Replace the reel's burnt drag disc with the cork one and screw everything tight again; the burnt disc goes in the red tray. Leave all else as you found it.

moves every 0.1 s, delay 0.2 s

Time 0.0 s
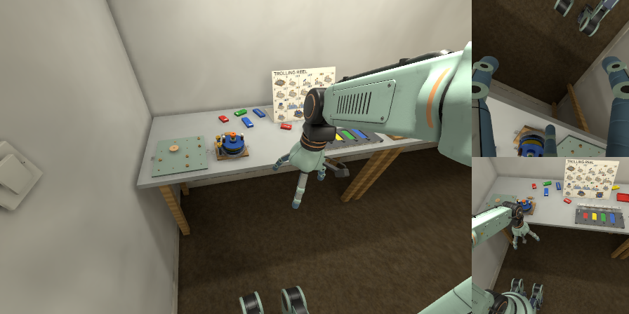C543 R549605333500600499402500478142t500418647i571541647m429541647e549508253 E487544

hold
B503501500
B513505500
B525511499
B537516498
B546519498
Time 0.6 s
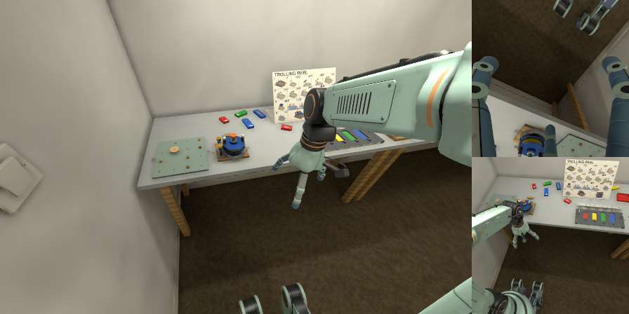C543 R548605333500600500402500478142t500418647i571541647m429541647e549509252 E487544

B553522498
B557524498
B558524498
B557523498
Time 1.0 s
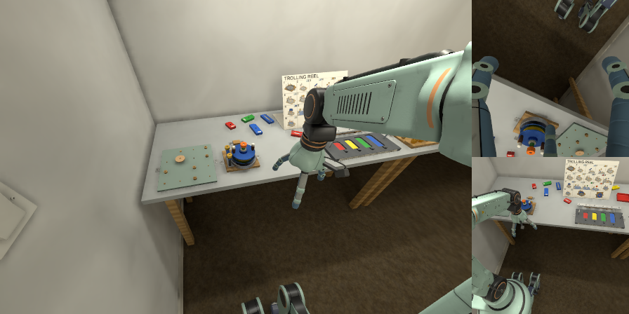C543 R548605333500600500402500478142t500418647i571541647m429541647e550508250 E487544

B550521498
B543518498
B533514498
B521509499
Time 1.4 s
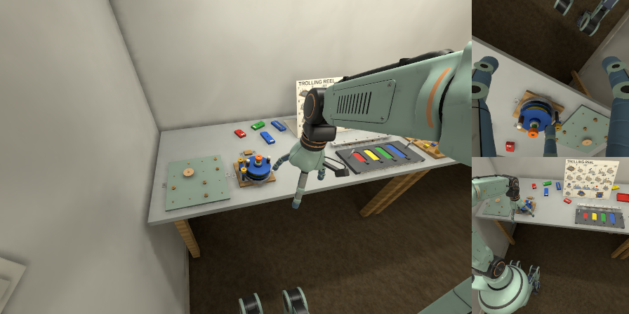C544 R549605332500600499402500478142t500418647i571541647m429541647e550508250 E487544

B509503500
hold
hold
hold
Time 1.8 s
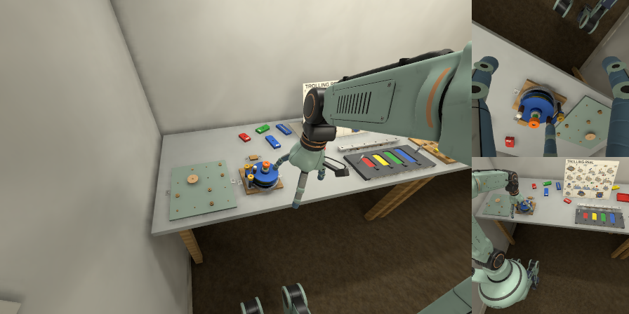C543 R549605333500600499402500478142t500418647i571541647m429541647e549508252 E487544

hold
hold
hold
R498500505500516500500t500511500i491495500m509495500
R495500510500532500500t500512500i490494500m510494500
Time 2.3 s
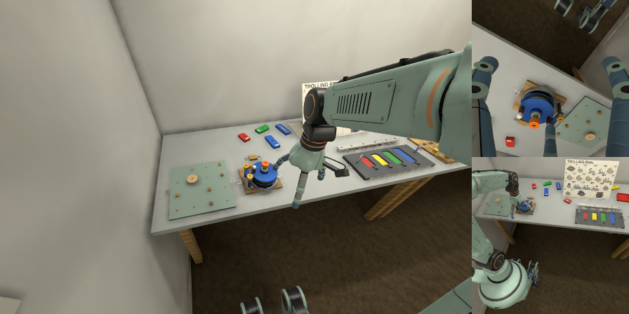C543 R549605333500600500402500478142t500418647i571541647m429541647e549508252 E487544

R494500513500541501500t500511500i491495500m509495500
R493500513500543501500t500507499i491495499m509495499
R493500513500544500500t500506500i491495500m509495500
R493501513500544500500t500505500i491495500m509495500
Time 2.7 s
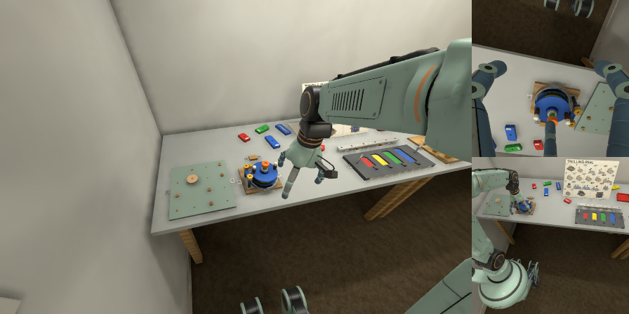C543 R547605336500600499402500518125t500430647i561535647m439535647e549509256 E487544

R494500513500544500500t500506500i490494500m510494500
R494500513500544500500t500507500i490494500m510494500
R493500514500545500500t500508500i490494500m510494500
R493500514501544500500t500508500i490494500m510494500
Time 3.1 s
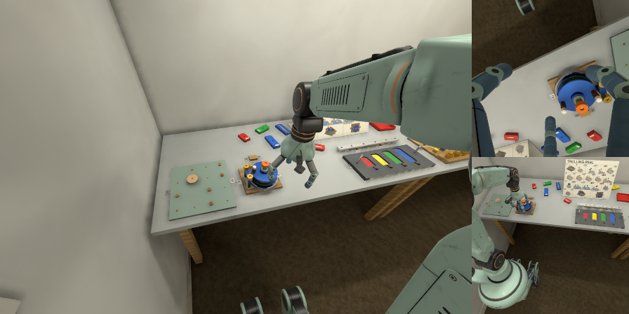C543 R544605342500600500433500574104t500437647i551529647m449529647e548510261 E487544

R494500513501544501500t500508500i490494500m510494500
R494500513500545501500t500508500i490494500m510494500
R493500513500545501500t500508500i489494500m511494500
R493500513500544500500t500511500i489494500m511494500
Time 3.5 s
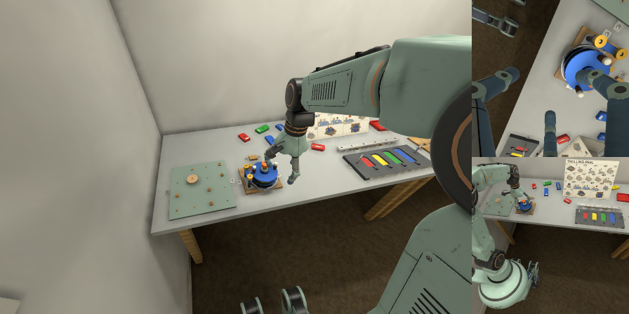C543 R541605348500600500493500600079t500447647i539522647m461522647e548512266 E487544

R494500513500544500500t500512500i495497500m505497500
R494500513500544500500t500512500i495497500m505497500
R494500513500544500500t500512500
R493500514500546500500t500505499i492495498m508496498
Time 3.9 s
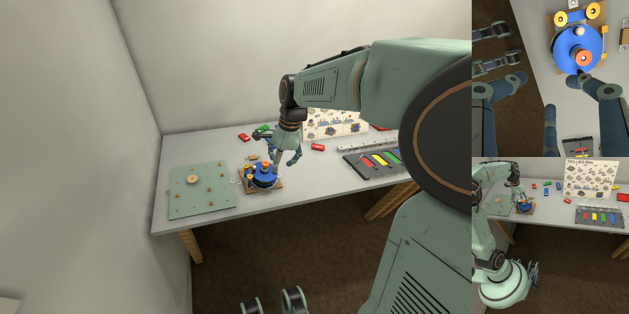C543 R538605354500600500557500582054t500459647i527516647m473516647e547514272 E487544

R493500513500544501500t500517493i476486488m524486488
R493500513501544501500t500506498i493496497m507496497
R494500513501544500500t500515495i486492493m514492493
R494500514500545500500t500494504i514508506m486508506
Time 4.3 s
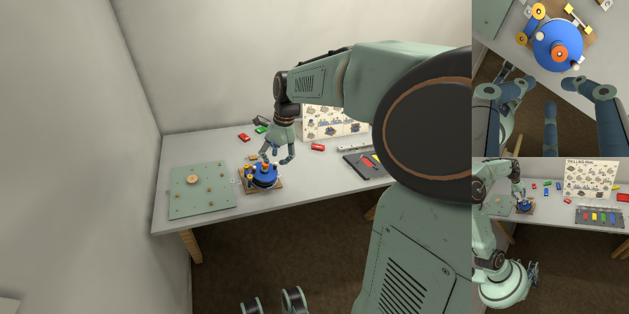C543 R536605359500600499596500529031t500471645i518510644m482510644e546516277 E487544

R494501514500545500500
R493502513500545500500
R494505511500545500500t500497501
R495508509500544500500
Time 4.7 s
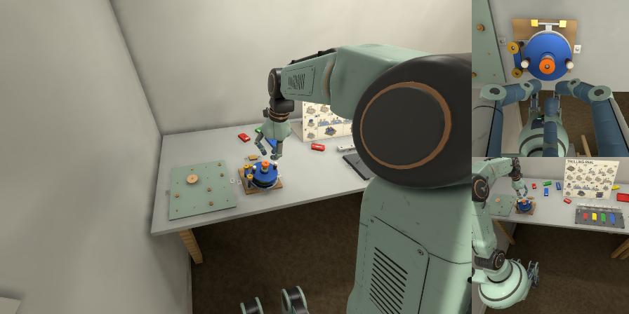C543 R533605365500600500593500464029t500475646i518510645m482511645e545519282 E487544

R497511506500542501500
R499511503500536501500
R500508501500523500500
hold
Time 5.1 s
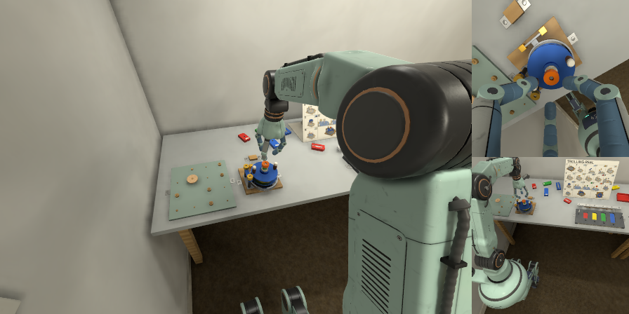C543 R531608369500600500552500415040t500472647i524514646m476514647e544522286 E487544

hold
hold
hold
R500507499
R500514497
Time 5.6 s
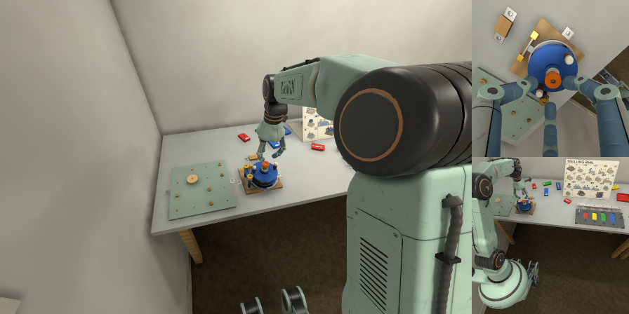C543 R531610370500600500534500406040t500472647i524514647m476514647e544522287 E487544

R500518496500499500500
R500518496
R500517497
R500514499
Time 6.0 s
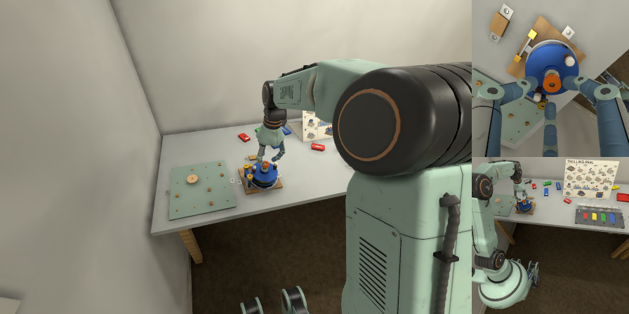C543 R531615369500600500535500406040t500472647i524514647m476514647e543522288 E487544

R500509500500499500500
hold
hold
hold
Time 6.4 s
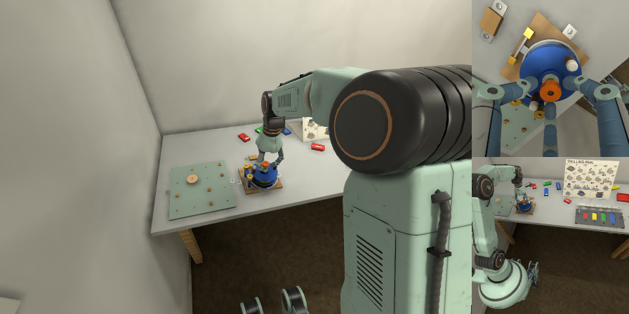C543 R531621368500600500536500407040t500472647i524514647m476514647e543523289 E487544

Rt500505500i496498500m504498500
hold
Rt500505500i496498500m504498500
Rt500505500i496498500m504497500
Rt500505500i496498500m504497500
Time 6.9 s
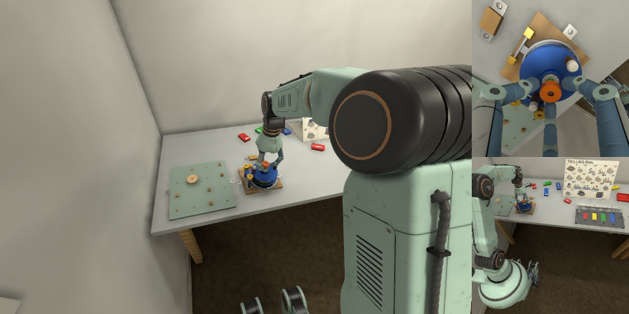C543 R531621368500600500536500407034t500476647i522513647m478513647e543523289 E487544

Rt500505500i496497500m504497500
Rt500501499i499499499m501500499
Rt500507497i491495496m509495496
Rt500514493i483490490m517491490
Rt500518491i478487487m522488487
Rm521488488
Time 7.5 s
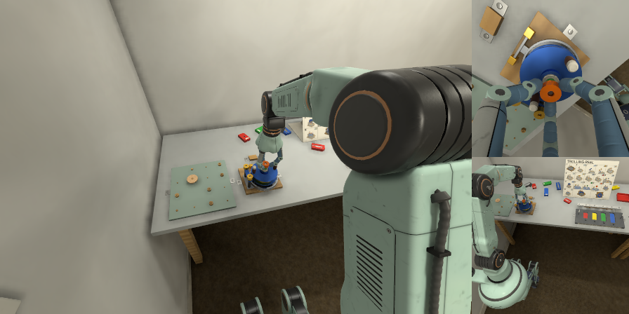C543 R531621368500600500536500407027t500479647i519511647m482510647e543523289 E487544

Ri479488488
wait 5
R501499499
hold
hold
R500499499500495500500
R500499499500488500500
R500499499500482500500
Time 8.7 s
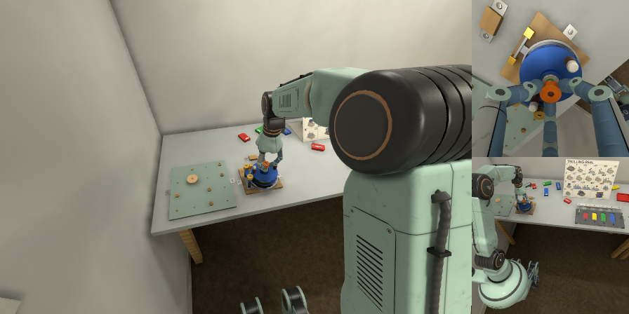C543 R531621368500600500537500407024t500481646i518510646m483509646e543523289 E487544

R500499499500478500500
R500499499500473500500i482486489m523492488
R500499498500467499500
R500498498500463499500i486482489m526496488
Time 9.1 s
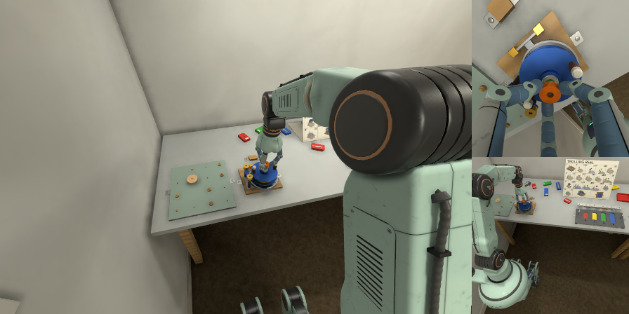C543 R531621368500600500561500421024t500481646i514513646m480506646e543523289 E487544

R500498499500458500500i487480489m525498488
R500499499500453500500i488477489m525501489
R501498499500450500500
R501498500500448500500i487477488m525500489
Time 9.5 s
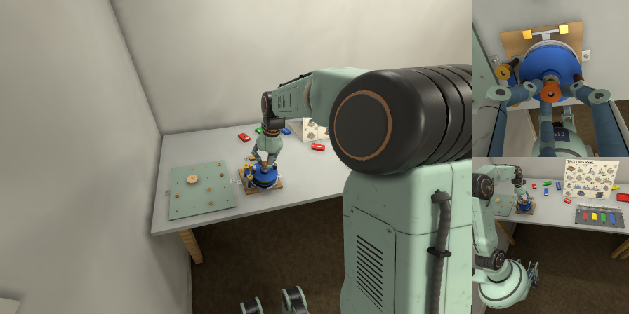C543 R531621368500600500594500466024t500481646i513515646m481504646e543523289 E487544

R500499501501447500500i482480487m522497489
R500499502501447500500
R499499502500448500500
R499499502500448499500
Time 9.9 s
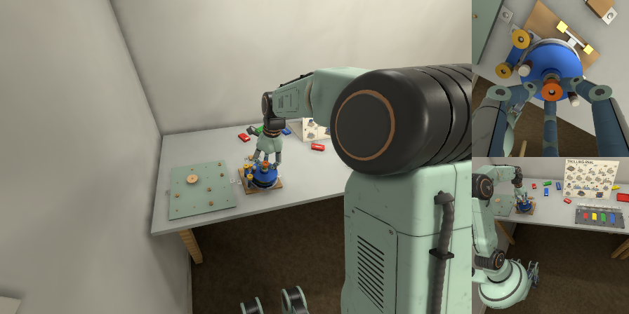C543 R531621367500600500591500541024t500481646i520511647m485509646e543523289 E487544

R499499502500448500500
R498499501500449500500
R498499501500447500500
R497499501500448500500
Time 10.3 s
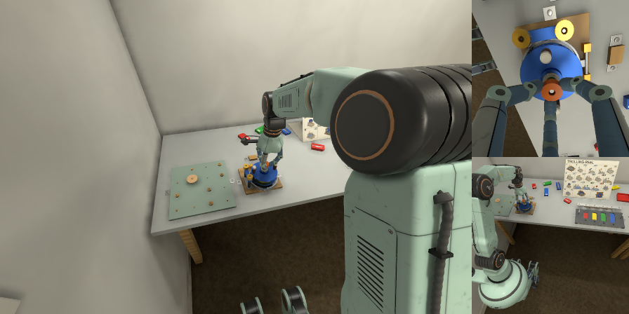C543 R531621368500600500537500593024t500481646i520511647m485509646e543523289 E487544

R497499500500448500500i480482486m520496490
R497499499500448500500
R497499499500448499500
R497499499500448499500
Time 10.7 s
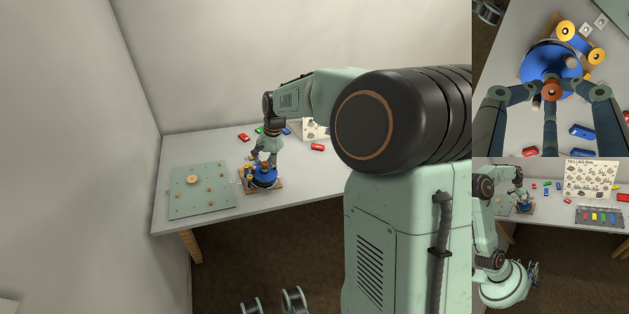C543 R531621368500600500461500592024t500481646i520511647m485509646e543523289 E487544

R498499498500448500500
R498499497500449500500
R498499497500448500500
R499499497500448500500
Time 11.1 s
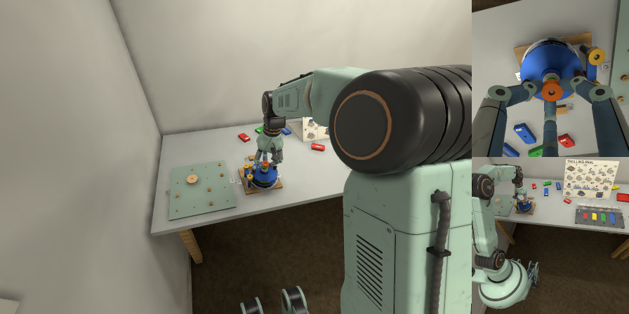C543 R531621368500600500408500539024t500481646i520511647m485509646e543523289 E487544

R499499497500448499500
R500499496500448499500
R500499496500448500500
R501499497500449500500i480481486m520497490
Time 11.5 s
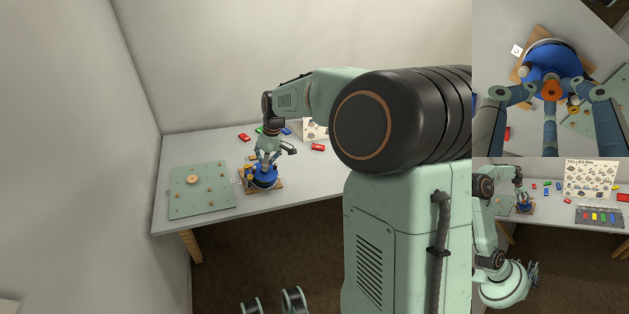C543 R531621368500600500407500463024t500481646i520511646m485509646e543523289 E487544

R501499497500449499500
R502499497500448499500
R502499498500451500500
R503499498500470500500
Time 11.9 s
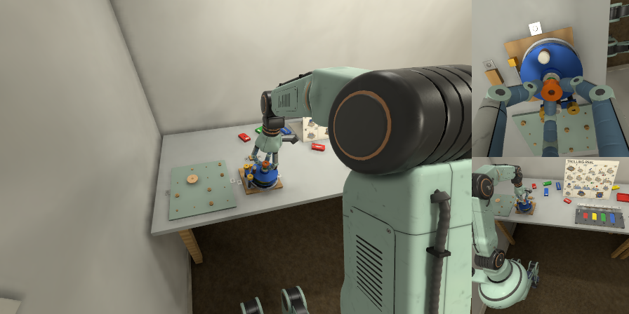C543 R530621368500600500459500409024t500481646i520511646m485509646e543523289 E487544

R503499498500489500500
hold
R503499499m519498491
R501500499500500500500
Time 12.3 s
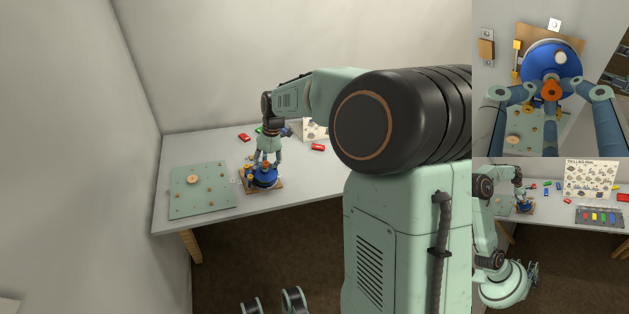C543 R530621368500600500495500400024t500481646i520510646m485509646e543523289 E487544

hold
hold
hold
R500500500500500500500
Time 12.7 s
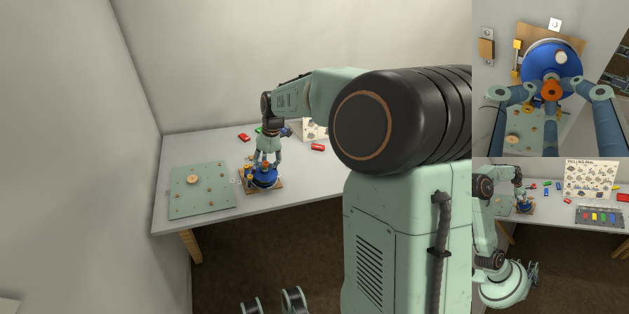C543 R530621368500600500495500400024t500481646i520510646m485509646e543523289 E487544

hold
Rt501516493i478482486m517497492
hold
R500500500500500500500
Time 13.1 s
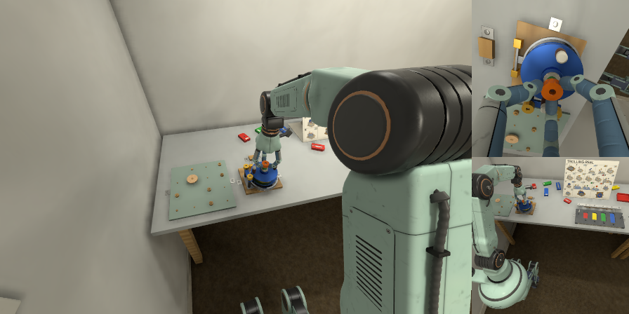C543 R530621368500600500496500400024t500481646i522510647m486510645e543523289 E487544

hold
Rt501516492i477484486m515496492
hold
Rt501516493i476484486
R501500499500501500500t501509496i486491493m508498496
R503499499500504500500t500501500i499499500m501500500
R505499499500515500500t500498500i502501500m498501500
R504499498500535500500t500496500i504501500m497502500
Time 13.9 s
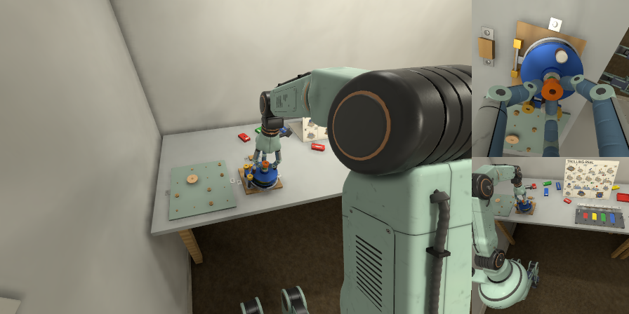C543 R530621368500600500495500400024t500481646i522510647m486510646e543523289 E487544

R502500499500550501500t500497499i504502500m498502499
R501500500500556501500i501501500m500501499
R500500500500556500500
R500500500500556500500i499499500
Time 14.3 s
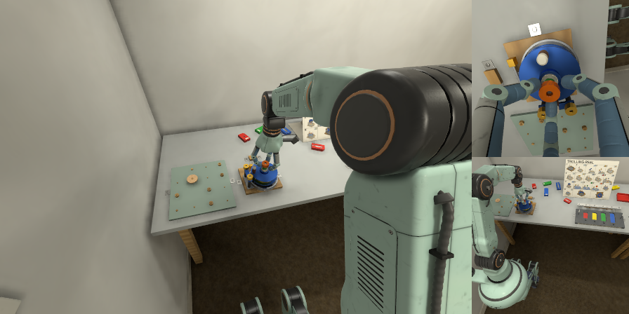C543 R531620368500600500442500418033t500476646i525512647m482513646e543523289 E487544

R500500500500556501500
R500500500499556501500m501499499
R500500500499556500500
R500500500500556500500
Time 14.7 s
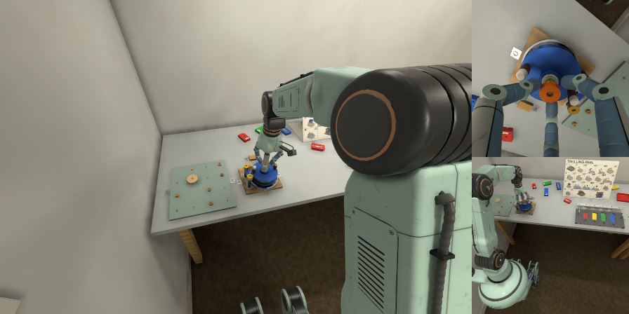C543 R531620368500600501401500487033t500476646i524511647m481513646e543523288 E487544

R500500500500556500500m501498499
R501500500500556501500
R501500500500556501500
R500500499500556500500m501498500
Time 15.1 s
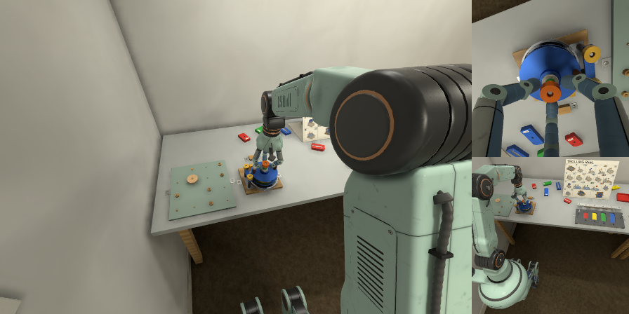C543 R531620368500600500424500565033t500476646i524511647m482513645e543523289 E487544

R499500499500556500500m501498500
R500500500500555501500
R500500500500556501500
R500500500500555501500
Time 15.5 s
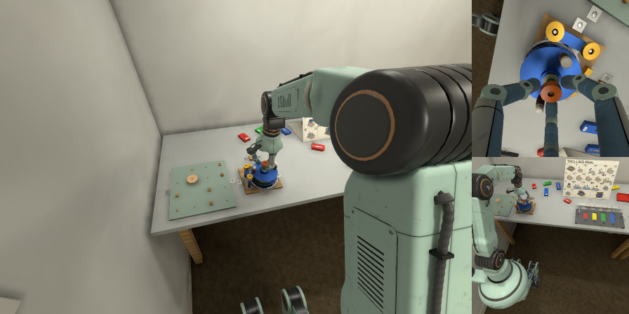C543 R531620368500600500497500600033t500476646i524511647m482513646e543523288 E487544

R500500500500556500500
R500500500500556500500
R500500500500555501500
R500500500500555501500m500501500
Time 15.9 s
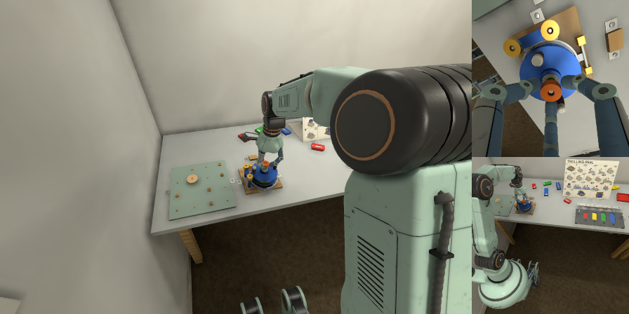C543 R531620368500600500572499569032t500476646i524511647m482512645e543523289 E487544

R500499500500557500500
R499500500500555500500
R500500500500555501500t500499500i499501500m497501500
R500500500500556501500m497501501
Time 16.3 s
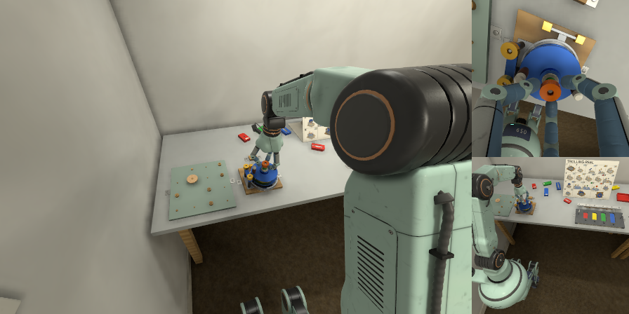C543 R531620368500600500600500493032t500476646i524511647m482512645e543523288 E487544

R500500500500556500500m497500501
R500500500500555500500t500499501i499501500m497500501
R500500500500545500500
R500500500500524500500
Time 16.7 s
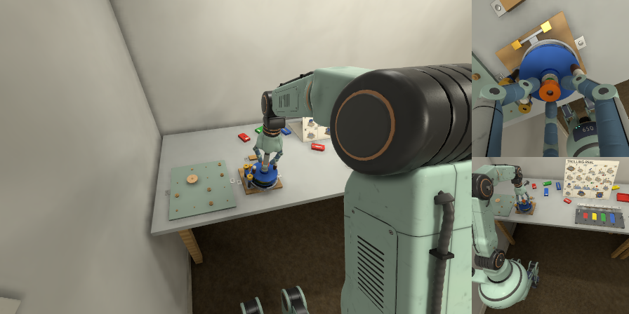C543 R531620368500600500563500422034t500475646i523512647m479513646e543523288 E487544

hold
hold
hold
hold
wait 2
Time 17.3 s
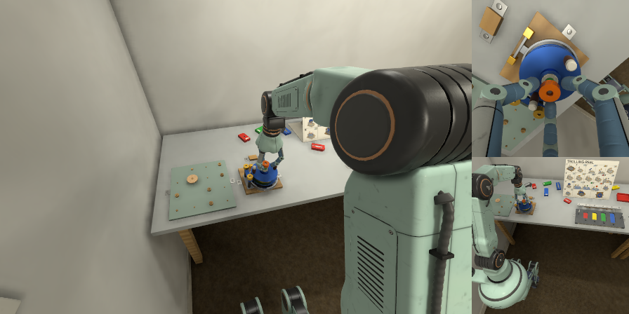C543 R531620368500600500536500407036t500474647i523513647m478513647e543523288 E487544

hold
R500501501500497500500t500506500i495498500m504498500
R500501501500491500500
R500500500500473500500t500506500i495498500m504497500
R500499500500455500500t500501500i495497500m504497500
R500500500500447500500t500503499i498498499m502499499
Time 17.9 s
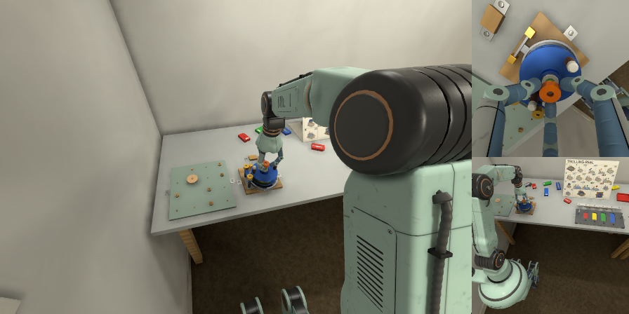C543 R531621368500600500542500409029t500478647i520511647m480512647e543523289 E487544

R500500500500446500500t500508496i493495496m508497496
R500500500500445500500t500513494i487491492m514494493
R500500500500444500500t500515493i484489490m517492491
R500499500500445500500i484489491
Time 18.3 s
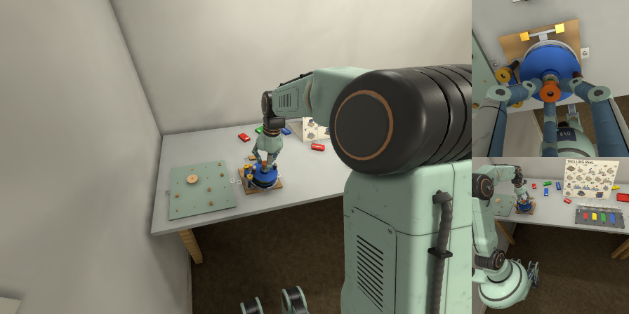C543 R531620368500600500592500460026t500479647i518511647m481510647e543523289 E487544

R500499500500445499500
R500499500500444499500
R500499500500444500500m517493492
R500499500500444500500
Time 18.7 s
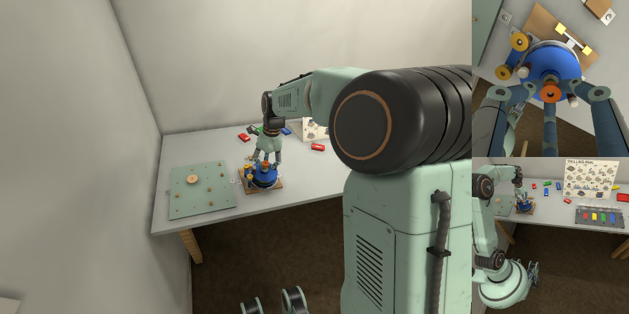C543 R531621368500600500591500540024t500480646i517511646m482509646e543523289 E487544

R500499500501444500500
R500499500500444500500
R500499500500444500500
R500499500500444500500
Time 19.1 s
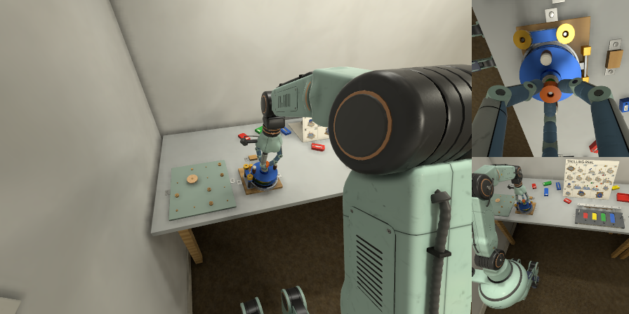C543 R531621368500600500532500595024t500480646i517511646m482510646e543523289 E487544

R500499500500444500500
R500499500500443500500
R500499500501445500500
R500499500501444500500
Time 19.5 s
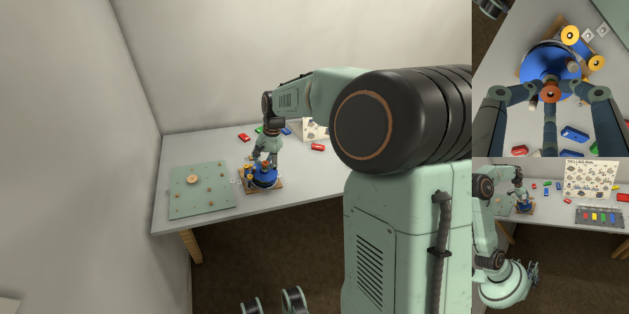C543 R531621368500600500451500587024t500480646i517511646m482510646e543523289 E487544

R499499500500444499500
R499499500500445499500
R500499500500445500500
R500499500500444500500
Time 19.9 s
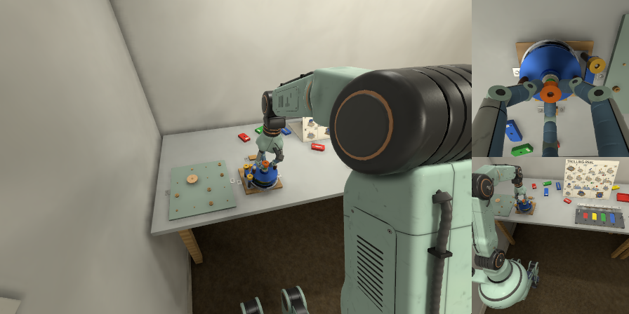C543 R531620368500600500403500522024t500480646i517510646m482510646e543523289 E487544

R500499500501444500500
R499499499501445500500
R499499499500446500500
R500499500500445500500
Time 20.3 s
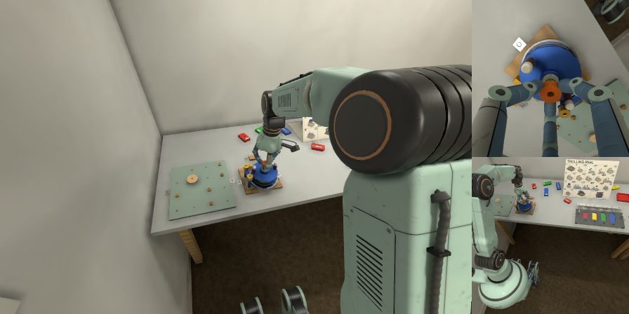C543 R531620368500600500418500443024t500480646i517510646m482510646e543523289 E487544

R500499500500448500500
R500499499500467500500
R500499499500488500500
hold
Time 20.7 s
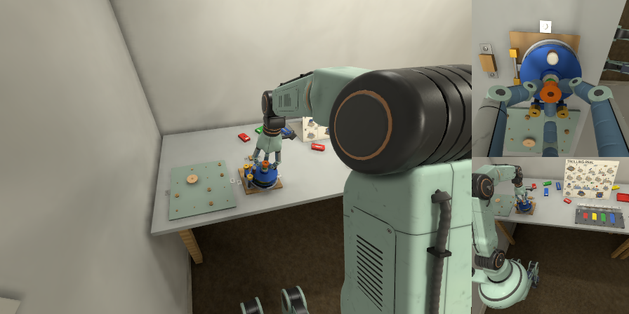C543 R531620368500600500484500401024t500480646i517510646m482510646e543523289 E487544

Rt500513494i485489491m517494491
Rt500510496i488492494m513495494
R500499499500502500500t500503498i496497498m504498498
R500499499500508500500t500499500i501501500m499500500
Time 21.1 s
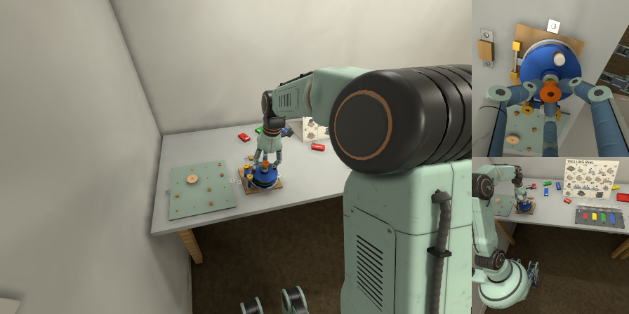C543 R531620368500600500494500400024t500480646i517510646m482510646e543523289 E487544

R500499500500526500500t500497500i502502500m497501500
R500500500500544500500t500497500i503503500m496502500
R500500500500554500500
R500500500500556500500t500498500i501501500m499501500
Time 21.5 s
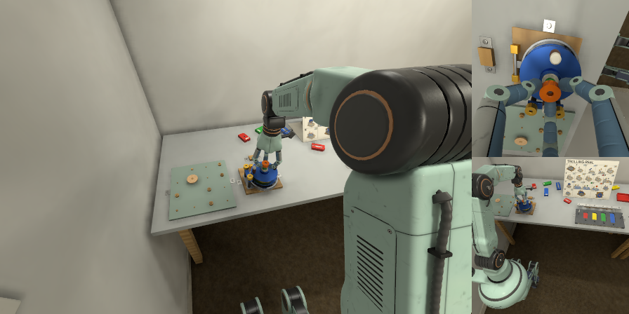C543 R531620368500600500477500403028t500478647i520511647m481511646e543523289 E487544

R500500500500555500500i501500500
R500500500500556500500m500501500
R500500500500556501500
R500500500500555501500
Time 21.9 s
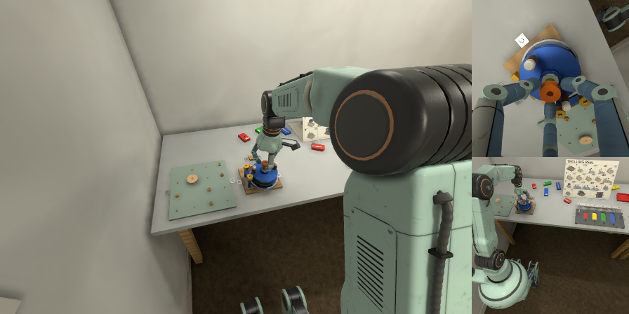C543 R531620368500600500413500450034t500475647i521513647m478512646e543523289 E487544

R500500500499555500500
R500500500499556500500
R500500500500556501500
R500500500500555501500
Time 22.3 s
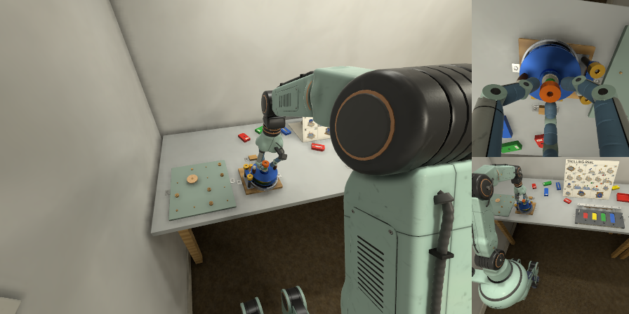C543 R531620368500600500405500530034t500475647i522512647m478513646e543523289 E487544

R500500500500557500500
R500500500500556500500
R500500500500555500500
R500500500500556501500
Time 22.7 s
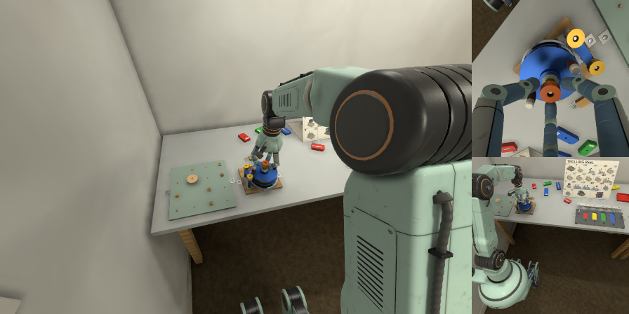C543 R531620368500600500459500591034t500475647i522512647m478513646e543523289 E487544

R500500500500556501500
R500500500500556500500
R500500500499555500500
R500500500500556501500
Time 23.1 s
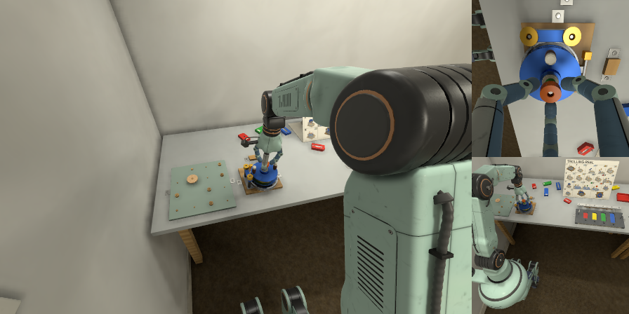C543 R531620368500600500540500592034t500475647i522512647m478513646e543523289 E487544

R501500500500556501500
R500500500500555500500
R500500500500556500500
R500500500500556500500
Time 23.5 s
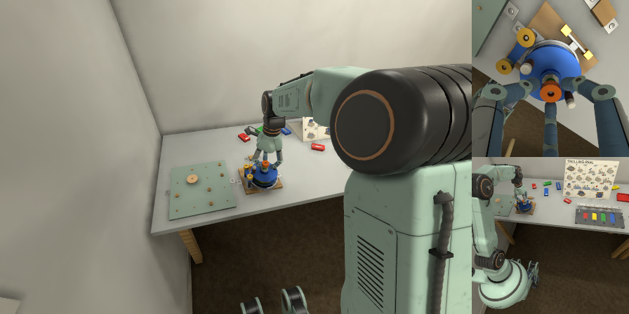C543 R531620368500600500594500533034t500475647i522512647m478513646e543523289 E487544

R500500500500555500500
R500500500500556500500
R500500500500556501500
R500500500500553501500
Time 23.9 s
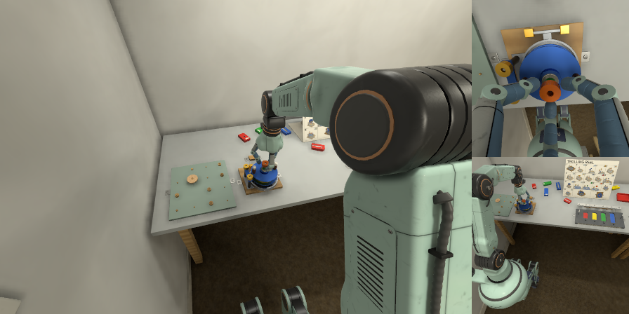C543 R531620368500600500588500453034t500475647i522512647m478513646e543523289 E487544

R500500500500533500500
hold
hold
hold
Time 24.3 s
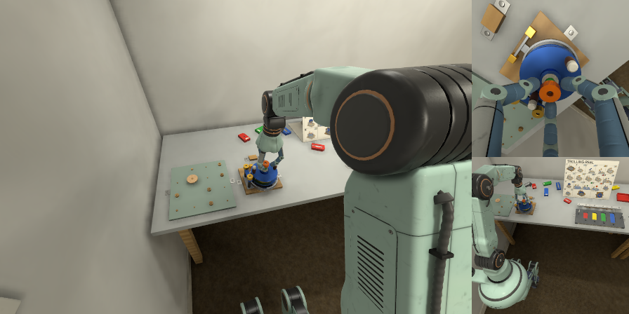C543 R531620368500600500537500407034t500475647i522512647m478513646e543523289 E487544

R500500500500497500500t500505500i496498500m503498500
R500500500500491500500
R500500500500473500500t500505500i496498500m503498500
R500500500500455500500t500501500i496498500m503498500
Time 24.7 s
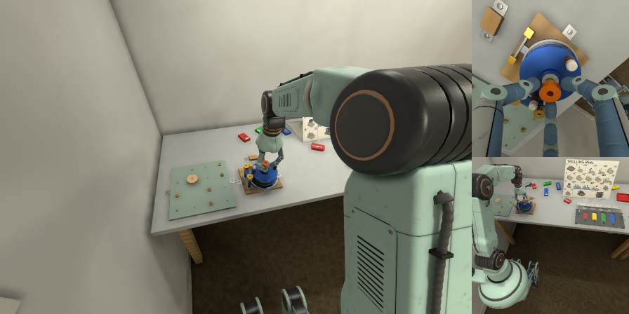C543 R531620368500600500537500407033t500476647i521512647m479513646e543523289 E487544

R500500500500447500500t500500499i500499500m504498500
R500500500500444500500t500504498i496497498m503499499
R500500500500444499500t500510496i491493495m508496496
R500500500500444499500t500515494i484490491m514493492
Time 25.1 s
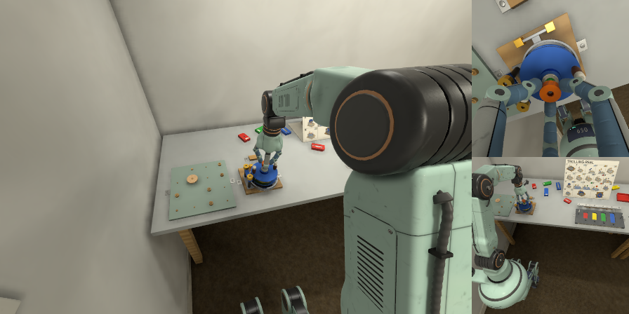C543 R531620368500600500581500442028t500478647i518511647m481511647e543523289 E487544

R500500500500444500500t500515494i484489491m515492492
R500499500500445500500
R500499500500445500500t500513494i485488491
R500499500500445500500
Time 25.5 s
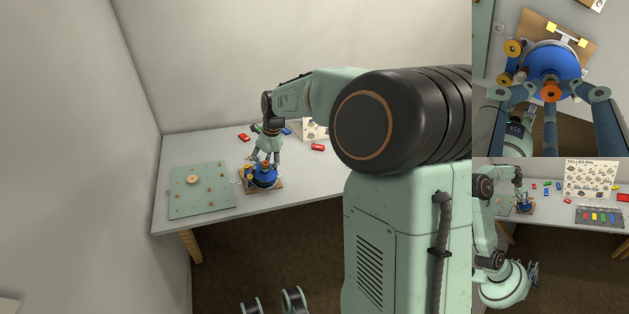C543 R531620368500600500598500522024t500480646i517512646m483510646e543523289 E487544

R500499500500445500500m515492492
R500499500500445500500
R500499500500445500500
R500499500501444500500
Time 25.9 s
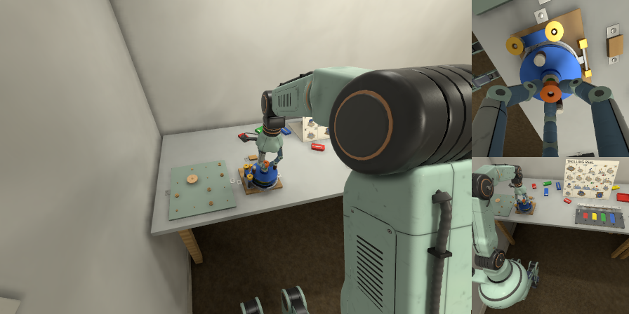C543 R531620368500600500550500587024t500481646i517512646m483510646e543523289 E487544

R500499500501443500500
R499499500500445500500
R499499500500445499500
R499499500500444499500i485487491m516493492
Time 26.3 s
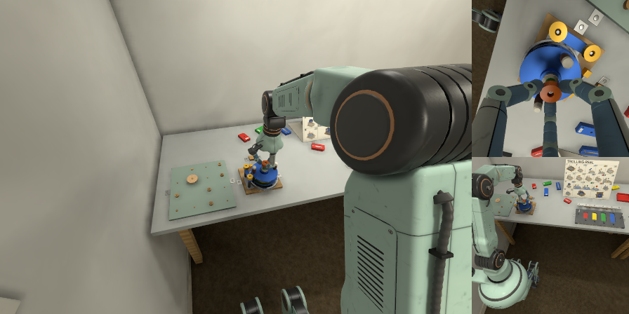C543 R531620368500600500470500595024t500481646i517512646m483510646e543523289 E487544

R499499500500444500500
R500499500500444500500
R500499499501444500500
R499499499501444500500
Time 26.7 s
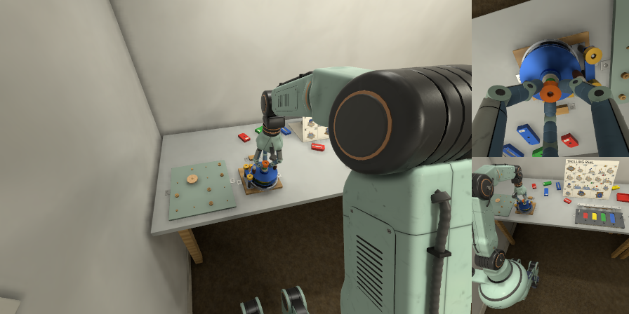C543 R531620368500600500410500543024t500480646i517511646m483510646e543523289 E487544

R500499500500444500500
R500499500500444500500
R500499499500445500500
R500499499500444499500
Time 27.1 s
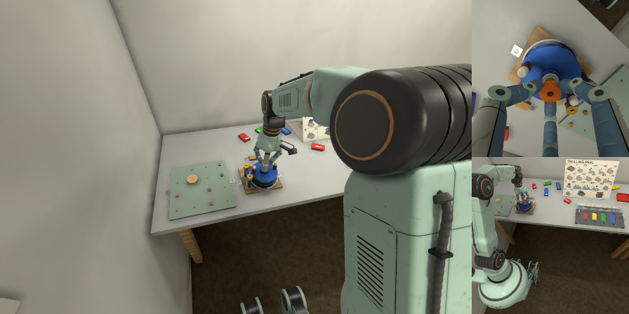C543 R531620368500600500408500462024t500480646i517511646m483510646e543523289 E487544

R500499499500445499500
R500499499500448500500
R500499500500467500500
R500500500500488500500
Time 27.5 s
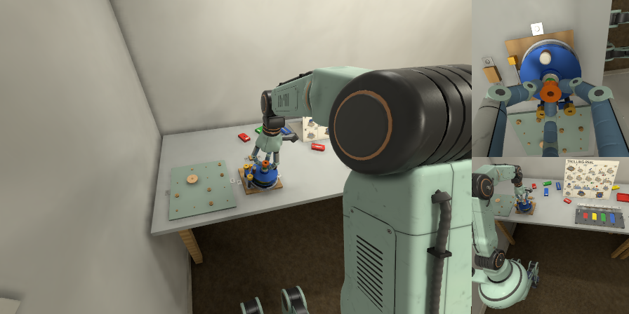C543 R531620368500600500465500406024t500480646i517511646m483510646e543523289 E487544

Rt500511496i488488493m513495494
hold
R500499500500501500500t500508497i491491495m510496496
R500500500500503500500t500503499i496497499m503498499
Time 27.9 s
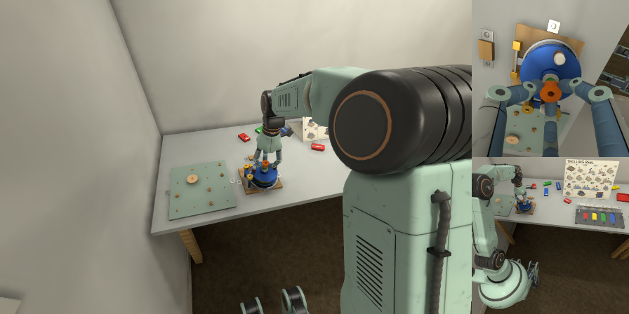C543 R531620368500600500495500400024t500480646i518511646m483510646e543523289 E487544

R501500500500507500500t500499500i500501500m499500500
R501500499500525501500t500497500i502502500m497501500
R500500500500545501500t500497499i503502499m497501499
R500500500500555500500t500498499
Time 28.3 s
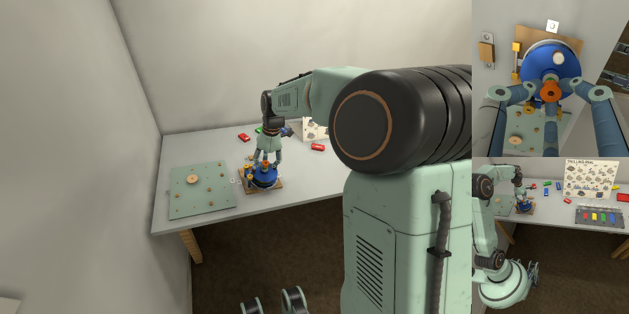C543 R531620368500600500489500401026t500479647i519511647m483511646e543523289 E487544

R500500500500556500500i501501500
R500500500500555500500t500499500i501500500m499500500
R500500500499556500500t500499500m498501501
R500500500499556501500
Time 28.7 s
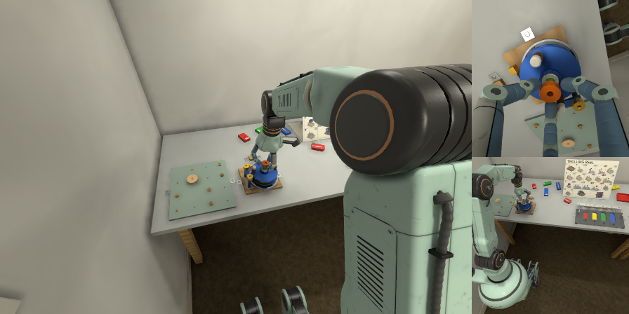C543 R531620368500600500426500433032t500476646i521513646m480512645e543523289 E487544

R500500500500556501500
R500500500500555500500
R500500500500556500500
R500500500500556500500
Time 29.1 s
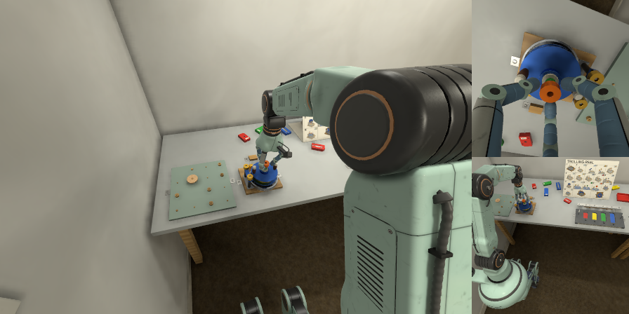C543 R531620368500600500401500510034t500475646i522512646m478513646e543523289 E487544

R500500500500556500500
R500500500500555501500
R500500500500555501500
R500500500499557501500
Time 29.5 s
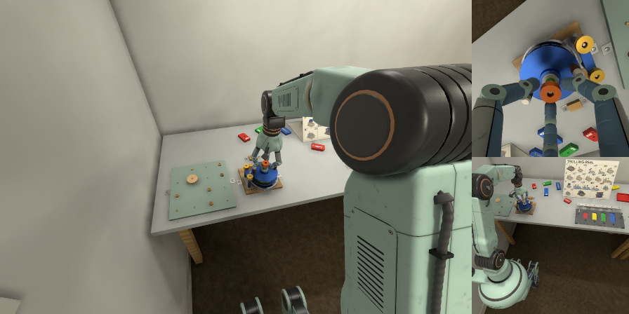C543 R531620368500600500441500581034t500475646i522512646m478513646e543523289 E487544

R500500500499556500500
R500500500500556500500
R500500500500556500500
R500500500500556500500
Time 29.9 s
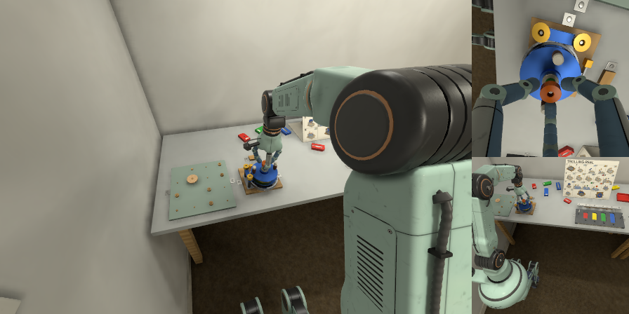C543 R531620368500600500519500598034t500475646i522512646m478513646e543523289 E487544

R500500500500556500500
R500500500500557501500
R500500500500556501500
R500500500500555500500
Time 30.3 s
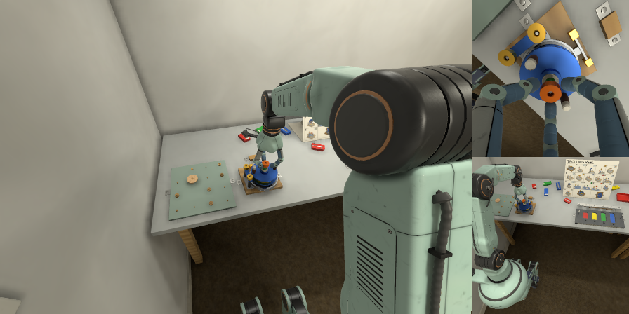C543 R531620368500600500586500551034t500475646i522512646m478513646e543523289 E487544

R500500500500555500500
R500500500500556500500
R500500500500555500500
R500500500500556500500
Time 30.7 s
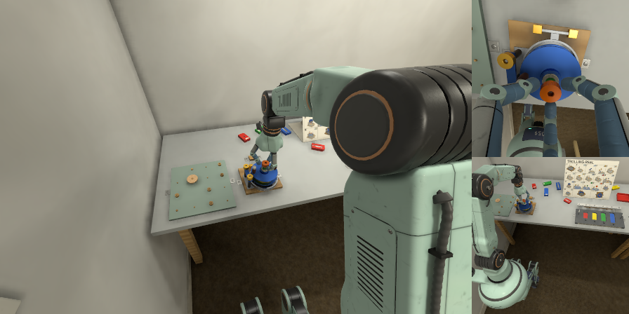C543 R531620368500600500596500471034t500475646i522512646m478513646e543523289 E487544

R500500500500552501500
R500500500500532501500
R500500500500512500500
hold
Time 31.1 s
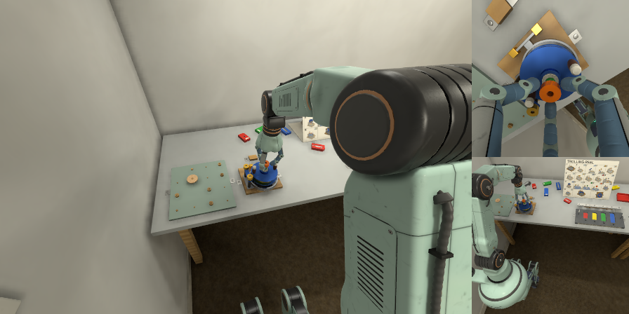C543 R531620368500600500545500411034t500475646i522512646m478513646e543523289 E487544

hold
R500500500500497500500t500504500i496498500m504498500
R500500500500491500500
R500500500500473500500t500504500m504498500
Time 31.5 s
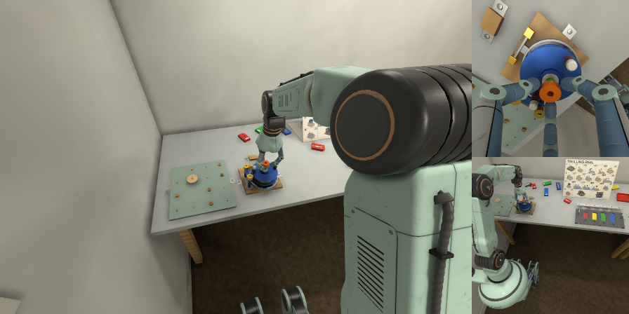C543 R531620368500600500535500406034t500475646i522512646m478513646e543523289 E487544

R500500500500455500500i496498500m504497500
R500500500500446499500t500499500i501500500m501499500
R500500500500444499500t500504498i494495497m506497497
R500500500500445500500t500510496i489492494m512495494
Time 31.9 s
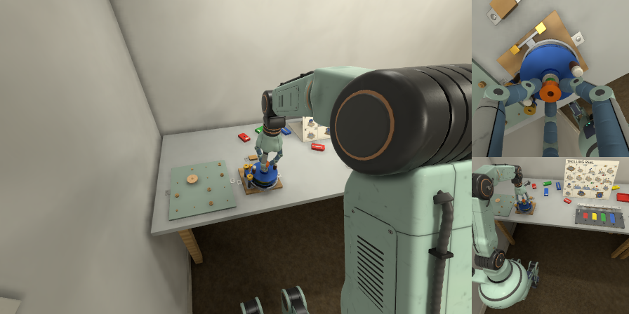C543 R531620368500600500568500426028t500478647i519512647m481511647e543523289 E487544

R500500500500444500500t500513494i484490491m516491491
R500499500500445500500t500512495
R500499500500444500500m515492492
R500499500500443500500i486489492
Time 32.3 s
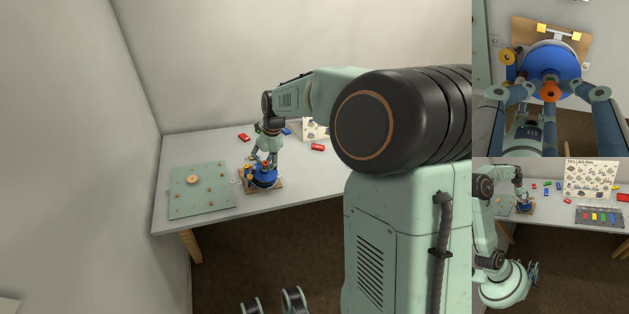C543 R531620368500600500600500500025t500480646i517511646m482509646e543523289 E487544

R500499500500444500500m516493492
R499499500500445500500
R499499500500444500500
R500499500501444500500
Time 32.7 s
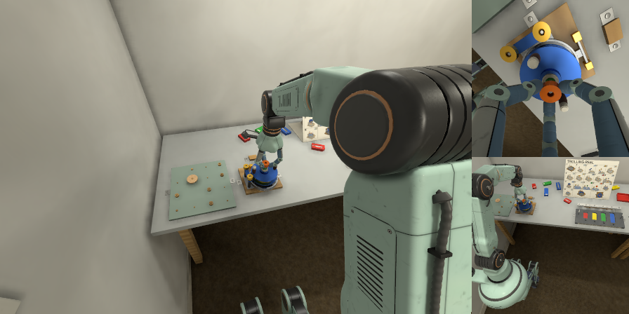C543 R531620368500600500567500574024t500480646i517512646m482509646e543523289 E487544

R500499500501444500500
R499499500500445500500
R499499500500444499500
R499499500500444499500
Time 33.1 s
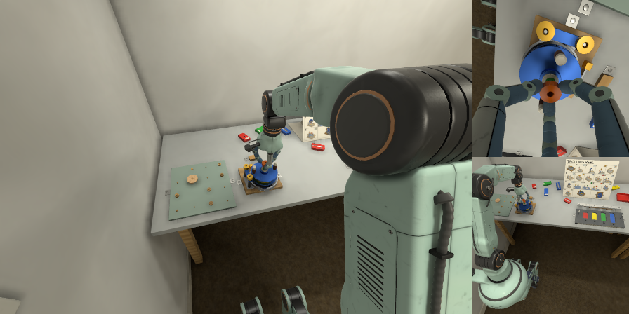C543 R531620368500600500491500600024t500480646i517512646m482509646e543523289 E487544

R500499499500445500500m516494492
R500499499500445500500
R500499500500445500500
R499499500500445500500
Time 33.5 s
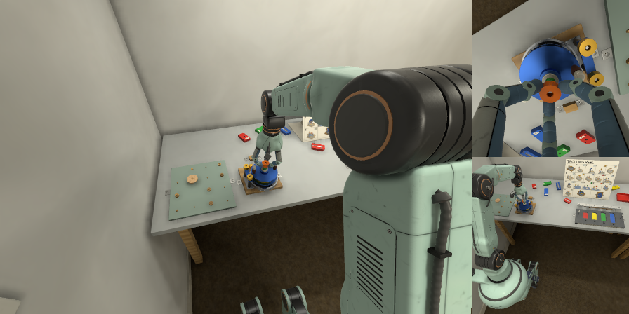C543 R531620368500600500420500560024t500480646i516512646m482508646e543523289 E487544

R500499499500444500500i487488492m516495492
R500499499501445500500
R500499499501445500500
R500499499500444500500
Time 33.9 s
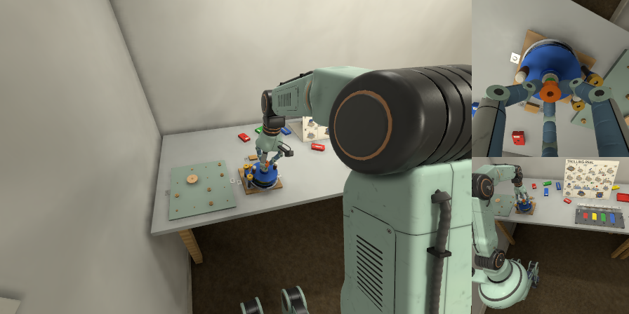C543 R531620368500600500402500481024t500480646i517511646m482509646e543523289 E487544

R500499500500445499500
R500499500500445500500
R500499499500449500500
R500499500500468500500
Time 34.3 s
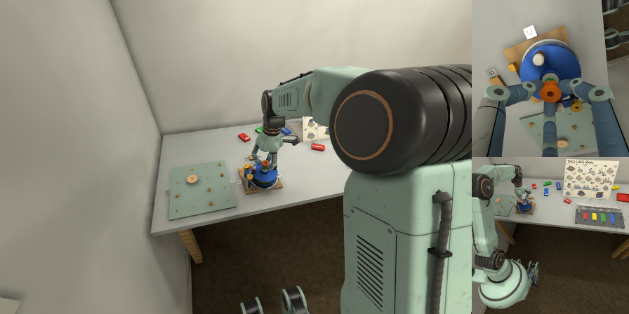C543 R531620368500600500448500415024t500480646i517511646m483509646e543523289 E487544

R500499500500488500500
hold
hold
hold
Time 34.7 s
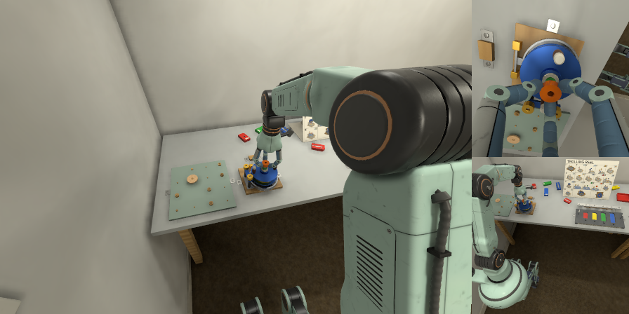C543 R531620368500600500494500400024t500480646i517511646m483509646e543523289 E487544

hold
hold
R500498500
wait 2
R501498500500502500500t500509496i489492494m511495495
R501498500500507500500t500503499i496497499m504498499
R500498500500525500500t500499500i501501500m499500500
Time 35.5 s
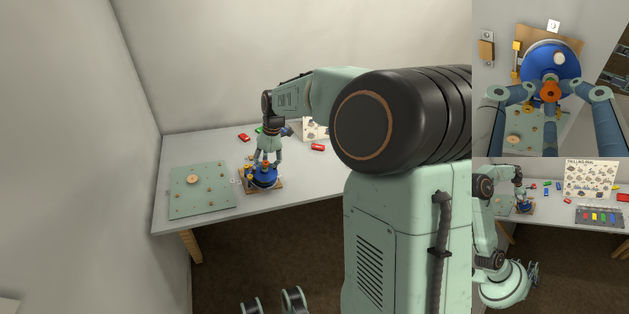C543 R531620368500600500494500400025t500480646i517511646m483509646e543523289 E487544

R500499499500545500500t500497500i503502500m498501500
R500499499500555500500m498501499
R500500500500555500500
R500500500500555500500
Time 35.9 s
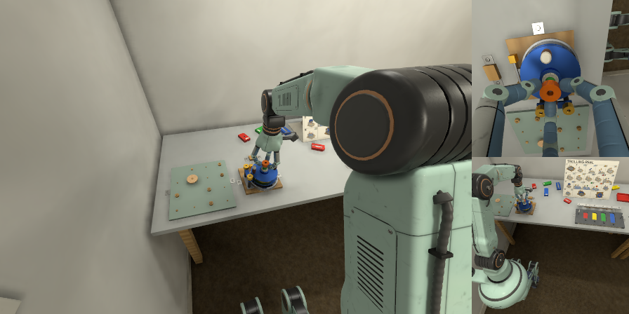C543 R531619368500600500449500414029t500477646i520512646m481511646e543523289 E487544

R500500500500556500500m499500500
R500500500500556501500t500499500i501500500m498501500
R500501500500556501500m498501500
R500500500499557500500t500498501m498501501
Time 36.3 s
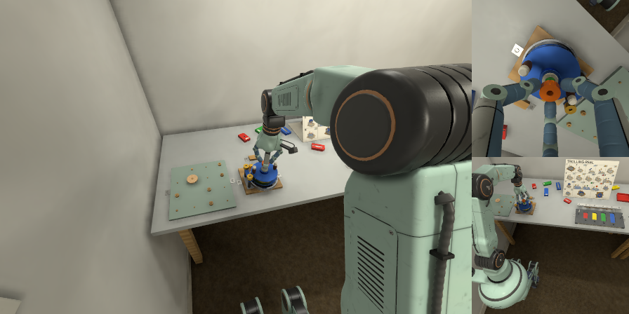C543 R531619368500600500402500479032t500476646i521513646m480511646e543523288 E487544

R500500500499556500500
R500500500500555500500
R500500500500555500500i501500500
R500500500500556501500
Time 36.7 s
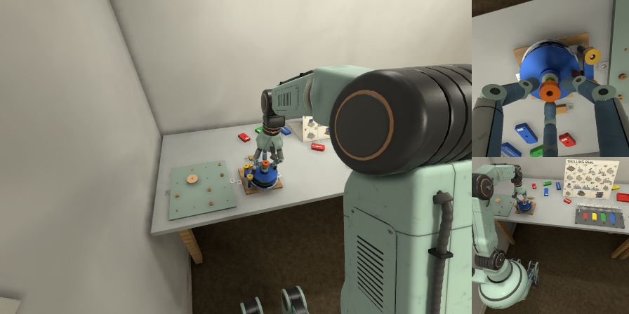C543 R531619368500600500419500558035t500474647i521513646m478513646e543523289 E487544

R500500500500557501500
R500500500500556500500
R500500500500556500500
R500500500500556500500
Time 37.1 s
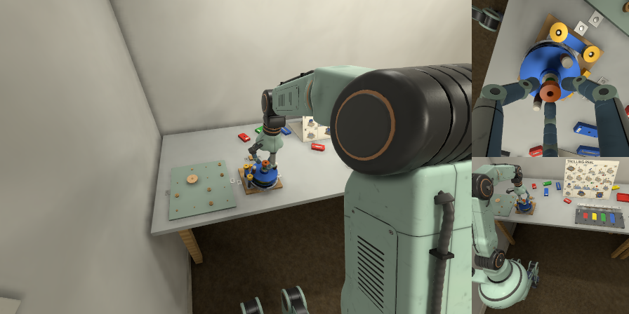C543 R531619368500600500489500599036t500474647i522513646m478513647e543523288 E487544

R500500500500556501500
R500500500500555501500
R501500500500556500500
R500500500500556500500
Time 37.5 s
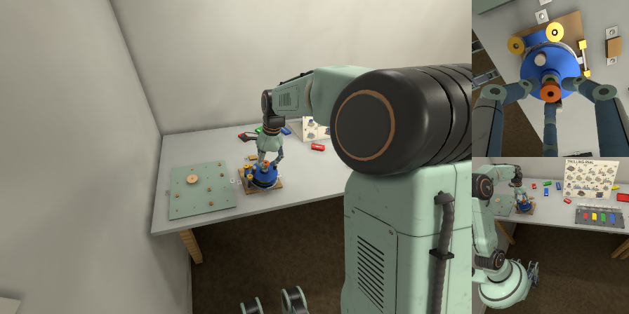C543 R531619368500600500565500576036t500474647i522513646m478513647e543523288 E487544

R500500500500555500500
R500500500500556501500
R500500500500556501500
R500500500499556500500
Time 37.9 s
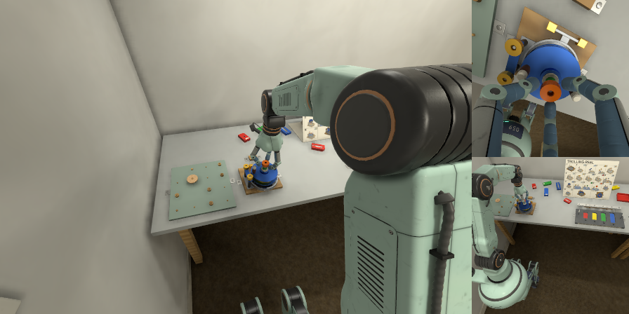C543 R531619368500600500600500502036t500474647i522513646m478513647e543523288 E487544

R500500500499555500500
R500500500500555500500
R500500500500553500500
R500500500500533500500
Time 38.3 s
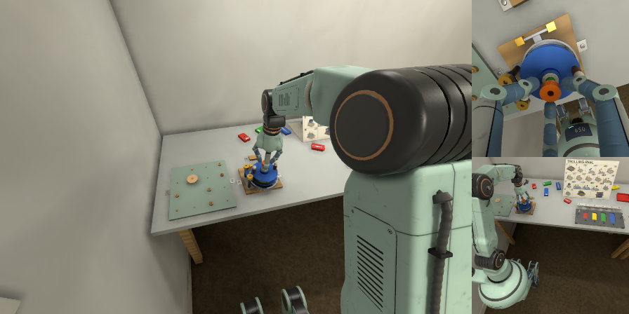C543 R531619368500600500569500428036t500474647i522513646m478513647e543523289 E487544

R500500500500512500500
hold
hold
hold
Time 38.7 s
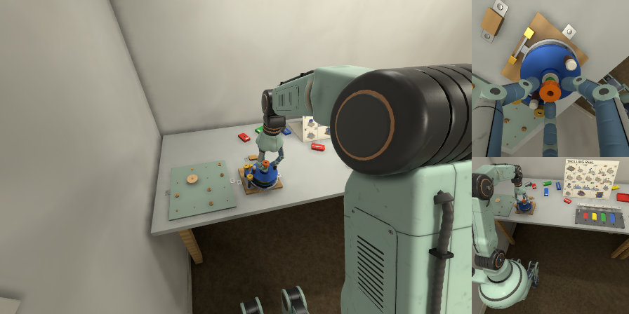C543 R531619368500600500535500406036t500474647i522513646m478513647e543523289 E487544

hold
R500501500
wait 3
R499500500500497500500t500506500i496498500m504498500
R499500500500491500500
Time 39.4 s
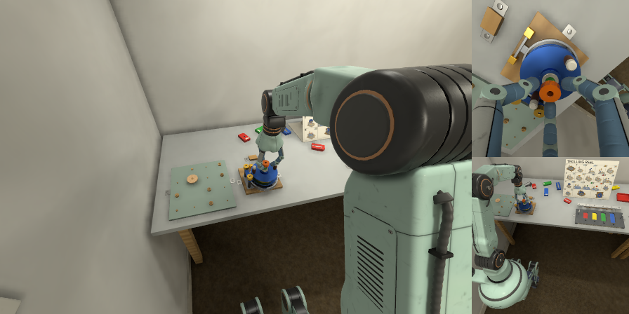C543 R531620368500600500536500407036t500474647i522513646m478513647e543523289 E487544

R500500500500473500500t500506500m504498500
R501500500500455500500t500501500i496498500m505498500
R500500500500446500500i501500500m505498500
R500500500500444500500t500505498i497498498m504498498
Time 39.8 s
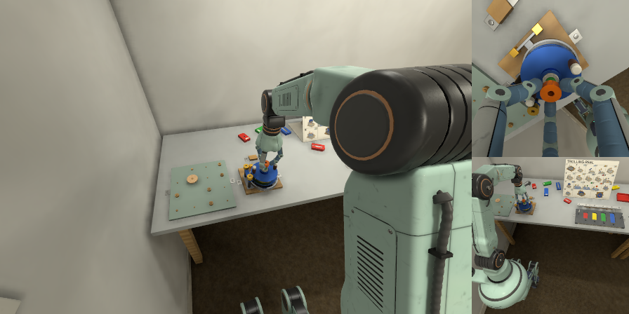C543 R531620368500600500560500420028t500479647i519512647m481511647e543523289 E487544

R500500500501444500500t500510496i491494496m509495495
R500500500501444500500t500515494i484490492m515493492
R500499500500445500500t500514494i484489492m517492491
R500499500500444499500
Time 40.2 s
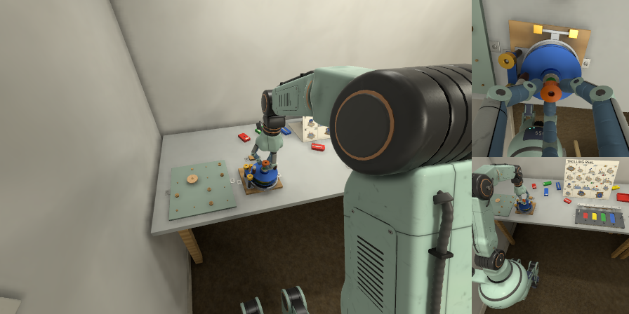C543 R531620368500600500599500490025t500480647i518512646m482509646e543523289 E487544

R501499500500445500500
R500499500500444500500
R500499501501445500500
R500499501501444500500
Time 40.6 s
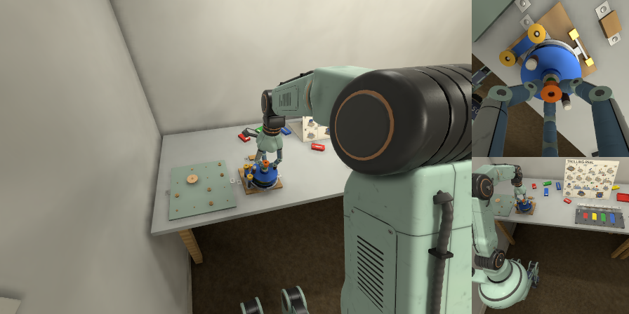C543 R531620368500600500575500567024t500481647i518511646m482509646e543523289 E487544

R500499501500443500500
R500499501500444499500m518493491
R499499501500445500500
R499499500500444500500
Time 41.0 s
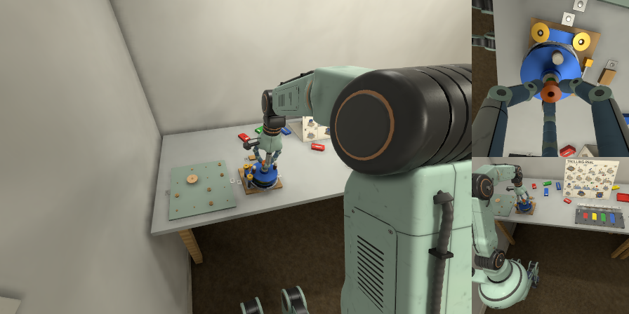C543 R531620368500600500501500600024t500481647i518511646m482509646e543523289 E487544

R499499500501444500500
R499499500501444500500
R499498500500444500500
R499498500500445500500
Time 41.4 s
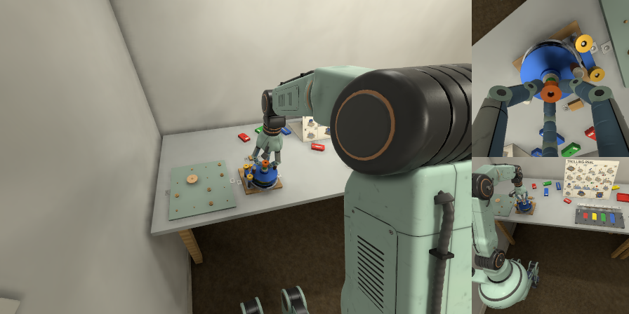C543 R531620368500600500427500568024t500481647i518511646m482509646e543523288 E487544

R499499500500444500500
R499499500501445500500
R499500499501445500500
R499499499500444499500
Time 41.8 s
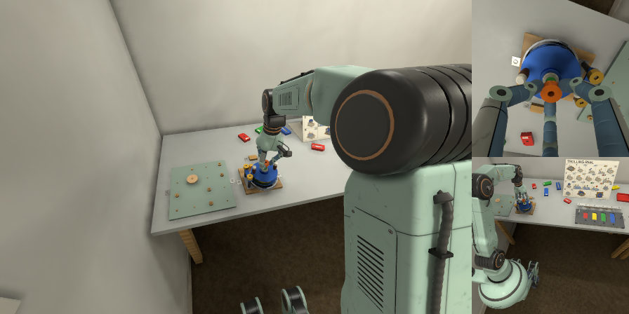C543 R531619368500600500400500492024t500481647i518511646m483510646e543523289 E487544

R499499499500444499500
R499500499500444500500
R500500499500445500500m516493492
R500500500500448500500
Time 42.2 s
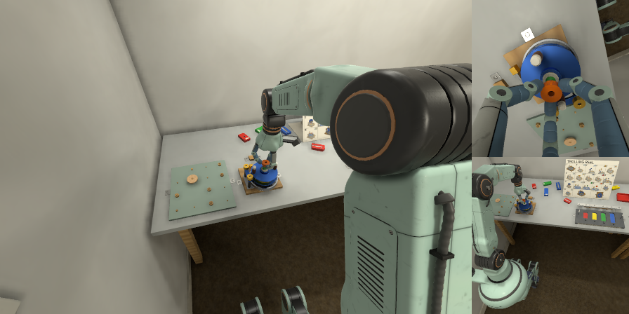C543 R531619368500600500439500421024t500481647i519510646m483510646e543523288 E487544

R500500499500467500500
R500500499500489500500
hold
hold
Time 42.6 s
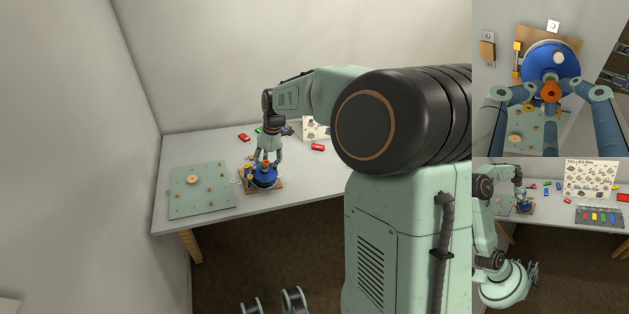C543 R531619368500600500494500400024t500481647i519510646m483510646e543523288 E487544

R500491499
R499482499500501500500
R494480495500504500500i483492491
R489484492500509500500
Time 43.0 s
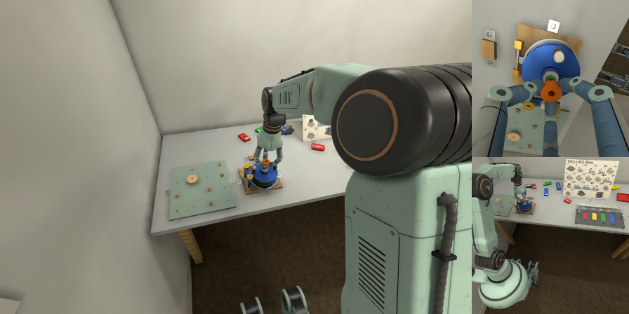C543 R531617368500600500494500400024t500481647i519510646m483510646e543523288 E487544

R486491490500514500500
R485497489500516500500
R484500489499518500500
R484500489499518500500
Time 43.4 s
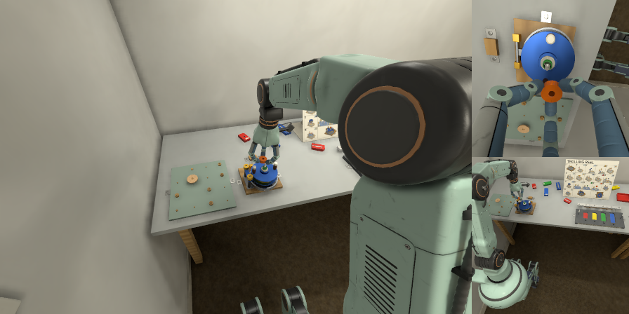C543 R526611364500600500479500402024t500481647i519511646m483510646e543520284 E487544

R483500489500518500500
R484500488500518501500
R484500488500518501500
R484500489500518500500
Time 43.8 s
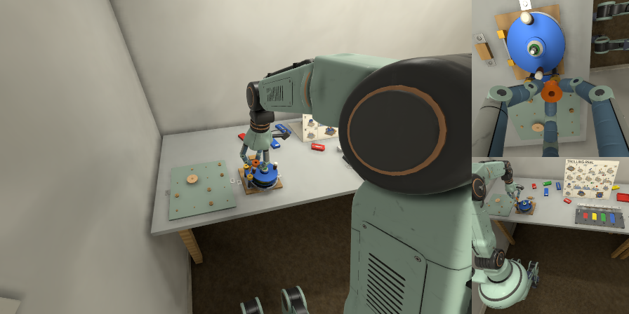C543 R519611359500600500453500412024t500481647i519511646m483510646e541519281 E487544

R483500489500518500500
R483500489499518500500
R484500488499518501500
R484501488500519501500
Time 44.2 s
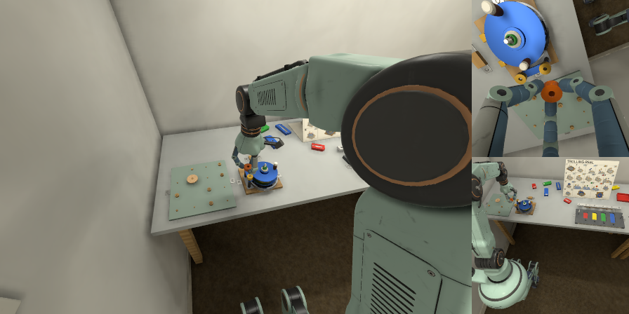C543 R512611355500600500431500427024t500481647i519511646m483510646e540518278 E487544

R484502489500518500500
R484503489499518500500
R485505489499518500500
R485507489500518500500
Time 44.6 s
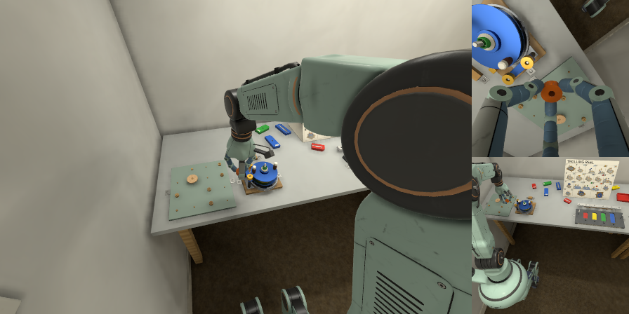C543 R504612350500600500414500449024t500481647i519511646m483510646e539517276 E487544

R486510490500517500500
R486514491500515501500
R486524491500509501500i482492491
R487533491
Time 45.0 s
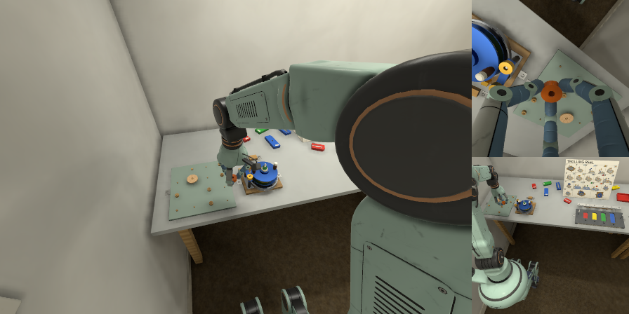C543 R498615345500600500404500473024t500481647i519511646m483510646e537517276 E487544

R492533494
R496527497500500500500
R499514499
hold
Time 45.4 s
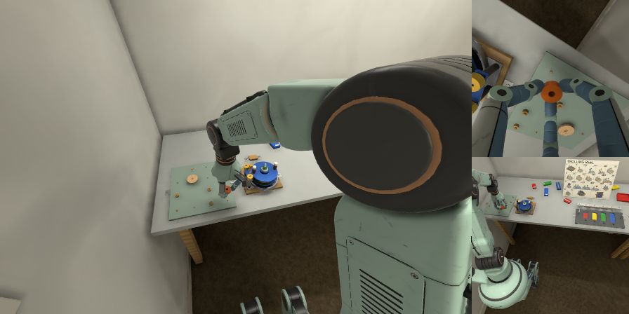C543 R494628342500600500402500478024t500482646i518512646m483510646e534519279 E487544

R500500500
hold
R500502500
R501511500
R501521501
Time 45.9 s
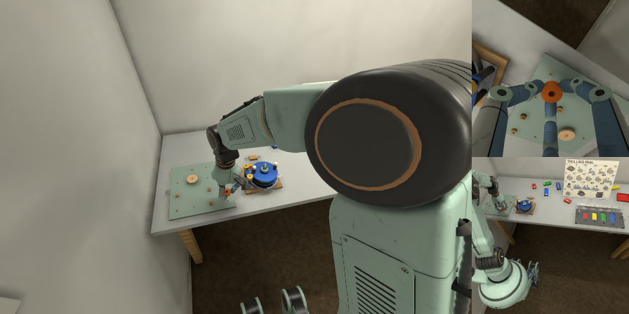C543 R493630342500600500402500478024t500482646i518512646m483510646e533520280 E487544

R500523502
R500520501
R501514500t501511495i482491490
R501511500
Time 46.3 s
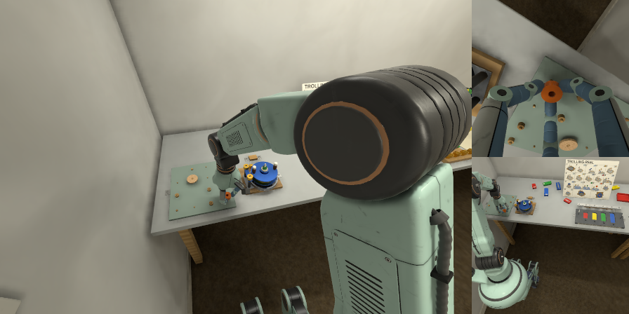C543 R494638342500600500403500478024t500482646i518512646m483510646e531522284 E487544

hold
hold
R500501500
hold
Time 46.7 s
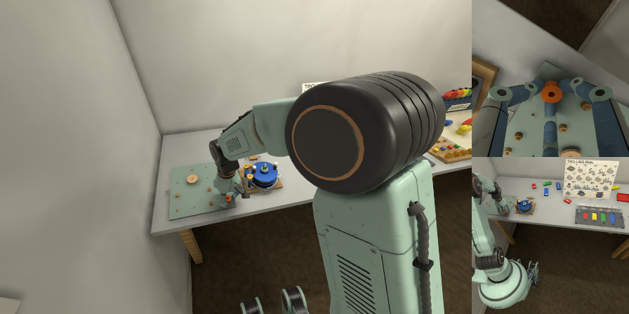C543 R494642342500600500403500478024t500482646i518512646m483510646e530524286 E487544

Rt501509496i486493493m512494494
Rt500503499i495498498m504498498
R500500500t500499500i501500500m499500500
R500499500t500497500i503501500m498501500
R500498500t500495500i504502500m496502500
R500489500t500488500i509505500m491505500
R500478500t500490500i507504500m493504500
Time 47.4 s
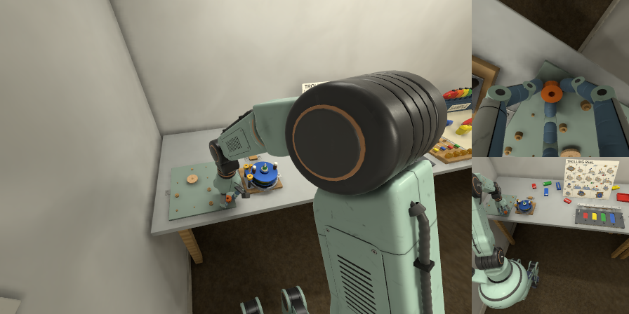C543 R494642342500600500403500478029t500479647i520513646m481511646e530524286 E487544

R502466501t500494500i504502500
R506456504i501500500
R515455510500502500500
R523461516500504500500
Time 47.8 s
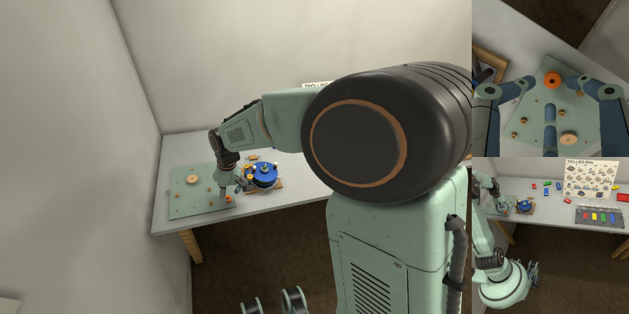C543 R495631343500600500403500478046t500469647i527516646m474515646e532521282 E487544

R529472520499509500500
R533482524500514499500
R536491526500517499500
R536497526500518500500
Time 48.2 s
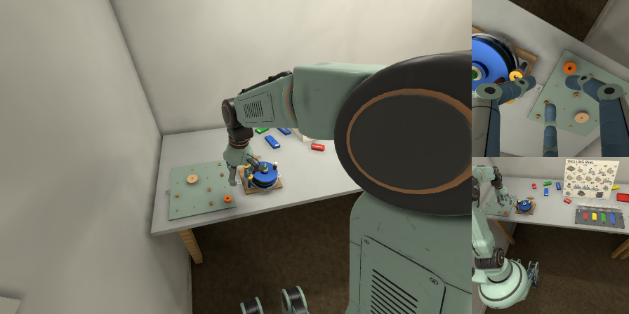C543 R505615350499600500401499488047t500469647i527516646m473515646e538517277 E487544

R537500526500518500500
R536501525500517499500
R532503522500515499500
R526507518500512500500
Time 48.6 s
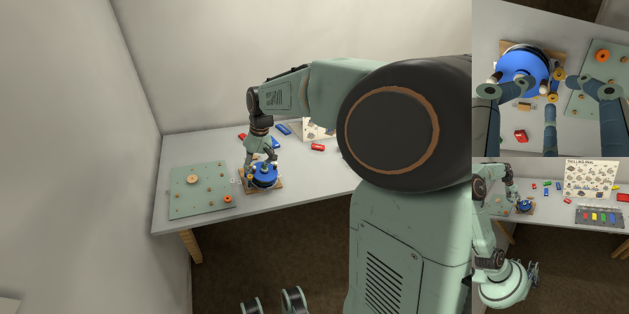C543 R521614361499600500401500514047t500469647i527516646m473515646e541519282 E487544

R516516512501506500500
R508525506501502499500
R503527502
R500523500
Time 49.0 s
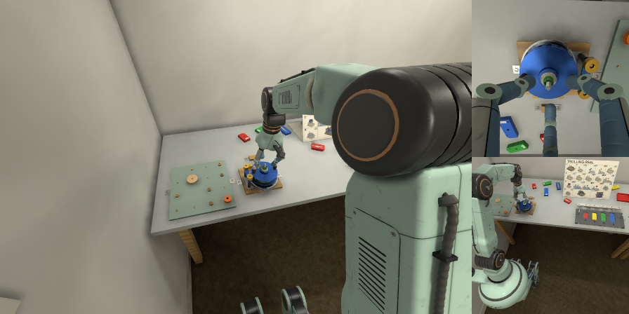C543 R530619368500600500404500528047t500469647i527516646m473515646e543522288 E487544

R500517499
R500510500
R500504500
hold
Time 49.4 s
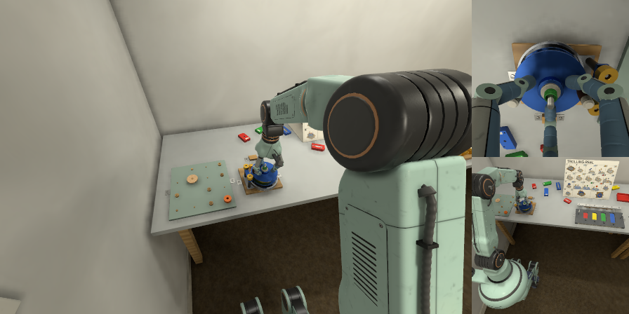C543 R531628368500600500404500528047t500469647i527516646m473515646e543525291 E487544

hold
Rt500505500i497498501m504498501
Rm504498500
Rt500505500i496498500
Rt500505500i495497500m505497500
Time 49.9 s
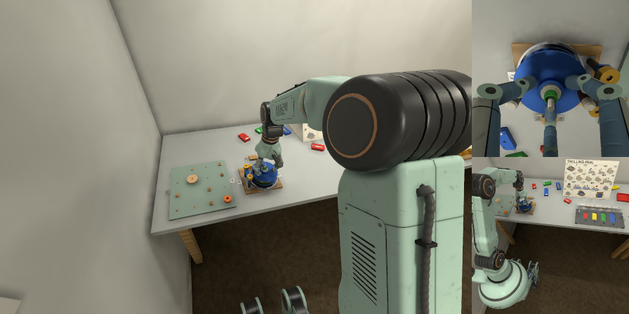C543 R531628368500600500404500528043t500471647i526515647m474515647e543525292 E487544

Rt500505500i495497500
Rt500501500m500499500
Rt500502499i498499499m502498499
Rt500507497i493495496m509495496
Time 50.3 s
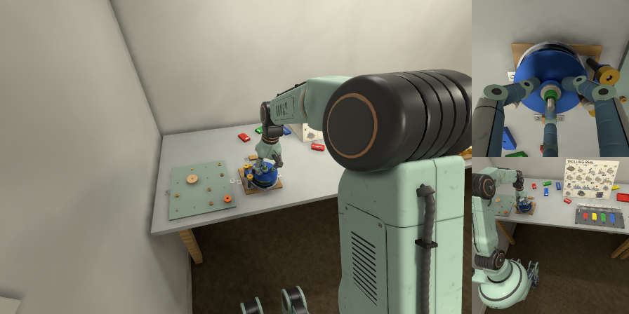C543 R531628368500600500404500528035t500476647i522513647m477513647e543525292 E487544

Rt500512495i487492493m515492493
Rt500515494i484490492m518490491
Ri484491493m517490492
hold
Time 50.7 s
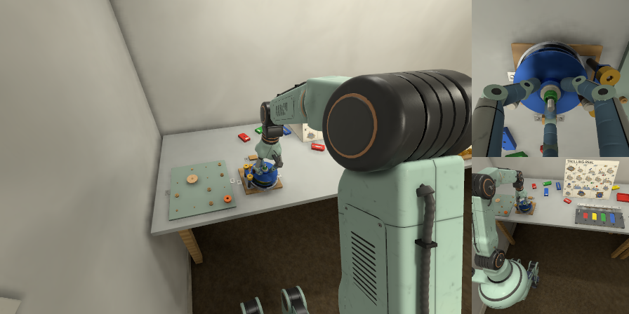C543 R531628368500600500404500528033t500476646i521512646m478513646e543525292 E487544

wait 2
R500495500
R500489500
R500484500
R500481500
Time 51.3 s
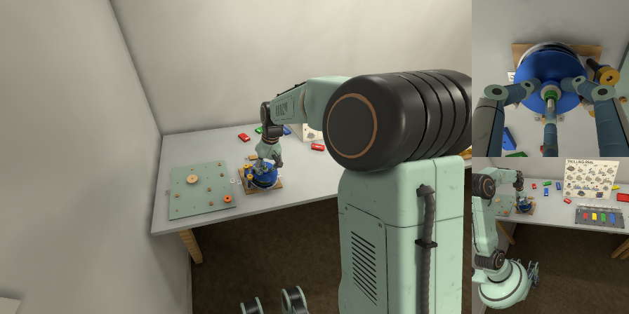C543 R531628368500600500404500528032t500477646i521512646m479513646e543525291 E487544

R500474500
R500468500
R501465500
R503468501
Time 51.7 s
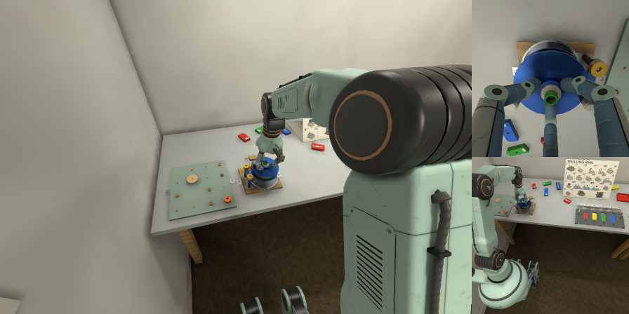C543 R531620368500600500404500528032t500477646i521512646m479513646e543523288 E487544

R510477504
R519487506
R531495510
R541498514
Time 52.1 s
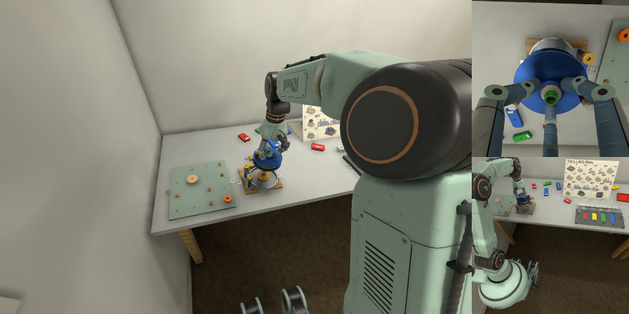C543 R533607369500600500404500528032t500477646i521512646m479513646e544521285 E487544

R547500516
R549500516
R549500516
R547504516
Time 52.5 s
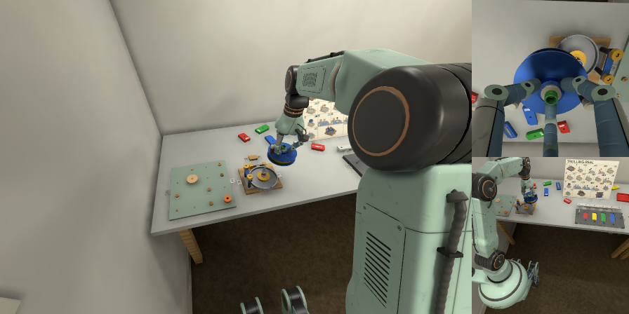C543 R549606374500600500404500528032t500477646i521512646m479513646e549523289 E487544

R543514514
R536525512
R522536508
R510544504
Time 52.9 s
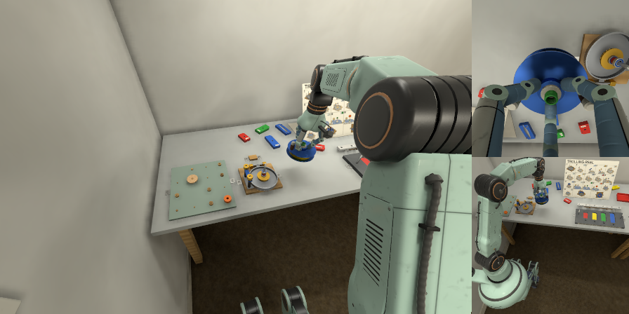C543 R570609380500600500404500528032t500477646i521512646m479513646e556528296 E487544

R503546501i484491492m516489492
R500543500
R499532499
R500520499
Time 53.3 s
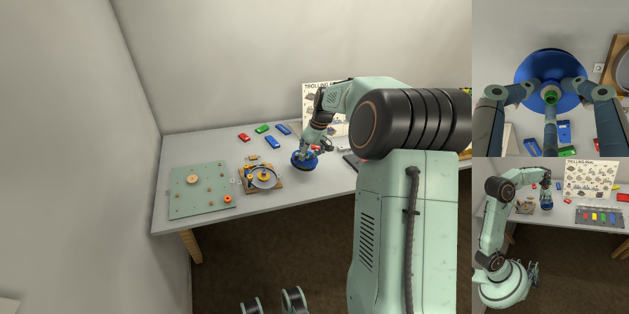C543 R576627383500600500404500528032t500477646i521512646m479513646e559534303 E487544

R500513499
R500508500
R500504500
R500501500
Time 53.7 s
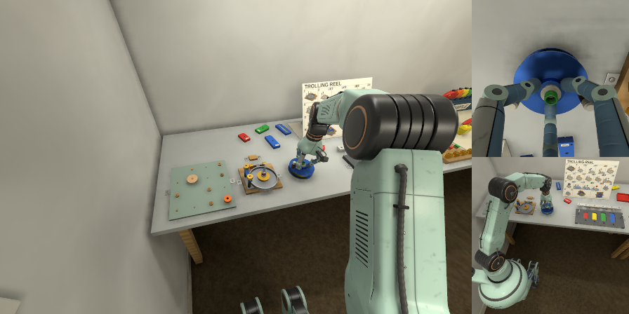C543 R576638382500600500404500528032t500477646i521512646m478512646e560537306 E487544

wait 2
Rt500507498i492496497m508494497
Rt500501500i499500500m501500500
R500500500t500498500i502501500m498501500
R500498500t500496500i503502500m497502500
R500490500t500488500i509505500m491505500
R500480500t500484500i513507500m487507500
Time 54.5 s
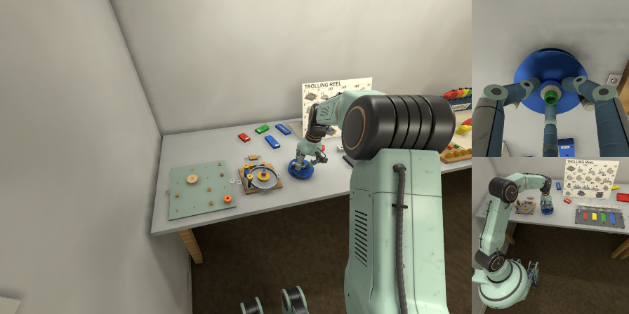C543 R576638382500600500404500528036t500475647i522514646m477514647e560537306 E487544

R499467500t500488500i510505500m491505500
R497458499
R489459496500499500500t500499500
R480465493500496500500
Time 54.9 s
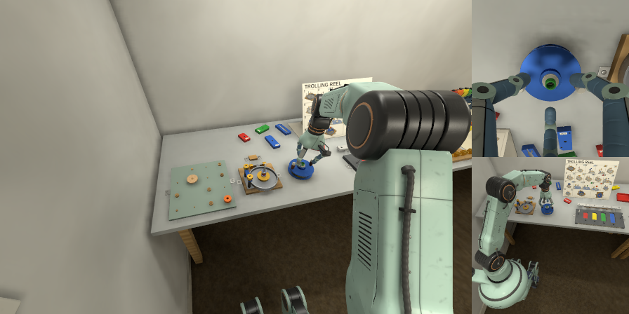C543 R576628382500600500404500528063t500460647i533520646m466520647e559535303 E487544

R469477490499491500500
R461487487499487500500
R455495486500485500500
R453499485500483501500
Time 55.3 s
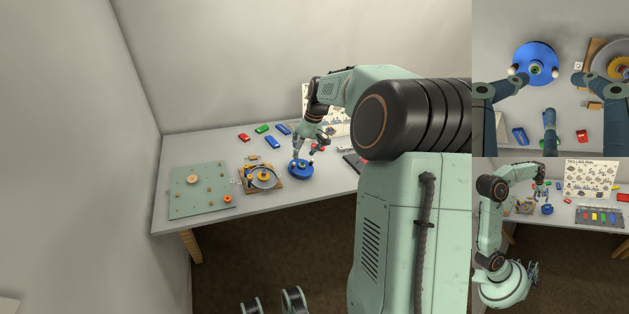C543 R566615379500600500402500519064t500460647i534520646m466520647e555528297 E487544

R453500484499483501500
R454500484500483500500
R459501486500485500500
R465503488500488501500
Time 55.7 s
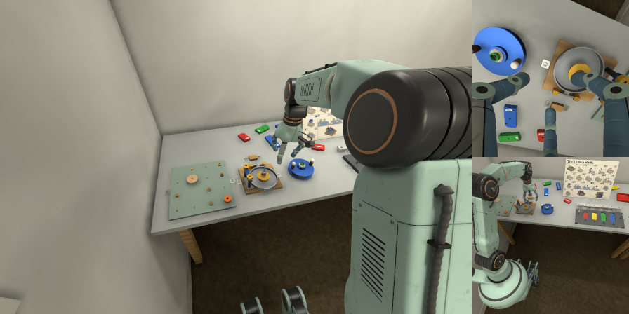C543 R545614372500600500400500494064t500460647i534520646m466520647e548524291 E487544

R475511493500492501500
R484521495500496500500
R493532498499499500500
R498539500
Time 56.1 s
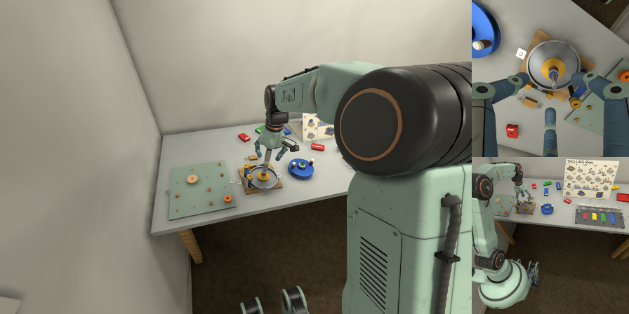C543 R532617368500600500402500478064t500460647i534520646m466520647e544522288 E487544

R501539500
R501534500
R500522500
R500514500
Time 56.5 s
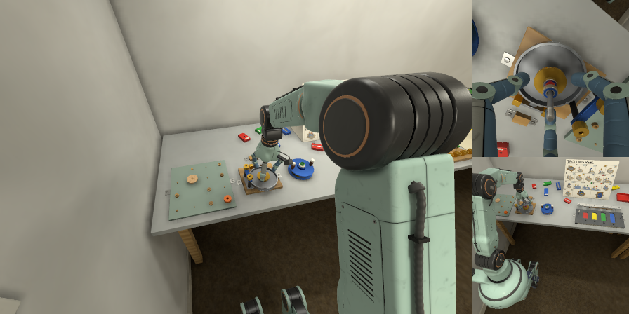C543 R531633368500600499402500478064t500460647i534520646m466520647e542526293 E487544

R500506500
hold
hold
Rt500505500i496498500m504497500
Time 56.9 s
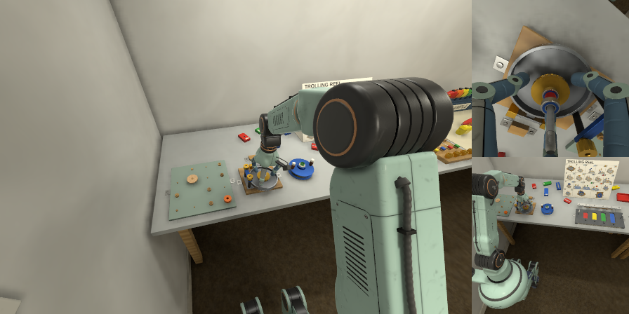C543 R531639368500600500402500478064t500460647i534520646m466520647e542528296 E487544

hold
Rt500505500i496498500m504497500
Rt500505500i496498500m505498500
Rt500505500i496498500m505498500
Rt500502500i496498500m505498500
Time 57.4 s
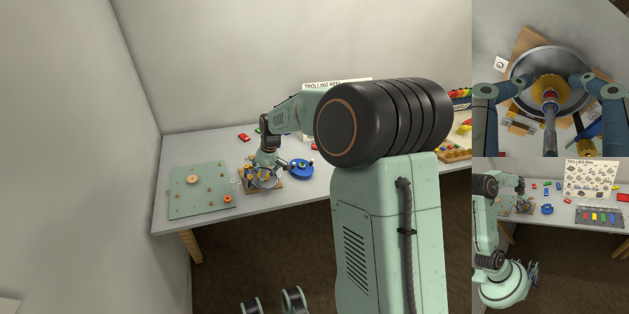C543 R531638368500600500402500478054t500465647i531518646m469517647e542528296 E487544

Rt500502499i499499499m502499499
Rt500505498i495496498m506496498
Rt500509497i490494497m510494496
Rt500510497i489493497m512493496
Rm511493496
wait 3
R500490500
R500479500
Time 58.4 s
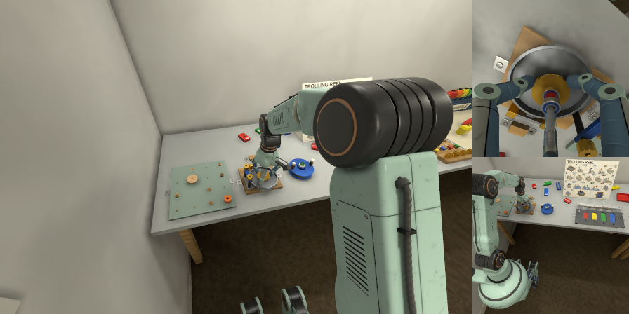C543 R531639368500600500402500478049t500468646i528516646m472516646e542528296 E487544

R500470500
R500464500
R500462500
R500464499
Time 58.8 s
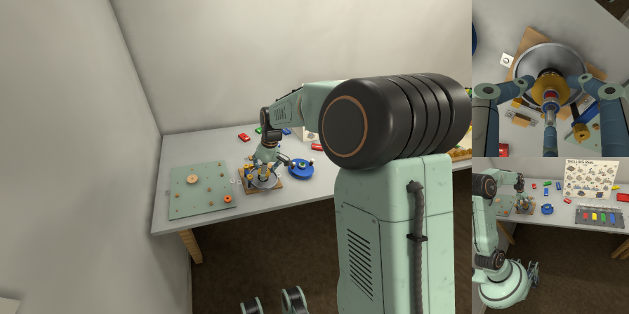C543 R531631368500600500402500478049t500468646i528516646m472516646e543526293 E487544

R495469497
R489478494500502500500
R480487488500505500500
R471496483500508500500
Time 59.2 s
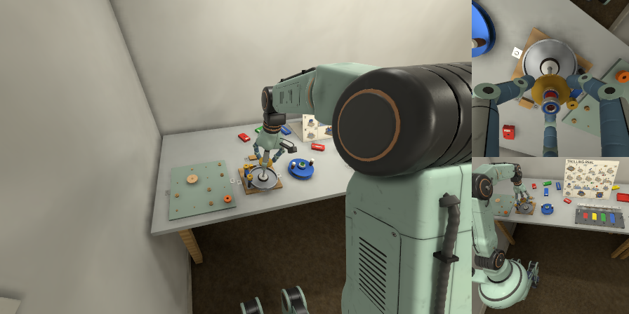C543 R530616367500600500402500478049t500468646i528516646m472516646e543522287 E487544

R463499479500511500500
R459500477500513501500
R458500476500513501500
R457499476499512500500
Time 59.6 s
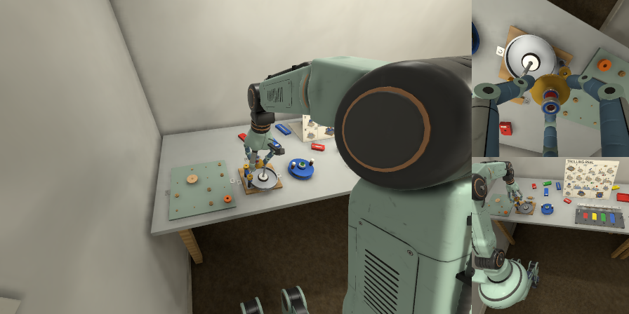C543 R518613361500600500401500490049t500468646i528516646m472516646e541519282 E487544

R457499476499512500500
R456500475499513501500
R458500476500513501500
R461501477500512501500
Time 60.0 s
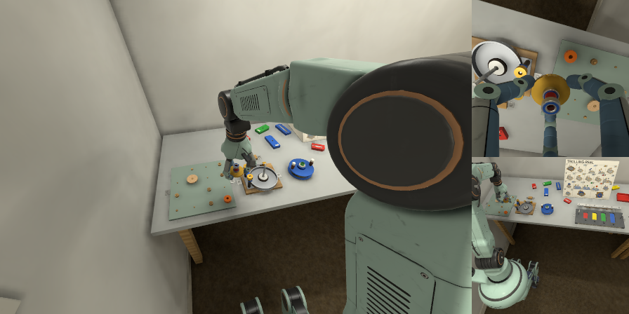C543 R500613350501600500400501509049t500468646i528516646m472516646e536518278 E487544

R467508481499510501500
R473516485499507501500
R483521491500504501500
R492520495
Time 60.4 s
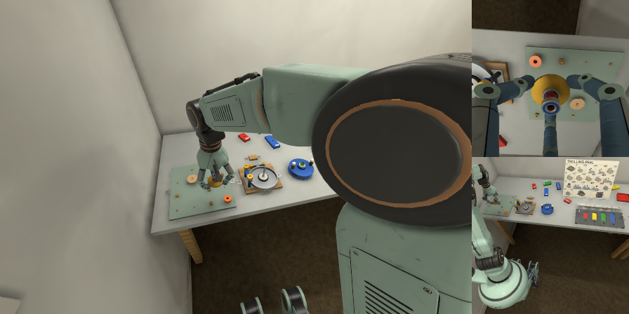C543 R483614341500600500403500526049t500468646i528516646m472516646e532518277 E487544

R498512498
R500504500
hold
Ri489494496m510493496
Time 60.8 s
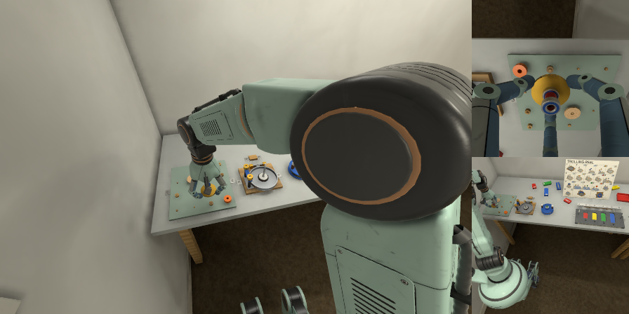C543 R478622338500600500404500530049t500468646i528516646m472516646e529520279 E487544

R500501500
R500510500
R500520501
R500532502
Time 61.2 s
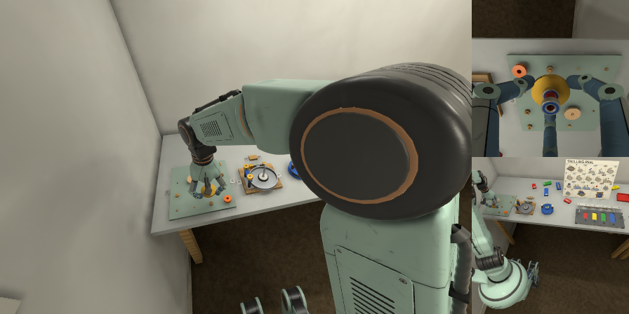C543 R478623338499600500404499530049t500468646i528517646m472516646e529520279 E487544

R501539501
R501532501
R500521500
R500513500
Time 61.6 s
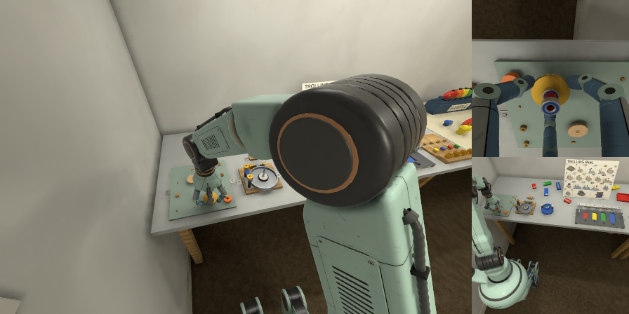C543 R478637338500600500404500530049t500468646i528517646m472515646e525524283 E487544

R500509500
R500505500
hold
hold
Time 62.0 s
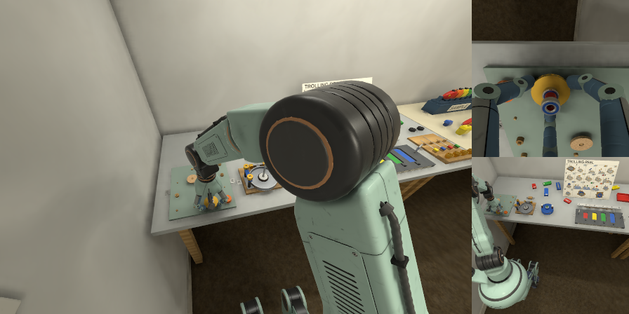C543 R478642339500600500404499529049t500468646i528517646m472515646e523526286 E487544

Rt500505499i495496499m505497499
R500500500t500501500i499500500m501500500
R500499500t500498500i502501500m498501500
R500497500t500496500i503502500m497502500
R500488500t500494500i505502500m496502500
R500476500m496502500
R500462500m497502500
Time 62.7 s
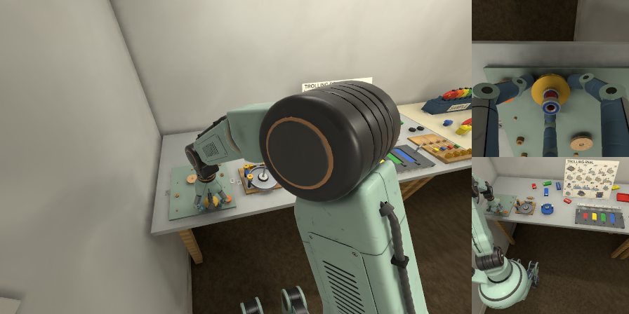C543 R478642339499600500404499529053t500465647i530518646m470517646e523526286 E487544

R500453500
R500458499
R500469500
R500485500
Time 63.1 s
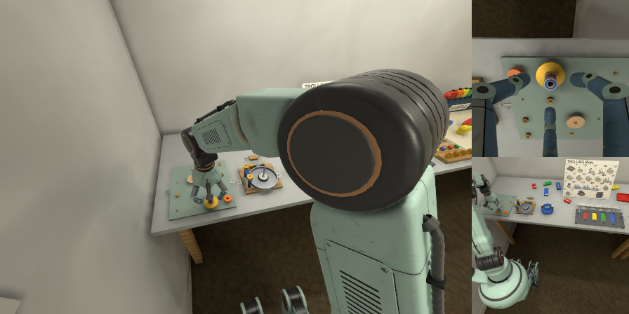C543 R478627339499600501404499529062t500461647i533519646m466519647e528522280 E487544

R500495500
hold
hold
hold
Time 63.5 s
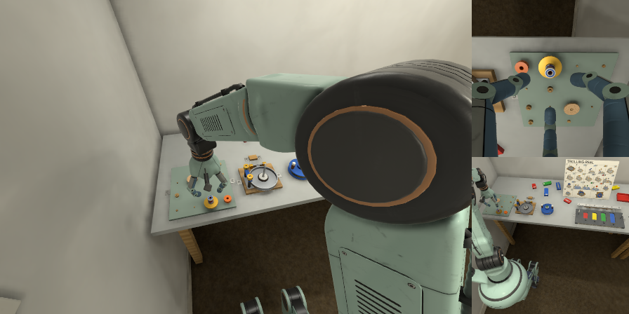C543 R478618339499600500404499529062t500461647i534519646m466519647e530520278 E487544

Rt500494502i506503502m495503502
Rt500480504i518510504m483510504
Rt500469502i529517502m471517502
Rt500465498i531518498m469518498
Rm478513496
Rt500487497
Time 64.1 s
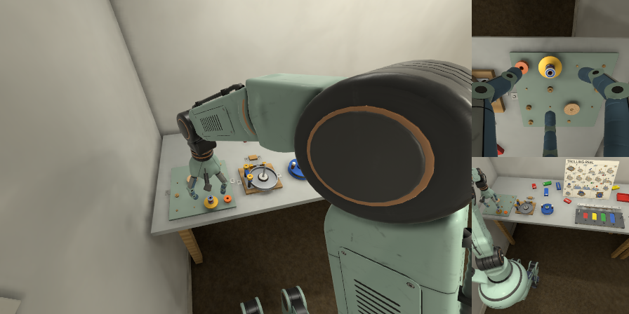C543 R478618339499600500404499529098t500442650i549528650m451528650e529520278 E487544

hold
hold
hold
R502495501t500506500i496498500m505497500
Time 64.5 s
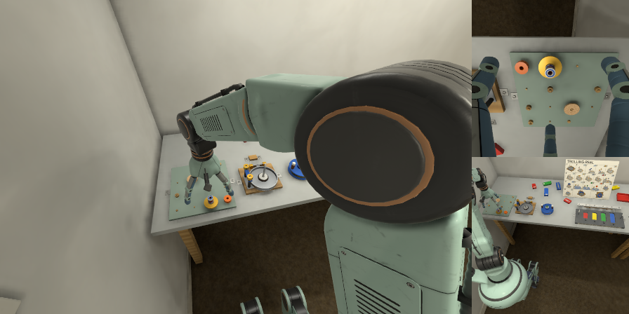C543 R478618339499600500404499530142t500418647i570540647m429541647e529520278 E487544

R504490502t500513500i490494500m510494500
R508491505500498499500m510494500
R513495508500496499500t500509499i491495499m509495499
R520498512500494500500t500506499i491495499m509495499
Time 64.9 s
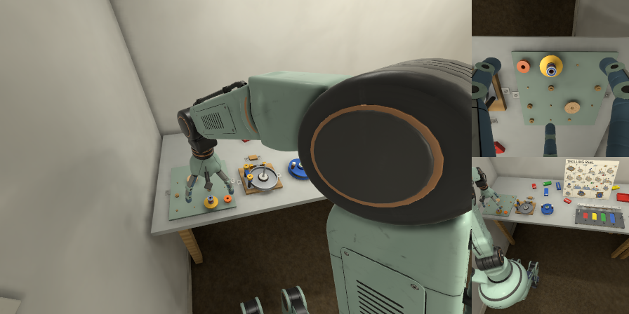C543 R479616339500600500404499529136t500424647i566538647m434538647e530519277 E487544

R527499515500492500500t500505500i491495500m510495500
R532500517500491500500t500506500i490494500m511494500
R534500519500490500500t500507500i489494500m511494500
R534500520500490500500t500508500i490494500m510494500
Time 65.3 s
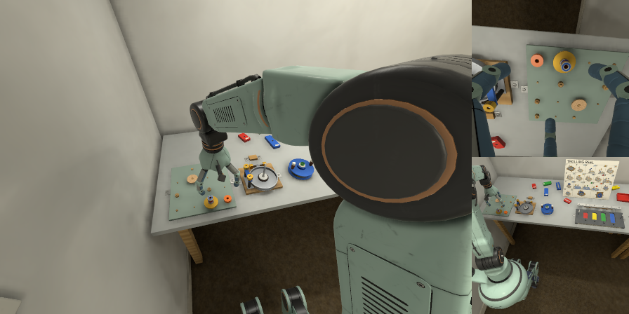C543 R487615344500600500402500521111t500435646i554531647m446531646e533519278 E487544

R535500520500490499500t500508500i490494499m511494498
R536500520500489499500t500508500i490494495m510494494
R535500519501489499500t500508500i490494492m510494491
R535500520501490500500t500509500i489494487m510494488
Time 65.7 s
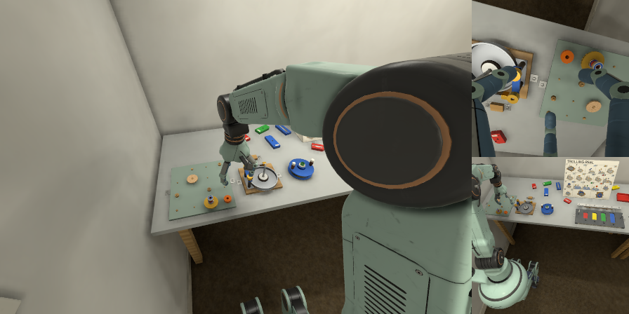C543 R502615352500600500400500506086t500444646i542524647m459524646e537519280 E487544

R535500520500490500500t500512495i495498494m504497494
R534500519500490499500t500512492i496498494m503498495
R529501517501491499500t500512489
R524505514501493499500t500506493
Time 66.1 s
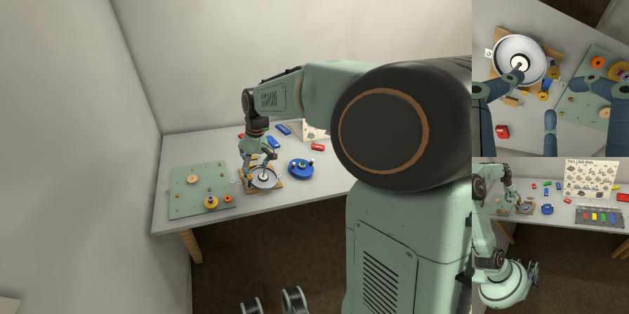C543 R518615361499600500401499490059t500455646i529517635m471517635e540520283 E487544

R520509511500495499500t500503496
R514516507500497500500t500501498
R507522504t500502499i499499499m502499499
R503528502t500502501i496497498m505498498
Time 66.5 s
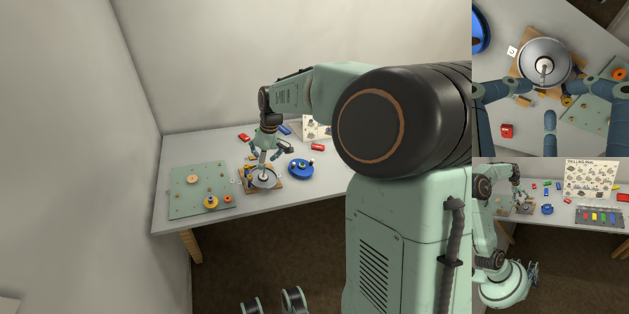C543 R529617367500600500402500479050t500466635i528516633m472516633e543522287 E487544

R500533501t500501499i501500500m500501500
R500535500t500500499i501501501m499501501
R500533500
R500524500t500500499
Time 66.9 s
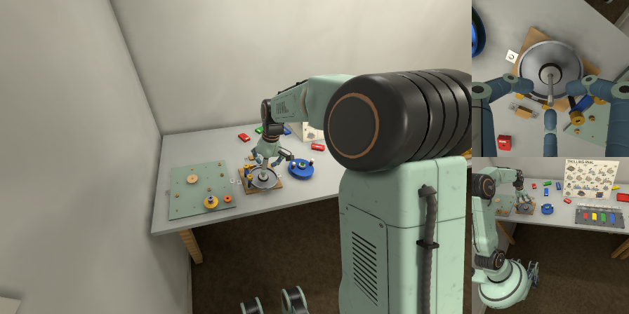C543 R531629368500600500402500478045t500468635i526515632m475515631e543525292 E487544

R499516500m499500500
R500510500
R500507500
hold
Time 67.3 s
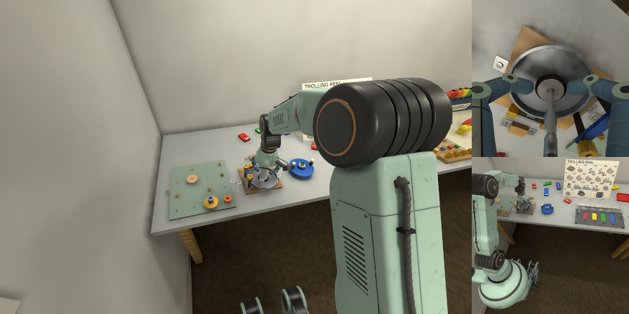C543 R531640368500600500402500478048t500468633i527516633m473516633e542529296 E487544

R500501500
hold
hold
Rt500504500i496497500m504497500
hold
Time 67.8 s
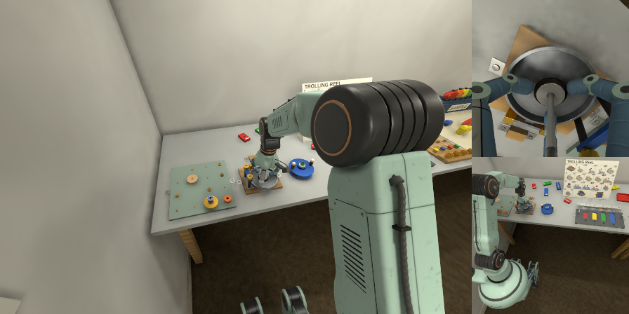C543 R531642368500600500402500478048t500468633i527516633m472516633e542529297 E487544

R500499499i496497500m504498500
Rt500506500i495497500m505498500
R500500500t500506500i495498500m504498500
Ri495498500m504498500
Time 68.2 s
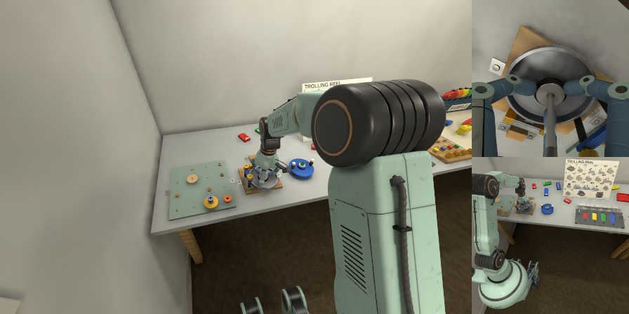C543 R531641368500600500402500478039t500472633i524513633m476514633e542529297 E487544

Rt500500499i495497500m504497500
Ri498498499m502499499
Rt500502498i495497496m505497497
hold
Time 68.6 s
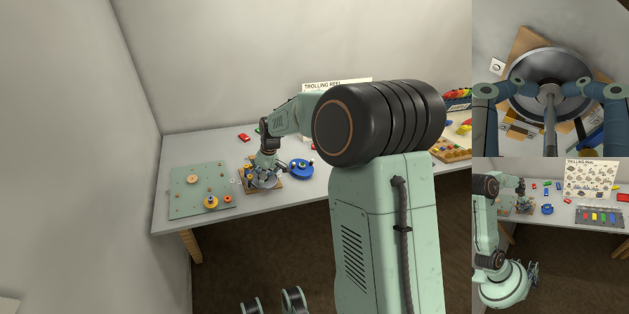C543 R531641368500600500402500478032t500476633i520511634m479512633e542529297 E487544

hold
hold
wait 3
R500491500
R500480500
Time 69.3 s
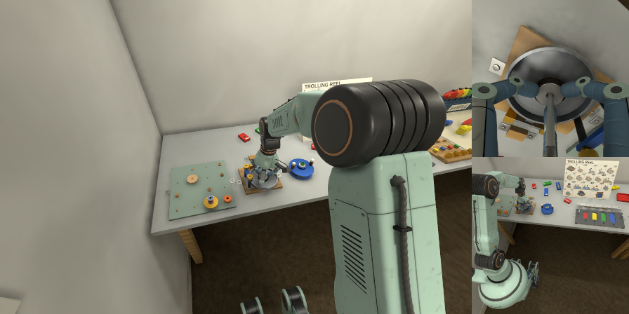C543 R531641368500600500402500478032t500475632i520511632m479512633e542529297 E487544

R500470500
R500466500
R500463500
R500464500
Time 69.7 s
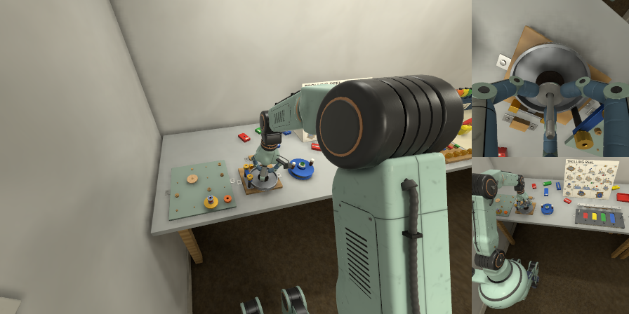C543 R531634368500600500402500478032t500475632i520511632m479512633e542527294 E487544

R497468499
R492475498
R483485496500501500500
R473494494500502500500
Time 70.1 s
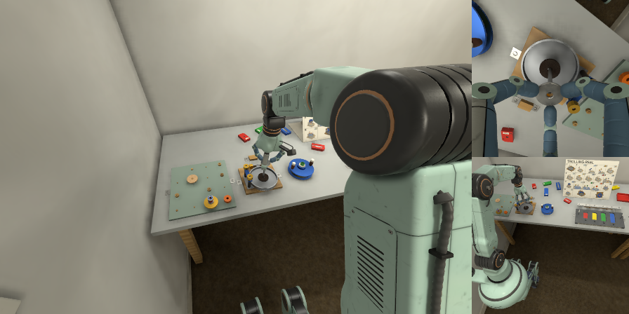C543 R530619368500600500402500478032t500475632i520511632m480512633e543523288 E487544

R462499491499503500500
R453500489499504500500
R450500488500504500500
R449500488500504500500i496497498m505496497
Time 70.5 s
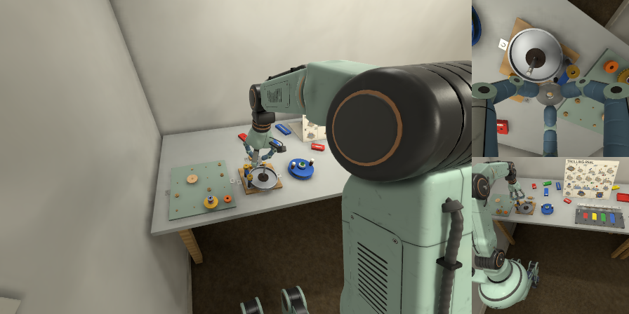C543 R519615365500600500402500481032t500475632i520511632m480512633e540522286 E487544

R448500488500505501500
R449501488500505501500
R452505488500504501500
R455511489500504501500
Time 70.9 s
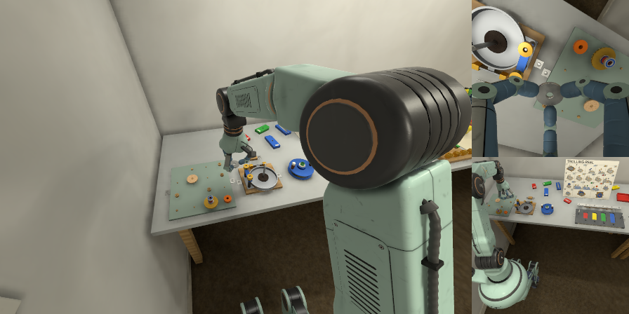C543 R497615360501600500401501488032t500475633i520511632m480511633e533523286 E487544

R464524492t500504498i496496498m505496496
R473534495i496497498
R485533497
R495525498i495497497
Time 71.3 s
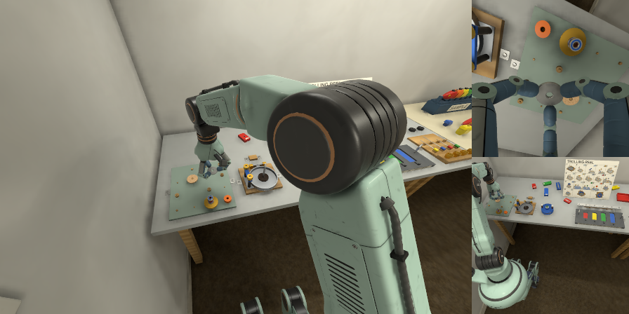C543 R478620356500600500400500493032t500475633i520511632m480511632e525528289 E487544

R500513499t500505497m506496496
R501504500500501500500t500504498i496497498m504497497
hold
hold
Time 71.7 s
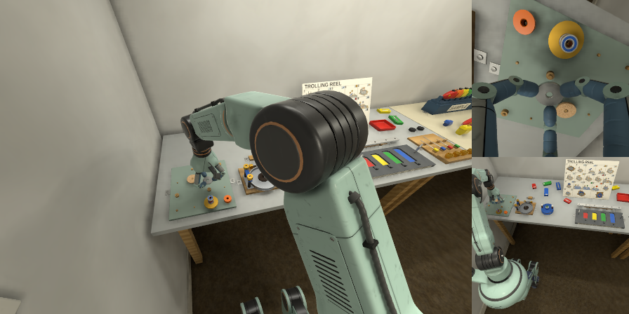C543 R474631355500600500400500493032t500475633i520511632m480511632e521531291 E487544

R500507500
R499515500
R499522500
R499524500
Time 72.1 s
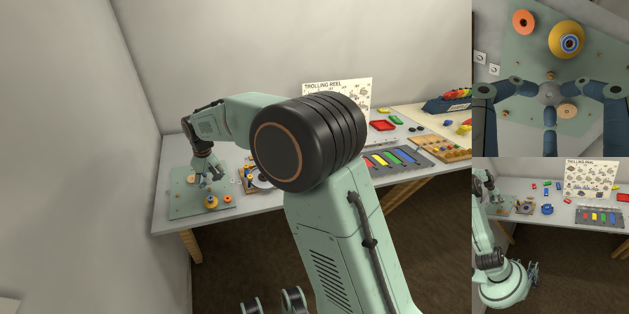C543 R474632355500600500400500494032t500475633i520511633m480511632e521532292 E487544

R500519500
R500514500
R500509500
R500507500
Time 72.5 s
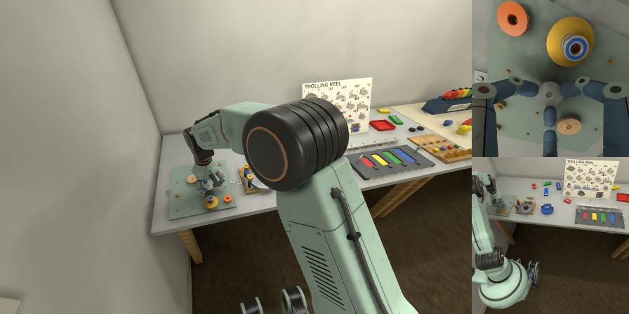C543 R474641355500600500400500494032t500475633i520511633m480511632e519535295 E487544

Rm503496498
hold
Rt500505498i495496497m504495498
Ri494496496m505495497
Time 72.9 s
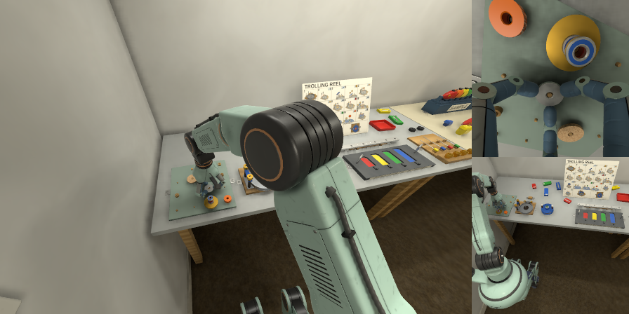C543 R474644355500600500400500494032t500475633i520511633m480511632e518536296 E487544

Rt500504498i495497497m504496497
Rt500501499i498499499m501499499
Rt500499500i501500500m499501500
R500500500t500497500i503502500m497502500
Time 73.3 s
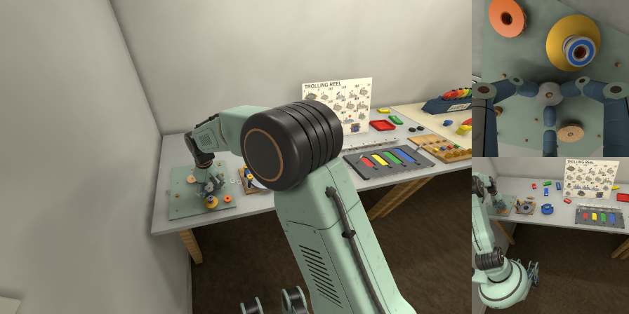C543 R474644355500600500400500494032t500475633i520511632m479511632e518536296 E487544

R500498500t500494500i505503500m495503500
R500488500t500494500i508505500m494504500
R501476500i506504500
R505463501i503503500m497502501
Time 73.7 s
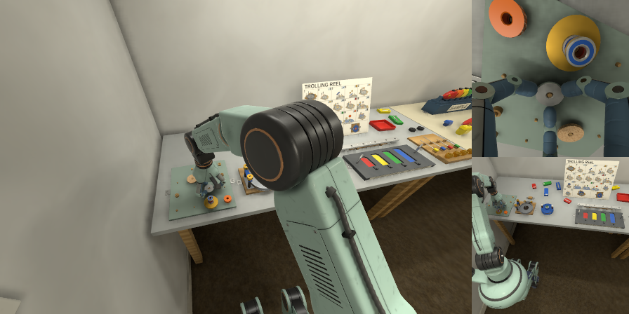C543 R474644355500600500400500494037t500472632i522512632m477512632e518536295 E487544

R512454503
R523453506500499500500
R533459508500498500500
R543470510500497500500
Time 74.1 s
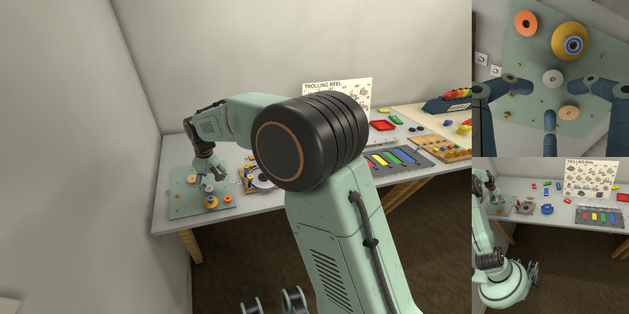C543 R476629355500600500400500494048t500468632i528516632m473515632e523530291 E487544

R549482511500496500500
R552491512500495499500
R553497513500495499500
R553500513500495499500
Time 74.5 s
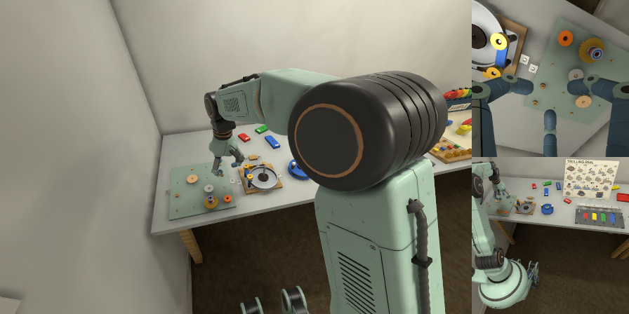C543 R494616359499600500401499489048t500468632i528516632m473515633e532524286 E487544

R553501513500495499500
R547502511500496499500
R540505509500496499500
R528514507
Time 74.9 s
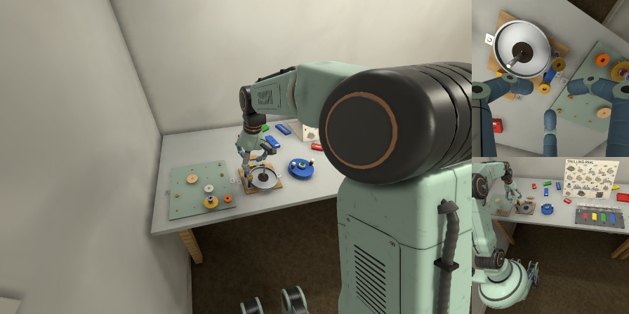C543 R517615365500600500402500482048t500468632i528516632m473515633e540522286 E487544

R517526504
R508538502
R502546501500500500500
R499543501
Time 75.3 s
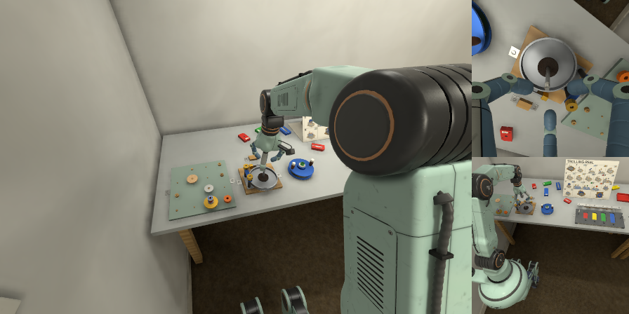C543 R530621368500600500402500478048t500468632i528516632m473515633e543523289 E487544

R500535500
R500523500
R500513500
hold
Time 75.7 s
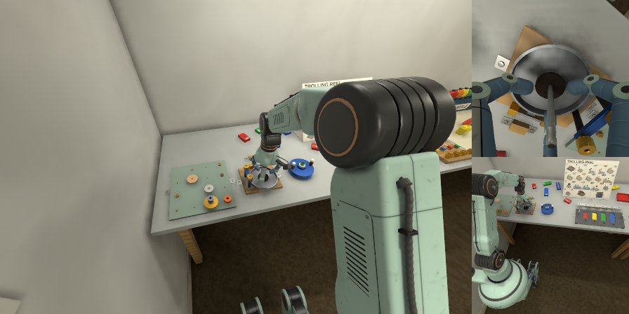C543 R531639368500600500402500478048t500468632i528516632m473516633e542529296 E487544

hold
hold
hold
R500500500t500505500i496497500m505498500
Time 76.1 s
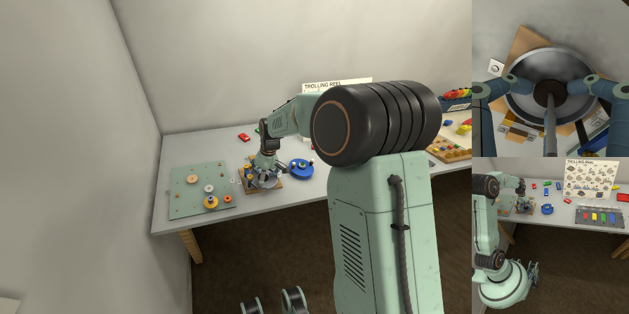C543 R531642368500600500402500478048t500468632i528516632m473516633e542530297 E487544

hold
Rm505498500
Rt500506500i496498500m504497500
Rt500502499i498499499m502499499
Rt500504498i496498498m504497497
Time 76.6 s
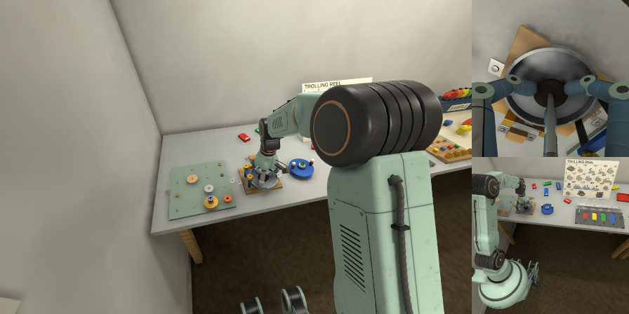C543 R531642368500600500402500478040t500472633i524514633m476514633e542530297 E487544

Ri495497497m505497497
hold
Rt500504498i494497497m506497497
Rt500505498i493496497m507496497
hold
Rt500506497i492496496m508496496
hold
R500495500
R500486500
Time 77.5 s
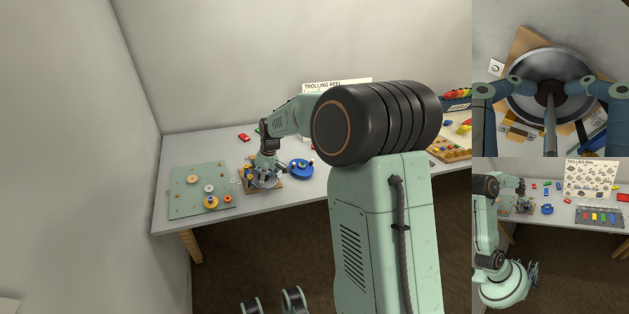C543 R531642368500600500402500478039t500473633i524514632m476514633e542530297 E487544

R500474500
R500463499
R500458499
R500459500
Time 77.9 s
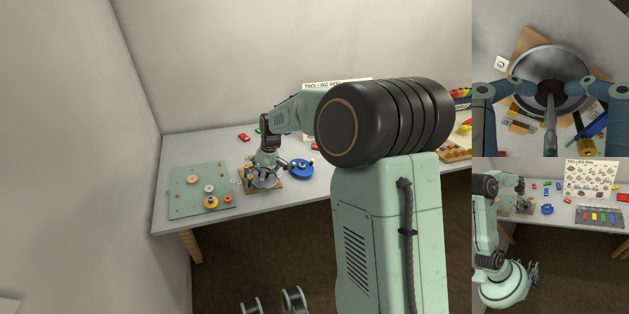C543 R531636368500600500402500478039t500473633i524515632m477514633e542528295 E487544

R501465497
R501472491
R503483483
R505493474
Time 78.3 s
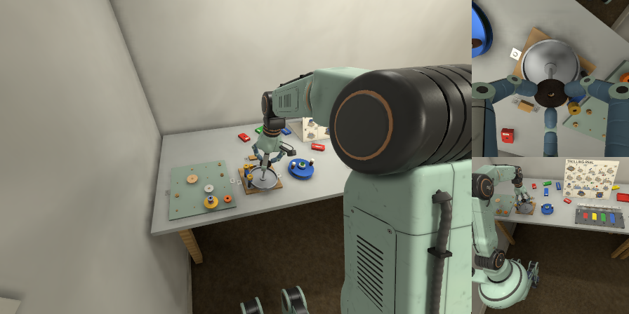C543 R531619367500600500402500478039t500473633i524515632m477514633e543523288 E487544

R506498466
R507500460
R507500462
R505500470i493494496
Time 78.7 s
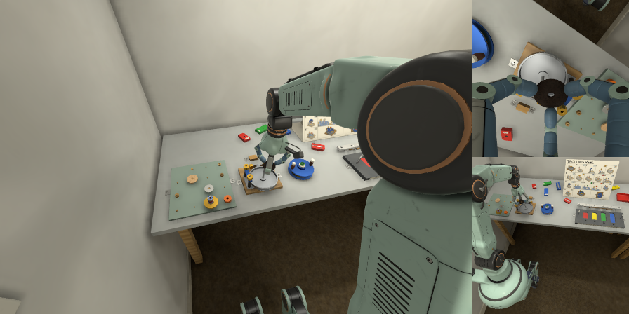C543 R533615357500600500402500478039t500473633i524515632m477514633e545517278 E487544

R503500481
R501500492
hold
hold
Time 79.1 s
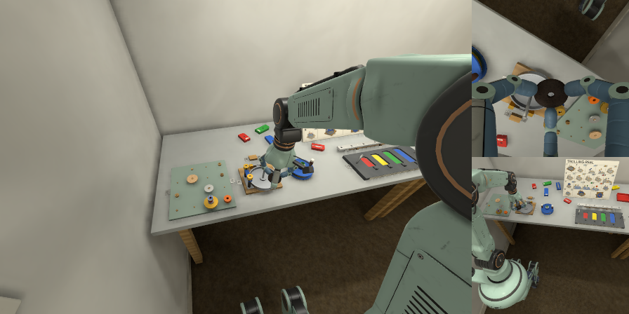C543 R535615344500600500402500478039t500473633i524514632m477514633e547512267 E487544

hold
B500499500
B501497500
R501500500 B502495500
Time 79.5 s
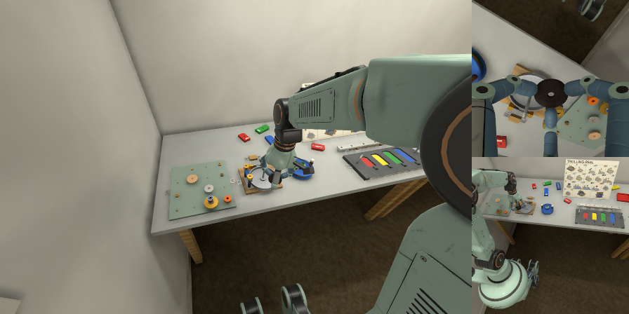C543 R535614343500600500402500478039t500473633i524514632m477514633e547512267 E487544

B502492500
B503490500
B503488500
B504487501
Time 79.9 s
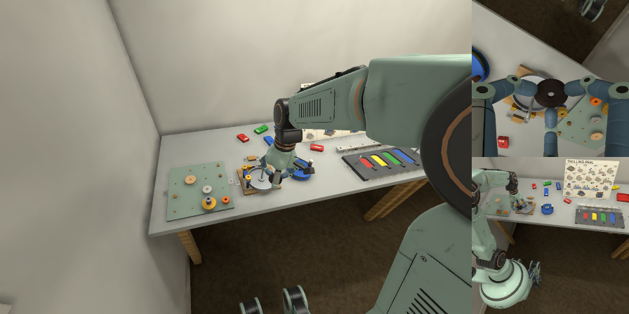C543 R535614343500600500402500478039t500473633i524514632m477514633e547512266 E487544

B505484501
B505482500
B505480500
B506479501
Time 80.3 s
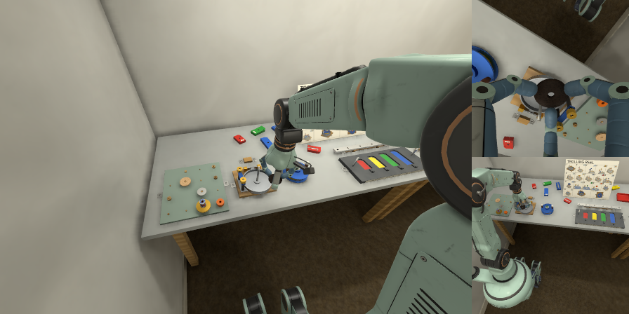C543 R535614343500600500402500478039t500473633i524514632m477514633e546512266 E487544

B507477501
B508475500
B508472500
B508471501
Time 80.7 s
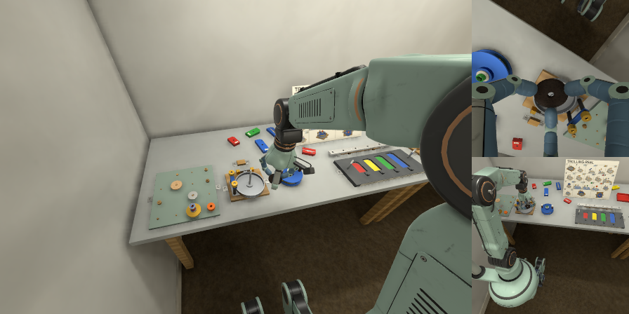C543 R535614343500600500402500478039t500473633i524514632m477514633e546512266 E487544

B509470501
B509469501
B510467501
B510466501
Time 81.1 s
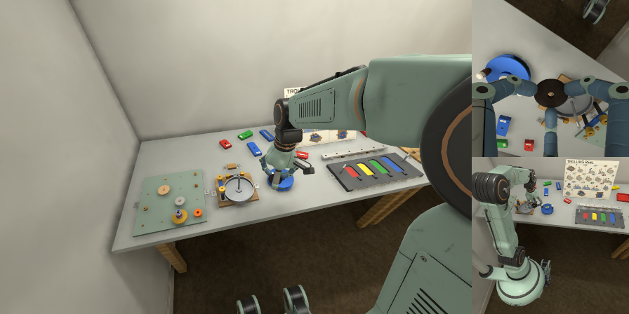C543 R535614343500600500402500478039t500473633i524514632m477514633e545512266 E487544

B510466500
B510464500
B511462501
B511462501
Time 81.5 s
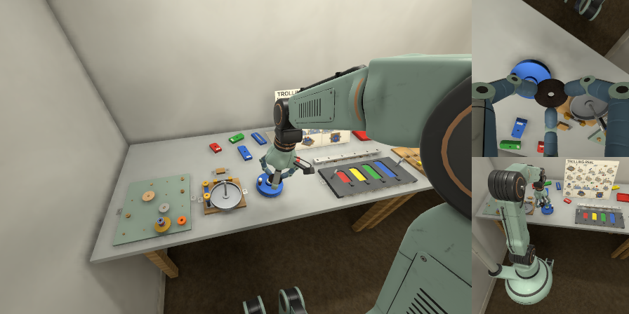C543 R535614343500600500402500478039t500473633i524514632m477514633e545512266 E487544

B512461501
B512461501
B512460501
B512459501
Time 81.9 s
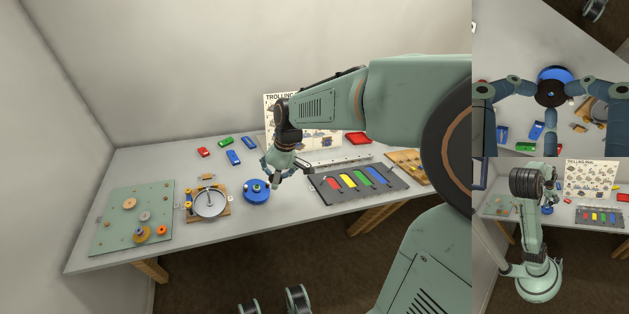C543 R535615343500600500402500478039t500473633i524514632m477514633e545512265 E487544

B511459501
B512459501
B512459501
B512460501
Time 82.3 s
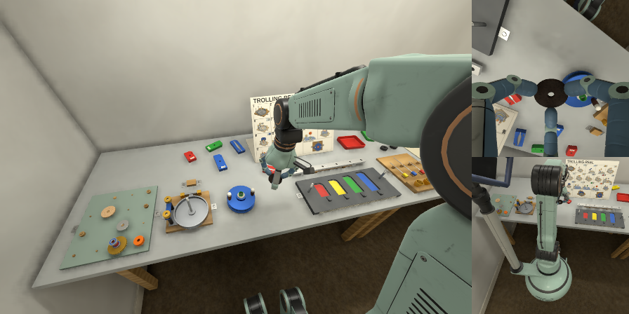C543 R535615343500600500402500478039t500473633i524514632m477514633e545512265 E487544

B512460501
B512460501
B511460501
B511461501
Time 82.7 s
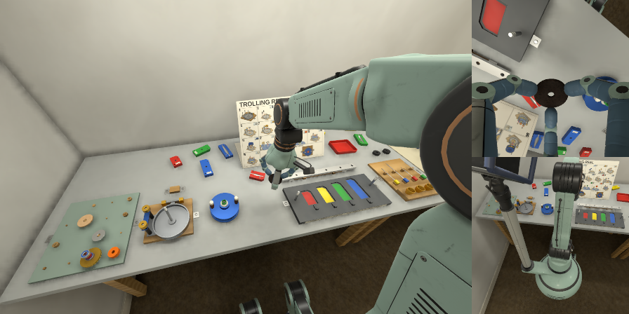C543 R535614343500600500402500478039t500473633i524514632m477514633e545512266 E487544

B511461501
B511463501
B511463501
B511464501
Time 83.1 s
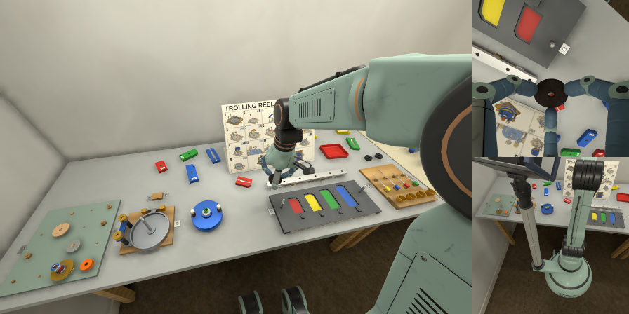C543 R535614343500600500402500478039t500473633i524514632m477514633e545512266 E487544

B510465501
B510466500
B509468500
B509469501
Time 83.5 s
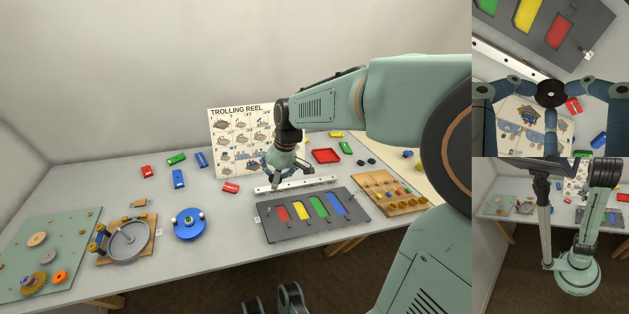C543 R535615343500600500402500478039t500473633i524514632m477514633e545512266 E487544

B509470501
B509471501
B508473501
B507475501
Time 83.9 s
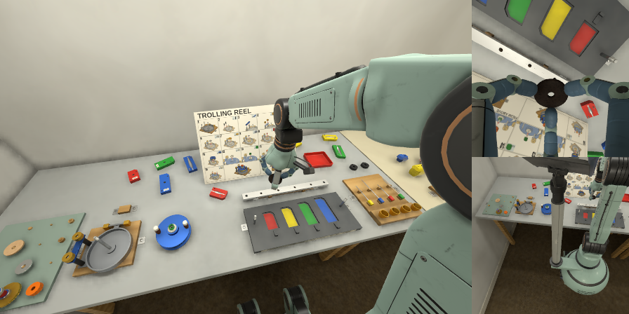C543 R535615343500600500402500478039t500473633i524514632m477514633e545512266 E487544

B506478500
B506479500
B506481500
B505482501
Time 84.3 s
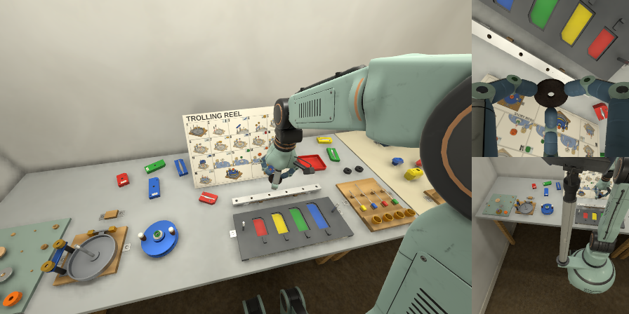C543 R535614343500600500402500478039t500473633i524514632m477514633e546512266 E487544

B504484501
B504487500
B504489500
B503491500
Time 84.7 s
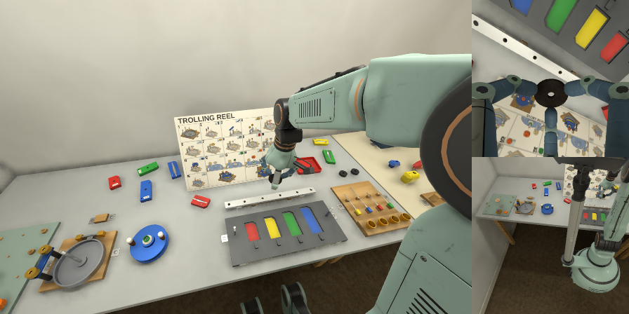C543 R535615343500600500402500478039t500473633i524514632m477514633e546512266 E487544

B502493500
B501495500
hold
hold
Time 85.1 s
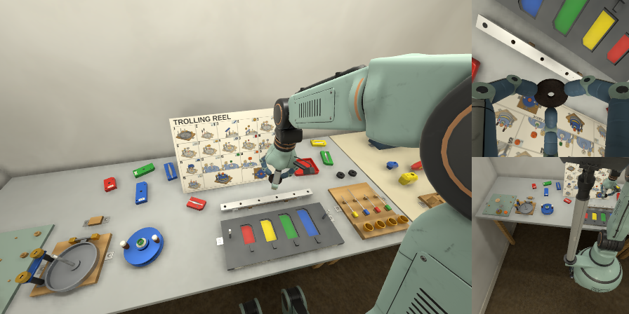C543 R535615343500600500402500478039t500473633i524514632m477514633e546512266 E487544

hold
R506499502500502500500i493494496m507495497
R515499505500504500500
R530500510500507500500
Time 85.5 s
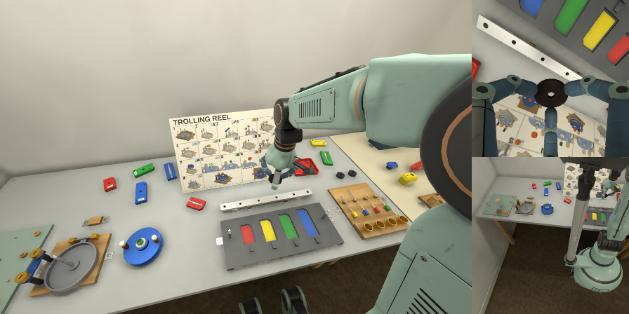C543 R535614343500600500402500478039t500473633i524514632m477514633e547512267 E487544

R542500515500511500500
R550500518500513500500
R552500518500514499500
R552500518500514499500
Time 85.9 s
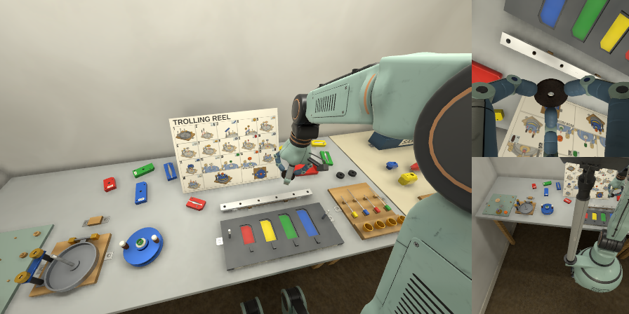C543 R550614348499600500400499491039t500473633i524514632m477514633e548513269 E487544

R552500520500514499500
R548500524500513499500
R539500529501513499500
R525500537501512499500
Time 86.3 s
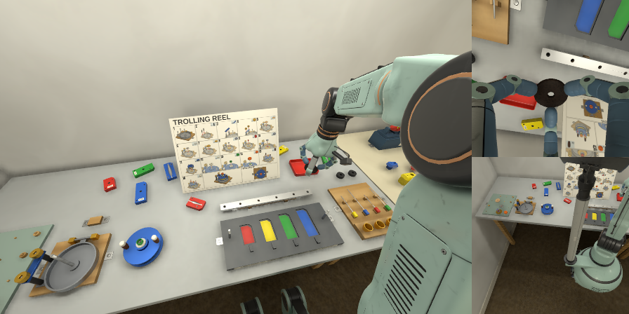C543 R572614357500600499401500512039t500473633i524514632m477514633e553516278 E487544

R513501545500512499500
R502507546500512500500
R496515544501512500500
R495527532501507500500
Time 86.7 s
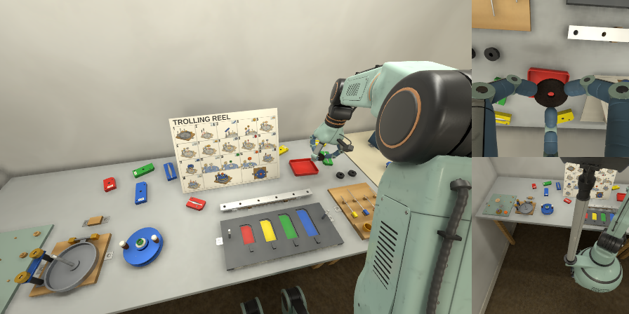C543 R582614373500600499405500530039t500473633i524514632m477514633e559524291 E487544

R497536519
R498536509
R499528503
R499515500
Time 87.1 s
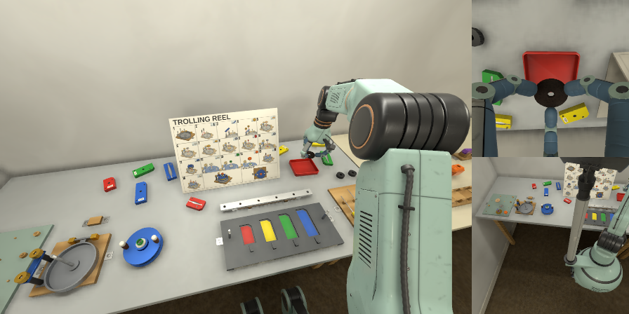C543 R581627385500600499408500538039t500473633i524514632m477514633e561536304 E487544

hold
hold
hold
R501510499500501500500
R501520497
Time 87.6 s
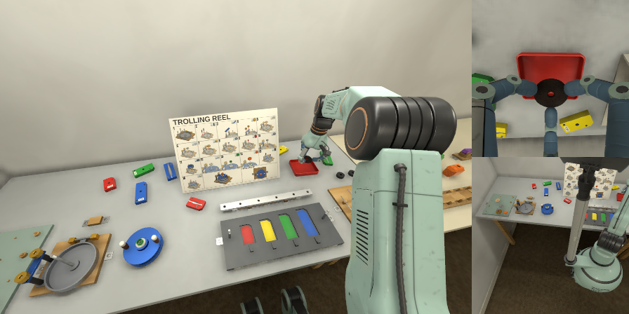C543 R580632386500600500407500538039t500473633i524514632m477514633e561538307 E487544

R500524497500501500500
R500522498500501500500
R500518499
R500512499
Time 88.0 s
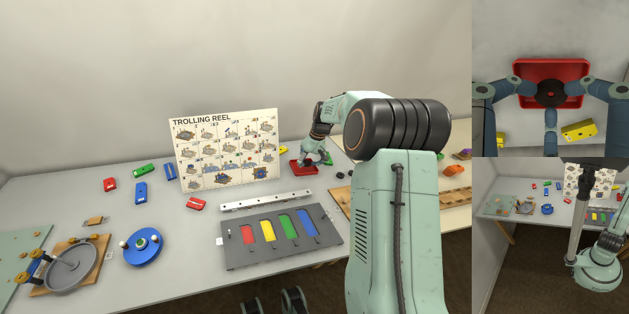C543 R580639385500600500408500539039t500473633i524514632m477514633e562540308 E487544

R500506500
hold
R500500500m506494496
hold
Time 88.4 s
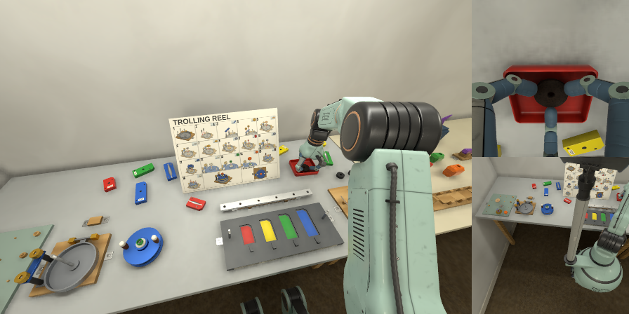C543 R580645384500600500408500540039t500473633i524514632m477514633e562542310 E487544

Rt500505497i495496497m504496497
Rt500502499i498499499m502499499
R500499500t500499500i501501500m499501500
R500498500t500497500i503502500m497502500
R500496500t500495500i504502501m496502500
R500488500t500496500i503501500m496502500
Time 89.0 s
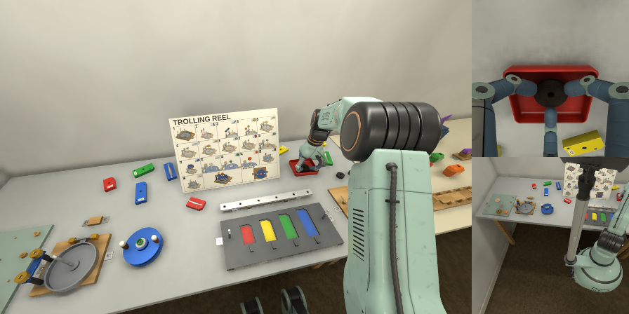C543 R580645384500600500408500540039t500472633i524514632m477514633e562542309 E487544

R500477500t500498500
R500462500
R501451499
R501451493
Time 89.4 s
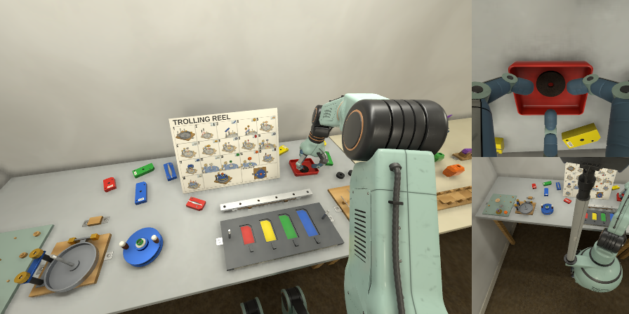C543 R580639384500600500408500540048t500468633i528516633m473516633e562540308 E487544

R502458485
R503470472500495500500
R504482461500490500500
R499493456500488500500
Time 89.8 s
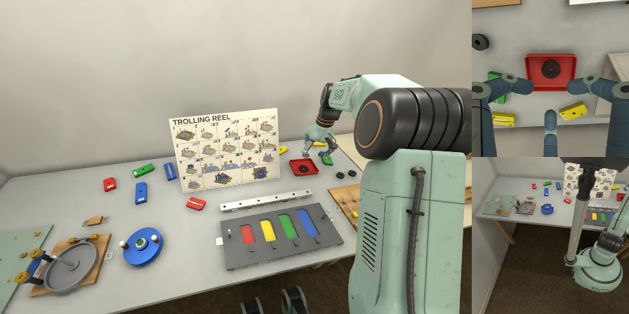C543 R581620381500600500408500540048t500468633i528516633m472516633e561532300 E487544

R491498457499488500500
R477500462499487499500
R464500471499487499500
R454500478499486500500
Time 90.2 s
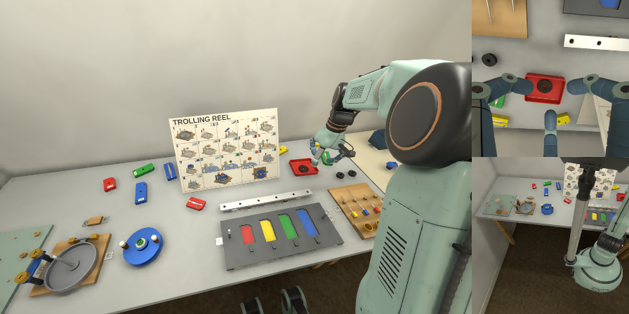C543 R580615363500600501403500524048t500468633i528516633m472516633e557520285 E487544

R448500482499485501500
R446500483500485501500
R446500483500486500500
R449500484499486500500
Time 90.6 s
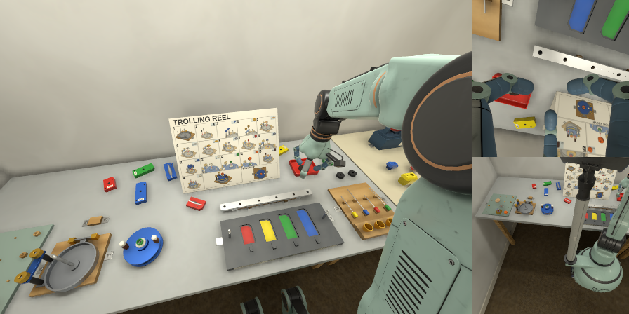C543 R562615353500600500400500503048t500468633i528516633m472516633e551515275 E487544

R453500486499487501500
R465501489500491501500
R481501494500495501500
R492501498
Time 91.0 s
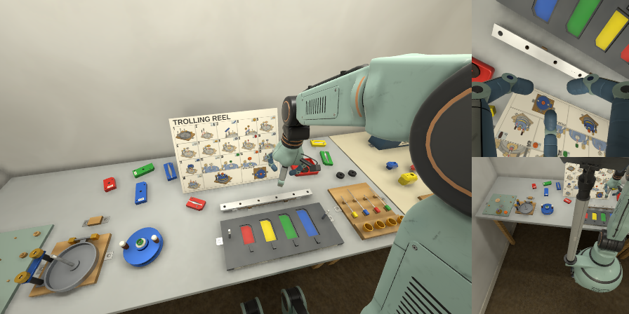C543 R539615346501600500402501482048t500468633i528516633m472516633e547513269 E487544

hold
R500500500
hold
hold
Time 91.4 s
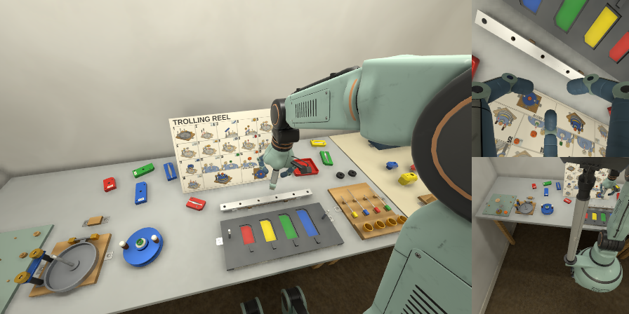C543 R534615344500600500403500478048t500468633i528516633m472516633e546512268 E487544

B500501500
B499503500
R500500500 B498505500
B498507500
B497510499
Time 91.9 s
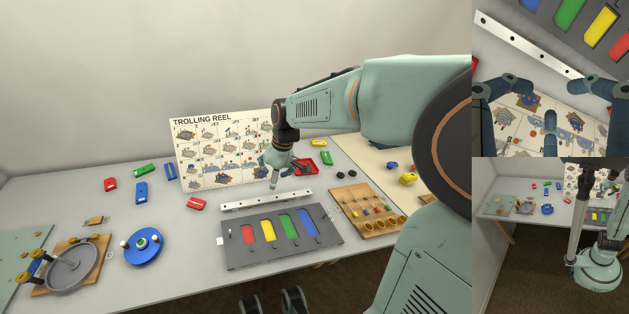C543 R534615344500600500403500478048t500468633i528516633m472516633e547512268 E487544

B496512499
B496514499
B496516500
B495518500
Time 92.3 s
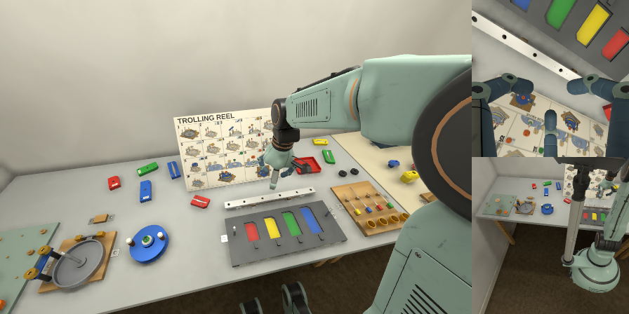C543 R534615344500600500402500478048t500468633i528516633m472516633e547512268 E487544

B494520499
B493522499
B493523499
B492525499
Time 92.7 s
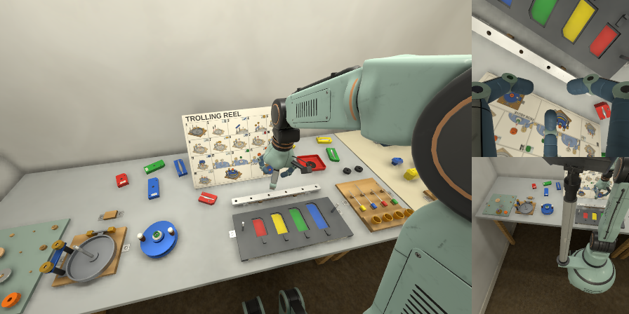C543 R534615344500600500402500478048t500468633i528516633m472516633e547512268 E487544

B492527499
B491529499
B491530499
B491532498
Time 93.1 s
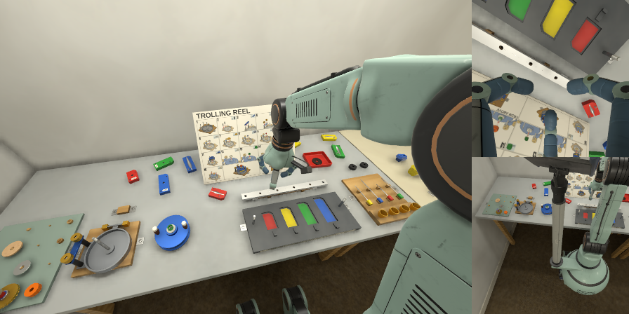C543 R534615344500600500403500478048t500468633i528516633m472516633e548512269 E487544

B490534498
B490534499
B489536499
B489536499
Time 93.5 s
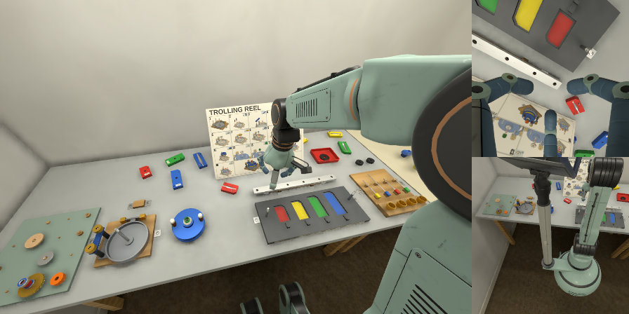C543 R534615344500600500402500478048t500468633i528516633m472516633e548512269 E487544

B489538498
B489538498
B489539498
B488540499
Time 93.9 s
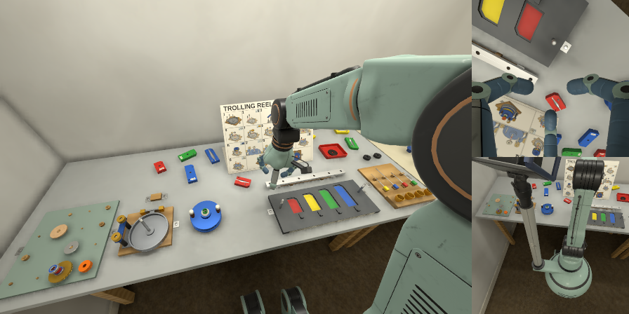C543 R534615344500600500402500478048t500468633i528516633m472516633e548512269 E487544

B488540499
B488540498
B488540498
B488540498
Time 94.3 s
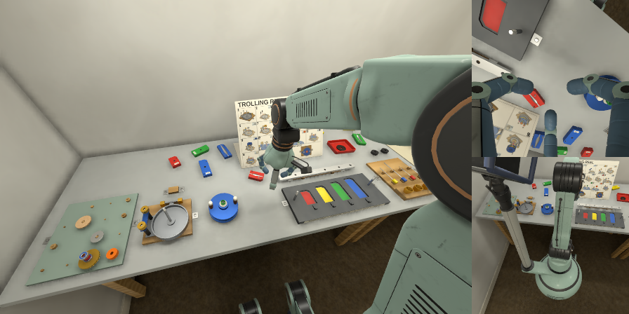C543 R534615344500600500402500478048t500468633i528516633m472516633e549512269 E487544

B488541498
B488541499
B488540499
B488540498
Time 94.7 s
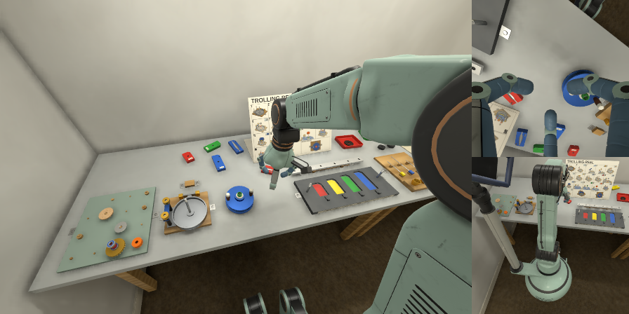C543 R534615344500600500403500478048t500468633i528516633m472516633e548512269 E487544

B488539498
B488539499
B489539499
B489537498
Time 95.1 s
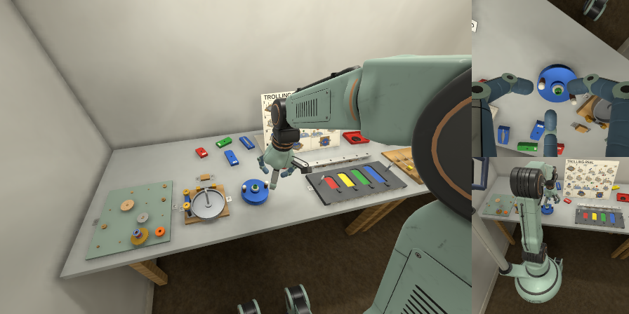C543 R534615344500600500402500478048t500468633i528516633m472516633e548512269 E487544

B489536498
B490535499
B490534499
B490533498
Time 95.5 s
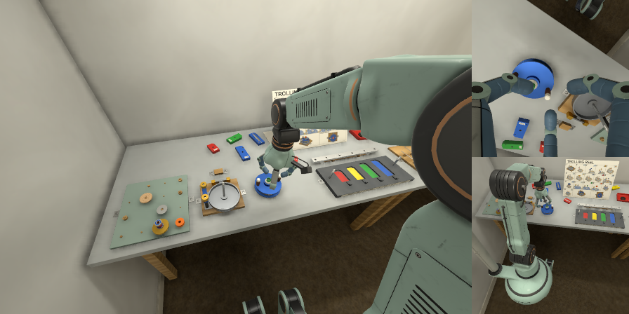C543 R534615344500600500402500478048t500468633i528516633m472516633e548512269 E487544

B491531498
B491530499
B491529499
B492527499
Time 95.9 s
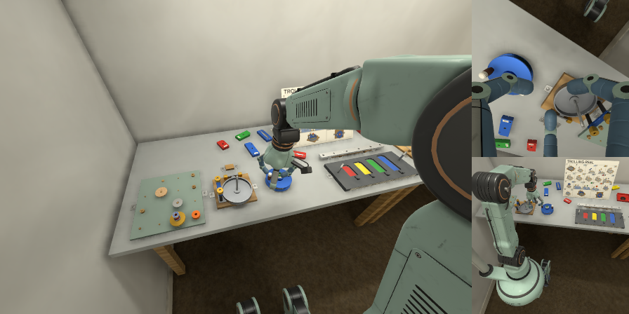C543 R534615344500600500402500478048t500468633i528516633m472516633e548512269 E487544

B493525499
B493524499
B493522499
B494520499
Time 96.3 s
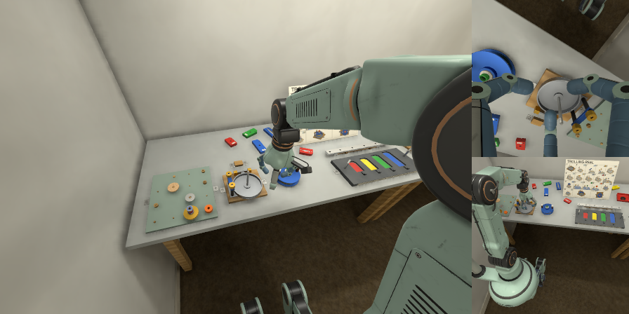C543 R534615344500600500402500478048t500468633i528516633m472516633e548512268 E487544

B495518499
B495516500
B496514500
B496512500
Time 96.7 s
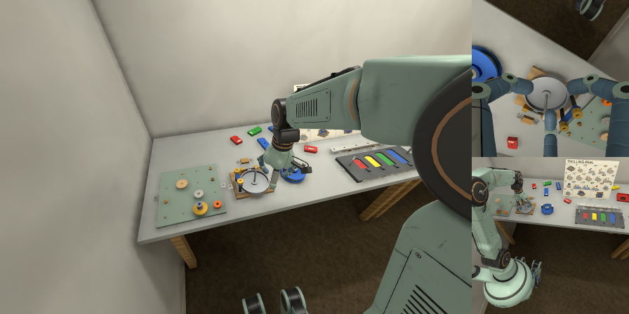C543 R534615344500600500402500478048t500468633i528516633m472516633e547512268 E487544

B497510499
B498507499
B499505500
B499503500
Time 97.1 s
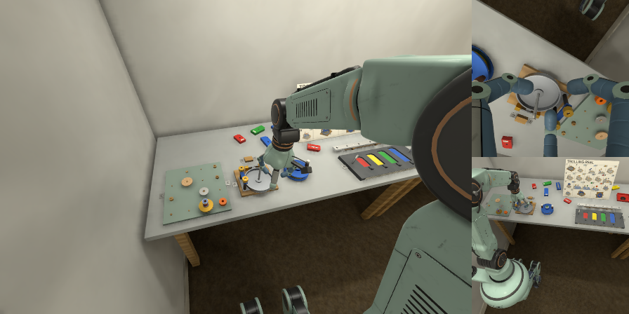C543 R534615344500600500402500478048t500468633i528516633m472516633e547512268 E487544

hold
hold
hold
hold
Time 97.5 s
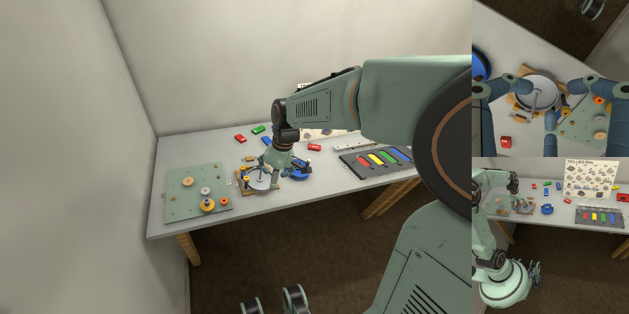C543 R534615344500600500402500478048t500468633i528516633m472516633e547512268 E487544

hold
R494499501
R486499503
R472500507
R459500510
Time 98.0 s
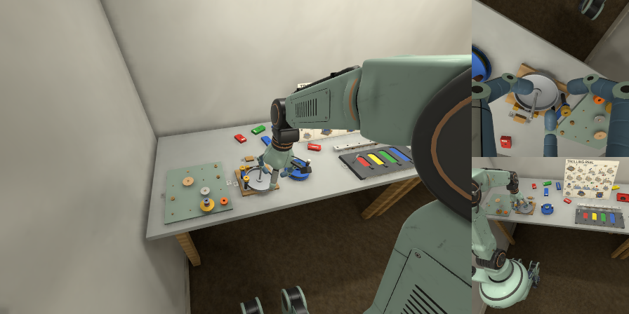C543 R533615345500600500402500478048t500468633i528516633m472516633e546513268 E487544

R452500511
R449500511500499500500
R448500511
R448500512
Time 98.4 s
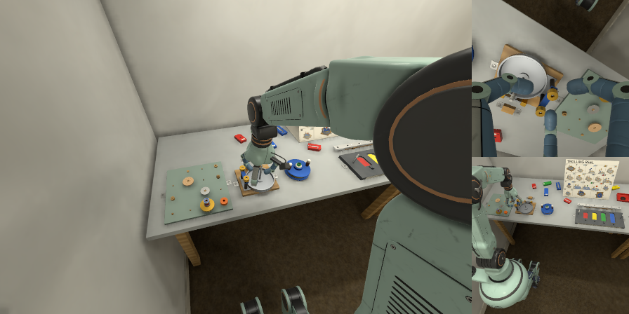C543 R517615348501600500402501478048t500468633i528516633m472516633e542515274 E487544

R448500512
R447500512500499501500
R447500512
R448501512
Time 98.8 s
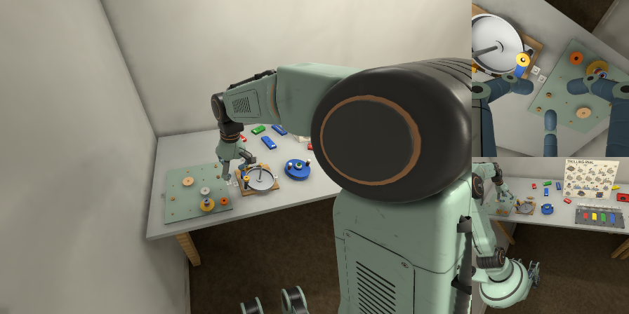C543 R495615354501600500403501477048t500468633i528516633m472516633e533521282 E487544

R449503512
R449506512
R453515511500499501500
R458525510
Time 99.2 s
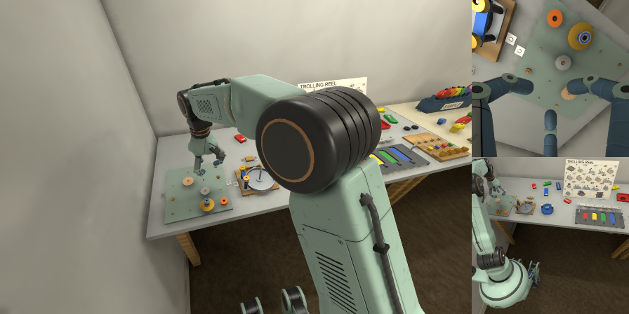C543 R472615359501600500403501476048t500468633i528516633m472516633e521531291 E487544

R467537507
R479543505
R490538503
R497528501
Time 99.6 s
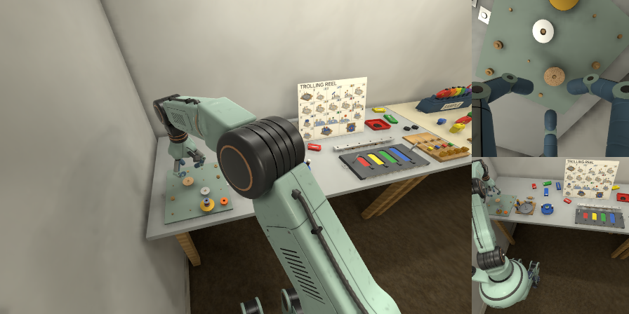C543 R454625363501600499403501475048t500468633i528516633m472516633e509545298 E487544

R500514500
hold
hold
hold
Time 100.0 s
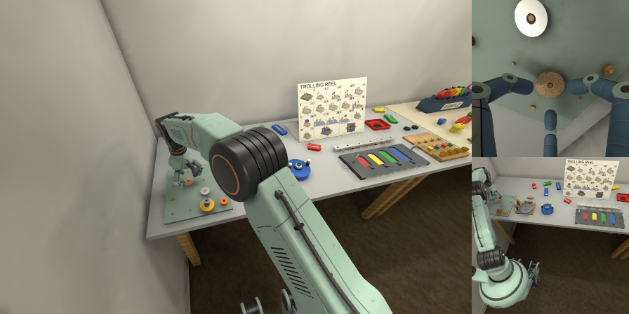C543 R451638364500600500403500475048t500468633i528516633m472516633e506551301 E487544

R500507500
R500514500
R500516501
R500512500
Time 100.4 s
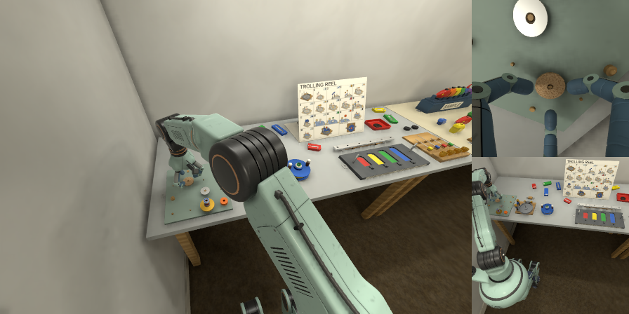C543 R451640364500600500403500475048t500468633i528516633m472516633e506551301 E487544

R500506500
hold
R500500500
hold
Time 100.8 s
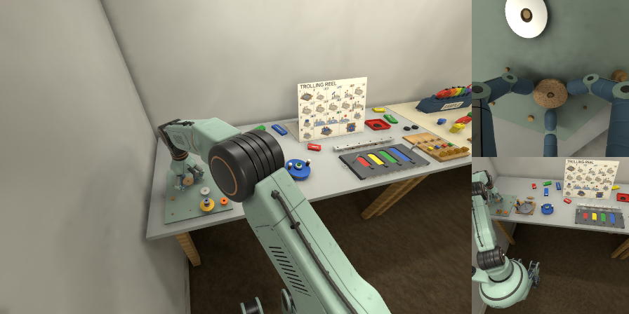C543 R451644364500600500403500475048t500468633i528516633m472516633e505553302 E487544

Rt500505500i496498500m504497500
hold
Ri496498500
Rt500506500i496498500m505497500
Rt500501500i499500500m505497500
Rt500502499i498499499m503499498
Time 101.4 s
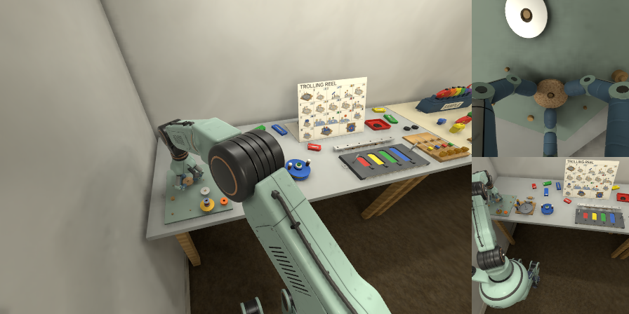C543 R451644364500600500403500475040t500472633i524514633m476514633e505553302 E487544

Rt500504497i495497497m505497496
hold
Ri494496497m505497497
Rt500505498i493496497m506497497
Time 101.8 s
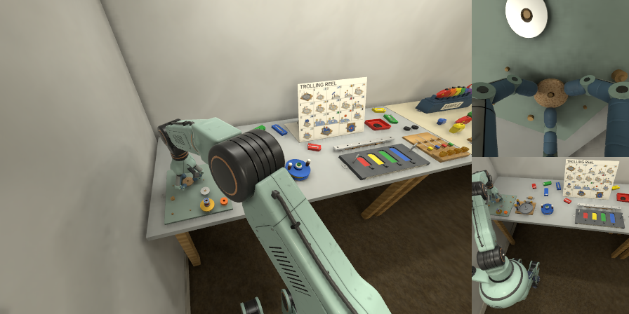C543 R451644364500600500403500475039t500473633i525514633m477513633e505553302 E487544

Ri492495496m507496497
Rt500506497m508496496
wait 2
R500490500
R501478500
R505465500
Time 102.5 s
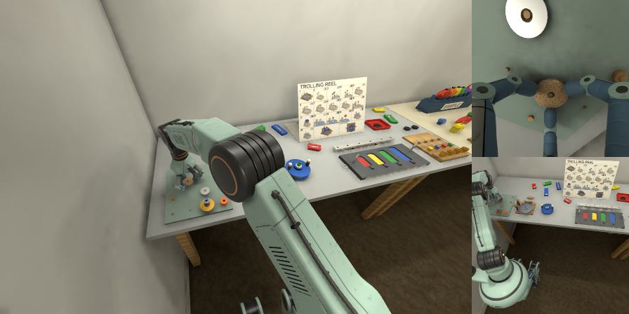C543 R451644364500600500403500475039t500473633i524514633m476513633e505553302 E487544

R512457500
R522454501
R532460501
R541471501
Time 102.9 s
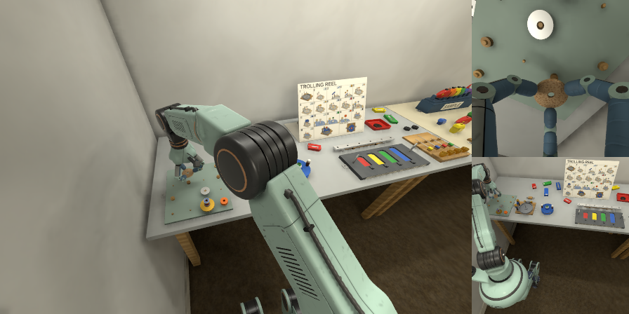C543 R455628364500600500403500475039t500473633i524514633m476513633e508547299 E487544

R548481501
R551491502
R552497502
R553499502
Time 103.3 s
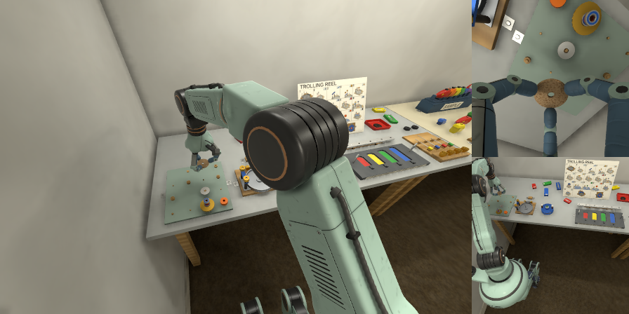C543 R473616365500600500403500475039t500473633i524514633m476513633e519535295 E487544

R553499502
R553500502
R553500502
R552500502
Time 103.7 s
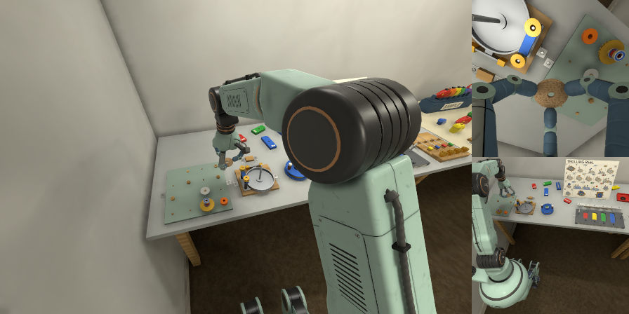C543 R496616365500600500403500475039t500473633i524514633m477513633e531527291 E487544

R550500501i492494495m508497497
R543501501
R534503501
R521508501
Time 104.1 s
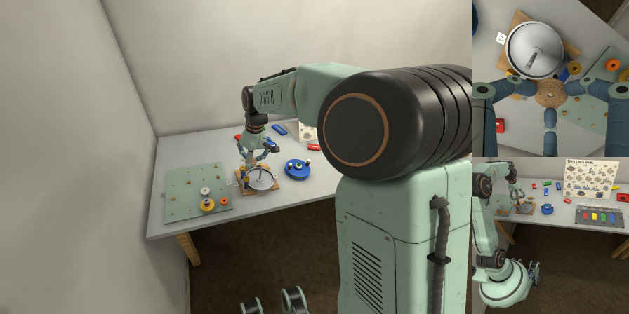C543 R519616366499600500403499475039t500473633i525514633m477514633e539523287 E487544

R512513500
R505510500
hold
R500500500
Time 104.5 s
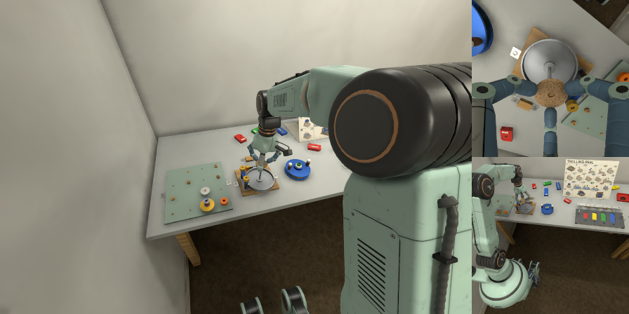C543 R527620366500600500403500475039t500473633i525514633m477514633e542522287 E487544

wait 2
R500502501
R500504501
R500506501
R500508501
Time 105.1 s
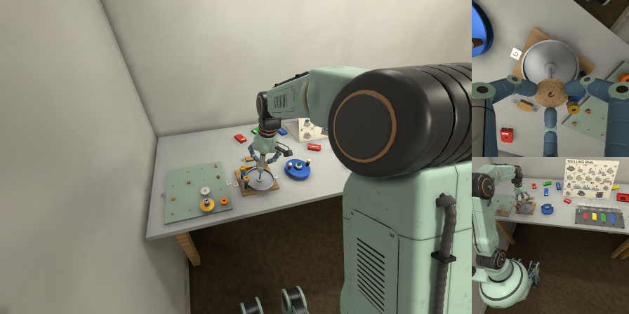C543 R527620366500600500403500475039t500473633i525514633m477514633e542523288 E487544

R500514500
R500521500
R500528500
R500532500
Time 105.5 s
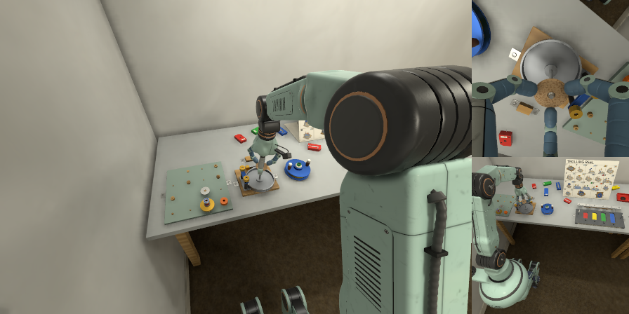C543 R527624366500600500403500475039t500473633i525514633m477514633e542524289 E487544

R500531500
R500525501501500500500
R500518500
R500510500
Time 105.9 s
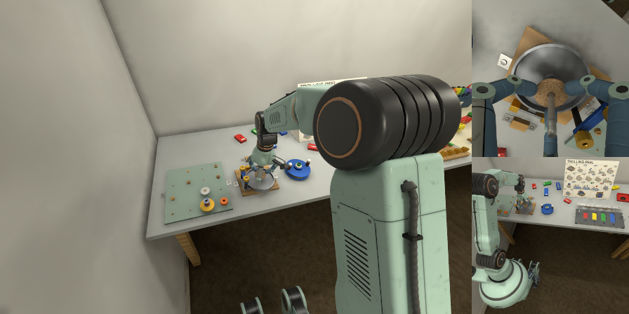C543 R527637366500600500403500475039t500473633i525514633m477514633e541528294 E487544

R500504500t500505498i494496496m504498498
hold
Ri492495496m505497498
R500501500
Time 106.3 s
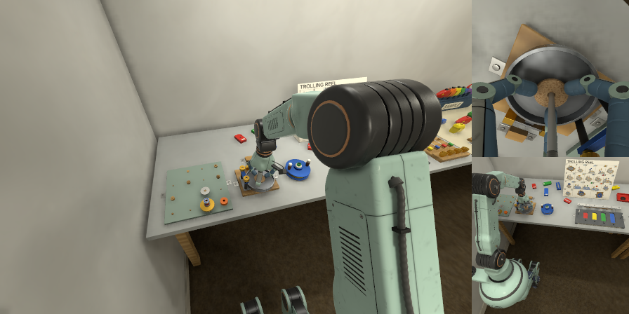C543 R527642367500600500403500475039t500473633i525514633m477514633e540529296 E487544

Rt500504498i494496497m504498498
R500500500t500501499i498499499m501499499
Rt500499500i501501500m499501500
R500499500t500497500i503502500m497502500
R500497500t500496500i504502501
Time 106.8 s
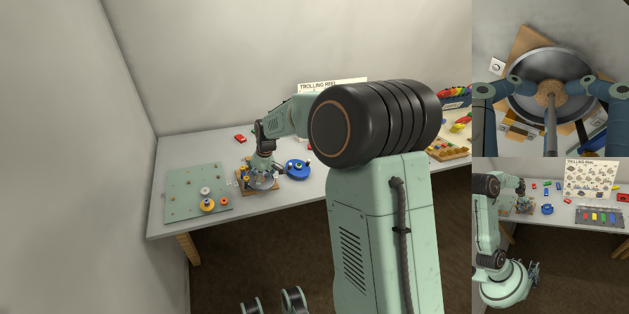C543 R527642366500600500403500475039t500473633i525514632m477514633e540529296 E487544

R500488500i502501500m497502500
R500476500t500498500m498501500
R500462500
R500452500
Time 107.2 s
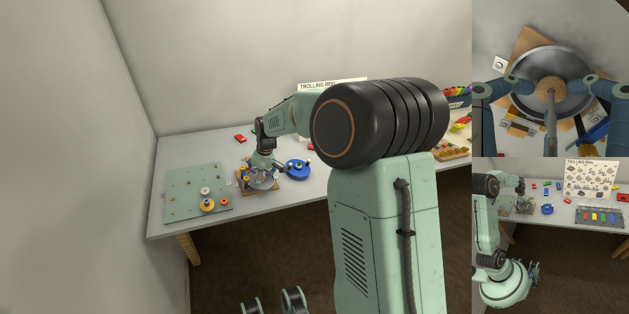C543 R527639366500600500403500475046t500469633i528516633m474516633e541528295 E487544

R499454499
R495462498
R486476497499501500500
R476488494499502500500
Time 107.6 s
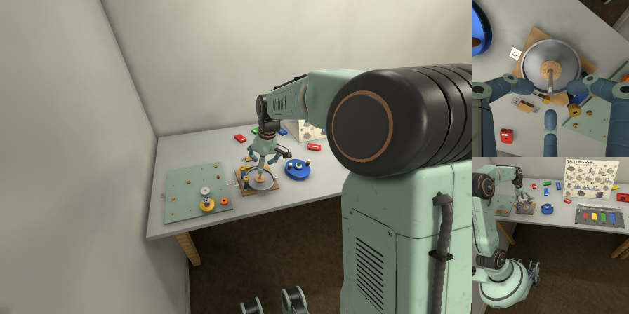C543 R527620366500600501403500475047t500469633i527516632m473516633e542523288 E487544

R462496490500503500500
R452499487500504500500
R447500486500505500500
R446501486500505501500
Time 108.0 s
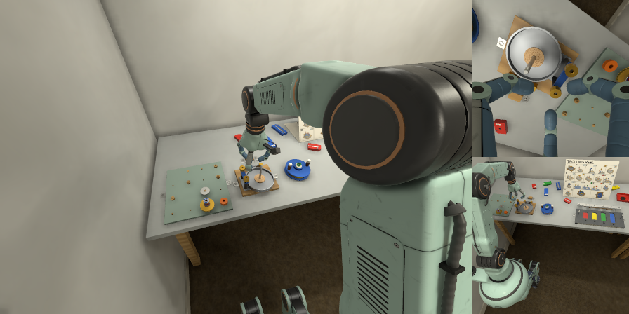C543 R514615363500600500402500479047t500469633i527516632m473516633e539521285 E487544

R445502486500505501500
R446504486500505501500
R449514486499504501500
R453524487499504501500
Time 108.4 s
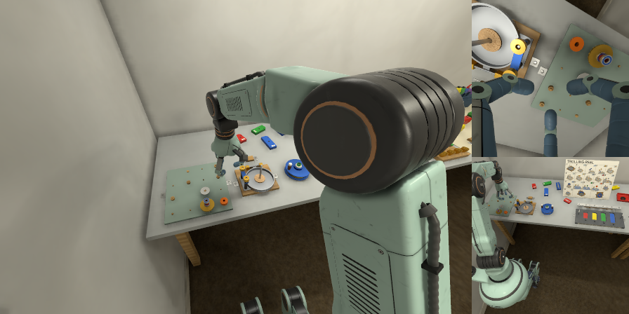C543 R491615357501600501401501486047t500469633i527516632m473516633e532523285 E487544

R465537491
R477545494
R488541497
R496530499
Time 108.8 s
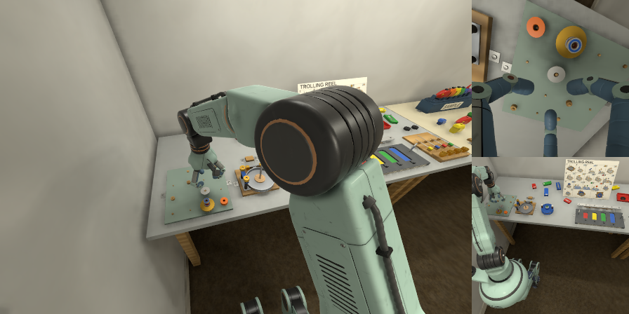C543 R473628352500600500400500491047t500469633i527516632m473516633e522529289 E487544

R500515500
R501505500
hold
hold
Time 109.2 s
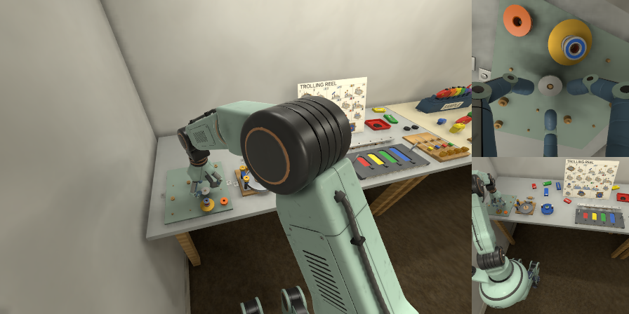C543 R471638352500600500400500491047t500469633i527516632m473516633e518533293 E487544

R500506501
R499513501
R499515501
R500511500
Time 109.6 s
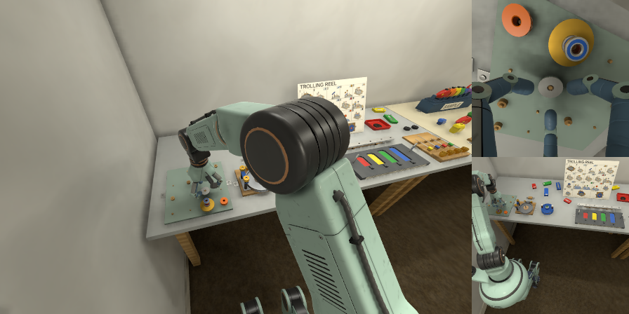C543 R471640352500600500400500491047t500469633i527516632m473516633e518534293 E487544

hold
hold
R500500500
hold
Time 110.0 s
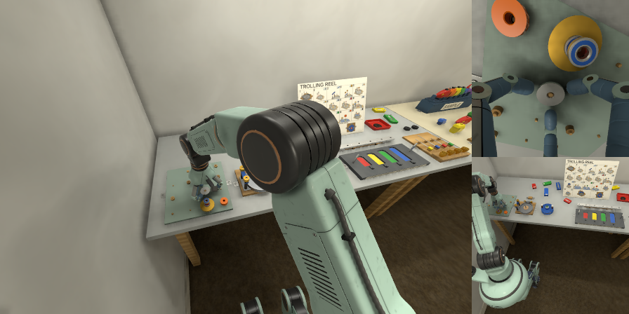C543 R471644352500600500400500491047t500469633i527516632m473516633e517535294 E487544

Rt500504500i496498500m503498500
hold
Ri496498500m505497500
Rt500506500i496498500m505497500
Ri496498501m505497500
Ri496498501m505497500
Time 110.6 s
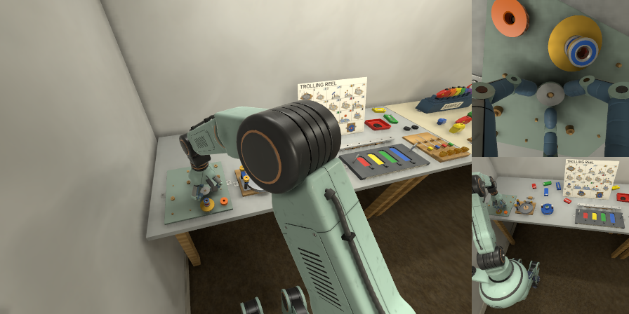C543 R471644352500600500400500491039t500472633i524514632m477514633e517535294 E487544

Rt500503500i496497500m505497500
Rt500499499i499499499m501499499
R500501500t500501498i496498497m504498497
Rt500502497i495497496m505497496
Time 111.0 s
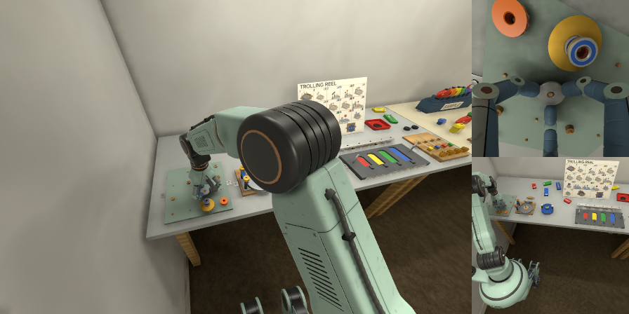C543 R471644352500600500400500491031t500476634i521512634m480512634e517535294 E487544

Rt500503498i494497497
Rt500504498m506497496
Rt500505498i493496496m507496496
Ri492496496
hold
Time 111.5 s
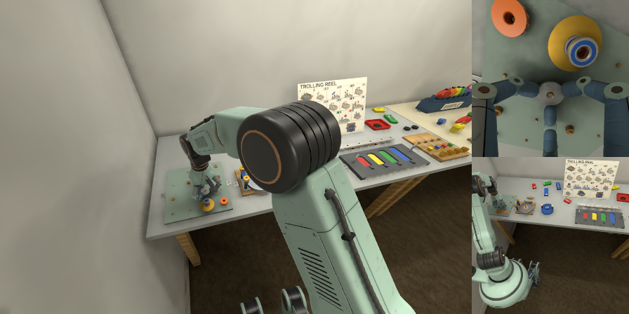C543 R471644352500600500400500491032t500476632i521512633m480511633e517535294 E487544

hold
R500489500
R502476500
R506462501501500500500
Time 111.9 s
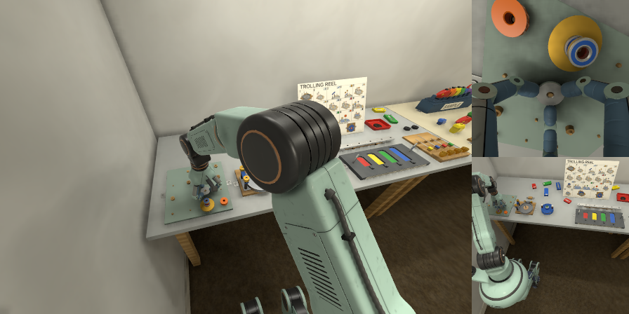C543 R471644352500600500400500491032t500476632i521512633m480511633e517535294 E487544

R513453503
R524454506
R535460509500498500500
R545473512499496499500
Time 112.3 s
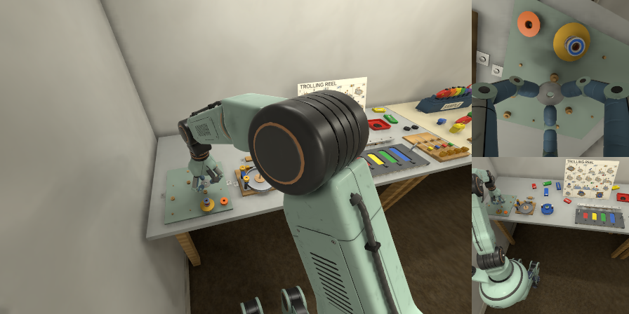C543 R473629353500600501400500491032t500476633i521512633m480511633e522530290 E487544

R551484513499495499500
R553493514500495500500
R553498514501495500500
R554500514500496499500
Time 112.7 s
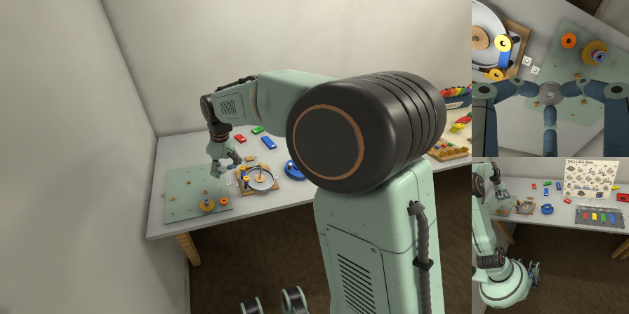C543 R492617357500600500401500486032t500476633i521512633m480511633e531523286 E487544

R553500514500496499500
R547501512500496499500
R537502509500496499500
R525508507
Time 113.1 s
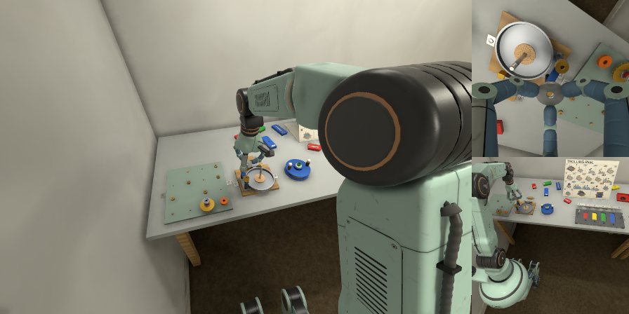C543 R515616363499600500402499479032t500476633i521512633m480511633e539522285 E487544

R514513504
R505510502
hold
hold
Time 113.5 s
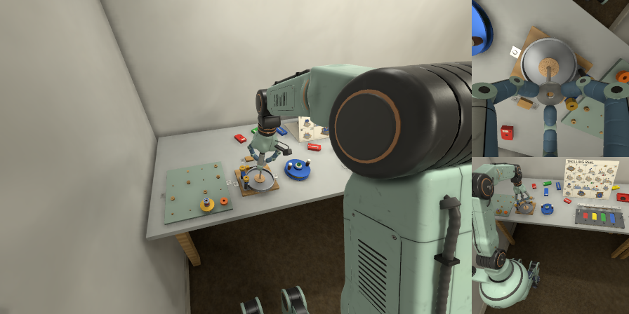C543 R527619366500600500403500476032t500476633i521512633m480511633e542522287 E487544

hold
R499502500
R499504500
R500506500
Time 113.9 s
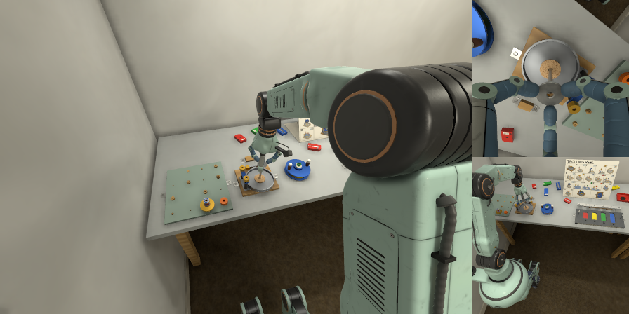C543 R527620366500600500403500476032t500476633i521512633m480511633e542523288 E487544

R500507500
R500513500
R500519500
R500527500
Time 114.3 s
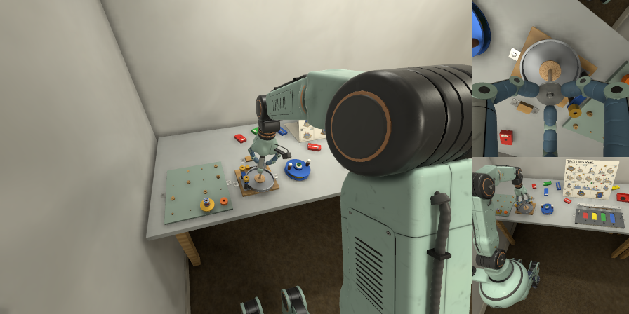C543 R527623366500600500403500476032t500476633i521512633m480511633e542523289 E487544

R500531500
R500530500
R500524500i493495496m507495496
R500516500
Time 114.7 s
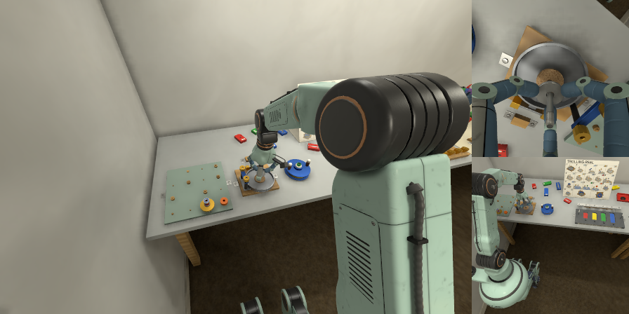C543 R527635366500600500403500476032t500475633i520512633m480511633e541526293 E487544

R500509500
R500504500
hold
hold
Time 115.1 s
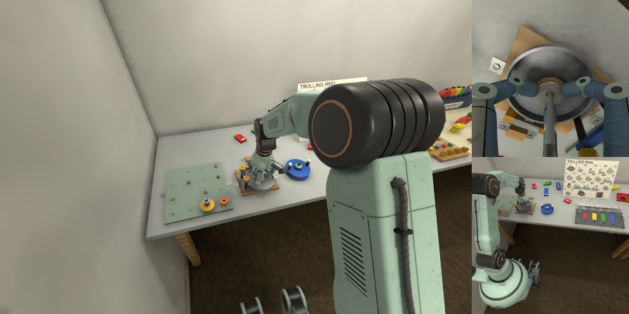C543 R527641366500600500403500476032t500475633i521511633m480511633e540529296 E487544

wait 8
Rt500505497i494495496m506496496
R500500500t500502499i497498499m503498499
Rt500499500i500501500m500501500
R500498500t500497500i502502500m498501500
R500492500t500495500i504503500m496503500
R500484500t500495500i505503500m494503500
R500473500t500497500m495503500
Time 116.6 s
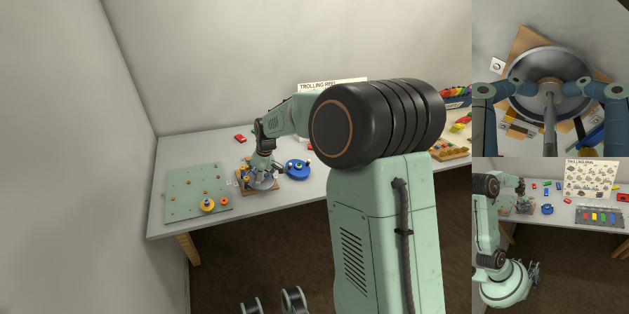C543 R527640366500600500403500476034t500473633i521512633m479512633e540529296 E487544

R500464500t500499500
R500460499i501501500
R500460500
R500469500
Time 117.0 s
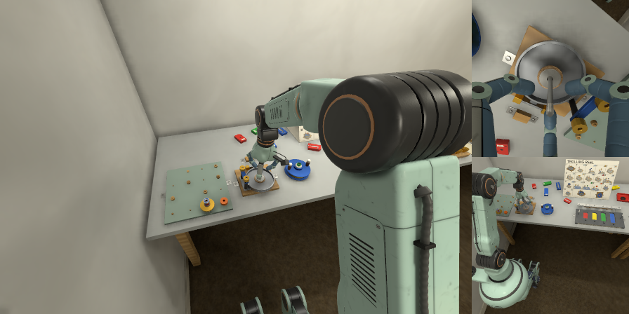C543 R527628366500600500403500476044t500470633i526514633m474515633e541525291 E487544

R500479500
R500490500
hold
hold
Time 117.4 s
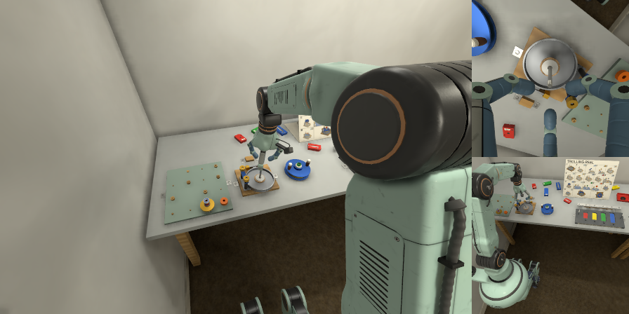C543 R527616366500600500403500476045t500470633i526515633m474515633e542522286 E487544

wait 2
Rt500494505i505503505m495503505
Rt500480513i519511514m481511514
Rt500465515i531518515m470518515
Rt500456508i535520509m465520509
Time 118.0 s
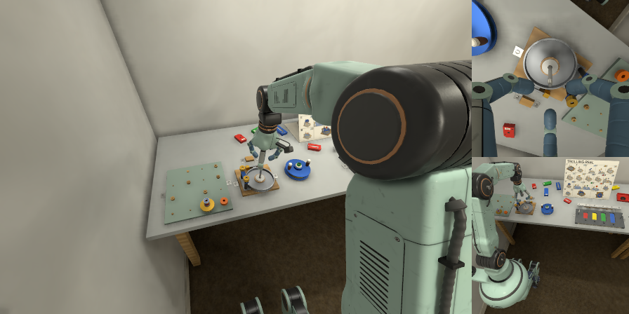C543 R527616366500600500403500476051t500466636i528516636m471516636e542522286 E487544

Ri528516501m472516501
Rt500482498
hold
hold
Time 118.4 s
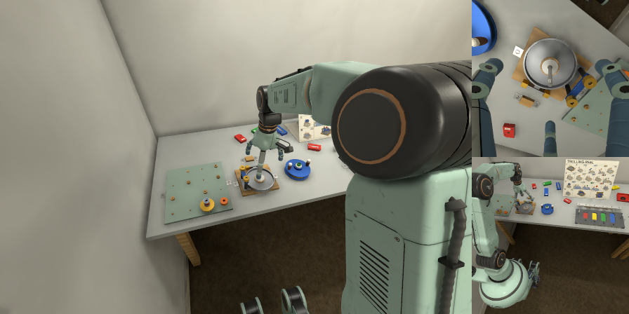C543 R527616366500600500403500476139t500421648i567538648m433538648e542522286 E487544

R498498499t500506500i496498500m505498500
R495497497500501500500t500513500i490495500m510495500
R490497494500503500500i491495500m510495500
R485499491500505500500t500509499i492495499m509495499
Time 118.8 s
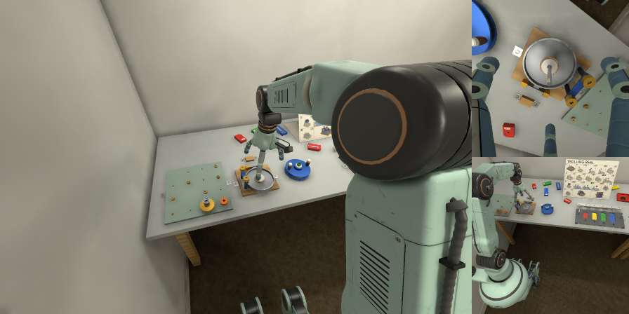C543 R526615366500600500403500476141t500421647i568539647m433539647e542522286 E487544

R477500487500508500500t500506499i492495499m509495499
R472500483500510500500t500505500i491495500m509494500
R468500481500510500500t500506500i490494500m510494500
R467500481500510501500t500507500i490494500m510494500
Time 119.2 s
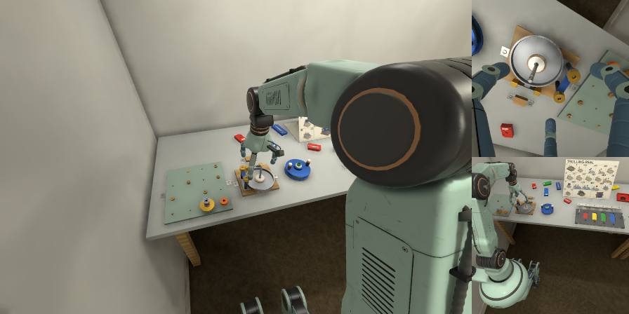C543 R518615361500600500401500485114t500434646i556532647m445532647e541520284 E487544

R468500481500511501500t500508500i490494500m510494500
R468499480500511501500t500508500i490494500m510494500
R468500481499511500500t500508500i490494500m510494500
R468500481499511500500t500508500i495497500m504497500
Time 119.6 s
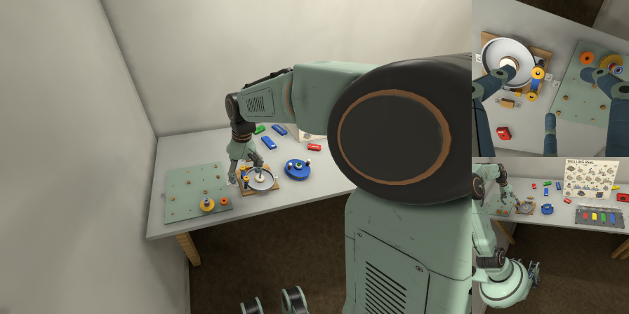C543 R504615353500600501400500501090t500442647i544526647m457525647e538519280 E487544

R467501481500511501500t500508500i496498500m504497500
R468501481500511501500t500511500i497498500
R469504481499510501500t500502500i495497499m505498499
R471509483499509500500t500505499i490494498m510495498
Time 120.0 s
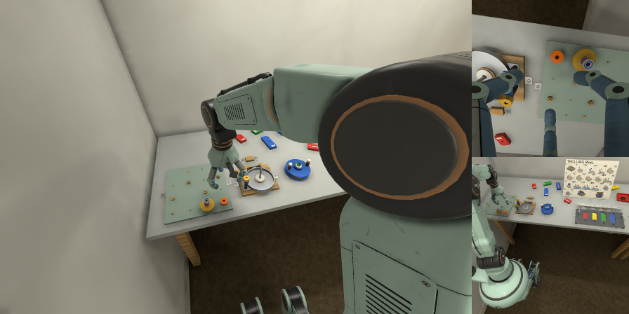C543 R490615345500600501402500518073t500452647i537521647m463521647e534518277 E487544

R474517485500508500500t500501500i499499500m501500500
R478523488500506501500t500506499i496498499m504498499
R486527492t500503500i504503501m495502501
R492528495
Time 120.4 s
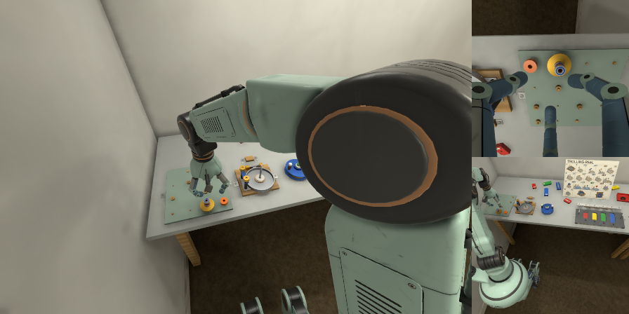C543 R478620338501600501405500531060t500458646i531518646m469518646e530519278 E487544

R497523498m496502501
R499516499i502501500
R500508500
hold
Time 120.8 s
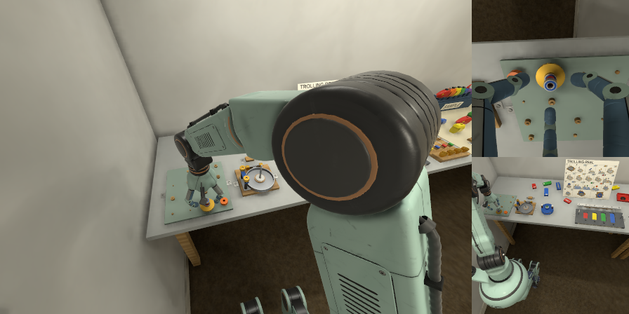C543 R475631336500600500405500532063t500460646i534520647m466519647e525522281 E487544

hold
R500507500
R500514501
R500518501
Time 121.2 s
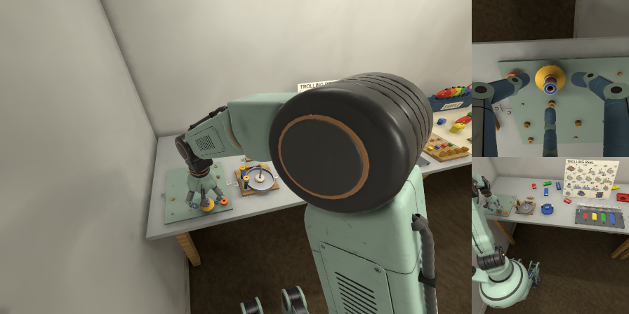C543 R475633336500600500405500532064t500460646i535520646m466520647e525523282 E487544

R500520500
R500516500
R500510500
R500505500
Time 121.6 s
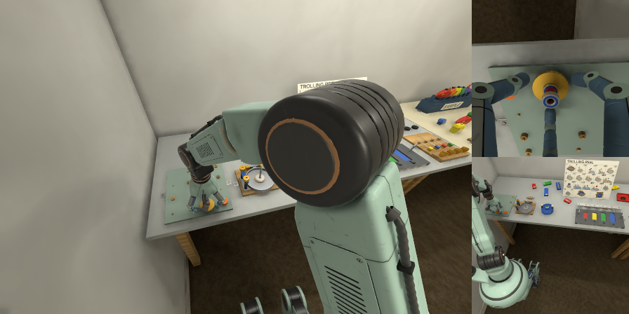C543 R475640336500600500405500532064t500460646i535520646m465520647e523525284 E487544

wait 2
R500500500
Rt500504500i496497500m505498500
hold
Rt500504500
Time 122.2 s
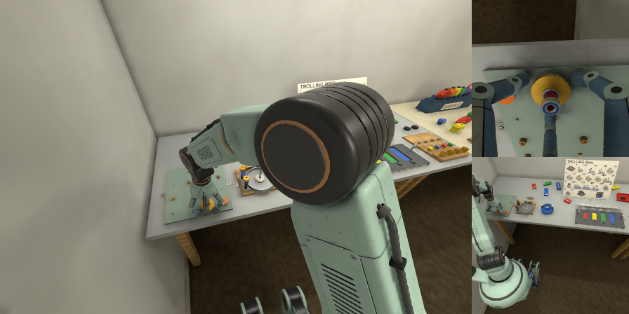C543 R475642336500600500405500532064t500460646i535520646m465520647e522526285 E487544

Rt500504500i496498500m504497500
Rt500504500i496498500m504497500
Rt500504500i496498500m504497500
Rt500500501i499500499m502499499
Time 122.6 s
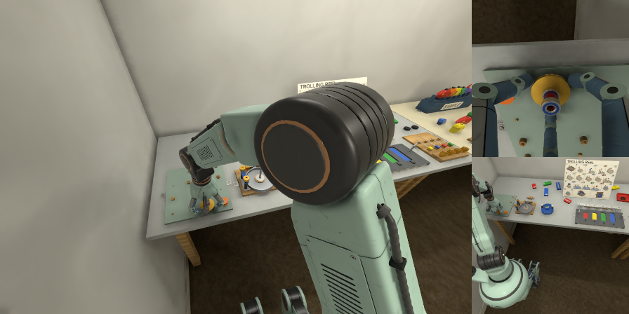C543 R475642336500600500405500532054t500465646i531517646m470517647e522526285 E487544

Rt500503499i495497498m506497498
Rt500507498i491495497m510494496
Rt500509497i489494497m511493496
hold
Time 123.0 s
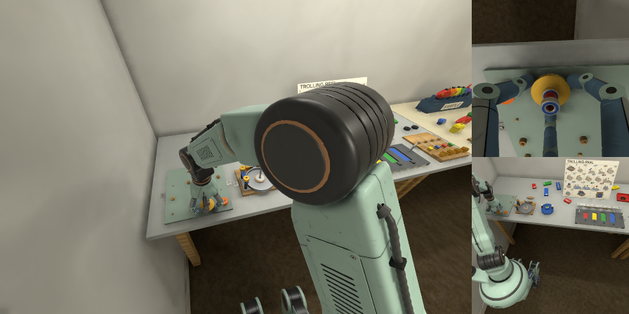C543 R475642336500600500405500532050t500467647i529517646m472516646e522526285 E487544

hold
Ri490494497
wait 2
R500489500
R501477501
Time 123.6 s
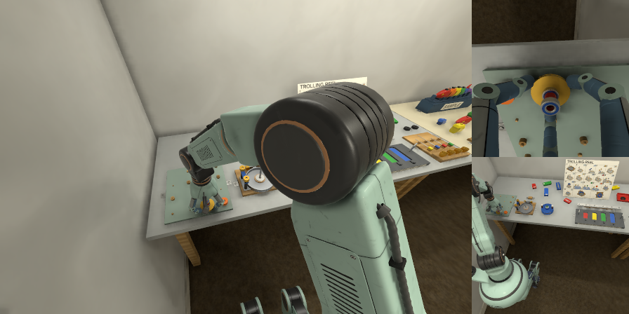C543 R475642336500600500405500532049t500467646i528516646m472516646e522526285 E487544

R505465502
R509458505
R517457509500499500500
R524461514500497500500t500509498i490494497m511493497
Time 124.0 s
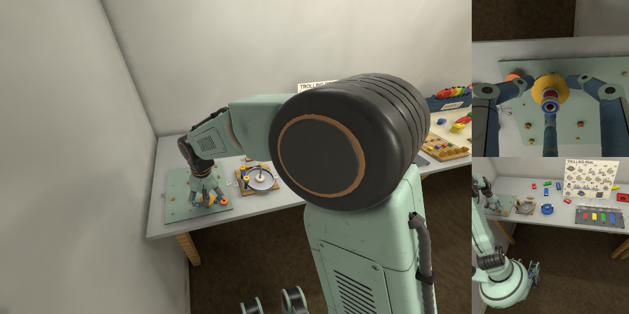C543 R476631337500600500405500532049t500467646i528516646m472516646e525523282 E487544

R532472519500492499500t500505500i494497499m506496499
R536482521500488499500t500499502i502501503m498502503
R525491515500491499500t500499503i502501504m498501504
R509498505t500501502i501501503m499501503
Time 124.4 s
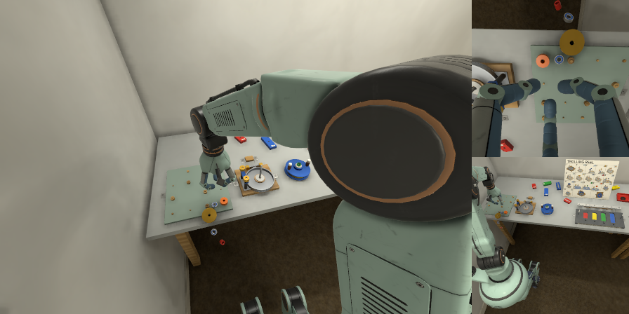C543 R488616343500600501403500524025t500477644i517510643m484509643e532519278 E487544

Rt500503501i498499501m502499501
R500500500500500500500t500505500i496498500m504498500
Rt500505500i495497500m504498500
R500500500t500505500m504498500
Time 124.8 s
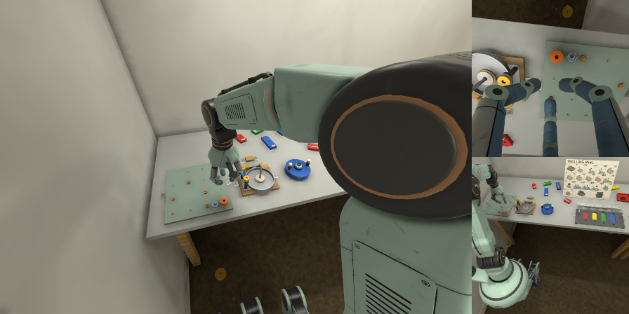C543 R492615346500600500402500519027t500477647i518511647m482510647e535518278 E487544

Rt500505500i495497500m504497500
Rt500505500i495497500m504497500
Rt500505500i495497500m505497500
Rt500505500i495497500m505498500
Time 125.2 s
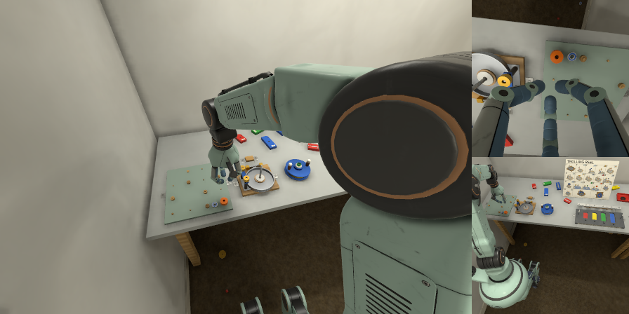C543 R492615346500600500402500518015t500484647i513508647m487507647e535518278 E487544

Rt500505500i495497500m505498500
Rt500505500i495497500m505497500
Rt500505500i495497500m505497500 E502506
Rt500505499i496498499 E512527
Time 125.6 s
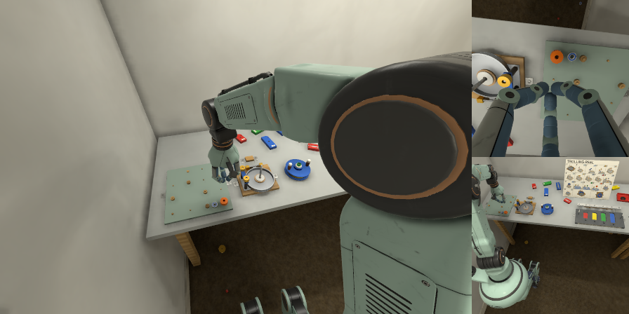C543 R492615346500600500402500519003t500490647i508504647m492505647e535518278 E487544

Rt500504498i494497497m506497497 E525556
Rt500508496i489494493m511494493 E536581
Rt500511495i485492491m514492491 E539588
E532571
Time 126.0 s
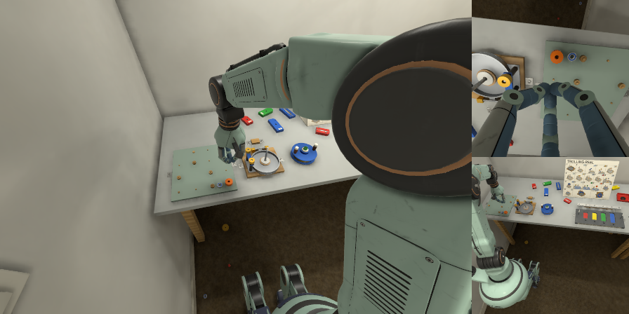C551 R499612348500600500403500524000t500492647i506504648m494504648e537516277 E490552

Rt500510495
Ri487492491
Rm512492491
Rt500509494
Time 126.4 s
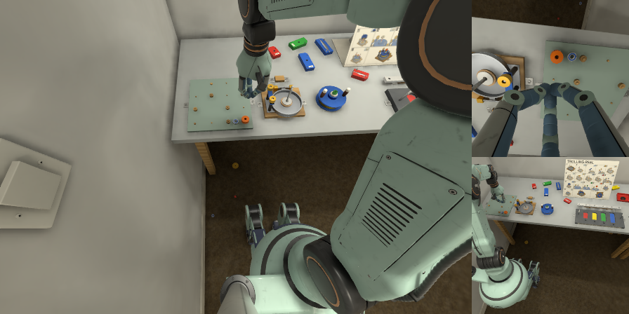C568 R514608352500600500407500537000t500493647i506503648m494503647e543511277 E498568

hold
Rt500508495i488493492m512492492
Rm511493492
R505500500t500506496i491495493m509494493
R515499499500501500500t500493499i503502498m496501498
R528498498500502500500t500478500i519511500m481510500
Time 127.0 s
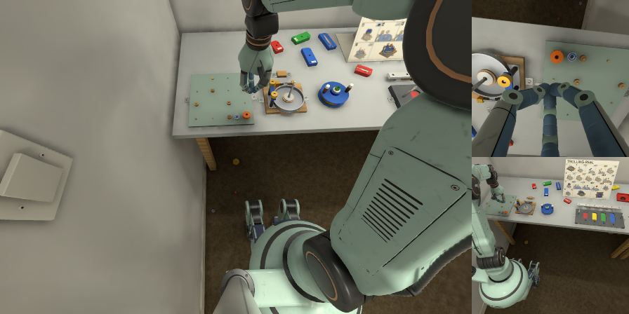C568 R514608352500600500407500537000t500493646i506503647m494503647e543511277 E498569

R542498497500502500500t500473501i525514501m475514501
R552498496500503500500t500480500i521512501m479512501
R554497495500503500500t500491500m489507500
R555497494499503499500t500498500i504503500
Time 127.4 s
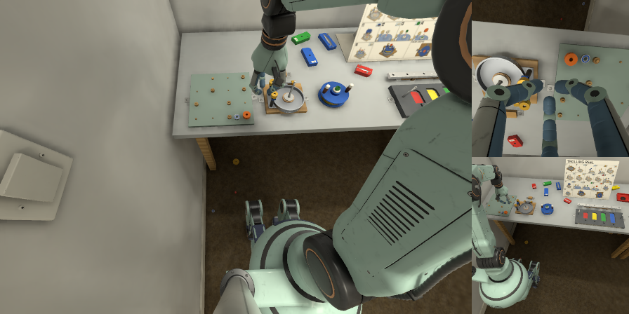C568 R526607351500600500408500539030t500474647i519510647m481510646e547509274 E498569

R554498493500503499500i501501500
R554499491500503499500t500501500m501500500
R554499489500503499500m501500500
R554499487500503499500i499500500
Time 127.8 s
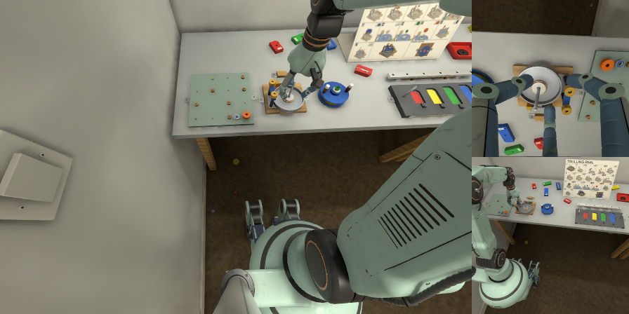C568 R550606349499600500410499543053t500465647i530517647m470516646e552507269 E498569

R553500486500503499500
R552500483499503499500t500501500m501500500
R551501481499503499500
R551501477500503499500
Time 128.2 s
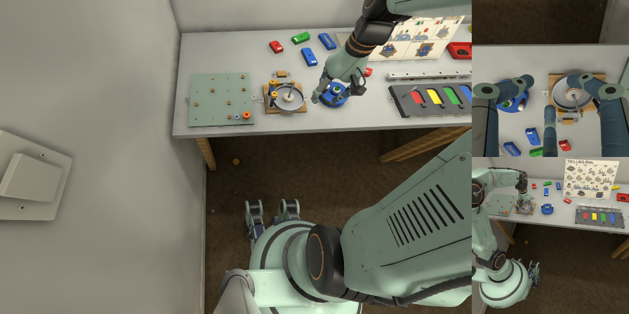C568 R573606343499600500412499547052t500466646i529517647m471516646e556506266 E498569

R549502473500503499500
R546502469500503499500
R542503465499503499500
R539503462499503499500
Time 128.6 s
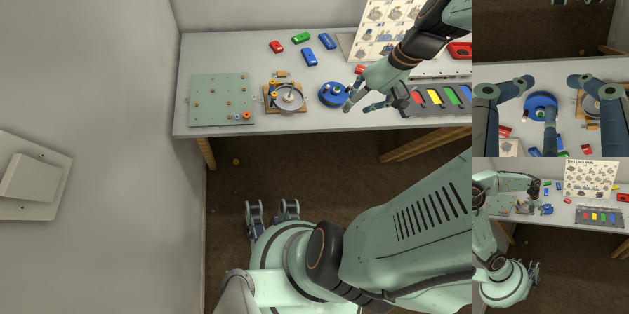C568 R595606333499600500414499551050t500467646i529517647m471516646e558505264 E498569

R536504459499503499500
R534504456500503499500
R531504457500503499500
R528504460499503499500
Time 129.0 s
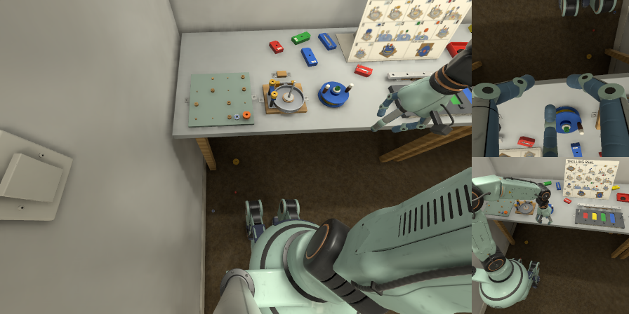C568 R612608316499600500417499555050t500467646i529517647m471516646e560504260 E498569

R522503469
R514502480499501499500
hold
hold
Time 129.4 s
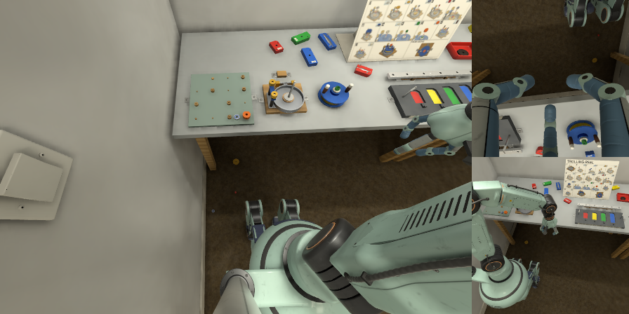C568 R624609300499600501419499558050t500467646i529517647m471516646e560503258 E498569

R500500500
hold
R500501500
R500506501e501506501
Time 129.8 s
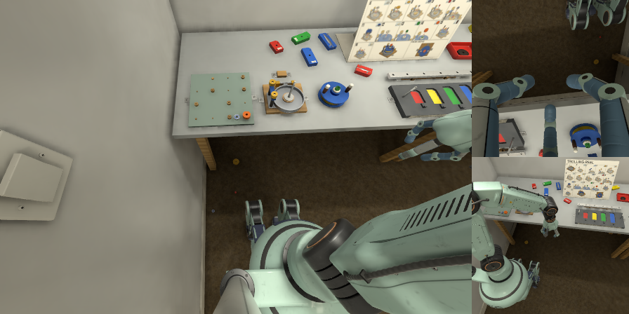C568 R625609298500600500419500558050t500467646i529517647m471516646e561503258 E498569

R500513501e500513502
R500519500e499519503
R500523500e500522504
R500527500e500523505
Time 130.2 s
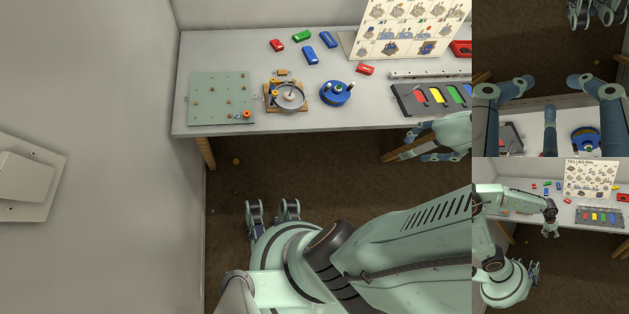C568 R625610297500600500419500559050t500467646i529517647m471516646e561502258 E498569

R500524501e499523505
R500522501e498523504
R500520500e497522504
R500520500e497522504
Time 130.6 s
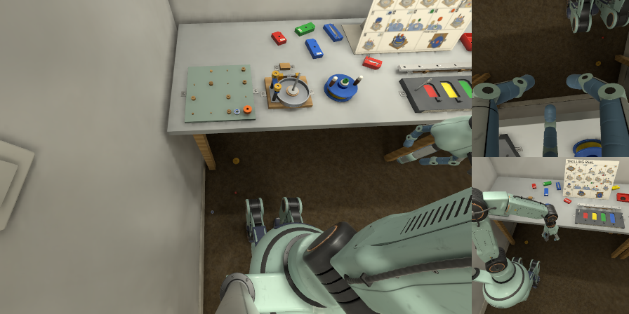C568 R625611295500600500419500558050t500467646i529517647m471516646e561502257 E498569

R500520500e497523505
R500519500e496522505
R500519500e496522505
R500519500e496522505
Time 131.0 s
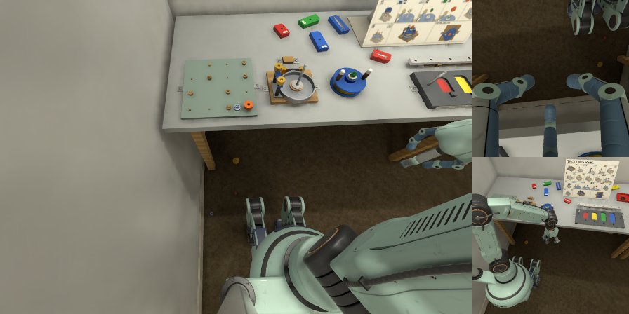C568 R625610292500600500419500558050t500467646i529517647m471516646e559502256 E498569

R499519500e496522505
R500519499e497520504
R500517499e497519504
R500512499e497516502
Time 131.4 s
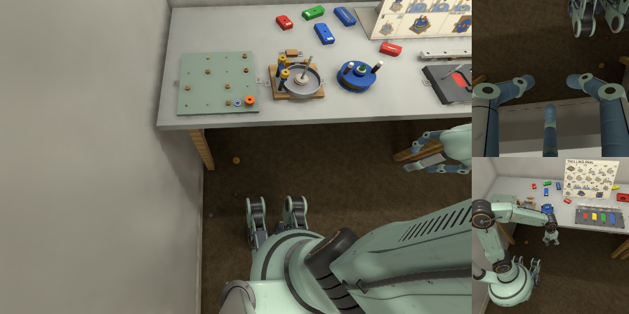C568 R625609289500600500419500559050t500467646i529517647m471516646e558502255 E498569

Re498509501
hold
hold
R500501500
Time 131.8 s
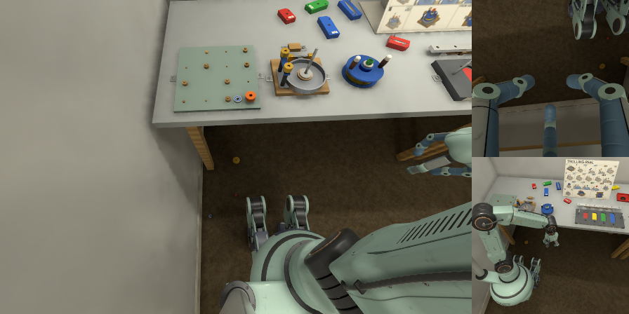C568 R625608287500600500419500559050t500467646i529517647m471516646e556503254 E498569

hold
R501502500
R504510499500501500500
R508520498500502501500
R513534496500503501500
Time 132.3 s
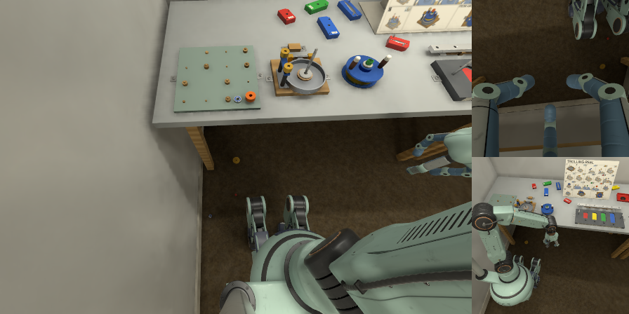C568 R626609287500600500419500559050t500467646i529517647m471516646e557503255 E498569

R518545495500504500500
R520551494500505499500
R521552493500505499500
R520551494500505499500
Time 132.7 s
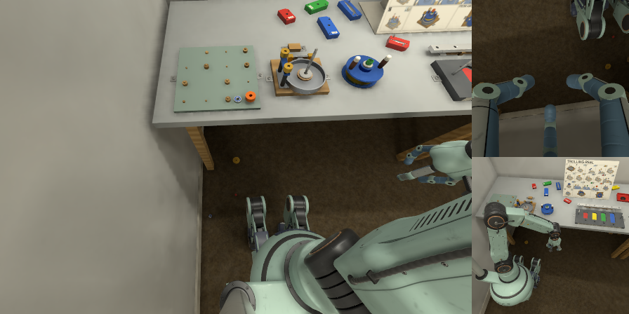C568 R632625285499600500422499563050t500467646i529517647m471516646e567506260 E498569

R520552494500505499500
R519551494500505499500
R518553494500505500500
R516554494500505500500
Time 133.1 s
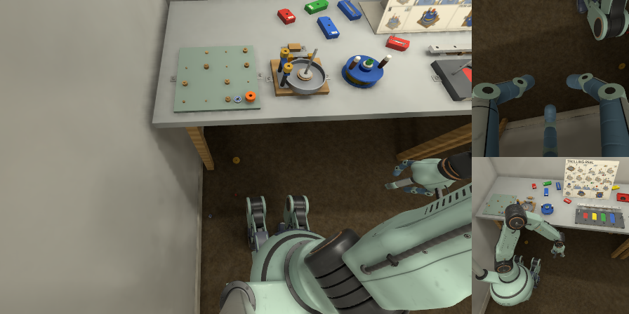C568 R640647282499600500427500568050t500467646i529517647m471516646e586514269 E498569

R516554495501505499500
R514554495501505499500
R513555495500505499500
R511554496500504499500
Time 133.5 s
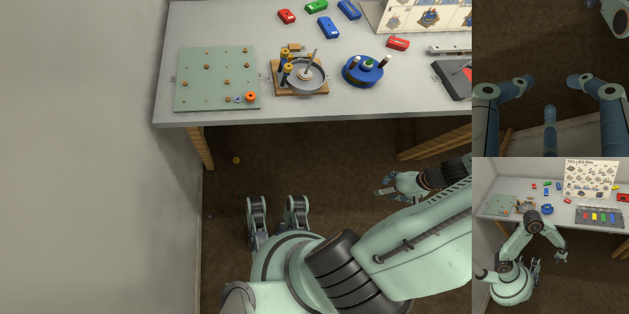C568 R648670280499600500432499574050t500467646i529517647m471516646e604529275 E498569

R509553497500504499500
R508554497500505499500
R508555497500505500500
R507556497501505500500
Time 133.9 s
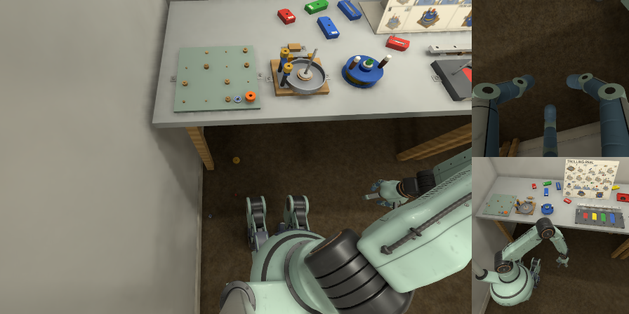C568 R652694278499600499437500578050t500467646i529517647m471516646e619548280 E498569

R507555498501505499500
R506555499500505499500
R504554500500504499500
R501556502501504499500
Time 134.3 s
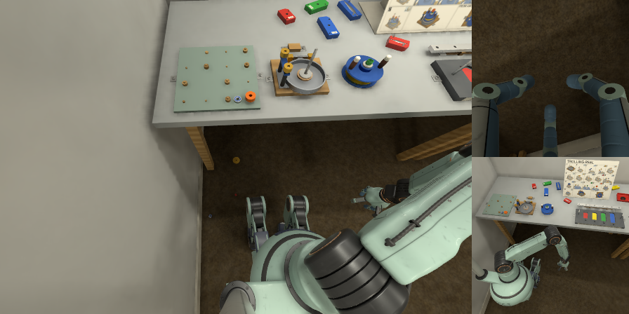C568 R655718276499600500444500583050t500467646i529517647m471516646e628570282 E498569

R500555506501503499500
R497554509500502500500
R494554510
R492552513
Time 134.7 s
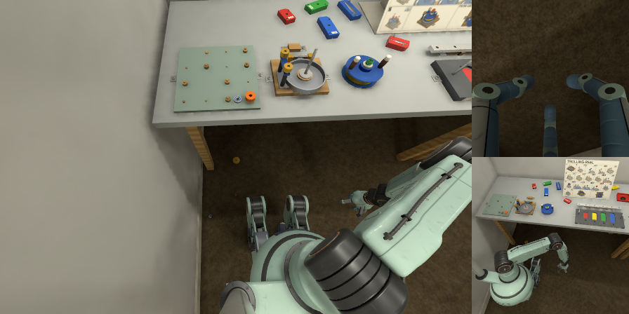C568 R655743278499600500448500585050t500467646i529517647m471516646e631594283 E498569

R489552516501500499500
R484549520
R479545523
R473539528
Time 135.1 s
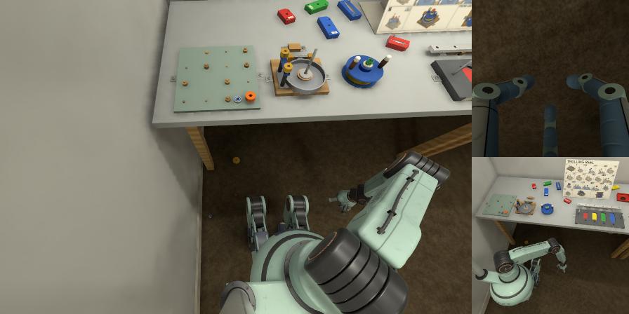C568 R650766283499600500448500586050t500467646i529517647m471516646e627617284 E498569

R468533532
R465524535
R462517536
R460511537
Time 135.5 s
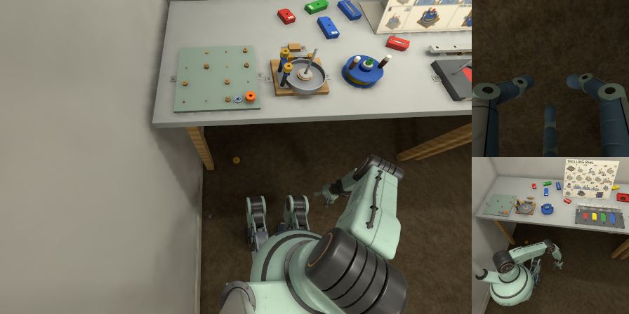C568 R638782295500600500448500586050t500467646i529517647m471516646e615634288 E498569

R457509538
R457508536
R455507534
R454506530
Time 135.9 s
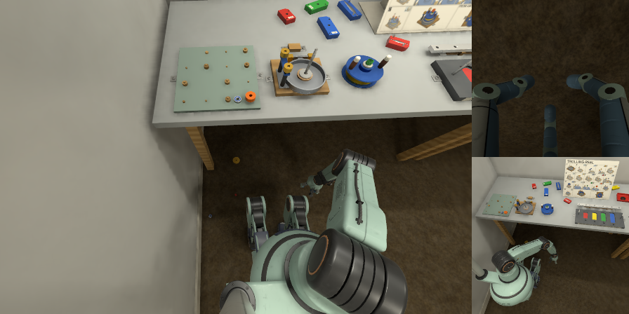C568 R620786311500600500448500586050t500467646i529517647m471516646e601640296 E498569

R451505528
R449505523
R448505518
R445504513
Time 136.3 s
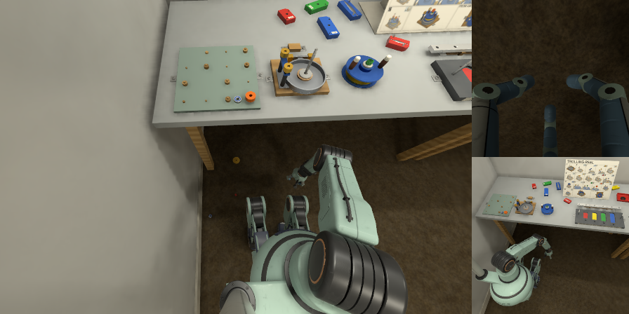C568 R600789324500600500448500586050t500467646i529517647m471516646e586643303 E498569

R444503509
R445502507
R445502506
R445502505500500501500
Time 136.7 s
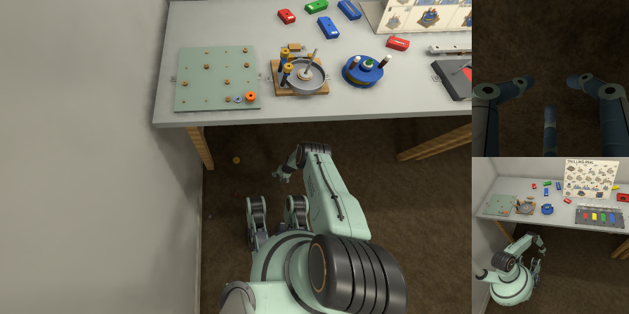C568 R576790329500600500448500586050t500467646i529517647m471516646e570643307 E498569

R444503504
R443503503
R444502500
R445502494
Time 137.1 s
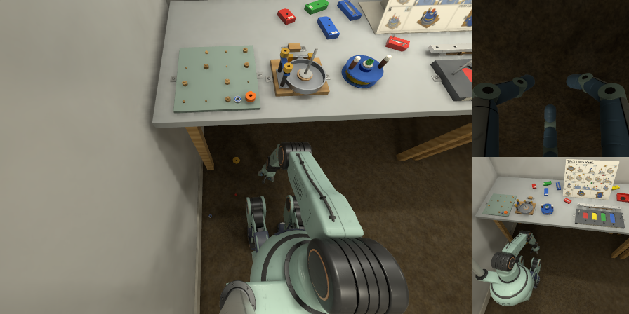C568 R552791331500600500448500585050t500467646i529517647m471516646e554644309 E498569

R448502488
R455502484
R461502482
R466502479
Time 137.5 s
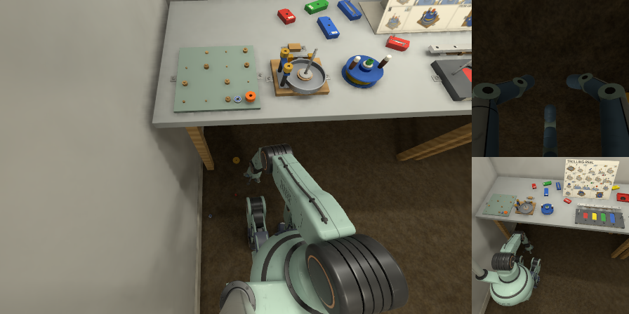C568 R529792328500600500448500585050t500467646i529517647m471516646e538646306 E498569

R469501477
R471501474
R473501473
R473501471
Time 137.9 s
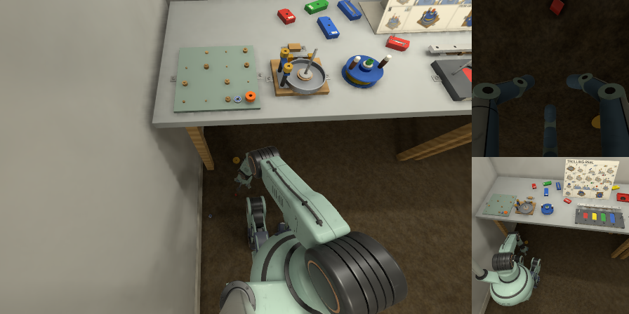C568 R514793319500600500448500585050t500467646i529517647m471516646e527646303 E498569

R474501473
R477501475
R481501480
R489501488
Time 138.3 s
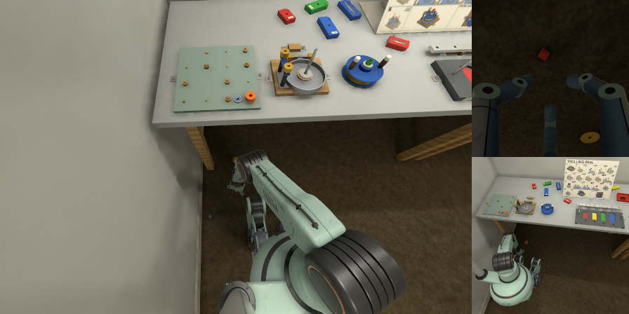C568 R503794307500600500448500585050t500467646i529517647m471516646e517645299 E498569

hold
hold
hold
R499502504500504500500
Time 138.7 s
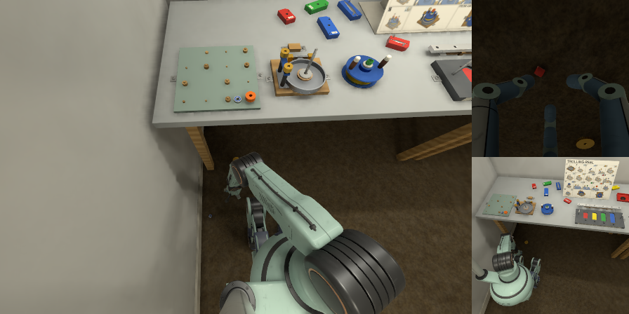C568 R499794303500600500448500585050t500467646i529517647m471516646e512645296 E498569

R498505506500506500500
R499509505500504500500
R499511502
R500512500
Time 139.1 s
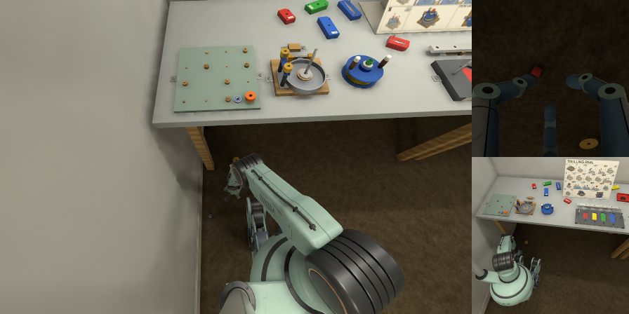C568 R498795304500600500453500588050t500467646i529517647m471516646e513647295 E498569

R500510501
R500507500
hold
hold
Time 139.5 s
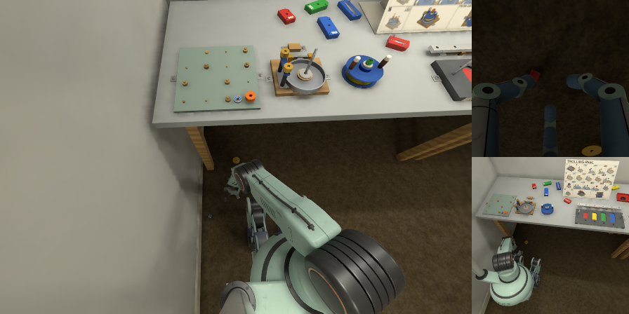C568 R498800305500600500453500588050t500467646i529517647m471516646e514652292 E498569

hold
hold
R500501500
hold
R500501500
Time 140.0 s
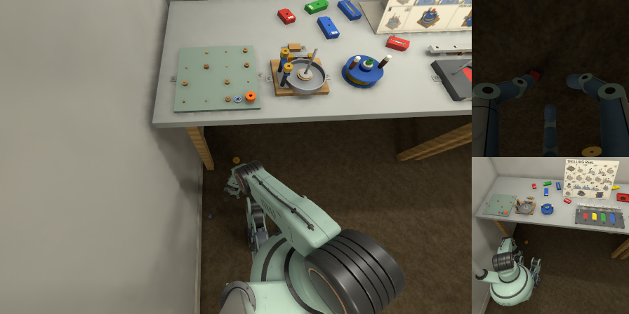C568 R498800305500600500453500588050t500467646i529517647m471516646e515653291 E498569

R500501501
R500502500
hold
R500501500
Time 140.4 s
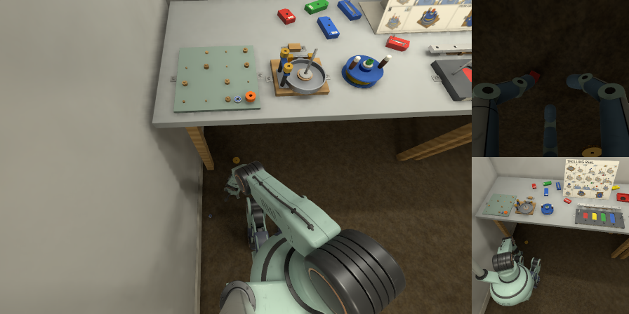C568 R498801305500600500453500588050t500467646i529517647m471516646e515654291 E498569

R500501501
R500502500
R500500500
hold
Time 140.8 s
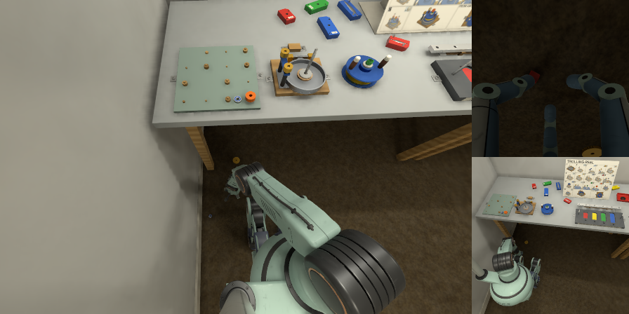C568 R498801305500600500453500588050t500467646i529517647m471516646e515654290 E498569

hold
hold
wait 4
R500501500
R500502499
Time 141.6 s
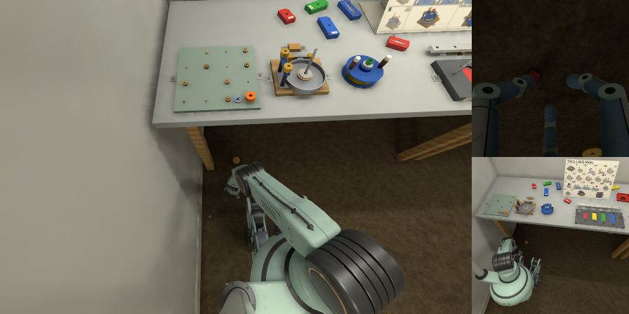C568 R498801305500600500453500588050t500467646i529517647m471516646e515654290 E498569

R501502498
R502502497
R502502496
R502502496t500498501
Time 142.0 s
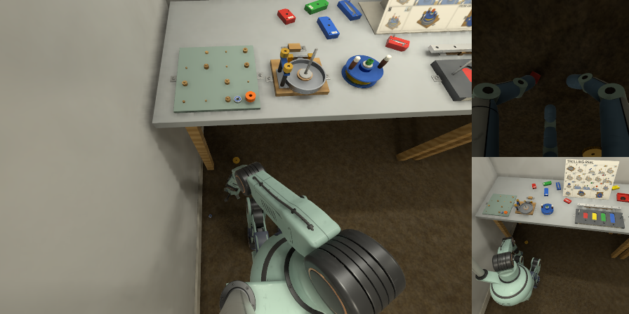C568 R498801304500600500453500588050t500468646i529517647m471516646e515655290 E498569

R502502496
R502502496
R503502496
R502502496
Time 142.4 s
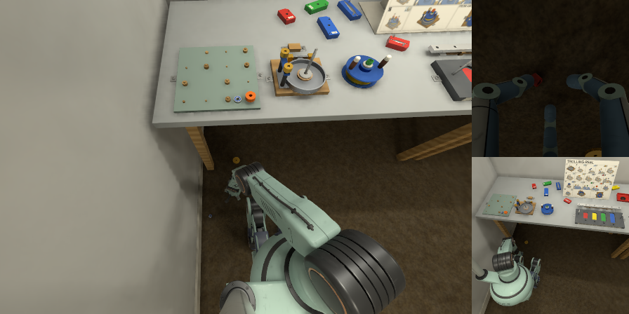C568 R499802302500600500453500588051t500466647i529517647m471516646e515655290 E498569

R502502496
R502501496t500501500
R502501496
R502500496
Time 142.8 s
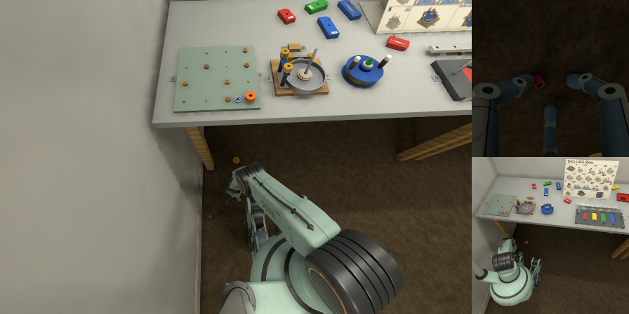C568 R500803301500600500453500588051t500466647i529517647m471516646e515655290 E498569

R502500495
R502499496
R503494496
R503487497
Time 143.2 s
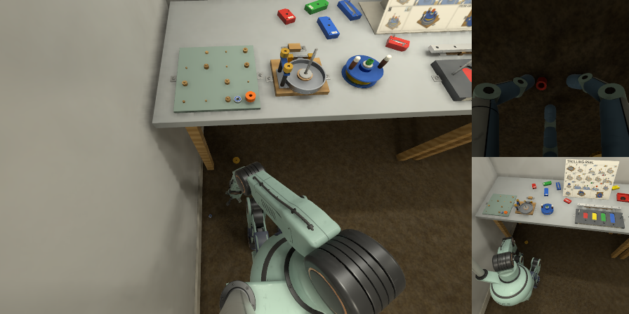C568 R501803299500600500453500588050t500467647i529517647m471516646e515655290 E498569

R501481498
R500479498
R500486499
hold
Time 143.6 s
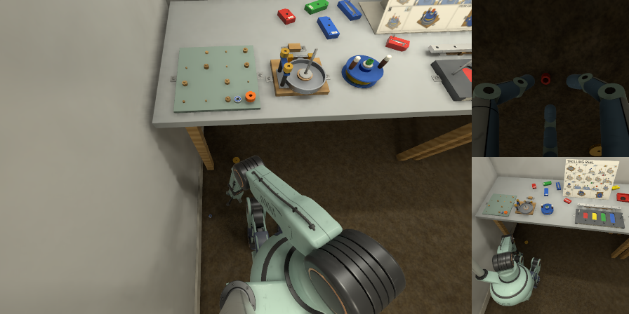C568 R502797298500600500453500588050t500467647i529517647m471516646e514649294 E498569

hold
hold
R501503498t500506500i495497500m504498500
R502505497
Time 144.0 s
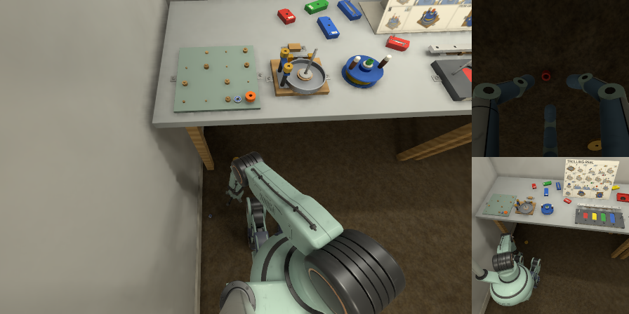C568 R502794298500600500453500588050t500467647i529517647m471516646e512645297 E498569

R501504497t500506500m504498500
R500501499t500501499i499499499m501499500
Rt500505499i495497499m504497499
Rt500501500i498499500m502499500
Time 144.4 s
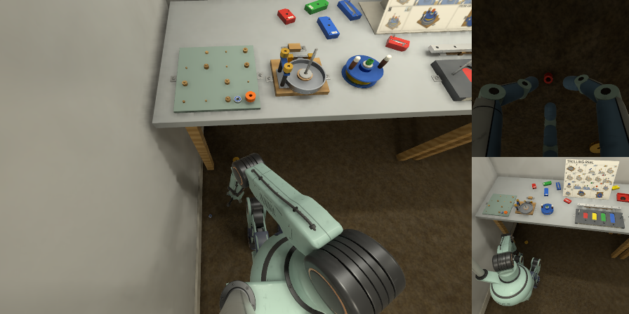C568 R502796297500600500453500588040t500473647i524514647m475514646e513647296 E498569

Rt500503499i496498499m503498499
Rt500498501i501500501m500500501
hold
R500500502t500498501 B499500500
R500500504 B496500500
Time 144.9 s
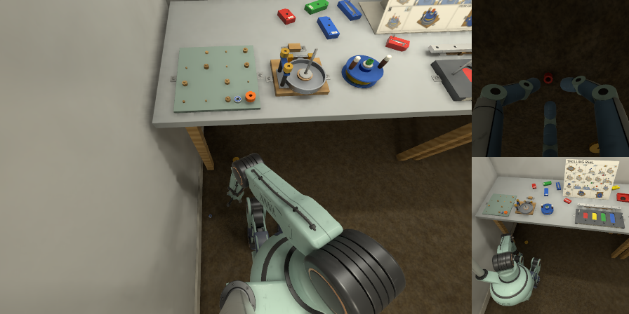C568 R502796297500600500453500588035t500475646i522512646m477513646e513647296 E498569

R500500506 B493500500
R500500509 B491500500
R500500510 B490500500
R499500510 B490500500
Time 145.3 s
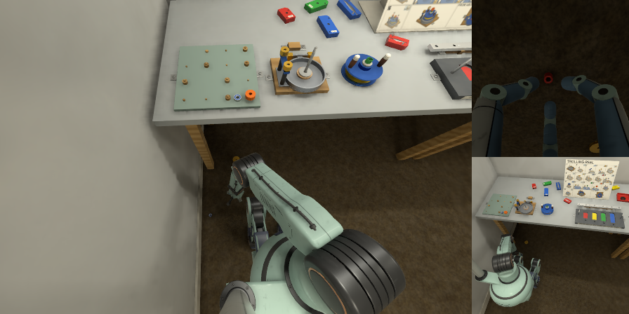C568 R502796299500600500453500588037t500474647i523513647m477513647e513647296 E498569

R499500510 B490500500
R499500509 B491500500
R499500508 B492500500
R500501506499500500500 B494500500
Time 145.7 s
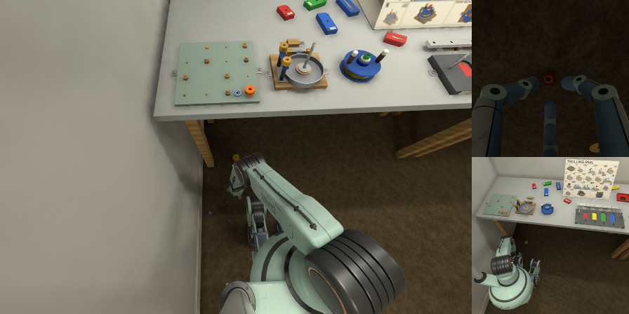C568 R502796303500600500453499588037t500474647i523513647m477513647e514647297 E498569

hold
R500500501
hold
hold
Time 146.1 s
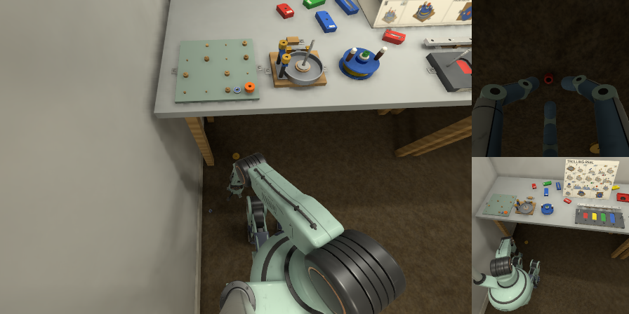C568 R502796305500600500453500588037t500474647i523513647m477513647e515648297 E498569

hold
R501507498
R501514496
R501517497
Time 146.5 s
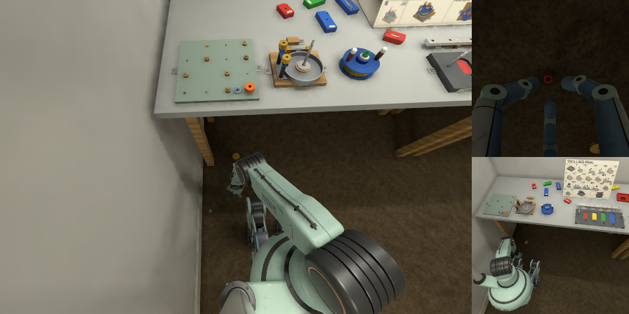C568 R502796305500600500453500588037t500474647i523513647m477513647e515647297 E498569

R500517500
R500513500501499500500
R500509500
R500505500
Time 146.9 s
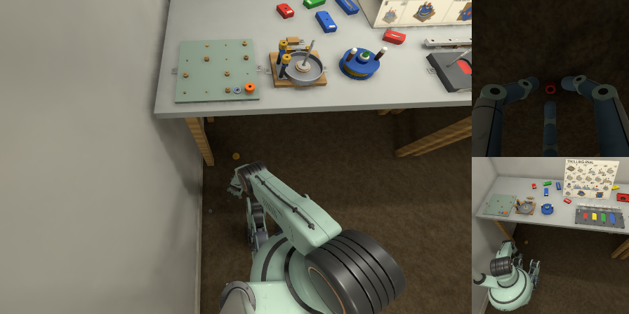C568 R502803304500600500453500588037t500474647i523513647m477513647e517655291 E498569

hold
hold
hold
Rt500506500i495497500m505497500
R500500501
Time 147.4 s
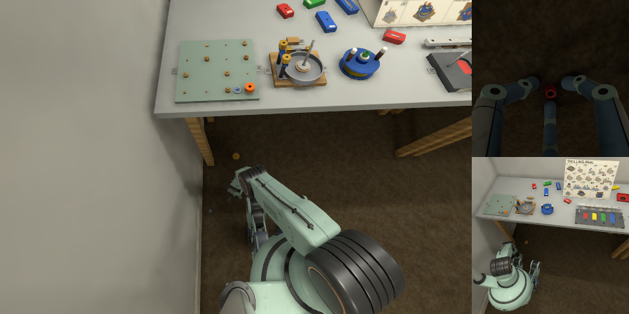C568 R502805304500600500452500588037t500474647i523513647m477513647e518658289 E498569

Rt500506500i495497500m505497500
R500500500t500506500i494497500m505497500
Rt500506500i494497500m505497500
Rt500506500i494497500m505497500
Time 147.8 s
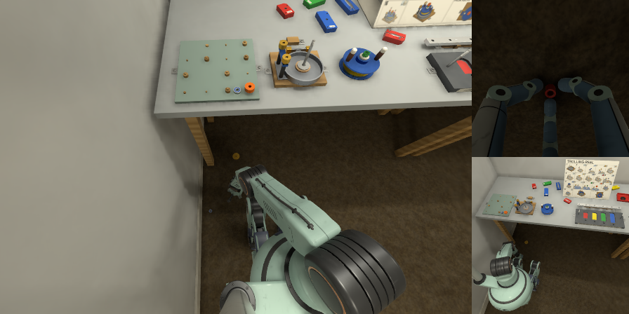C568 R502805304500600500453500588025t500480647i518510647m482510647e518658289 E498569

Rt500506499i494497499m505497499
Rt500506499i494497499m505497499
Rt500501499i498499499m502499499
Rt500504498i494496497m506497497
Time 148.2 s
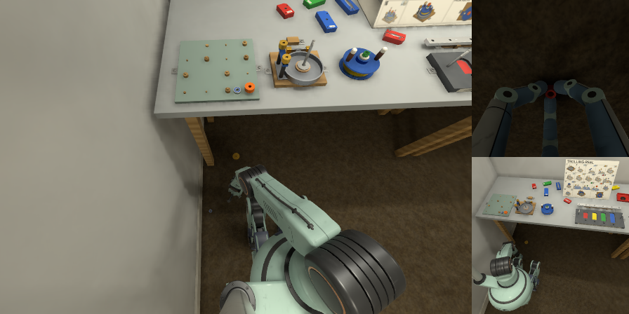C568 R502805304500600500452500588013t500487647i512507647m487507647e518658289 E498569

Rt500507496i490494494m510494494
Rt500509495i488493492m512493493
Rt500509496i488494493
Rm511494494
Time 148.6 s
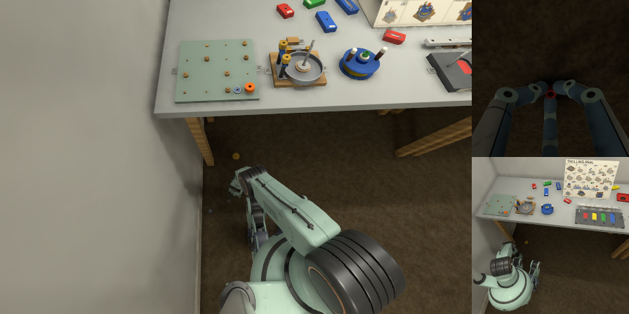C568 R502805304500600500452500588010t500488646i511506647m488507646e518658289 E498569

Ri489494494
R500498500
R500490502
R501481504
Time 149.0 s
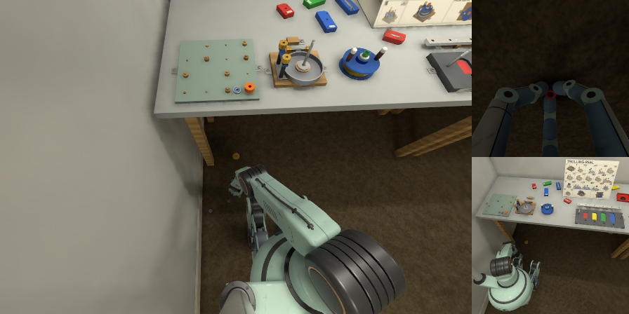C568 R502805304500600500452500588010t500488646i511506646m487507646e518658289 E498569

R506477510499500500500
R512478515
R520484521
R525492525
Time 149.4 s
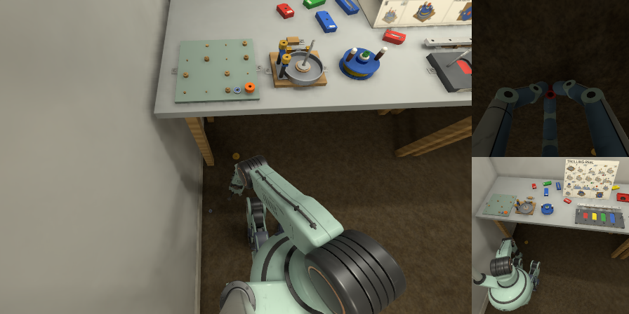C568 R504797307500600500453500588010t500488646i511506646m487507646e517650295 E498569

R528497528
R529498529
R530497528500500499500
R532497526
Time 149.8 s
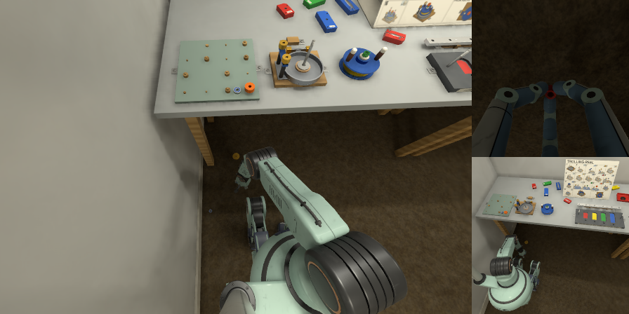C568 R515794318500600500453500588010t500488646i511506646m487507646e525646302 E498569

R535498522
R538498519
R546498515
R552497511
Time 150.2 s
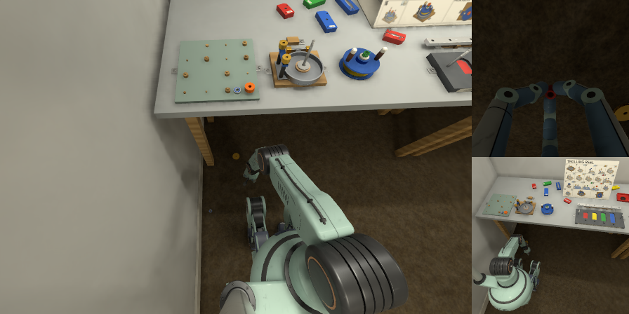C568 R529792328500600499453501588010t500488646i511506646m487507646e535646305 E498569

R554497505
R556498500
R556498498
R555497498m512495494
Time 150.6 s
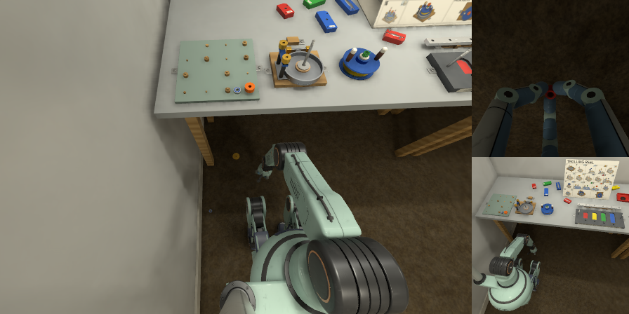C568 R552791332500600499453501588010t500488646i511506646m487507646e550645308 E498569

R556497497
R557497495
R555496493
R554495490
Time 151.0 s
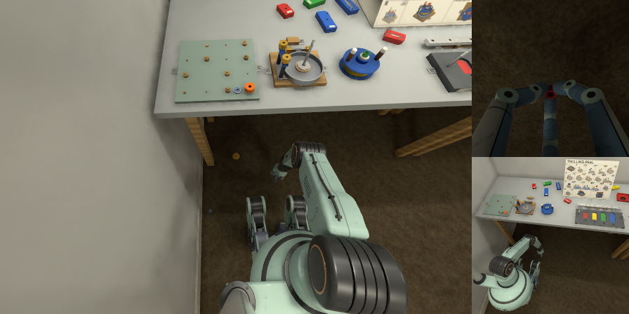C568 R576790331500600500453500588010t500488646i511506646m488507646e566644308 E498569

R554493486
R553492483
R550491479
R550490476
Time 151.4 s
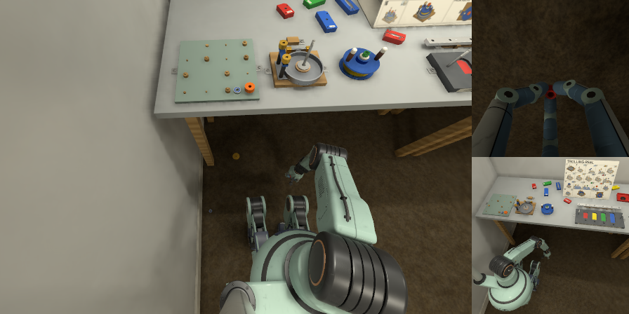C568 R600788325500600500453500588010t500488646i511506646m488507646e582642305 E498569

R548489473
R547487472
R544482472
R541476473
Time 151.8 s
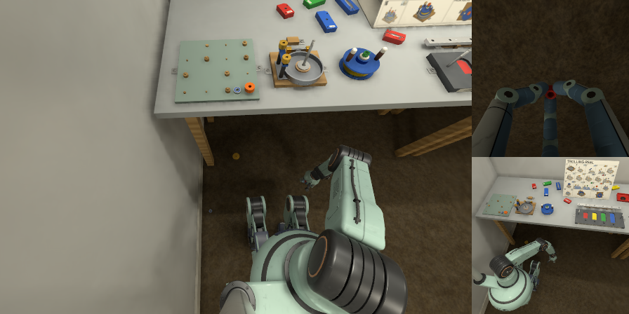C568 R621783315500600500453500588010t500488646i511506646m488507646e597638300 E498569

R537467475
R531460478
R523454482
R517449485
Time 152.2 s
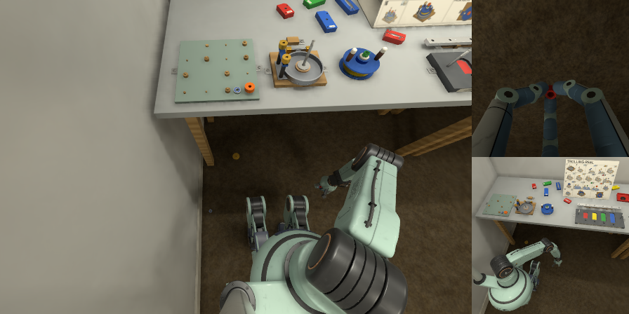C568 R638771304500600500453500588010t500488646i511506646m488507646e611628295 E498569

R512446488
R509446491
R506445493
R503445494
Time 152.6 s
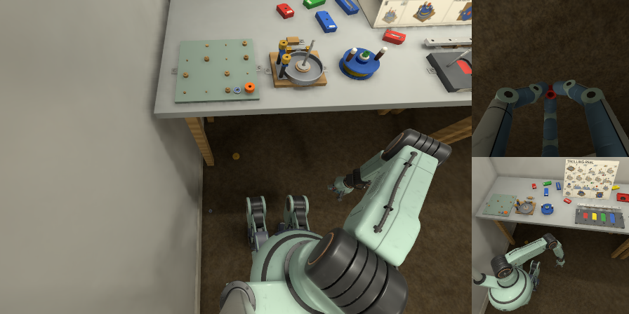C568 R645749298500600500453500588010t500488646i511506646m488507646e620606295 E498569

R501445496
R499446498
R497444499
R496444500
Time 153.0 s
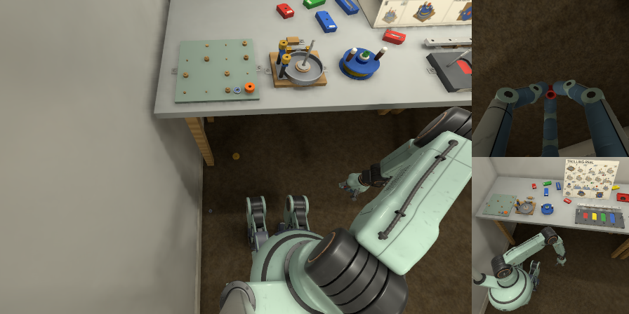C568 R647725296500600500453500588010t500488646i511506646m488507646e621582294 E498569

R495444500
R495446500
R496446501
R496445501
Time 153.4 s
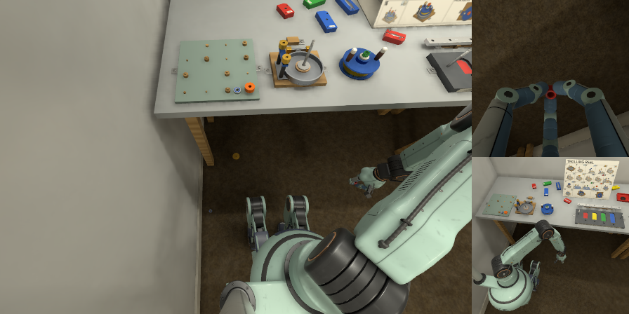C568 R645700296500600500453500588010t500488646i511506646m488507646e615559292 E498569

R496444501
R496445502
R496445503
R495445503
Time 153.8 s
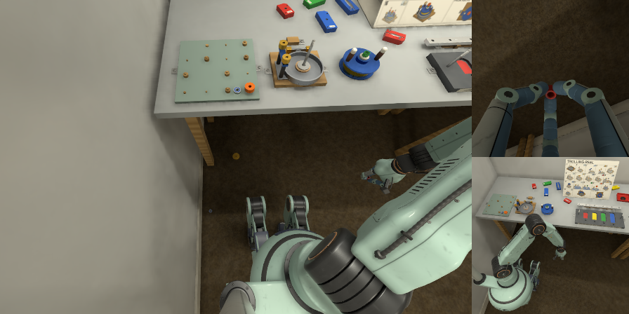C568 R643676296500600500453500588010t500488646i511506646m488507646e605539286 E498569

R495445504
R496445505500500500500i489495494m511494494
R496446506
R496445506
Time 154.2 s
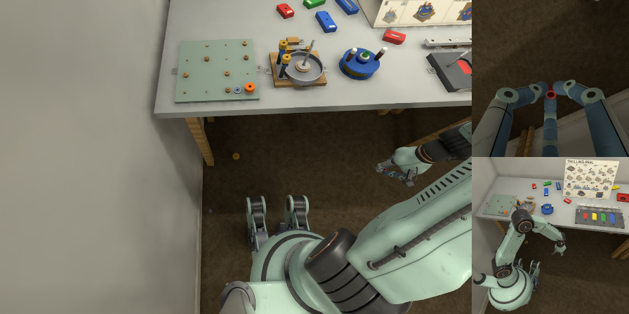C568 R641652298501600500453500588010t500488646i511506646m488507646e592523278 E498569

R495444507
R495446507
R495445508
R495447508
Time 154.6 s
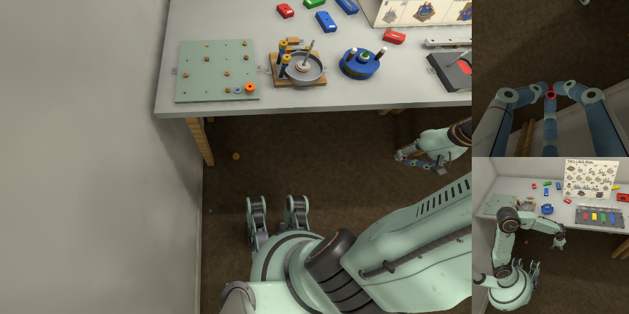C568 R639628301501600500453500588010t500488646i511507646m488507646e579513270 E498569

R495446508
R495446509
R495451515
R495456524
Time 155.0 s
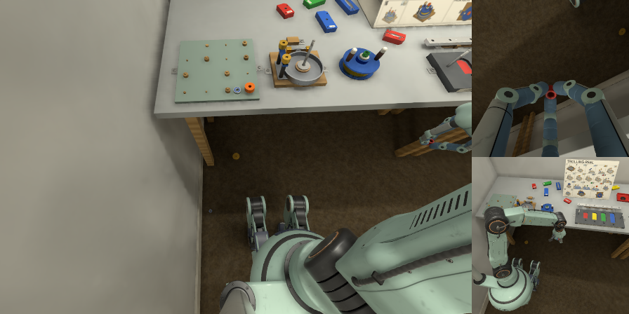C568 R637604304501600500453500588010t500488646i511507646m488507646e569507263 E498569

R495468536
R495481545
R496492552
R496498556
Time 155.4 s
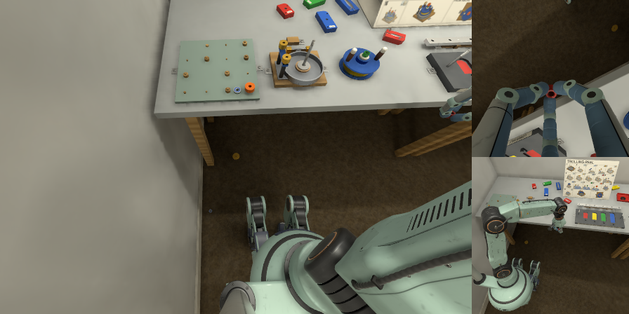C568 R635587316501600500453501588010t500489646i511507647m487506646e567507263 E498569

R496502556
R496502556
R496501554
R496503552
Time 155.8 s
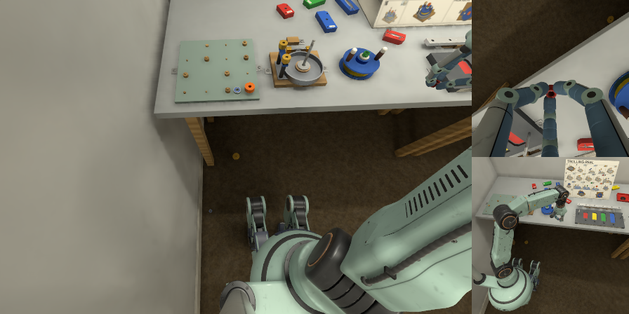C568 R633586340501600499453501588010t500489646i511507647m487506646e574513274 E498569

R497510542
R498517533i488495494m512496494
R499521519
R499522509
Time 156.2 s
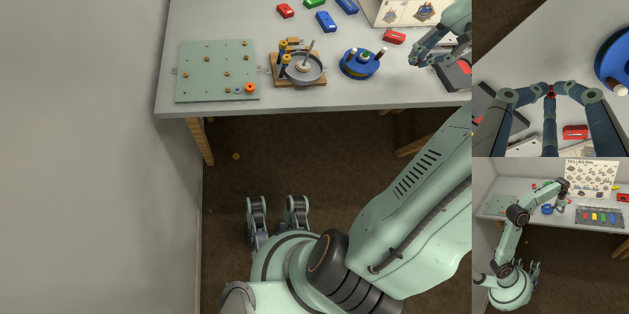C568 R632589360501600499453501588010t500489646i511507647m487506646e581525288 E498569

R500514502
R500505500
hold
hold
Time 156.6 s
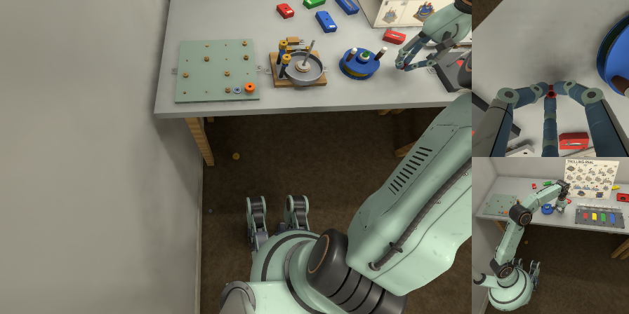C568 R632596364501600500453501588010t500489646i511507647m488507646e583530292 E498569

R500500500500500501500
R500502500
R501505500
R500506500
R500506500
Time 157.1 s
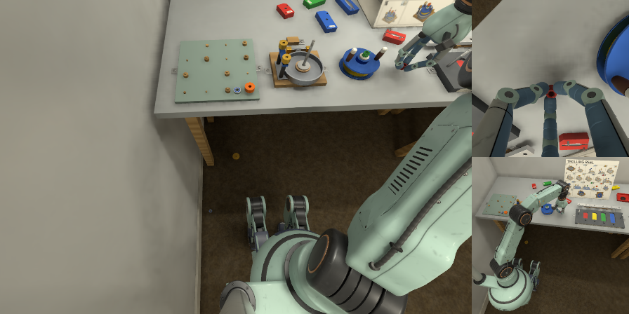C568 R632596364500600500453500588010t500489646i511507647m488507646e583530292 E498569

R500505500
R500504500
R500503500
R500502500m513497494
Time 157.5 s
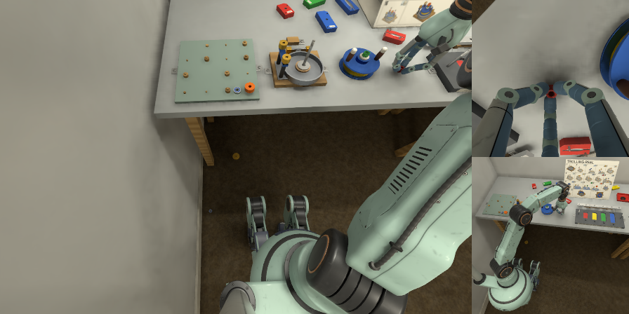C568 R632599364500600500453500588010t500489646i511507647m488507646e583530292 E498569

R500503500
R500503500
R500500500
hold
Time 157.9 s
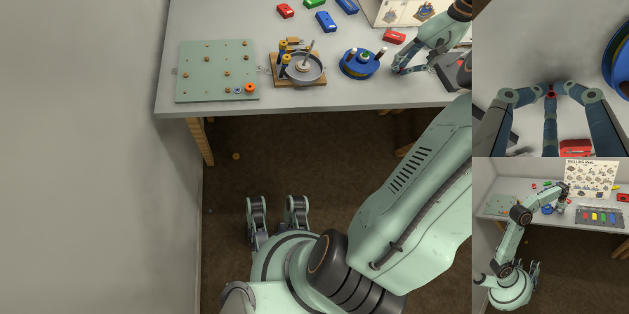C568 R632600364500600500453500588010t500489646i511507647m488507646e583530292 E498569

R500500500
hold
hold
hold
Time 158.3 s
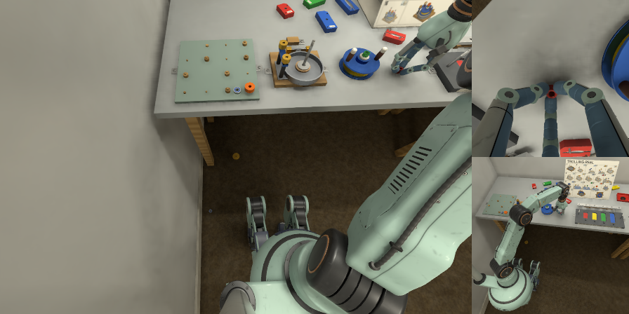C568 R632600364500600500453500588010t500489646i511507647m488508646e583530292 E498569

Rt500504498i492497496m507497497
R500499500t500501500i499499500m501499500
Rt500498500i501501500m499501500
R500497500t500496500i503502500m497502500
R500488500t500491499i506504499m494504499
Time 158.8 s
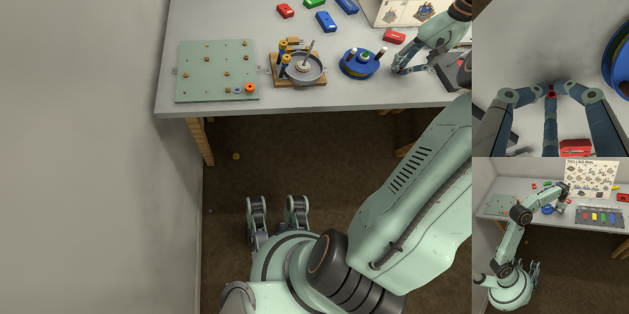C568 R632600364500600500453500588011t500489646i512507647m487508647e583530292 E498569

R500479499t500479500i518510499m482510499
R500473495t500470501i525514500m474514500
R501473489t500464500i531518500m468518500
R502481477t500469500i528516500m473515500
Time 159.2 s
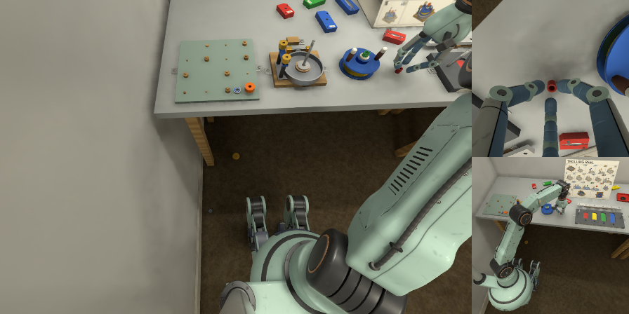C568 R632595364500600500453500588028t500479646i519511647m481512646e583529292 E498569

R503492466
R503497456
R504499448
R504499444
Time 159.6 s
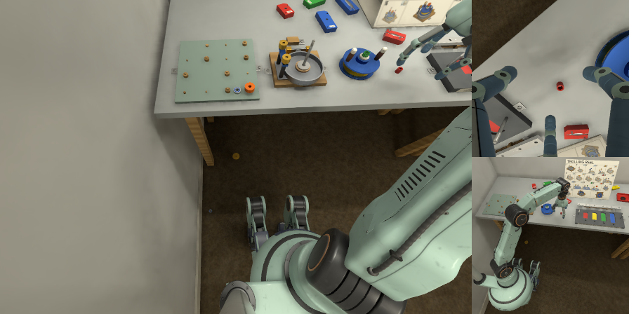C568 R632587354500600500453500588104t500440647i551530647m448530647e580522285 E498569

R504500443
R504501445
R505503446
R506511450
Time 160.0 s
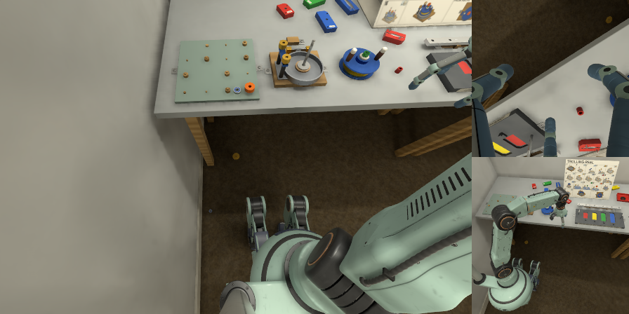C568 R634587331500600501453499588110t500437647i555532647m446531647e572511271 E498569

R506523456
R505536469
R505545480
R505552487
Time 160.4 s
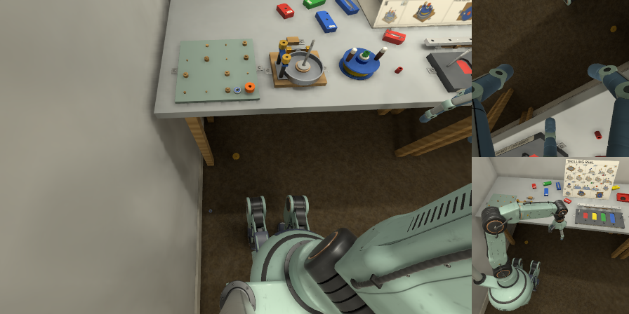C568 R636592309499600501453499588110t500437647i555532647m445531647e567506262 E498569

R506554491
R505555493
R505554493500500499500
R505554493
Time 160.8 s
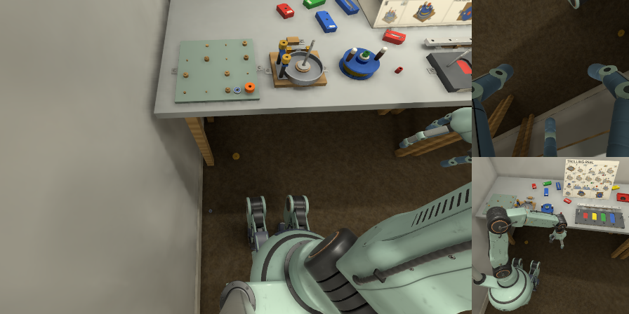C568 R638613302499600500453500588110t500437647i555532647m445531647e572509265 E498569

R505555493
R505556494
R504555495
R504555495
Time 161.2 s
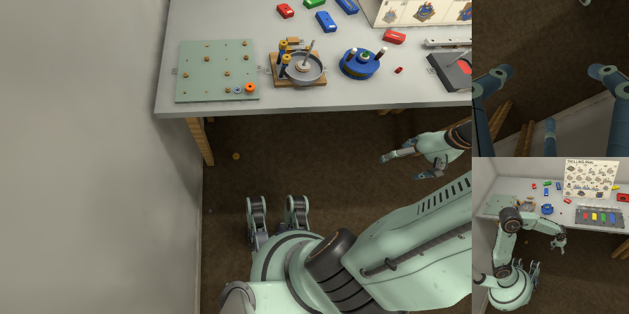C568 R640637299500600500453500588110t500437647i555532647m445531647e583515272 E498569

R505555495
R505556496
R504556498
R504555499
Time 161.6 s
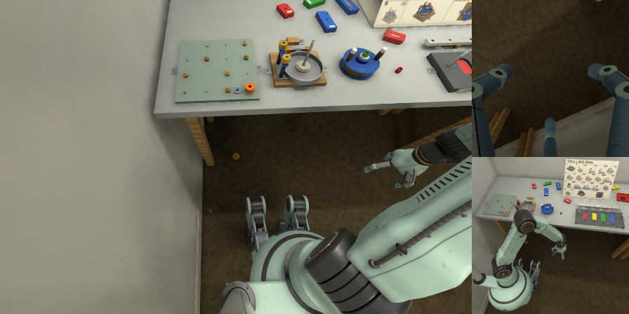C568 R642661297500600500453500588110t500437647i555532647m445531647e596527280 E498569

R504555499
R504556499
R504554499
R504556499
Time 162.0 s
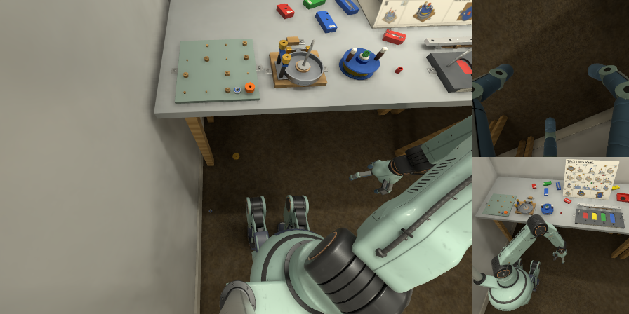C568 R644686296500600500453500588110t500437647i555532647m445531647e609544288 E498569

R504555500
R504556501
R504555501
R501555502
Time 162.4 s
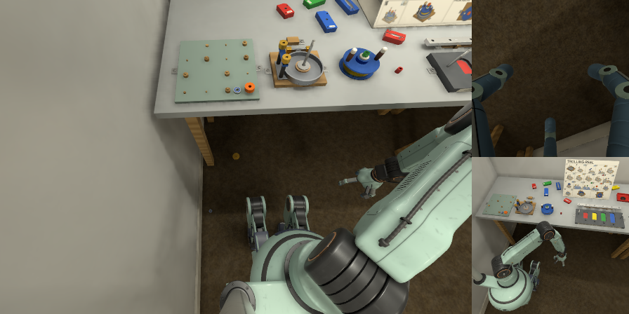C568 R646710296500600500453500588110t500437647i555532647m445531647e617565293 E498569

R499555504
R498555505
R496554507
R493554509
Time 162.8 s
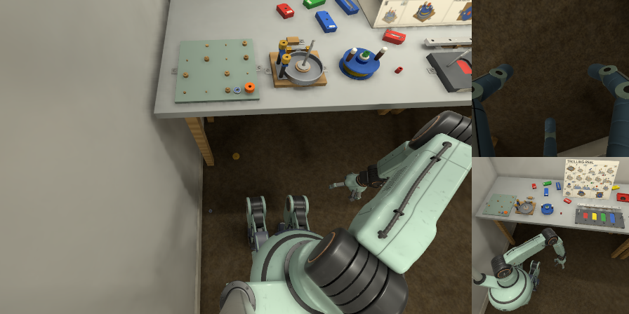C568 R646735296500600499453500588110t500437647i555532647m445531647e621589295 E498569

R490554511
R485553514
R481548517
R474543520501498500500
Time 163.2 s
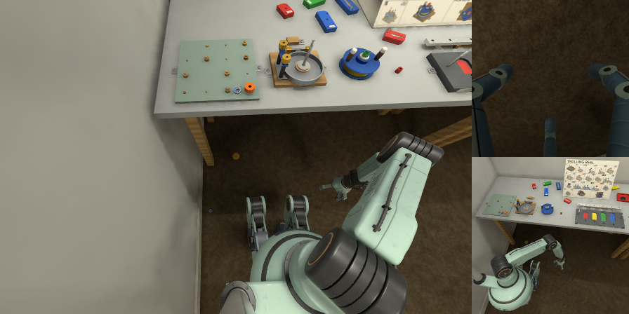C568 R643759299500600499453500588110t500437647i555532647m445531647e618612295 E498569

R469537524501495500500
R462530528500492500500
R459521530500490499500
R455516530501489499500
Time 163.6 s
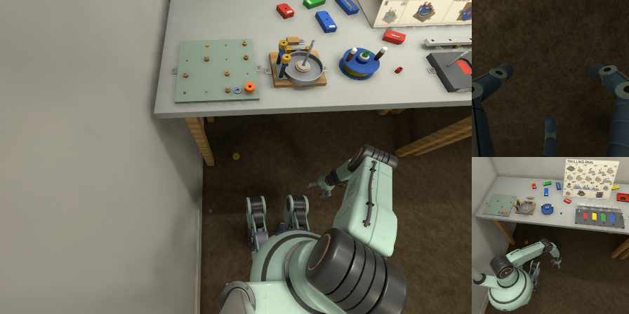C568 R632778307499600500450500586110t500437647i555532647m445531647e608632296 E498569

R454513529501489500500
R453511528501489501500
R451511526500489500500
R450510523500489500500
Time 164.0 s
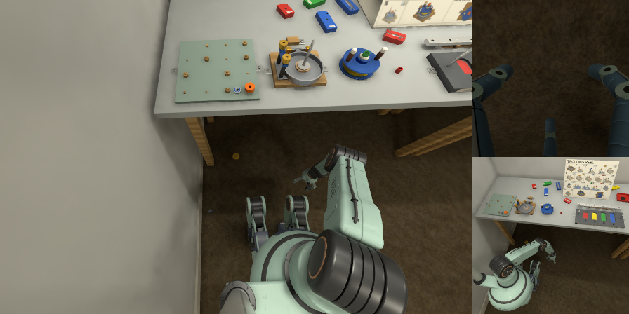C568 R613785320500600500437501577110t500437647i555532647m445531647e593640301 E498569

R449509520500489500500
R446509516500489501500
R447509514501489501500
R445508512501488500500
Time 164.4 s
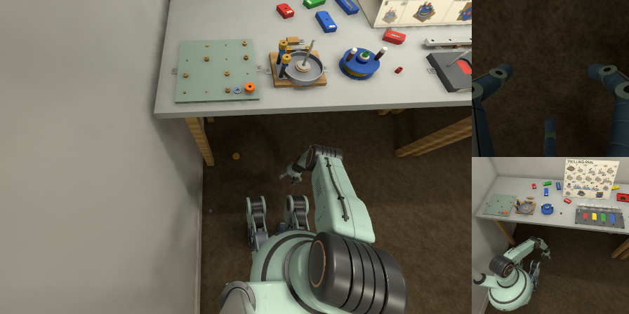C568 R591790330501600499424501565110t500437647i555532647m445531647e577645304 E498569

R444508508500488500500
R444508506500489501500
R446508503500489501500
R449508500500490500500
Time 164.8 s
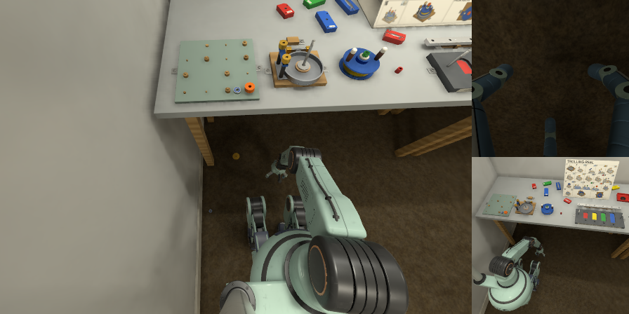C568 R568793335501600500414501551110t500437647i555532647m445531647e562649305 E498569

R454507498501491500500
R458507496500491501500
R461506496500492501500
R462507494500492500500
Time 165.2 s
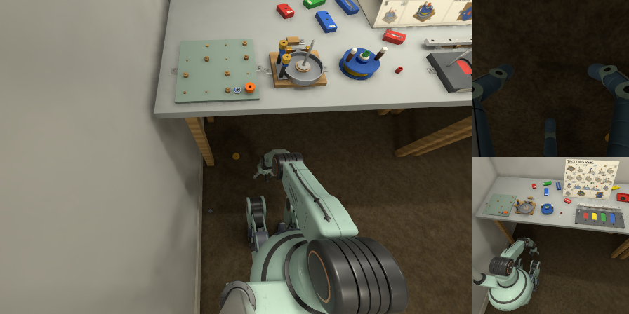C568 R546797336501600500407501538110t500437647i555532647m445531647e548654301 E498569

R463506493500492500500
R467506493500493500500
R474505494500495501500
R486503497
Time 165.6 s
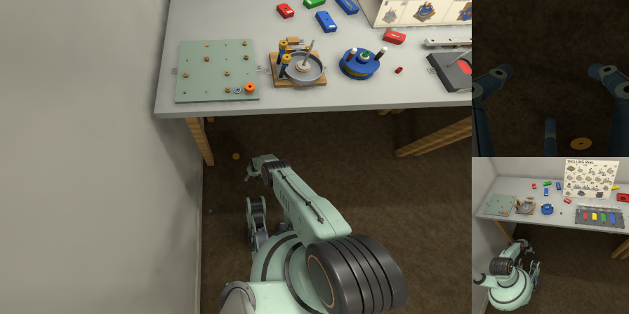C568 R530799333500600500404501526110t500437647i555532647m445531647e539659295 E498569

R495501499501499500500
hold
hold
B501500500
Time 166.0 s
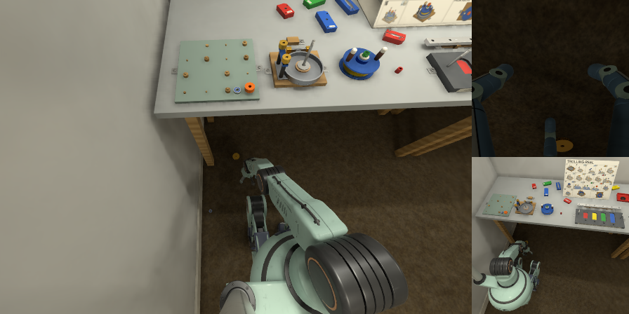C568 R522801332500600500402500522110t500437647i555532647m445531647e535663291 E498569

B507503501
B519507502
B533512502
B545517503
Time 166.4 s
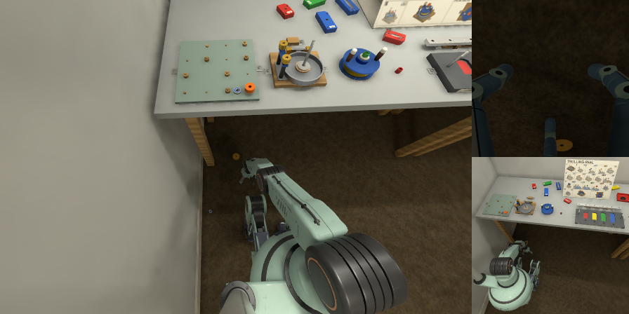C568 R522801332500600500402500521110t500437647i555532647m445531647e535662292 E498569

B552520504
R500500500 B556521505
B556521505
B552519504
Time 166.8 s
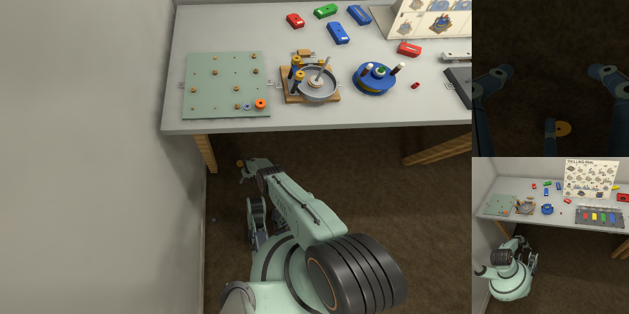C568 R522801332500600500402500521110t500437647i555532647m445531647e535662291 E498569

B545517504
B534513503
B521508502
hold
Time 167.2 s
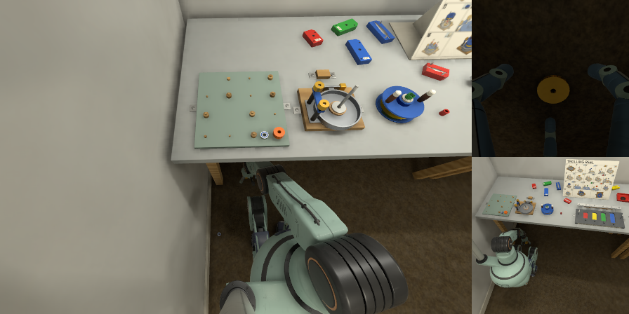C568 R523801331500600500402500522110t500437647i555532647m445531647e535662291 E498569

hold
hold
hold
hold
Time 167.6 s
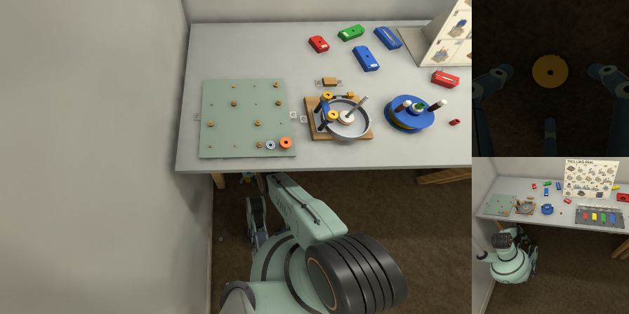C568 R522801332500600500402500521110t500437647i555532647m445531647e535662291 E498569

R500500499
R502503495
R503505491
R504507487
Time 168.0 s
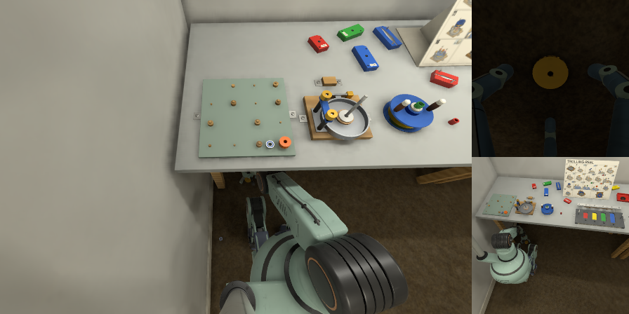C568 R523801332500600500402500522110t500437647i555532647m445531647e535662291 E498569

R505508486
R504506488
R503504490
R502503493
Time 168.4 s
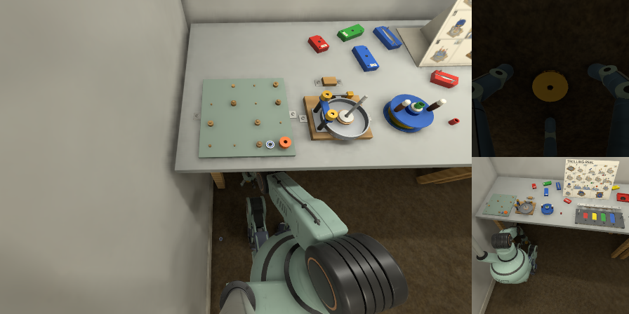C568 R524804327500600500402500521110t500437647i555532647m445531647e536662291 E498569

R502502496
hold
hold
hold
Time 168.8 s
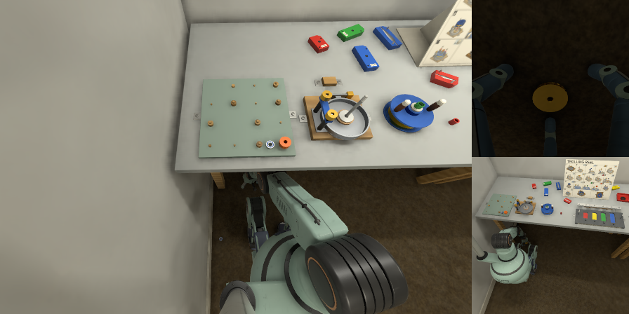C568 R525805323500600500402500522110t500437647i555532647m445531647e536662292 E498569

Ri500499500
Rt500507500i496497500m505498500
hold
Rt500504500m505498500
Ri496498500m504497500
Ri496497500m504497500
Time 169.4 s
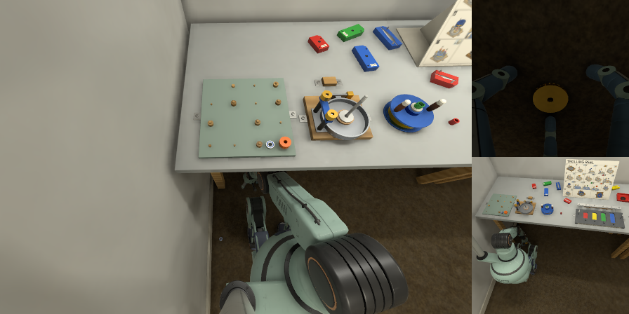C568 R525805323500600500402500522102t500443647i552530647m449530647e536662292 E498569

Rt500501500i496497500m504497500
Rt500503500i495497500m505497500
Ri495498500m505497500
Rt500503500i495498500m505497500
Rt500503500i495497500m504497500
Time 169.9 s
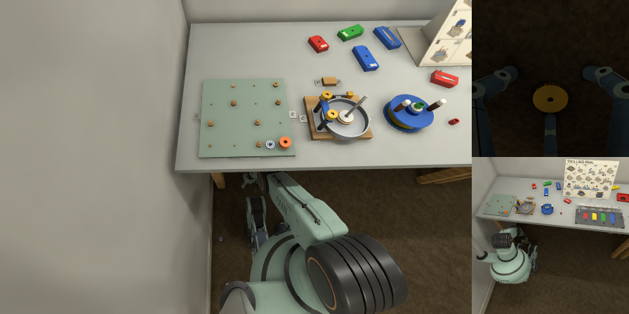C568 R525805323500600500402500521094t500444647i549528646m454526646e536662292 E498569

Rt500503500i495497500m501500500
Rt500503500i496497500m499501500
Rt500504500i495497500
Rt500505500
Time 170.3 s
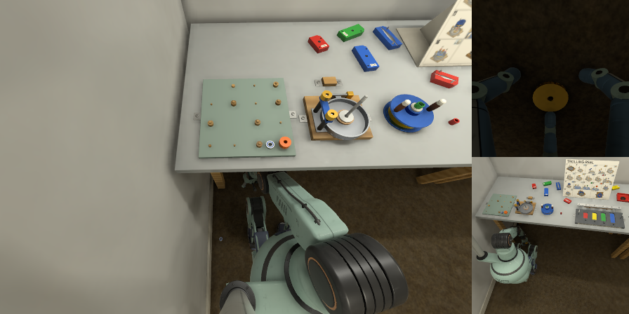C568 R525805323500600500402500521084t500448647i543525646m458524647e536662292 E498569

Rt500505500i496498500
Rt500505500i496498500
Rt500505500i496498500
Rt500505500i496498500
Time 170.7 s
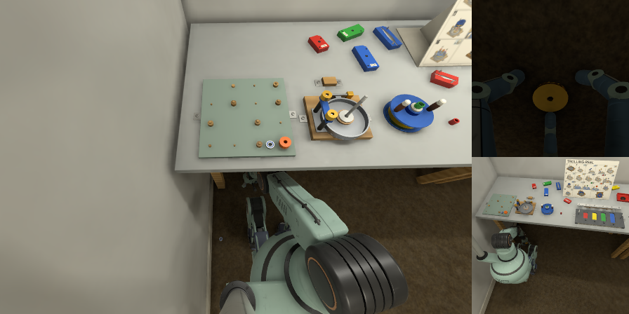C568 R525805323500600500402500521079t500453647i540523646m457525647e536662292 E498569

Rt500505500i496498500
Rt500505500i496498500
Rt500505500i496498500
Rt500506500i501500500
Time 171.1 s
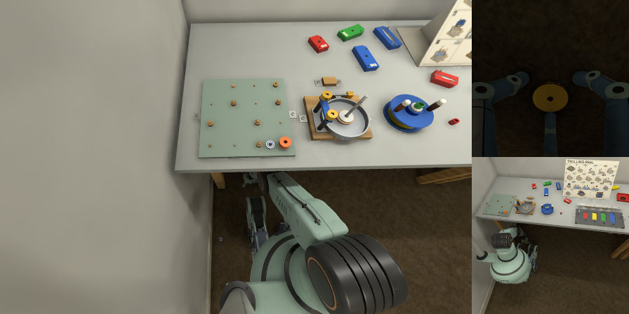C568 R525805323500600500402500521072t500459647i536521646m457525647e536662292 E498569

Rt500506500
Rt500506500
Rt500506500i501501500
Rt500506500
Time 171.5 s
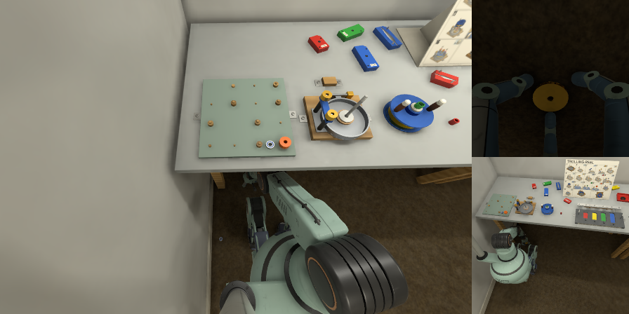C568 R525805323500600500402500521067t500466647i536520646m457525647e536662292 E498569

Rt500506500
Rt500506500
Rt500506499
Rt500506499
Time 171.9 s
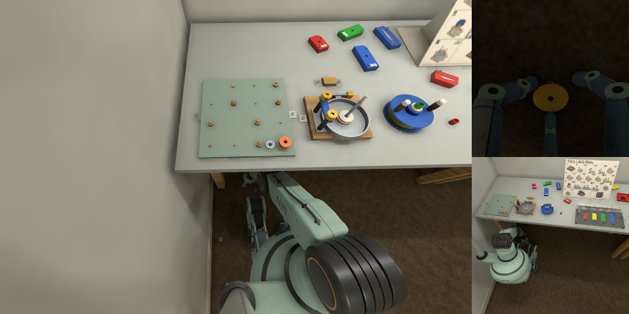C568 R525805323500600500402500521063t500473647i536521646m457525647e536662292 E498569

Rt500505500
Rt500501500i499499500m502499500
Rt500502498i494497499m507496499
Rt500503498i493496499m508495499
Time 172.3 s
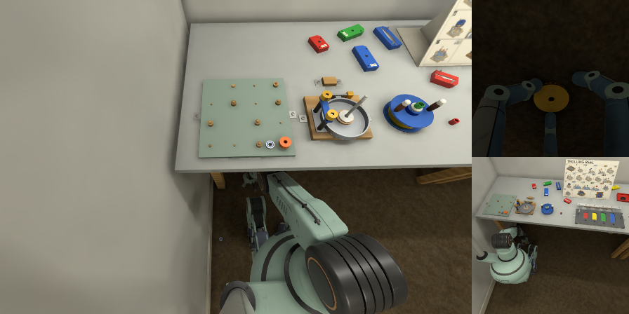C568 R525805323500600500402500522059t500479647i536521646m457525647e536662292 E498569

Rt500505498i493496499m508495499
hold
Ri497498500
Rt500504500i497498500m506496500
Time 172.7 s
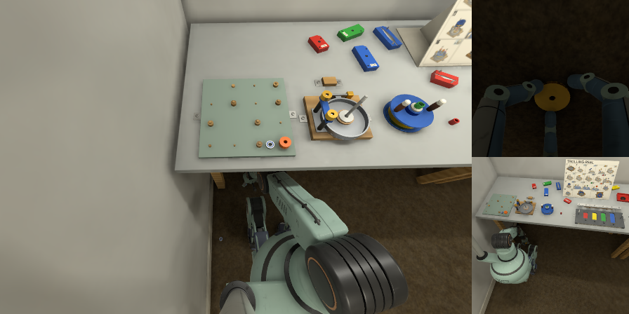C568 R525805323500600500402500521050t500481645i529517645m461523646e536662292 E498569

hold
Rt500505499m506495500
hold
hold
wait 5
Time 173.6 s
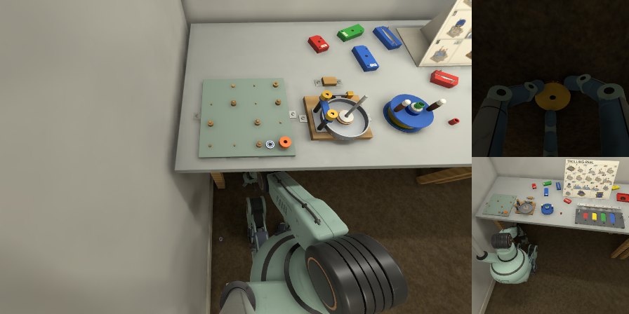C568 R525805324500600500402500521046t500482646i526515645m462522647e536662292 E498569

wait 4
B499500500
B497500500
B496500500
Rt500503499m507496499 B494500500
B492500500
B490500500
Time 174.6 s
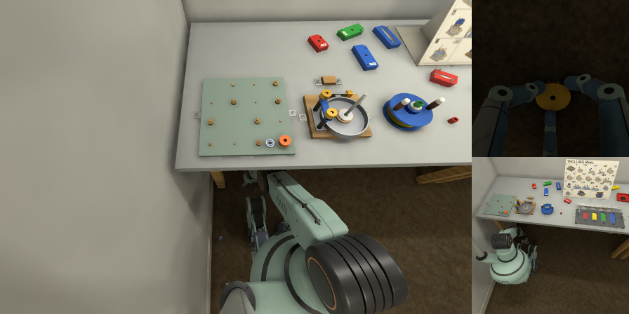C568 R525805324500600501402500521044t500484645i526515645m461522647e536662292 E498569

B488500500
B487500500
B486500500
R500502498 B485500500
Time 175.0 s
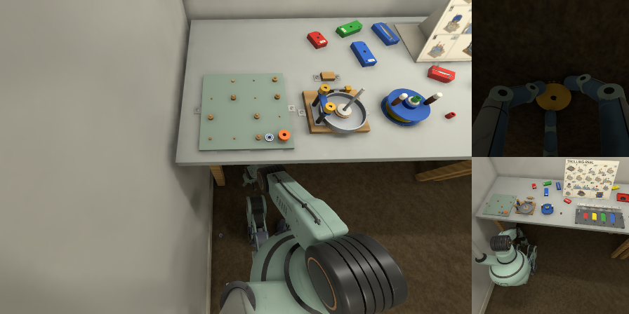C568 R525805324500600501402500521044t500485645i526515645m462522646e536661293 E498569

B484500500
Rt500503500i498499500m508495499 B484500500
Rt500504499i497498499m509494499 B484500500
Rt500505499i496498499m510494499 B484500500
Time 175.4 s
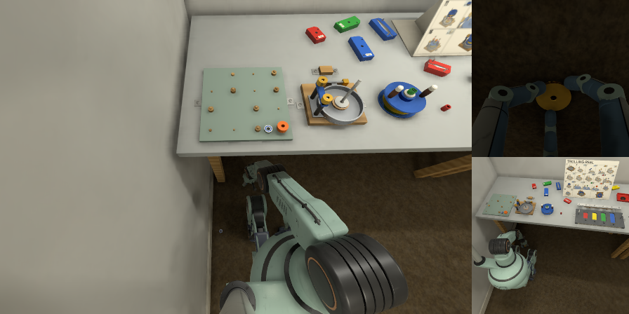C568 R525805324500600501402500521044t500485645i526515645m462522646e536662293 E498569

Rt500505498i495497498m512493498 B485500500
Rt500505499i495497499m513493498 B486500500
Rt500505498i496498499 B487500500
R501502496498500500500 B489500500
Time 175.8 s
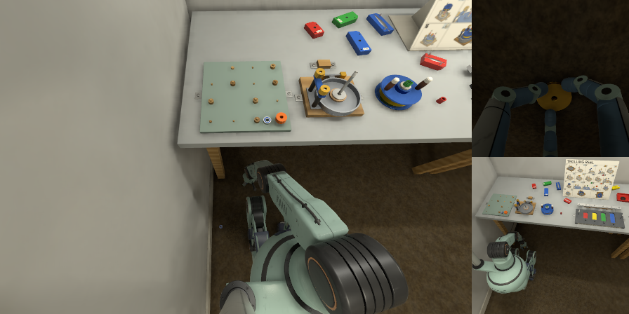C568 R525805324500600501402500521037t500488644i521512644m463521646e536661293 E498569

B490500500
B492500500
B494500500
B496500500
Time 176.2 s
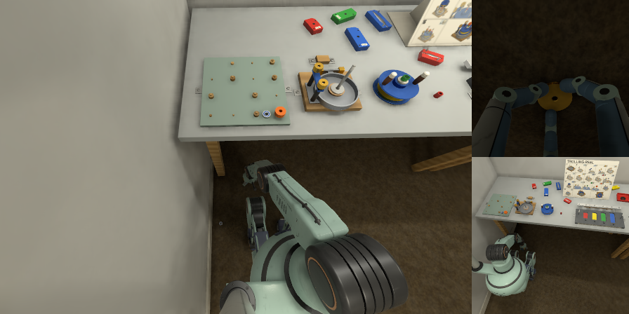C568 R525804324500600501402499522036t500489645i520511644m464522646e536661293 E498569

hold
hold
hold
R497500493499500500500
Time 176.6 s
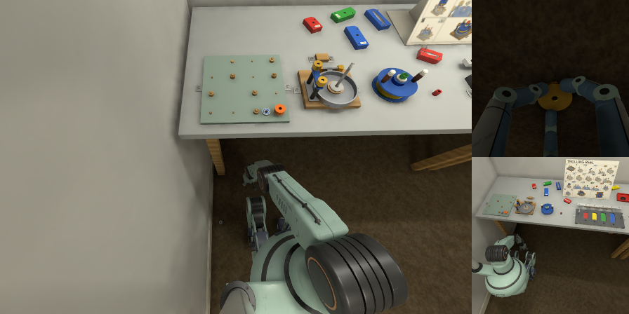C568 R525805324500600501402499522036t500489644i520511644m464522646e536661293 E498569

R493500485
R491501480
R490501477t500503499i499500500m511493498
R490501476t500504498i498500499m512492497
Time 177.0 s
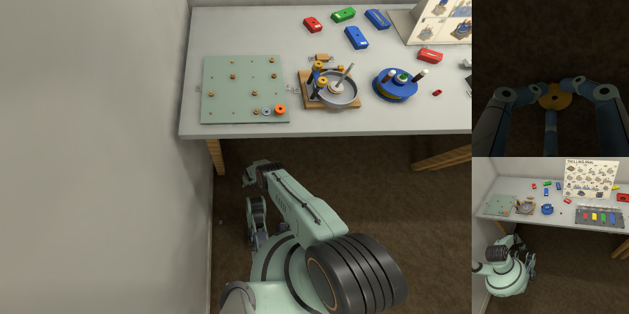C568 R523804320499600501402499522036t500488645i521511644m464522646e534660294 E498569

R491501475
R491501476
R492501478
R495501485
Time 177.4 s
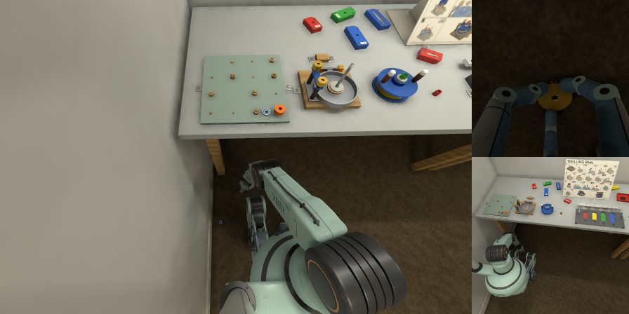C568 R519804312499600501402499522036t500488645i521511644m464522646e530657295 E498569

hold
hold
hold
R501496495t500503499i499500500m512493498
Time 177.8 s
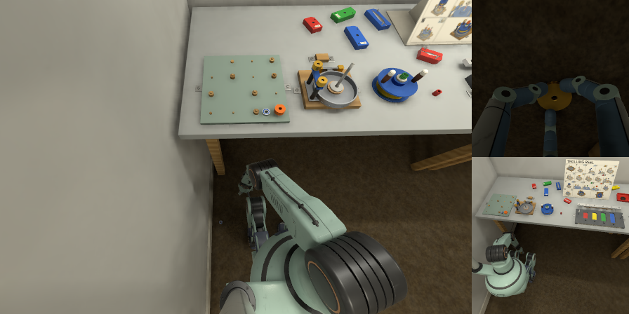C568 R517804309499600501402499522036t500488645i520511644m464521646e527656295 E498569

R501492496t500495500i501501501m512493499
R498491502t500486501i503503502m510493500
R495492508t500484501i503503502
R494493510t500488502
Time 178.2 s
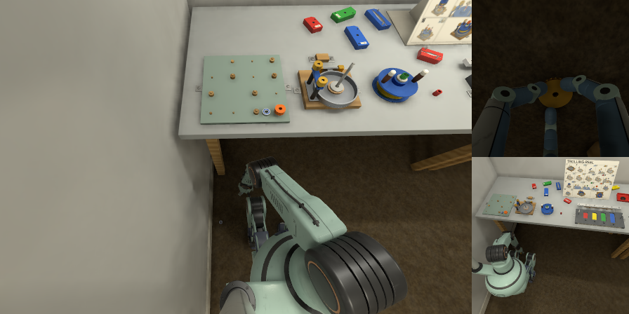C568 R517803308500600500402500522033t500486645i521512644m471517646e527655296 E498569

R494494511
R496497506
R498499502499500500500
hold
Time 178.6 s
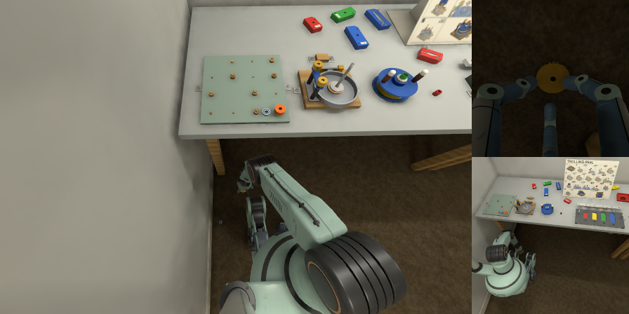C568 R515800312500600500402500522042t500471647i524514646m474515646e526652298 E498569

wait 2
Rt500499500i501501501m500500501
Rt500492502i507505503m494504503
Rt500475505i522513505m479512505
Rt500461503i536521502m464521502
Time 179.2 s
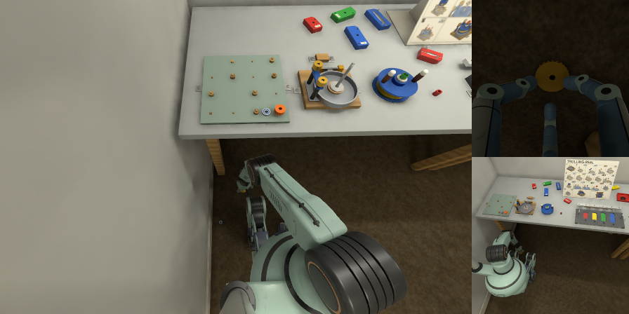C568 R515800312500600500402500522043t500471647i525514647m474515647e526652298 E498569

Rt500457497i538522497m462522497
Rt500470495i527516495m473516495
Ri514508496
Rt500494498
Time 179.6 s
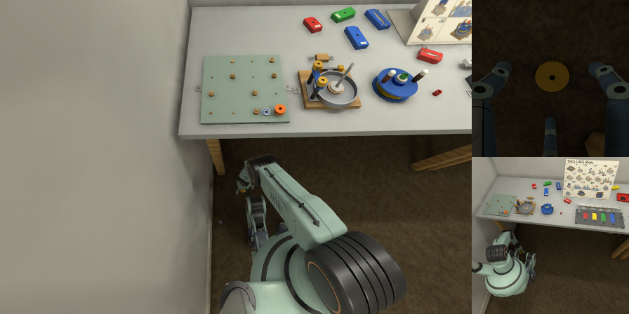C568 R515800312500600500402500522128t500427649i562536650m438536649e526652298 E498569

Rt500498499
Rt500500499
Rt500506501i495497500m505497500
R500500499t500514500i490494500m510494500
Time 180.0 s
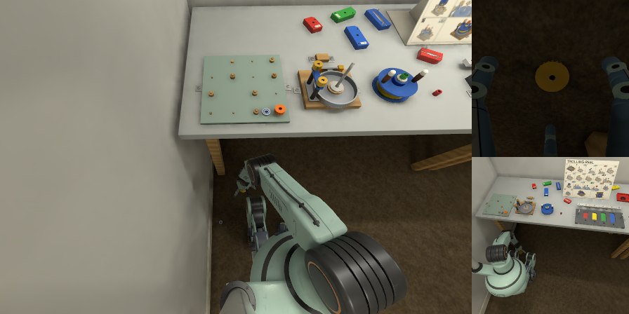C568 R515800312500600500402500522142t500418646i570541647m430541647e526652298 E498569

R500501498m510494500
R500501497t500509499i491495499m509494499
R500502497t500506500i491495500m509494500
R500502497t500505500i491494500m510494500
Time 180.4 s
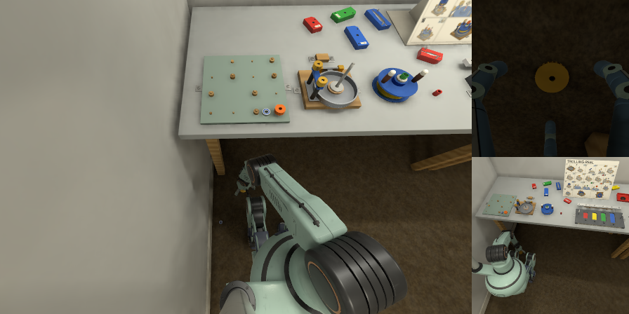C568 R515800311500600500402500522124t500431647i561535647m440535647e526652298 E498569

R500501497t500505500i490494500m511494500
R500501498t500506500i490494500m510494500
R500502498t500507500i490494500m510494500
R501502498t500508500i490494500m510494498
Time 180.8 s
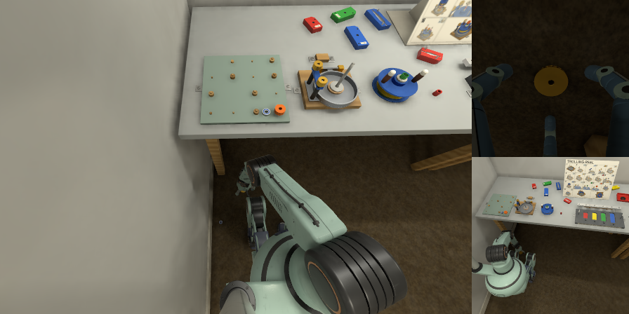C568 R515801310500600500402500522101t500437647i550529647m451528647e526653297 E498569

R500502498t500509500i490494496m511494494
R500503499t500509500i490494492m509495493
R500503500t500509500i495497495
R500503500t500511495i497499496
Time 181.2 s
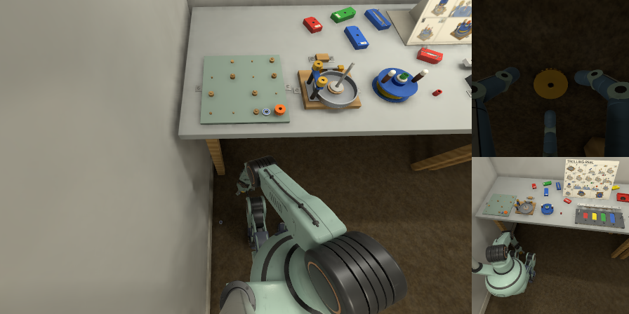C568 R515802309500600500402500522075t500447647i537521645m464520643e526653297 E498569

R500503500i500500499
R500503500t500503500i495497497m504498498
R500503500t500501500i500500499m500501500
Rt500503498i499499500m501500500
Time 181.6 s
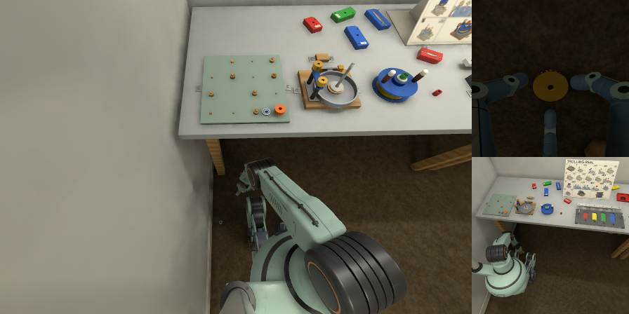C568 R515803309500600500402500522061t500459642i533519640m468518639e526655295 E498569

R500501500t500507496i497498499m503498499
Rt500502497i501501500m498501500
Rt500500498m498501500
hold
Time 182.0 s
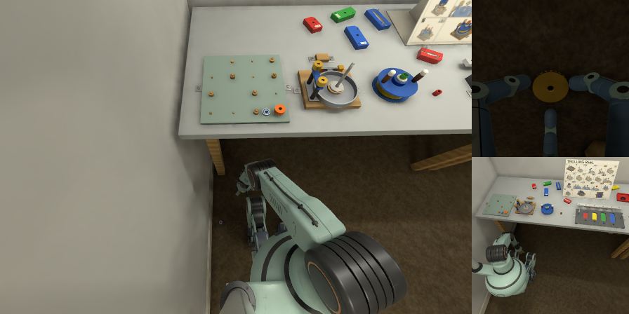C568 R515804309500600500402500522054t500463641i530517639m470517638e526656294 E498569

R500503500501500499500
R500506500
R500507500500500500500
R500505500
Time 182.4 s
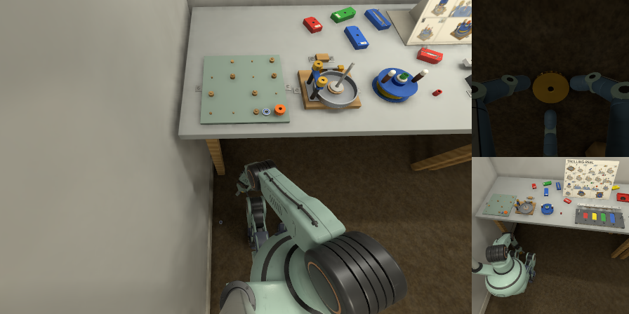C568 R515805309501600500402501522059t500462639i532519639m468519639e526656294 E498569

hold
R500501501
hold
R500500500
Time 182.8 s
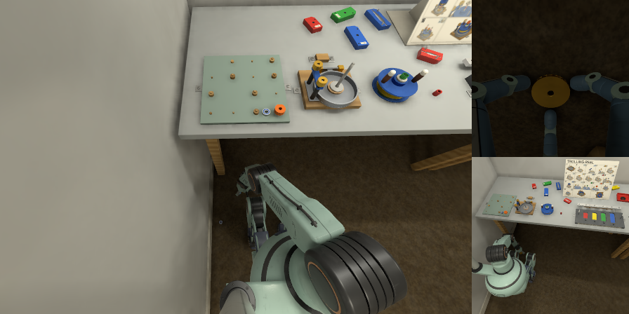C568 R515806309500600500402500522059t500462639i532519639m468519639e527659292 E498569

Rt500502498i496497494m504497494
R500502500t500505494
R500503500t500505494i496498495m504498495
R500503500i496498498m504498498
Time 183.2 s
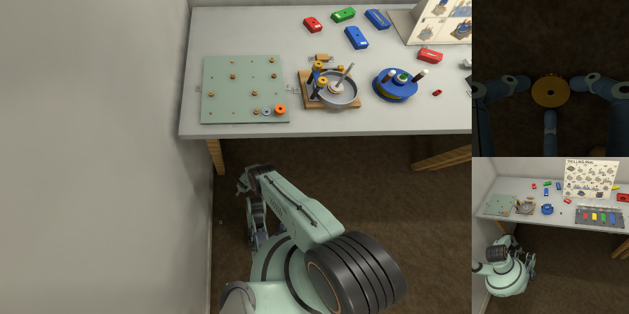C568 R515806309500600500402500522054t500464638i530517636m470517636e527659291 E498569

R500503500t500501498i496498499m504498499
R500503500t500501500i501500500m505497500
Rt500502500i501501500m501500500
Rt500500502i499500500
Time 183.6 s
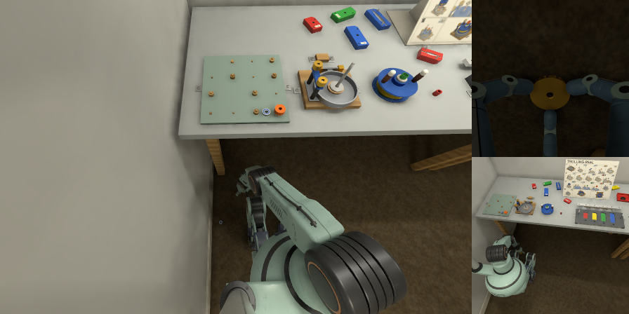C568 R515808309500600500402500522047t500468633i527515633m473515633e527661290 E498569

Rt500501500i495498498m503498498
Rt500502500i493496497m505497497
Rm505497498
Rt500503500i494496498
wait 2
R500499499
R500496499
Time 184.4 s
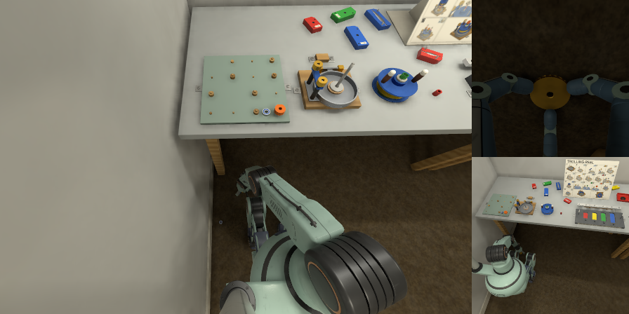C568 R515808309500600500402500522047t500468634i527516633m474515632e527661289 E498569

R500494500
R500493500t500504498i493497497m506497497
R499491502
R498489504t500506497i492496496m507496496
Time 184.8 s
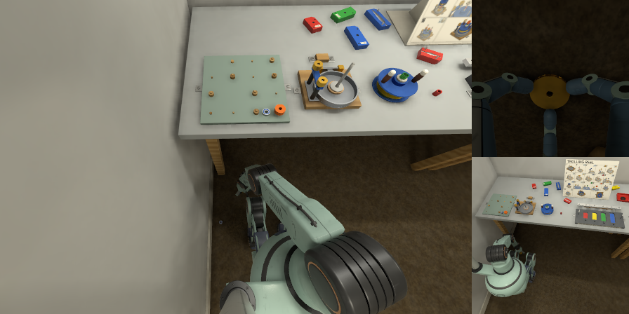C568 R515806309500600500402500522046t500467635i527515633m474514633e527659291 E498569

R496487507
R495486509
R494486511
R494488512
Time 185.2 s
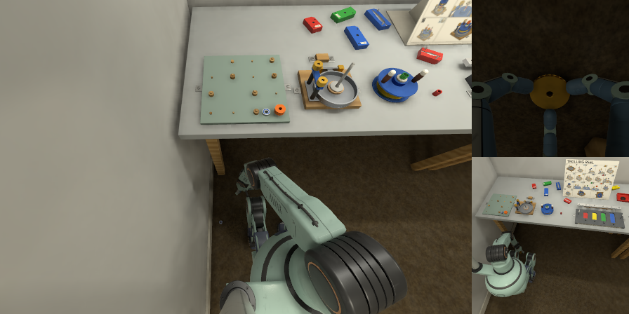C568 R514802311500600500402500522046t500468634i527515633m474515633e525654296 E498569

R496492508
hold
hold
hold
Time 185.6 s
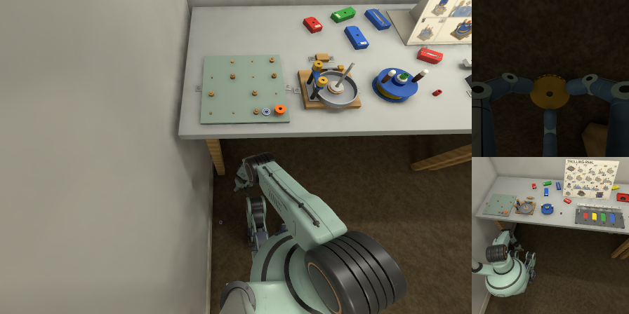C568 R512797315500600500402500522046t500468634i527515633m474515633e524650299 E498569

B497498500
B488491499
B476483498
B466476498
B463473498
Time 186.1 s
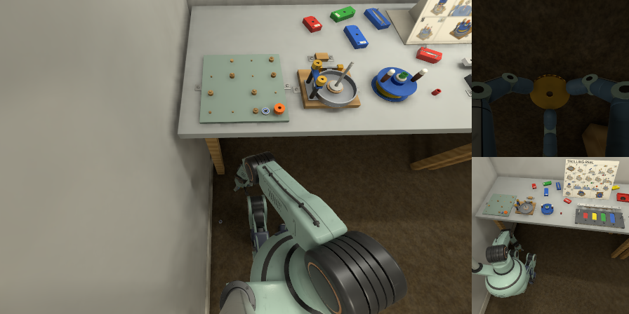C568 R512797315500600500402501522046t500468634i527515633m474515633e524649298 E498569

B466475498
B474481498
B486490499
hold
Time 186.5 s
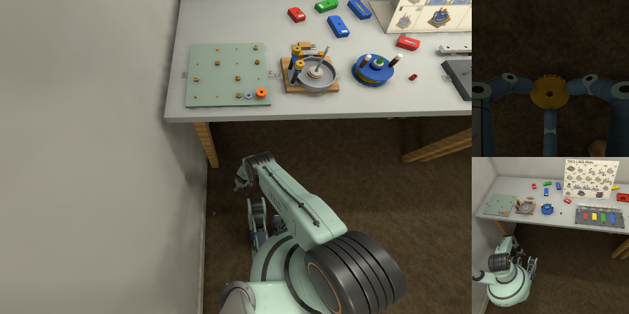C568 R511797316500600500402500522046t500468634i527515633m474515633e523650299 E498569

hold
hold
hold
Rt500507497i492495497m507496498
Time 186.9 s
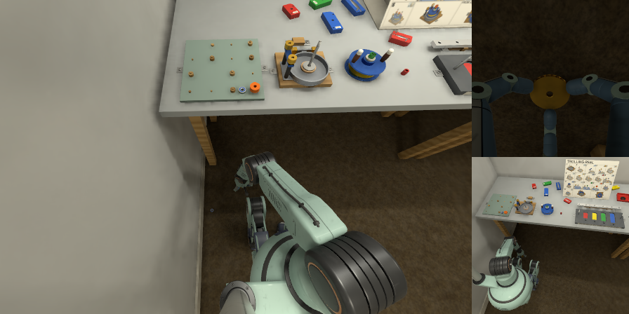C568 R512797315500600500402500522046t500468634i527515633m474515633e524650299 E498569

hold
hold
R509498507
R518496514500501500500
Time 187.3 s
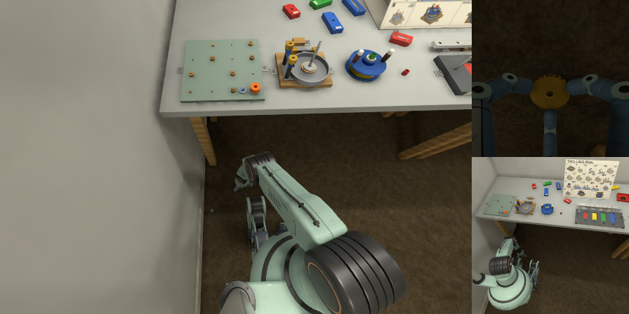C568 R512797315500600500402500522046t500468634i527515633m474515633e524650299 E498569

R526495519500505500500
R531494522500509500500
R534494523500511500500
R536494521500511500500
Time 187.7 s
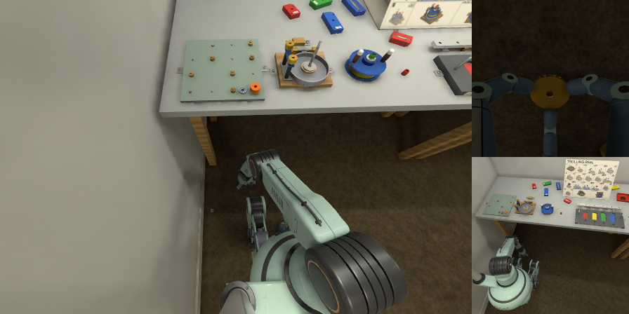C568 R518796320500600500403500525046t500468634i527515633m474515634e529649302 E498569

R537495517500511500500
R540495515500511500500
R547495512500512500500
R552495508500511499500
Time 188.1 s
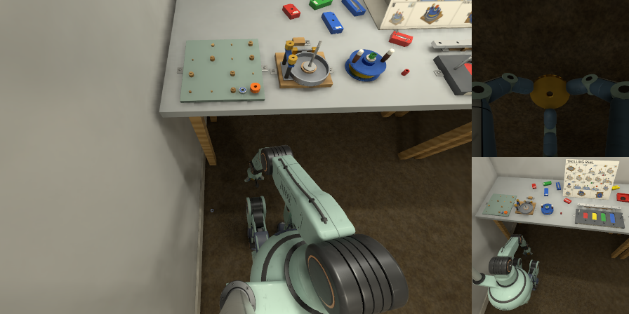C568 R534793329500600500408500540046t500468634i527515633m474515634e539647306 E498569

R555496504500511499500
R556497500500511500500
R556497497500511500500
R557496495500512500500
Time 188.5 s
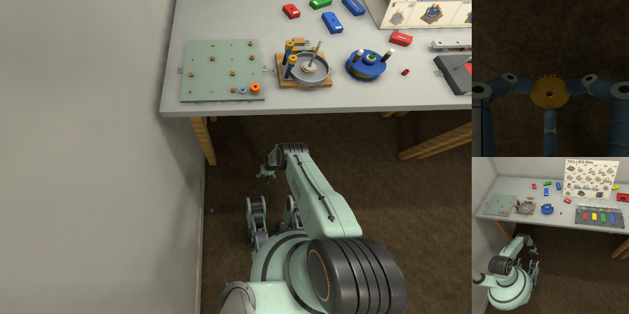C568 R555791333500600500417500555046t500468634i527515633m474515634e554645308 E498569

R556496493500512499500
R556495491500511499500
R555494488500511500500
R554493485500511500500
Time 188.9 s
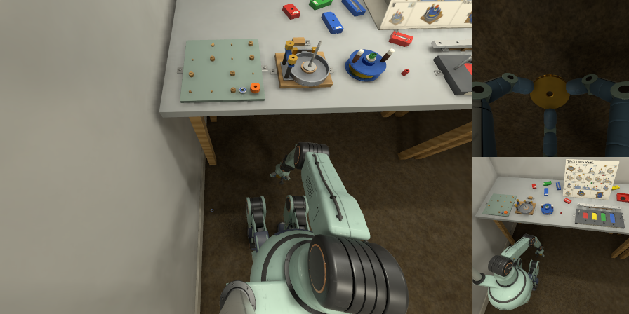C568 R579790331500600500428500569046t500468634i527515633m474515634e570644307 E498569

R552493481
R550492478500502499500
R549490474
R548489471
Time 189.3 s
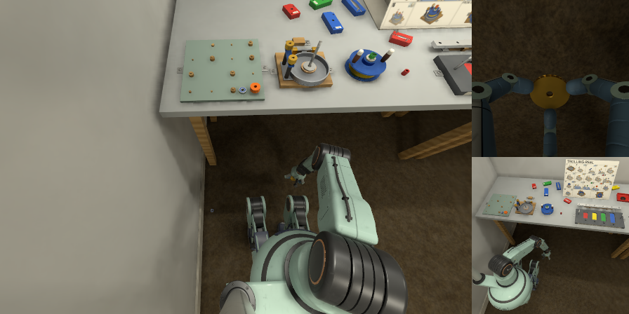C568 R603787324500600500438500578046t500468634i527515633m474515634e586642303 E498569

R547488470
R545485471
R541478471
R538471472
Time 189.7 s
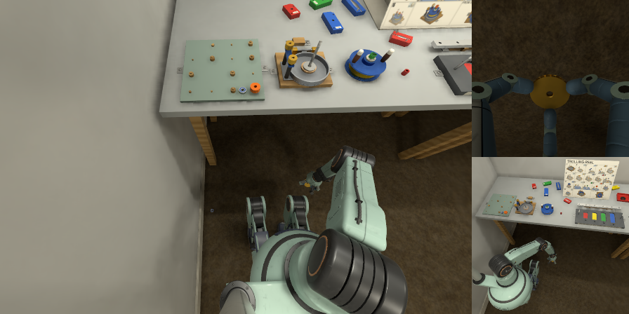C568 R624783312500600500438500579046t500468634i527515633m474515634e601637298 E498569

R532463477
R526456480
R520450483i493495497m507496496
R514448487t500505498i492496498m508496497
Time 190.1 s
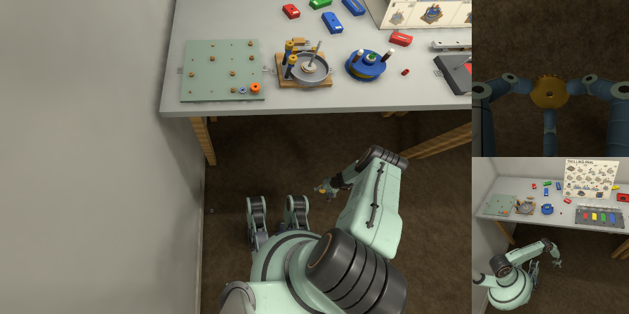C568 R640771301500600501438500579046t500468634i527515633m474515634e615625293 E498569

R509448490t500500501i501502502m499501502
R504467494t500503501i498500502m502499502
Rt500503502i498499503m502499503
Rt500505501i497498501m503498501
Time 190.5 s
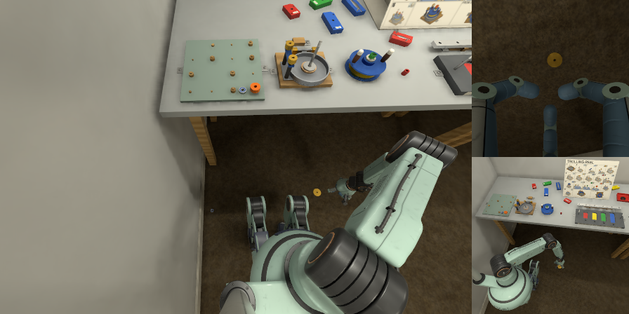C568 R647749295501600501438500579027t500476631i517510630m483510630e622603293 E498569

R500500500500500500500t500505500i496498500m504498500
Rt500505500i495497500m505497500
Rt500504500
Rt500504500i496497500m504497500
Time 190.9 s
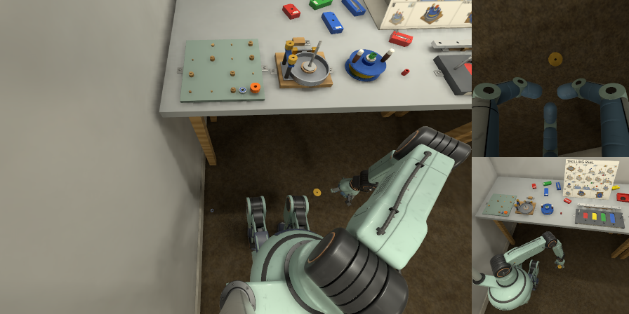C568 R647746294501600501438500579021t500480633i516509633m485509633e622600293 E498569

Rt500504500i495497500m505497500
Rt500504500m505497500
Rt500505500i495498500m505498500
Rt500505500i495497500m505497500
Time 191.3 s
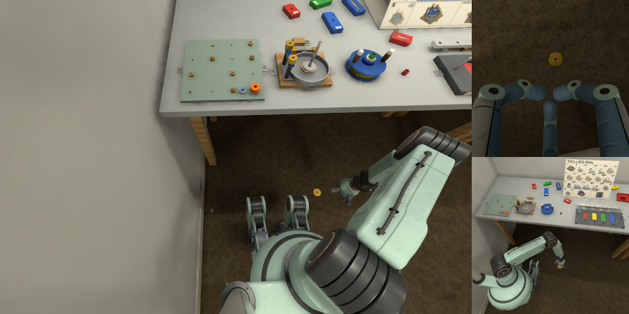C568 R647746294501600501438500579010t500485633i511506633m490506633e622599293 E498569

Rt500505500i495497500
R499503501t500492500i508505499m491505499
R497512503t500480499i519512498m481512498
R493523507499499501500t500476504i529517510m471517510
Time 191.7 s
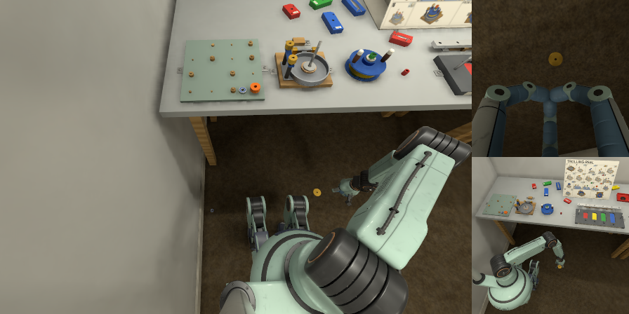C568 R647746294501600501438500579000t500491633i507503634m493503634e622599293 E498569

R489537511499498501500t500471512i534519514m467520514
R486546514500497500500t500465513i533519512m467519512
R482548516t500461508i534520504m466520504
R478546519501498500500t500464503i528516501m472516501
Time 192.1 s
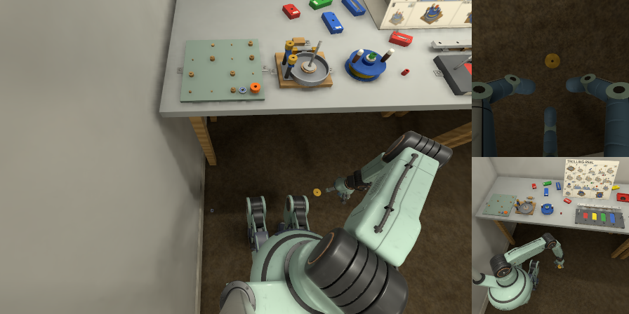C568 R645755297499600499437500578057t500466638i533519642m467519642e620609294 E498569

R472540523501497500500m482510499
R465532526501497499500t500489499
R459525528500498499500
R457518528500498500500
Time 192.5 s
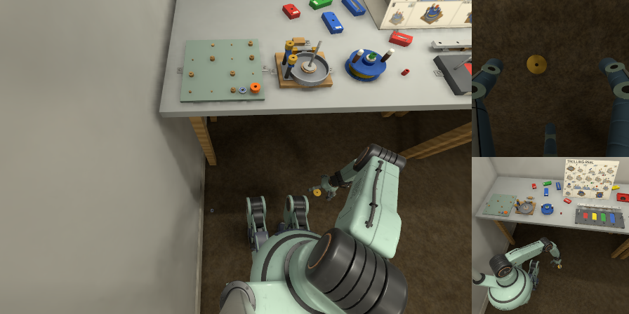C568 R635775305499600500434500575142t500421647i570540647m431540647e611629295 E498569

R455514528501497500500
R453512528501497500500
R451511525500497500500
R450510523
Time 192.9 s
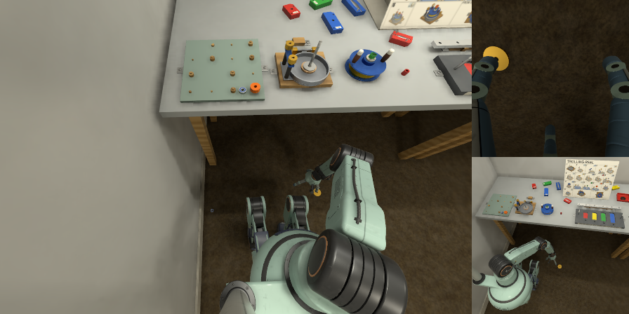C568 R617783317500600500431500573142t500418647i571541647m429541647e596638301 E498569

R448508519501498501500
R448507515501497501500
R447506511500497500500
R446506509500498500500
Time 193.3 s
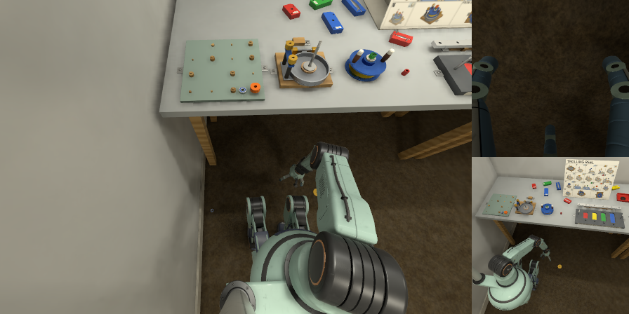C568 R595788327500600500429500570142t500418647i571541647m429541647e581642306 E498569

R446504506500498501500
R444503504500497501500
R444503503500497500500
R445503502500498500500
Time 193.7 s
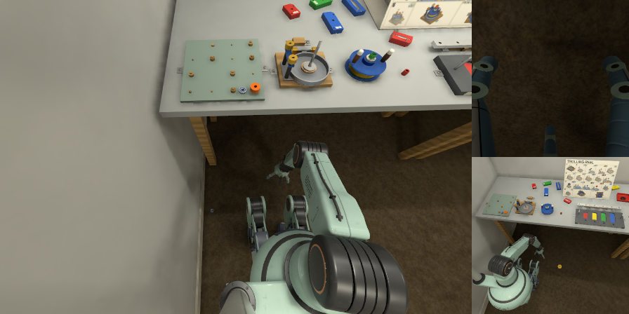C568 R572790331500600500426500567142t500418647i571541647m429541647e565643308 E498569

R445503501500498500500
R444503498500498501500
R446503494500498501500
R447502489500497500500
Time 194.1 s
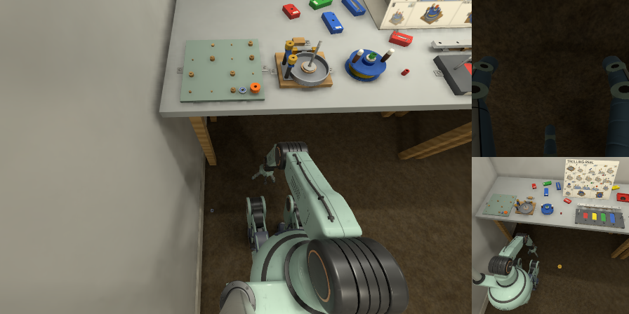C568 R548791332501600500423501564142t500418647i571541647m429541647e549645308 E498569

R451502485
R453502482500498501500
R456502479500498501500
R457502475500498501500
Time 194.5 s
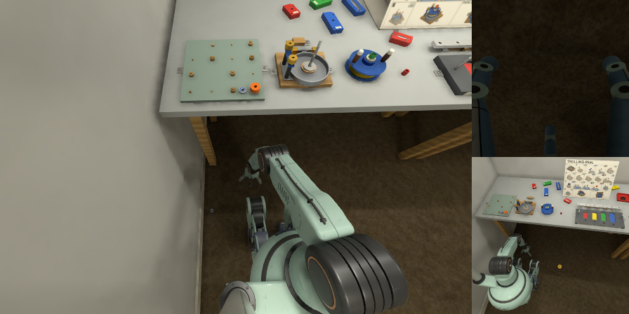C568 R525792327501600500421501562142t500418647i571541647m429541647e533646305 E498569

R458502472500498500500
R460502470500497500500
R462503468
R465503466500498501500
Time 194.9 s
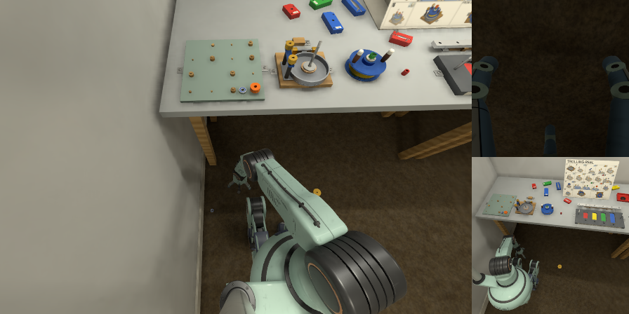C568 R506793318500600500419500559142t500418647i571541647m429541647e520647300 E498569

R471502467500498501500
R476502468500498500500
R480503466
R482503466500499500500
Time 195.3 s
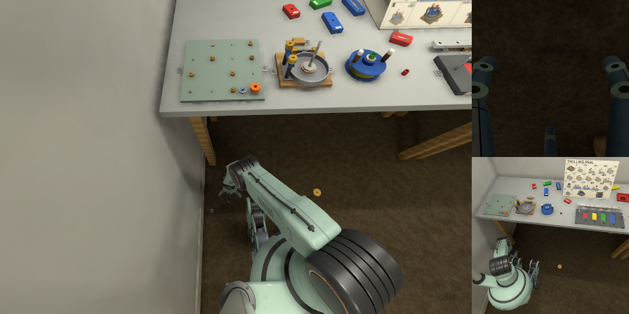C568 R491794304500600500417500556142t500418647i571541647m429541647e509647293 E498569

R484503466500498501500
R486503467
R488502472499499500500
R491502479499499500500
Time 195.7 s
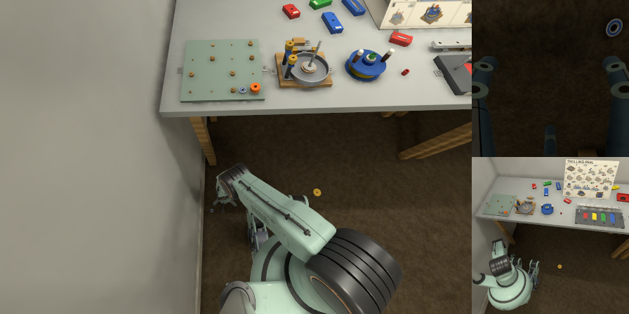C568 R483796289500600501416500554142t500418647i571541647m429541647e501648285 E498569

R495501489
hold
hold
R500508504
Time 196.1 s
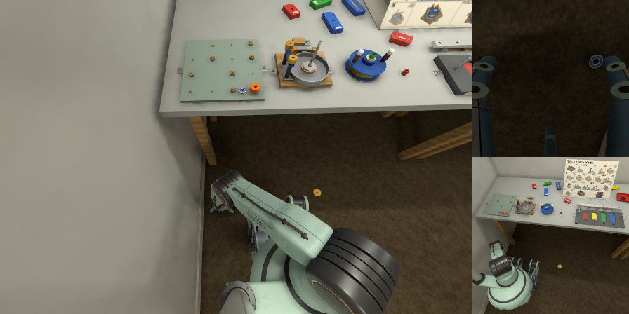C568 R479797280500600500415500553142t500418647i571541647m429541647e496649280 E498569

R500515508
R500515506
R499512503
R499507501
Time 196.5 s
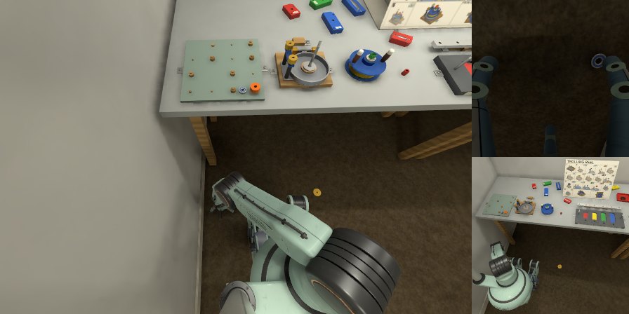C568 R479800281500600500415500553142t500418647i571541647m429541647e499652278 E498569

hold
hold
hold
R500501500
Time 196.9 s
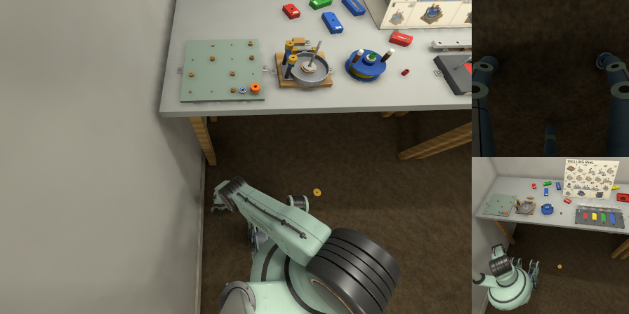C568 R479803282500600500415500553142t500418647i571541647m429541647e501656276 E498569

R500502501
R500502501
R500502500
hold
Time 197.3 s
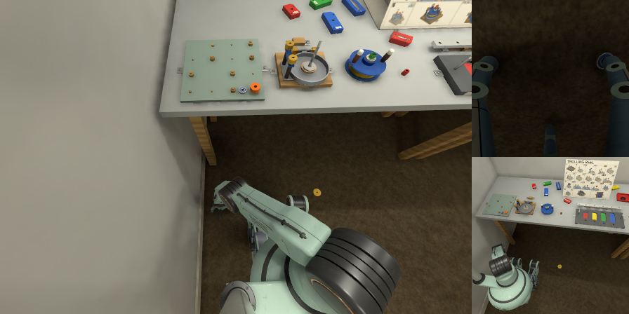C568 R479803282500600500415500553142t500418647i571541647m429541647e501657276 E498569

R500502500
hold
R500500500
Ri499500500
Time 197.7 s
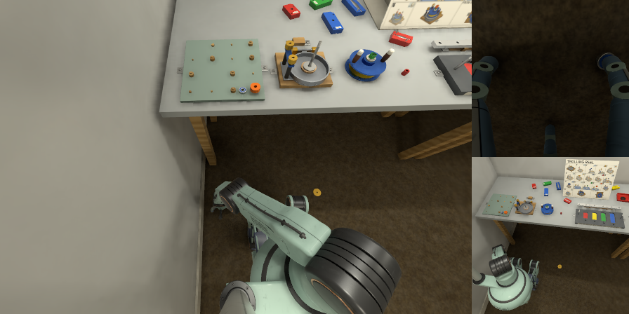C568 R479804282500600500415500553142t500418647i572541647m429541647e502658275 E498569

hold
hold
hold
hold
hold
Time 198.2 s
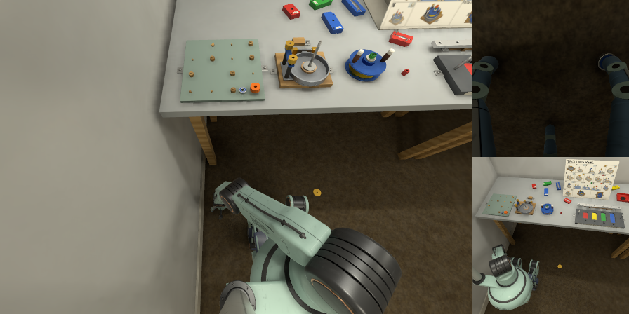C568 R479804282500600500415500553142t500418647i571541647m429541647e502658275 E498569

R500501500501500500500
R501501501
R505501505500503500500
R509501510500507500500
R514500515500511500500i498499501
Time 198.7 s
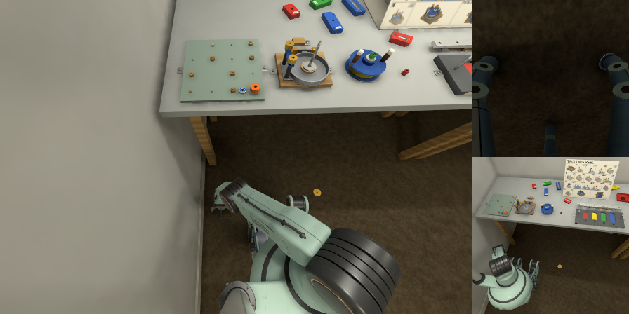C568 R479804283499600500415499553142t500418647i572542646m429541647e502658275 E498569

R519500520500514499500
R521500522500515499500
R522501522500516500500
R522501522500516500500
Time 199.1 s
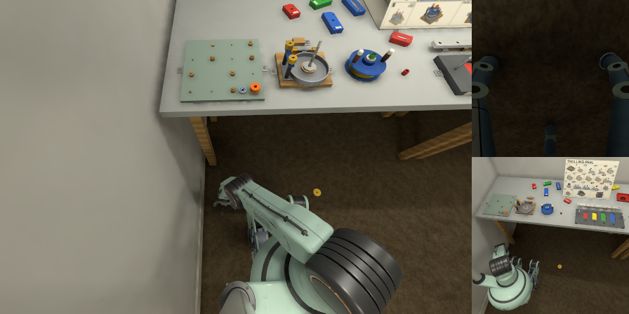C568 R486804290500600500426500567142t500418647i572541646m429541647e506657279 E498569

R522500522500516499500
R522500522500516499500i497499501
R523500522500516500500
R523501521501516500500
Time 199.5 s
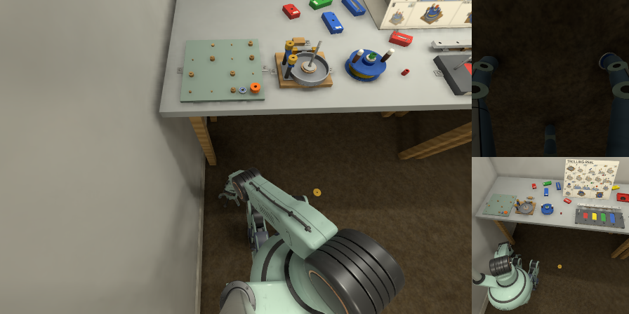C568 R495804299500600500444500583142t500418647i572541646m429541647e513657285 E498569

R524501520500516499500
R525501519500516499500i499500500
R524501519500516500500
R525500519500516500500
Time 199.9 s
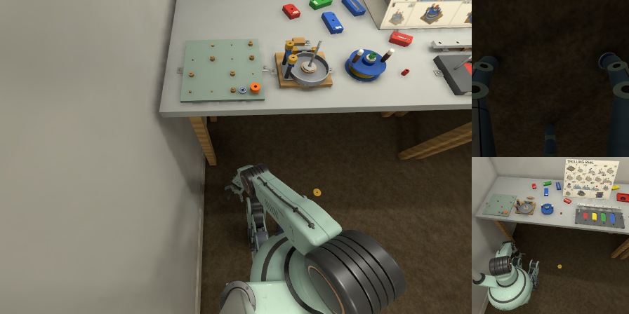C568 R505804308500600500465500594142t500418647i572541646m429541647e520658290 E498569

R526500518500516499500
R527501518500516499500
R527501517500516500500
R527500515500516500500i499500501
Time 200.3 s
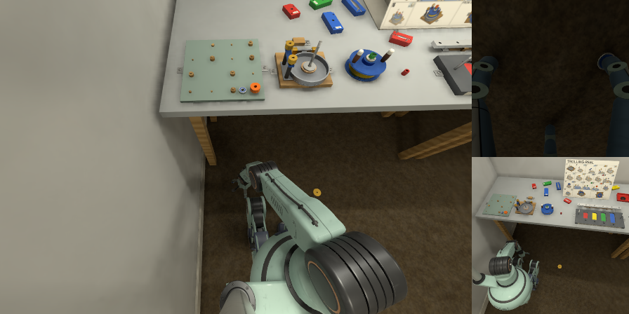C568 R516804316500600500489500599142t500418647i571541646m429541647e528658293 E498569

R527500514500516500500
R528500513500516500500
R530501512500516499500
R530501510500516499500
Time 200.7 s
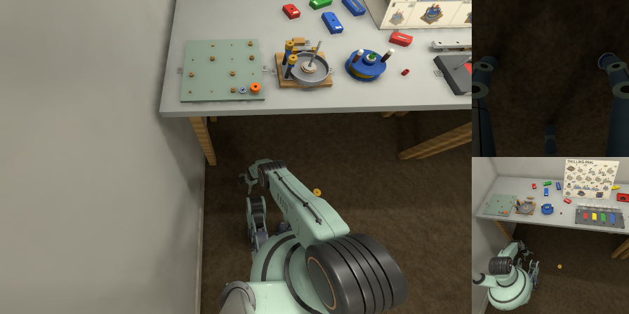C568 R528804322499600500513500599142t500418647i571541647m429541647e536659295 E498569

R530500508500516500500
R530500507500515500500
R530500506500515500500i498500500
R532500503500516499500i498500500
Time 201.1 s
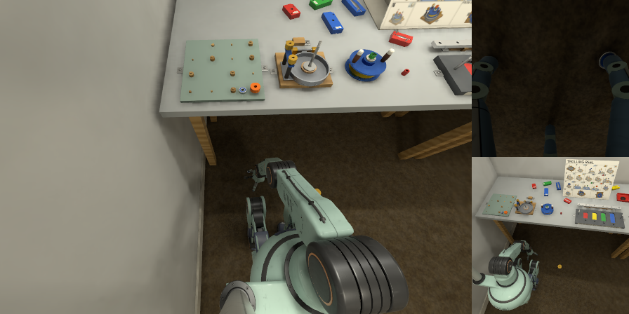C568 R541804326499600500536500593142t500418647i572541647m429541647e545660296 E498569

R532500502500516499500
R531500500500516500500
R531500497500516500500
R531500496500516500500
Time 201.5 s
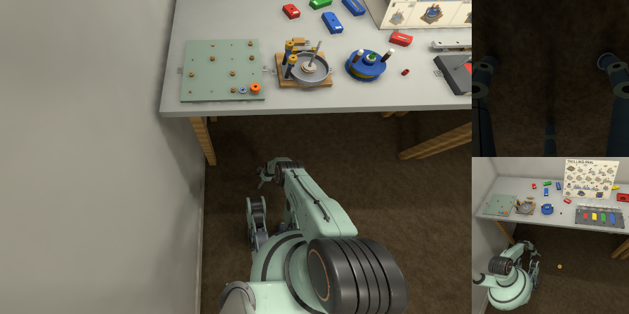C568 R554804327500600501557500582142t500418647i571541646m429541647e553660296 E498569

R531500495500516500500
R531500494500516500500i500500501
R531500493499516500500i501500500
R530501492499516500500
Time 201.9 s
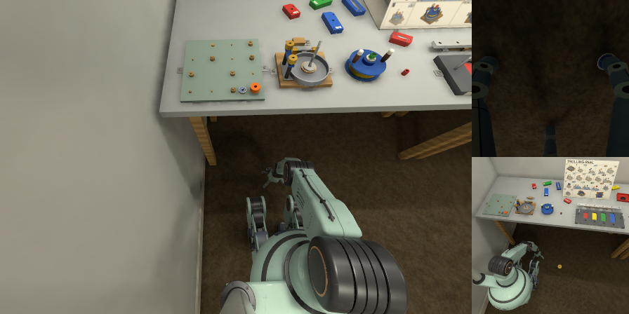C568 R568804325499600501575500566142t500418647i571541646m429541647e561660296 E498569

R530501491500516499500i499500500
R530500489500516499500
R529500488500516500500i497500501
R529500486500516500500
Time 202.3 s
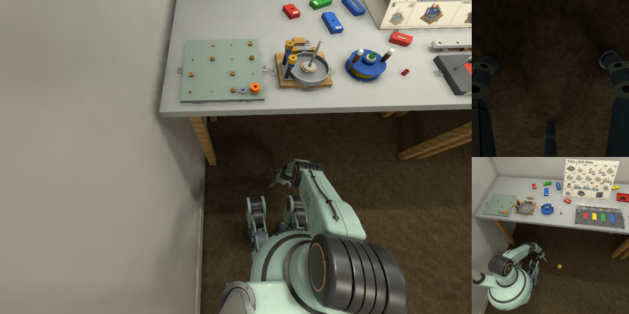C568 R581804322500600501588500547142t500418647i573541646m429541647e569660294 E498569

R527500485499516500500i497500501
R527500484499516500500
R526500483499516500500
R526500482499516500500
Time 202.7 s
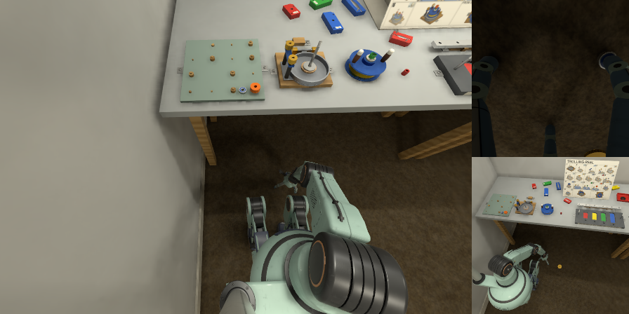C568 R593804316500600501597500524142t500418647i572541646m429541647e577659292 E498569

R526500481500516500500i496499502
R526500481500516500500
R524500483499515500500
R519500485499512500500
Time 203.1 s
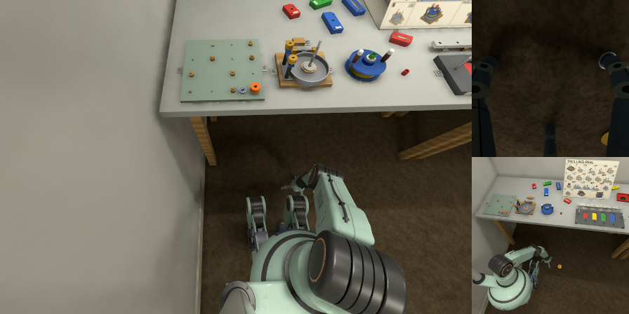C568 R604804309500600501600500500142t500418647i572541646m429541647e585659289 E498569

R513500489499509500500
R507500493i495500501
hold
R499500499499500501500
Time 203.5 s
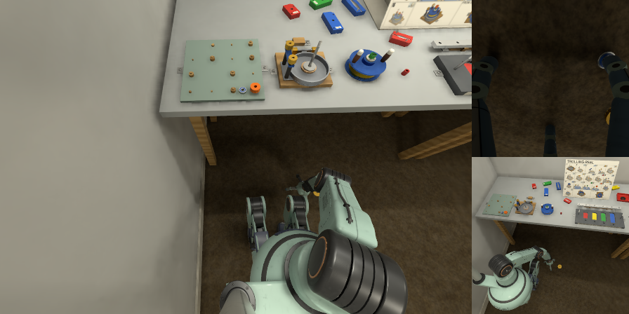C568 R612804304501600501599500484142t500418647i572541647m429541647e591659286 E498569

R499500499
hold
R499499499t500506500i493496501m505497500
R498493499t500512500i489493500m510494500
R495487499t500512500i490493500m510494500
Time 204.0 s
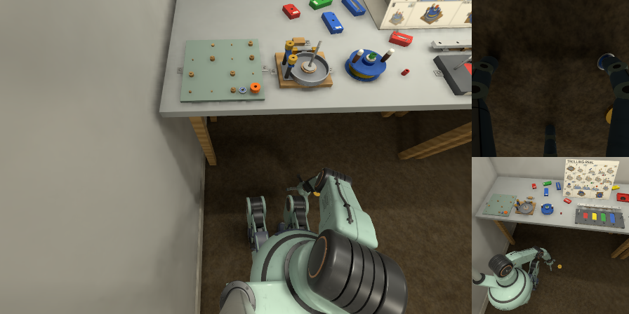C568 R612804303501600501599500483142t500418647i571541646m429541647e591659286 E498569

R488487502t500509500i491494500m509495500
R480492502t500506500i490494500m510495500
R472496503t500505500i490494500m510495500
R468498503t500505500i490495500m509495500
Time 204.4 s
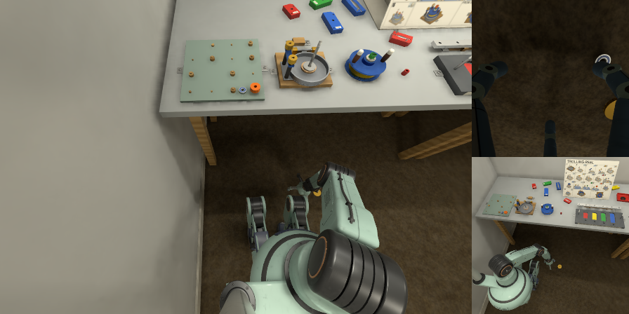C568 R610800304500600501599500483121t500431647i559534647m440534647e592653291 E498569

R473500503t500507500i490494500m509494500
R481501502t500508500i490494500m510494500
R490501501t500508500i490494499m510494500
Rt500509500i490494494m510494496
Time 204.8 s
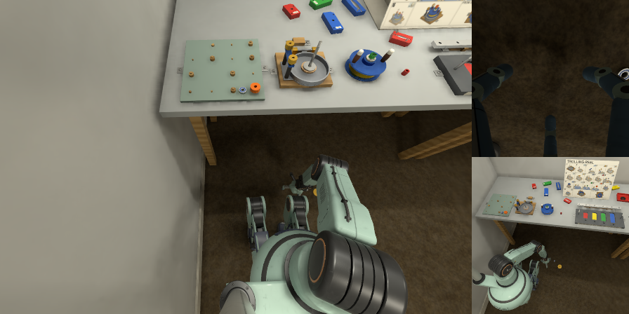C568 R598799305500600500599500484099t500438647i547527647m452528647e586651297 E498569

Rt500509499m510494492
Rt500509499i495497494m505497495
Rt500511495m503498496
Rt500507496i499500499m501500499
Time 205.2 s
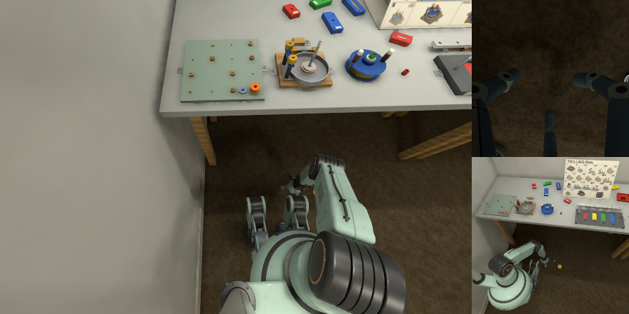C568 R596800305500600500599500484072t500449647i535520642m465520643e584651297 E498569

Rt500504501i495497498m506497497
Rt500502499i500500499m500500499
Rt500503499i499499500m501499500 B501496496
Rt500506497i497498499m503498499 B504490489
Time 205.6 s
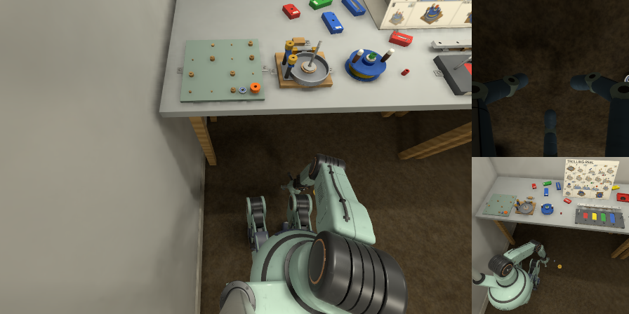C568 R596800305500600500599500484061t500459643i532518639m468518640e584651297 E498569

Rt500501498i502501500m498501500 B506483482
Rt500501497i502501500 B508476475
B510471470
Rt500500498 B511467466
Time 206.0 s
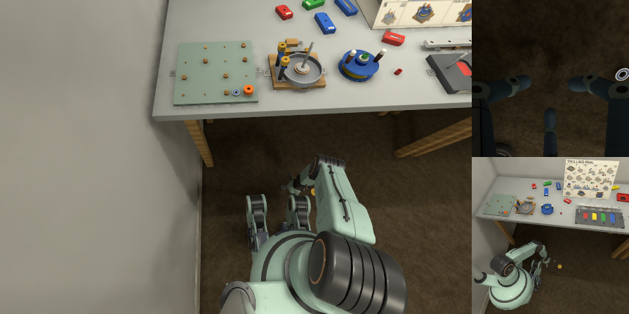C568 R596800305500600500599500484054t500463642i529517638m471517638e584651297 E498569

B511466464
B511467465
B510468466
B509471470
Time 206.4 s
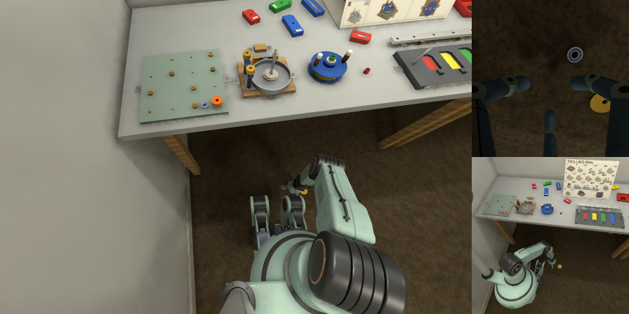C568 R596800305500600500599500484059t500463639i532518639m467519639e584651297 E498569

B508476474
B506482481
B504489488
hold
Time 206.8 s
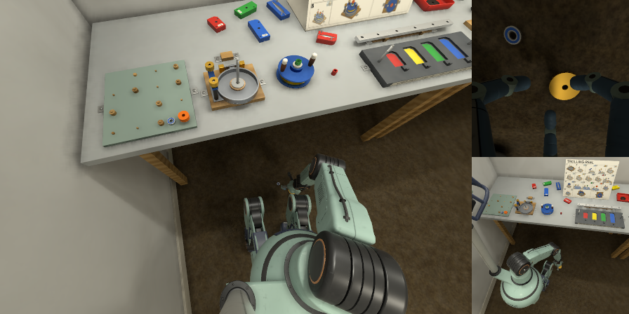C568 R595800305500600500599500484059t500463639i532518639m467519639e584651297 E498569

hold
R500501500 B500500500
R500508500
R500516501
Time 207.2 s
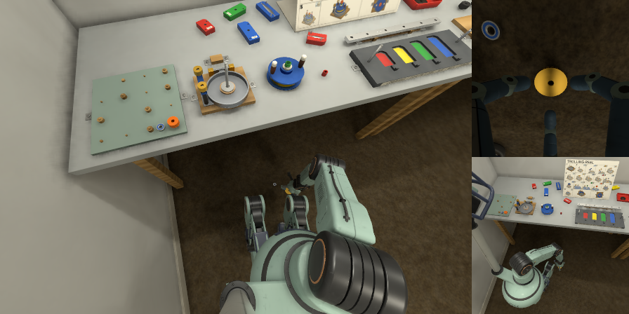C568 R596800305500600500599500484059t500463639i532518639m467519639e584651297 E498569

R500516501
R500511501
R500506501
hold
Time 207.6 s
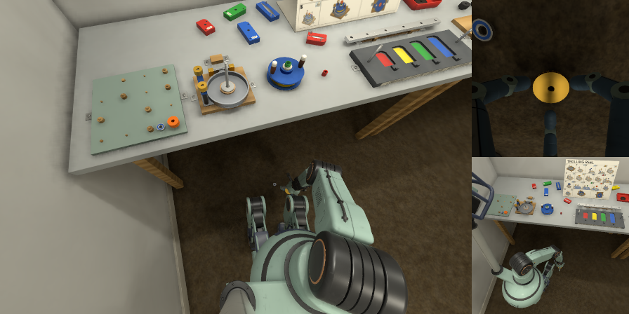C568 R596805305500600500599500484059t500463639i532518639m467519639e582657293 E498569

hold
hold
R500502500t500502498i496498494m505497494
R500503500t500505494
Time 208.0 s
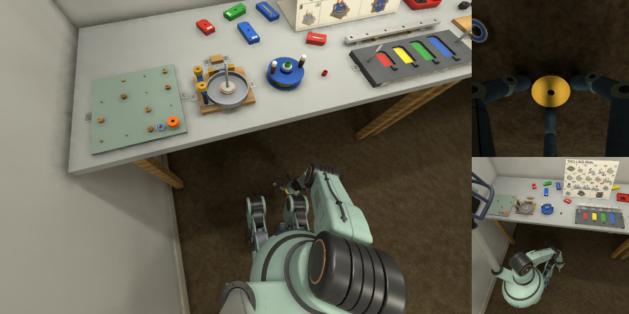C568 R596806305500600500599500484059t500463639i532518639m467519639e582659291 E498569

R500503500i496498495
R500503500i496498498m504498498
R500502500i496498499m504498499
R500502500t500501500i496498500m505497500
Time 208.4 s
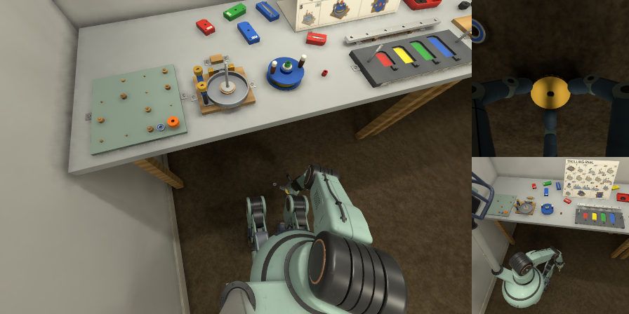C568 R596807305500600500599500484049t500467634i528516633m472516633e582660290 E498569

Rt500502500i499500500m501500500
Rt500500501i499500500
Rt500501501i496498498m504498498
Rt500502500i494497497m506497497
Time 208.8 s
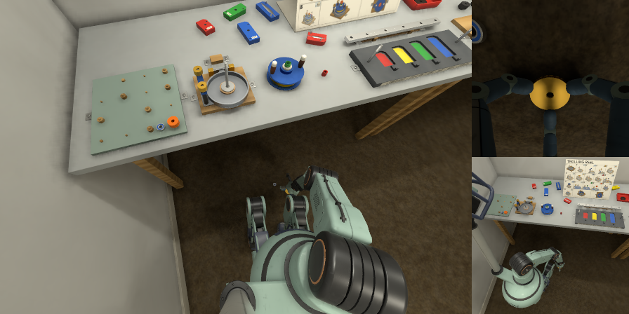C568 R596808305500600500599500484047t500468633i527515633m473515633e581660289 E498569

hold
Rm506497498
R500500500
R499497500
R499492500
R498489501t500504499i494497497
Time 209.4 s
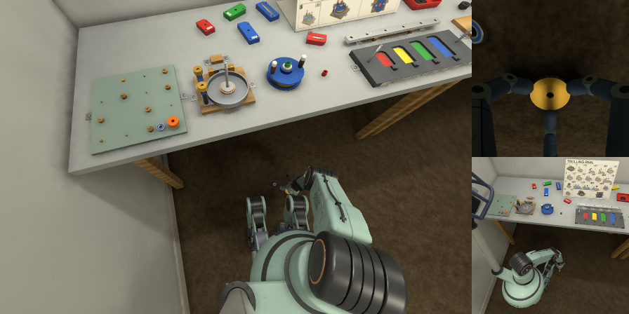C568 R596807306500600500599500484047t500468634i527515633m473515633e581660289 E498569

R497490503i494496497m507497497
R491494505t500506498i493496497m508496496
R485497508
R478499511i492496497
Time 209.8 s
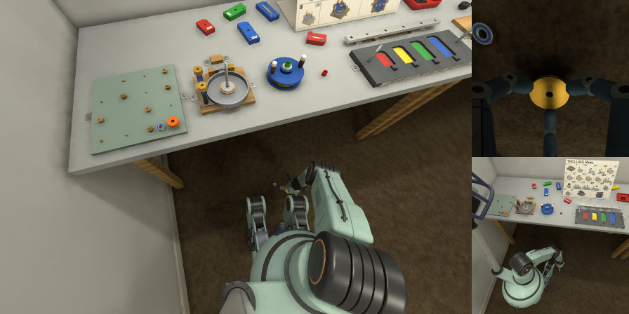C568 R595804306500600500599500484046t500467634i526515632m473515633e582656294 E498569

R474499514
R473500514
R472500513
R473500511
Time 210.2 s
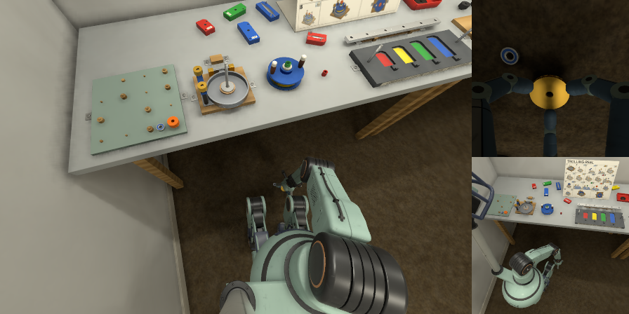C568 R586803311500600500599500484046t500468635i526515633m474515633e576655297 E498569

R474500510
R480501507
R488503505
R495506502
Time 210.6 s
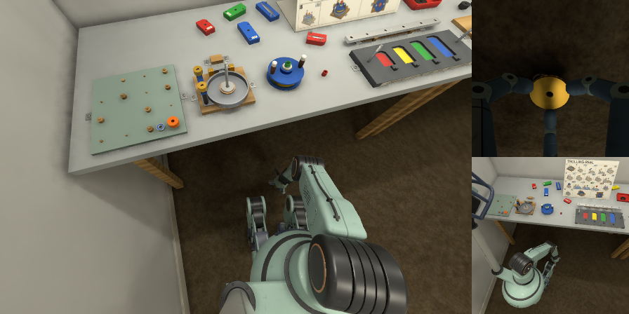C568 R575803315500600500599500484046t500468635i526515633m474515633e567655299 E498569

R499507501
R500505500
hold
hold
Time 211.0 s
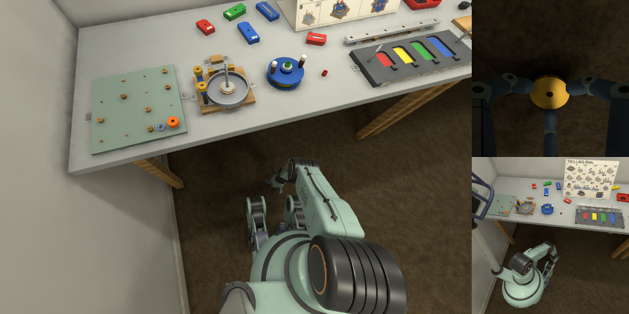C568 R571805316500600500599500484046t500468635i526515633m474515633e565658297 E498569

Rt500505498i495496498m506496498
R500500500t500502499i498499499m502499499
R500499500t500499501i501501500m499501500
R500498500t500496504i503502501m497502502
R500495500t500494507i505503504m495503505
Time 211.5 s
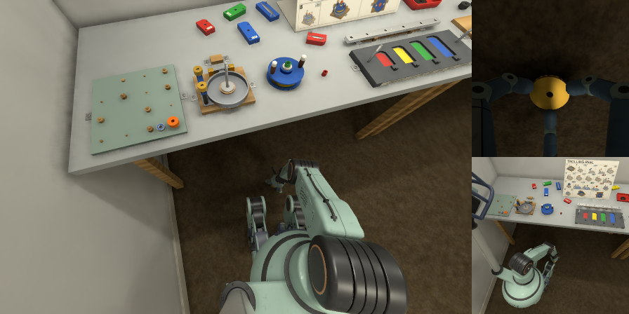C568 R571806317500600500599500484046t500468634i526515633m473515633e565658297 E498569

R500492500t500496504i506503507m494503507
R500491500
R500491499
R500494499
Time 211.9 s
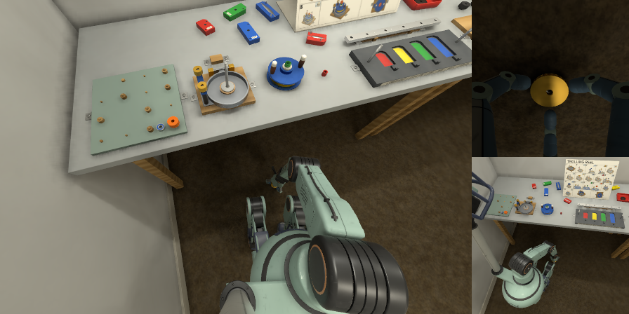C568 R571803317500600500599500484057t500462640i531518637m469518637e565656299 E498569

hold
hold
hold
Rt500499500
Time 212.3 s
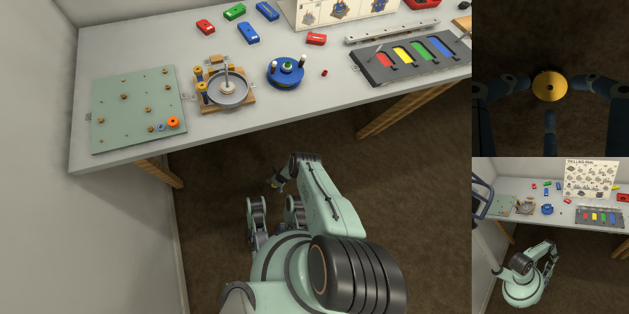C568 R571801317500600500599500484060t500463640i533519640m467519640e565653302 E498569

Rt500493503i505503503m495503503
Rt500479508i517510508m483510508
Rt500468508i530517508m471517508
Rt500467504i530517504m470518504
Ri523513499m478513499
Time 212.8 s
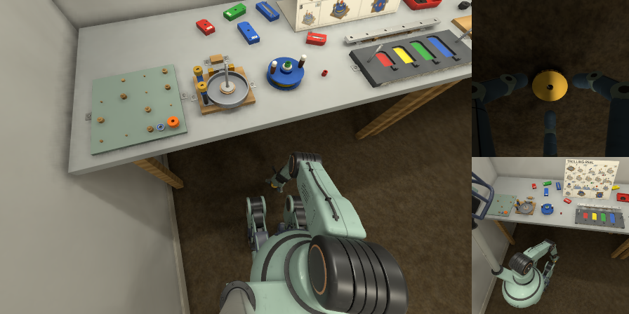C568 R571801317500600500599500484074t500454643i538522644m461522644e565653302 E498569

Rt500487498
hold
Ri501501499
hold
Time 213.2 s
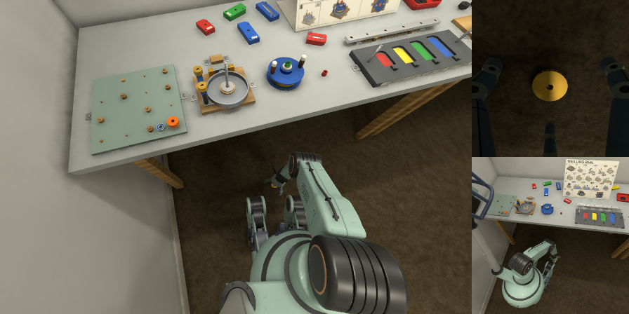C568 R571801317500600500599500484142t500421647i570540647m431540647e565653302 E498569

Rt500506501i495497500m505497500
Rt500514500i490494500m510494500
R500501500t500512500i490494500m510495500
R500502500t500509499i491495499m509495499
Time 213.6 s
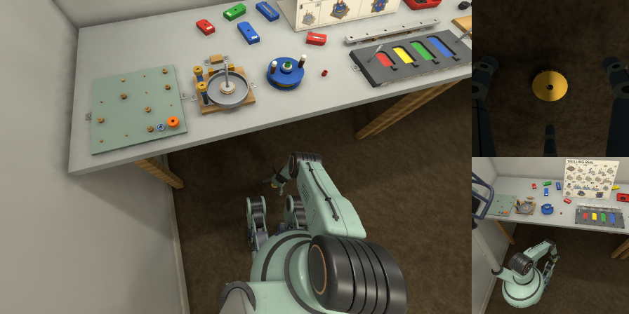C568 R571801317500600500599500484142t500419647i570540647m430540647e565653302 E498569

Rt500505500i491495500m509495500
R500501501t500505500i490494500m509495500
R500502501t500505500i489494500m510494500
Rt500507500i490494500m509494500
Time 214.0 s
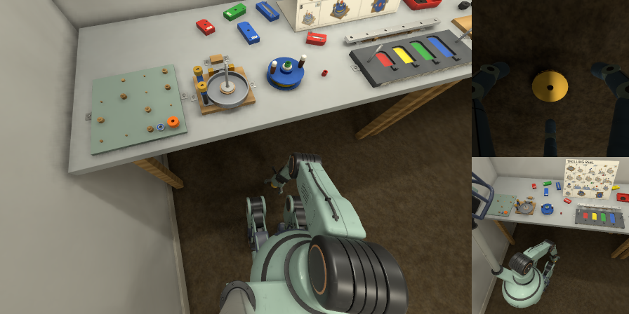C568 R571802316500600500599500484116t500433647i557533647m443533647e565653301 E498569

R499502500t500508500i490494500m509494500
Rt500508500i490494500m510494500
R500502499t500508500i491495500m510495500
Rt500508500i496498500m504498500
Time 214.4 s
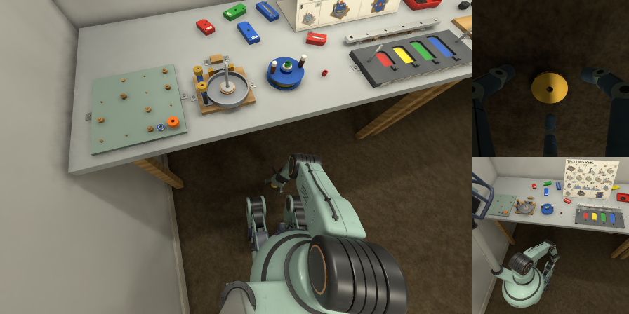C568 R571802317500600500599500484093t500441647i545526647m454526647e565654300 E498569

R500502500t500508500i497498500m504498500
R500502501t500511500i498499500
Rt500502500i495497499m506497499
R500501500t500504500i499499500m502499500
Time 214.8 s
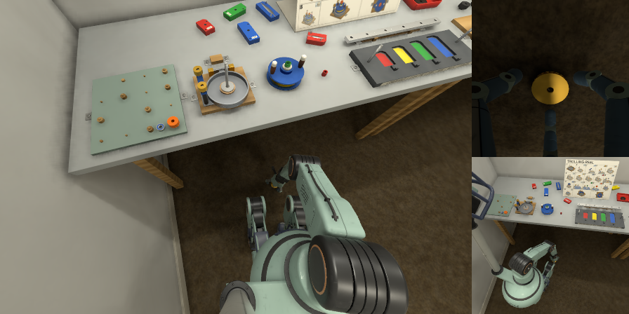C568 R571803317500600500599500484075t500451647i537522647m462522647e565655300 E498569

R500502500t500503499i496498499m504498499
R500502500t500508499i493496499m507496499
Rt500502500i501501500m499501500
R500501500
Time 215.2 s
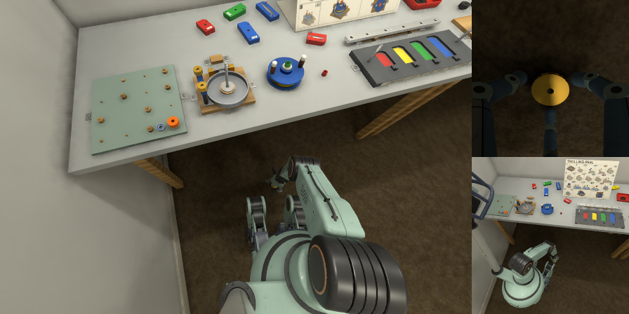C568 R571804317500600500599500484066t500457647i534520646m466520647e565656299 E498569

hold
hold
hold
R500501500t500505500i496498500m504497500
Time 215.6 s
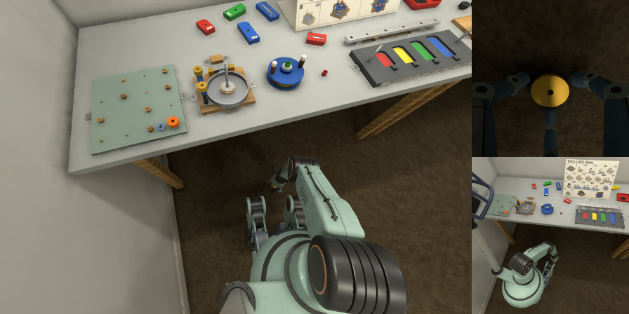C568 R571804317500600500599500484064t500460647i534520646m466520646e565657298 E498569

R500502500
Rt500505500
Rt500505500i496497500m504498500
Rt500505500m504498500
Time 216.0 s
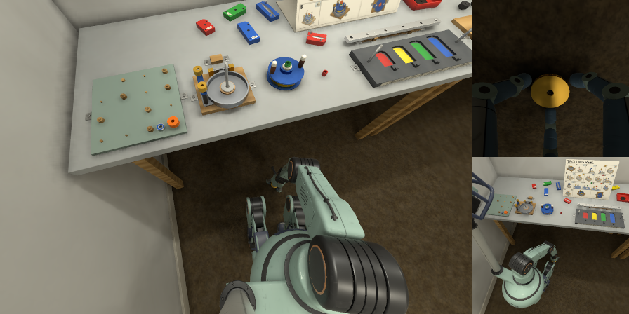C568 R571805317500600500599500484058t500464647i532519646m468518647e565657298 E498569

R500500500t500505500i496498500m504498500
Rt500501500i499500500m500499500
Rt500505498i494496498m506496498
Rt500510497i488492496m513492496
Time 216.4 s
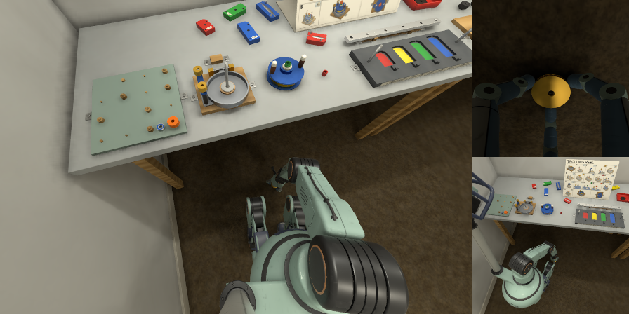C568 R571805317500600500599500484051t500468647i530517647m471517647e565657298 E498569

Rt500514495i483490494m518490493
hold
Rm516491494
hold
Ri484490494
hold
R500499500
R500496500
R500493500
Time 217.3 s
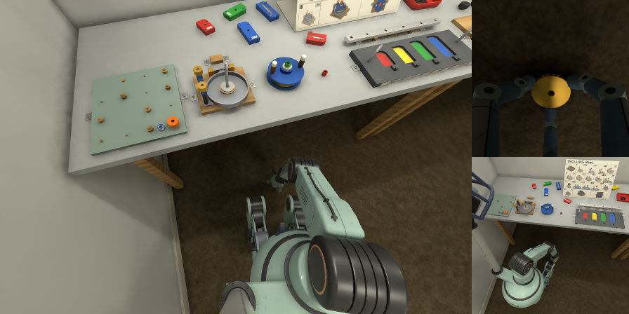C568 R571805317500600500599500484048t500469646i528517646m473516646e565657298 E498569

R500490501
R500488503
R500487503
R501486503
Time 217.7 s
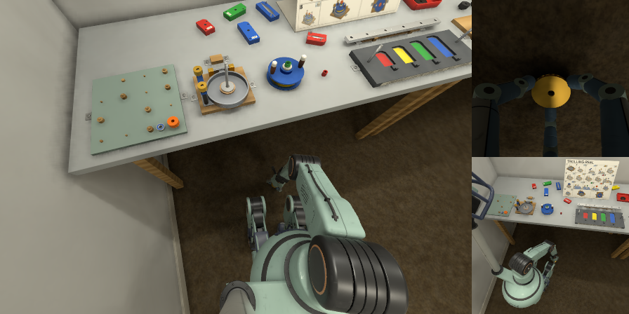C568 R571802317500600500599500484048t500469646i528517646m473516646e565654301 E498569

R501491502
hold
hold
hold
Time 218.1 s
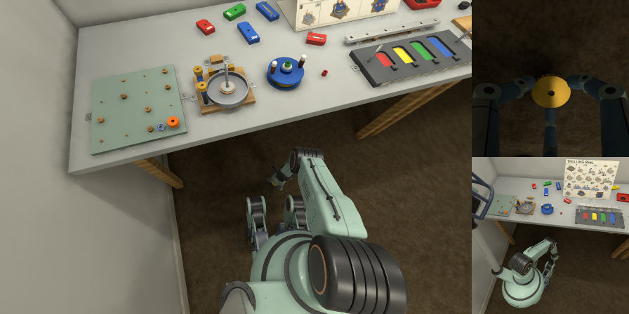C568 R571797318500600500599500484048t500469646i528517646m473516646e566649305 E498569

R510497505
R522495510
R536493514
R546491514
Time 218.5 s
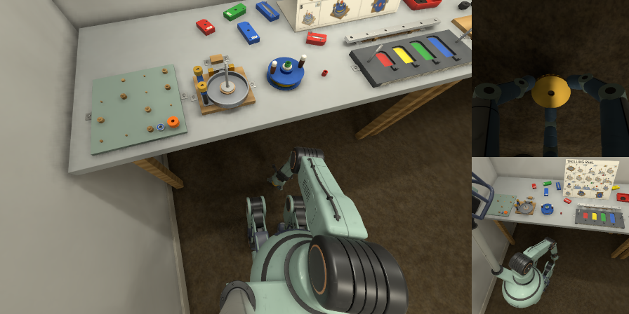C568 R573797319500600500599500484048t500469646i528517646m473516646e567648305 E498569

R552489507
R554488498
R552487487
R550488479500500499500
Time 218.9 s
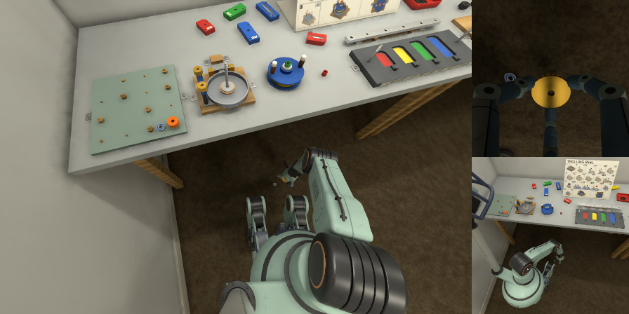C568 R592793324500600500599500484048t500469646i528517646m473516646e579647303 E498569

R549488475
R548487473
R548485472
R546482475
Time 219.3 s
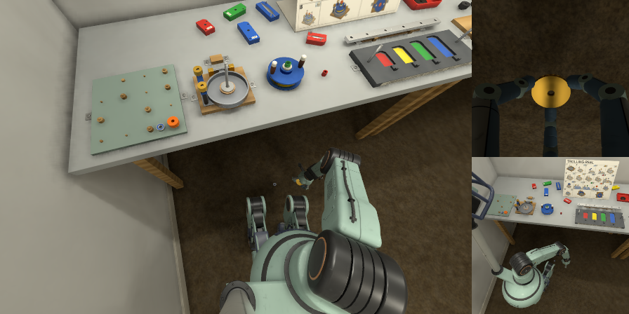C568 R613788316500600500599500484048t500469646i528517646m473516646e594642299 E498569

R542475476
R538467478
R531458481
R523451485
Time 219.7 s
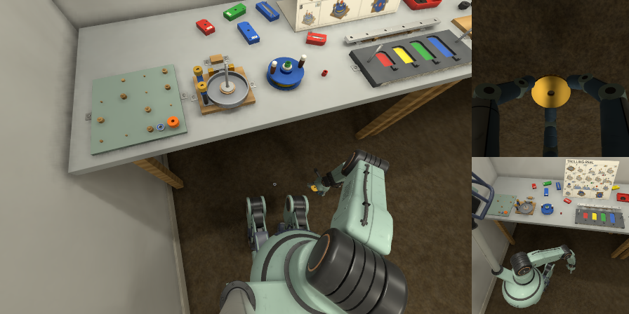C568 R633780305500600501599500484048t500469646i528517646m473516646e609634294 E498569

R514447490
R507445494
R502444496
R499443497
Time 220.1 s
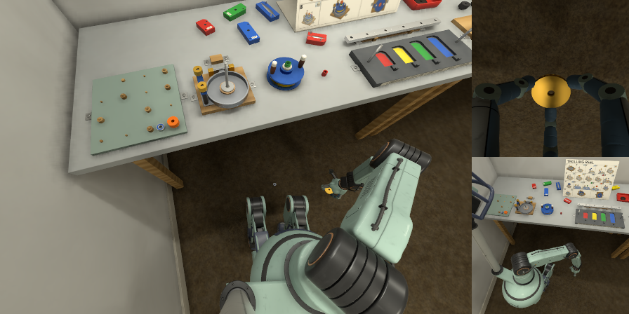C568 R644760298500600501599500484048t500469646i528517646m473516646e619614294 E498569

R498444498
R498443498
R498443498
R498443499
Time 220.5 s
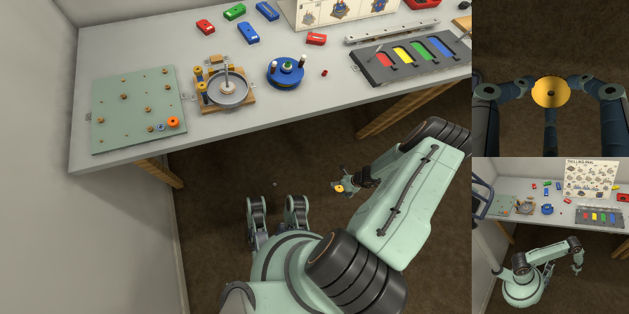C568 R645735297501600501599499484048t500469646i528517646m473516646e620589295 E498569

R498443499
R498443498
R498443498
R498444499
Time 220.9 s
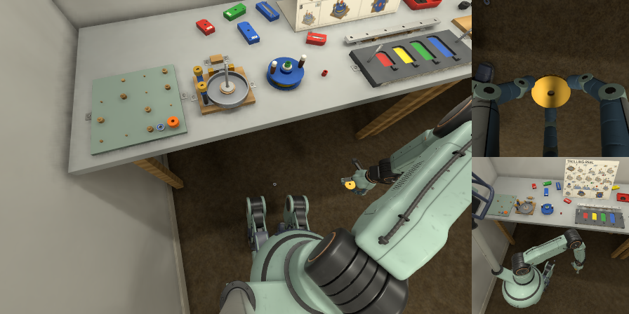C568 R645711297501600501599499484048t500469646i528517646m473516646e617565293 E498569

R498444499
R498445499
R499443499499497500500i485489494
R498443499499494500500
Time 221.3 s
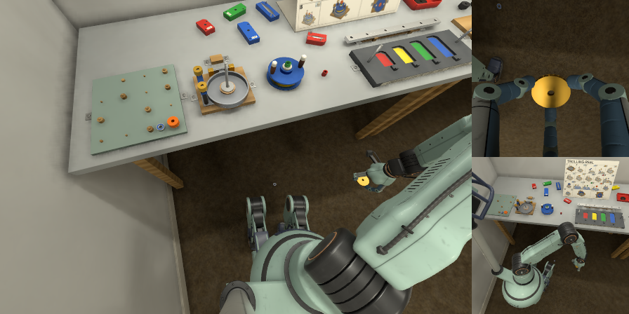C568 R644686296501600501599500484048t500469646i528517646m473516646e609544287 E498569

R498443499499492501500
R498443499499491501500
R498443500500490500500
R497445500500490500500
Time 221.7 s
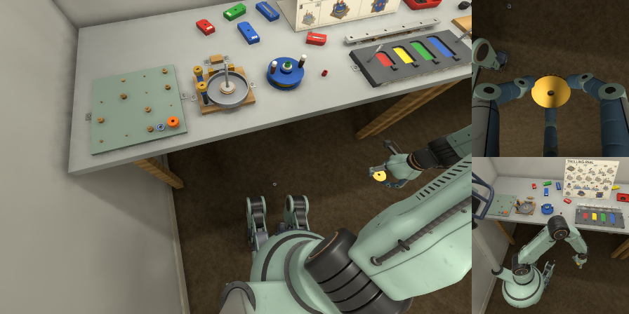C568 R643662295501600500600499491048t500469646i529516646m473516646e597527279 E498569

R497443500500490500500
R497444500499491501500
R497444500499490501500
R497444499500490500500
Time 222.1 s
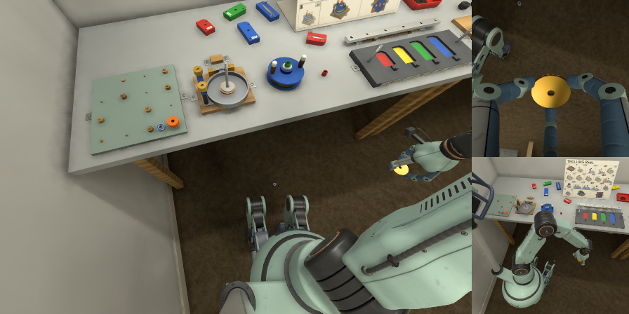C568 R642637295501600501600499506048t500469646i529516646m473516646e583514270 E498569

R497444499500490500500
R497445500500491501500
R497445500499491501500
R496445500499490500500i484491494m515490494
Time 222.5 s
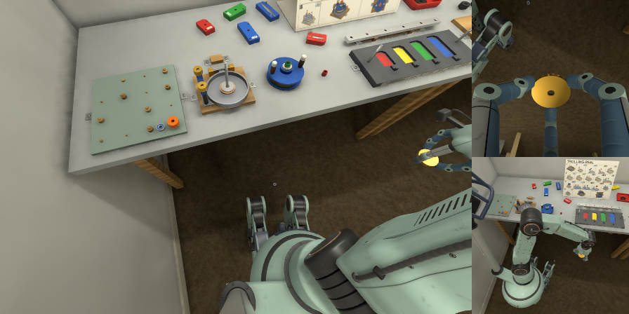C568 R641612295501600500598499521048t500469646i529516646m473516646e571507263 E498569

R492445505500490500500
R487449512500490500500
R480454521500490500500
R473461528500490501500
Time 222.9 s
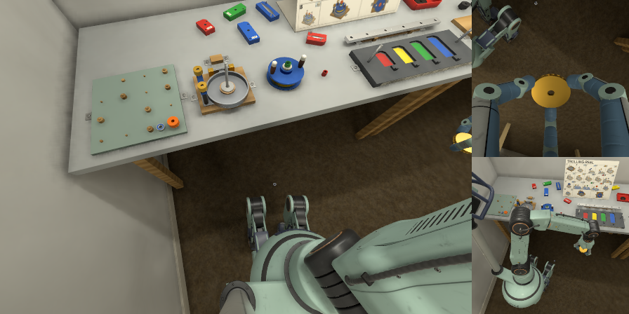C568 R638588295501600500594499534048t500469646i529516646m473516646e563504258 E498569

R466469532500490501500
R462478532500491500500
R456486531500490500500
R453494528500490501500
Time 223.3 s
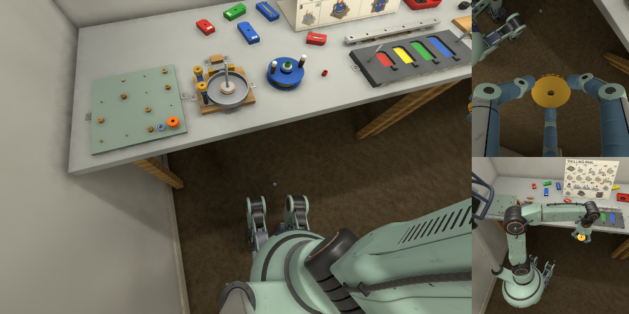C568 R627571306500600500588500548048t500469646i528516646m473516646e557503255 E498569

R450498527500490501500
R450500527501491501500
R449501527501491501500
R449501526500490501500
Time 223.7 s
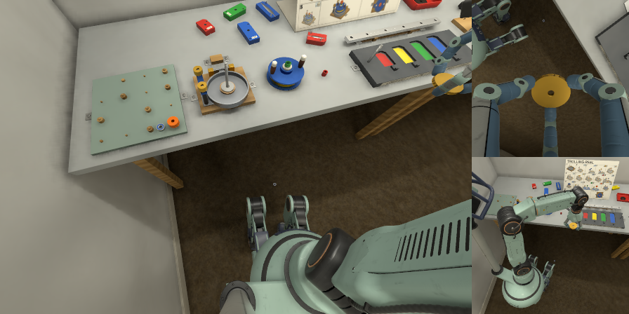C568 R608567319501600499579500561048t500469646i528516646m473516646e552502252 E498569

R449501525500490501500
R448501523501490501500
R448501521501490501500
R447501518500490501500
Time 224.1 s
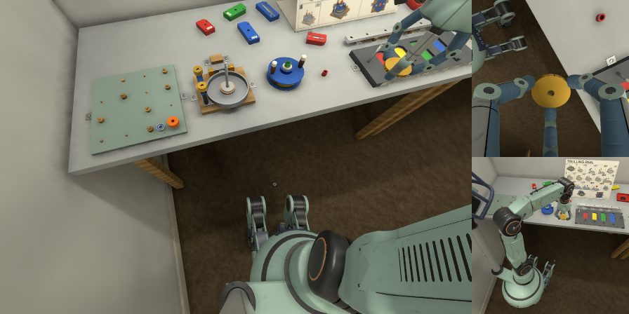C568 R586567330501600499570500572048t500469646i528516646m473516646e552502250 E498569

R445501517500490501500
R445502514500490501500
R444502511501491501500
R444502508501491501500
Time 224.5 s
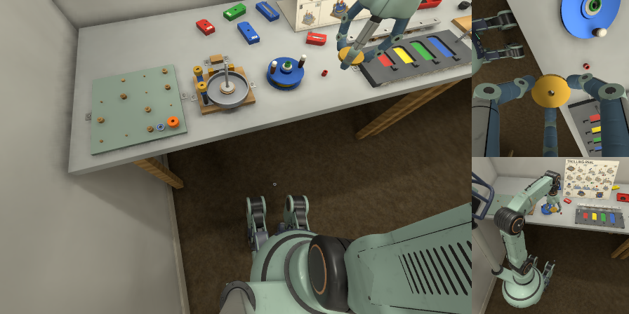C568 R563567339501600499558500581048t500469646i528516646m473516646e553502252 E498569

R443502505500490501500
R444502503500490502500
R443502502500490502500
R442502502500490501500
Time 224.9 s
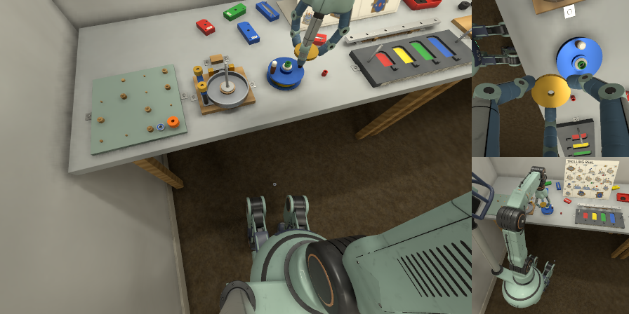C568 R538568342502600500546499589048t500469646i528516646m473516646e552503256 E498569

R444503503500490501500
R447503502500491501500
R457502501500493501500
R469501501500495501500
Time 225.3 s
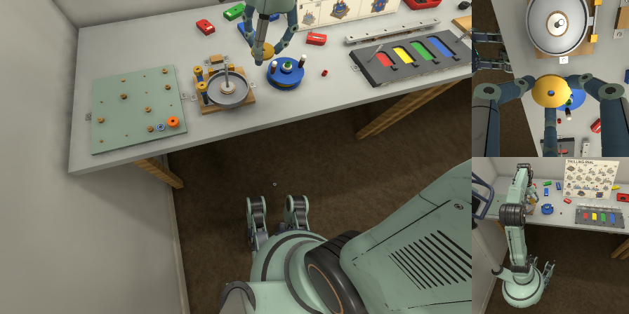C568 R514568343501600500532499595048t500469646i528516646m473516646e548506263 E498569

R484501500500497501500
R495500500
hold
hold
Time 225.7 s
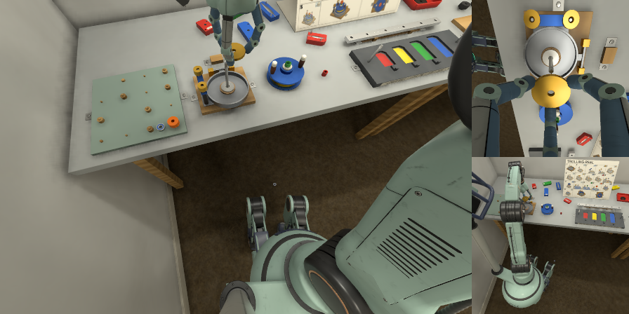C568 R500569344501600500524500597048t500469646i528516646m473516646e543508268 E498569

R494503499i484489494
R489507497
R489510497
R492511498
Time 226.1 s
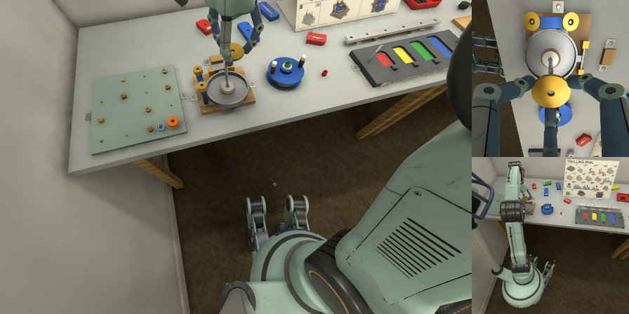C568 R499569344500600500524500597048t500469646i528516646m473516646e542508268 E498569

R496507499
hold
hold
hold
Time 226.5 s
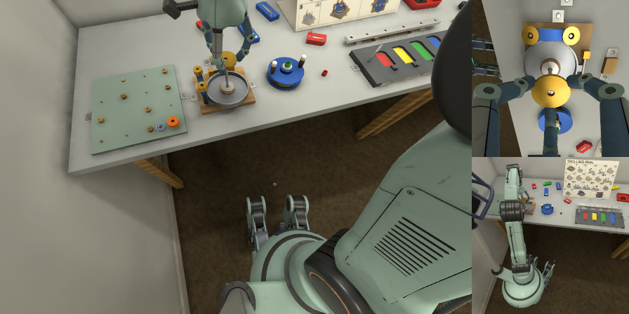C568 R495573343500600500524500597048t500469646i529516646m473516646e541509269 E498569

R500502500
R500505500
R500506500
R500506500
R500509500
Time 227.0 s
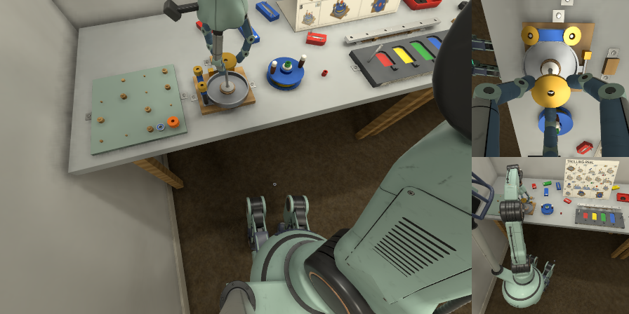C568 R495575343500600500524500597048t500469646i529516646m473516646e541509269 E498569

R500515500
R500524500
R500530500
R500529500
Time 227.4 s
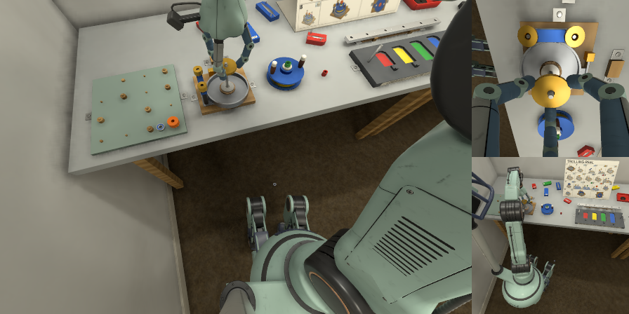C568 R495579343500600500524500597048t500469646i529516646m473516646e541509269 E498569

R500524500
R500516500
R500509500
R501504500
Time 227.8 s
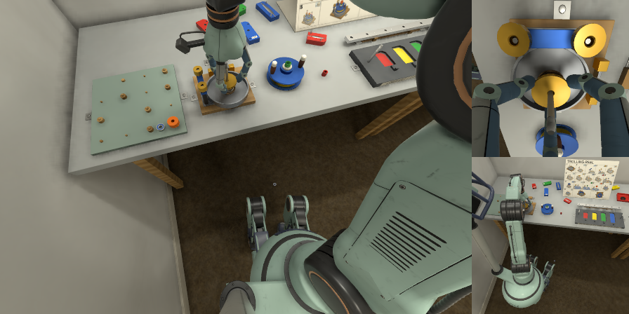C568 R495591343500600500524500597048t500469646i529516646m473516646e541510270 E498569

hold
R500500500
hold
Rt500509498i488492496m512493496
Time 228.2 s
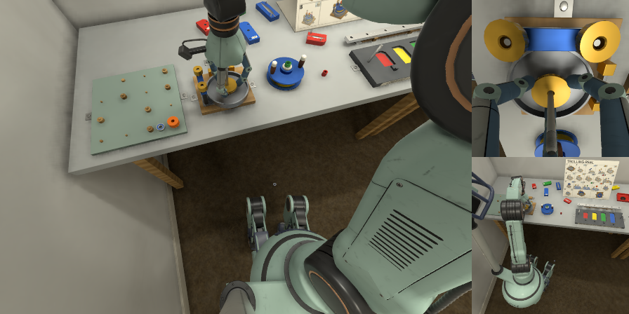C568 R495594343500600500524500597048t500468647i529516646m473516646e540510271 E498569

Rt500503499i496497499m504498499
R500499500t500499500i501500500m499500500
Rt500497500i503502500m497502500
R500497500t500495500i504503500m496502500
R500488500t500494500i505503500m495503500
R500477500t500496500i502502500
R500464500
R500455500
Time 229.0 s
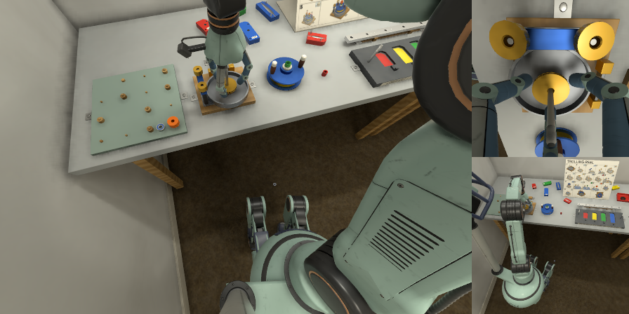C568 R495591343500600500524500597058t500463647i533519646m469518647e541510270 E498569

R500458499
R500470499
R500485500
hold
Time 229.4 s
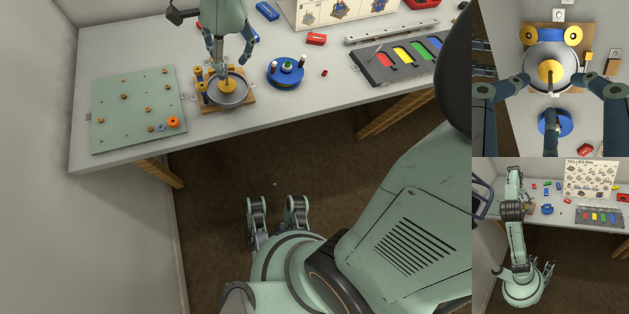C568 R495574343500600501524499597062t500461647i534520646m466519647e542509269 E498569

hold
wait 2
R500500500t500494502i506503502m495503502
Rt500480504i517510504m483510504
Rt500469502i529517502m471517502
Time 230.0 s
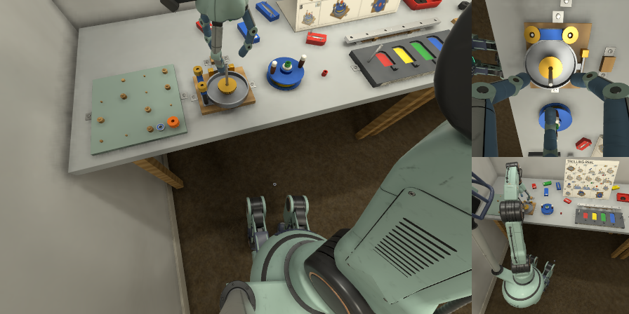C568 R495571343500600500524500597062t500461647i534520646m466520647e541509268 E498569

Rt500465498i531518498m469518498
Rm478513496
Rt500487497
hold
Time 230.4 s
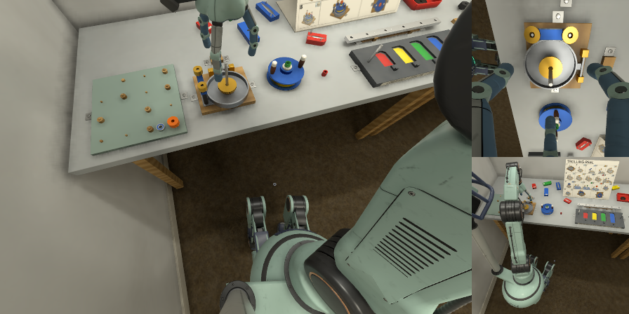C568 R495571343500600500524500597122t500431650i560535650m440535650e541509269 E498569

hold
hold
R511500500500502500500t500506500i495497500m505497500
R523499500500504500500t500513500i490494500m510494500
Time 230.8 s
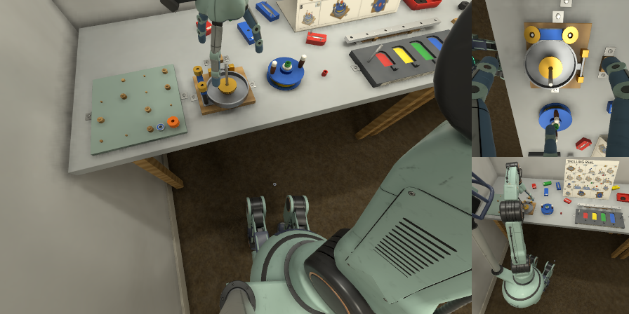C568 R495571343500600500524500597142t500418647i570541647m429541647e541509269 E498569

R538498500500506500500i490494500m510494500
R549498500500508500500t500509499i491495499m509495499
R554499499500509500500t500506500i491495500m509495500
R554499499500509500500t500505500i490494500m510494500
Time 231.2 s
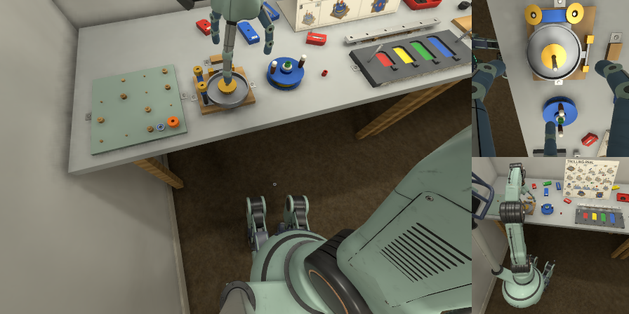C568 R505570343500600500529500596126t500429647i561536647m438536647e545507265 E498569

R555498500500509499500t500505500i490494500m510494500
R555498500500509499500t500507500i490494500m510494500
R555498498500509499500t500508500i490494500m510494500
R555499497499509499500t500508500i490494499m510494499
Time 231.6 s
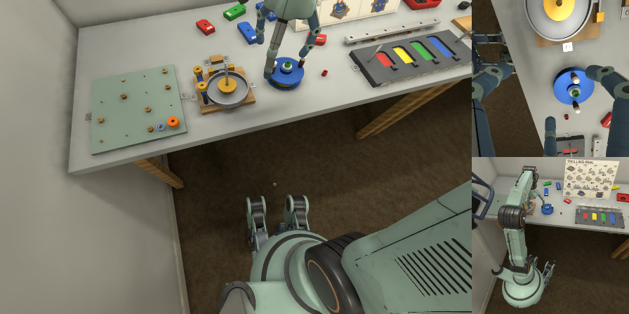C568 R528570342499600500542500591104t500436647i550529647m449529647e551504258 E498569

R555499495500509499500t500508500i490494495m510494496
R554499492500509499500t500508500i490494491m510494491
R554499489500510499500t500509500i489493487m512493487
R553499487500510499500t500511496i490494491m510494490
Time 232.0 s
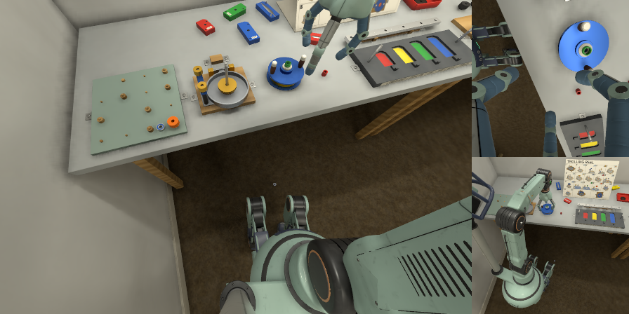C568 R552569341499600500554500584079t500446647i538522645m461522646e553503253 E498569

R553500484500509499500t500512492i491495494m509495494
R553500482499509499500t500512488i497499498m503498498
R550500480499509499500t500512489i495498499m505497499
R550500477500509499500t500510494i497498500
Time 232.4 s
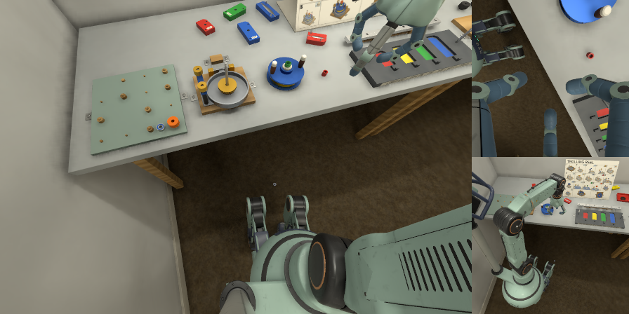C568 R575569335499600501566500575051t500459643i525514633m474515633e552502251 E498569

R550500475500509499500t500507497
R549500475499509499500t500506499
R549500476499509499500t500495503i497498499m503499499
R548501476499509499500t500495501i499500500m500500501
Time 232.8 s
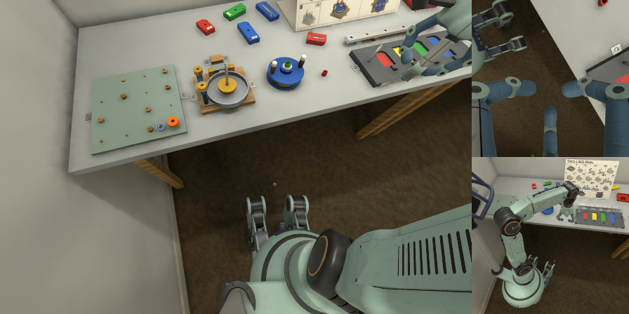C568 R597568325499600501575500566035t500472633i521512633m479512632e552502251 E498569

R547504474499509499500t500502499
R546508472499510499500t500506498i501501500m499500501
R542516470499510499500
R538524469500509499500
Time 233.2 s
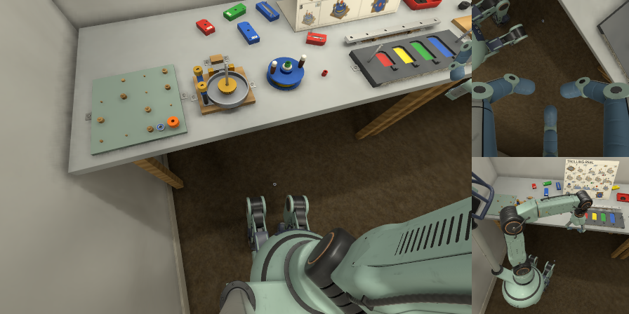C568 R618569314499600500584501555035t500470634i520512632m480512633e555503254 E498569

R531532471500509499500
R527539474499509499500
R519546482499509499500
R512551489499509499500
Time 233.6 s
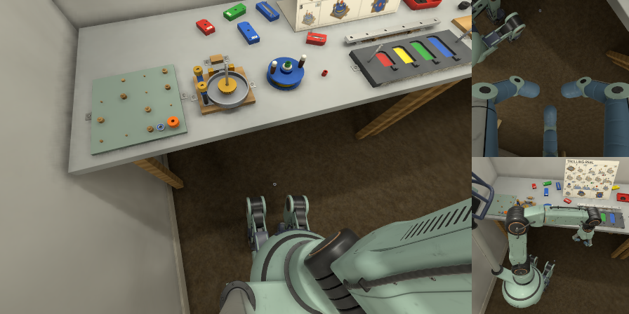C568 R634579300499600501591500542032t500476633i521512632m479512633e560504257 E498569

R507553495500509499500
R504555500500509499500
R503554501500509500500
R503554501500509500500
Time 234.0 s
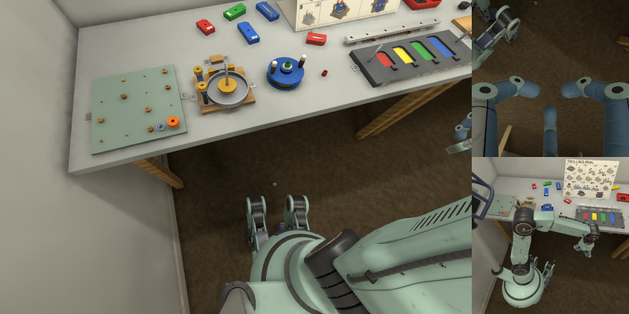C568 R640600295500600500596500529032t500476633i521512632m479512633e567506260 E498569

R503554501500509499500
R503554501500509499500
R503555501501510500500
R503554501501509500500
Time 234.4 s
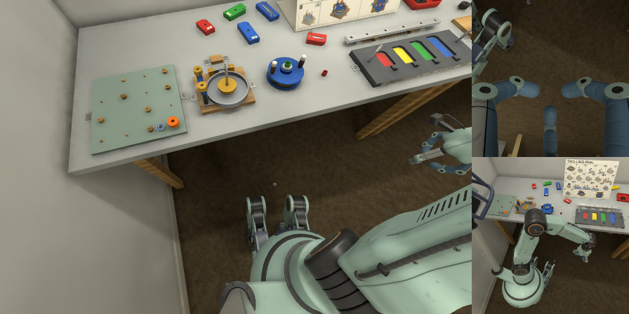C568 R642624295500600500599500516032t500476633i521512632m479512633e577510266 E498569

R503554501500509500500
R502555501500509500500
R503555501500509499500
R502554501501509499500
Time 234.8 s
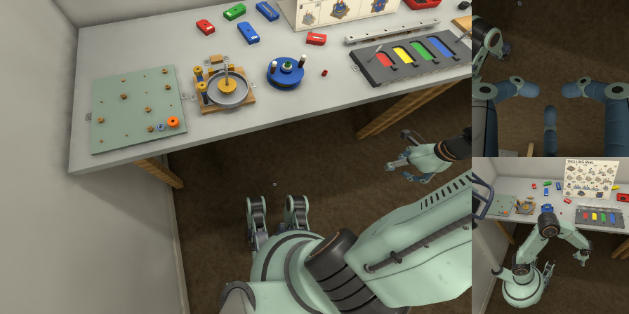C568 R643648295499600500600501502032t500476633i521512632m479512633e590520275 E498569

R502555501501509499500
R502554501500507500500
R502555501500504500500
R501554502
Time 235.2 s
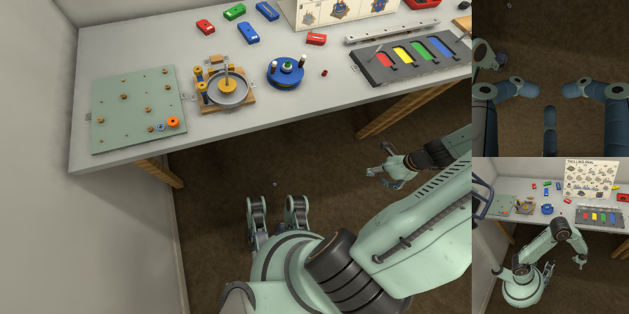C568 R644672296500600500599500488032t500476633i521512632m479512633e602534283 E498569

R501555501
R501554502
R501554502
R501554502
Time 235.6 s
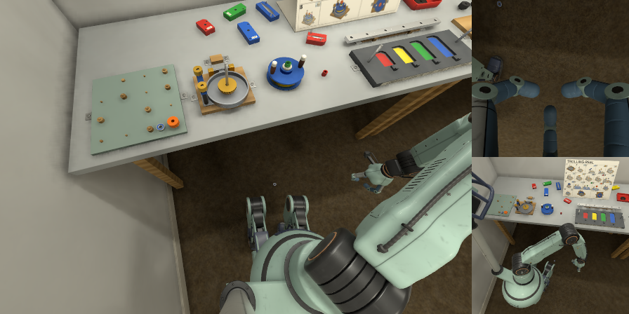C568 R645696296500600499599500485032t500476633i521512632m479512633e612553290 E498569

R501553502
R500554502
R500555502
R501554502
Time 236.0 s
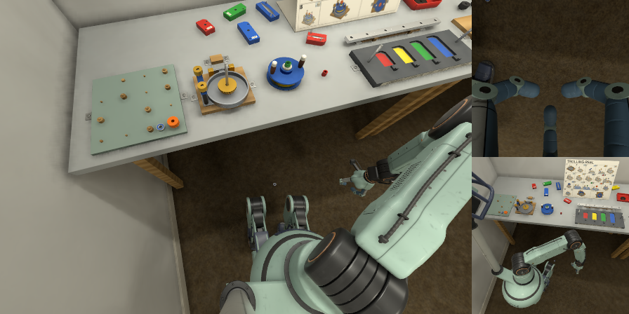C568 R645720297499600499599500485032t500476633i521512632m479512633e618574294 E498569

R501554503
R501553503
R499553504
R496555505
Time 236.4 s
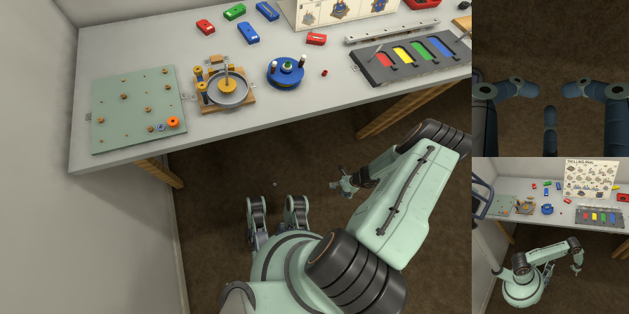C568 R645744297500600499599500485032t500476633i521512632m479512633e620597295 E498569

R489553509
R483548513
R474544517
R467538521
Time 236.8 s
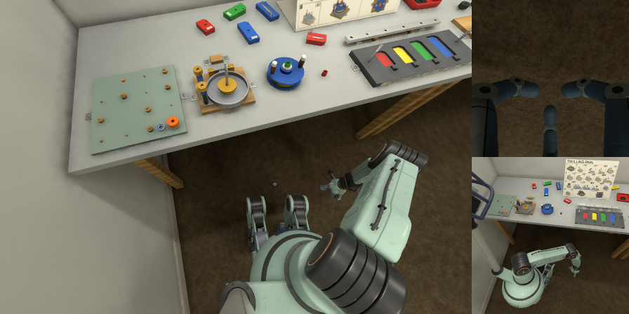C568 R642767299499600499599500485032t500476633i521512632m479512633e617621293 E498569

R461528524
R456521526
R454516527
R454513526
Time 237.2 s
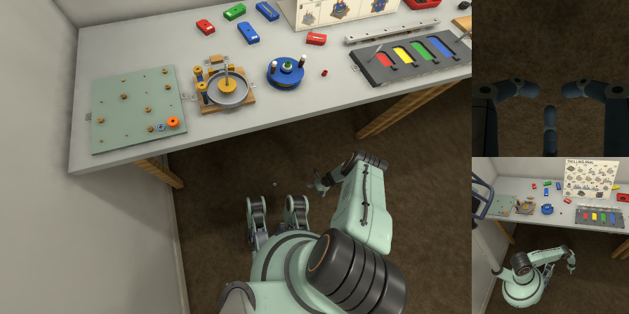C568 R629783307500600499599500485032t500476633i521512632m479512633e605638295 E498569

R453512526
R452512525
R450512520
R448512513
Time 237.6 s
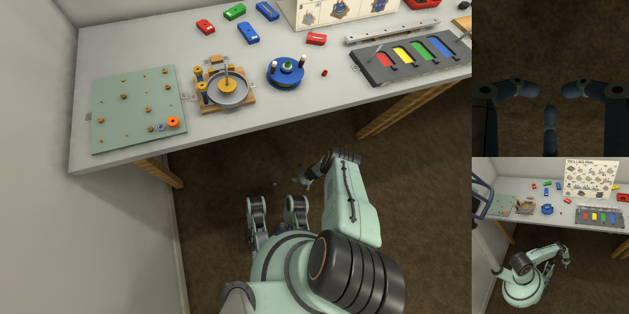C568 R609789318500600499599500485032t500476633i521512632m479512633e590643300 E498569

R449511499
R451511487
R459509484
R467509485
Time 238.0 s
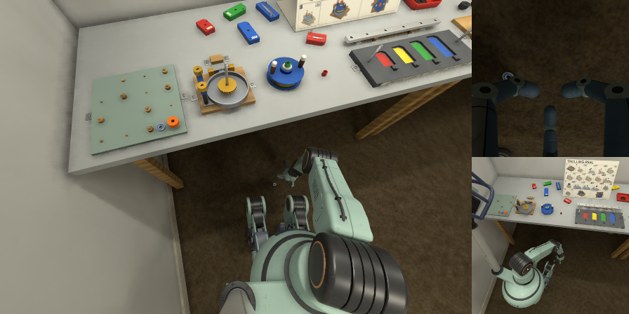C568 R587794323500600499599499485032t500476633i521512632m479512633e575647303 E498569

R479512490
R489515494
R496511498
hold
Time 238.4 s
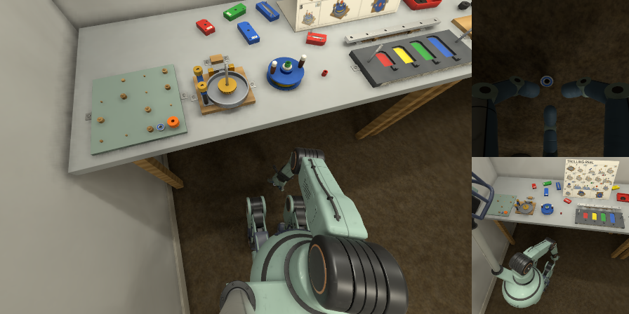C568 R572798317501600500599499485032t500476633i521512632m479512633e566650304 E498569

hold
hold
R501506501
R501513501
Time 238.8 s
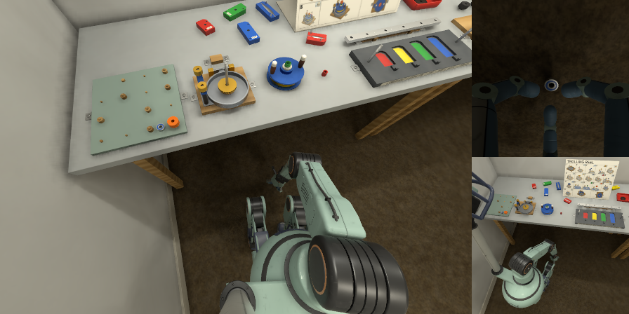C568 R571801316500600500599500485032t500476633i521512632m479512633e565653301 E498569

R501514500
R501511500
R500508501501501500500
R500507500
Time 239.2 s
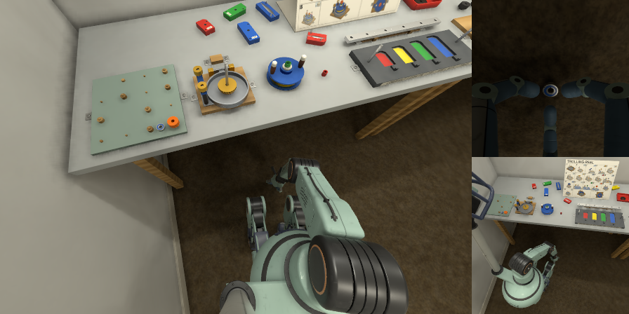C568 R572805316500600499599500485032t500476633i521512632m479512633e565658297 E498569

R500504500
hold
hold
hold
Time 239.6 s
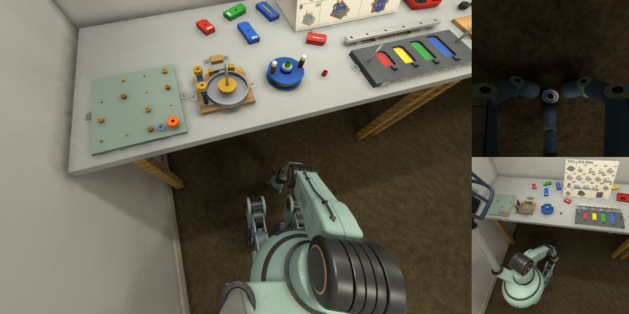C568 R572808316500600500599500484032t500476633i521512632m479512633e565662293 E498569

Rt500504500i496497500m505498500
hold
Rt500504500m505497500
Rt500504500i496498500m505497499
Ri496498500m505497499
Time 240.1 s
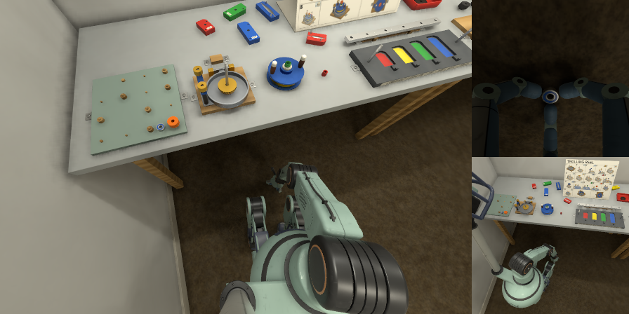C568 R572808317500600500599500484025t500479633i518510632m483510633e565662293 E498569

Rt500504500i496498500m505497500
Rt500500499i499500499m501499499
Rt500501498i497498497m503498497
Rt500503497i494497495m506497495
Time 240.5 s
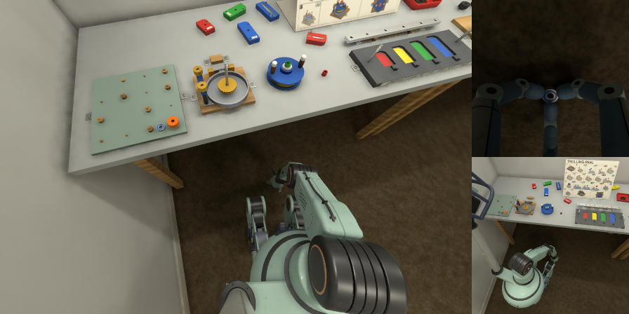C568 R572808317500600500599500484018t500482633i515509633m487508633e565662293 E498569

Rt500503498i496497497m504498497
Rt500502499i497498499m503499499
Ri496498498m503498498
Rt500503499i496497498
hold
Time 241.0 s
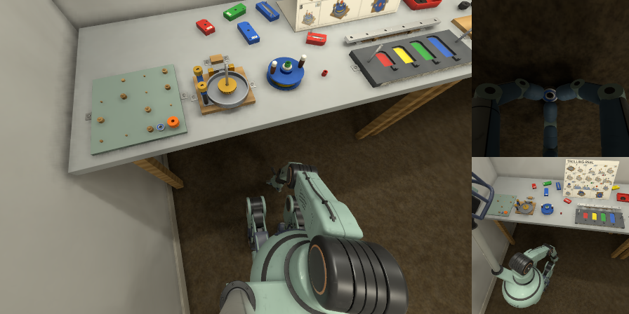C568 R572808317500600500599500484017t500482632i514508632m488507631e565662293 E498569

hold
R500498500t500503498i495497497m504498497
R500494500t500504498m505497497
R500489501i494496497
R501486502
R501484503
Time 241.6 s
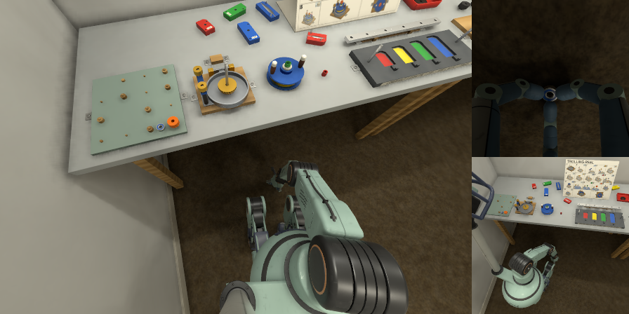C568 R572806317500600500599500484017t500482632i514508632m488507632e565660295 E498569

R501485503
R501490502
hold
hold
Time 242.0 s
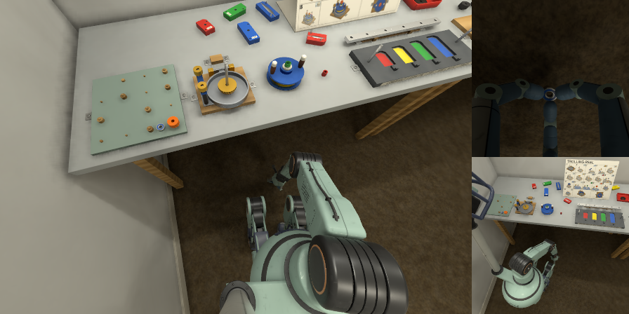C568 R572800318500600501599500484016t500482632i514507632m487507632e566653302 E498569

R500500500
R501499501
R509497505
R519494509
R533490513
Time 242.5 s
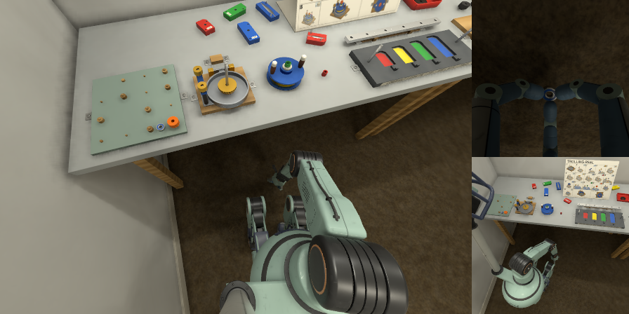C568 R572800318500600500599500484016t500482632i514507632m487507632e566651302 E498569

R544486515
R550484509
R551485499
R551487489
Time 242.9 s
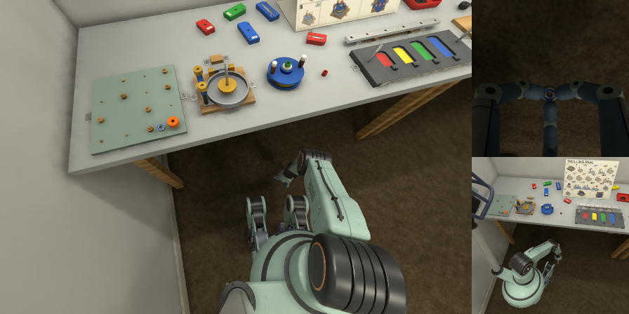C568 R585796323500600500599500484016t500482632i514507632m487507632e574649302 E498569

R550488480
R549488475
R548487474
R547486473
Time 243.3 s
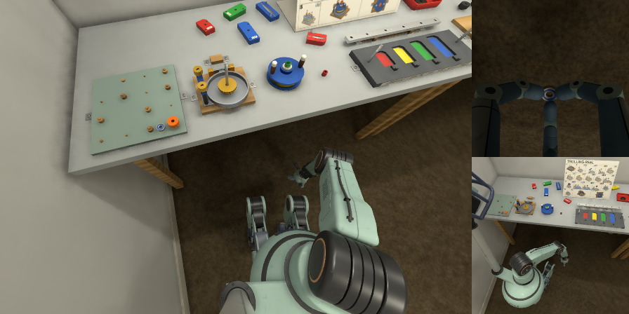C568 R607790319500600500599500484016t500482632i514507632m487507632e589644300 E498569

R546484474
R543478475
R540470477
R534462481i495497496m504496497
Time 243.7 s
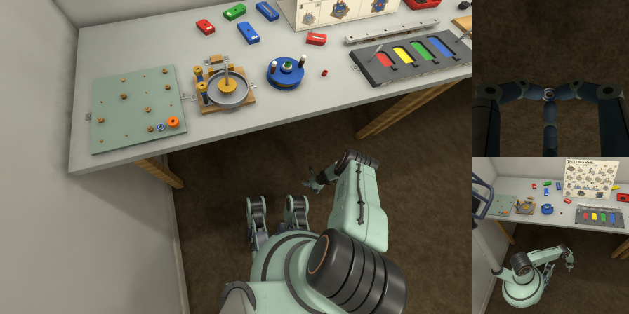C568 R627784308500600501599500484016t500482632i514507632m487507632e604638295 E498569

R526456484
R517450488
R509447492
R504445496
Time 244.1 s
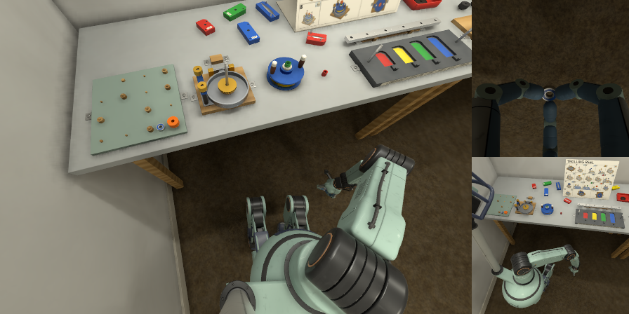C568 R642768300500600501599500484016t500482632i514507632m487507632e617622293 E498569

R500446497
R499444498
R498445498
R498445498
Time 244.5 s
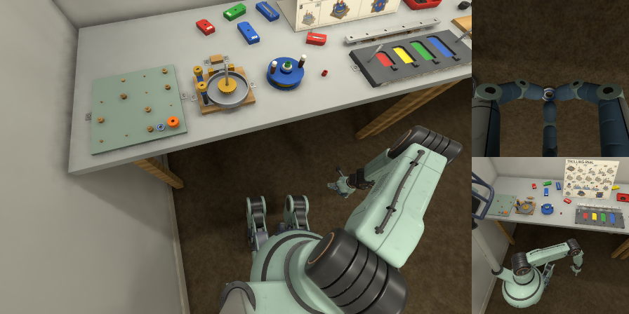C568 R645745298500600501599500484016t500482632i514507632m487507632e621598295 E498569

R498445498
R499445498
R499445499
R498446499
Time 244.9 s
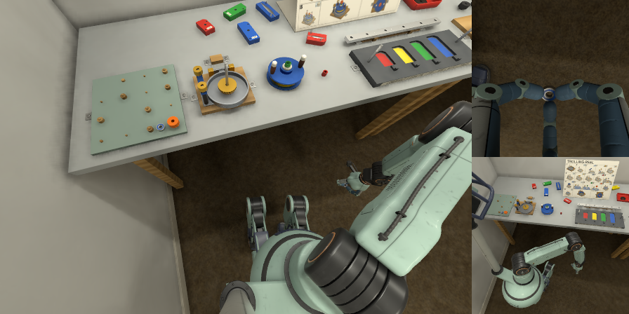C568 R645721297500600501599500484016t500482632i514507632m487507632e619575294 E498569

R498446498
R499446498499500500500
R499445499
R499445499499499501500
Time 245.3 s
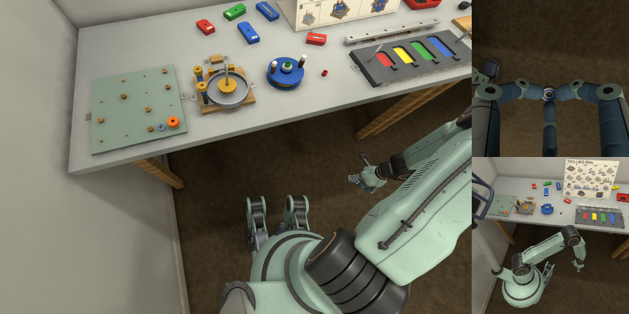C568 R645697296500600501599500484016t500482632i514507632m487507632e613553290 E498569

R499446499499497501500
R498445499500494500500
R497446499500492500500
R498446499499491501500
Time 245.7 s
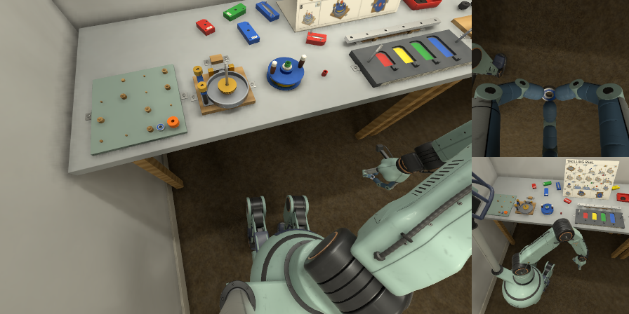C568 R644673296500600500599500486016t500482632i514507632m487507632e603534283 E498569

R498446500499490501500
R498446500500491500500
R497445499500491500500
R497446499499491501500
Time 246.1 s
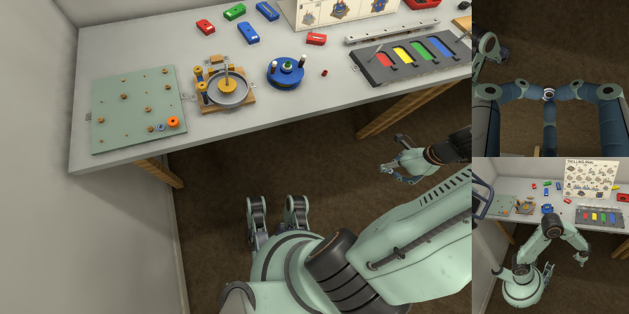C568 R643649295500600500600500499016t500482632i514507632m487507632e590520275 E498569

R497445500499490501500t500505497i496496497
R497445500500490500500
R497446499500491500500
R497445499500491500500
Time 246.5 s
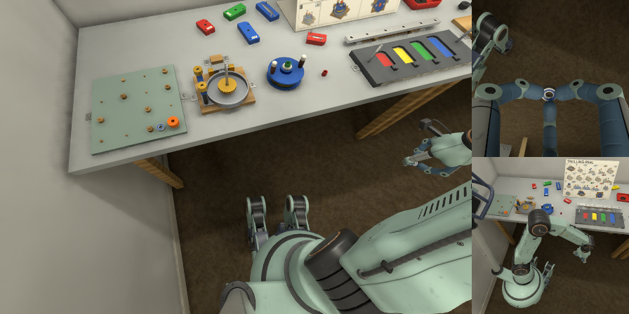C568 R642625295500600500599500513016t500482632i514507632m487507632e577511267 E498569

R497445500499490501500
R495447502499490501500
R493448505500491500500
R487451512500491500500
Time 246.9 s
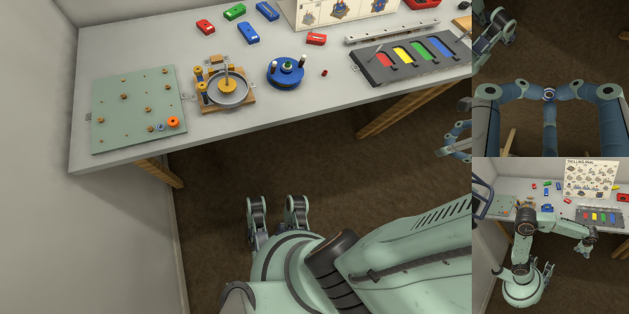C568 R640601295500600500596500527016t500482632i514507632m487507632e567506260 E498569

R481455520500491501500
R474463527500491501500
R468470530500491500500
R462478531500490500500
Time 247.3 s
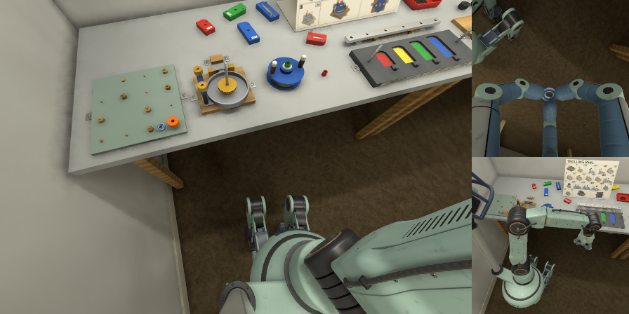C568 R635579300500600500591500541016t500482632i514507632m487507632e560504257 E498569

R458485530500490501500
R455493528500491501500
R452498527500491501500
R451500526500491501500
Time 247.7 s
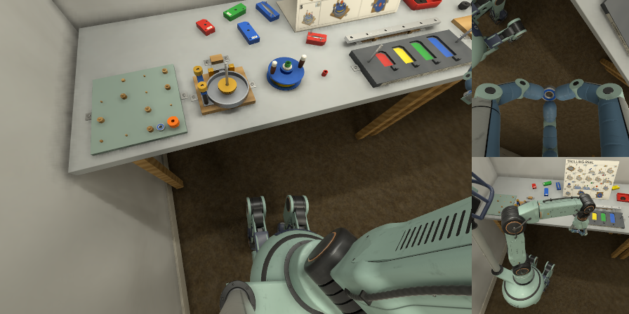C568 R619569313501600500585500553016t500482632i514507632m487507632e555503254 E498569

R451500526501490501500
R451501525501490501500
R451501524501491501500
R450501523501491501500
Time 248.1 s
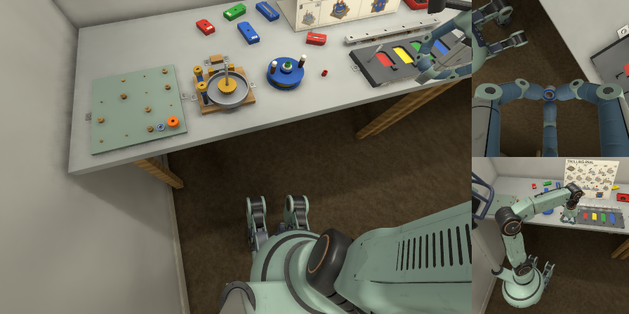C568 R598568324501600499576500565016t500482632i514507632m487507632e552502251 E498569

R449501522500490501500
R449501518500491501500
R447502516501491501500
R446502514501491501500t500506496i497496497
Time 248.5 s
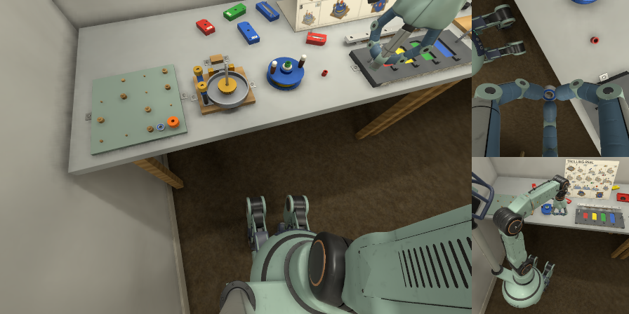C568 R577568334501600499566500575016t500482632i514507632m487507632e552502251 E498569

R447502512500491501500
R446502509500490501500
R445502506500490501500
R446502503500491501500
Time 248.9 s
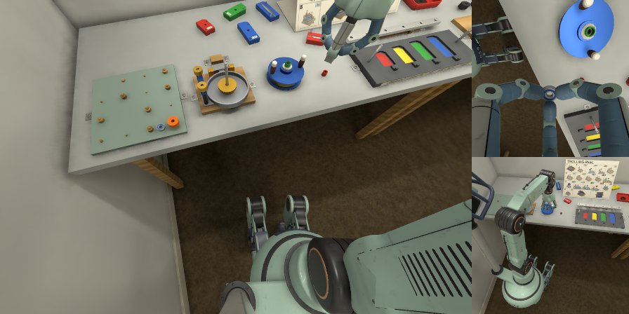C568 R554569341501600500555500583016t500483632i515507632m487507632e553503254 E498569

R445502502500491501500
R446502501500491501500
R444502501500490501500
R444502501500490501500
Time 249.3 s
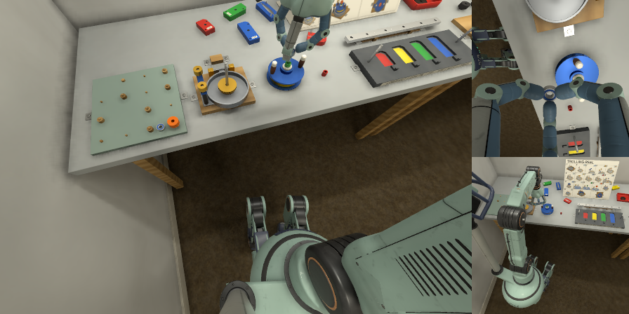C568 R530569342501600500543500590016t500483632i515507632m487507632e551504258 E498569

R447502501500491501500
R455502501500492501500
R467504501500494501500
R480510501
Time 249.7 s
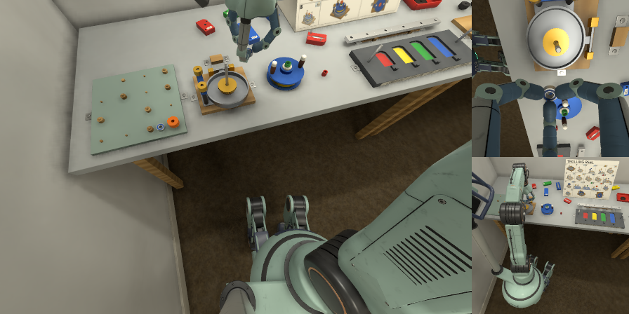C568 R506570343501600500530500596016t500483632i515507632m487507632e545507265 E498569

R490515501500499501500
R496510500t500505497i495497497
hold
hold
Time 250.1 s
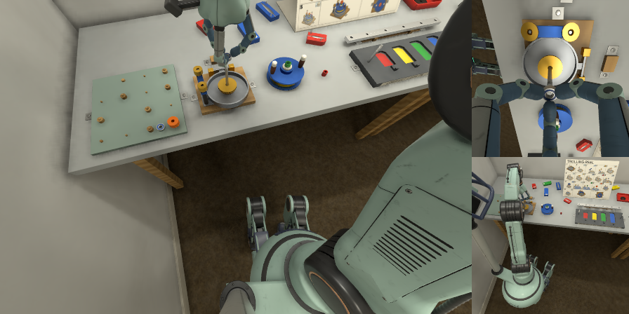C568 R496574343501600500524500597016t500483632i515507632m487507632e541509269 E498569

R501500500
hold
R500502500
R500505499
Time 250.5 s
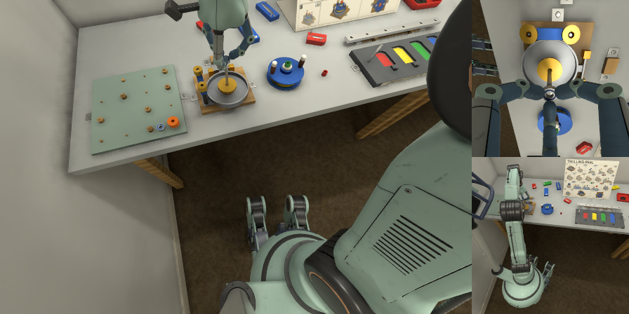C568 R496574343500600500524500597016t500483632i515507632m487507632e541509269 E498569

R500506500
R500506500
R500508500
R500511500
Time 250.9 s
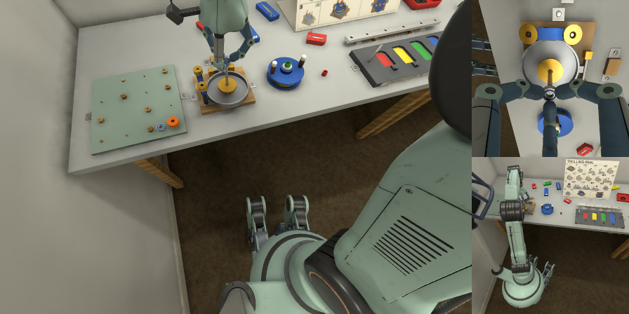C568 R496576343500600500524500597016t500483632i515507632m487507632e541509269 E498569

R500520500
R500529500
R500529500
R500525500t500504497i494498496
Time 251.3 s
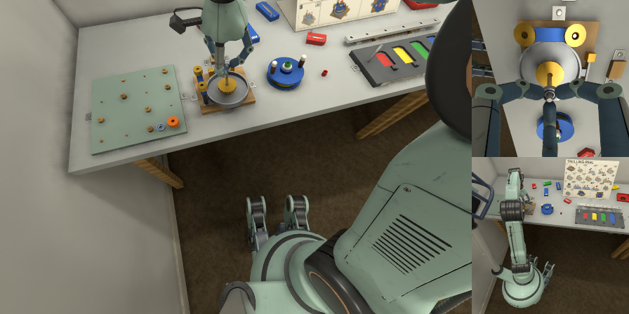C568 R496582343500600500524500597016t500483632i515507632m487506632e541509270 E498569

R500516500
R500509500
R500504500
hold
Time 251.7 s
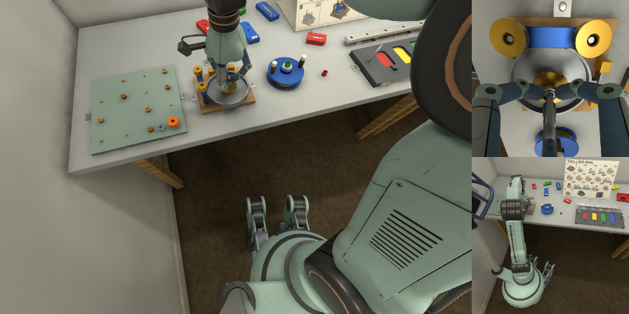C568 R496592343500600500524500597016t500483632i514507632m486506632e540510271 E498569

hold
Rt500502498i497499498m503499498
Rt500500501i499500500m501500500
R500499500t500498500i502501500m498501500
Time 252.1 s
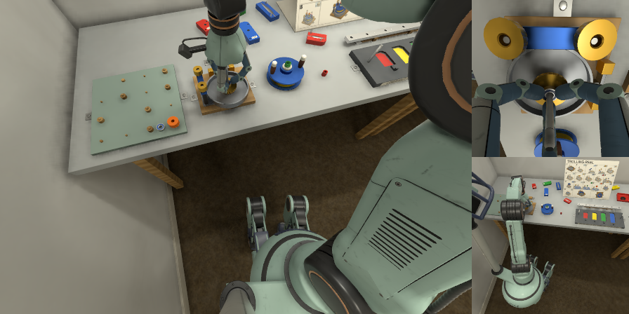C568 R496593343500600500524500597017t500483632i514507632m486506632e540510271 E498569

R500497500t500495500i504502500m496502500
R500489500i505503500m494504500
R500478500m495504500
R500465500t500498501i503502501
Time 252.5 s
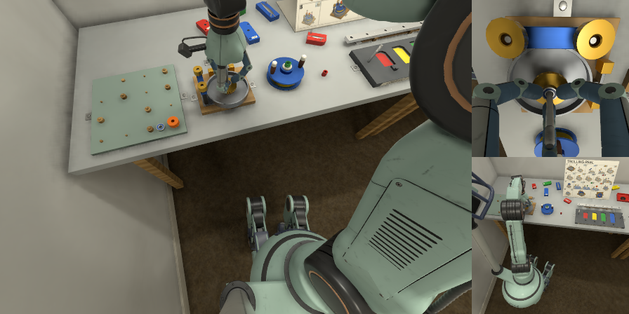C568 R496592343500600500524500597022t500480632i516508632m484507632e540510271 E498569

R501457500t500499501
R503462500i501501501
R507471501m500501500
R516484504500499500500i500501500
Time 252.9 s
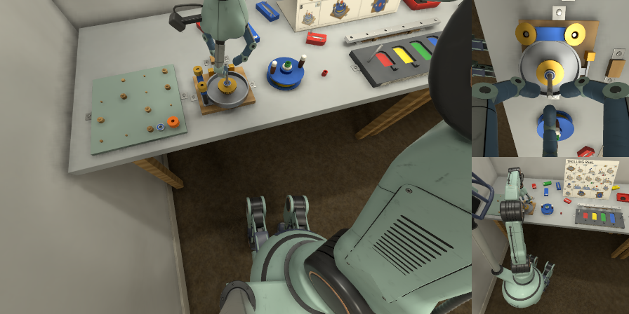C568 R496577343500600500524500597030t500477632i520511632m480510632e541509269 E498569

R526493507500497500500
R538498510500496500500
R546500512500495500500
R552500513500495500500
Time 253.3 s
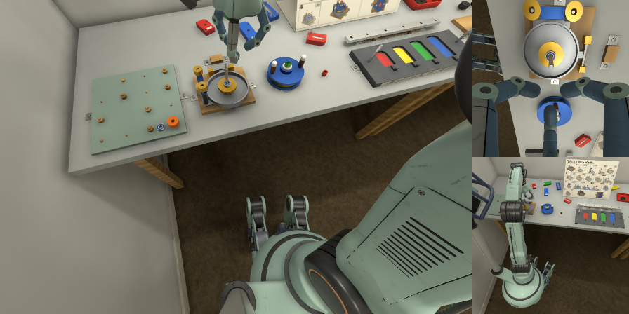C568 R504570345500600500521500598030t500477633i520511633m480511632e544508268 E498569

R552500514500495499500
R552500514500495499500
R552500513500494499500
R552500513500494499500
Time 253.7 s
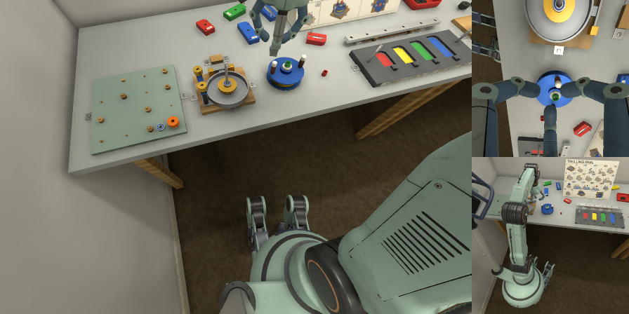C568 R527570351499600500514500599030t500477633i520512633m480511632e548507266 E498569

R552501513501495499500
R551501513501495499500
R550501513500495499500
R546504512500495499500
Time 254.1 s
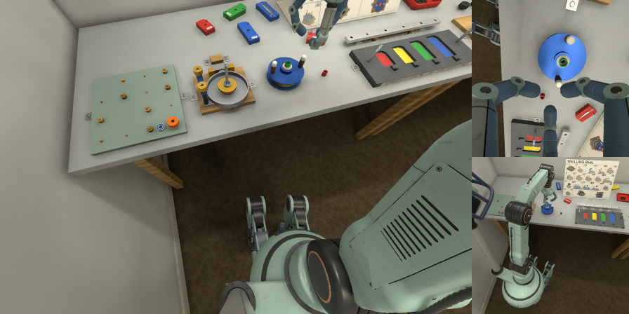C568 R549571356499600500506500600030t500477633i520512633m480511632e552508269 E498569

R540510510500496499500
R530520507500497499500
R519532505
R509542503
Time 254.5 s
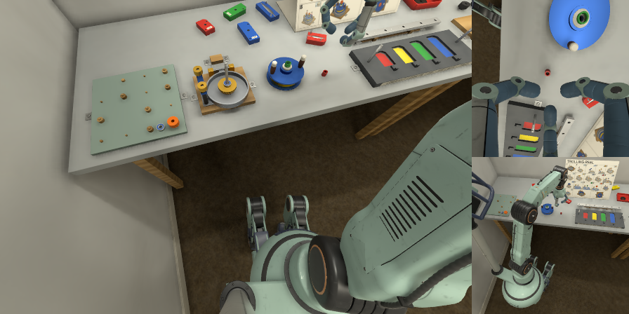C568 R568574361499600500499500600030t500477633i520512633m480511632e556511274 E498569

R502545501
R499537500
R499527500
R500514500
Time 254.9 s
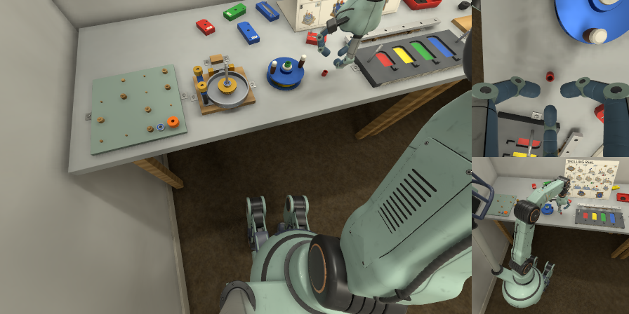C568 R572591362500600499498501600030t500477633i520512633m480511632e557513277 E498569

R500505500
hold
hold
R500506500
R500512499
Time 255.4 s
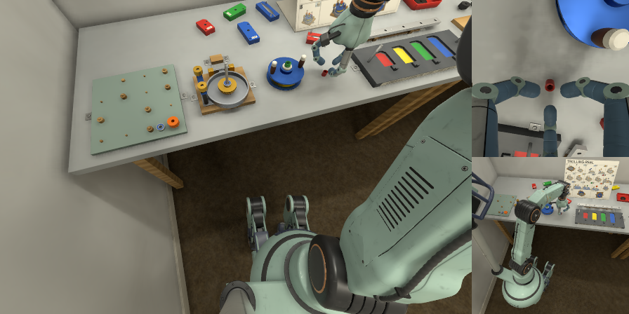C568 R572597362500600500498500600030t500477633i520512633m480511632e557513279 E498569

R500513499
R500512499
R500509500
R500506500
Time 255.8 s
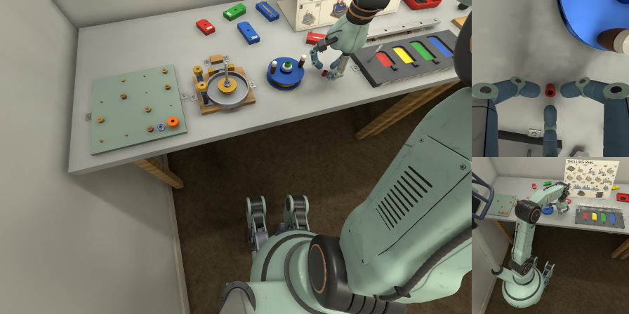C568 R572600362500600500498500600030t500477633i520512633m480511632e557514279 E498569

R500503500
hold
hold
R499500500t500505500i496497500m504498500
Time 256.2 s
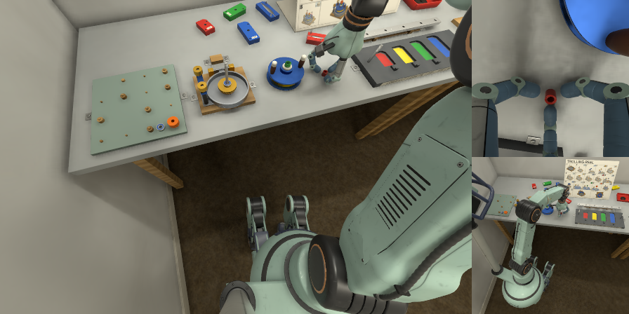C568 R572603362500600500498500600030t500477633i520512633m480511632e557514280 E498569

hold
Rt500505500i496498500
Rt500504500i495498500m504498500
Rt500503500i495498500m504498500
Rt500503500i496497500m504498500
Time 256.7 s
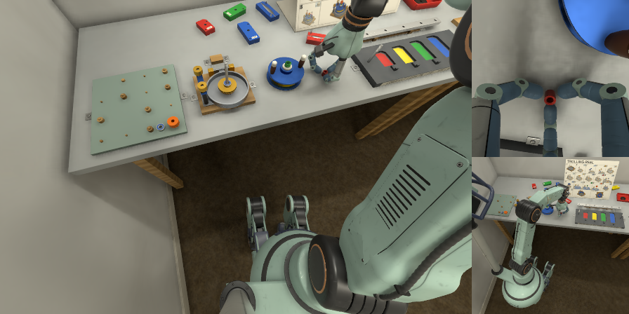C568 R572603362500600500498500600022t500482633i516509633m483510632e557514280 E498569

Rt500504500i496497500m504498500
Rt500504500i496497500m504498500
Rt500500499i499499499m501499499
Rt500501498i496498497m503498497
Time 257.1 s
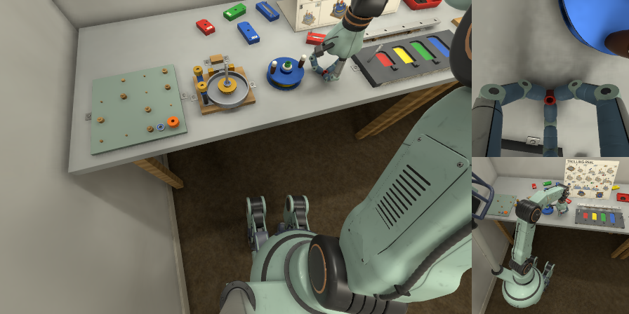C568 R572603362500600500498500600013t500485633i512507633m487508633e557514280 E498569

Rt500504496i493497494m506496495
Ri493496494m507496495
Ri494497495
Ri495497496m506497496
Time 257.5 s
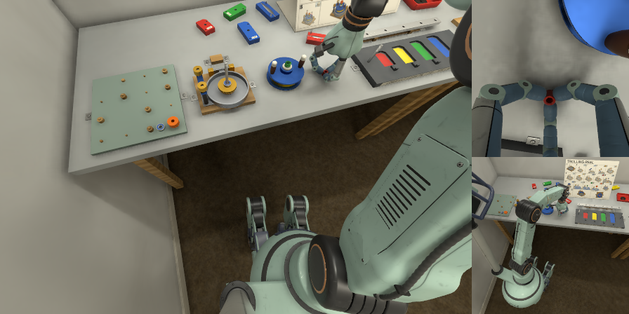C568 R572603362500600500498500600011t500486632i511506632m488507632e557514280 E498569

hold
R500499500i495497497
R499490499
R500478499
R500464500
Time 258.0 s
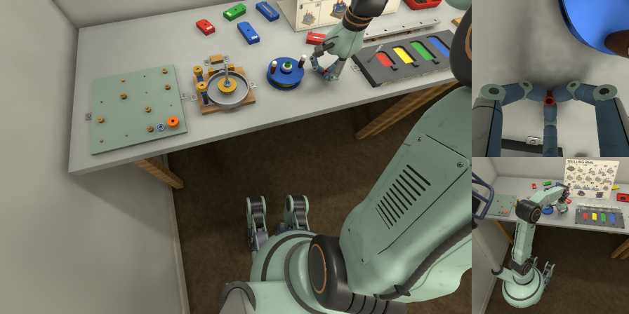C568 R572603361500600500498500600010t500486632i510506632m488507631e557514280 E498569

R499453500
R495450499
R489453497
R477464494500502500500
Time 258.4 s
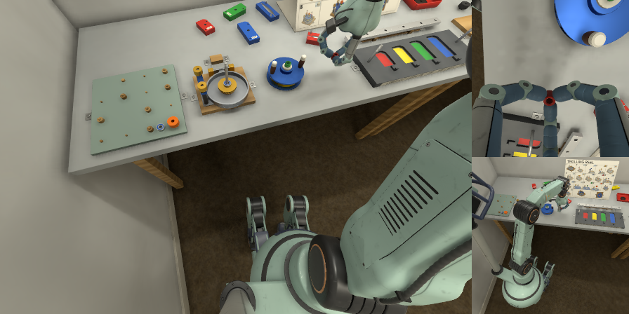C568 R571586361500600500498500600010t500486632i511506632m489507631e557512277 E498569

R465474491500503500500
R455486489500504500500
R451495489500505500500
R449500488500505501500
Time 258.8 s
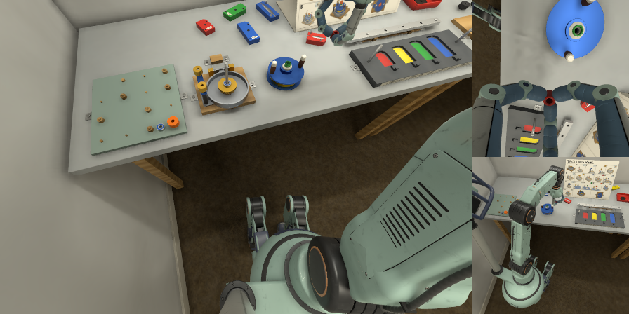C568 R559572358500600500501500600010t500486632i511506632m489507631e554510272 E498569

R448500487500505501500
R449500487499506501500
R448500487499506501500
R448500487500505501500
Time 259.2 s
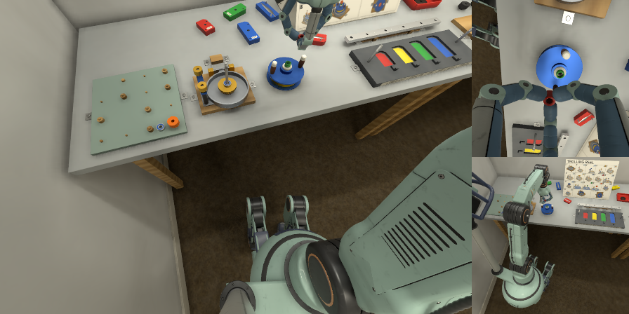C568 R537571353501600501509499600010t500486632i511506632m489507631e551507267 E498569

R447500487500505501500
R447500487500506501500
R449501488500506501500
R455501489499505501500
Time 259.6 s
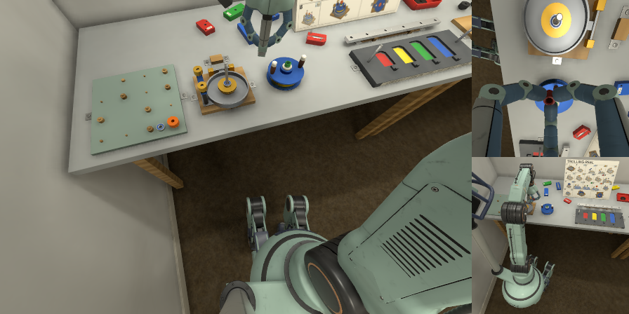C568 R514571348501600500517500598010t500486632i510506632m489507631e547507267 E498569

R465502491499503501500m505495496
R478508495500502501500
R488513497
R495510499
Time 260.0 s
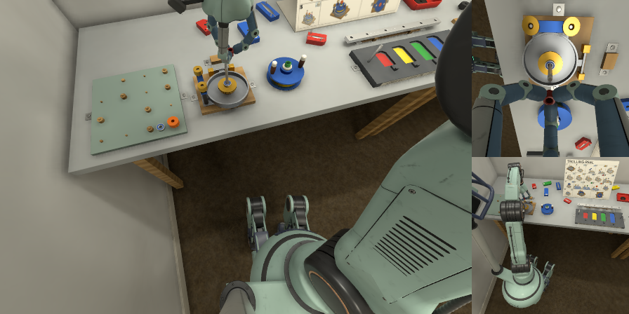C568 R497572343500600500524500597010t500486632i510506632m489507631e542509269 E498569

hold
hold
hold
R501502500
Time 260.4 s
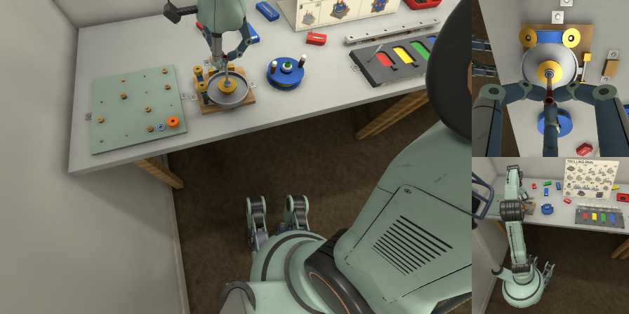C568 R495575343500600500524500597010t500486632i510506632m489507631e541509269 E498569

R501504500
R501505500
R501506500
R500506500
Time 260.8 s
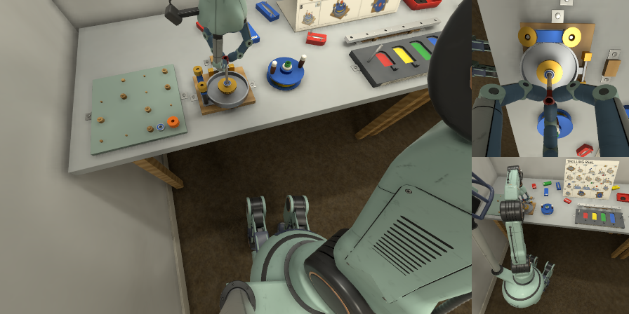C568 R495576343500600500524500597010t500486632i510506632m489507631e541509269 E498569

R500506500
R500506500
R500508500
R500515500
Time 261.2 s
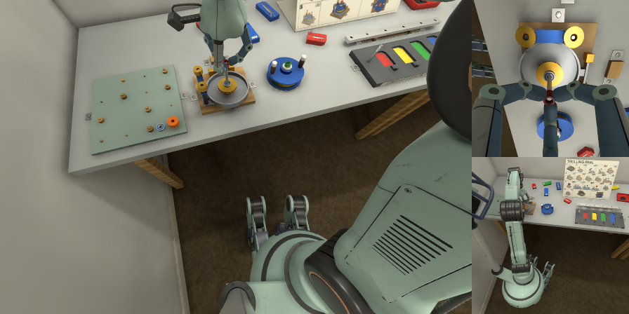C568 R495579343500600500524500597010t500486632i510506632m489507631e541509269 E498569

R500521500
R500523500
R500522500
R500516500
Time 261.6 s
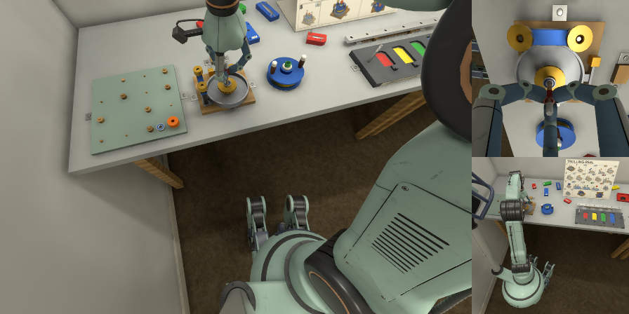C568 R495586343500600500524500597010t500486632i510506632m489507631e541509270 E498569

R500510500
Ri496497498m505494496
hold
hold
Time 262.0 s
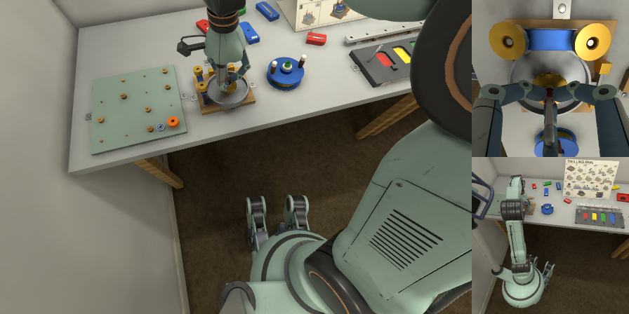C568 R495592343500600500524500597010t500486632i510506632m489507631e540510271 E498569

Ri497498498m504495497
Rt500503499i499499499m502497498
Rt500501500i499500500m501499500
Rt500499500i501500500m499501500
R500499501t500497500i503501500m497501500
R500497500t500495500i504502500m496502500
R500489500t500483500i516510500m485509500
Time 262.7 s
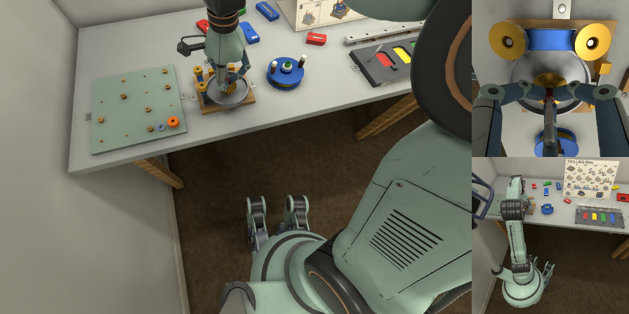C568 R495592343500600500524500597013t500484632i511506632m487507632e540510271 E498569

R500477500t500485501
R500465500t500490501m490506500
R500458499t500498500
R496463497500499500500
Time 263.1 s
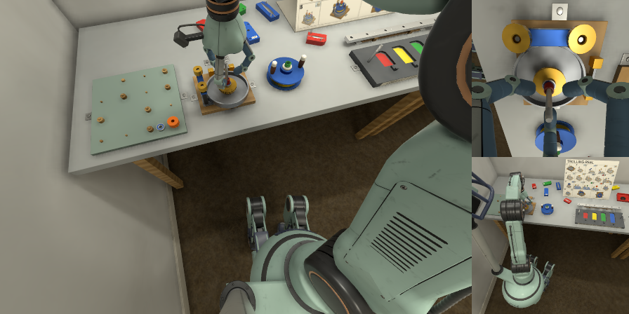C568 R495585343500600500524500597043t500469633i524514632m475514632e541510270 E498569

R491474494500498500500
R482486489500494500500m500500501
R472495483499490500500
R463499477499487499500
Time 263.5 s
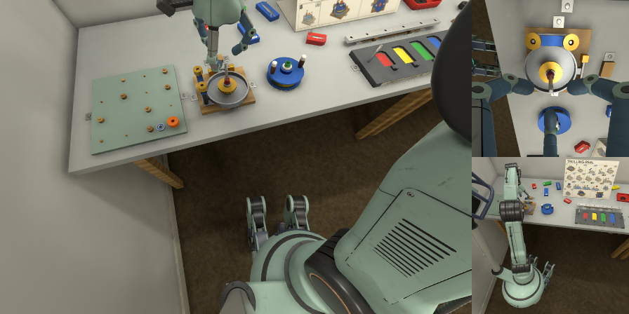C568 R492571341500600501522500598047t500469633i527516632m473515632e541509268 E498569

R456501472500484500500
R453501470500483500500
R453501470500482500500
R455501471500483501500
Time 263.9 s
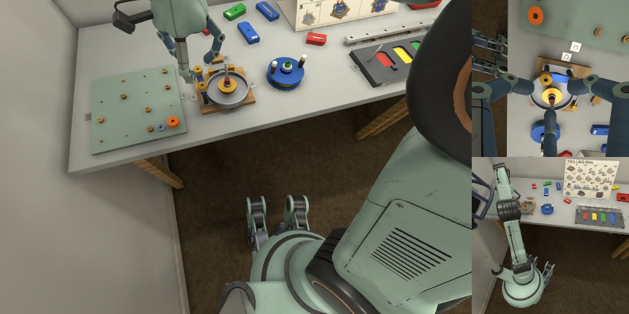C568 R476570331500600500501500600047t500469633i528516632m473515633e537509268 E498569

R457505472499484501500
R464515477499487500500
R471528482500491500500
R482539489500496501500
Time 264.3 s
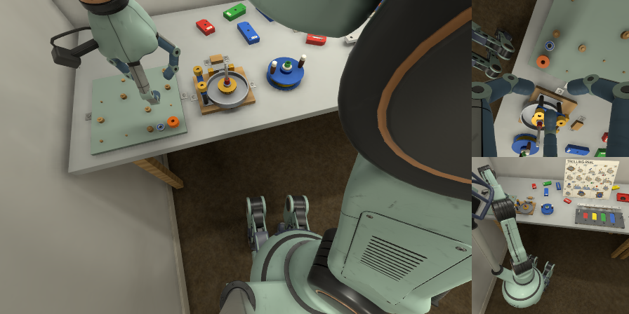C568 R457572319500600500476500597047t500469633i528516632m473515633e528511268 E498569

R492543495
R498539499
R500528500
R501514500
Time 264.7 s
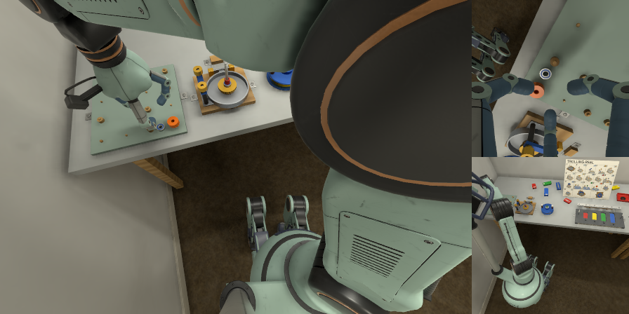C568 R450589315500600500471500596047t500469633i528516632m473515633e523514269 E498569

hold
R500500500
hold
R500501500
R500507500
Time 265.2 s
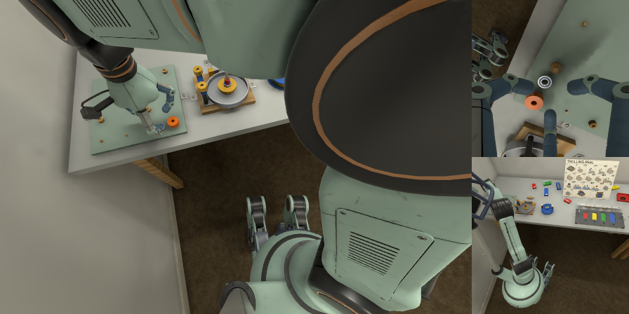C568 R450594315500600500471500596047t500469633i528516632m473515633e523514270 E498569

R500512500
R500512500
R500510500
R500508500
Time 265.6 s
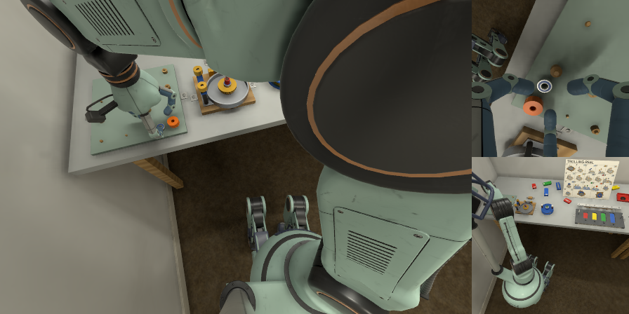C568 R450598315500600500471500596047t500469633i528516632m473515633e522514270 E498569

R500507500
R500505500
hold
hold
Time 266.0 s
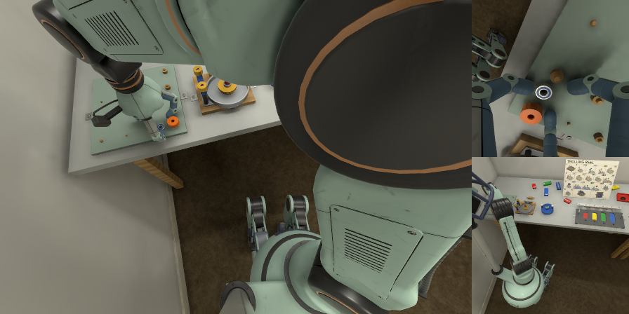C568 R450601315500600500471500596047t500469633i528516632m473515633e522515270 E498569

hold
Rt500504500i496498501m505497500
hold
Rt500503500i496497500m505497500
Rt500506500i495497500m505497500
Ri495497500m505497500
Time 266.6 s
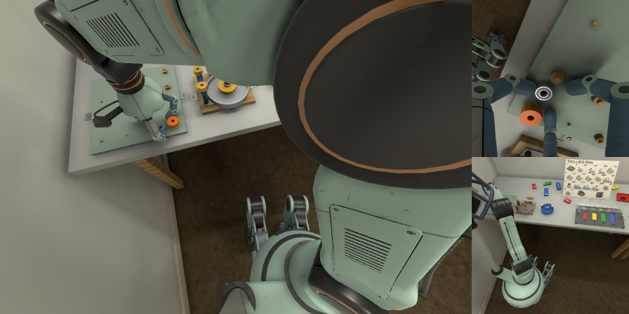C568 R450601315500600500471500596041t500472633i525515633m476514633e522515271 E498569

Ri495497500m505497500
Rt500503500i495497500m505497500
Rt500503500i495497500m505497500
Rt500503500i495497500m505497500
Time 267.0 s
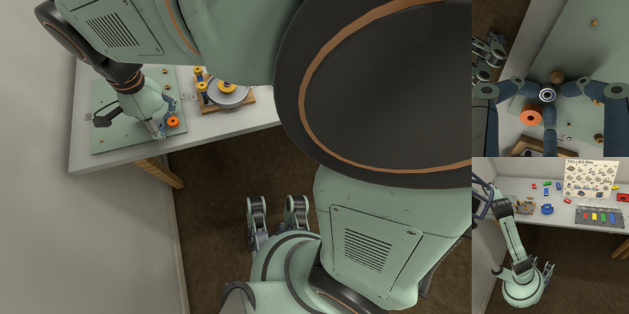C568 R450601315500600500471500596029t500477633i520511633m482510633e522515271 E498569

Rt500504500i495497500m505497500
Rt500504500i495497500m505497500
Rt500500499i498499498m502499498
R500500500t500502498i495498496m504498496
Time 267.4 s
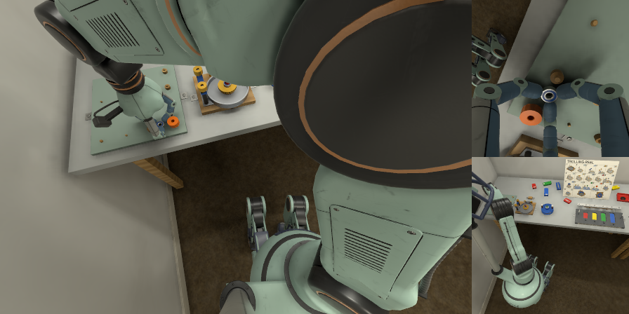C568 R450601315500600500471500596018t500481633i515508634m487507634e522515271 E498569

Rt500504496i493496494m507496494
Rt500505497i493496495
hold
hold
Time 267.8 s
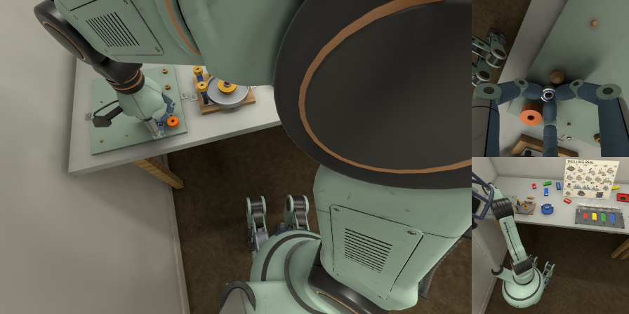C568 R450601315500600500471500596016t500481632i513508632m488506632e522515270 E498569

hold
R500495500
R500488500
R500478500
R500470500
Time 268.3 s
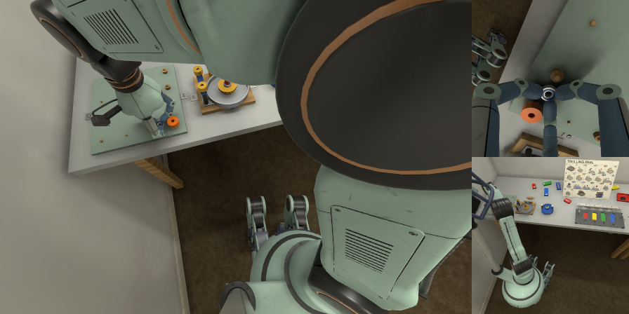C568 R450599314500600500471500596016t500481632i513508632m488506632e522515270 E498569

R500463500
R501458501
R507459504
R514463509
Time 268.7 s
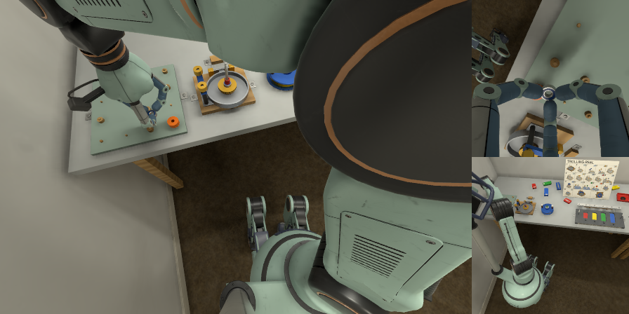C568 R450585315500600500471500596016t500481632i513508632m488507632e523513269 E498569

R525473516500506500500t500505497i495495496
R533484521500512500500
R538493524500514499500
R540497526500515499500
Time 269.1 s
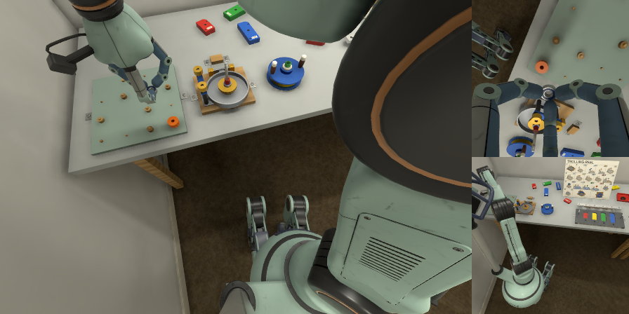C568 R458572320499600500477500597016t500481633i514508632m488507632e527512268 E498569

R541500526500515500500t500504497i496497497m502498498
R541500526500515500500i496496497m503497498
R541500527500515499500i497497497
R540501526500515499500i496496497
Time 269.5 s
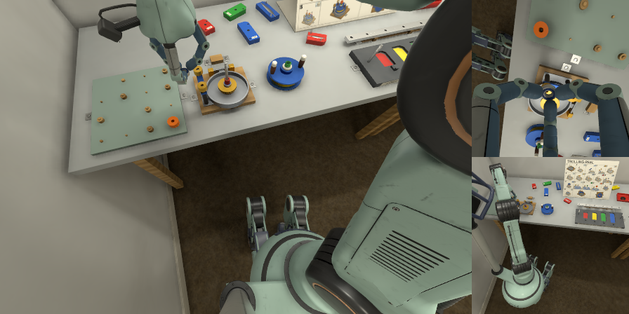C568 R476570331499600500499500600016t500481632i514507632m488507632e535510268 E498569

R535501522500513500500
R528502518501511500500
R518508512501507499500i497497498m502498499
R510513506
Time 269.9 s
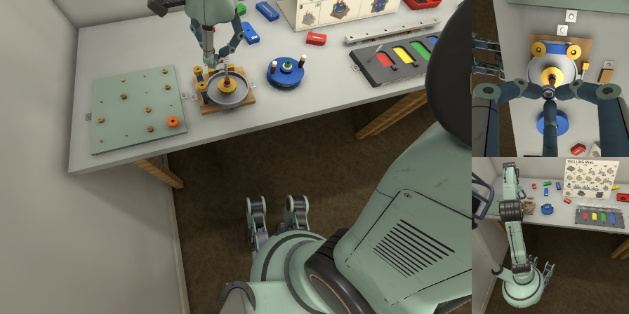C568 R492571341499600499520501598016t500480632i513507632m488506632e540509269 E498569

R504509503m503498498
R501503501m503497497
hold
hold
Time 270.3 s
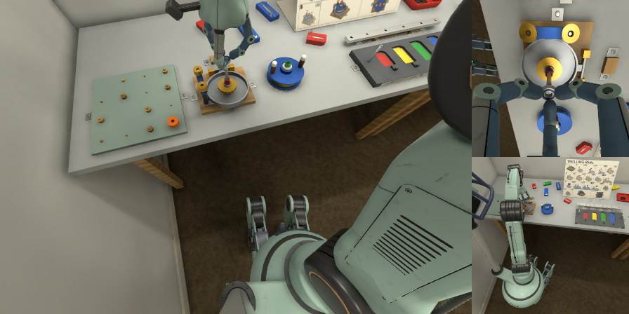C568 R496574344500600500524500597016t500481632i514507632m488506633e541509269 E498569

R499502499
R498505499
R499506500i496497497m504497497
R500507500
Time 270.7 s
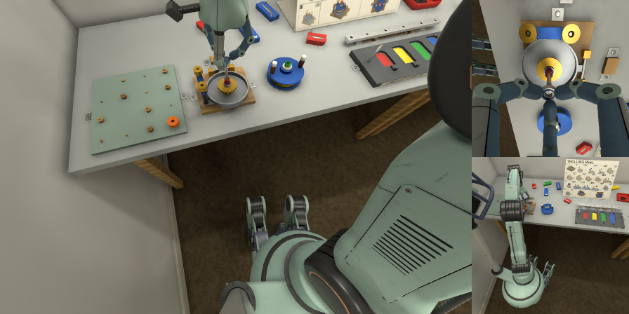C568 R496575343500600500524500597016t500481632i514507632m488506633e541509269 E498569

R500510500
R500514500
R500520500
R500524500
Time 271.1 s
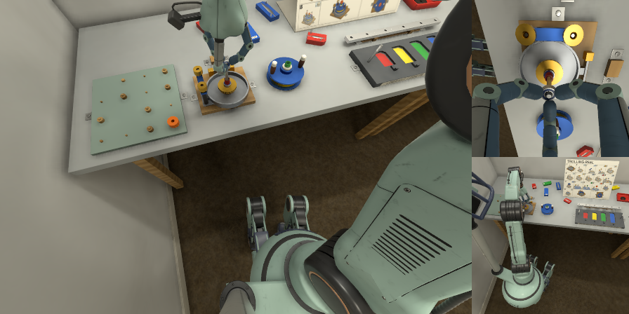C568 R496579343500600500524500597016t500481632i514507632m488506632e541509269 E498569

R500519500
R500511500
hold
R500501500
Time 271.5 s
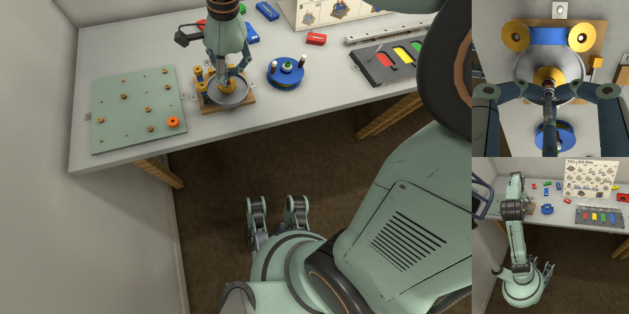C568 R496587343500600500524500597016t500481632i514507632m488506632e541510270 E498569

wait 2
R500500500t500502499i497499498m502498498
R500499500t500499500i499500500m501500500
Rt500498500i502501500m498501500
R500498500t500495500i504502500m496502500
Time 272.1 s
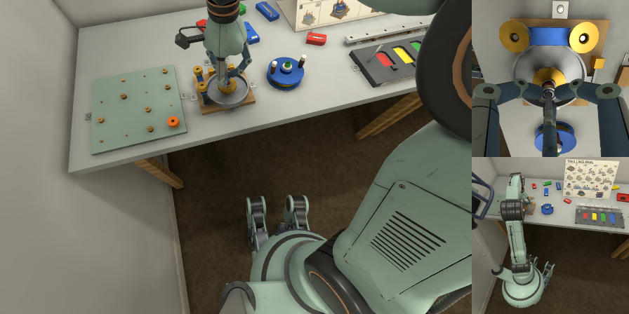C568 R496588343500600500524500597016t500481632i514507632m488506632e541510270 E498569

R500491500t500495500i507504500m492505500
R500483500t500497500i506504500m493505500
R500474500
R500467500t500500501
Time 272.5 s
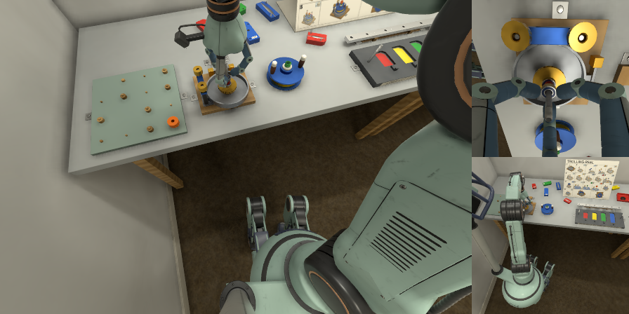C568 R496586343500600500524500597024t500477632i517508632m484508632e541510270 E498569

R500470500
R500479500
R500489500
hold
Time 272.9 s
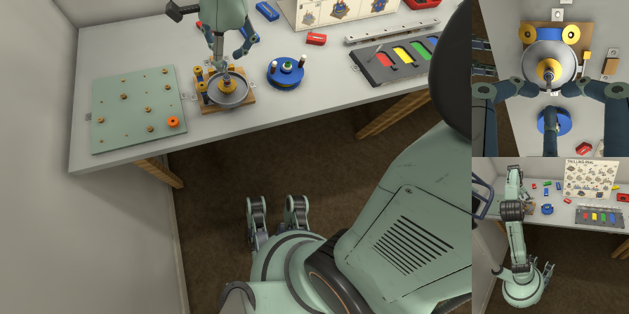C568 R496574343500600500524500597032t500476633i521511632m479512632e541509269 E498569

hold
hold
Rt500498502i502502503m498501503
Rt500486510i512508511m487508511
Rt500466515i530518516m469518516
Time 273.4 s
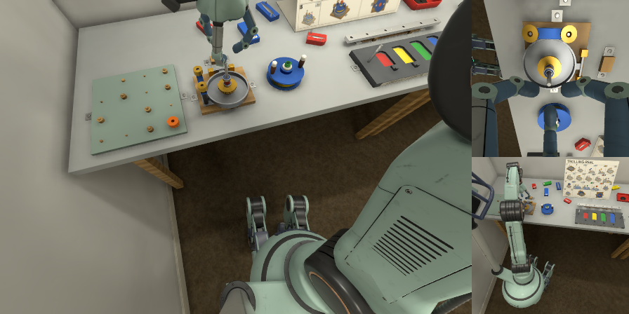C568 R496571343500600500524500597032t500476633i521511632m479512632e541509269 E498569

Rt500451512i541524512m459524512
Rt500458504i537522504m463521504
Rt500474498i524514498m477514498
hold
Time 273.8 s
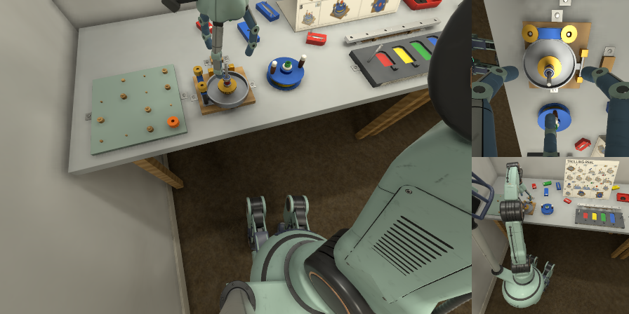C568 R496571343500600500524500597112t500435649i554531649m445531649e541509269 E498569

hold
hold
R504496501500495500500t500513500i490494500m509494500
R508493503500489500500m510494500
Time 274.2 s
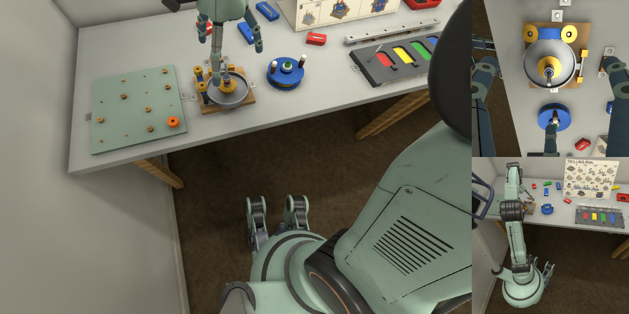C568 R496571343500600500524500597142t500418647i571541647m430541647e541509269 E498569

R514494505500485500500t500512500i490494500m509495500
R518498507500483500500t500507499i491495499m508495499
R521500509500482500500t500505500i491495500m509495500
R522500509500482500500t500504500i490494500m509495500
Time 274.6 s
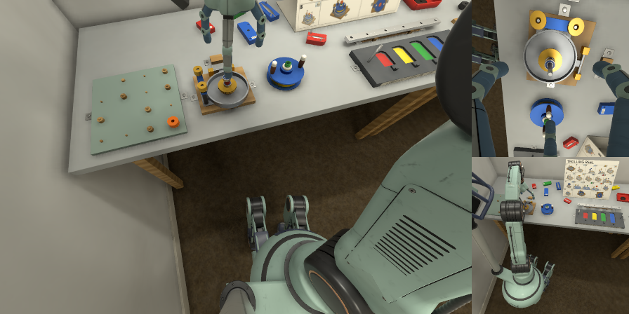C568 R500569345500600500507500600122t500432647i560534647m440535647e542509269 E498569

R522500508500482500500t500505500i490494500m509495500
R521500508500482499500t500507500i490494500m509495500
R521500508501482499500t500508500i490494500m509495500
R521500508501482500500t500508500i490494500m509494500
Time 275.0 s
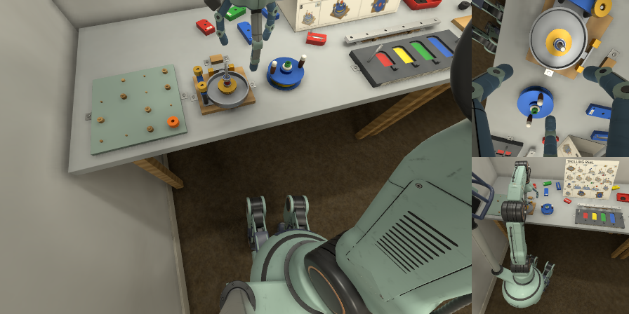C568 R509569348499600500480500598100t500438647i548528647m451529647e544509269 E498569

R521500508500482500500t500508500i490494500m510494500
R521500508500481499500t500508500i490494500m510494500
R521500508500481499500t500508500i491495500m511494500
R521500508500482500500t500511500i495497500m505497500
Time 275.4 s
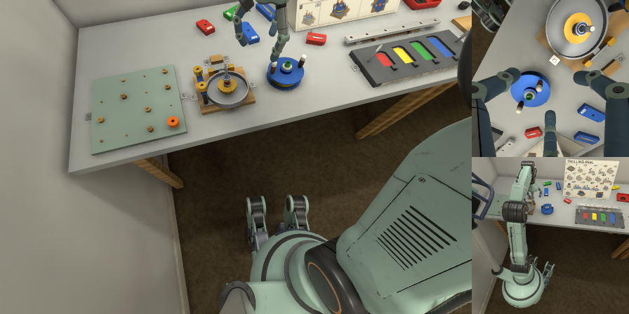C568 R519569352500600500454500589076t500448647i536521647m462522647e546509269 E498569

R521500508500482500500t500512500i496498500m505497500
R521501508500482499500t500512500i498499500
R521502508500482499500t500502499i495497498m507496498
R521505508501482500500t500504500i499500500m501499500
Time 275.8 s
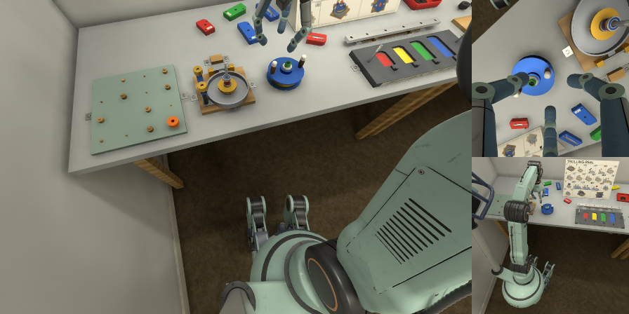C568 R528569355499600500431500573056t500461647i529517647m469518647e548509270 E498569

R519509507501482500500
R516512506500482499500m498501500
R512517505500482499500
R509520503500482500500i501500500
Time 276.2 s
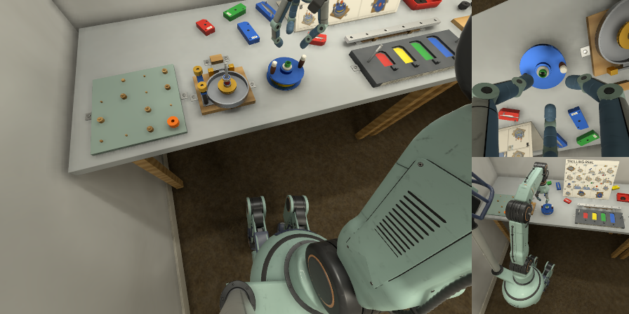C568 R536572359500600500414499551050t500466647i528516647m472516647e549510272 E498569

R505519502500483500500
R502518501500485500500
R500512500500491499500
hold
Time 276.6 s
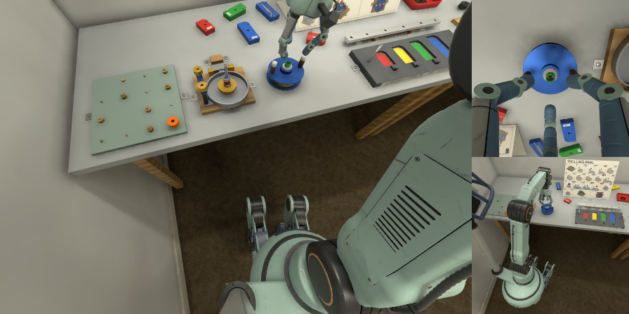C568 R540580360500600500404500527050t500467647i528516647m471516646e550511274 E498569

R500500500501500500500
hold
hold
R500510500
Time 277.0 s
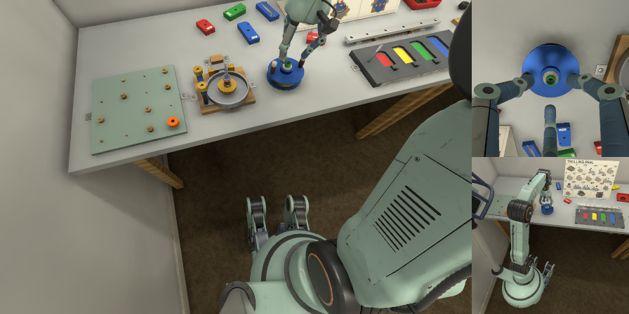C568 R540582360500600500403500522050t500467647i529516647m471516646e550511274 E498569

R500520500
R500523500
R500523500
R500517500
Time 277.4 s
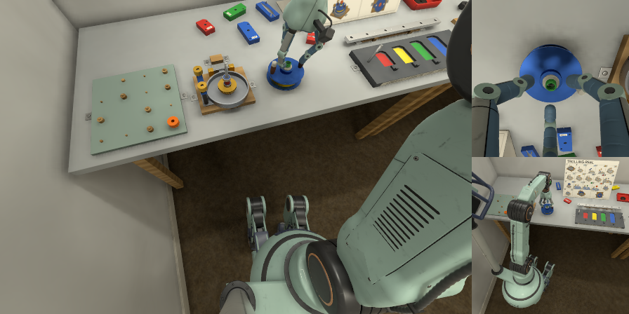C568 R540587360500600500403500522050t500467647i529516647m471516646e550511274 E498569

R500510500
hold
R500502500
hold
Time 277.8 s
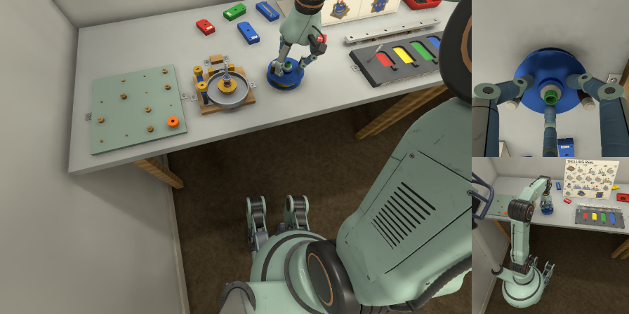C568 R540593360500600500403500523050t500467647i528516646m471516646e550511275 E498569

hold
Rt500505500i496498500m504498500
hold
Rt500505500
Rt500505500i496498500m504498500
Rt500505500i496498500m504498500
Rt500505500i496498500
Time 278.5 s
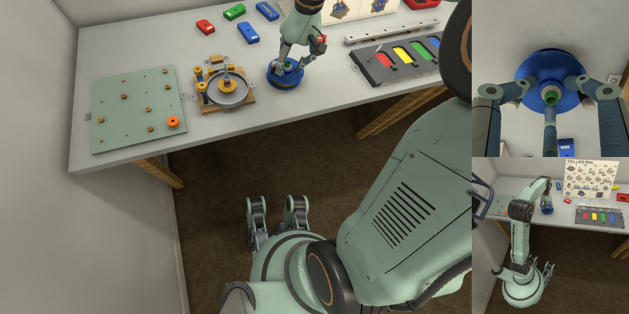C568 R540593360500600500403500523043t500471647i525515646m474515646e550511275 E498569

Rt500505500i496498500m501499500
Rt500505500i501500500m499500500
Rt500501500i499499500m502499500
R499502501t500506497i493495497m509496497
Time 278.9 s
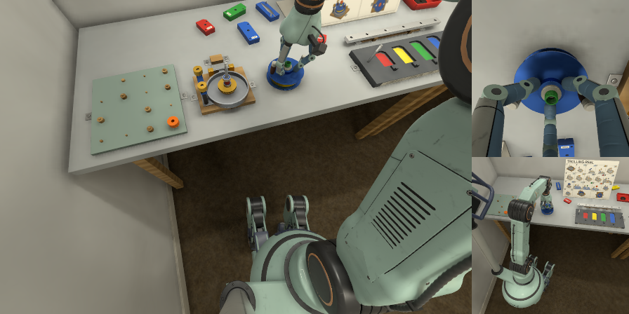C568 R540593360500600500403500523036t500476647i523514647m476514647e550511275 E498569

Rt500510496i486492494m515492494
Rt500513494i483490492m517491492
hold
hold
Ri484492493
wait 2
R499491500
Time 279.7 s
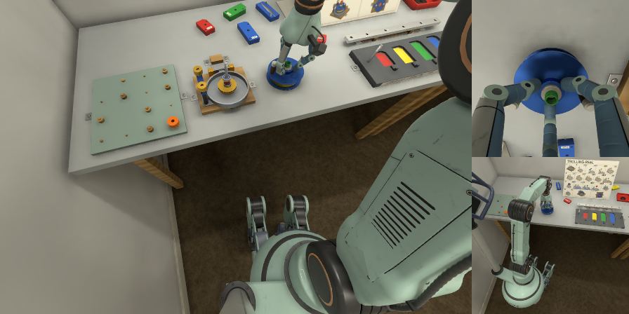C568 R540594360500600500403500523032t500477646i521512646m478512646e550511275 E498569

R499479500
R499463499
R496452498
R489449495
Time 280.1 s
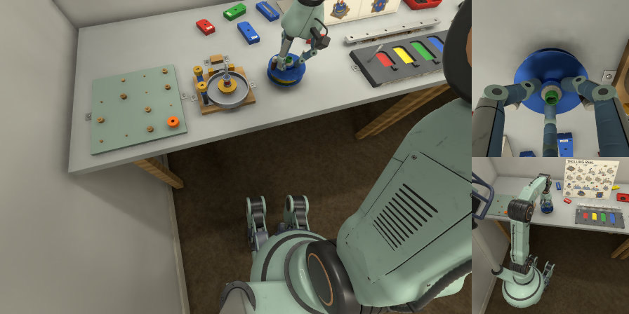C568 R540588360500600500403500523032t500478646i521512646m478512646e550511274 E498569

R481453492
R470462488
R460472485
R454483483
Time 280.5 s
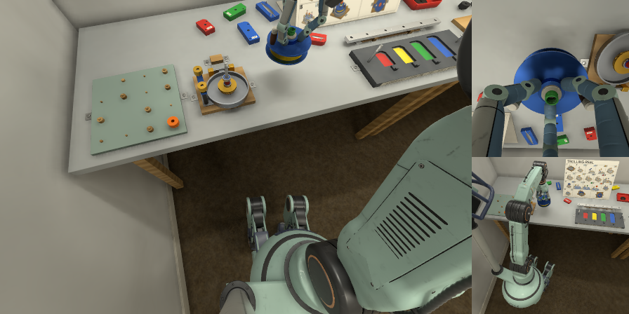C568 R534567357500600501403500523032t500478646i521512646m478512646e549510272 E498569

R452492481
R450497480
R452500481499500501500
R460501484
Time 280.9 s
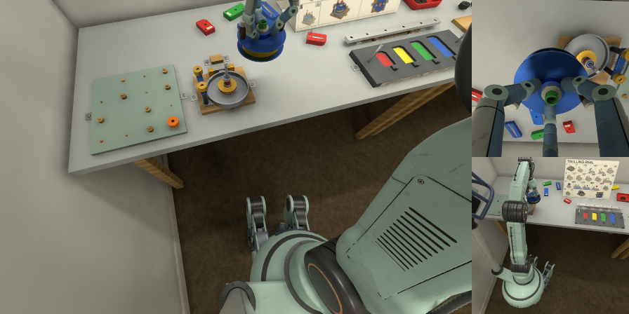C568 R513561350501600501403501523032t500478646i521512646m478512646e546509269 E498569

R468502488
R479508492
R489512496
R496509498
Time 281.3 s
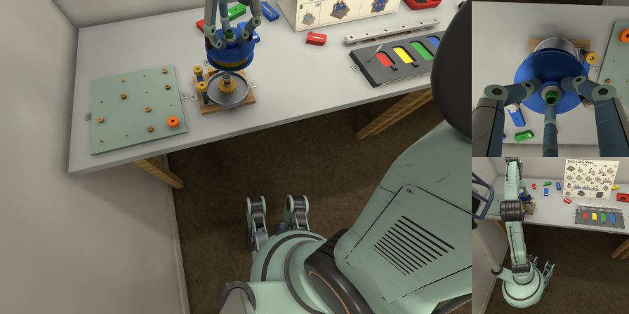C568 R497562343501600500403500523032t500478646i521512646m478512646e542509269 E498569

hold
hold
Ri483492492
R500500500
R501507500
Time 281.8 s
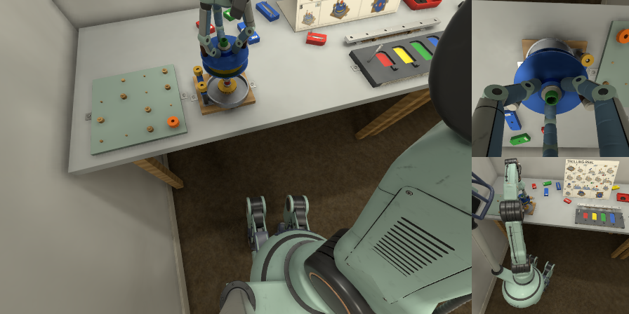C568 R495565343500600500403500523032t500478646i521512646m478512646e541509269 E498569

R501514500
R501516500
R500515500
R500512500
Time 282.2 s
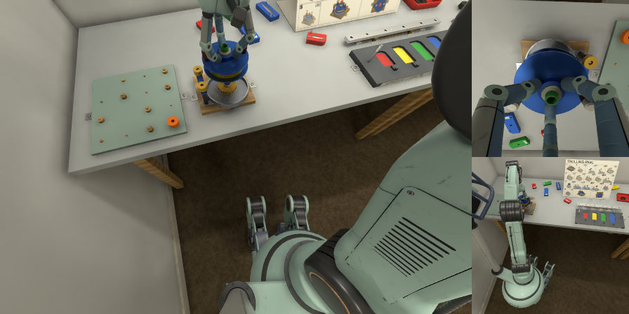C568 R496569343500600500403500523032t500478646i521512646m478512646e541509269 E498569

R500509500
R500508500
R500507500
R500507500
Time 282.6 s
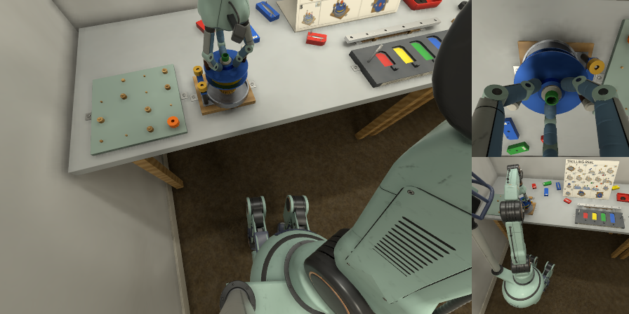C568 R496575343500600500403500523032t500478646i521512646m478512646e541509269 E498569

R500508500
R500508500m517493492
R500507500
R500507500
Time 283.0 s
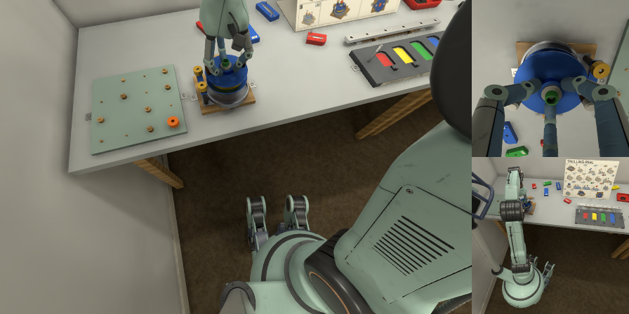C568 R496578343500600500403500523032t500478646i521512646m478512646e541509269 E498569

R500508500
R500508500
R500507499
hold
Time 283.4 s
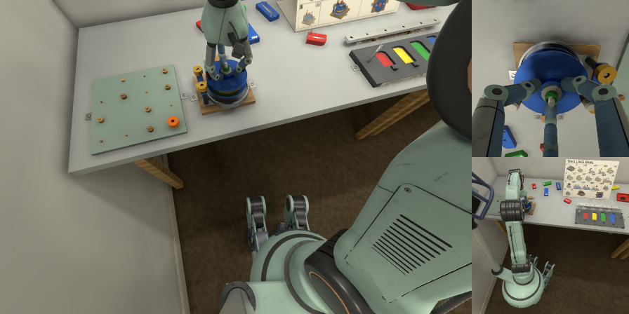C568 R496582343500600500403500523032t500478646i522512646m479513646e541509269 E498569

R500500500
Rt500511496i482493493m516492493
hold
R500501500t500508497i487495495m512494495
R500500500t500503499i495498498m504498498
Rt500499500i501500500m499501500
Rt500497500i503501500m498501500
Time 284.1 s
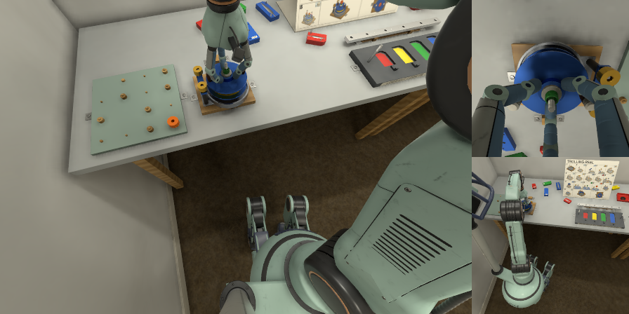C568 R496583343500600500403500523033t500478646i522513646m478513646e541509269 E498569

R500498500t500495500i504502500m496502500
R500489500
R500480500t500496500m498501500
R499473499t500497500
R497471497500499500500t500497500m499500500
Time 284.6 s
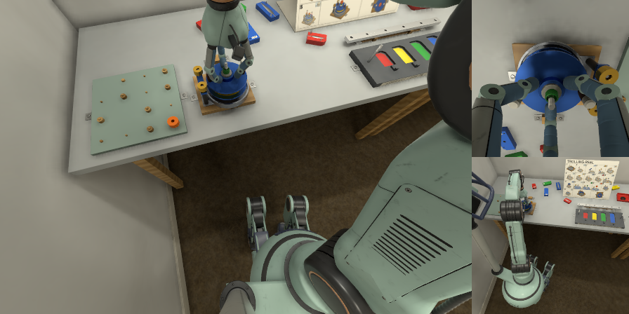C568 R496581343500600500403500523041t500473646i525515646m475515646e541509269 E498569

R491477493500494500500
R485487489500489500500
R482495486500486500500
R481499485500484500500
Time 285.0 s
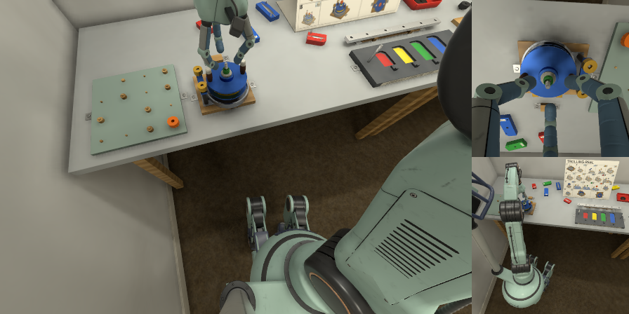C568 R494570341500600500402500519045t500470646i526515646m474515646e541509268 E498569

R480500485500483500500
R480500485500483500500
R480500484500482500500
R480500485500483500500
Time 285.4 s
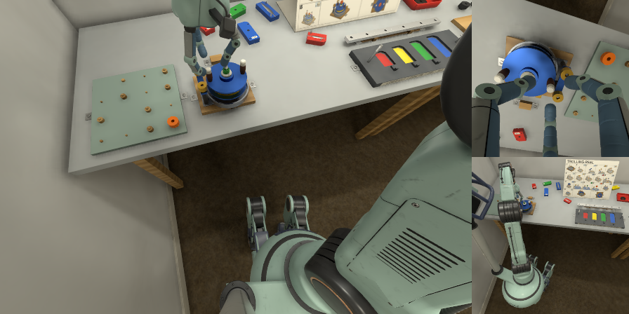C568 R486569335500600500400500496045t500469646i526515646m473515646e540508267 E498569

R480501485500483500500
R481501485500483500500
R481502485499483500500
R480503485499483500500
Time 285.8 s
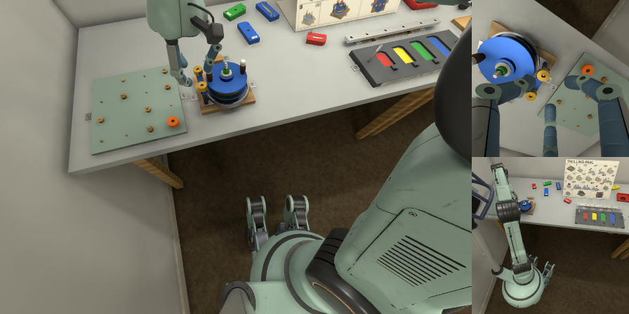C568 R477569328500600501405500470045t500469646i526515646m473515646e538508266 E498569

R481506485500483501500
R482509486500483501500
R483513487500486500500
R484519488500489500500
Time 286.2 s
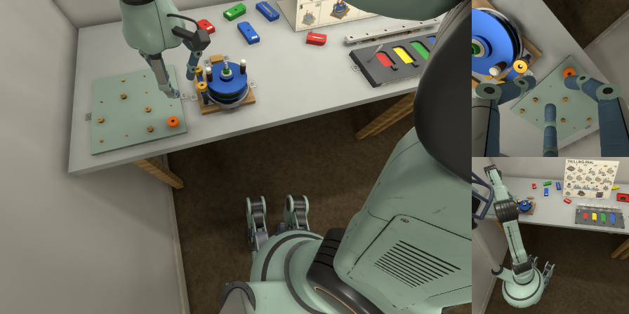C568 R468571322500600500416500446045t500469646i526515646m473515646e535509265 E498569

R486530489500494500500
R488537491
R492535495
R497526498
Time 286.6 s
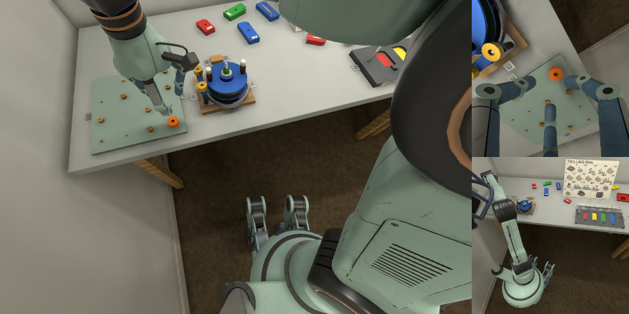C568 R461579317500600500426500433045t500469646i526515646m473515646e532510266 E498569

R500513499
hold
hold
hold
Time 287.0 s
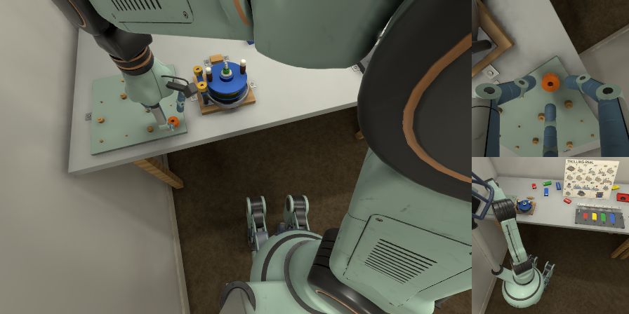C568 R459591315500600500425500433045t500469646i526515646m473515646e530511267 E498569

R500508501
R499515501
R499516501
R500512500
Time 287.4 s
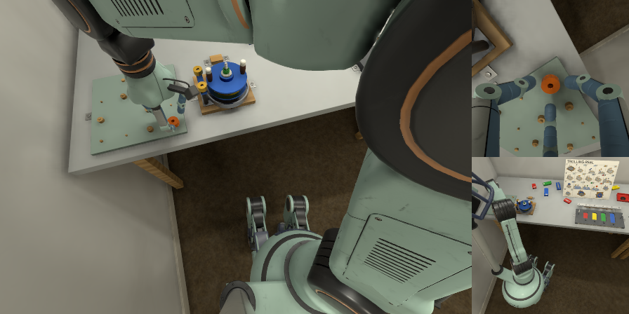C568 R459593315500600500425500433045t500469646i526515646m473515646e530511267 E498569

R500506500
R500502500
hold
hold
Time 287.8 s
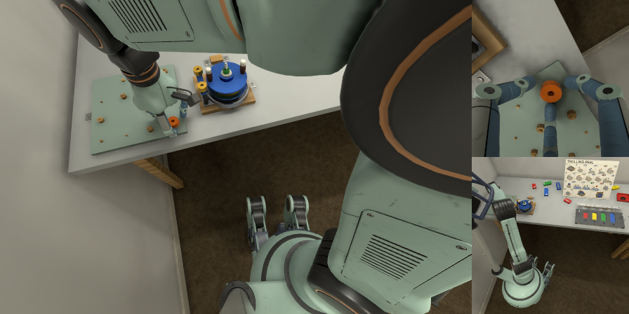C568 R459597315500600500425500433045t500469646i526515646m473515646e529511268 E498569

Rt500504500i496498500m504498500
hold
Rt500504500i496498500
Rt500504500i496498500m504498500
Rt500504500i496498500m504498500
Rt500504500i496498500m504498500
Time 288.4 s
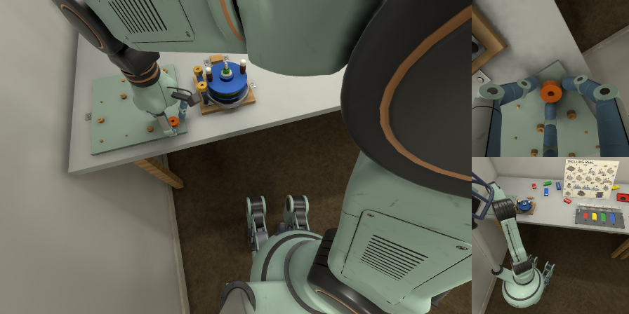C568 R459597315500600500425500433038t500473646i523513646m477514646e529511268 E498569

Rt500504500i496498500m504498500
Rt500504500i496498500m504498500
Rt500502500i498499500m504498500
Rt500502499i496497498m503498498
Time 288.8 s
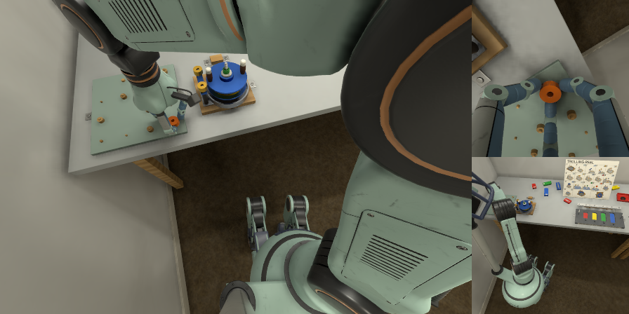C568 R459597315500600500425500433028t500478646i519511647m481511646e529511268 E498569

Rt500507497i490494495m509494495
Rt500512495i484491492m515491492
Rt500513494i484491491m515491492
Ri485491492
hold
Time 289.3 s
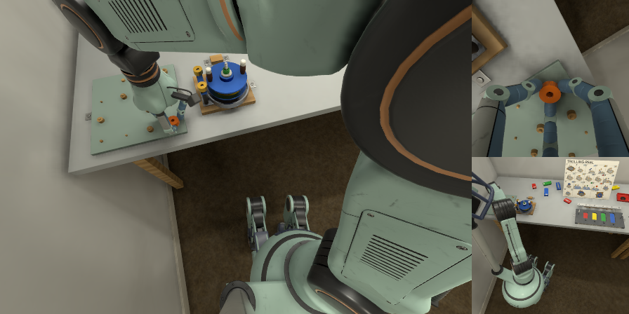C568 R459597315500600500425500433025t500479646i517510646m482510646e529511268 E498569

hold
R500491500500495500500
R500480500500490500500
R501471500500486500500
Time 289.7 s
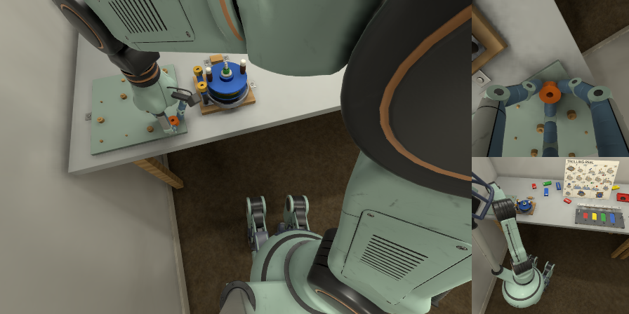C568 R459597315500600500425500433024t500480646i517510646m483510646e529511268 E498569

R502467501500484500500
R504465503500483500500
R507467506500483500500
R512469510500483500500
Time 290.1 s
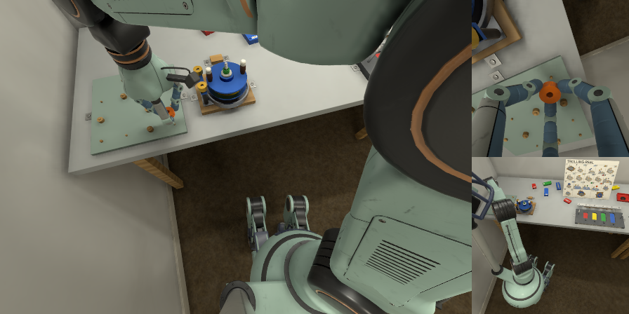C568 R460586315500600500440500420024t500480646i517510646m483510646e531510266 E498569

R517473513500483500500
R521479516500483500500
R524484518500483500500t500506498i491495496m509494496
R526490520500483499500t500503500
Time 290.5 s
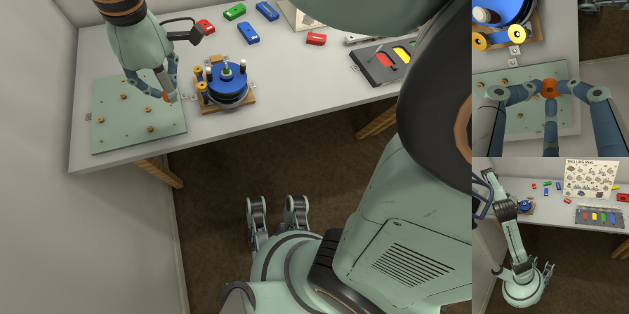C568 R465572319500600500462500407009t500486643i510506643m489507643e533509266 E498569

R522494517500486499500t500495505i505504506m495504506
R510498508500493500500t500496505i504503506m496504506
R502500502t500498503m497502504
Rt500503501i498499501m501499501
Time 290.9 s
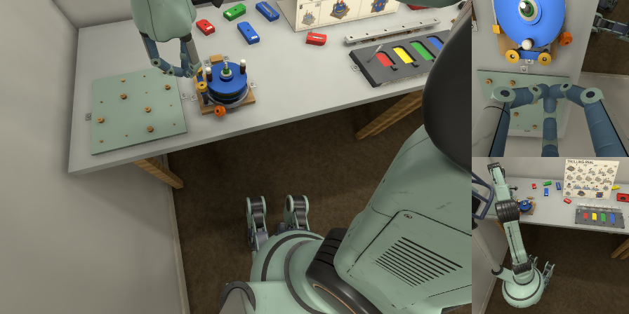C568 R475567327500600499485499401001t500489643i507503642m493503642e537509266 E498569

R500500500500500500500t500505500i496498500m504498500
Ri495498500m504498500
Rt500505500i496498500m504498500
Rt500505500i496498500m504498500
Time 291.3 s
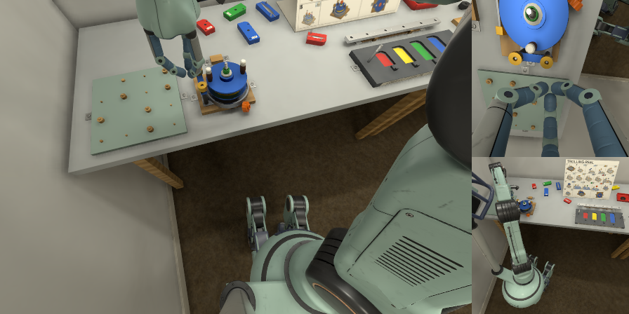C568 R475567328499600500487499401005t500489646i508504647m491505646e537508266 E498569

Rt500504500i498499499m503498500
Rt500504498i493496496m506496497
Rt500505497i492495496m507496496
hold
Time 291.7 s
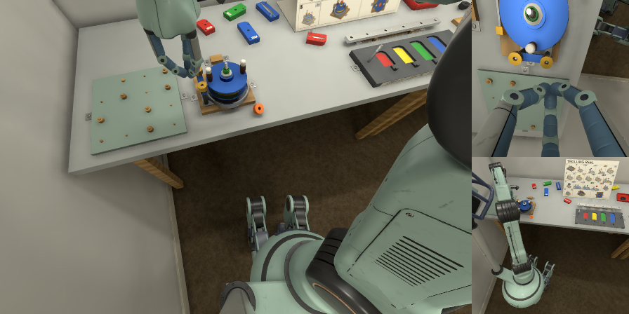C568 R475567328499600500487499401000t500492648i507504648m493504648e537508266 E498569

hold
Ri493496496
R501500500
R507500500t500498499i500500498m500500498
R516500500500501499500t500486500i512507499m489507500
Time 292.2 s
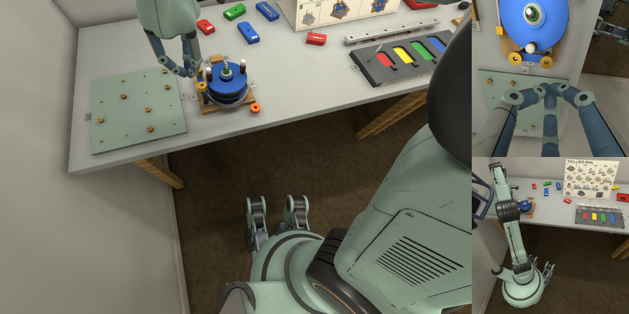C568 R475567328499600500487499401000t500492647i506503648m493504647e537508266 E498569

R532499501501503499500t500479500i519511499m481511500
R545500501501503500500t500481500i519511500
R553499501500503500500m488507500
R555500501500504500500
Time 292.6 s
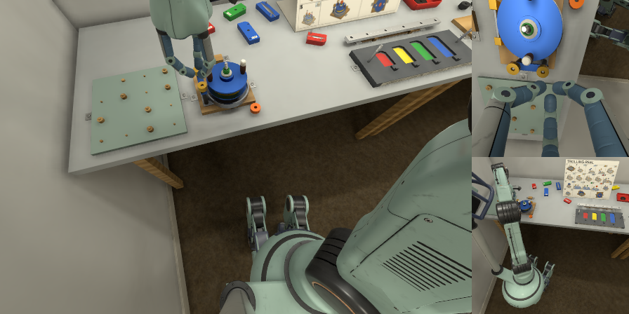C568 R483567328500600500485500401019t500481647i514508647m486508647e542507263 E498569

R550503501500504499500
R544508501500503499500
R532519501500502499500
R521531501
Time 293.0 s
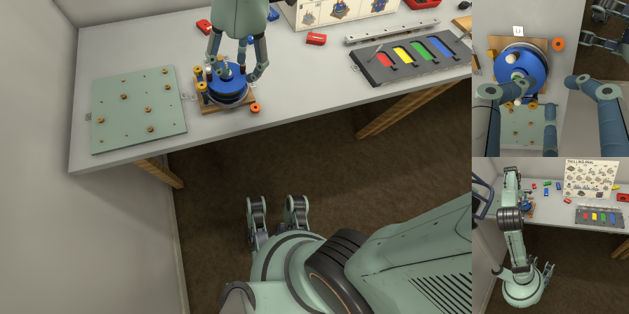C568 R505568328499600500480500402044t500470647i526515647m474515647e551503254 E498569

R510542500
R503546500
R500539500
R500528500
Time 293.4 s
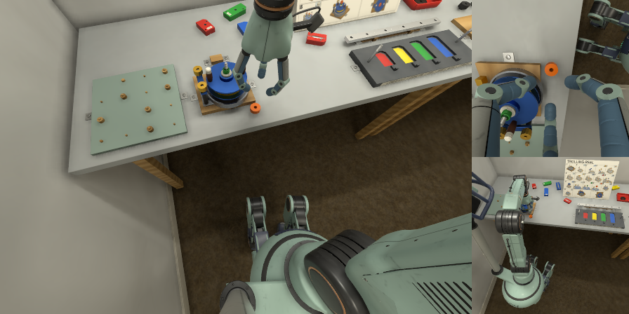C568 R515580328500600500478500402045t500470647i527515647m474515647e553502251 E498569

R500515500
hold
hold
hold
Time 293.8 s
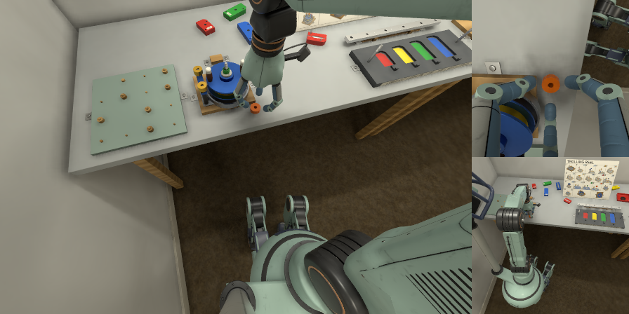C568 R516593328500600500478500402045t500470647i527515647m474515647e552503254 E498569

R503501500500504500500t500489500i509505500m491505500
R505502500500507500500
R506502500500508500500
R506503501500507500500
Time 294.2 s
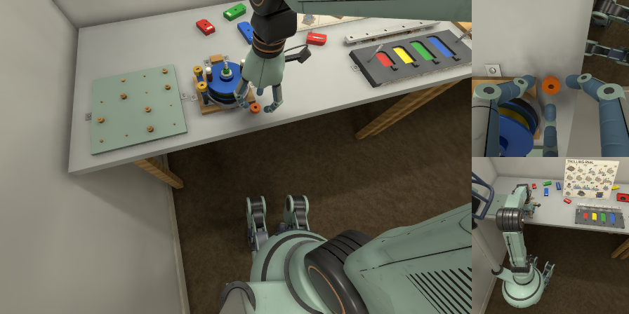C568 R516594328500600500474500403054t500465647i530517647m470517647e552503254 E498569

R505508501500505500500
R503512500
R501512500
R500510500
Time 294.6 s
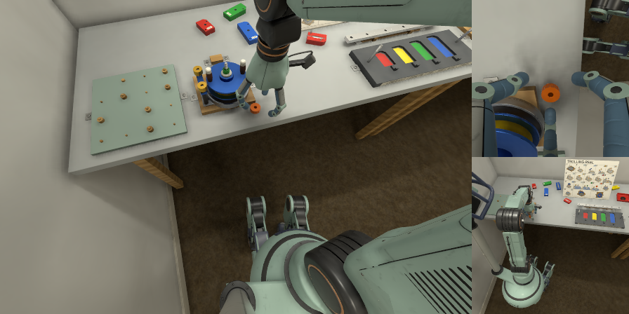C568 R519596328500600500466500406066t500459647i535520647m465520647e552503254 E498569

R500506500
hold
hold
hold
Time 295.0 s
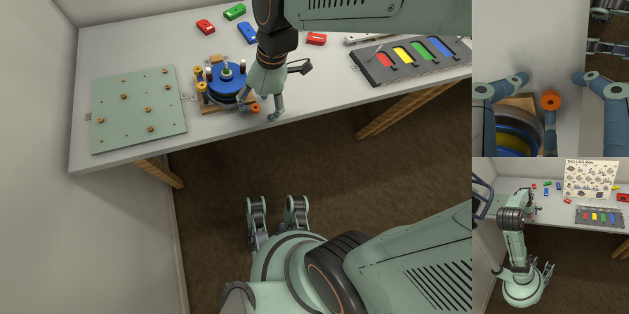C568 R519600328500600500466500406066t500459647i535520647m465520647e551503255 E498569

Rt500505500i495497500m505497500
hold
Rt500505500m505497500
Rt500505500i495497500m505497500
Rt500505500i495497500m505497500
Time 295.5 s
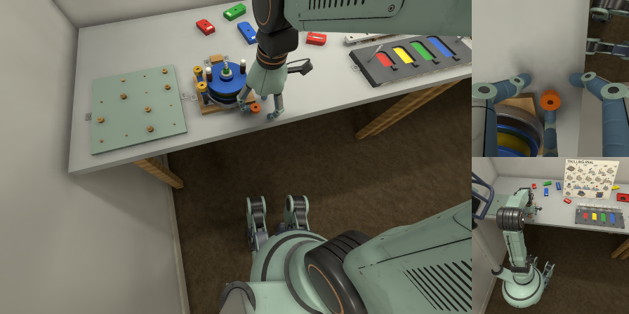C568 R519600328500600500466500406057t500463647i532518647m469518647e551503255 E498569

Rt500505500i495497500m505497500
Rt500505500i495497500m505497500
Rt500505500i495497500m505497500
Rt500505500i495497500m505497500
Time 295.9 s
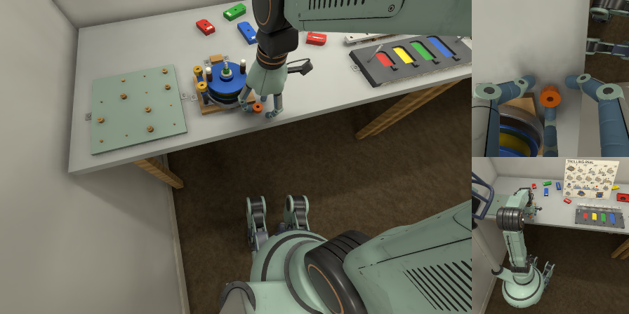C568 R519600328500600500466500406045t500469647i526515647m474515647e551503255 E498569

Rt500505500i495497500m505497500
Rt500505500i495497500m505497500
Rt500505500i495497500m505497500
Rt500505500i495497500m505497500
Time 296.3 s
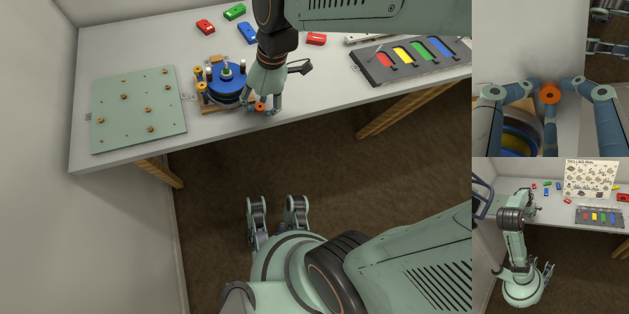C568 R519600328500600500466500406033t500475647i521512647m479512647e551503255 E498569

Rt500501500i498499499m502499499
Rt500505498i492496496m508495496
Rt500510495i486492492m514492492
Rt500514493i483490490m517490490
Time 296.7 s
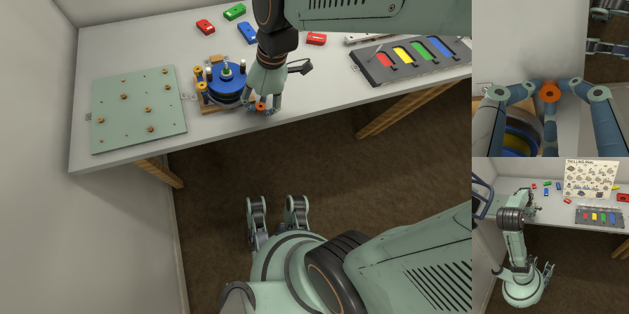C568 R519600328500600500466500406027t500478647i518511647m482510648e551503255 E498569

Rt500513494i484491491
hold
Rm516491492
hold
hold
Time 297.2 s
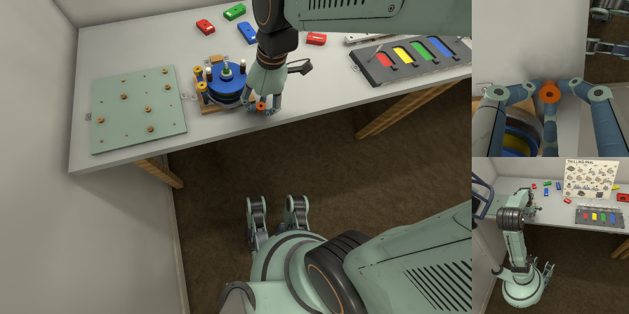C568 R519600328500600500466500406024t500479646i517510646m483510646e551503255 E498569

R500493500500498500500
R500486500500496500500
R499476500500492500500
R499466500500489500500
R500459500500487500500
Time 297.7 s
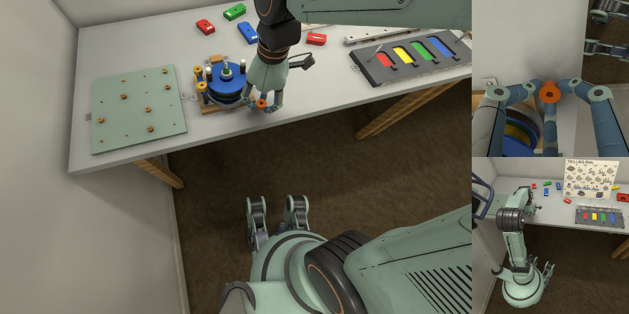C568 R519595328500600500470500405024t500479646i517510646m483510646e552503254 E498569

R500457500500485500500
R498460502500486500500
R494464504500487500500
R485475509499488500500
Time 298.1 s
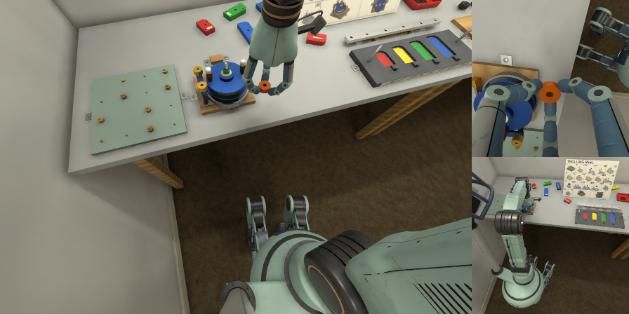C568 R518578328500600501490501400024t500479646i517510646m483510646e554502250 E498569

R476485515499488500500
R469494520500487500500
R465499521500486500500
R465501521500486500500
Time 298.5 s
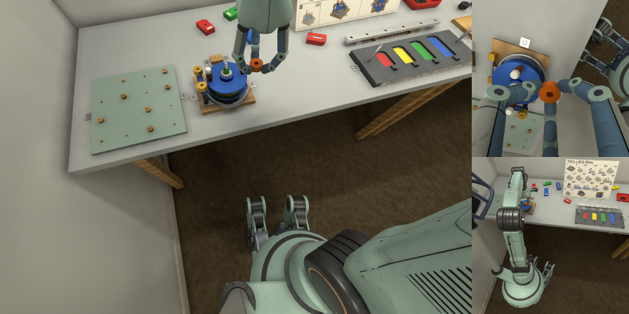C568 R511568333500600500509500400024t500479646i517510646m483510646e551503254 E498569

R471502518500488500500
R480507512501491501500i485490492
R489512506501494501500
R496509503500497501500
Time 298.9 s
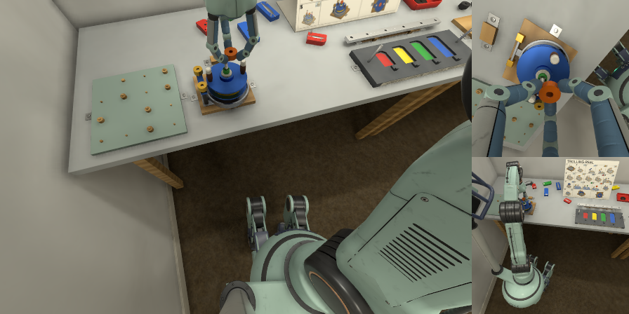C568 R497569341501600500528499404024t500479646i517510646m483510646e543508267 E498569

hold
R500500500500500500500
hold
hold
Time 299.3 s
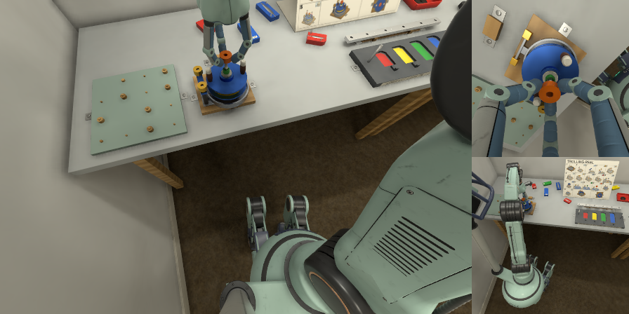C568 R495572343500600500532500405024t500479646i517510646m483510646e541509269 E498569

R500502500
R500504499
R500505499
R500506500
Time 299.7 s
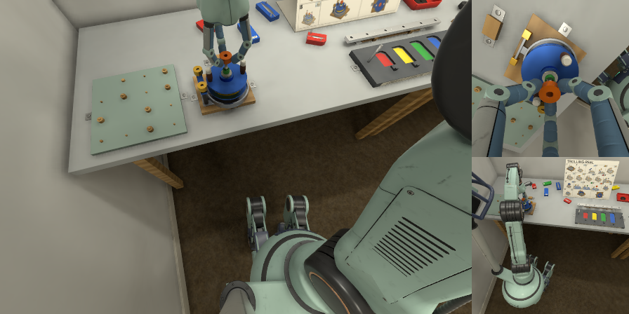C568 R495572342500600500532500405024t500479646i517510646m483510646e541509269 E498569

R500506500
R500506500
R500503500
hold
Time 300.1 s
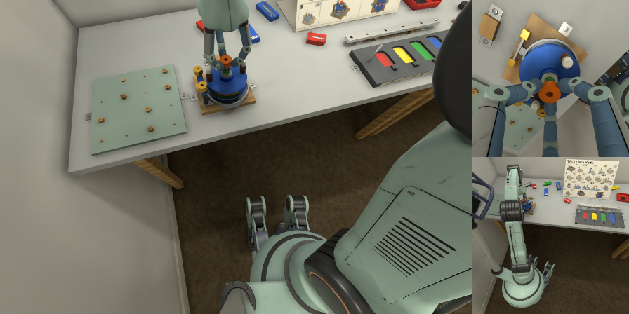C568 R495575342500600500532500405024t500479646i518509646m484510646e541509269 E498569

hold
R500501500500511500500
R500501500500525500500
R500501500500538500500t500513494m514490492
R500501500500548500500
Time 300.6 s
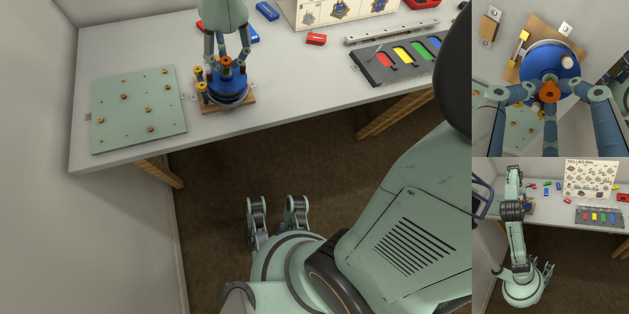C568 R495575342500600500526500403024t500479646i518509646m484510646e541509269 E498569

R500501500499552500500
R500501500499554500500
R500501500500554500500
R500501500500553500500
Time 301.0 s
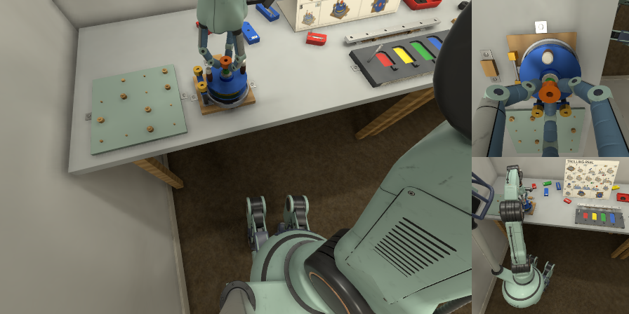C568 R495575343500600500461500408024t500479646i518509646m483509646e541509269 E498569

R500501500500555501500
R500501500500553501500
R500501500499554500500
R500501500499554500500
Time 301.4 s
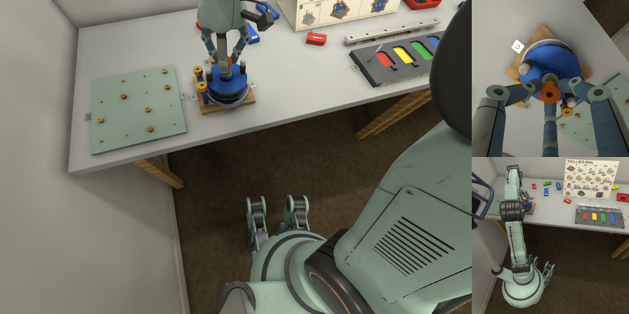C568 R495575343500600500407500464024t500479646i517509646m483510646e541509269 E498569

R500501500500554501500
R500501500500553501500
R501501500499553500500
R500501500499553500500
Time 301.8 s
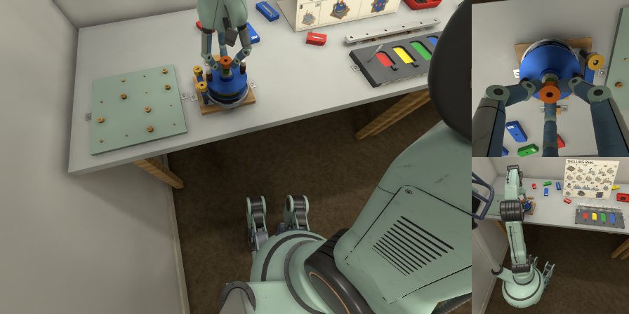C568 R495575343500600500410500543024t500479646i517510646m483510646e541509269 E498569

R500501500500554500500
R501501500500554501500
R500501500500553501500
R500501499500553500500
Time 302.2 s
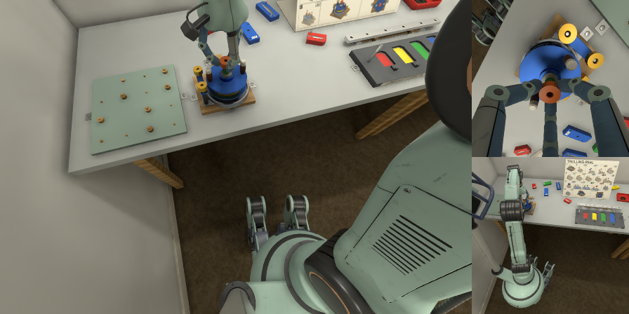C568 R495575343500600500468500595024t500479646i518510646m484510646e541509269 E498569

R500501499500553500500
R500501500500553500500
R501501500500553500500
R500501499500553500500i483491491m514489492
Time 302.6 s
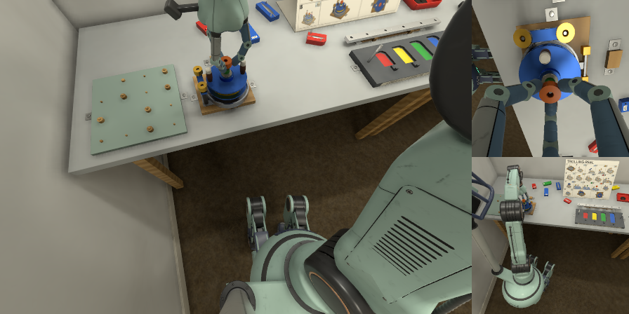C568 R495575343500600500546500589024t500479646i518510646m484510646e541509269 E498569

R500501499500554501500
R500501499500553501500
R500501499500553500500
R500501499499554500500
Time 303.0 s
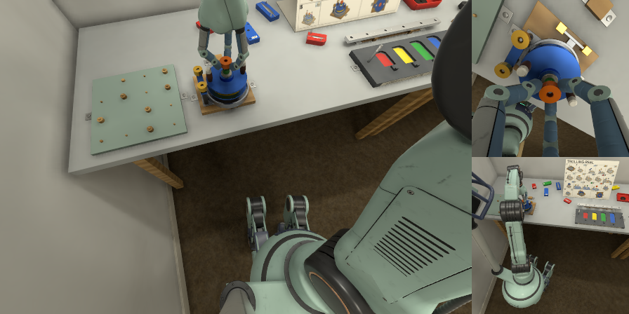C568 R496575343500600500596500529024t500479646i518510646m484510646e542509269 E498569

R500501499499553500500
R500501499500549500500
R500501500500531500500
R500501500500512500500
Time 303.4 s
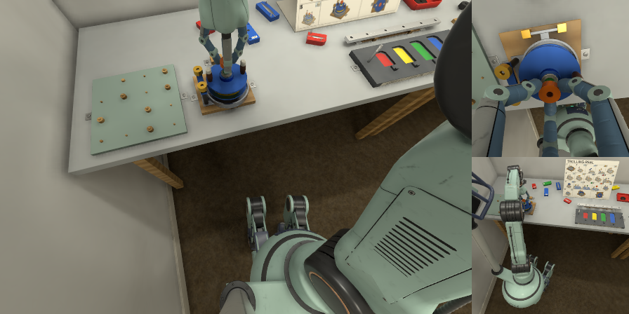C568 R496575342500600500588500452024t500479646i517509646m484509646e542509269 E498569

hold
hold
R500501500500498500500t500510496i488494495m511492495
R500501500500492500500t500503499i496498499m504497499
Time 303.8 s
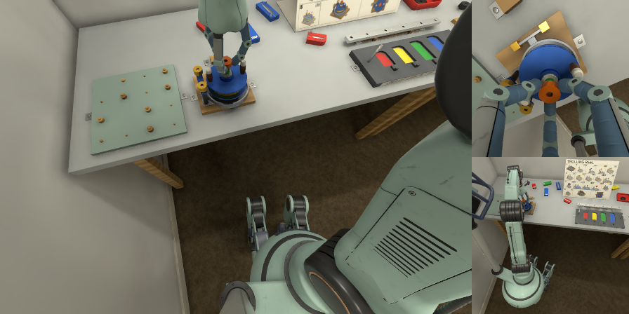C568 R495575343500600500571500429024t500479646i517509646m483509646e542509269 E498569

R500501500500474500500t500499500i501500500m499501500
R499501500500455500500t500497500i503501500m498502500
R499501501500445499500t500497500
R499500501500443499500
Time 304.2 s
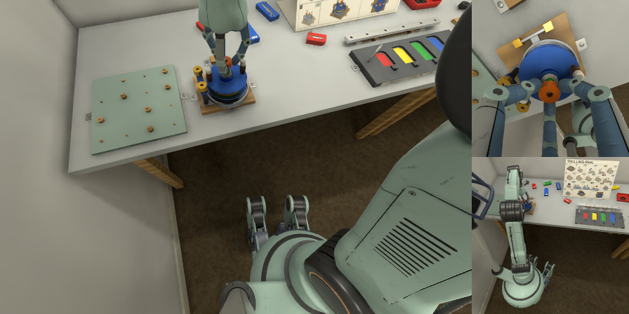C568 R495575343500600500581500442026t500478646i518510647m482509647e542509269 E498569

R500499500500444500500t500501500
R500499500500444500500t500501500
R500500500500445500500
R500500500500445500500
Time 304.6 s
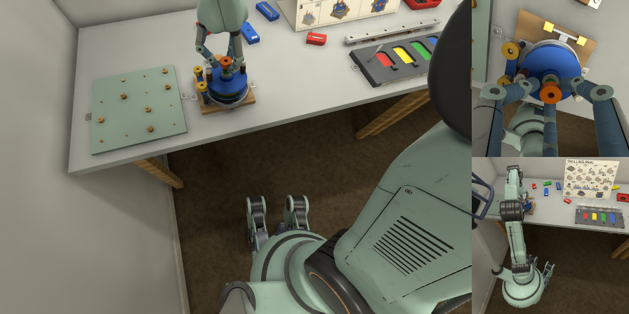C568 R495575343500600500598500521031t500475646i520511646m480511647e541509269 E498569

R500500500500444500500
R500500500500445500500
R500500500500445500500
R500499501500445500500
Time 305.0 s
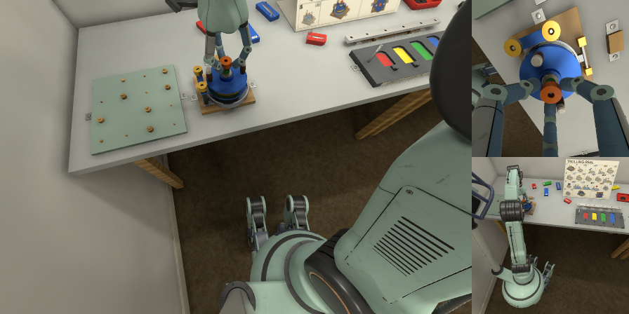C568 R495575343500600500550500586031t500476646i520511646m480511647e541509269 E498569

R500499500500444500500
R500500500500445500500
R500500500500444500500
R500500500500443500500
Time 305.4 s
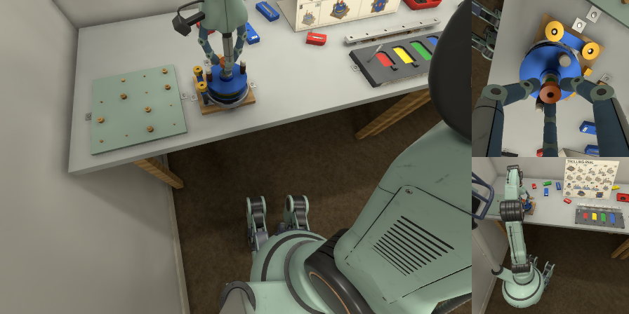C568 R495575343500600500471500596031t500476646i520511646m480511647e541509269 E498569

R500500500501445500500
R500500500501445500500
R500500500500445500500
R500500500500444499500
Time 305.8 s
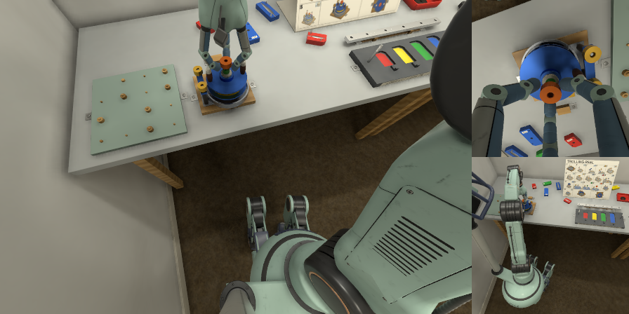C568 R495575343500600500409500542031t500476646i520511646m480511647e541509269 E498569

R500500500500445499500
R499499500500444500500
R500500500500444500500
R500500500501444500500i501501500m498501500
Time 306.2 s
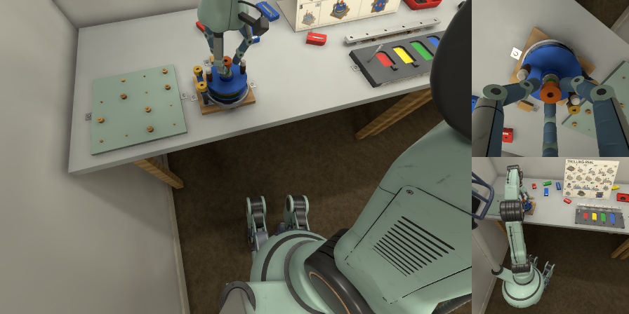C568 R495575343500600500407500462031t500476646i520511646m480511647e541509269 E498569

R500500500501443500500
R500499500500445500500t500499500
R500499500500445500500i501501500m499501500
R500500500500447500500
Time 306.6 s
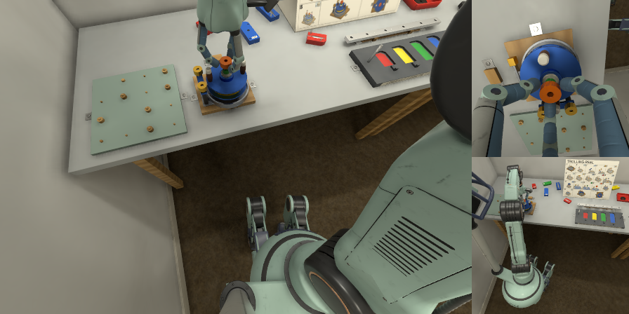C568 R495575343500600500467500406032t500476646i521512646m479512647e541509269 E498569

R500500500501468500500
R500500500
R500500500500498500500
R500500500
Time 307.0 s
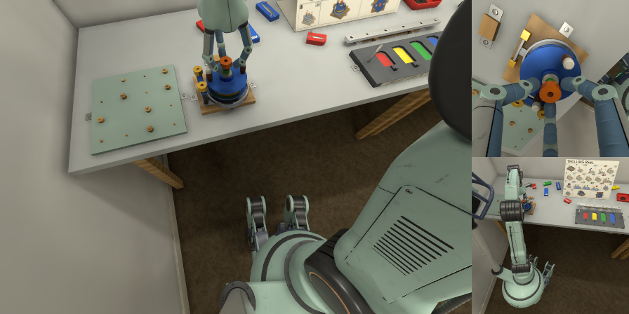C568 R495575343500600500534500406034t500475646i522513646m478512647e541509269 E498569

hold
R500500500500501500500t500504500i496498500m505497500
R500500500500504500500
R500500500500509500500t500504500i496498500
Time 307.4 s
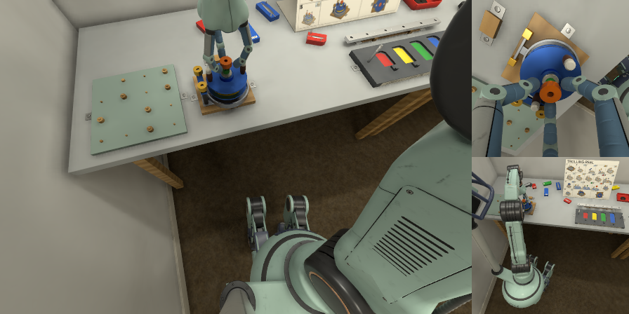C568 R495575343500600500536500407034t500475646i522513646m478512647e541509269 E498569

R500500500500527500500t500504500i496497500m501500500
R500500500500545500500t500502499i496498498m504497498
R500500500500553500500t500507497i490495495m511493495
R500500500500556500500t500511494i484492491m516489491
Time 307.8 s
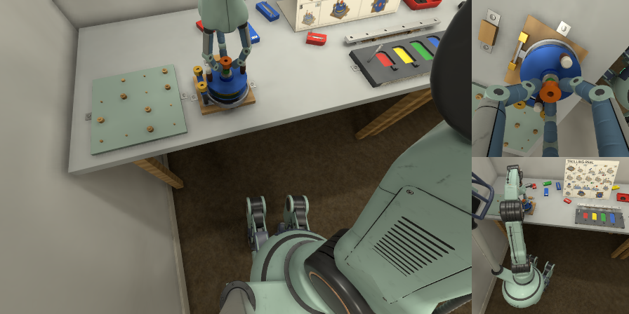C568 R495575343500600500517500401028t500479647i519510647m482511647e541509269 E498569

R500500500500555500500t500513494i483492491m517489490
R500500500499556501500t500512495m516490491
R501499500499556501500
R501499500500556500500
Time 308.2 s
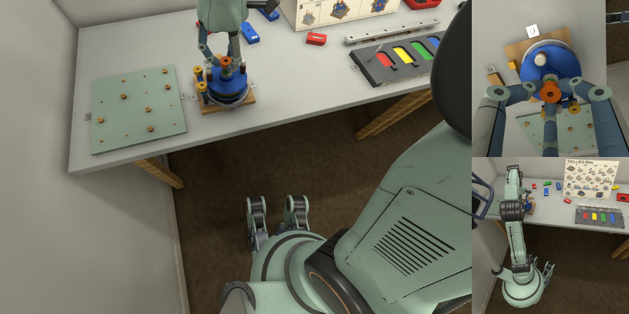C568 R495575343500600500441501420025t500480646i518510646m483510646e541509269 E498569

R500500499500556500500
R500499499500555500500
R500499500499556500500
R500500500499556501500
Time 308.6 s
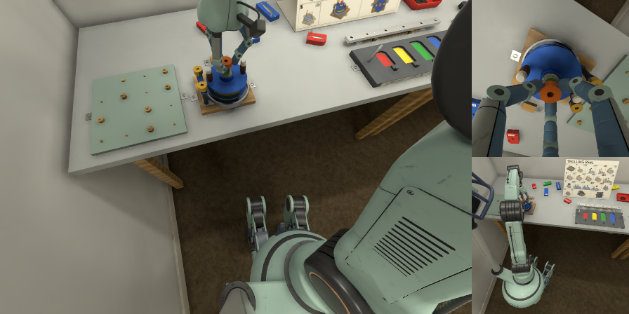C568 R495575343500600500401500490024t500480646i518510646m483510646e541509269 E498569

R500500500500555501500
R500499499500555500500
R500499499500555500500
R500500500500556500500
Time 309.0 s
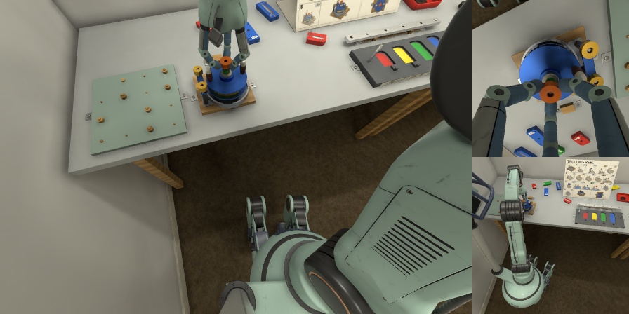C568 R495575343500600500426500567024t500480646i518510646m483510646e541509269 E498569

R500499500500556501500
R500499500500556501500
R500500500500556501500i484493492m515489491
R500500500500555500500
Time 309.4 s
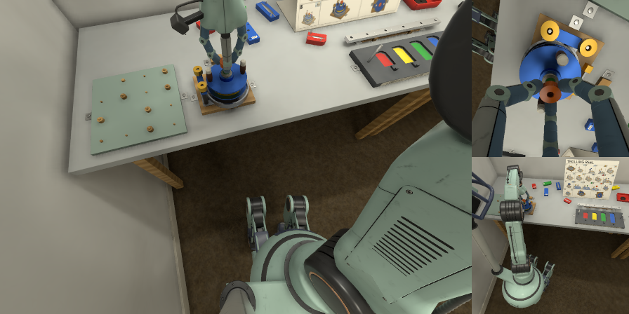C568 R495575343500600500498500600024t500480646i518510646m483510646e541509269 E498569

R500499500499556500500
R500499500500555500500
R500500500500555500500
R500500500500556501500
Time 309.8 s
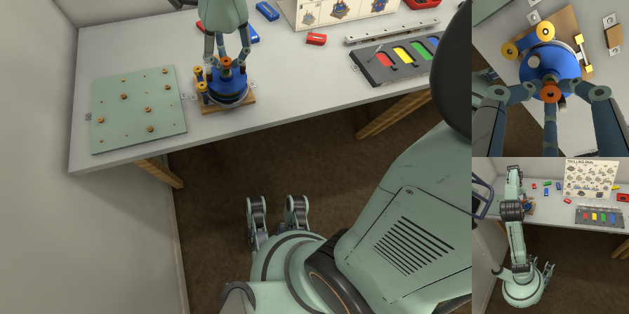C568 R495575343500600500573500568024t500480646i518510646m483510646e541509269 E498569

R500499500500556501500
R500499500500557500500
R500500500500556500500
R500500500500551500500
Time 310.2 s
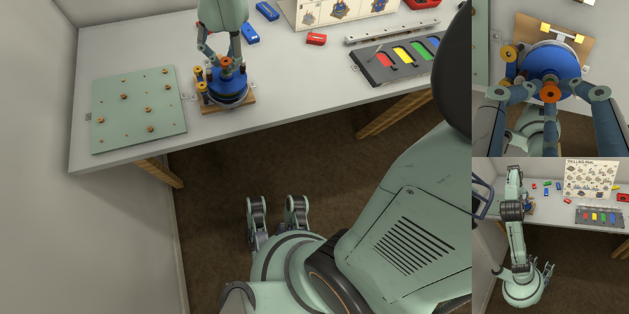C568 R495575343500600500600500493024t500480646i518510646m483510646e541509269 E498569

R500499500500532500500
R500499500500512500500
hold
hold
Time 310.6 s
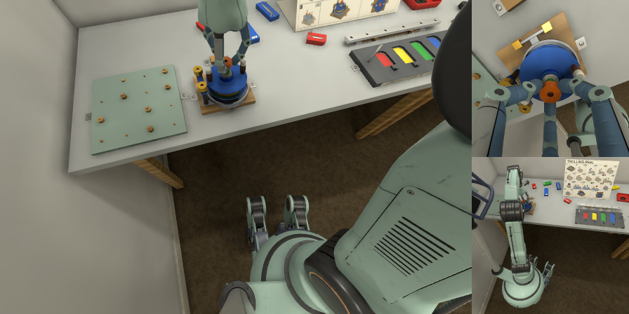C568 R495575343500600500572500431024t500480646i518510646m483510646e541509269 E498569

hold
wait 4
R500499500500498500500t500506497i492496496m508495496
R500499500500493500500t500499500i499500500m501500500
R500499500500475500500t500498500i502501500m498501500
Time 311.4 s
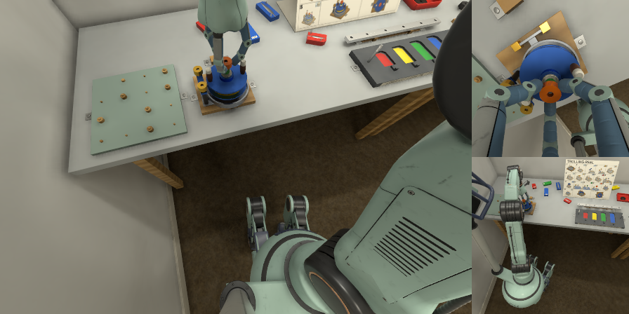C568 R495575343500600500571500430024t500480646i518510646m483510646e541509269 E498569

R500499500500456499500t500497500i503502500m498502500
R500499500500446499500
R500500500500445500500i502500500m499501500
R500500500500445500500t500499500i501500500m498501500
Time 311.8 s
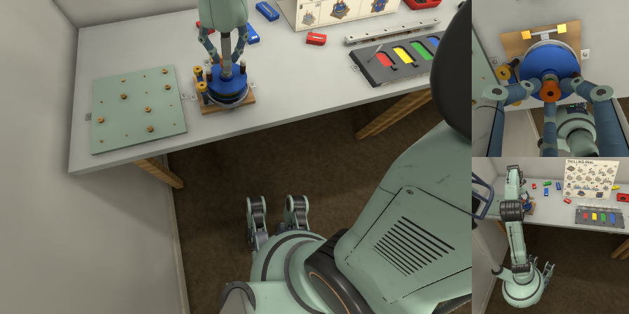C568 R495575343500600500595500469030t500477646i520512646m480511647e541509269 E498569

R500500500500445500500t500499500i501500500m498501500
R500500500500444500500
R500500500500445500500
R500500500500444500500t500499500
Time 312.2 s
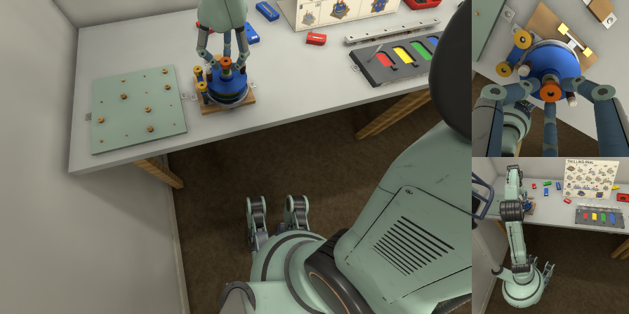C568 R495575343500600500587500550033t500476646i521512646m479512647e541509269 E498569

R500500500500444500500
R500500500500444500500
R500500500500445500500
R500500500501444500500
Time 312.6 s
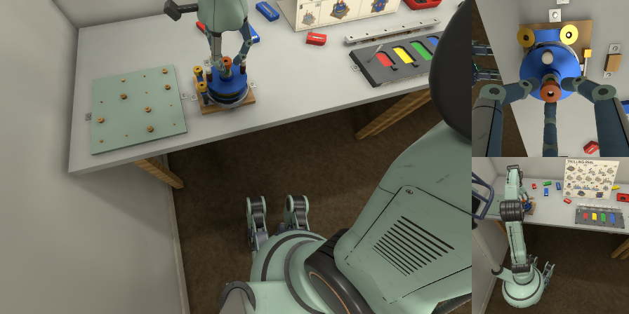C568 R495575343500600500522500598035t500475646i522512646m478512647e541509269 E498569

R500500500501444500500
R500500500500444500500
R500500500500444499500
R500500500500444499500
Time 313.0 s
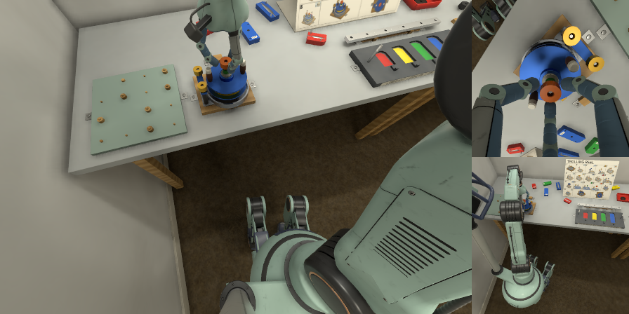C568 R495575343500600500443499582035t500474646i522512646m478512647e541509269 E498569

R500500500500445500500
R500500500500444500500
R500500500500445500500
R500500500500444500500
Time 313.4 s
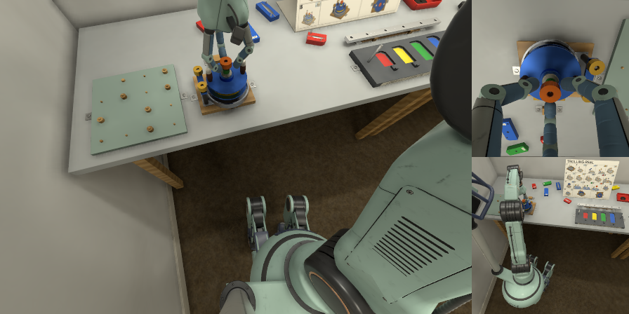C568 R495575343500600500401500513035t500474646i522512646m478512647e541509269 E498569

R500500500501444500500
R500500500501444500500
R500500500501444499500
R500500500500445499500
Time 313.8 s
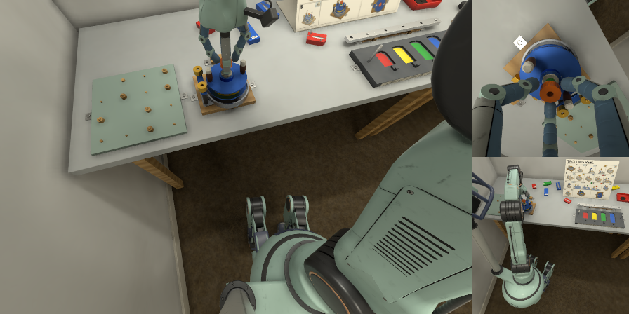C568 R495575343500600500424500435035t500474646i522512646m478512647e541509269 E498569

R500500500500445500500
R500500500500444500500
R500500500500449500500
R500500500500467500500
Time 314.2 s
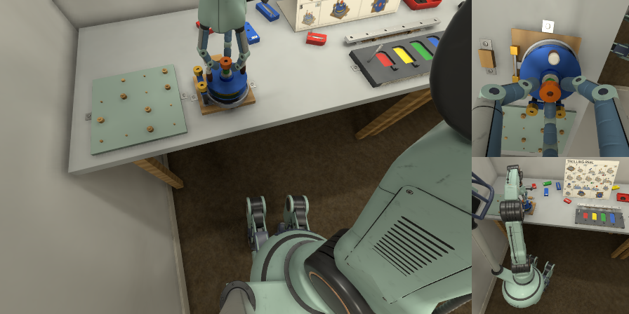C568 R495575343500600500496500400035t500474646i522512646m478512647e541509269 E498569

hold
R500500500500498500500
hold
hold
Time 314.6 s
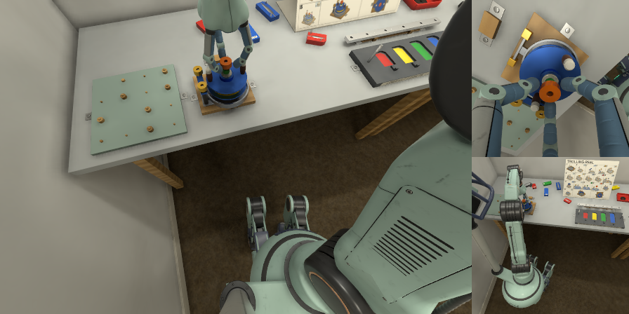C568 R495575343500600500536500407035t500474646i522512646m478512647e541509269 E498569

hold
hold
hold
R500501500
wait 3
R500500500500503500500t500504501i496498501m505498500
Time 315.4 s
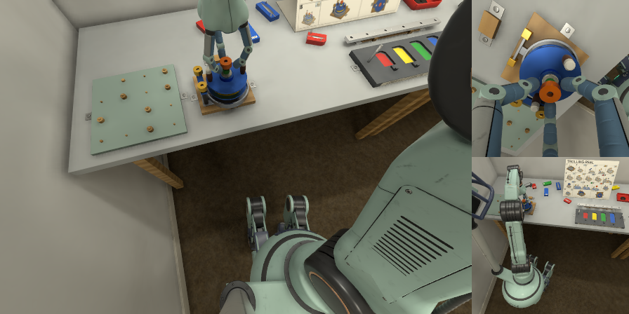C568 R495575343500600500535500407035t500474646i522512646m478512647e541509269 E498569

R500500500500509500500
R500500500500527500500t500504500i496498500m505498500
R500500500500545500500t500506500i495497500m505497500
R500500500500553500500t500504498i496498498m503497498
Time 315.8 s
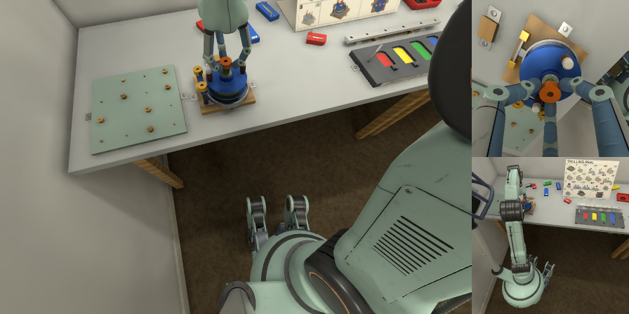C568 R495575343500600500525500403028t500477647i519511647m481511647e541509269 E498569

R500500500500556500500t500508497i489495495m509493495
R500500500500555500500t500512494i483491491m515489491
R500500500500556500500t500514493i482491490m516489490
R500499500500555500500t500513494m516489491
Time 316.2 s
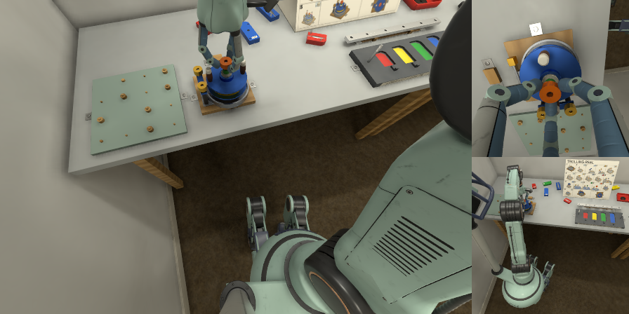C568 R495575343500600500448500414025t500479647i518510647m483511647e541509269 E498569

R500499500500555501500i483491491
R500499500500556501500
R500499500499555500500
R500499500499556500500
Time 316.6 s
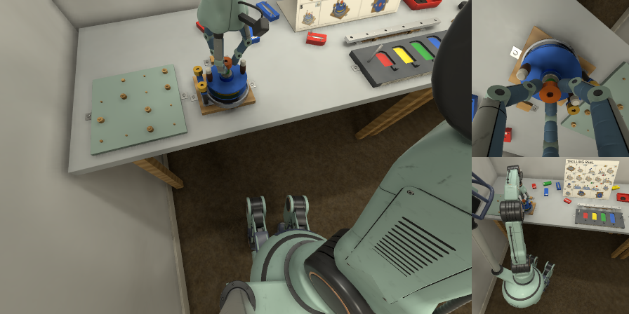C568 R495576343500600500402500480024t500480646i517510647m483511646e541509269 E498569

R500499500500556500500
R500499500500556500500
R500499500500556501500
R500499500500557501500
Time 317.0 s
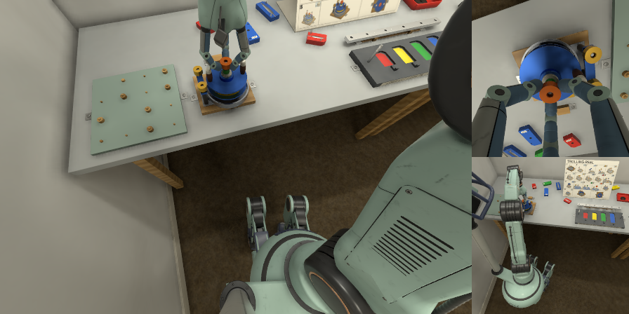C568 R495576343500600500419500558024t500480646i517510647m483511646e541509269 E498569

R500499499500555500500
R500499500500555500500
R500499500500555500500
R500499500500556501500
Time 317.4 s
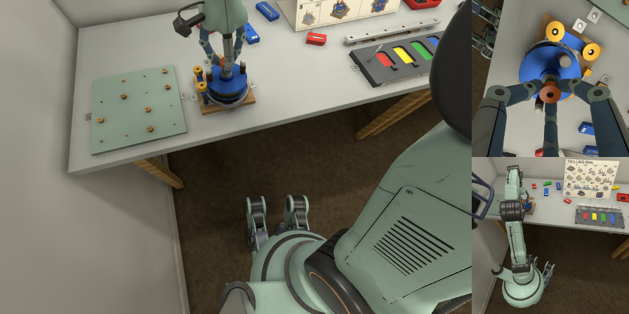C568 R495576343500600500489500599024t500480646i517510647m483511646e541509269 E498569

R500499500500556501500
R500499499500555500500
R500499499500556500500
R500499500500556500500
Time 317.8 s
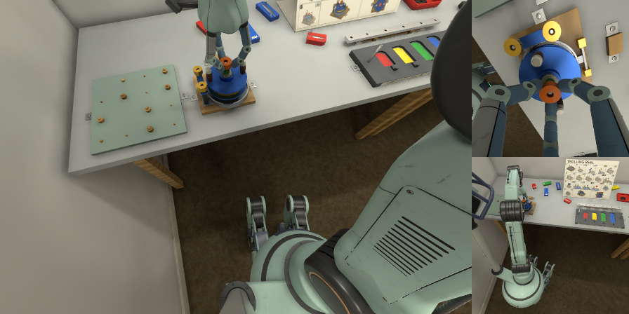C568 R495576343500600500565500576024t500480646i517510647m483511646e541509269 E498569

R500499500500556501500
R500499500500556501500
R500499500500556500500
R500499500499555500500
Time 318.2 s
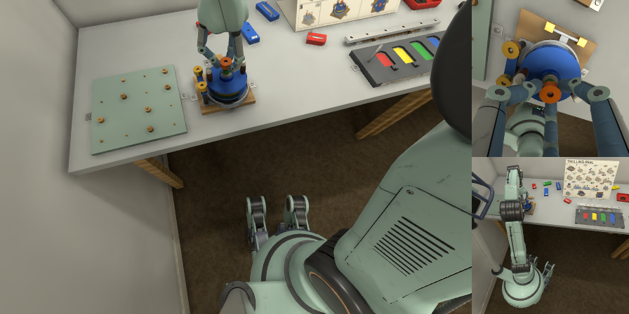C568 R495576343500600500600500502024t500480646i517510647m483511646e541509269 E498569

R500499500500552500500
R500499500500533500500
R500499500500511500500
hold
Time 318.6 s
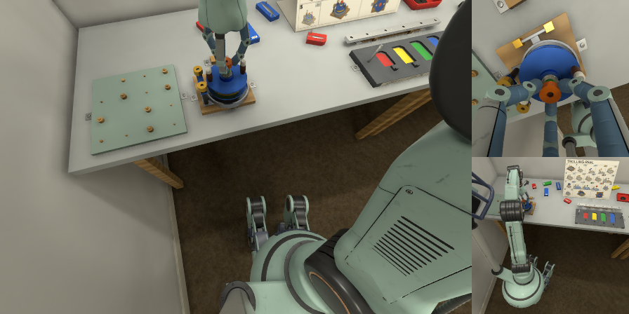C568 R495576343500600500574500432024t500480646i517510647m483511646e541509269 E498569

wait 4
R500498500
hold
hold
R500498500500498500500t500506497i491495496m508494496
R500498500500493500500t500499500i499500500m501500500
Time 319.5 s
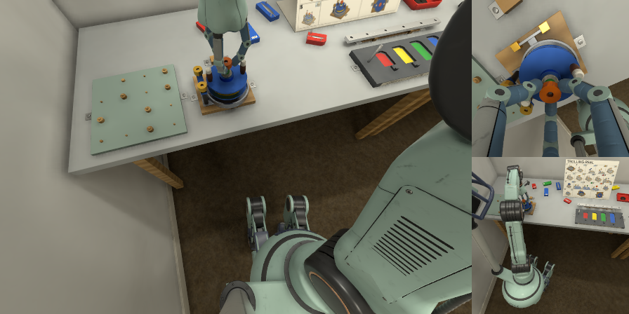C568 R495576343500600500571500429024t500480646i517510647m483511646e541509269 E498569

R500498500500475500500t500498500i502501500m498501500
R500499500500455500500t500496500i504502500m497502500
R500500500500445500500
R500500500500445500500
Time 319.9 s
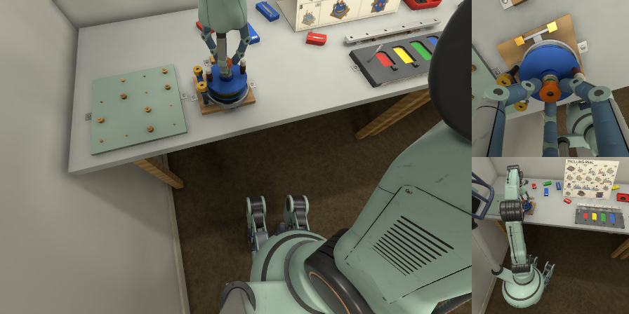C568 R495575343500600500587500450029t500478647i519512647m481511647e541509269 E498569

R500500500500444500500m498501500
R500500500500444500500i501500500
R500500500500445500500
R500500500500445500500
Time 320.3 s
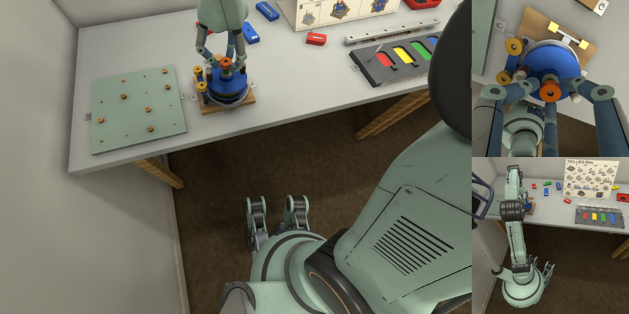C568 R495575343500600500595500531034t500475647i521513647m479513647e541509269 E498569

R500500500500444500500
R500500500500444500500
R500500500500445500500
R500500500500445500500
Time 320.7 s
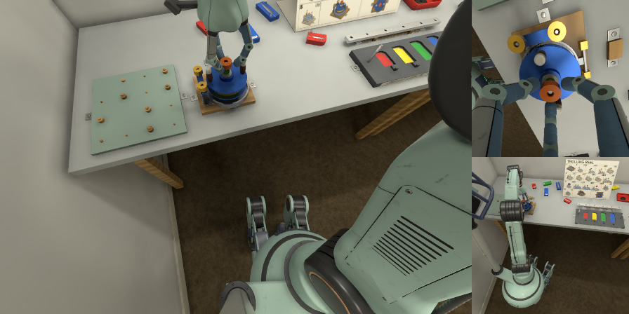C568 R495575343500600500541500591035t500475647i522513647m478513647e541509269 E498569

R500500500500444500500
R500500500501443500500
R500500500501445500500
R500500500500444500500
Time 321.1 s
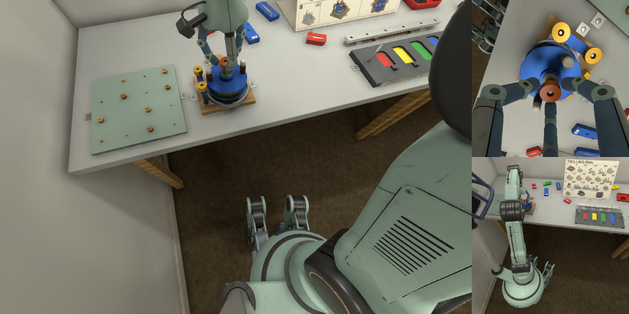C568 R495575343500600500461500592035t500475647i522513647m478513647e541509269 E498569

R500501500500444499500
R500501500500445499500
R500500500500445500500
R500500500500444500500
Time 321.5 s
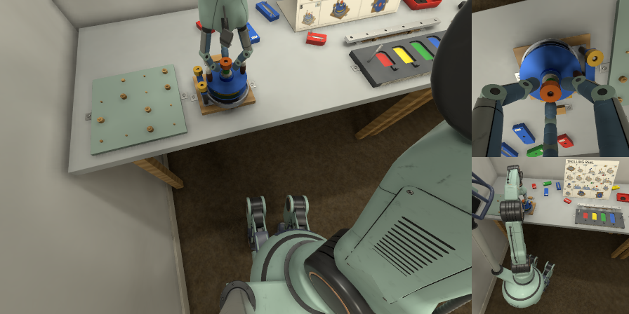C568 R495575343500600500406500533035t500475647i522513647m478513647e541509269 E498569

R500500500501444500500
R500500500501445500500
R500499500500445499500
R500500500500445499500
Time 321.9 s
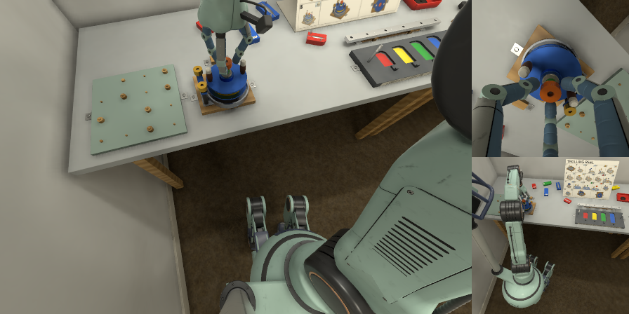C568 R495575343500600500412500452035t500475647i522513647m478513647e541509269 E498569

R500500500500444500500
R500500500500444500500
R500500500501444500500
R500500500501448500500
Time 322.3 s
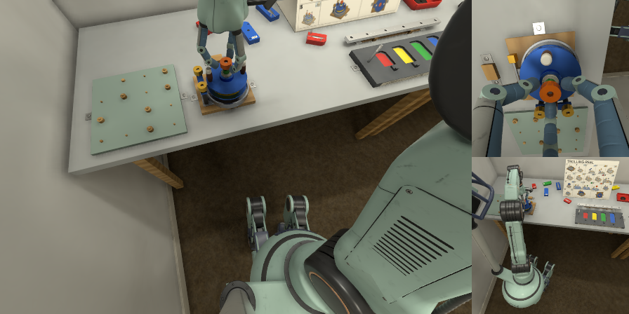C568 R495575343500600500476500403035t500475647i522513647m478513647e541509269 E498569

R500499500500468500500
R500500500500487500500
hold
hold
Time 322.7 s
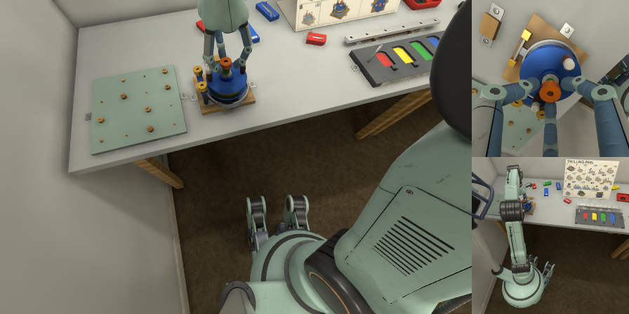C568 R495575343500600500535500406035t500475647i522513647m478513647e541509269 E498569

hold
hold
hold
R500501500
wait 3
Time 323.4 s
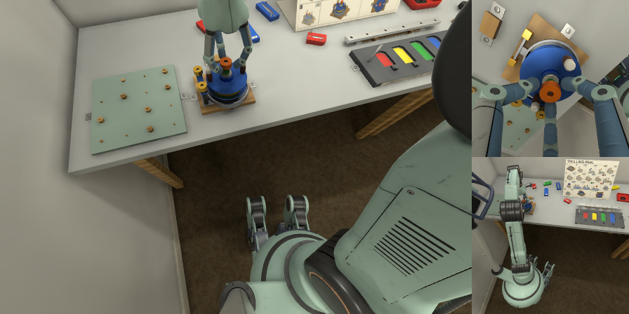C568 R495575343500600500536500407035t500475647i522513647m478513647e541509269 E498569

R500500500500503500500t500505500i495497500m505497500
R500500500500509500500
R500500500500527500500t500505500i495497500m505497500
R500500499499545500500t500501500m501499500
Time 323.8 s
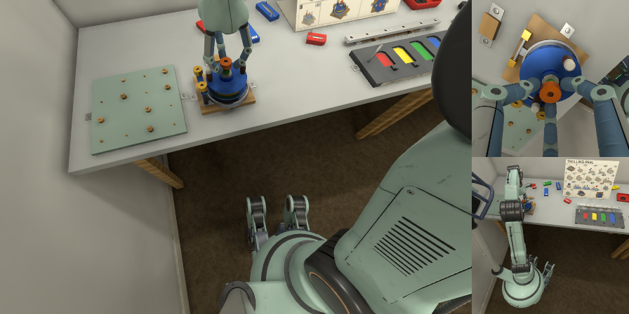C568 R495576343500600500532500405031t500477647i520512647m480512647e541509269 E498569

R500500500499554500500t500505498i492497497m506495497
R500500500500556500500t500510495i486494493m512491493
R500500500500556500500t500514494i482491490m517488490
R500500500500555500500
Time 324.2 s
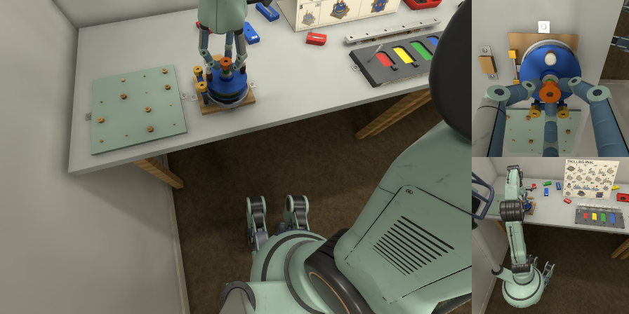C568 R495576343500600500467500406026t500479647i518510647m482511647e541509269 E498569

R500500500500556500500
R500499500500555501500
R500499500500556501500
R500500500499555500500
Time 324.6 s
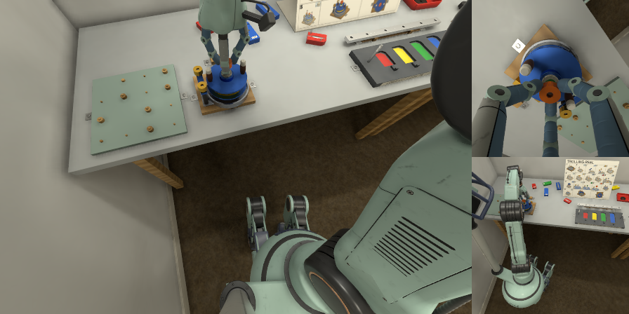C568 R495576343500600500408500460024t500480646i517509647m483511646e541509269 E498569

R500500500499556500500
R500500500500556500500
R500499500500555500500
R500499500500555501500
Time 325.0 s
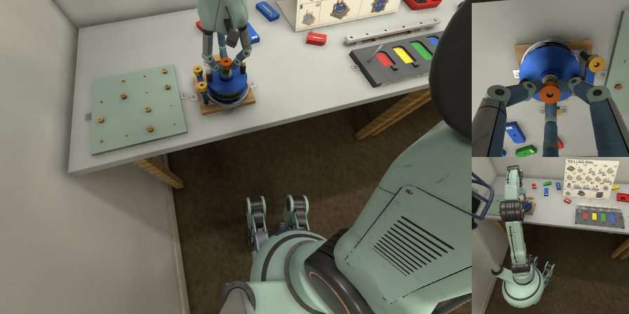C568 R495576343500600500409500541024t500480646i517509647m483511646e541509269 E498569

R501500500500555501500
R501500500500556500500
R500499500499556500500
R500499500500555501500i483492491m515488491
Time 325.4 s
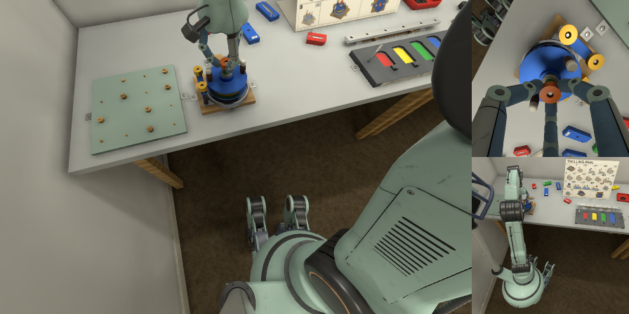C568 R495576343500600500468500595024t500480646i517509647m483511646e541509269 E498569

R501500500500555500500
R501500499500555500500
R500500499500555500500
R500499499500556500500
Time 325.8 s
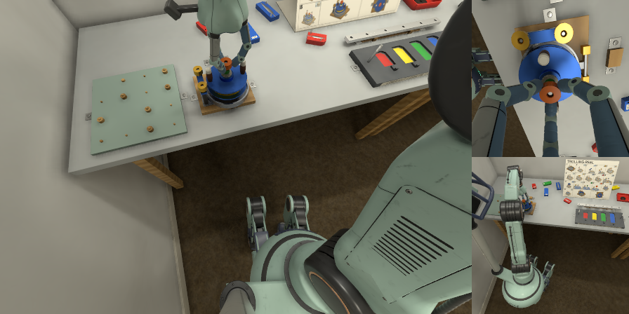C568 R495576343500600500548500588024t500480646i517509647m483511646e541509269 E498569

R500499499500555500500
R500500499500555501500
R500500499500556501500
R500499499500556500500
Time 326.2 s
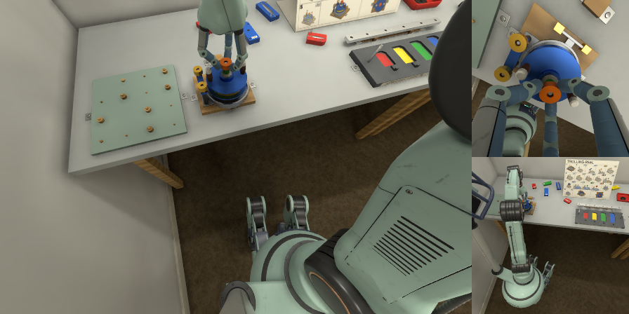C568 R495576343500600500597500523024t500480646i517510647m483511646e541509269 E498569

R500499499499555500500
R500500499499552500500i483493491m514487491
R500500499500532500500
R499499499500512500500
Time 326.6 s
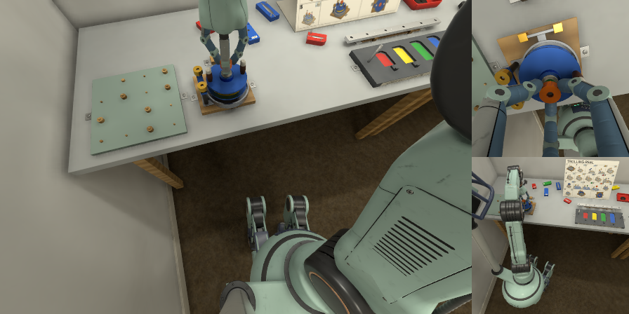C568 R495576343500600500583500444024t500480646i517509647m483511646e541509269 E498569

hold
hold
R499499499500497500500t500510496i487494494m512491494
R499499499500492500500t500503498i496498498m504497498
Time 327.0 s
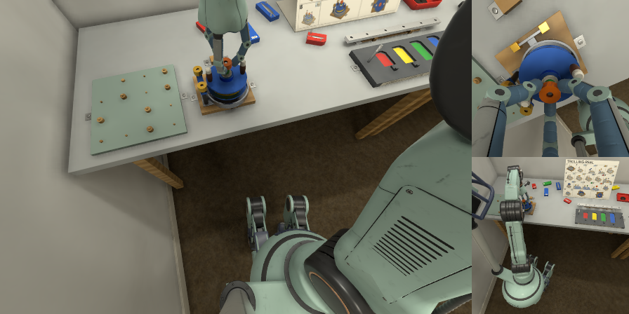C568 R495576343500600500570500429024t500480646i517510646m482510646e541509269 E498569

R499499499500474500500t500499500i501500500m499501500
R499500499500455500500t500497500i503501500m497502500
R500500500500446500500t500496500i503502500m497502500
R500500500501444500500t500497500
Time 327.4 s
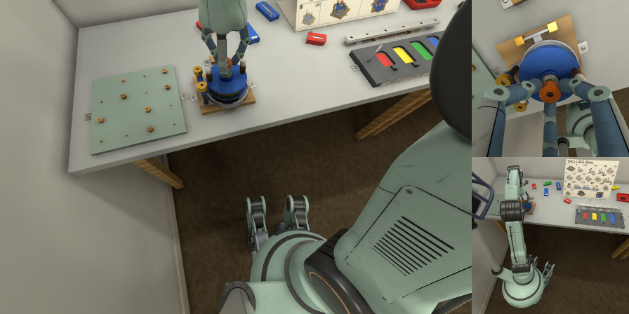C568 R495576343500600500587500450028t500478647i518511647m481511647e541509269 E498569

R500500500501444500500t500499500
R500500500500444500500i502500500
R500500500500445500500t500499500
R500500500500444500500t500499500i501500500
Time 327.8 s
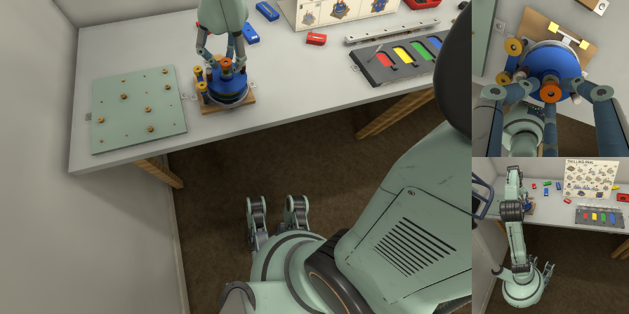C568 R495576343500600500595500530033t500475647i520512647m478512647e541509269 E498569

R500500500500445499500
R500500500500445499500
R500500500500444500500
R500500500500445500500
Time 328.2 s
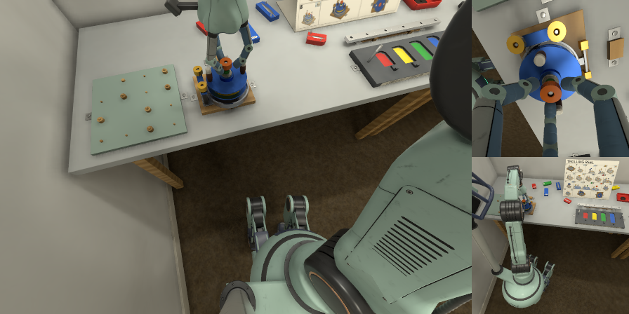C568 R495576343500600500542500591035t500474647i522512647m478512647e541509269 E498569

R500500500500446500500
R500500500500445500500
R500500500501444500500
R500500500501444500500
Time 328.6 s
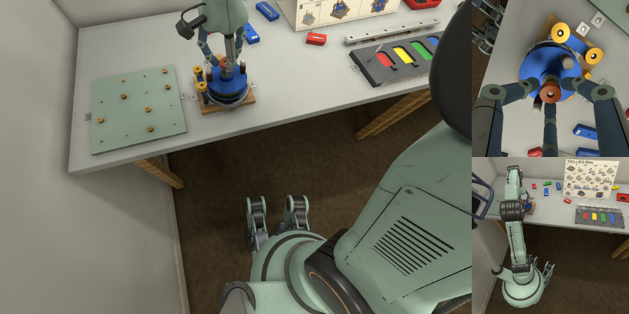C568 R495576343500600500462500592035t500474647i522512647m478512647e541509269 E498569

R500500500500445500500
R500500500500444499500
R500500500500444499500
R500499500500444500500
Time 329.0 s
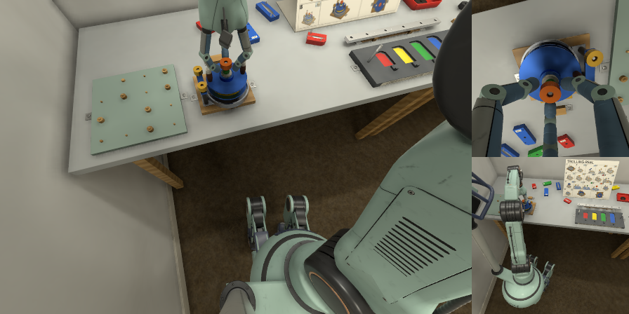C568 R495576343500600500406500534035t500474647i522512647m478512647e541509269 E498569

R500500500500444500500
R500500500501445500500
R500500500501444500500
R500500500500444500500
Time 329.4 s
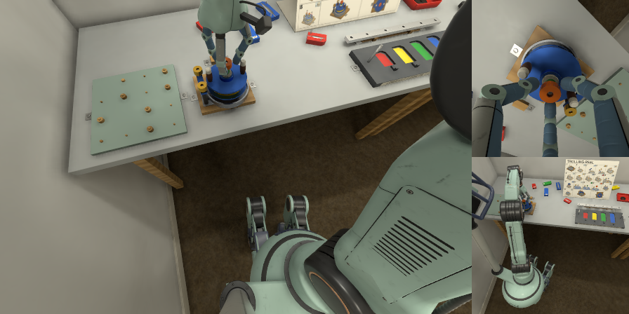C568 R495576343500600500411500454035t500474647i522512647m478512647e541509269 E498569

R500500500500444499500
R500500500501444499500
R500500500501444500500
R500500500500448500500
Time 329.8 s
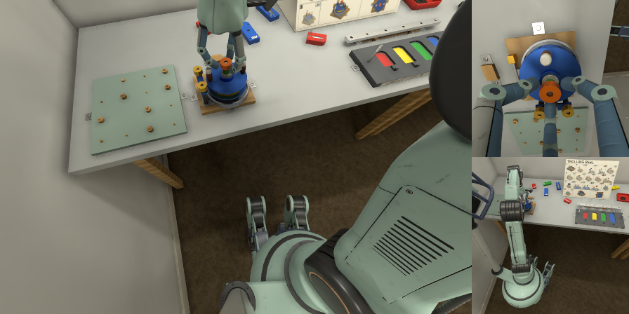C568 R495576343500600500474500403035t500474647i522512647m478512647e541509269 E498569

R500500500500467500500
hold
R500500500500498500500
R500500500
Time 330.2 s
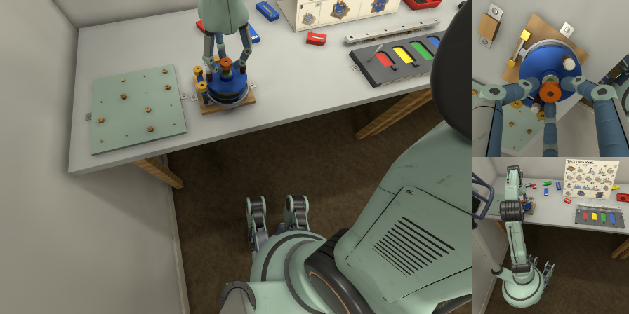C568 R495576343500600500534500406035t500474647i522512647m478512647e541509269 E498569

R500500500500501500500t500505500i495497500m505497500
R500500500500503500500
R500500500500509500500t500505500i495497500
R500500500500527500500t500501500i499500500
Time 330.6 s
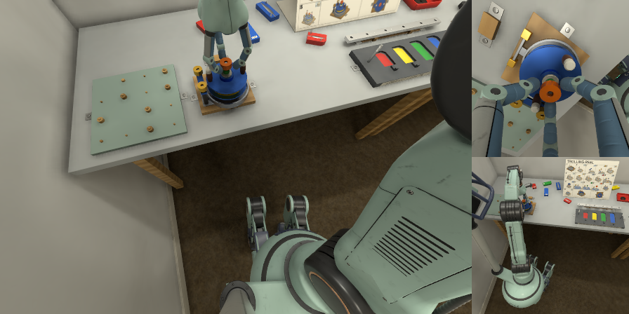C568 R495576343500600500533500406030t500477647i520511647m480511647e541509269 E498569

R500500500500545500500t500508497i489494495m510494495
R500500500500553500500t500516492i479489487m520488488
R500500500500554500500t500522489i472485482m526483482
R500500500500556501500
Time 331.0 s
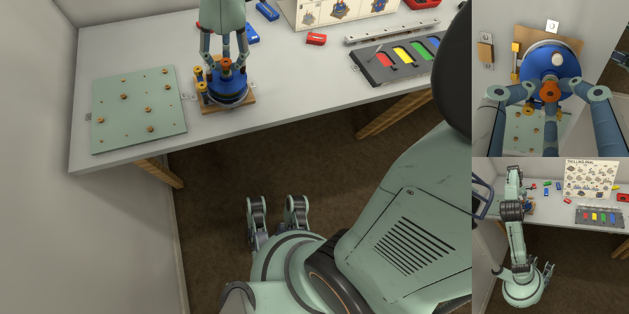C568 R495576343500600500487500401025t500479647i518509647m483511647e541509269 E498569

R500499500500555501500
R500499500499555500500i474487483
R500499500499553500500
R500499500500555500500
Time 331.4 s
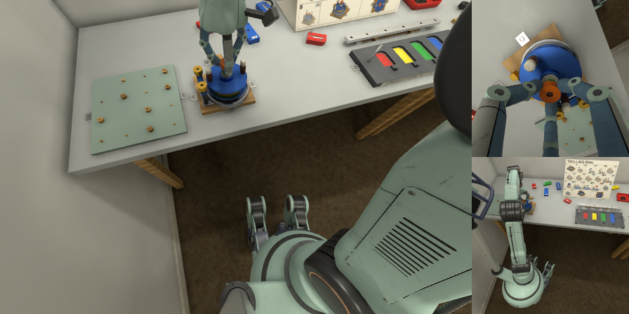C568 R495576343500600500419500442023t500480646i517509646m484511646e542509269 E498569

R501499500500553500500
R501499500500546501500
R500499500500536501500
R500499500500532500500m524482483
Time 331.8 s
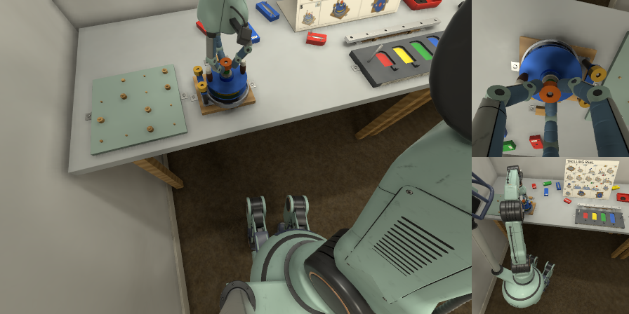C568 R495576343500600500401500517023t500480646i517509646m484511646e541509269 E498569

R500499500499531500500
R500499500500530500500
R501499500500531500500
R501499499500531501500
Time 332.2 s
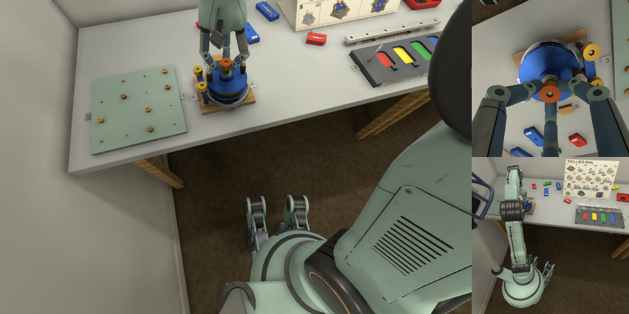C568 R495576343500600500421500561023t500480646i517509646m484511646e541509269 E498569

R500499499500531501500i473489483m523481483
R500499499500531500500
R500499499500530500500i471491483m521478483
R500500500500495500500
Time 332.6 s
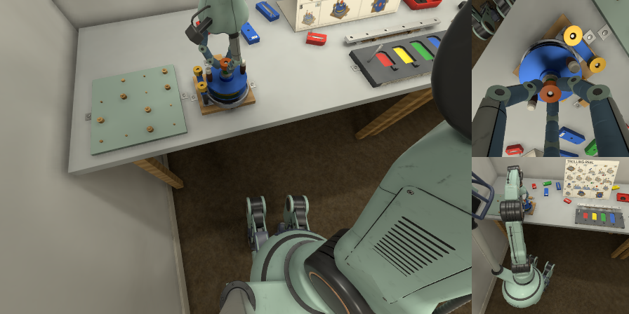C568 R495576343500600500456500590023t500480646i519507646m486513646e541509269 E498569

Ri469493483m519476483
hold
hold
hold
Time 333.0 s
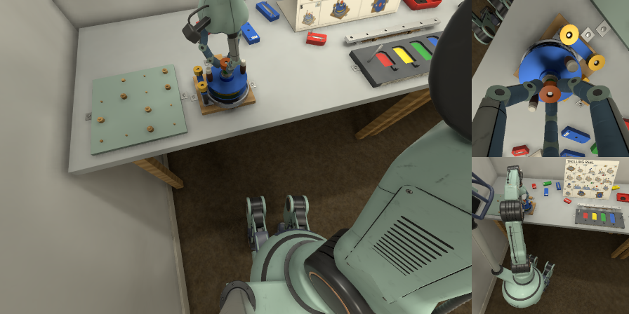C568 R495576343500600500456500590023t500480646i517509646m484511646e541509269 E498569

R501500500500507500500
R501500500500514500500
R501500500500516500500
R500500500500516500500
R500500500500517500500i470493483m520477483
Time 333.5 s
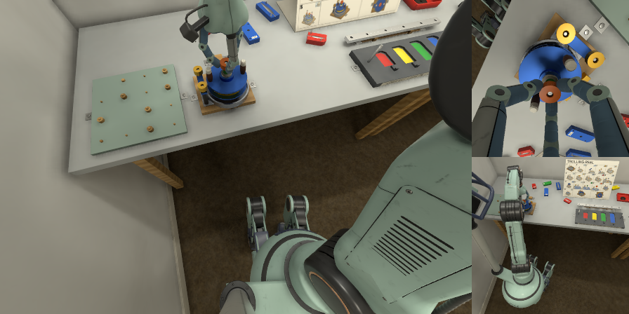C568 R495576343500600500465500594023t500480646i518508646m484511646e541509269 E498569

R500500500500516501500i469495483m519476483
R500500500500512501500
R500500500500509500500i468498483m518474483
R500500500500507500500
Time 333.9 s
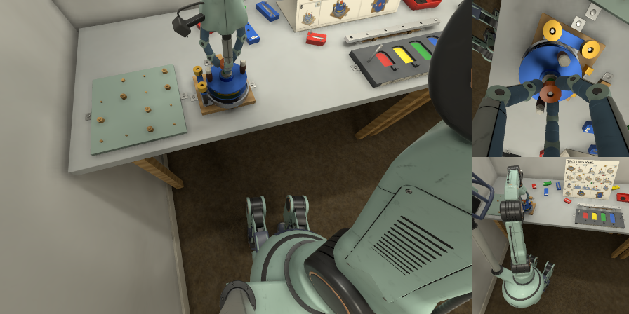C568 R495576343500600500487500599024t500480646i519505646m485513646e541509269 E498569

R500499500500506500500t501520489i468500483m517472483
R501499500500506500500
R501500500500506500500t501520489i468501484m517471483
R501500499500505500500
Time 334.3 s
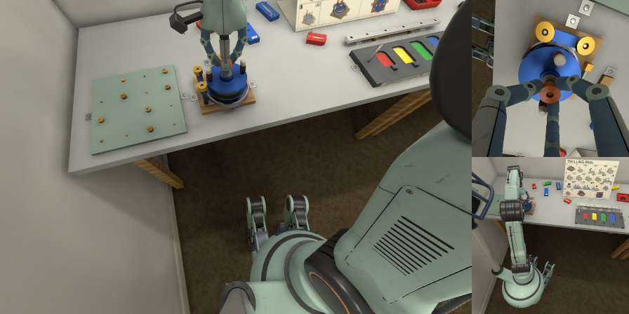C568 R495576343500600500496500600023t500480646i519505646m486513646e541509269 E498569

Rt501520489i469500484m516470482
hold
R500500500500500500500
hold
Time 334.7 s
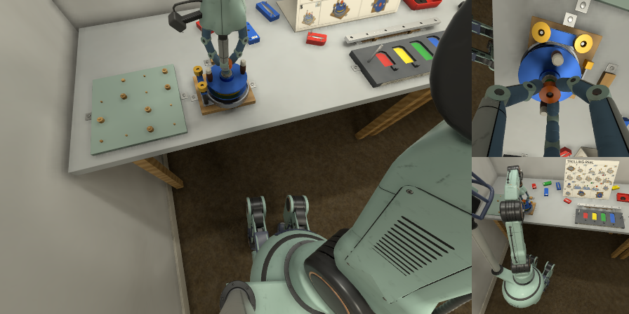C568 R495576343500600500501500600023t500480646i518507646m486513646e541509269 E498569

Rt501521489i469501484m516469482
hold
hold
Rt501516493i477496489m515477487
R501499499t500505498i492499497m505493497
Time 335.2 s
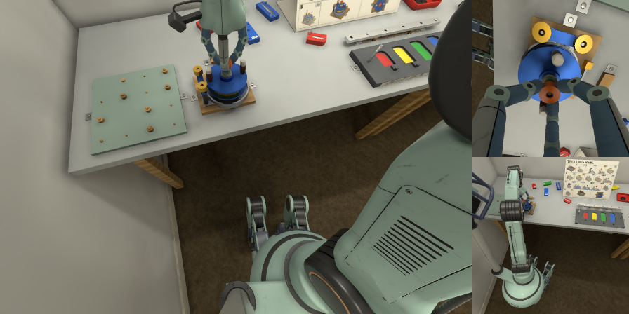C568 R495576343500600500500500600023t500480646i516509646m485513646e541509269 E498569

R501498499t500499500i501500500m499500500
R500497499500501500500t500497500i502502500m497501500
R500489500500498500500t500495500i503503500m495501500
R501480500500494500500t500483500i515510500m483506500
R504473499500492500500t500486500i515510499m483506500
R510471497500491500500t500490500i511507500m488504500
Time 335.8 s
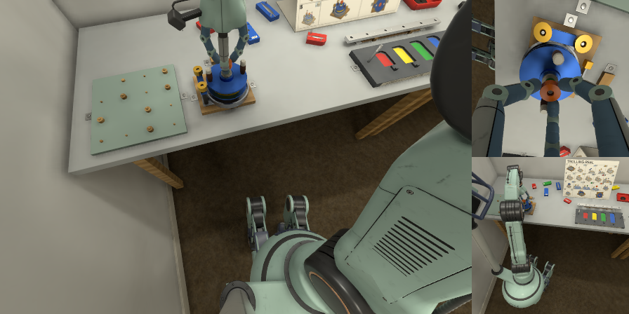C568 R495574343500600500499500600030t500476646i520511647m482515646e541509269 E498569

R519475493500494500500m495501500
R526482490
R526488491
R521493493
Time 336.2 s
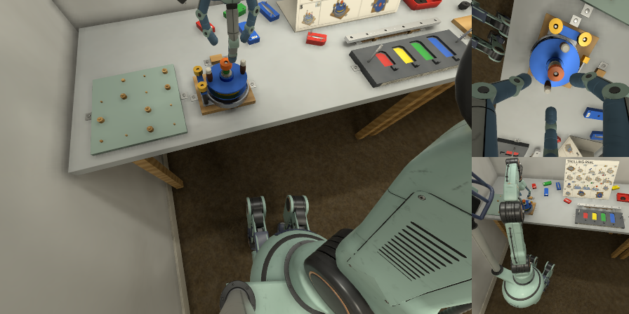C568 R500563341500600500488500599060t500463646i533519646m468520646e544508266 E498569

R512497496
hold
hold
R500500500
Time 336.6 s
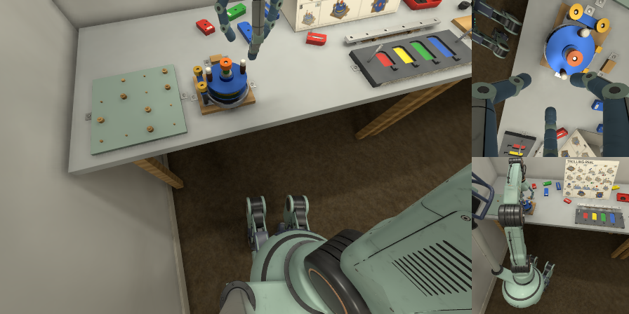C568 R508559338499600500488500599060t500462646i533519647m467519646e548505261 E498569

hold
hold
hold
hold
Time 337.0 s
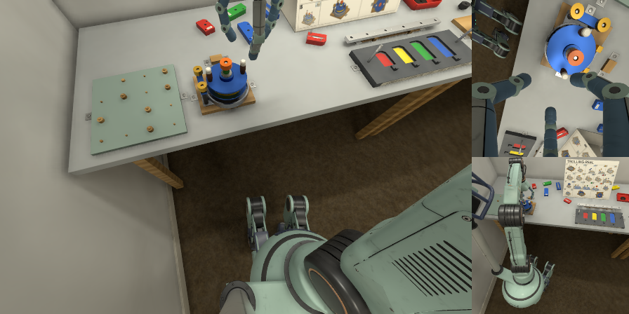C568 R509559338500600500488500599060t500462646i533519647m467519646e548505261 E498569

hold
hold
hold
hold
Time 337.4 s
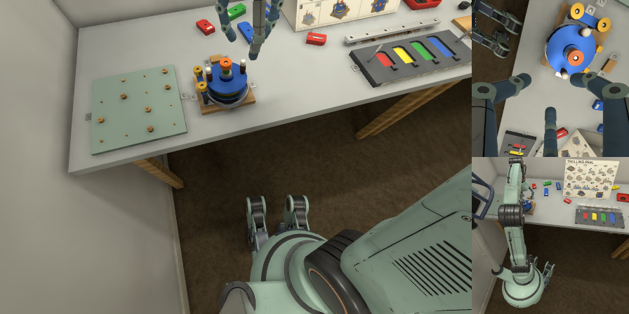C568 R509559338500600500488500599060t500462646i533519647m467519646e548505261 E498569

done
